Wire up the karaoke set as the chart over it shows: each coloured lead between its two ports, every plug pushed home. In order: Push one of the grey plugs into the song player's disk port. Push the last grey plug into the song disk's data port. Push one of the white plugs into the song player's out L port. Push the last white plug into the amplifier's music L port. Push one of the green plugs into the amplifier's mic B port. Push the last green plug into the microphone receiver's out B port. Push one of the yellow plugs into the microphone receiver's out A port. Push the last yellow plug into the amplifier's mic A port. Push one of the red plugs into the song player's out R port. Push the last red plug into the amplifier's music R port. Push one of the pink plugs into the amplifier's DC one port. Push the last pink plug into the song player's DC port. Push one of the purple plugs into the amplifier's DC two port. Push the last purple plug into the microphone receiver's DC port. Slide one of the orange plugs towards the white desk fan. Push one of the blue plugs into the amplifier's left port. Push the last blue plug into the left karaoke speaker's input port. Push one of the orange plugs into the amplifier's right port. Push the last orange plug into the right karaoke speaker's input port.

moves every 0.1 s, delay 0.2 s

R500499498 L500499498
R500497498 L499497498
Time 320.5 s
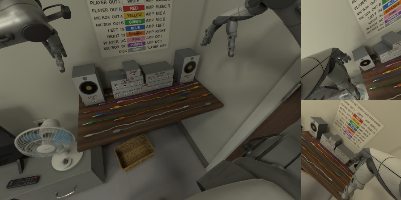C544 R563548377500600500451500587104t509490633i525612635m507613635r489613631e630555315 L418554363500600500549500413104t509510633i525388635m506387635r489387631e374530275 E471544

R499493498e500493500 L499493498e501495501
R499486498e500486500 L499487498e501488501
R500480498e500480501 L500480498e501482502
R500475498e500476501 L500475498e502478502
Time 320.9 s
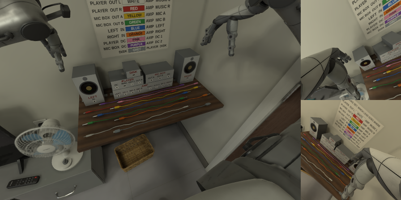C544 R563547377500600500451500587104t509490633i525612635m507613635r489613631e630554315 L418554363500600500549500413104t509510633i525388635m506387635r489387631e374529275 E471544

R500473498e499474501 L500473498e502477502
R499474498e499475501 L499475498e502478502
R499476498e500476501 L499477499e501479502
R500476498e500476500 L499477499e501478501
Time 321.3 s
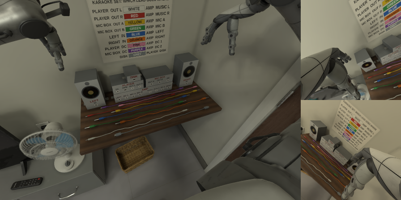C544 R563546377500600500451500587104t509490633i525612635m507613635r489613631e629554315 L418552363500600500549500413104t509510633i525388635m506387635r489387631e375530275 E471544

R500477499e500478500 L500478498e501479501
R500478498e500478501 L500478498e501480501
R500479498e500479500 L500479498e501481502
R499478498e500478500 L500478498e501480502
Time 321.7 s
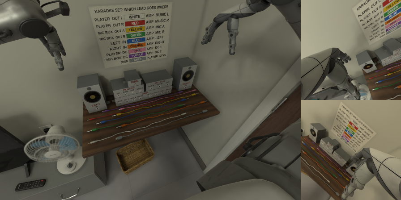C544 R563546377500600500451500587104t509490633i525612635m507613635r489613631e630553315 L418552363500600500549500413104t509510633i525388635m506387635r489387631e375529275 E471544

R499477498e500476500 L500477498e501478501
R499477498e500477501 L499477498e501479501
R500478498e500479501 L499478498e501480501
R500479498e500480500 L499480498e501481502
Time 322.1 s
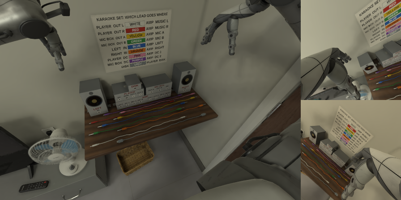C544 R563546377500600500451500587104t509490633i525612635m507613635r489613631e630553315 L418552363500600500549500413104t509510633i525388635m506387635r489387631e375529275 E471544

R500478498e500478500 L500479498e501480502
R500478498e500477500 L500478498e501479502
R499481498e500480499 L500481498e500480501
R499487498e500486500 L499487498e500487501
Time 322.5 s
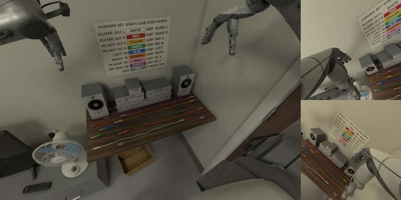C544 R563547377500600500451500587104t509490633i525612635m507613635r489613631e630554315 L418553363500600500549500413104t509510633i525388635m506387635r489387631e375529275 E471544

L499494498e501494501
hold
hold
R500497498
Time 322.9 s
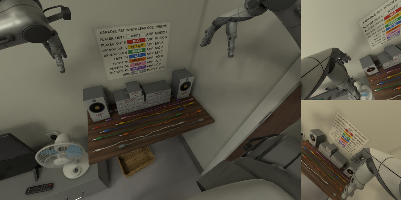C544 R563548377500600500451500587104t509490633i525612635m507613635r489613631e630555315 L418554363500600500549500413104t509510633i525388635m506387635r489387631e374530275 E471544

hold
hold
Li499500500m500505500r500501500
Li496500500m499530495r499519501
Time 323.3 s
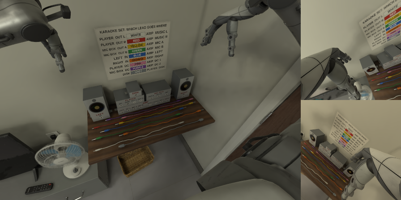C544 R563548377500600500451500587104t509490633i525612635m507613635r489613631e630555315 L418554363500600500549500413104t509510633i525388635m506387635r489387631e374529275 E471544

Li493500500m499557473r499551488
Li493500500m500556455r500566456
Lm501532453r501547446
Lm501510471r502519458
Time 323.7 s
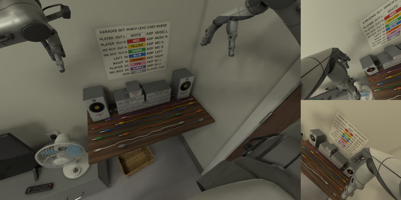C544 R563548377500600500451500587104t509490633i525612635m507613635r489613631e630555315 L418554363500600500549500413075t509510633i518389635m506449600r488450604e374529275 E471544

Lm501501489
Lm500501497r501501493
Lr500499495
hold
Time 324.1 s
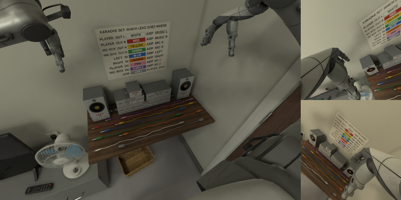C544 R563548377500600500451500587104t509490633i525612635m507613635r489613631e630555315 L418554363500600500549500413074t509510633i517388634m507452581r490458575e374529275 E471544

Ri498500500m499486499r500495501 Lm500500499
Ri495500500m498458489r499471498
Ri493500500m499440463r499437474
Ri494500499m501452449r501438447
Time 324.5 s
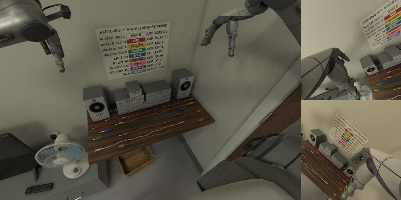C544 R563548377500600500451500587097t509490633i523612635m505595634r488604632e630555315 L418554363500600500549500413074t509510633i517388634m507453580r489457571e374529275 E471544

Rm502477458r505466447
Rm501495480r503493469
Rr499498490
Rr500499495
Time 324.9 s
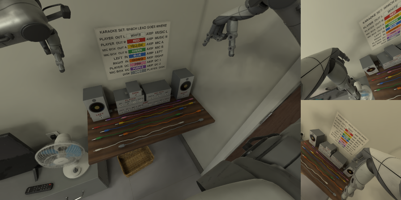C544 R563548377500600500451500587071t509490633i517608636m507547582r489544577e630555315 L418554363500600500549500413074t509510633i517388634m507453580r489457571e374529275 E471544

Rm500500499
L500501497t500497501i499506502
L503514488501506503500t501493501i499510502
L506531477502512507500t502490501i500512501
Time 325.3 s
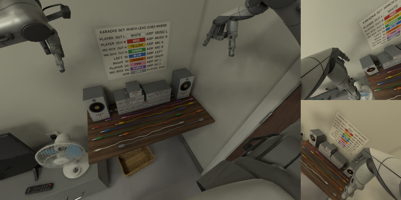C544 R563548377500600500451500587071t509490633i517608636m507547580r489543572e630555315 L418554363500600500549500413073t509510633i516389634m507453580r489457571e374530275 E471544

L508541470503515510500t502489500i501511500
L508542469503515510500t501491499i500508498
L509542470503516509500t502491498i500509495
L508543470502516509500t502491495i500509492
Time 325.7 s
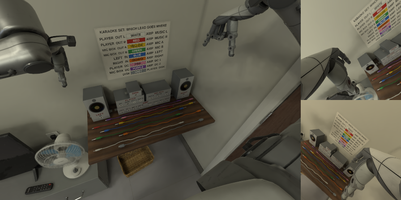C544 R563548377500600500451500587071t509490633i517608636m507547580r489543572e630555315 L421569353488599505531509405052t511497634i517404635m507453580r489457571e368539269 E471544

L509543470502516509500t502490492i500510490e488523484
L508543470502515510500t502490490i500509493
L508543470502515510500t502490493i500510496
L508543470502516509500t502491496i501510499
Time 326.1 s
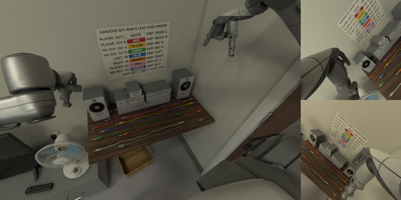C544 R563548377500600500451500587071t509490633i517608636m507547580r489543572e630555315 L424587342476596513508515401033t514484626i516417625m507453580r489457571e363549262 E471544

L507543470502516509500t501493499i501506500
L507544469503516509500i501505500e494531480
L508543470503515509500t501496500i501504500e495529481
L508543470502515509500t501496500i500503500e497529481
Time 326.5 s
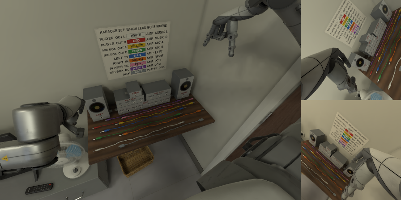C544 R563548377500600500451500587071t509490633i517608636m507547580r489543572e630555315 L427605330466591523483518403019t515475622i518426624m507453580r489457571e360562254 E471544

L507543470502515510500t501496500e497529479
L507544469503516510500t500499500i500502499e498528477
L507544469503516509500t500495499i501506498m500500498r500500498
L507543470502515509500t500499500i500500499m500500501r500499500
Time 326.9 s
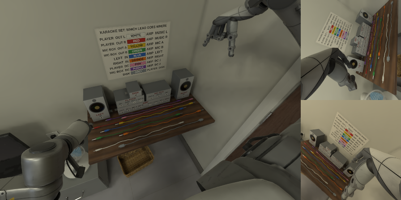C544 R563548377500600500451500587071t509490633i517608636m507547580r489543572e630555315 L430623319460585535459518410014t516471622i518429624m507453580r489457571e358574246 E471544

L507543470502515509500t500499500i499499500m500500501r500500501e500522477
L507544470502516510500i499497501r500500501e500519478
L506544470503516510500e500517479
L506544470503516509500e501516480
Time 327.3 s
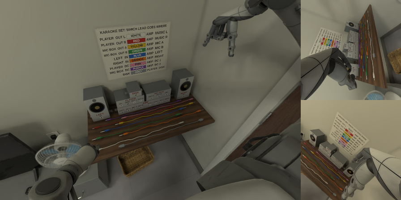C544 R563548377500600500451500587071t509490633i517608636m507547580r489543572e630555315 L433641307458577547438513423012t516469622i518430623m507453580r489456572e358585236 E471544

L506544470502516509500e502515482
L505543470502515509500e503513485
L505543470502515509500e504513488
L505542472502515509500e505513490
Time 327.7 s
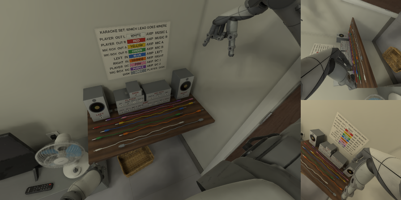C544 R563548377500600500451500587071t509490633i517608636m507547580r489543572e630555316 L437661294460568561419505441012t516469622i518429624m507453580r489456571e359591228 E471544

L504528481501510506500e503508495
L501511492500504502500
hold
hold
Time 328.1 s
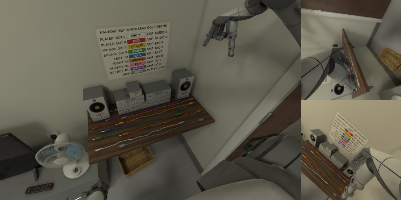C544 R563548377500600500451500587071t509490633i517608636m507547580r489543572e630555316 L438670288462564567413500451012t516469622i518429624m507453580r489456571e361595225 E471544

hold
hold
hold
L499498499
hold
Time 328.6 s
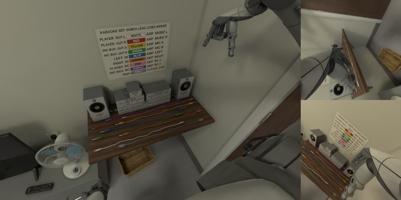C544 R563548377500600500451500587071t509490633i517608636m507547580r489543572e630555316 L438670288463565566413500451012t516469622i518429624m507453580r489456571e361595225 E471544

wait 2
R499500499
R499507501500499500500
R500520505500496499500
R500537509499493498500
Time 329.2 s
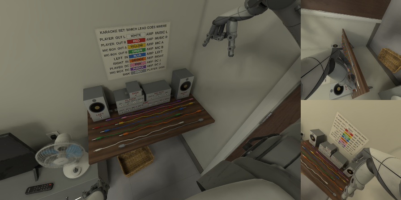C544 R563548378500600500451500587071t509490633i517608636m507547580r489543572e630555316 L438670288463565566413500451012t516469622i518429624m507453580r489456571e361595225 E471544

R499555512499490498500
R497573513499487498500e497545492
R494590509500483497500e494554488
R489604502501480496500e492561481
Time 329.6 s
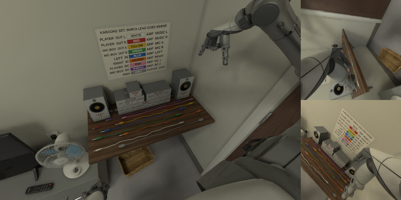C544 R563571383503600498439503579071t509490633i517608636m507547580r489543572e629568313 L438670288463565566413500451012t516469622i518429624m507453580r489456571e361595225 E471544

R482616491503477496500e488567473
R474621478505474497500e484570465
R465624464507470498500e480570456
R455619450510468499500e475567449
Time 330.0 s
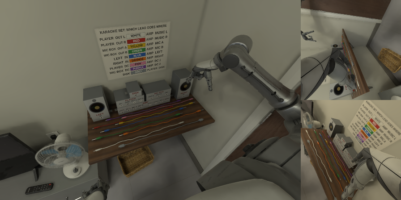C544 R558611382508600501420506560071t509490633i517608636m507547580r489543572e625594303 L438670288463565566413500451012t516469622i518429624m507453580r489456571e361595225 E471544

R445609437514466500500e470563442
R436593427517466502500e467557437
R428574421519467504500e463549434
R424553420522468505500e461539434
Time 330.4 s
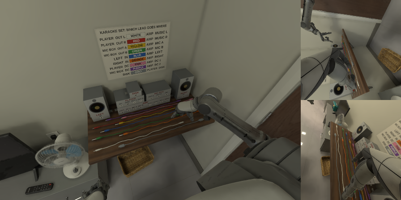C544 R539658362505598519402502519071t509490633i517608636m507547580r489543572e614620280 L438670288462565566413500451012t516469622i518429624m507453580r489456571e361595225 E471544

R424531425524471507500e461529436
R428513431525474507500e463522440
R436498441524479507500e466515448
R446489453521484507500e471508457
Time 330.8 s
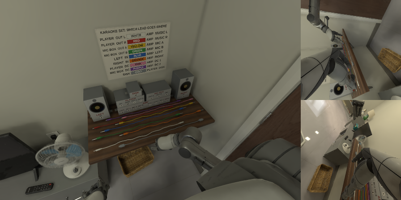C544 R507678333484587546403496475071t509490633i517608636m507547580r489543572e598633254 L438670288463565566413500451012t516469622i518429624m507453580r489456571e361595226 E471544

R457486465518488506500e477504467
R469486475514491505500e483502477
R482490485509495503500
R493495493
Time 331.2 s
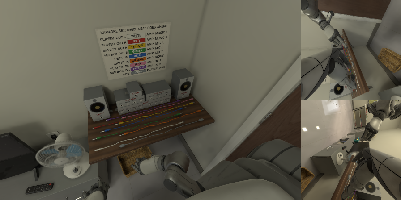C543 R486673316466569564411499454071t509490633i517608636m507547580r489543572e588636239 L438670289463565567413500451012t516469622i518429624m507453580r489456571e361595226 E471544

R499498498501499501500
hold
hold
hold
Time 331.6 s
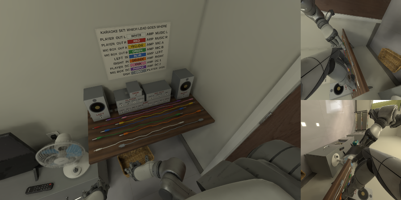C544 R482671314463564567413500451071t509490633i517608636m507547580r489543572e587636238 L438670289463565566413500451012t516469622i518429624m507453580r489456571e361595226 E471544

L501499499
hold
hold
R501499499
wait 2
R501499500
B504497496
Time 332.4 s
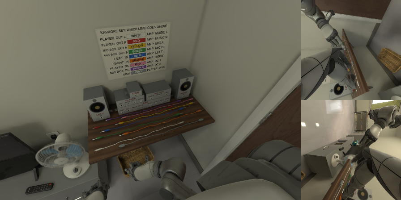C544 R482670313462564567413500451071t509490633i517608636m507547580r489543572e587636238 L438670289463565566413500451012t516469622i518429624m507453580r489457571e361595226 E471544

B512490486
B523480473
R502501504499500500500 B533472461
B541464452
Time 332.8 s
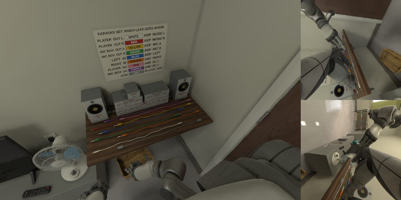C543 R483670315463564567413501451071t509490633i517608636m507547580r489543572e588636241 L438670290463564567413501451012t516469622i518429624m507453580r489457571e362595229 E471544

B546460446
B548458444
B547459444
B542462449
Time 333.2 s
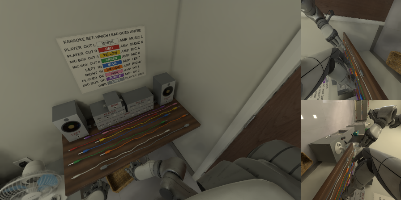C544 R482671314463565566413500451071t509490633i517608636m507547580r489543572e587636238 L438670289463565566413500451012t516469622i518429624m507453580r489457571e361595226 E471544

R502499497 B536468457
B527476468
B517486480
hold
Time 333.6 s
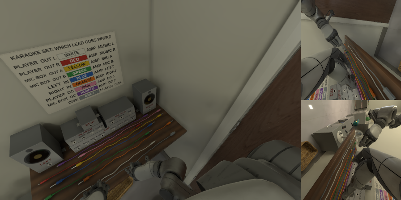C544 R482671312462565566413500451071t509490633i517608636m507547580r489543572e587635235 L438670287462565566413500451012t516469622i518429624m507453580r489457571e360595222 E471544

hold
hold
hold
hold
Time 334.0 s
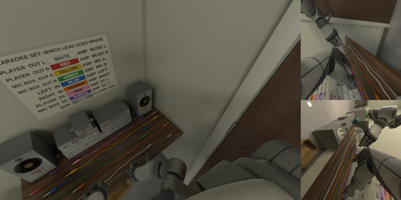C543 R482670313463565567413500451071t509490633i517608636m507547580r489543572e588635238 L438670288463565567413500451012t516469622i518429624m507453580r489457571e361595227 E471544

hold
hold
hold
E501500
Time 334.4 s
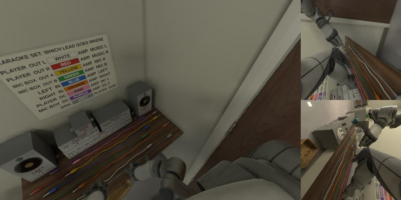C544 R482671313463565566413500451071t509490633i517608636m507547580r489543572e587636238 L438670288463565566413500451012t516469622i518429624m507453580r489457571e361595226 E471544

E514506
E541516
E573528
E593536
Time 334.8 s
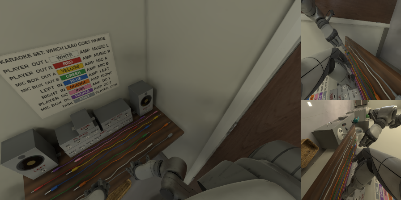C545 R486670315466565568411500455071t509490633i517608636m507547580r489543572e587635234 L441670292466565568411500455012t516469622i518429624m507453580r489457571e361595233 E473545

E593536
E570527
hold
hold
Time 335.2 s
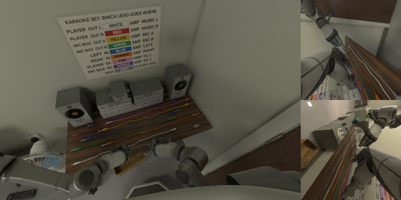C553 R517668316493565576400500490071t509490633i517608636m507547580r489543572e583633204 L467667311493565576400500490012t516469622i518429624m507453580r489457571e371592285 E494553

hold
hold
hold
hold
L500500499500499500500
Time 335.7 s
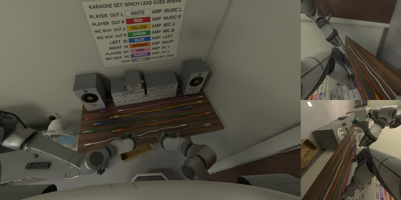C554 R522667315497565576400500496071t509490633i517608636m507547580r489543572e581632200 L471667313497565576400500496012t516469622i518429624m507453580r489457571e374592293 E498554

L496501499498493497500
L493503499495487494500
L490504498494484492500
L490504498494484492500
L489504498495484492500e496509485
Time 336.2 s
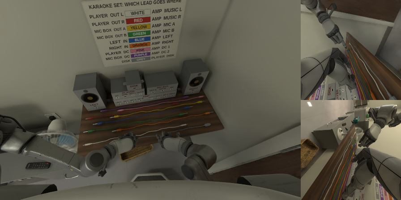C554 R522667315497565576400500496071t509490633i517608636m507547580r489543572e581632200 L469668313491570571402507481012t516469622i518429624m507453580r489457571e373595288 E498554

L490504499495483492500e497508487
L490503500494483492500
L490502500494483492500
L490501501495484492500
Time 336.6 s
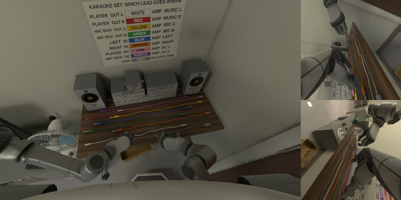C554 R522667315497565576400500496071t509490633i517608636m507547580r489543572e581632200 L464670312484577562411515458012t516469622i518429624m507453580r489457571e371598282 E498554

L490501503495484492500
L489500505494484492500e497502492
L489499506494483492500e497502493
L489498505494483492500e497502492
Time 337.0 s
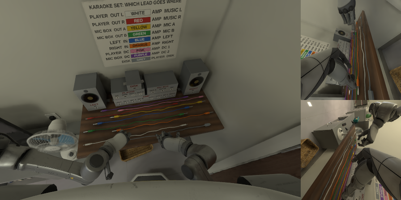C554 R522667315497565576400500496071t509490633i517608636m507547580r489543572e581632200 L459671314480584550425520437012t516469622i518429624m507453580r489457571e369600277 E498554

L489498505495484493500e497502491
L488498506495484493500e497501492
L489499505494484492500e497501493
L489499505494483492500e497501493
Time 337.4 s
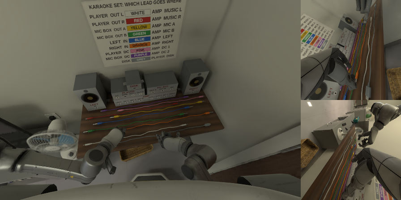C554 R522667315497565576400500496071t509490633i517608636m507547580r489543572e581632200 L454671316480590538445521419012t516469622i518429624m507453580r489457571e368600273 E498554

L489499506495483492500e498500494
L488499506495484493500e497500494
L488499506494484493500e497500494
L488499505494484492500e497499495
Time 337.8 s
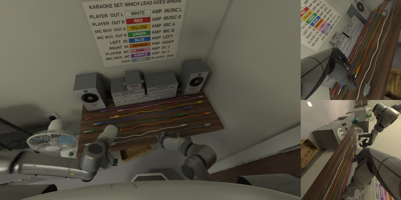C554 R522667315497565576400500496071t509490633i517608636m507547580r489543572e581632200 L449671318483595525468519407012t516469622i518429624m507453580r489457571e367600271 E498554

L488499505494483492500
L489500504494484493500
L490502500495484493500
L492508491496486494500
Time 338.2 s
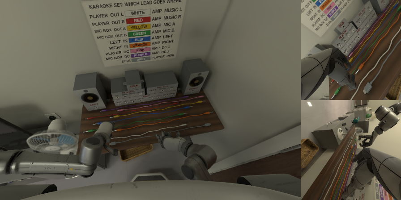C554 R522667315497565576400500496071t509490633i517608636m507547580r489543572e581632200 L444672320490599513493512401012t516469622i518429624m507453580r489457571e365599268 E498554

L492515480496488495500
L493519475496490495500e499507481
L494519475497491495500e499506482
L496512483498494497500
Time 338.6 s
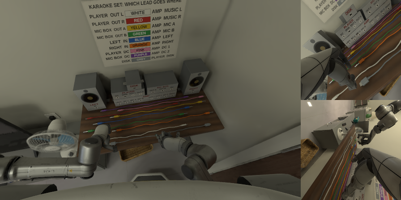C554 R522667315497565576400500496071t509490633i517608636m507547580r489543572e581632200 L441677313497600505512505401012t516469622i518429624m507453580r489457571e365602261 E498554

hold
hold
hold
hold
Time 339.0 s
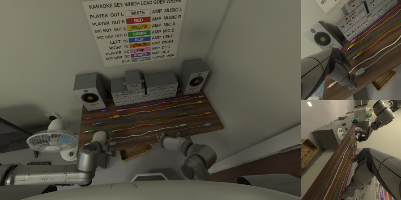C554 R522667315497565576400500496071t509490633i517608636m507547580r489543572e581632200 L440680309500600503517503402012t516469622i518429624m507453580r489457571e364603258 E498554

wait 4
L502500499
L503500499
hold
L501499499
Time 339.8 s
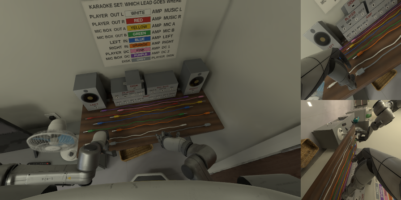C554 R522667315497565576400500496071t509490633i517608636m507547580r489543572e581632200 L440681309500600503517503401012t516469622i518429624m507453580r489457571e365603259 E498554

hold
Rt500504501i499501500 L501500499
Rt501507501i499498500 L503506500500499500500
Rt502510501i500494500 L506513501500498500500
Rt502510500i500491500 L507517501500498500500
Rt501509500i500490500 L507516500500498500500
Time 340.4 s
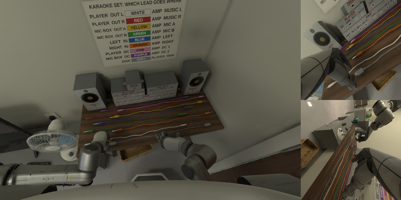C554 R522667315497565576400500496065t510495634i516606636m507547580r489543572e581632200 L441682309500600503518503402012t516469622i518429624m507453580r489457571e367606259 E498554

Rt502509497i500490496 L504513500e508508502
Rt502510494i500490493 L502509500e504504502
Rt502510491i500491490 Le502501501
Rt502510490i500491491
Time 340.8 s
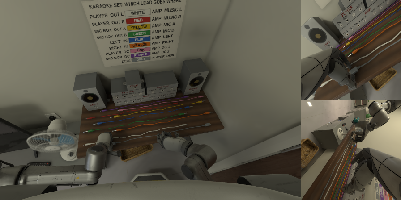C554 R522667315497565576400500496046t512508633i516592634m507547580r489543572e581632200 L443689310500600503520503402012t516469622i518429624m507453580r489457571e369609259 E498554

Rt502510494i500491495 L500500498t500499500i500501500
Rt502509497i501490498 Lt501496500i501505500
Rt501507499i501494499 L500500499
Ri501495500 Lt501496500
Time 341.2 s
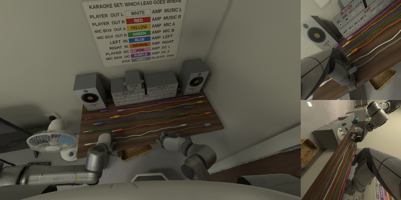C554 R522667315497565576400500496027t515521623i517580624m507547580r489543572e581632200 L443690310500600503520503402011t517469622i518429623m507453580r489457571e370609259 E498554

Rt500503500 Lt501496500i500504500
Rt499493502i500499500 Lt501496500i500504500
Rt499500500i500495499m500500499r500500498 Lt500499500i500501500
Rt501503500i500499500m500500501r500500499 Lt500497499i500503499m500500499r500500499
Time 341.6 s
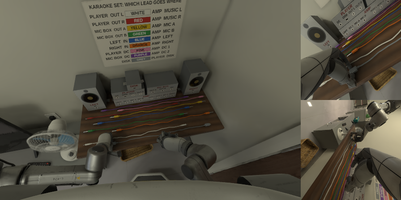C554 R522667315497565576400500496018t516526622i518574624m507547580r489543572e581632200 L443690310500600503520503402005t517465622i519434624m507453580r489457571e370609259 E498554

Rt501506498i500498499m501500500 Lt500494498i501506497m500500496r500500497
Rt500501499i500502500m500500501r500500501 Lt500493498i501507497
Rt500501500i499500500 Lt500493498i501508497m500500496r500500497
Ri500501501 Lt500493498m500500497r500500497
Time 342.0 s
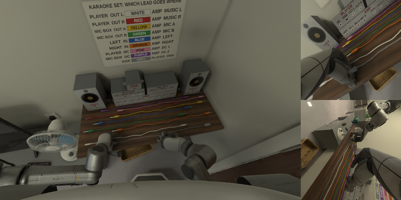C554 R522667315497565576400500496016t516527622i518572623m507547580r489543571e581632200 L443690310500600503520503402004t517464622i519435623m507453578r489456569e370609259 E498554

R499498499500499500500 Lt500493498m500500497r500500497
R489493499501492501500t500501500 Lt500493498m500500497r500500497
R478488498502485501500
R472486498502481501500 Lt500493498m500500497r500499497
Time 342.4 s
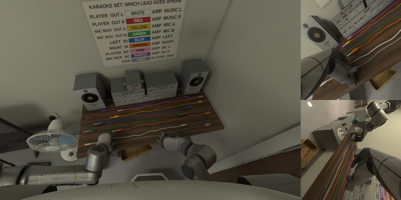C554 R521667315496565576400500495016t516528622i518573624m507547580r489543571e583633202 L443690310500600503520503402003t517464622i519435623m507453574r489456566e370609259 E498554

R470487498501480501500e526505542 L501499499
R471489498501480502500e524504545 L501496499t500493498m500500497r500499497
R472492499501480502500e523502548 L501492499
R473496499501479502500e522500551 L500489499t500493498m500499498r500499498
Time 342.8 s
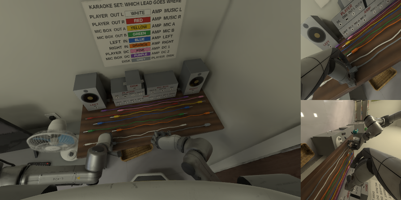C554 R509661315476562574405500470016t516528622i518573624m507547580r489543571e593635217 L443689310500600503520503402003t517464622i519435623m507453570r489455563e369609259 E498554

R473498499502479501500e518498554 L501487500500501500500t500493498
R473499499502479501500e515497554 L505482506500507499500t500493498m500499499r500498499
R473499499501480502500 L509478512499514498500t500493498m500499499
R473500500501480502500 L510481514499518498500t500493498
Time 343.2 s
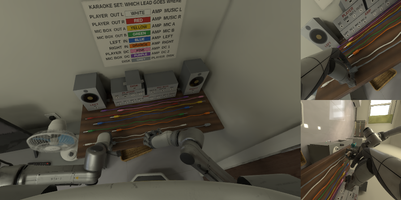C554 R496660314455560566417500444016t516528622i518573624m507547580r489543571e599634238 L443685310500600503519503402004t517464622i519435623m507452568r489454560e368607260 E498554

R473501500501479501500 L509488513499519497500t500493498
R472503500501479501500e494494555 L508493512499519497500t500493497e491478518
R471506500501480501500 L508496511498519497500t500493497e492478519
R468512502501483501500 L508498511498519496500t500493498e495480518
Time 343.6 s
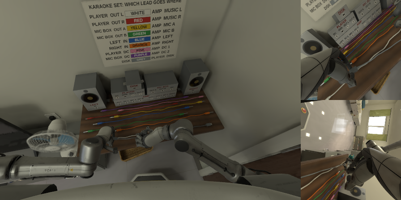C554 R484660314437558552436500423016t516528622i518573624m507547580r489543571e600632259 L447679316504600501494501400004t517464622i519435623m507451567r489453560e364598267 E498554

R465517504501487501500 L508499512499519496500t500493498e496482517
R467519507500493501500 L509499512499519496500t500493498
R473518508 L508499511498517497500t500493498
R485511505500499500500 L505499506499511498500t500493498
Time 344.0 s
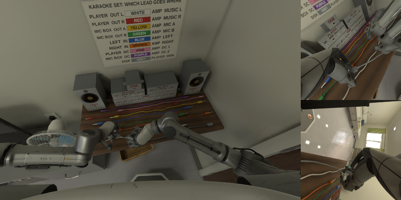C554 R470666314427556539453500411016t516528622i518573624m507547580r489543571e589632273 L451678320507600498467500406004t517464622i519435623m507451567r489453560e362591274 E498554

L503499502t500493498
Lt500493498
Lt500493498
Lt500493498
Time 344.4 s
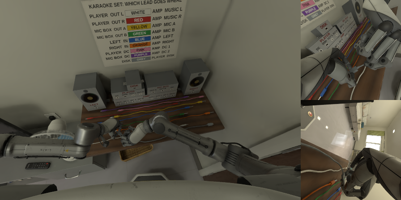C554 R464670316426556538455500411016t516528622i518573624m507547580r489543571e585633275 L453678322509599495455500411004t517464622i519435623m507451567r489453560e363588276 E498554

Lt499493498
Lt499493498
Lt499493498
Lt499493498
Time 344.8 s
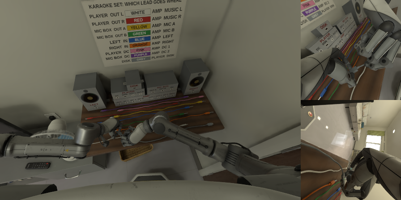C554 R464670316426556538455500411016t516528622i518573624m507547580r489543571e585633276 L453678323509599495455500411004t517464622i519435623m507451567r489453560e362588277 E498554

Lt499493498
R499501500 Lt499493498
R493507503499500498500 Lt499493498
R486513507498500497500 Lt499493498
R484515509498500496500 Lt499493497
R485514508499500497500 Lt499493497
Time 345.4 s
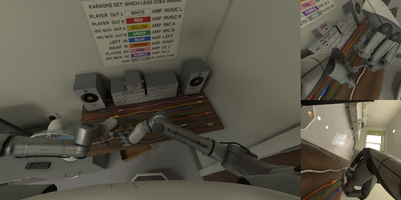C554 R461673318427558537455500411016t516528622i518573624m507547580r489543571e581633278 L453678323509599495455500411004t517464622i519435623m507451567r489453560e362588277 E498554

R489511505 Lt499493498
R493507503500501499500 Lt499493498
R496502501 Lt499493498
R499500500 Lt499492498
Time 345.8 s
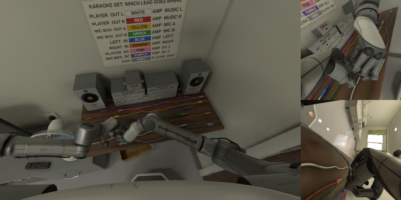C554 R457678321429560536455500411016t516528622i518573624m507547580r489543571e575633281 L453678323509599495455500411004t517464622i519435623m507451567r489453560e363588276 E498554

Lt499492498
Rt500502500i500498500 Lt499493498
Rt501505500i501495500 Lt499493497
Ri501495500 Lt499493497
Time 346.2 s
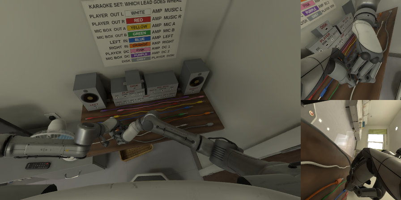C554 R456678321430561537454500411015t516528622i518573624m507547580r489543571e574633281 L453678323509599495455500411004t517464622i519435623m507451567r489453560e362588277 E498554

Rt501505500i501494500 Lt499493497
Rt501505500i500495500 Lt499493498
Rt501505500i500495500 Lt499493498
Rt501505500 Lt499493498
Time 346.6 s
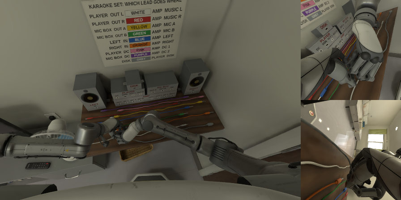C554 R456678321430561537454500411006t517534622i519567624m507547580r489543571e574633281 L453678323509599495455500411004t517464622i519435623m507451567r489453560e362588277 E498554

Rt500505498i501494497m500500499 Lt499493498
Rt501513495i503485492m500500497r500500497 Lt499493498
Rt502522490i504477486m500500496 Lt499493498
Rt502524489i504477486r500500497 Lt499493498
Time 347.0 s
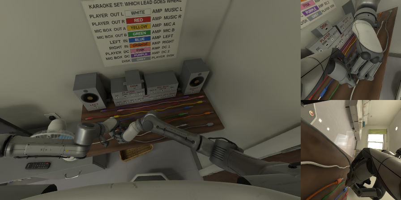C554 R456678321430561537454500411003t517536622i519565624m507547579r489543571e574633281 L453678323509599495455500411004t517464622i519435623m507451567r489453560e362588277 E498554

Rt503525489i504477486m500500497r500500497 Lt499492497
Rt503525489m500500497r500500497 Lt499492497
Rt503525490m500500497r500500497 Lt499492497
Rt503525489m500500497r500500497 Lt499492498
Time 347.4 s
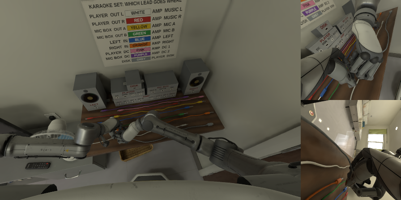C554 R456678321430561537454500411003t517536622i519564623m507547575r489543566e574633281 L453678323509599496455500411004t517464622i519435623m507451567r489453560e362588277 E498554

Rt503525489i505477487m500500497r500501497 Lt499492498
Rt503525489m500500497r500501497 Lt499492498
Rt503525489m500500497 Lt499493497
Rt503525489m500501497r500501498 Lt499493497
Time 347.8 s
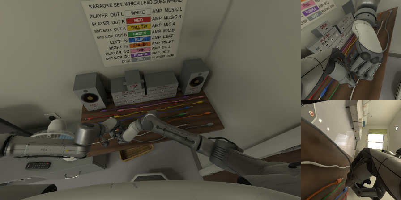C554 R456678321430561537454500411002t517537622i519564623m507547571r489544563e574633281 L453678323509599495455500411004t517464622i519435623m507451567r489453560e362588277 E498554

Rt503525489 Lt499493497
Rt503525489m500501499r500502499 Lt499492498
Rt503525489m500501499 Lt499494498i501505498
Rt503525489 Lt499498499i500502499
Rt503525489 Lt500501500i500499500
Rt503525489
Rt503525489 Lt500501500i500499500
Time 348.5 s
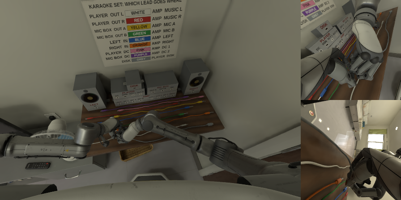C554 R456678321430561537454500411003t517537622i519564623m507549567r489546561e574633281 L453678323509599495455500411007t517465622i518434623m507451567r489453560e362588277 E498554

Rt503525489 Lt500501500i500499500
Rt503525489 Lt500503500i500497500
Rt503525489 Lt499506500i499494500m500501504r500501503
Rt503525489 Lm500502507r500503506
Rt503525489 Li499496500m500502508r500503507
Rt502525489 Lm500501508r500502507
Rt502525489 Lr500501505
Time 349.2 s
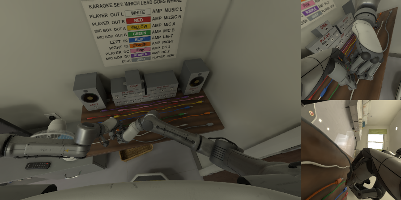C554 R456678321430561537454500411003t517537622i519564623m507549567r489546561e574633281 L453678323509599495455500411014t516471622i518428623m507453573r489455564e362588277 E498554

Rt502525489 Lm500499504
Rt502525489 Lr500500502
Rt502525489
Rt502525489
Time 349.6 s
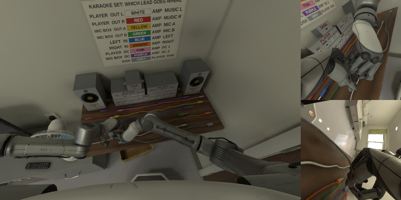C554 R456678321430561537454500411003t517537622i519564623m507549567r489546561e574633281 L453678323509599495455500411016t516472622i517427624m507453580r489457571e362588277 E498554

Rt502525489 L500497499
Rt502525489 L498490500
Rt502525489 L495483501
Rt502525489 L493480500
Rt502525489 L491480495500499500500
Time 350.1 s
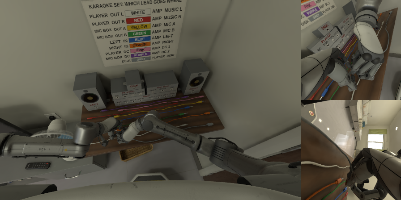C554 R456678321430561537454500411003t517537622i519564623m507549567r489546561e574633281 L452675323509599496455500411016t516472622i517427624m507453580r489457571e361586277 E498554

Rt502525489 L486481484500495501500
Rt502525489 L481482472500490501500e485487475
Rt502525488 L478484464500488502500e484488469
Rt502525488 L477486461501487502500e485489466
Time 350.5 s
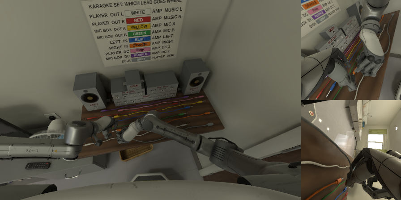C554 R456678321429561537454500411003t517537622i519564623m507549567r489546561e574633281 L446667317509600496461500408016t516472622i517427624m507453580r489457571e356579270 E498554

Rt502525488 L477487460500487502500
Rt502525489 L478488463500488502500
Rt502525489 L487492476500493501500
Rt502525489
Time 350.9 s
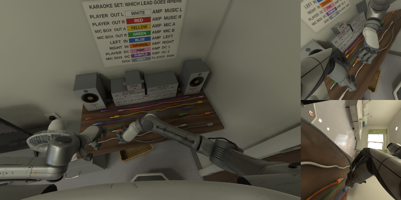C554 R456678321429561537454500411003t517537622i519564623m507549567r489546561e574633281 L436661302507600498478500402016t516472622i517427624m507453580r489457571e350575256 E498554

Rt502525488
Rt502525488 L501500500
Rt502525488
Rt502525488 L500499498
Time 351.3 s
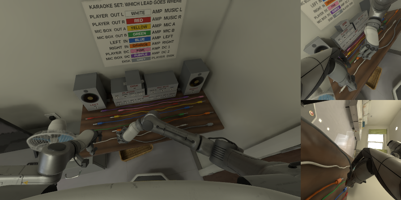C554 R456678321430561537454500411003t517537622i519564623m507549567r489546561e574633281 L435661300507600499480500402016t516472622i517427624m507453580r489457571e349574254 E498554

Rt502525488
Rt502525488
Rt502525488
Rt502525488
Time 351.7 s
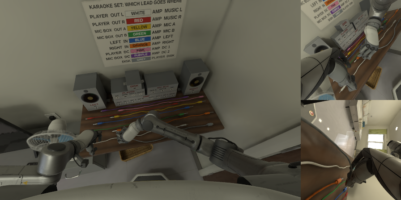C554 R456678321430561537454500411003t517537622i519564623m507549567r489546561e574633281 L435661300507600499480500402016t516472622i517427624m507453580r489457571e349574254 E498554

R501498500500501500500t502525488i505478487
R502494504501507500500t502525488
R504488509501514501500t502525488
R504485512501518501500t502525488
R504485512502519501500t502525488
R504485513502520501500t502525488
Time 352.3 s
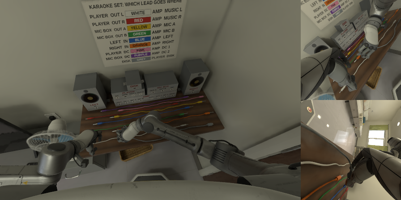C554 R457675324435560546443500418003t517537622i519564623m507549567r489546561e575636275 L435661300507600499480500402016t516472622i517427624m507453580r489457571e349574254 E498554

R504485513502520502500t502525488
R504484513502520502500t502525488e485510470
R503485513502519501500t502525488e481509471
R503486514502519501500t502525488e476508472
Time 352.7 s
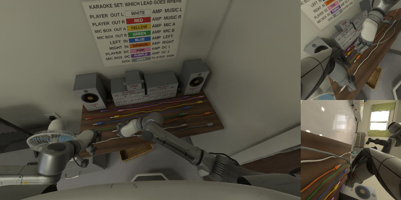C554 R459670331448559563423501436003t517537622i519564623m507549567r489546561e570640262 L435661300507600499480500402016t516472622i517427624m507453580r489457571e349574254 E498554

R503489517502520501500t502525488e475505476
R503493529502519501500t502525488e480501496
R502497543503517501500t502525488
R502501551502515501500t502525488
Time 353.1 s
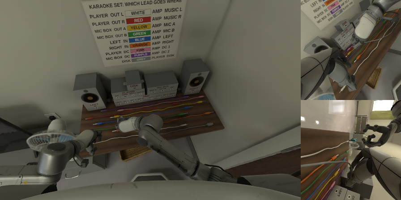C554 R461665339466557575409500459003t517537622i519564623m507549567r489546561e562642256 L435661300507600499480500402016t516472622i517427624m507453580r489457571e349574254 E498554

R501502551502514501500t502525488e473495520
R499502544502510500500t502525488e481493525
R498501536501506500500t502525488e485493526
R498500526t501525488e489494521
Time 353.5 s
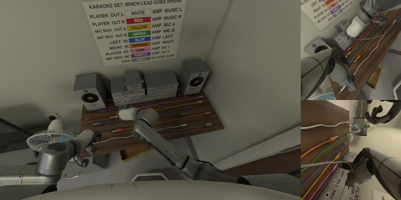C554 R462665360482555582402500478003t517537622i519564623m507549567r489546561e553640264 L435661300507600499480500402016t516472622i517427624m507453580r489457571e349574254 E498554

R498500517t501525488
R499499508t501525488
Rt501525488
Rt501525488
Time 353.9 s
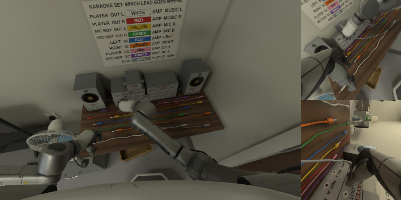C554 R461666370485555582402500481003t517537622i519564623m507549567r489546561e550638270 L435661300507600499480500402016t516472622i517427624m507453580r489457571e349574254 E498554

Rt501525488
Rt501525488
Rt501525488
Rt501525488
Rt501525488
Rt501525488
Rt501525488
R501499500t501525488
R500499503t501525488
R500500506t501525488
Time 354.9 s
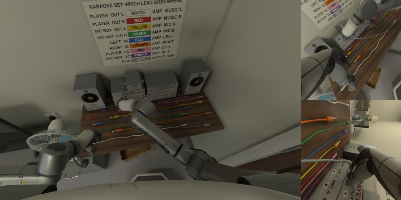C554 R461666370485555582402500481003t517537622i519564623m507549567r489546561e550638270 L435661300507600499480500402016t516472622i517427624m507453580r489457571e349574254 E498554

R500500506t501525488
R500499505t501525488
R500499505t501525488
R500498505t501525488
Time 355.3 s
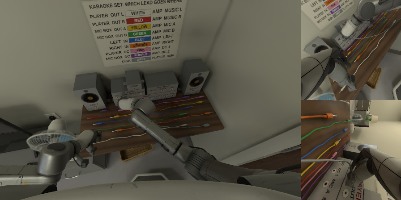C554 R460666373485555582402500481003t517537622i519564623m507549567r489546561e550637273 L435661300507600499480500402016t516472622i517427624m507453580r489457571e349574254 E498554

R500498505t501525489
Rt501525489
Rt501525489
Rt501525489
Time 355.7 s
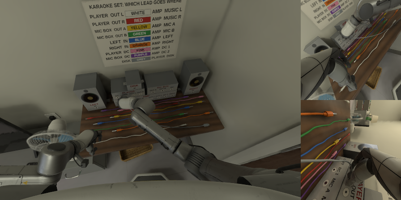C554 R460666374485555582402500481003t517537622i519564623m507549567r489546561e549637274 L435661300507600499480500402016t516472622i517427624m507453580r489457571e349574254 E498554

Rt501525489
Rt501525489
Rt501525489
Rt501525489
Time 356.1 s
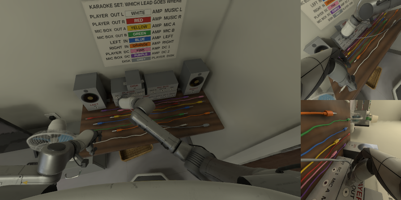C554 R460666374485555582402500481003t517537622i519564623m507549567r489546561e549637274 L435661300507600499480500402016t516472622i517427624m507453580r489457571e349574254 E498554

R500498503t501525489
R500498505t501525489
R499498507t501525489
R499499508t501525489
R499499509t500525489i504478488
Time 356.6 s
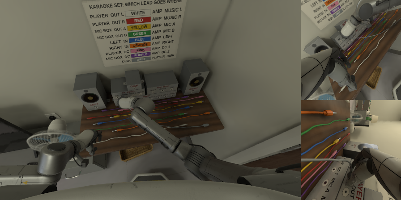C554 R460666375485555582402500481003t517537621i519564623m507549567r489546561e549637275 L435661301507600499480500402016t516472622i517427624m507453580r489457571e349574255 E498554

R499499509t500525489
R500497506t500525489
Rt502524491i503477487
R499496505t502524491
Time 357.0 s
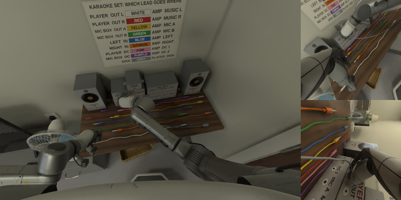C554 R459666376485555582402500482003t518537621i521564623m507549567r489546561e549636277 L434661301507600499480500402016t516472622i517427624m507453580r489457571e349574255 E498554

R499497505t502524491
R499498506t502524490
R499499506t502524490
Rt502524490
Rt502525491
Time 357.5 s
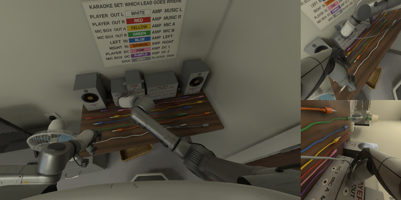C554 R459666376485555582402500482004t517536621i520564623m507549567r489546561e548636277 L434661301507600499480500402016t516472622i517427624m507453580r489457571e349574255 E498554

Rt502525491
R500498506t502525491
Rt502525490
Rt502525490
Rt502525490
Rt502525490
Rt502519494i502482491
R500498504t500506498i500493497
R500498502t500499500i499500500
R500498501i498501500
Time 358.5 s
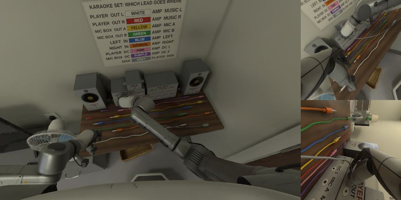C554 R459666377485555582402500482003t517536621i522563623m507549567r489546561e549636277 L435661301507600499480500402016t516472622i517427624m507453580r489457571e349574255 E498554

R501498499t500499500i500501500
Ri500501500
Rt500498500i500503500
Rt499494500i499507500m500499504r500499503
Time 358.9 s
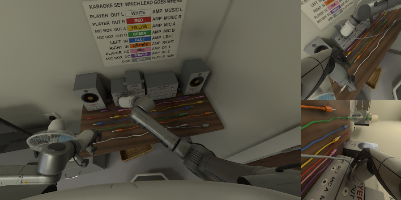C554 R460666376485555582402500481007t517534621i520566623m507549567r489546561e549636275 L435661300507600499480500402016t516472622i517427624m507453580r489457571e349574254 E498554

R501498497i498507500m500498507r500498506
R503494492t499497500i498504500m500498508r500497507
R504488485m500499507r500498507
R505483478t500500501m500500505
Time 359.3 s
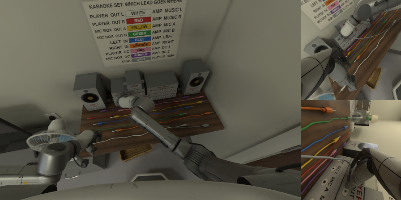C554 R460666375485555582402500481014t516529621i518572623m507547573r489545565e550637275 L435661300507600499480500402016t516472622i517427624m507453580r489457571e349574254 E498554

R506479475m500501504r500500503e514504490
R506476473e522502497
R506476475e520501498
R504485484
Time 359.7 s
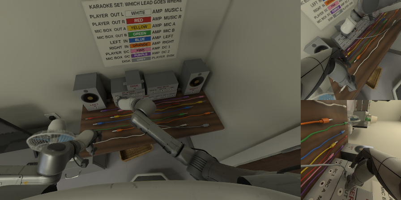C554 R462659366485555582402500481015t516529622i518572623m507547579r489543571e556639270 L435661300507600499480500402016t516472622i517427624m507453580r489457571e349574254 E498554

R502494493
hold
R500499499
hold
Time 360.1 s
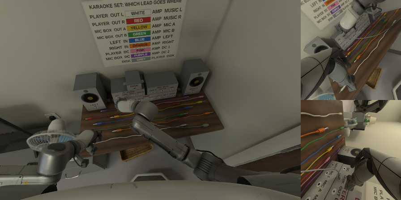C554 R463654361485555582402500481015t516529622i518572623m507547580r489543571e558639269 L435661300507600499480500402016t516472622i517427624m507453580r489457571e349574254 E498554

hold
hold
R506497477t500501500e514503492
R510495455t500505499i500496499m500500499r500500499e521507475
R515495444t500502500i500499500m500500501r500500501e520509460
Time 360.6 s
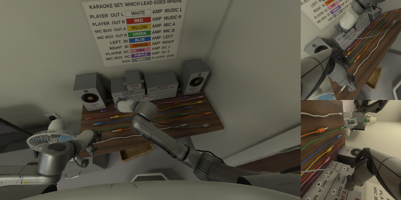C554 R463654360485555582402500482015t516529622i518572623m507547580r489543571e560639268 L435661300507600499480500402016t516472622i517427624m507453580r489457571e349574254 E498554

R516495446t501505499i501495499m500500499r500500499e515508455
R520496457499503501500t500499500i500501501m500500501r500500501
R525498470496506503500t500498500
R533500484493511505500e517500471
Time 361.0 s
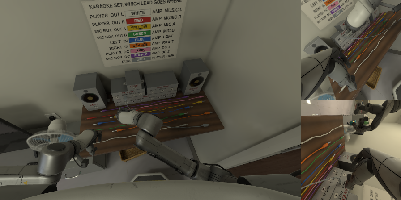C554 R468652339484555582402500482009t517533622i518569623m507547579r489543571e567643251 L435661300507600499480500402016t516472622i517427624m507453580r489457571e349574254 E498554

R541502492492514506500e518498474
R545503498491516507500
R547503501491516507500
R546502503491516507500
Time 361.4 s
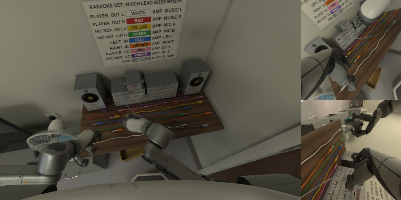C554 R483653333493562578400491498013t516530622i518571624m507547580r489543572e574642238 L435661300507600499480500402016t516472622i517427624m507453580r489457571e349574254 E498554

R546503503491516507500
R546504503490516507500
R546505503490516507500
R545505504491516507500
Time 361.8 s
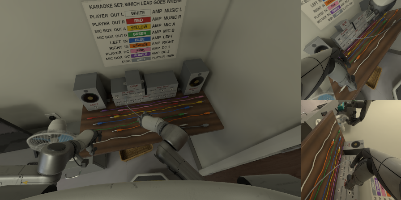C554 R502654334502572569404482522013t516530622i518571624m507547580r489543572e577641229 L434661301507600499480500402016t516472622i517427624m507453580r489457571e349574254 E498554

R543506503491516506500e495498483
R543506503491517506500
R543506503491517507500
R543507503490516507500
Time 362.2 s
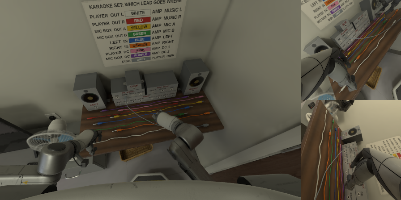C554 R520657335509581557414477545013t516530622i518571624m507547580r489543572e577640222 L434661301507600499480500402016t516472622i517427624m507453580r489457571e349574254 E498554

R544507504490516507500
R545507504490516506500
R544506504491516506500
R544506504491516506500
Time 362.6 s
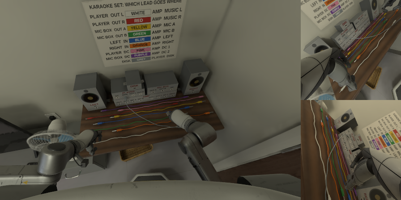C554 R538661336511590543429477567013t516530622i518571624m507547580r489543572e579639220 L434661301507600499480500402016t516472622i517427624m507453580r489457571e349574254 E498554

R544507503491516507500e500501504
R545507503490516507500e501501506
R544507503490516507500
R544508504491516506500
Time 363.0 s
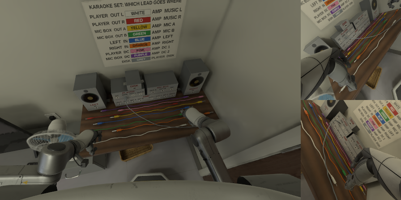C554 R556664337510596528448481584013t516530622i518571624m507547580r489543572e580639221 L434661301507600499480500402016t516472622i517427624m507453580r489457571e349574254 E498554

R543510504491515506500
R539512503493512504500
R534515502495509503500
R531518502496507502500
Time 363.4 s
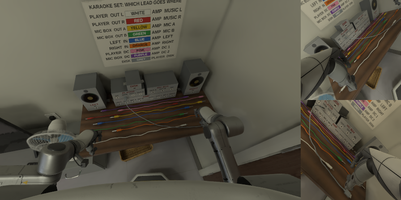C554 R574668339504599513469489595013t516530622i518571624m507547580r489543572e584639225 L434661301507600499480500402016t516472622i517427624m507453580r489457571e349574254 E498554

R530519502496506502500
R530519502496506503500
R528518501497506503500
R519511500498504501500
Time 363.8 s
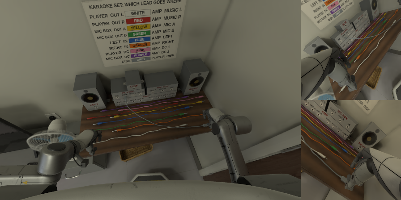C554 R586676339501600506479494598013t516530622i518571624m507547580r489543572e588638227 L434661300507600499480500402016t516472622i517427624m507453580r489457571e349574254 E498554

hold
hold
hold
hold
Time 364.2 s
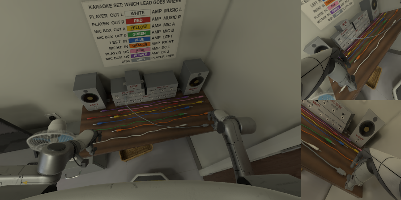C554 R592680340500600503484497599013t516530622i518571624m507547580r489543572e589638228 L434661300507600499480500402016t516472622i517427624m507453580r489457571e349574254 E498554

hold
hold
R497507499
R494515499500501500500e488504500 L503500500501501500500
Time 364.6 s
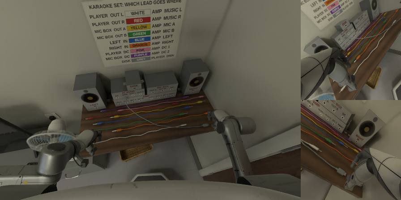C554 R592680340500600503484497599013t516530622i518571624m507547580r489543572e589638228 L434661300507600499480500402016t516472622i517427624m507453580r489457571e349574254 E498554

R493519499e485505500 L513503502504506501500
R494517500501501500500 L524507505508512502500
R496514500 L531509507510516503500
R500510499t500501500i500498500 L532509508511517503500e514526516
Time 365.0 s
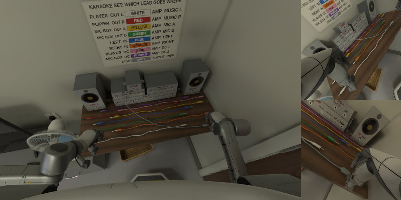C554 R590687340500600503485497599013t516530622i518571624m507547580r489543572e585639228 L439662302506600504472505404016t516472622i517427624m507453580r489457571e351579256 E498554

R501505499t501504500i501495500 L532509507511517503500e514523517
L531509507510516502500e515521516
Rt501504500i501495500 L531509507510516502500
Rt501504500i500495500 L531509507510517502500
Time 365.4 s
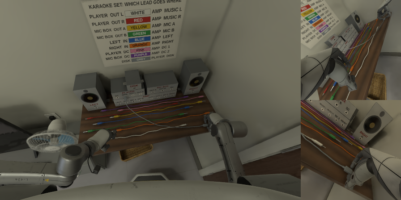C554 R589689340500600504485496599008t517533622i519568624m507547580r489543572e583639227 L452666306504598518450517415016t516472622i517427624m507453580r489457571e357589262 E498554

Rt501504500i500495500 L531508507510517503500
Rt500501500i500499499 L530506507510516503500e516514519
Rt500503499i500496498m500500498r500500498 L530503506510516502500e515511520
Rt500506498i501493497m500500496r500500497 L528499506510517502500
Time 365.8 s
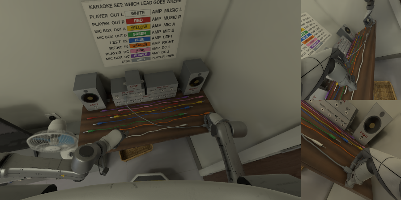C554 R589689340500600504485496599005t517535622i519565624m507547580r489543572e583639227 L465670310505595531431526433016t516472622i517427624m507453580r489457571e364597269 E498554

R501496499t500507498i501493497r500500497 L527496505510517502500
R500492499t500508498i501493497m500500497r500500497 L528494505510517502500
R500489499t500508498i501493497m500500497r500500497 L528495505510516503500e514502522
R499487499500499500500t500508498m500500497r500500497 L528494506510516503500e515501524
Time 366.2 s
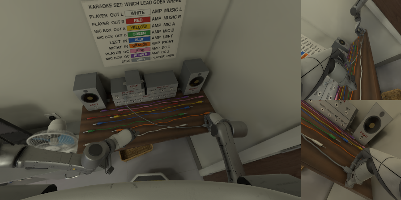C554 R589688340500600504485496599004t517536622i519564623m507547576r489543568e584639227 L476669313511590543416531455016t516472622i517427624m507453580r489457571e369599276 E498554

R490484501499496501500t500508498m500500497r500500497 L527494506510517502500e515499524
R479481503498491502500t500508497m500500497r500501497 L527494505510517502500
R473482504498488502500t500508497m500500497r500501497 L527494505510517502500
R472485504498487502500t500508497m500500497r500501497 L527495505510517503500
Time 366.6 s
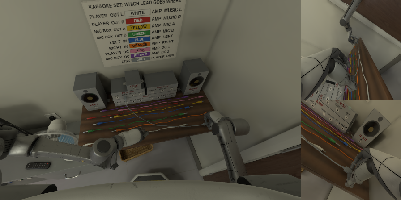C554 R585682340499600503479497598004t517536622i519564623m507547572r489544564e586639228 L488666316519583552407532481016t516472622i517427624m507453580r489457571e375600286 E498554

R470489504498485502500t500507498m500500497 L527495506510517503500
R468493504498483503500t500507498m500501498r500501498 L527494506509516502500e519495525
R467497505498481504500t500507498m500501498 L527494506510516502500
R467499504497481504500t500508498m500501499r499502499 L527494506510517503500
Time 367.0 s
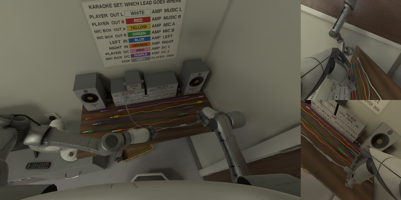C554 R572678342496600499459499591004t517536622i519564623m507547569r489545561e591638234 L500664319529576558405529508016t516472622i517427624m507453580r489457571e382599295 E498554

R466499505497481503500t500508498e506498526 L527494506510517503500
R468499504498483503500t500508497 L527494506510516503500
R480499502498489502500t500508497 L527494506510516503500
R492498500t500508497 L527494506509517503500
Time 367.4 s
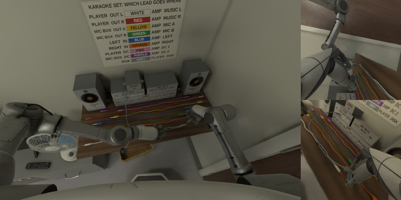C554 R559678344493600494437500578004t517536622i519564623m507548568r489547560e593637243 L512662322540568561409522534016t516472622i517427624m507453580r489457571e391597304 E498554

Rt500507498 L527495506509517502500
R500499499t500507498 L528497507510517502500
Rt500507498 L533503509510516503500
Rt499508498 L539508512510516503500
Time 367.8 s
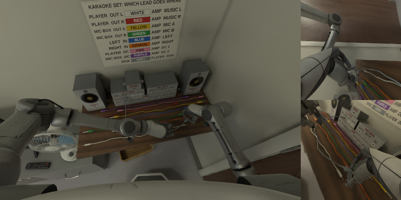C554 R557677344493599493434501575004t517536622i519564623m507548568r488547560e594636245 L524660325552561559420512558016t516472622i517427624m507453580r489457571e398601306 E498554

Rt499508497 L541512514508514502500
Rt499508497 L536515515507511502500
Rt499508497 L530516515504506501500
Rt499507498 L524515515
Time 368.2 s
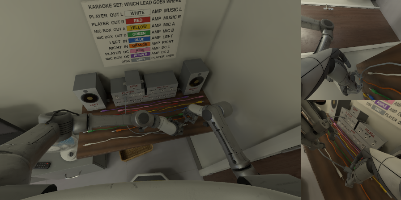C554 R557678344493599493434501575004t517536622i519564623m507548568r488547560e594636245 L540665330562556555433501574016t516472622i517427624m507453580r489457571e414614302 E498554

Rt499507498 L513509509
Rt499508498 L504503503
Rt499508497
Rt499508497
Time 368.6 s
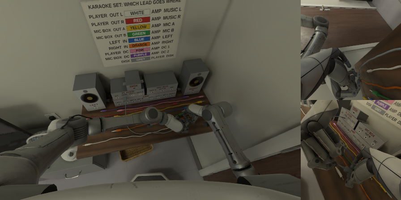C554 R557678344493599493434500575004t517536622i519564623m507548568r488547560e594636245 L547670335563556554434500575016t516472622i517427624m507453580r489457571e423618300 E498554

Rt499508497
Rt499508498
Rt499507498
Rt499508497
Rt499508497
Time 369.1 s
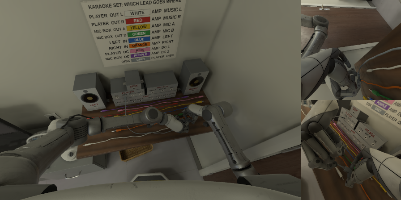C554 R557678344493599493434500575004t517536622i519564623m507548568r488547560e594636245 L547670335562556555434500575016t516472622i517427624m507453580r489457571e423618300 E498554

Rt499508497
Rt499508498
Rt499508498
Rt499508497
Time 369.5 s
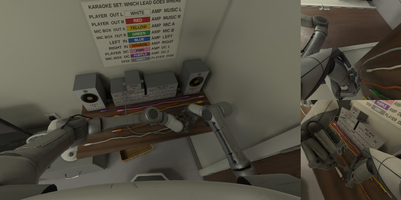C554 R557678344493599493434500575004t517536622i519564623m507548568r488547560e594636245 L547670335562556555434500575016t516472622i517427624m507453580r489457571e423618300 E498554

R498499500t499508497 L498499499
Rt499508497
Rt499508497
Rt499508497
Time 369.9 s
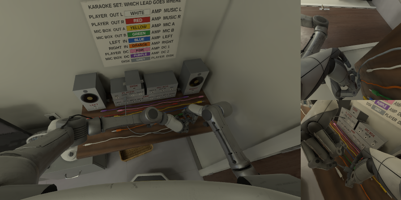C554 R556678344493599493434500575004t517536622i519564623m507548568r488547560e594636245 L546670335562556555434500575016t516472622i517427624m507453580r489457571e423618300 E498554

Rt499508497
Rt499508498 L503502502500500501500
Rt499508498 L510508507498500502500
Rt498508497 L514512511497500503500
Rt498508497 L515513511498500503500
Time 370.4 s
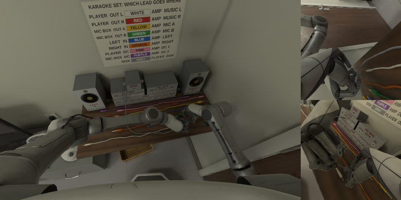C554 R557678344493599493434500575004t517536622i519564623m507548568r488547560e594636245 L548671337562557554434500575016t516472622i517427624m507453580r489457571e426618301 E498554

Rt498508497 L512511509499500502500
Rt498508497 L509508506
Rt498508497 L504505503
Rt498508497 L501502501
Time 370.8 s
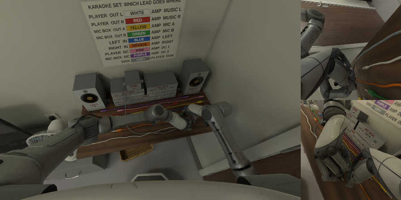C554 R556678344493599493434500575004t517536622i519564623m507548568r489547560e593636245 L554677341560560552434500575016t516472622i517427624m507453580r489457571e434619301 E498554

Rt498508497
Rt498508498
Rt498508498 Lt500497500i500503500
Rt498508497 Lt501495500i501505500
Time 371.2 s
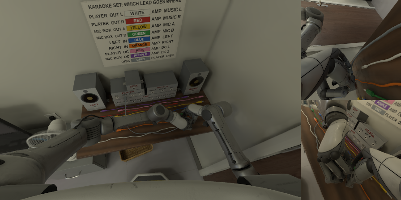C554 R556678344493599493434500575004t517536622i519564623m507548568r488547560e594637245 L554677341560560553434500575016t516472622i517427624m507453580r489457571e436620301 E498554

Rt498508497
Rt498508497 Lt501495500i501505500
Rt498508497 Lt500496500i500505500
Rt498508497 Lt500500501i500505500
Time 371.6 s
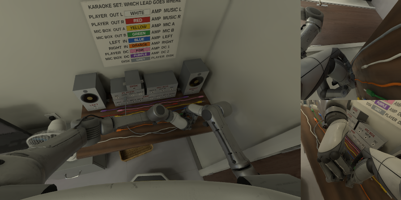C554 R556678344493599493434500575004t517536622i519564623m507548568r488547560e594637245 L554677341560560553434500575009t517467622i518431624m507453580r489457571e436620301 E498554

Rt498508497 Lt500501500i500505500
Rt498508497 Li500502500
Rt498508498 Lt501489497i501508496m500500499r500500499
Rt498508498 Lt502479493i503516491m500500496r500500497
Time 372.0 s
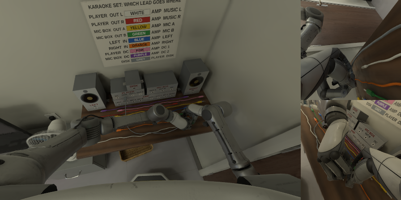C554 R556678344493599493434500575004t517536622i519564623m507548568r488547560e594636245 L554677341560560553434500575007t517467623i518436624m507453580r489457571e436620301 E498554

Rt498508497 Lt503473489i505522486
Rt498508497 Lt503475489m500500497r500500497
Rt498508497 Lt503475489i505522487m500500497r500500497
Rt498508497 Lt503475489m500500497r500500497
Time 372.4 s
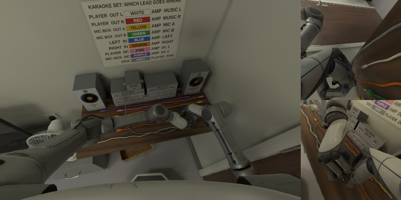C554 R556678344493599493434500575004t517536622i519564623m507548568r488547560e594637245 L554677341560560553434500575003t517464622i519437623m507453576r489457568e436620301 E498554

Rt498508497 Lt503475489m500500497r500500497
Rt498508497 Lt503475489m500500497r500499497
Rt498508497 Lt503475489m500500497r500499497
Rt498508497 Lt503475489m500500497r500499497
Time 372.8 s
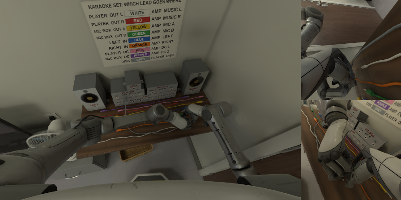C554 R556678344493599493434500575005t517535622i519564623m507548568r488547560e594637245 L554677341560560553434500575003t517464622i519437623m507453572r489456564e436620301 E498554

Rt498509497 Lt503475489m500500497
Rt498509497 Lt503475489m500499498r500499498
Rt497509497 Lt503475489m500499498
Rt497508498 Lt503475489r499498499
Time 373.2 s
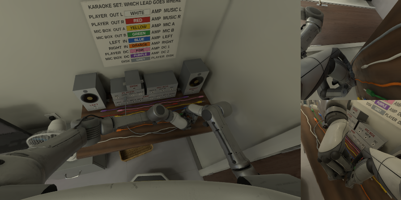C554 R556678344493599493434500575005t517535622i519564623m507548568r488547560e594637245 L554677341560560553434500575003t517464622i519437623m507452569r489455561e436620301 E498554

Rt497508497 Lt503475489
Rt499504499i501497499 Lt503475489
Rt500500499i500500501 Lt503475489
Rt500499500i500501500 Lt503475489
Lt503475489
Rt500499500i500501499 Lt503475489
Ri500502500 Lt503475489
Rt499495500i499505500m500500501 Lt503475489
Rt499493500i499507500m500499506r500498505 Lt503475489
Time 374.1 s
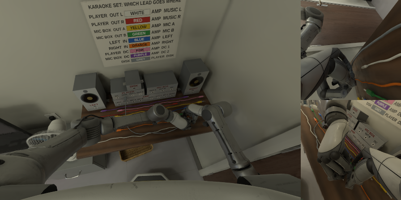C554 R556678344493599493434500575008t517532622i519565623m507548568r488547560e594637245 L554677341560560553434500575004t517464622i519437623m507452568r488453560e436620301 E498554

Rt499494500i499506500m500498508r500499505 Lt503475489
Rt500499500m500498508r500499506 Lt503475489
Rm500500506r501499506 Lt503475489
Ri500501500m500501504 Lt503475489
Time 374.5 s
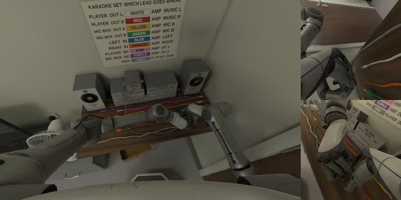C554 R556678344493599493434500575017t516526622i518572623m507546575r489545565e594637245 L554677341560560553434500575004t517464622i519437623m507452568r488453560e436620301 E498554

Rr500499504 Lt503475489
Rm500500502r500499502 Lt503475488
R500494500 Lt503475488
R503486501 Lt503475488
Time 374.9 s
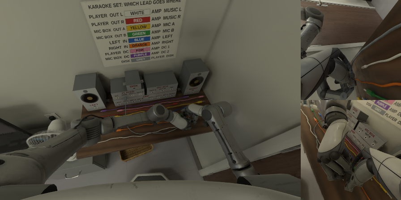C554 R556678344493599493434500575016t516528622i518573623m507547580r489544571e594637245 L554677341560560553434500575004t517464622i519437623m507452568r488453560e436620301 E498554

R506480502 Lt503475489
R507479500 Lt503475489
R513480493501504500500 Lt503475489
R521482482501508499500 Lt503475488
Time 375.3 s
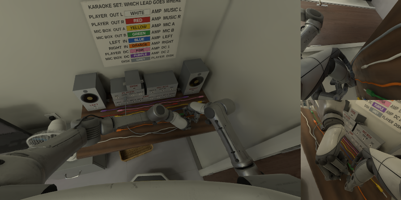C554 R559671345493599493434500575016t516528622i518573623m507547580r489543571e596635247 L554677341560560553434500575004t517464622i519437623m507452568r488453560e436620300 E498554

R528483473501511499500 Lt503475488
R531484470501512499500e504498464 Lt503475489
R531486469500513499500 Lt503475489
R531486469500513499500 Lt503475489
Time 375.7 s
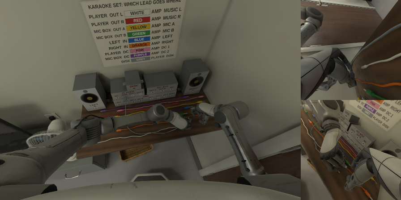C554 R570664336493600496445499584016t516528622i518574623m507547580r489543571e599634234 L554677341560560553434500575004t517464622i519437623m507452568r488453560e435620301 E498554

R524489475500510498500 Lt503475489
R512494486 Lt503475489
Lt503475489
Lt503475489
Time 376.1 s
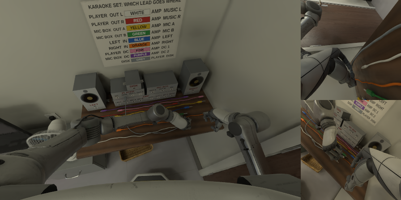C554 R579660327494600497457500590016t516528622i518574623m507547580r489543571e600632223 L554677342560560553434500575004t517464622i519437623m507452568r488453560e435620301 E498554

R499500500500500500500 Lt503475489
Lt503475489
Lt503475489
Lt503475489
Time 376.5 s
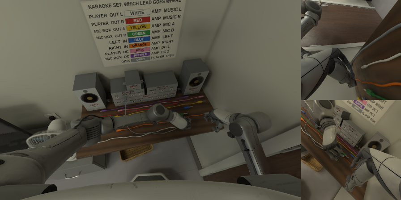C554 R579660327494600497457500590016t516528622i518574623m507547580r489543571e600632222 L554677341560560553434500575004t517464622i519437623m507452568r488453560e436620301 E498554

Lt503475489
Lt503475489
Lt503475489
L496490498500495500500t503475489
L490474496501488500500t503475489
L486466495501485500500t503475489
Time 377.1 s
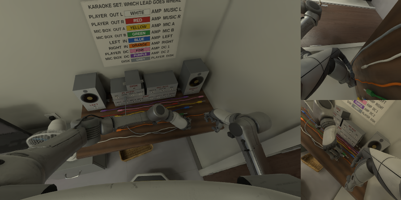C554 R579660327494600497457500590016t516528622i518574623m507547580r489543571e600632222 L554677341560560553434500575004t517464622i519437623m507452568r488453560e434619302 E498554

L490469493501488499500t503475489
L492475494500491499500t503475489e514417560
L492479495500491499500t503475489e522425545
L488477496500489500500t503475489i505522488e519441529
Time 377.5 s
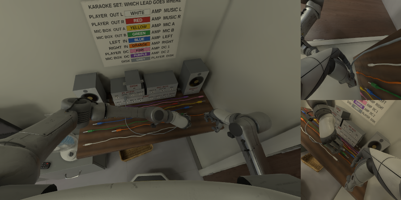C554 R580660327494600497457500590016t516528622i518574623m507547580r489543571e601632222 L550665340549559564421499561004t517464622i519437623m507452568r488453560e431592324 E498554

L484469494501485500500t503475489e514450520
L479465495501482500500t503475489e509456515
L475469496502481500500t503475488
L470476498502483500500t503475488
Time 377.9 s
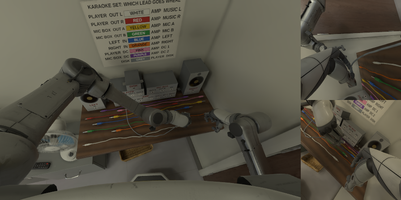C554 R579660326494600497457500590016t516528622i518574623m507547580r489543571e600632222 L544654339537559572411500546003t517464622i519437623m507452568r488453560e436569333 E498554

L460484500502485500500t503475488e478490501
L451490502501487500500t503475489e468494498
L446496503501488500500t503475489e461499495
L445499504501489500500t503475488e459502492
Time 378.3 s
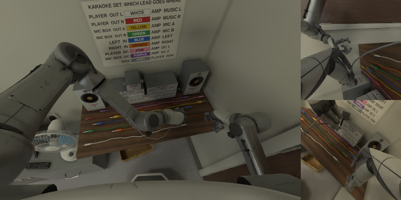C554 R579660327494600497457500590016t516528622i518574623m507547580r489543571e600632222 L529646339520557579403499524003t517464622i519437623m507452568r488453560e428563334 E498554

L445500504502489499500t503475488e454506488
L446500506502488499500t503475488e448512482
L448501508501488500500t503475488
L451502515501488500500t503475488
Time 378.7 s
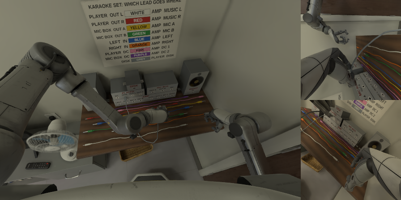C554 R580660327494600497457500590016t516528622i518574623m507547580r489543571e600632222 L506645342507556582400500509003t517464622i519437623m507452568r488453560e409565329 E498554

L459503525501489500500t503475488e473497488
L467505534501488500500t503475488e483495493
L473505543501488500500t503475488e491496496
L477505545501489500500t503475488e495497498
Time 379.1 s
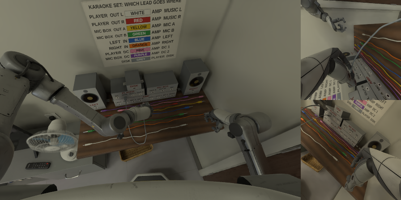C554 R580660327494600497457500590016t516528622i518574623m507547580r489543571e601632223 L487646350493556583400500492004t517464622i519437623m507452568r488453560e397565324 E498554

L483504541501493500500t503475488e498496500
L488503533t503475488e500495501
L493501524500499500500t503475488
L496500515t503475488
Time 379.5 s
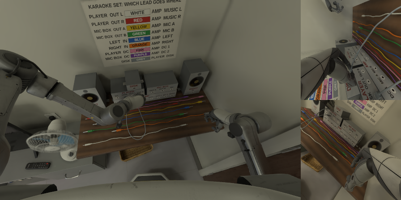C554 R580660327494600497457500590016t516528622i518574623m507547580r489543571e600632222 L478648368483555582402500479003t517464622i519437623m507452568r488453560e395563323 E498554

Lt503475488
Lt503475488
Lt503475488
Lt503475488
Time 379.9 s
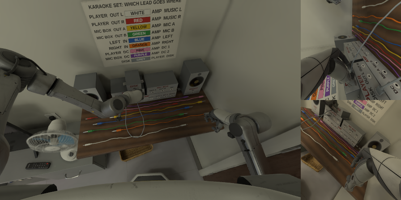C554 R580660326494600497457500590016t516528622i518574623m507547580r489543571e600632222 L476649373482555582402500479003t517464622i519437623m507452568r488453560e395563323 E498554

Lt503475488
Lt503475488
Lt503475488
Lt503475488
Lt503475488
Lt503475488
L499499501t503475488
L499499503t503475488
L499499505t503475488
L499499506t503475488
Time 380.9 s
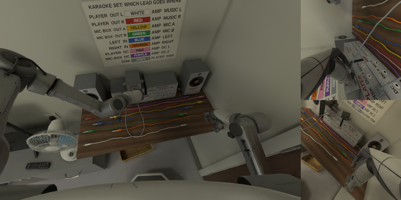C554 R580660327494600497457500590016t516528622i518574623m507547580r489543571e600632222 L476649374482555582402500479003t517464622i519437623m507452568r488453560e395563323 E498554

L499499506t503475488
L498499505t503475488
L498499504t503475488
Lt503475489
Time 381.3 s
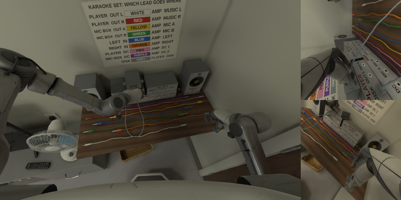C554 R580660327494600497457500590016t516528622i518574623m507547580r489543571e600632222 L476649376482555582402500479004t517464622i519437623m507452568r488453560e395562324 E498554

Lt503475489
Lt503475489
Lt503475489
L498499504t503475489
L498500505t503475489
L498500506t503475489
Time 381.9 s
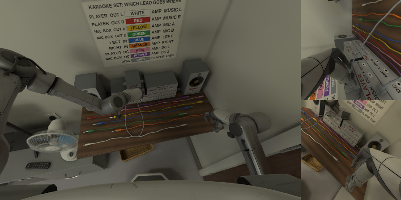C554 R580660327494600497457500590016t516528622i518574623m507547580r489543571e600632223 L476649377483555582402500479004t517464622i519437623m507452568r488453560e395562324 E498554

L498500507t503475489
L497499509t503475489
L497499510t503475489
L497498510t503475489e502497502
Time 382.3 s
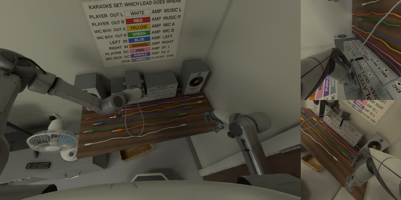C554 R580660327494600497457500590016t516528622i518574623m507547580r489543571e600632223 L476649378483555582402500479004t517464622i519437623m507452568r488453560e395563324 E498554

Lt503475489e502497502
L498498506t503475489
Lt503475489
Lt503475489
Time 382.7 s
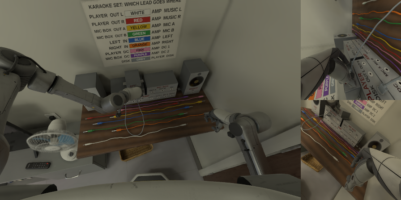C554 R580660327494600497457500590016t516528622i518574623m507547580r489543571e600632223 L476649379483555581402500479004t517464622i519437623m507452568r488453560e395562325 E498554

L498499506t503475489
L498500506t503475489
Lt503475489
Lt503475490
Lt503475490
L498499506t503475489
Lt503475489
Lt503475489
Lt503475490
Lt503475490
L498499505t501484495i502514494
L498499504t500497499i500503499
L499499502t500501500i500499500
L499499500
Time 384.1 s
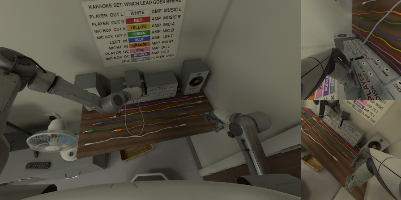C554 R580660327494600497457500590016t516528622i518574623m507547580r489543571e600632223 L476649379483555581402500479004t517464622i519437623m507452568r488453560e395562325 E498554

L499499498t500501500i500499500
Lt500501500i500499500
Lt499504500i499496500
Lt499506500i499493500m500501505r500502504
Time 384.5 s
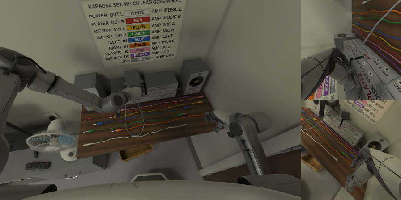C554 R580660327494600497457500590016t516528622i518574623m507547580r489543571e600632222 L476649378482555582402500479007t517466622i519435623m507452568r488453560e395562323 E498554

L500497496t499504500m500502508r500501505
L502492490m500501509r501501506
L503487483m500500507r501501506e499492501
L504482477r500501505e499490501
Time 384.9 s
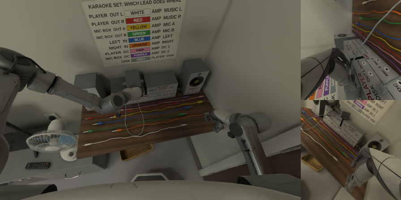C554 R580660326494600497457500590016t516528622i518574623m507547580r489543571e600632222 L476648377482555582402500479014t516471622i518428624m507453574r488455564e395561323 E498554

L505478474m499500503r500502504e498488501
L505476472e499488501
L504478476
L502487486
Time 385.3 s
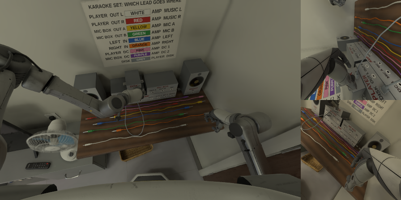C554 R580660326494600497457500590016t516528622i518574623m507547580r489543571e600632222 L478641368483555582402500479015t516471622i518427624m507453579r489456570e394556324 E498554

hold
hold
hold
hold
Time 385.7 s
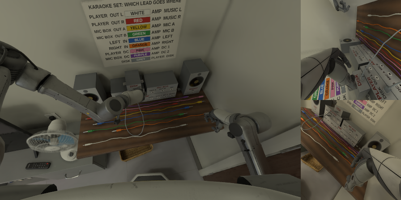C554 R580660327494600497457500590016t516528622i518574623m507547580r489543571e600632222 L478637364482555582402500479015t516471622i518427624m506453580r489457571e393555324 E498554

hold
hold
L504508479t500498500i500503500
L508517460t501496500i501505500e508527500
L509522449e511535499
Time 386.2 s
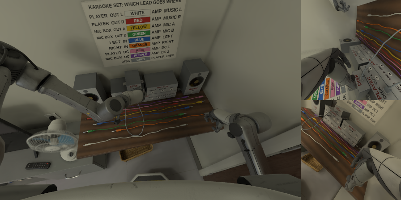C554 R580660327494600497457500590016t516528622i518574623m507547580r489543571e600632222 L479638361482555582402500479014t516471622i518427624m506453580r489457571e394557324 E498554

L508521449i500503499
L504520453500499499500t500491498i501510496m500500498r500499498e500545486
L498520460499497498500t500501501i500501500m501500500r500500501e494546479
L489518470498492495500t500495499i501506498m500500499r500500499e489537478
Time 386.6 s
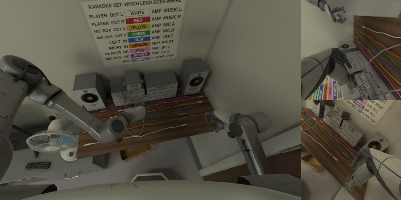C554 R580660327494600497457500590016t516528622i518574623m507547580r489543571e600632222 L482646341482555581402500478006t517466621i518433623m506453579r489457571e396573321 E498554

L481516480496488492500t499503501i499496502m500499502r500500501e486527478
L475516487494486491500e481519478
L472515489494485490500r500500501e479514478
L470515490494485490500e478511476
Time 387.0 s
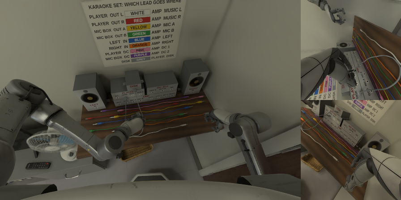C554 R580660327494600497457500590016t516528622i518574623m507547580r489543571e600632223 L476654332477562575407508464006t517465622i518433623m507453580r489457571e390585312 E498554

L470515490495485490500e478509476
L470514490495485490500e479507477
L470512491494485491500e479504478
L470509493494485491500e479500479
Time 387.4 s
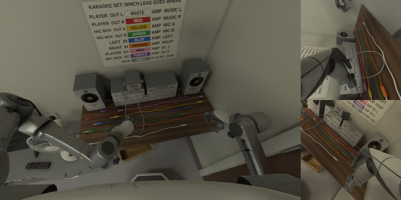C554 R580660327494600497457500590016t516528622i518574623m507547580r489543571e600632223 L463661327471572564419517444008t517466622i518432624m507453580r489457571e381590302 E498554

L471506494494485490500e480498479
L472504494494485490500e480496479
L472504494494485490500e481494480
L472503494495485491500e482493481
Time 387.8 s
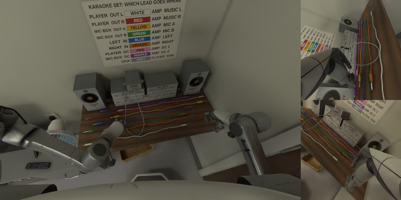C554 R580660327494600497457500590016t516528622i518574623m507547580r489543571e601632223 L451664324470581550436521426008t517466622i518432624m507453580r489457571e372589293 E498554

L471503494495485491500e482491481
L471504494494485490500e482489481
L471504495494485490500e483488482
L471504494494485490500e483487482
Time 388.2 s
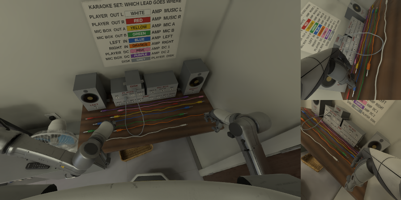C554 R580660327494600497457500590016t516528622i518574623m507547580r489543571e601632223 L439666322473589536457522413008t517466622i518432624m507453580r489457571e365585285 E498554

L471503494495485491500e483486482
L471503494495485491500e485485482
L471504494494485490500
L471504494494485490500
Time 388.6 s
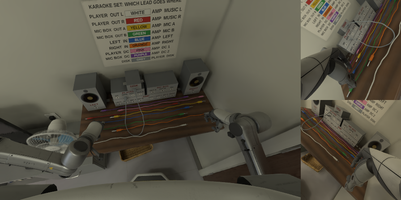C554 R580660327494600497457500590016t516528622i518574623m507547580r489543571e601632223 L427668319479595523480519404008t517466622i518432624m507453580r489457571e358579277 E498554

L471505493494486491500
L473507492495487491500
L474510489495488492500e492488487
L475512486496490493500
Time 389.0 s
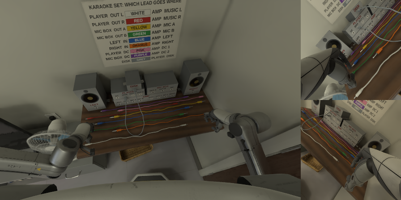C554 R580660327494600497457500590016t516528622i518574623m507547580r489543571e601632223 L416672316489599512502512401008t517466622i518432624m507453580r489457571e353573269 E498554

L475515484497491495500
L476517483497492495500
L479516483497493495500
L487510489498495497500
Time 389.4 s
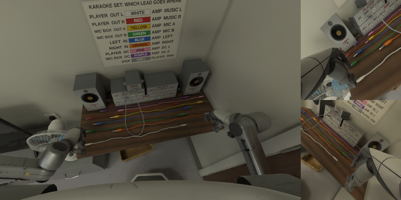C554 R580660327494600497457500590016t516528622i518574623m507547580r489543571e601632223 L406678310497600505516506401008t517466622i518432624m507453580r489457571e350570263 E498554

L495503495
hold
hold
hold
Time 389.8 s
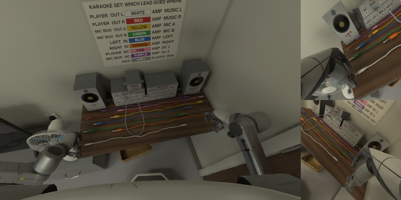C554 R580660327494600497457500590016t516528622i518574623m507547580r489543571e601632223 L402680307500600503521503402008t517466622i518432624m507453580r489457571e349570261 E498554

hold
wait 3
L502499500
hold
hold
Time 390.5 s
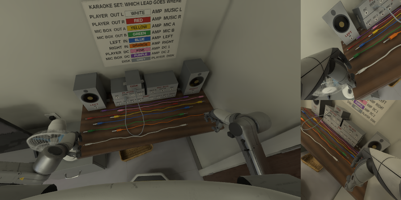C554 R580660327494600497457500590016t516528622i518574623m507547580r489543571e601632223 L402680307499600503521503402008t517466622i518432624m507453580r489457571e349570261 E498554

L501500499
hold
Rt500501500i500499500 L501500499
L503506500
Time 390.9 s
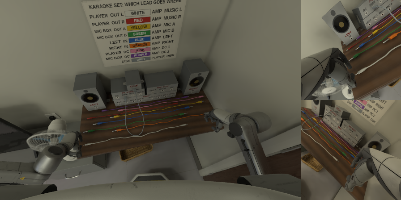C554 R580660327494600497457500590016t516528622i518574623m507547580r489543571e601632223 L403681307500600503521503402008t517466622i518432624m507453580r489457571e349570261 E498554

R498499499501499500500t500503499i500497499m500500499r500500499 L506513501
R486499497504493500500t500501500i500499500m499500500r500500501 L508517502e507516509
R474499494508487500500r500500501 L508517501
R467499493511484500500t500502500i500497500m500500499r500500499 L505513500
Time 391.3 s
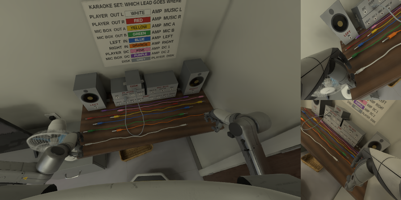C554 R579660327494600498456499590014t516529622i518572623m507547580r489543571e600632222 L404684308500600503521503402008t517466622i518432624m507453580r489457571e351574263 E498554

R466499492511484500500t500501500i500499500m500501500r500500499 L502509499t500499500i500502500
R465498492511483501500i500499500e496500492 L501504499t501496500i501505500
R466499493510483501500t500504499i500496499m500500499r500500499
R466500494511483501500t500500501i500499500m500500501r500500501 Lt501496500i501505500
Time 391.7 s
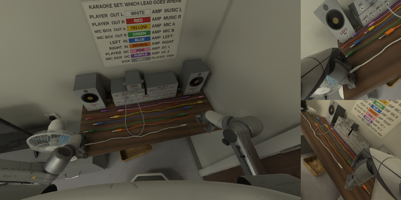C554 R565659325494599511437488577012t516531622i518571623m507547579r489543570e599632218 L406690308500600504521504402007t517466622i518433623m507453580r489457571e353578264 E498554

R466499493511483500500t500503500i500497499m500500499r500501500 Lt501496500i500504500
R467499493511484500500t500499501i500501501m500500501r500500501 Lt501496500i500504500
R467499493510484501500m500500501e502499501 Lt501496500i500504500
R468500493510483501500e503499504 Lt500499499i500502499
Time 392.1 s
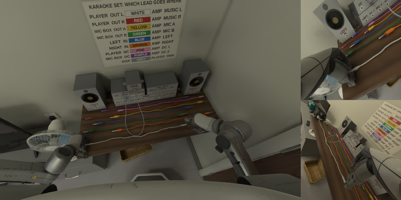C554 R551659323490597524421478557009t517532622i518569623m507547579r489544571e599631216 L406690309500600504521504402000t518461622i519438623m507453580r489457571e353578264 E498554

R469500494511483501500 Lt500496498i501504497m500500497r500500498
R470500494511483501500 L500497499t500493497i501507496r500500497
R470500494511483500500 L500492499t500493498m500500496r500500497
R471500494510483500500 L500488499t500494498i501506498m500500497r500500497
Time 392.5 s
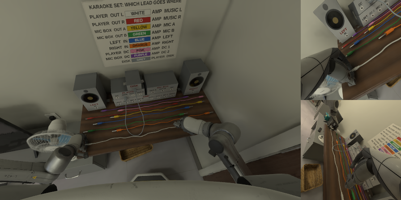C554 R537659321483592535410471532010t517532622i518570624m507547580r489543571e601631218 L406690308500600503521504402000t518460622i519439623m507453579r489457570e353578264 E498554

R471500494510484501500e506500516 L503487499500501500500t500494498m500500497r500500497
R470500494510483501500e505501517 L511485503500505499500t500493498m500500497r500500497
R470500495511483501500 L520483506499509499500t500493498i501506497m500500497r500499497
R471500495511483500500 L526483509499511498500e501492513
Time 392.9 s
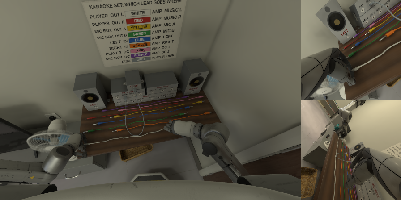C554 R524659319474586544405468506010t517532622i518570624m507547580r489543571e604631224 L407685308500600503519503402000t518459622i519439623m507452575r489457566e351575264 E498554

R471500495510483500500 L528485509499512498500t500493497i501507497m500500497r500499497e503494515
R471500495510483500500 L528489509499515498500e504495516
R471500495510483501500 L528493509499517497500t500493497m500500497r500499497
R471500494510483501500 L529496510499517497500
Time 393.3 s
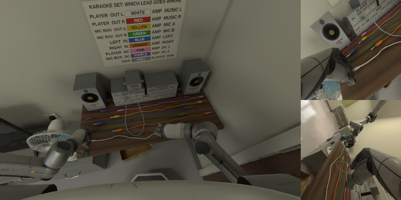C554 R510659318463579549407470478010t517532622i518570624m507547580r489543571e605632234 L417679312502600502503502400000t518459622i519439623m507452571r489455563e352572269 E498554

R471500495510483500500 L530498510499517497500t500493498m500499498r500499499
R471500495510483500500e493502530 L531499510499518497500e509501521
R470500495510483500500e491502531 L530499510499518497500e510500522
R470500495511483500500 L530499510499518497500t500493497m500500499r500499499e511500523
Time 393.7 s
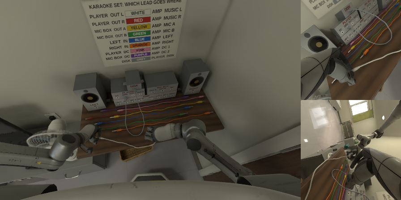C554 R497659316451572549416475452010t517532622i518570624m507547580r489543571e604632246 L429678316506600499479501402000t518459622i519439623m507452569r489454561e355573276 E498554

R470500496511484500500 L528499509498516497500t500493497
R470501496510484500500 L518498505499510498500t500493497
R468502495510483500500 L508498502500504499500t500493497
R462506495510483500500 Lt500493497
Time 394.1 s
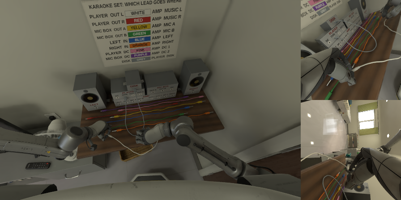C554 R484659314440564547429485431010t517532622i518570624m507547580r489543571e599633259 L441678320509599496456500410000t518459622i519440623m507452568r489453560e359573284 E498554

R456510495510484500500e467503533 Lt500493498
R456513497508486500500e463504529 L500499499t500493498
R460515500506489500500 Lt500493498
R467516505504494500500 Lt500493497
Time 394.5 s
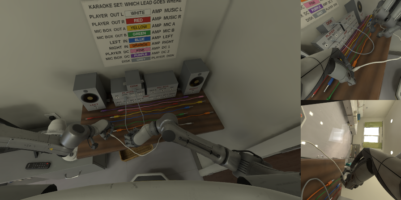C554 R467663312429558541448496415010t517532622i518570624m507547580r489543571e587634272 L441678320509599496455500411000t518459622i519440623m507452567r489453560e359573284 E498554

R473515507 Lt500493497
R485509504 Lt500493497
R496502501500500500500 Lt500493497
Lt500493497
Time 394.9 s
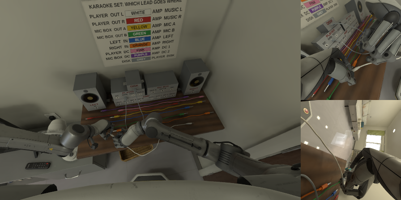C554 R453669314426556538455500411010t517532622i518570624m507547580r489543571e577634278 L442678320510599496455500411000t518459622i519440623m507452567r489453560e360573284 E498554

R502499500 Lt500493497
Lt500493498
Lt500493498
Lt500493498
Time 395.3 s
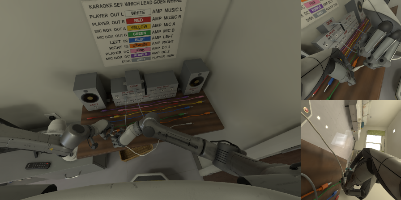C554 R453669315426556538455500411010t517532622i518570624m507547580r489543571e577634279 L442678320510599496455500411000t518459622i519440623m507452567r489453560e359573284 E498554

Lt500493497
Lt500493497
Lt499493497
Lt499493497
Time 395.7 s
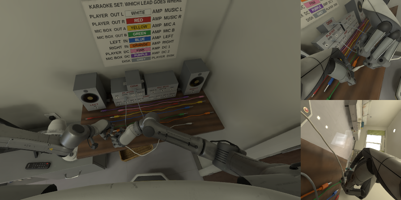C554 R453669315426556538455500411010t517532622i518570624m507547580r489543571e577634279 L442678320510599496455500411000t518459622i519440623m507452567r489453560e360573284 E498554

Lt499493497
Lt499493497
R502499499 Lt499493497
Lt499493498
Lt499493498
Lt499493497
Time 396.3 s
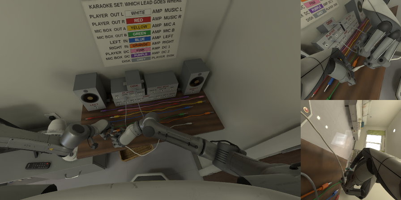C554 R453669315426556538455500411010t517532622i518570624m507547580r489543571e577634278 L442678320510599496455500411000t518459622i519440623m507452567r489453560e360573284 E498554

Lt499493497
R500501499 Lt499493497
R493507502500501499500 Lt499493497
R486513505499503498500 Lt499493497
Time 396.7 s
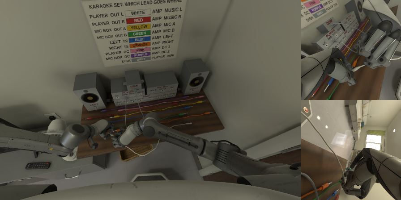C554 R453669315426556538455500411010t517532622i518570624m507547580r489543571e577634278 L442678320510599496455500411000t518459622i519440623m507452567r489453560e360573284 E498554

R483515507499503498500 Lt499493497
R485514507499503498500 Lt499493498
R488510505 Lt499493498
R492506503 Lt499493497
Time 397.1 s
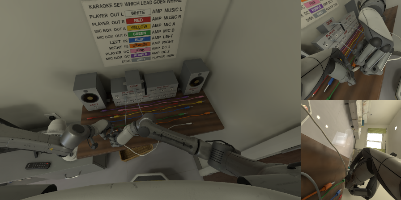C554 R448675317429558539452500412010t517532622i518570624m507547580r489543571e569635280 L442678320510599496455500411000t518459622i519440623m507452567r489453560e360573284 E498554

R497503502 Lt499493497
Lt499493497
Lt499493497
Rt500502500i500498500 Lt499493497
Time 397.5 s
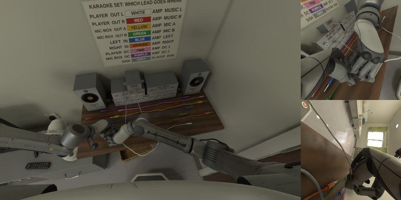C554 R445678319430559540451500413010t517532622i518570624m507547580r489543571e566634280 L442678320510599496455500411000t518459622i519440623m507452567r489453560e360573284 E498554

Rt501505500i500494500 Lt499493497
Rt501505500 Lt499493498
Rt501505500i501494500 Lt499493498
Rt501505500i501494500 Lt499493497
Rt501505500i501494500 Lt499493497
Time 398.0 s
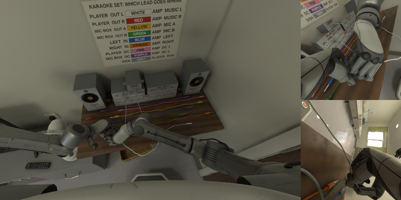C554 R445678319430559540451500413003t517537623i518565624m507547580r489543571e566635280 L442678320510599496455500411000t518459622i519440623m507452567r489453560e360573284 E498554

Rt501505500i500499499 Lt499492497
Rt501505498i501494497 Lt499493497
Rt502514494i503485491m500500497r500500497 Lt499493497
Rt502522489i504477485 Lt499493497
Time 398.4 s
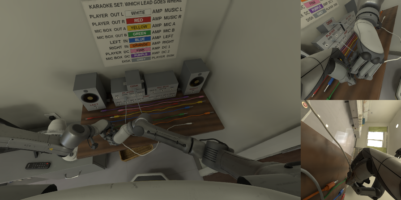C554 R445678319430559540451500413000t518540623i519562624m507547580r489543571e566635280 L442678320510599496455500411000t518459622i519440623m507452567r489453560e360573284 E498554

Rt502524488i504476484m500500496r500500497 Lt499493498
Rt502524488i503477485m500500497r500500497 Lt499492497
Rt503524489m500500497r500500497 Lt499492497
Rt503524489m500500497r500500497 Lt499492497
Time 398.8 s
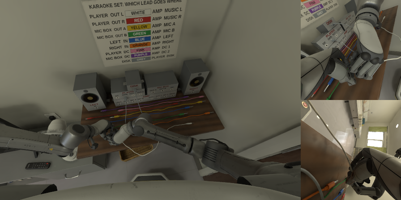C554 R444678319430559540451500413000t518541622i520560623m507547576r489543567e566634280 L442678320510599496455500411000t518459622i519440623m507452567r489453560e360573284 E498554

Rt503524489m500500497r500501497 Lt499492497
Rt503524488m500500497r500501497 Lt499492497
Rt503524488m500500497r500501497 Lt499492497
Rt503524488m500500497 Lt499492497
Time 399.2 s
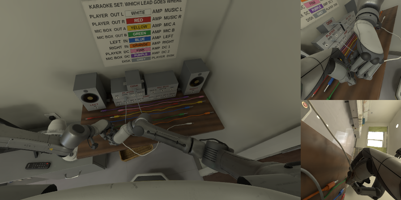C554 R444678319430559540451500413000t518541622i520561623m507547572r489544563e566635280 L442678320510599496455500411000t518459622i519440623m507452567r489453560e360573284 E498554

Rt503524488m500501497r500501498 Lt499492497
Rt503524488 Lt499492497
Rt503524488r500502499 Lt499492497
Rt503524488i504477486m500501499 Lt499494498i501505498
Rt503524488 Lt500498499i501502499
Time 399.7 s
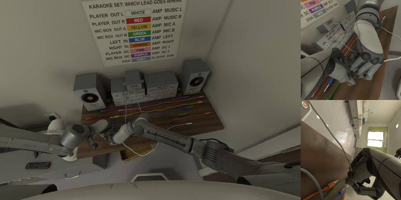C554 R444678319430559540451500413000t518541622i520560624m507548568r489547560e566635280 L442678320510599496455500411000t518459622i519439623m507452567r489453560e360573284 E498554

Rt503524488 Lt500501500i500499500
Rt503524488
Rt503524488 Lt500501500
Rt503524488 Lt500501500i500499500
Rt503524488 Lt499503500i499497500
Rt503524488 Lt499507500i499492500m500501504r500501503
Rt503524488 Lt499507500m500501506r500503506
Rt503524488 Lm500500506r500503507
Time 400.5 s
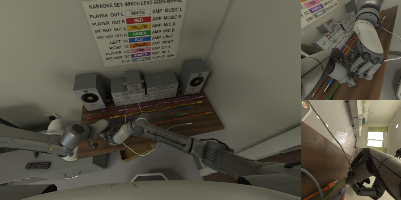C554 R445678319430559540451500413000t518541622i520560624m507549568r489547560e566635280 L442678320510599496455500411003t518463622i519436623m507452568r489453560e360573284 E498554

Rt503524488 Lt500502500m500500507r500502507
Rt503524488 Lm500500506r500500505
Rt503524488 Lm500501505r500500504
Rt503524488 Lm500500502
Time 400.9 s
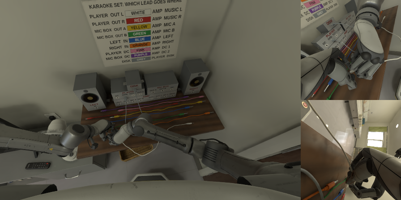C554 R445678319430559540451500413000t518541622i520560624m507549568r489547560e566635280 L442678320510599496455500411011t517469622i518430623m507453576r489457568e360573284 E498554

Rt503524488 Lm500500502
Rt503524488
Rt503524488 L500498499
Rt503524488 L498490500
Rt503524488 L495482501
Rt503524488 L493479500
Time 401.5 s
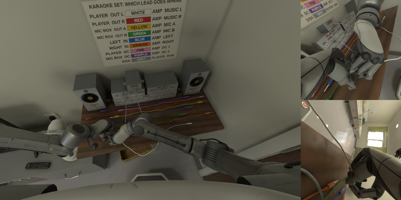C554 R445678319430559540451500413000t518541622i520560624m507549568r489547560e566635280 L441677320510599496455500411011t517469622i518430623m507453580r489457571e359572284 E498554

Rt503524488 L491481496500499500500
Rt503524488 L486482485500495501500
Rt503524488 L480482473500492501500e485483475
Rt503524488 L476484465500490501500e484484468
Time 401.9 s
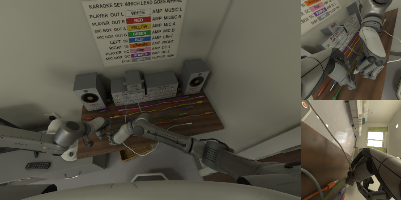C554 R444678319430559540451500413000t518541622i520560624m507549568r489547560e566634280 L438670320510599496456501410011t517469622i518430623m507453580r489457571e355565279 E498554

Rt503524488 L475486462500489502500e486485468
Rt503524488 L476487461500489502500e487485467
Rt503524488 L478487464501490502500
Rt503524488 L486491477501494501500
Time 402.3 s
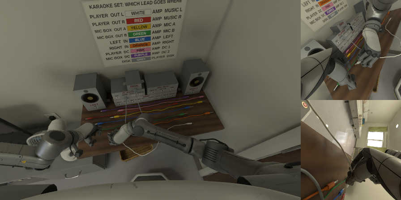C554 R445678319430559540451500413000t518541622i520560624m507549568r489547560e567635281 L428663306508600498470500405011t517469622i518430623m507453580r489457571e349558266 E498554

Rt503524488
Rt503524488
Rt503524488 L501500500499500500500
Rt503524488
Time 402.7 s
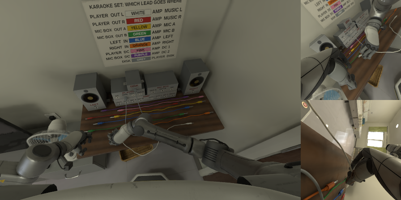C554 R445678319430559540451500413000t518541622i520560624m507549568r489547560e567635281 L423660299507600499476501403011t517469622i518430623m507453580r489457571e347555261 E498554

Rt503524488
Rt503524488
Rt503524488
Rt503524488 L501500499
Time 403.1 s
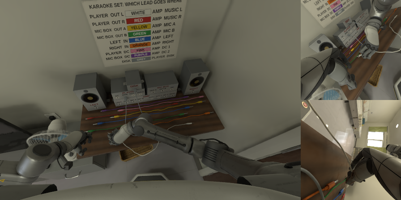C554 R445678319430559540451500413000t518541622i520560624m507549568r489547560e567635281 L423660299507600498477500403011t517469622i518430623m507453580r489457571e347555260 E498554

Rt503524488
Rt503524488
Rt503524488
R506496503501504500500t503524488
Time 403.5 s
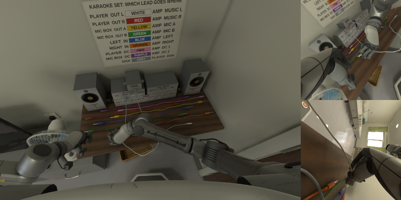C554 R445678319430559540451500413000t518541622i520560624m507549568r489547560e567634281 L423661299507600498477500403011t517469622i518430623m507453580r489457571e347555260 E498554

R516491510502511498500t503524488e508507481
R525487515503516497500t503524488e510510471
R527485517504518497500t503524488
R527485517504519497500t503524488
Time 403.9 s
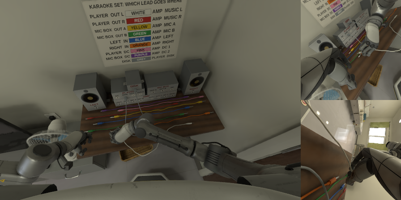C554 R450675323437560549440503420000t518541622i520560624m507549568r489547560e569637274 L423661299507600498477500403011t517469622i518430623m507453580r489457571e347555260 E498554

R527486518504519497500t503524488i504478486e505507475
R527486519504519497500t503524488e504505480
R527485519504519497500t503524488e504503484
R525486519504519497500t503524488e498504484
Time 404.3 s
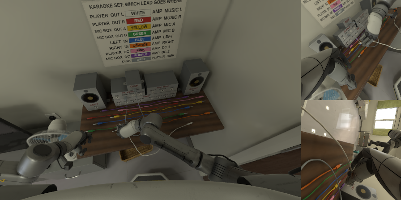C554 R462669332455559566422510438000t518541622i520560624m507549568r489547560e572640264 L423661299507600498477500403011t517469622i518430623m507453580r489457571e347555261 E498554

R523487521504519496500t503524488e495503488
R518491527504518497500t503524487e495501501
R513495537504517497500t503524487e496496520
R509499547503516497500t503524488e489495527
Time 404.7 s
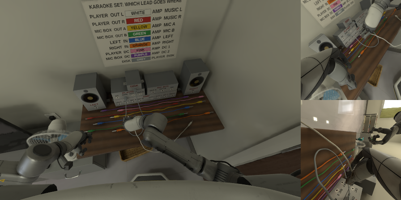C554 R471665342476558578410516460000t518541622i520560624m507549568r489547560e572640261 L422661299507600498477500403011t517469622i518430623m507453580r489457571e347555261 E498554

R504501552503516497500t503524488e481494528
R501502548503513498500t503524488e480493528
R498501540503507499500t503524489i505477485
R498500530t503524489
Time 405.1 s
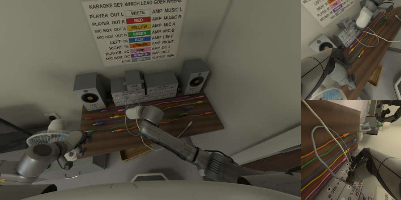C554 R474665361495556583404520481000t518541622i520560624m507549568r489547560e566638272 L422661299507600498477500403011t517469622i518430623m507453580r489457571e347555260 E498554

R498500521501501500500t503524489
R499500512t503524488
R500499505t503524488
Rt503524488
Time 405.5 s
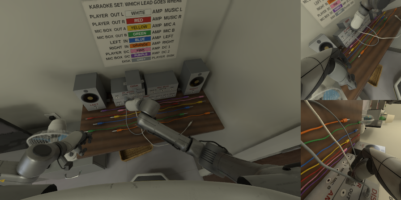C554 R473666372498555584404521484000t518541622i519560624m507549568r489547560e563635279 L423661298507600498477500403011t517469622i518430623m507453580r489457571e347555260 E498554

Rt503524488
Rt503524488
Rt503524488
Rt503524488
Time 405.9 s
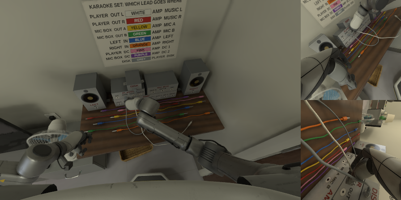C554 R473666372498555584404521484000t518541622i519560624m507549568r489547560e563635279 L423661299507600498477500403011t517469622i518430623m507453580r489457571e347555260 E498554

Rt503524488
Rt503524488
Rt503524488
Rt503524488
R501499500t503524488
R500500503t503524488
R500500506t503524488
R500500506t503524488
R500499505t503524488
R500499504t503524488
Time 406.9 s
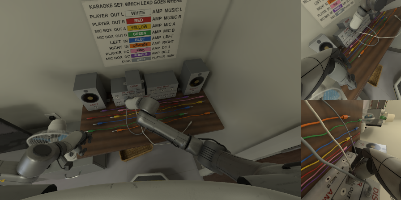C554 R473666374498555584404521484000t518541622i519560624m507549568r489547560e563635281 L423661299507600498477500403011t517469622i518430623m507453580r489457571e347555260 E498554

R500498504t503524488
R500498502t503524488
Rt503524488
Rt503524488
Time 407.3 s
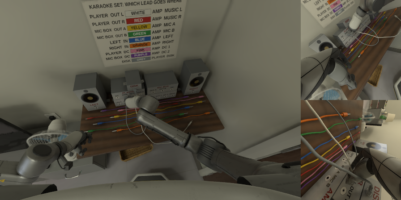C554 R473666375498555584404521484000t518541622i519560623m507549568r489547560e562634282 L423661299507600498477500403011t517469622i518430623m507453580r489457571e347555260 E498554

Rt503524488
R500498502t503524488
R499498504t503524488
R499498505t503524488
R499499505t503524488
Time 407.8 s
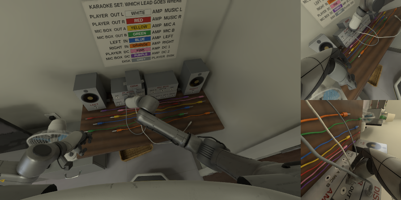C554 R473666376498555584404521484000t518541622i519560623m507549568r489547560e562634283 L422661299507600498477500403011t517469622i518430623m507453580r489457571e347555260 E498554

R499498506t503524488
R499498507t503524489i505477485
R499498508t503524489
R499498509t503524489
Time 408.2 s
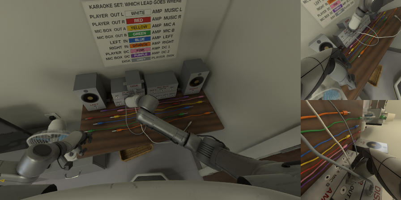C554 R472666378498555584404521484000t518541621i519560623m507549568r489547560e561633284 L422661299507600498477500403011t517469622i518430623m507453580r489457571e347555261 E498554

R499498509t503525489
Rt503525489
R499497505500500500500t503525489
Rt503524489
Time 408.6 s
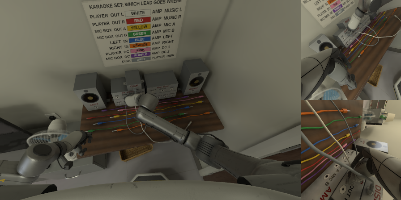C554 R472666379497555584404521483000t518540622i520560623m507549568r489547560e561633286 L422661299507600498477500403011t517469622i518430623m507453580r489457571e347555261 E498554

R499498505t503525489
R499499505t503525489
R499500505t503525489
Rt503525489
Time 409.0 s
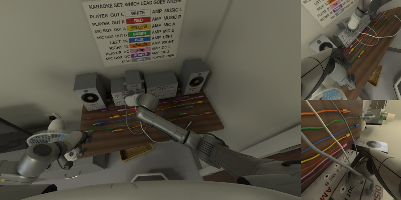C554 R472666379497555583404521483000t518540622i520560623m507549568r489547560e561633286 L422661299507600498477500403011t517469622i518430623m507453580r489457571e347555261 E498554

Rt503525489
R499499505t503525489
Rt503525489
Rt503525489
Rt503525489
Rt503525489
Rt503525489
Rt502522491i504480488m500500501
R500499503t501511496i502491495m500499505r500498504
R500498502t499497500i499504500m500501508r500497507
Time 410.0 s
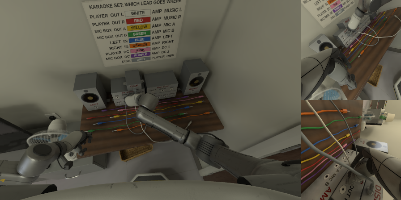C554 R472666379497555583404521483000t518540622i520560623m507549568r489547560e561633286 L422661299507600498477500403011t517469622i518430623m507453580r489457571e347555261 E498554

R500499500t499492501i499509501m500499510r500499506
Rt499492501i498510501m500499508r500499506
R501499499t499493501i498509501r500499505
Rt500498500i498507501
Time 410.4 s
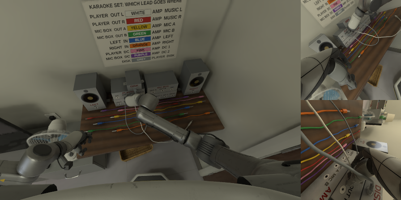C554 R472666378497555583404521483006t517534622i519566623m507547578r489545568e562633285 L422661299507600498477500403011t517469622i518430623m507453580r489457571e347555260 E498554

hold
R500498495i498505501
R502497486
R504496480
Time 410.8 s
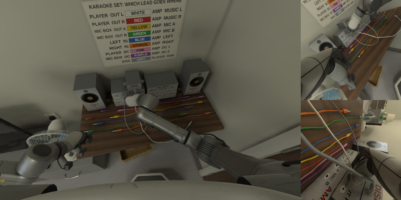C554 R472666378497555583404521483010t517532622i518570624m507547580r489543571e562633284 L422661298507600498477500403011t517469622i518430623m507453580r489457571e347555260 E498554

R505495478i500499500
R505490478i500496499
R505485477i501496499
R506480476e514500496
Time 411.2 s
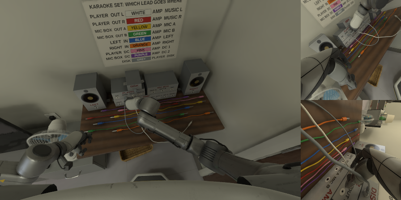C554 R474664369497555584404521483011t517532622i518572624m507547580r489543571e565636279 L423661298507600498477500403011t517469622i518430623m507453580r489457571e347555260 E498554

R506476476e516499500
R505479481i500499500e510499500
R503489490
hold
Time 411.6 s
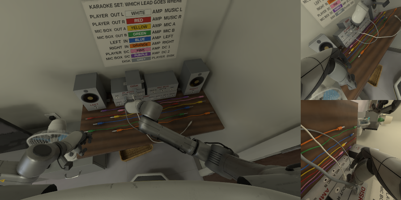C554 R476656360497555584404521483010t517532622i518569623m507547580r489543571e570636276 L423661299507600498477500403011t517469622i518430623m507453580r489457571e347555260 E498554

hold
hold
hold
hold
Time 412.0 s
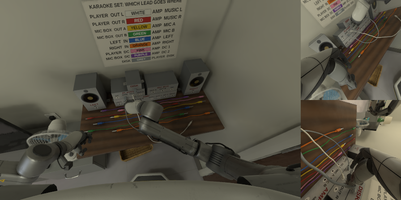C554 R476655360498555583404521483010t517532622i518569624m507547580r489543571e571636276 L423661299507600498477500403011t517469622i518430623m507453580r489457571e347555260 E498554

hold
R505497478t500501500i500499500
R509495457t500503499i500497499
R514494446t500501500i500499500
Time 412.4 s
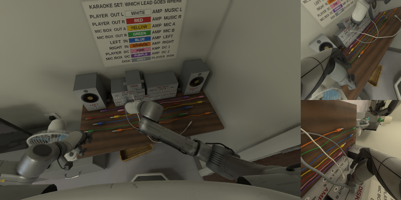C554 R476655357498555583404521483009t517532622i518569624m507547580r489543571e572636274 L423661298507600498477500403011t517469622i518430623m507453580r489457571e347555260 E498554

R517494451500501500500
R521496464497504502500
R525498480493507504500
R532500493490510505500
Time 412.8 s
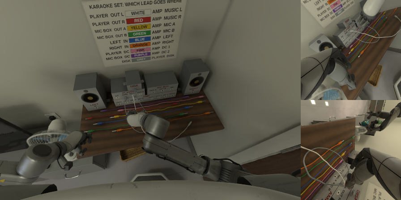C554 R483653338498556583403519485008t517534622i518568624m507547580r489543571e578640260 L422661299507600498477500403011t517469622i518430623m507453580r489457571e347555261 E498554

R538500500489512506500e514499484
R541501504488512506500e515498486
R541502505488512507500e515497490
R541503506488513507500
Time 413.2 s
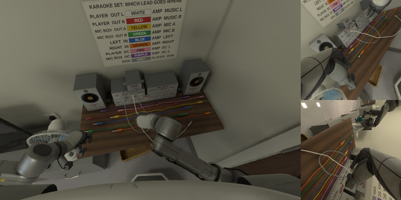C554 R497654337505569573401510497008t517534622i518568624m507547580r489543571e584639252 L422661299507600498476500403011t517469622i518430623m507453580r489457571e347555260 E498554

R540504506487513507500
R539506506487513506500
R538508506487513506500
R538508507488512506500
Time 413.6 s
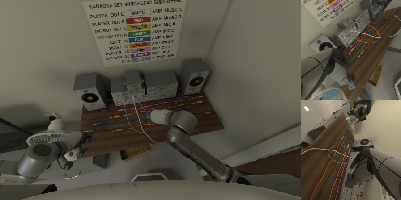C554 R514656339509581557401501514008t517534622i518568624m507547580r489543571e592637249 L422661299507600498477500403011t517469622i518430623m507453580r489457571e347555260 E498554

R539507507488512507500e514495495
R539508506488513507500
R539509506488513506500
R539509506488512506500
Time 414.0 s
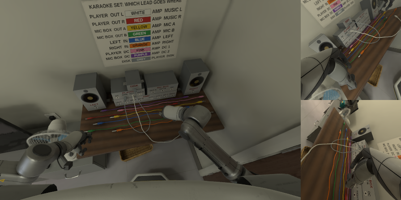C554 R529660341509591540405495532008t517534622i518568624m507547580r489543571e598635246 L422660299507600498477500403011t517469622i518430623m507453580r489457571e347555260 E498554

R539509506487512507500
R539509506487512507500
R538511506488512506500
R535513506490511505500e508495500
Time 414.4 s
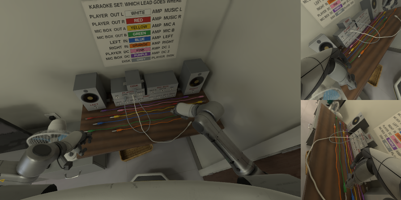C554 R545665343505598521413494549008t517534622i518568624m507547580r489543571e604632246 L422660299507600498477500403011t517469622i518430623m507453580r489457571e347555260 E498554

R532516505492509504500e505496499
R529519504493507503500e506497499
R527521503495506503500
R525522503495505503500
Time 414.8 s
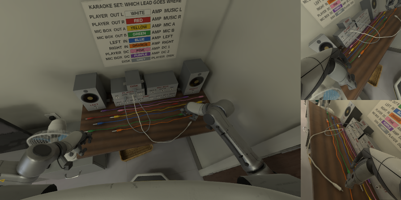C554 R558672345500600508421495561008t517534622i518568624m507547580r489543571e608630246 L422661299507600498477500403011t517469622i518430623m507453580r489457571e347555260 E498554

R523521503496504502500
R515513502498503501500
hold
R501499499500500500500
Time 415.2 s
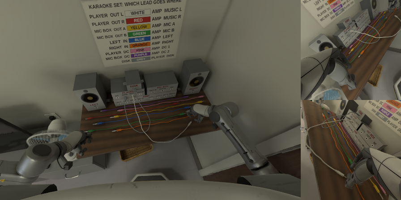C554 R567680346497600502425496566008t517534622i518568624m507547580r489543571e610629246 L422660299507600498477500403011t517469622i518430623m507453580r489457571e346555260 E498554

hold
hold
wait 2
R498507497
R496515495 L503500500501501500500
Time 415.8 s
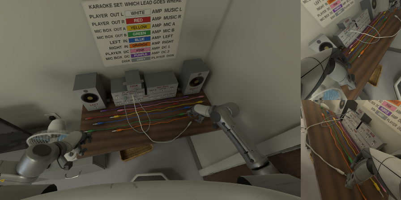C554 R567680346497600502425496566008t517534622i518568624m507547580r489543571e610628246 L422660299507600498477500403011t517469622i518430623m507453580r489457571e347555260 E498554

R496519494 L514503502504506501500
R496518495 L526507505508512502500
R497514497 L533509507510516503500e511529522
R499510498t500501500i500499500 L534509508511517503500e513528524
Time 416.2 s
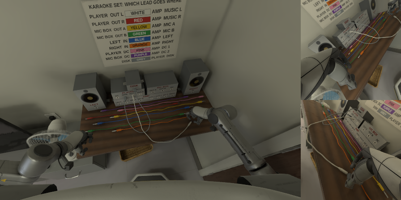C554 R566686345497600502425497566008t517534622i518568624m507547580r489543571e608630245 L426661300506600502471503404011t517469622i518430623m507453580r489457571e348560263 E498554

Rt501505500i501495500 L534509508511516502500
R501501499 L533509507510516502500
Rt501505500i500495500 L533509507510516502500
Rt501505500i500495500 L534509507510516503500e517523523
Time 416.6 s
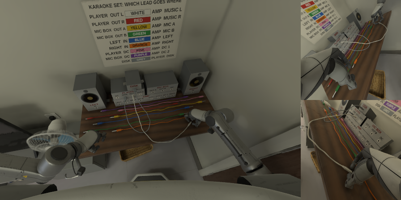C554 R565689344497600502425496566004t517536622i519566624m507547580r489543571e607631244 L439666304505599516450516415011t517469622i518430623m507453580r489457571e353572272 E498554

R500500499t501505500 L534508507510516503500e518521523
Rt500501500i500499500 L533506508511517502500e518518522
Rt500502499i500497499m500500499r500500499 L531503507510517502500e517514520
Rt500505497i501495497m500500497r500500497 L530499506510516502500e516510520
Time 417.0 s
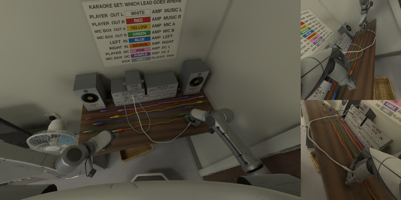C554 R565689344497600502425496566000t518540623i519562624m507547580r489543571e607631244 L453670308506596529431524432011t517469622i518430623m507453580r489457571e361581281 E498554

R501496499t500508497i501493496m500500496 L530496505510516502500e516507520
R500492499t500507498r500500497 L530495505510516502500e516505520
R500489499t500507498m500500497r500500497 L530494505510516502500e517504521
R499487499t500507498m500500497r500500497 L530494505510517503500
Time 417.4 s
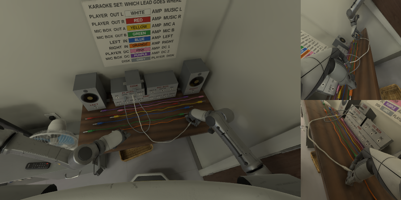C554 R565688344497600502425496566000t518541622i519561623m507547577r489543569e607630244 L466669311511591541416531455011t517469622i518430623m507453580r489457571e367585289 E498554

R495483499499501500500t500507498i501494498m500500497r500500497 L529494505510516503500
R489479499498502501500t500507497m500500497r500501497 L529494506510516502500
R485481499497504502500 L529494506510516502500e520499523
R482486499496506502500t500507497i501493497m500500497r500501497 L529494506510517502500e522496525
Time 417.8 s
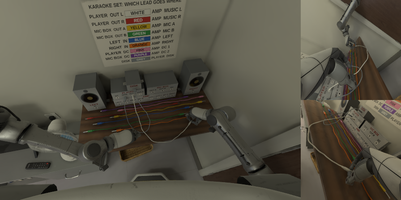C554 R563683344497600502425497566000t518542622i519561623m507547573r489543565e607630244 L479667314518584551407532480011t517469622i518430623m507453580r489457571e374586297 E498554

R479491499494507503500e480510505 L530495505510517502500e523496524
R477494498494508503500t500507497m500500497r500501498e478510505 L529494505510516502500e523496522
R485497498496506502500e486507504 L529494506510516503500
Rt500508497m500501498r500502499 L529494507510516503500
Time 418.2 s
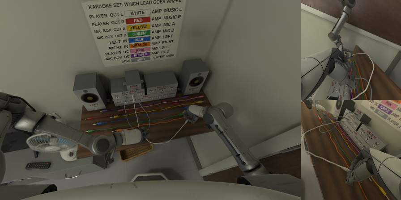C554 R555678344493600495431499573000t518541622i519561623m507547570r489545562e600634246 L491665317528577557405530507011t517469622i518430623m507453580r489457571e384585307 E498554

R499500499 L530494506510516503500
R500499499 L530494506510516502500e525492520
L529494506510517502500
L528495507510517503500
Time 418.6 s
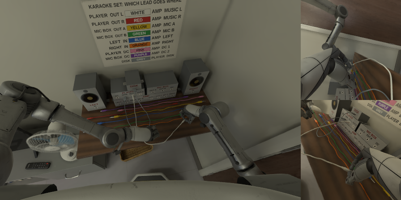C554 R552677343492599493434500575000t518542622i519561623m507548568r489547560e599634246 L504662320539569561408523533011t517469622i518430623m507453580r489457571e394583315 E498554

L529496507510516503500
L531498507509516503500e537486523
L537503509509516503500e551483526
L542508512509515503500e564480527
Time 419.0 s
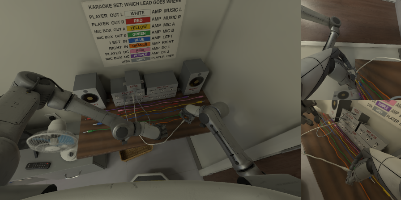C554 R553677343492599493434500575000t518542622i519561623m507548568r489547560e599634246 L519660324552561559420512559011t517469622i518430623m507453580r489457571e406579323 E498554

L542512514508513502500
L538514514507511502500
L531515515
L523514514501502501500
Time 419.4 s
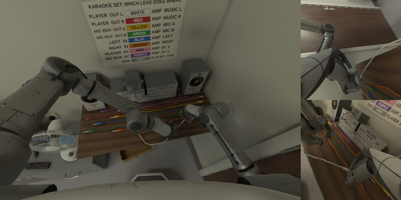C554 R552677343492599493434500575000t518542622i519561623m507548568r489547560e599634246 L534664328561556556432503573011t517469622i518430623m507453580r489457571e432572332 E498554

L512509508
L504502502
hold
hold
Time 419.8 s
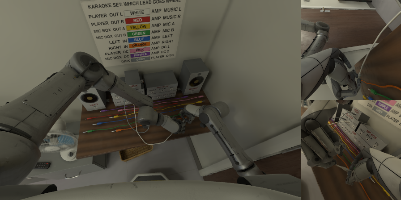C554 R552677343492599493434500575000t518542622i519561623m507548568r489547560e599634245 L542669333563556554434500575011t517469622i518430623m507453580r489457571e443572332 E498554

L499499499
hold
hold
hold
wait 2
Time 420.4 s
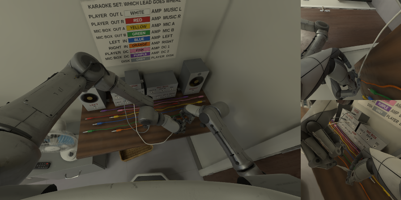C554 R552677343492599493434500575000t518542622i519561623m507548568r489547560e599634246 L542669334563556555434500575011t517469622i518430623m507453580r489457571e443572332 E498554

R498499499 L498500498
L497500498
R498499499
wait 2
Rt500508497
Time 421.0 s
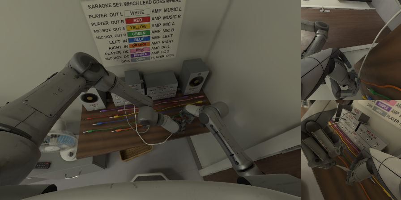C554 R552677343492599493434500575000t518542622i519561623m507548568r489547560e599634246 L542669333563556555434500575011t517469622i518430623m507453580r489457571e443572332 E498554

Rt500508497 L502502502500499500500
Rt500508497 L509508507500497500500
Rt500508497 L514513510500496500500
Rt500508497 L515515511501496500500
Rt500508497 L512512510501497500500
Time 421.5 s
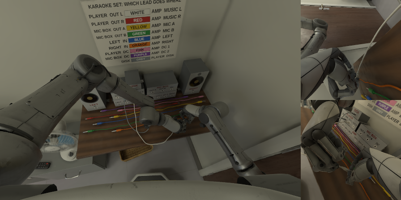C554 R552677343492599493434500575000t518542622i519561623m507548568r489547560e599634246 L545673336561556556432500573011t517469622i518430623m507453580r489457571e446575331 E498554

Rt500508497 L508508507
Rt500508497 L505505505e508504497
Rt500508497i501493498
Rt500508497
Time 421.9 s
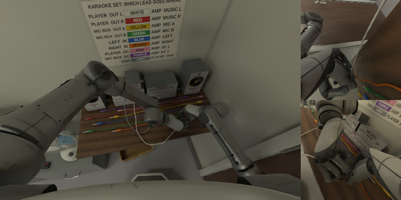C554 R552677343492599493434500575000t518542622i519561623m507548568r489547560e598634246 L550677340559555558430500571011t517469622i518430623m507453580r489457571e451579329 E498554

Rt500508496
Rt500508497 Lt500497500i500503500
Rt500508497 Lt501496500i500505500
Rt500508497 Lt501496500
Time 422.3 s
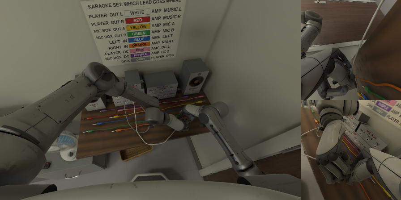C554 R552677343492599493434500575000t518541622i519560624m507548568r489547560e599634246 L550677340559555558430500571009t517467622i518431624m507453580r489457571e451579329 E498554

Rt500508496 Lt501495500i501505500
Rt500508496 Lt501496500i501505500
Rt500508496 Lt501496500i501505500
Rt500508497 Lt501496500i500505500
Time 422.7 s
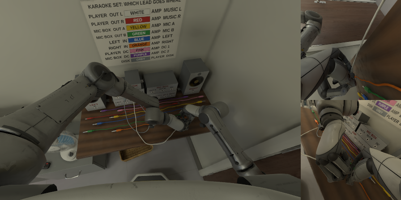C554 R552677343492599493434500575000t518541622i519560624m507548568r489547560e599634246 L550677340559555558430500571001t518462622i519437624m507453580r489457571e451579329 E498554

Rt500508497 Lt500501500i500502500
Rt500508497 Lt501494498i501507497m500500499r500500499
Rt500508497 Lt501485494i503514492m500500496r500500497
Rt500508497 Lt502477490i504520487
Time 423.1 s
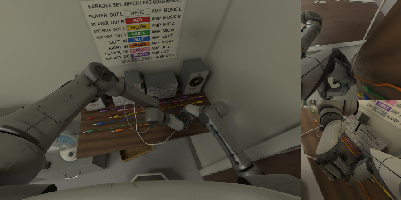C554 R552677343492599493434500575000t518541622i519560624m507548568r489547560e599634246 L550677340559555558430500571000t518462622i519439624m507453580r489457571e451579329 E498554

Rt500508496 Lt502478490m500500496r500500497
R499499499t500509496i501494497 Lt502477490i503521487m500500497r500500497
Rt500509496 L499499498t503477489m500500497r500500497
Rt500509497 Lt503476488i504522486m500500497r500500497
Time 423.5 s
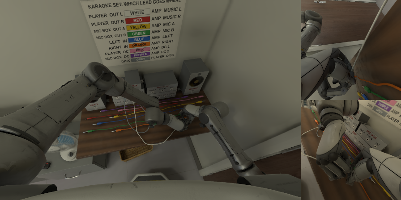C554 R552677343492599493434500575000t518541622i519560624m507548568r489547560e599634245 L550677340559555558430500571000t518460622i520440623m507453575r489457567e451579329 E498554

Rt500509497 Lt503476488m500500497r500499497
Rt500509497 Lt503476488m500500497r500499497
Rt500508496 Lt503475488m500500497r500499497
Rt500508496 Lt503475488m500500497r500499498
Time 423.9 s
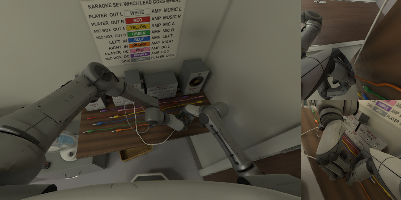C554 R552677343492599493434500575000t518541623i519560624m507548568r489547560e599634245 L550677340559555558430500571000t518460622i520441623m507453571r489456563e451579329 E498554

Rt500508496 Lt503475488m500499498
Rt500509496 Lt503475488m500499498r500498499
Rt500509496 Lt503476488m500499499
Rt500509496 Lt503476488
Rt500505498i501497498 Lt503475488
Rt500501500i500499500 Lt503475488
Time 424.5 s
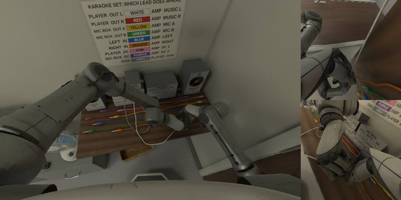C554 R552677343492599493434500575000t518541622i519560624m507548568r489547560e598634245 L550677340559555558430500571000t518460622i520441623m507452568r489453560e451579329 E498554

Rt500499500i500501500 Lt503475488
Lt503476488
Rt500499500i500501500 Lt503476487
Rt500499500i500502500 Lt503476487
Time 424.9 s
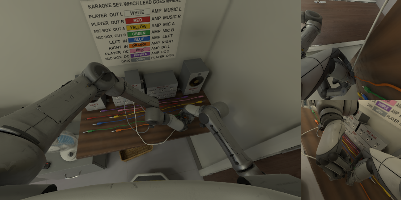C554 R552677343492599493434500575000t518539623i519561624m507548568r489547560e599634245 L550677340559555558430500571000t518459623i520441623m507452568r489453560e451579329 E498554

Rt499495500i499505500 Lt503476487
Rt499491499i499508500m500499505r500498505 Lt503475487
Rm500498508 Lt503475487
Rt499496500m500499510r500499506 Lt503476487
Rr500499506 Lt503476487
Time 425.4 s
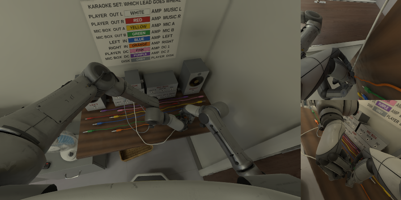C554 R552677343492599493434500575008t517533622i518567624m507547570r489545563e599634246 L550677340559555558430500571000t518459622i520441623m507452568r489453560e451579329 E498554

Rt500501500m499501504r500499505 Lt503475487
Rr500499504 Lt503475487
Rm500500502 Lt503475487
Lt503475487
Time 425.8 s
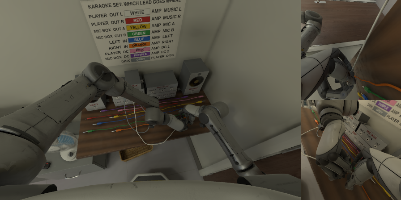C554 R552677343492599493434500575011t516531622i518570624m507547579r489544570e599634246 L550677340559555558430500571000t518459622i520441623m507452568r489453560e451579329 E498554

Rm500500501 Lt503475487
R500495500 Lt503475487
R503487502 Lt503475487
R505480503 Lt503475487
R507479501 Lt503475487
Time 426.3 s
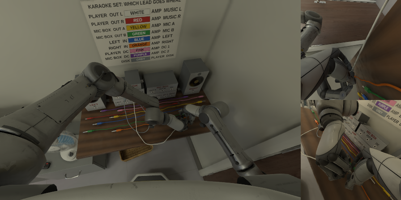C554 R553675343492599493434500575011t517531622i518570624m507547580r489544571e599634246 L550677340559555558430500571000t518459622i520441623m507452568r489453560e451579329 E498554

R512480495500502500500 Lt503475487
R521481485501506499500 Lt503475487
R529483476501509499500 Lt503475487
R532485471501510498500e510494465 Lt503475487
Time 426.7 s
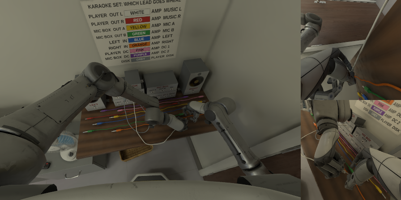C554 R558667341492600494437500578011t517532622i518570624m507547580r489544571e604632243 L550677340559555558430500571000t518459622i520441623m507452568r489453560e451579329 E498554

R533485470500510498500e509492464 Lt503475487
R533486471500509499500e508491464 Lt503475487
R527489476500508499500e507492471 Lt503475487
R514494487 Lt503475487
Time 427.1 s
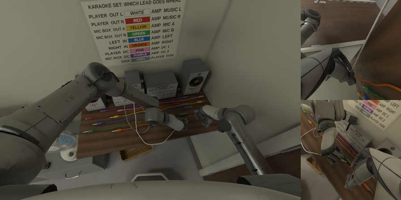C554 R572661330493600496449500586011t517532622i518570624m507547580r489544571e608629228 L549677340559555558430500571000t518459622i520441623m507452568r489453560e451579329 E498554

Lt503475487
R499499500 Lt503475487i504521486
Lt503475487
Lt503475487
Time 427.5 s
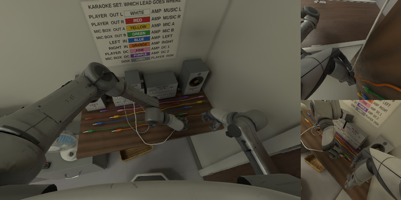C554 R576660327494600496452500588011t517532622i518570624m507547580r489544571e609628224 L549677340559555558430500571000t518459622i520441623m507452568r489453560e451579329 E498554

Lt503475487
Lt503475487
Lt503475487
Lt503475487
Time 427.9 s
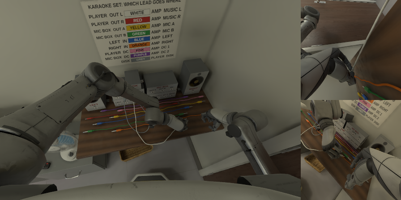C554 R576660327494600496452500588011t517532622i518570624m507547580r489544571e609628224 L549677340559555558430500571000t518459622i520440623m507452568r489453560e451579329 E498554

Lt503475487
L494498500500496501500t503475487
L485495502500489502500t503475487i504521487
L479492502500485503500t503475487
L479492501500487502500t503475487e443543477
L482493500500490501500t503475487e459535476
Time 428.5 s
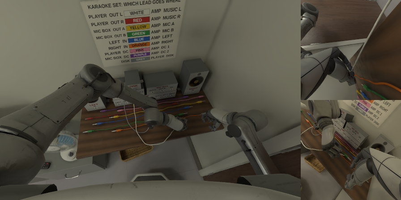C554 R576660327494600496452500588011t517532622i518570624m507547580r489544571e608628224 L545676342552557564423498564000t518459622i519440623m507452568r489453560e437587326 E498554

L486494501500491501500t503475487
L484493502500489502500t503475487
L479492504501485503500t503475487
L473493506501482504500t503475487
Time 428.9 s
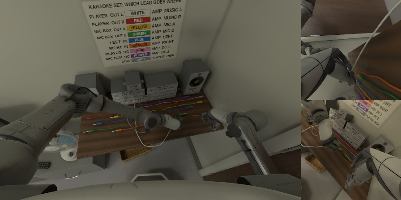C554 R576660327494600496452500588011t517532622i518570624m507547580r489544571e609628224 L539674343540559570414497552000t518459622i519441623m507452568r489453560e428592323 E498554

L471493506501481505500t503475487
L471492506500480505500t503475487e503482509
L473492506500480504500t503475487e502487506
L475495509501481504500t503475487e501492504
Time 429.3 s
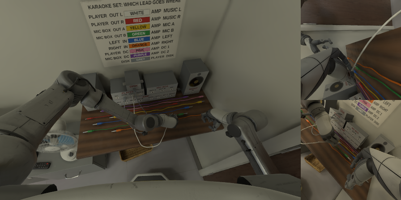C554 R576660327494600496452500588011t517532622i518570624m507547580r489544571e609628224 L527671346518561577405491529000t518459622i519441623m507452568r489453560e427583327 E498554

L476498512501482505500t503475487
L477506520500482505500t503475487
L477514531500483504500t503475487
L478520539501484503500t503475487e506510496
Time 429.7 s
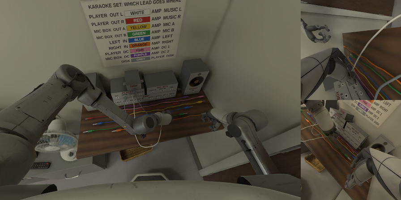C554 R576660327494600496452500588011t517532622i518570624m507547580r489544571e609628224 L516670350494562578401485504000t518459622i519441623m507452568r489453560e427581328 E498554

L480523542501485503500t503475487e510511496
L485520540500488502500t503475487e512510497
L489515534500493501500t503475487
L493508526t503475487
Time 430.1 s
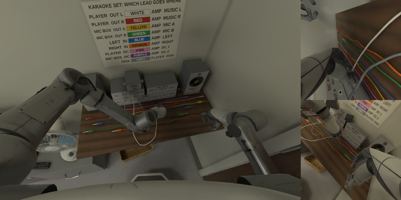C554 R576660327494600496452500588011t517532622i518570624m507547580r489544571e609628224 L506680367473561574404480482000t518459622i519440623m507452568r489453560e430585327 E498554

L494504518t503475487
L496501511t503475487
Lt503475487
Lt503475487
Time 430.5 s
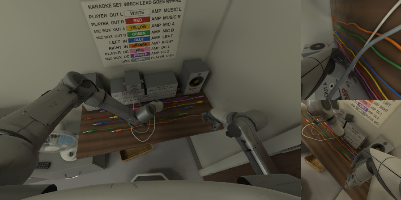C554 R576660327494600496452500588011t517532622i518570624m507547580r489544571e609628224 L503683377470561573405479478000t518459622i519440623m507452568r489453560e430587326 E498554

Lt503475486
Lt502475486
Lt502475486
Lt502475487
Lt502475486
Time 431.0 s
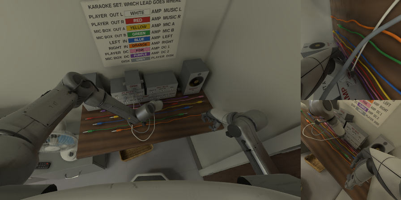C554 R576660327494600496452500588011t517532622i518570624m507547580r489544571e609628224 L503683377470561573404480479000t518459622i519440623m507452568r489453560e430587326 E498554

Lt502475486
Lt502475486
Lt502475486
L499499502t502475486
L499500506t502475486
L499500507t502475486
L498499506t502475486
L498499505t502475486
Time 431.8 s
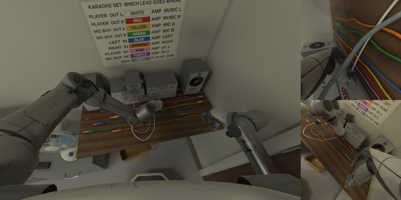C554 R576660327494600496452500588011t517532622i518570624m507547580r489544571e609628224 L503684379470561573405479478000t518459622i519440623m507452568r489453560e431587326 E498554

L498499505t502475486
L498499503t502475486
Lt502475486
L499499502t502475486
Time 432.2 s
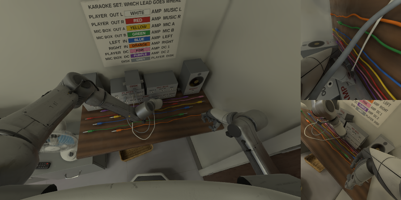C554 R576660327494600496452500588011t517532622i518570624m507547580r489544571e609628224 L503684381470561573404480479000t518459622i519440623m507452568r489453560e431587326 E498554

Lt502475487
Lt502475487
Lt502475487
L498499503t502475487
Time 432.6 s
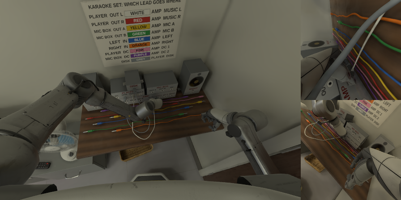C554 R576660327494600496452500588011t517532622i518570624m507547580r489544571e609628224 L503684382470561573404480479000t518459622i519440623m507452568r489453560e431587326 E498554

L498499505t502475487
L497499507t502475487
L498499506t502475487
L497499508t502475487
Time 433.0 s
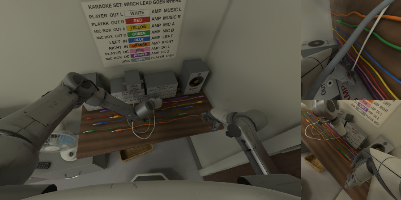C554 R576660327494600496452500588011t517532622i518570624m507547580r489544571e609628224 L503684382471562573404480479000t518459622i519440623m507452568r489453560e431587326 E498554

L497500509t502475487
L496500510t502475487e503499501
L496500510t502475488e504498502
L496499510t503476489i505522485e502498501
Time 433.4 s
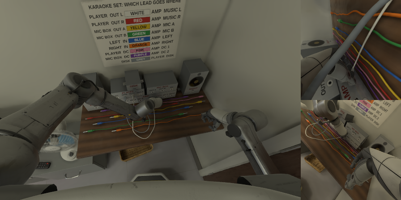C554 R576660328494600496452500588011t517532622i518570624m507547580r489544571e609628225 L503684384471562573404480479000t518460621i519441623m507452568r489453560e431587327 E498554

Lt503476489i505522486
L496499507t503476489
Lt503476489
L497502505t503476488
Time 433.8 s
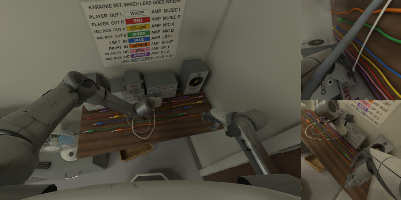C554 R576660328494600496452500588011t517532622i518570624m507547580r489544571e609628225 L502683385471562573404480479000t518460622i519441623m507452568r489453560e431586327 E498554

L497503505t503476488
Lt503476488
Lt503476488
Lt503476488
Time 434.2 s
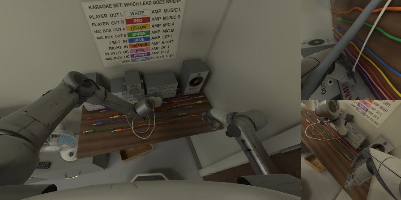C554 R576660328494600496452500588011t517532622i518570624m507547580r489544571e609628225 L503683385471562573404480479000t518460622i519442622m507452568r489453560e432587327 E498554

L496502504t503476488
L496501504t503476488
Lt503476488
Lt503476488i505520487
Lt503476488
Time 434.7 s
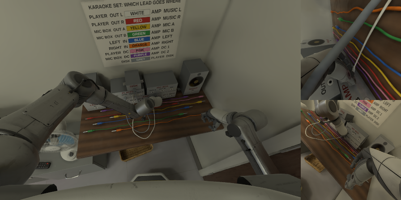C554 R576660328494600496452500588011t517532622i518570624m507547580r489544571e609628225 L502683385471562573404480479000t518460622i519442622m507452568r489453560e431586327 E498554

Lt502482493i503515492
L497501503t501495498i501505498
L497501501t500501500i500499500
L497502500
L498501498t500501500
Lt500502500i500499500
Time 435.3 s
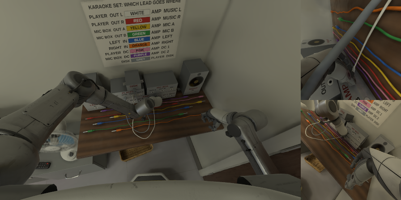C554 R576660327494600496452500588011t517532622i518570624m507547580r489544571e609628225 L502683385471561573404480479000t518460622i520441622m507452568r489453560e431587327 E498554

Lt499504500i499497500
L499500498t499507500i499492500m500501504r500502503
L499498497i499491501m500501506r500503507
L502493491t499503500i499494501m500500507r500503507
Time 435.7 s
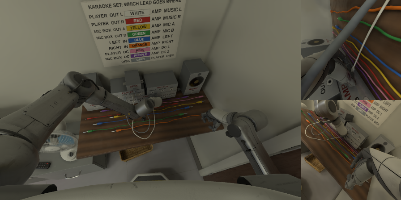C554 R576660327494600496452500588011t517532622i518570624m507547580r489544571e609628224 L502684384470561573405480478003t517463622i519438622m507452568r489453560e431587326 E498554

L504487485i500498501m500500507r500501506
L505482479m499500506r500500504
L504479475r500500503e498485507
L503476472
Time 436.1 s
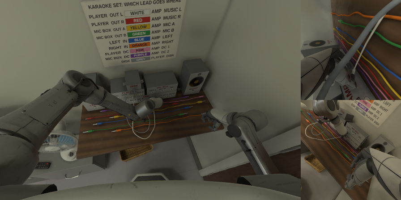C554 R576660327494600496452500588011t517532622i518570624m507547580r489544571e609628224 L503680380471561573404480479010t517468622i518431624m507453577r489457569e430584327 E498554

L502478474m500500501r500500501
L501486484
L500495494
hold
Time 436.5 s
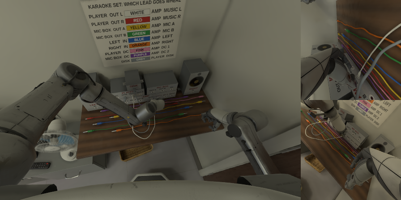C554 R576660327494600496452500588011t517532622i518570624m507547580r489544571e609628224 L505671370471561573404480479010t517468622i518430624m506453579r489457571e428578329 E498554

L499499499
hold
hold
hold
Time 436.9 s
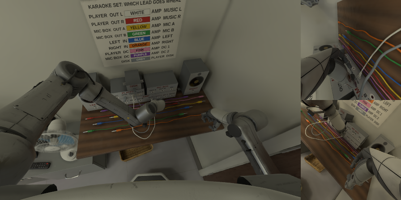C554 R576660327494600496452500588011t517532622i518570624m507547580r489544571e609628224 L505671369470561573404480479010t517468622i518430624m507453580r489457571e428578329 E498554

L500517502505502501500t500499501i500502500
L499533504508504502500t500499500i500502499e510530488
L498531506506504502500t500491498i501509497m500500498r500500498e509526489
L497516508503502500500t500499500i500501500m500500501r500500501e504513494
L495509509t501493498i501506498m500500499r500500499e501506497
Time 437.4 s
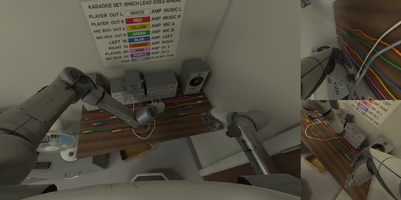C554 R576660327494600496452500588011t517532622i518570624m507547580r489544571e609627224 L505679371472556578404479480008t517467622i519432623m507453580r489457571e431587326 E498554

L495507509t499503501i499497501m500500502r500500501
Li499498501
L498501501
L499499499
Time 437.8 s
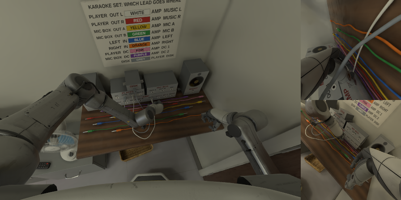C554 R576660327494600496452500588011t517532622i518570624m507547580r489544571e609628224 L504683375472554579404479481002t518463621i519435622m507453580r489457571e431589325 E498554

Lt500497500i500503500
Lt501496500i501505500
Lt501495500
Lt501495500i501505500
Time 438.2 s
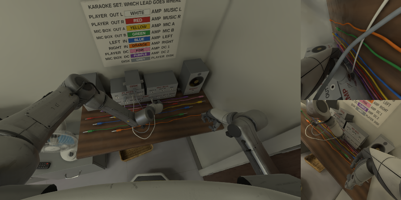C554 R576660327494600496452500588011t517532622i518570624m507547580r489544571e609628224 L504684375473555579404480481002t518463622i519436624m507453580r489457571e431589325 E498554

Lt501496500i500505500
Lt501496500i500505500
Lt500496500i500505500
Lt501496500i501505499
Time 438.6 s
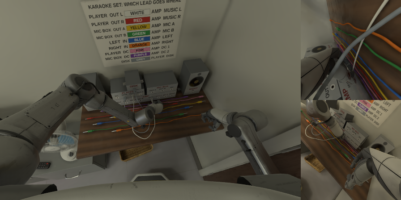C554 R576660327494600496452500588011t517532622i518570624m507547580r489544571e609628224 L504684375473555579404480481000t518458622i519441624m507453580r489457571e431589325 E498554

Lt501495500i501505499
Lt501495500i501506498
Lt501497500i500502499
Lt501490495i502511494m500500498r500500499
Lt502480490i504520487m500500496r500500497
Lt504473485i506526481
L499499501t503474485m500500497r500500497
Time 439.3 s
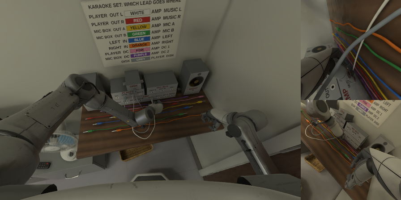C554 R576660327494600496452500588011t517532622i518570624m507547580r489544571e609628224 L504684375473555579404480481000t519455623i520443625m507453578r489456570e431589325 E498554

L498499505t503474485m500500497r500500497
L497499508t503474485m500500497r500500497
L496499511t503473486m500500497r500500497
L496499511t503473486m500500497r500499497
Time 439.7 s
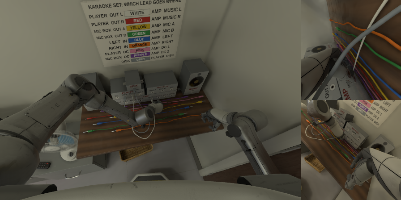C554 R576660327494600496452500588011t517532622i518570624m507547580r489544571e609628224 L504684376473555579404480481000t519456622i520444624m507453574r489456566e431589325 E498554

Lt503473486i505524483m500500497r500499497
Lt503473486m500500497r500499497
L497499506t503473486m500500497r500499498
Lt503473486m500499497r500499498
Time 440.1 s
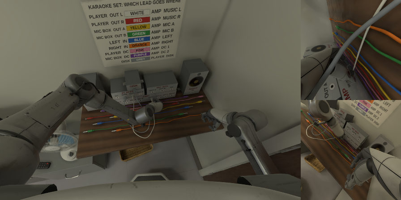C554 R576660327494600496452500588011t517532622i518570624m507547580r489544571e609628225 L503684378473555579404480481000t519456622i520444624m507453571r489455562e431589326 E498554

Lt503473486r500499499
Lt503473486m500499499r500499499
L497499505t503477488i505521485m500500501r500499500
L497499503t501490495i502509493m500500502r500501504
L497499501t499506499i499493498m500501506r500500507
L498499500t498512500i498487500m500501510r500502510
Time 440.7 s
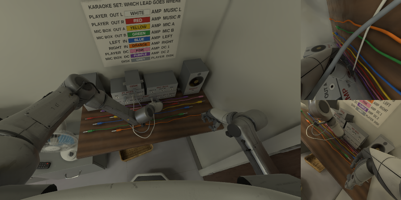C554 R576660327494600496452500588011t517532622i518570624m507547580r489544571e609628225 L503684378473555579404480481000t519456622i520443624m507452569r489455563e431589326 E498554

L499499499t498514501i498487501m500501509r500502507
hold
Lt500503500i500498500m500500502
Lt500499500m500500501
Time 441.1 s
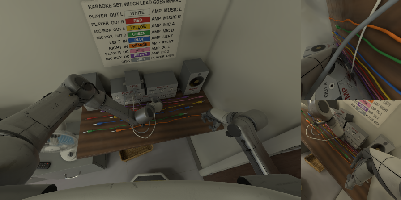C554 R576660327494600496452500588011t517532622i518570624m507547580r489544571e609628224 L503684377473555579404480481010t517468622i518430624m507453579r489457571e431589325 E498554

L501496495
L503491489i500501500
L504485482e500490505
L504481477
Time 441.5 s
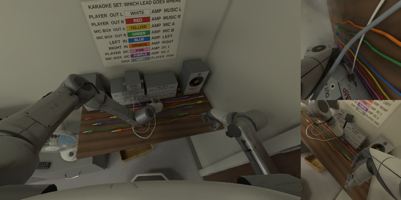C554 R576660327494600496452500588011t517532622i518570624m507547580r489544571e609628224 L504682375473555579404480481009t517467622i518430624m507453580r489457571e431588325 E498554

L503478474
L503476472
L502479478
L501488489e502493503
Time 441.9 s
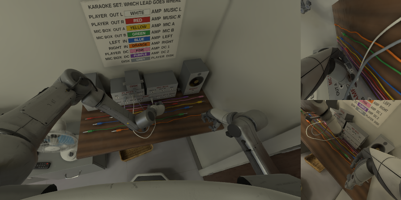C554 R576660327494600496452500588011t517532622i518570624m507547580r489544571e609628224 L506673364473555579404480481009t517467622i518431624m507453580r489457571e429583327 E498554

hold
hold
L499500499
hold
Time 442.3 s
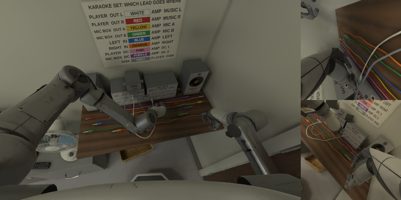C554 R576660327494600496452500588011t517532622i518570624m507547580r489544571e609628224 L506671363473555579404480481009t517467622i518431624m507453580r489457571e429582328 E498554

hold
hold
L503488480t500501500i500499500
L507476462e503495503
L506470453e504494503
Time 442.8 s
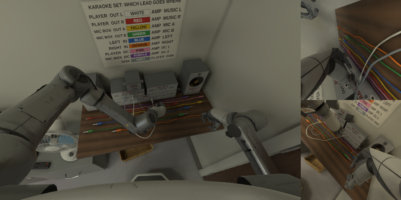C554 R576660327494600496452500588011t517532622i518570624m507547580r489544571e609628224 L507668357473555579404480481010t517468622i518430624m507453580r489457571e429582328 E498554

L503472455500499500500e504497502
L495478464499496498500e497502499
L486484474498492495500e489506496
L475489483498488492500e478509492
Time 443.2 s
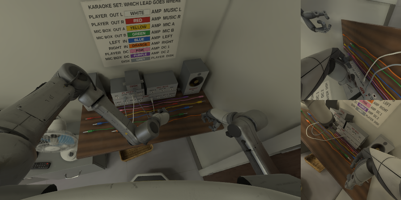C554 R576660327494600496452500588011t517532622i518570624m507547580r489544571e609628224 L508659343472556578404481480010t517468622i518430624m507453580r489457571e429580329 E498554

L468492487497485491500e470511490
L463495490496484490500e465510488
L461495492496484490500e463508486
L461495494497484490500e462506484
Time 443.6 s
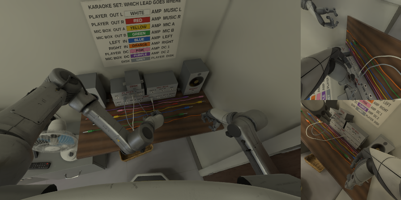C554 R576660327494600496452500588011t517532622i518570624m507547580r489544571e609628224 L496656337466564569408491462010t517468622i518430624m507453580r489457571e417584325 E498554

L462497494497484490500e463506483
L463499494497484489500e465505482
L465501495496484489500
L467503496496484490500
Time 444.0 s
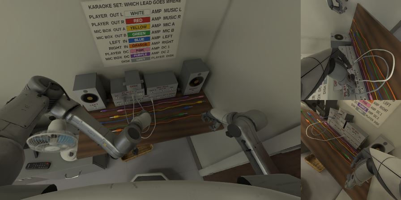C554 R576660327494600496452500588011t517532622i518570624m507547580r489544571e609628224 L481655334462573557418502443010t517468622i518430624m507453580r489457571e402586318 E498554

L469505497497484490500
L470505498497485490500e473502481
L471505498496485490500e474499482
L470506498496485490500e474498480
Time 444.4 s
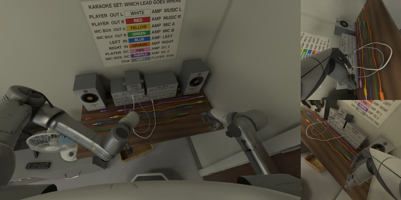C554 R576660327494600496452500588011t517532622i518570624m507547580r489544571e609628224 L468657333463582544434510426010t517468622i518430624m507453580r489457571e389588310 E498554

L470507497497485490500e475499478
L470507498497484489500e475497478
L470506498496484489500
L470506498496485490500
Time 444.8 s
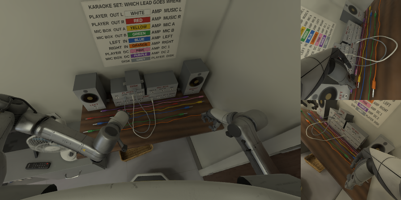C554 R576660327494600496452500588011t517532622i518570624m507547580r489544571e609628224 L456661331467589531454514412010t517468622i518430624m507453580r489457571e378587301 E498554

L470506497496485490500
L469507497497485490500e478492479
L470506498497485490500e479490480
L470507498496485489500e481489479
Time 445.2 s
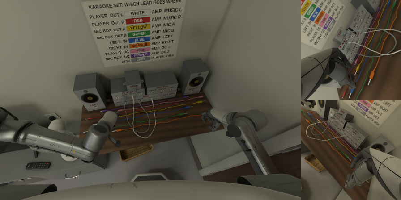C554 R576660327494600496452500588011t517532622i518570624m507547580r489544571e609627224 L442664330477596518479514403010t517468622i518430624m507453580r489457571e369584291 E498554

L470506498496485489500e481488478
L469508497497486491500e483489479
L470509497497488492500e485490480
L469511497498491494500e486489481
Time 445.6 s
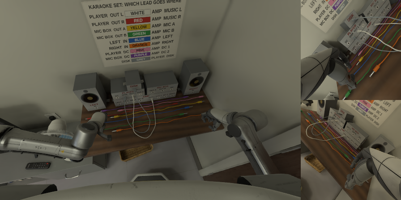C554 R576660327494600496452500588011t517532622i518570624m507547580r489544571e609628224 L430668329488599509501509400010t517468622i518430624m507453580r489457571e361580282 E498554

L468512498499494496500e487489482
L468513498499495496500e489490483
L468513497499495496500e490491484
L468513497499495497500e491492485
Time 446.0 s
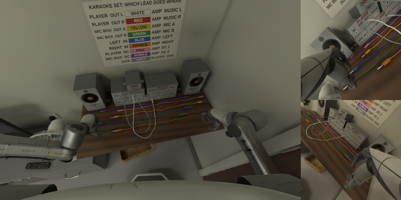C554 R576660327494600496452500588011t517532622i518570624m507547580r489544571e609628224 L417673329494600506511506401010t517468622i518430624m507453580r489457571e355576275 E498554

L468513497499495497500e493493486
L469513497499495497500e494494487
L471512498499496497500e495495489
L481508498499497498500
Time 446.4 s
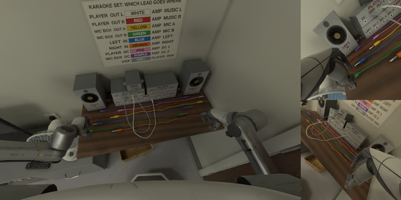C554 R576660327494600496452500588011t517532622i518570624m507547580r489544571e610628225 L406678328498600504518505402010t517468622i518430624m507453580r489457571e352573269 E498554

hold
hold
hold
hold
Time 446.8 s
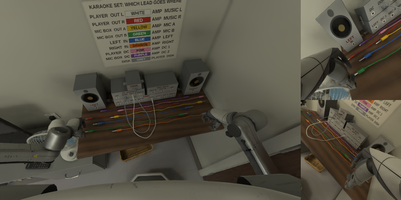C554 R576660327494600496452500588011t517532622i518570624m507547580r489544571e610628225 L401681328500600503520503402010t517468622i518430624m507453580r489457571e351572267 E498554

hold
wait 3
L502499500
hold
hold
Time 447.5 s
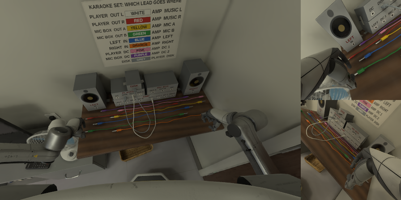C554 R576660327494600496452500588011t517532622i518570624m507547580r489544571e610628225 L401681328500600503520503402010t517468622i518430624m507453580r489457571e351572267 E498554

hold
Rt500498500i500502499 L504506500
R498499498501499500500 L507514501500501500500
R487499497505494500500 L509518502
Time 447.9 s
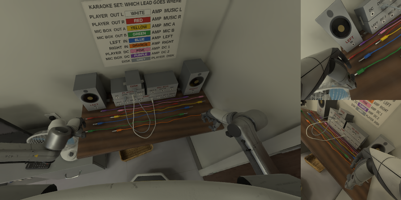C554 R576660327494600496452500588011t517531622i518570624m507547580r489544571e610628225 L402681328500600503520503402010t517468622i518430624m507453580r489457571e352573267 E498554

R474498495509488500500 L508517502
R467497493510484500500 L505513501
R467497492510483500500 L502508500t500499500i500502500
R467498492511483501500e497501495 L500504499t501496500i500505500
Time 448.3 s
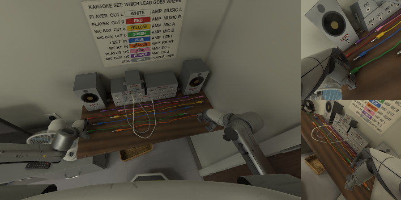C554 R567659326494600505440492580013t516530622i518572623m507547580r489544571e609628222 L405689329500600503519503402010t517468622i518430624m507453580r489457571e355579269 E498554

R467499493511484501500
R467498493510484501500 Lt501496500i501505500
R467497493510484501500 Lt501496500i501505500
R467498494511484501500 Lt501496500
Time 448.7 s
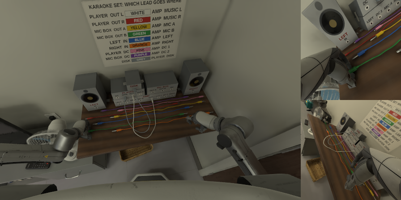C554 R553659324491598519423482561013t516530622i518572623m507547580r489544571e608628221 L405689329500600503519503402004t517464622i518434624m507453580r489457571e355580269 E498554

R468499494511484501500 Lt500499500i499500500
R469499493510483501500e503500507 Lt500497499i500503499m500500499r500500499
R470500493510483501500 L501499499t500495498i501506497m500500497r500500497
R471500494510484501500 L500496499t500493498i501507497m500500496
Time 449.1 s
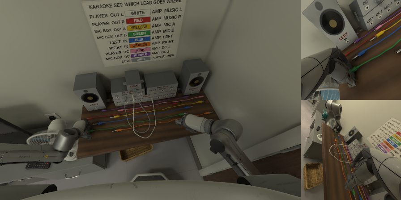C554 R539658322485594531411474538013t516530622i518572623m507547580r489544571e608628223 L405689329500600503519503402002t517463622i519436624m507453580r489457571e355580269 E498554

R471500495511484501500 L500492499t500493498r500500497e498493502
R471501494511484501500 L501488499t500493498i501507497m500500497r500500497e498491503
R471501494510484501500 L503487499500501500500t500493498m500500497r500500497e497491501
R471501494510484501500 L511485498500505499500t500493498m500500497r500500497e497490502
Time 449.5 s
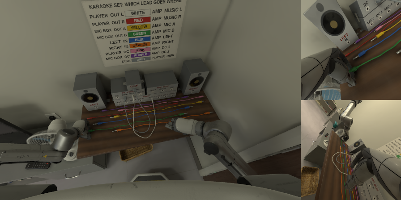C554 R527658321477588540406470512013t516530622i518572623m507547580r489544571e610628227 L405687329500600503519503402001t518462622i519437623m507453576r489457567e354578269 E498554

R471500495510483501500 L520483496500509499500t500493497m500500497r500499497
R472501495510483501500 L526483494499511499500
R472501495510483500500 L528485494499512498500t500493498m500500497r500499497
R471500495511484501500e498501527 L529490494499514497500
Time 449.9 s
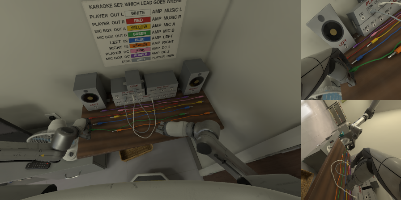C554 R514658319466582546406469485013t516530622i518572623m507547580r489544571e612628237 L412681328501600503509503400001t518462622i519437623m507453572r489456563e354575270 E498554

R471500494510484501500e497501527 L529494494499516497500t500493498m500499497r500499498
R471500494510484501500e496500530 L530496494499517497500
R471500495510483500500e495500534 L530498494498518497500
R471501496510483500500 L531499493498518497500t500493498m500499499r500499499
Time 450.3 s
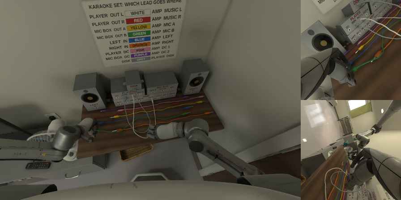C554 R501659317455574549412473460013t516530622i518572623m507547580r489544571e610628248 L424678325505600501487501401001t518462622i519437623m507452569r489455561e354574273 E498554

R471501496510483501500 L531499494499517497500t500493498e507502515
R472501496510484501500 L531499494499517497500t500493498
R472500495510484500500 L529499494498516497500t500493498
R471501495510484500500 L519499496499510498500t500493498
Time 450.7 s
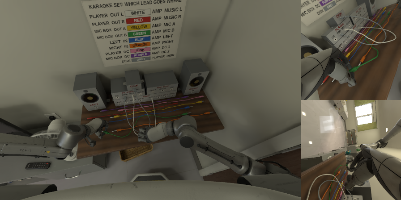C554 R488659315443567548425481437013t516530622i518572623m507547580r489544571e607628261 L436678323508600497463500407002t518462622i519437623m507451568r489454560e357575278 E498554

R468502495510483500500 L507499498t500493498
R463507495510484500500e472500534 Lt500493497
R457510496510484500500e464503531 Lt500493497
R457513498509487501500e462503529 Lt500493498
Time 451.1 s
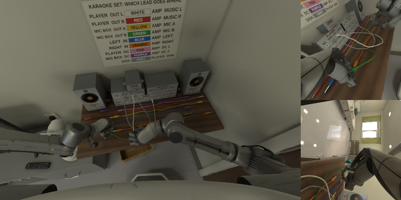C554 R474660314433560543441492419013t516530622i518572623m507547580r489544571e599628275 L441678322509599496455500411002t518462622i519437623m507451568r489454560e358575280 E498554

R461514501507490500500e464501526 Lt500493498
R468516504503494500500e467501519 Lt500493498
R474515507 L501499499500501500500t500493498
R486510505 Lt500493498
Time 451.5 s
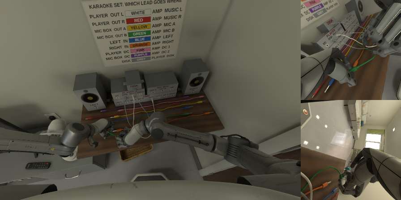C554 R457667314426556538454500411013t516530622i518572623m507547580r489544571e584629285 L441678322510599496455500411002t518462622i519437623m507451568r489454560e359575280 E498554

Lt500493498
R501499499 Lt500493498
Lt499493497
Lt499493497
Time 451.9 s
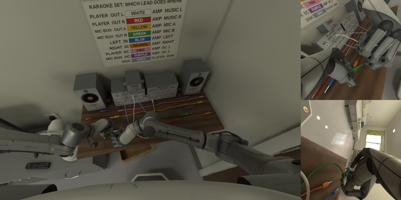C554 R453669315426556537455500411013t516530622i518572623m507547580r489544571e580629286 L441678322510599495454500411002t518462622i519437623m507451568r489454560e359575280 E498554

L501499499t499493498
Lt499493498
Lt499493498
Lt499493498
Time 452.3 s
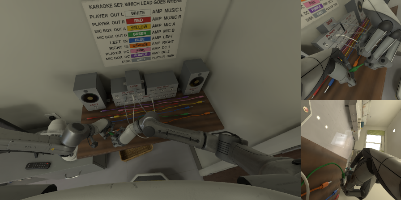C554 R453669316426556537455500411013t516530622i518572623m507547580r489544571e580629286 L441678322510599495454500411002t518462622i519437623m507451568r489454560e359575280 E498554

Lt499493498
Lt499493498
Lt499493497
R502499499 Lt499493497
R503499499 Lt499493497
Lt499493498
Lt499493498
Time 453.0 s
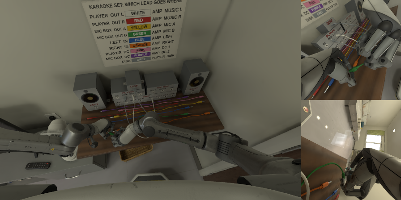C554 R453669316426556537455500411013t516530622i518572623m507547580r489544571e580629286 L441678322510599495454500411001t518462622i519437623m507451568r489454560e359575280 E498554

Lt499493498
Lt499493498
R496503501500501499500 Lt499493498
R488508505498502496500 Lt499493498
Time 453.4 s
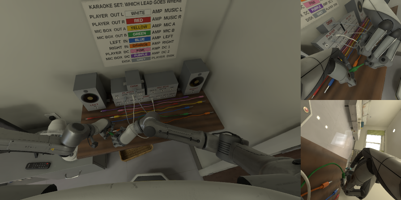C554 R453669316426556537455500411013t516530622i518572623m507547580r489544571e580629286 L441678322510599495454500411002t518462622i519437623m507451568r489454560e359575280 E498554

R482512508497503494500 Lt499493498
R481512509497503494500 Lt499493497
R484511507498502496500 Lt499493497
R490508505 Lt499493497
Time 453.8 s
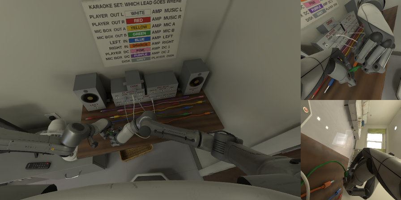C554 R448674318431561538452500412013t516530622i518572623m507547580r489544571e571630289 L441678322510599495454500411002t518462622i519437623m507451568r489454560e358575280 E498554

R495505503 Lt499493498
Lt499493498
Ri499500501 Lt499493498
Rt500501501 Lt499493498
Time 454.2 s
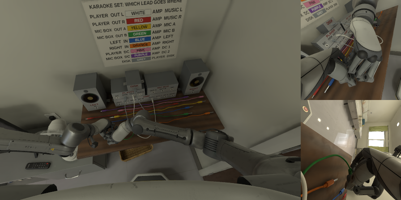C554 R444677320433563538451500413013t516530622i518572623m507547580r489544571e567630290 L441678322510599495454500411002t518462622i519437623m507451568r489454560e359575280 E498554

Rt501504501i500496501 Lt499493498
Lt499493498
Rt501505500i501495500 Lt499493498
Rt501506500i501494500 Lt499493498
Rt501506500 Lt499493498
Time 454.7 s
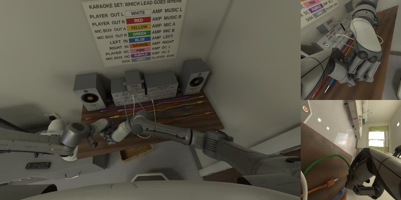C554 R444677320433563538451500413009t517533623i518569624m507547580r489544571e567630290 L441678322510599495454500411001t518462622i519437623m507451568r489454560e359575280 E498554

Rt501506500i500495500 Lt499493498
Rt501506500i500494500 Lt499493497
Rt501505498i501494497 Lt499493497
Rt501514494i502486492m500500497r500500497 Lt499493497
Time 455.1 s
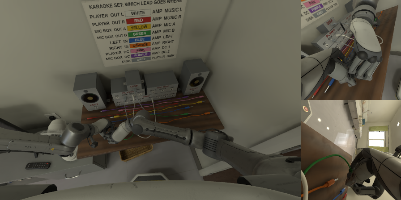C554 R444677320433564538451500413002t518538623i519565625m507547580r489544571e567630290 L441678322510599495454500411001t518462622i519437623m507451568r489454560e359575280 E498554

Rt502523489i504478486 Lt499493498
Rt503525488i505478486m500500496r500500497 Lt498495499i501506498
Rt503525489i505478487m500500497r500500497 Lt498496499
Rt502524489m500500497r500500497 Lt498496498i501505498r500500501
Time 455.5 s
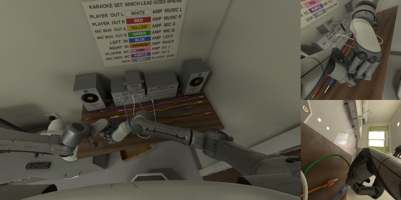C554 R444677320433563538451500413000t518539622i519563623m507547578r489544569e567630290 L441678322510599495454500411001t518462622i519437623m507451568r489454560e359575280 E498554

Rt503525489m500500497r500500497 Lt498495498i501506497
Rt503524488m500500497r500500497 Lt498494498
Rt503524488m500500497r500501497 Lt498493498i501507497
Rt503524488m500500497r500501497 Lt498493498
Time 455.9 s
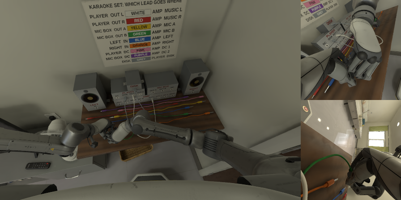C554 R444677320433563538451500413000t518539622i519563623m507547573r489544565e567630290 L441678322510599495454500411002t518462622i519437623m507451568r489454561e359575280 E498554

Rt503524489m500500497 Lt498493498r500500499
Rt503524489m500501497r500501498 Lt498493498
Rt502524489 Lt498493498
Rt502524488r500501499 Lt498493498
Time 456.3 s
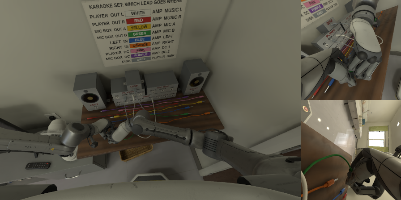C554 R444677320433563538451500413000t518539622i519563623m507547570r489545562e567630290 L441678322510599495454500411002t518462622i519437623m507451568r489454560e359575280 E498554

Rt502524488m500501499r499501499 Lt498493498
Rt502524488 Lt499495499i501506498
Rt502524489 Lt499498499i500502499
Rt502524489 Lt500501500i500499500
Rt502524489
Rt502524488 Lt500501500i500499500
Rt502524488 Lt500501500i500499500
Rt502524488 Lt500503500i500497500
Rt502524489 Lt499508500i499492499m500501504r500501503
Rt502524489 Lt499509501i499491500m500501506r500503506
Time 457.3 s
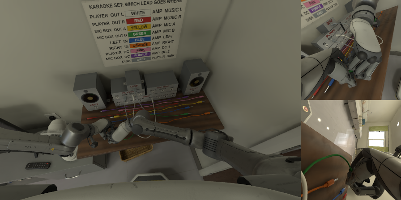C554 R444677320433563538451500413001t518539622i519563623m507549568r488546560e567630290 L441678322510599495454500411005t517464622i519435624m507451568r489454560e359575280 E498554

Rt502524489 Lt499509501i499492500m500500506r500503507
Rt502524488 Lt500502500i500497500m499500507r500502507
Rt502524488 Lt500498500i500501500m499500506r500500505
Rt502524488 Lm500501505r500499504
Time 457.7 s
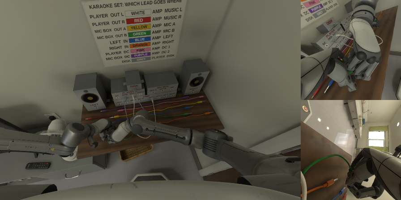C554 R444677320433563538451500413000t518539622i519563623m507549568r488546560e567630290 L442678321510599495454500411018t516473622i518426623m507452575r489457567e359575280 E498554

Rt502524488
Rt502524488 L500498500i500501500r500500501
Rt502524488 L498490501m500500501
Rt502524488 L495482501
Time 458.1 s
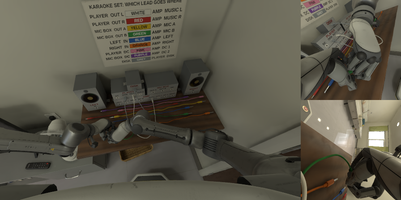C554 R444677320433563538451500413001t518539622i519563623m507549568r488546560e567630290 L441678322510599495454500411014t516470622i518428623m507453580r489456571e359575280 E498554

Rt502524488 L493479500500499500500
Rt502524488 L491480495500498500500
Rt502524488 L485482484500495501500e489482486
Rt502524488 L480483473500492502500
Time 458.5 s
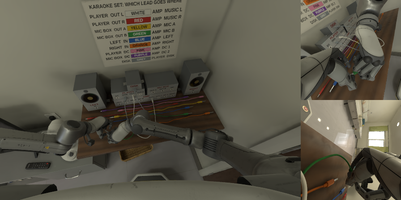C554 R444677320433563538451500413001t518539622i519563623m507549568r488546560e567630290 L438671321510599495455500411014t516470622i518428623m507453580r489457571e356569278 E498554

Rt502524488 L477484466501490502500
Rt502524488 L475485463501490501500
Rt502524488 L475486462500489501500
Rt502524488 L477487465500490502500e490482470
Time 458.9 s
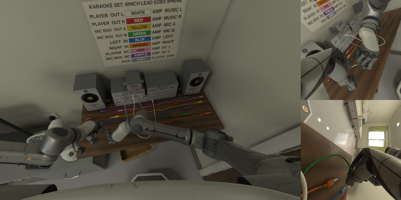C554 R444677320433563538451500413001t518539622i519563623m507549568r488546560e567630290 L429664309508600498467500406014t516470622i518428623m507453580r489457571e349562266 E498554

Rt502524488 L486492477500494501500e495488482
Rt502524488 Le498494494
Rt502524488
Rt502524488
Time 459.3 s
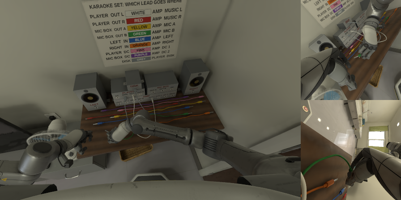C554 R444677321433563538451500413001t518539622i519563623m507549568r488546560e567630291 L422660300507600499476500403014t516470622i518428623m507453580r489457571e347557257 E498554

Rt502524488
Rt502524488
Rt501524488
Rt501524488
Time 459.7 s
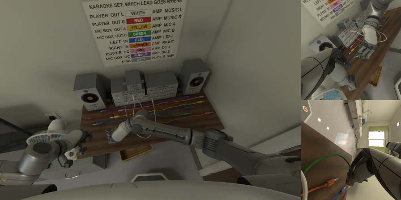C554 R444677321433563538451500413001t518539622i519563623m507549568r488546560e567630290 L422661300507600498476500403014t516470622i518428623m507453580r489457571e347557257 E498554

Rt501525488
Rt501525488 L501499499
R502498499501501500500t501524488
R508489499502507499500t501524488
R516478500503514498500t501524488
R520472500504518497500t501525488e510518460
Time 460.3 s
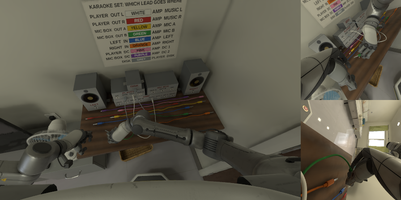C554 R445675321434563541448501415001t518539622i519563623m507549568r488546560e569631288 L422661300507600498476500403014t516470622i518428623m507453580r489457571e347556257 E498554

R521472501504519497500t501524488e503519456
R520474503504519498500t501524488e498517456
R522476506504519498500t501524488e496514459
R526481510504518497500t501524488e497510465
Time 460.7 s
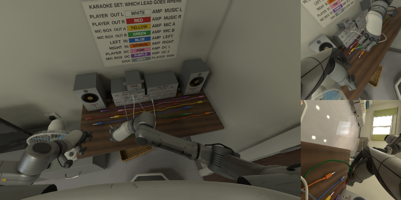C554 R453664323449564558429507430000t518539622i519563623m507549568r488546560e571637272 L422660300507600498476500403014t516470622i518428623m507453580r489457571e346556257 E498554

R531486515504516497500t501524488e500507472
R537491522504515497500t501524488
R541496527504515498500t501524489
R541501530504515498500t501524488
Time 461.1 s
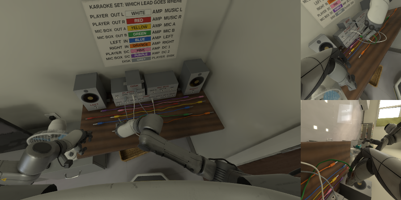C554 R466658329466562571415513449000t518539622i519563623m507549568r488546560e573640261 L422661300507600498476500403014t516470622i518428623m507453580r489457571e347556258 E498554

R539505531504514498500t501524488
R531512530503512497500t501524488
R522520530502511498500t501524488e493502495
R514529532502510498500t501524488e488502499
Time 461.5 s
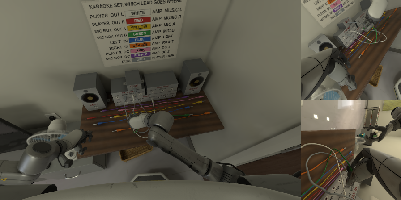C554 R482661342482560578408517466000t518539622i519563623m507549568r488546560e576640258 L422660300507600498476500403014t516470622i518428623m507453580r489457571e346556257 E498554

R509536533503508498500t501524488e492499511
R506538534503508499500t503524488i505477486e490499515
R504537534502507499500t503524488e482500514
R501528531501505499500t503524488
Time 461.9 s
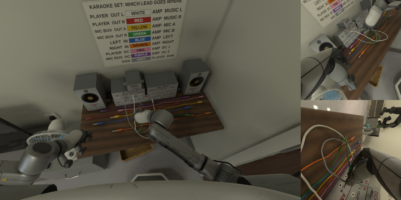C554 R486674357494558581404520478000t518539622i519563623m507549568r488546560e573640261 L422661300507600498476500403014t516470622i518428623m507453580r489457571e347556257 E498554

R498518526t503524488
R497509521t503524488
R498504515t503524488
Rt503524488
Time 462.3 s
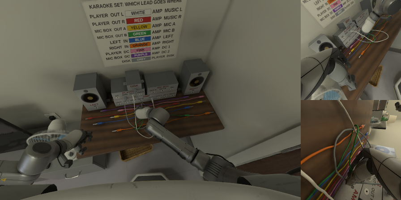C554 R486683368498557582404521483000t518539622i519563623m507549568r488546560e567639267 L422660300507600498476500403014t516470622i518428623m507453580r489457571e347556257 E498554

R501499502t503524488
Rt503524488
Rt503524488
Rt503524488
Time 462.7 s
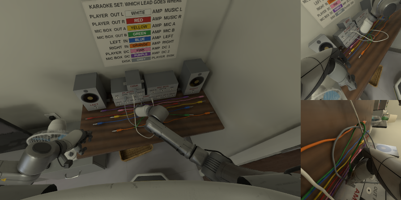C554 R486683370498557582404521483000t518539622i519563623m507549568r488546560e566639269 L422660300507600498476500403014t516470622i518428623m507453580r489457571e346556257 E498554

Rt503524488
Rt503524488
Rt503524488
Rt503524488
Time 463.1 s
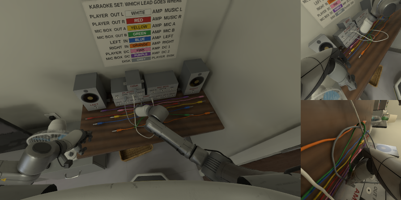C554 R486683370498557582404521483000t518539622i519563623m507549568r488546560e566639269 L422660300507600498476500403014t516470622i518428623m507453580r489457571e346556257 E498554

Rt503524488
Rt503524488
Rt503524488
Rt503524488
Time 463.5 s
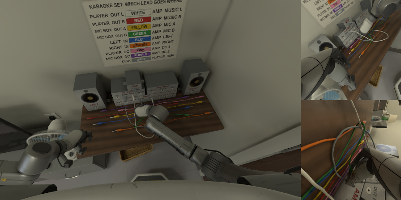C554 R486683370498557582404521483000t518539622i519563623m507549568r488546560e566639269 L422660300507600498476500403014t516470622i518428623m507453580r489457571e346556257 E498554

Rt503524488
R500500501t503524488
R500501504t503524488
R500501506t503524488
R500500506t503524488
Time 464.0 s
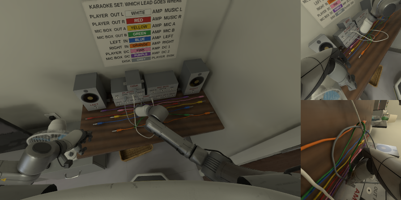C554 R485684371498557582404521483000t518539622i519563623m507549568r488546560e566638270 L422660300507600498476500403014t516470622i518428623m507453580r489457571e346556257 E498554

R500499505t503524488
R500499505t503524488
R500499504t503524488
Rt503524489
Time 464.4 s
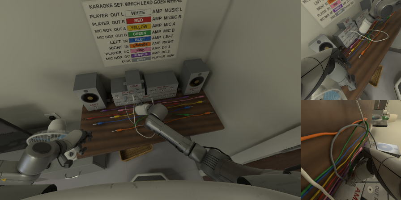C554 R485684374498557582404521483001t518539622i519563623m507549568r488546560e565638273 L422660300507600498476500403014t516470622i518428623m507453580r489457571e346556257 E498554

Rt503524489
Rt503524488
Rt503524488
R501500500t503524488
R500499501t503524488
R500499504t503524488
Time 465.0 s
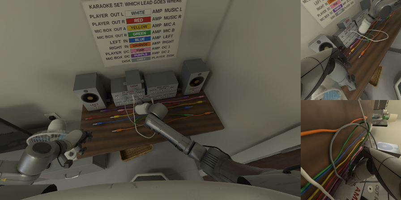C554 R485684374498557582404521483001t518539622i519563623m507549568r488546560e565638273 L422660300507600498476500403014t516470622i518428623m507453580r489457571e346556257 E498554

R499499508t503524488
R498500510t503524489
R498499510t503524489
R499500508t503524489
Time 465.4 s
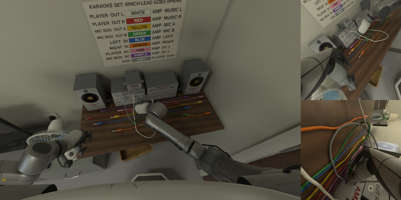C554 R484684377498557582404521483001t518539622i519563623m507549568r488546560e564637276 L422660300507600498476500403014t516470622i518428623m507453580r489457571e346556257 E498554

R499499508t503525489
R499499509t503525489
R499499510t503525489
R498499511t503525489
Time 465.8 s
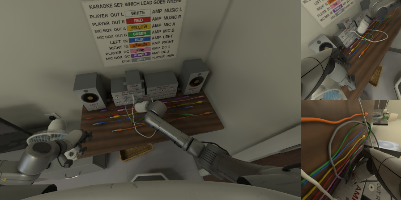C554 R484684379498557582404521483001t518539622i519563623m507549568r488546560e563636278 L422660301507600498476500403014t516470622i518428623m507453580r489457571e346556258 E498554

R498499510t503525489
R499498508t503525489
Rt503525489
R499497506t503525489
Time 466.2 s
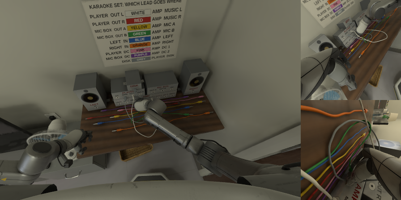C554 R483684381498557582404521483001t518539622i519563623m507549568r488546560e562635280 L422660300507600498476500403014t516470622i518428623m507453580r489457571e346556258 E498554

Rt503525489
R499498506t503525489
R499500506t503525489
Rt503525489
Rt503525489
Rt503525489
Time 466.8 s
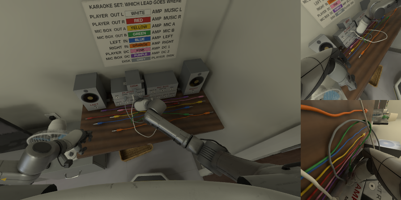C554 R483684381498557582404521483001t518539622i519563623m507549568r488546560e562635280 L422660301507600498476500403014t516470622i518428623m507453580r489457571e346556258 E498554

Rt503525489
R499499506t503525489
Rt503525489
Rt503525489
Rt503525489
Rt503525489
R500499505t502522491i504480489m500500501r501500501
R500499503t501511496i502491495m500499505r501498505
R500499502t499497500i499503500m500501508r501497507
R501499500t499492500i499508501m500499510r500499506
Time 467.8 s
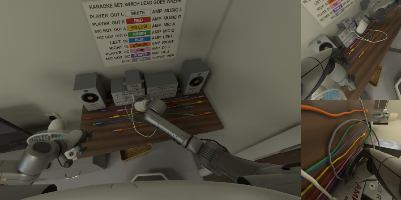C554 R483684381498557582404521483001t518538622i519563622m507548571r489545563e563635280 L422660300507600498476500403014t516470622i518428623m507453580r489457571e346556258 E498554

R501499499t498491501i498509502m500498505r500499508
Rt499492501m500499504r500500507
Ri499502500m500500502r500499507
Ri500499500
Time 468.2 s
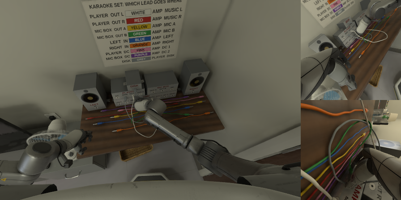C554 R484684380498557582404521483013t516530622i518571624m507547578r489543571e563635279 L422660300507600498476500403014t516470622i518428623m507453580r489457571e347556257 E498554

R502498494
R503497486i500499500m500500501r500500499
R504496480
R505495479t500502500r500501498e504506481
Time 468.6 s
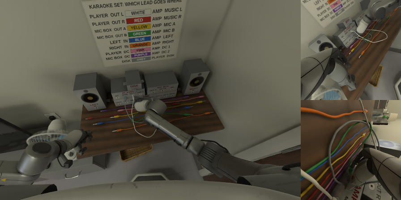C554 R484684378498557582404521483015t516528622i518571624m507547580r489543575e564636277 L422660300507600498476500403014t516470622i518428623m507453580r489457571e347556257 E498554

R505491478r500500498
R505485478t500502500r500500498
R506480477
R506476476t500501500e517502489
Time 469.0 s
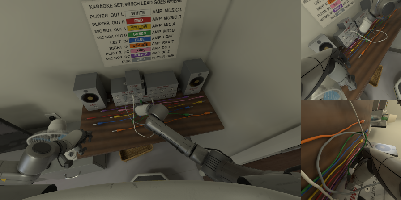C554 R486680369498557582404521483013t516530622i518571624m507547580r489543572e567639269 L422661300507600498476500403014t516470622i518428623m507453580r489457571e346556257 E498554

R505479481e517499496
R503489490e510498501
R501497498
hold
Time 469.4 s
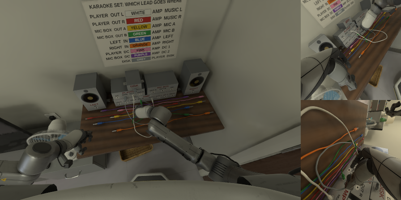C554 R487673362498557582404521483012t516530622i518571624m507547580r489543572e573639266 L422660300507600498476500403014t516470622i518428623m507453580r489457571e346556257 E498554

hold
hold
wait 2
R505487480t500501500i500499500
R509475461
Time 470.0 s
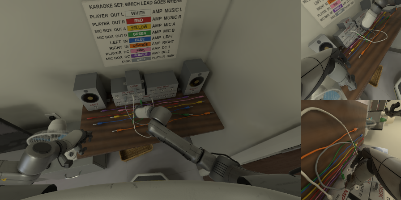C554 R487673362498557582404521483012t516530622i518571624m507547580r489543572e573639266 L422661300507600498476500403014t516470622i518428623m507453580r489457571e346557257 E498554

R512469451
R513470453e512504466
R514475462499503502500
R516481474498506503500
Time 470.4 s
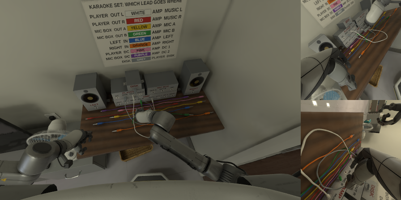C554 R491662345498557582404521483011t516531622i518570624m507547580r489543572e579640254 L422660300507600498476500403014t516470622i518428623m507453580r489457571e346556257 E498554

R518487487496511505500
R520492496495514507500
R522494501494516509500
R524495503494517509500
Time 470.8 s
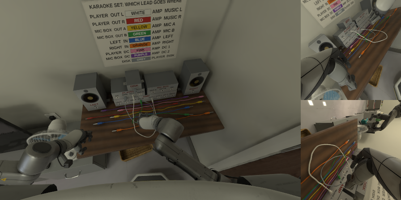C554 R497656338503561580401515492011t516531622i518570624m507547580r489543572e579641242 L422660300507600498476500403014t516470622i518428623m507453580r489457571e346556257 E498554

R525495505494517508500
R525496506494517508500e497500491
R524497506495517509500e498500493
R524498506495517509500e500500496
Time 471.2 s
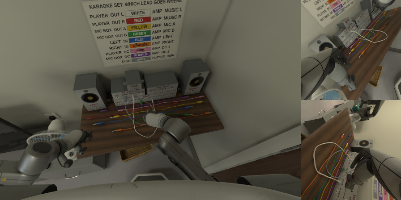C554 R507655340512569572401503515011t516531622i518570624m507547580r489543572e576642236 L422660300507600498476500403014t516470622i518428623m507453580r489457571e346556258 E498554

R524500506494516508500e500500498
R523502506494516508500e497500497
R523504507494517508500e499500499
R523505507494517508500e500500501
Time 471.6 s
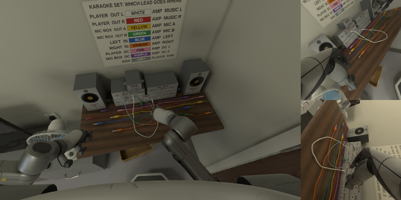C554 R518655343520577560409492540011t516531622i518570624m507547580r489543572e576642234 L422660300507600498476500403014t516470622i518428623m507453580r489457571e346556257 E498554

R523505508494516508500e505499504
R523506508494516509500e502500503
R523506508494517509500e499501503
R523506508494517508500e502500505
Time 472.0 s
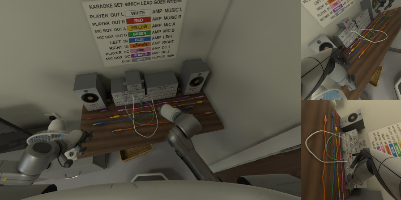C554 R527658345522584549420486559011t516531622i518570624m507547580r489543572e577642235 L422661300507600498476500403014t516470622i518428623m507453580r489457571e346557258 E498554

R523505508495516508500e500500505
R524505508495516508500e502500506
R524506507494517508500e504500507
R523505508494517508500
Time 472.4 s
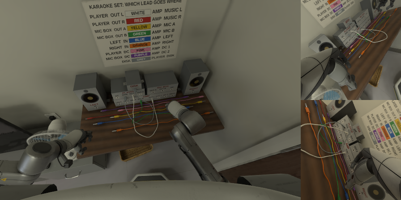C554 R536661348521591536439483577011t516531622i518570624m507547580r489543572e577642237 L422661300507600498476500403014t516470622i518428623m507453580r489457571e346556257 E498554

R524505508494516509500e497500507
R523506507494516509500e505499509
R523506507494516508500e504499510
R524507508494517508500e496501509
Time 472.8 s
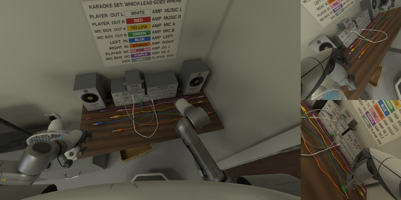C554 R545664351516596523461485591011t516531622i518570624m507547580r489543572e578641240 L422661300507600498476500403014t516470622i518428623m507453580r489457571e346556257 E498554

R524509508494516508500e492501507
R523513507495514507500e499500507
R524518506496512506500e504499506
R525522506496511506500e510498505
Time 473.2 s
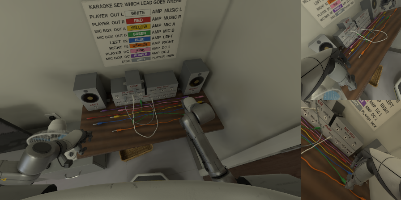C554 R555669355508599511487490599011t516531622i518570624m507547580r489543572e577642243 L422661300507600498476500403014t516470622i518428623m507453580r489457571e346557257 E498554

R525524506496511505500e508498506
R524523506497510504500e503499505
R515515504498506503500
hold
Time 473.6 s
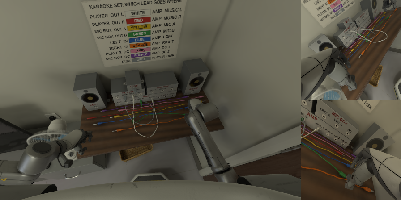C554 R564677357502600504501496600011t516531622i518570624m507547580r489543572e580641245 L422661300507600498476500403014t516470622i518428623m507453580r489457571e346556257 E498554

hold
hold
hold
hold
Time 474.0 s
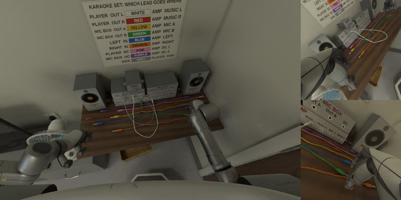C554 R566680358500600503504497600011t516531622i518570624m507547580r489543572e580641245 L422661300507600498476500403014t516470622i518428623m507453580r489457571e346556257 E498554

hold
R508503501t501504500i501496500
R514506503t501505500i501494500
R517508504t501505500
R516508504501499500500t501505500i500494500
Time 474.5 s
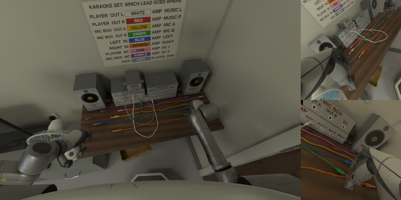C554 R569681358500600503504497600007t517534623i519567624m507547580r489543572e582641246 L422661300507600498476500403014t516470622i518428623m507453580r489457571e346556257 E498554

R514509503t501505500i500494500
R511509502t501505500i501494500
R507510501t501505500i501494500
R504510500t501505500i501495499
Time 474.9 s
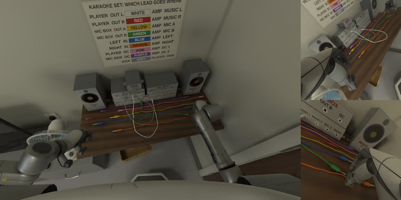C554 R574685360500600504504496600000t518540623i519561624m507547580r489543572e584640246 L422661300507600498476500403014t516470622i518428623m507453580r489457571e346556257 E498554

R501509500t500501499i500498499
R500507499t500502499i500498498r500500499
R500504498t500498499i500502499
R501501496t499491500i499510500
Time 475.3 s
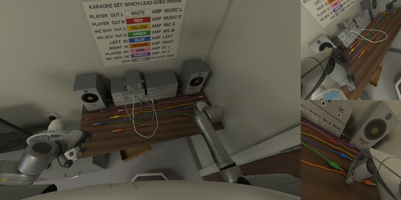C554 R575689360500600504504496600000t518543622i520557624m507547580r489543572e584640246 L422661300507600498476500403014t516470622i518428623m507453580r489457571e346556257 E498554

R501501495t498486501i498515501
R501500495t498486501
R501500495t498488501i499507500
R501501495t498490501 L503500500501501501500
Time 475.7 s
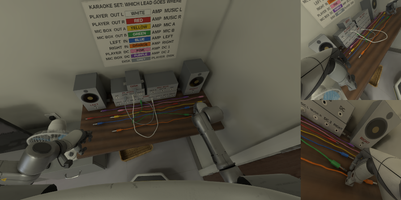C554 R575689359500600504504496600006t517536621i518569624m507547580r489543571e584640245 L422661300507600498476500403014t516470622i518428623m507453580r489457571e346556257 E498554

R500501495t499492501 L515503502504506501500
R500500495t499493501 L528507504508512502500
R500501496 L534509506510516503500
R500501496t500498501i500498500 L535509506511516503500e511530520
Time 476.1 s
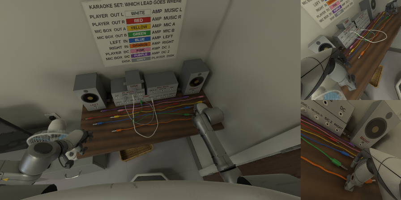C554 R575689358500600504504496600017t516527621i518573624m507547580r489543571e584640244 L427662302506600503468505405014t516470622i518428623m507453580r489457571e348562260 E498554

R494501498t500503501i500497500 L535509506511516502500
R488501500t500504501i500497500 L535509506511516502500
R482501502t501504501 L534509506510517502500
R480501502t501505500 L533510507510517503500e516523520
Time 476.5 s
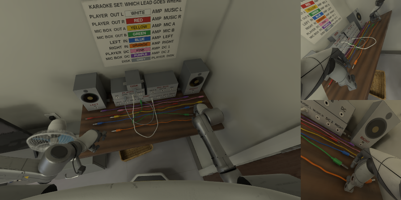C554 R573689357500600504503496600016t516527622i518571624m507547580r489543571e582640244 L440666305504599516449516415014t516470622i518428623m507453580r489457571e352574267 E498554

R480501501t500502500i500497499m500500499 L533508507510516502500e518521522
R481501501i500499500m499500500 L534506507510516502500
R488501500t500501500i500499500 L533502506510516502500
R494501499t500504500i500497499m500500499r500500499 L532499506510516502500
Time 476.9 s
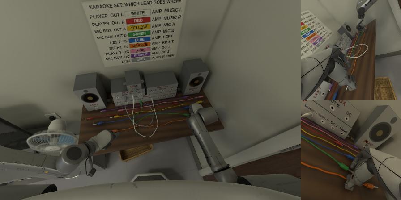C554 R565689358500600503503497600011t516531622i518569623m507547580r489543571e577641245 L455670309506595530428526435014t516470622i518428623m507453580r489457571e359583276 E498554

R499501499t500502501i500497500m500500501r500500501 L531496505510516502500e515508521
Rt500504501i500496501m500500501r500500501 L531495506510517503500
Ri500496501 L530494507510517503500
Rt501505500i501495500 L530494507510516502500
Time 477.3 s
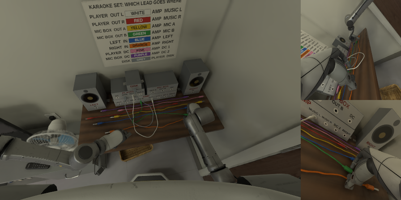C554 R563689358500600504503496600008t517532622i518567623m507547580r489543571e576642245 L467669312511591541416530455014t516470622i518428623m507453580r489457571e366588284 E498554

Rt500501500i501494500 L530494506510516502500e517502523
Ri501494500 L530494506510516502500e519500525
Ri500494500 L530494507510517502500
Rt500502500i500498499 L530494507510517503500
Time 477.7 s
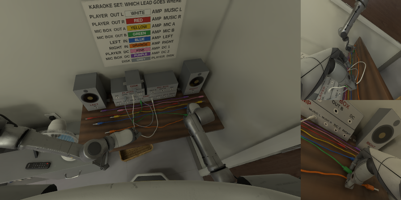C554 R563689358500600504503496600005t517533622i519562625m506547580r489543572e576642245 L479667315518584551407532480014t516470622i518428623m507453580r489457571e373589293 E498554

R500498499t501506499i501495497m500500498r500500498 L530495506510516503500
R500494499t501509498i502493496m500500496r500500497 L530494506510516502500e522497524
R501490499t501510498i501492496r500500497 L530494507510516502500
R501486498500499500500t501509498m500500497r500500497 L529494507510516503500
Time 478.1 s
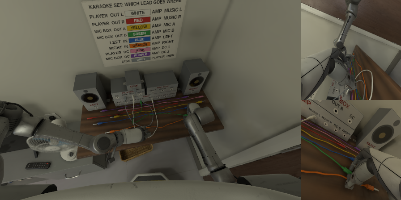C554 R563689358500600503503497600003t517534622i520559624m506547579r489543571e576642244 L492665318528577557405529507014t516470622i518428623m507453580r489457571e381589302 E498554

R497481494499493501500t501509498m500500497r500500497 L530494506510517503500
R493478490499486502500t501508497m500500497r500500497 L530494506510517502500e524494521
R492481487499483502500t501508497m500500497r500500497 L530494507510516502500
R492486487498482502500t501508497m500500497r500501497 L530495507510516503500
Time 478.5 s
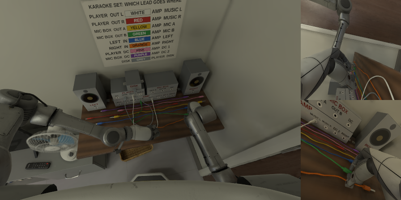C554 R562682356499600503497497600002t517535623i519559624m507547575r489543567e582641244 L505662321539569560409522534014t516470622i518428623m507453580r489457571e391587311 E498554

R492491489498482503500 L530496507509516503500e530491522
R493495490498482503500t501508498m500500497r500501497 L531498508509516503500e540481530
R493498490498482503500 L537503510510516503500
R494498491498483503500t501508498m500501497r500501498 L540507511509515503500
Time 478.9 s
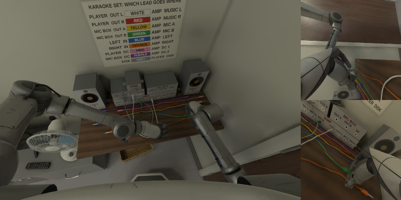C554 R558678352496600501473498596002t517535622i519559624m507547571r489544563e593637244 L517660325551562560418513556014t516470622i518428623m507453580r489457571e403583320 E498554

R496499493498489502500 L528505507505510502500
hold
Rt501508497m500501499r499501499 L499499498
hold
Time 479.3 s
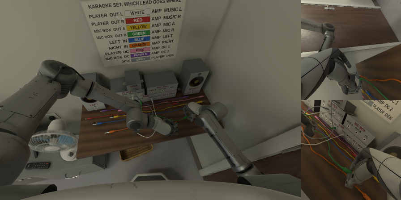C554 R556678348494600497455500589002t517535623i519559624m507548568r489545561e599634245 L530662328560557556429504571014t516470622i518428623m507453580r489457571e421575329 E498554

hold
hold
R500500500
hold
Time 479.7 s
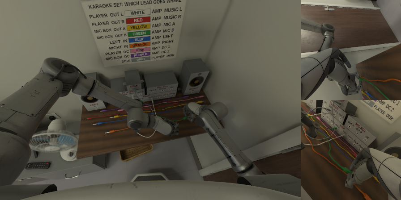C554 R556677348494600497455500589003t517535622i519559624m507549568r488546560e600634246 L531662328559558556429504570014t516470622i518428623m507453580r489457571e422575330 E498554

R499499500
hold
hold
R499499499
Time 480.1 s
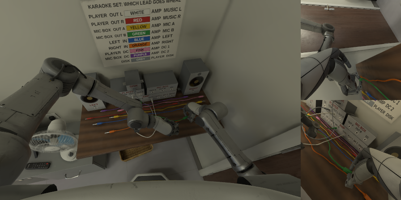C554 R556677349494600497455500589003t517535622i519559624m507549568r488546560e600634246 L531662328559558556429504570014t516470622i518428623m507453580r489457571e422575329 E498554

R498499497500496501500 L507502502502502500500
R495499493500489501500 L521509508504506501500
R494499491499484502500 L530514514504507501500
R494500490498483502500 L530516516
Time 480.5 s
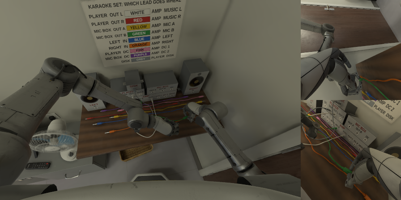C554 R556677348494600497449500586003t517535622i519559624m507549568r488546560e603632247 L535664330561556555432502573014t516470622i518428623m507453580r489457571e429573331 E498554

R495499492498487502500 L520513512
R495498494499493501500 L508506505
L500500500501499500500
hold
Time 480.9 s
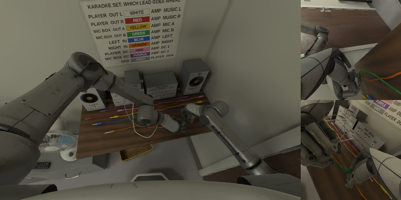C554 R553678344493600493435500576003t517535622i519559624m507549568r488546560e608629249 L543669335563556554435501576014t516470622i518428623m507453580r489457571e442572332 E498554

R499499500500500501500
L500499499
hold
hold
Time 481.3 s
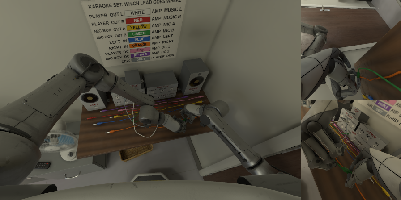C554 R553677345492599493434500575003t517535622i519559624m507549568r488546560e609628250 L543669335563556555434500575014t516470622i518428623m507453580r489457571e443573332 E498554

hold
hold
hold
R499499498 L498499498
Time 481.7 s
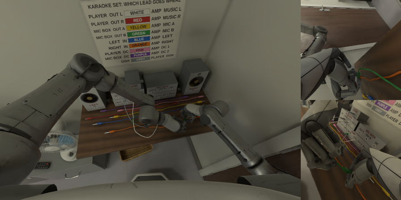C554 R553677345492599493434500575003t517535622i519559624m507549568r488546560e609628250 L543669335562556555434500575014t516470622i518428623m507453580r489457571e442573332 E498554

R498498498
hold
L498499499
hold
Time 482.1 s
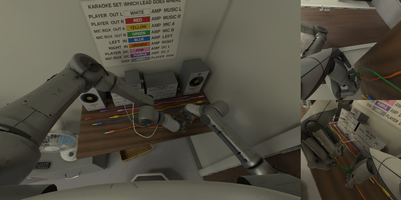C554 R552677344492599493434500575003t517535622i519559624m507549568r488546560e609629249 L543669335562556555434500575014t516470622i518428623m507453580r489457571e442573332 E498554

hold
L507506504499500502500
L514512509497499503500
L517514511497499504500
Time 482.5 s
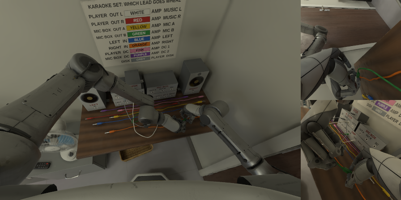C554 R553677344492599493434500575003t517535622i519559624m507549568r488546560e609629249 L544670336562557554434500575014t516470622i518428623m507453580r489457571e444573332 E498554

L514512510498499503500
L510509507499499502500
L506505505e511505496
L502502502
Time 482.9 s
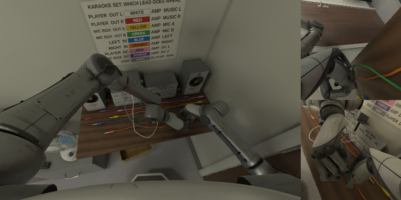C554 R552677344492599493434500575003t517535622i519559624m507549568r488546560e608629249 L549676340559561553433500574014t516470622i518428623m507453580r489457571e456572330 E498554

L500500500
hold
Lt500498500i500501500
Lt501495500i501504500
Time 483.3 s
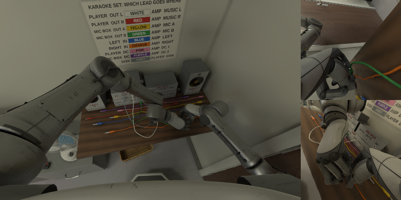C554 R552677344492599493434500575003t517535622i519559624m507549568r488546560e608629249 L551677341559561553433500574014t516470622i518428623m507453580r489457571e457574330 E498554

hold
R499499499 Lt501495500i501504500
Lt501495500i500504500
Lt501495500i500504500
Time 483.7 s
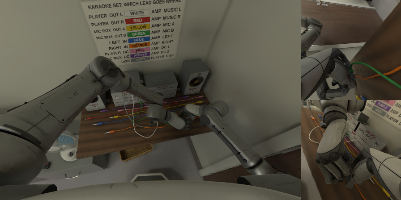C554 R552677344492599493434500575003t517535622i519559624m507549568r488546560e608629249 L551677341559561553433500574007t517465622i519431623m507453580r489457571e457574330 E498554

Lt500501500i500504500
Lt500501500i500504501
Li500505500
Li500502500
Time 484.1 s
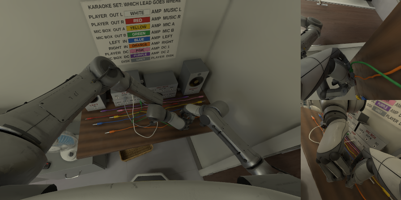C554 R552678344492599493434500575003t517535622i519559624m507549568r488546560e608629249 L550677341559561553433500574004t517464623i519436624m507453580r489457571e457574330 E498554

Lt501490497i502508496m500500499r500500499
Lt502481492i503516490m500500496r500500497
Lt503474488i505522485
Lt503476489m500500496r500500497
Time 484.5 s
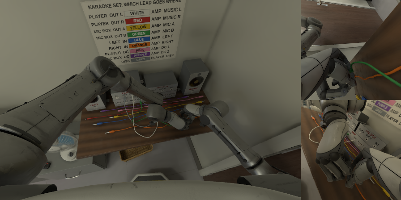C554 R552678344492599493434500575003t517535622i519559624m507549568r488546560e608629249 L551677341559561553433500574001t518462622i519438623m507453579r489457570e457574330 E498554

Lt503476489i505522487m500500497r500500497
Lt503476489m500500497r500500497
Lt503476489m500500497r500500497
Lt503476489m500500497r500499497
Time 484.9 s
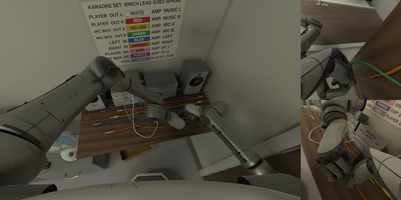C554 R552678344492599493434500575003t517535622i519559624m507549568r488546560e608629249 L551677341559561553433500574000t518462622i519438623m507453574r489457566e457574330 E498554

Lt503476489m500500497r500499497
Lt503476489m500500497r500499497
Lt503476489m500499497r500499498
Lt503476489r500499498
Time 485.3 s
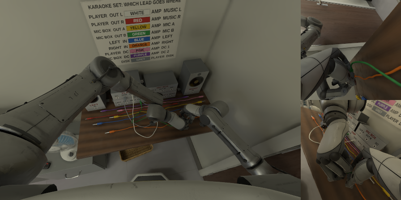C554 R552678344492599493434500575003t517535622i519559624m507549568r488546560e608629249 L551677341559561553433500574000t518462622i519438623m507453570r489455562e457574330 E498554

Lt503476489r500499499
Rt500506499i501494497 Lt503476489m500499499r500499499
Rt500502500i500498499 Lt503476489
Rt500499500i500501500 Lt503476489
Lt503476489
Ri500501500 Lt503476489
Rt500499500i500501500 Lt503476489
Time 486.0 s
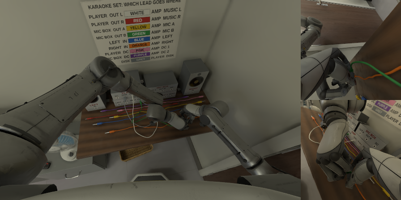C554 R552677344492599493434500575006t517533623i519560624m507549568r488546560e608629249 L551677341559561553433500574001t518462622i519438623m507451568r489454560e457574330 E498554

Rt500497500i500503500 Lt503476489
Rt499493499i499508499m500499504r500499503 Lt503476489
Rt499492499i499511499m500498507r500499506 L499499499t503476489
Rt500496500i499508500m500498508r501499506 Lt503476489
Rt500500501m500499507r501499506 Lt503476489
Rt500503500m500500505r501499505 Lt503476489
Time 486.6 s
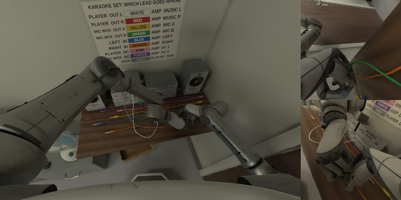C554 R552678344492599493434500575016t516526622i518569623m507547573r488545564e608629249 L551677341559561553433500574001t518462622i519438623m507451568r489454560e457574330 E498554

Rm500501504r500499504 Lt503476489
Rt501503500 Lt503476489
R500498499 Lt503476489
R502490501r500500501 Lt503476489
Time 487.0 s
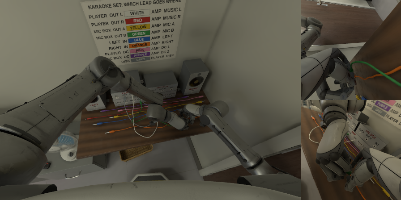C554 R552678344492599493434500575015t516528622i518571624m507547579r489544570e608629249 L551677341559561553433500574001t518462622i519438623m507451568r489454560e457574330 E498554

R504482502 Lt503476489
R506479502 Lt503476489
R509481498500501499500 Lt503476489
R518481488500505499500 Lt503476489
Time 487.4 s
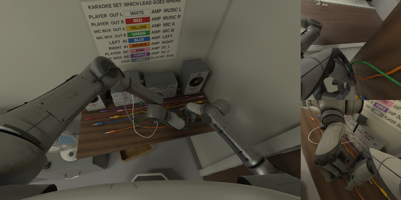C554 R554672345492599493434499575013t516530622i518572624m507547580r489544571e611627251 L551677341559561553433500574001t518462622i519438623m507451568r489454560e457574330 E498554

R526482478501509499500 Lt503476489
R531484471501511499500 Lt503476489
R531485469501512499500 Lt503476489
R532486468500512498500e506493458 Lt503476489
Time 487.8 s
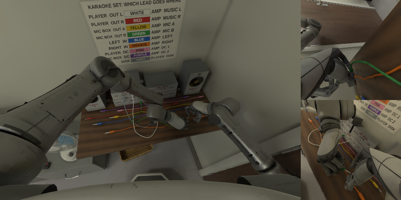C554 R564665338492600495443499582013t516530622i518572624m507547580r489544571e616624240 L551677341559561553433500574001t518462622i519438623m507451568r489454560e457574330 E498554

R529487471500511498500e504493461 Lt503476489
R518492481500507499500e503495476 Lt502476489
R507497492 Lt502476489
Lt502476489
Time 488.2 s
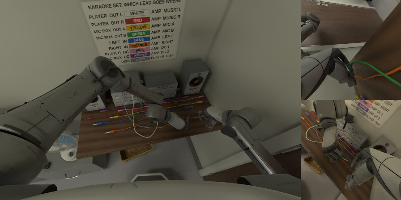C554 R575660328493600497455499589013t516530622i518572624m507547580r489544571e618621225 L550677341559561553433500574001t518462622i519438623m507451568r489454560e457574330 E498554

Lt502475489
Lt502475489
Lt502476489
Lt502476489
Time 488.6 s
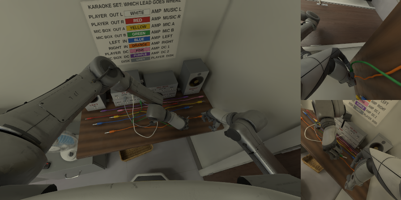C554 R576660327493600497456500590013t516530622i518572624m507547580r489544571e618621224 L550677341559561553433500574001t518462622i519438623m507451568r489454560e457574330 E498554

Lt502476489
Lt502476489
Lt502476489
Lt502476489
Lt502476489e507497500
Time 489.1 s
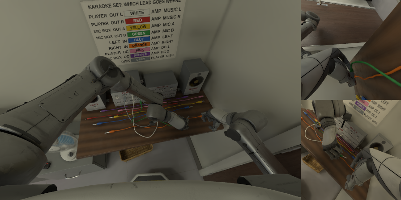C554 R576660327493600497455500590013t516530622i518572624m507547580r489544571e618621224 L550677341559561553433500574001t518462622i519438623m507451568r489454560e457574330 E498554

Lt502476489e511494500
L499498499500499500500t502476489e510494500
L494495502500493500500t502476489e492500501
L490491504501486499500t502476489e467512501
L486488506501482499500t502476489
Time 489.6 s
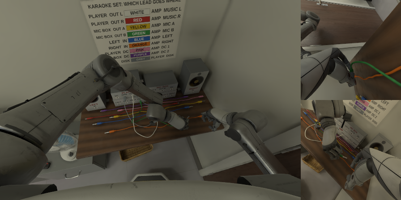C554 R576660327493600497455500590013t516530622i518572624m507547580r489544571e618621224 L550676341557561555430500572001t518462622i519438623m507451568r489454560e458572330 E498554

L486487506500482499500t502476489
L486486506500482499500t502476489
L487487506501482499500t502476489e475515493
L488488506502482499500t502476489
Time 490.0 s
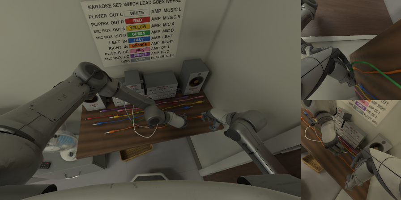C554 R576660327494600497455500590013t516530622i518572624m507547580r489544571e619621224 L545672345543562566416500554001t518462622i519438623m507451568r489454560e437584328 E498554

L488488507502482499500t502476489
L487488508501481500500t502476489
L486488508501481500500t502476489
R498498499 L487489508502481500500t502476489e506496502
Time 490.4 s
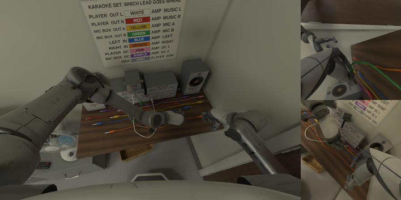C554 R576660327493600497455500590013t516530622i518572624m507547580r489544571e618621225 L539668348525561575405500531001t518462622i519438623m507451568r489454560e435582329 E498554

L487491510502481500500t502476489e506500500
L485494519501481500500t502476489e503502499
L481497529501481500500t502476489e500502499
L479500537501481499500t502476489e500503499
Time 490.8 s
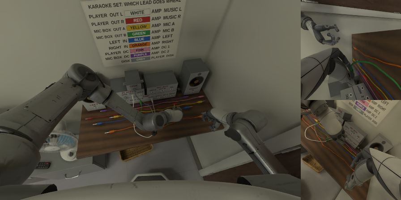C554 R576660327494600497455500590013t516530622i518572624m507547580r489544571e619621225 L533664353504561579400500505001t518462622i519438623m507451568r489454560e437581329 E498554

L481502539502483499500t502476489e502504498
L485502536501489500500t502476489
L489501530501495500500t502476489
L493500522t502476489
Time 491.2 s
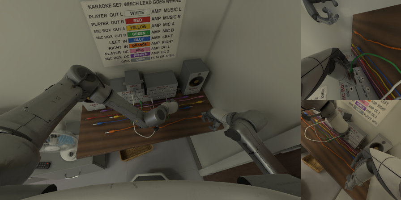C554 R576660327494600497455500590013t516530622i518572624m507547580r489544571e618621224 L524665368485560578402500481001t518462622i519438623m507451568r489454560e436582329 E498554

L496499515t502476489
L498499508t502476489
L498499502t502476489
Lt502476489
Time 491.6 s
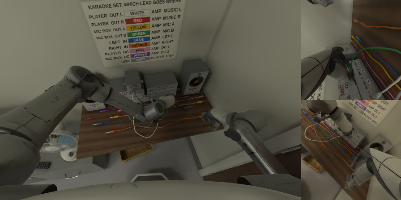C554 R576660327493600497455500590013t516530622i518572624m507547580r489544571e618621224 L522666377483560578402500479001t518462622i519438623m507451568r489454560e436582328 E498554

Lt502476489
Lt502476489
Lt502476489
Lt502476489
Lt502476489
Lt502476489
Lt502476489
L499499500t502476489
L499499503t502476489
L499499506t502476489
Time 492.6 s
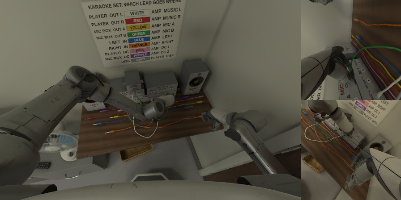C554 R576660327493600497455500590013t516530622i518572624m507547580r489544571e618621224 L522666377483560578402500479001t518462622i519438623m507451568r489454560e435582328 E498554

L498499506t502476489e503497502
L498499505t502476489
L498499505t502476489
L498499505t502476489
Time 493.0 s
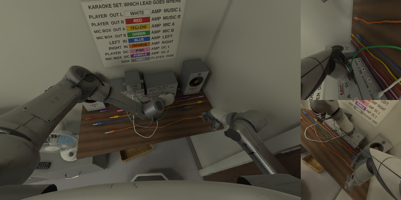C554 R576660327493600497455500590013t516530622i518572624m507547580r489544571e618621224 L521666380483560578402500479001t518462622i519438623m507451568r489454560e436581329 E498554

Lt502476489
Lt502476489
Lt502476489
L499499499t502476489
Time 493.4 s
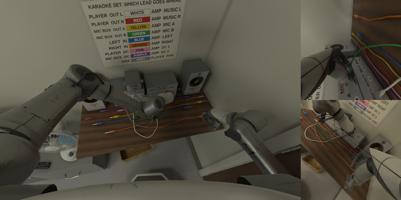C554 R576660327493600497455500590013t516530622i518572624m507547580r489544571e619621225 L521666381483560578402500478001t518462622i519438623m507451568r489454560e436581329 E498554

Lt502476489
L499499501t502476489
L499499503t502476489
L498499506t502476489
L497499509t502476489
L497499510t502476489
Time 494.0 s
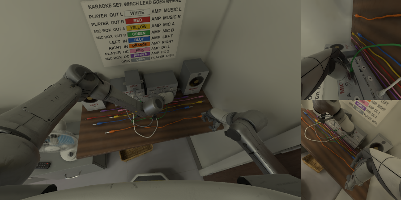C554 R576660327493600497455500590013t516530622i518572624m507547580r489544571e619621225 L521666382483560578402500479001t518462622i519438623m507451568r489454560e436581329 E498554

L497499509t502476489
L497499508t502476489
L497499509t502476489
L497499510t502476489
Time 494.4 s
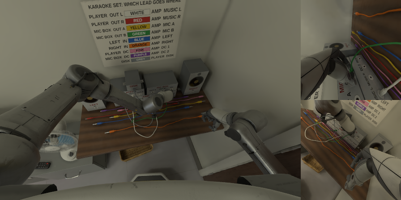C554 R576660328493600497455500590013t516530622i518572624m507547580r489544571e619621225 L521666385483560578402500479001t518462622i519438623m507451568r489454560e436581329 E498554

L496499511t502476489
L496499513t502475490
L496499511t502475490
L497498508t502475490
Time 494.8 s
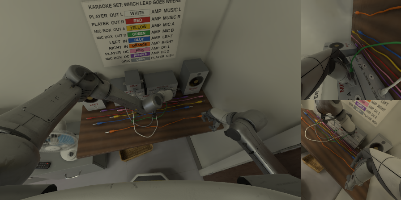C554 R576660328493600497455500590013t516530622i518572624m507547580r489544571e618621226 L520666387483560578402500479001t518462621i519439623m507451568r489454560e436582330 E498554

Lt502475489
L497497506t502475489
L497498506t502475489
L497499506t502475489
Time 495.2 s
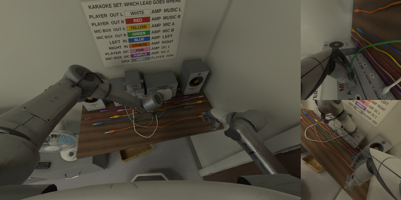C554 R576660328493600497455500590013t516530622i518572624m507547580r489544571e618621225 L520666388483560578402500479001t518463622i519439623m507451568r489454560e436582329 E498554

L497500506t502475489i504521488
Lt502475489
Lt502475489
Lt502475489
Lt502475489
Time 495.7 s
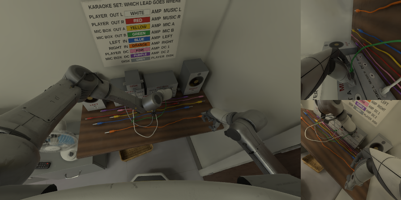C554 R576660328494600497455500590013t516530622i518572624m507547580r489544571e619621226 L520666389483560578402500479001t518462621i520439623m507451568r489454560e436582330 E498554

L498499505t502475489
Lt502475489e503497501
Lt502475489
Lt502475489
Lt501481493i502516492
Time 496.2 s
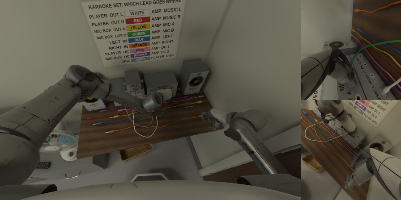C554 R576660328493600497455500590013t516530622i518572624m507547580r489544571e619621225 L520666388483560578402500479001t518462621i520439623m507451568r489454560e436581330 E498554

L498499504t500493498i500506498
L498499502t500501500i499500500
L499499500i499499500
L499499498t500501500i500499500
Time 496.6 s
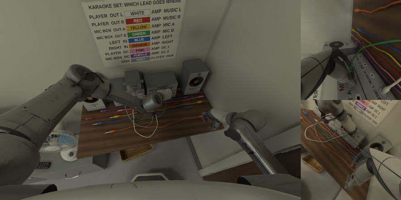C554 R576660328493600497455500590013t516530622i518572624m507547580r489544571e618621225 L520666388483560578402500479002t517463622i520438623m507451568r489454560e436581329 E498554

Lt500501500i500499500
Lt499503500i499497500
Lt499506500i498493500m500501504r500501503
L499498497t499505500i498493500m500502507r500502506
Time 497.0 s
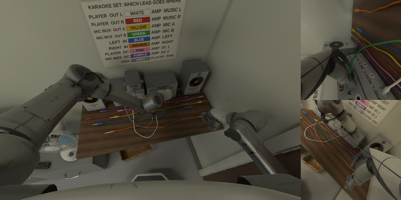C554 R576660327493600497455500590013t516530622i518572624m507547580r489544571e618621224 L520666387483560578402500479005t517465622i520436623m507451568r489454560e436581329 E498554

L500494492t500502500m500502508r500503507
L502488485m499500507r500502507
L503482479m499500505r500500505e498488505
L504479475m500500504r500500503e500485506
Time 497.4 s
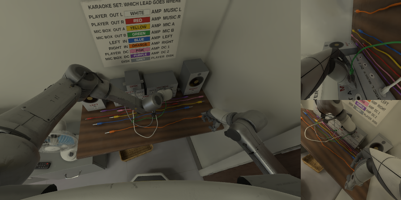C554 R576660327493600497455500590013t516530622i518572624m507547580r489544571e618621224 L520665386483560578402500479012t516470622i518429623m507453575r489457567e435580329 E498554

L505476473m500500502r500500502e500484506
L504477473t500500501e500486505
L502484483
L500494493
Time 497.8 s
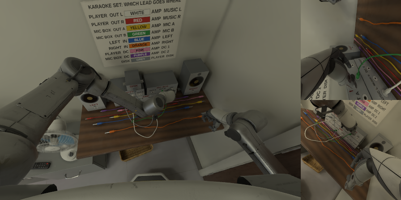C554 R576660327493600497455500590013t516530622i518572624m507547580r489544571e619621224 L522656376483560578402500479012t516469622i518429623m507453580r489457571e434573332 E498554

hold
hold
hold
hold
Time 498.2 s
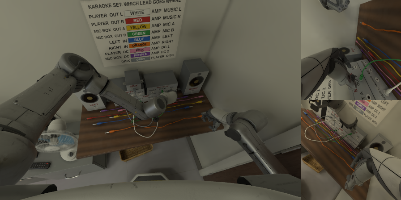C554 R576660327493600497455500590013t516530622i518572624m507547580r489544571e619621225 L523653373483560578402500479012t516469622i518429623m507453580r489457571e434572332 E498554

hold
R504506519501503499500t500501500i500499500
R507512540501506499500t500505499i500496499m500500499r500500499
R503516549502508498500t500501500i500499500m500500501r500499500
R497516547502510497500t500501500i500499500
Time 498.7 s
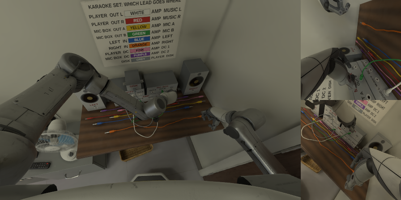C554 R578662336494600498459499591012t516531622i518571624m507547580r489544571e617623231 L523653373483560578402500479012t516469622i518429623m507453580r489457571e434572333 E498554

R488517544503512497500m500500501
R484518541504512497500
R490515535503509497500r500501500
R500512530502506498500
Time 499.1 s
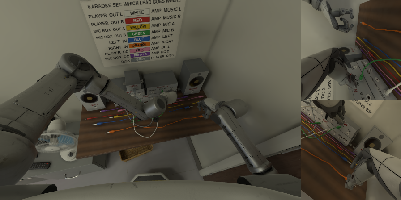C554 R574671356497600502475498597010t517532622i518570624m507547580r489543571e605631245 L523653373483560578402500479012t516469622i518429623m507453580r489457571e434572332 E498554

R511509528
R518508527502502499500
R521506526
R520506525
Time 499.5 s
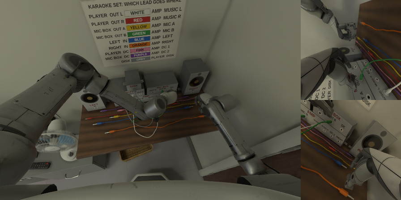C554 R578675367498600503479497598010t517532622i518570624m507547580r489544571e602632255 L523653372483560578402500479012t516469622i518429623m507453580r489457571e435572332 E498554

R521505525501501499500
R521506525
R522506525
R520505524501501500500
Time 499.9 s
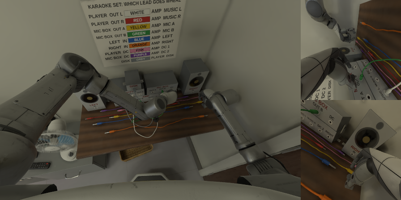C554 R587678377499600503480497598010t517532622i518570624m507547580r489544571e604628264 L523653372483560578402500479012t516469622i518429623m507453580r489457571e434572332 E498554

R512502514
R504499504
hold
hold
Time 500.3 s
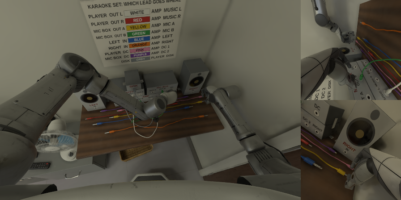C554 R592680384499600503480496598010t517532622i518570624m507547580r489544571e604626270 L523653372483560578402500479012t516469622i518429623m507453580r489457571e434572331 E498554

R499499499
hold
hold
hold
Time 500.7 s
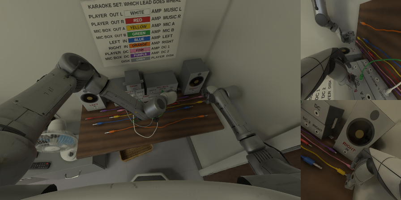C554 R592680384499600504480496598010t517532622i518570624m507547580r489544571e604626270 L523653372483560578402500479012t516469622i518429623m507453580r489457571e434572332 E498554

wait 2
Re494502503
Re483507503
Re472512504
Re466514506
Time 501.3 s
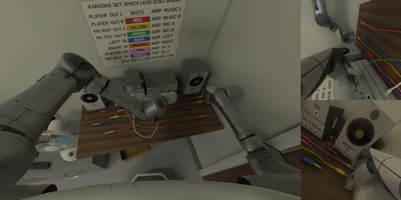C554 R593680384499600504480496598010t517532622i518570624m507547580r489544571e601627270 L523653372483560578402500479012t516469622i518429623m507453580r489457571e434572332 E498554

Re464513507
Re470509508
hold
hold
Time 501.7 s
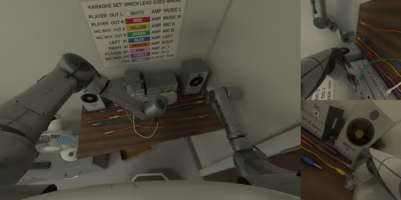C554 R593680384498600504480496598010t517532622i518570624m507547580r489544571e589633271 L523654372483560578402500479012t516469622i518429623m507453580r489457571e434573332 E498554

hold
hold
hold
R496506499 Lt500501500
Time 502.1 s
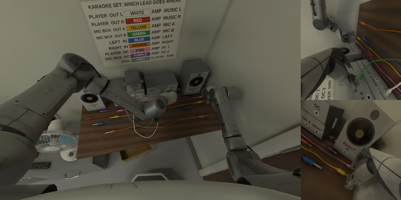C554 R593680384499600504480496598010t517532622i518570624m507547580r489544571e587633272 L523654372483560578402500479012t516469622i518429623m507453580r489457571e434573332 E498554

R494514499
R492518498500499500500
R493516498
R495513498
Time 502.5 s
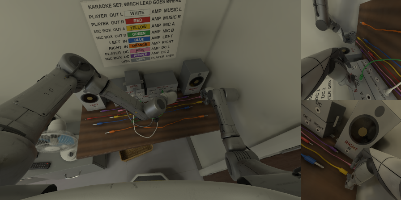C554 R591685384499600504480496598010t517532622i518570624m507547580r489544571e586634272 L523654372483560578402500479013t516470622i518429623m507453580r489457571e435573332 E498554

R498509499
R499504499
hold
hold
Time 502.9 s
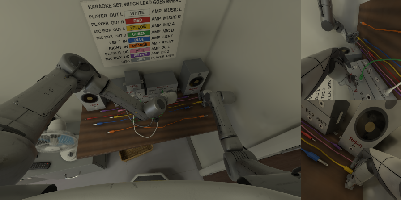C554 R590689384499600504480496598010t517532622i518570624m507547580r489544571e585634272 L523654372483560578402500479013t516470622i518429623m507453580r489457571e435573332 E498554

Rt500503500i500497500
Rt501505500i501495500
hold
Rt501505500i501495500
Rt501505500i500495500
Rt500501500i499500500
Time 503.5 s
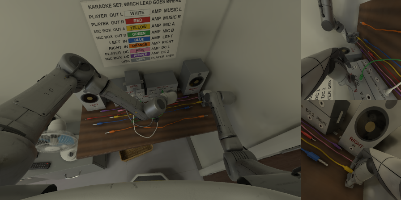C554 R590689384499600504480496598004t517536622i519566624m507547580r489544571e585634272 L523654372483560578402500479013t516470622i518429623m507453580r489457571e435573332 E498554

Rt500502499i500497498m500500499
Rt500505498i501495497m500500497r500500497
Rt500508497i501492496m500500496
Rt500507497i501493497r500500497
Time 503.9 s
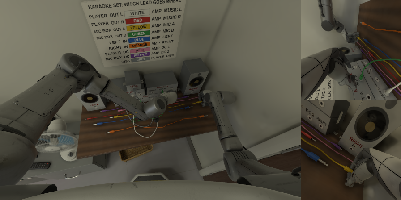C554 R590690384499600504480496598002t518538622i519564623m507547579r489544571e585634272 L523654372483560578402500479013t516470622i518429623m507453580r489457571e435573332 E498554

Rt500507497m500500497r500500497
Rt500507498m500500497r500500497
Rt500507498m500500497r500500497
Rt500507498m500500497r500500497
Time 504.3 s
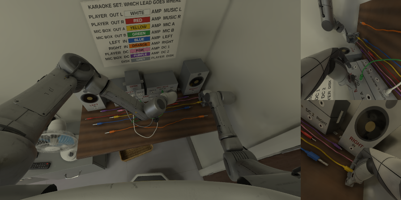C554 R590690384499600504480496598001t518539621i519564623m507547576r489544567e585634272 L523654372483560578402500479013t516470622i518429623m507453580r489457571e435573332 E498554

hold
Rt500507498m500500497r500501497
R499496499t500507498m500500497r500501497
R499493499t500507498m500500497
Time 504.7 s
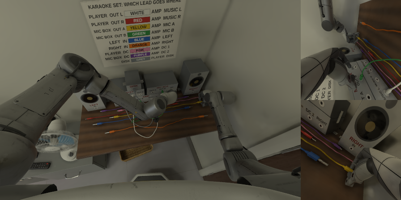C554 R590690384499600504480496598001t518539622i519564623m507547572r489544564e585634272 L523654372483560578402500479013t516470622i518429623m507453580r489457571e434573332 E498554

R500490499t500507498i501493497m500501498r500501498 L501499492500504500500
R500488498t500507498m500501498r500502499 L505500480501511500500
R495486494500498500500t500507497 L507501472501517500500
R487485486499495500500t500507497 L508502468501520499500e490498500
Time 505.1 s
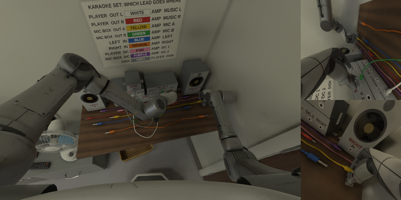C554 R590687384499600504480496598001t518539622i519564623m507548569r489545560e585634271 L523654370486560579402500482013t516470622i518429623m507453580r489457571e433573332 E498554

R482485479499494501500t500507497 L507503470501520499500e491498500
R480486477499493501500t499507498 L507503472500520500500e490500499
R480488477498493501500t499506498 L507504474500520500500e489505497
R479490477498492502500t499506498 L507504476500520499500e489505497
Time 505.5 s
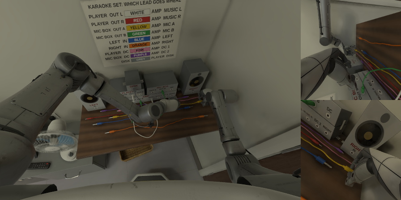C554 R585681378498600503474497596001t518539622i519564623m507548568r489547560e586636265 L528654359508558581400501509013t516470622i518429623m507453580r489457571e430572331 E498554

R479493477498491502500t499507498 L506505477500520499500
R479495476498490502500t499507498 L507504477501520500500
R479497475498490502500t499507498 L507504476501520500500
R479498475498490502500t499507498e500502487 L507504476500520499500e483523488
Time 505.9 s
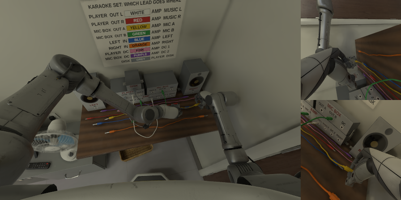C554 R577678369497600501463498593001t518539622i519564623m507548568r489547560e588637258 L532656349531557576407501537013t516470622i518429623m507453580r489457571e425574330 E498554

R479499476498490502500t499507497 L507505478500519499500e485523488
R480499478498491502500t499507497 L506508481500517500500e503504499
R482500480498492502500t499507497 L506510484501515501500
R483500480498492502500t499507498 L510513485500514501500
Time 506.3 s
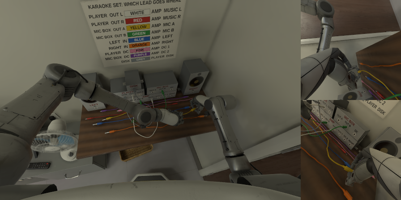C554 R568677358494600498449499586001t518539622i519564623m507548568r489547560e588638253 L537659339553555565422501563013t516470622i518429623m507453580r489457571e422581327 E498554

R481500477498491502500t499507498 L515517487500513501500e553472515
R480499476499490502500t499507498 L519519495499508501500
R479499476498490502500t499507498 L519519503
R485499484499493501500t499507498 L512511505500501500500
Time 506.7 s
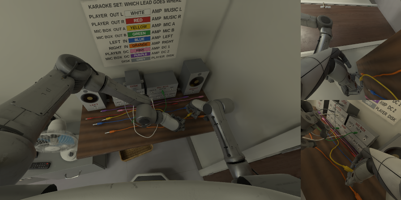C554 R561677350493600495440500580001t518539622i519564623m507548568r489547560e588638247 L542665334562555556433500574013t516470622i518429623m507453580r489457571e439573332 E498554

R493499493t499507498
Rt499507497 L499500499
Rt499507497
Rt499507497
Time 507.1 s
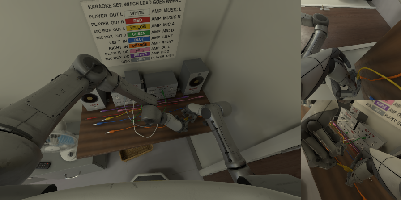C554 R556677345492600494434500575001t518539622i519564623m507548568r489547560e589638245 L546669336563555555434500575013t516470622i518429623m507453580r489457571e445573332 E498554

Rt499507498
Rt499507498
Rt499507498
Rt499507498
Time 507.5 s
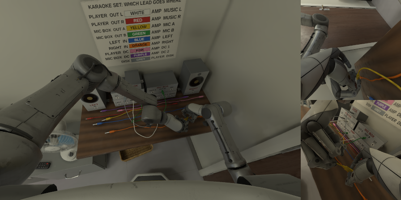C554 R556677345492599494434500575001t518539622i519564623m507548568r489547560e589638245 L546670335563556555434500575013t516470622i518429623m507453580r489457571e445573332 E498554

Rt499507498
Rt499507497 L500499500
Rt499507497 L505504505498499502500
Rt499507497 L512509511497499504500
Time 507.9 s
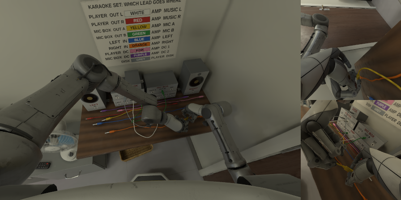C554 R556677345492599494434500575001t518539622i519564623m507548568r489547560e589638245 L546670335563556555434500575013t516470622i518429623m507453580r489457571e445573332 E498554

Rt498507498 L515511513496499505500
Rt498507498 L515511512497499504500
Rt498507498 L511508510
Rt498507498 L506506506500500501500
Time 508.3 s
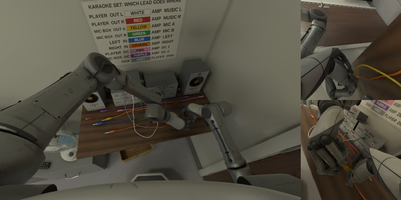C554 R556677345492599494434500575001t518539622i519564623m507548568r489547560e589638245 L551674340559561552433500575013t516470622i518429623m507453580r489457571e459571331 E498554

Rt498507497 L502502503
Rt498507497
Rt498507497
Rt498507498 Lt500498500i500501500
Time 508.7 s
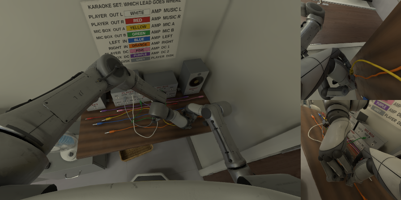C554 R556677345492599494434500575001t518539622i519564623m507548568r489547560e589638245 L554676343558562552433500575013t516470622i518429623m507453580r489457571e463571329 E498554

Rt498507498 Lt501495500i500505500
Rt498507498 Lt501495500
Rt498507497 Lt501495500i501505500
Rt498507497 Lt501495500i501505500
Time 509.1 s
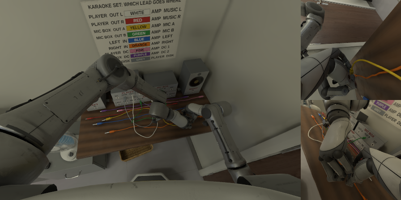C554 R556677345492599494434500575001t518539622i519564623m507548568r489547560e589638245 L554676343558562552433500575010t517468622i518431624m507453580r489457571e463571329 E498554

Rt498507497 Lt501495500i501505500
Rt498507498 Lt500500499i500505500
Rt498507498 Lt500499500i500501500
Rt498507498 Lt501491497i501508496m500500499r500500499
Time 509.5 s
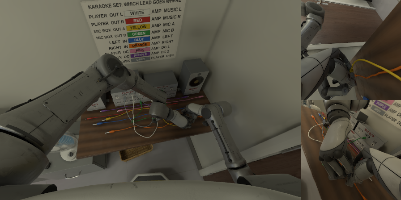C554 R556677345492599494434500575001t518538622i519563623m507548568r489547560e589638245 L554676343558562552433500575002t517463623i519436624m507453580r489457571e463571330 E498554

Rt498507498 Lt502481493i503516491m500500497r500500497
Rt498507497 Lt503474488i505523485m500500496
Rt498507497 Lt503476489i505522486r500500497
Rt498507497 Lt502479491i504518490m500500497r500500497
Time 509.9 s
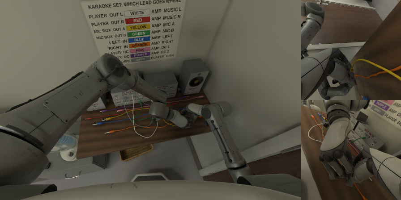C554 R556677345492599494434500575001t518538622i519563623m507548568r489547560e589638245 L554676343558562552433500575000t518462622i519438623m507453578r489457569e463571330 E498554

Rt498507498 Lt501485495i502513494m500500497r500500497
Rt498508498 Lt501488496i502510496m500500497r500500497
Rt498508498 Lt501488496m500500497r500499497
Rt498508497 Lt501488496i502510495m500500497r500499497
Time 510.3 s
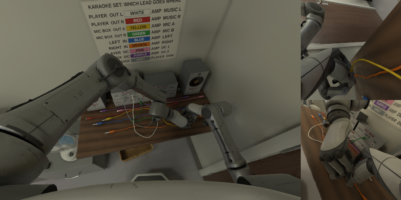C554 R556678345492599494434500575001t518538622i519563623m507548568r489547560e589638245 L554676343558562552433500575000t518462622i519438623m507453574r489457566e463571330 E498554

Rt498508497 Lt501488496m500500497r500499497
Rt498508497 Lt501488496m500499497
Rt498508497 Lt501488496r500499498
Rt498508497 Lt501488496
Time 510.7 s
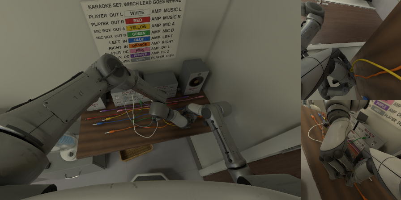C554 R556678345492599494434500575001t518538622i519563623m507548568r489547560e589638245 L554676343558562552433500575000t518462622i519437624m507453570r489456562e463571330 E498554

Rt498506498i501495498 Lt501488496m500499499r500498499
Rt499502499i500498499 Lt501488496
Rt500499500i500501500 Lt501488496
Lt501488496
Ri500501500 Lt501488496
Rt500499500i500501500 Lt501488496
Rt500498500i500503500 Lt501488496
Rt499493500i499507500m500499503r500499503 Lt501488495
Rm500499506r500499505 Lt501488495
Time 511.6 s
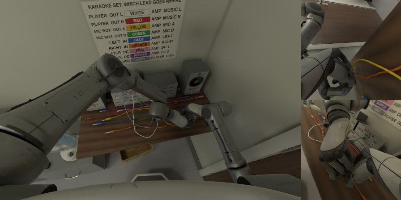C554 R556677345492599494434500575005t517535622i519565623m507548568r489547560e589638245 L554676343558562552433500575001t518461623i519437624m507451568r489453560e463571329 E498554

Rm500500508r500499506 Lt501488496
Rm500500507r500499506 Lt501489496
Rm500500506r500499505 Lt501489496
Rr500498504 Lt501488496
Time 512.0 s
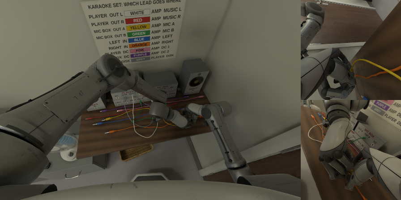C554 R556677345492599494434500575014t516529622i518572623m507547576r489545567e589638245 L554676343558562552433500575001t518461622i519437624m507451568r489453560e463571329 E498554

Rm500500503 Lt501488496
R499498499r500499502 Lt500488496
R501491501 Lt500489496
R504483502 Lt500489495
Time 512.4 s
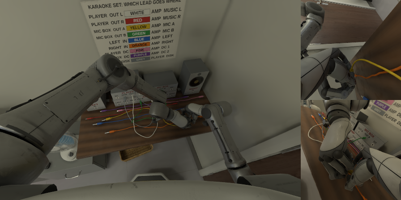C554 R556677345492599494434500575014t516529622i518572623m507547580r489543571e589638245 L554676343558562552433500575001t518461623i519437624m507451568r489453560e463571329 E498554

R507479501 Lt500488495
R509480498500501500500 Lt500488496
R517481490500505499500 Lt500488496
R524482479500510499500e505499478 Lt500488496
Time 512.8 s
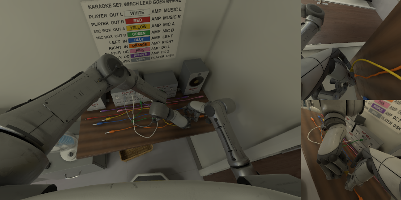C554 R559670345492600494434499575014t516529622i518572623m507547580r489543572e592637247 L554676343558562552433500575001t518461622i519437624m507451568r489453560e463571329 E498554

R530483471500512499500e503499468 L499499498t500488495
R531485469501512499500 Lt500488495
R532486469501512498500 Lt500488496
R530487471500511498500 Lt500488496
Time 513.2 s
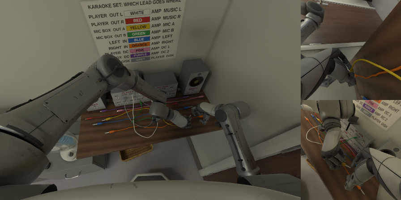C554 R571664336493600496446499584014t516529622i518572623m507547580r489543572e594636234 L554676343558562552433500575001t518461622i519437624m507451568r489453560e463571330 E498554

R520491480500507499500 Lt500488496
Lt500488495
R500499498500501500500 Lt500488495
Lt500488495
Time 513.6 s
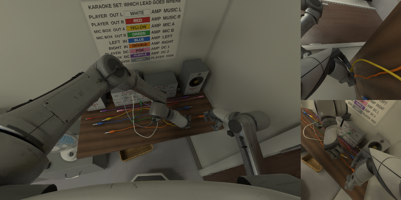C554 R579660328494600498456499590014t516529622i518572623m507547580r489543572e595635225 L554677343558562552433500575001t518461622i519437624m507451568r489453560e463572330 E498554

R499499499 Lt500488496
Lt500488496
Lt500488496
L499499499t500488495
Lt500488495
Lt500488495
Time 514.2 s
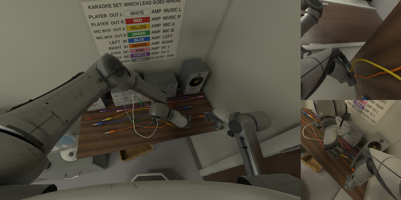C554 R579660328493600497456500590014t516529622i518572623m507547580r489543572e595635224 L554677343558562552433500575001t518461622i519437624m507451568r489453560e463571330 E498554

Lt500488496
Lt500488496
Lt500488496e509496499
L498499499500499500500t500488495e510494499
L489495500500493500500t500488495e482503504
L479492501500486500500t500488495e446518505
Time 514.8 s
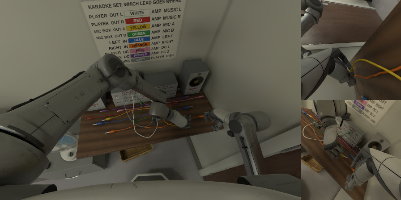C554 R579660328493600497456500590014t516529622i518572623m507547580r489543572e595635224 L554676343558562552433500574001t518461622i519437624m507451568r489453560e465570329 E498554

L473489502500484499500t500487495i502512494e431530500
L475490501501485499500t500485494i503514493e433539490
L479490500501487499500t501482492i504517491e436550478
L482491499501489499500t501479491i504519489e450541477
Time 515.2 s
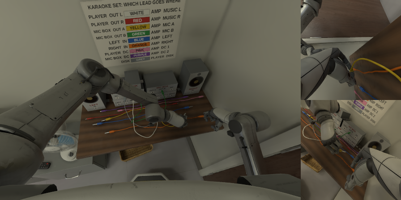C554 R579660328494600497456500590014t516529622i518572623m507547580r489543572e596635224 L545673344546562563419500559001t518461622i519437624m507451568r489453560e440581329 E498554

L483492500501490498500t501477489i504521487e476510492
L484492500501489499500t502475488i505522486e493489504
L480492502501486499500t502475488e497483508
L475490503502483500500t501476488
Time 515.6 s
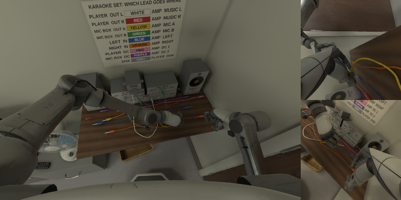C554 R580660328493600497456500590014t516529622i518572623m507547580r489543572e596635225 L537670345536562569411500546000t518461622i520438623m507451568r489453560e428587326 E498554

L471489503502482500500t502476488
L471489503501481500500t502476488
L472490505501481500500t502476489
L474491507501481500500t502476489e493499499
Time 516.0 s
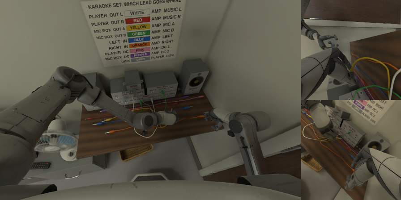C554 R579660328493600497456500590014t516529622i518572623m507547580r489543572e596635225 L526666347518562577403500523000t518461622i519438623m507451568r489453560e424582327 E498554

L475494516502481500500t502476488e494501498
L476497526502481500500t502475488e495502498
L478501533501481500500t502475488e498504498
L480503537501482500500t502475489e501505498
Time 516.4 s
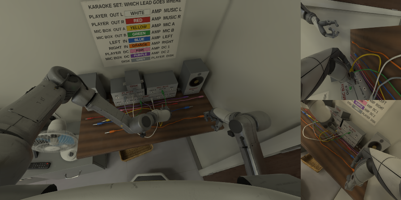C554 R580660328493600497456500590014t516529622i518572623m507547580r489543572e596635225 L514664354497561579400500496000t518461622i519438623m507451568r489453560e421582327 E498554

L484502536501487500500t501476488e501502499
L488502532501493500500t501476488e501498501
L492501525t501477489i504521487
L495500517t500482492i503516491m500500499r499500499
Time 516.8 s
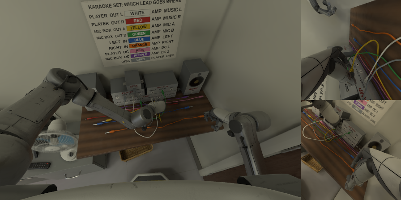C554 R580660328493600497456500590014t516529622i518572623m507547580r489543572e596635224 L507665369482561577403500478000t518461622i519438623m507451568r489453560e420582326 E498554

L497499509t499486495i502512494
Lt499489496i501510496
Lt499489496
Lt499488495i502510495m500500501
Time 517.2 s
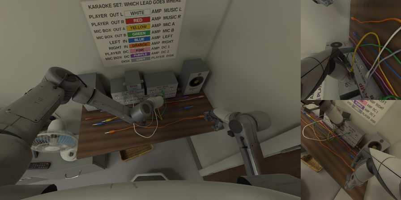C554 R580660328493600497456500590014t516529622i518572623m507547580r489543572e596635224 L506666374482560578403500477001t518461622i519438623m507451567r488453559e420582327 E498554

Lt499488495r500500501
Lt499489495
Lt499489496i502511495
Lt499489496
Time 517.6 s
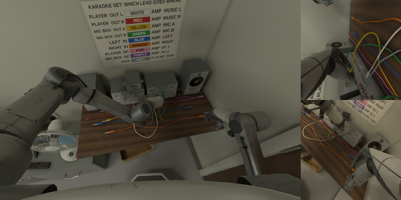C554 R580660328493600497456500590014t516529622i518572623m507547580r489543572e596635224 L506666374482560578403500477001t518462622i519437624m507451568r488453560e420582327 E498554

Lt499488496
Lt499488496
Lt499488496
L499499502t499488496
L498499506t499488495
L498499507t499488495
L498499506t499488496
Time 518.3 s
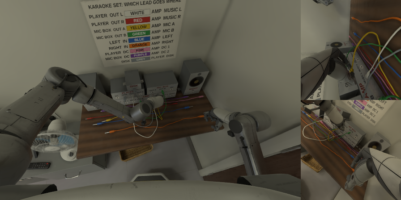C554 R580660328493600497456500590014t516529622i518572623m507547580r489543572e596635224 L506666375482560578403500477001t518461622i519437624m507451568r488453560e420582327 E498554

L498499505t499489496
L498499505t499489496
Lt499488495
Lt499488495
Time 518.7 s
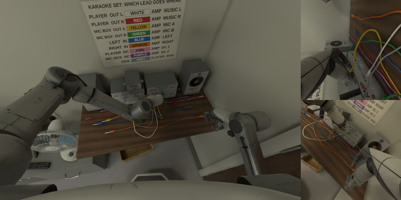C554 R580660328493600497456500590014t516529622i518572623m507547580r489543572e596635224 L505666378482560578403500477001t518461622i519437624m507451568r488453560e420582327 E498554

Lt499488496
Lt499489496
Lt499489496
L498499501t499488496
L498499502t499488496
L498499505t499488495e502498501
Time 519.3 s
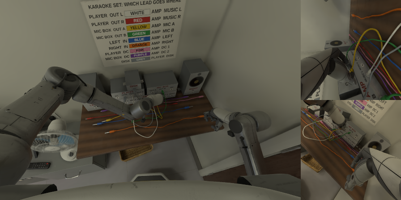C554 R580660328493600497456500590014t516529622i518572623m507547580r489543572e596635224 L505666378482560578403500478001t518461622i519437624m507451568r488453560e420582327 E498554

L497499509t499489495e501498501
L497499510t499488495i502512494e501498501
L496500510t499485494i502514493e501499501
L497500507t499482493i503516492e501499501
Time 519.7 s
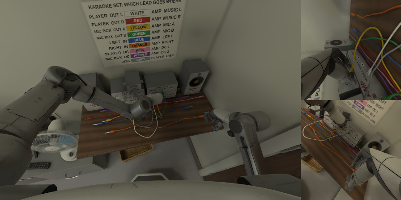C554 R579660328493600497456500590014t516529622i518572623m507547580r489543572e595635225 L505666381482560578403500478001t518462622i519437623m507451568r488453560e420581327 E498554

L497499508t500480492i504518491
L496499510t500477491i504520489
L496499511t501475489i505522487
L495499513t501475489
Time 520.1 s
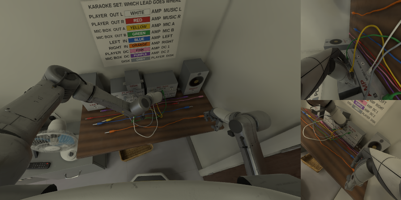C554 R579660328493600497456499590014t516529622i518572623m507547580r489543572e596635225 L504666383482561578402500478001t518462622i519438623m507451568r488453560e420581328 E498554

L496499511t501475489
L497498508t501475489
L497497506t501475489
Lt501475489
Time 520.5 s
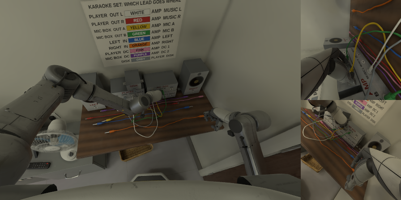C554 R579660328493600497456500590014t516529622i518572623m507547580r489543572e596635225 L504666385482561577403500478001t518462622i519438623m507451568r488453560e420580328 E498554

Lt501475489
L497499506t501475489
L497500506t501475489
Lt500475489
Lt500475489
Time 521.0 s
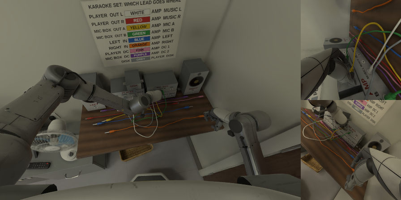C554 R579660328493600497456499590014t516529622i518572623m507547580r489543572e596635225 L504666385482561578403500478001t518462622i519438623m507451568r488453560e420581328 E498554

Lt500475489
L497499506t500475489
Lt500475489
Lt500475489
Lt500475489
Lt500475489
Lt500479491i504519490
L497499504t500491497i502508496
L498499502t500501500i500500501
L498499501i500499500
L498499499t500501500
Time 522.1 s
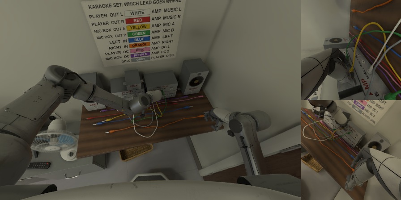C554 R579660328493600497456500590014t516529622i518572623m507547580r489543572e596635225 L504666385482561578403500478001t518462621i519438623m507451568r488453560e420581328 E498554

L499499497t500501500i500499499
Lt500502500i500498500
Lt499505500i499494500m500501502r500501502
Li499493500m500501506r500501505
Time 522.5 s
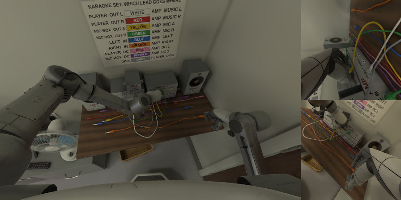C554 R579660328493600497456500590014t516529622i518572623m507547580r489543572e596635224 L504666384482560578403500477004t517464622i519435623m507451568r488453560e420581327 E498554

L500494493i499496500m500500506r501501506
L502489486t500502501m500500507r501501506e499492503
L503483480m500500506r500501505e499489504
L504480476m500501505r500502504e498488504
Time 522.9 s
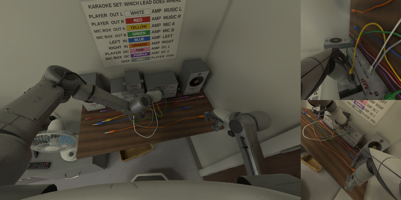C554 R580660328493600497456500590014t516529622i518572623m507547580r489543572e596635224 L504664382482560578403500477012t517468622i518429623m507452573r489455566e420579327 E498554

L505477473m500500502r500501503e498487504
L504476473m500500502e498488504
L502483481e499493502
L500493491e500497501
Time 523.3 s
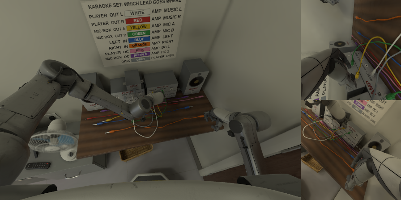C554 R580660328493600497456500590014t516529622i518572623m507547580r489543572e596635224 L506656373482560578403500478012t516469622i518429623m507453579r489457571e418574329 E498554

hold
hold
hold
hold
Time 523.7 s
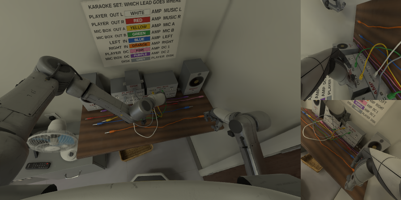C554 R580660328493600497456500590014t516529622i518572623m507547580r489543572e596635225 L507653369482560578403500477012t516469622i518429623m507453580r489456571e418573329 E498554

hold
L504497477t500499499
L509495454t500496499i500503499m500500499r500500499e506510498
L510495442t500499500i500501501m500500501r500500501e510514497
L507495444t500498500i500502500m499500500r500501500e510517496
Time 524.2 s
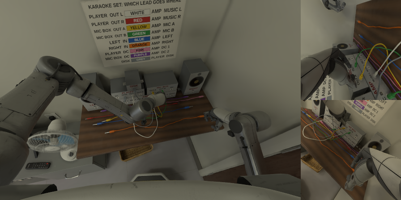C554 R580660328493600497456500590014t516529622i518572623m507547580r489543572e596635224 L508653364482561578403500478011t517469622i518429623m507453580r489456571e419575329 E498554

L501497454500497498500t500502501i500500501m500500501r500500501e505519494
L493499466499493496500e499519492
L484501478497489494500
L477502485495486492500
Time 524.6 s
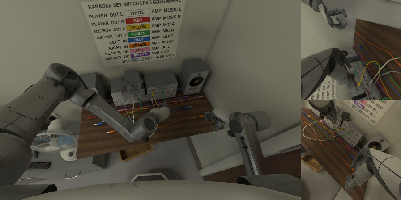C554 R579660328493600497456500590014t516529622i518572623m507547580r489543572e595635225 L510651344481561577403502475010t517467622i518430624m507453580r489457571e421582327 E498554

L472502490495484490500
L470503493495483490500e476516484
L469503494496483491500e476514484
L469504495496484491500e475512483
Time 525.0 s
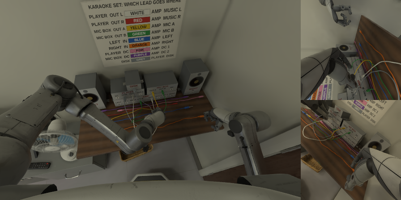C554 R579660328493600497456500590014t516529622i518572623m507547580r489543572e596635225 L500653338475569568411511456011t517468623i518430624m507453580r489456572e412590320 E498554

L468504495495484490500e473510482
L466505495495483490500e472508481
L465505495495483491500e472507480
L463507496496484491500e470505478
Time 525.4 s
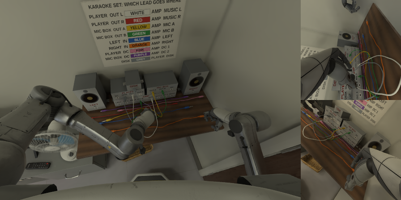C554 R580660328493600497456500590014t516529622i518572623m507547580r489543572e596635225 L485655335470579554428519433011t517468623i518430624m507453580r489456572e401594313 E498554

L463507497496484491500e469503478
L463507497495484490500e470501477
L462506497495483490500e470499477
L462507496495484491500e471497477
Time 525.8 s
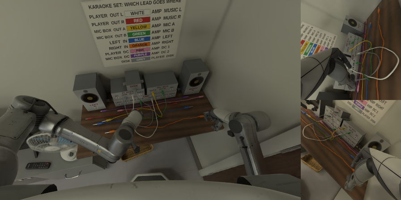C554 R580660328493600497456500590014t516529622i518572623m507547580r489543572e596635225 L470658334471586541449522417011t517468623i518430624m507453580r489456572e388596304 E498554

L462507496495484491500e472495476
L463507496495484491500e473493476
L463506497496483490500e474492476
L463507497496484490500e475490477
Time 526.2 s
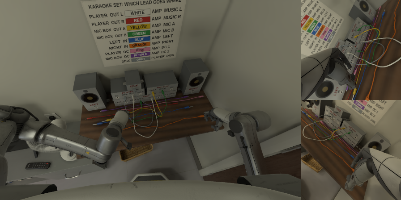C554 R580660328493600497456500590014t516529622i518572623m507547580r489543572e596635225 L457661332474592529470521407011t517468623i518430624m507453580r489456572e376593294 E498554

L462507496495484491500e476488477
L463507497495484491500e477487477
L465508498495484490500e480487479
L467510502495484491500e483488483
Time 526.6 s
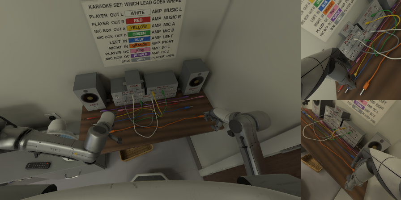C554 R580660328494600497456500590014t516529622i518572623m507547580r489543572e596635225 L442665330482597517495517402011t517468623i518430624m507453580r489456572e366589284 E498554

L474512509496487493500e490492490
L482514515497490494500e497497497
L489517521498492495500e503502504
L492519525498492496500e507506508
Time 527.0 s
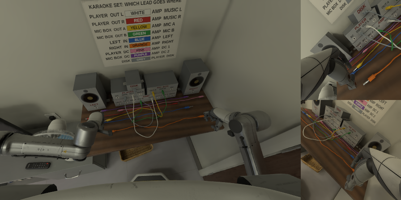C554 R580660328494600497456500590014t516529622i518572623m507547580r489543572e596635225 L430670333492599508517509402011t517468623i518430624m507453580r489456572e362585279 E498554

L493520527498493496500e510508510
L494518525498493496500e509508508
L496511515e507505506
L499503505
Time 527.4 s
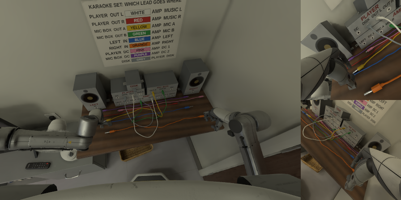C554 R580660328494600497456500590014t516529622i518572623m507547580r489543572e596635225 L426678343498600504528504404011t517468623i518430624m507453580r489456572e365588282 E498554

L500499500501500500500
hold
hold
hold
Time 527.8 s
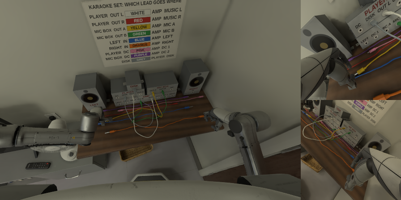C554 R580660328494600497456500590014t516529622i518572623m507547580r489543572e596635225 L426680346499600503531503405011t517468623i518430624m507453580r489456572e365589283 E498554

hold
hold
hold
L502499499
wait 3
L494502499t501496500i501504500
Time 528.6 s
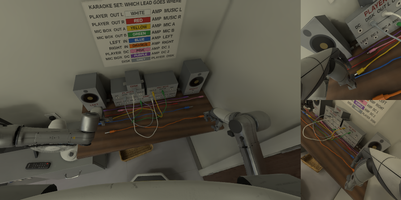C554 R580660328494600497456500590014t516529622i518572623m507547580r489543572e596635225 L426680346499600503530503405011t517468623i518430624m507453580r489456572e366589283 E498554

L487505499500499500500t501494500i501506500
L483507499
L484508499500499500500t501494500i500506500
L487508499t501494500i500506500
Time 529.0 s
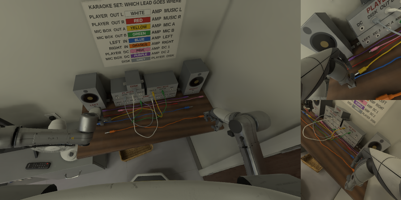C554 R580660328494600497456500590014t516529622i518572623m507547580r489543572e596635225 L421683346499600503531503405003t517463623i519436624m507453580r489456572e364588281 E498554

L491509500500499500500t501494500i500506500
L495509500t501494500i501506500
L497510499t500498499i500502499e503504502
L499508499t501495498i501505497m500500498r500500498
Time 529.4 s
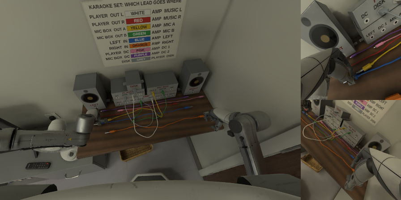C554 R580660328494600497456500590014t516529622i518572623m507547580r489543572e596635225 L418687346499600503532503405000t519456623i519442625m507453580r489456572e364589279 E498554

L499508498t500494498i501507496r500500497
L500508497t499500500i500502498r500500498
L501508495t498511502i499492500m499500500r500500501
L501507493t497518502i498486500m500500502
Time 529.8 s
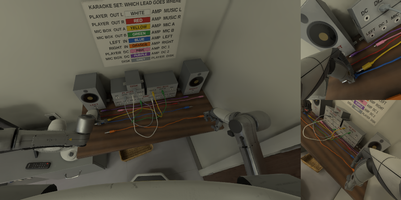C554 R580660329493600497456499590014t516529622i518572623m507547580r489543572e596635226 L417688347499600503532503405000t519453620i519442624m507453579r489456569e364590280 E498554

L501507493t496520503i498486501
L501507493t496520503m500500501
R498499499501499500500 L501507493t497518504i500497500
R486498497504493500500 L502507492t497517505
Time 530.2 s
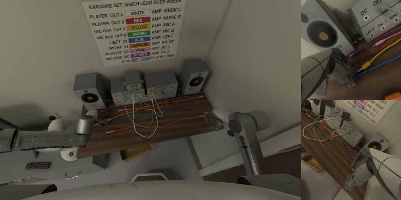C554 R580660329494600497456500590014t516529622i518572623m507547580r489543572e596635225 L418687346500600503532503405007t518463618i517427624m507453580r489456571e364590280 E498554

R474497495508487500500 L502508492t497516505
R467496494510484500500 L501509493i500501500
R466496494511484500500e495500490 L502509494t498508504i500502500
R466496494511484500500e496500491 L507509498t500499503i500504500
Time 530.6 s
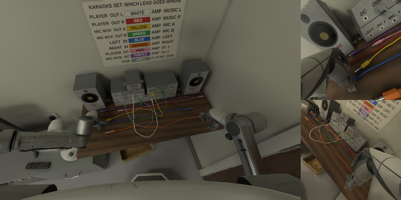C554 R571659328494600506443492582014t516529622i518572623m507547580r489543572e595634223 L418687344500600503532503405017t516473619i518427624m507453580r489456571e363590279 E498554

R467496493510483500500e498499492 L513509502t500498503
R467497493510483500500 L518509505t500498503
R468497494511483501500 L519509506t500499503
R468497495511484501500 L519508506t500499503
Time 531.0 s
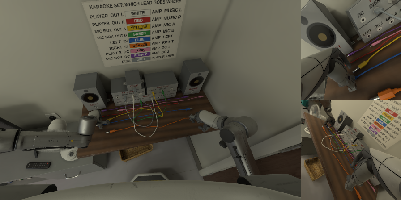C554 R557658326492598519425481564014t516529622i518572623m507547580r489543572e594634220 L423687346500600502532502405011t517469619i518430624m507453580r489456571e366592282 E498554

R468497493510484501500 L517502505t499501501i500503499e512508510
R469499492510483501500 L512500502t500497500i501506498m500500498r500500499
R471500493511483501500 Lt500497500i501507498m500500496r500500497
R471501494511484501500e505499505 Lt500501501i500500501m500500501r500500501
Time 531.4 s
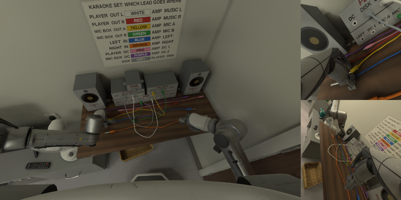C554 R544657323485594531413473541014t516529622i518572623m507547580r489543572e596633218 L429689347499600503532503405010t517469621i518433623m507453580r489456571e371595285 E498554

R471501494510484500500e504500508 Lt500498501i500501501
R471501494510483500500e506500511 Lt500497501i500503501r500500502
R471501495510483501500e507499513
R472502495510483501500 Lt500497501i500505500
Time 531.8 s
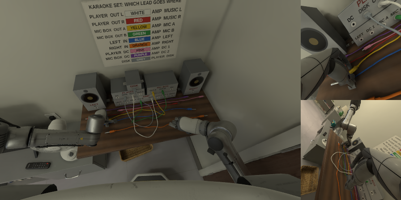C554 R531657322477588541406469515014t516529622i518572623m507547580r489543572e598633221 L429689347499600503532503405007t517467621i519435624m507453580r489456571e371595285 E498554

R472502495511484500500 Lt501496501i501505500
R472502495511484500500 Li500503500
R472501495510483501500 Lt500498500i500502499
R472501495510483500500e503502523 L500498500t501494498i501506497m500500498r500500498
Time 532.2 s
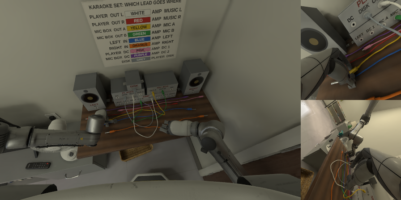C554 R518658320467582547406469488014t516529622i518572623m507547580r489543572e601633227 L429689347499600503532503405004t517466622i519439625m507453580r489456571e371595285 E498554

R472501496510483500500e500503524 L500494500t501491498i502509496m500500496r500500497
R471501496510483500500 L500490500t501491498i502509496r500500497
R471501495510483501500 L501486497501501500500t500492498m500500497r500500497
R472501494511484501500 L507483489500507499500t501492497m500500497r500500497
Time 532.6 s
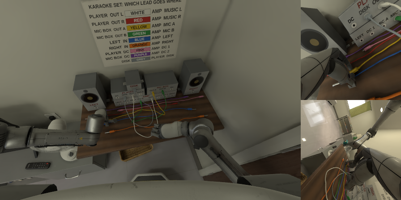C554 R506658318455575549412473461014t516529622i518572623m507547580r489543572e601633236 L429687347499600503532503405002t517465622i520440624m507453577r489456569e370594284 E498554

R472501494511484500500 L513481482500513498500t501492497m500500497r500500497
R472501495510483500500e492502530 L515482478499517498500t501492498m500500497r500500497
R471502496510483500500 L515486478499518498500t501492498m500500497r500499497
R471502496510483500500 L514491480499519497500e490485497
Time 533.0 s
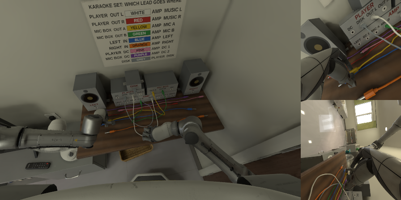C554 R493658316444567548424481438014t516529622i518572623m507547580r489543572e600634248 L433680341501600503517503402001t517464622i520440624m507453573r489456565e366589282 E498554

R470503496510483500500 L513495481499519497500t501492497m500500497r500499497
R464506496510484500500 L513498481498519497500
R461509496510485500500 L512499482498518497500
R473507496506490500500 L508499488499512498500t501492498m500499498r500499499
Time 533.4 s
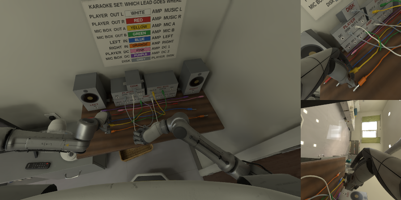C554 R479660315433560543441491420014t516529622i518572623m507547580r489543572e594635260 L439678333505600500491501400001t517464622i520440624m507453570r489455562e362584280 E498554

R490502497
hold
hold
L501499499
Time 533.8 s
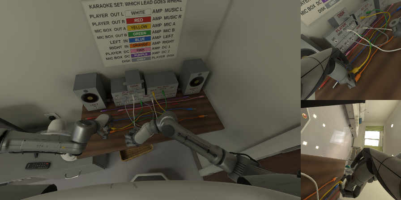C554 R472662314429558540448496415014t516529622i518572623m507547580r489543572e589635265 L441678330507600499480500402002t517464622i520440624m507452568r489454561e361583279 E498554

hold
R501500500
R502500500
hold
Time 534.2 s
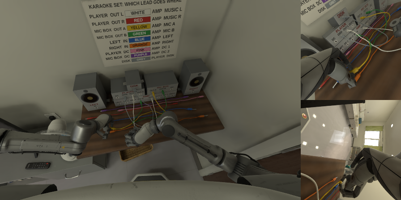C554 R472662314429558540448496415014t516529622i518572623m507547580r489543572e589635266 L441678330507600499480500402002t517464622i520440624m507452568r489454561e361583279 E498554

hold
hold
R485506500503496500500e485502508 L506499492500508499500
R470513501505492500500e473503517 L511499485499515498500
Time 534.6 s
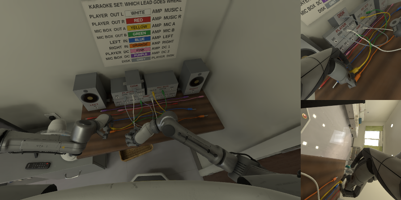C554 R472662314429558540448496415014t516529622i518572623m507547580r489543572e590635266 L441678330507600499480500402002t517464622i520440624m507452568r489454561e361583279 E498554

R466517505504494500500e469502519 L513499481499519497500
R473516507e473502514 L512500482499518497500
R485510505e483501507 L509499488499512498500
R496503501501500500500 L504499494
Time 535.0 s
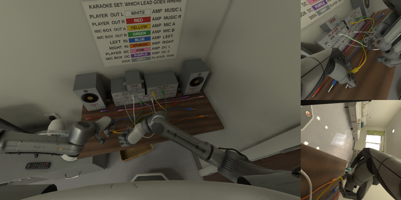C554 R460669316426556537455500411014t516529622i518572623m507547580r489543572e579636271 L446678324509600496458500409002t517464622i520440624m507452568r489454561e360581279 E498554

L502498498500501500500
hold
hold
hold
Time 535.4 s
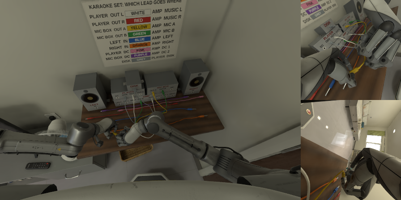C554 R459669316426556538455500411014t516529622i518572623m507547580r489543572e577636272 L447678323509599495454500411002t517464622i520440624m507452568r489454561e360581279 E498554

hold
hold
hold
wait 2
L502499499
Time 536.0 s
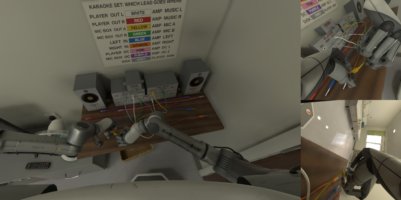C554 R459670316426556538455500411014t516529622i518572623m507547580r489543572e577636272 L447678323510599495455500411002t517464622i520440624m507452568r489454561e360581279 E498554

hold
hold
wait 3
R492505503499500498500
R484512506498500497500
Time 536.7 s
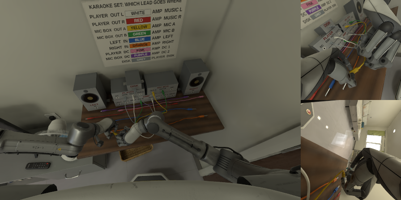C554 R459670316426556538455500411014t516529622i518572623m507547580r489543572e577636272 L447678323510599495455500411002t517464622i520440624m507452568r489454561e360581280 E498554

R481514508498500497500
R484513507499500497500 L500500500
R489509505
R493506503
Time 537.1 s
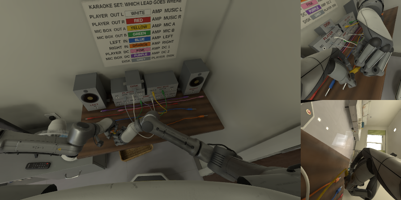C554 R453674319428559536455500411014t516529622i518572623m507547580r489543572e569636277 L447678323510599495455500411002t517464622i520440624m507452568r489454561e360581279 E498554

R497503501500500500500
hold
Lt500494498i500506497m500499500r500499500
Rt500501500i500499500 Lt500496499i500504499m500500501r500500501
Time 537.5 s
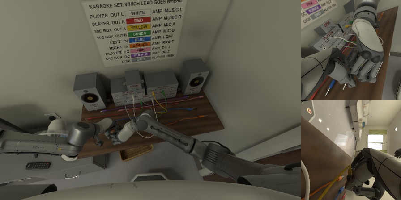C554 R450677321429560536455500411014t516529622i518572623m507547580r489543572e567636278 L447678323509599495455500411002t517464622i520440624m507452568r489454561e360581279 E498554

Rt501505500i501496500 Lm500500502r500500502
Li501504498m500501503r500501502
Rt501505500i501496500 Li501505497m500500503r500501502
Rt501505500i500496500
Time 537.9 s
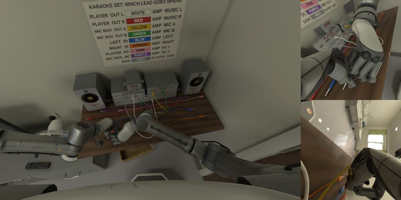C554 R450677321429560536455500411011t517531622i518570623m507547580r489543572e567636278 L447678323510599495455500411002t517465623i519440625m507452569r489454562e360581279 E498554

Ri500496500
Rt501505500i500496500
Rt501504500i501496500
Rt500501500i500499500
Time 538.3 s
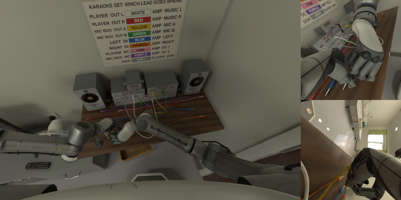C554 R450677321429560536455500411003t517537622i519565623m507547580r489543572e567636278 L447678323510599495455500411002t517465623i519440624m507452571r489455563e360581279 E498554

Rt501509497i502491496m500500498r500500498
Rt502518492i503483490m500500496r500500497
Rt503524489i505477486r500500497
Rt502523489i504479487m500500497r500500497
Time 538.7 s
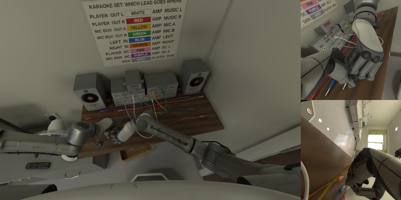C554 R450677321429560536455500411001t518539622i519563623m507547579r489543571e567636278 L447678323510599495454500411002t517465623i519440624m507452571r489455563e360581279 E498554

Rt503524489i505478487m500500497r500500497
Rt503524489m500500497r500500497
Rt503524489m500500497r500500497
Rt503524489m500500497r500501497
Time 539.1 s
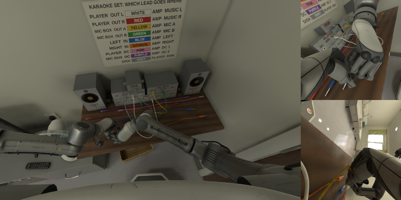C554 R450677321429560536455500411000t518539622i519563623m507547575r489543567e567636278 L447678323510599495455500411002t517465623i519440624m507452571r489455563e360581279 E498554

Rt503524489m500500497r500501497
Rt503524489m500500497r500501497
Rt503524489m500500497 Lt500496498m500500501r500500501
Rt503524489m500501498r500501498 Lt500496498
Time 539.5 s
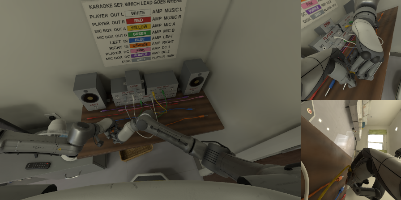C554 R450677321429560536455500411000t518539622i519563623m507547571r489544563e567636278 L447678323510599495455500411002t517465623i519440624m507452571r489455563e360581279 E498554

Rt503524489m500501498 Lt500496498
Rt503524489r500502499 Lt500496499i501504498
Rt503524489 Lt500497499i501503499
Rt503524489 Lt500499500i500501500
Rt503524489 Lt500501500i499500500
Rt503524489 Li500499500
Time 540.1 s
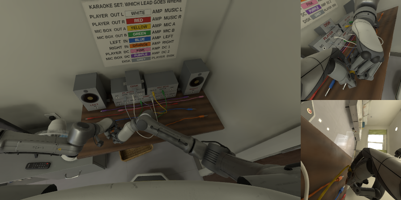C554 R450677321429560536455500411000t518539622i519563623m507548568r489547560e567636278 L447678323510599495455500411004t517466622i519440625m507452572r489455564e360581279 E498554

Rt503524488 Lt500501500
Rt503524488 Lt500501500i500498500
Rt503524488 Lt499503500i499496500
Rt503524488 Lt499507500i498490499m500500502r500501502
Rt503524488 Li499490499r500501504
Rt503524488 Lt499503500m500499504r500501505
Rt503524488 Li500498500m500501505r500501504
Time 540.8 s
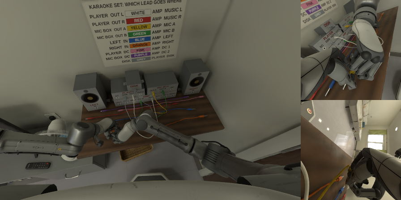C554 R450677321429560536455500411000t518539622i519563623m507548568r489547560e567636278 L447678323510599495454500411015t516472622i518430624m507452574r489456566e360581279 E498554

Rt503524488 Lt501498500m500501505r500500503
Rt502524488 Lr500500502
Rt502524488
Rt502524488 L501497499t500499500
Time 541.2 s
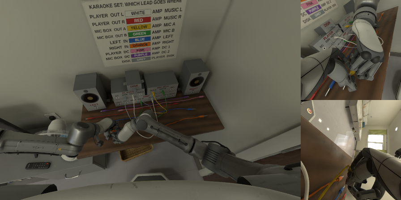C554 R450677321429560536455500411000t518539622i519563623m507548568r489547560e567636278 L447678323510599495454500411015t516471622i518428624m507453579r489456571e360581279 E498554

Rt502524488 L498490500
Rt502524488 L495483501
Rt502524488 L493480500m500500501
Rt502524488 L491480495500498500500e492481497
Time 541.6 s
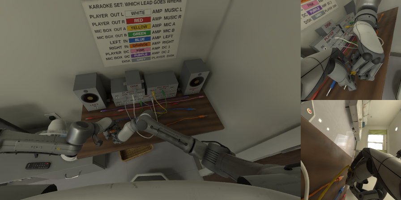C554 R450677321429560536455500411000t518539622i519563623m507548568r489547560e567636278 L446674323510599496455500411014t516471622i518428624m507453580r489456571e359578279 E498554

Rt502524488 L486481484500494501500
Rt502524488 L481482472500490501500
Rt502524488 L478484463500488502500
Rt502524488 L477486461501487502500
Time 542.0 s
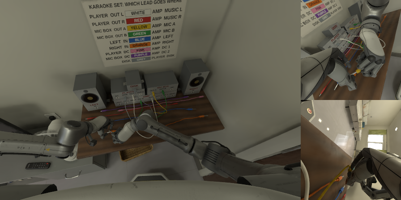C554 R450677320429560536455500411000t518539622i519563623m507548568r489547560e567636278 L440667317509600496461500408014t516471622i518428624m507453580r489456571e354571273 E498554

Rt502524488 L477487461501487502500e487487468
R501499500t502524488 L479488463500488501500e490486471
Rt502524488 L487492476500493501500e493490480
Rt502524488
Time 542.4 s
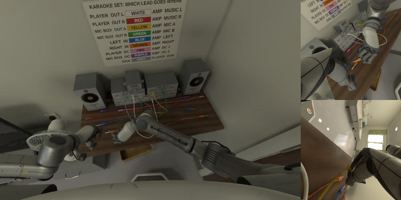C554 R450677321429560536455500411000t518539622i519563623m507548568r489547560e567636278 L430661302508600499479501402014t516471622i518428624m507453580r489456571e348566260 E498554

Rt502524488
Rt502524488 L501499500
Rt502524488
Rt502524488
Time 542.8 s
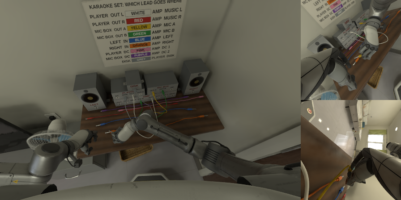C554 R450677321429560536455500411000t518539622i519563623m507548568r489547560e567636278 L429660300507600499481500402014t516471622i518428624m507453580r489456571e348565257 E498554

Rt502524488
Rt502524488
Rt502524488
Rt502524488
R502499500500501500500t502524488
R509496505501507499500t502524488
R516493511503514498500t502524488e513505485
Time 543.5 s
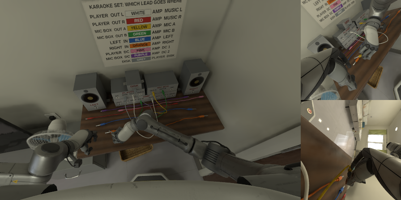C554 R450677321429560536455500411000t518539622i519563623m507548568r489547560e567636278 L429660300507600499481500402014t516471622i518428624m507453580r489456571e348565257 E498554

R520490514504518497500t502524488e516505484
R521490515504519497500t502524488e511506479
R521490515504519497500t502524488e503508473
R520491515504519497500t502524488e500507473
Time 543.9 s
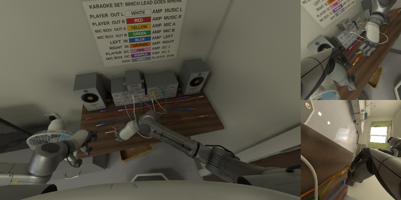C554 R456674327440561551439505421000t518539622i519563623m507548568r489547560e572637271 L429660300507600499481500402014t516471622i518428624m507453580r489456571e348565257 E498554

R520491516504519497500t502524488e500506478
R520491516504519497500t502524488e499505480
R519493516504520497500t502524488i505478487e495505481
R516496518504520497500t502524488e491504484
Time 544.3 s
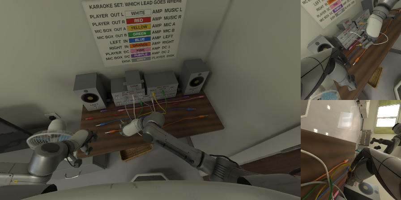C554 R465671334458561567421511440000t518539622i519563623m507548568r489547560e573640262 L429660300507600499481500402014t516471622i518428624m507453580r489456571e348565257 E498554

R513505526504518497500t502524488e487503492
R510515535504517498500t502524488e484501503
R507522542504517498500t502524488e474501505
R504525544504516497500t502524488
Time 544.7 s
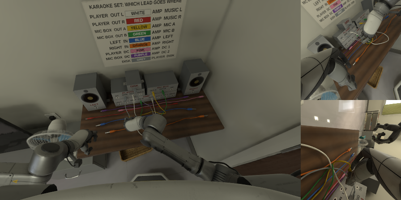C554 R472672344480559578409517463000t518540622i519563623m507548568r489547560e568641260 L429660300507600499481500402014t516471622i518428624m507453580r489456571e348565258 E498554

R501521538503510498500t503524488i505477486
R499515530502505499500t503524488
R499508523t503524488
R498504516t503524488
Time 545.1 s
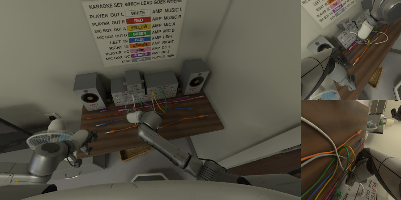C554 R474682363496556583404521481000t518540622i519563623m507548568r489547560e558640264 L429660300507600499481500402014t516471622i518428624m507453580r489456571e348565257 E498554

R499500508t503524488
R500500502t503524488
Rt503524488
Rt503524488
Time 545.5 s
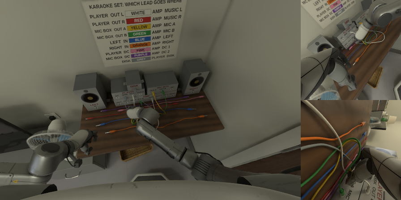C554 R473683367497556583404521482000t518540622i519563623m507548568r489547560e556639268 L429660300507600499481500402014t516471622i518428624m507453580r489456571e348565257 E498554

Rt503524488
Rt503524488
Rt503524488
Rt503524488
Rt503524488
Rt503524488
Rt503524488
Rt503524488
Rt503524488
Rt503524488
Rt503524488
Rt503524488
Rt503524488
Rt503524488
R501498498t503524488 L503498500
R503497491t503524488 L515492504500502500500
R505496483t503524488 L529485509500504500500
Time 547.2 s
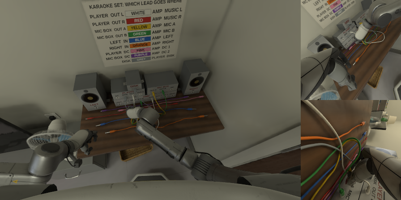C554 R473683367497556583404521482000t518540622i519563623m507548568r489547560e556639268 L429660300507600499481500402014t516471622i518428624m507453580r489456571e348565257 E498554

R506495479t503524488 L537482511500506500500
R505494479500499500500t503524488 L538481512500507501500e512512532
R506490478499493502500t503524488 L537481512500507501500e513510535
R508486477498487503500t503524488 L536481511500506500500e519499548
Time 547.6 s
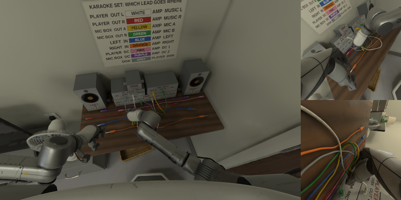C554 R475681360496556583404521481000t518539622i519563623m507548568r489547560e559641261 L442654305507600498473500404014t516471622i518428624m507453580r489456571e352570267 E498554

R509486478498486504500t503524488 L534483510500505499500e525478566
R508488482498487504500t503524488 L530485510500505500500e535460578
R508489483497487503500t503524488 L523488508500504501500e535457569
R508486480497485503500t503524488 L512492504e524471541
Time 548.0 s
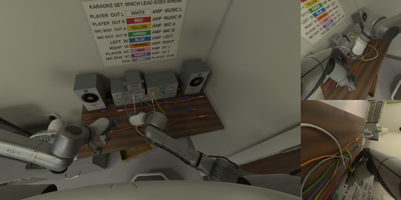C554 R477676351480557579408516465000t518540622i519563623m507548568r489547560e575639265 L456647309508600498466501406014t516471622i518428624m507453580r489456571e362564292 E498554

R508484477497483504500t503524488
R508483475497482505500t503524488e543473531
R508485478497484504500t503524488e537472530
R506490487498490503500t503524488
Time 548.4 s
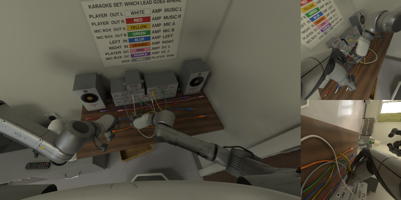C554 R479670341460558571417510445000t518539622i519563623m507548568r489547560e592631275 L458645310507600498464500407014t516471622i518428624m507453580r489456571e368557302 E498554

Rt503524488
Rt503524488
Rt503524488
Rt503524488
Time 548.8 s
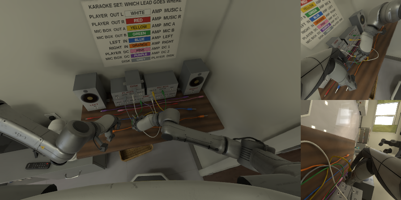C554 R480668338453558566422507438000t518539622i519563623m507548568r489547560e598626279 L458645310507600497464500407014t516471622i518428624m507453580r489456571e368557302 E498554

Rt503524488
Rt503524488
Rt503524488
Rt503524488 L500499499
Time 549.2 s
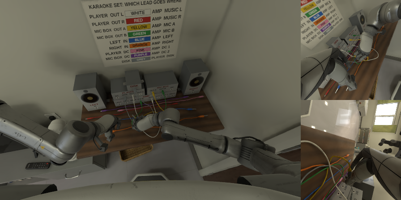C554 R480668338453558566422507438000t518539622i519563623m507548568r489547560e598626280 L458645310507600498464500407014t516471622i518428624m507453580r489456571e368557302 E498554

Rt503524488
Rt503524488
Rt503524488
Rt503524488e495506493
Rt503524488e486516479
Rt503524488e477523468
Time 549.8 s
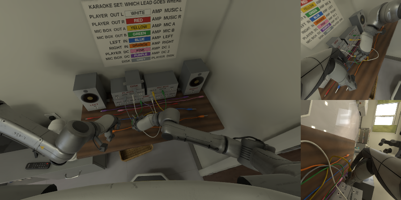C554 R480668338453558566422507438000t518539622i519563623m507548568r489547560e597627279 L458645310507600498464500407014t516471622i518428624m507453580r489456571e368557302 E498554

R500499498t503524488e471524463
Rt503524488e465523462
Rt503524488e459521462
Rt503524488e456518464
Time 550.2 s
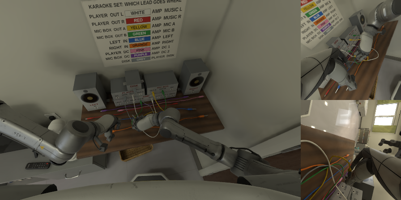C554 R480668338452558566423507437000t518539622i519563623m507548568r489547560e587636264 L458645310507600498464500407014t516471622i518428624m507453580r489456571e368557302 E498554

Rt503524488e467511476
Rt503524488
Rt503524488
Rt503524488
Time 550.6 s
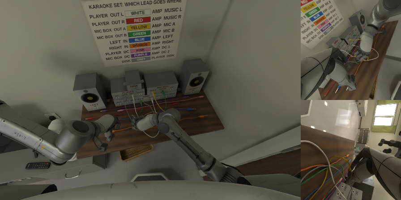C554 R480668338452558566422507437000t518539622i519563623m507548568r489547560e575641254 L458645310507600498464500407014t516471622i518428624m507453580r489456571e368557302 E498554

Rt503524488
R502497496499498500500t503524488
R505492488498492502500t503524488
R508487480498486503500t503524488
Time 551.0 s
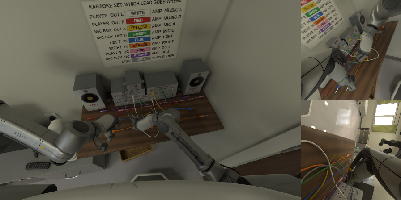C554 R480668337452559565423507437000t518539622i519563623m507548568r489547560e575641254 L458645310507600498464500407014t516471622i518428624m507453580r489456571e368557302 E498554

R509484477498483504500t503524488e527491515
R508485479497485504500t503524488e522492514
R505491487498491503500t503524488e512495510
R502496495499496501500t503524488e505498506
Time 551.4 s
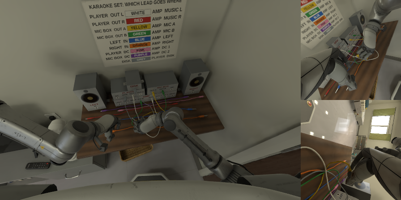C554 R482663330439558554435502424000t518539622i519563623m507548568r489547560e585638259 L458645310507600498464500407014t516471622i518428624m507453580r489456571e368557302 E498554

Rt503524488
Rt503524488
Rt503524488
Rt503524488
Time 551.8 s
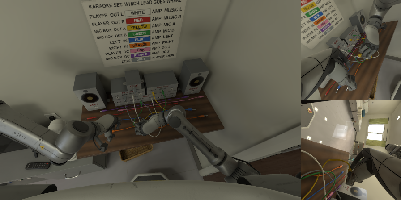C554 R482661328435558550439500420000t518539622i519563623m507548568r489547560e586637260 L458645310507600498464500407014t516471622i518428624m507453580r489456571e368557302 E498554

Rt503524488
Rt503524488
Rt503524488
Rt503524488
R500501502501502500500t503524488
R497507510501508498500t503524488
R494512518502514497500t503524488
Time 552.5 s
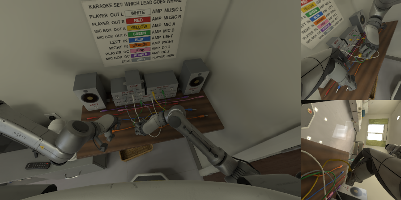C554 R482661328435558550439500421000t518539622i519563623m507548568r489547560e586637260 L458645310507600498464500407014t516471622i518428624m507453580r489456571e368557302 E498554

R492514521503517496500t503524488
R492514522503518495500t503524488
R492514522503518495500t503524488e471506490
R492514522503518495500t503524488e474504494
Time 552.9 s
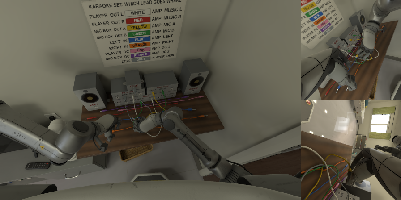C554 R480666336448559562425505433000t518539622i519563623m507548568r489547560e576641256 L458645310507600498464500407014t516471622i518428624m507453580r489456571e368557302 E498554

R492514523503519496500t503524488e473504496
R493512520503516496500t503524488e475503497
R496507510502510498500t503524488e484502497
Rt503524488
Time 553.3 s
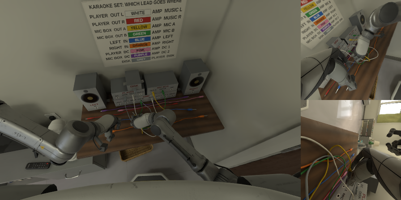C554 R478673346470560574412512454000t518540622i519563623m507548568r489547560e566642254 L458645310507600498464500407014t516471622i518428624m507453580r489456571e368557302 E498554

R501499499501501500500t503524488
Rt503524488
Rt503524488e504499505
Rt503524488e519495517
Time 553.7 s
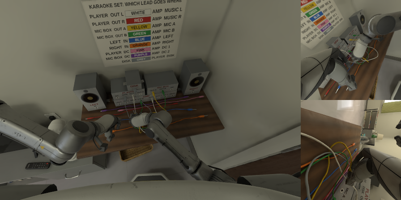C554 R477674348475559577410514460000t518540622i519563623m507548568r489547560e565642253 L458645310507600498464500407014t516471622i518428624m507453580r489456571e368557302 E498554

Rt503524488e532491530
Rt503524488e536488536
Rt503524488e534485538
Rt503524488e530482538
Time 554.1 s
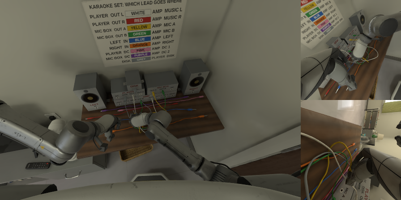C554 R477674348475559577410514460000t518540622i519563623m507548568r489547560e575639263 L458645310507600498464500407014t516471622i518428624m507453580r489456571e368557302 E498554

Rt503524488e524482535
Rt503524488
Rt503524488
Rt503524488 L501499498
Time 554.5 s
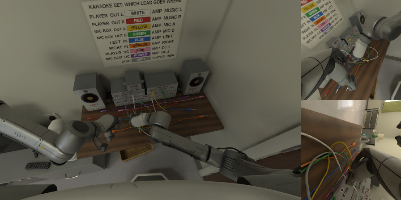C554 R477674348475559577410514460000t518540622i519563623m507548568r489547560e584634274 L458645310507600498464500407014t516471622i518428624m507453580r489456571e368557302 E498554

Rt503524488
Rt503524488
R499502504501503499500t503524488
R496508513502510498500t503524488
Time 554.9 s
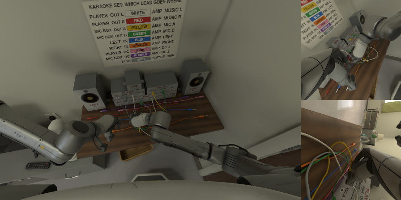C554 R477674348475559577410514460000t518540622i519563623m507548568r489547560e584634274 L458645310507600498464500407014t516471622i518428624m507453580r489456571e368557302 E498554

R493512521502515496500t503524488
R491514523502517496500t503524488
R492513524502514496500t503524488
R494512523502508498500t503524488
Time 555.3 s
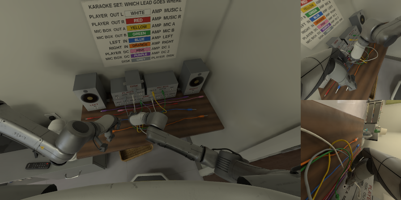C554 R475678355488558581405518473000t518540622i519563623m507548568r489547560e569639269 L458645310507600498464500407014t516471622i518428624m507453580r489456571e368557302 E498554

R496508523t503524488
R497505518t503524488
R499502511t503524488
R500499504t503524488
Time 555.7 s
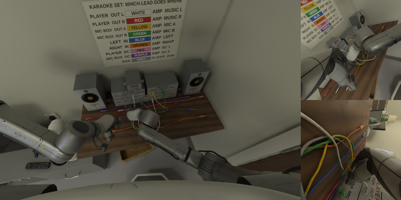C554 R473682365498557582404521483000t518540622i519563623m507548568r489547560e561638271 L458645310507600498464500407014t516471622i518428624m507453580r489456571e368557302 E498554

Rt503524488
R501499499t503524488
Rt503524488
Rt503524488
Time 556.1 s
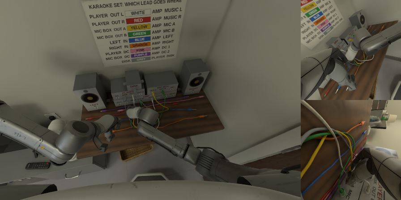C554 R473683367498557582404521483000t518540622i519563623m507548568r489547560e560638272 L458645310507600498464500407014t516471622i518428624m507453580r489456571e368557302 E498554

Rt503524488
Rt503524488
Rt503524488
Rt503524488
Rt503524488
R501500501t503524488
R500500505t503524488
R500500508t503524488
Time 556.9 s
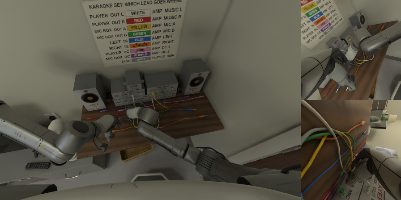C554 R473683367498557582404521483000t518540622i519563623m507548568r489547560e560638273 L458645310507600498464500407014t516471622i518428624m507453580r489456571e368557302 E498554

R500500508t503524488
R500499506t503524488
R499499505t503524488
R499499504t503524488
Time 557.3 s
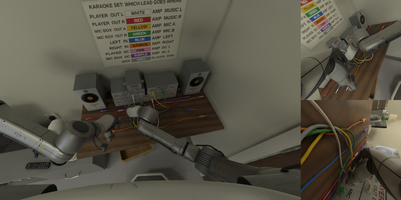C554 R473683370498557582404521483000t518539622i519563623m507548568r489547560e559637275 L458645310507600498464500407014t516471622i518428624m507453580r489456571e368557302 E498554

Rt503524488
Rt503524488
Rt503524488
Rt503524489
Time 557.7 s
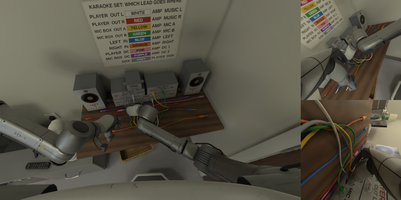C554 R472683371498556582404521483000t518539622i519563623m507548568r489547560e559636276 L458645310507600498464500407014t516471622i518428624m507453580r489456571e368557302 E498554

Rt503524489
R500499501t503524488
R500499504t503524488
R499499509t503524488
R499500510t503524489
R499500510t503524489
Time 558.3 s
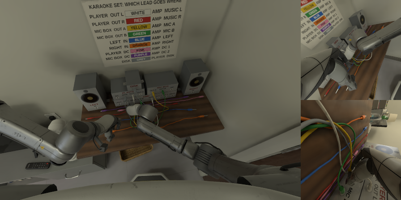C554 R472683373498557582404521483000t518539622i519563623m507548568r489547560e558636278 L458645310507600498464500407014t516471622i518428624m507453580r489456571e368557302 E498554

R499500508t503524489
R499499508t503524489
R499499510t503524489
R499500511t503524489
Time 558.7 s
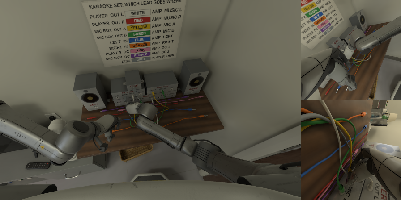C554 R471683376498557582404521483000t518539622i519563623m507548568r489547560e557635280 L458645311507600498464500407014t516471622i518428624m507453580r489456571e368557303 E498554

R499500512t503524489
R499500510t503524489
R500500508t503525489i505478487
R500499506t503525489
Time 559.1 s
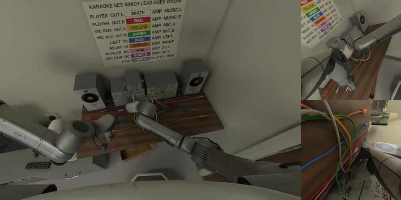C554 R471683378498557582404521483000t518539622i519562622m507548568r489547560e556634283 L458645311507600498464500407014t516471622i518428624m507453580r489456571e368557302 E498554

Rt503525489
Rt503525489
Rt503525489
R500501505t503525489
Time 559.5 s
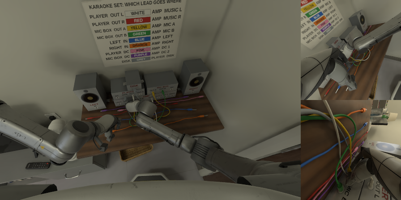C554 R470683378498557582404521483000t518539622i519562622m507548568r489547560e556634283 L458645311507600498464500407014t516471622i518428624m507453580r489456571e368557303 E498554

Rt503525489
R500502505t503525489
Rt503525489
R501501505t503525489
R501500505t503525489
Rt503525489
Rt503525489
Rt503525489
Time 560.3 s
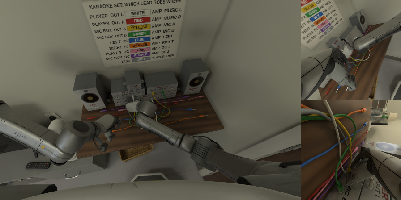C554 R471683378498557582404520483000t518539622i519562622m507548568r489547560e556634283 L458645311507600498464500407014t516471622i518428624m507453580r489456571e368557303 E498554

Rt503525489
Rt502523490i504480489m500500501
R501500503t501512495i502490495m500499505r500498504
R501500501t499498499i499503500m499501508r500497507
R502500499t499492500i499509501m499499510r500496508
R502500498t498491501i498510502m500497505r500498507
Rt499492501i499508501m500499504r500500506
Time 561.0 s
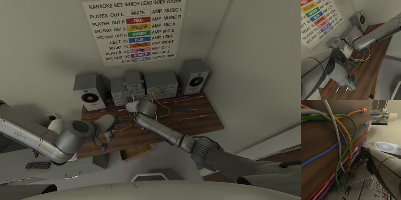C554 R471683378498557582404520483002t518538621i519563622m507548574r489544565e556634282 L458645310507600498464500407014t516471622i518428624m507453580r489456571e368557302 E498554

Rt499494501i500502500m500500502r500501503
hold
R502499496
R503498488
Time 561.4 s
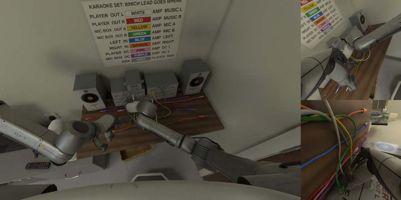C554 R471683377498557582404521483015t516528622i518572623m507547579r489544572e557634282 L458645310507600498464500407014t516471622i518428624m507453580r489456571e368557302 E498554

R505497481t500501500
R505495478t500502500
R505491478t501503500
R505486477
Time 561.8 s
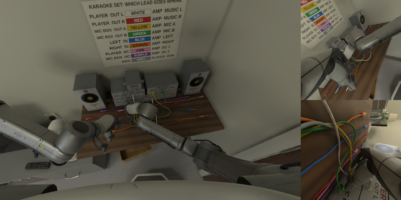C554 R472683372498557582404521483015t516528622i518572623m507547580r489544572e560636276 L458645310507600497464500407014t516471622i518428624m507453580r489456571e368557302 E498554

R505481477
R505476476
R505479480
R503487489
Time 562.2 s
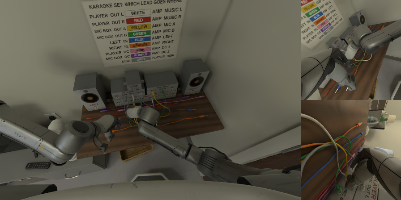C554 R474676363498557582404520483013t516530622i518572623m507547580r489544572e565638270 L458645310507600497464500407014t516471622i518428624m507453580r489456571e368557302 E498554

hold
hold
hold
hold
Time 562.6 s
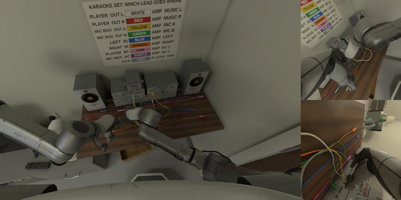C554 R475672359498557582404521483013t516530622i518572623m507547580r489544572e566639269 L458645310507600498464500407014t516471622i518428624m507453580r489456571e368557302 E498554

hold
hold
L487515508500497500500t501497500i500503500
L473531517501493501500t500497499i500503499e489505486
L464538521501491501500t501489497i502510496m500500497r500500498
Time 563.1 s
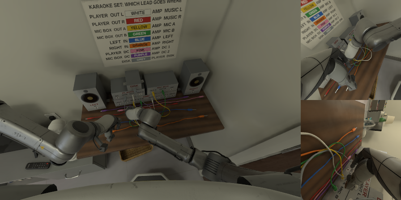C554 R474672359498557582404521483013t516530622i518572623m507547580r489544572e565639269 L456647311507600498465500406013t516470622i518429624m507453580r489456571e367558301 E498554

L464536520501491501500t500498500i500502500m499500500r500501500e487513478
L468530519501490501500t500494499i501505499m500500499r500500499e488516478
L472523517501487502500t499503501i499497502m500500502r500500501e493512487
L477512515502484502500e499507496
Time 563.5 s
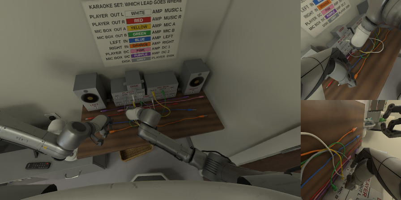C554 R475672359498557582404521483013t516530622i518572623m507547580r489544572e566639269 L442662320506600499478500402004t517464621i519434622m507453579r489457571e362562292 E498554

L481504514502482503500e501505500
L483500512502481503500e502506501
R501499499 L483500512502481503500
L479502513502487502500
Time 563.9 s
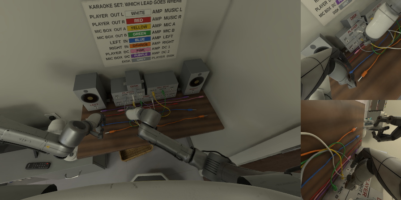C554 R475672359498557582404521483013t516530622i518572623m507547580r489544572e566639269 L433666327503600502502502400007t517466622i518432623m507453581r489457571e361565291 E498554

L476506515501494502500
L473509515500498501500
L472510516500498500500e496492496
L471510516
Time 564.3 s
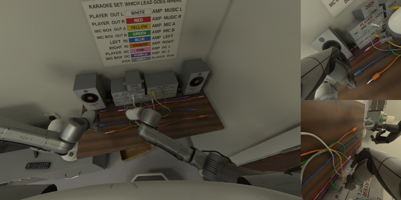C554 R475672359498557582404521483013t516530622i518572623m507547580r489544572e566639269 L423669333500600503514503401007t517466622i518432623m507453581r489457571e360564289 E498554

L472510516501499501500
L472510515501499501500
L472510515
L472511515500498500500e499500498
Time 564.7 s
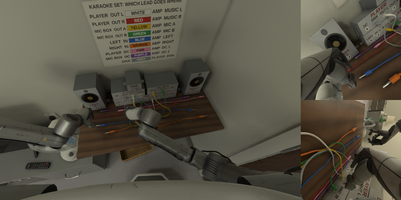C554 R475672359498557582404521483013t516530622i518572623m507547580r489544572e566639269 L411673340500600503516503401007t517466622i518432623m507453581r489457571e358562286 E498554

L472511516e500500500
L473510516
L474509515501499501500
L484505509
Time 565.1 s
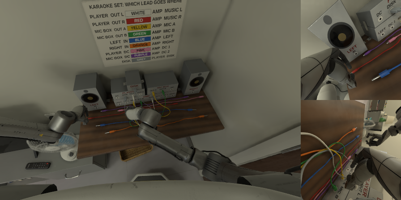C554 R475672359498557582404521483013t516530622i518572623m507547580r489544572e566639269 L399679347500600503518503402007t517466622i518432623m507453581r489457571e358563285 E498554

L494502502
hold
L501498499500499500500
hold
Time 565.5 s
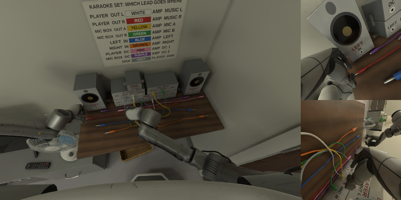C554 R475672359498557582404521483013t516530622i518572623m507547580r489544572e566639269 L394681349499600504519504402007t517466622i518432623m507453581r489457571e358564285 E498554

L501499499500500500500
L501499499
hold
hold
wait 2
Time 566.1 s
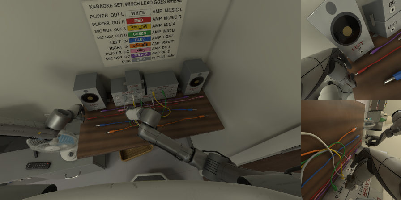C554 R475672359498557582404521483013t516530622i518572623m507547580r489544572e566639269 L394680349500600503519503402007t517466622i518432623m507453581r489457571e358564285 E498554

L502498500
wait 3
Rt500501500 L504506500
Rt500504499i500497499m500500499r500500498 L507514501
Rt500501500i499499500m500500501r500500499 L508518502e509516509
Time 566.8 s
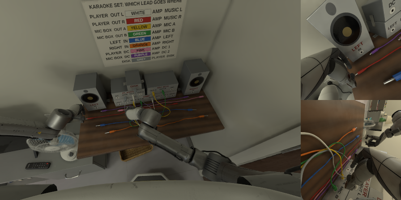C554 R475672359498557582404521483013t516530622i518572623m507547580r489544572e566639269 L394680350500600503519503402007t517466622i518432623m507453581r489457571e358565285 E498554

Rt500502500i500499500 L507517502
Rt500499501i500500501r500500501 L505513501
Rt500499500 L503508499
Rt500499500 L501503499
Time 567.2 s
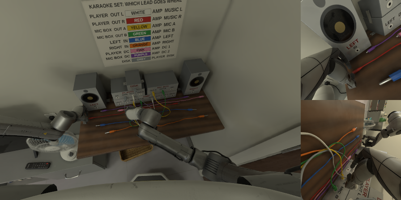C554 R475672359498557582404521483010t517532622i518570623m507546580r490544571e566639269 L397688351500600503519503402007t517466622i518432623m507453581r489457571e361570287 E498554

hold
hold
Lt500499501i500501501
Lt500496501i500504501
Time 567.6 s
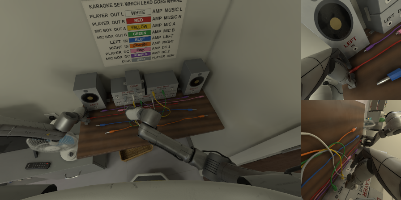C554 R475672359498557582404521483011t517532622i518570624m507546580r489544571e566639269 L397689351500600503519503402007t517466622i518433623m507453581r489457571e361572288 E498554

hold
Lt501495500i501505500
Lt501494500i501506500
Lt501494500
Lt500499500i500501500
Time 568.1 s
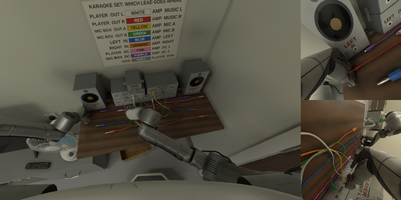C554 R475672359498557582404521483011t517532622i518570624m507546580r489544571e566639269 L397689351500600503519504402000t518461623i519438624m507453580r489457571e361571288 E498554

Lt500497498i500503498m500500499
Lt501494497i501506496m500500497r500500497
Lt501492497i502508496m500500496
Lt500492497i501507497r500500497
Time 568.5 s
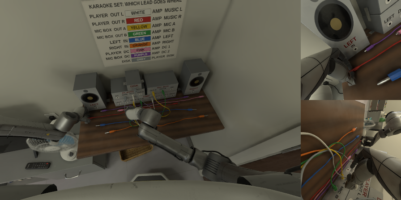C554 R475672359498557582404521483011t517532622i518570624m507546580r489544571e566639269 L397689351500600503519503402000t518459622i519439623m507453579r489456570e361571287 E498554

Lt500493497m500500497r500500497
Lt500493497m500500497r500500497
Lt500493498m500500497r500500497
R501497496 Lt500493498m500500497r500499497
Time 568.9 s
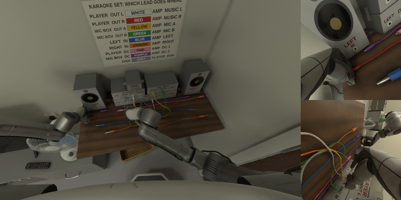C554 R475672359498557582404521483011t517532622i518570624m507546580r489544571e566639269 L397689351500600503519503402000t518459622i519439623m507453575r489456566e361572288 E498554

R505488480e502503485
R508478463 Lt500493497m500500497r500499497
R510472454e517504476 L501495499
R509472453e521501485 L501491499t500493497m500500497r500499498
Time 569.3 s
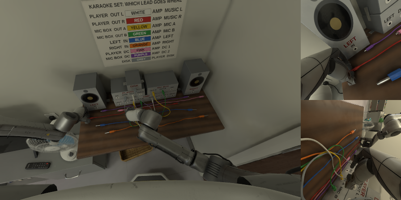C554 R476668352497557582404520483011t517532622i518570624m507546580r489544571e568640262 L397690351500600503519503402000t518459622i519439623m507453572r489455563e361572287 E498554

R506476458500498500500 L501488500
R503480464499495501500 L502487499t500493498m500499498r500499499
R498485472498489502500 L510486493500503500500
R494490479498484503500 L519486486500507499500t500493498m500498499r500499499
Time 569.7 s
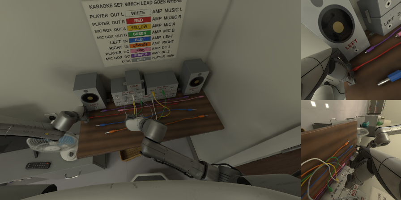C554 R478657333493557582404519478011t517532622i518570624m507546580r489544571e576640257 L398685350500600503519503402000t518459622i519439623m507452569r489454561e360569287 E498554

R492495484498482504500 L525486483499509498500t500493497i501508497e497491499
R492497486498481504500 L526487483499509498500t500492497e498490501
R491500486498481504500 L526488483499510499500t500492497
R491502487497480504500 L526491482499511499500t500492497
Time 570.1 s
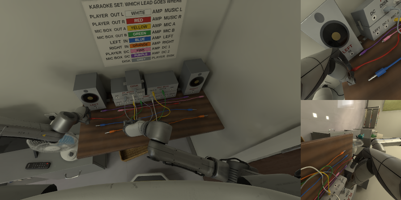C554 R474655327473558577411515457011t517532622i518570624m507546580r489544571e586636266 L406680345502600503508503400000t518459622i519439624m507451568r489453560e359565287 E498554

R490504487497480504500 L527494482499512498500t500492497
R491504487497481504500 L527497482499512497500t500492497
R491505487497481504500 L528498481499512497500t500492497e502502503
R491506488497480504500 L528499481499513498500t500492497
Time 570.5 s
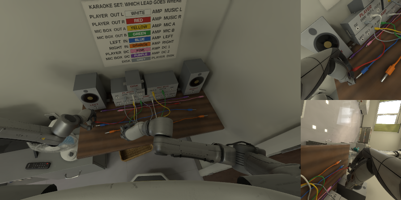C554 R469657321451558565425509435011t517532622i518570624m507546580r489544571e594628281 L417678338504600501492501400000t518459622i519439624m507451568r489453560e358565286 E498554

R490507488497480504500 L528499481499513498500t500492497
R490509490497481504500 L528499482499513498500t500492497
R486515492497484503500e483463552 L528499482499513498500t500492497
R482520496498487502500 L528499481498513497500t500492497
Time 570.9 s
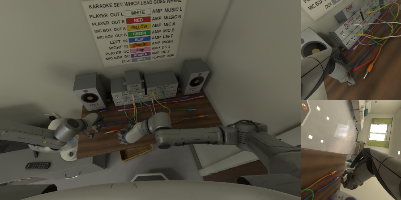C554 R463659315432557547445503417011t517531622i518570624m507546580r489544571e595614300 L429677330507600499474501404000t518459622i519439624m507451568r489453560e359566287 E498554

R478521501 L527499481499513497500t500492497e506504508
R479519505 L526499482499512498500t500492497e507504509
R486511503500499500500 L517499489499507499500t500493497
R496503500 L508498495t500493497
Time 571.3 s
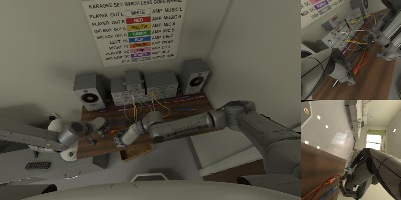C554 R455668315427556538454500411011t517531622i518570624m507546580r489544571e584608312 L440678322509600496457501410000t518459622i519439624m507451568r489453560e362568290 E498554

Lt500492497
Lt500492497
Lt500492497
Lt500493497
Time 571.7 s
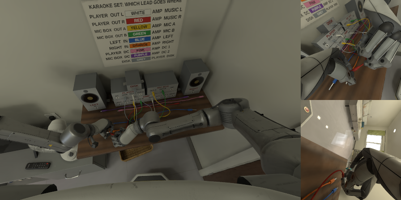C554 R453669315426556538455501411011t517531622i518570624m507546580r489544571e582607314 L441678321510599495455500411000t518459622i519439624m507451568r489453560e362568291 E498554

Lt500493497
Lt500492497
Lt500492497
Lt500492497
Lt500492497
Lt500492497i502508496
Lt500493497
Lt499493497
Lt499492497
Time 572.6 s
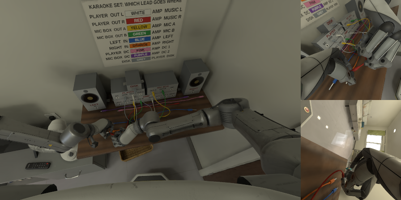C554 R453669315426556538455501411011t517531622i518570624m507546580r489544571e582607314 L441678321510599495455500411000t518459622i519439624m507451568r489453560e362568290 E498554

Lt500492497
Lt500493497
Lt500493497
R496503501499500500500 Lt500493497
R489509505499501499500 Lt500492497
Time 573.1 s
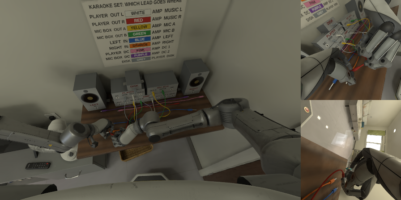C554 R453669315426556538455501411011t517531622i518570624m507546580r489544571e582607314 L441678321510599495455500411000t518459622i520439624m507451568r489453560e362568290 E498554

R484513508499502498500 Lt500492497
R483514508499502497500 Lt500492497
R486511507 Lt500493497
R490508504 Lt500493497
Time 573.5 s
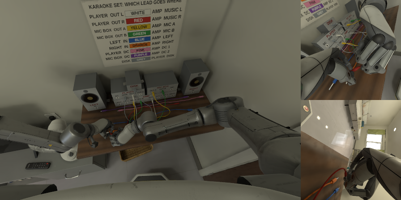C554 R448674318428558538453500412011t517531622i518570624m507546580r489544571e573607316 L441678321510599495455500411000t518459622i520439624m507451568r489453560e362568290 E498554

R495504503 Lt500492497
R498501501 Lt500492497
Lt500492497
R500499498 Lt500492497
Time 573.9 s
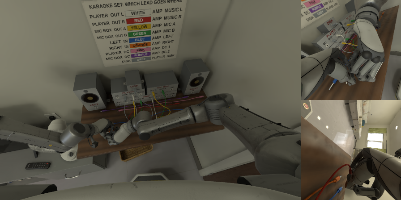C554 R444677320429559538453500412011t517532622i518570624m507546580r489544571e569605318 L442678321510599495455500411000t518459622i520439624m507451568r489453560e362568290 E498554

Rt500503500i500496500 Lt500492497
Rt501505500i501495500 Lt500492497
Ri501495500 Lt500492497
Rt501505500i501494500 Lt500492497
Rt501505500i500495500 Lt500492498
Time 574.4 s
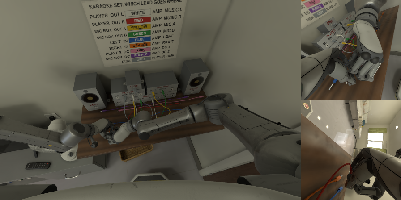C554 R444678320429559538453500412006t517534622i519567624m507546580r489544571e568605318 L441678321510599495455500411000t518459622i520440623m507451568r489453560e362568290 E498554

Rt501505500i500494500 Lt500492498
Rt501505500i500500499 Lt500492497
Rt500502500 Lt500492497
Rt501509497i502490495m500501498r500500499 Lt500492497
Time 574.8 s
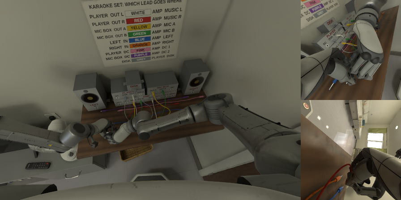C554 R444677320429559538453500412000t518539622i519562625m507546580r489544571e568605318 L441677321510599495455500411000t518459623i520440623m507451568r489453560e362568290 E498554

Rt502517493i504480490m500500496r500500497 Lt500492497
Rt503523488i505475484 Lt500492497
Rt502523488i505477485m500500497r500500497 Lt500492497
Rt503524488i505477486m500500497r500500497 Lt500492497
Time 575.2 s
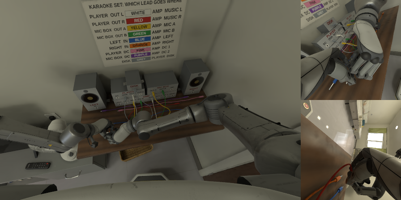C554 R444677320429559538453500412000t518541622i519561623m507547577r489544569e568605318 L442677321510599495455500411000t518459623i520440623m507451568r489453560e362568290 E498554

Rt503524489m500500497r500500497 Lt500492497i500507497
Rt503524489m500500497r500500497 Lt500492497
Rt503524488m500500497r500500497 Lt500492496
Rt503524488m500500497r500501497 Lt500492496
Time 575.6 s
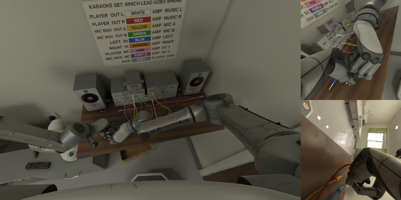C554 R444677320429559538453500412000t518540622i519560623m507547574r490544566e568605318 L442677321510599495455500411000t518459623i519440623m507451568r489453560e362568290 E498554

Rt503524488m500500497r500501497 Lt500492497
Rt503524488m500500497 Lt500492497
Rt503524488m500501498r500501498 Lt500492497i501506497
Rt503524488m500501498 Lt500492497
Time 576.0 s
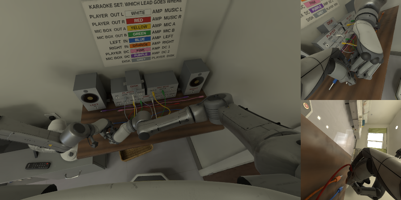C554 R444677320429559538453500412000t518541622i519560623m507547570r489545562e568605318 L442678321510599495455500411000t518459623i519440623m507451568r489453560e362568290 E498554

Rt503524488m500501499r499502499 Lt500492496
Rt503524488m500501499 Lt500492496
Rt503524488 Lt500496499i501503499
Rt503524488 Lt500500501i500500501
Rt503524488 Lt500501500i500499500
Rt503524488
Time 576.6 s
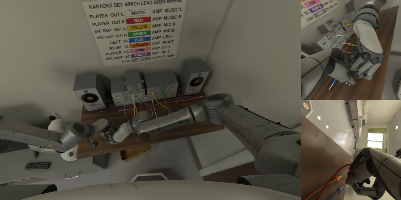C554 R444677320429559538453500412000t518541622i519560623m507549568r489547560e568605318 L442678321510599495455500411000t518459623i519440623m507451568r489453560e362568290 E498554

Rt503524488 Lt500501499i500499499
Rt503524488 Lt500501500i500499500
Rt503524488 Lt499506500i499495500m500500501r500500501
Rt503524488 Lt499508500i499490500m500501505r500502505
Rt503524487 Li498489501m500501506r500503507
Rt503524487 Li499494501m500500506r500503507
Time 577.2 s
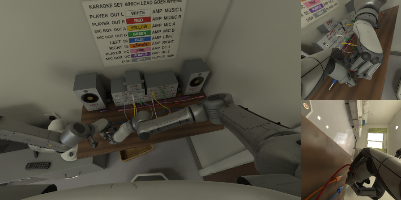C554 R444677320429559538453500412000t518540622i519560623m507549568r489547560e568605318 L442678321510599495455500411007t517465622i518434623m507451569r489454562e362568290 E498554

Rt503524487 Lt500501500i500500501m499500506r500501506
Rt503524488 Li500503500m499501505r500500504
Rt503524488 Lm500501505
Rt503524487 Lm500500502r500500501
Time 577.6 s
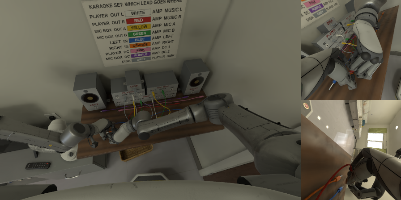C554 R444677320429559538453500412000t518540622i519560623m507549568r489547560e568605318 L442678321510599495455500411012t517469622i518429624m506452577r489457570e362568290 E498554

Rt503524487 Lm500500502r500500501
Rt503524487
Rt503524487 L499495500
Rt503525487 L496486501
Rt503525487i505478486 L494480500
Rt503525487 L493480498
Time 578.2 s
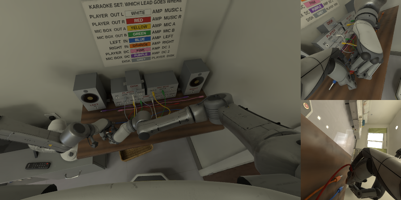C554 R444677320429559538453500412000t518540622i519560623m507549568r489547560e568605318 L441675322510599495455500411011t517469622i518430624m507453580r489456571e361566290 E498554

Rt503525487 L489481490500497500500
Rt503525487 L483482478501493501500e486484481
Rt503525487 L478483468501490502500e484486474
Rt503525487 L477485464500488502500e483488469
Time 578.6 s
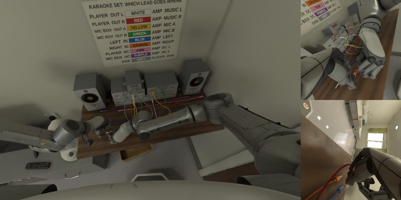C554 R444677320429559538453500412000t518540622i519560623m507549568r489547560e568605318 L435667318509599496459500409011t517469622i518430624m507453580r489456571e357559284 E498554

Rt503525487 L476486462500488501500e485489467
Rt503525487 L476486461501488501500
Rt503525488i505478487 L482489469500491501500
Rt503525488 L491495484
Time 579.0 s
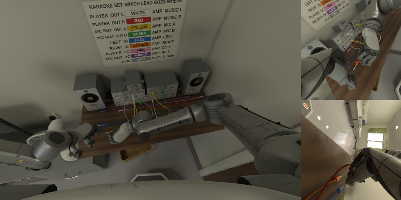C554 R444677320429559538453500412000t518540622i519560623m507549568r489547560e568605318 L427662305508600498473501404011t517469622i518430624m507453580r489456571e350554271 E498554

Rt503525487 L499499496500499501500
Rt503525487
Rt503525487
Rt503525487
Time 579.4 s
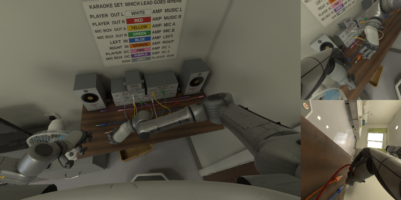C554 R444677320429559538453500412000t518541622i519560624m507549568r489547560e568605319 L423660299507600499479500402011t517469622i518430624m507453580r489456571e349553267 E498554

Rt503525487
Rt503525487
Rt503525487
Rt503525487
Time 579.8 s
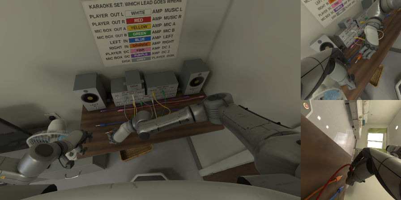C554 R444677320429559538453500412000t518541622i519560624m507549568r489547560e568605319 L423660299507600499479500402011t517469622i518430624m507453580r489456571e349553267 E498554

Rt503525487 L501499499
R504493497500503499500t503525487
R511482497502510498500t503525487
R519475500504516498500t503525487
R523471502505520498500t503525487 L502498498500500500500
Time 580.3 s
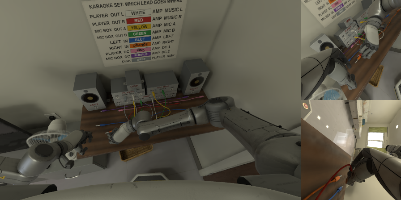C554 R447673319434560544446502416000t518541622i519560624m507549568r489547560e574613310 L423660299507600499479500402011t517469622i518430624m507453580r489456571e349553267 E498554

R522472504506520498500t503525487 L501499499
R522475505506520498500t503525487
R524478509505520498500t503525487
R531483515505519498500t503525487
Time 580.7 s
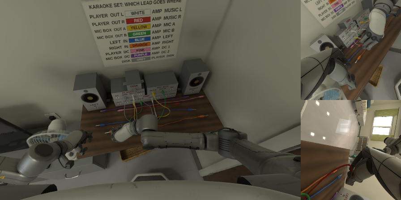C554 R455663322448559562428509431000t518541622i519560624m507549568r489547560e581630286 L423660300507600499479500402011t517469622i518430624m507453580r489456571e348553267 E498554

R537489521505517498500t503525487
R542494526504515498500t503525487e513506474
R543498530504515498500t503525487e512504478
R540501533504515498500t503525487
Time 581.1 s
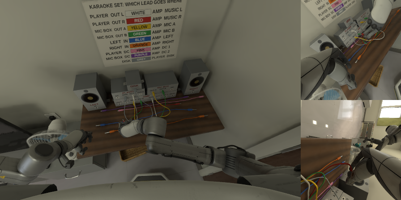C554 R470658331466556575414514451000t518541622i519560624m507549568r489547560e586634272 L423660300507600499479500402011t517469622i518430624m507453580r489456571e349553267 E498554

R533504537504514498500t503525487
R524508541504513498500t503525487
R515511546503511498500t503525487
R507513550503510498500t503525487
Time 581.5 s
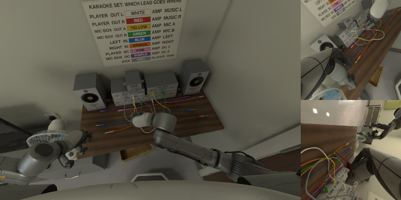C554 R484660347483553583407518469000t518541622i519560624m507549568r489547560e587635268 L423660300507600499479500402011t517469622i518430624m507453580r489456571e348553267 E498554

R502512549503509499500t503525487
R499509542502506499500t503525487e476499517
R498505533t503525487
R497502523501501500500t503524488i505476484
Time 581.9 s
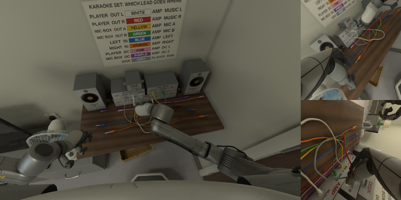C554 R486665368494551586404521481000t518541622i519560624m507549568r489547560e579635275 L423660299507600499479500402011t517469622i518430624m507453580r489456571e349553267 E498554

R499500514t503524488
Rt503524488
Rt503524488
Rt503524488
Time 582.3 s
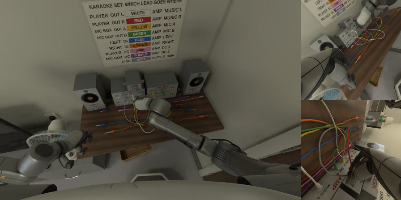C554 R485666374495551586404521482000t518541622i520560624m507549568r489547560e576634279 L423660299507600499479500402011t517469622i518430624m507453580r489456571e349553267 E498554

Rt503524488
Rt503524488
Rt503524488
Rt503524488
Rt503524488
Rt503524488
Rt503524488
R501500501t503524488
R501501503t503524488
R500501505t503524488
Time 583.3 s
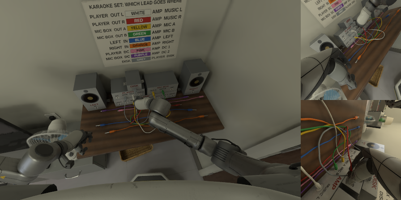C554 R485666374495551586404521482000t518541622i520560624m507549568r489547560e576634280 L423660300507600499479500402011t517469622i518430624m507453580r489456571e349553267 E498554

R500500505t503524488
R500499504t503524488
R500499504t503524488
R500499505t503524488
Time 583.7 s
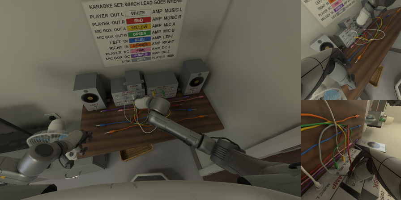C554 R485666376495551586404521482000t518541622i520560624m507549568r489547560e575633281 L423660300507600499479500402011t517469622i518430624m507453580r489456571e349553267 E498554

R500499505t503524488
R500499505t503524488
Rt503524488
Rt503524488
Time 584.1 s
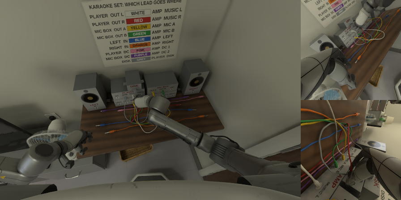C554 R485666378495550586404521482000t518540622i520560623m507549568r489547560e575632283 L423660300507600499479500402011t517469622i518430624m507453580r489456571e348553267 E498554

Rt503524489
Rt503524489
Rt503524489
Rt503524488
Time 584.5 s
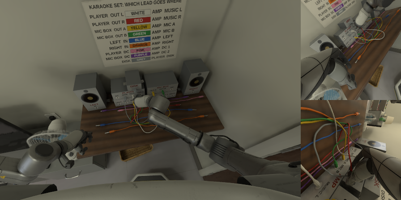C554 R485666378495550586404521482000t518540622i520560623m507549568r489547560e575632283 L423660300507600499479500402011t517469622i518430624m507453580r489456571e348553267 E498554

R500499503t503524488
R499499505t503524488
R499499507t503524489
R499499506t503525489
R499499507t503525489
R499499508t503525489i504477486
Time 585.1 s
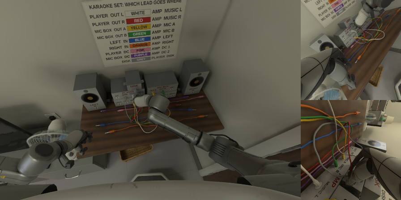C554 R484667380495551586404521482000t518540622i520559623m507549568r489547560e574632284 L423660300507600499479500402011t517469622i518430624m507453580r489456571e348553267 E498554

R498498509t503525489
R498497509t502522489i504480487
Rt502521490i504482488
Rt502521490
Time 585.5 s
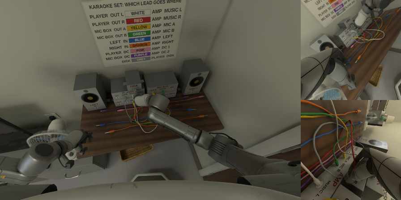C554 R484668382495551586404521482000t519545620i521554621m507549568r489547560e573631286 L423660300507600499479500402011t517469622i518430624m507453580r489456571e348553267 E498554

R498492500t502521490
R498493501t502522490
R498494501t502522489
R498495501t502522489
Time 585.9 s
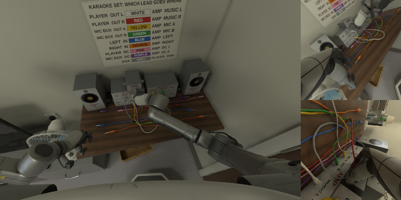C554 R484668382495551586404522482000t519545621i520554621m507549567r489547560e573631286 L423660299507600499479500402011t517469622i518430624m507453580r489456571e348553267 E498554

Rt502522489
Rt502522489
Rt502522489
R498494501t502522489
Rt502522489
Rt502522489
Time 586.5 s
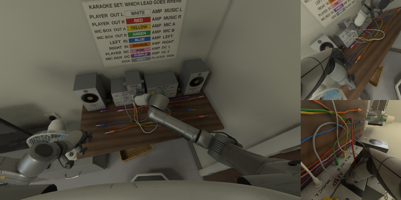C554 R484668382495551586404521482000t519545621i520554621m507549567r489547560e573631286 L423660299507600499479500402011t517469622i518430624m507453580r489456571e348553267 E498554

Rt502522489
Rt502522489
R498494500t502521490i504482488
Rt501511494i502491494m500500502r501498503
R498494499t499497499i499506500m500498506r501497507
R499494498t498489501i498514502m500499508r500499508
Rt498489502i498515503r500498508
R499495498t498490501i498513502m500500503r500499507
Rt499496500i498510501m500500502r500499506
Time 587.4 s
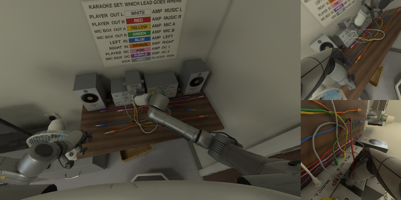C554 R484667382495550586404521482003t517536622i519563623m507547575r489544569e574631285 L423660299507600499479500402011t517469622i518430624m507453580r489456571e348553267 E498554

Rt500499500i498509501m500500502
R498498496i498508501m500500502
R499496488m500500502
R501495481m500500502r500500499
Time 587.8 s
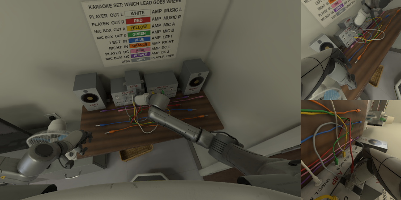C554 R484667382494550586404521481010t517532622i518569624m507547577r489543574e574631286 L423660299507600499479500402011t517469622i518430624m507453580r489456571e348553267 E498554

R503495477m500500502
R504492477i499501500r500500498
R506487477i500497500
R506482477i501495500r500500498e508504487
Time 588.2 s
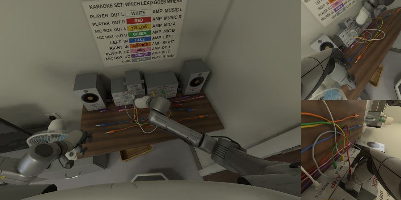C554 R486665374495551586404521482012t517532622i517575624m507547580r489543573e577633280 L423660299507600499479500402011t517469622i518430624m507453580r489456571e349553267 E498554

R506478476e508504487
R505477478i500497499
R503485487
R501494495
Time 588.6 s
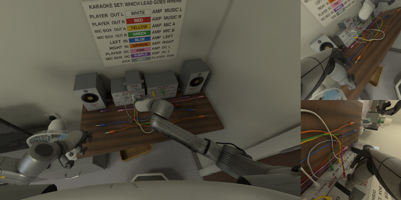C554 R487656364495551586404521482010t517532622i518570624m507547580r489543571e581635275 L423660300507600499479500402011t517469622i518430624m507453580r489456571e349553267 E498554

hold
hold
hold
hold
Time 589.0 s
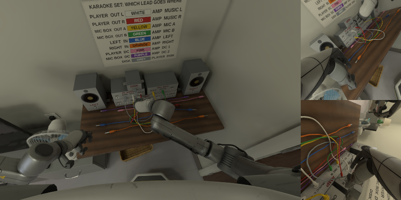C554 R488655363495551586404521482010t517532622i518569623m507547580r489543571e581635274 L423660300507600499479500402011t517469622i518430624m507453580r489456571e349553267 E498554

hold
R499514507497500500500t500502500i500498500
R497527514495500499500t500503499i500498499
R497524516t501509497i502492497m500500498r500500498
R498513512t500501500i500500501m499500500r501500500
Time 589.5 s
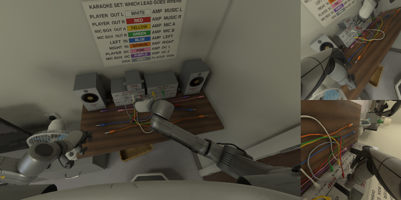C554 R487661366495554584404521481008t517534622i518568623m507547580r489543571e580634277 L423660300507600499479500402011t517469622i518430624m507453580r489456571e349553267 E498554

R499506510t500505499i501496499m500500499r500500499
R500504509t499496502i499503502m500500502r500500501
R500501505m500500501
hold
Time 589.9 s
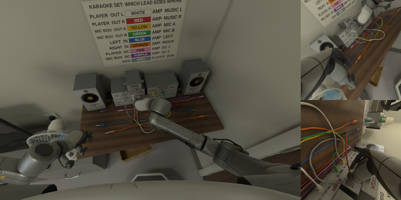C554 R486665371495554584404521481002t518538621i519565622m507547579r489543570e578633280 L423660299507600499479500402011t517469622i518430624m507453580r489456571e349553267 E498554

hold
R501499499t500504500i500496500
Rt501505500i501495500
Rt501505500i501495500
Rt501505500i501495500
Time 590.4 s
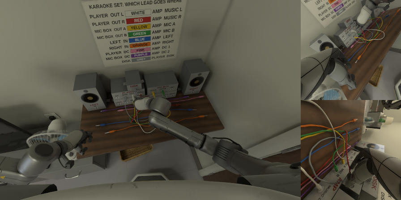C554 R486665372495554584404521481004t517536623i518565624m507547580r489543571e578633280 L423660299507600499479500402011t517469622i518430624m507453580r489456571e349553267 E498554

Rt501505500i500495500
Rt501505500i500495500
Rt501505500i500495500
Rt501506500i501494499
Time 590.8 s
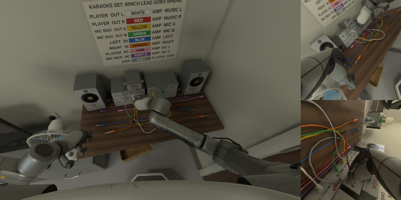C554 R486665372495554584404521481000t518542623i519559624m507547580r489543571e578633280 L423660299507600499479500402011t517469622i518430624m507453580r489456571e349553267 E498554

Rt501507499i500498499
Rt501508496i501493496
Rt502518491i503483490m500500497r500500497
Rt503525486i505475484
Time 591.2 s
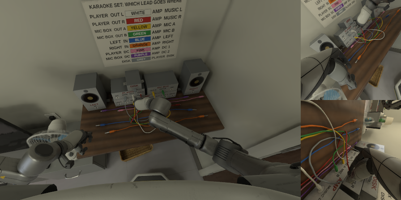C554 R486665372495554584404521481000t518544624i519559625m507547580r489543571e578633280 L423660300507600499479500402011t517469622i518430624m507453580r489456571e349553267 E498554

R500499502t504527484i506474482m500500496r500500497
R499499505t503527485m500500497r500500497
R499499508t503527485m500500497r500500497
R499499510t503527485m500500497r500500497
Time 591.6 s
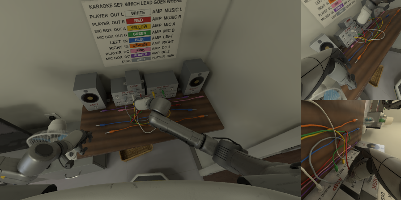C554 R486665372495555584404521481000t519545623i520557624m507547576r489543568e577633281 L423660300507600499479500402011t517469622i518430624m507453580r489456571e349553267 E498554

R499499511t503527485i505476483m500500497r500501497
Rt503527486m500500497r500501497
Rt503527486m500500497r500501497
Rt503527486m500500497
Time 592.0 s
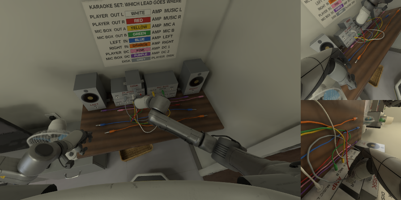C554 R485666375495555584404521481000t519545622i520557623m507547573r489544564e576632284 L423660300507600499479500402011t517469622i518430624m507453580r489456571e348553268 E498554

Rt503527486m500500497r500501498
Rt503527486m500501498
Rt503527486r500502499
R500499505t503523489i505479486m500501500r500501500
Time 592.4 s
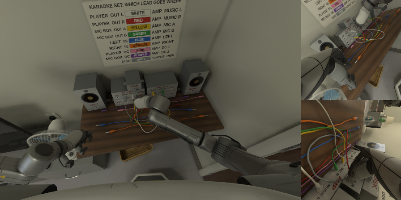C554 R485665375495555584404521481000t519545622i520557624m507548568r489546560e576632284 L423660300507600499479500402011t517469622i518430624m507453580r489456571e348553268 E498554

R500499503t501510495i502491494m500500502r500499504
R501499501t498494499i499506499m500499508r500499507
R501499499t498488500i498512500m500499507r500498509
R501499498t498487501i498513501m500500507r500498507
Rm500500502
Rt500497500i500502500m500500502
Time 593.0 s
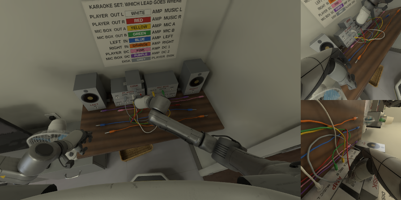C554 R485665374495554584404521481003t518537622i519565623m507547575r489544569e577632282 L423660300507600499479500402011t517469622i518430624m507453580r489456571e349553267 E498554

Ri500499500m500500503
R502499494t500501500i500498500
R503498486
R505496480
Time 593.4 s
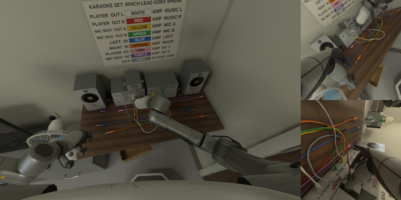C554 R485665374495554584404521481010t517532622i518570624m507547579r489543571e577632282 L423660299507600499479500402011t517469622i518430624m507453580r489456571e349553267 E498554

R505494479e505505485
R505491478e505505485
R505485478e507504487
R505480477e508502489
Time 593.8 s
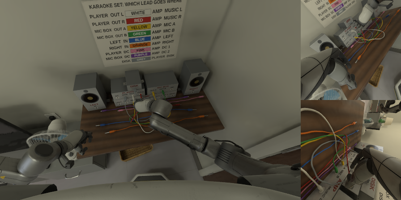C554 R487664366495554584404521481010t517532622i518569624m507547580r489543571e580635275 L423660299507600499479500402011t517469622i518430624m507453580r489456571e349553267 E498554

R505476476e508501490
R505479481e506501493
R503488490e503500498
Re500500501
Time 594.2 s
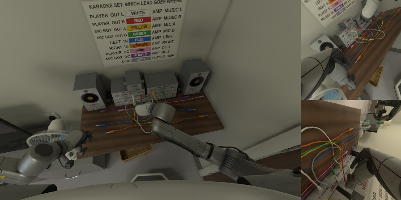C554 R489656357495554584404521481010t517532622i518569624m507547580r489543571e584635271 L423660300507600499479500402011t517469622i518430624m507453580r489456571e349553267 E498554

hold
hold
hold
hold
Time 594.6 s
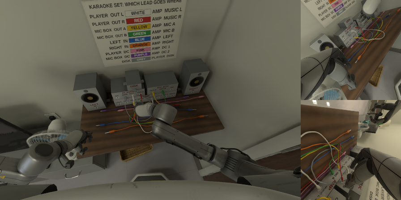C554 R489654355495554584404521481010t517532622i518569624m507547580r489543571e584635271 L423660300507600499479500402011t517469622i518430624m507453580r489456571e349553267 E498554

hold
R506497477t500501500i500498500
R511494457t500504499i500495498m500500499r500501499
R515493453499502501500t500501500i500498500m499500500r500501500
R517495464498504503500i500501500e507505463
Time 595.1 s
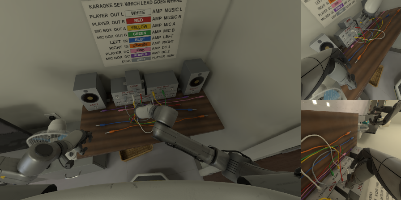C554 R491653347495555584404521481008t517534622i518567623m507547580r489543571e586636264 L423660299507600499479500402011t517469622i518430624m507453580r489456571e349553267 E498554

R518498480496509505500m500500501r500500501
R519500493494513507500
R520501501493515508500
R522501504493516508500
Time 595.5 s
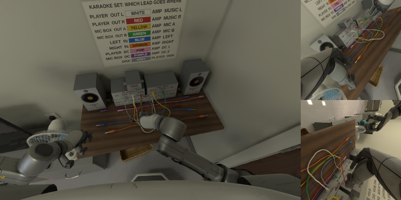C554 R498652338501559581401514491008t517534622i518568623m507547580r489544571e587639250 L423660300507600499479500402011t517469622i518430624m507453580r489456571e348553268 E498554

R523501504493516508500
R523501504493516508500
R523502505493516508500
R523502506493516508500
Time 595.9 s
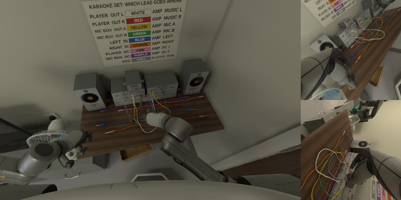C554 R507653339510568572401502512008t517534622i518568623m507547580r489544571e584640242 L423660300507600499479500402011t517469622i518430624m507453580r489456571e349553267 E498554

R525503507493516508500
R526504508493516508500
R528506509493516508500
R528506509493516508500e487502493
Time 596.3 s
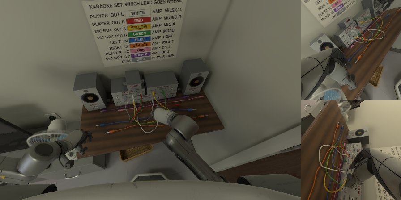C554 R517655342516577561406492534008t517534622i518568623m507547580r489544571e580641236 L423660300507600499479500402011t517469622i518430624m507453580r489456571e349553267 E498554

R528505509493515508500
R528505509493515508500e496501501
R529506509493516507500e505499505
R528506509493516507500e502500506
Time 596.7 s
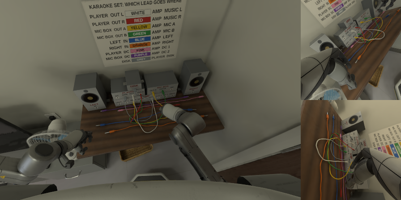C554 R529658346519585549418487555008t517534622i518568623m507547580r489544571e577642235 L423660300507600499479500402011t517469622i518430624m507453580r489456571e349553267 E498554

R528506509493516508500
R528505509493516508500
R529505509493516508500e501500508
R528506509493515508500e510498511
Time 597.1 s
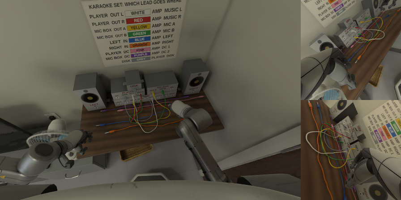C554 R540661349518592535434485574008t517534622i518568623m507547580r489544571e577642236 L423660300507600499479500402011t517469622i518430624m507453580r489456571e348553267 E498554

R529506510493515508500e507498511
R529505510493516508500
R527507510493516508500
R523507512493515508500
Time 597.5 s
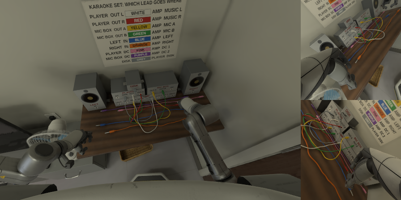C554 R552665353513597521454487588008t517534622i518568623m507547580r489544571e578641240 L423660300507600499479500402011t517469622i518430624m507453580r489456571e348553267 E498554

R516509516494512506500e501499520
R510511519495510504500e507498523
R503513523497508503500e501498525
R497514526498507503500e493499527
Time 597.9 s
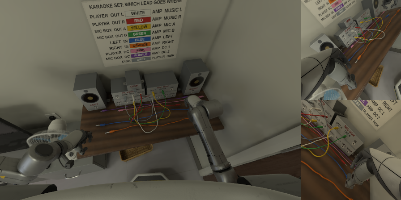C554 R559669359506599510472492596008t517534622i518568623m507547580r489544571e579641248 L423660300507600499479500402011t517469622i518430624m507453580r489456571e349553267 E498554

R493515528498506503500e498496529
R491516528498506503500e499495530
R492516529498506503500
R493515526498505503500e493495528
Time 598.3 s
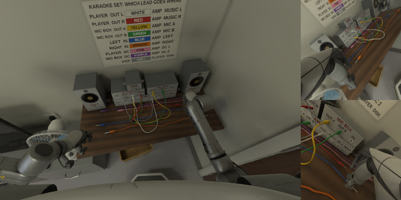C554 R555677372502600505483496598008t517534622i518568623m507547580r489544571e578640259 L423660300507600499479500402011t517469622i518430624m507453580r489456571e348553267 E498554

R495508516499503502500e498496518
hold
R500499499
hold
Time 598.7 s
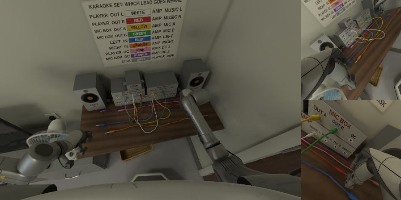C554 R554680378500600503487497599008t517534622i518568623m507547580r489544571e576638266 L423660299507600499479500402011t517469622i518430624m507453580r489456571e348553267 E498554

hold
hold
hold
hold
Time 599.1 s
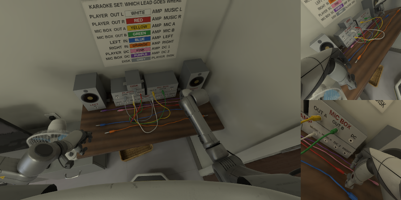C554 R554680378500600503487497599008t517534622i518568623m507547580r489544571e576638266 L423660300507600499479500402011t517469622i518430624m507453580r489456571e348553267 E498554

R498507500
R495515500 L503500499501501500500
R493519500e501499503 L514503502504506501500
R494518500e508497504 L526507506508513502500
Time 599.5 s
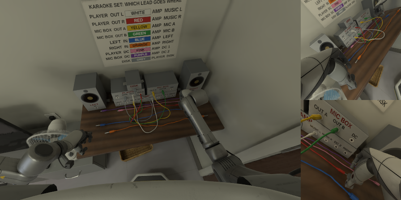C554 R552684378500600503486497599008t517534622i518568623m507547580r489544571e575638267 L423660300507600500477501403011t517469622i518430624m507453580r489456571e348553267 E498554

R498514500 L534509508510516503500
R500510500t500501500i500499500 L535509508511516503500e515528526
Rt500504500i500495500 L534509506510516503500e516526525
L533509507510517503500e517524524
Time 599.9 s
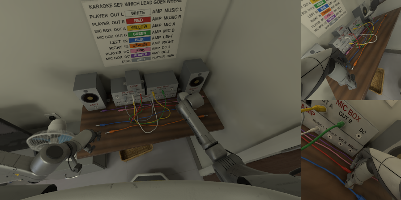C554 R550689378500600503486497599008t517534622i518568623m507547580r489544571e576638267 L435664303505599511459511410011t517469622i518430624m507453580r489456571e353564276 E498554

R501500498t501504500i501495500 L534509507510517502500e518523523
Rt501504500i501495500 L534509508511516502500e519522523
Rt501504500 L533508508511516502500e520520522
Rt501504500i500496500 L533506507510516503500e520517521
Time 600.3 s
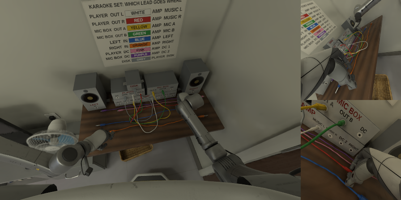C554 R551689378500600503486497599000t518539622i519562624m507547580r489544571e576638267 L450668308505596526436523427011t517469622i518430624m507453580r489456571e360574285 E498554

Rt500502499i500498499 L532502506510517503500e520513520
R501500499t501505498i501494497m500500498r500500498 L531499506510517502500e518508520
R501496499t501509497i502491496m500500496r500500497 L530497505510516502500e518506520
R501492499t501508497r500500497 L530495505510516502500e518504520
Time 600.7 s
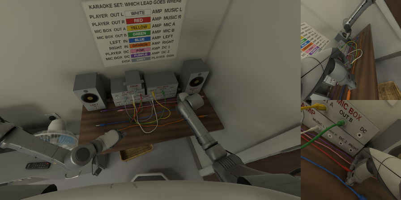C554 R550689378500600503486497599000t518540622i519561623m507547580r489544571e576638267 L461669311508593537422529445011t517469622i518430624m507453580r489456571e368579294 E498554

R501489499t501508498m500500497r500500497 L530494505510516503500e519502520
R500487497500499500500t501508497m500500497r500500497 L530494506510517503500e520500521
R501483488500495501500t501508497m500500497r500500497 L530494505510517502500e521499521
R502482477499491502500t500507498i500494497m500500497r500500497 L529494506510516502500e521497522
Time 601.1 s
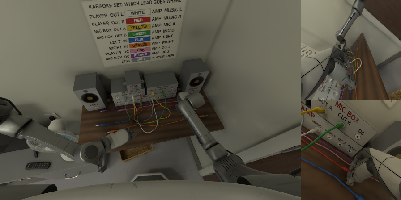C554 R550686378500600503486497599000t518541622i520560624m507547575r489544567e577638267 L474667314515587547410532469011t517469622i518430624m507453580r489456571e376581302 E498554

R502482470498488502500m500500497r500501497 L530494505510516503500
R502485468498486502500t501508497i501493496m500500497r500501497 L530494505510517503500
R502489467497484502500 L530494506510517502500e524494521
R502494466497482503500t500508497m500501497r500501498 L529494506510516502500e525493521
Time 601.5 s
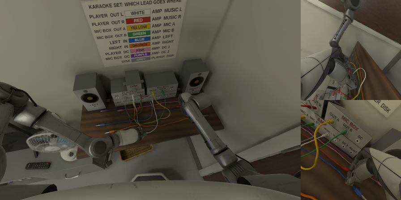C554 R551679367498600502471497596000t518540623i519560623m507547571r489545563e587637260 L486665317524580555405531496011t517469622i518430624m507453580r489456571e385580310 E498554

R502497465497481503500 L529495506510516503500e526492521
R502499464497481504500 L529495506510516503500e526491520
R502499463496481504500t501508497r500501499 L529494506510517503500e527490519
R502499466496482503500 L529494507510517503500e528488519
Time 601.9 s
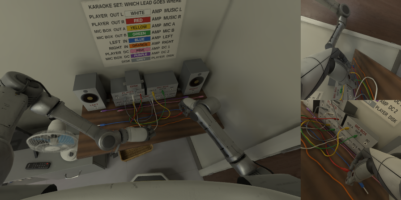C554 R551678351494600497445499583000t518541622i520560623m507548568r489546561e601633253 L500663320536571560407525526011t517469622i518430624m507453580r489456571e395577319 E498554

R501499478498488502500 L529494507510516502500e529488518
R500499491 L529494507510516502500e530488517
R499499498499499501500 L528496507510516503500e532486517
L529498507510516503500e537487516
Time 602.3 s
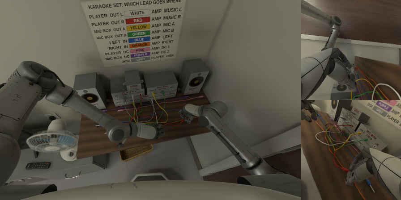C554 R552677344493600494434500575000t518541622i520560623m507548568r489546560e609628250 L512660323547564561414517548011t517469622i518430624m507453580r489456571e407573326 E498554

L536503509509516503500e546487516
R500499499 L542508512509516503500e557488515
L542512514508514503500e561489512
L538514515507511502500e559492507
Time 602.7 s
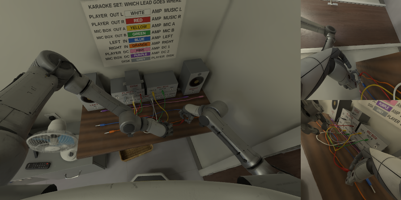C554 R552677344492599493434500575000t518541622i520560623m507548568r489546560e609628250 L527662327558558557427506568011t517469622i518430624m507453580r489456571e426568332 E498554

L531515515504506501500e546501501
Rt500508497m500500499 L524515515e530509497
Rt500508497 L512510509e514509497
Rt500508497 Le505505498
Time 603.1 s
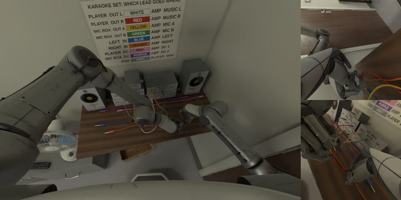C554 R551677344492599493434500575000t518541622i520560623m507548568r489546560e609628250 L540668334563555554435500576011t517469622i518430624m507453580r489456571e444569333 E498554

Rt500508497
Rt500508497
Rt500508497
Rt500508497
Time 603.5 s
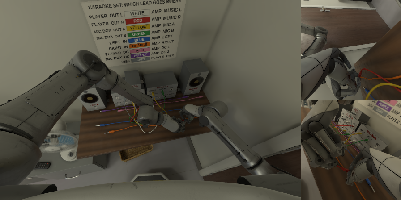C554 R552678344492599493434500575000t518541622i520560623m507548567r489546560e609628250 L542670335563556555434500575011t517469622i518430624m507453580r489456571e445570333 E498554

Rt500508497
Rt500508497
Rt500508497
Rt500508497
Rt500508497i501493497
Rt500508497
R498499499t500508497
R498499500t500508497 L497500498
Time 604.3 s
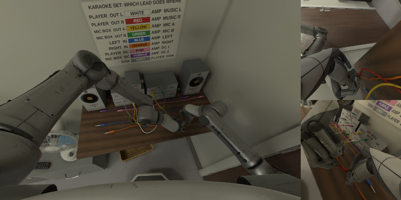C554 R551678344492599493434500575000t518541622i520560623m507548567r489546560e609628250 L542669335563556555434500575011t517469622i518430624m507453580r489456571e445570333 E498554

R498499500t500508497
Rt500508497
Rt500508497
Rt500508497
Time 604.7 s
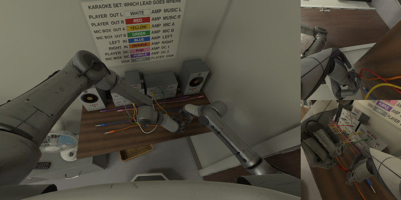C554 R551678344492599493434500575000t518541623i520560623m507548567r489546560e609628250 L541670335563556555434500575011t517469622i518430624m507453580r489456571e444570333 E498554

Rt500508497 L502502501501499499500
Rt500508497 L508510505505498495500e495527492
Rt500508497 L512517508507496493500e493541486
Rt500508497 L513519510507496492500e499542483
Rt500508497 L512515509506497493500e507531485
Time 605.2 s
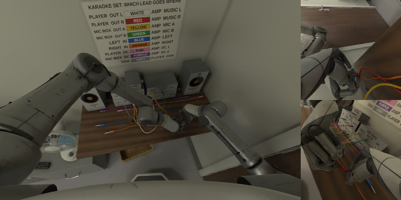C554 R551677344492599493434500575000t518541623i520560624m507548567r489546560e609628250 L544672336564551558433500574011t517469622i518430624m507453580r489456571e443579330 E498554

Rt500508497 L510511507504498496500e511518491
Rt500508497 L507506505
Rt500508497
Rt500508497 L500499501
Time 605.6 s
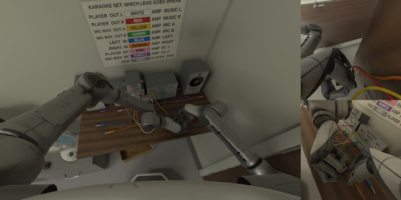C554 R551677344492599493434500575000t518541623i520560624m507548567r489546560e609628250 L549678341565542563430500571011t517469622i518430624m507453580r489456571e446588326 E498554

Rt500508497 Lt500499500i500502500
Rt500508497 Lt501495500i501505500
Rt500508497 Li501506500
Rt500508497 Lt501495500i501506500
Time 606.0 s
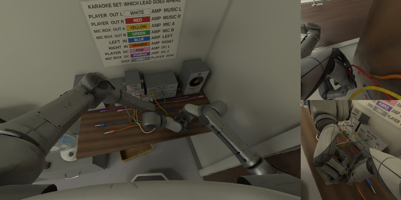C554 R551677344492599493434500575000t518541623i520560624m507548567r489546560e609628250 L549678341565542564430500571010t517468622i518430624m507453580r489456571e446588326 E498554

Rt500508497 Lt501495500i501506500
Rt500508497 Lt501495500i500506500
Rt500508497 Lt500500499i500506500
Rt500508497 Lt500497499i500503498
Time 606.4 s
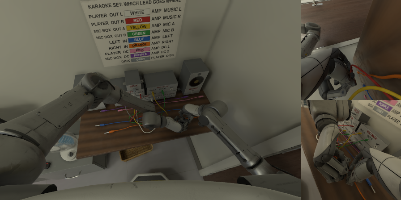C554 R551677344492599493434500575000t518541623i520560624m507548567r489546560e609628250 L549678341565542564430500571001t518462623i519438624m507453580r489456571e446588326 E498554

Rt500508497 Lt501487495i502511493m500500498r500500498
Rt500507497 Lt502477491i504519488m500500496r500500497
Rt500508497 Lt503474488i505522485r500500497
Rt500508497 Lt503475488m500500497r500500497
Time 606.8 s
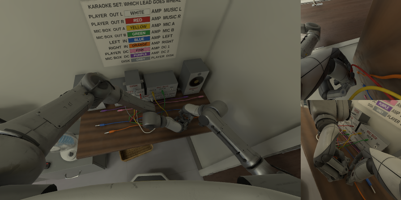C554 R551677344492599493434500575000t518541623i520560624m507548567r489546560e609628250 L549678341565542564430500571000t518461622i519440623m507453579r489456570e446588326 E498554

Rt500508497 Lt503475488i505522486m500500497r500500497
Rt500508497 Lt503475488m500500497r500500497
Rt500508496 Lt503475488m500500497r500500497
Rt500508496 Lt503475488m500500497r500499497
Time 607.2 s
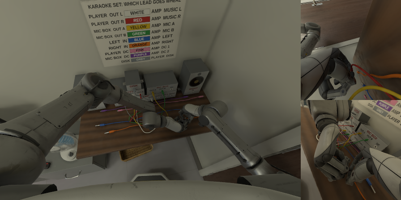C554 R551677344492599493434500575000t518541623i520560624m507548567r489546560e609628250 L549678341565542564430500571000t518460622i519441623m507453575r489456566e446588326 E498554

Rt500508497 Lt503475488m500500497r500499497
Rt500508497 Lt503475488m500500497r500499497
Rt500508497 Lt503475488m500500497r500499498
Rt500508496 Lt503475488m500499498r500499498
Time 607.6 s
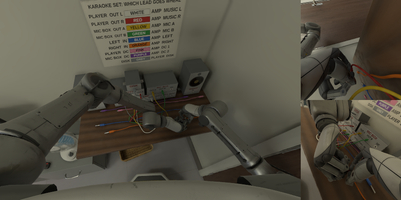C554 R551677344492599493434500575000t518541623i520559624m507548567r489546560e609628250 L549678341565542564430500571000t518460622i519441623m507453571r489455563e446588326 E498554

Rt500508496 Lt503475488m500499498r500498499
Rt499507497i500495497 Lt503475488m500499499
Rt500503499i500498499 Lt503475488
Rt500500501i500501500 Lt503475488
Rt500499500 Lt503475488
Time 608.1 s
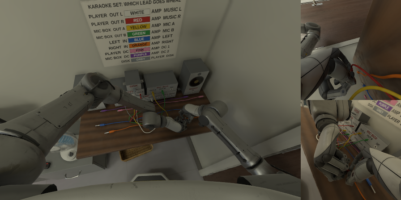C554 R551677344492599493434500575000t518540622i519559623m507548567r489546560e609628250 L549678341565542564430500571000t518460622i519441623m507452568r489453560e446588326 E498554

Ri500501500 Lt503475488
Rt500499499i500502500 Lt503475488
Rt500498500i500503500 Lt503475488i505522486
Rt499494500i499506500m500499503r500499502 Lt503475488
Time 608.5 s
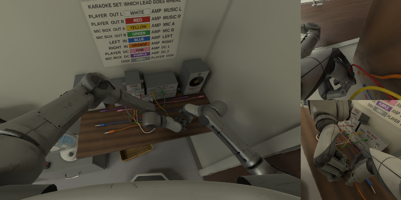C554 R551677344492599493434500575000t518539622i520561623m507548567r489546560e609628250 L549678341565542564430500571000t518460622i519441623m507452568r489453560e446588326 E498554

Rt499492500i499508500m500499506r500499505 Lt503475488
Rt499494500m500500507r500497507 Lt503475488
Ri499504500m500500507r500498507 Lt503475488
Rm500500506r500499505 Lt503475488
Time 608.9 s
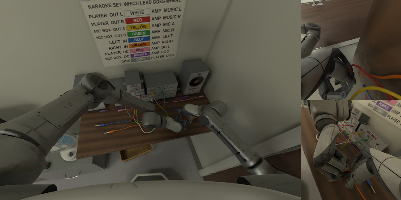C554 R551677344492599493434500575010t517532622i519569623m507547573r489545565e609628250 L549678341565542564430500571000t518460622i519441623m507452568r489453560e446588326 E498554

Rm499499505r500500504 Lt503475487
Lt503475487
Rt500501500 Lt503475487
Lt503475487
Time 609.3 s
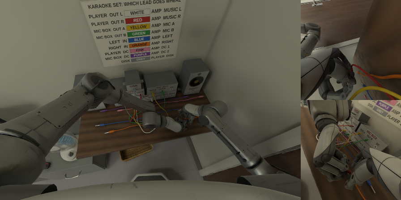C554 R551677344492599493434500575011t517532622i518570624m506546580r489544571e609628250 L549678341565542564430500571000t518460622i519441623m507452568r489453560e446588326 E498554

R499498499 Lt502475487
R501492500 Lt502475487
R504484502 Lt502475487
R506479502 Lt502475487
R509479500500501500500 Lt502475487
R516481491500504499500 Lt502475487
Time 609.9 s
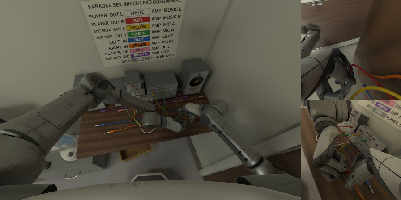C554 R552673345492599493434500575010t517532622i518570624m506546580r489544571e611627251 L549678341565542564430500571000t518460622i519441623m507452568r489453560e446588326 E498554

R525482481501507499500 Lt502475487
R531483474501509499500 Lt502475487
R532485470501510499500 Lt502475487
R533486470500510498500 Lt502475487
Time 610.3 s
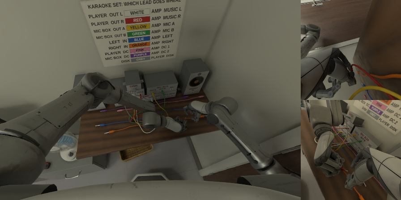C554 R560666340493600495439500579010t517532622i518570624m506546580r489544571e617623242 L549678341565542564430500571000t518460622i519441623m507452568r489453560e446588325 E498554

R532487471500510498500 Lt502475487
R522491480500507499500 Lt502475487
R509496490 Lt502475487
Lt502475487
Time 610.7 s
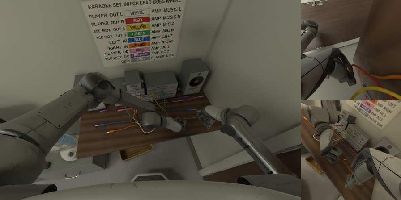C554 R574660329494600497451500587010t517532622i518570624m506546580r489544571e621619227 L549678341565542564430500571000t518460622i519441623m507452568r489453560e446588326 E498554

R499499500 Lt502475487
Lt502475487
Lt502475487
Lt502475487
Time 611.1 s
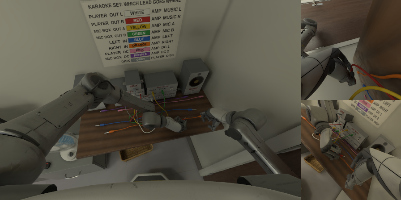C554 R575660328494600496452500588010t517532622i518570624m506546580r489544571e622618227 L549678341565542564430500571000t518460622i519441623m507452568r489453560e446588326 E498554

Lt502475487
Lt502475487
Lt502475487
Lt502475487
L494496501500494502500t502475487
L488492503499486503500t502475487
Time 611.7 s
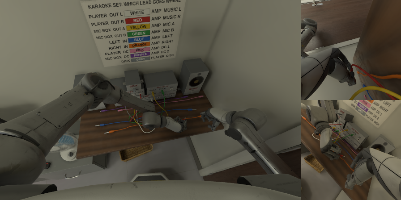C554 R575660328494600496452500588010t517532622i518570624m506546580r489544571e622618227 L549678341565542564430500571000t518460622i519441623m507452568r489453560e446588326 E498554

L484491504498483504500t502475487
L484490504498483504500t502475487e454541470
L486488504498484503500t502475487e465536470
Re496503500 L486489504498484503500t502475487e480518483
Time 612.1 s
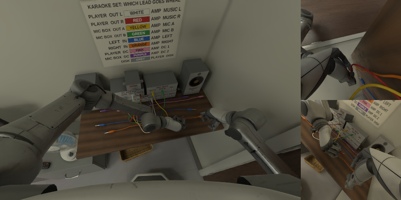C554 R575660328494600496452500588010t517532622i518570624m506546580r489544571e622618227 L544676344550546573418497557000t518460622i519441623m507452568r489453560e430599319 E498554

L486491505499484503500t502475487e495498501
L485493506499482504500t502475487e503488509
L483492507499481505500t502475487
L483492507499481505500t503475488i505522485
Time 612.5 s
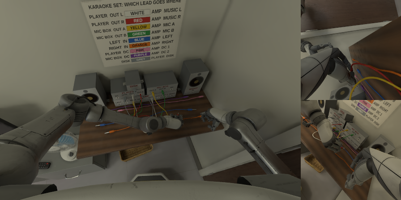C554 R575660328494600496452500588010t517532622i518570624m506546580r489544571e621619227 L538672347530551580408495538000t518460622i519441623m507452568r489453560e425601317 E498554

L483493508499481505500t503475488
L484495511499481505500t503475488
L484501518499481505500t503475488
L482511529499482505500t503475488e512501501
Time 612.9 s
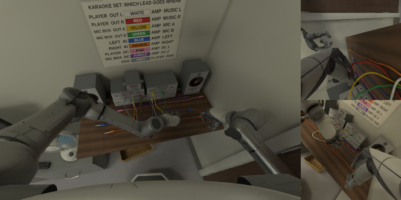C554 R575660328494600496452500588010t517532622i518570624m506546580r489544571e621619227 L530670350505555583401489513000t518460622i519441623m507452568r489453560e427598319 E498554

L479519538499483505500t503475488e513503500
L480522543499484504500t503475488e515505499
L482522541499487503500t503475488
L486517537499492502500t503475488
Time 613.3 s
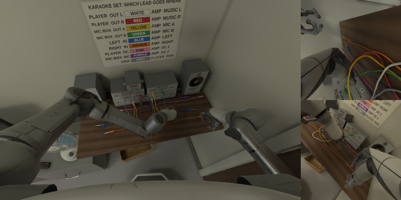C554 R575660328494600496452500588010t517532622i518570624m506546580r489544571e621619227 L521676363481557580402482489000t518460622i519441623m507452568r489453560e432600319 E498554

L490511529t503475488
L494505521501499500500t503475488
L496502513t503475488
L498500506t503475488
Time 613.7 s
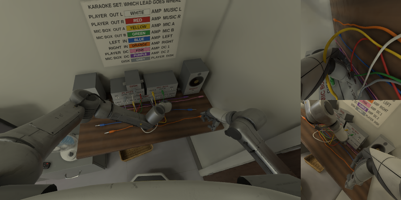C554 R575660328494600496452500588010t517532622i518570624m506546580r489544571e621619226 L516683377471557577404479479000t518460622i519440623m507452568r489453560e435601318 E498554

Lt503475488
Lt503475488
Lt503475488
Lt503475488
Lt503475488
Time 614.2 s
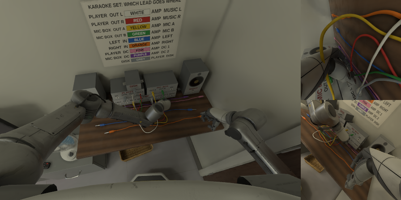C554 R575660328494600496452500588010t517532622i518570624m506546580r489544571e621619226 L516683380471556577404479479000t518460622i519440623m507452568r489453560e435601318 E498554

Lt503475488
Lt503475488
Lt503475488
Lt503475488
L499499501t503475488
L498500504t503475488
L498500507t503475488
L498500507t503475488
L498499506t503475488
L498499505t503475488
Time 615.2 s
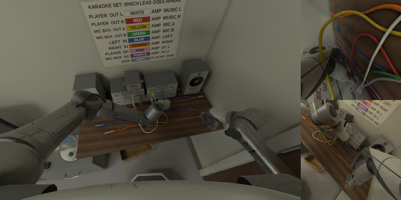C554 R575660328494600496452500588010t517532622i518570624m506546580r489544571e621619227 L515684382471556577404479479000t518460622i519440623m507452568r489453560e436601318 E498554

L498499504t503475488e503496503
Lt503475488e503496503
Lt503475488
Lt503475488
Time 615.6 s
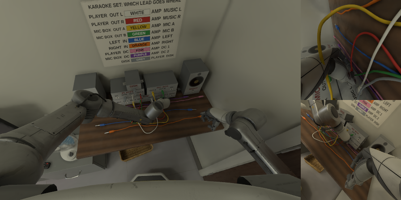C554 R575660328494600496452500588010t517532622i518570624m506546580r489544571e621619227 L515684384471556577404479479000t518460622i519441623m507452568r489453560e437600319 E498554

Lt503475488
L498499502t503475488
L498499504t503475488
L498499506t503475488
L497499507t503475488
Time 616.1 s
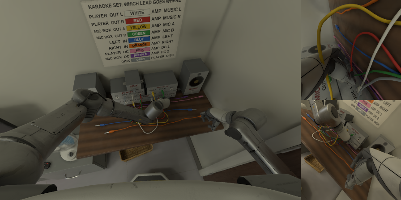C554 R575660328494600496452500588010t517532622i518570624m506546580r489544571e621619227 L515684384471556577404479479000t518460622i519441623m507452568r489453560e437600319 E498554

L497500507t503475488
L497500507t503475488
L497499508t503475488
L496499510t503475489
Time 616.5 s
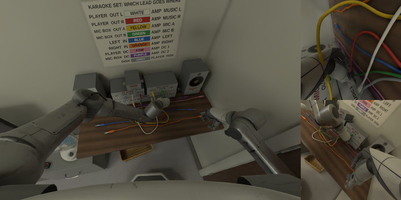C554 R575660328494600496452500588010t517532622i518570624m506546580r489544571e621619227 L515684386471556577404479479000t518460622i519441623m507452568r489453560e437600319 E498554

L496499510t503475489
L496499509t503475488i505522486
Lt503474488
L497498505t503474488
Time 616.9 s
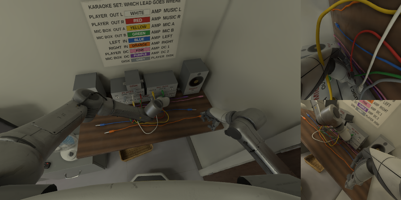C554 R575660328494600496452500588010t517532622i518570624m506546580r489544571e621619228 L515684388471556577404479479000t518461622i519441622m507452568r489453560e437600319 E498554

L497499505t503474488
L497500505t503474488
L497501505t503474488
Lt503474488
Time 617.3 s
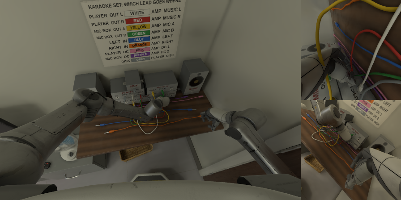C554 R575660328494600496452500588010t517532622i518570624m506546580r489544571e621619227 L515684388471556577404480479000t518461622i519441622m507452568r489453560e437600319 E498554

Lt503474488
L497500505t503474488
L497499505t503474488
Lt503474488
Lt503474488
Lt503474488
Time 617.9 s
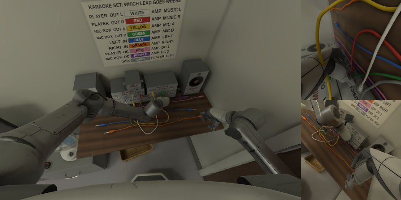C554 R575660328494600496452500588010t517532622i518570624m506546580r489544571e621619227 L515684388471556577404480479000t518461622i519441622m507452568r489453560e437600319 E498554

Lt503474488
Lt503476489i505520488
L497499503t501486494i502511494m500501503r500502504
L498499501t500499498i500497499m500501508r500501505
L498499500t499506500i499490501r500503508
L499499499t499507501i499489502m500500505r500501507
L499499498t499507501i499491502m500500502r500501508
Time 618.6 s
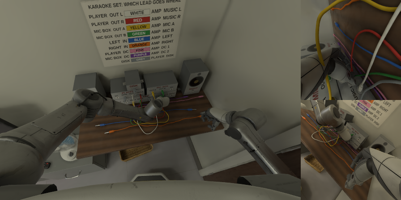C554 R575660328494600496452500588010t517532622i518570624m506546580r489544571e621619227 L514684387471556577404479479001t518462621i519438622m507453574r489455565e437600319 E498554

Lt499505501i499498501m500500505r500501507
Lt500502500r500501506
L500499496t500499500
L501498488r499500501
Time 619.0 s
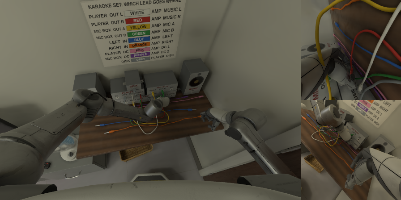C554 R575660328494600496452500588010t517532622i518570624m506546580r489544571e621619227 L514684387471556577404479479011t516469622i518430624m507453579r489457574e437600318 E498554

L503496481r499499499
L503495479r500499498
L504492478r500500497e497497502
L504487477e496494504
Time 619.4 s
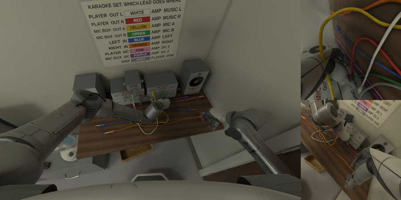C554 R575660328494600496452500588010t517532622i518570624m506546580r489544571e621619226 L515683381471557577404479479010t517468622i518431624m507453580r489456574e435601318 E498554

L504481476r500500498e495492505
L504476476
L503477479
L502486488
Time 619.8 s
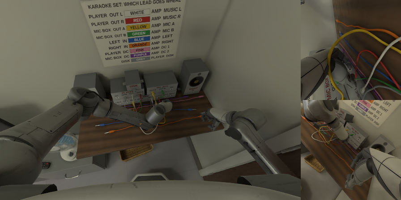C554 R575660328494600496452500588010t517532622i518570624m506546580r489544571e621619226 L517676371471557577404480480010t517467622i518431624m507453580r489456572e432598320 E498554

L500495496
hold
hold
hold
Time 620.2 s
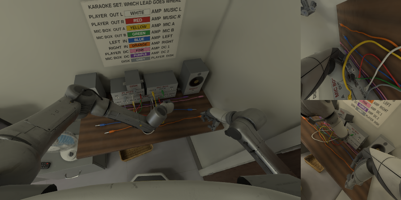C554 R575660328494600496452500588010t517532622i518570624m506546580r489544571e621619227 L518672368471557577404479479010t517467622i518431624m507453580r489456572e432597321 E498554

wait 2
R502503511500502499500t500497500i500502500 L503488480t500503500i500498499
R506506522499504498500t499494500i499506500 L507477461t499506500i499495499e500496502
R507508528499504498500t499490500i499509500 L508471451t498509500i499491499e502496502
R506508528499504498500t498489500i498510500 L507471453t498511500i499490500e504499501
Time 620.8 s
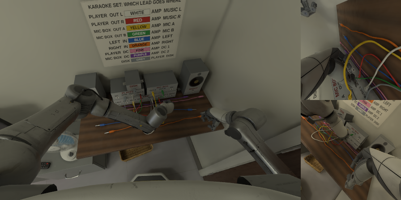C554 R576661331494600496454501589012t516531622i518571624m506547580r489544571e620620231 L519670363471557577404480479011t517469622i518430624m507453580r489456572e431596321 E498554

R504508525499505498500t498489503i499510503 L504474456499498499500t498511503i499489503e502504498
R500508522499506498500t497487507i499510507 L499479463498495497500t497511506i499489506e500507496
R494508517499507497500t497488510i500511510 L492485473496491493500t497513509i500492508
R490509513499509496500t497489508i500508508 L487491481495487491500t497511508i500493508
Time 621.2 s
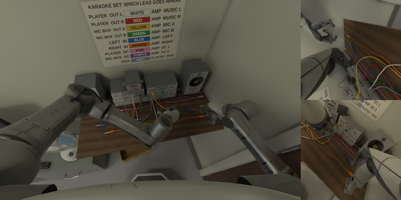C554 R579665342496600494460504591031t514518624i516584626m506547580r489544571e617624241 L521659345471558576404481479030t514481624i516417625m507453580r489456572e431597320 E498554

R487509511498510496500t498488504i501510505 L484494485494486489500t498509505i500491506
R488509510498509496500t498490501i500510501 L483495487494486489500t498510502i500488503
R493507511498507497500t498490500i500512500 L482495488494486489500t498510501i500487501
R497506512499505498500t499492500i500510499 L481496488494486489500t498510500
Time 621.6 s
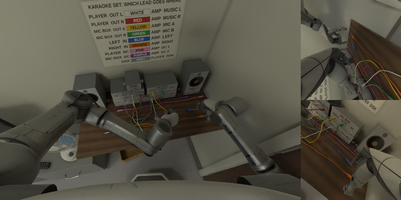C554 R575669348500600491472508596054t511502634i516598636m506547580r489544571e608629247 L516656337468568566407492463050t511495633i516404635m507453580r489456572e425603315 E498554

R502504514t499492499i500509499 L481496488494486489500t498509500i500490499e481512485
R506503515 L480497489494486489500t499507499e481510485
R509502516500500499500 L479499492494485488500e479510483
R509502516 L478501494494486488500
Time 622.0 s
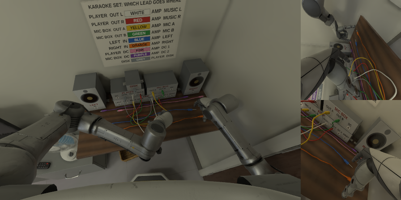C554 R575672355501599489478511597072t509491633i516612634m506547580r489544571e606630252 L508655332468580551417503444072t509509633i516388634m507453580r489456572e417609308 E498554

R508502516 L476503496494486489500
R508501516501501500500 L474504498494486489500
R509501515 L474504498494486489500
R509502515 L474505498494486489500e474504480
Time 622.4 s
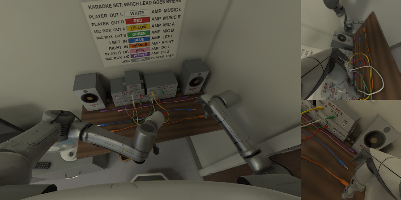C554 R579673361502599489478511597073t509490633i516613634m506547580r489544571e607628258 L500656330473588538430509429074t509510633i516387634m507453580r489456572e407613300 E498554

R508502516500500499500 L475505498494486489500e475503481
R508502516500501499500 L475505499494486488500e475502479
R509502516 L474505499494486488500
R509501515 L474505498494486489500
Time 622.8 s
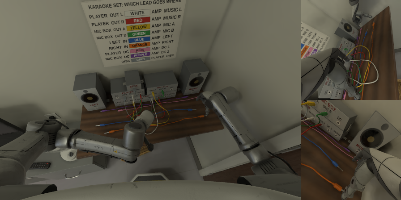C554 R583674368502599489479511597073t509490633i516613634m506547580r489544571e607627264 L490658329482595525447512416074t509510633i516387634m507453580r489456572e396614291 E498554

R509501515 L474506498493486489500
R509501516 L474506498493486489500
R509502516 L474506498494486489500e477496477
R508502516 L474506498494486488500e477494477
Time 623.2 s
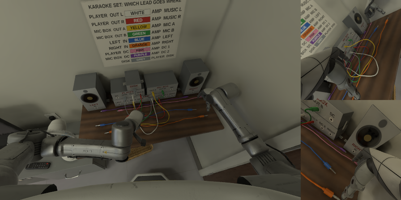C554 R587676375502599489479511597073t509490633i516612634m506547580r489544571e607625270 L479661328496599511470510405074t509510633i516387634m507453580r489456572e386615280 E498554

R508502516500501499500 L474506498494486488500
R508501514 L474506498494486489500
R505500509 L475506500494486489500
R502499502501500500500 L477506503495487489500
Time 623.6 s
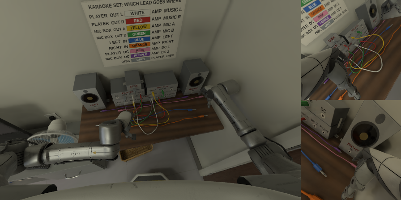C554 R591677382502599488480512597073t509490633i516613634m506547580r489544571e606623277 L470664327510599504488505401074t509510633i516387634m507453580r489456572e377613270 E498554

L481507509496489491500
L485509516497492493500e493494499
L488510523497494495500
R500500500 L490511529498495496500
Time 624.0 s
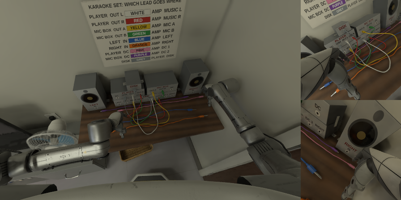C554 R592677383502599489480511597073t509490633i516612634m506547580r489544571e606622278 L462667330523597499506498400074t509510633i516387634m507453580r489456572e373611264 E498554

L492511531498495496500
L493511531498496497500
L493511531499496497500e507499516
L493511531499495497500
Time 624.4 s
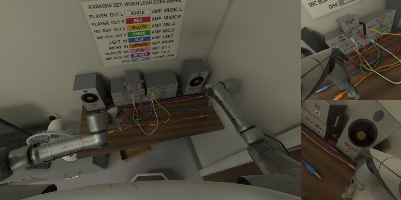C554 R592677383503599489480511597073t509490633i516612634m506547580r489544571e606622277 L459672342530595497513493401074t509510633i516388634m507453580r489456572e374610269 E498554

L492511531499495496500
R500500499 L493510529499496496500
R500504499 L497511518499497498500
R499509500 L502511506
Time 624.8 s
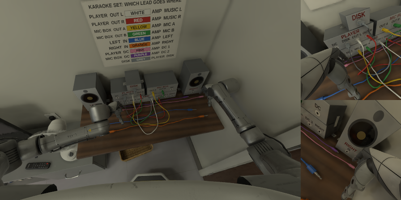C554 R592677383503599489480511597073t509490633i516612634m506547580r489544571e606622277 L456677355535594496518490402074t509510633i516387634m507453580r489456572e377610275 E498554

R499511500 L504511500
R500510500 L504510499
R500509500 L504509499
R499508500 L503507499
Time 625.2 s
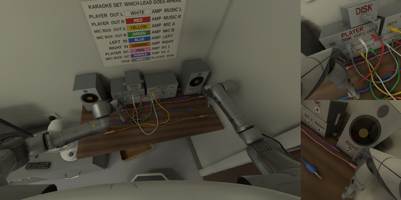C554 R592681383503599489480512597073t509490633i516612634m506547580r489544571e605623278 L456682358536593496520488403074t509510633i516387634m507453580r489456572e381613275 E498554

L501504499
hold
R500499498
hold
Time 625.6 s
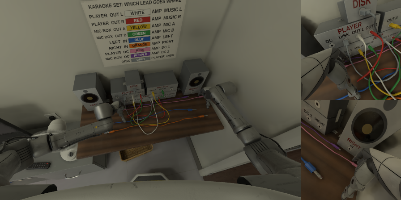C554 R591684384502599489480511597073t509490633i516612634m506547580r489544571e604623278 L458684358536593496520489403074t509510633i516387634m507453580r489456572e382614275 E498554

R500499499
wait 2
R501498499
L501499499
hold
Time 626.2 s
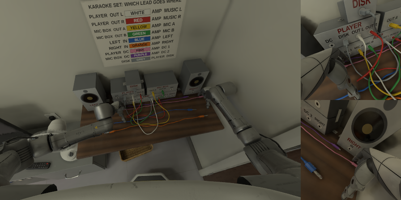C554 R592684384503599489480511597073t509490633i516612634m506547580r489544571e604623278 L458684358536593496520489403074t509510633i516387634m507453580r489456572e382614275 E498554

hold
hold
R499499496 L499500495
R500499492 L499500490e496499497
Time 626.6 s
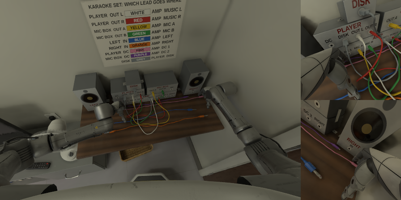C554 R592684384503599489480511597073t509490633i516612634m506547580r489544571e604623278 L458684358536593496520489403074t509510633i516387634m507453580r489456572e382614275 E498554

R500499485 L499499481e493499491
R501499479 L498498475
R501499475 L498499471
R501499476 L499500472
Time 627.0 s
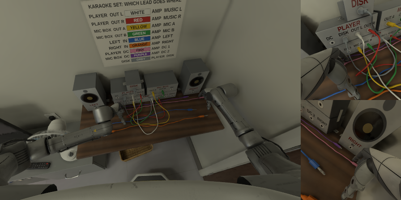C554 R592684378503599489480511597073t509490633i516613634m506547580r489544571e606625272 L457684352536593497520489403074t509510633i516387634m507453580r489456572e380614270 E498554

R500498485 L499499483
R499496496 L499496495
R499488502 L499487502
R502479503 L496479502
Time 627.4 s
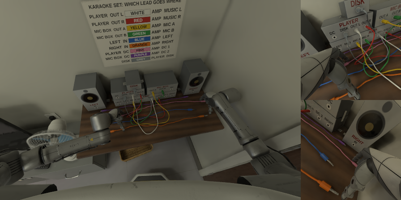C554 R592683373503599489480511597073t509490633i516613634m506547580r489544571e607626267 L457684345536593497520489403074t509510633i516387634m507453580r489456572e378615266 E498554

R515475502 L481477495e479480499
R527479501 L467480489e471474490
R522487500 L474488490e479480490
L489495495
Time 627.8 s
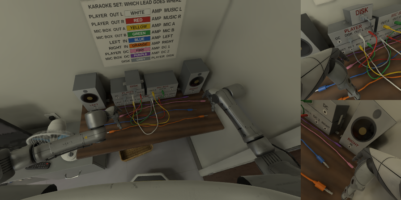C554 R598675374503599489480511597073t509490633i516613634m506547580r489544571e612622268 L450676343535593497520489403074t509510633i516387634m507453580r489456572e370608264 E498554

R501499500
hold
hold
hold
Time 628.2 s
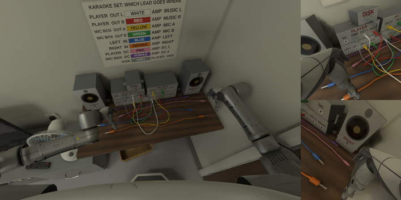C554 R600674374502599489480511597073t509490633i516613634m506547580r489544571e613621268 L447675343536593496520489403074t509510633i516387634m507453580r489456572e368606263 E498554

hold
hold
R500500499
hold
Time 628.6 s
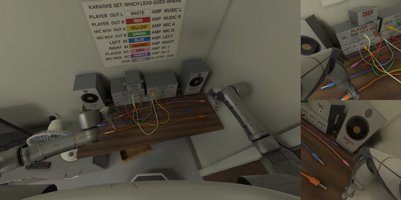C554 R600674374503599489480511597073t509490633i516613634m506547580r489544571e613621268 L447675343536593496520489403074t509510633i516387634m507453580r489456572e368606263 E498554

hold
R500499498
hold
hold
hold
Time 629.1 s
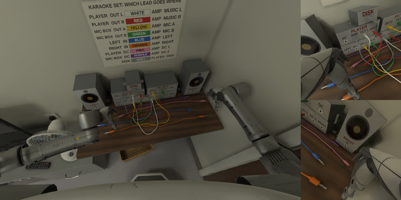C554 R600674374503599489480511597073t509490633i516613634m506547580r489544571e613621268 L447675343536593496520489403074t509510633i516387634m507453580r489456572e368606263 E498554

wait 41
L500500501501499502500t501495501i500507502
L500501503501499503500t501492501i500510501
L500501503500498504500t502490501i500512501
L500501503500498505500t502490500i500511500
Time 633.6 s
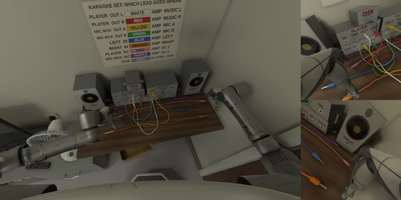C554 R600674374503599489480511597073t509490633i516613634m506547580r489544571e613621268 L447675343534594497521490403066t509506634i516394636m507453580r489456572e369607263 E498554

L500501503501498505500t502490500i500510497
L500502503501498504500t502491497i500510494
L499502503500498504500t502491493i500510490
L499501503500498504500t502490491i500510491
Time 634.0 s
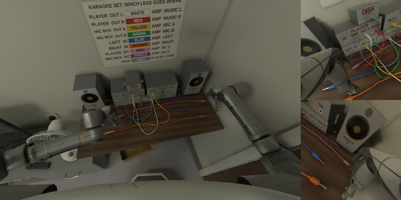C554 R600674374503599489480511597073t509490633i516613634m506547580r489544571e613621268 L447676345527596499525492403043t512491633i516411631m507453580r489456572e371609265 E498554

L500501503501498505500t503490491i501510494
L501501503501498505500t502490494i501510497
L500501503501498505500t502491497i501510499
L499502503500497504500i500505500
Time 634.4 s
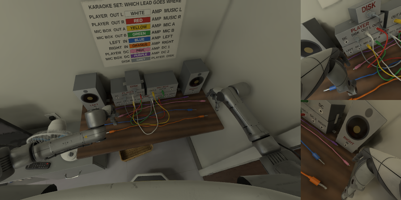C554 R600674374503599489480511597073t509490633i516613634m506547580r489544571e613621268 L447677347522598500528494404027t515480623i517422624m507453580r489456572e374611267 E498554

L500502503500497504500t501496500i501504501
L500501504501498504500t501497500i501504500
L500501504501498505500
L500501503500498505500t501496500
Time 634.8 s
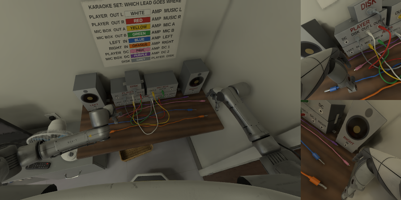C554 R600674374503599489480511597073t509490633i516613634m506547580r489544571e613621268 L446678349516599501531496405017t516474622i518429624m507453580r489456572e377613269 E498554

L500501503500498505500t501495500
L500501503501498504500t501495500
L500502503501498504500t500496499i500505499m500500499r500500499
L500502503501498504500t500499500i499500500m499500500r501500500
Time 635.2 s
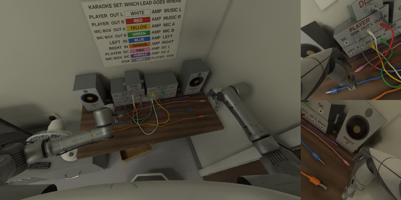C554 R600674374503599489480511597073t509490633i516613634m506547580r489544571e613621268 L446679350509600502534499406011t517469622i519431623m507453580r489456572e380614272 E498554

L499502503500498505500
L500501503500498505500e507502510
L500501503501498504500
L500501504501498504500r499500500
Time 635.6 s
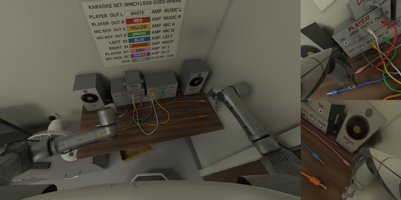C554 R600674374503599489480511597073t509490633i516613634m506547580r489544571e613621268 L446680352503600503537501407009t517468622i518431623m506453580r490456571e383616274 E498554

hold
hold
hold
hold
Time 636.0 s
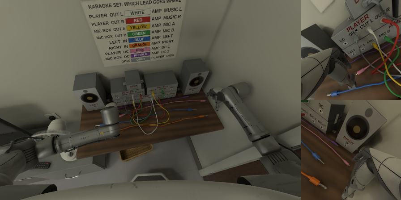C554 R600674374503599489480511597073t509490633i516613634m506547580r489544571e613621268 L446680353499600503539504408010t517468622i518431623m506453580r489456571e385616276 E498554

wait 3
Re490506502
R500498500e475515503
Re463522504
Re457522507
Re455519509
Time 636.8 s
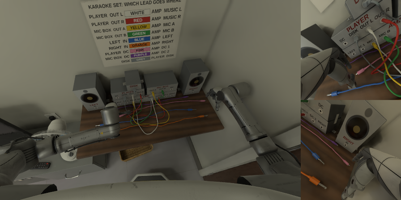C554 R600674374502599489480511597073t509490633i516613634m506547580r489544571e605627268 L446680353499600503539504408010t517468622i518431623m506453580r489456571e385616276 E498554

Re455515512
Re454512514
R499499499e463507513
Re481503508
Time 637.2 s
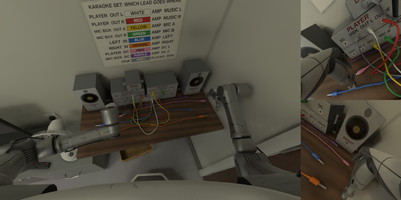C554 R600674374502599489480511597073t509490633i516613634m506547580r489544571e587634272 L446680353499600503539504408010t517468622i518431623m506453580r489456571e385616276 E498554

hold
hold
hold
Rt500503501i500499501 L503507501
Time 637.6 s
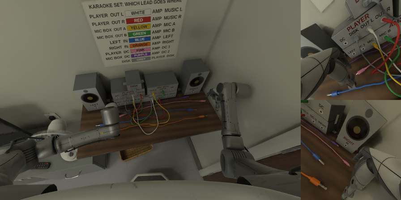C554 R600674373502599489480511597073t509490633i516613634m506547580r489544571e583635273 L446680353499600503539503408010t517468622i518431623m506453580r489456571e385616276 E498554

R499498498501499500500t501507501i500496501 L505515502
R487492493504493500500t502510501i500493501 L506518502
R474486486507487500500t502511500i500491501 L505517502
R466481482509484500500t502510500i500490500 L503514501e508503504
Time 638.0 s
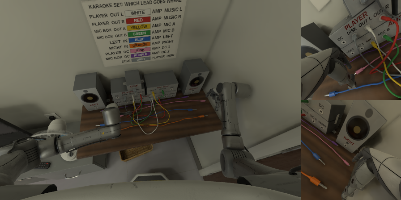C554 R598673372503600491477509597064t510497634i516608635m506547580r489544571e582635271 L447685354499600503539503408010t517468622i518431623m506453580r489456571e388618276 E498554

R465481481510483500500t502510497i500490500 L500509499t500499500i500501500
R465482482510482500500t502510494i500490496 L500504499t501495500i501505500
R466483482509482501500t503510491i500489493 L500501499
R467483482509483501500t502510491i500490490
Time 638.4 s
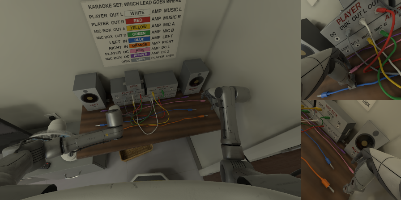C554 R586667367505600504457498590047t512509633i516596635m506547580r489544571e581639260 L448690355499600503539504408009t517467622i518431623m506453580r489456571e390619276 E498554

R466482482509483501500t502510494i500490492e499504482 Lt501496500i500505500
R466482482509482501500t502509497i501491495e499503483 Lt501496500
R466484482509482500500i501490498 Lt501496500i500504500
R467487482509483500500i501494500 Lt500499499i500501499
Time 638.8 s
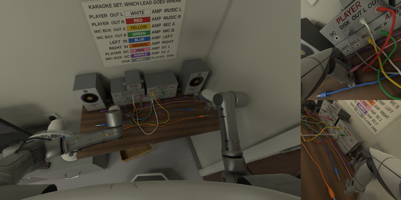C554 R572659361502598518437487576027t515521623i516582625m506547580r489544571e580640252 L448689355499600504539504408001t518462622i519436624m506453580r489456571e390619277 E498554

R467491483509483501500t500502500i500495500 L500500499t500496498i500504498m501500498r500500498
R469495483509482501500t500503500i500496500 L500497499t500493497i501507496m501500496r500500497
R470498484510482501500e504500486 L500492499t500493498r500500497
R471501483510482501500i500499500e503500487 L500488500t500493498i501507497m500500497r500500497
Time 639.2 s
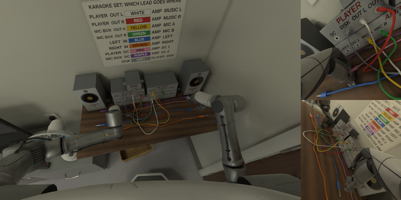C554 R559655354497595531420479556018t516526622i517574624m506547580r489544571e582640245 L448690355499600503539504408000t518461622i519437623m507453579r489456570e390619277 E498554

R470502484509483501500t500503499i500496499r500500499e503499489 L500486498500501500500t500493498m500500497r500500497
R470503484509483500500t500501500i500499500r500499500e505498491 L501484490500506500500t500493498m500500497r500500497
R470502484510482500500t500501500i500498500r500499500e506498492 L503481480499512499500t500493498m500500497r500499497
R471502483510482500500t500504500i501496499m500501499r500500499e507498494 L504482475499516498500t500493497m500500497r500499497
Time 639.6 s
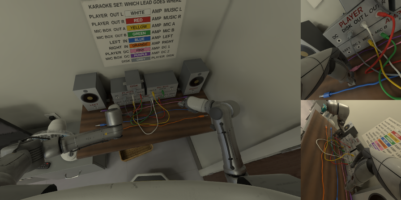C554 R546655348488590542409473532014t516529622i518571624m506546580r489544571e583640239 L448685354499600503537503407000t518460622i519437623m507453574r489456566e387617276 E498554

R471502483509482501500t500501500i500499500m500501501r500501500e507498497 L503485474499517497500
R471502484509483501500t500501500 L503490476499518497500t500494498m500500497r500499497
R471502485509483500500r500500501 L503495479499518498500
R471503485509483500500i500501500 L503498480499518498500
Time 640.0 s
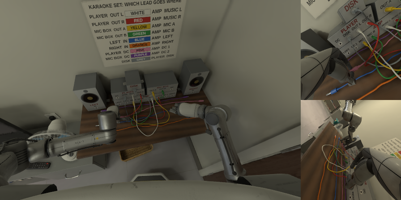C554 R533656342477584549404471504011t516531622i518570623m506547579r489544571e585640237 L450678345502600502516502401000t518460622i519437623m507453571r489455563e377611272 E498554

R471503485509482500500 L503499480499517497500t500494498m500499498r500499499
R471502485509482500500e503499506 L503499479499517497500
R472502485509483500500e501500508 L503499479499518497500
R471502485509483501500e501500509 L503499479499518497500
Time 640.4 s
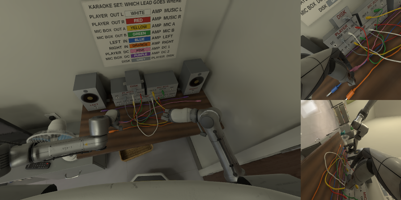C554 R521657337465577553407473477012t516531622i518571624m506547580r489543571e587639238 L451678336505600500491501400000t518460622i519437623m507452568r489454561e370605269 E498554

R472502485509482500500e502500512 L503499480499518497500
R472502485509482500500 L503499480499518497500
R472503485509483500500 L503499481499516498500
R472502486509483500500 L502500487499510498500t500494497m500499500
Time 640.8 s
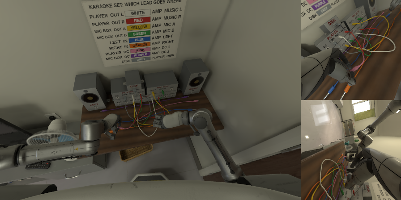C554 R508658331452570553416478451012t516531622i518571624m506547580r489543571e588639242 L453678328508600498466501406000t518460622i519437623m507452568r489454561e364599267 E498554

R471503485510483500500 L501500495499504499500t500494497
R469504485509483500500e492501517 Lt500494498
R466505484509483500500e488502517 L501499499
R462507482509483500500e484503518 Lt500494498
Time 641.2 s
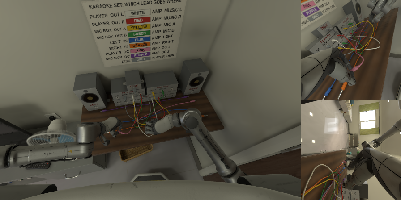C554 R495659325439563549430487430012t516531622i518571624m506547580r489543571e586639248 L453678324509599496455500411000t518460621i519437623m507451568r489454561e363597267 E498554

R459510482508484500500e481503517 Lt500493498
R460512486507487500500e478503517 Lt500493498
R463513492506490500500e477502518 Lt500493498
R468515498503494500500e481500519 Lt500494498
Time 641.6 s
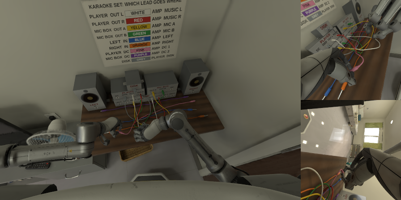C554 R478663318429557541448497415012t516531622i518571624m506547580r489543571e579640255 L453678324510599495455500411000t518460622i519437623m507451568r489454561e363597267 E498554

R473515504e489497524 Lt500494498
R486510504e497496519 Lt500494498
R496503501500500500500 Lt500494498
Lt500493497
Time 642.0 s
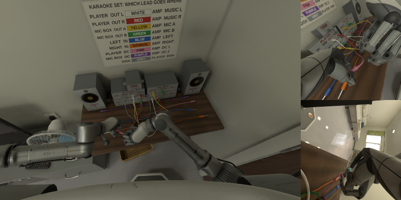C554 R465669318426556538455500411012t516531622i518571624m506547580r489543571e574640262 L453678324510599495455500411000t518460622i519437623m507451568r489454561e363597267 E498554

Lt500493497
Lt500494498
Lt500494498
Lt500494498
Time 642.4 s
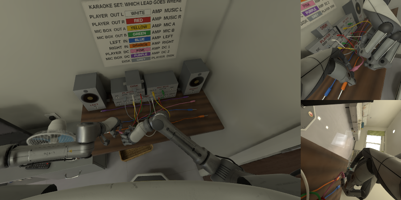C554 R465669318426556538455500411012t516531622i518571624m506547580r489543571e574640263 L453678324510599495455500411000t518460622i519437623m507451568r489454561e363597267 E498554

Lt500494498
Lt500494498
Lt500494498
Lt500494498
Lt500494498
R502500500 Lt500494498
L502499500t500494498
Lt499494498
Lt499494498
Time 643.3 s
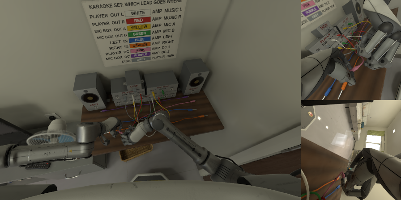C554 R465670318426556538455500411012t516531622i518571624m506547580r489543571e574640263 L453678324510599495455500411000t518460622i519437623m507451568r489454561e363597267 E498554

Lt499493498
Lt499493497
Lt500493497
Lt499493497i501508497
Lt499493498
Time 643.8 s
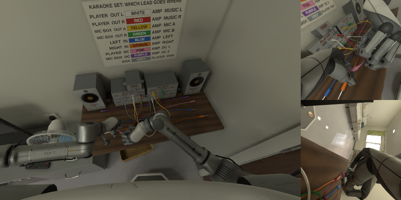C554 R465670318426556538455500411012t516531622i518571624m506547580r489543571e574640263 L454678324510599495455500411000t518460622i519437623m507451568r489454561e363597267 E498554

Lt499493498
Lt499493498
Lt499493497
R495504503499499498500 Lt499493497
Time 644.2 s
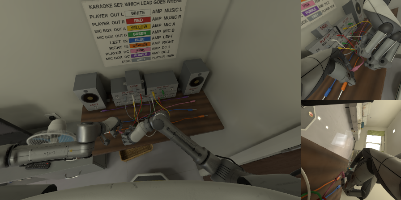C554 R465670318426556538455500411012t516531622i518571624m506547580r489543571e574640263 L454678324510599495455500411000t518460622i519438624m507451568r489454561e363597267 E498554

R488510507498499496500e490496521 Lt499493497
R484512509498499496500e491493529 Lt499493498
R485512508499499497500e495491530 Lt499493498
R489510506499499498500e497492525 Lt499493498
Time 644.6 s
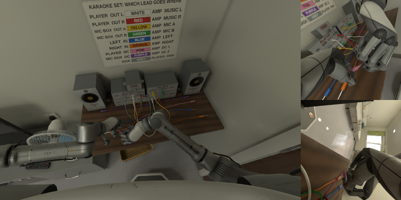C554 R462673320428559536456500410012t516531622i518571624m506547580r489543571e571638270 L454678324510599495455500411000t518460622i519438624m507451568r489454561e363597268 E498554

R493507503e497494518 Lt499493497
R497504501e498497510 L501499498t499493497
Lt499493497
Lt499493498
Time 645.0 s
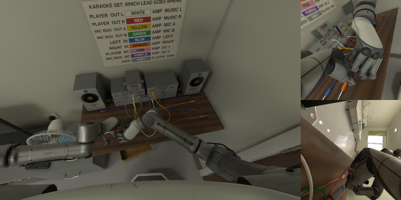C554 R457677323429561534456500410012t516531622i518571624m506547580r489543571e570636277 L454678324510599495455500411000t518460622i519438624m507451568r489454561e363597267 E498554

Rt500501500i500499500 Lt499493498
Rt501504500i500495500 Lt499493498
Rt501505500 Lt499493497
Rt501505500i501495500 Lt499493497
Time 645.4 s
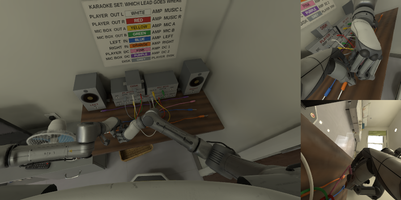C554 R457677323429561534457500410011t517532622i518570624m506547580r489543571e571636277 L454678324510599495455500411000t518460622i519438624m507451568r489454561e363597267 E498554

Rt501505500i501494500 Lt499493497
Rt501505500 Lt499493497
Rt501505500i500494500 Lt499493498
Rt500502500i500497499 Lt499493498
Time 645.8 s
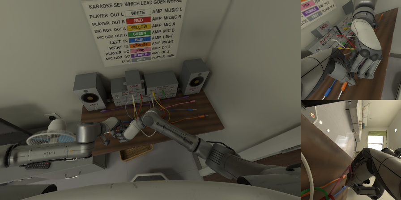C554 R457677323429561534457500410002t518537622i519565624m506547580r489543571e571636277 L454678324510599495455500411000t518460622i519438624m507451568r489454561e363597267 E498554

Rt501510496i502488494m500500498r500500498 Lt499493498
Rt502519491i504480487m500500496r500500497 Lt499493497
Rt503524488i505476484r500500497 Lt499493497
Rt502523489i504478486m500500497r500500497 Lt499493497
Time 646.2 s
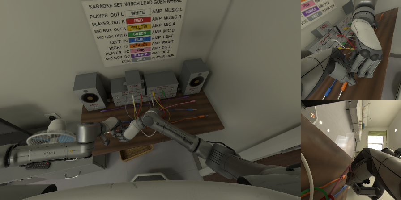C554 R457677323429561534457500410000t518539622i519562624m506547579r489543570e571636277 L454678324510599495455500411000t518460622i519438624m507451568r489454561e363597267 E498554

R501499499t502524489i504477486m500500497r500500497 Lt499493497
Rt502524489m500500497r500500497 Lt499493497
Rt502524489i504477486m500500497r500500497 Lt499493497
Rt502524489m500500497r500501497 Lt499493498
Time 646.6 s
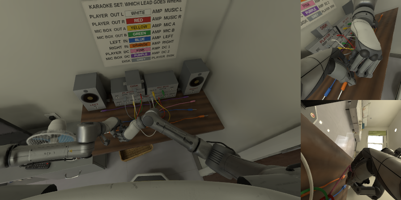C554 R457677323429561534456500410000t518540622i520562623m506547575r489543566e570636277 L454678324510599495455500411000t518460622i519438624m507451568r489454561e363597267 E498554

Rt502524489m500500497r500501497 Lt499493498
Rt502524489m500500497r500501497 Lt499493498
Rt502524489m500500497r500501498 Lt499493497
Rt502524488m500501498 Lt499493497
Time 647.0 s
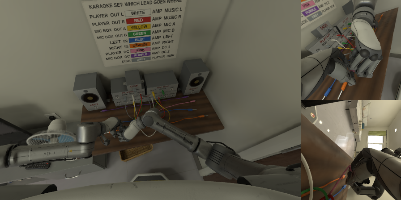C554 R457677323429561534456500410000t518540622i519562624m507547571r489544563e570636277 L454678324510599495455500411000t518460622i519438624m507451568r489454561e363597267 E498554

Rt502523488m500501498r500502499 Lt499493497
Rt502523488 Lt499494498i501506497
Rt502524489 Lt500498499i501503499
Rt502524489 Lt500501500i500499500
Rt502524489
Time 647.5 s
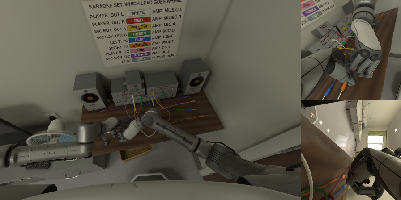C554 R457677323429561534456500410000t518540622i519562624m507548568r489547560e570636277 L454678324510599495455500411000t518460622i519438624m507451568r489454561e363597267 E498554

Rt502524488 Lt500501500
Rt502524488 Li500499500
Rt502524488 Lt500502500i500498500
Rt502524488 Lt499506500i499494500m500501502r500501502
Rt502524489 Lt499507500i499494500m500502507r500501505
Rt502524489 Lm500502508r500503507
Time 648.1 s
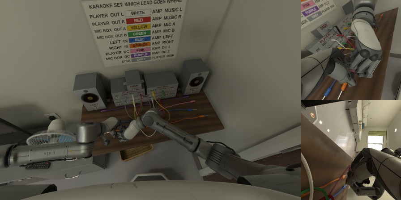C554 R457677323429561534457500410000t518540622i519562624m507548568r489547560e571636277 L454678324510599495455500411005t517464622i519434624m507451568r489454561e363597267 E498554

Rt502524488 Lm500501508r500502507
Rt502524488 Lm499500506r500501505
Rt502524488 Lr500500503
Rt502524488 Lr500500502
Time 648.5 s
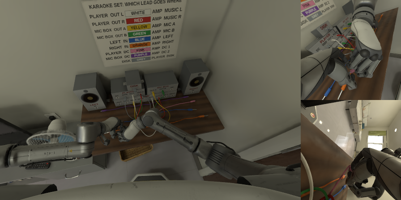C554 R457677323429561534457500410000t518540622i519562624m507548568r489547560e571636277 L454678324510599495455500411011t516469622i518429624m507453577r489457569e363597267 E498554

Rt502524488
Rt502524488
Rt502524488
Rt502524488 L499492500m500500501
Rt502524488 L496484501e493485506
Rt502524488 L493479500
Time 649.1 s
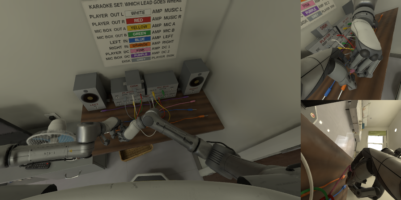C554 R457677323429561534457500410000t518540622i519562624m507548568r489547560e571636277 L454678324510599495455500411012t516469622i518429624m506453579r489457571e363596267 E498554

Rt502524488 L492480497500499500500
Rt502524488 L488481486500495501500
Rt502524488 L483482473500490501500
Rt502524488 L479483464501487501500
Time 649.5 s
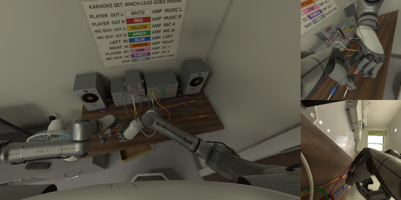C554 R457677323429561534457500410000t518540622i519562624m507548568r489547560e570636277 L450670323509599496456500410012t516469622i518429624m506454580r489457571e359589266 E498554

Rt502524488 L478485461501487502500
Rt502524488 L478487461500487502500e488488464
Rt502524488 L479487462500487502500e489486466
Rt502524488 L486491473500490501500e493490476
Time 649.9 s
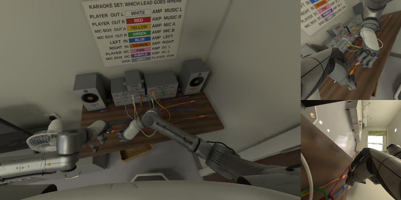C554 R457677323429561534457500410000t518540622i519562624m507548568r489547560e571636277 L441663310508600498472500404012t516469622i518429624m506454580r489457571e353586250 E498554

Rt502524488 L495496487
Rt502524488
Rt502524488 L501500500500500501500
Rt502524488
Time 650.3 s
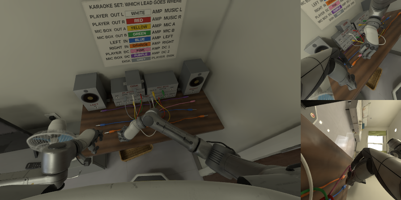C554 R457677323429561534457500410000t518540622i519562624m507548568r489547560e571636277 L436660301508600499483500401012t516469622i518429624m506454580r489457571e351583244 E498554

Rt502524488
Rt502524488
Rt502524488
Rt502524488 L501499499
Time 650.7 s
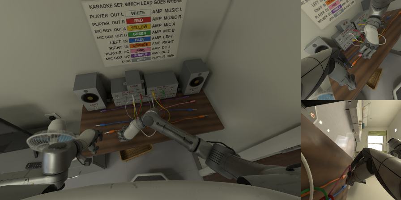C554 R457677323429561534457500410000t518540622i519562624m507548568r489547560e571636277 L436660301507600499483500401012t516469622i518429624m506454580r489457571e351583244 E498554

Rt502524488
R501499500t502524488
R501497503501506499500t502524488
R502494507502513498500t502524488
R502492508503517497500t502524488e501507482
R502491509504518497500t502524488e501505485
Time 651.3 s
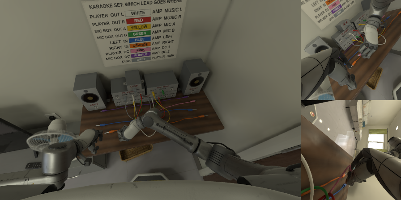C554 R457676325433562541449502414000t518540622i519562624m507548568r489547560e571637274 L436660301507600499483500401012t516469622i518429624m506454580r489457571e351583243 E498554

R502491510504518497500t502524488e500504486
R502491511504518498500t502524488e496505484
R502491510504518498500t502524488e488508478
R502491510504519497500t502524488e483508476
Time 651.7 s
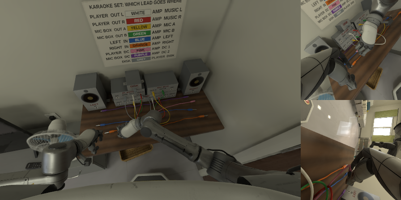C554 R458673330448563558430508429000t518540622i519562624m507548568r489547560e570639269 L436660301507600499483500401012t516469622i518429624m506454580r489457571e351583244 E498554

R501492510504519497500t502524488e481507477
R501493511504519497500t502524488e480505480
R501497516504518498500t502524488e479504486
R502502522504517498500t502524488e479502494
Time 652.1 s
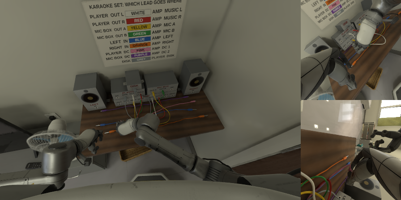C554 R460670336468561572415514450000t518540622i519562624m507548568r489547560e563641260 L436660301507600499483500401012t516469622i518429624m506454580r489457571e351583244 E498554

R502511532504515498500t502524488e480499505
R502517540504514498500t502524488e474497509
R502522545503514498500t502524488e471495513
R501523545503514498500t502524488i504477486e474493522
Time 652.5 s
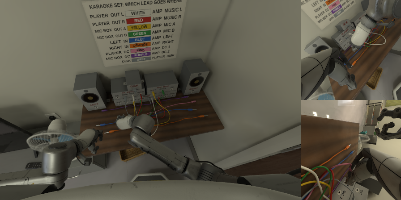C554 R461674349486559580406518470000t518540622i519562624m507548568r489547560e555641261 L436660301507600499483500401012t516469622i518429624m506454580r489457571e351583244 E498554

R499518540502510498500t502524488e486490532
R498513533t502524488e497488538
R499507524t502524489i504476485e500489531
R500503517t502524489e498492520
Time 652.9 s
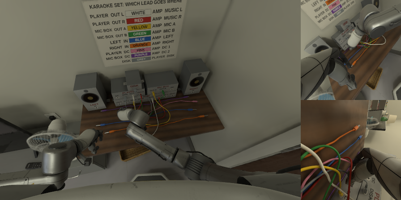C554 R460682365499558582404521484000t518540622i520562624m507548568r489547560e549637273 L436660301507600499483500401012t516469622i518429624m506454580r489457571e352583244 E498554

R500501508t502524489
R500500502t503524488
Rt503524488
Rt503524488
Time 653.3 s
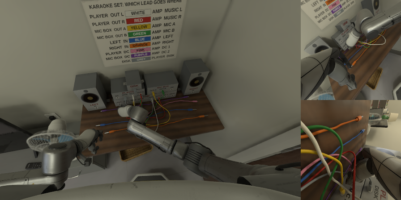C554 R460683370499557582404521484000t518540622i520562624m507548568r489547560e548635277 L436660301507600499483500401012t516469622i518429624m506454580r489457571e351583244 E498554

Rt503524489
Rt503524489
Rt503524489
Rt503524488
Rt503524488
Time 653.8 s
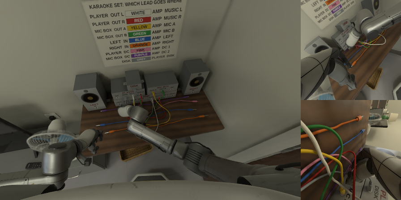C554 R460683370499557582404521484000t518540622i520562624m507548568r489547560e548635277 L436660301507600499483500401012t516469622i518429624m506454580r489457571e351583244 E498554

Rt503524488
Rt503524489
R501499501t503524489
R500499504t503524489
R500499507t503524488
R500499508t503524488
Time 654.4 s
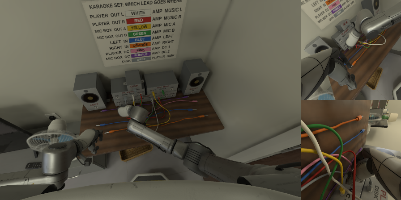C554 R460684371499557582404521484000t518540622i520562624m507548568r489547560e548635278 L436660301507600499483500401012t516469622i518429624m506454580r489457571e351583244 E498554

R500499507t503524488
R500499506t503524489
R499499505t503524489
Rt503524489r499500500
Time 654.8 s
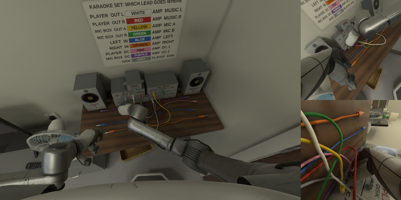C554 R460684373499557582404521484000t518540622i520562624m507548568r490547560e547634280 L436660301507600499483500401012t516469622i518429624m506454580r489457571e351583244 E498554

R500499503t503524488
Rt503524488
Rt503524488
R500499503t503524489
R500499504t503524489
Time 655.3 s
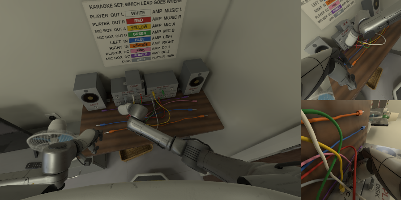C554 R459684374499557582404521484000t518540622i520562624m507548568r489547559e546634281 L436660301507600499483500401012t516469622i518429624m506454580r489457571e351583244 E498554

R499499506t503524489
R499499507t503524489
R499499508t503524489e500494513
R499499509t503524489e502493515
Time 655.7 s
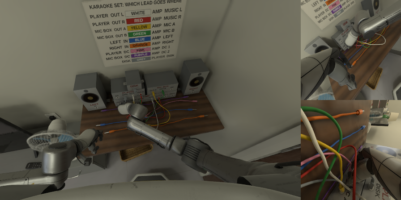C554 R459684375499557582404521484000t518540622i520562623m507548568r489547559e546634282 L436660301507600499483500401012t516469622i518429624m506454580r489457571e351583244 E498554

R499499510t502524489e501493515
Rt503524489e500495511
R500498506t503524489
Rt503525489
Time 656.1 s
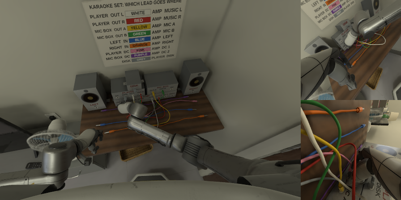C554 R459683376499557582404521484000t518540622i520561623m507548568r489547559e547632285 L436660302507600499483500401012t516469622i518429624m506454580r489457571e351583245 E498554

Rt503524489
R500500506t503524489
R500501506t503524489
Rt503525489
Rt503525489
R500500506t503525489
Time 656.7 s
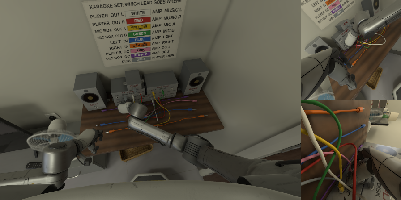C554 R459683377498557582404521484000t518540622i520561623m507548568r489547559e547632285 L436660302507600499483500401012t516469622i518429624m506454580r489457571e351583245 E498554

R500499506t503525489
Rt503525489
Rt503525489
Rt503525489
Rt503525489
Rt503523490i504478487
R500499504t501515494i502486492m500499504r500498504
R501499502t499500499i499500498m500500507r500497508
R501499501t499493500i499508500m500499511r500497510
R501499499t499491501i499509501r500498510
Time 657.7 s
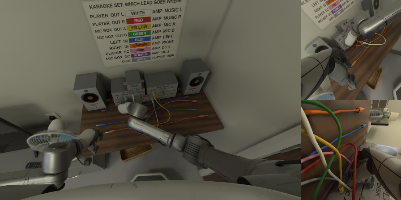C554 R459683376498557582404521484000t518539621i519562623m507547571r489545562e547632285 L436660301507600499483500401012t516469622i518429624m506454580r489457571e351583244 E498554

Rt499491501i499509501r500499508
Rt499496501i499503501m500500502r500500507
R501499499500500500500t500500501i499500500
R502499497t500501500i500498500m500500501
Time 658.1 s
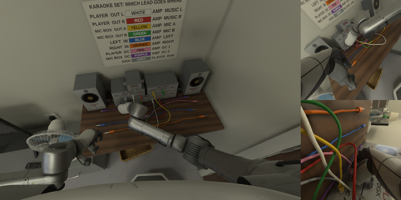C554 R459683375498557582404521484013t516530622i518572623m507547579r489543572e548632284 L436660301507600499483500401012t516469622i518429624m506454580r489457571e351583244 E498554

R503498490
R505497483r500500501
R505495479
R505493478r500500497
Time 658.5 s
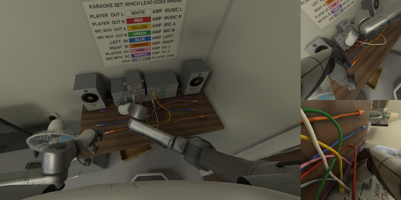C554 R460683372498557582404521484011t516531622i518570624m507547580r489544575e550634281 L436660301507600499483500401012t516469622i518429624m506454580r489457571e351583244 E498554

R505487477
R505482476
R505477476r500500499
R505477479
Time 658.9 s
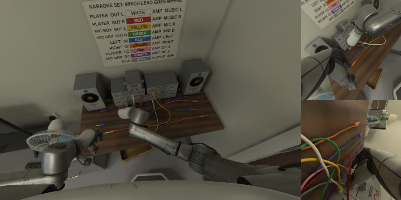C554 R462677361498557582404521483011t516531622i518570624m507547580r489544572e555637275 L436660301507600499483500401012t516469622i518429624m506454580r489457571e351583244 E498554

R503485487
hold
hold
hold
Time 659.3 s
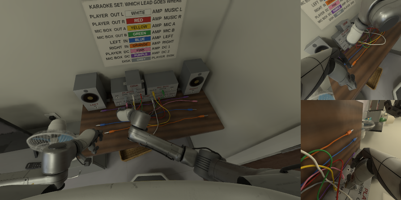C554 R463672357498557582404521483011t516531622i518570624m507547580r489544572e558638273 L436660301507600499483500401012t516469622i518429624m506454580r489457571e351583244 E498554

hold
hold
hold
R505488480t500501500
R509476461t500504499i500496499m500500499r500500499
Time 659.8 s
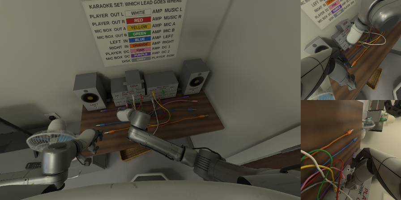C554 R463672357498557582404521484011t516531622i518570624m507547580r489544572e558638273 L436660301507600499483500401012t516469622i518429624m506454580r489457571e351583244 E498554

R513470450t500501500i500499500m500500501r500499500
R514471453t500503499i500497499m500501500r500500499
R517476464499503502500t500499500i500501500m500500501r500500501
R521482477497507503500e507504471
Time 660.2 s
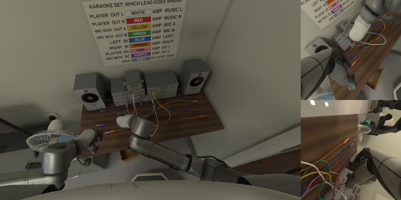C554 R467662340498557582404521483008t517533622i518569623m507547580r489543571e564641262 L436660301507600499483500401012t516469622i518429624m506454580r489457571e351583244 E498554

R529487489496511505500e509503474
R535491497495515507500e516501483
R539493504494517509500r500500499e518500486
R540495507494517509500e512500482
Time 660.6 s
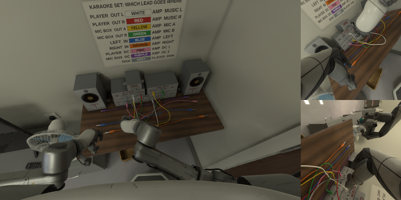C554 R480656334506562578401512499009t517533622i518569623m507547580r489544572e570642253 L436660301507600499483500401012t516469622i518429624m506454580r489457571e351583244 E498554

R541496508494517508500e508501478
R541496508494517508500e505501479
R541496509494517509500e504500480
R540498510495516508500e502500482
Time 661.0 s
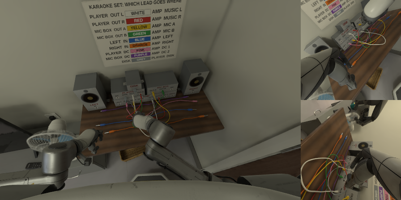C554 R495655337514570570402501519009t517533622i518569623m507547580r489543571e574642245 L436660301507600499483500401012t516469622i518429624m506454580r489457571e351583244 E498554

R539500510495516508500e500500484
R538503510494517508500
R538504510494517508500
R538505511494517508500
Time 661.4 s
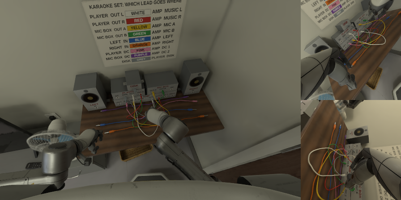C554 R511656341520578560409492541009t517533622i518569623m507547580r489543571e575642238 L436660301507600499483500401012t516469622i518429624m506454580r489457571e351583244 E498554

R538505511494517508500e501500495
R538505511494517508500e511498502
R538505511495516508500e511498503
R538506512495516509500e504499501
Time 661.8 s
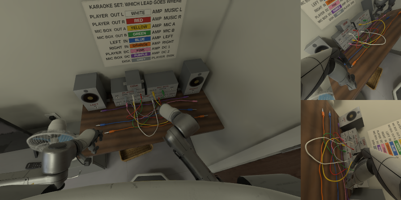C554 R527659346523585547423486563009t517533622i518569623m507547580r489543571e577642236 L436660301507600499483500401012t516469622i518429624m506454580r489457571e351583244 E498554

R538506511494517509500
R538506511494517508500
R538505511494516508500
R538505511494516508500
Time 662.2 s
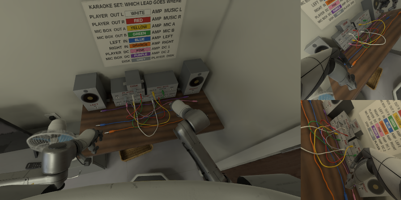C554 R542662350521592534442484580009t517533622i518569623m507547580r489543571e578641237 L436660301507600499483500401012t516469622i518429624m506454580r489457571e351583244 E498554

R538506511494517508500
R539506511494517508500
R538506512494516508500
R537507513494516508500
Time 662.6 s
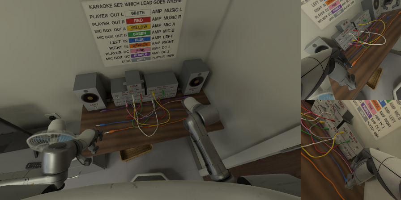C554 R558664354515597521465486592009t517533622i518569623m507547580r489543571e577642240 L436660301507600499483500401012t516469622i518429624m506454580r489457571e351583244 E498554

R533507515495514507500e507498518
R529509517496512506500e508497520
R524510522497509504500
R520511525498507503500
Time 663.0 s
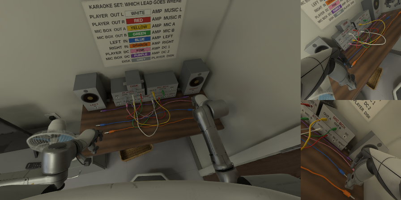C554 R571668361508599511485491598009t517533622i518569623m507547580r489543571e580641247 L436660301507600499483500401012t516469622i518429624m506454580r489457571e351583244 E498554

R518511527498506502500
R516513528499505502500
R516513529499505502500
R516513528499505502500
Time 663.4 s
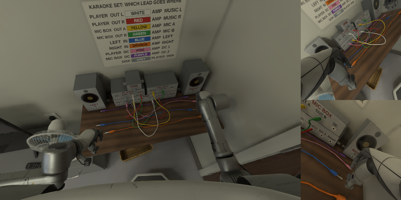C554 R578674372504600506495494600009t517533622i518569623m507547580r489543571e580639258 L436660301507600499483500401012t516469622i518429624m506454580r489457571e351583244 E498554

R516512528499506502500
R514511526499505502500
R509507517
R503502506500501500500
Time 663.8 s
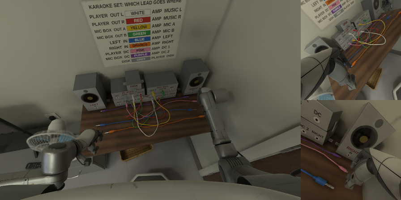C554 R585680384500600503503497600009t517533622i518569623m507547580r489543571e580636270 L436660301507600499483500401012t516469622i518429624m506454580r489457571e351583243 E498554

hold
hold
hold
hold
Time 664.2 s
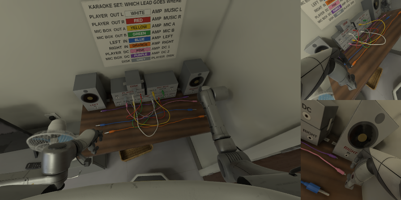C554 R585680385500600503504497600009t517533622i518569623m507547580r489543571e580636271 L436660301507600499483500401012t516469622i518429624m506454580r489457571e351583243 E498554

hold
R498507500
R495515500 L503500499501501500500
R493519500 L513503502504507501500
R494518500 L524507504508513502500
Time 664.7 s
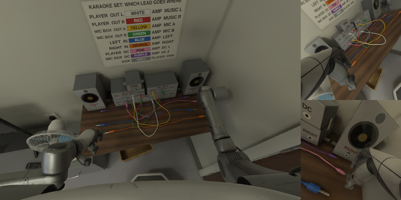C554 R584682385501600503504497600009t517533622i518569623m507547580r489543571e579636272 L436660301507600499483500401012t516469622i518429624m506454580r489457571e351583243 E498554

R497514500 L530509506510516503500
R499509500t500501500i500499500 L532509506511517503500
R500504499t500504501i500496501 L531509506511517503500e514522514
L531510505510516503500e513520515
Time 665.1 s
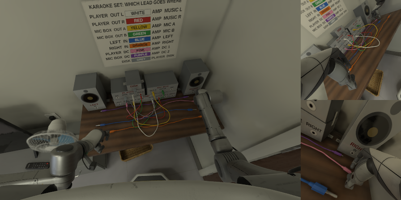C554 R582689386501600503504497600009t517533622i518569623m507547580r489543571e577636272 L446663304504599509466510407012t516469622i518429624m506454580r489457571e356593246 E498554

Rt501504500i501495500 L530509506510516502500e514518515
R501501499t501505500i501494500 L531509507510517502500
Rt501506500 L531508507510517502500
Ri500495500 L531506506510517502500
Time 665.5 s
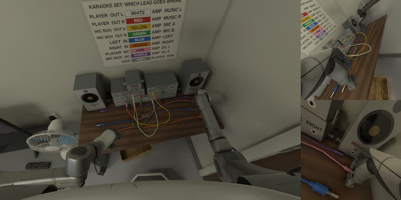C554 R582689386501600504504496600003t517537622i519565624m507546580r489543571e577636272 L458667307504597523444521420012t516469622i518429624m506454580r489457571e362601252 E498554

Rt500502499i500498499 L529503506510517502500
Rt500504497i500495497m500500497r500500498 L528499506510517503500e511506521
R501497499t500507497i501493496r500500497 L527496506510517503500e510503524
R501493499t500507497m500500496r500500497 L528495506510517502500e510503524
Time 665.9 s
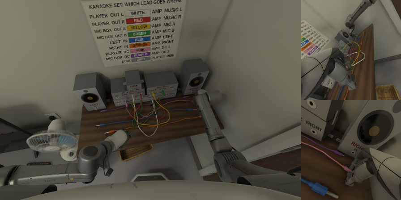C554 R582689386501600504504496600000t518539623i519563624m507546580r489543571e577636272 L471670310507593536426529439012t516469622i518429624m506454580r489457571e367606259 E498554

R500488499t500507498i501493497m500500497r500500497 L527494506510516502500e511502523
R499486497500499500500t500507498m500500497r500500497 L527494505510516503500e512502524
R494485489500495501500t500507498m500500497r500500497 L526494506510517503500e512500525
R488485479499491502500t500507498m500500497r500501497 L527495506510517502500e512499526
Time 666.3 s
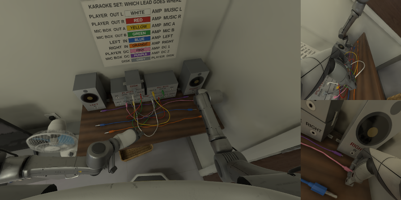C554 R582686385501600503503497600000t518540622i519562623m507547575r489544566e578636271 L484667314514586548412533467012t516469622i518429624m506454580r489457571e372608268 E498554

R485484474499489502500 L527494506510517502500e513498527
R484485473499488502500t500507497m500500497r500501497 L527494506509517503500
R483489472498487502500 L526494506510517503500
R483492472498485502500t500507498m500500497r500501498 L526494507510517503500
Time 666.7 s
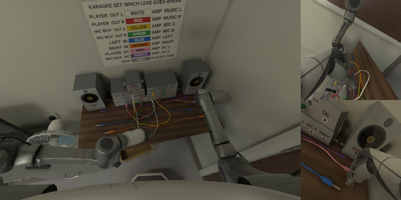C554 R577680377499600503491497600000t518540622i519562623m507547572r489545564e582638263 L494665317522580555406532490012t516469622i518429624m506454580r489457571e377607280 E498554

R482496472498484502500t500507498m500501498r500501498 L526495506510517503500
R482497471498483503500t500507498m500501498 L526494507510516503500
R482499470497483503500t500507498m500501499r500501499 L527494507509516502500
R483499470497483503500t500507498m500501499 L526494507509517502500
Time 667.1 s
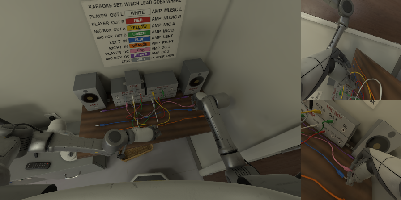C554 R570678366497600501471499596000t518540622i519562623m507547569r489546561e588638255 L505663320532573560405527518012t516469622i518429624m506454580r489457571e384606290 E498554

R482500470498483503500t500507497 L526495507510517503500
R482499470498483503500t500507497 L526495507510517503500
R481500470498483503500t500507497 L526495507510517503500
R483500473498484503500t500507498 L527497508510517503500
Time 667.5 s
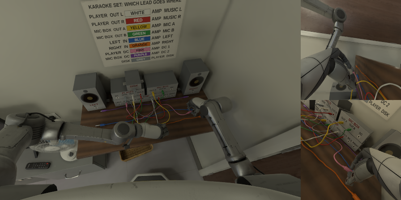C554 R562678354494600497449500586000t518540622i519562623m507548568r489546560e594636249 L517661323544566561412519543012t516469622i518429624m506454580r489457571e393603300 E498554

R488500482498489502500t500507498 L533502510510516503500
Rt500507498 L539508512509516503500
Rt500507498 L540512514508514502500
Rt500507497 L536514515507511502500
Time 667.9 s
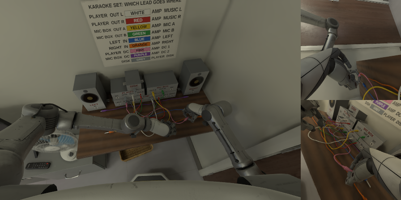C554 R557678345493600494434500575000t518540622i519562623m507548568r489546560e598635247 L530661327556559558424508565012t516469622i518429624m506454580r489457571e406605307 E498554

Rt500507497 L530516515504507501500
Rt500507497 L524516515
Rt499507498 L513510509
Rt499507498
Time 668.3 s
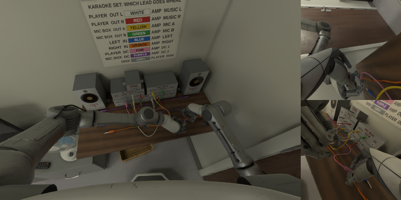C554 R556678345492599493434500575000t518540622i519562623m507548568r489546560e598634247 L544667334563556554435501576012t516469622i518429624m506454580r489457571e421613305 E498554

Rt499507498
Rt499507497
Rt499507497
Rt499507497
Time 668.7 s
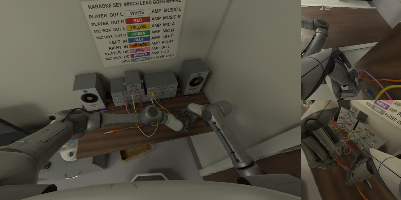C554 R556678345492599493434500575000t518540622i519562623m507548568r489546560e598634247 L547669336563556554434501575012t516469622i518429624m506454580r489457571e422613305 E498554

Rt499507498
Rt499507498
Rt499507498
Rt499507497
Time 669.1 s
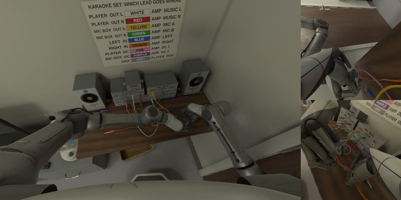C554 R556678345492599493434500575000t518540622i519562623m507548568r489546560e598634247 L547669336563556554434501575012t516469622i518429624m506454580r489457571e422613305 E498554

Rt499507497
Rt499507497
R498499499t499507498
Rt499507498 L498499499
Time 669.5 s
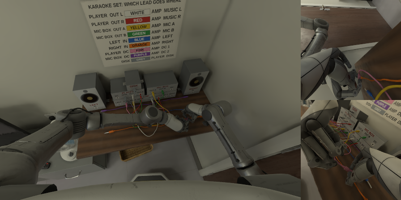C554 R556678345492599493434500575000t518540622i519562623m507548568r489546560e598634247 L547669336563556554434501575012t516469622i518429624m506454580r489457571e422613305 E498554

R498498499t499507498
Rt499507497
Rt499507497 L499499499
Rt499507497
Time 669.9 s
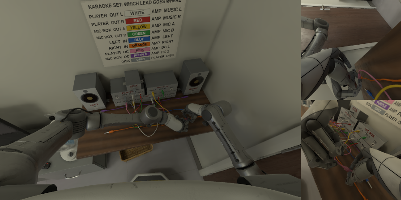C554 R556677345492599493434500575000t518540622i519562623m507548568r489546560e598635247 L546669336563556554434501575012t516469622i518429624m506454580r489457571e422613305 E498554

Rt499507498
Rt499507498
Rt499507498
Rt499507497 L502502502499500501500e507501500
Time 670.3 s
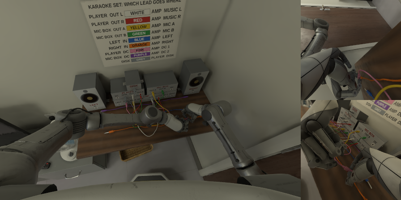C554 R556677345492599493434500575000t518540622i519562623m507548568r489546560e598635247 L546669336563556554434501575012t516469622i518429624m506454580r489457571e422613305 E498554

Rt499507497 L509509509498499503500e518501503
Rt499507497 L514513513497499504500
Rt499507498 L514514513497499504500
Rt499507498 L511511511497500503500
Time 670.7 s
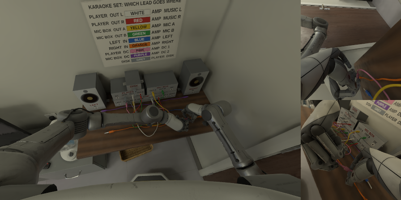C554 R556678345492599493434500575000t518540622i519562623m507548568r489546560e598635247 L549672338561558554434500575012t516469622i518429624m506454580r489457571e428614306 E498554

Rt499507498i502492497 L508508507499500502500
Rt499507497 L505504504
Rt499507497
Rt499507497i501493496
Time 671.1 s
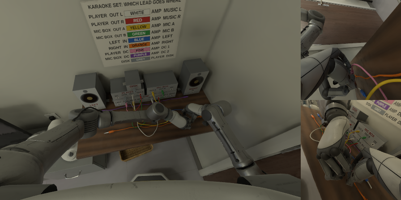C554 R556677345492599493434500575000t518540622i520562624m507548568r489546560e598635247 L553677342559562552434500575012t516469622i518429624m506454580r489457571e435614307 E498554

Rt499507497 L499499499
Rt499507497 Lt500497500i500504499
Rt499507498 Lt501496500i501506499
Rt499507498 Lt501496500i501505500
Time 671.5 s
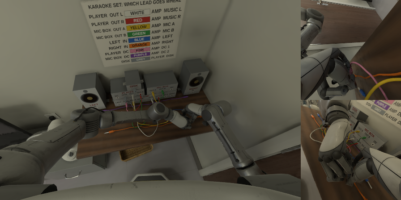C554 R556678345492599493434500575000t518540622i519562623m507548568r489546560e598635247 L554677343559562552434500575012t516469622i518429624m506454580r489457571e435614307 E498554

Rt499507498 Lt501496500i501505500
Rt499507498 Lt501496500i500505500
Rt499507498 Lt501496500i500505500
Rt499507497 Lt501496500i500505500
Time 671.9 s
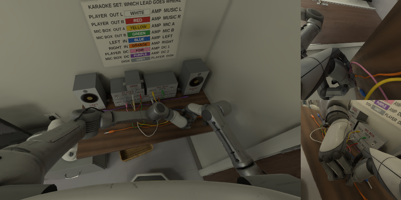C554 R556678345492599493434500575000t518540622i519562623m507548568r489546560e598635247 L554677343558562552434500575004t517464622i519435624m506454580r489457571e435614307 E498554

Rt499507497 Lt500499500i500501499
Rt499507497 Lt501491497i502509495m500499498r500500499
Rt499507498 Lt502482492i504518489m500500497r500500497
Rt499507498 Lt503476489i505523486m500500496
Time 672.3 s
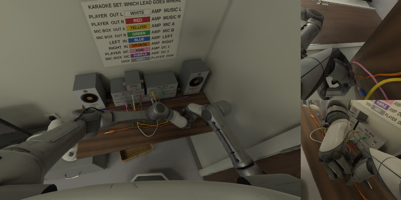C554 R556678345492599493434500575000t518540622i519562623m507548568r489546560e598635247 L554677343559562552434500575001t518462622i519437624m506454580r489457571e435614307 E498554

R499499499t499507498 Lt502477489m500500497r500500497
Rt499507497i501493497 Lt503476489m500500497r500500497
Rt499507497 Lt503476489m500500497r500500497
Rt499507497 Lt503476489m500500497r500499497
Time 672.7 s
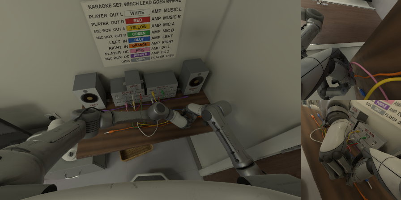C554 R556678345492599493434500575000t518540622i519562623m507548568r489546560e598635247 L554677343558562552433500575000t518461622i519439623m507453576r489457568e435614307 E498554

Rt499507498 Lt503476489m500500497r500499497
Rt499507498 Lt503476489m500500497r500499497
Rt499507498 Lt503476489m500500497r500499497
Rt499507497 Lt503476489m500499497
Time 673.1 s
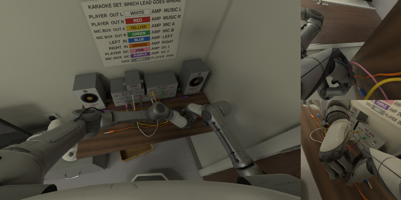C554 R556678345492599493434500575000t518539622i519562623m507548568r489546560e598635247 L554677343558562552433500575000t518461622i519439623m507453572r489456564e435614307 E498554

Rt499507497 Lt503476489r500499498
Rt499507497 Lt503476489m500499498r500499499
Rt499507498 Lt503476489m500499499r500499499
Rt499508498 Lt503476489
Rt499504499i500497499 Lt503476489
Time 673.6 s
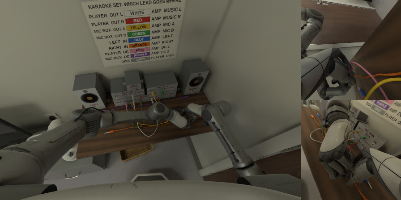C554 R556678345492599493434500575000t518539622i519562623m507548568r489546560e598635247 L554677343558562552433500575000t518461622i519439623m507451568r489454560e435614307 E498554

Rt500500499i500499500 Lt503476489
Rt500499500i500501500 Lt503476489
Lt503476489
Rt500499500i500501500 Lt503476489
Ri500501500 Lt503476488
Rt499495499i499506499m500500501 Lt503476488
Rt499492500i499509500m500499506r500498505 Lt503476488
Rt499494500i499507500m500498508r500497507 Lt503476488
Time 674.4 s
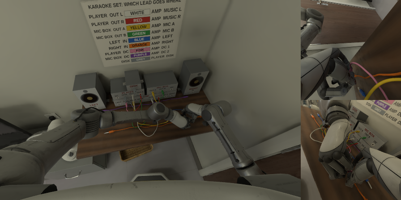C554 R556678345492599493434500575004t517536622i519565623m507549568r489546560e598635247 L554677343559562552434500575000t518461622i519439623m507451568r489454560e435614307 E498554

Ri499502500m500498508r500498508 Lt503476488
Rm500500506r500499506 Lt503476488
Ri500499500m500501504r500500504 Lt503476488
Lt503476488
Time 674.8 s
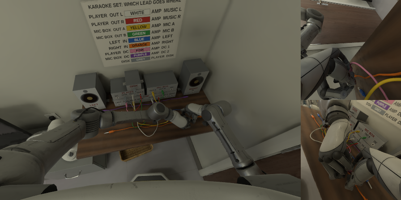C554 R556678345492599493434500575012t516530622i518571623m507546577r489544569e598635247 L554677343559562552434500575000t518461622i519439623m507451568r489454560e435614307 E498554

Rr500500501 Lt502476488
R501494500m500500501 Lt502476488
R503486502 Lt502476488
R506480502e504498506 Lt502476488
R507479500500501500500e505497504 Lt502476488
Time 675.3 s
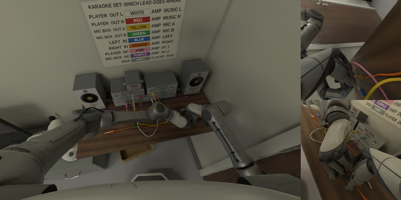C554 R556676345492599493434500575012t516530622i518571623m507547580r489543571e599634247 L554677343559562552434500575000t518461622i519439623m507451568r489454560e435614307 E498554

R513481493500504500500e507497494 Lt502476488
R521481483501508499500 Lt502476488i504521487
R528483474501511499500 Lt502476488
R531484469501512499500 Lt502476488
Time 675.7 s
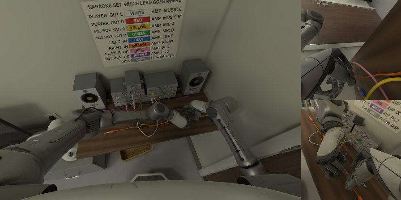C554 R561668344492599494437500578012t516530622i518571623m507547580r489543571e602633243 L554677343559562552434500575000t518461622i519439623m507451568r489454560e435614306 E498554

R532486468500512498500 Lt502476488
R531486469500512498500 Lt502476488
R524489476500509499500 Lt502476488
R512494487500505499500 Lt502476488
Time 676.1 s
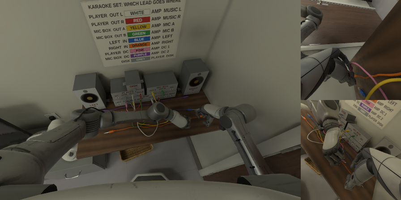C554 R574662332493600496451500587012t516530622i518571623m507547580r489543571e605631227 L554677343559562552434500575000t518461622i520439623m507451568r489454560e435614307 E498554

R502498496500501499500e497501498 Lt502476489
Lt502476489
Lt503476488
Lt503476488
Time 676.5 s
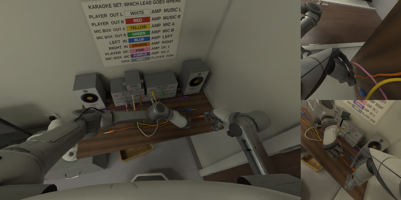C554 R579660328494600497457500590012t516530622i518571623m507547580r489543571e604630223 L553677343559562552434500575000t518461622i520439623m507451568r489454560e435614307 E498554

R500499499 Lt503476488
Lt503476488
Lt503476488
Lt503476488
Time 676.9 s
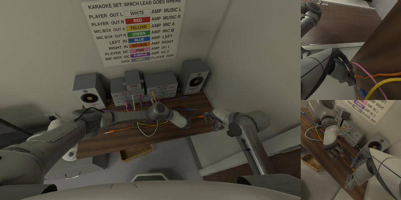C554 R579660328494600497457500590012t516530622i518571623m507547580r489543571e604630223 L554677343559562552434500575000t518461622i520439623m507451568r489454560e435614307 E498554

Lt503476488
L496494498500496500500t503476488
L490485496501489500500t503476488
L485478494502483499500t503476488
L484475493502482499500t503476488
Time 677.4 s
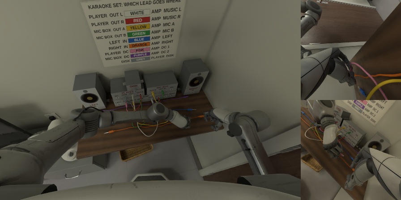C554 R579660328494600497457500590012t516530622i518571623m507547580r489543571e604630223 L552675342554562556428500570000t518461622i520439623m507451568r489454560e431612309 E498554

L484474493502482498500t503476488
L483475494502481499500t503476488
L481478494502481499500t503476488e507459524
L479480495502482500500t503476489i503521488e503474514
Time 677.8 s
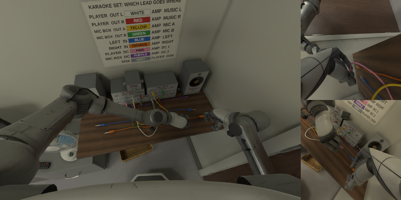C554 R579660328494600497457500590012t516530622i518571623m507547580r489543571e605630223 L545665341539559570413500549000t518461622i520439623m507451568r489454560e429591323 E498554

L471485495502484500500t503476489e491487505
L459490496502488500500t503476489e475494499
L449495497501491500500t504476488e462497494
L446498497501493500500t503476488e457499490
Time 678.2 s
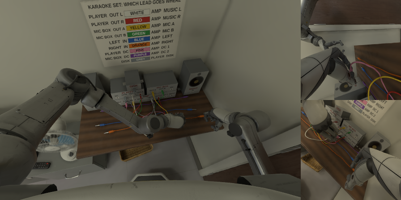C554 R579660328494600497457500590012t516530622i518571623m507547580r489543571e604630223 L532658339522558578404499528000t518461622i519439623m507451568r489454560e424583327 E498554

R499499499 L446499497501493500500t503476488e456499487
L446500497502493500500t503476488e456499485
L446500497502493500500t503476488e457497484
L446500498501493500500t503476488e457495482
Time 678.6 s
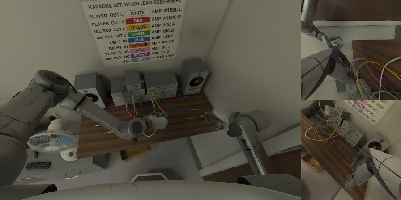C554 R579660328494600497456500590012t516530622i518571623m507547580r489543571e605630223 L510658339514557581402499518000t518461622i519439623m507451568r489454560e407582322 E498554

L446500498501493500500t503476488e458493480
L446501498501493500500t503476488e460492478
L446501497501493500500t503476488e460491476
L446500498501493500500t503476488e462488476
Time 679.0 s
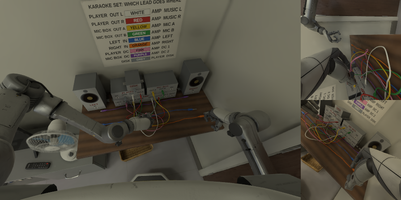C554 R579660328494600497457500590012t516530622i518571623m507547580r489543571e605630223 L487658338507556582400499508000t518461622i519439623m507451568r489454560e389579314 E498554

L448501501501492500500t503476488e467488477
L452502506501492500500t503476488e473489479
L459505515501492500500t503476488e482492485
L466509527501491500500t503476488e490496492
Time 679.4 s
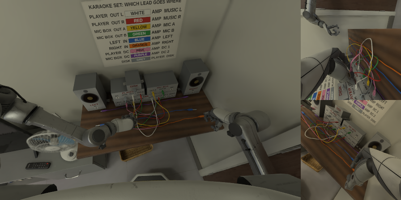C554 R580660328494600497457500590012t516530622i518571623m507547580r489543571e605630224 L465659339498556583400500498000t518461622i519439623m507451568r489454560e375575305 E498554

L472511538501489500500t503476488e499501498
L476512544501488500500t503476488e504503503
L482510543501491500500t503476488e508504506
L487508537501495500500t503476488e508503507
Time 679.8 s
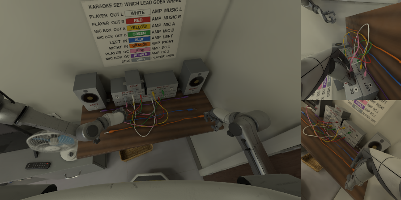C554 R580660328494600497457500590012t516530622i518571623m507547580r489543571e605630224 L452663353486555583401500483000t518460622i519439623m507451568r489454560e373574303 E498554

L491504529t503476488e507500507
L495501520500499500500t503476488
L497499512t503476488
Lt503476488
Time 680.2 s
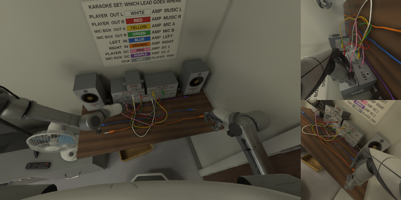C554 R579660328494600497457500590012t516530622i518571623m507547580r489543571e605630223 L448666367482554582402501478000t518460622i519439623m507451568r489454560e375574305 E498554

Lt503476488
Lt503476488
Lt503476488
Lt503476488
Lt503476488
Lt503476488
Lt503476488
Lt503476488
Lt503476488
Lt503476488
Lt503476488
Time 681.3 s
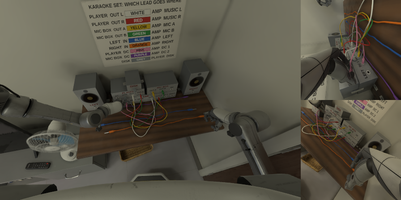C554 R579660328494600497457500590012t516530622i518571623m507547580r489543571e605630223 L448666368482554582402500478000t518460622i519439623m507451568r489454560e375574305 E498554

L501500499t503476488
Lt503476488
L501499499t503476488
Lt503476488
Lt503476488
L500499500t503476488
L499500503t503476488
L498500506t503476488
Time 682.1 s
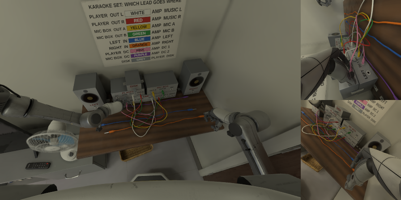C554 R579660328494600497457500590012t516530622i518571623m507547580r489543571e605630223 L448666368482554582402500478000t518460622i519439623m507451568r489454560e376574305 E498554

L498500507t503476488
L499499506t503476488
L499499505t503476488
L499499505t503476488
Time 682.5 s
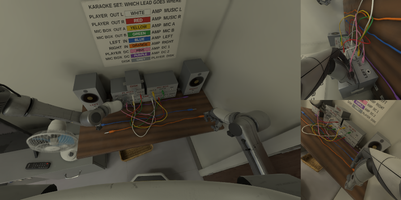C554 R579660328494600497457500590012t516530622i518571623m507547580r489543571e605630223 L447666370482554582402500478000t518460622i519439623m507451568r489454560e376574306 E498554

L499499504t503476488
Lt503476488
L499499503t503476488
Lt503476488
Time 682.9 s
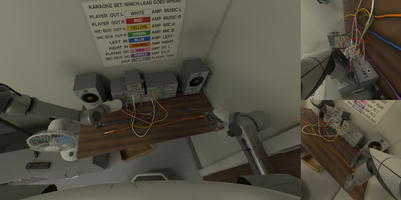C554 R579660328494600497457500590012t516530622i518571623m507547580r489543571e605630224 L447666371482554582402500478000t518461622i519439623m507451568r489454560e376574306 E498554

Lt503476488
L499499503t503476488
L499499505t503476488
L499499506t503476488
L498499508t503476488
L498499509t503476489
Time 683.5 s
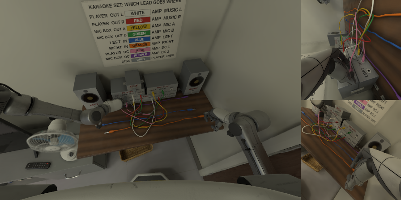C554 R579660328494600497457500590012t516530622i518571623m507547580r489543571e605630224 L447666372482554582402500479000t518461621i519438623m507451568r489454560e376574306 E498554

L498498510t503476489
L498498510t503476488e504497505
L498498507t503476488
L498497507t502477490i504523486
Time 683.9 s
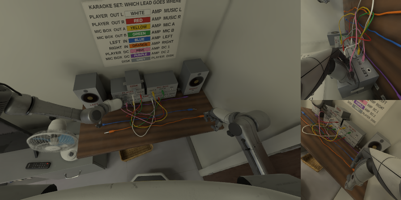C554 R579660328494600497457500590012t516530622i518571623m507547580r489543571e605630224 L447666374482554582402500478000t518461621i519439623m507451568r489454560e377574307 E498554

Lt502477490
L498498506t502477490
L499500506t503477490
Lt502477490
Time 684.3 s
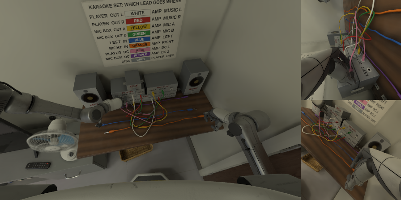C554 R579660328494600497457500590012t516530622i518571623m507547580r489543571e605630224 L447666374482555582402500479000t518461621i520439623m507451568r489454560e377573308 E498554

Lt503477490
L498500506t503477490
L498499506t503477490
Lt503477490
Lt503477490
Lt503477490
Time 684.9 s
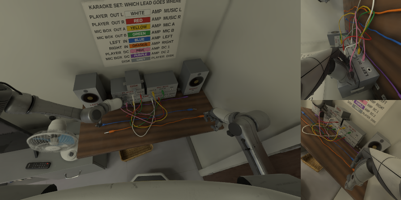C554 R579660328494600497457500590012t516530622i518571623m507547580r489543571e605630225 L447666374482554582402500478000t518461621i520439623m507451568r489454560e377574308 E498554

Lt503477490
Lt503477490
L499499505t501487495i501513493
L499499504t500499500i500502500
L499499502t500501500i501500500
L499499499i501499500
L500499497t500501500i500499500
Li500499500
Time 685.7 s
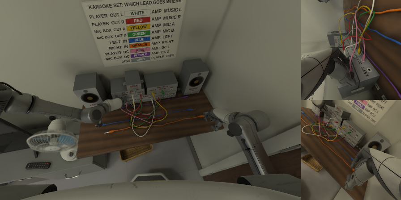C554 R579660328494600497457500590012t516530622i518571623m507547580r489543571e605630224 L447666374482554582402500478002t518462621i520438623m507451568r489454560e377574307 E498554

Lt499504500i500496500
Lt499506500i499493500m500501505r500502505
L501497495i498492500m500501506r500501506
L502492489t500502501i498493500m500500506r500501506
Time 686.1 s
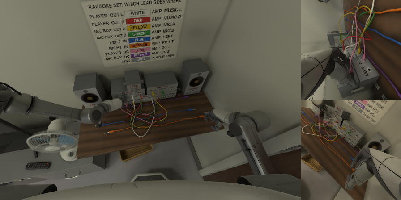C554 R579660328494600497457500590012t516530622i518571623m507547580r489543571e605630223 L447666373482554582402500478006t517465621i520435623m507451568r489454560e377574306 E498554

L503486482i498496500m500500507r500501506
L504481477i499501500m500500506r500501505e492489497
L505478474m500501505r500501504e492489496
L506475473i500503500m500500502e491486496
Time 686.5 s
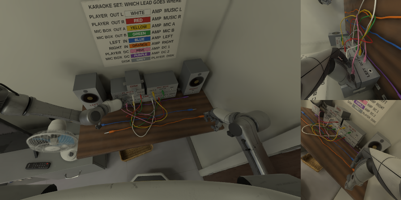C554 R579660328494600497457500590012t516530622i518571623m507547580r489543571e605630223 L448662368482554582402500478012t517468622i518427623m507452577r489456569e374571305 E498554

L504479477m500500501
L502489488i500501500
hold
hold
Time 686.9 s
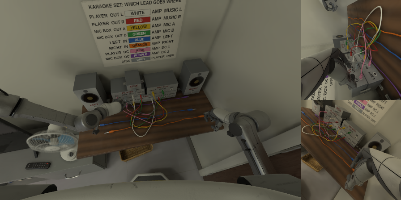C554 R579660328494600497457500590012t516530622i518571623m507547580r489543571e605630224 L450654358482554582402500478011t517468622i518430623m507453580r489457571e371567303 E498554

hold
hold
hold
hold
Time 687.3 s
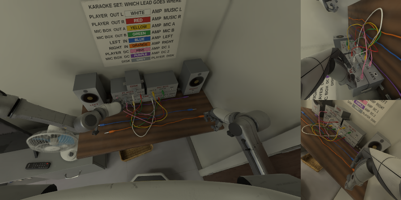C554 R579660328494600497457500590012t516530622i518571623m507547580r489543571e605630224 L450654358482554582402500478011t517468622i518430624m507453580r489457571e371567303 E498554

L513509503t500497500i500503500
L525518508499501500500t500497499i500503499
L529522511498502500500t501489497i502510496m500500498r500500498
L524520511t500499500i500502500m500500501r501500500e523517514
L515515509t500495499i501505499m500500499r500500499e517510511
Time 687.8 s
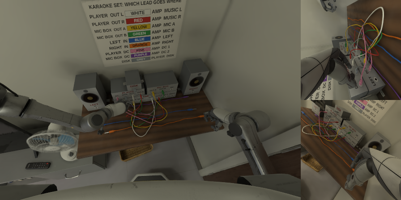C554 R579660328494600497457500590012t516530622i518571623m507547580r489543571e605630224 L458660361483555582402500480005t517464621i518434622m507453579r489456571e377573307 E498554

L505508509t499504501i499497502m500500502r500500501
L499504509t499503501
L498504509
L499502505
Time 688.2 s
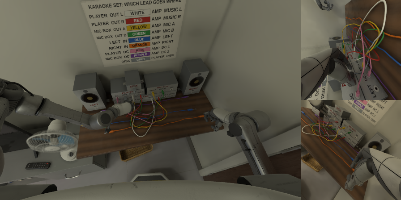C554 R579660328494600497457500590012t516530622i518571623m507547580r489543571e605630223 L461665366483555582402500480004t517464622i518434623m507453580r489457571e382576310 E498554

hold
hold
Lt500498500i500501500
Lt501495500i501504500
hold
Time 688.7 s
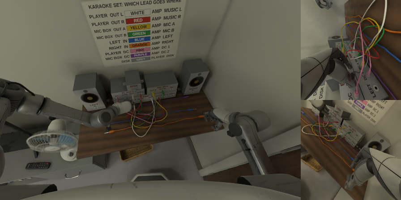C554 R579660328494600497457500590012t516530622i518571623m507547580r489543571e605630223 L461665367483556581402500480005t517465622i518434623m507453581r489456571e382577310 E498554

Lt501495500i501504500
Lt501495500i500504500
Lt501495500i500504500
Lt501495500i500505500
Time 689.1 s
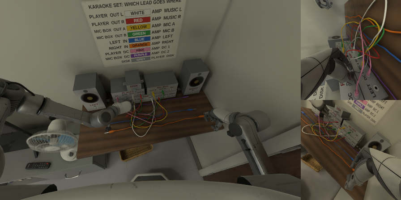C554 R579660328494600497457500590012t516530622i518571623m507547580r489543571e605630223 L461665367484556581402500480000t518459622i519438624m507453581r489456571e382577310 E498554

Li500505500
Lt500498499i500502499
Lt501495498i501504498m500500496r500500497
hold
Lt500496499r500500497
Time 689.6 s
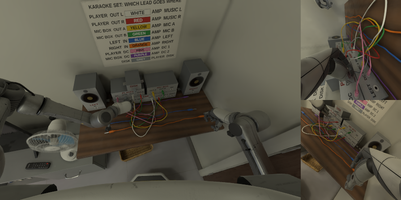C554 R579660328494600497457500590012t516530622i518571623m507547580r489543571e605630223 L461665367484556581402500480000t519455622i519442624m507453580r489456571e382577310 E498554

Lm500500497r500499497
Lm500500497
hold
L499499502i500503499r500500499
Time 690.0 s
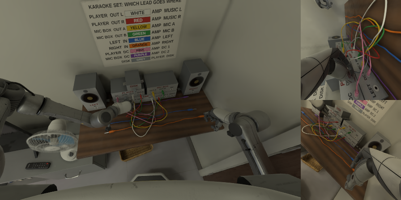C554 R579660328494600497457500590012t516530622i518571623m507547580r489543571e605630223 L461665367483556581402500480000t519454622i520442624m507453574r489455566e382577310 E498554

L498499506
L498499508
L498499507t501497499
L498499505500500500500t501495498i501505497m500500501r500500501
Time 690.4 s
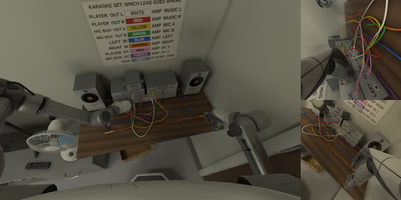C554 R579660328494600497457500590012t516530622i518571623m507547580r489543571e605630223 L461666369484556581402500480000t519454622i519442624m507453574r489456565e383576310 E498554

Lt501495498i501506496
Lt501493498i502508496
Lt501493498
Lt501492498i502509496
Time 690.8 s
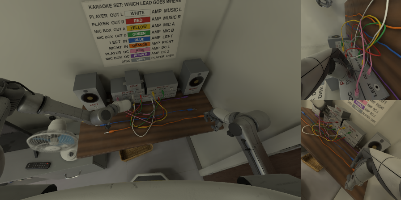C554 R579660328494600497457500590012t516530622i518571623m507547580r489543571e605630224 L460666370484556581402500481000t519453621i519441624m507453575r489456566e382576311 E498554

L499499503t500492497i501510495
Lt500492497m500500499
L499499502t500498499i501505497m500500501r500500501
L499499501t498510500i499495499m500500502r500501503
L499500499t497517501i498487499m499500506r500501505
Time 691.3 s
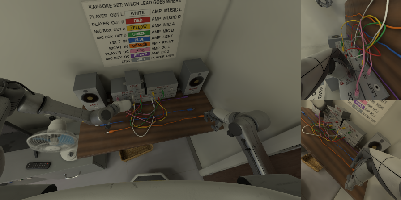C554 R579660328494600497457500590012t516530622i518571623m507547580r489543571e605630224 L460665370484556581402500481000t519453621i519441624m507453574r489456567e383576311 E498554

Lt497518501i498486500m499501504
L500499497t498511501m500500502
Li499497500m500500501
hold
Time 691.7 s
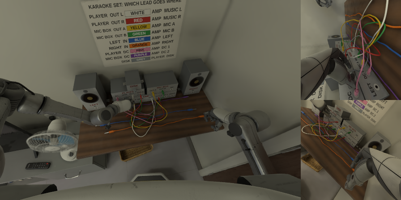C554 R579660328494600497457500590012t516530622i518571623m507547580r489543571e605630223 L460666369484556581402500480013t516470622i518428623m507454580r489457571e383577310 E498554

L500499497i500501500
L502499491e501500501
L503498483e499500499
L504495479e498501498
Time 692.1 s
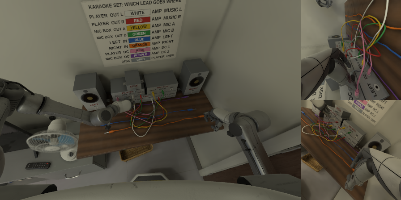C554 R579660328494600497457500590012t516530622i518571623m507547580r489543571e605630223 L461665368484556581402500480015t516471622i518427623m507453580r489457571e382576310 E498554

L504493478e497501497
L504488477e496497498
L505483477t500499500
L505478476
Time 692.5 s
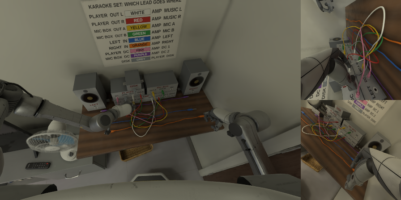C554 R579660328494600497457500590012t516530622i518571623m507547580r489543571e605630223 L462663359484556581402500480015t516471622i518427623m507453580r489457571e381576309 E498554

L504477477
L502484485
L501493494
hold
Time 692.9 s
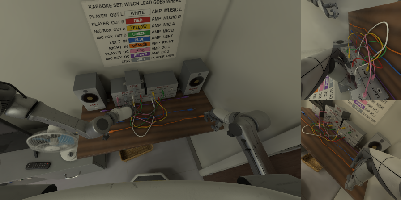C554 R579660328494600497457500590012t516530622i518571623m507547580r489543571e605630224 L464655351484556581402500480014t516471622i518427623m507453580r489457571e378573308 E498554

hold
hold
hold
hold
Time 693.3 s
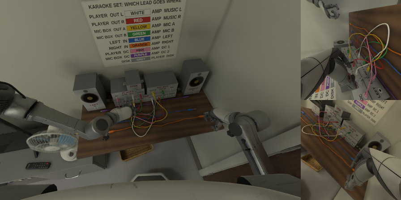C554 R579660328494600497457500590012t516530622i518571623m507547580r489543571e605630223 L464654351484556581402500480014t516471622i518427623m507453580r489457571e378573308 E498554

R497502507500501500500t499496500i499504500 L504501477t499504500i499497500e502508498
R494504514499502499500t499493500i499508500 L508503455t499507500i499493500e502518494
R493505518499503499500t499490500i499510500 L507505448499498499500t499510500i499490500e502525490
R493505518499503499500t498489503i499511503 L504507456498496497500t498511503i499489503e503526488
R493505518500502499500t497487506i499511506 L501508469496491495500t498511506i500490506
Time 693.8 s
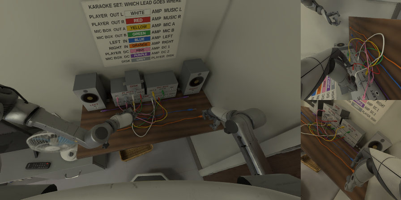C554 R577662334495600496459502591025t515522622i517580624m507547580r489543571e603632229 L467656335483557580402501479026t515478623i517419624m507453580r489457571e378579306 E498554

R493505518500502499500t497487509i499511509 L497509479494487493500t497515510i500490510
R493504518500503498500t497489509i500510509 L494511485493485492500t497513508i500494508
R493504518499503498500t498492505i501506505 L491512487493484491500t498510504i500493505
R492504518499503499500t498491502i500510502 L491512488493484491500t499508501i500489502
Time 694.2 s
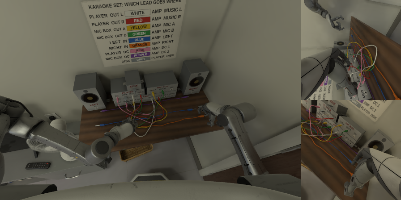C554 R575664341496600495462503592046t512508631i516593633m507547580r489543571e600634237 L465660327476565573407507464047t512494632i516407633m507453580r489457571e378589299 E498554

R493504518500503499500t498491500i500511500 L490511489493484491500t499508501i500487501e498515485
R493504518500503499500t498489500i500512500 L490509491493484491500t498510500i500489500e497511487
R493503518499503498500t498490499i500510499 L489507493493484491500t499508500i500491499e495508487
R493502519t499493499 L487505495493484492500t499506499e493505487
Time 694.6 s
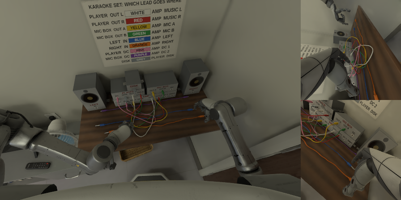C554 R572666348497600494466505594064t510497634i516606635m507547580r489543571e596636245 L461665322470575559420514442065t510504634i516393635m507453580r489457571e377595292 E498554

R493503518500502499500 L485503497493485492500e492502487
R493503518500503499500 L485501500493485491500e491499488
R493503518499503498500 L484500501493484491500e490497490
R493503518499503498500 L484500501493484491500e491496491
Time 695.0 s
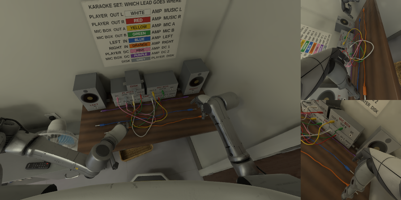C554 R569668356499600493470507595073t509490633i516612634m507547580r489543571e592636253 L455667321469585543436515424072t509510633i516390635m507453580r489457571e373596287 E498554

R493503519500503499500 L484500501493484492500
R493503519500503499500 L484500501493484492500
R493503518499503498500 L483500501493485492500
R493503518499503498500 L484500500493485491500
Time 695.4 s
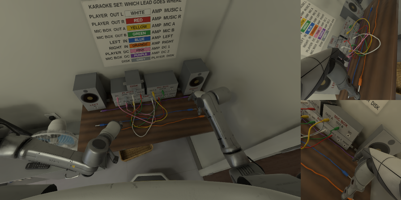C554 R567669365500600491474509596073t509490633i516612634m507547580r489543571e588636261 L448668321472592527458513410073t509510633i516390635m507453580r489457571e369594283 E498554

R493504518500503499500 L483500501493484491500e490491492
R495505515500502499500 L483500501493484491500e491490493
R496505512 L483500501493484492500e490490493
R496506510500501499500 L484501501493485492500e491491493
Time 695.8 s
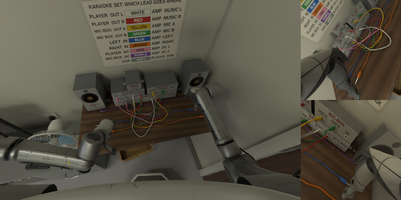C554 R564672372502599489478511597073t509490633i516612634m507547580r489543571e585635269 L442669321480597511480507402073t509510633i516390635m507453580r489457571e365591278 E498554

R496506509 L485501503493485492500e491490494
R497507508500501500500 L487502508494487493500e494491498
R497507509501501500500 L489503514495489494500e497492502
R497507509501501500500 L491505523497492496500e501495507
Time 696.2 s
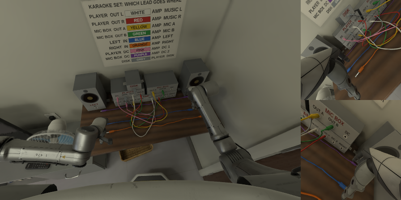C554 R562674376502599489479512597073t509490633i516612634m507547580r489543571e583635273 L436670322491600498502498400073t509510633i516390635m507453580r489457571e361587276 E498554

R498506508500501499500 L493506530498494497500e504495513
R499504505 L495507533498495497500
L496506533498496497500
L496506533499496498500
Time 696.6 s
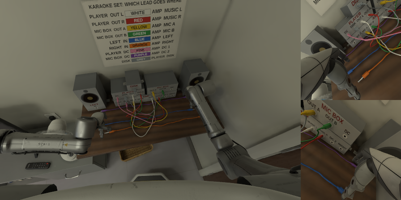C554 R561677380503599489480512597073t509490633i516612634m507547580r489543571e581634276 L433673333497600493511493401073t509510633i516390635m507453580r489457571e362585280 E498554

L496506533499495498500
L496507533498495498500e511501517
R500500500 L497507532499496498500e511500517
R499504504 L497508524500498498500
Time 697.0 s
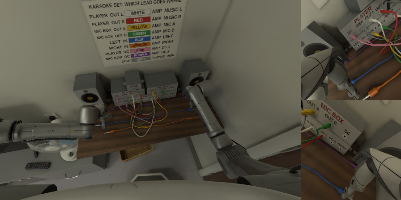C554 R561677380503599489480512597073t509490633i516612634m507547580r489543571e581634276 L431676347501599489518489402073t509510633i516390635m507453580r489457571e366586286 E498554

R499508508 L498510514500499499500
R499510506 L498511506
R500510503 L499510503
R500510501 L500510500
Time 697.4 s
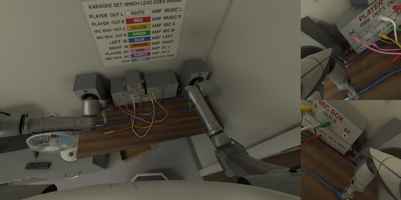C554 R561680382503599488480512597073t509490633i516612634m507547580r489543571e579633277 L430681355503599488520488403073t509510633i516390635m507453580r489457571e369587289 E498554

R500509499 L501508499
R501505494 L502505494
R502501488 L503501489
R502499480 L507499481
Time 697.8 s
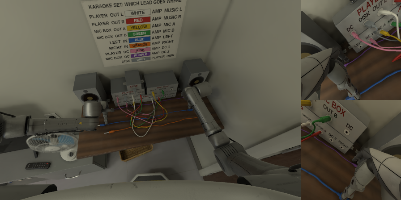C554 R561684382503599489480512597073t509490633i516612634m507547580r489543571e579634277 L430684354503599489520488403073t509510633i516390635m507453580r489457571e370590288 E498554

R501500473 L511498476e499504495
R500499470 L512499473e499505494
R499500471 L512500474e500506494
R499500482 L508500483
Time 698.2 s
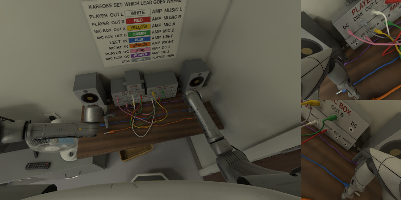C554 R561684372503599489480511597073t509490633i516612634m507547580r489543571e580637268 L434684346503599489520489403073t509510633i516390635m507453580r489457571e369591285 E498554

R500500493
hold
hold
hold
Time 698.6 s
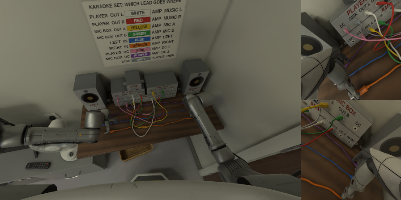C554 R560684368503599489480511597073t509490633i516612634m507547580r489543571e580638264 L436684342503599489520489403073t509510633i516390635m507453580r489457571e369593284 E498554

hold
R501499498i501500500 Li500497499
Li500498499
hold
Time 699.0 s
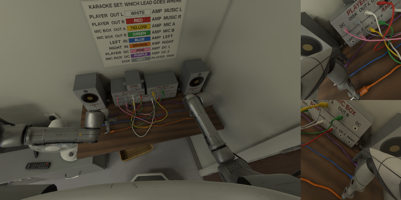C554 R561684368503599489480511597073t509490633i516612634m507547580r489543571e581638264 L436684342503599489520489403073t509510633i516389635m507453580r489457571e369592284 E498554

Li500499500
R501500499
hold
R501499499i500503499
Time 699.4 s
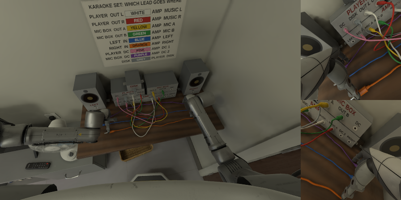C554 R561684368503599489480511597072t509490633i517610635m507547580r489543571e581638263 L436684342503599489520488403073t509510633i516389635m507453580r489457571e369592284 E498554

R501498500i499503499 L501498500
R500496500i499503499 L501496500
R500489501 L500488501
R501480502i500499500 L498480501
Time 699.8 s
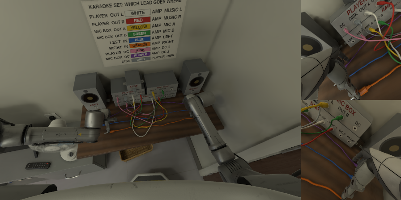C554 R561683368503599489480512597074t509490633i516613634m507547580r489543571e581638264 L436683342503599489520488403074t509510633i516388634m507453580r489457571e369592284 E498554

R516476503i500499500 L485476497
R533478503 L469479491e477473486
R530486502 L472487490e481477487
R515493501 L487494494
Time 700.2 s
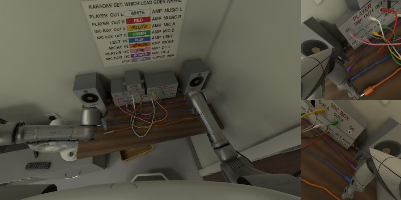C554 R567676369503599489480512597073t509490633i516612634m507547580r489543571e585636265 L429676341503599489520489403074t509510633i516388634m507453580r489457571e363585281 E498554

hold
L500500500
hold
hold
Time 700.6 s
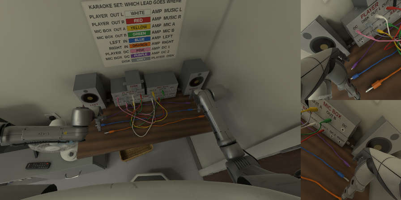C554 R571674370503599489480512597073t509490633i516612634m507547580r489543571e588635266 L426675340503599489520488403074t509510633i516388634m507453580r489457571e361582279 E498554

hold
hold
hold
hold
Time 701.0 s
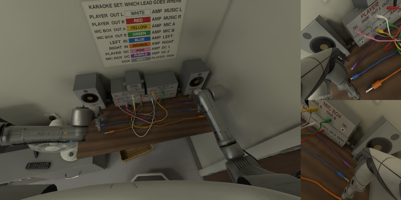C554 R571674370503599489480512597073t509490633i516612634m507547580r489543571e588635266 L426675340503599489520488403074t509510633i516388634m507453580r489457571e361582280 E498554

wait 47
R500500501501501501500t500503501i500497501
R501501503502502501500t501507501i500491502
R501502503502502500500t502510501i500488501
R501502503502503500500t502511500i500487500
R501502503502503500500t502510500i500489498
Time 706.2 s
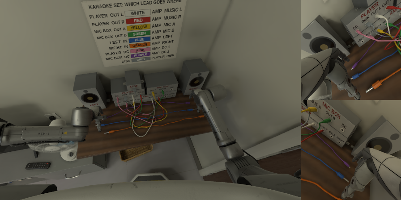C554 R571675371502600490482510598066t509495634i516606635m507547580r489543571e587636266 L426675340503599489520488403074t509510633i516388634m507453580r489457571e361582280 E498554

R501502503502502500500t502510497i500490495
R501501503502502500500t502511493i500490491
R501501503502502500500t503511490i500490490
R500501504502503500500t502510491i500491493
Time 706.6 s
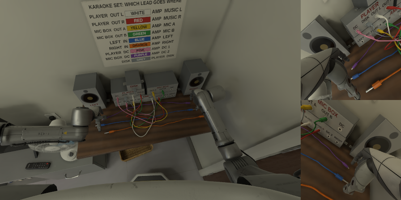C554 R571676372502600493485508599044t512509633i516590632m507547580r489543571e585636266 L426675340503599489520488403074t509510633i516388634m507453580r489457571e361582280 E498554

R500501504502503500500t502510494i501491497
R501502503502502500500t501508498i501490500
R502502503502502500500i501489500
R502501503502503501500t501504500i501495500
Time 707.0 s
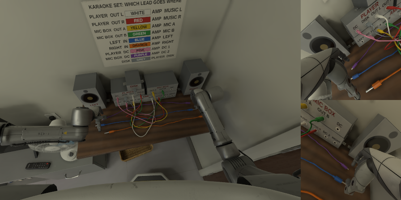C554 R571677374501600495489505599024t515522622i517578623m507547580r489543571e584636266 L426675340503599489520488403074t509510633i516388634m507453580r489457571e361582280 E498554

R501501503502503501500t501503500i501496500
R500502503502502500500
R500502504502502500500t501504500
R501501504502502500500t501505500
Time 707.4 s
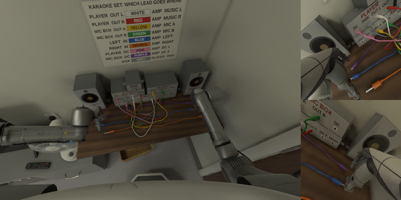C554 R571678376500600497492503600015t516527622i518570624m507547580r489543571e582637266 L426675340503599489520488403074t509510633i516388634m507453580r489457571e361582280 E498554

R501501503502503500500
R501501503502503500500i500497499
R501502503502502500500t500501500i499500500
R501502503502502500500
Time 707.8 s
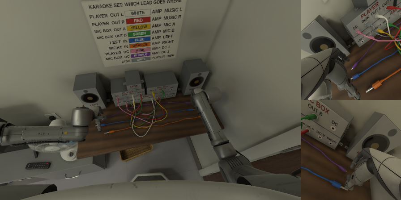C554 R571679378500600500496500600010t517532622i518569624m507547580r489543571e580637266 L426675340503599489520488403074t509510633i516388634m507453580r489457571e361582280 E498554

R501502503502502500500i500501500
R501501504502503500500
R501501503
R500501501501501500500
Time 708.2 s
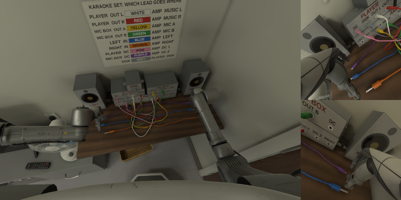C554 R572680380500600502499498600009t517532622i518568624m507547580r489543571e579637267 L426675340503599489520488403074t509510633i516388634m507453580r489457571e361582280 E498554

R501500500
hold
hold
hold
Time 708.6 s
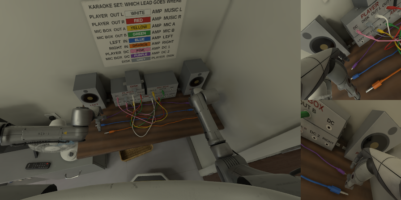C554 R572680381500600503500497600009t517532622i518568623m507547580r489543571e578637267 L426675340503599489520488403074t509510633i516388634m507453580r489457571e361582280 E498554

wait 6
R498507500 Lt500497501i500505502
R495514500500501500500 L503498499501501500500t501494501i500508501
R493518500 L513495495504507502500t501491501i500511501
R494517501e498500502 L524491492507513503500t502489500i500508499
R497514500e505499502 L529489489508516503500t502491500
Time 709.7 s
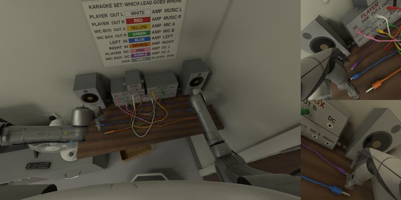C554 R570684381501600503501497600009t517532622i518568623m507547580r489543571e576638267 L427674340502599490518490402065t509506634i516396637m507453580r489457571e361583280 E498554

R500510499t500501500i500499500e507498502 L531489489509517503500t502491499i500505499
Rt501505500i500496500e504499501 L531489489509517503500t502491495i500507497
R501501499 L530489489509517503500t502490492i500510494
Rt501505500i501495500 L530489489508517503500t503490490i500510491
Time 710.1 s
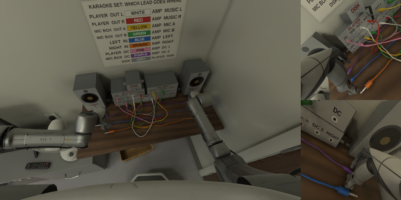C554 R569689382501600503501497600009t517533622i518568623m507547580r489543571e578637268 L438670337496600502495502400049t511493634i516404635m507453580r489457571e363586280 E498554

Rt501505500i501496500 L530490490508517503500t502490492i500510491e507506506
Rt501505500i501496500 L530490490509517503500t502490496i501510495e508506508
Rt500501500i500499500 L530490490509517503500i501510498e508506507
Rt500502498i500497498m500500499r500500499 L530490490508517502500i501506500e508506508
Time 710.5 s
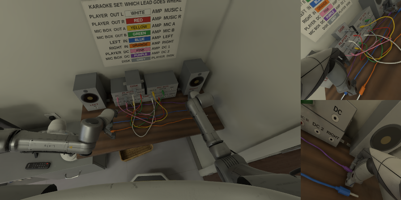C554 R569689382501600503501497600001t518538622i519563624m507547580r489543571e578637268 L450666333494599516471513405028t515480623i516418625m507453580r489457571e366589282 E498554

Rt500505498i500494497m500500496r500500497 L529491492508517502500t500498500i500506500e509505509
R500496499t501507497i501493496 L527494494509517503500t500497500i500504500e509505510
R501491499t500507498i501494497m500500497r500500497 L526496496509517503500t501496500e509503510
R501488499t500507498i501494498m500500497r500500497 L525498497508517503500t501496500e509502510
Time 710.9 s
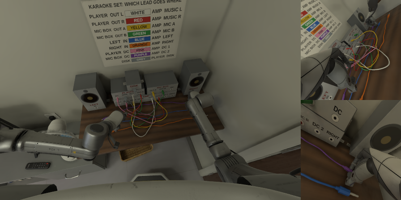C554 R569689382501600503501497600000t518539622i519562623m507547578r489543569e578637268 L463662330495595529448523417019t515475623i517427624m507453580r489457571e369592286 E498554

R500487498500499500500t500507498m500500497r500500497 L525498498508517502500t500498499i500503499e510502511
R496485488500495501500t500507498m500500497r500501497 L524499498509517503500t500496499i501506498m500500498r500500498e510502512
R493483478499490502500t500507498i501493497m500500497r500501497 L525499498509517503500t500498500i500501500m500499500r501500500e510501512
R491482472499487502500 L525499498509517503500r500500501e511500513
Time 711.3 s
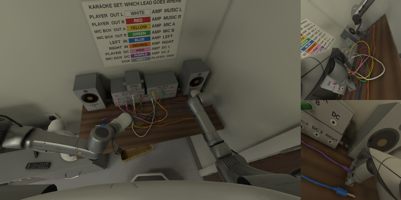C554 R569685381501600503500497600000t518540622i519562623m507547574r489544565e580637266 L473661330499591542429529436013t516471622i518429624m507453580r489457571e373593290 E498554

R491484471498486502500t500507498m500500497r500501497 L525499498508517502500r500500501e511499513
R491489470498484502500t500507497m500500497 L524499499508517503500i500499500m500500501e511498515
R490494470498482503500 L524498500508517503500e511498514
R490498470497481503500t500507497m500501498r500501499 L524499499508517503500e512498514
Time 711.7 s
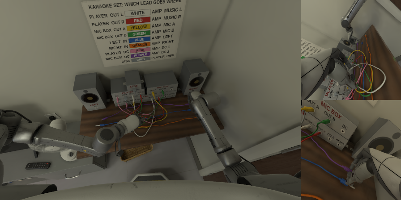C554 R564678369498600502479498598000t518540622i519562623m507547570r489545561e589637258 L485661330508584554413532462012t516469622i518429624m507453580r489457572e378593296 E498554

R491498469497481503500 L524499499508517503500e513497515
R491499469497481503500t500507498r500501499 L524499499508517503500e513496516
R490499469498480503500t500507498 L523498500508517503500e513496515
R489499469498480504500t500507498 L523498500509517503500e514496515
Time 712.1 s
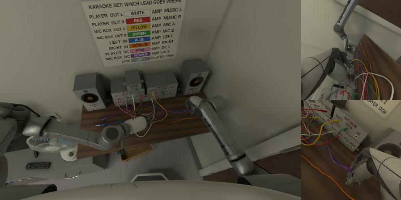C554 R561678357495600498457500590000t518540622i519562623m507548568r489546560e599634252 L494660331516578560406531485012t516469622i518429624m507453580r489457571e383593301 E498554

R491499471498482503500t500507497 L524498500509517502500e515497515
R494500480498489502500t500507497 L524499499508517502500
Rt500507497 L523499500508517503500
R499499499499499501500t500507498 L523498500508517503500
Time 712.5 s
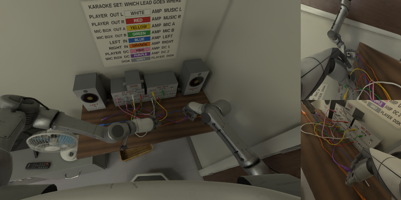C554 R557677346493600495435500576000t518540622i519562623m507548568r489546560e608630248 L504659331528571564405528512012t516469622i518429624m507453580r489457571e390591308 E498554

Rt500507498 L524498500508517503500
Rt500507498 L524498499508517503500
Rt500507497 L524498499508517503500e515507504
Rt500507497 L525500499508517503500e523496515
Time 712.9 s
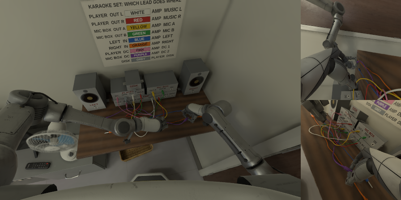C554 R556677345493599493434500575000t518540622i519562623m507548568r489546560e608629249 L515659331541565564410520537012t516469622i518429624m507453580r489457571e396592311 E498554

Rt500507497 L527503499508516504500e540473535
Rt500507498 L532507500508516504500e560456548
Rt500507498 L538508499508517504500e574451547
Rt500507498 L537511501507515504500
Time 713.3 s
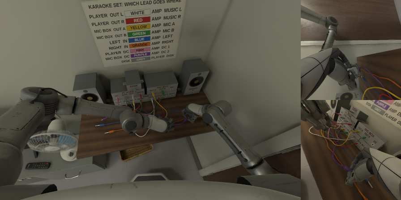C554 R557678345493599493434500575000t518540622i519562623m507548568r489546560e608629249 L528661331555558560422509562012t516469622i518429624m507453580r489457571e411585322 E498554

Rt500507497 L533512503505512503500
Rt500507497 L528514507503507502500
Rt500507497 L523514511
Rt500507498 L514510508
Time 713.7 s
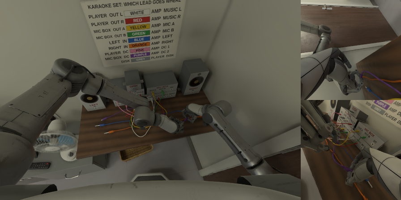C554 R556678345492599493434500575000t518540622i519562623m507548568r489546560e607629248 L541665332563555555434501575012t516469622i518429624m507453580r489457571e437574331 E498554

Rt500507498
Rt499507498i501492497
Rt500507497
Rt499507497 L499499499
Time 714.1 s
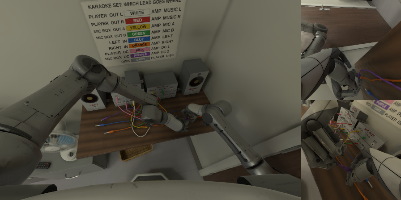C554 R556678345492599493434500575000t518540622i519562623m507548568r489546560e607629248 L546669335563556555434500575012t516469622i518429624m507453580r489457571e444574331 E498554

Rt500508497
Rt499508497
Rt499507497
Rt499507497
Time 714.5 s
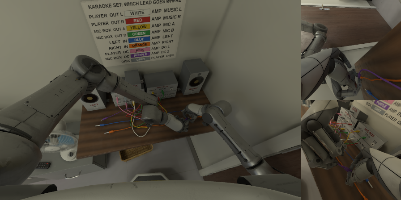C554 R556678345492599493434500575000t518540622i519562624m507548568r489546560e608629248 L546669336562556555434500575012t516469622i518429624m507453580r489457571e444574331 E498554

Rt499507497
Rt499508497
R498498499t499508497 L498499498
Rt499508497
Rt499508497
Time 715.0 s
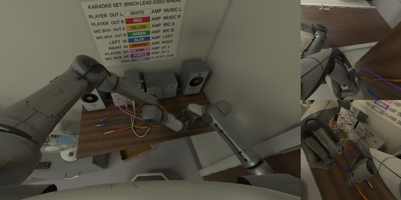C554 R556678345492599493434500575000t518539622i519562624m507548568r489546560e608629248 L546669335562556555434500575012t516469622i518429624m507453580r489457571e444574331 E498554

Rt499508497
Rt499508497
Rt499508497
Rt499508497 L499499499
Rt499508497
Rt499507497
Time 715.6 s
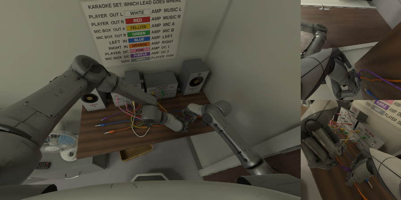C554 R556677345492599493434500575000t518539622i519562624m507548568r489546560e607629248 L546669335562556555434500575012t516469622i518429624m507453580r489457571e444574331 E498554

Rt499507497
Rt499508497
Rt499508497
Rt499508498 L502502502
Rt499508498 L508509507499500501500
Rt499508497 L513513511498501502500
Rt499508497 L515514512498501503500
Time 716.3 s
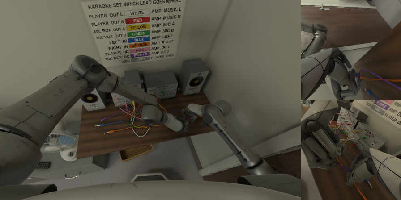C554 R556677345492599493434500575000t518539622i519562624m507548568r489546560e608629249 L548671337562556554434500575012t516469622i518429624m507453580r489457571e447574331 E498554

Rt499507497 L512511511
Rt499507497 L508508507
R498499499t499507497 L504504504
Rt499507497 L501502502
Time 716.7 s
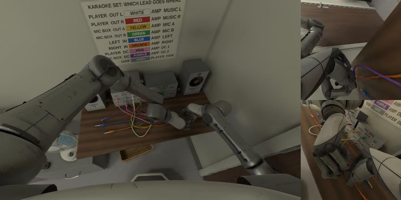C554 R556678345492599493434500575000t518540622i519562624m507548568r489546560e607629248 L552676341561559553435500576012t516469622i518429624m507453580r489457571e458574330 E498554

Rt499507497
Rt499507498
Rt499507498 Lt500497500i500504500
Rt499508498 Lt501495500i501505500
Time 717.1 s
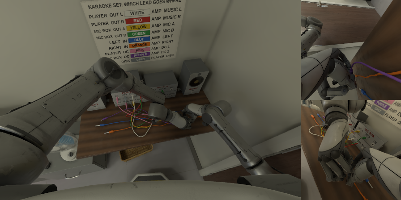C554 R556678345492599493434500575000t518539622i519562624m507548568r489546560e607629249 L553677342561559553435500576012t516469622i518429624m507453580r489457571e460574329 E498554

Rt499508497 Lt501495500i501505500
Rt499508497 Lt501495500i501506500
Rt499508497 Lt501495500i500505500
Rt499508497 Lt501495500i500505500
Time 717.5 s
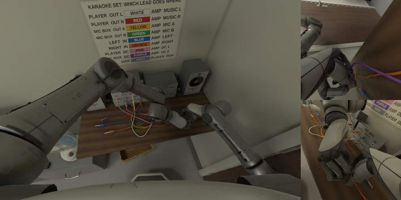C554 R556678345492599493434500575000t518539622i519562624m507548568r489546560e607629248 L553677342561559553435500576004t517464622i519435624m507453580r489457571e460574329 E498554

Rt499508497 Lt500499500i500506500
Rt499508497 Lt501492497i502509496m500500499r500500499
Rt499508497 Lt502483493i504517490m500500497r500500497
Rt499508497 Lt503474488i505523484m500500496
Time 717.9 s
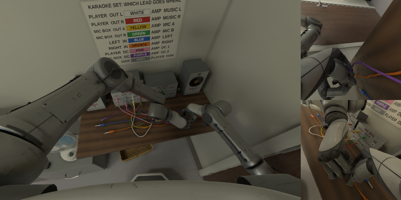C554 R556678345492599493434500575000t518539622i519562624m507548568r489546560e607629248 L553677342561559553435500576001t517462623i519438625m507453580r489457571e460574329 E498554

Rt499507497 Lt503475488i505521485r500500497
Rt499508497 Lt503474488i505522486m500500497r500500497
Rt499508497 Lt503474488m500500497r500500497
Rt499508497 L499499498499500500500t503474488m500500497r500500497
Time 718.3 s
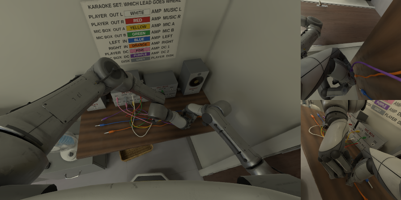C554 R556678345492599493434500575000t518539622i519562624m507548568r489546560e607629248 L553677342561559553435500576000t518461622i519439623m507453576r489457568e460574329 E498554

Rt499507497 Lt503474488m500500497r500499497
Rt499507497 L499499498500500500500t503475488i505523485m500500497r500499497
Rt499508497i502493496 Lt503475487m500500497r500499497
Rt498508497 Lt503475487m500500497
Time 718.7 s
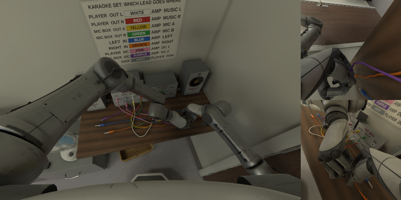C554 R556678345492599493434500575000t518539622i519561624m507548568r489546560e607629248 L553677342561559552435501576000t518461622i519439624m507453572r489456564e460574329 E498554

Rt498508497 Lt503474487m500499497r500499498
Rt499508497 Lt503475488
Rt499508498 Lt503475488r500499499
Rt499504499i500496498 Lt503475488m500499499r500499499
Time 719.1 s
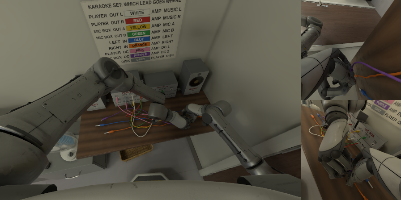C554 R556678345492599493434500575000t518539622i520561623m507548568r489546560e607629248 L553677342561559553434500576000t518461622i519439624m507452568r489455561e460574329 E498554

Rt500501500i500499500 Lt503474488
Rt500499500i500501500 Lt503474488
Lt503474488
Rt500499499i500501499 Lt503475487
Ri500501500 Lt503475487
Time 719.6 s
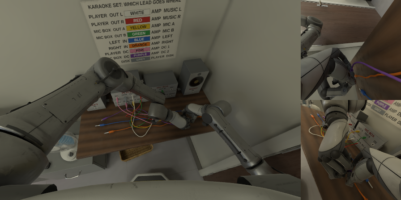C554 R556678345492599493434500575002t517537622i520563623m507548568r489546560e607629248 L553677342561559553435500576000t518461622i519439624m507451567r489454560e460574329 E498554

Rt500496499i500505500 Lt503475487
Rt499492500i499507500m500499505r500498505 Lt503474488
Rt499493500m500498508 Lt503474488
Rt499497500i498504500m499499509r500499507 Lt503475488
Rm499500507r500499506 Lt503475487
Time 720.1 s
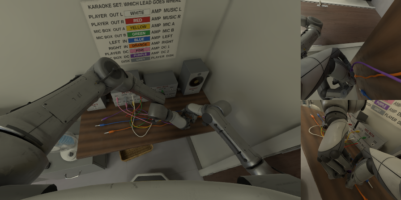C554 R556678345492599493434500575011t516531622i519569623m507547572r489545564e607629249 L553677342561559553435500576000t518461622i519439624m507451567r489454560e460574329 E498554

Rr500499506 Lt503475487
Lt503475488
Rm500500502 Lt503474488
R500495500 Lt503474488
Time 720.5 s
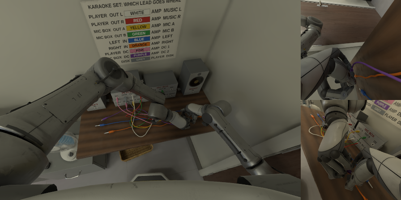C554 R556678345492599493434500575012t516530622i518571623m506547579r489543571e607629249 L553677342561559553435500576000t518461622i519439624m507451567r489454560e460574329 E498554

R502487502 Lt503475487
R505480502 Lt503475487
R508479500 Lt503475487
R512481494500503500500 Lt503474488
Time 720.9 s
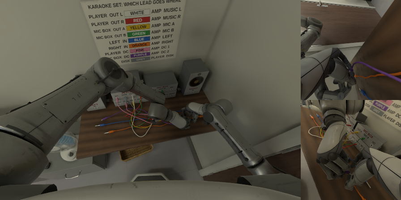C554 R557673346492599493434500575012t516530622i518571623m506546580r489544571e609628250 L553677342561559553435500576000t518461622i519439624m507451567r489454560e460574329 E498554

R520482483500508499500 Lt503474488
R527483474501511499500 Lt503475488
R530484469501512499500 Lt503475487
R531485468501513499500 Lt503474487
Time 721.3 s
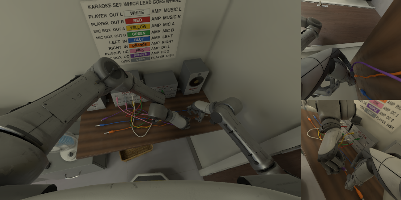C554 R565666340493600495442500581012t516530622i518571623m506546580r489544571e614626241 L553677342561559553435500576000t518461622i519439624m507451567r489454560e460574329 E498554

R531486468501513498500 Lt503474488
R525489474500510498500 Lt503474488
R513494486 Lt503475488
R503498496 Lt503475487
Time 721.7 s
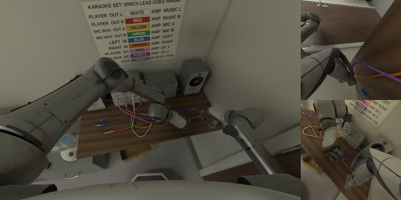C554 R577660328493600498456499590012t516530622i518571623m506546580r489544571e616622224 L553677342561559553435500576000t518461622i519439624m507451567r489454560e460574330 E498554

R500499500500501500500 Lt503474487
Lt503474487
R499499498 Lt503474488
Lt503475488
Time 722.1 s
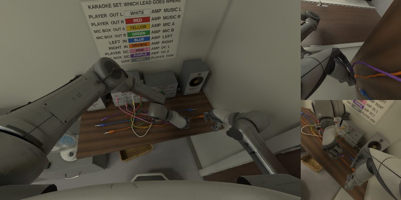C554 R579660327493600497458500591012t516530622i518571623m506546580r489544571e616622223 L553677342561559553435500576000t518461622i519439624m507451567r489454560e460574329 E498554

Lt503474488
Lt503474487
Lt503474487
Lt503474487
Lt503474487
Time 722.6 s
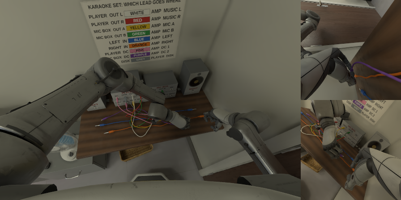C554 R579660327493600497458500591012t516530622i518571623m506546580r489544571e616622223 L553677342561559553435500576000t518461622i519439624m507451567r489454560e460574329 E498554

Lt503474487i505522486e511495499
Lt503474487e517491499
Lt503474487e521489498
L497498500501496501500t503474487
L494494504502488502500t503474487e474508503
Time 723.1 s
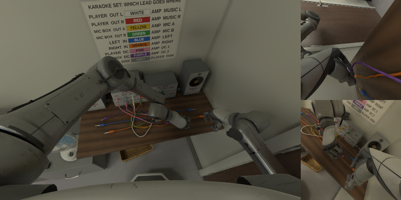C554 R579660327494600497458500591012t516530622i518571623m506546580r489544571e617622223 L553677342561559553434500576000t518461622i519439624m507451567r489454560e465571329 E498554

L490493505502483502500t503474487e453521503
L489492505502483502500t503474487e448532497
L491492503502485502500t503474487
L493491503502486502500t503474487
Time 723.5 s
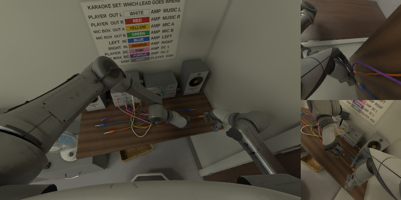C554 R578660327493600497458500591012t516530622i518571623m506546580r489544571e616622223 L551675345549560563423497563000t518461622i519439624m507451567r489454560e450578330 E498554

L493492504502485502500t503474487e495502499
L492493506503483502500t503474487e504495502
L490493507503482503500t503474487e504498501
L489493507504481503500t502474487e503504498
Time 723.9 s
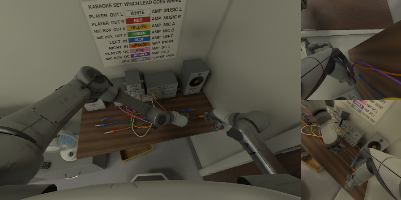C554 R579660327493600497458500591012t516530622i518571623m506546580r489544571e617622223 L547672347532560573411493545000t518461622i519439624m507451567r489454560e445582329 E498554

L489492508504480503500t502474487e501511495
L490494509504480503500t502474487e501517492
L490497511503480504500t502474487e504516492
L488503519503481504500t502474487e508513493
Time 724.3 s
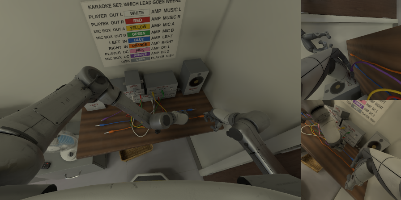C554 R579660327494600497458500591012t516530622i518571623m506546580r489544571e617622223 L542670351509559580403487520000t518461622i519439624m507451567r489454560e445585327 E498554

L483513531503482503500t502474487e509513493
L480520542503483503500t502474487e509515491
L479523546503483503500t502474487e512517489
L482521543503486502500t502474487e514516489
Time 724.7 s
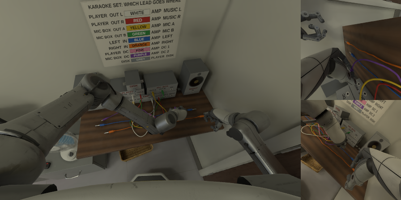C554 R579660327493600497458500591012t516530622i518571623m506546580r489544571e616622223 L535673362484556581402482494000t518461622i519439624m507451567r489454560e447591324 E498554

R499499499 L487516537502492501500t502474487e511512491
L491510529501497500500t502474487e508507495
L494505521t502474487
L497502512t502474487
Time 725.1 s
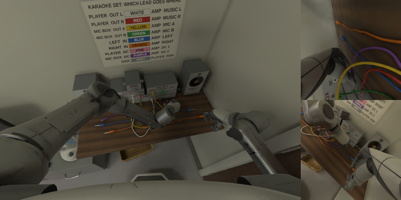C554 R579660327494600497458500591012t516530622i518571623m506546580r489544571e616622223 L528682379470554579405479478000t518461622i519439624m507451567r489454560e451596321 E498554

L499499505t502474487
Lt502474487
Lt502474487
Lt502474487
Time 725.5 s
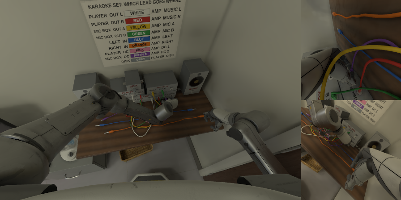C554 R579660327494600497458500591012t516530622i518571623m506546580r489544571e616622223 L527683383470554579405479478000t518461622i519439624m507451567r489454560e452596320 E498554

Lt502474487
Lt502474487
Lt502474487
Lt502474487
Lt502474487
Lt502474487
L498499501t502474487
L498501503t502474487
L498501504t502474487
L499500503t502474487
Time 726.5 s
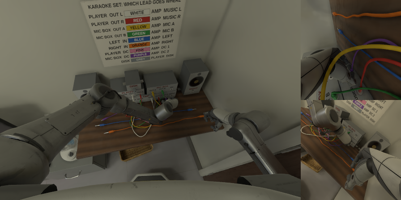C554 R579660327493600497458500591012t516530622i518571623m506546580r489544571e616622223 L527683384470553579405479478000t518461622i519439624m507451567r489454560e452596320 E498554

L498499503t502474487
L498499504t502474487
L498498505t502474487
L498498505t502474487
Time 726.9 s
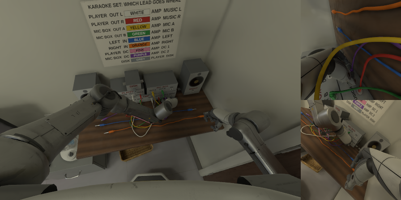C554 R579660327493600497458500591012t516530622i518571623m506546580r489544571e616622223 L527684386470553579405479478000t518461622i519439624m507451567r489454560e452596320 E498554

L497499505t502474487
Lt502474487
Lt502475487
Lt502474487
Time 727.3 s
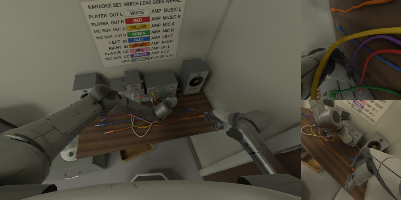C554 R579660328493600497458500591012t516530622i518571623m506546580r489544571e616622223 L527684388470554579405479478000t518461622i519439624m507451567r489454560e453597320 E498554

Lt502474487
Lt502475487
L497499504t502475487
L497499506t502475487
L496499507t502475488
L496499508t502474488
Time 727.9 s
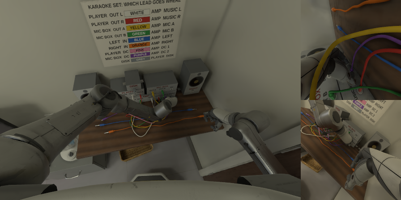C554 R579660328493600497458500591012t516530622i518571623m506546580r489544571e616622224 L527684388470554579405479478000t518461622i519439624m507451567r489454560e453597320 E498554

L495499510t502474488
Lt502474488
L495498509t502474488
Lt502474488
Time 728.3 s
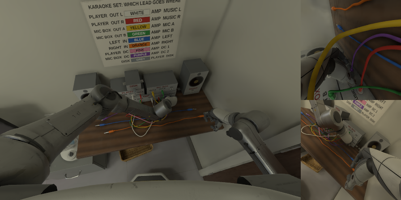C554 R579660328493600497458500591012t516530622i518571623m506546580r489544571e616622224 L527683390470554579405479478000t518461622i519439623m507451567r489454560e453597321 E498554

Lt502474488
Lt502474488
L497500505t502474488
Lt502474488i505522487
Lt502474488
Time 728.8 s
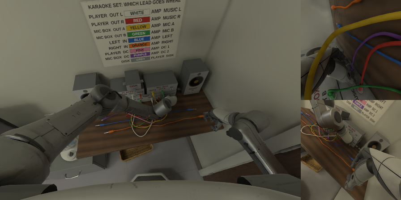C554 R579660328493600497458500591012t516530622i518571623m506546580r489544571e616622224 L526684390470554579405479478000t518461622i519440623m507451567r489454560e453597320 E498554

Lt502474487
L496499505t502474487
Lt502474488
Lt502474488
Lt502474488
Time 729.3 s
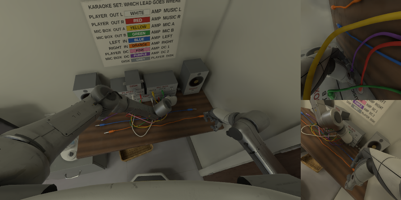C554 R579660328493600497458500591012t516530622i518571623m506546580r489544571e616622224 L527684390470554579405479478000t518461622i519440623m507451567r489454560e453597320 E498554

Lt502474487
Lt502474487
Lt500486495i502512495
L497499503t500500501i500501500
L497499501t500501500i500499500
L498499499
L498499498t500501500i500499500
Lt500501500
L499498498t499505500i499496500m500500501r500500501
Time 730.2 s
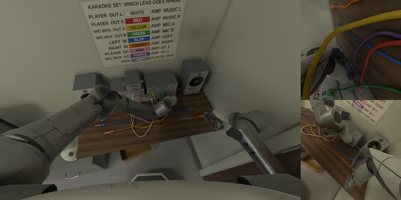C554 R579660327493600497458500591012t516530622i518571623m506546580r489544571e616622223 L526684389470554579405479478002t517463622i519437624m507451567r489454560e453597320 E498554

Lt499506500i499492500m500501506r500502505
L500498494t499504500i499492499r500503507e502498501
L501498486i500496500m500500506r500503507e500497502
L503496480i500501500m500500506r500501506
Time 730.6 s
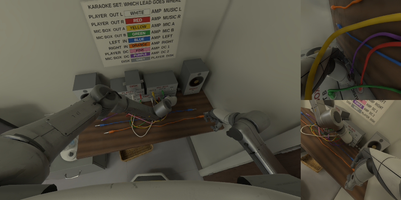C554 R579660327493600497458500591012t516530622i518571623m506546580r489544571e616622223 L526683389470553579405479478010t517468622i518431624m507452571r489455563e453596320 E498554

L503495479i500501500m500501506r500500504
L504491478i500501500
L504485476r500500501
L504479476m500500501r500500501e496489507
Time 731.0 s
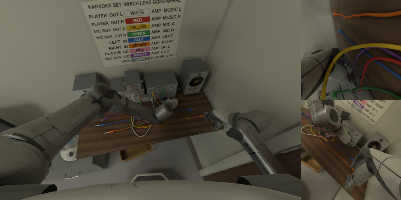C554 R579660327493600497458500591012t516530622i518571623m506546580r489544571e616622223 L528682381470554579405479478011t517468622i518430623m507453578r489457570e451595321 E498554

L504476476e497486508
L503479481e499489507
L501488489e500495503
Le501499501
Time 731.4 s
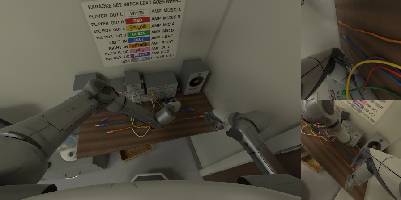C554 R579660327493600497458500591012t516530622i518571623m506546580r489544571e616622223 L530674372470554579405480478011t517468622i518430624m507453580r489457571e448591324 E498554

hold
hold
hold
hold
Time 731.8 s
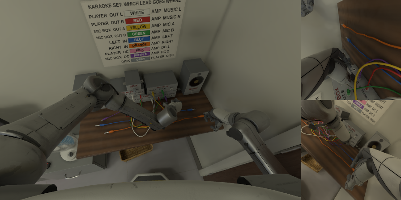C554 R579660327493600497458500591012t516530622i518571623m506546580r489544571e616622223 L530672370470554579405479478011t517468622i518430624m507453580r489457571e448590324 E498554

hold
L503488481t500498500i500501500
L507477462t500495499i500504499m500500499r500500499e501494503
L508471452t500499500i500501500m500500501r500499500e503492503
L506471452t500501500r500500501e505495502
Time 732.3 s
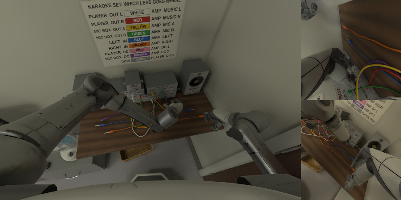C554 R579660327493600497458500591012t516530622i518571623m506546580r489544571e617622223 L532666361470554579405480478007t517465622i518432623m507453579r489457571e448589325 E498554

L500475459500498499500r500500501e502499500
L493480467500495497500e498503499
L484486477499490494500
L477491484499486492500
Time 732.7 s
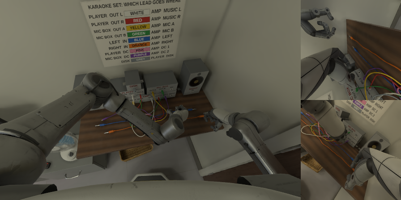C554 R579660328493600497458500591012t516530622i518571623m506546580r489544571e616622223 L532658347469555578405482475009t517467622i518431624m507453580r489457572e447588326 E498554

L470494489499484491500
L467495491499484490500e475514492
L465495493498483490500e473513492
L465496494498483490500e473513491
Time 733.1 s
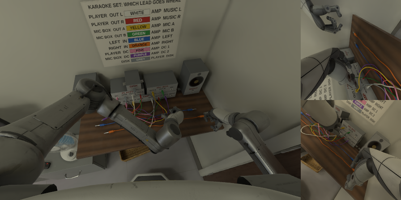C554 R579660328493600497458500591012t516530622i518571623m506546580r489544571e616622223 L521656342462561569410493457009t517467622i518431624m507453580r489457572e439594323 E498554

L465497494499484490500e472514489
L465497494499484490500e472513487
L464499494498484490500e471513486
L463501494498483490500e470512485
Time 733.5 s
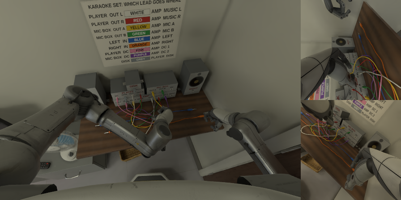C554 R579660328493600497458500591012t516530622i518571623m506546580r489544571e617622223 L505655339457570556424505435009t517467622i518431624m507453580r489457572e426599319 E498554

L462503494499483490500e470512483
L461504495499484490500e469510482
L461505495499484490500e468509481
L461506496498484490500e468508480
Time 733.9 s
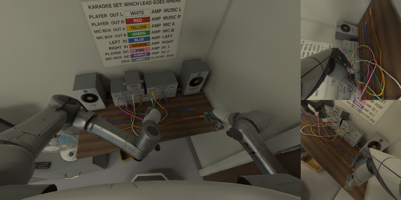C554 R579660328493600497458500591012t516530622i518571623m506546580r489544571e617622223 L491656337456578546440513421009t517467622i518431624m507453580r489457572e413603312 E498554

L462506496498484490500e468506479
L461506496498484491500e468504478
L461505496499484491500e468502477
L461505495499484490500e468501476
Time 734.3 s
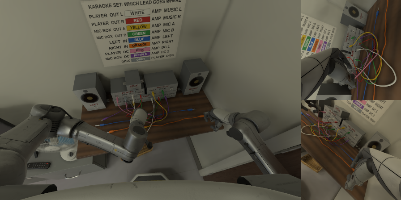C554 R579660328493600497458500591012t516530622i518571623m506546580r489544571e617622223 L476659335459585533462517409009t517467622i518431624m507453580r489457572e400606303 E498554

L461505495499484490500e468499476
L461506495498484490500e469498475
L461506495498485490500e469496474
L460506495498485490500e470493474
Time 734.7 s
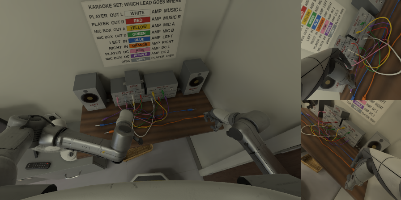C554 R579660328493600497458500591012t516530622i518571623m506546580r489544571e617622223 L460662333466591522486518403009t517467622i518431624m507453580r489457572e386606293 E498554

L460505496499484490500e471491474
L461506496499484490500e473490474
L461507496498484490500e474489474
L462507497498484490500e476487476
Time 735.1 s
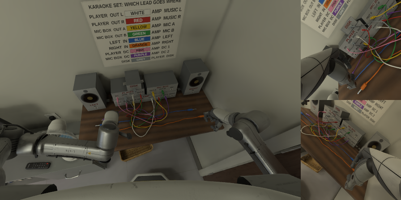C554 R579660328493600497458500591012t516530622i518571623m506546580r489544571e617622223 L444665331476596513511516402009t517467622i518431624m507453580r489457572e374602282 E498554

L465508500498485491500
L470509505499487492500
L476512513499490493500
L481515518499492494500
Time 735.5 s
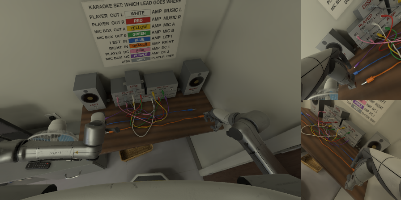C554 R579660328494600497458500591012t516530622i518571623m506546580r489544571e617622224 L430669331488599506533510406009t517467622i518431624m507453580r489457572e366598273 E498554

L484517522499493495500e501499504
L485517524500492496500e503501507
L486517525500493496500e505503507
L487516523500493496500e505503506
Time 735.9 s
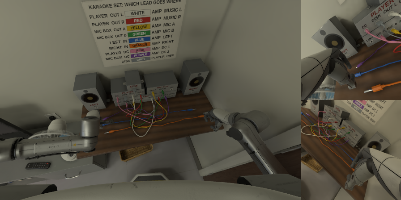C554 R579660328494600497458500591012t516530622i518571623m506546580r489544571e617622224 L423676340495600504545505411009t517467622i518431624m507453580r489457572e365597273 E498554

L491509514500496497500
hold
L500499500
L501499499
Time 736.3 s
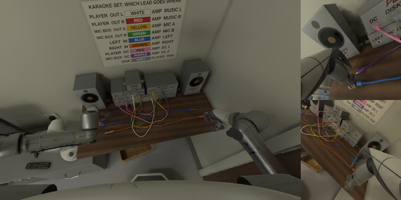C554 R579660328494600497458500591012t516530622i518571623m506546580r489544571e617622223 L420680346499600503550503414009t517467622i518431624m507453580r489457572e366597275 E498554

hold
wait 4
L501499499
hold
hold
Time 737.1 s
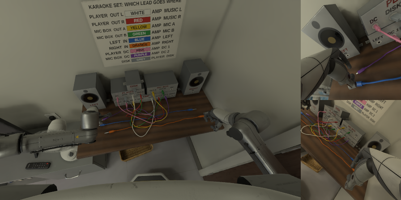C554 R579660328494600497458500591012t516530622i518571623m506546580r489544571e617622223 L420680347499600503550503414009t517467622i518431624m507453580r489457572e366597275 E498554

hold
Re489508501
Re474519500
Re462525501
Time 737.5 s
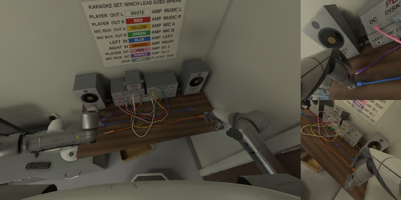C554 R579660328493600497458500591012t516530622i518571623m506546580r489544571e616623223 L420680347499600503550503413009t517467622i518431624m507453580r489457572e366597275 E498554

Re458526503
Re456524506
Re455522509
Re456518511
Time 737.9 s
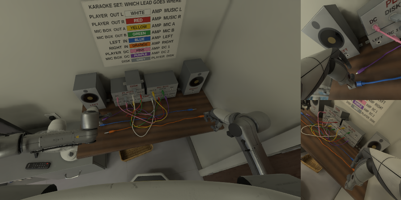C554 R579660328493600498458499591012t516530622i518571623m506546580r489544571e599633223 L420680347499600503550503413009t517467622i518431624m507453580r489457572e367597275 E498554

Re470512509
hold
L501499499
hold
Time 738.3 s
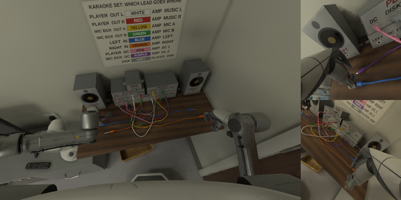C554 R579660328493600498458499591012t516530622i518571623m506546580r489544571e587638226 L420680346499600503550503413009t517467622i518431624m507453580r489457572e367597275 E498554

hold
L503507502
R498499499501499500500 L505514504
R486499497504493500500 L507518504
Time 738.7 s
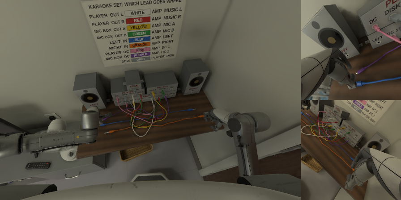C554 R579660328494600497458500591012t516530622i518571623m506546580r489544571e587638226 L421681347499600503550503414009t517467622i518431624m507453580r489457572e367598275 E498554

R473499494508487500500 L507517504
R466499493510484500500e493499486 L504513502
R466499492511483500500e493499487 L501509500t500499500i500502500
R465499493511483500500 Lt501495500i501505500
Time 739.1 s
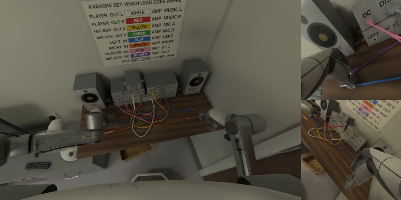C554 R570660326494600505445492583012t516530622i518571623m506546580r489544571e586638222 L423688349499600503550503413009t517467622i518431624m507453580r489457572e372603276 E498554

R466499493511483500500
R466499493511483500500 L500501498t501495500i501505500
R466499493511483501500 Lt501495500i500505500
R466499493510484501500e500499495 Lt501495500i500505500
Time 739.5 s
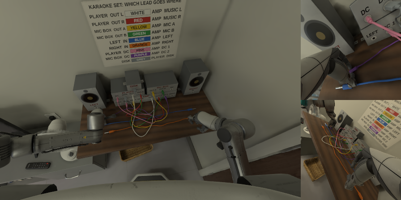C554 R556659325492598519426481565012t516530622i518571623m506546580r489544571e585637217 L423689349499600503550503414002t517463622i519436624m507453580r489457572e372604276 E498554

R467499493510484501500e500499497 Lt500499500i500501500
R467500494511483500500e503499499 Lt501495499i501505498m500500499r500500499
R469500494511483500500e507498502 Lt501492497i502508496m500500496r500500497
R469500494511483501500e508499504 L500497499t501491497i502509496
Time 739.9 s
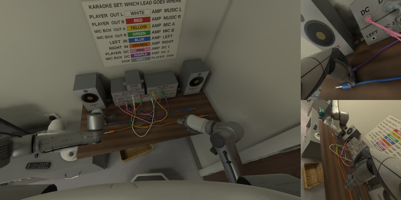C554 R541659323486594531414473542012t516530622i518571623m506546580r489544571e585637216 L423689349499600503550503414000t518462623i519437624m507453580r489457572e372604276 E498554

R470500494510483501500e509499506 L500493499t501491497i501509496m500500496r500500497
R469500494510483500500 L500489499t501491497m500500497r500500497
R470500494511483500500 L501487497500501500500t500494498i500506497m500500497r500500497
R470500494511483501500 L506483490500507499500t501496499i501504499m500500497r500500497e489487499
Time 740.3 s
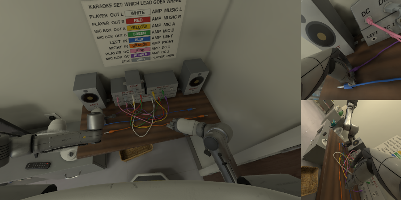C554 R528659321478589541406469516012t516530622i518571623m506546580r489544571e588636218 L423687349499600503550503414000t518460622i519439624m507453575r489456568e371603276 E498554

R471500494510483501500 L511481482500515498500m500500497r500499497
R471500494510483500500e505501517 L514482478500519498500i501505498m500499498
R470500494511483500500e503502519 L514485477499520498500t501495498i501506497m500499498
R470500495510484501500e503502521 L514490479499520498500t501494498r500499498
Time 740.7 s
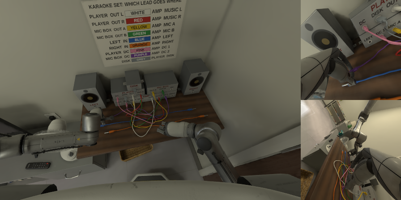C554 R515659319467582547406469488012t516530622i518571623m506546580r489544571e591636223 L427680343501600503535502406000t518461623i519438625m507453572r489456564e366597274 E498554

R470500495510484501500e503502524 L513495481499521497500t501493497i501507496m500500498
R471500495510483500500e502502525 L512497482499521497500t501492497i501508496m500500498r500499498
R471500495511483500500e500502527 L511498482499520497500t501492497m500499498r500499498
R471500495510483500500e499502528 L512499482499520497500t501492497i502508496
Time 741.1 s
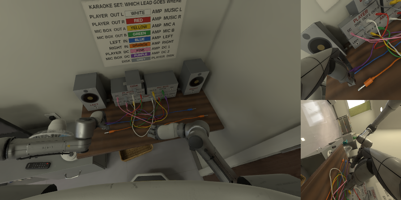C554 R502659317455574550412473462012t516530622i518571623m506546580r489544571e592637232 L432678335504600501506501400000t518460622i519439624m507452570r489455562e361590271 E498554

R471500495510483500500e497501530 L512499482499520497500t501492497
R471500495510483500500e495501531 L512499482499520497500t501492497m500500499
R471500496511483500500e493501531 L512499482499520497500
R470501496511483500500 L512500481499520497500
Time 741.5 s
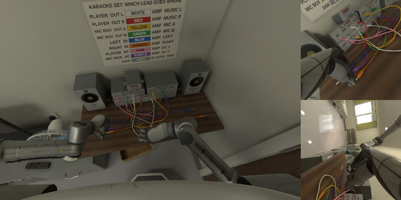C554 R489659316444567548424481438012t516530622i518571623m506546580r489544571e591638243 L437678328507600498478500402000t518460622i520439624m507451568r489454560e358586270 E498554

R468502495510483500500 L511499483500519497500
R462506495510484500500 L507499489500512498500
R457510495510484500500e472502531
R456513497508486500500 L501500498499501499500t501493498i501507497
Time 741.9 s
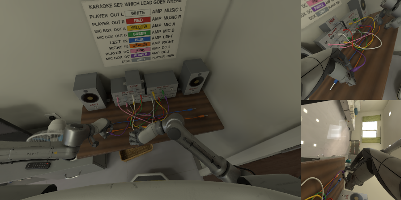C554 R474661314433560543441492420012t516530622i518571623m506546580r489544571e585638256 L441678322509599496456501410000t518460622i520439624m507451568r489454560e356583269 E498554

R460515500506489500500 Lt501496499i500505498
R466516505504494500500 L501499499i500504498m500501502r500500501
R473515507e483495526 Lm500501503r500501502
R485509505e493495521 Lm500501503r500501503
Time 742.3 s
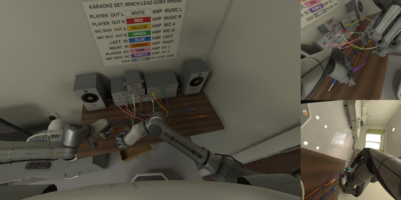C554 R457667314426556538455500411012t516530622i518571623m506546580r489544571e573639267 L441678321510599495455500411000t518461623i519438624m507451568r489454561e357583269 E498554

R496503502500500500500e499497510 Lm500500502
hold
hold
hold
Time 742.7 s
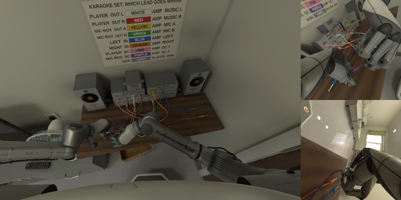C554 R452669315426556538455500411012t516530622i518571623m506546580r489544571e571637272 L441678321510599495455500411000t518461623i519438624m507452571r489455563e357583269 E498554

hold
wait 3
R502499499 L502499499
R503500499
hold
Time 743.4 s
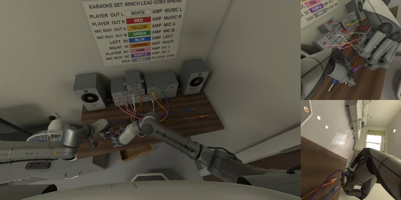C554 R453669315426556538455500411012t516530622i518571623m506546580r489544571e572637272 L441678321510599495455500411000t518461623i519438624m507452571r489455564e357583269 E498554

hold
hold
R493505503500499499500
R486512507499498498500
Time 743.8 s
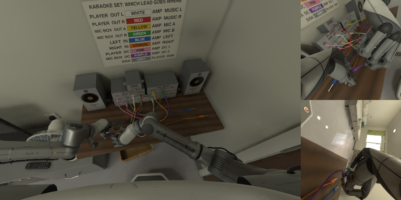C554 R453670315426556538455500411012t516530622i518571623m506546580r489544571e572637272 L442678321510599495455500411000t518461623i519438624m507452571r489455564e357583269 E498554

R483515509499497498500 L501499500
R485513508
R488509505500499499500
R492506503
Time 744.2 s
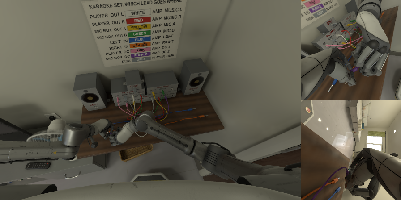C554 R447675319426558535458500409012t516530622i518571623m506546580r489544571e565636278 L442678321510599495455500411000t518461623i519438624m507452571r489455564e357583269 E498554

R497503501
R500501500
Rt500500501
Rt500502501i500497500
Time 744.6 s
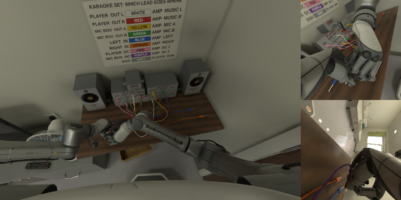C554 R444678320427559534458500409012t516531622i518571623m506546580r489544571e562635279 L442678321510599495455500411000t518461623i519438624m507452571r489455564e357583269 E498554

Rt501504500i501495500
Rt501504500
Rt501505500i501495500 Li501505498
Ri500495500 Lt501494498i501506497
Rt501504500i500495500 Li501507497m500500499r500499498
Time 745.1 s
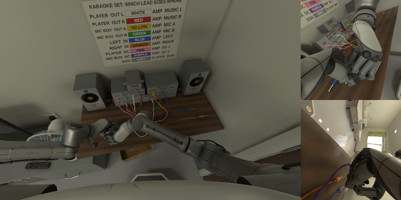C554 R444678320427559534458500409006t517534622i519567624m506547580r489544571e562635279 L442678321510599495455500411000t518461623i519438624m507452571r489455564e357583269 E498554

Rt501505500i500495500 Lt501496499i501504498
Ri501495500 Lr499500500
Rt500501500i500499499 Lm500500501r500501501
Rt501509497i502490495m500500498r500500499 Lt501495498i501505498
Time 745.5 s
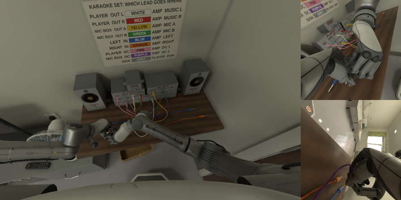C554 R444678320427559534458500409001t518538622i519563625m507547580r489544571e562635279 L442678321510599495455500411000t518461623i519438624m507452570r489454562e357583269 E498554

Rt502518492i504482489m500500496r500500497 Lt501494498i501506497
Rt503524489i505477485 Lt501495498i500505498m500500499r500499499
Rt502523489i505478486m500500497r500500497 Lt501496499i500504498r500499500
Rt503524489i505478486m500500497r500500497 Lm499500500r500500501
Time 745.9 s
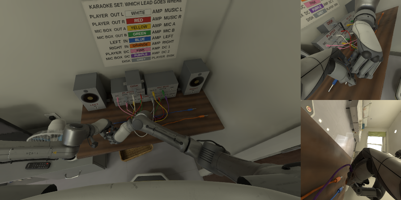C554 R444678320427559534458500409000t518539622i519561623m507547577r489544568e562635279 L442678321510599495455500411000t518461622i519438624m507452571r489454563e357583269 E498554

Rt503524489m500500497r500500497
Rt503524489m500500497r500500497 Lm500500502
Rt503524489m500500497r500501497
Rt503524489m500500497r500501497
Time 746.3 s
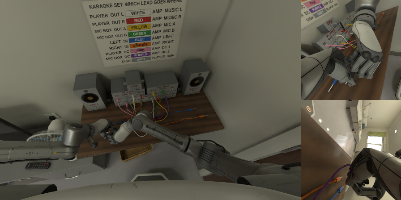C554 R444678320427559534458500409000t518539622i519561623m507547573r489544565e562635279 L442678321510599495455500411000t518461623i519438624m507452571r489455564e357583269 E498554

Rt503524489m500500497r500501497
Rt503524489m500501497
Rt503524489r500501498
Rt503524489
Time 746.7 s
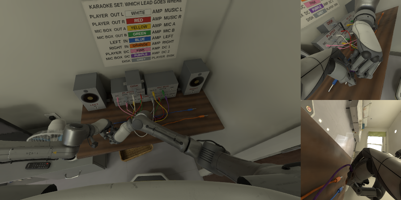C554 R444678320427559534458500409000t518539622i519561623m507547569r489545561e562635279 L442678321510599495455500411000t518461623i519438624m507452572r489455564e357583269 E498554

Rt503524488m500501499r500502499
Rt503524488 Lt500498499i500502499
Rt503524489 Lt500499500i500501500
Rt503524489 Lt500501500i500499500
Rt503524489
Rt503524489 Lt500501500i500499500
Rt503524489 Lt500501500i500498500
Rt503524489 Lt499505500i499494500
Rt503524489 Lt499509499i499490499m500501503r500501504
Rt503524489 Lt499507499i499490499m500502504r500501505
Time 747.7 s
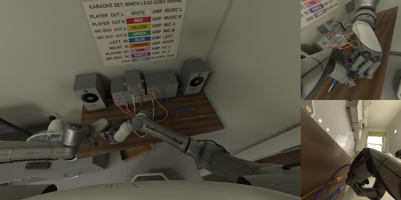C554 R444678320427559534458500409000t518539622i519561623m507549568r489547560e562635279 L442678321510599495455500411004t517464623i519436624m507452572r489455564e357583269 E498554

Rt503524489 Lt499503500i499494500m500500506r500501505
Rt503524489 Li500500501m499500505r500501504
Rt503524489i505478487 Lt500499500i500503501
Rt503524489
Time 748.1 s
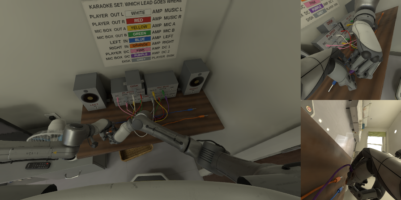C554 R444677320427559534458500409000t518539622i519561623m507549568r489547560e562635279 L442678321510599495455500411014t516470622i517426623m507453578r489456570e357583269 E498554

Rt503524488
Rt503524488
Rt503524488
Rt503524488
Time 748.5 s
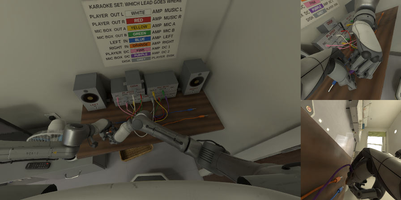C554 R444678320427559534458500409000t518539622i519561623m507549568r489547560e562635279 L442678321510599495455500411012t516469622i518429624m506454579r489457571e357583269 E498554

Rt503524488
Rt503524488 L499494499
Rt503524488 L496486500
Rt503524488 L494480500
Rt503524488 L493480498
Rt503524488 L489481490500496501500e491482492
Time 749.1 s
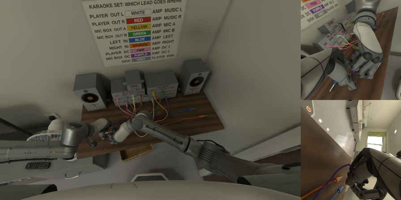C554 R444678320427559534458500409000t518539622i519561623m507549568r489547560e562635279 L440674322510599495455500411012t516469622i518429624m506454579r489457571e355579269 E498554

Rt503524488 L484482477500491501500e489484480
Rt503524488 L480483466501487501500
Rt503524488 L479485461501486502500
Rt503524488 L479486460500486502500
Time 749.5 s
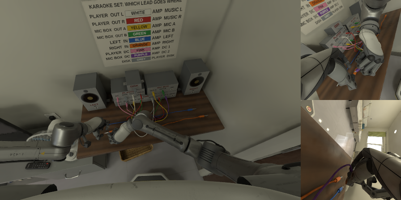C554 R444678320427559534458500409000t518539622i519561623m507549568r489547560e562635279 L435667315510599496462500407012t516469622i518429624m506454579r489457571e350572260 E498554

Rt503524488 L479487460500486502500
Rt503524488 L483490469500488501500
Rt503524488 L492495484
Rt503524488 L499498495
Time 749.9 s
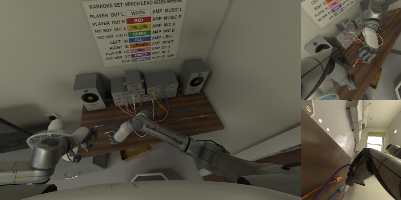C554 R444677320427559534458500409000t518539622i519561623m507549568r489547560e562635279 L426661300508600499482500402012t516469622i518429624m506454579r489457571e346566247 E498554

Rt503524488
Rt503524488
Rt503524488
Rt503524488
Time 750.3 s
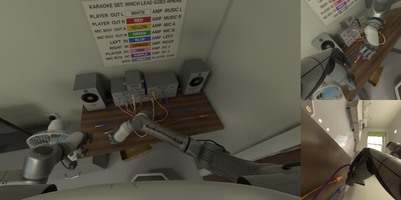C554 R444678320427559534458500409000t518539622i519561623m507549568r489547560e562635279 L424660298508600499485500401012t516469622i518429624m506454579r489457571e346566246 E498554

Rt503524488
Rt503524488
Rt503524488
Rt503524488
Rt503524488e494502494
Rt503524488e486506484
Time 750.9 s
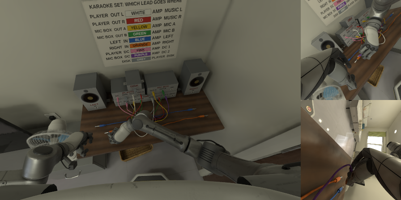C554 R444677320427559534458500409000t518539622i519561623m507549568r489547560e562635279 L424660298508600499485500401012t516469622i518429624m506454579r489457571e346566246 E498554

Rt503524488e480509476
R501499499500500500500t503524488e480508478
R500499499t503524488e487504487
Rt503524488
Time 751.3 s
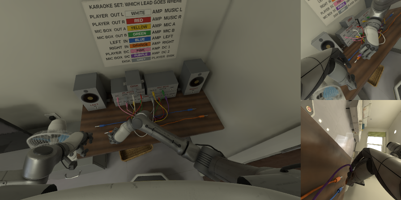C554 R444677320426558534458500409000t518539622i519561623m507549568r489547560e556638271 L424660298508600499485500401012t516469622i518429624m506454579r489457571e346566246 E498554

Rt503524488
Rt503524488
Rt503524488
R503496499500502500500t503524488
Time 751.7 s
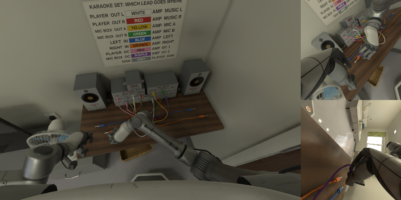C554 R444677320427559534458500409000t518539622i519561623m507549568r489547560e555639270 L424660298508600499485500401012t516469622i518429624m506454579r489457571e346566246 E498554

R510487500501509500500t503524488e518502494
R517478501501516501500t503524488e531503490
R521474500502519502500t503524488e533503487
R520473500502519502500t503524488e528503484
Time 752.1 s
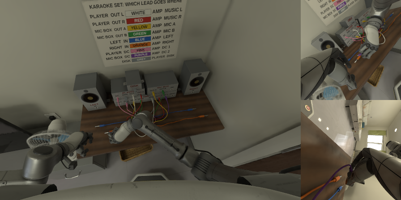C554 R447674321430559540451501413000t518539622i519561623m507549568r489547560e562639267 L425660298508600499485500401012t516469622i518429624m506454579r489457571e347566246 E498554

R520474501502519502500t503524488e522503481
R521476503502518502500t503524488e519502481
R526481505501516502500t503524488e519501481
R534485509501513501500t503524488
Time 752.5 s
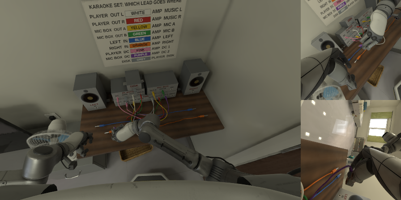C554 R455664322442556559429501429000t518539622i519561623m507549568r489547560e571640261 L424660298508600499485500401012t516469622i518429624m506454579r489457571e346566246 E498554

R542491513501510501500t503524488
R549495516501508501500t503524488
R551498518501506500500t503524488e535492494
R551499519501506500500t503524488
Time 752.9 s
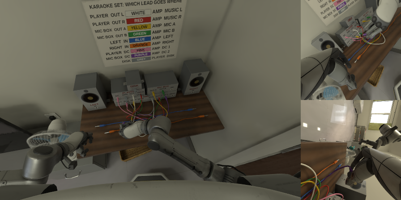C554 R470659328452555568418501442000t518539622i519561623m507549568r489547560e583639255 L424660298508600499485500401012t516469622i518429624m506454579r489457571e346566246 E498554

R551499519501506500500t503524488
R551500518501506500500t503524488
R551500519501506500500t503524488e535485497
R551499519501506501500t503524488e532484496
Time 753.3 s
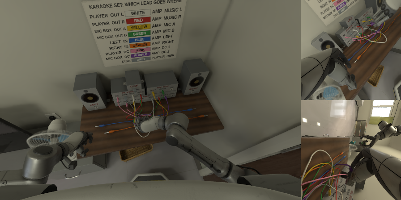C554 R492658336458555573414501450000t518539622i519561623m507549568r489547560e598634254 L424660298508600499485500401012t516469622i518429624m506454579r489457571e346566246 E498554

R551499518501506501500t503524488
R546499516501506500500t503524488
R527500510t503524488
R509499503500501500500t503524488
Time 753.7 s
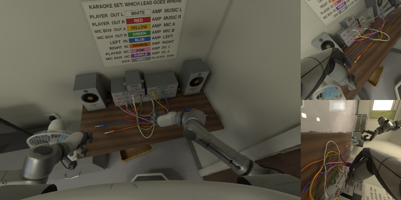C554 R512658344464553577410501457000t518539622i519561623m507549568r489547560e612627252 L424660298508600499485500401012t516469622i518429624m506454579r489457571e346566246 E498554

Rt503524488
Rt503524488
Rt503524488
R501500499t503524488
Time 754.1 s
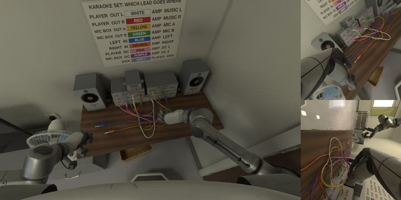C554 R517658345466553577409501459000t518539622i519561623m507549568r489547560e613626253 L424660298508600499485500401012t516469622i518429624m506454579r489457571e346566246 E498554

Rt503524488e489509492
Rt503524488e475518482
Rt503524488e464523477
Rt502525488e459523477
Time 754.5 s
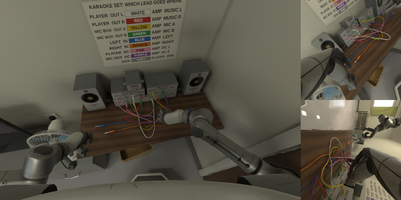C554 R517658345465553577409501459000t518539622i519561623m507549568r489547560e608629249 L424660298508600499485500401012t516469622i518429624m506454579r489457571e346566246 E498554

R500499499t502525488e454522478
Rt502524488e450520480
Rt502524488e446518483
Rt502524488e444515486
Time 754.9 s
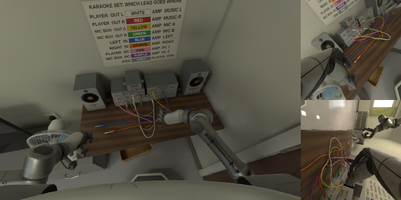C554 R517658345465553577409501458000t518539622i519561623m507549568r489547560e591638240 L424660298508600499485500401012t516469622i518429624m506454579r489457571e346566246 E498554

Rt502524488e451510490
Rt502524488
Rt502524488
Rt502524488
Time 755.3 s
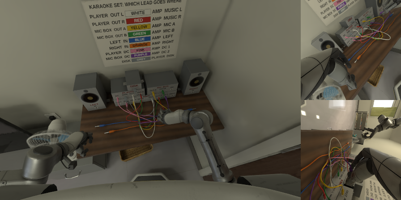C554 R517658345465553577409501459000t518539622i519561623m507549568r489547560e573642236 L424660298508600499485500401012t516469622i518429624m506454579r489457571e346566246 E498554

Rt502524488
Rt502525488
R502499499t502525488
R517499505500502500500t502524488e520497505
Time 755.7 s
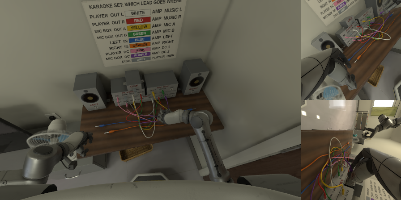C554 R517658346466553577409501459000t518539622i519561623m507549568r489547560e573642236 L424660298508600499485500401012t516469622i518429624m506454579r489457571e346566246 E498554

R537500514500504500500t502524488e534494508
R546501521501506500500t502524488
R543502525501506501500t502524487
R531506532501507501500t502524487
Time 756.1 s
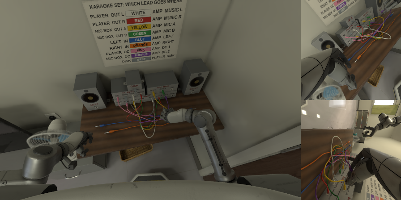C554 R529658351470553579407501464000t518539622i519561623m507549568r489547560e583640238 L424660298508600499485500401012t516469622i518429624m506454579r489457571e346566246 E498554

R520509540501509500500t502524488e494501526
R509512546501510500500t502524488e483503531
R503513549501511500500t502525488e480502535
R500511545501508500500t502525488e483499534
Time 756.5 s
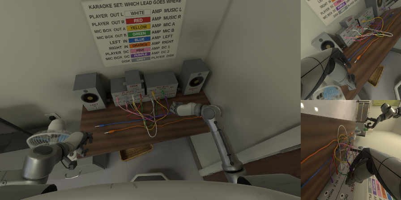C554 R538661364477552582404500473000t518539622i519561623m507549568r489547560e582640248 L424660298508600499485500401012t516469622i518429624m506454579r489457571e346566246 E498554

R498507538501505500500t502524488e488497533
R498503527t502524487e492496526
R497501518t502524487e495497519
R498499509t502525488e496498511 L501499499
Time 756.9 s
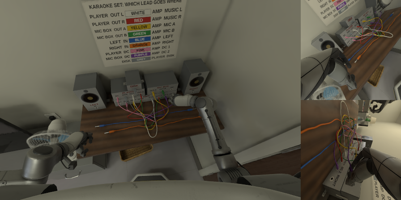C554 R538666382484551584402500482000t518539622i519561623m507549568r489547560e578639261 L424660298508600499485500401012t516469622i518429624m506454579r489457571e346566245 E498554

Rt502525488
Rt502524488
Rt502524487
Rt502524487
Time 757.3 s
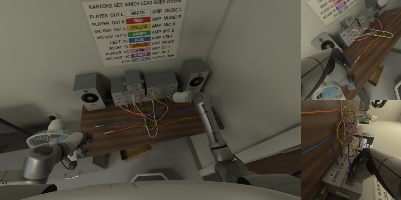C554 R537666386485551584402500482000t518539622i519561623m507549568r489547560e577639263 L424660298508600499485500401012t516469622i518429624m506454579r489457571e346566246 E498554

Rt502525488
Rt502525488
Rt502525488
Rt502524487
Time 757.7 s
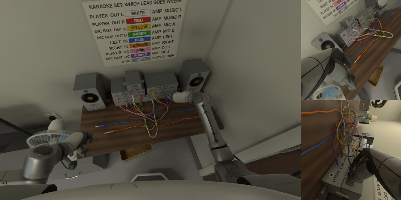C554 R537666386485551584402500482000t518539622i519561623m507549568r489547560e577639263 L424660298508600499485500401012t516469622i518429624m506454579r489457571e346566246 E498554

Rt502524487
Rt502525488
R501500501t502525488i504479488
R501501503t502525488
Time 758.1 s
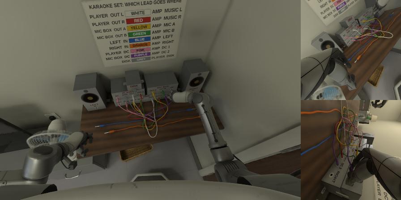C554 R537666386485551584402500482000t518539622i519561623m507549568r489547560e577639263 L424660298508600499485500401012t516469622i518429624m506454579r489457571e346566246 E498554

R501501504t502524487
R501500503t502524488i504478487
R501500503t502524488
R500499504t502524488
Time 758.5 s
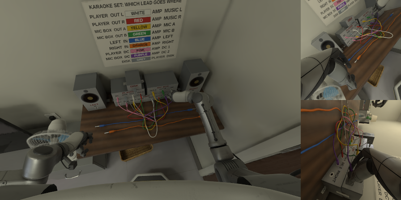C554 R537667387485551584402500482000t518540622i520561624m507549568r489547560e577638265 L424660298508600499485500401012t516469622i518429624m506454579r489457571e346566246 E498554

R500499505t502524488
R500499505t502524488
R499499504t502524488
Rt502524488
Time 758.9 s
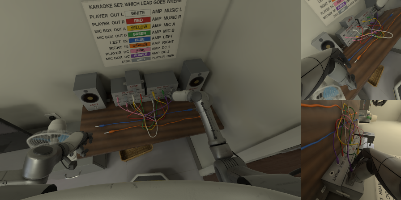C554 R537667389485552584402500482000t518540622i519561624m507549568r489547560e577638267 L424660298508600499485500401012t516469622i518429624m506454579r489457571e346566246 E498554

R500499502t502524488
Rt502524488
Rt502524488
R500499502t502524488
R499499504t502524488
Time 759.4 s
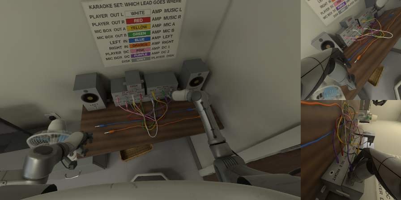C554 R537667390485551584402500482000t518540622i519561624m507549568r489547560e577638268 L424660298508600499485500401012t516469622i518429624m506454579r489457571e346566246 E498554

R499499506t502524488
R499499507t502524488
R498499508t502524488
R498498509t502524489
R498498509t502524489
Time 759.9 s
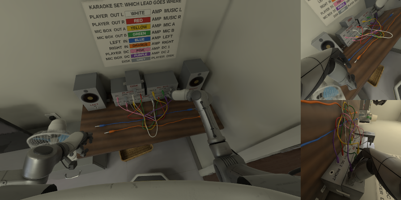C554 R536667391485552584402500482000t518539621i519561623m507549568r489547560e576638269 L424660298508600499485500401012t516469622i518429624m506454579r489457571e346566246 E498554

R499497505t502523490i505477486
Rt502523490
Rt503523490
R499498505t503523490
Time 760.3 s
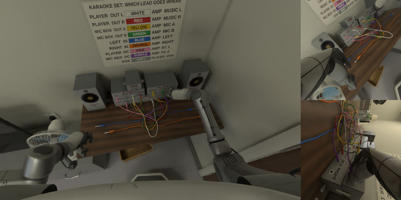C554 R536667392485552584402500482000t518539621i519561623m507549568r489547560e576637270 L424660299508600499485500401012t516469622i518429624m506454579r489457571e346566246 E498554

R499500505t503523490
Rt503523490
Rt503523490
Rt503524490
R499499505t503524490
Rt503523490
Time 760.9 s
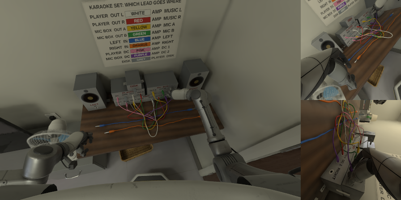C554 R536667392485552584402500482000t518539621i519561623m507549568r489547560e576637270 L424660299508600499485500401012t516469622i518429624m506454579r489457571e346566247 E498554

Rt503523490
Rt503524490
Rt503524490
Rt502520492i504481489
R499499504t501509497i502491496
R500499503t500499500i500499500
R500499501i500501500
R501499499t500499500
Ri500501500
Rt500498500i500502500
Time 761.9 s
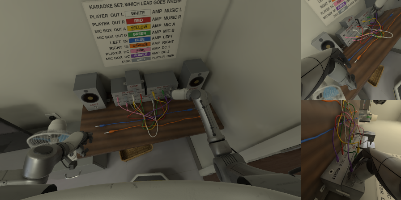C554 R536667392485551584402500482002t518537621i519562623m507549568r489547560e577637269 L424660298508600499485500401012t516469622i518429624m506454579r489457571e346566246 E498554

Rt499494500i499507500m500499502r500499502
R501498498t499493501i499508500m500499506r500497506
R502495493t499496501i499505500m500499506r500497507
R503490486t500499501m500500507r500498507
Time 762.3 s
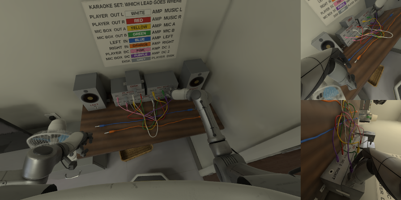C554 R536667391485551584402500482007t517534621i519567623m507548569r489546561e577637269 L424660298508600499485500401012t516469622i518429624m506454579r489457571e346566246 E498554

R505485479m500500506r500499505e502505483
R506481475t500501500m500500505e503505480
R506477473r500500502e505504480
R506475474m500500502e506502481
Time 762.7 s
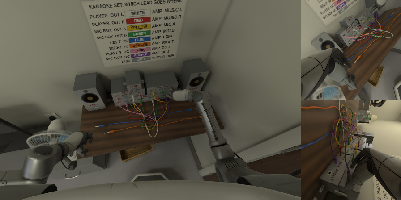C554 R538662385485551584402500482011t516531622i518570623m507547577r489543570e578639262 L424660298508600499485500401012t516469622i518429624m506454579r489457571e346566245 E498554

R504482482
R502492492
hold
hold
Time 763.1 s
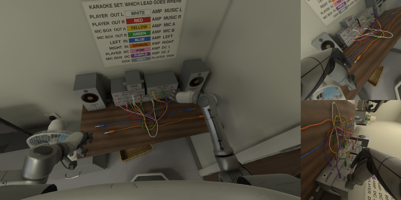C554 R539654377485551584402500482011t517532622i518570623m507547580r489543571e580640256 L424660298508600499485500401012t516469622i518429624m506454579r489457571e346566246 E498554

hold
hold
hold
L503511517501496501500i500502499e505516515
R501500499 L505523535501492502500t500496499i501505498m500499499r500500499
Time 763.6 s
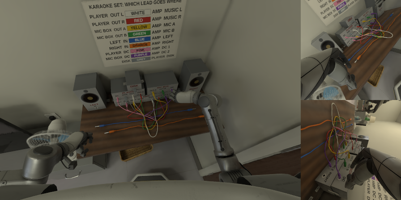C554 R539654377485551584402500482011t517532622i518570623m507547580r489543571e580640256 L424660298508600499485500401012t516469622i518429624m506454579r489457571e346566246 E498554

L508526542501490502500t500499500i500501500m500499501r500500501
L509522539501489502500t500498500i500502500m500500501r500500501
L512515530501486503500t500501501i500499501r500500501
L515509521502483504500e521536522
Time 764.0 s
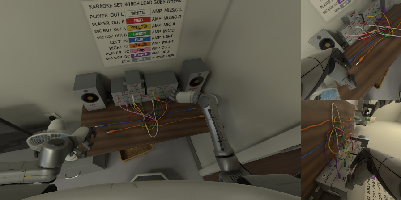C554 R539654377485552584402500482011t517532622i518570623m507547580r489543571e580640256 L426669311506600500495500400009t517467622i518431623m506453579r489457571e351580255 E498554

L516507516502483504500t500501500
L516509515502485503500
L514515515501489502500
L510520514500493502500
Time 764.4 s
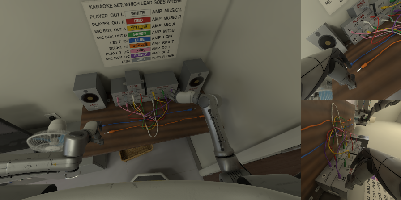C554 R539654377485551584402500482011t517532622i518570623m507547580r489543571e580640256 L431674321502600503518502402010t517468622i518430624m506454580r489457572e360594263 E498554

L506514509
L503505503501499501500
hold
hold
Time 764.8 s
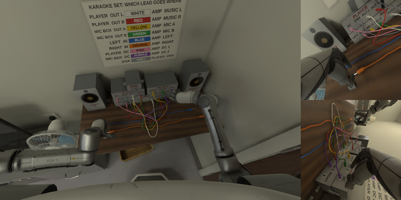C554 R539654376485551584402500482011t517532622i518570623m507547580r489543571e580640255 L435680326500600503526503404010t517468622i518430624m506454580r489457572e365601266 E498554

hold
hold
hold
hold
hold
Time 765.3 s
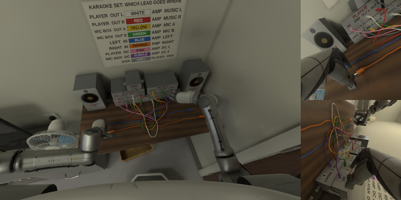C554 R539654377485551584402500482011t517532622i518570623m507547580r489543571e580640256 L434680326500600504526504404010t517468622i518430624m506454580r489457572e365601266 E498554

L500499499
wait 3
L502507501
L505514502e507508505
L507518503e509510506
L506517503
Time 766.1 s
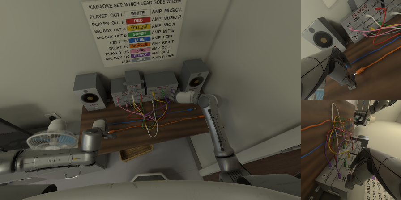C554 R539654377485551584402500482011t517532622i518570623m507547580r489543571e580640256 L435683327500600503526503404010t517468622i518430624m506454580r489457572e367603266 E498554

L504513501
L501509499
L501504499
hold
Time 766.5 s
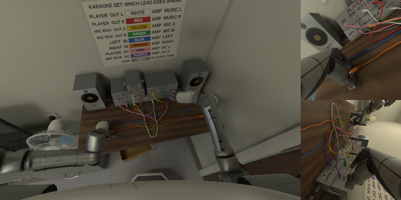C554 R539654376485551584402500482011t517532622i518570623m507547580r489543571e580640256 L437689327499600503526503404010t517468622i518430624m506454580r489457572e370606267 E498554

Li499500500
Lt501497500i500503500
Lt501496500i500505500
Lt501496500
Lt501496500i501505500
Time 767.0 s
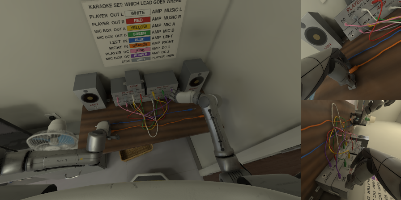C554 R539654377485551584402500482011t517532622i518570623m507547580r489543571e580640256 L437689328500600504526504404009t517467622i518431624m506454580r489457572e370606267 E498554

Lt501496500i501505500
Lt501496500
Lt500499500i500501500
Lt500497499i500504498m500499499r500500499
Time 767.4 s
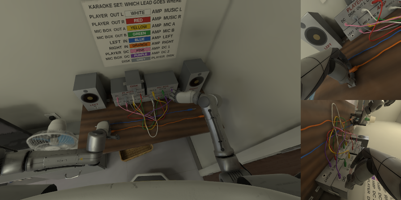C554 R539654377485551584402500482011t517532622i518570623m507547580r489543571e580640256 L437689328500600504526504404002t517463622i519436624m506454580r489457572e370606267 E498554

Lt501494498i501507497m500500497r500500497
Lt500493497i501508496m500500496
Lt500492498r500500497
Lt500493498m500500497r500500497
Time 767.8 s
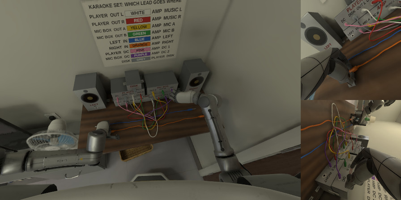C554 R539654377485551584402500482011t517532622i518570623m507547580r489543571e580640256 L437689328500600504526504404001t518462622i519437623m507453578r489457570e370606267 E498554

Lt500493498m500500497r500500497
Lt500493497m500500497r500500497
Lt500493497m500500497r500499497
Lt500493498m500500497r500499497
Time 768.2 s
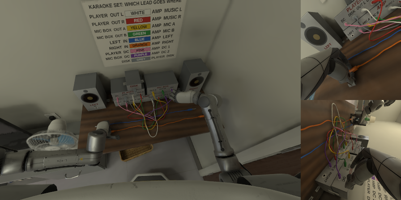C554 R539654377485551584402500482011t517532622i518570623m507547580r489543571e580640256 L437690327500600503526503404000t518462622i519437623m507453574r489457566e370606267 E498554

L495499493
L486499483t500493498m500499497r500499497
L478499475
L476499473e482484481
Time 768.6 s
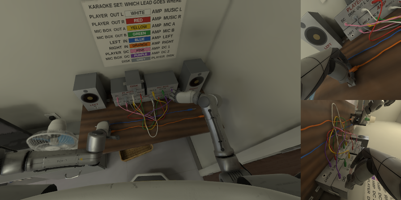C554 R539654376485551584402500482011t517532622i518570623m507547580r489543571e579640255 L434689324499600503526503404001t518462622i519437623m507453570r489455562e368605264 E498554

L476499473t500493498m500499499r500498499
L476499473
L477499474t500493498
L477499473t500493497
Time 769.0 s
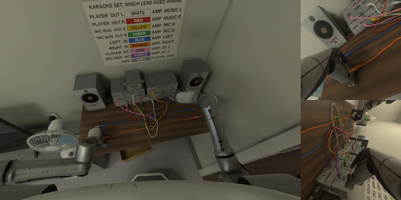C554 R539654377485551584402500482011t517532622i518570623m507547580r489543571e580640256 L425690315499600504526504404001t518462622i519437623m507452568r489454560e361598255 E498554

R501499499 L482499478t500496499i501504499
L490499489t500500501i500501500
L498499498t500501500i500499500
hold
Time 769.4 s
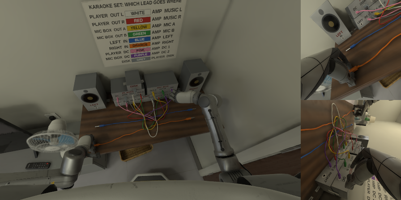C554 R539654377485551584402500482011t517532622i518570623m507547580r489543571e580640256 L417689306500600504526504404002t518462622i519437623m507452568r489453560e356593248 E498554

Lt500501499i500499499
Lt500501500i500499500
Lt499505500i499495500m500500501r500501501
Lt499506500i499494500m500501506r500502505
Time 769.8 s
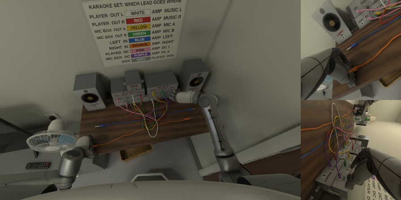C554 R539654377485551584402500482011t517532622i518570623m507547580r489543571e580640256 L417689306500600503526503404004t517464622i519435623m507452568r489453560e356593248 E498554

Lm500502508r500503507
Lm500501508r500503507
Li500499500m500500506r500501506
hold
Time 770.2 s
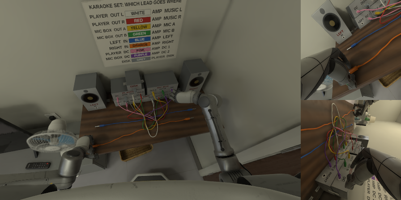C554 R539654377485551584402500482011t517532622i518570623m507547580r489543571e580640256 L417689306500600503526503404012t516470622i518429623m507453576r489456567e356593248 E498554

Lm500500502
Lm500500501r500500501
Lm500500501
hold
L501494499e498496504
L500485499e495490504
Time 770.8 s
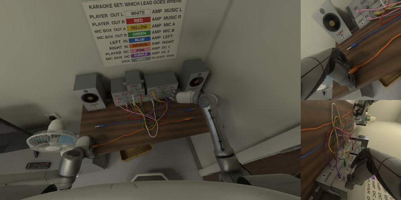C554 R539654377485551584402500482011t517532622i518570623m507547580r489543571e580640256 L417689306500600503526503404013t516470622i518428623m507453580r489456571e356593248 E498554

L500477499e493486503
L500475499
L501481499
L501490499
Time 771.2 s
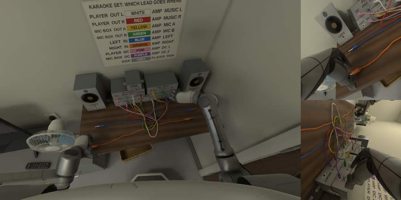C554 R539654377485551584402500482011t517532622i518570623m507547580r489543571e580640256 L417683306500600504526504404013t516470622i518428623m507453580r489456571e354588249 E498554

hold
hold
hold
hold
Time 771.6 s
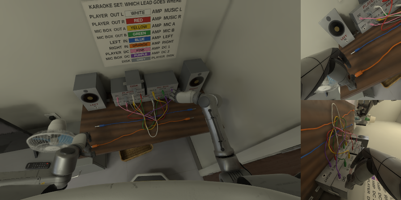C554 R539654377485551584402500482011t517532622i518570623m507547580r489543571e580640256 L417679306500600504526504404013t516470622i518428623m507453580r489456571e353587249 E498554

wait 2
L501489517500502500500
L501481535500503500500t500497499i500503499m500500499
L501482545500503500500t500499500i500501500m500500501e501489529
L502490546500503500500t500499500i500501500e503493530
L502499543500504500500t500496499i500503499m500500499r500500499e506499527
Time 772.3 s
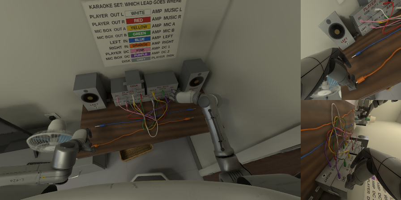C554 R539654377485551584402500482011t517532622i518570623m507547580r489543571e580640256 L417674317500600503523503403011t517468622i518430623m507453579r489456571e353584256 E498554

L502507537500504500500t500500501i500500501m500499500r500500501e508505522
L502514528t500497500i500503500m500500499r500500499e510510517
L502517520501501500500t500502501i500499501m500500501r500500501
L501512511
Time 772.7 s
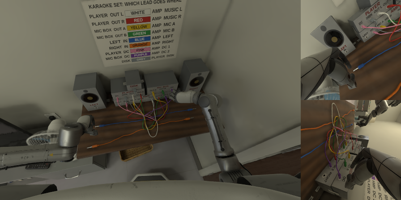C554 R539654376485551584402500482011t517532622i518570623m507547580r489543571e580640255 L417676332500600503519503402009t517467622i518430623m507453579r489456571e356585265 E498554

Li500499500
hold
hold
L501499499
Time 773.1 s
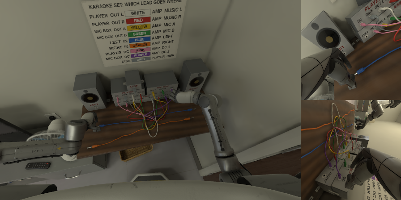C554 R539654376485551584402500482011t517532622i518570623m507547580r489543571e580640255 L417680336500600503518503402010t517468622i518430624m507453580r489456571e358588266 E498554

hold
hold
Rt500498500i500502500 L504506500500501500500
L506514501
L507518502500501500500
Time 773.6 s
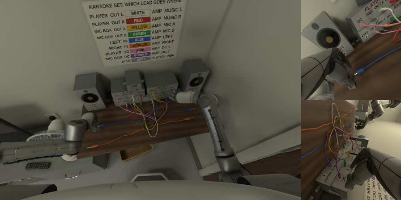C554 R539654377485551584402500482011t517532622i518570623m507547580r489543571e580640256 L418681336500600503518503402011t517468622i518430624m507453580r489456571e358589266 E498554

R501499496 L507516503
R505497477 L505513502
R509496456e506503461 L503509500t500498500i500502500
R510495444e505502450 L501503498t501495500i500505500
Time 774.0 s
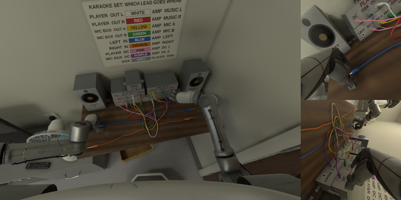C554 R540654373485552584402500482013t516530622i518572623m507547580r489543571e581640252 L420689337500600503517503401011t517468622i518430624m507453580r489456571e362594267 E498554

R506495444500499500500e504500450
R498497452500497500500e504498460 L500500499t501495500i501505500
R488500461499493500500e504497471 Lt501495500i501505500
R474503468499489500500e503497484 Lt501495500i501505500
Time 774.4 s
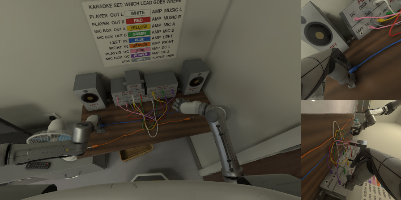C554 R542652354485552584402501482014t516530622i518572623m507547580r489543571e582640233 L420689338500600503517503401004t517464622i518434624m507453580r489456571e362595268 E498554

R462504472499486500500e501499494 Lt500498499i500501499
R454504475499484500500e498501502 Lt500495498i500504498m500500498r500500498
R451505477499483500500e496502508 Lt501493497i501506496m500500496r500500497
R451504479499482500500e496502513 L501496499t500493497i501507497r500500497
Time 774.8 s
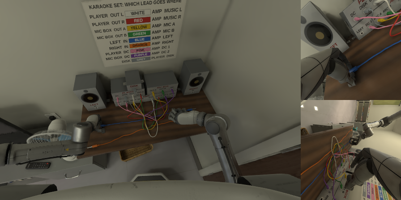C554 R530653341472553580406501467014t516530622i518572623m507547580r489543571e582640228 L420689338500600503517503401002t518462623i519436624m507453580r489456571e362595268 E498554

R451504479499482500500e495503517 L501492499t500492497i501507497m500500497r500500497
R451504478499482500500e493503519 L500488499t500493498m500500497r500500497
R451505479499482500500e491503521 L501486498500502500500t500493498m500500497r500500497
R450504479499482500500e488503524 L509482493500507499500t500493498m500500497r500500497
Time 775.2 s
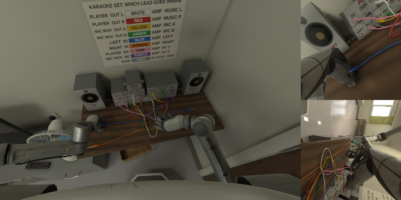C554 R508656332454554571417501445014t516530622i518572623m507547580r489543571e580641233 L420688338500600503517503401000t518461622i519436623m507453576r489456567e361594267 E498554

R450504479499481500500 L517480487499511498500t500493498m500500497r500499497
R451504479499482500500e498500536 L520482484499514498500e493484503
R451506480498482499500e496499538 L521486484499516498500t500493498m500500497r500499497
R453509481498484499500e494498538 L520492484498518497500
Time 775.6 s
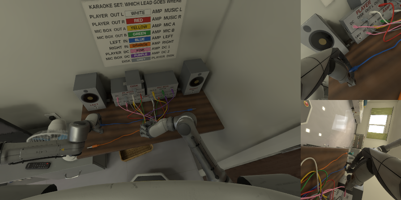C554 R487658323438554556434501425014t516530622i518572623m507547580r489543571e576642243 L425681334502600503506503400000t518461622i519436623m507453572r489456564e358588268 E498554

R454511483499487500500e492497537 L520495484498519496500
R459514488500490500500e495495537 L520497484498519497500t500493497m500499498r500499499
R463515493500493500500e495493539 L521498484498519497500
R469517500500496500500e493493536 L521499485498519496500
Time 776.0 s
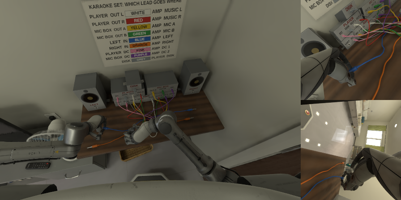C554 R466662315428556542450501413014t516530622i518572623m507547580r489543571e573641258 L433678328506600500481501402000t518461622i519436623m507453569r489455561e357584268 E498554

R475516505e491493530 L519500485499518496500
R485510505e493495518 L512499490499512498500
hold
hold
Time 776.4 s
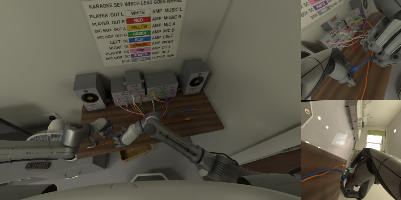C554 R453670315426556538455501411014t516530622i518572623m507547580r489543571e570638269 L441678321509599496455500411001t518461622i519436623m507452568r489454561e357582270 E498554

hold
Lt500493498m500499500r500499499
hold
hold
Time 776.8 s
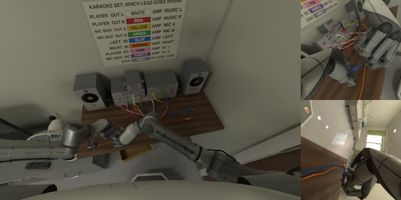C554 R453670316426556538455501411014t516530622i518572623m507547580r489543571e570638270 L441678321510599495455500411001t518461622i519436623m507452568r489454561e357582271 E498554

hold
hold
L502499499
hold
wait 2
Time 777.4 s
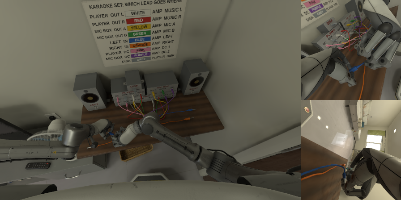C554 R453670316426556538455501411014t516530622i518572623m507547580r489543571e570638270 L442678321510599495455500411001t518461622i519436623m507451568r489453560e357582271 E498554

R492505503498501498500e494497514
R484510507497501496500e488493524
R482511508498501495500e483493523 Lt500493498
R484510507498501496500 L501500500t500493498
R489508504 Lt500493498
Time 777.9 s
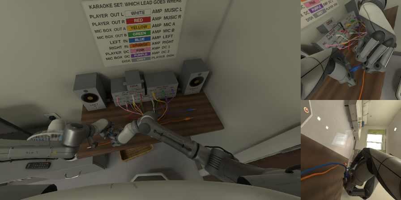C554 R448673318430561537454500411014t516530622i518572623m507547580r489543571e566636276 L441678321510599495455500411001t518461622i519436623m507451568r489453560e357582271 E498554

R493505503 Lt500493498
R497503501 Lt500493498
Lt500493498
Lt500493498
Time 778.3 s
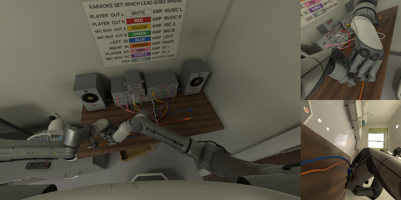C554 R444676320431562537453500412014t516530622i518572623m507547580r489543571e562636279 L442678321510599495455500411001t518461622i519436623m507451568r489453560e357582271 E498554

Rt500501500i499499500 Lt500493498
Rt501505500i500496500 Lt500493497
Lt500493497
Ri501495500 Lt500496498i501505498
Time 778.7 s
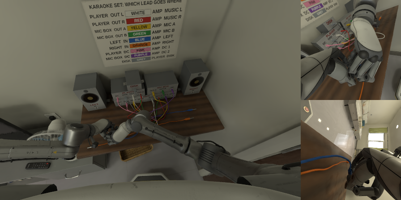C554 R444677320431562537453500412012t516531622i518571623m507547580r489543571e562636278 L442678321510599495455500411001t518461622i519436623m507451568r489453560e357582271 E498554

R501499500t501504500i501495500 Lt499498499i500503499m500500501r500501501
Rt501504500 Lt499498500m500501503r500501503
Rt501504500i500495500 Lt500497500
Rt501504500i500495500 Lt500497499i501503499m500501503r500501503
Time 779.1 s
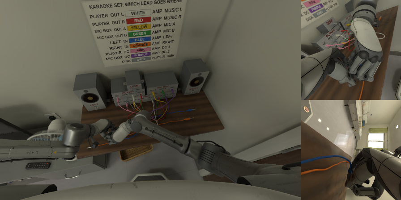C554 R444677320431562537453500412005t517536622i519566624m507547580r489543571e562636279 L442678321510599495455500411002t518462622i519436623m507451568r489454560e357582271 E498554

Rt500499500i500495500
Rt501508497i502492496m500500499r500500499
Rt502518493i503484491m500500497r500500497 Lt499496499i500504498
Rt503526489i505479486m500500496 Lt499497499
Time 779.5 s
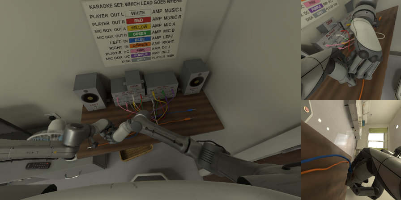C554 R444677320431562537453500412002t517537622i519563624m507547580r489543571e562636279 L442678321510599495455500411002t518462622i519436624m507453572r489455564e357582271 E498554

Rt502524489r500500497 Lt499497499
Rt503525489i505478487m500500497r500500497 Lt500497499
Rt503525489m500500497r500500497 Lt500497499
Rt503525488m500500497r500500497
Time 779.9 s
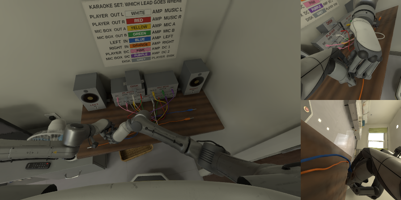C554 R444677320431562537453500412000t518539622i519562623m507547576r489543567e562636279 L442678321510599495455500411002t518462622i519436623m507453572r489455564e357582271 E498554

Rt503525488i505478486m500500497r500501497
Rt503525488m500500497r500501497
Rt503525488m500500497r500501497
Rt503525488m500500497r500501498
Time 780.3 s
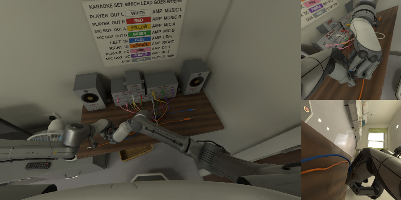C554 R444677320431562537453500412000t518539622i519562623m507547572r489544563e562636279 L442678321510599495455500411002t518462622i519436623m507453572r489455564e357582271 E498554

Rt503525488m500501497
Rt503525488r500502499
Rt503525488m500501499
Rt503525488 Lt500497499i501502499
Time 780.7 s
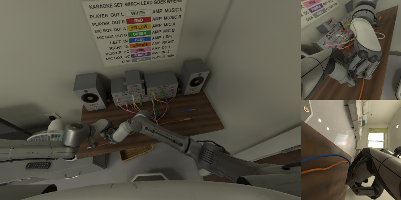C554 R444677320431562537453500412000t518539622i519562623m507548568r489546560e562636279 L442678321510599495455500411002t518462622i519436623m507453572r489455564e357582271 E498554

Rt503525488 Lt500499500i500501500
Rt503525488 Lt500501500i500499500
Rt503525488
Rt503525488 Lt500501500i500499500
Rt503525488 Lt500501500i500499500
Rt503525488 Lt499503500i499496500
Rt503525488 Lt499507500i499492500m500500503r500501502
Rt503525488 Lm500501505r500501505
Rt503525488 Li500497500m500500506r500501506
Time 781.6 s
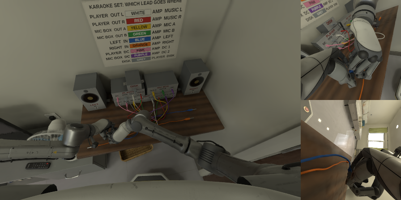C554 R444677320431562537453500412000t518539622i519562623m507548568r489547560e562636279 L442678321510599495455500411009t517467622i518431624m507453572r489455564e357582271 E498554

Rt503525488 Lt500501500m500500505
Rt502525488 Li500501500r500500503
Rt502525488 Lm500500502
Rt502525488
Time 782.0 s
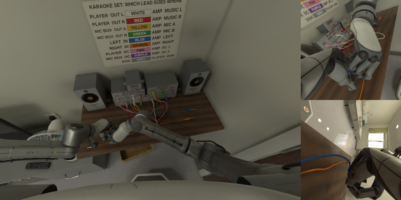C554 R444677320431562537453500412000t518539622i519562623m507548568r489547560e562636279 L442678321510599495455500411014t516470622i518428624m507453579r489456571e357582271 E498554

Rt502525488 L500497499
Rt502525488 L498490500
Rt502525488 L495483501
Rt502525488 L493480500
Rt502525488 L491480495500499500500
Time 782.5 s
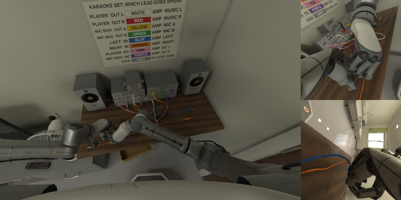C554 R444677320431562537453500412000t518539622i519562623m507548568r489547560e562636279 L441676321510599495455500411014t516470622i518428624m507453580r489456571e356579271 E498554

Rt502525488 L485481484500494501500
Rt502525488 L480482472501490501500
Rt502525488 L478484464501489501500
Rt502525488 L477486461500489501500e488482466
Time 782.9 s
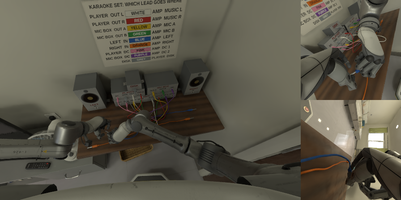C554 R444677320431562537453500412000t518539622i519562623m507548568r489547560e562636278 L436668318509599496459500409014t516470622i518428624m507453580r489456571e351572263 E498554

Rt502525488 L477486462500488502500e489480467
Rt502525488 L478487465500489502500e492480470
Rt502525488 L486492477500493501500e495486481
Rt502525488 L495497490
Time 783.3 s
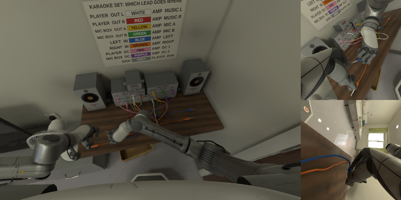C554 R444677320431562537453500412000t518539622i519562623m507548568r489547560e562636279 L425661301508600498477500403014t516470622i518428624m507453580r489456571e346564249 E498554

Rt502525488
Rt502525488
Rt502525488i505478487
Rt502525488
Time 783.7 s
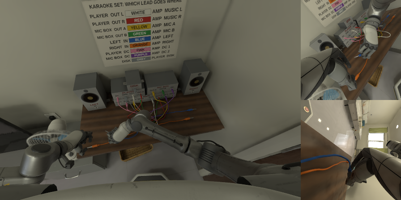C554 R444676320431562537453500412000t518539622i519562623m507548568r489547560e562636279 L423660299508600498479500402014t516470622i518428624m507453580r489456571e346563247 E498554

Rt502525488
Rt502525488
Rt502525488
Rt502525488
R501499500500501499500t502525488
R501496504502507498500t502525488
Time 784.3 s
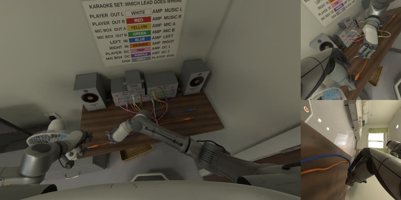C554 R444676320431562537453500412000t518539622i519562623m507548568r489547560e562636279 L423660299508600498479500402014t516470622i518428624m507453580r489456571e346563247 E498554

R502493508503514498500t502525488
R502491510504518498500t502525488
R502491511504519497500t502525488
R503491511504519497500t502525488e486508472
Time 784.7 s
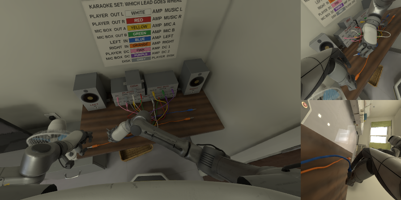C554 R445674324439563549440504420000t518539622i519562623m507548568r489547560e561638273 L423660299508600498479500402014t516470622i518428624m507453580r489456571e346563247 E498554

R503491511504519497500t502525488e486506475
R502491512504520497500t502525488e481505474
R501492512504520497500t502525488e478504474
R502493512505519497500t502525488e478503477
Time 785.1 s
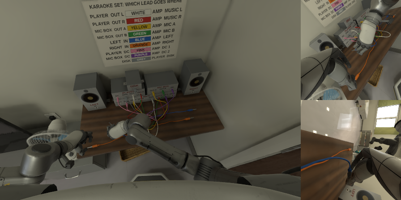C554 R447671330458563565421510439000t518539622i519562623m507548568r489547560e555641263 L423660299508600498479500402014t516470622i518428624m507453580r489456571e346563247 E498554

R502496513505519497500t502525488e479501482
R503506523504518497500t502525488e483499498
R504517535504518497500t502525488e487496515
R504524543504517498500t502525488e487493525
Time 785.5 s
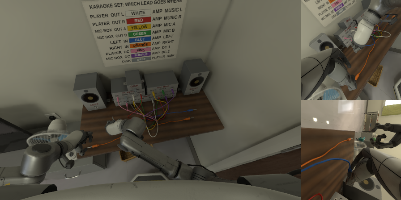C554 R448672340482560578408517465000t518539622i519562623m507548568r489547560e548641258 L423660299508600498479500402014t516470622i518428624m507453580r489456571e346563248 E498554

R503525544504515498500t502525488e485491528
R500521538503510499500t502525488e489489533
R499514531t502525488e495488536 L501499498
R499508523t502525488e499489530
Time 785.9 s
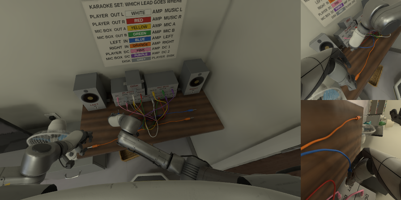C554 R449681355497558582404521482000t518539622i519562623m507548568r489547560e543638269 L423660299508600498479500402014t516470622i518428624m507453580r489456571e346563247 E498554

R500504516t502525488e498492522
R500501508500500500500t502525488e498495513
Rt502525488
Rt502525488
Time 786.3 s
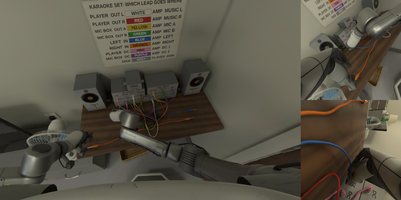C554 R449683363498557582404521483000t518539622i519562623m507548568r489547560e543634278 L423660299508600498479500402014t516470622i518428624m507453580r489456571e346563247 E498554

Rt502525488
Rt502525488
Rt502525488
Rt502525488
Rt502525488
Rt502525488
Rt502525488
R501499500t502525488
R500499503t502525488
R500499506t502525488e500495511
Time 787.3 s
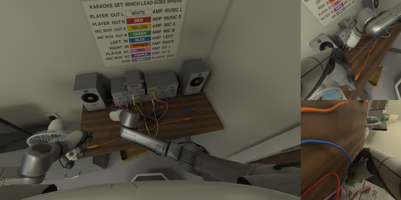C554 R449683363498557582404521483000t518539622i519562623m507548568r489547560e543634278 L423660299508600498479500402014t516470622i518428624m507453580r489456571e346563247 E498554

R500498507t502525488e501494514
R501499506t502525488e501495513
R500499505t502525488e500495512
R500499504t502525488e500495511
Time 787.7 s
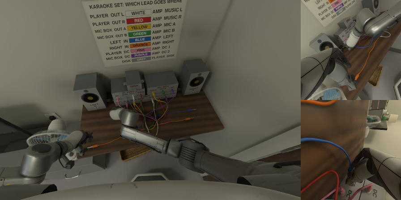C554 R448683365498557582404521483000t518539622i519562623m507548568r489547560e543633282 L423660299508600498479500402014t516470622i518428624m507453580r489456571e346563247 E498554

Rt502525488
R501499501t501525488
R501499500t501525488
Rt501525488
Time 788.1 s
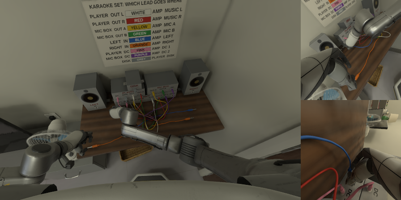C554 R448683367498557582404521483000t518539622i519562623m507548568r489547560e544631285 L423660299508600498479500402014t516470622i518428624m507453580r489456571e346563247 E498554

Rt501525487
R500499500t501525487
R500499502t501525487e500496508
R499498506t501525488e499493513
R499498510t501525488e498491515
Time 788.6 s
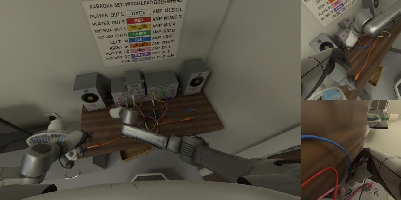C554 R448683368498557582404521483000t518539622i519562623m507548568r489547560e544631286 L423660299508600498479500402014t516470622i518428624m507453580r489456571e346563247 E498554

R499499510t501525488e496491514
R499500508t501525488e497492512
R499499507t501525488e497493511
R499499509t501525488e497493512
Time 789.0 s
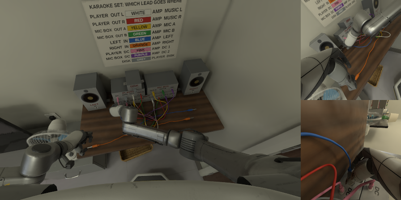C554 R447683371498557582404521483000t518539622i519562623m507548568r489547560e543628291 L423660299508600498479500402014t516470622i518428624m507453580r489456571e346563248 E498554

R499499510t501525488e497492512
R499499511t503524489i505478487e496491512
R499499510t503524489e496492511
R500499509t503524489e497493510
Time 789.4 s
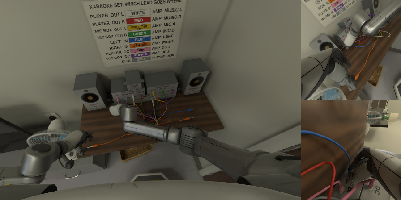C554 R447683373498557582404521483000t518539622i519562623m507548568r489547560e543626295 L423660299508600498479500402014t516470622i518428624m507453580r489456571e346563248 E498554

Rt503525489e498494508
R500498506t503525489
Rt503525489
Rt503525489
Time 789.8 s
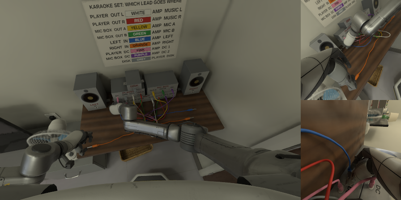C554 R446683374498557582404521483000t518539622i519562623m507548568r489547560e543625297 L423660300508600498479500402014t516470622i518428624m507453580r489456571e346563248 E498554

R500499506t503525489
R501501505t503525489
Rt503525489
Rt503525489
Rt503525489
R501500505t503525489
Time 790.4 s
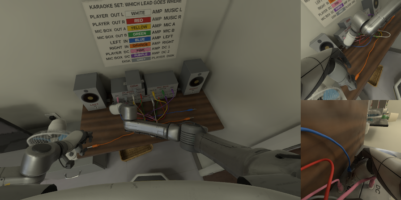C554 R446683374498557582404521483000t518539622i519562622m507548568r489547560e543625297 L423660300508600498479500402014t516470622i518428624m507453580r489456571e346563248 E498554

Rt503525489
Rt503525489
Rt503525489
Rt503525489
Rt503524489
R501500504t502517493i503485492m500500503r500499502
R501500502t500503498i501498498m500499506r500499506
R502500500t499493500i499508501m500497509r500497509
R502500499t499492501i499510502m500499505
Rt498491501i498510502m500500503r500499505
R501498498t499496501i499504501m499501504r500500503
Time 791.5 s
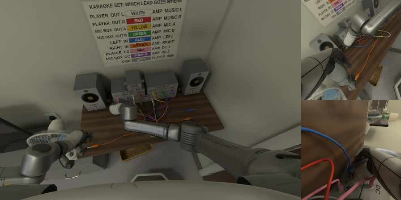C554 R447683374498557582404521483004t517536621i519565622m507546575r489544568e544625296 L423660299508600498479500402014t516470622i518428624m507453580r489456571e346563247 E498554

Rt500499500
R501498497i500499500
R503498491
R504497483
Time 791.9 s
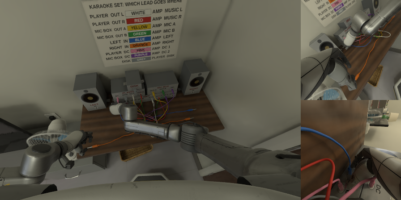C554 R447683373498557582404521483013t516530622i518572624m506547579r489544572e544625296 L423660299508600498479500402014t516470622i518428624m507453580r489456571e346563247 E498554

R505495479
R505493478
R505488478
R505483476
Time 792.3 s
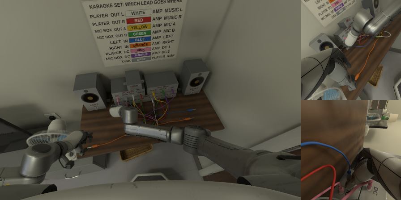C554 R448682367498557582404521483013t516530622i518572624m506547580r489544572e549628293 L423660299508600498479500402014t516470622i518428624m507453580r489456571e346563247 E498554

R506478476
R505476477
R504483485
hold
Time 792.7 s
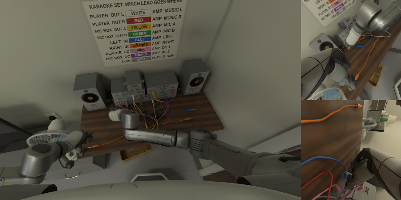C554 R450675357498557582404521483013t516530622i518572624m506547580r489544572e556630291 L423660299508600498479500402014t516470622i518428624m507453580r489456571e346563247 E498554

hold
hold
hold
hold
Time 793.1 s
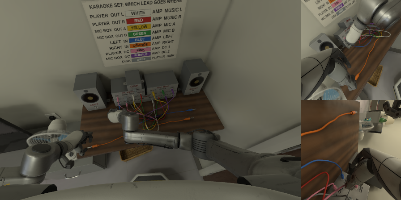C554 R450672355498557582404521483013t516530622i518572624m506547580r489544572e556630290 L423660299508600498479500402014t516470622i518428624m507453580r489456571e346563247 E498554

hold
R504488480t500501500i500498499
R508477461t500505499i501494498m500500499r500500498
R512472451t500501500i500498499m500500501r500500499
R514473453t500505499i501495499m500500499r500500498
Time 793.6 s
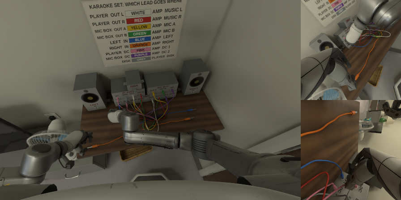C554 R452668347498557582404521483011t517532622i518570623m506547579r489544571e559631287 L423660299508600498479500402014t516470622i518428624m507453580r489456571e346563247 E498554

R518477463499503501500t500498501i500501501m500501501r500500501
R522482474498506503500
R529488488496510505500
R536491497494514507500t500499500m500500501
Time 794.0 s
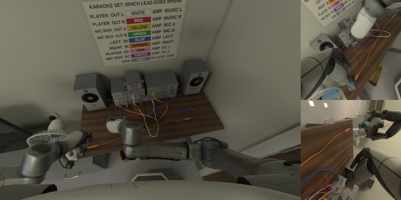C554 R457659334498558582403519485008t517533622i518569623m506547579r489544570e566635280 L423660299508600498479500402014t516470622i518428624m507453580r489456571e346563248 E498554

R541493503493516507500
R542494506492516508500
R543496509493516508500
R543497509493516508500
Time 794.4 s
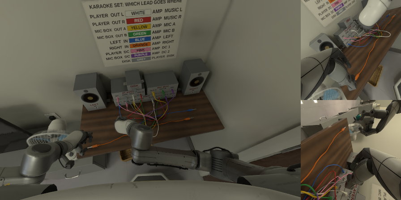C554 R472656332507565575400509502011t517532622i518570624m506547580r489544571e575637270 L423660299508600498479500402014t516470622i518428624m507453580r489456571e346563247 E498554

R544498510493516508500
R545499511493516508500
R546501512493516508500
R547503512493517508500e520498483
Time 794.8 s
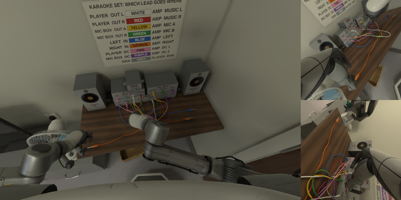C554 R490655337514575565403498523011t517532622i518570624m506547580r489544571e584638262 L423660299508600498479500402014t516470622i518428624m507453580r489456571e346563247 E498554

R548505513493517507500
R548506513493516507500
R548506513493516508500
R548506513494516508500
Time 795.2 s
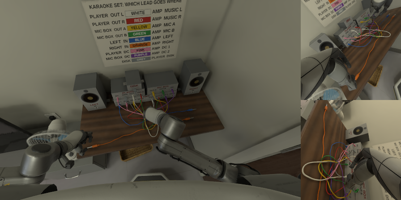C554 R510657342519583553412491546011t517532622i518570624m506547580r489544571e592636255 L423660299508600498479500402014t516470622i518428624m507453580r489456571e346563247 E498554

R549506514494516508500
R548506513493515508500
R549506513493516508500
R549506514493516508500
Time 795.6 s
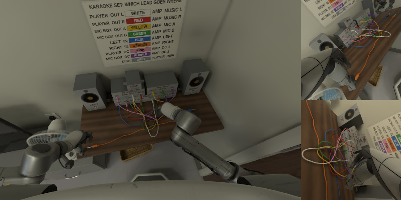C554 R529660347519590539425487565011t517532622i518570624m506547580r489544571e599634250 L423660299508600498479500402014t516470622i518428624m507453580r489456571e346563247 E498554

R549506514493516507500
R549506513493516507500
R548506513493516508500
R547508514493516508500
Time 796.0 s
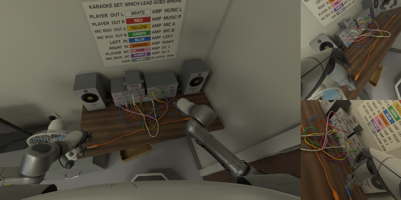C554 R549664352515596525444487582011t517532622i518570624m506547580r489544571e604632248 L423660299508600498479500402014t516470622i518428624m507453580r489456571e345563247 E498554

R543510515494515507500
R536513516494514507500
R525517517494512506500
R515521518495511505500
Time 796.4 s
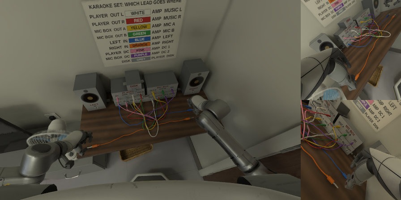C554 R567668358508599513464491593011t517532622i518570624m506547580r489544571e607630249 L423660299508600498479500402014t516470622i518428624m507453580r489456571e345563247 E498554

R508524519496510504500
R505524519497509504500
R502515512498505503500
R500505503500502501500
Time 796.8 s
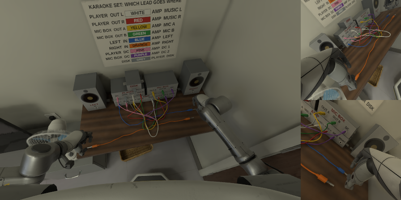C554 R573677366501600504480496598011t517532622i518570624m506547580r489544571e602632256 L423660299508600498479500402014t516470622i518428624m507453580r489456571e345563247 E498554

hold
hold
hold
hold
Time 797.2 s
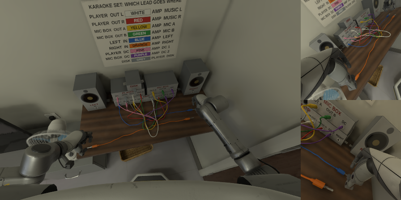C554 R573680368499600504483496599011t517532622i518570624m506547580r489544571e601632256 L423660299508600498479500402014t516470622i518428624m507453580r489456571e345563247 E498554

hold
Re492503501
R501499500e477510498
Re464516497
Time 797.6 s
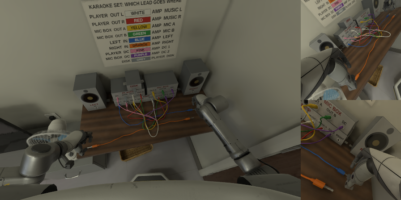C554 R573680368500600504483496598011t517532622i518570624m506547580r489544571e600633256 L423660299508600498479500402014t516470622i518428624m507453580r489456571e345563247 E498554

Re458516498
Re455514500
Re454511503
R500500499e462508504
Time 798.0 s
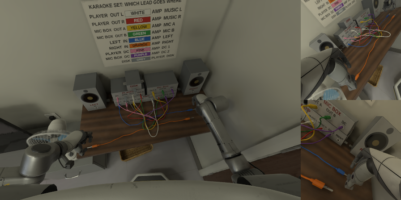C554 R573680368499600504483496598011t517532622i518570624m506547580r489544571e584639255 L423660299508600498479500402014t516470622i518428624m507453580r489456571e345563247 E498554

Re479504503
hold
hold
R498507499e505499500
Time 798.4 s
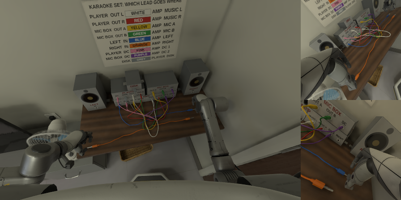C554 R573680368499600504483496598011t517532622i518570624m506547580r489544571e574641256 L423660299508600498479500402014t516470622i518428624m507453580r489456571e346563247 E498554

R495515499e511498498 L503500500501501500500
R494519499e514497498 L515503503505506501500
R495518499e513497499 L528507506508512502500
R498514499e508499500 L535509507510516503500
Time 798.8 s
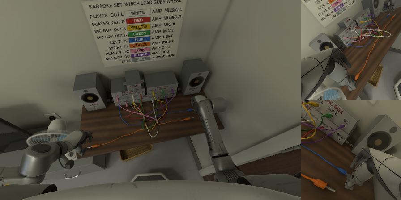C554 R572684368500600504483496598011t517532622i518570624m506547580r489544571e578640255 L424661300507600499478501403014t516470622i518428624m507453580r489456571e346565248 E498554

R499510499t500502500i500498500e502500500 L536509508511517503500
R500505499t501505500i500495500 L535509508511517503500
Rt501505500i500495500 L535509508510516502500
Rt501505500i501495500 L535509508510516502500
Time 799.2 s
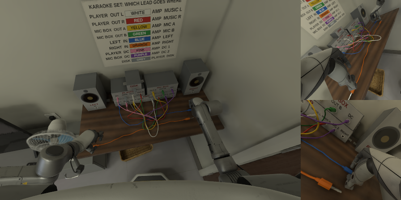C554 R570689368500600504483496598010t517532622i518569624m506547580r489544571e579640255 L437664303505599512456513411014t516470622i518428624m507453580r489456571e350578253 E498554

Rt501505500i501495500 L535509508510516502500e515525518
Rt501505500i501495500 L535508508511517503500e515522520
Rt500501499i500499499 L534506507511517503500e515519520
Rt500504498i500496498m500500499r500500499 L533502507510516502500
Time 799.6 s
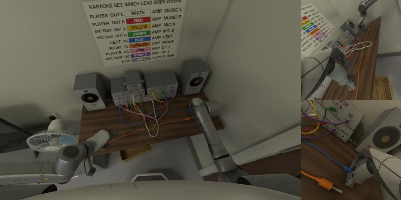C554 R570689368500600504483496598002t518538623i519565624m506547580r489544571e579640255 L451669308505597526437523426014t516470622i518428624m507453580r489456571e357590260 E498554

Rt501507497i501493496m500500496r500500497 L532498506510516502500
R501496499t501507498i501492497 L531496506510517502500
R501492499t500507498m500500497r500500497 L532494506510517502500e514507523
R501488499t500507498m500500497r500500497 L531494506510516502500e515505525
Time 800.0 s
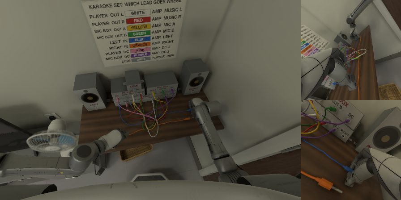C554 R570690368500600504483496598001t518539622i519564623m507547578r489544569e579640254 L465669311509592539420530447014t516470622i518428624m507453580r489456571e362596267 E498554

R500487498t500507498m500500497r500500497 L531494506510516503500
R496483491499496501500t500507498m500500497r500500497 L531494506510517503500
R491481484498491501500t500507498m500500497r500501497 L532493505510517502500
R488482479498487502500 L531494505510517502500
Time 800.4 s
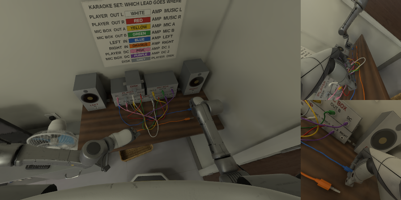C554 R570684366499600503481497598000t518539622i519564623m507547573r489544565e581640253 L480667315517585550408532476014t516470622i518428624m507453580r489456571e369598277 E498554

R488485478498486502500t500507497m500500497r500501497 L530494506510516502500e518501527
R488490478498485503500 L530494507510516503500
R487495479497483503500t500507497m500501497r500501498 L531494507510517503500
R487498478496482504500 L531495507510517503500
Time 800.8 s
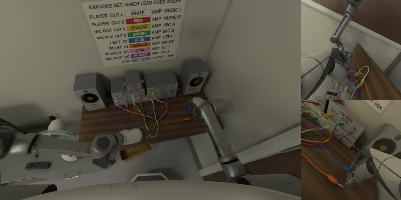C554 R565678358497600501463498593000t518539622i519564623m507547570r489545562e588638249 L493664318527578557405531503014t516470622i518428624m507453580r489456571e376599288 E498554

R487499477497482504500 L530494507510516502500
R486499476497483503500 L530494506510516502500
R487499478497484503500 L530494506510517503500e523497523
R491499486498489502500 L530494507510517503500e524498522
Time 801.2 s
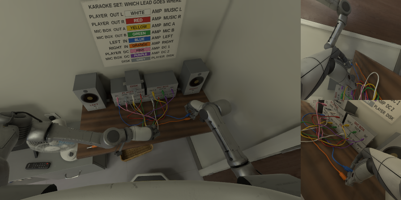C554 R560678350494600496444500583001t518539622i519564623m507548568r489546561e597635247 L504662321536571560407525526014t516470622i518428624m507453580r489456571e385599297 E498554

R496499494499495502500t500507498m500501499r500501499 L530494508509516503500
L530496507509516503500
R500499499 L532497508510516502500
L537503509510516502500
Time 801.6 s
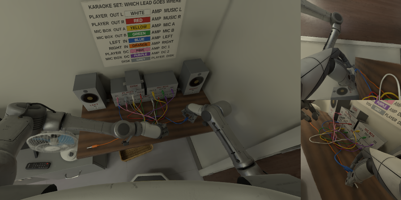C554 R556678345493600494434500575001t518539622i519564623m507549568r489546560e599634247 L517660324548564560415516550014t516470622i518428624m507453580r489456571e395599305 E498554

Rt500507498 L542508511509516502500
Rt500507498 L543512514508513502500
Rt500507498 L539514515507510502500
Rt500507498 L532515516504506501500
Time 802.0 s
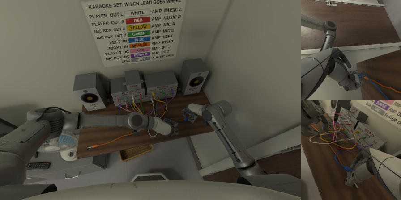C554 R557678345492599493434500575001t518539622i519564623m507549567r489547560e600634247 L534662329560557556429505570014t516470622i518428624m507453580r489456571e410612302 E498554

Rt500507498 L524515515
Rt500507498 L513509509
Rt500507498
Rt500507497
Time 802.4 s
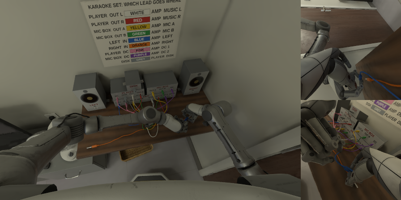C554 R556678345492599493434500575001t518539622i519564623m507549567r489547560e599634247 L547669335563556554435501576014t516470622i518428624m507453580r489456571e423618300 E498554

Rt500507497 L498499499
Rt500507497
Rt500507498
Rt500507498
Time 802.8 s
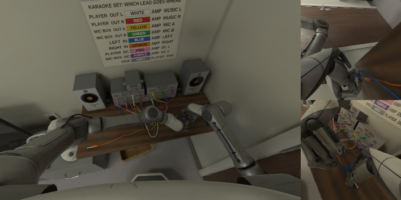C554 R556678345492599493434500575001t518539622i519564623m507549567r489547560e599634247 L547669336563556554434501575014t516470622i518428624m507453580r489456571e423618301 E498554

Rt499507498
Rt500507498
Rt499507498
Rt499507498
Rt499507497
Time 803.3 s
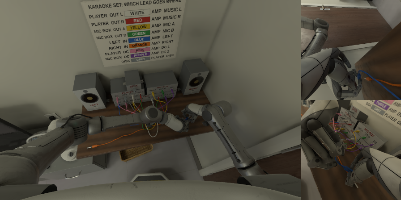C554 R556678345492599493434500575001t518539622i519564623m507549567r489547560e599634247 L547669336563556554434501575014t516470622i518428624m507453580r489456571e423618301 E498554

R498499499t499507497 L498499499
Rt499507497 L497499499
Rt499507498
Rt499507498
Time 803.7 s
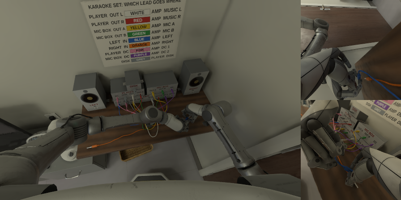C554 R556678345492599493434500575001t518539622i519564623m507549567r489547560e599634247 L547669336563556554434501575014t516470622i518428624m507453580r489456571e422618301 E498554

Rt499507498
R499499499t499507498
Rt499507498 L502502502500500501500
Rt499507497 L508508507499501501500
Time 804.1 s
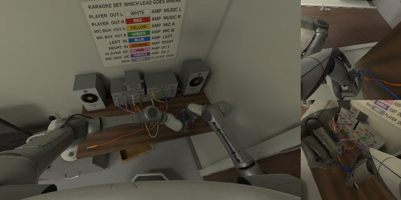C554 R556678345492599493434500575001t518539622i519564623m507549567r489547560e599634247 L546669336563556554434501575014t516470622i518428624m507453580r489456571e422618300 E498554

Rt499507497 L513513512499502501500
Rt499507497 L515515513499502501500
Rt499507498 L513512511
Rt499507498 L509508508500500501500
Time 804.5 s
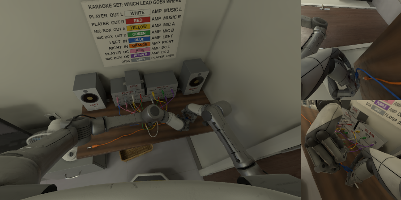C554 R556678345492599493434500575001t518539622i519564623m507549567r489547560e599634247 L550673339563557552436501576014t516470622i518428624m507453580r489456571e431620300 E498554

Rt499507498 L505505504
Rt499507498
Rt499507498
Rt499507498
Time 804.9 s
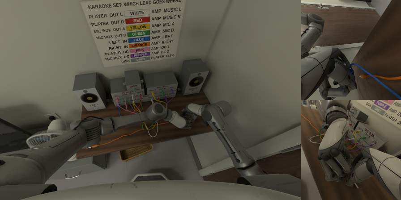C554 R556678345492599493434500575001t518539622i519564624m507549567r489547560e599634247 L554677343563558552436501577013t516470622i518428624m507453580r489456571e436621299 E498554

Rt499507497 Lt500497500i500503500
Rt499507497 Lt501495500i501505500
Rt499507497
Rt499507498 Lt501495500i501505500
Rt499507498 Lt501495500i500505500
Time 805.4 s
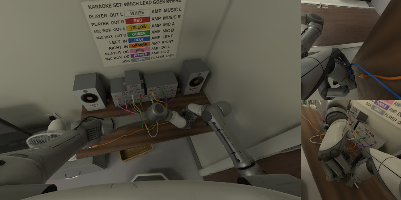C554 R556678345492599493434500575001t518539622i519564624m507549567r489547560e599634247 L554677343563558552436500577009t517467622i518431624m507453580r489456571e436620300 E498554

Rt499507498 Lt501495500i500505500
Rt499507497 Lt500501500i500505500
Rt499507497 Lt500499500i500501500
Rt499507497 Lt501491497i502508496m500500499r500500499
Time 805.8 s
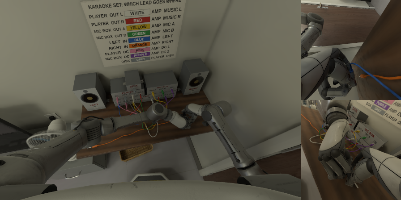C554 R556678345492599493434500575001t518539622i519563623m507549567r489547560e599634247 L554677343563558552436500577003t517464623i519436624m507453580r489456571e436620300 E498554

Rt499507498 Lt502480493i503516491m500500497r500500497
Rt499507498 Lt503474488i505522485m500500496
Rt499507498 Lt503475488i505522486r500500497
Rt499507497 Lt503474489m500500497r500500497
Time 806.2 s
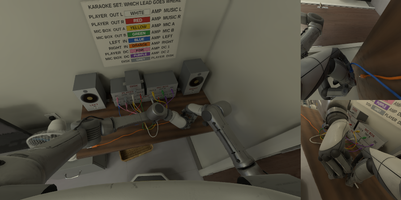C554 R556678345492599493434500575002t518538622i519563623m507549567r489547560e599634247 L554677343563558552436500577001t517463622i519438623m507453578r489456569e436620300 E498554

Rt499507497 Lt503474488m500500497r500500497
Rt499508497 Lt503474488m500500497r500500497
Rt499508497 Lt503475488m500500497r500499497
Rt499508497 Lt503475488i505521487m500500497r500499497
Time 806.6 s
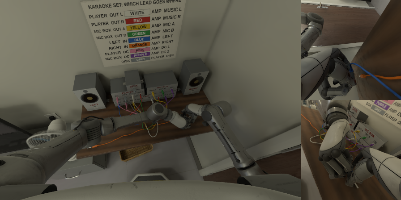C554 R556678345492599493434500575002t518538622i519563623m507549567r489547560e599634247 L554677343563558552436500577000t518462622i519439623m507453573r489456565e436620300 E498554

Rt499508497 Lt503475488m500500497r500499497
Rt499508497 Lt503475488m500500497
Rt499508497 Lt503475488m500499498r500499498
Rt499508497 Lt503475488m500499498
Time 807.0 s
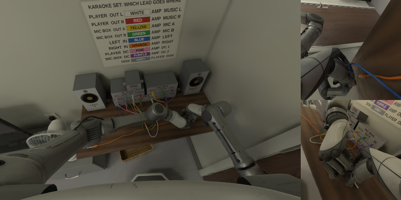C554 R556678345492599493434500575002t518538622i519563623m507549567r489547560e599634247 L554677343563558552436500577001t518462622i519439623m507453570r489455562e436620300 E498554

Rt499508497 Lt503474488r499499499
Rt499508497 Lt503474488m500499499
Rt500504499i501497499 Lt503474488
Rt500501500i500499500 Lt503474488
Rt500499500i500501500 Lt503474488
Lt503474488
Rt500499500i500501500 Lt503476489i504520489
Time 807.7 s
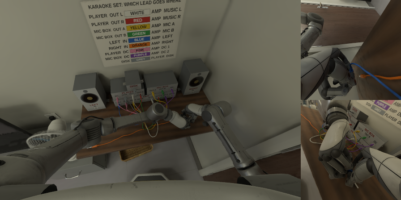C554 R556678345492599493434500575003t517537622i519563624m507549567r489547560e599634247 L554677343563558552436500577001t518462622i519439623m507451567r488454560e436620300 E498554

Ri500502500 Lt502481493i503515493r500499499
Rt499496500i499505500 Lt501487495i501509496m500500499
Rt499493499i499509499m500499505r500498505 Lt501488496i501509496
Rt499493499i499509499m500499506r500497507 Lt501488495
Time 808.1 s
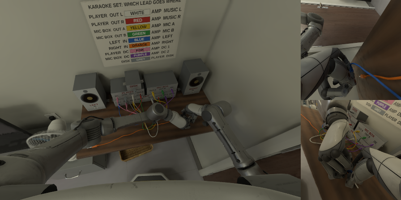C554 R556678345492599493434500575008t517534622i518567624m507549567r489547560e599634247 L554677343563558552436500577002t518462622i519438623m507451567r488453559e436620300 E498554

Rt499497500i499504500m500500506r500498508 L499499500t501488495m500500501r500500501
Ri500500501m500500507r500499506
Ri500498501m500500506
Rm500499505r500499502
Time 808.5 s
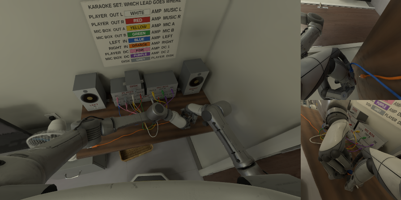C554 R556678345492599493434500575016t516529622i517573623m507548575r489544569e599634247 L554677343563558552436500577002t518462622i519438624m507451567r488453560e436620300 E498554

Rm500500502r500500501
R500495500m500499502r500500501
R503487502
R505480502m500500501
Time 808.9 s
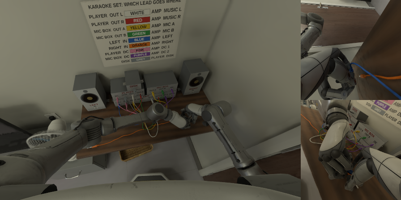C554 R556677345492599493434500575014t516529622i518572624m507547579r489544571e599634247 L554677343563558552436500577002t518462622i519438624m507451568r488453560e436620300 E498554

R507479500500501500500
R512480494500503499500
R520481483500508499500
R527483474501512499500e504499467
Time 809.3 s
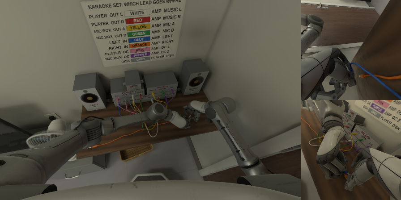C554 R560669345492600494435500576014t516529622i518572624m507547580r489544571e603632247 L554677343563558552436500577002t518462622i519438624m507451568r488453560e436620299 E498554

R530485469501514499500e502499460
R531485467501514498500e502497459
R531486467500513498500e502495460
R525489473500511499500e501495468
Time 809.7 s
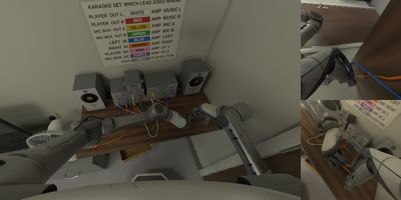C554 R572663334493600497450499587014t516529622i518572624m507547580r489544571e604631231 L554677343563558552436500577002t518462622i519438624m507451568r488453560e436620300 E498554

R513494485
hold
hold
hold
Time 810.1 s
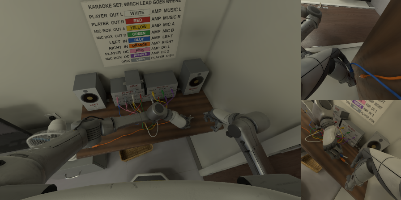C554 R579660327493600498459499591014t516529622i518572624m507547580r489544571e605630223 L554677343563558552436500577002t518462622i519438624m507451568r488453560e436620300 E498554

hold
hold
hold
hold
L505502476500495500500
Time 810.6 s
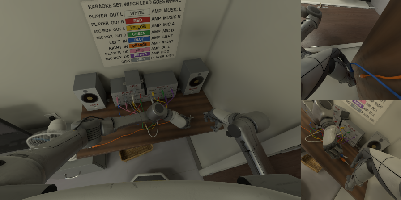C554 R579660327493600497459500591014t516529622i518572624m507547580r489544571e605630223 L554677343563558552436500577002t518462622i519438624m507451568r488453560e436620300 E498554

L510505454500490500500
L508504448500488500500t501487495i502511495
L503502456500490500500t501487495
L494500461499490500500t502483493i503515492e506457546
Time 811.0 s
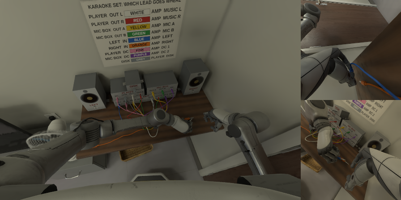C554 R579660327493600497459500591014t516529622i518572624m507547580r489544571e605630222 L556678332557558558429500571002t518462622i519438624m507451568r488453560e433620299 E498554

L479501463497489501500t502481492i503517491e506453545
L461503467496486503500t502478490i504519489e494468527
L452502469496485503500t502476489i502521487e480487508
L448500472496485503500t503476488i499522486e471498498
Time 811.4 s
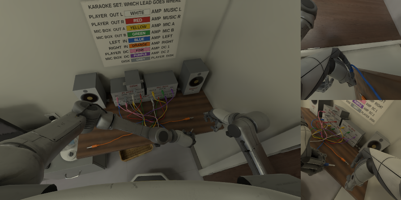C554 R578660327493600497459500591014t516529622i518572624m507547580r489544571e604630222 L548680315545561565417501556000t518461622i525438624m507451568r488453560e433605314 E498554

L448500476496485503500t503476488e466504491
L448500481497485502500t503476488i504522487e463507486
L447500486498484501500t503475488e460508482
L446500490499484500500t503475488e457508478
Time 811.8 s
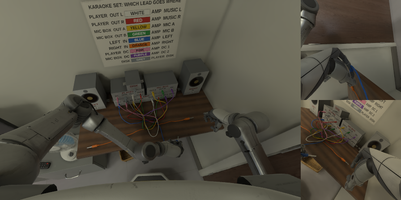C554 R579660327493600497459500591014t516529622i518572624m507547580r489544571e605630223 L527680306528567569407501537001t518462622i519438623m507451568r488453560e420605313 E498554

L445500492499484500500t503475488e456507476
L444499494499483500500t503475488e456504475
L444499496499483501500t503475488e458501474
L444499499500484501500t503475488e459496475
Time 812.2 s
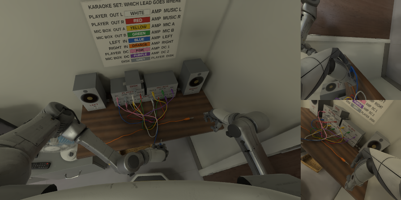C554 R579660327493600497459500591014t516529622i518572624m507547580r489544571e605630223 L507680303514569571402501518001t518462622i519438623m507451568r488453560e402607304 E498554

L444499502502486500500t503475488e460492476
L445498506503487500500t503475488e461488478
L445498509503488501500t503475488e463485480
L445498510503488501500t503475488e466482481
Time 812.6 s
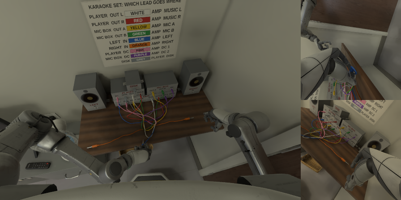C554 R579660327493600497459500591014t516529622i518572624m507547580r489544571e605630223 L483680303498569573400501497001t518462622i519438623m507451568r488453560e386603295 E498554

L445497511503488501500t503475488e468480482
L445497513503489501500t503475488e470478483
L447497515503489501500t503475488e473477486
L449496519503493505500t503477489i504520488e478474492
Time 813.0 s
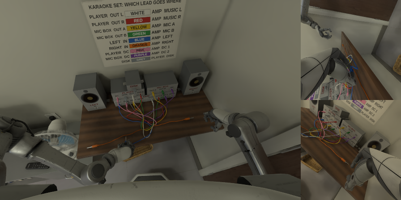C554 R579660327493600497459500591014t516529622i518572624m507547580r489544571e605630223 L457678309484566573402500478001t518462622i519438623m507451568r488453560e372595287 E498554

L451495524502499511500t502482492i503515492m500500499r500500499e481468500
L453496529502503516500t502488495i502510496e483467501
L455496533501505518500t501488495i501509496e484469497
L458498535501505517500t502488496e489473500
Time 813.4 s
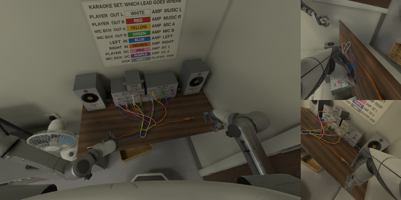C554 R579660328494600497459500591014t516529622i518572624m507547580r489544571e605630223 L438677317474562574404491474001t518462622i519438623m507451567r488453560e364582286 E498554

L462502537500504513500t502488495i502510495m500500501e495477507
L466507540500502508500t502486494i503513493r500500501e500484510
L469511544t502483493i503515492e503491510
L475513543500500501500t503481492i503518491e505497510
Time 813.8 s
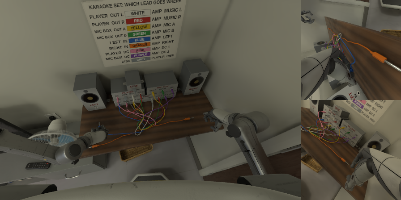C554 R579660327494600497459500591014t516529622i518572624m507547580r489544571e605630223 L419678335466554577407470480001t518462622i519437624m507451567r488453559e361573287 E498554

L481513539t503479490i503520489e507501511
L488509530t503477489i505521488
L494505522t503475488i505522487
L497502513t503475488
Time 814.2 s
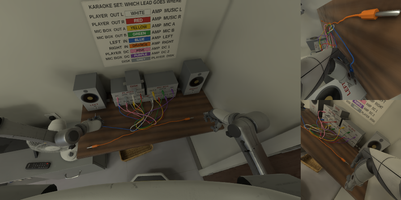C554 R579660327494600497459500591014t516529622i518572624m507547580r489544571e605630223 L411683350466553577407470480001t518461622i519438623m507451568r488453560e364573291 E498554

L499500506t503480491i504518490
Lt502485494i503513494m500500499r500500499
L501499499t502489496i502510496
hold
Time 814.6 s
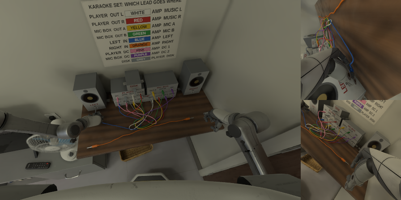C554 R579660327494600497459500591014t516529622i518572624m507547580r489544571e605630223 L410684355466554577407470480001t518461622i519438623m507451568r488453560e364574292 E498554

hold
hold
hold
hold
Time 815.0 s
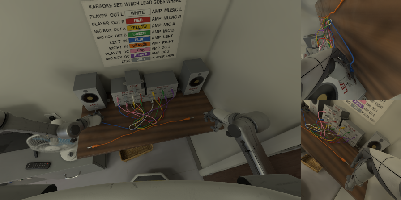C554 R579660327494600497459500591014t516529622i518572624m507547580r489544571e605630223 L410684355466554577407470480001t518462622i519437624m507451567r488453559e364574292 E498554

hold
L501499499
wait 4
L500500503
L499500507
L499499508
L499498506
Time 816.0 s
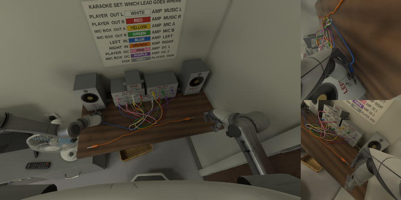C554 R579660327494600497459500591014t516529622i518572624m507547580r489544571e605630223 L410684356466554577407470480001t518462622i519437624m507451567r488453559e365574293 E498554

L499499505
L499499505t502487495i502512494m500500501r500501501
Lt502485494i502514493
Lt503482492i503517491
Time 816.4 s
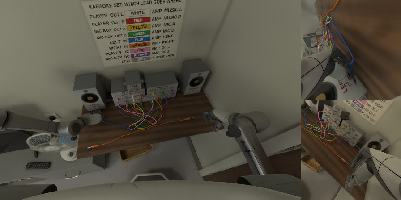C554 R579660328494600497459500591014t516529622i518572624m507547580r489544571e605630223 L410684358466554577407470480001t518462622i519437624m507451567r488453560e365574293 E498554

Lt503480491i504518490
Lt503478490i504520488
Lt503476489i505522487
Lt503475489
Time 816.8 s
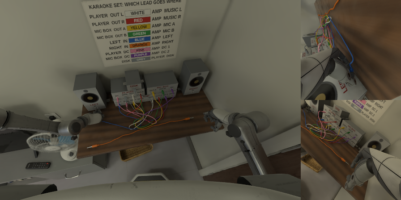C554 R579660328494600497459500591014t516529622i518572624m507547580r489544571e605630223 L410684358466554577407470480001t518462622i519438623m507451568r488454560e365574293 E498554

L500499501t503476489
L500499497t503476489
L501499494t503475489e500498501
L501499492t503476489i504521488
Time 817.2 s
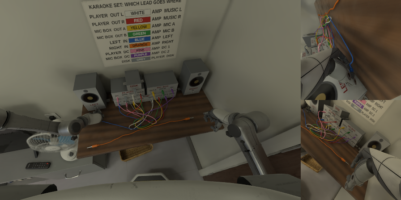C554 R579660328494600497459500591014t516529622i518572624m507547580r489544571e605630223 L410684358466554577407470480001t518462622i519438623m507451568r488454560e365574293 E498554

L502499494t502482492i503516492m500500499r500499499
L501499496t502488495i502511495
Li501510496
Lt502489496
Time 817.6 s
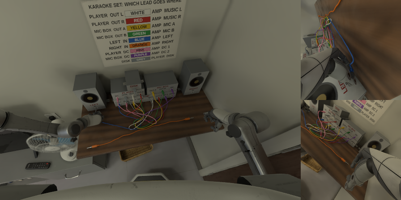C554 R579660327494600497459500591014t516529622i518572624m507547580r489544571e605630223 L410684356466554577407470480001t518462622i519438623m507451567r488453560e365574293 E498554

Lt502488496
hold
hold
L500497500
L500496500
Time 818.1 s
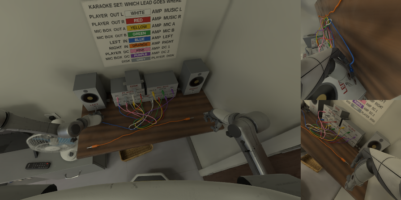C554 R579660327494600497459500591014t516529622i518572624m507547580r489544571e605630223 L410684356466554577407470480001t518462622i519437624m507451567r488453559e365574293 E498554

L500497502
L499498503
L499499504
L499499504
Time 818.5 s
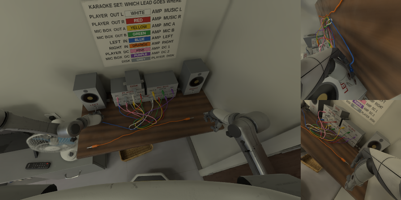C554 R579660327494600497459500591014t516529622i518572624m507547580r489544571e605630223 L410683356466554577407470480001t518462622i519437624m507451567r488453559e365573293 E498554

L499499505
L499499505
Lt502486494i503513493m500500501r500501501
Lt502484493i503515492
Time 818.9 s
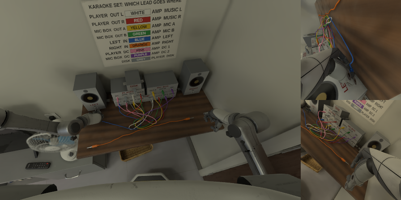C554 R579660327494600497459500591014t516529622i518572624m507547580r489544571e605630223 L410683358466554577407470480001t518462622i519437624m507451567r488453559e365573293 E498554

L499499504t502481492i503517491
Lt502479491i503519489
Lt503477490i503522487
Lt503476490
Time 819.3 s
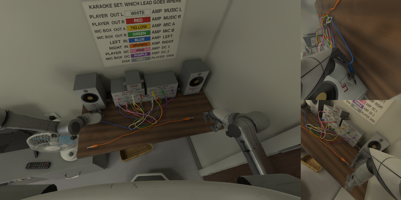C554 R579660328494600497459500591014t516529622i518572624m507547580r489544571e605630223 L410683358466554577407470480001t518461621i523438623m507451568r488454560e365573294 E498554

L500499499t504476489
L500499496t504476489
L501500493t504475489
L501499492t503480491i504518491r500499500
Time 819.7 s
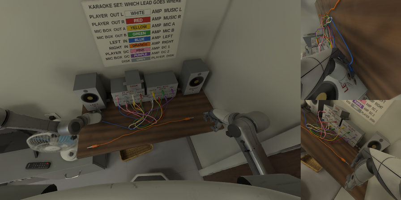C554 R579660327494600497459500591014t516529622i518572624m507547580r489544571e605630223 L410683358466554577407470480001t518462622i519438623m507451568r488454560e365573293 E498554

L501499493t502485494i502513494m500500499r500499499
Lt502489496i502510496
hold
hold
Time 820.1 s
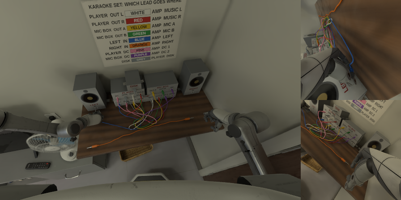C554 R579660327494600497459500591014t516529622i518572624m507547580r489544571e605630223 L410683356466554577407470480001t518462622i519438623m507451567r488453560e364573292 E498554

hold
hold
hold
L501501500
L501502501
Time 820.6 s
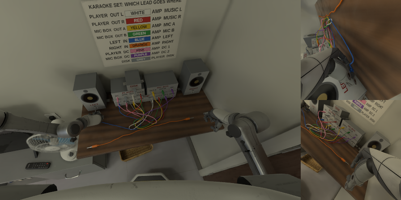C554 R579660327494600497459500591014t516529622i518572624m507547580r489544571e605630223 L410683356466554577407470480001t518462622i519437624m507451567r488453559e364574292 E498554

L500502502
L500500502
L499499503
L499499505
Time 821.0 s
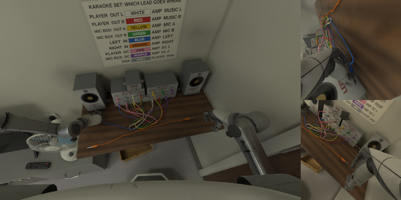C554 R579660327494600497459500591014t516529622i518572624m507547580r489544571e605630223 L410684356466554577407470480001t518462622i519437624m507451567r488453559e365574292 E498554

L499499505
L499499505e503498505
Lt502486495i502513494m500500501r500501501
Lt503484493i503515492
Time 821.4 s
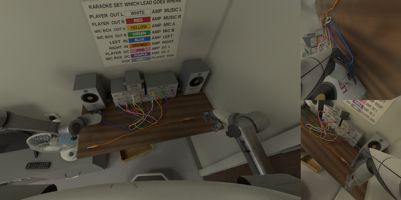C554 R579660327494600497459500591014t516529622i518572624m507547580r489544571e605630223 L410684358466554577407470480001t518462622i519437624m507451567r488453559e365574294 E498554

Lt503481493i503517491
Lt503479491i503520489
Lt504477490i502522487
Lt504476489
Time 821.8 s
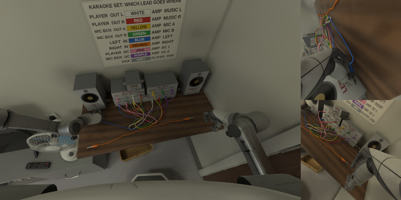C554 R579660328494600497459500591014t516529622i518572624m507547580r489544571e605630223 L410684358466554577407470480001t518461622i521438623m507451568r488454560e366574294 E498554

L500499500t504476489
L501499497t504476489
L501499494
L502499492t504479491i504518490r500499500
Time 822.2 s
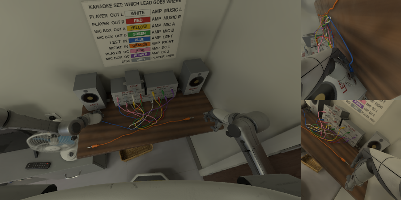C554 R579660327494600497459500591014t516529622i518572624m507547580r489544571e605630223 L410684358466554577407470480001t518461622i519438623m507451568r488454560e365574293 E498554

L501498493t503485494i503513494m500500499r500499499
Lt502489496i501510496
hold
hold
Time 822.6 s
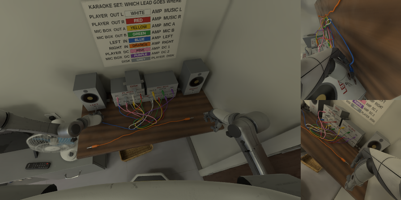C554 R579660327494600497459500591014t516529622i518572624m507547580r489544571e605630223 L410684356466554577407470480001t518462622i520438624m507451567r488453560e365574292 E498554

hold
hold
hold
R494490505500494500500 L502497491
R487480511500487500500 L504495483
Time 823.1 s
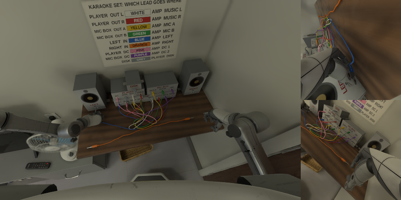C554 R579660327494600497459500591014t516529622i518572624m507547580r489544571e605630223 L410684356466554577407470480001t518462622i519437624m507451567r488453559e365574292 E498554

R484475515500484500500 L505495478
R485477514500485500500 L506495480500501500500e497497497
R490485508500490500500 L516495486500503499500
R496493503 L528494493500505498500
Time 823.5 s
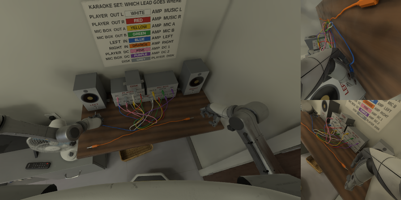C554 R573652333495600496442500582014t516529622i518572624m507547580r489544571e613627235 L412683348466554577407470480001t518462622i519437624m507451567r488453559e363573290 E498554

L535495497500506498500
L535494498500507498500e510504512
L535494498499507497500e511503514
L535494498499507497500e511503513
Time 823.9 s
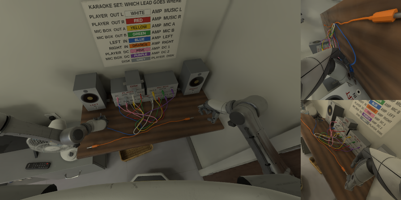C554 R572650334495600496439500579014t516529622i518572624m507547580r489544571e614626237 L427681347475555580404473489001t518462622i519437624m507451567r488453559e365575293 E498554

L535495498499506497500e511504512
L534495498500506498500e512505512
L535495497500507498500e512505512
L535494498500507497500e513505512
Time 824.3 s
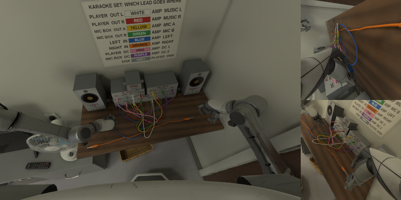C554 R572650334495600496439500579014t516529622i518572624m507547580r489544571e614626237 L440679346483557581403476497001t518462622i519437624m507451567r488453559e370576298 E498554

L534494498499507497500e513504512
L534495498499506497500e514504513
L535495498499506497500
L535494498500507497500
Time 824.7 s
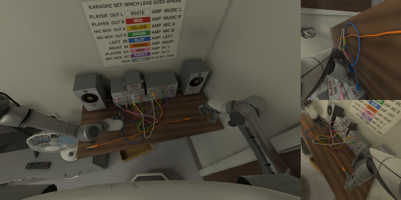C554 R572650334495600496439500579014t516529622i518572624m507547580r489544571e614626237 L454677345493558581402479507001t518462622i519437624m507451567r488453559e375578303 E498554

L534494498500507498500
L534495497500507498500e518504514
L534495498499506497500e519504514
L535495498499506497500e519504513
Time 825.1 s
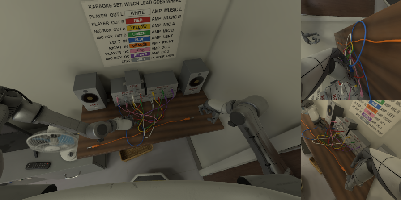C554 R572650334495600496439500579014t516529622i518572624m507547580r489544571e614626237 L469675345503558581403482516001t518462622i519437624m507451567r488453559e382580308 E498554

R500499499 L535495498499507497500e519505512
L534495498500507498500
L533494498500507498500
L534494498499507497500
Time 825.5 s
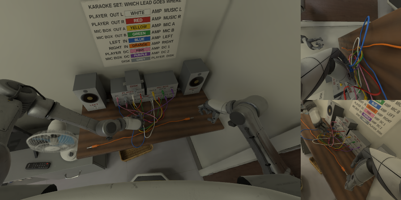C554 R572650333495600496439500579014t516529622i518572624m507547580r489544571e614626237 L484673345513559580404486525001t518462622i519437624m507451567r488453559e389582313 E498554

L534494498499506497500e521505510
L534495498500506497500e522503511
L534495498500507497500e522505509
L534495498499507498500e521506507
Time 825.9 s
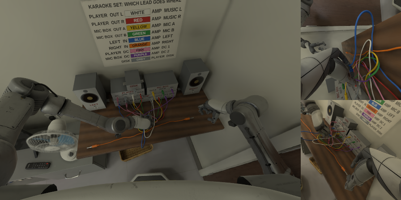C554 R572650333495600496439500579014t516529622i518572624m507547580r489544571e614626237 L498672344522558578406490534001t518462622i519437624m507451567r488453559e398584317 E498554

L534494498499506498500t502487495i502512494m500500501r500501501e520506506
L534494498500506497500t502489496i502511495e520508505
L533495498500507497500
L534494498499507497500
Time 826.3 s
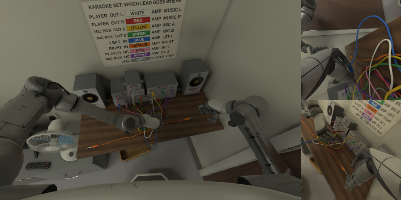C554 R572650333495600496439500579014t516529622i518572624m507547580r489544571e613626237 L513670344531558575410493542001t518462622i519437624m507451567r488454560e406587320 E498554

L534494498499507497500
L533495498500506498500
L533495498500506498500t502487495i502512494e520515497
L535493497499507497500t502485494i503514493e517523490
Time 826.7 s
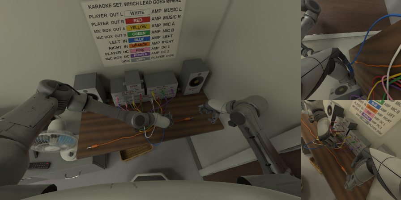C554 R572650333495600496439500579014t516529622i518572624m507547580r489544571e613626237 L528668343540558571414496551001t518462622i519437624m507451568r488454560e414591320 E498554

L535494497499507497500t502487495i502512494
L531495498500506498500t502488495e511549467
L518496498t502485494i502514493e508534476
L506496498500502499500t502483493i503517491e503515489
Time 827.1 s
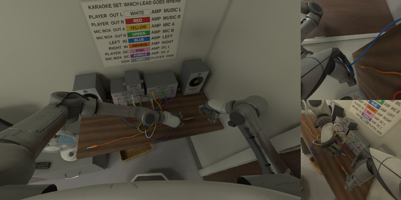C554 R572650333495600496439500579014t516529622i518572624m507547580r489544571e613626237 L544667343549557566420500559001t518462622i519438624m507451568r488454560e420605313 E498554

Lt502484493i503516492e500505495
Lt502488495i501512494m500500499r500499499
Lt502489496i497511494
Li501510495
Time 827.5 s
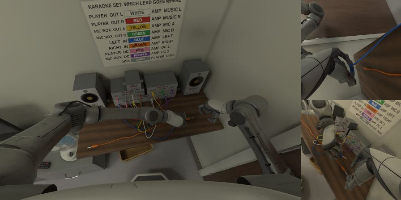C554 R572650333495600496439500579014t516529622i518572624m507547580r489544571e613626237 L544666343550557566420500560001t518462622i520438624m507451568r488454560e421608310 E498554

hold
Lm500500501r500500501
hold
hold
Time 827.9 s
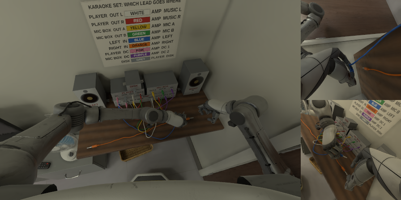C554 R572650333495600496439500579014t516529622i518572624m507547580r489544571e613626237 L544666343550556566420500560001t518462622i520438624m507451567r488453560e421608310 E498554

hold
hold
L499498498
L498498498
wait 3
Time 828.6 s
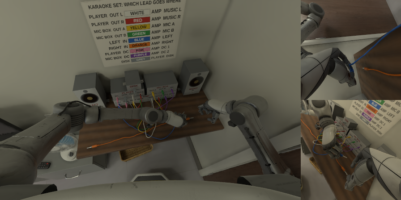C554 R572650333495600496439500579014t516529622i518572624m507547580r489544571e613626237 L544666342550556566420500560001t518462622i520438624m507451568r488453560e421608310 E498554

L505491491500497499500e511465530
L496491493501492501500e521431553
L485494499502489505500t503487495i502512494
L481495499503488506500t503483494i502515492
L480491495503485506500t504481492i503517490e520463519
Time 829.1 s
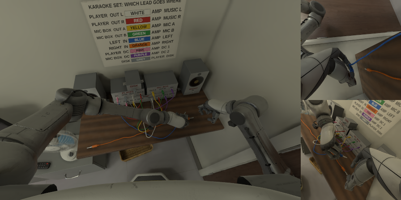C554 R572650333495600496439500579014t516529622i518572624m507547580r489544571e613626237 L542664341543556571415498553001t518462622i520438624m507451568r488453560e427587325 E498554

L478489493504482506500t504479491i503519489e518472513
L478489493504481507500t504477489i505521487
L474490493504484507500t504476488i505522486
L464493493503488505500t504476488e490492502
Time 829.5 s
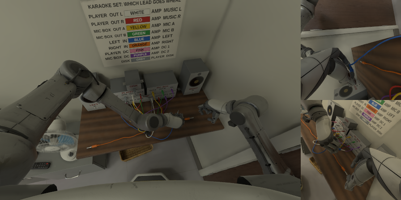C554 R572650333495600496439500579014t516529622i518572624m507547580r489544571e613626237 L534660340524556580407490535001t518461622i519438623m507451568r488453560e434575331 E498554

R499499499 L455495492502492503500t504476489i505522487e475495499
L448497492501494502500e459503493
L445498493501495501500e447508487
L445500493501495501500e443512481
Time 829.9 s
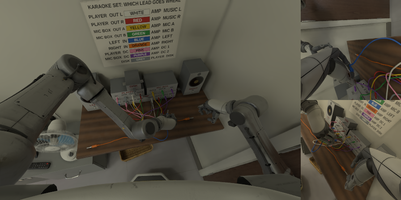C554 R572650333495600496439500579014t516529622i518572624m507547580r489544571e613626237 L517658338507554584404483520001t518461622i519438623m507451568r488453560e424573330 E498554

L445500493501496501500e442509477
L445500493501496502500e442507473
L445500494502496502500e443505469
L445500494502496501500e449499470
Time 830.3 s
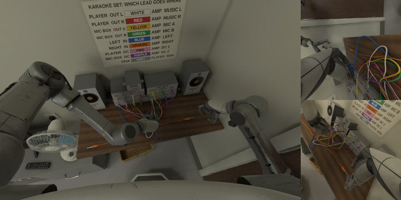C554 R572650333495600496439500579014t516529622i518572624m507547580r489544571e614626237 L495658336501554584403481513001t518461622i519438623m507451568r488453560e400576322 E498554

L444500493501496501500e450494468
L445500494501496501500e451494463
L445500494501495502500e455490464
L444500494501495502500e462484468
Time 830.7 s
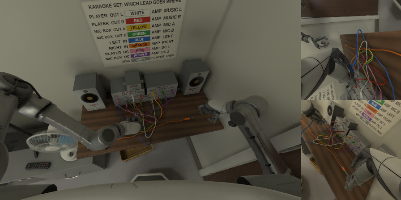C554 R572650333495600496439500579014t516529622i518572624m507547580r489544571e614626237 L472658334495553585403478507001t518461622i519438623m507451568r488453560e379575308 E498554

L445500494501496501500e465481468
L445501494501496501500e464484460
L445501495502496502500e467484459
L445502496501496502500t504477489i504520488e474481465
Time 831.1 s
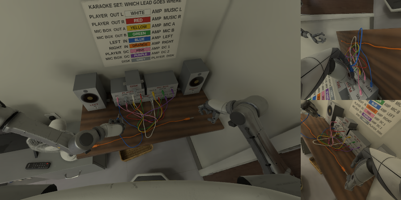C554 R572650333495600496439500579014t516529622i518572624m507547580r489544571e614626237 L449658331489551585403477501001t518461622i519438623m507451568r488453560e363568293 E498554

L450506499501496502500t503483493i503515492m500500499r500500499e483485475
L457512505501495502500t503488495i502511495e491493485
L466520513501494502500
L473529521501493502500t503485494i503513494
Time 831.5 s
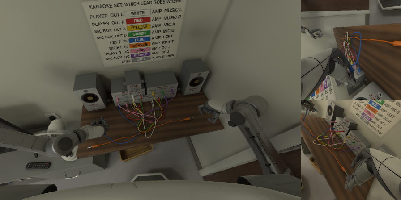C554 R572650334495600496439500579014t516529622i518572624m507547580r489544571e614626237 L427660331482550585404474495001t518461622i519438623m507451567r488453560e355562282 E498554

L478536527502492503500t503482493i503516492m500500501
L482538531502492503500t503480491i503518490r500500501e516528515
L485534531501493503500t504478490i503520488e517524517
L489525531t504475488i505522486
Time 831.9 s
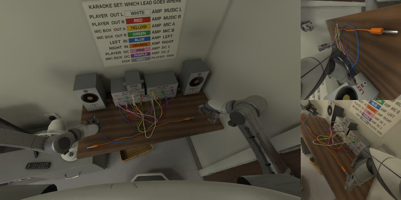C554 R572650334495600496439500579014t516529622i518572624m507547580r489544571e614626237 L415673340473547584405471485001t518462622i519438624m507451567r488453559e359571284 E498554

L493515526500498501500t504476488
L496507519t504476489i504522487
L498503512t504476488
Lt504477489i504520488
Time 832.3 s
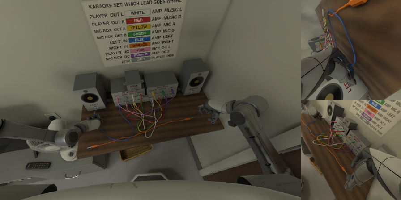C554 R572650333495600496439500579014t516529622i518572624m507547580r489544571e614626237 L410683352467546583407470480001t518461622i519438623m507451568r488453560e363576289 E498554

L501499501t503483493i502515492m500500499r500500499
Lt503488496i501510496
Lt503489496
hold
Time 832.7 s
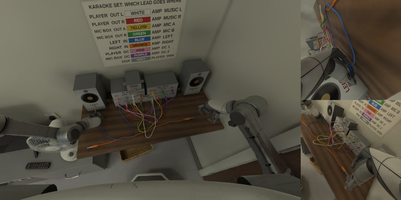C554 R572650333495600496439500579014t516529622i518572624m507547580r489544571e614626237 L410683354467546583407469480001t518461622i519438623m507451567r488453560e364577290 E498554

Li502510495
hold
hold
hold
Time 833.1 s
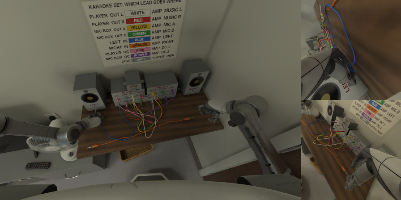C554 R572650333495600496439500579014t516529622i518572624m507547580r489544571e614626237 L410683354467546583407469480001t518462622i519438624m507451567r488453559e364577290 E498554

hold
L501499500
hold
L501499500
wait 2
L500500503
L499500507
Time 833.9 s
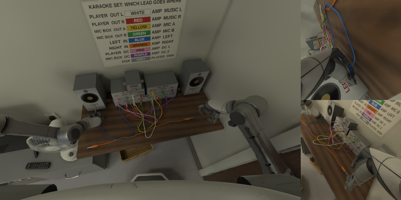C554 R572650333495600496439500579014t516529622i518572624m507547580r489544571e614626237 L410683355467546583407469480001t518462622i519438624m507451567r488453559e364577290 E498554

L499499508
L499499506
L499499504
L499499504
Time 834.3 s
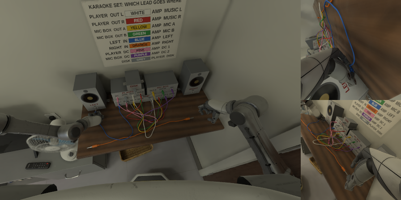C554 R572650333495600496439500579014t516529622i518572624m507547580r489544571e614626237 L410683358467546583407469480001t518462622i519438624m507451567r488453559e365577291 E498554

hold
hold
hold
L500499501
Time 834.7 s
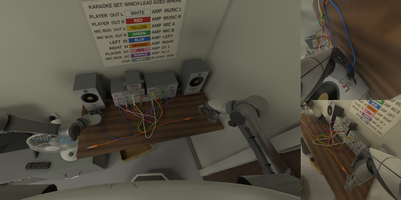C554 R572650333495600496439500579014t516529622i518572624m507547580r489544571e614626237 L410683359467546583407469480001t518462622i519438624m507451567r488453559e365577291 E498554

L499499503e503499505
L499499506
L498499509
L498499510t503486495i502513494m500500501r500501501
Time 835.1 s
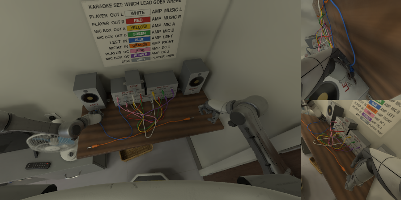C554 R572650333495600496439500579014t516529622i518572624m507547580r489544571e614626237 L409684360467546583407469480001t518462622i519438624m507451567r488453559e366576292 E498554

L498499510t503484494i503515493
L499499508t503481492i503517491
L498498509t504479491i504519489
L498499510t504477490i501522487
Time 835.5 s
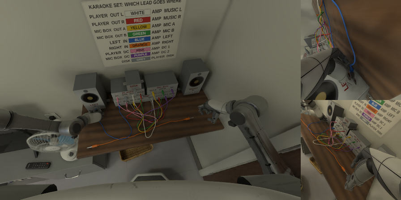C554 R572650334495600496439500579014t516529622i518572624m507547580r489544571e614626237 L409684363467546583407469480001t518461621i523438623m507451568r488454560e366577294 E498554

L498500510t504476490i498523486
L497499512i503522488
L497499512t505475489i504521488
L498498508t503476489i504522487
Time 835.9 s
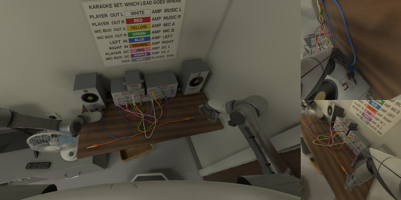C554 R572650334495600496439500579014t516529622i518572624m507547580r489544571e614626238 L408684365467546582407469480001t518462622i520438622m507451568r488454560e367577295 E498554

Lt503476489
Lt503475489
Lt503475489
L498499505t503475489
L498500505t503475489
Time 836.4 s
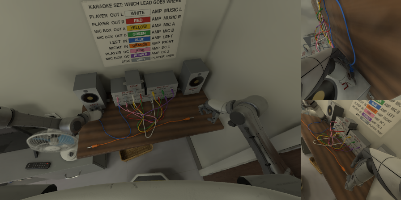C554 R572650334495600496439500579014t516529622i518572624m507547580r489544571e614626237 L408684366467546582407469480001t518462622i519438622m507451568r488454560e367577295 E498554

Lt503476489
Lt503475489
Lt502475489
L498499505t502475489
Lt502475489
Lt502475489
Lt502475489
Lt502475489
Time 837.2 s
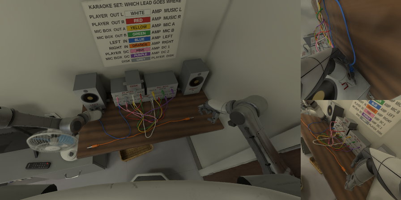C554 R572650334495600496439500579014t516529622i518572624m507547580r489544571e614626238 L408684366467546582407469480001t518462622i519438622m507451568r488454560e367577295 E498554

L498499504t501481492i503517491
L499499503t500493498i501506498
L499499501t500501500i499500500
L499499499i498499500
L500499498t500501500
Lt500501500i500499500
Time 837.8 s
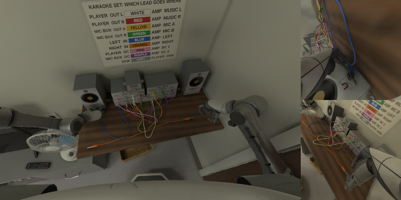C554 R572650334495600496439500579014t516529622i518572624m507547580r489544571e614626237 L408684366467546582407469480003t517463622i519437623m507451568r488454560e367577294 E498554

Lt500503500i500498500
Lt499506500i499494500m500501504r500501503
L501498498t499505500i499493500m500502507r501502506
L503494492i499495500m500502508r501503507
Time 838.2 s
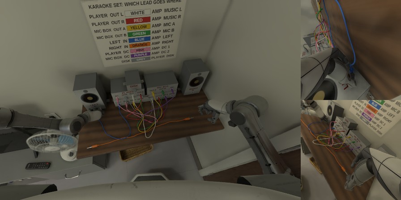C554 R572650333495600496439500579014t516529622i518572624m507547580r489544571e614626237 L408684365467546583407469480006t517465622i519435623m507451568r488454560e367577294 E498554

L505489484i500498501m499501507r501502507e495493497
L506484478i500500501m499500505e491489493
L505479475r500500503e489486491
L504476473m500499502e487484489
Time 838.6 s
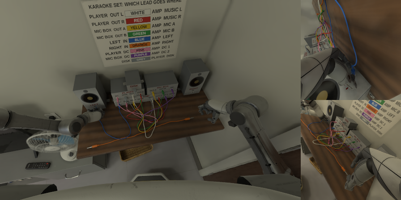C554 R572650333495600496439500579014t516529622i518572624m507547580r489544571e614626237 L410681361467546583407469480012t516470622i518429623m507454577r490457569e364574292 E498554

L503475475
L502484483m500500501
L501493494r500500501
hold
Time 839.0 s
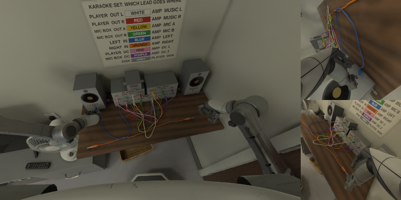C554 R572650333495600496439500579014t516529622i518572624m507547580r489544571e614626237 L411671351467546582407469480013t516470622i518429624m507453580r489457571e359567287 E498554

hold
hold
hold
hold
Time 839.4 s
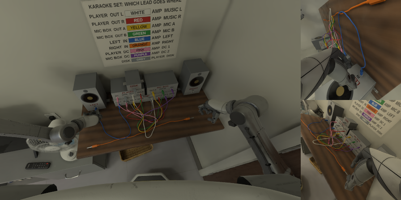C554 R572650333495600496439500579014t516529622i518572624m507547580r489544571e614626237 L411671351467546583407469480012t516470622i518429624m507453580r489457572e359567287 E498554

R496509508501507499500t500501500i500499500
R492519518502515499500t500505499i501495498m500500499r500500499
R490525522503518498500t500501500i500498500m499500500r500500501
R490526521503518498500t500503499i500497499m500500499r500499500
R490528520503518497500t500500501i500501501m500500501r500500501e455520502
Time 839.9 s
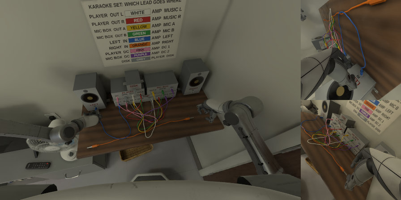C554 R570655338495600498450500587011t517532622i518570623m507547580r489544571e605632238 L411671351467546583407469480012t516470622i518429624m507453580r489457572e359567287 E498554

R491529518503518497500e454518502
R493530515503514498500t500499500m500500501e462514501
R495530511502509498500
R496531508502505499500
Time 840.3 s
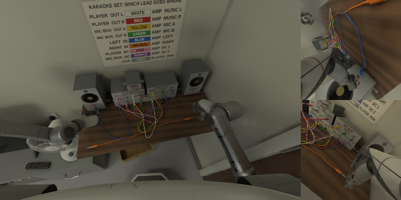C554 R567667347498600501473498596010t517532623i518570624m507547580r489543572e589639239 L411671351467546583407469480012t516470622i518429624m507453580r489457572e360568287 E498554

R497530507502503499500
R499520503501502499500
hold
hold
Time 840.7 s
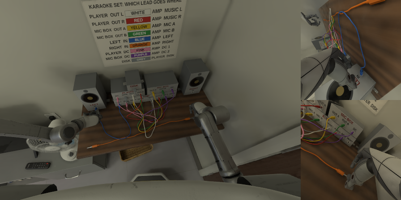C554 R565679351499600503480497598011t517531622i518570624m507547580r489544572e583640239 L411671351467546583407469480012t516470622i518429624m507453580r489457572e359567287 E498554

hold
hold
hold
hold
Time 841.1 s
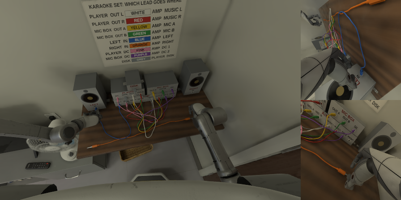C554 R565680351500600503480497598011t517531622i518570624m507547580r489544572e583640239 L411671351467546583407469480012t516470622i518429624m507453580r489457572e360567287 E498554

hold
hold
R502500500
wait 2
R501499499
hold
R500500499 Li500499500
R498507499
R496514499 L504497499500501500500
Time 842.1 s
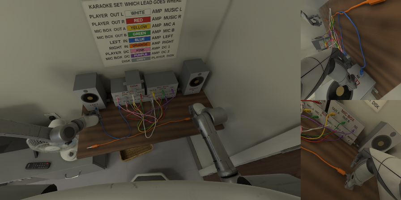C554 R565680351500600503480497598011t517531622i518570624m507547580r489544572e583640239 L411671351467546583407469480012t516470622i518429624m507453580r489457572e360567287 E498554

R495517498 L520490495499505499500
R495517498 L537482490499509497500
R497513499 L547478488498511497500e505492511
R500509499501499500500t500501501i500498500 L549477488498512497500e506490514
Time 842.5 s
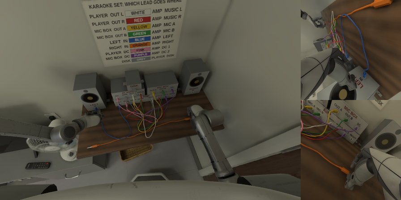C554 R563687350500600503480497598011t517531622i518570624m507547580r489544572e580641238 L419668349474547584405471486013t516470622i518428624m507453580r489457572e360566288 E498554

Rt500504501i500495500 L549477489498512497500e508492515
R501502499i500495500 L549480489498512497500e509496515
Rt501506500i501495500 L549483489498512496500e511498517
Rt501506500i501494500 L550486490498513496500e514501519
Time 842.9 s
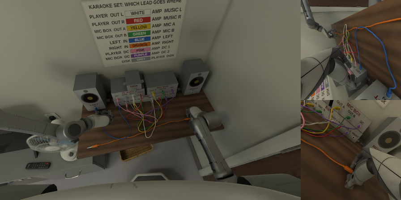C554 R563689351500600504479496598006t517534623i518567624m507547580r489544572e580641238 L440659344490551586403475503013t516470622i518428624m507453580r489457572e363563294 E498554

Rt501506500 L551491491498514496500e518505521
Rt500502499i500499499 L552496491497514496500e520509521
Rt500504498i500496498m500500499r500500498 L552500491497514496500e522512521
R501500499t501507497i501493496m500500496r500500497 L553502492497515496500e525513522
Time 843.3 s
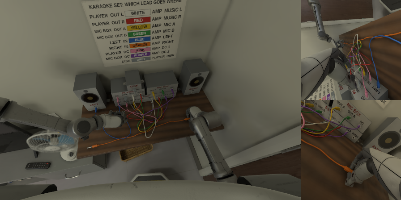C554 R563689351500600504479496598002t517538623i519564625m507547580r489544572e580641238 L461656341509554584404480522013t516470622i518428624m507453580r489457572e369565302 E498554

R501496499t500508497i501492496r500500497 L553503492497515496500e525515520
R501492499t500508497m500500496r500500497 L553502492497514496500e526517518
R500488499t500508497m500500497r500500497 L553502492497514496500e527520515
R500487499t500508497i501493497m500500497r500500497 L551501492498514496500e525523510
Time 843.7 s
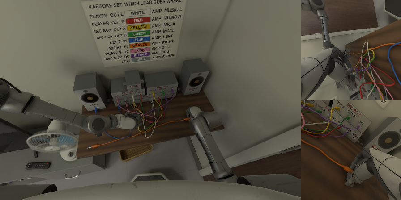C554 R563688350500600504479496598001t518538622i519563623m507547576r489544568e580641238 L484657337528556578410487542013t516470622i518428624m507453580r489457572e380571310 E498554

R497485498499497501500t500508497m500500497r500500497 L543502493498512497500e519524504
R494484496499493501500 L535501493498510497500e512526497
R491484495499491502500t500508498m500500497r500501497 L530501494498508498500e505541482
R491486494498490502500 L531502495498508498500e502566460
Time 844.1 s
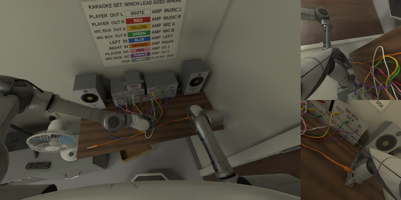C554 R562682350499600503475497597001t518538622i519563623m507547572r489544565e582640238 L502658334544556570418492557013t516470622i518428624m507453580r489457572e389580313 E498554

R490489493497487502500t500508498m500500497r500501497 L539503493498510497500
R489492493497483503500 L544505493498511497500
R489496493497481504500t500508497m500501498r500501498 L550507492498510496500
R489498493497481504500t500508497r500502499 L548510495499508497500
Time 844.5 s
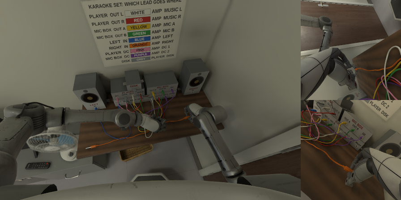C554 R558678347496600499458499591000t518539622i519563623m507547569r489545561e591638241 L519660332555557562427497568013t516470622i518428624m507453580r489457572e395604301 E498554

R488499493497481503500t500508497m500502499 L541512499499506498500
R489499493497484503500t500507498m500501499 L534513503500504499500
R493499496498491502500t500507498 L528515508
R497499498t500507498 L521513510
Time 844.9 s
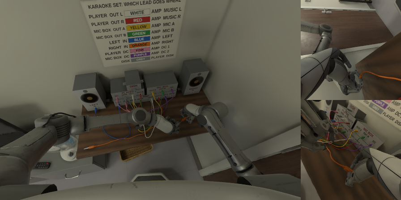C554 R552678344493600494436500577001t518539622i519563623m507549568r489547560e600634247 L536665332562556555434500575013t516470622i518428624m507453580r489457572e411615299 E498554

Rt500508497 L510507506
Rt500508497
Rt500508497 L499499499
Rt500508498
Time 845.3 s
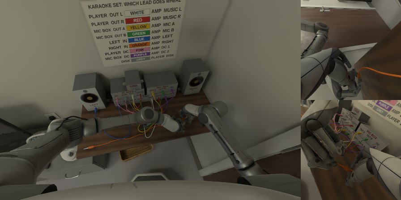C554 R552678344492599493434500575001t518539622i519563623m507549567r489547560e600633247 L542669335562556555434500575013t516470622i518428624m507453580r489457572e418618298 E498554

Rt500507498
Rt500508498
Rt500508497
Rt500508497
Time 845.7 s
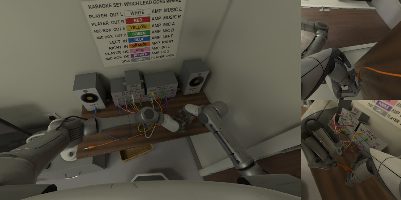C554 R552678344492599493434500575001t518538622i519563623m507549567r489547560e601633247 L542669335562556555434500575013t516470622i518428624m507453580r489457572e418618299 E498554

Rt500508497
Rt500507497
Rt500507497
Rt500507498 L499499499
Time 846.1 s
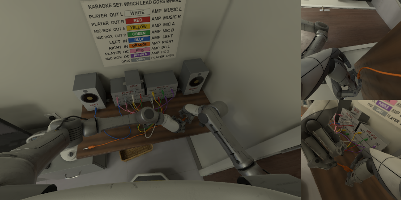C554 R552678344492599493434500575001t518539622i519563623m507549567r489547560e601633247 L542669335562556555434500575013t516470622i518428624m507453580r489457572e418618299 E498554

R498499499t500508498 L498499499
R497499499t500508498
Rt500508497
Rt500508497
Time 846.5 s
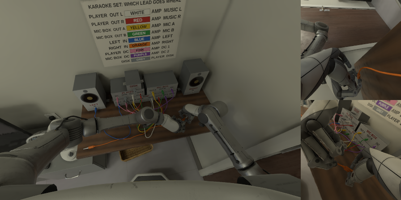C554 R551678344492599493434500575001t518539622i519563623m507549567r489547560e600633247 L542669335562556555434500575013t516470622i518428624m507453580r489457572e418618299 E498554

Rt500508497
Rt499507497
Rt499507497 L504504504498500501500
Rt499507498 L510511510497500503500
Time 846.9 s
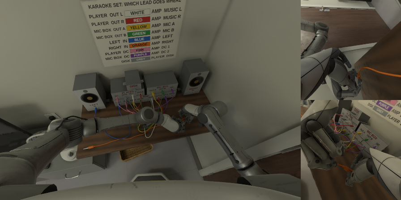C554 R551678344492599493434500575001t518539622i519563623m507549567r489547560e600633247 L542669335562556555434500575013t516470622i518428624m507453580r489457572e418618299 E498554

Rt499508498 L514513513496500504500
Rt499508498 L514513512497500504500
Rt499508497 L511510510498500503500
Rt499508497 L507507506
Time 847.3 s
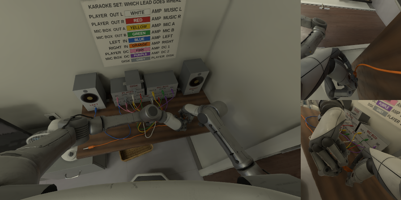C554 R551678344492599493434500575001t518539622i519563623m507549567r489547560e600633247 L547675340559562552434500575013t516470622i518428624m507453580r489457572e427618301 E498554

Rt499508497 L503503503
Rt499508497
Rt499508497
Rt499507498 Li500502500
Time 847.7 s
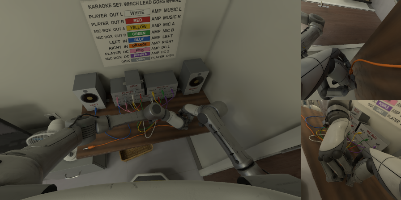C554 R551678344492599493434500575001t518539622i519563623m507549567r489547560e600633247 L549677342559562551434500575013t516470622i518428624m507453580r489457572e431619301 E498554

Rt499507498 Lt500496501i500505500
Rt499507498 Li500505500
Rt499508497 Lt501496500i501506499
Rt499508497 Lt501494500i501506500
Rt499508497 Lt501494500
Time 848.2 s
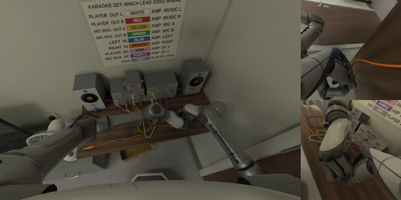C554 R551678344492599493434500575001t518538622i519563623m507549567r489547560e600633247 L549677341559562552434500575008t517467623i518432624m507453580r489457572e431619301 E498554

Rt499508497 Lt500499500i500505500
Rt499508497 Lt500497499i500503499
Rt499508497 Lt501487495i502512494m500500498r500499498
Rt499508497 Lt503478490i504519488m500500496r500500497
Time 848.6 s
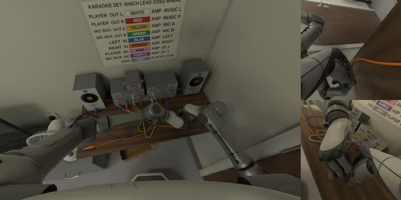C554 R551678344492599493434500575001t518539622i519563623m507549567r489547560e600633247 L549677342559562552434500575003t517464623i519437624m507453580r489457572e431619301 E498554

Rt499508497 Lt503474488i505523485r500500497
Rt499508497 Lt503475488m500500497r500500497
Rt499508497 Lt503475489i505522487m500500497r500500497
Rt499508497 Lt503475489m500500497r500500497
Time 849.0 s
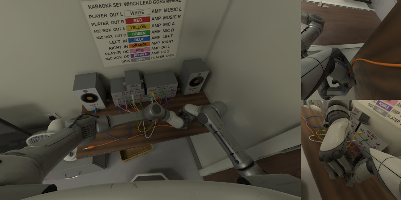C554 R551678344492599493434500575001t518538622i519563623m507549567r489547560e600633247 L549677342559562552434500575000t518462622i519438623m507453576r489457569e431619301 E498554

Rt499508497 Lt503474489m500500497r500500497
Rt499508497 Lt503474488m500500497r500499497
Rt499508497 Lt503474488m500500497r500499497
Rt499508497 Lt503475488m500500497r500499497
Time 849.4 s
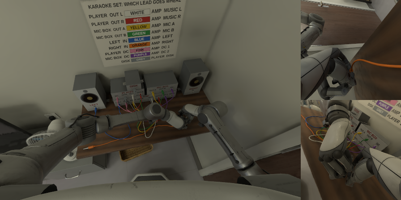C554 R551678344492599493434500575002t518538622i519563623m507549567r489547560e600633247 L549677342559562552434500575000t518462622i519438623m507453572r489456564e431619301 E498554

Rt499508497 Lt503475488m500499497
Rt499508497 Lt503475488r500499498
Rt499508497 Lt503475488m500498499
Rt499507498i501494498 Lt503475488r499498499
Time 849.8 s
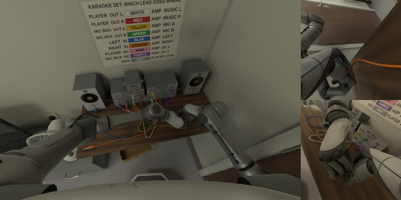C554 R551678344492599493434500575002t518538622i519563623m507549567r489547560e600633247 L549677342559562552434500575001t518462622i519438623m507452568r489455561e431619301 E498554

Rt499503499i500497499 Lt503475488
Rt500499500i500501500 Lt503475488
Lt502476489i504521487
Ri500501500 Lt501481492i503516491m500500499r500500499
Rt500500499i500501500 Lt501487495i502511495
Rt500498500i500503500 Lt500488496i499510495
Rt499494500i499506500m500499503r500499502 Lt501488496i497511494
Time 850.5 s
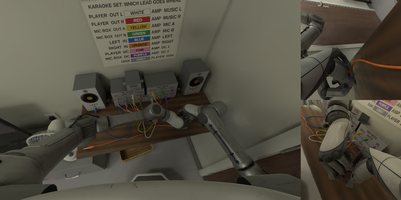C554 R551678344492599493434500575004t517536622i519564624m507549567r489547560e600633247 L549677342559562552434500575001t518462622i524439624m507451568r488453560e431619301 E498554

Rt499492500i499506500m500498507r500498505 Lt501487495r500500501
Rt499495500m500498508r500499506 Lt501486495
Rm500499508r500499506 Lt501486495
Rt500501500i500501500m500500506r500499505 Lt501487495
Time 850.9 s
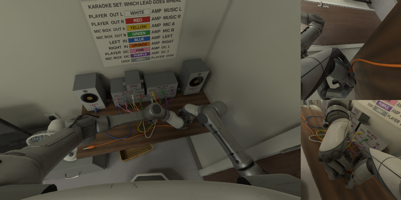C554 R551678344492599493434500575013t516530622i518570624m507547572r489545564e600633247 L549677341559562552434500575001t518462622i519438624m507451567r488453560e431619301 E498554

Rr500498504 Lt501487495
Rr500499503 Lt501487495
Lt501486495
Lt501486495
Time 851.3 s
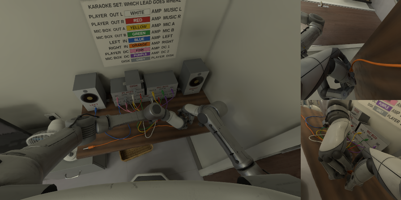C554 R551678344492599493434500575013t516530622i518572624m507547579r489543570e600633247 L549677341559562552434500575001t518462623i519438624m507451567r488453560e431619301 E498554

R500498499 Lt501487495
R501492501 Lt501487494i502513493
R504484502 Lt501487494
R507479502 Lt501486495
R509480499500501500500e506496503 Lt501486495i502512494
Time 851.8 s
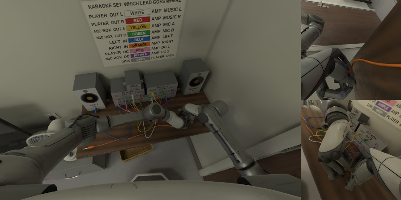C554 R553674345493600493434500575013t516530622i518572624m507547580r489544571e602633248 L549677342559562552434500575002t518462622i519438623m507451567r488453560e431619301 E498554

R515481490500505500500e505498489 L499499499t501486495m500500501
R523482479500509499500 Lt501486495
R529483471501512499500 Lt501486495
R531485469501513498500 Lt501486495
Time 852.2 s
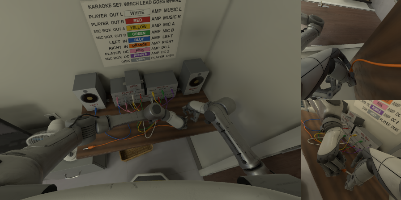C554 R559667341492600494439500579013t516530622i518572624m507547580r489544571e605631243 L549677341559562551434500575002t518462622i519438624m507451568r488453560e431619301 E498554

R531486468501513498500 Lt501486495
R530486469500512498500 Lt501486495
R521490478500508499500 Lt501486495
R509496490 Lt501486495
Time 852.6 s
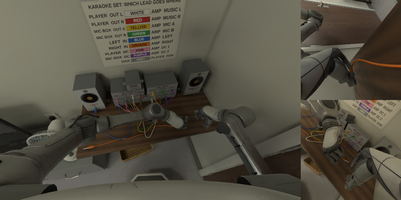C554 R572661329493600497455500589013t516530622i518572624m507547580r489544571e607629226 L549677342559562552434500575002t518462622i519438624m507451568r488453560e431619301 E498554

Lt501486495
Lt501486495
Lt501486495
Lt501486495
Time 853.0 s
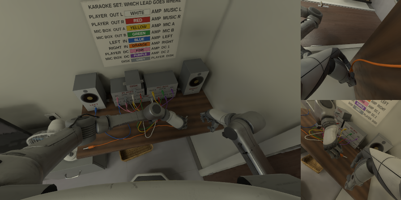C554 R574660327494600497457500590013t516530622i518572624m507547580r489544571e608628223 L549677342559562551434500575002t518462622i519438624m507451568r488453560e431619301 E498554

Lt501486495
Lt501486495
Lt501486494
Lt501486494
Lt501486495
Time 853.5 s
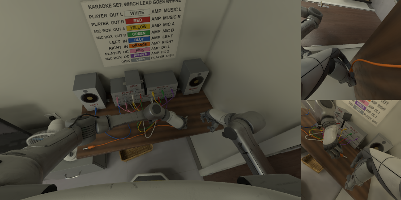C554 R574660327494600497457500590013t516530622i518572624m507547580r489544571e608628223 L549677342559562552434500575002t518462622i519438624m507451568r488453560e431619301 E498554

L499500504501494501500t500486495
L498501511502487502500t500486495
L497501515503483503500t500486495
L498500515503482503500t501485494i503513493
L502499511502484503500t501482493i503515492
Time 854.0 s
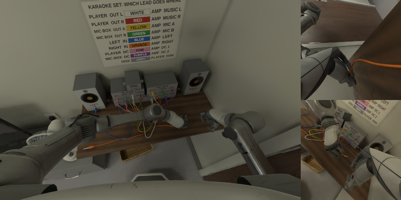C554 R574660327494600497457500590013t516530622i518572624m507547580r489544571e608628223 L548678345551562559426498567002t518462622i519438624m507451568r488453560e430616305 E498554

L501499510501486502500t501480491i503518490e532431555
L496500513502487502500t501478490i503520488e538438541
L493502515502484503500t502476489i503522487e534461522
L495501516503482503500t502476489i501522486e527480509
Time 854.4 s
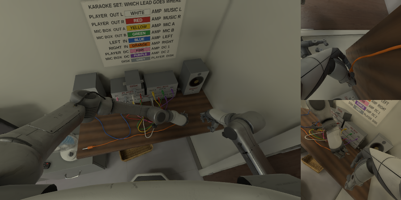C554 R574660327494600497457500590013t516530622i518572624m507547580r489544571e608628223 L548678351535562570413493549001t518461622i522438624m507451568r488453560e441592324 E498554

L496502516503481504500t502476489e522495501
L497502516503481504500t502476489e518504496
L498503516502481504500t502475488e516510493
L499503515503482503500t502475488e515515490
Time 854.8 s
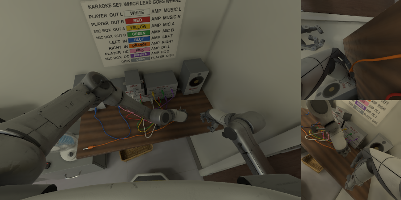C554 R574660327494600497457500590013t516530622i518572624m507547580r489544571e608628223 L545678359513560579404488525001t518462622i520438623m507451568r488453560e450587326 E498554

L499503515503482503500t502475488e515517488
L499502515503481503500t502475488e519516487
L498503516502481503500t502475488e522513487
L499503516502482503500t502475488e521518483
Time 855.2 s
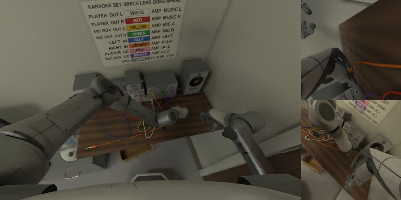C554 R574660327494600497457500590013t516530622i518572624m507547580r489544571e608628223 L543680367490557581401483499001t518462622i520438623m507451568r488453560e456592322 E498554

L498505519501489502500t502475488e512523482
L496507521501495501500t502475488e504524483
L493506520t503475488e501518487
L495505514t503475488e501512491
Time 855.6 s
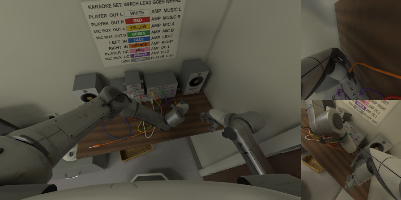C554 R574660327494600497457500590013t516530622i518572624m507547580r489544571e607628223 L542682376471554579404480479001t518462622i520438623m507451568r488453560e461600316 E498554

L497502507t503475488e501506494
Lt503475488
Lt503475488
Lt503475488
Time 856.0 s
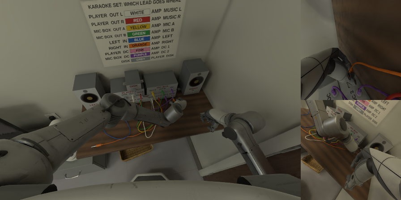C554 R574660327494600497457500590013t516530622i518572624m507547580r489544571e608628223 L541683381471554579405480478001t518462622i520438623m507451568r488453560e461602314 E498554

Lt503475488
Lt503475488
Lt503475488
Lt503475488
Lt503475488
Lt503475488
Lt503475488
L499500501t503475488
L499501502t503475488e503506495
L499501503t503475488e502508493
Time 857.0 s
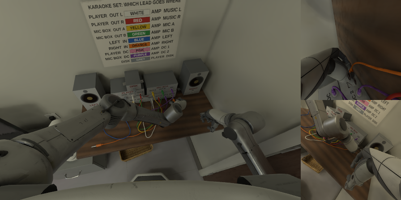C554 R574660327494600497457500590013t516530622i518572624m507547580r489544571e608628223 L541683381471554579404480479001t518462622i520438623m507451568r488453560e461603313 E498554

L499500503t503475488e501507494
L498499504t503475488
L498499504t503475488
L498498505t503475488
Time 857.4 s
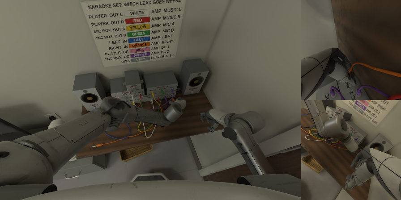C554 R574660327494600497457500590013t516530622i518572624m507547580r489544571e608628223 L541684383471554579404480479001t518462622i520438623m507451568r488453560e462605312 E498554

L498498504t503475488
L498499503t503475488
Lt503475489
Lt503475488
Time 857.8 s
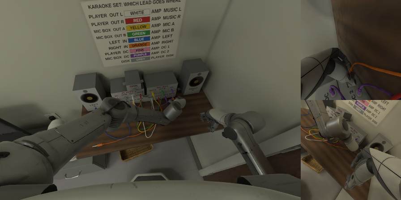C554 R574660327494600497457500590013t516530622i518572624m507547580r489544571e608628223 L540684385471554579404480478001t518462622i520438623m507451568r488453560e462605312 E498554

Lt503475488
Lt503475488
Lt503475488
Lt503475488
Lt503475488
L499499500t503475488
L499499501t503475488
L498498505t503475489
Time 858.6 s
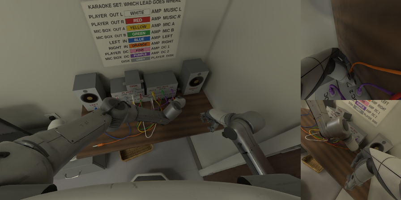C554 R574660327494600497457500590013t516530622i518572624m507547580r489544571e608628223 L540684385471554579404480478001t518462622i520438623m507451568r488453560e462605311 E498554

L497498509t503475489
L497499510t503475489
L497499509t503475489
L497499507t503475489
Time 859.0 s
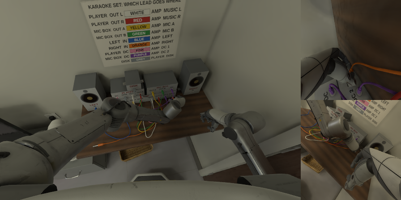C554 R574660327494600497457500590013t516530622i518572624m507547580r489544571e608628223 L539684388471554579404480478001t518462622i520438623m507451568r488453560e463605312 E498554

L497499507t503475489
L497499509t503475489
L496499510t503475489
L496499511t503475489i504521488
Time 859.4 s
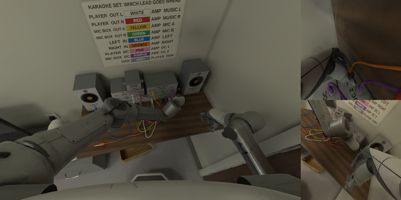C554 R574660327494600497457500590013t516530622i518572624m507547580r489544571e608628224 L539684390471554579404480479001t518462622i520439623m507451568r488453560e464605312 E498554

L495499513t503475490i504522487
L496498510t503475489
Lt503474489
L497497505t503474489
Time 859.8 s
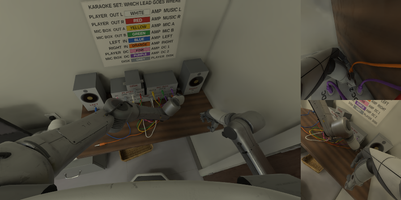C554 R574660327494600497457500590013t516530622i518572624m507547580r489544571e608628224 L539684392471554579404480479002t518463622i519439623m507451568r488453560e465605311 E498554

Lt503474489
L497498505t503474489
L497500505t503474489
Lt503474489
Lt503474489
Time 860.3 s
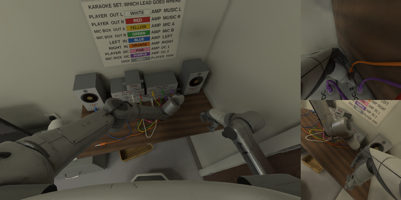C554 R574660327494600497457500590013t516530622i518572624m507547580r489544571e608628224 L539684392471554579404480479002t518463622i519439623m507451568r488453560e465605311 E498554

Lt503474489
L497499505t503474489
Lt503474489
Lt503474489
Lt503474489
Lt502474489
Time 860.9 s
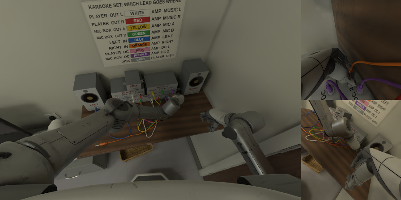C554 R574660327494600497457500590013t516530622i518572624m507547580r489544571e608628224 L539684392471554579404480479002t517463622i519439623m507451568r488453560e466605311 E498554

Lt502477490i504520488
L497498503t501489497i502509496
L497498502t500501500i500501500
L498499500i499500500
L498499499t500501500i499499500
L498498498i500499500
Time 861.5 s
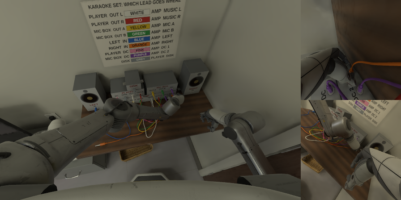C554 R574660327494600497457500590013t516530622i518572624m507547580r489544571e608628223 L539684392471554579404480479004t517465622i519438623m507451568r488453560e465605311 E498554

L498498498t500501500i500498500
Lt499505500i499493500m500501502r500501502
Li499492500m500501506r500502505
L501498493m500502508r500501506
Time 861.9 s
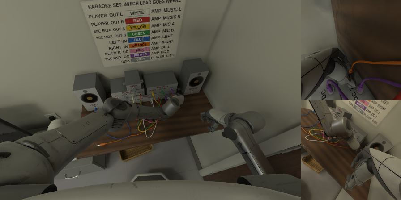C554 R574660327494600497457500590013t516530622i518572624m507547580r489544571e608628223 L539684391471554579404480479007t517466622i519435623m507451568r488453561e464605311 E498554

L502497484t500501500i500498500m500501508r501501506
L503495479m500500506r501501505
L503494478r500502504e493498504
L503490478m500500502r500501503e493495506
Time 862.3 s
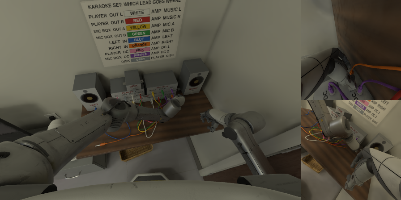C554 R574660327494600497457500590013t516530622i518572624m507547580r489544571e608628223 L540683386471554579404480479013t516470622i518429623m507453578r489455568e462605312 E498554

L504484477
L504478476
L504475476
L502481482
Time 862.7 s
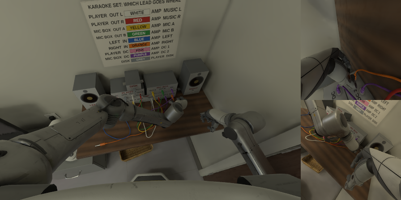C554 R574660327494600497457500590013t516530622i518572624m507547580r489544571e608628223 L542677377471554579404480479012t516470622i518429623m507453580r489456571e457603315 E498554

L501490491
hold
hold
hold
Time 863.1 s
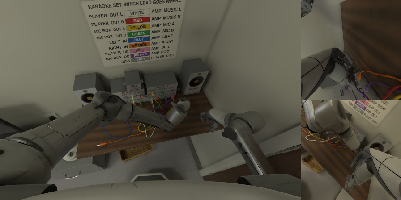C554 R574660327494600497457500590013t516530622i518572624m507547580r489544571e608628223 L542673373471554579404480479012t516470622i518429623m507453580r489456571e455601316 E498554

hold
hold
R503481506 L503487480t500499500i500501500
R507463513e513495525 L506476462t500497499i500503499e497495504
R508454517 L507470452t500499500i500501500e498494504
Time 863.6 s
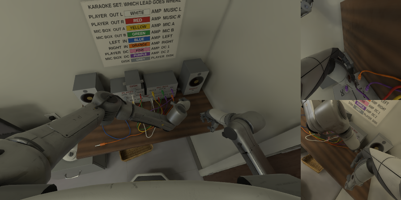C554 R575658327494600497457500590013t516530622i518572624m507547580r489544571e609628224 L543671370471554579404480479012t516469622i518429623m507453580r489456571e455601316 E498554

R507457516 L505471453t500497500i500503500e499497502
R504472510 L498474458499497499500t500493499i501507498m500500497r500500497e497502499
L490479465499494497500t500501501i500500501m500500501r500500501e492506497
R499498499 L477485472498490494500r500500501e484511495
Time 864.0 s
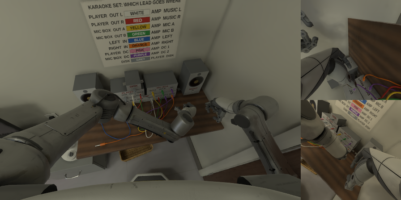C554 R578642334494600497457500590013t516530622i518572624m507547580r489544571e615625235 L545660352471555578404481478007t517466622i518433623m507453579r489456570e453600317 E498554

L467490478497486491500e476515492
L460493482496484490500t500502500e470517489
L457495484497484490500e467517487
L455496485497483490500e465517485
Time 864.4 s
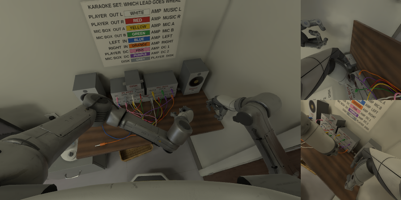C554 R578642334494600497457500590013t516530622i518572624m507547580r489544571e615625236 L533656342466562570408491463010t517468623i518431624m507453581r489456571e443605315 E498554

L455497486497483489500e465516484
L455498487496483489500
L456500488496484490500
L456503489497483490500
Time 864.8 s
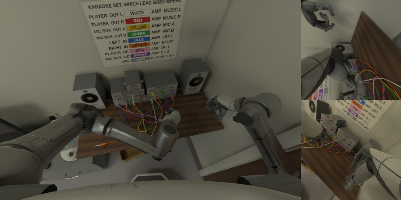C554 R578642334494600497457500590013t516530622i518572624m507547580r489544571e615625236 L515655336462572558418502443011t517469622i518431624m507453581r489456571e428612308 E498554

L457506490497483490500e466511477
L457508491497484490500e465508477
L457508492497484490500e465507476
L456509491496484489500e464507473
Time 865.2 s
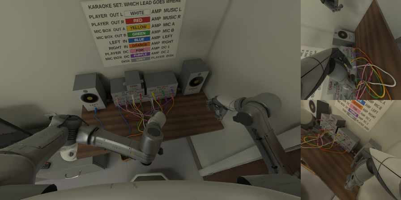C554 R578642334494600497457500590013t516530622i518572624m507547580r489544571e615625236 L498658332462581545433510426011t517469622i518431624m507453581r489456571e413617299 E498554

L457509491496484489500e465505472
L457509491497484490500e466502471
L457509491497484490500e466499470
L458509491496484490500e466497469
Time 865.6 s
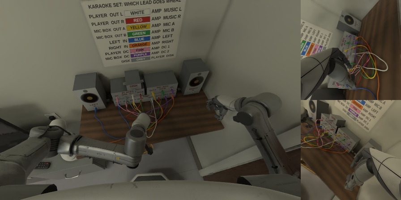C554 R578642334494600497457500590013t516530622i518572624m507547580r489544571e616624236 L480661328466589532454514412011t517469622i518431624m507453581r489456571e398618287 E498554

L457509492496484490500e467495469
L457509492497484489500e467492469
L457509492497484489500e467490469
L457509491497485490500e469488469
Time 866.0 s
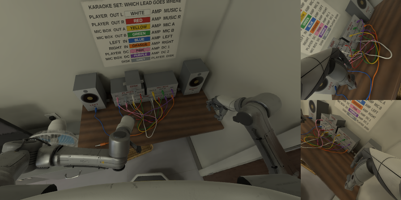C554 R578642334494600497457500590013t516530622i518572624m507547580r489544571e616625236 L463666325475595520478514404011t517469622i518431624m507453581r489456571e384616274 E498554

L458510490496485490500e470486469
L459510489496485490500e473484470
L462510488497486491500e475484471
L467511485498489493500e479485472
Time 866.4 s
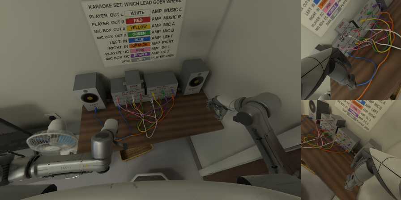C554 R578642334494600497457500590013t516530622i518572624m507547580r489544571e616625236 L447670321486599510501510401011t517469622i518431624m507453581r489456571e371610261 E498554

L470512482499492494500e482485474
L473513481499493495500
L474514480499494496500
L474513480498494496500
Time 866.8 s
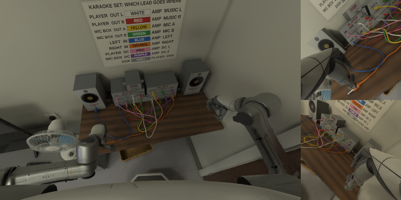C554 R578642334494600497457500590013t516530622i518572624m507547580r489544571e616625236 L434675314495600506515507401011t517469622i518431624m507453581r489456571e363604250 E498554

L475512480498494496500
L484508487
L494503494500498499500
hold
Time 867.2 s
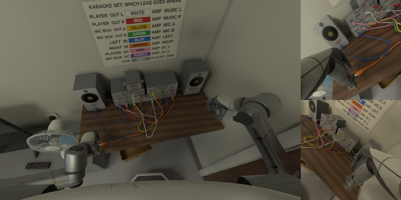C554 R578642334494600497457500590013t516530622i518572624m507547580r489544571e616625237 L425680307500600503523503403011t517469622i518431624m507453581r489456571e359599241 E498554

hold
hold
R500499499
hold
hold
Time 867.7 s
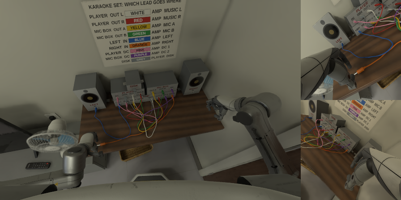C554 R578642334494600497457500590013t516530622i518572624m507547580r489544571e616625236 L425680307500600503524503403011t517469622i518431624m507453581r489456571e359599241 E498554

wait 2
R501500499 L501499500
hold
R501499499
R501499499
hold
L501501499
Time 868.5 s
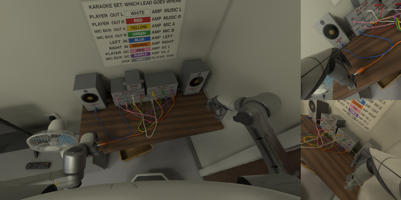C554 R579642334494600497457500590013t516530622i518572624m507547580r489544571e616624236 L425680307500600503524503403011t517469622i518431624m507453581r489456571e359599241 E498554

L503507501e504505504
R498500498501499500500 L505514502500499500500e507510505
R486505496504494500500 L506517503e510514504
R473510493508488500500 L506516503500499500500e510514503
R466512490510484500500 L504513502e508510502
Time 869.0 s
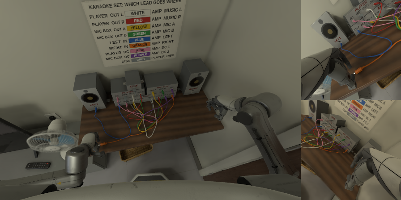C554 R578642334494600498456499590013t516530622i518572624m507547580r489544571e615625235 L426684308500600503524503403011t517469622i518431624m507453581r489456571e361603242 E498554

R465512489511483500500 L502509500t500498500i500502500e505506501
R465513490511483500500 L500504499t501495500i501506500e502502500
R465514491511483501500 Le500501500
R466514491511483501500 Lt501495500i501505500
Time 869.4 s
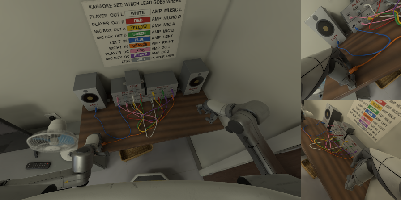C554 R564647331494599511437488577013t516530622i518572624m507547580r489544571e611627229 L428689309500600503525503403009t517468622i518431624m507453581r489456571e364606242 E498554

R467513490511483500500 Lt501495500i500505500
R467512491511483500500 Lt500499500i499501500
R467510491511483501500 Lt500497499i500503498m500500499r500500499
R468507491511483501500 Lt500494498i501506497m500500497r500500497
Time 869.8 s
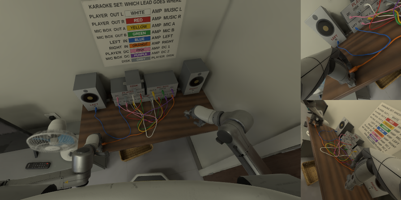C554 R550653329490597524421478557013t516530622i518572624m507547580r489544571e609628226 L428689309500600503525503403002t517463623i519436624m507453581r489456571e363606242 E498554

R469504491511483500500 Lt500493497i501508496m500500496
R470502492510483500500 L500496499t500493497i501507497r500500497
R470501492510483501500e503498511 L500492499t500492497i501507497m500500497r500500497
R470500492510483501500e503499512 L500489500t500493498m500500497r500500497
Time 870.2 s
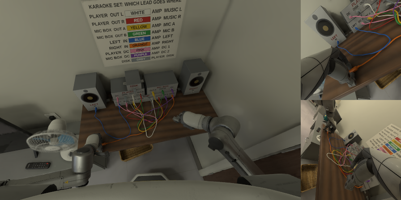C554 R536655326483592536410471532013t516530622i518572624m507547580r489544571e611627228 L428689309500600503525503403001t518463622i519437623m507453577r489456569e363606243 E498554

R469500492511484501500e504498516 L501487500t500493498m500500497r500500497
R470500492511483500500e506498519 L506483504500506499500t500493498m500500497r500499497
R471500492510483500500 L510480508500513498500
R470500492510483500500 L512482511499517498500t500493498m500500497r500499497
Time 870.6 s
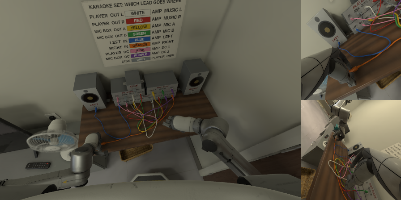C554 R521656323472585545405468501013t516530622i518572624m507547580r489544571e612627234 L429684309500600503522503403001t518462622i519437623m507453573r489456564e362603244 E498554

R470500493510483501500 L512486510499517498500t500493497m500500497
R470500493511483501500 L511491509499517497500t500493497m500500497r500499498e491482517
R471500493511483500500 L509495508499517497500t500493497m500499498e492483517
R471500492510483500500 L509498508499517497500t500493498m500499498r500499499e494485516
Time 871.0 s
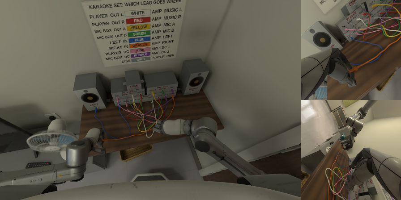C554 R510656321462579549408470477013t516530622i518572624m507547580r489544571e613627244 L433679313503600502501502400001t518462622i519437623m507453570r489455562e358597250 E498554

R471500492510483500500 L510499508499517497500t500493498m500499499r500499499e496487516
R470499493510483500500 L510499508499516497500t500493498m500499499
R470500494510483500500 L510499508499516497500t500493498
R470500494510483500500e489499536 L510499509499517497500t500493498
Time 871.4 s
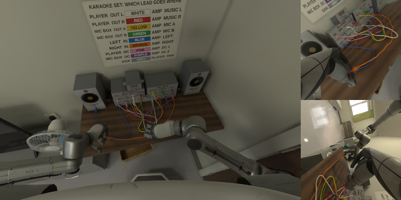C554 R497656318451571550416476452013t516530622i518572624m507547580r489544571e611627256 L437678317507600499477501403002t518462622i519437623m507452568r489454560e357591257 E498554

R471500493510483500500e486499535 L509499508499516497500t500493498
R470502493510483500500e484498535 L506499505499510498500t500492497
R468505493510483500500e480498535 Lt500492497
R462511493510483500500e472501534 Lt500492497
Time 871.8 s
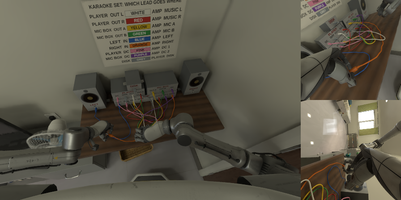C554 R483656315439564547430485430013t516530622i518572624m507547580r489544571e605626270 L441678320510599496456501410002t518462622i519437623m507451568r489453560e356587263 E498554

R459516493509485500500 Lt500493498
R458520495508487500500 Lt499493498
R462521498507489500500 Lt499493498
R467519504 Lt499492497
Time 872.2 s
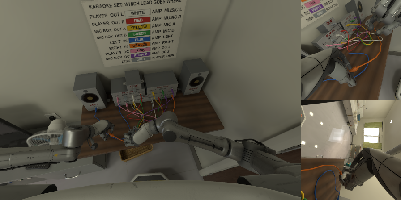C554 R467661312429558541448496415013t516530622i518572624m507547580r489544571e592628282 L441678320510599496455501411002t518462622i519437623m507451568r489453560e356587263 E498554

R474517507501498500500 Lt499492497
R485510505 Lt499492497
R496503501 Lt499493498
Lt499493498
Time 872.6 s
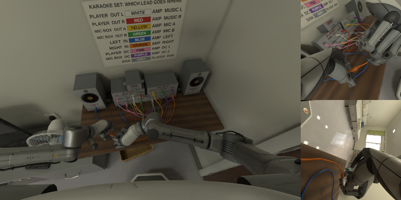C554 R454669314426556537455500411013t516530622i518572624m507547580r489544571e581628288 L442678320510599495455500411002t518462622i519437623m507451568r489453560e357587263 E498554

Lt499493498
Lt499492497
Lt499492497
Lt499492497
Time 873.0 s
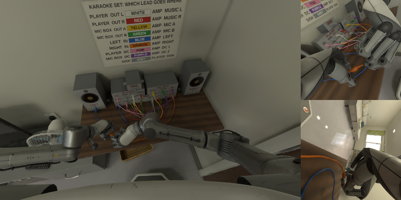C554 R453670314426556538455500411013t516530622i518572624m507547580r489544571e581628288 L442678320510599496455501411002t518462622i519437623m507451568r489453560e356587263 E498554

Lt499492498
Lt499492498
Lt499493498
Lt499493497
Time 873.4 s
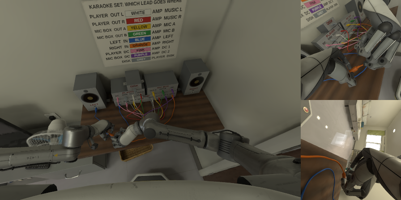C554 R453670314426556538455500411013t516530622i518572624m507547580r489544571e581628288 L442678320510599495455501411002t518462622i519437623m507451568r489453560e357587263 E498554

Lt499493497
L501499499t499493497
L502499499t499493497
Lt499493498
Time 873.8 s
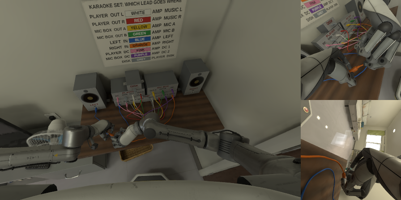C554 R453670314426556538455500411013t516530622i518572624m507547580r489544571e581628288 L442678320510599496455501411002t518462622i519437623m507451568r489453560e357587263 E498554

Lt499493498
Lt499493498
Lt499492497
R497502501500500498500 Lt499492497
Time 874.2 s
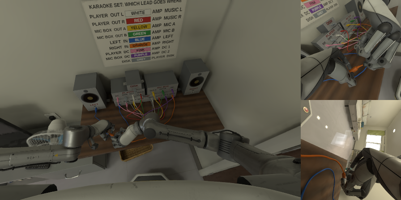C554 R453670314426556538455500411013t516530622i518572624m507547580r489544571e581628288 L442678320510599495455501411002t518462622i519437623m507451568r489453560e357587263 E498554

R489508505498501496500 Lt499492497
R484512507497501495500 Lt499492497
R484512507497501495500 L500499499t499493497
R487510506498500496500 Lt499493498
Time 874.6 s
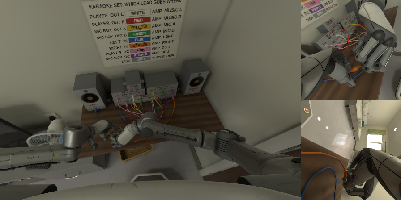C554 R449673316429560537454500411013t516530622i518572624m507547580r489544571e575628290 L442678320510599496455501411002t518462622i519437623m507451568r489453560e357587263 E498554

R491507505 Lt499493498
R495504502 Lt498493498
R498501500 Lt498492497
Lt498492497
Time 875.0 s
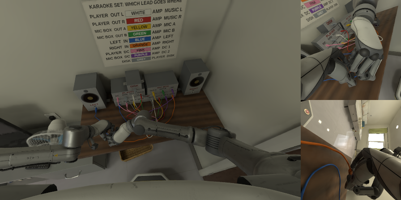C554 R445677318431563535454500411013t516530622i518572624m507547580r489544571e569628293 L442678320510599495455501411002t518462622i519437623m507451568r489453560e357587263 E498554

Lt498492497
Rt500503500i500497500 Lt498492497
Rt501504500i501495500 Lt498492497
Rt501504500 Lt498492497
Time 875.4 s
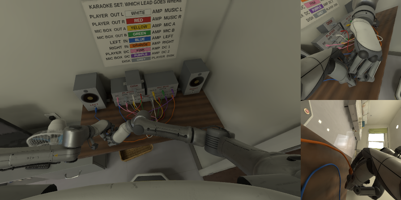C554 R445677318431563536454500411013t516530622i518572624m507547580r489544571e569628293 L442678320510599496455501411002t518462622i519437623m507451568r489453560e357587263 E498554

Rt501505500i501495500 Lt498493498i501507498
Rt501504500i500495500 Lt498492498
Rt501504500i500495500 Lt498492497
Rt501504500i500499500 Lt498492497
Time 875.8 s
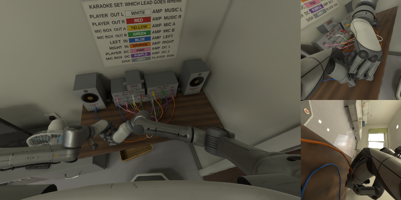C554 R445677318431563536454500411004t517536622i519566624m507547580r489544571e569628293 L442678320510599496455501411002t518462622i519437624m507451568r489453560e357587263 E498554

Rt500501500 Lt498493497
Rt501508497i502491495m500500499r500500499 Lt498493497
Rt501516493i503481490m500500497r500500497 Lt498493497
Rt503523489i505476485m500500496 Lt498493497
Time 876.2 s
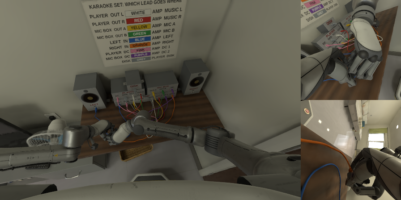C554 R445677318431563536454500411001t518538622i519564623m507547579r489544571e569628293 L442678320510599495455501411002t518462622i519437624m507451568r489453560e357587263 E498554

Rt502523490i504477487r500500497 Lt498493497
Rt502523490m500500497r500500497 Lt498493497
Rt502523490m500500497r500500497 Lt498493497i501507496
Rt502523490m500500497r500500497 Lt498493498
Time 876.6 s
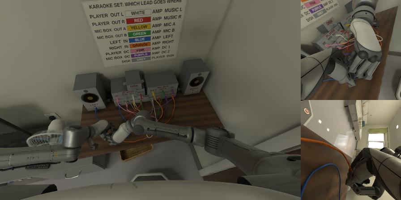C554 R445677318431563536454500411000t518539622i520562623m507547575r489544567e569628293 L442678320510599496455501411002t518462622i519437624m507451568r489453560e357587263 E498554

Rt502523489m500500497r500501497 Lt498493498
Rt502523490m500500497r500501497 Lt498492497i501507497
Rt502523490i503478486m500500497r500501497 Lt498492497
Rt502523490m500501497 Lt498492497
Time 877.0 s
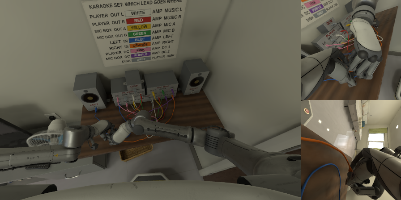C554 R445677318431563536454500411000t518539622i520562623m507547571r489544563e569628293 L442678320510599496455501411002t518462622i519438623m507451568r489453560e357587263 E498554

Rt502523489r500501498 Lt498493497
Rt503523489 Lt498493497
Rt503523489m500501499r500502499 Lt498493498
Rt503523489 Lt498493498
Rt503523489 Lt499496499i501504499
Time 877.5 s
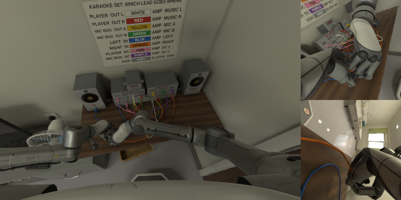C554 R445677318431563536454500411001t518539622i520563623m507549568r489547560e569628293 L442678320510599496455501411002t518463622i519437624m507451568r489453560e357587263 E498554

Rt503523489 Lt500500499i500501500
Rt503523489 Lt500501500i500499500
Rt503523489
Rt503523489 Lt500501500i500499500
Rt503523489 Lt500501500i500499500
Rt503523489 Lt499505499i499495499m500500501r500500501
Rt503523489 Lt499507500i499492499m500501506r500502505
Rt503523489 Lt499505500m500502508r500503507
Rt503523489 Li500497501m500502508r500503507
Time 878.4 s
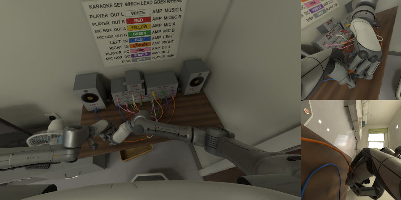C554 R445677318431563536454500411001t518539622i520562623m507549568r489547560e569628293 L442678320510599496455501411010t517468621i518431623m507452569r489454562e357587263 E498554

Rt503523489 Lm500500506r500501506
Rt503523490 Lm500500504
Rt503523490
Rt503523489 Lm500500502r500500501
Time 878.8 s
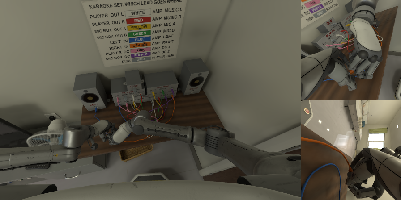C554 R445677318431563536454500411001t518539622i520562623m507549568r489547560e569628293 L442678320510599495455501411013t516470622i518428624m507453579r489457570e357587263 E498554

Rt504523489 L499495500
Rt504523489 L497486501
L494480500
L493480498
L489481490500497501500
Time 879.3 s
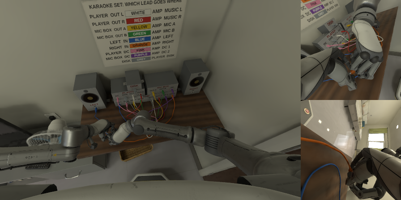C554 R445677318431563536454500411001t518539622i520562623m507549568r489547560e569628293 L441674320510599496455501411013t516470622i518428624m507453580r489457571e355583263 E498554

L483482478500492501500
L478483468501489501500e487482468
L477485462501488502500
L477486461500488502500
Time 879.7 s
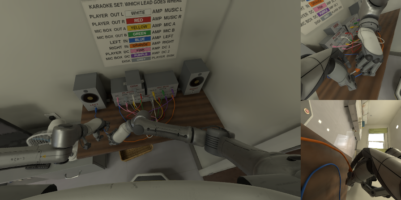C554 R445677318431563536454500411001t518539622i520562623m507549568r489547560e569628292 L433666313509600497464501407013t516470622i518428624m507453580r489457571e350576254 E498554

L477487462500488501500
L482490470500491501500
L492495484500495501500
hold
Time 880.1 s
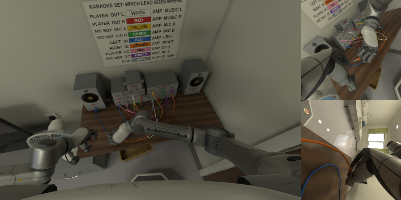C554 R445677319431563536454500411001t518539622i520562623m507549568r489547560e569628293 L425661300508600499478501403013t516470622i518428624m507453580r489457571e346568241 E498554

hold
L500499499
hold
hold
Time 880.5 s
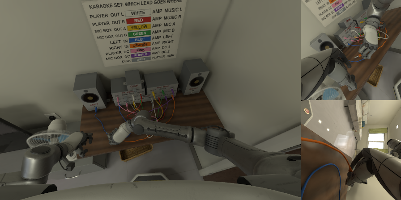C554 R445677319431563536454500411001t518539622i520562623m507549568r489547560e569628293 L424661298508600499480500402013t516470622i518428624m507453580r489457571e346567240 E498554

hold
hold
hold
R512503480e511508483
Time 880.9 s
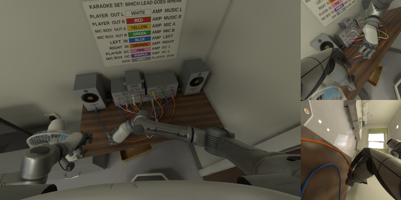C554 R445677319431563536454500411001t518539622i520562623m507549568r489547560e569628293 L423661298508600499480500402013t516470622i518428624m507453580r489457571e346567240 E498554

R524506461
R532507454
R535506461500502499500
R541505471499506498500
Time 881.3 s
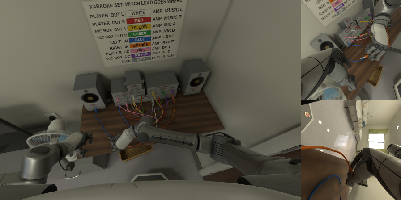C554 R453679307431563536454500411001t518539622i520562623m507549568r489547560e578632283 L424661297508600499480500402013t516470622i518428624m507453580r489457571e346567240 E498554

R547502481498511497500e539505453
R552500488497514497500e540502450
R551500492497514497500e537498455
R534500496499509498500e523497473
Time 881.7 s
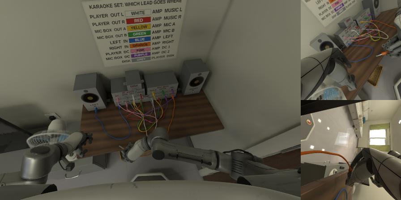C554 R471680298439567543442500418001t518539622i520562623m507549568r489547560e594634265 L423661298508600499480500402013t516470622i518428624m507453580r489457571e346567240 E498554

Re508498490
R502500501
hold
hold
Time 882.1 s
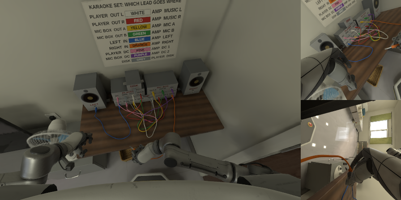C554 R480681298444568547436500423001t518539622i520562623m507549568r489547560e600633258 L423661298507600499480500402013t516470622i518428624m507453580r489457571e346567240 E498554

R501499499500500500500e494505491
Re485511474
R500499499e476515462
Ri503478487e470515458
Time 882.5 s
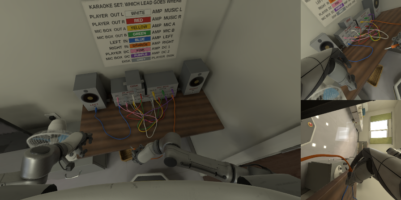C554 R480681298444568546436500423001t518539622i520562623m507549568r489547560e598634253 L423660298507600499480500402013t516470622i518428624m507453580r489457571e346567240 E498554

Re466514457
Re467510463
hold
hold
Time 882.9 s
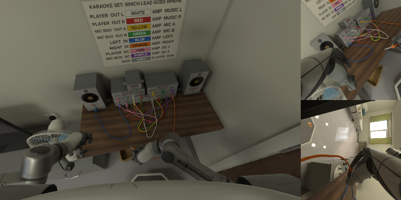C554 R480681298443568546436499423000t518539622i520562623m507549568r489547560e586640237 L423661298508600499480500402013t516470622i518428624m507453580r489457571e346567240 E498554

hold
hold
hold
R522499499499506499500e509497484
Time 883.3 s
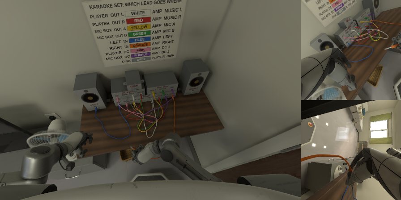C554 R480681298444569546436500423000t518539622i520562623m507549568r489547560e584640236 L423661298507600499480500402013t516470622i518428624m507453580r489457571e346567240 E498554

R544499501498512498500e520492471
R556499505498515498500e526488468
R555499510499516498500e524487473
R553500514499516499500e521488476
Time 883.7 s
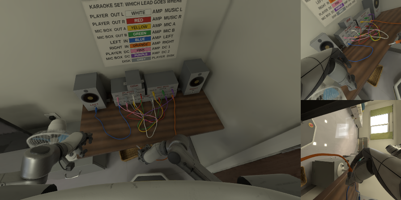C554 R494680300452571552426500432001t518539622i520562623m507549568r489547560e591637227 L423661298508600499480500402013t516470622i518428624m507453580r489457571e346567240 E498554

R552500517499516499500e518488479
R552500518499516499500e516489481
R552499519499516499500t506523489e514489484
R550498522500515499500e514491490
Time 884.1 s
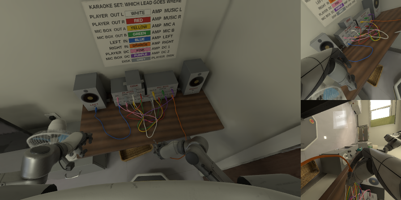C554 R516681307466573559413500450000t518539622i520562623m507549568r489547560e599632218 L423661298508600499480500402013t516470622i518428624m507453580r489457571e346567240 E498554

R549498524502513500500e515491495
R548498527503512500500t506523489e514492499
R547497529503512500500t506523489e513493503
R546496531503512500500t506523489e512494506
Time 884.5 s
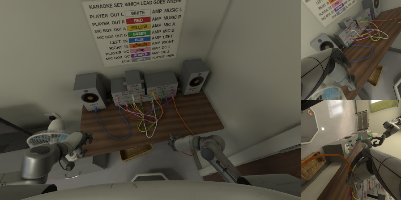C554 R537680317478572566405500468000t518539622i520562623m507549568r489547560e605628216 L423661298507600499480500402013t516470622i518428624m507453580r489457571e346567240 E498554

R546496531503511500500t506523489e511495507
R546496531503511501500t506523489e510496508
R543497528503511501500t506523489
R528497518502507500500t506523489
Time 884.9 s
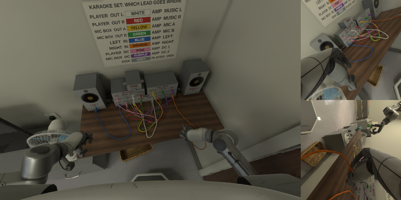C554 R556679331488570571401500484000t518539622i520562623m507549568r489547560e610626220 L423661298507600499480500402013t516470622i518428624m507453580r489457571e346567240 E498554

Rt507523489
R501499500t507523489
Rt507523489
Rt507523489
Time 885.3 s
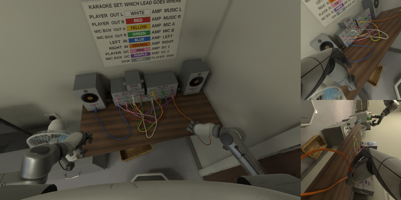C554 R563678335492569572401500490000t518539622i520562623m507549568r489547560e612625221 L423661298507600499480500402013t516470622i518428624m507453580r489457571e346567240 E498554

R502499503501500499500t507523489
R510497518504499496500t507523489
R519496533507497492500t507523489
R524495541508497490500t507523489e509499534
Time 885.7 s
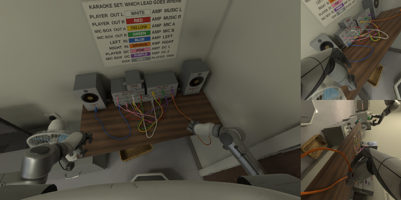C554 R566677341494566575401504489000t518539622i520562623m507549568r489547560e613625224 L423661298507600499480500402013t516470622i518428624m507453580r489457571e346567240 E498554

R524496542508497490500t507523489e507499534
R522497541508497490500t507523489e505499534
R520499542507497490500t507523489i503479488e503498536
R515504543506497492500t507523489e498500539
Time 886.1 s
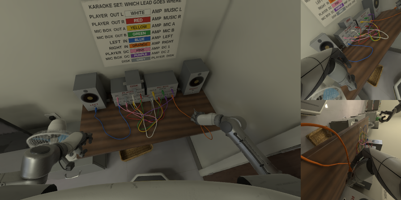C554 R575676356499559581403518485000t518539622i520562623m507549568r489547560e616624237 L423660298507600499480500402013t516470622i518428624m507453580r489457571e346567240 E498554

R511509544505498494500t507523489
R507513544504499495500t507524488
R504513542503499495500t507524488
R500512535t507524488
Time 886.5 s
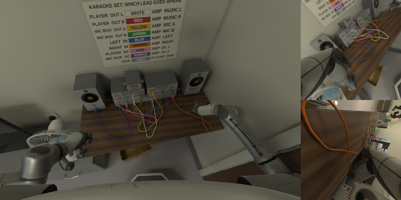C554 R580679375501552585405528484001t518539622i519563624m507549568r489547560e615624254 L423661298507600499480500402013t516470622i518428624m507453580r489457571e346567240 E498554

R498508527501500499500t507524489
R497505518t507524489
R497502511t507524489
R499500505t507524488
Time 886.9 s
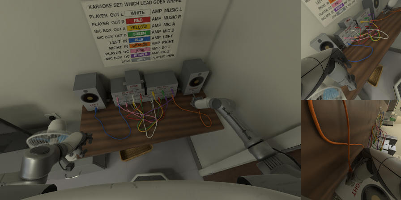C554 R579683388502551586406531484001t518539622i519563624m507549568r489547560e611624266 L423661297507600499480500402013t516470622i518428624m507453580r489457571e346567239 E498554

Rt507524488
Rt507524488
Rt507524488
Rt507524488
Rt507524488
Rt507524488
Rt507524488
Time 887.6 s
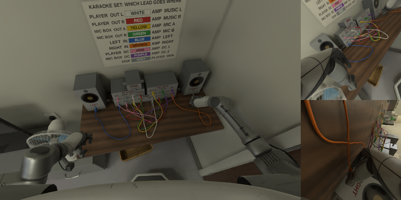C554 R579684389502551586406531484001t518539622i519563624m507549568r489547560e610624268 L423661298507600499480500402013t516470622i518428624m507453580r489457571e346567240 E498554

Rt507524488
Rt507524488
R500499500t507524488
R500499503t507524488
R500500506t507524488
R500500506t507524488
R500499506t507524488
R499499505t507524488
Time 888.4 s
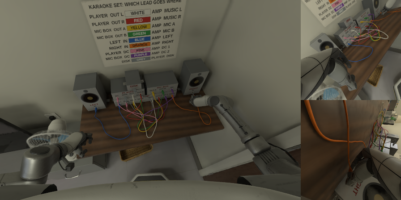C554 R579684391502551586406531484001t518539622i519563624m507549568r489547560e609624270 L423661298507600499480500402013t516470622i518428624m507453580r489457571e346567240 E498554

R499499504t507524488
Rt507523488
Rt507524488
Rt507524488
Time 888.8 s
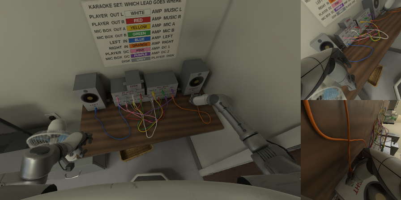C554 R579684393502551586406531484001t518539622i519563624m507549568r489547560e609623272 L423661298507600499480500402013t516470622i518428624m507453580r489457571e346567239 E498554

Rt507524489
R500499500t507524489
R500499501t507524488
R499499503t507524488
R498499506t507523488
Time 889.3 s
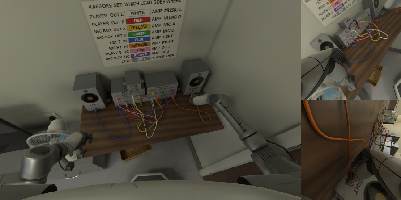C554 R579684394502551586406531484001t518539622i519563624m507549568r489547560e608623273 L423661298507600499480500402013t516470622i518428624m507453580r489457571e346567239 E498554

R498499509t507523488
R498499509t507523489
R498499509t507523489
R499499507t507523489
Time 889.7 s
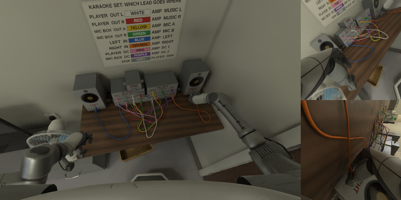C554 R578684397502551586406531484001t518539621i519563624m507549568r489547560e607623276 L423660298507600499480500402013t516470622i518428624m507453580r489457571e346567240 E498554

R498498508t507523489
R498498509t507523489
R498498511t507523489
R498499511t507524489
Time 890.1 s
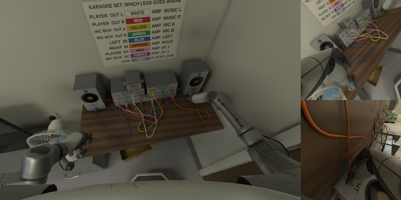C554 R577684398502551586406531484001t518539621i519563623m507549568r489547560e606622278 L423660298507600499480500402013t516470622i518428624m507453580r489457571e345567240 E498554

R498498509t507524489
Rt507524489
R499497505t502523490i505478486
Rt502523490
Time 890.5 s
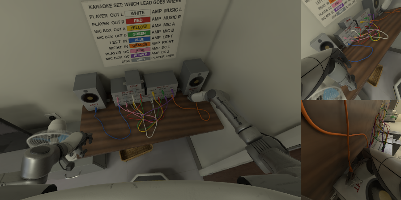C554 R577684400502551586406531484001t518538621i519563623m507549568r489547560e605622280 L423660298507600499480500402013t516470622i518428624m507453580r489457571e345567240 E498554

Rt502523490
R499498505t502523491
R499499505t502523491
R499500505t502523491
Rt503523491
R499499505t503523490i505478487
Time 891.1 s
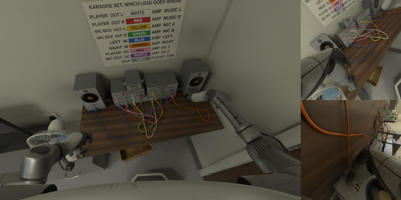C554 R577684400502551586406531484001t518538621i519562623m507549568r489547560e605622281 L423660298507600499480500402013t516470622i518428624m507453580r489457571e345567240 E498554

R499498505t503523490
Rt503523490
Rt503523490
Rt503523490
Rt503523490
Rt503523490e492503504
Rt503523490e483509502
Rt503523490e473514501
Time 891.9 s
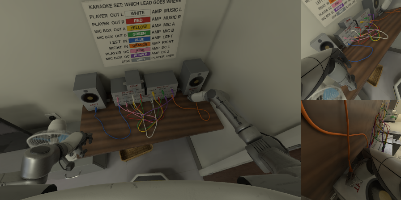C554 R577684400502551586406531484001t518538621i519562623m507549568r489547560e605622280 L423660298507600499480500402013t516470622i518428624m507453580r489457571e345567240 E498554

Rt503523490e468515502
Rt503523490e466514504
Rt503523490e465512506
Rt503523491e467509507
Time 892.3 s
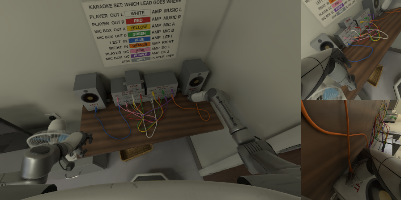C554 R577684400501551586406531483001t518538621i519562623m507549568r489547560e594629279 L423661298507600499480500402013t516470622i518428624m507453580r489457571e345567240 E498554

Rt503523491
Rt503523491
Rt503523491
Rt503523491
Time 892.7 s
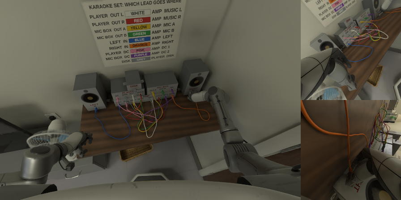C554 R577684400502551586406531483001t518538621i519562623m507549568r489547560e586631279 L423661298507600499480500402013t516470622i518428624m507453580r489457571e346567240 E498554

Rt503523490
Rt501514495i503486493
R499498503t500503499i500497499
R500498502t500499500i500501500
R500498500
Rt500499500i500501500
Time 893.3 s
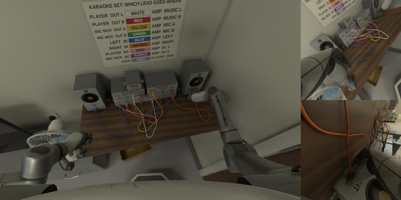C554 R577684400502551586406531484003t517536621i519563623m507549568r489547560e586632279 L423661298507600499480500402013t516470622i518428624m507453580r489457571e346567240 E498554

R501499498i500501500
R501499498t499496500i499504500
Rt499494500i499507500m500499505r500498504
R501498496t499495501m500498508r500499505
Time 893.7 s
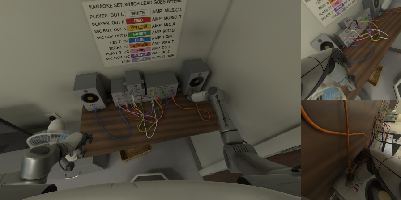C554 R577684400502551586406531484006t517535621i519565623m507549568r489547560e586632278 L423661297507600499480500402013t516470622i518428624m507453580r489457571e346567239 E498554

R501493489t500498501m500499509r500499506
R502487482m500500507r500499506
R504482477r500499505e503508476
R506479474m500500503r500498504
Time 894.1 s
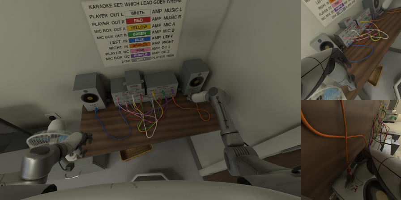C554 R577681396502551586406531484012t516530622i518571623m507547577r489545567e587633273 L423661297507600499480500402013t516470622i518428624m507453580r489457571e346567239 E498554

R507476473
R507478477
R505487487r500500501
hold
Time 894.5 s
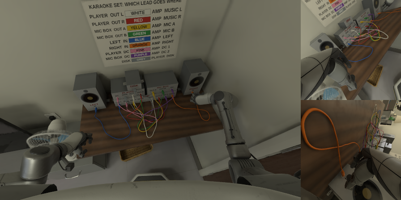C554 R580672386502551586406531484012t516530622i518571623m507547580r489543571e590636263 L423660298507600499480500402013t516470622i518428624m507453580r489457571e346567240 E498554

hold
hold
hold
hold
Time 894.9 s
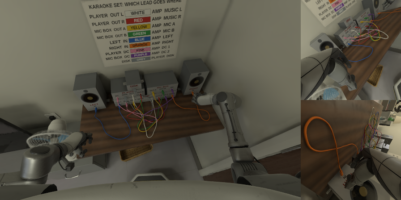C554 R580671385502551586406531484012t516530622i518571623m507547580r489543572e590636262 L423661298507600499480500402013t516470622i518428624m507453580r489457571e346567239 E498554

hold
hold
R499496485t500498500i500501500
R498492471t499495500i499505500e498506473
R498489463t499492500i499508500e498506467
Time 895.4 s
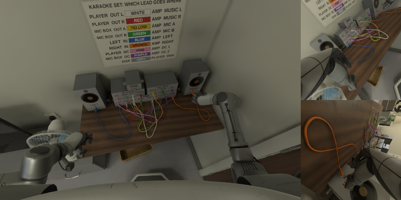C554 R580671385502551586406531484012t516530622i518571623m507547580r489543572e591636260 L423660298507600499480500402013t516470622i518428624m507453580r489457571e346567240 E498554

R498489464t498490500i498510500e499505467 L501499498
R498490464t499492501i499508501e500503467
R498491465t499495501e499502467
R498490464e499501467
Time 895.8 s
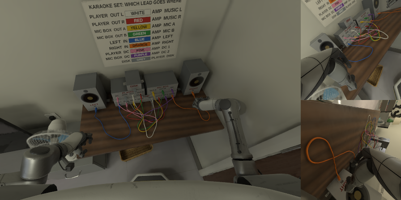C554 R579667370502551586406531484026t515521622i517580623m507547580r489543572e590638246 L423660298507600499480500402013t516470622i518428624m507453580r489457571e346567240 E498554

R498490464e499500467
R498490464e499499467
R498491464e498497467
R498491464e498496467
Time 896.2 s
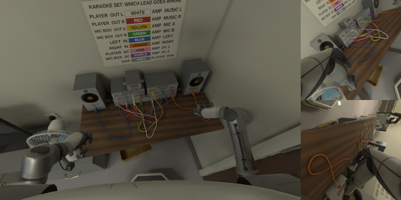C554 R578663356502551586406531484031t514518623i516583624m507547580r489543572e589638232 L423661298507600499480500402013t516470622i518428624m507453580r489457571e346567240 E498554

R499491467e498495469
R500494479
hold
hold
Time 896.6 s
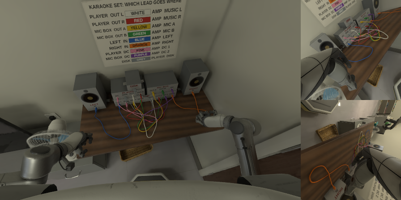C554 R577660342502551586406531484031t514518623i516583624m507547580r489543572e588637220 L423661298507600499480500402013t516470622i518428624m507453580r489457571e346567240 E498554

R500500500
hold
hold
hold
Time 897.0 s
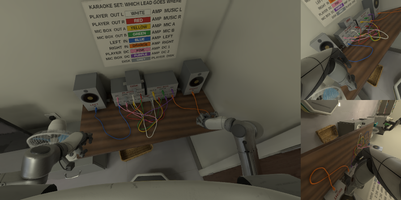C554 R577660341502551586406531484031t514518623i516583624m507547580r489543572e588637219 L423661298507600499480500402013t516470622i518428624m507453580r489457571e346567240 E498554

hold
hold
hold
hold
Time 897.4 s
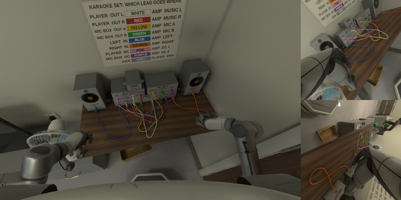C554 R577660341502551586406531484031t514518623i516583624m507547580r489543572e588637220 L423661298507600499480500402013t516470622i518428624m507453580r489457571e346567240 E498554

hold
hold
hold
hold
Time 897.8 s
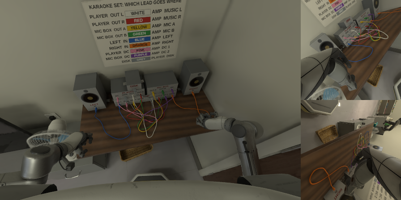C554 R577660341502551586406531484031t514518623i516583624m507547580r489543572e588637220 L423661298507600499480500402013t516470622i518428624m507453580r489457571e346567240 E498554

hold
hold
hold
hold
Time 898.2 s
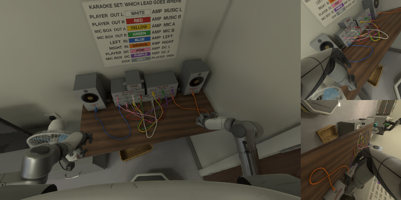C554 R577660341502551586406531484031t514518623i516583624m507547580r489543572e588637220 L423661298507600499480500402013t516470622i518428624m507453580r489457571e346567240 E498554

done
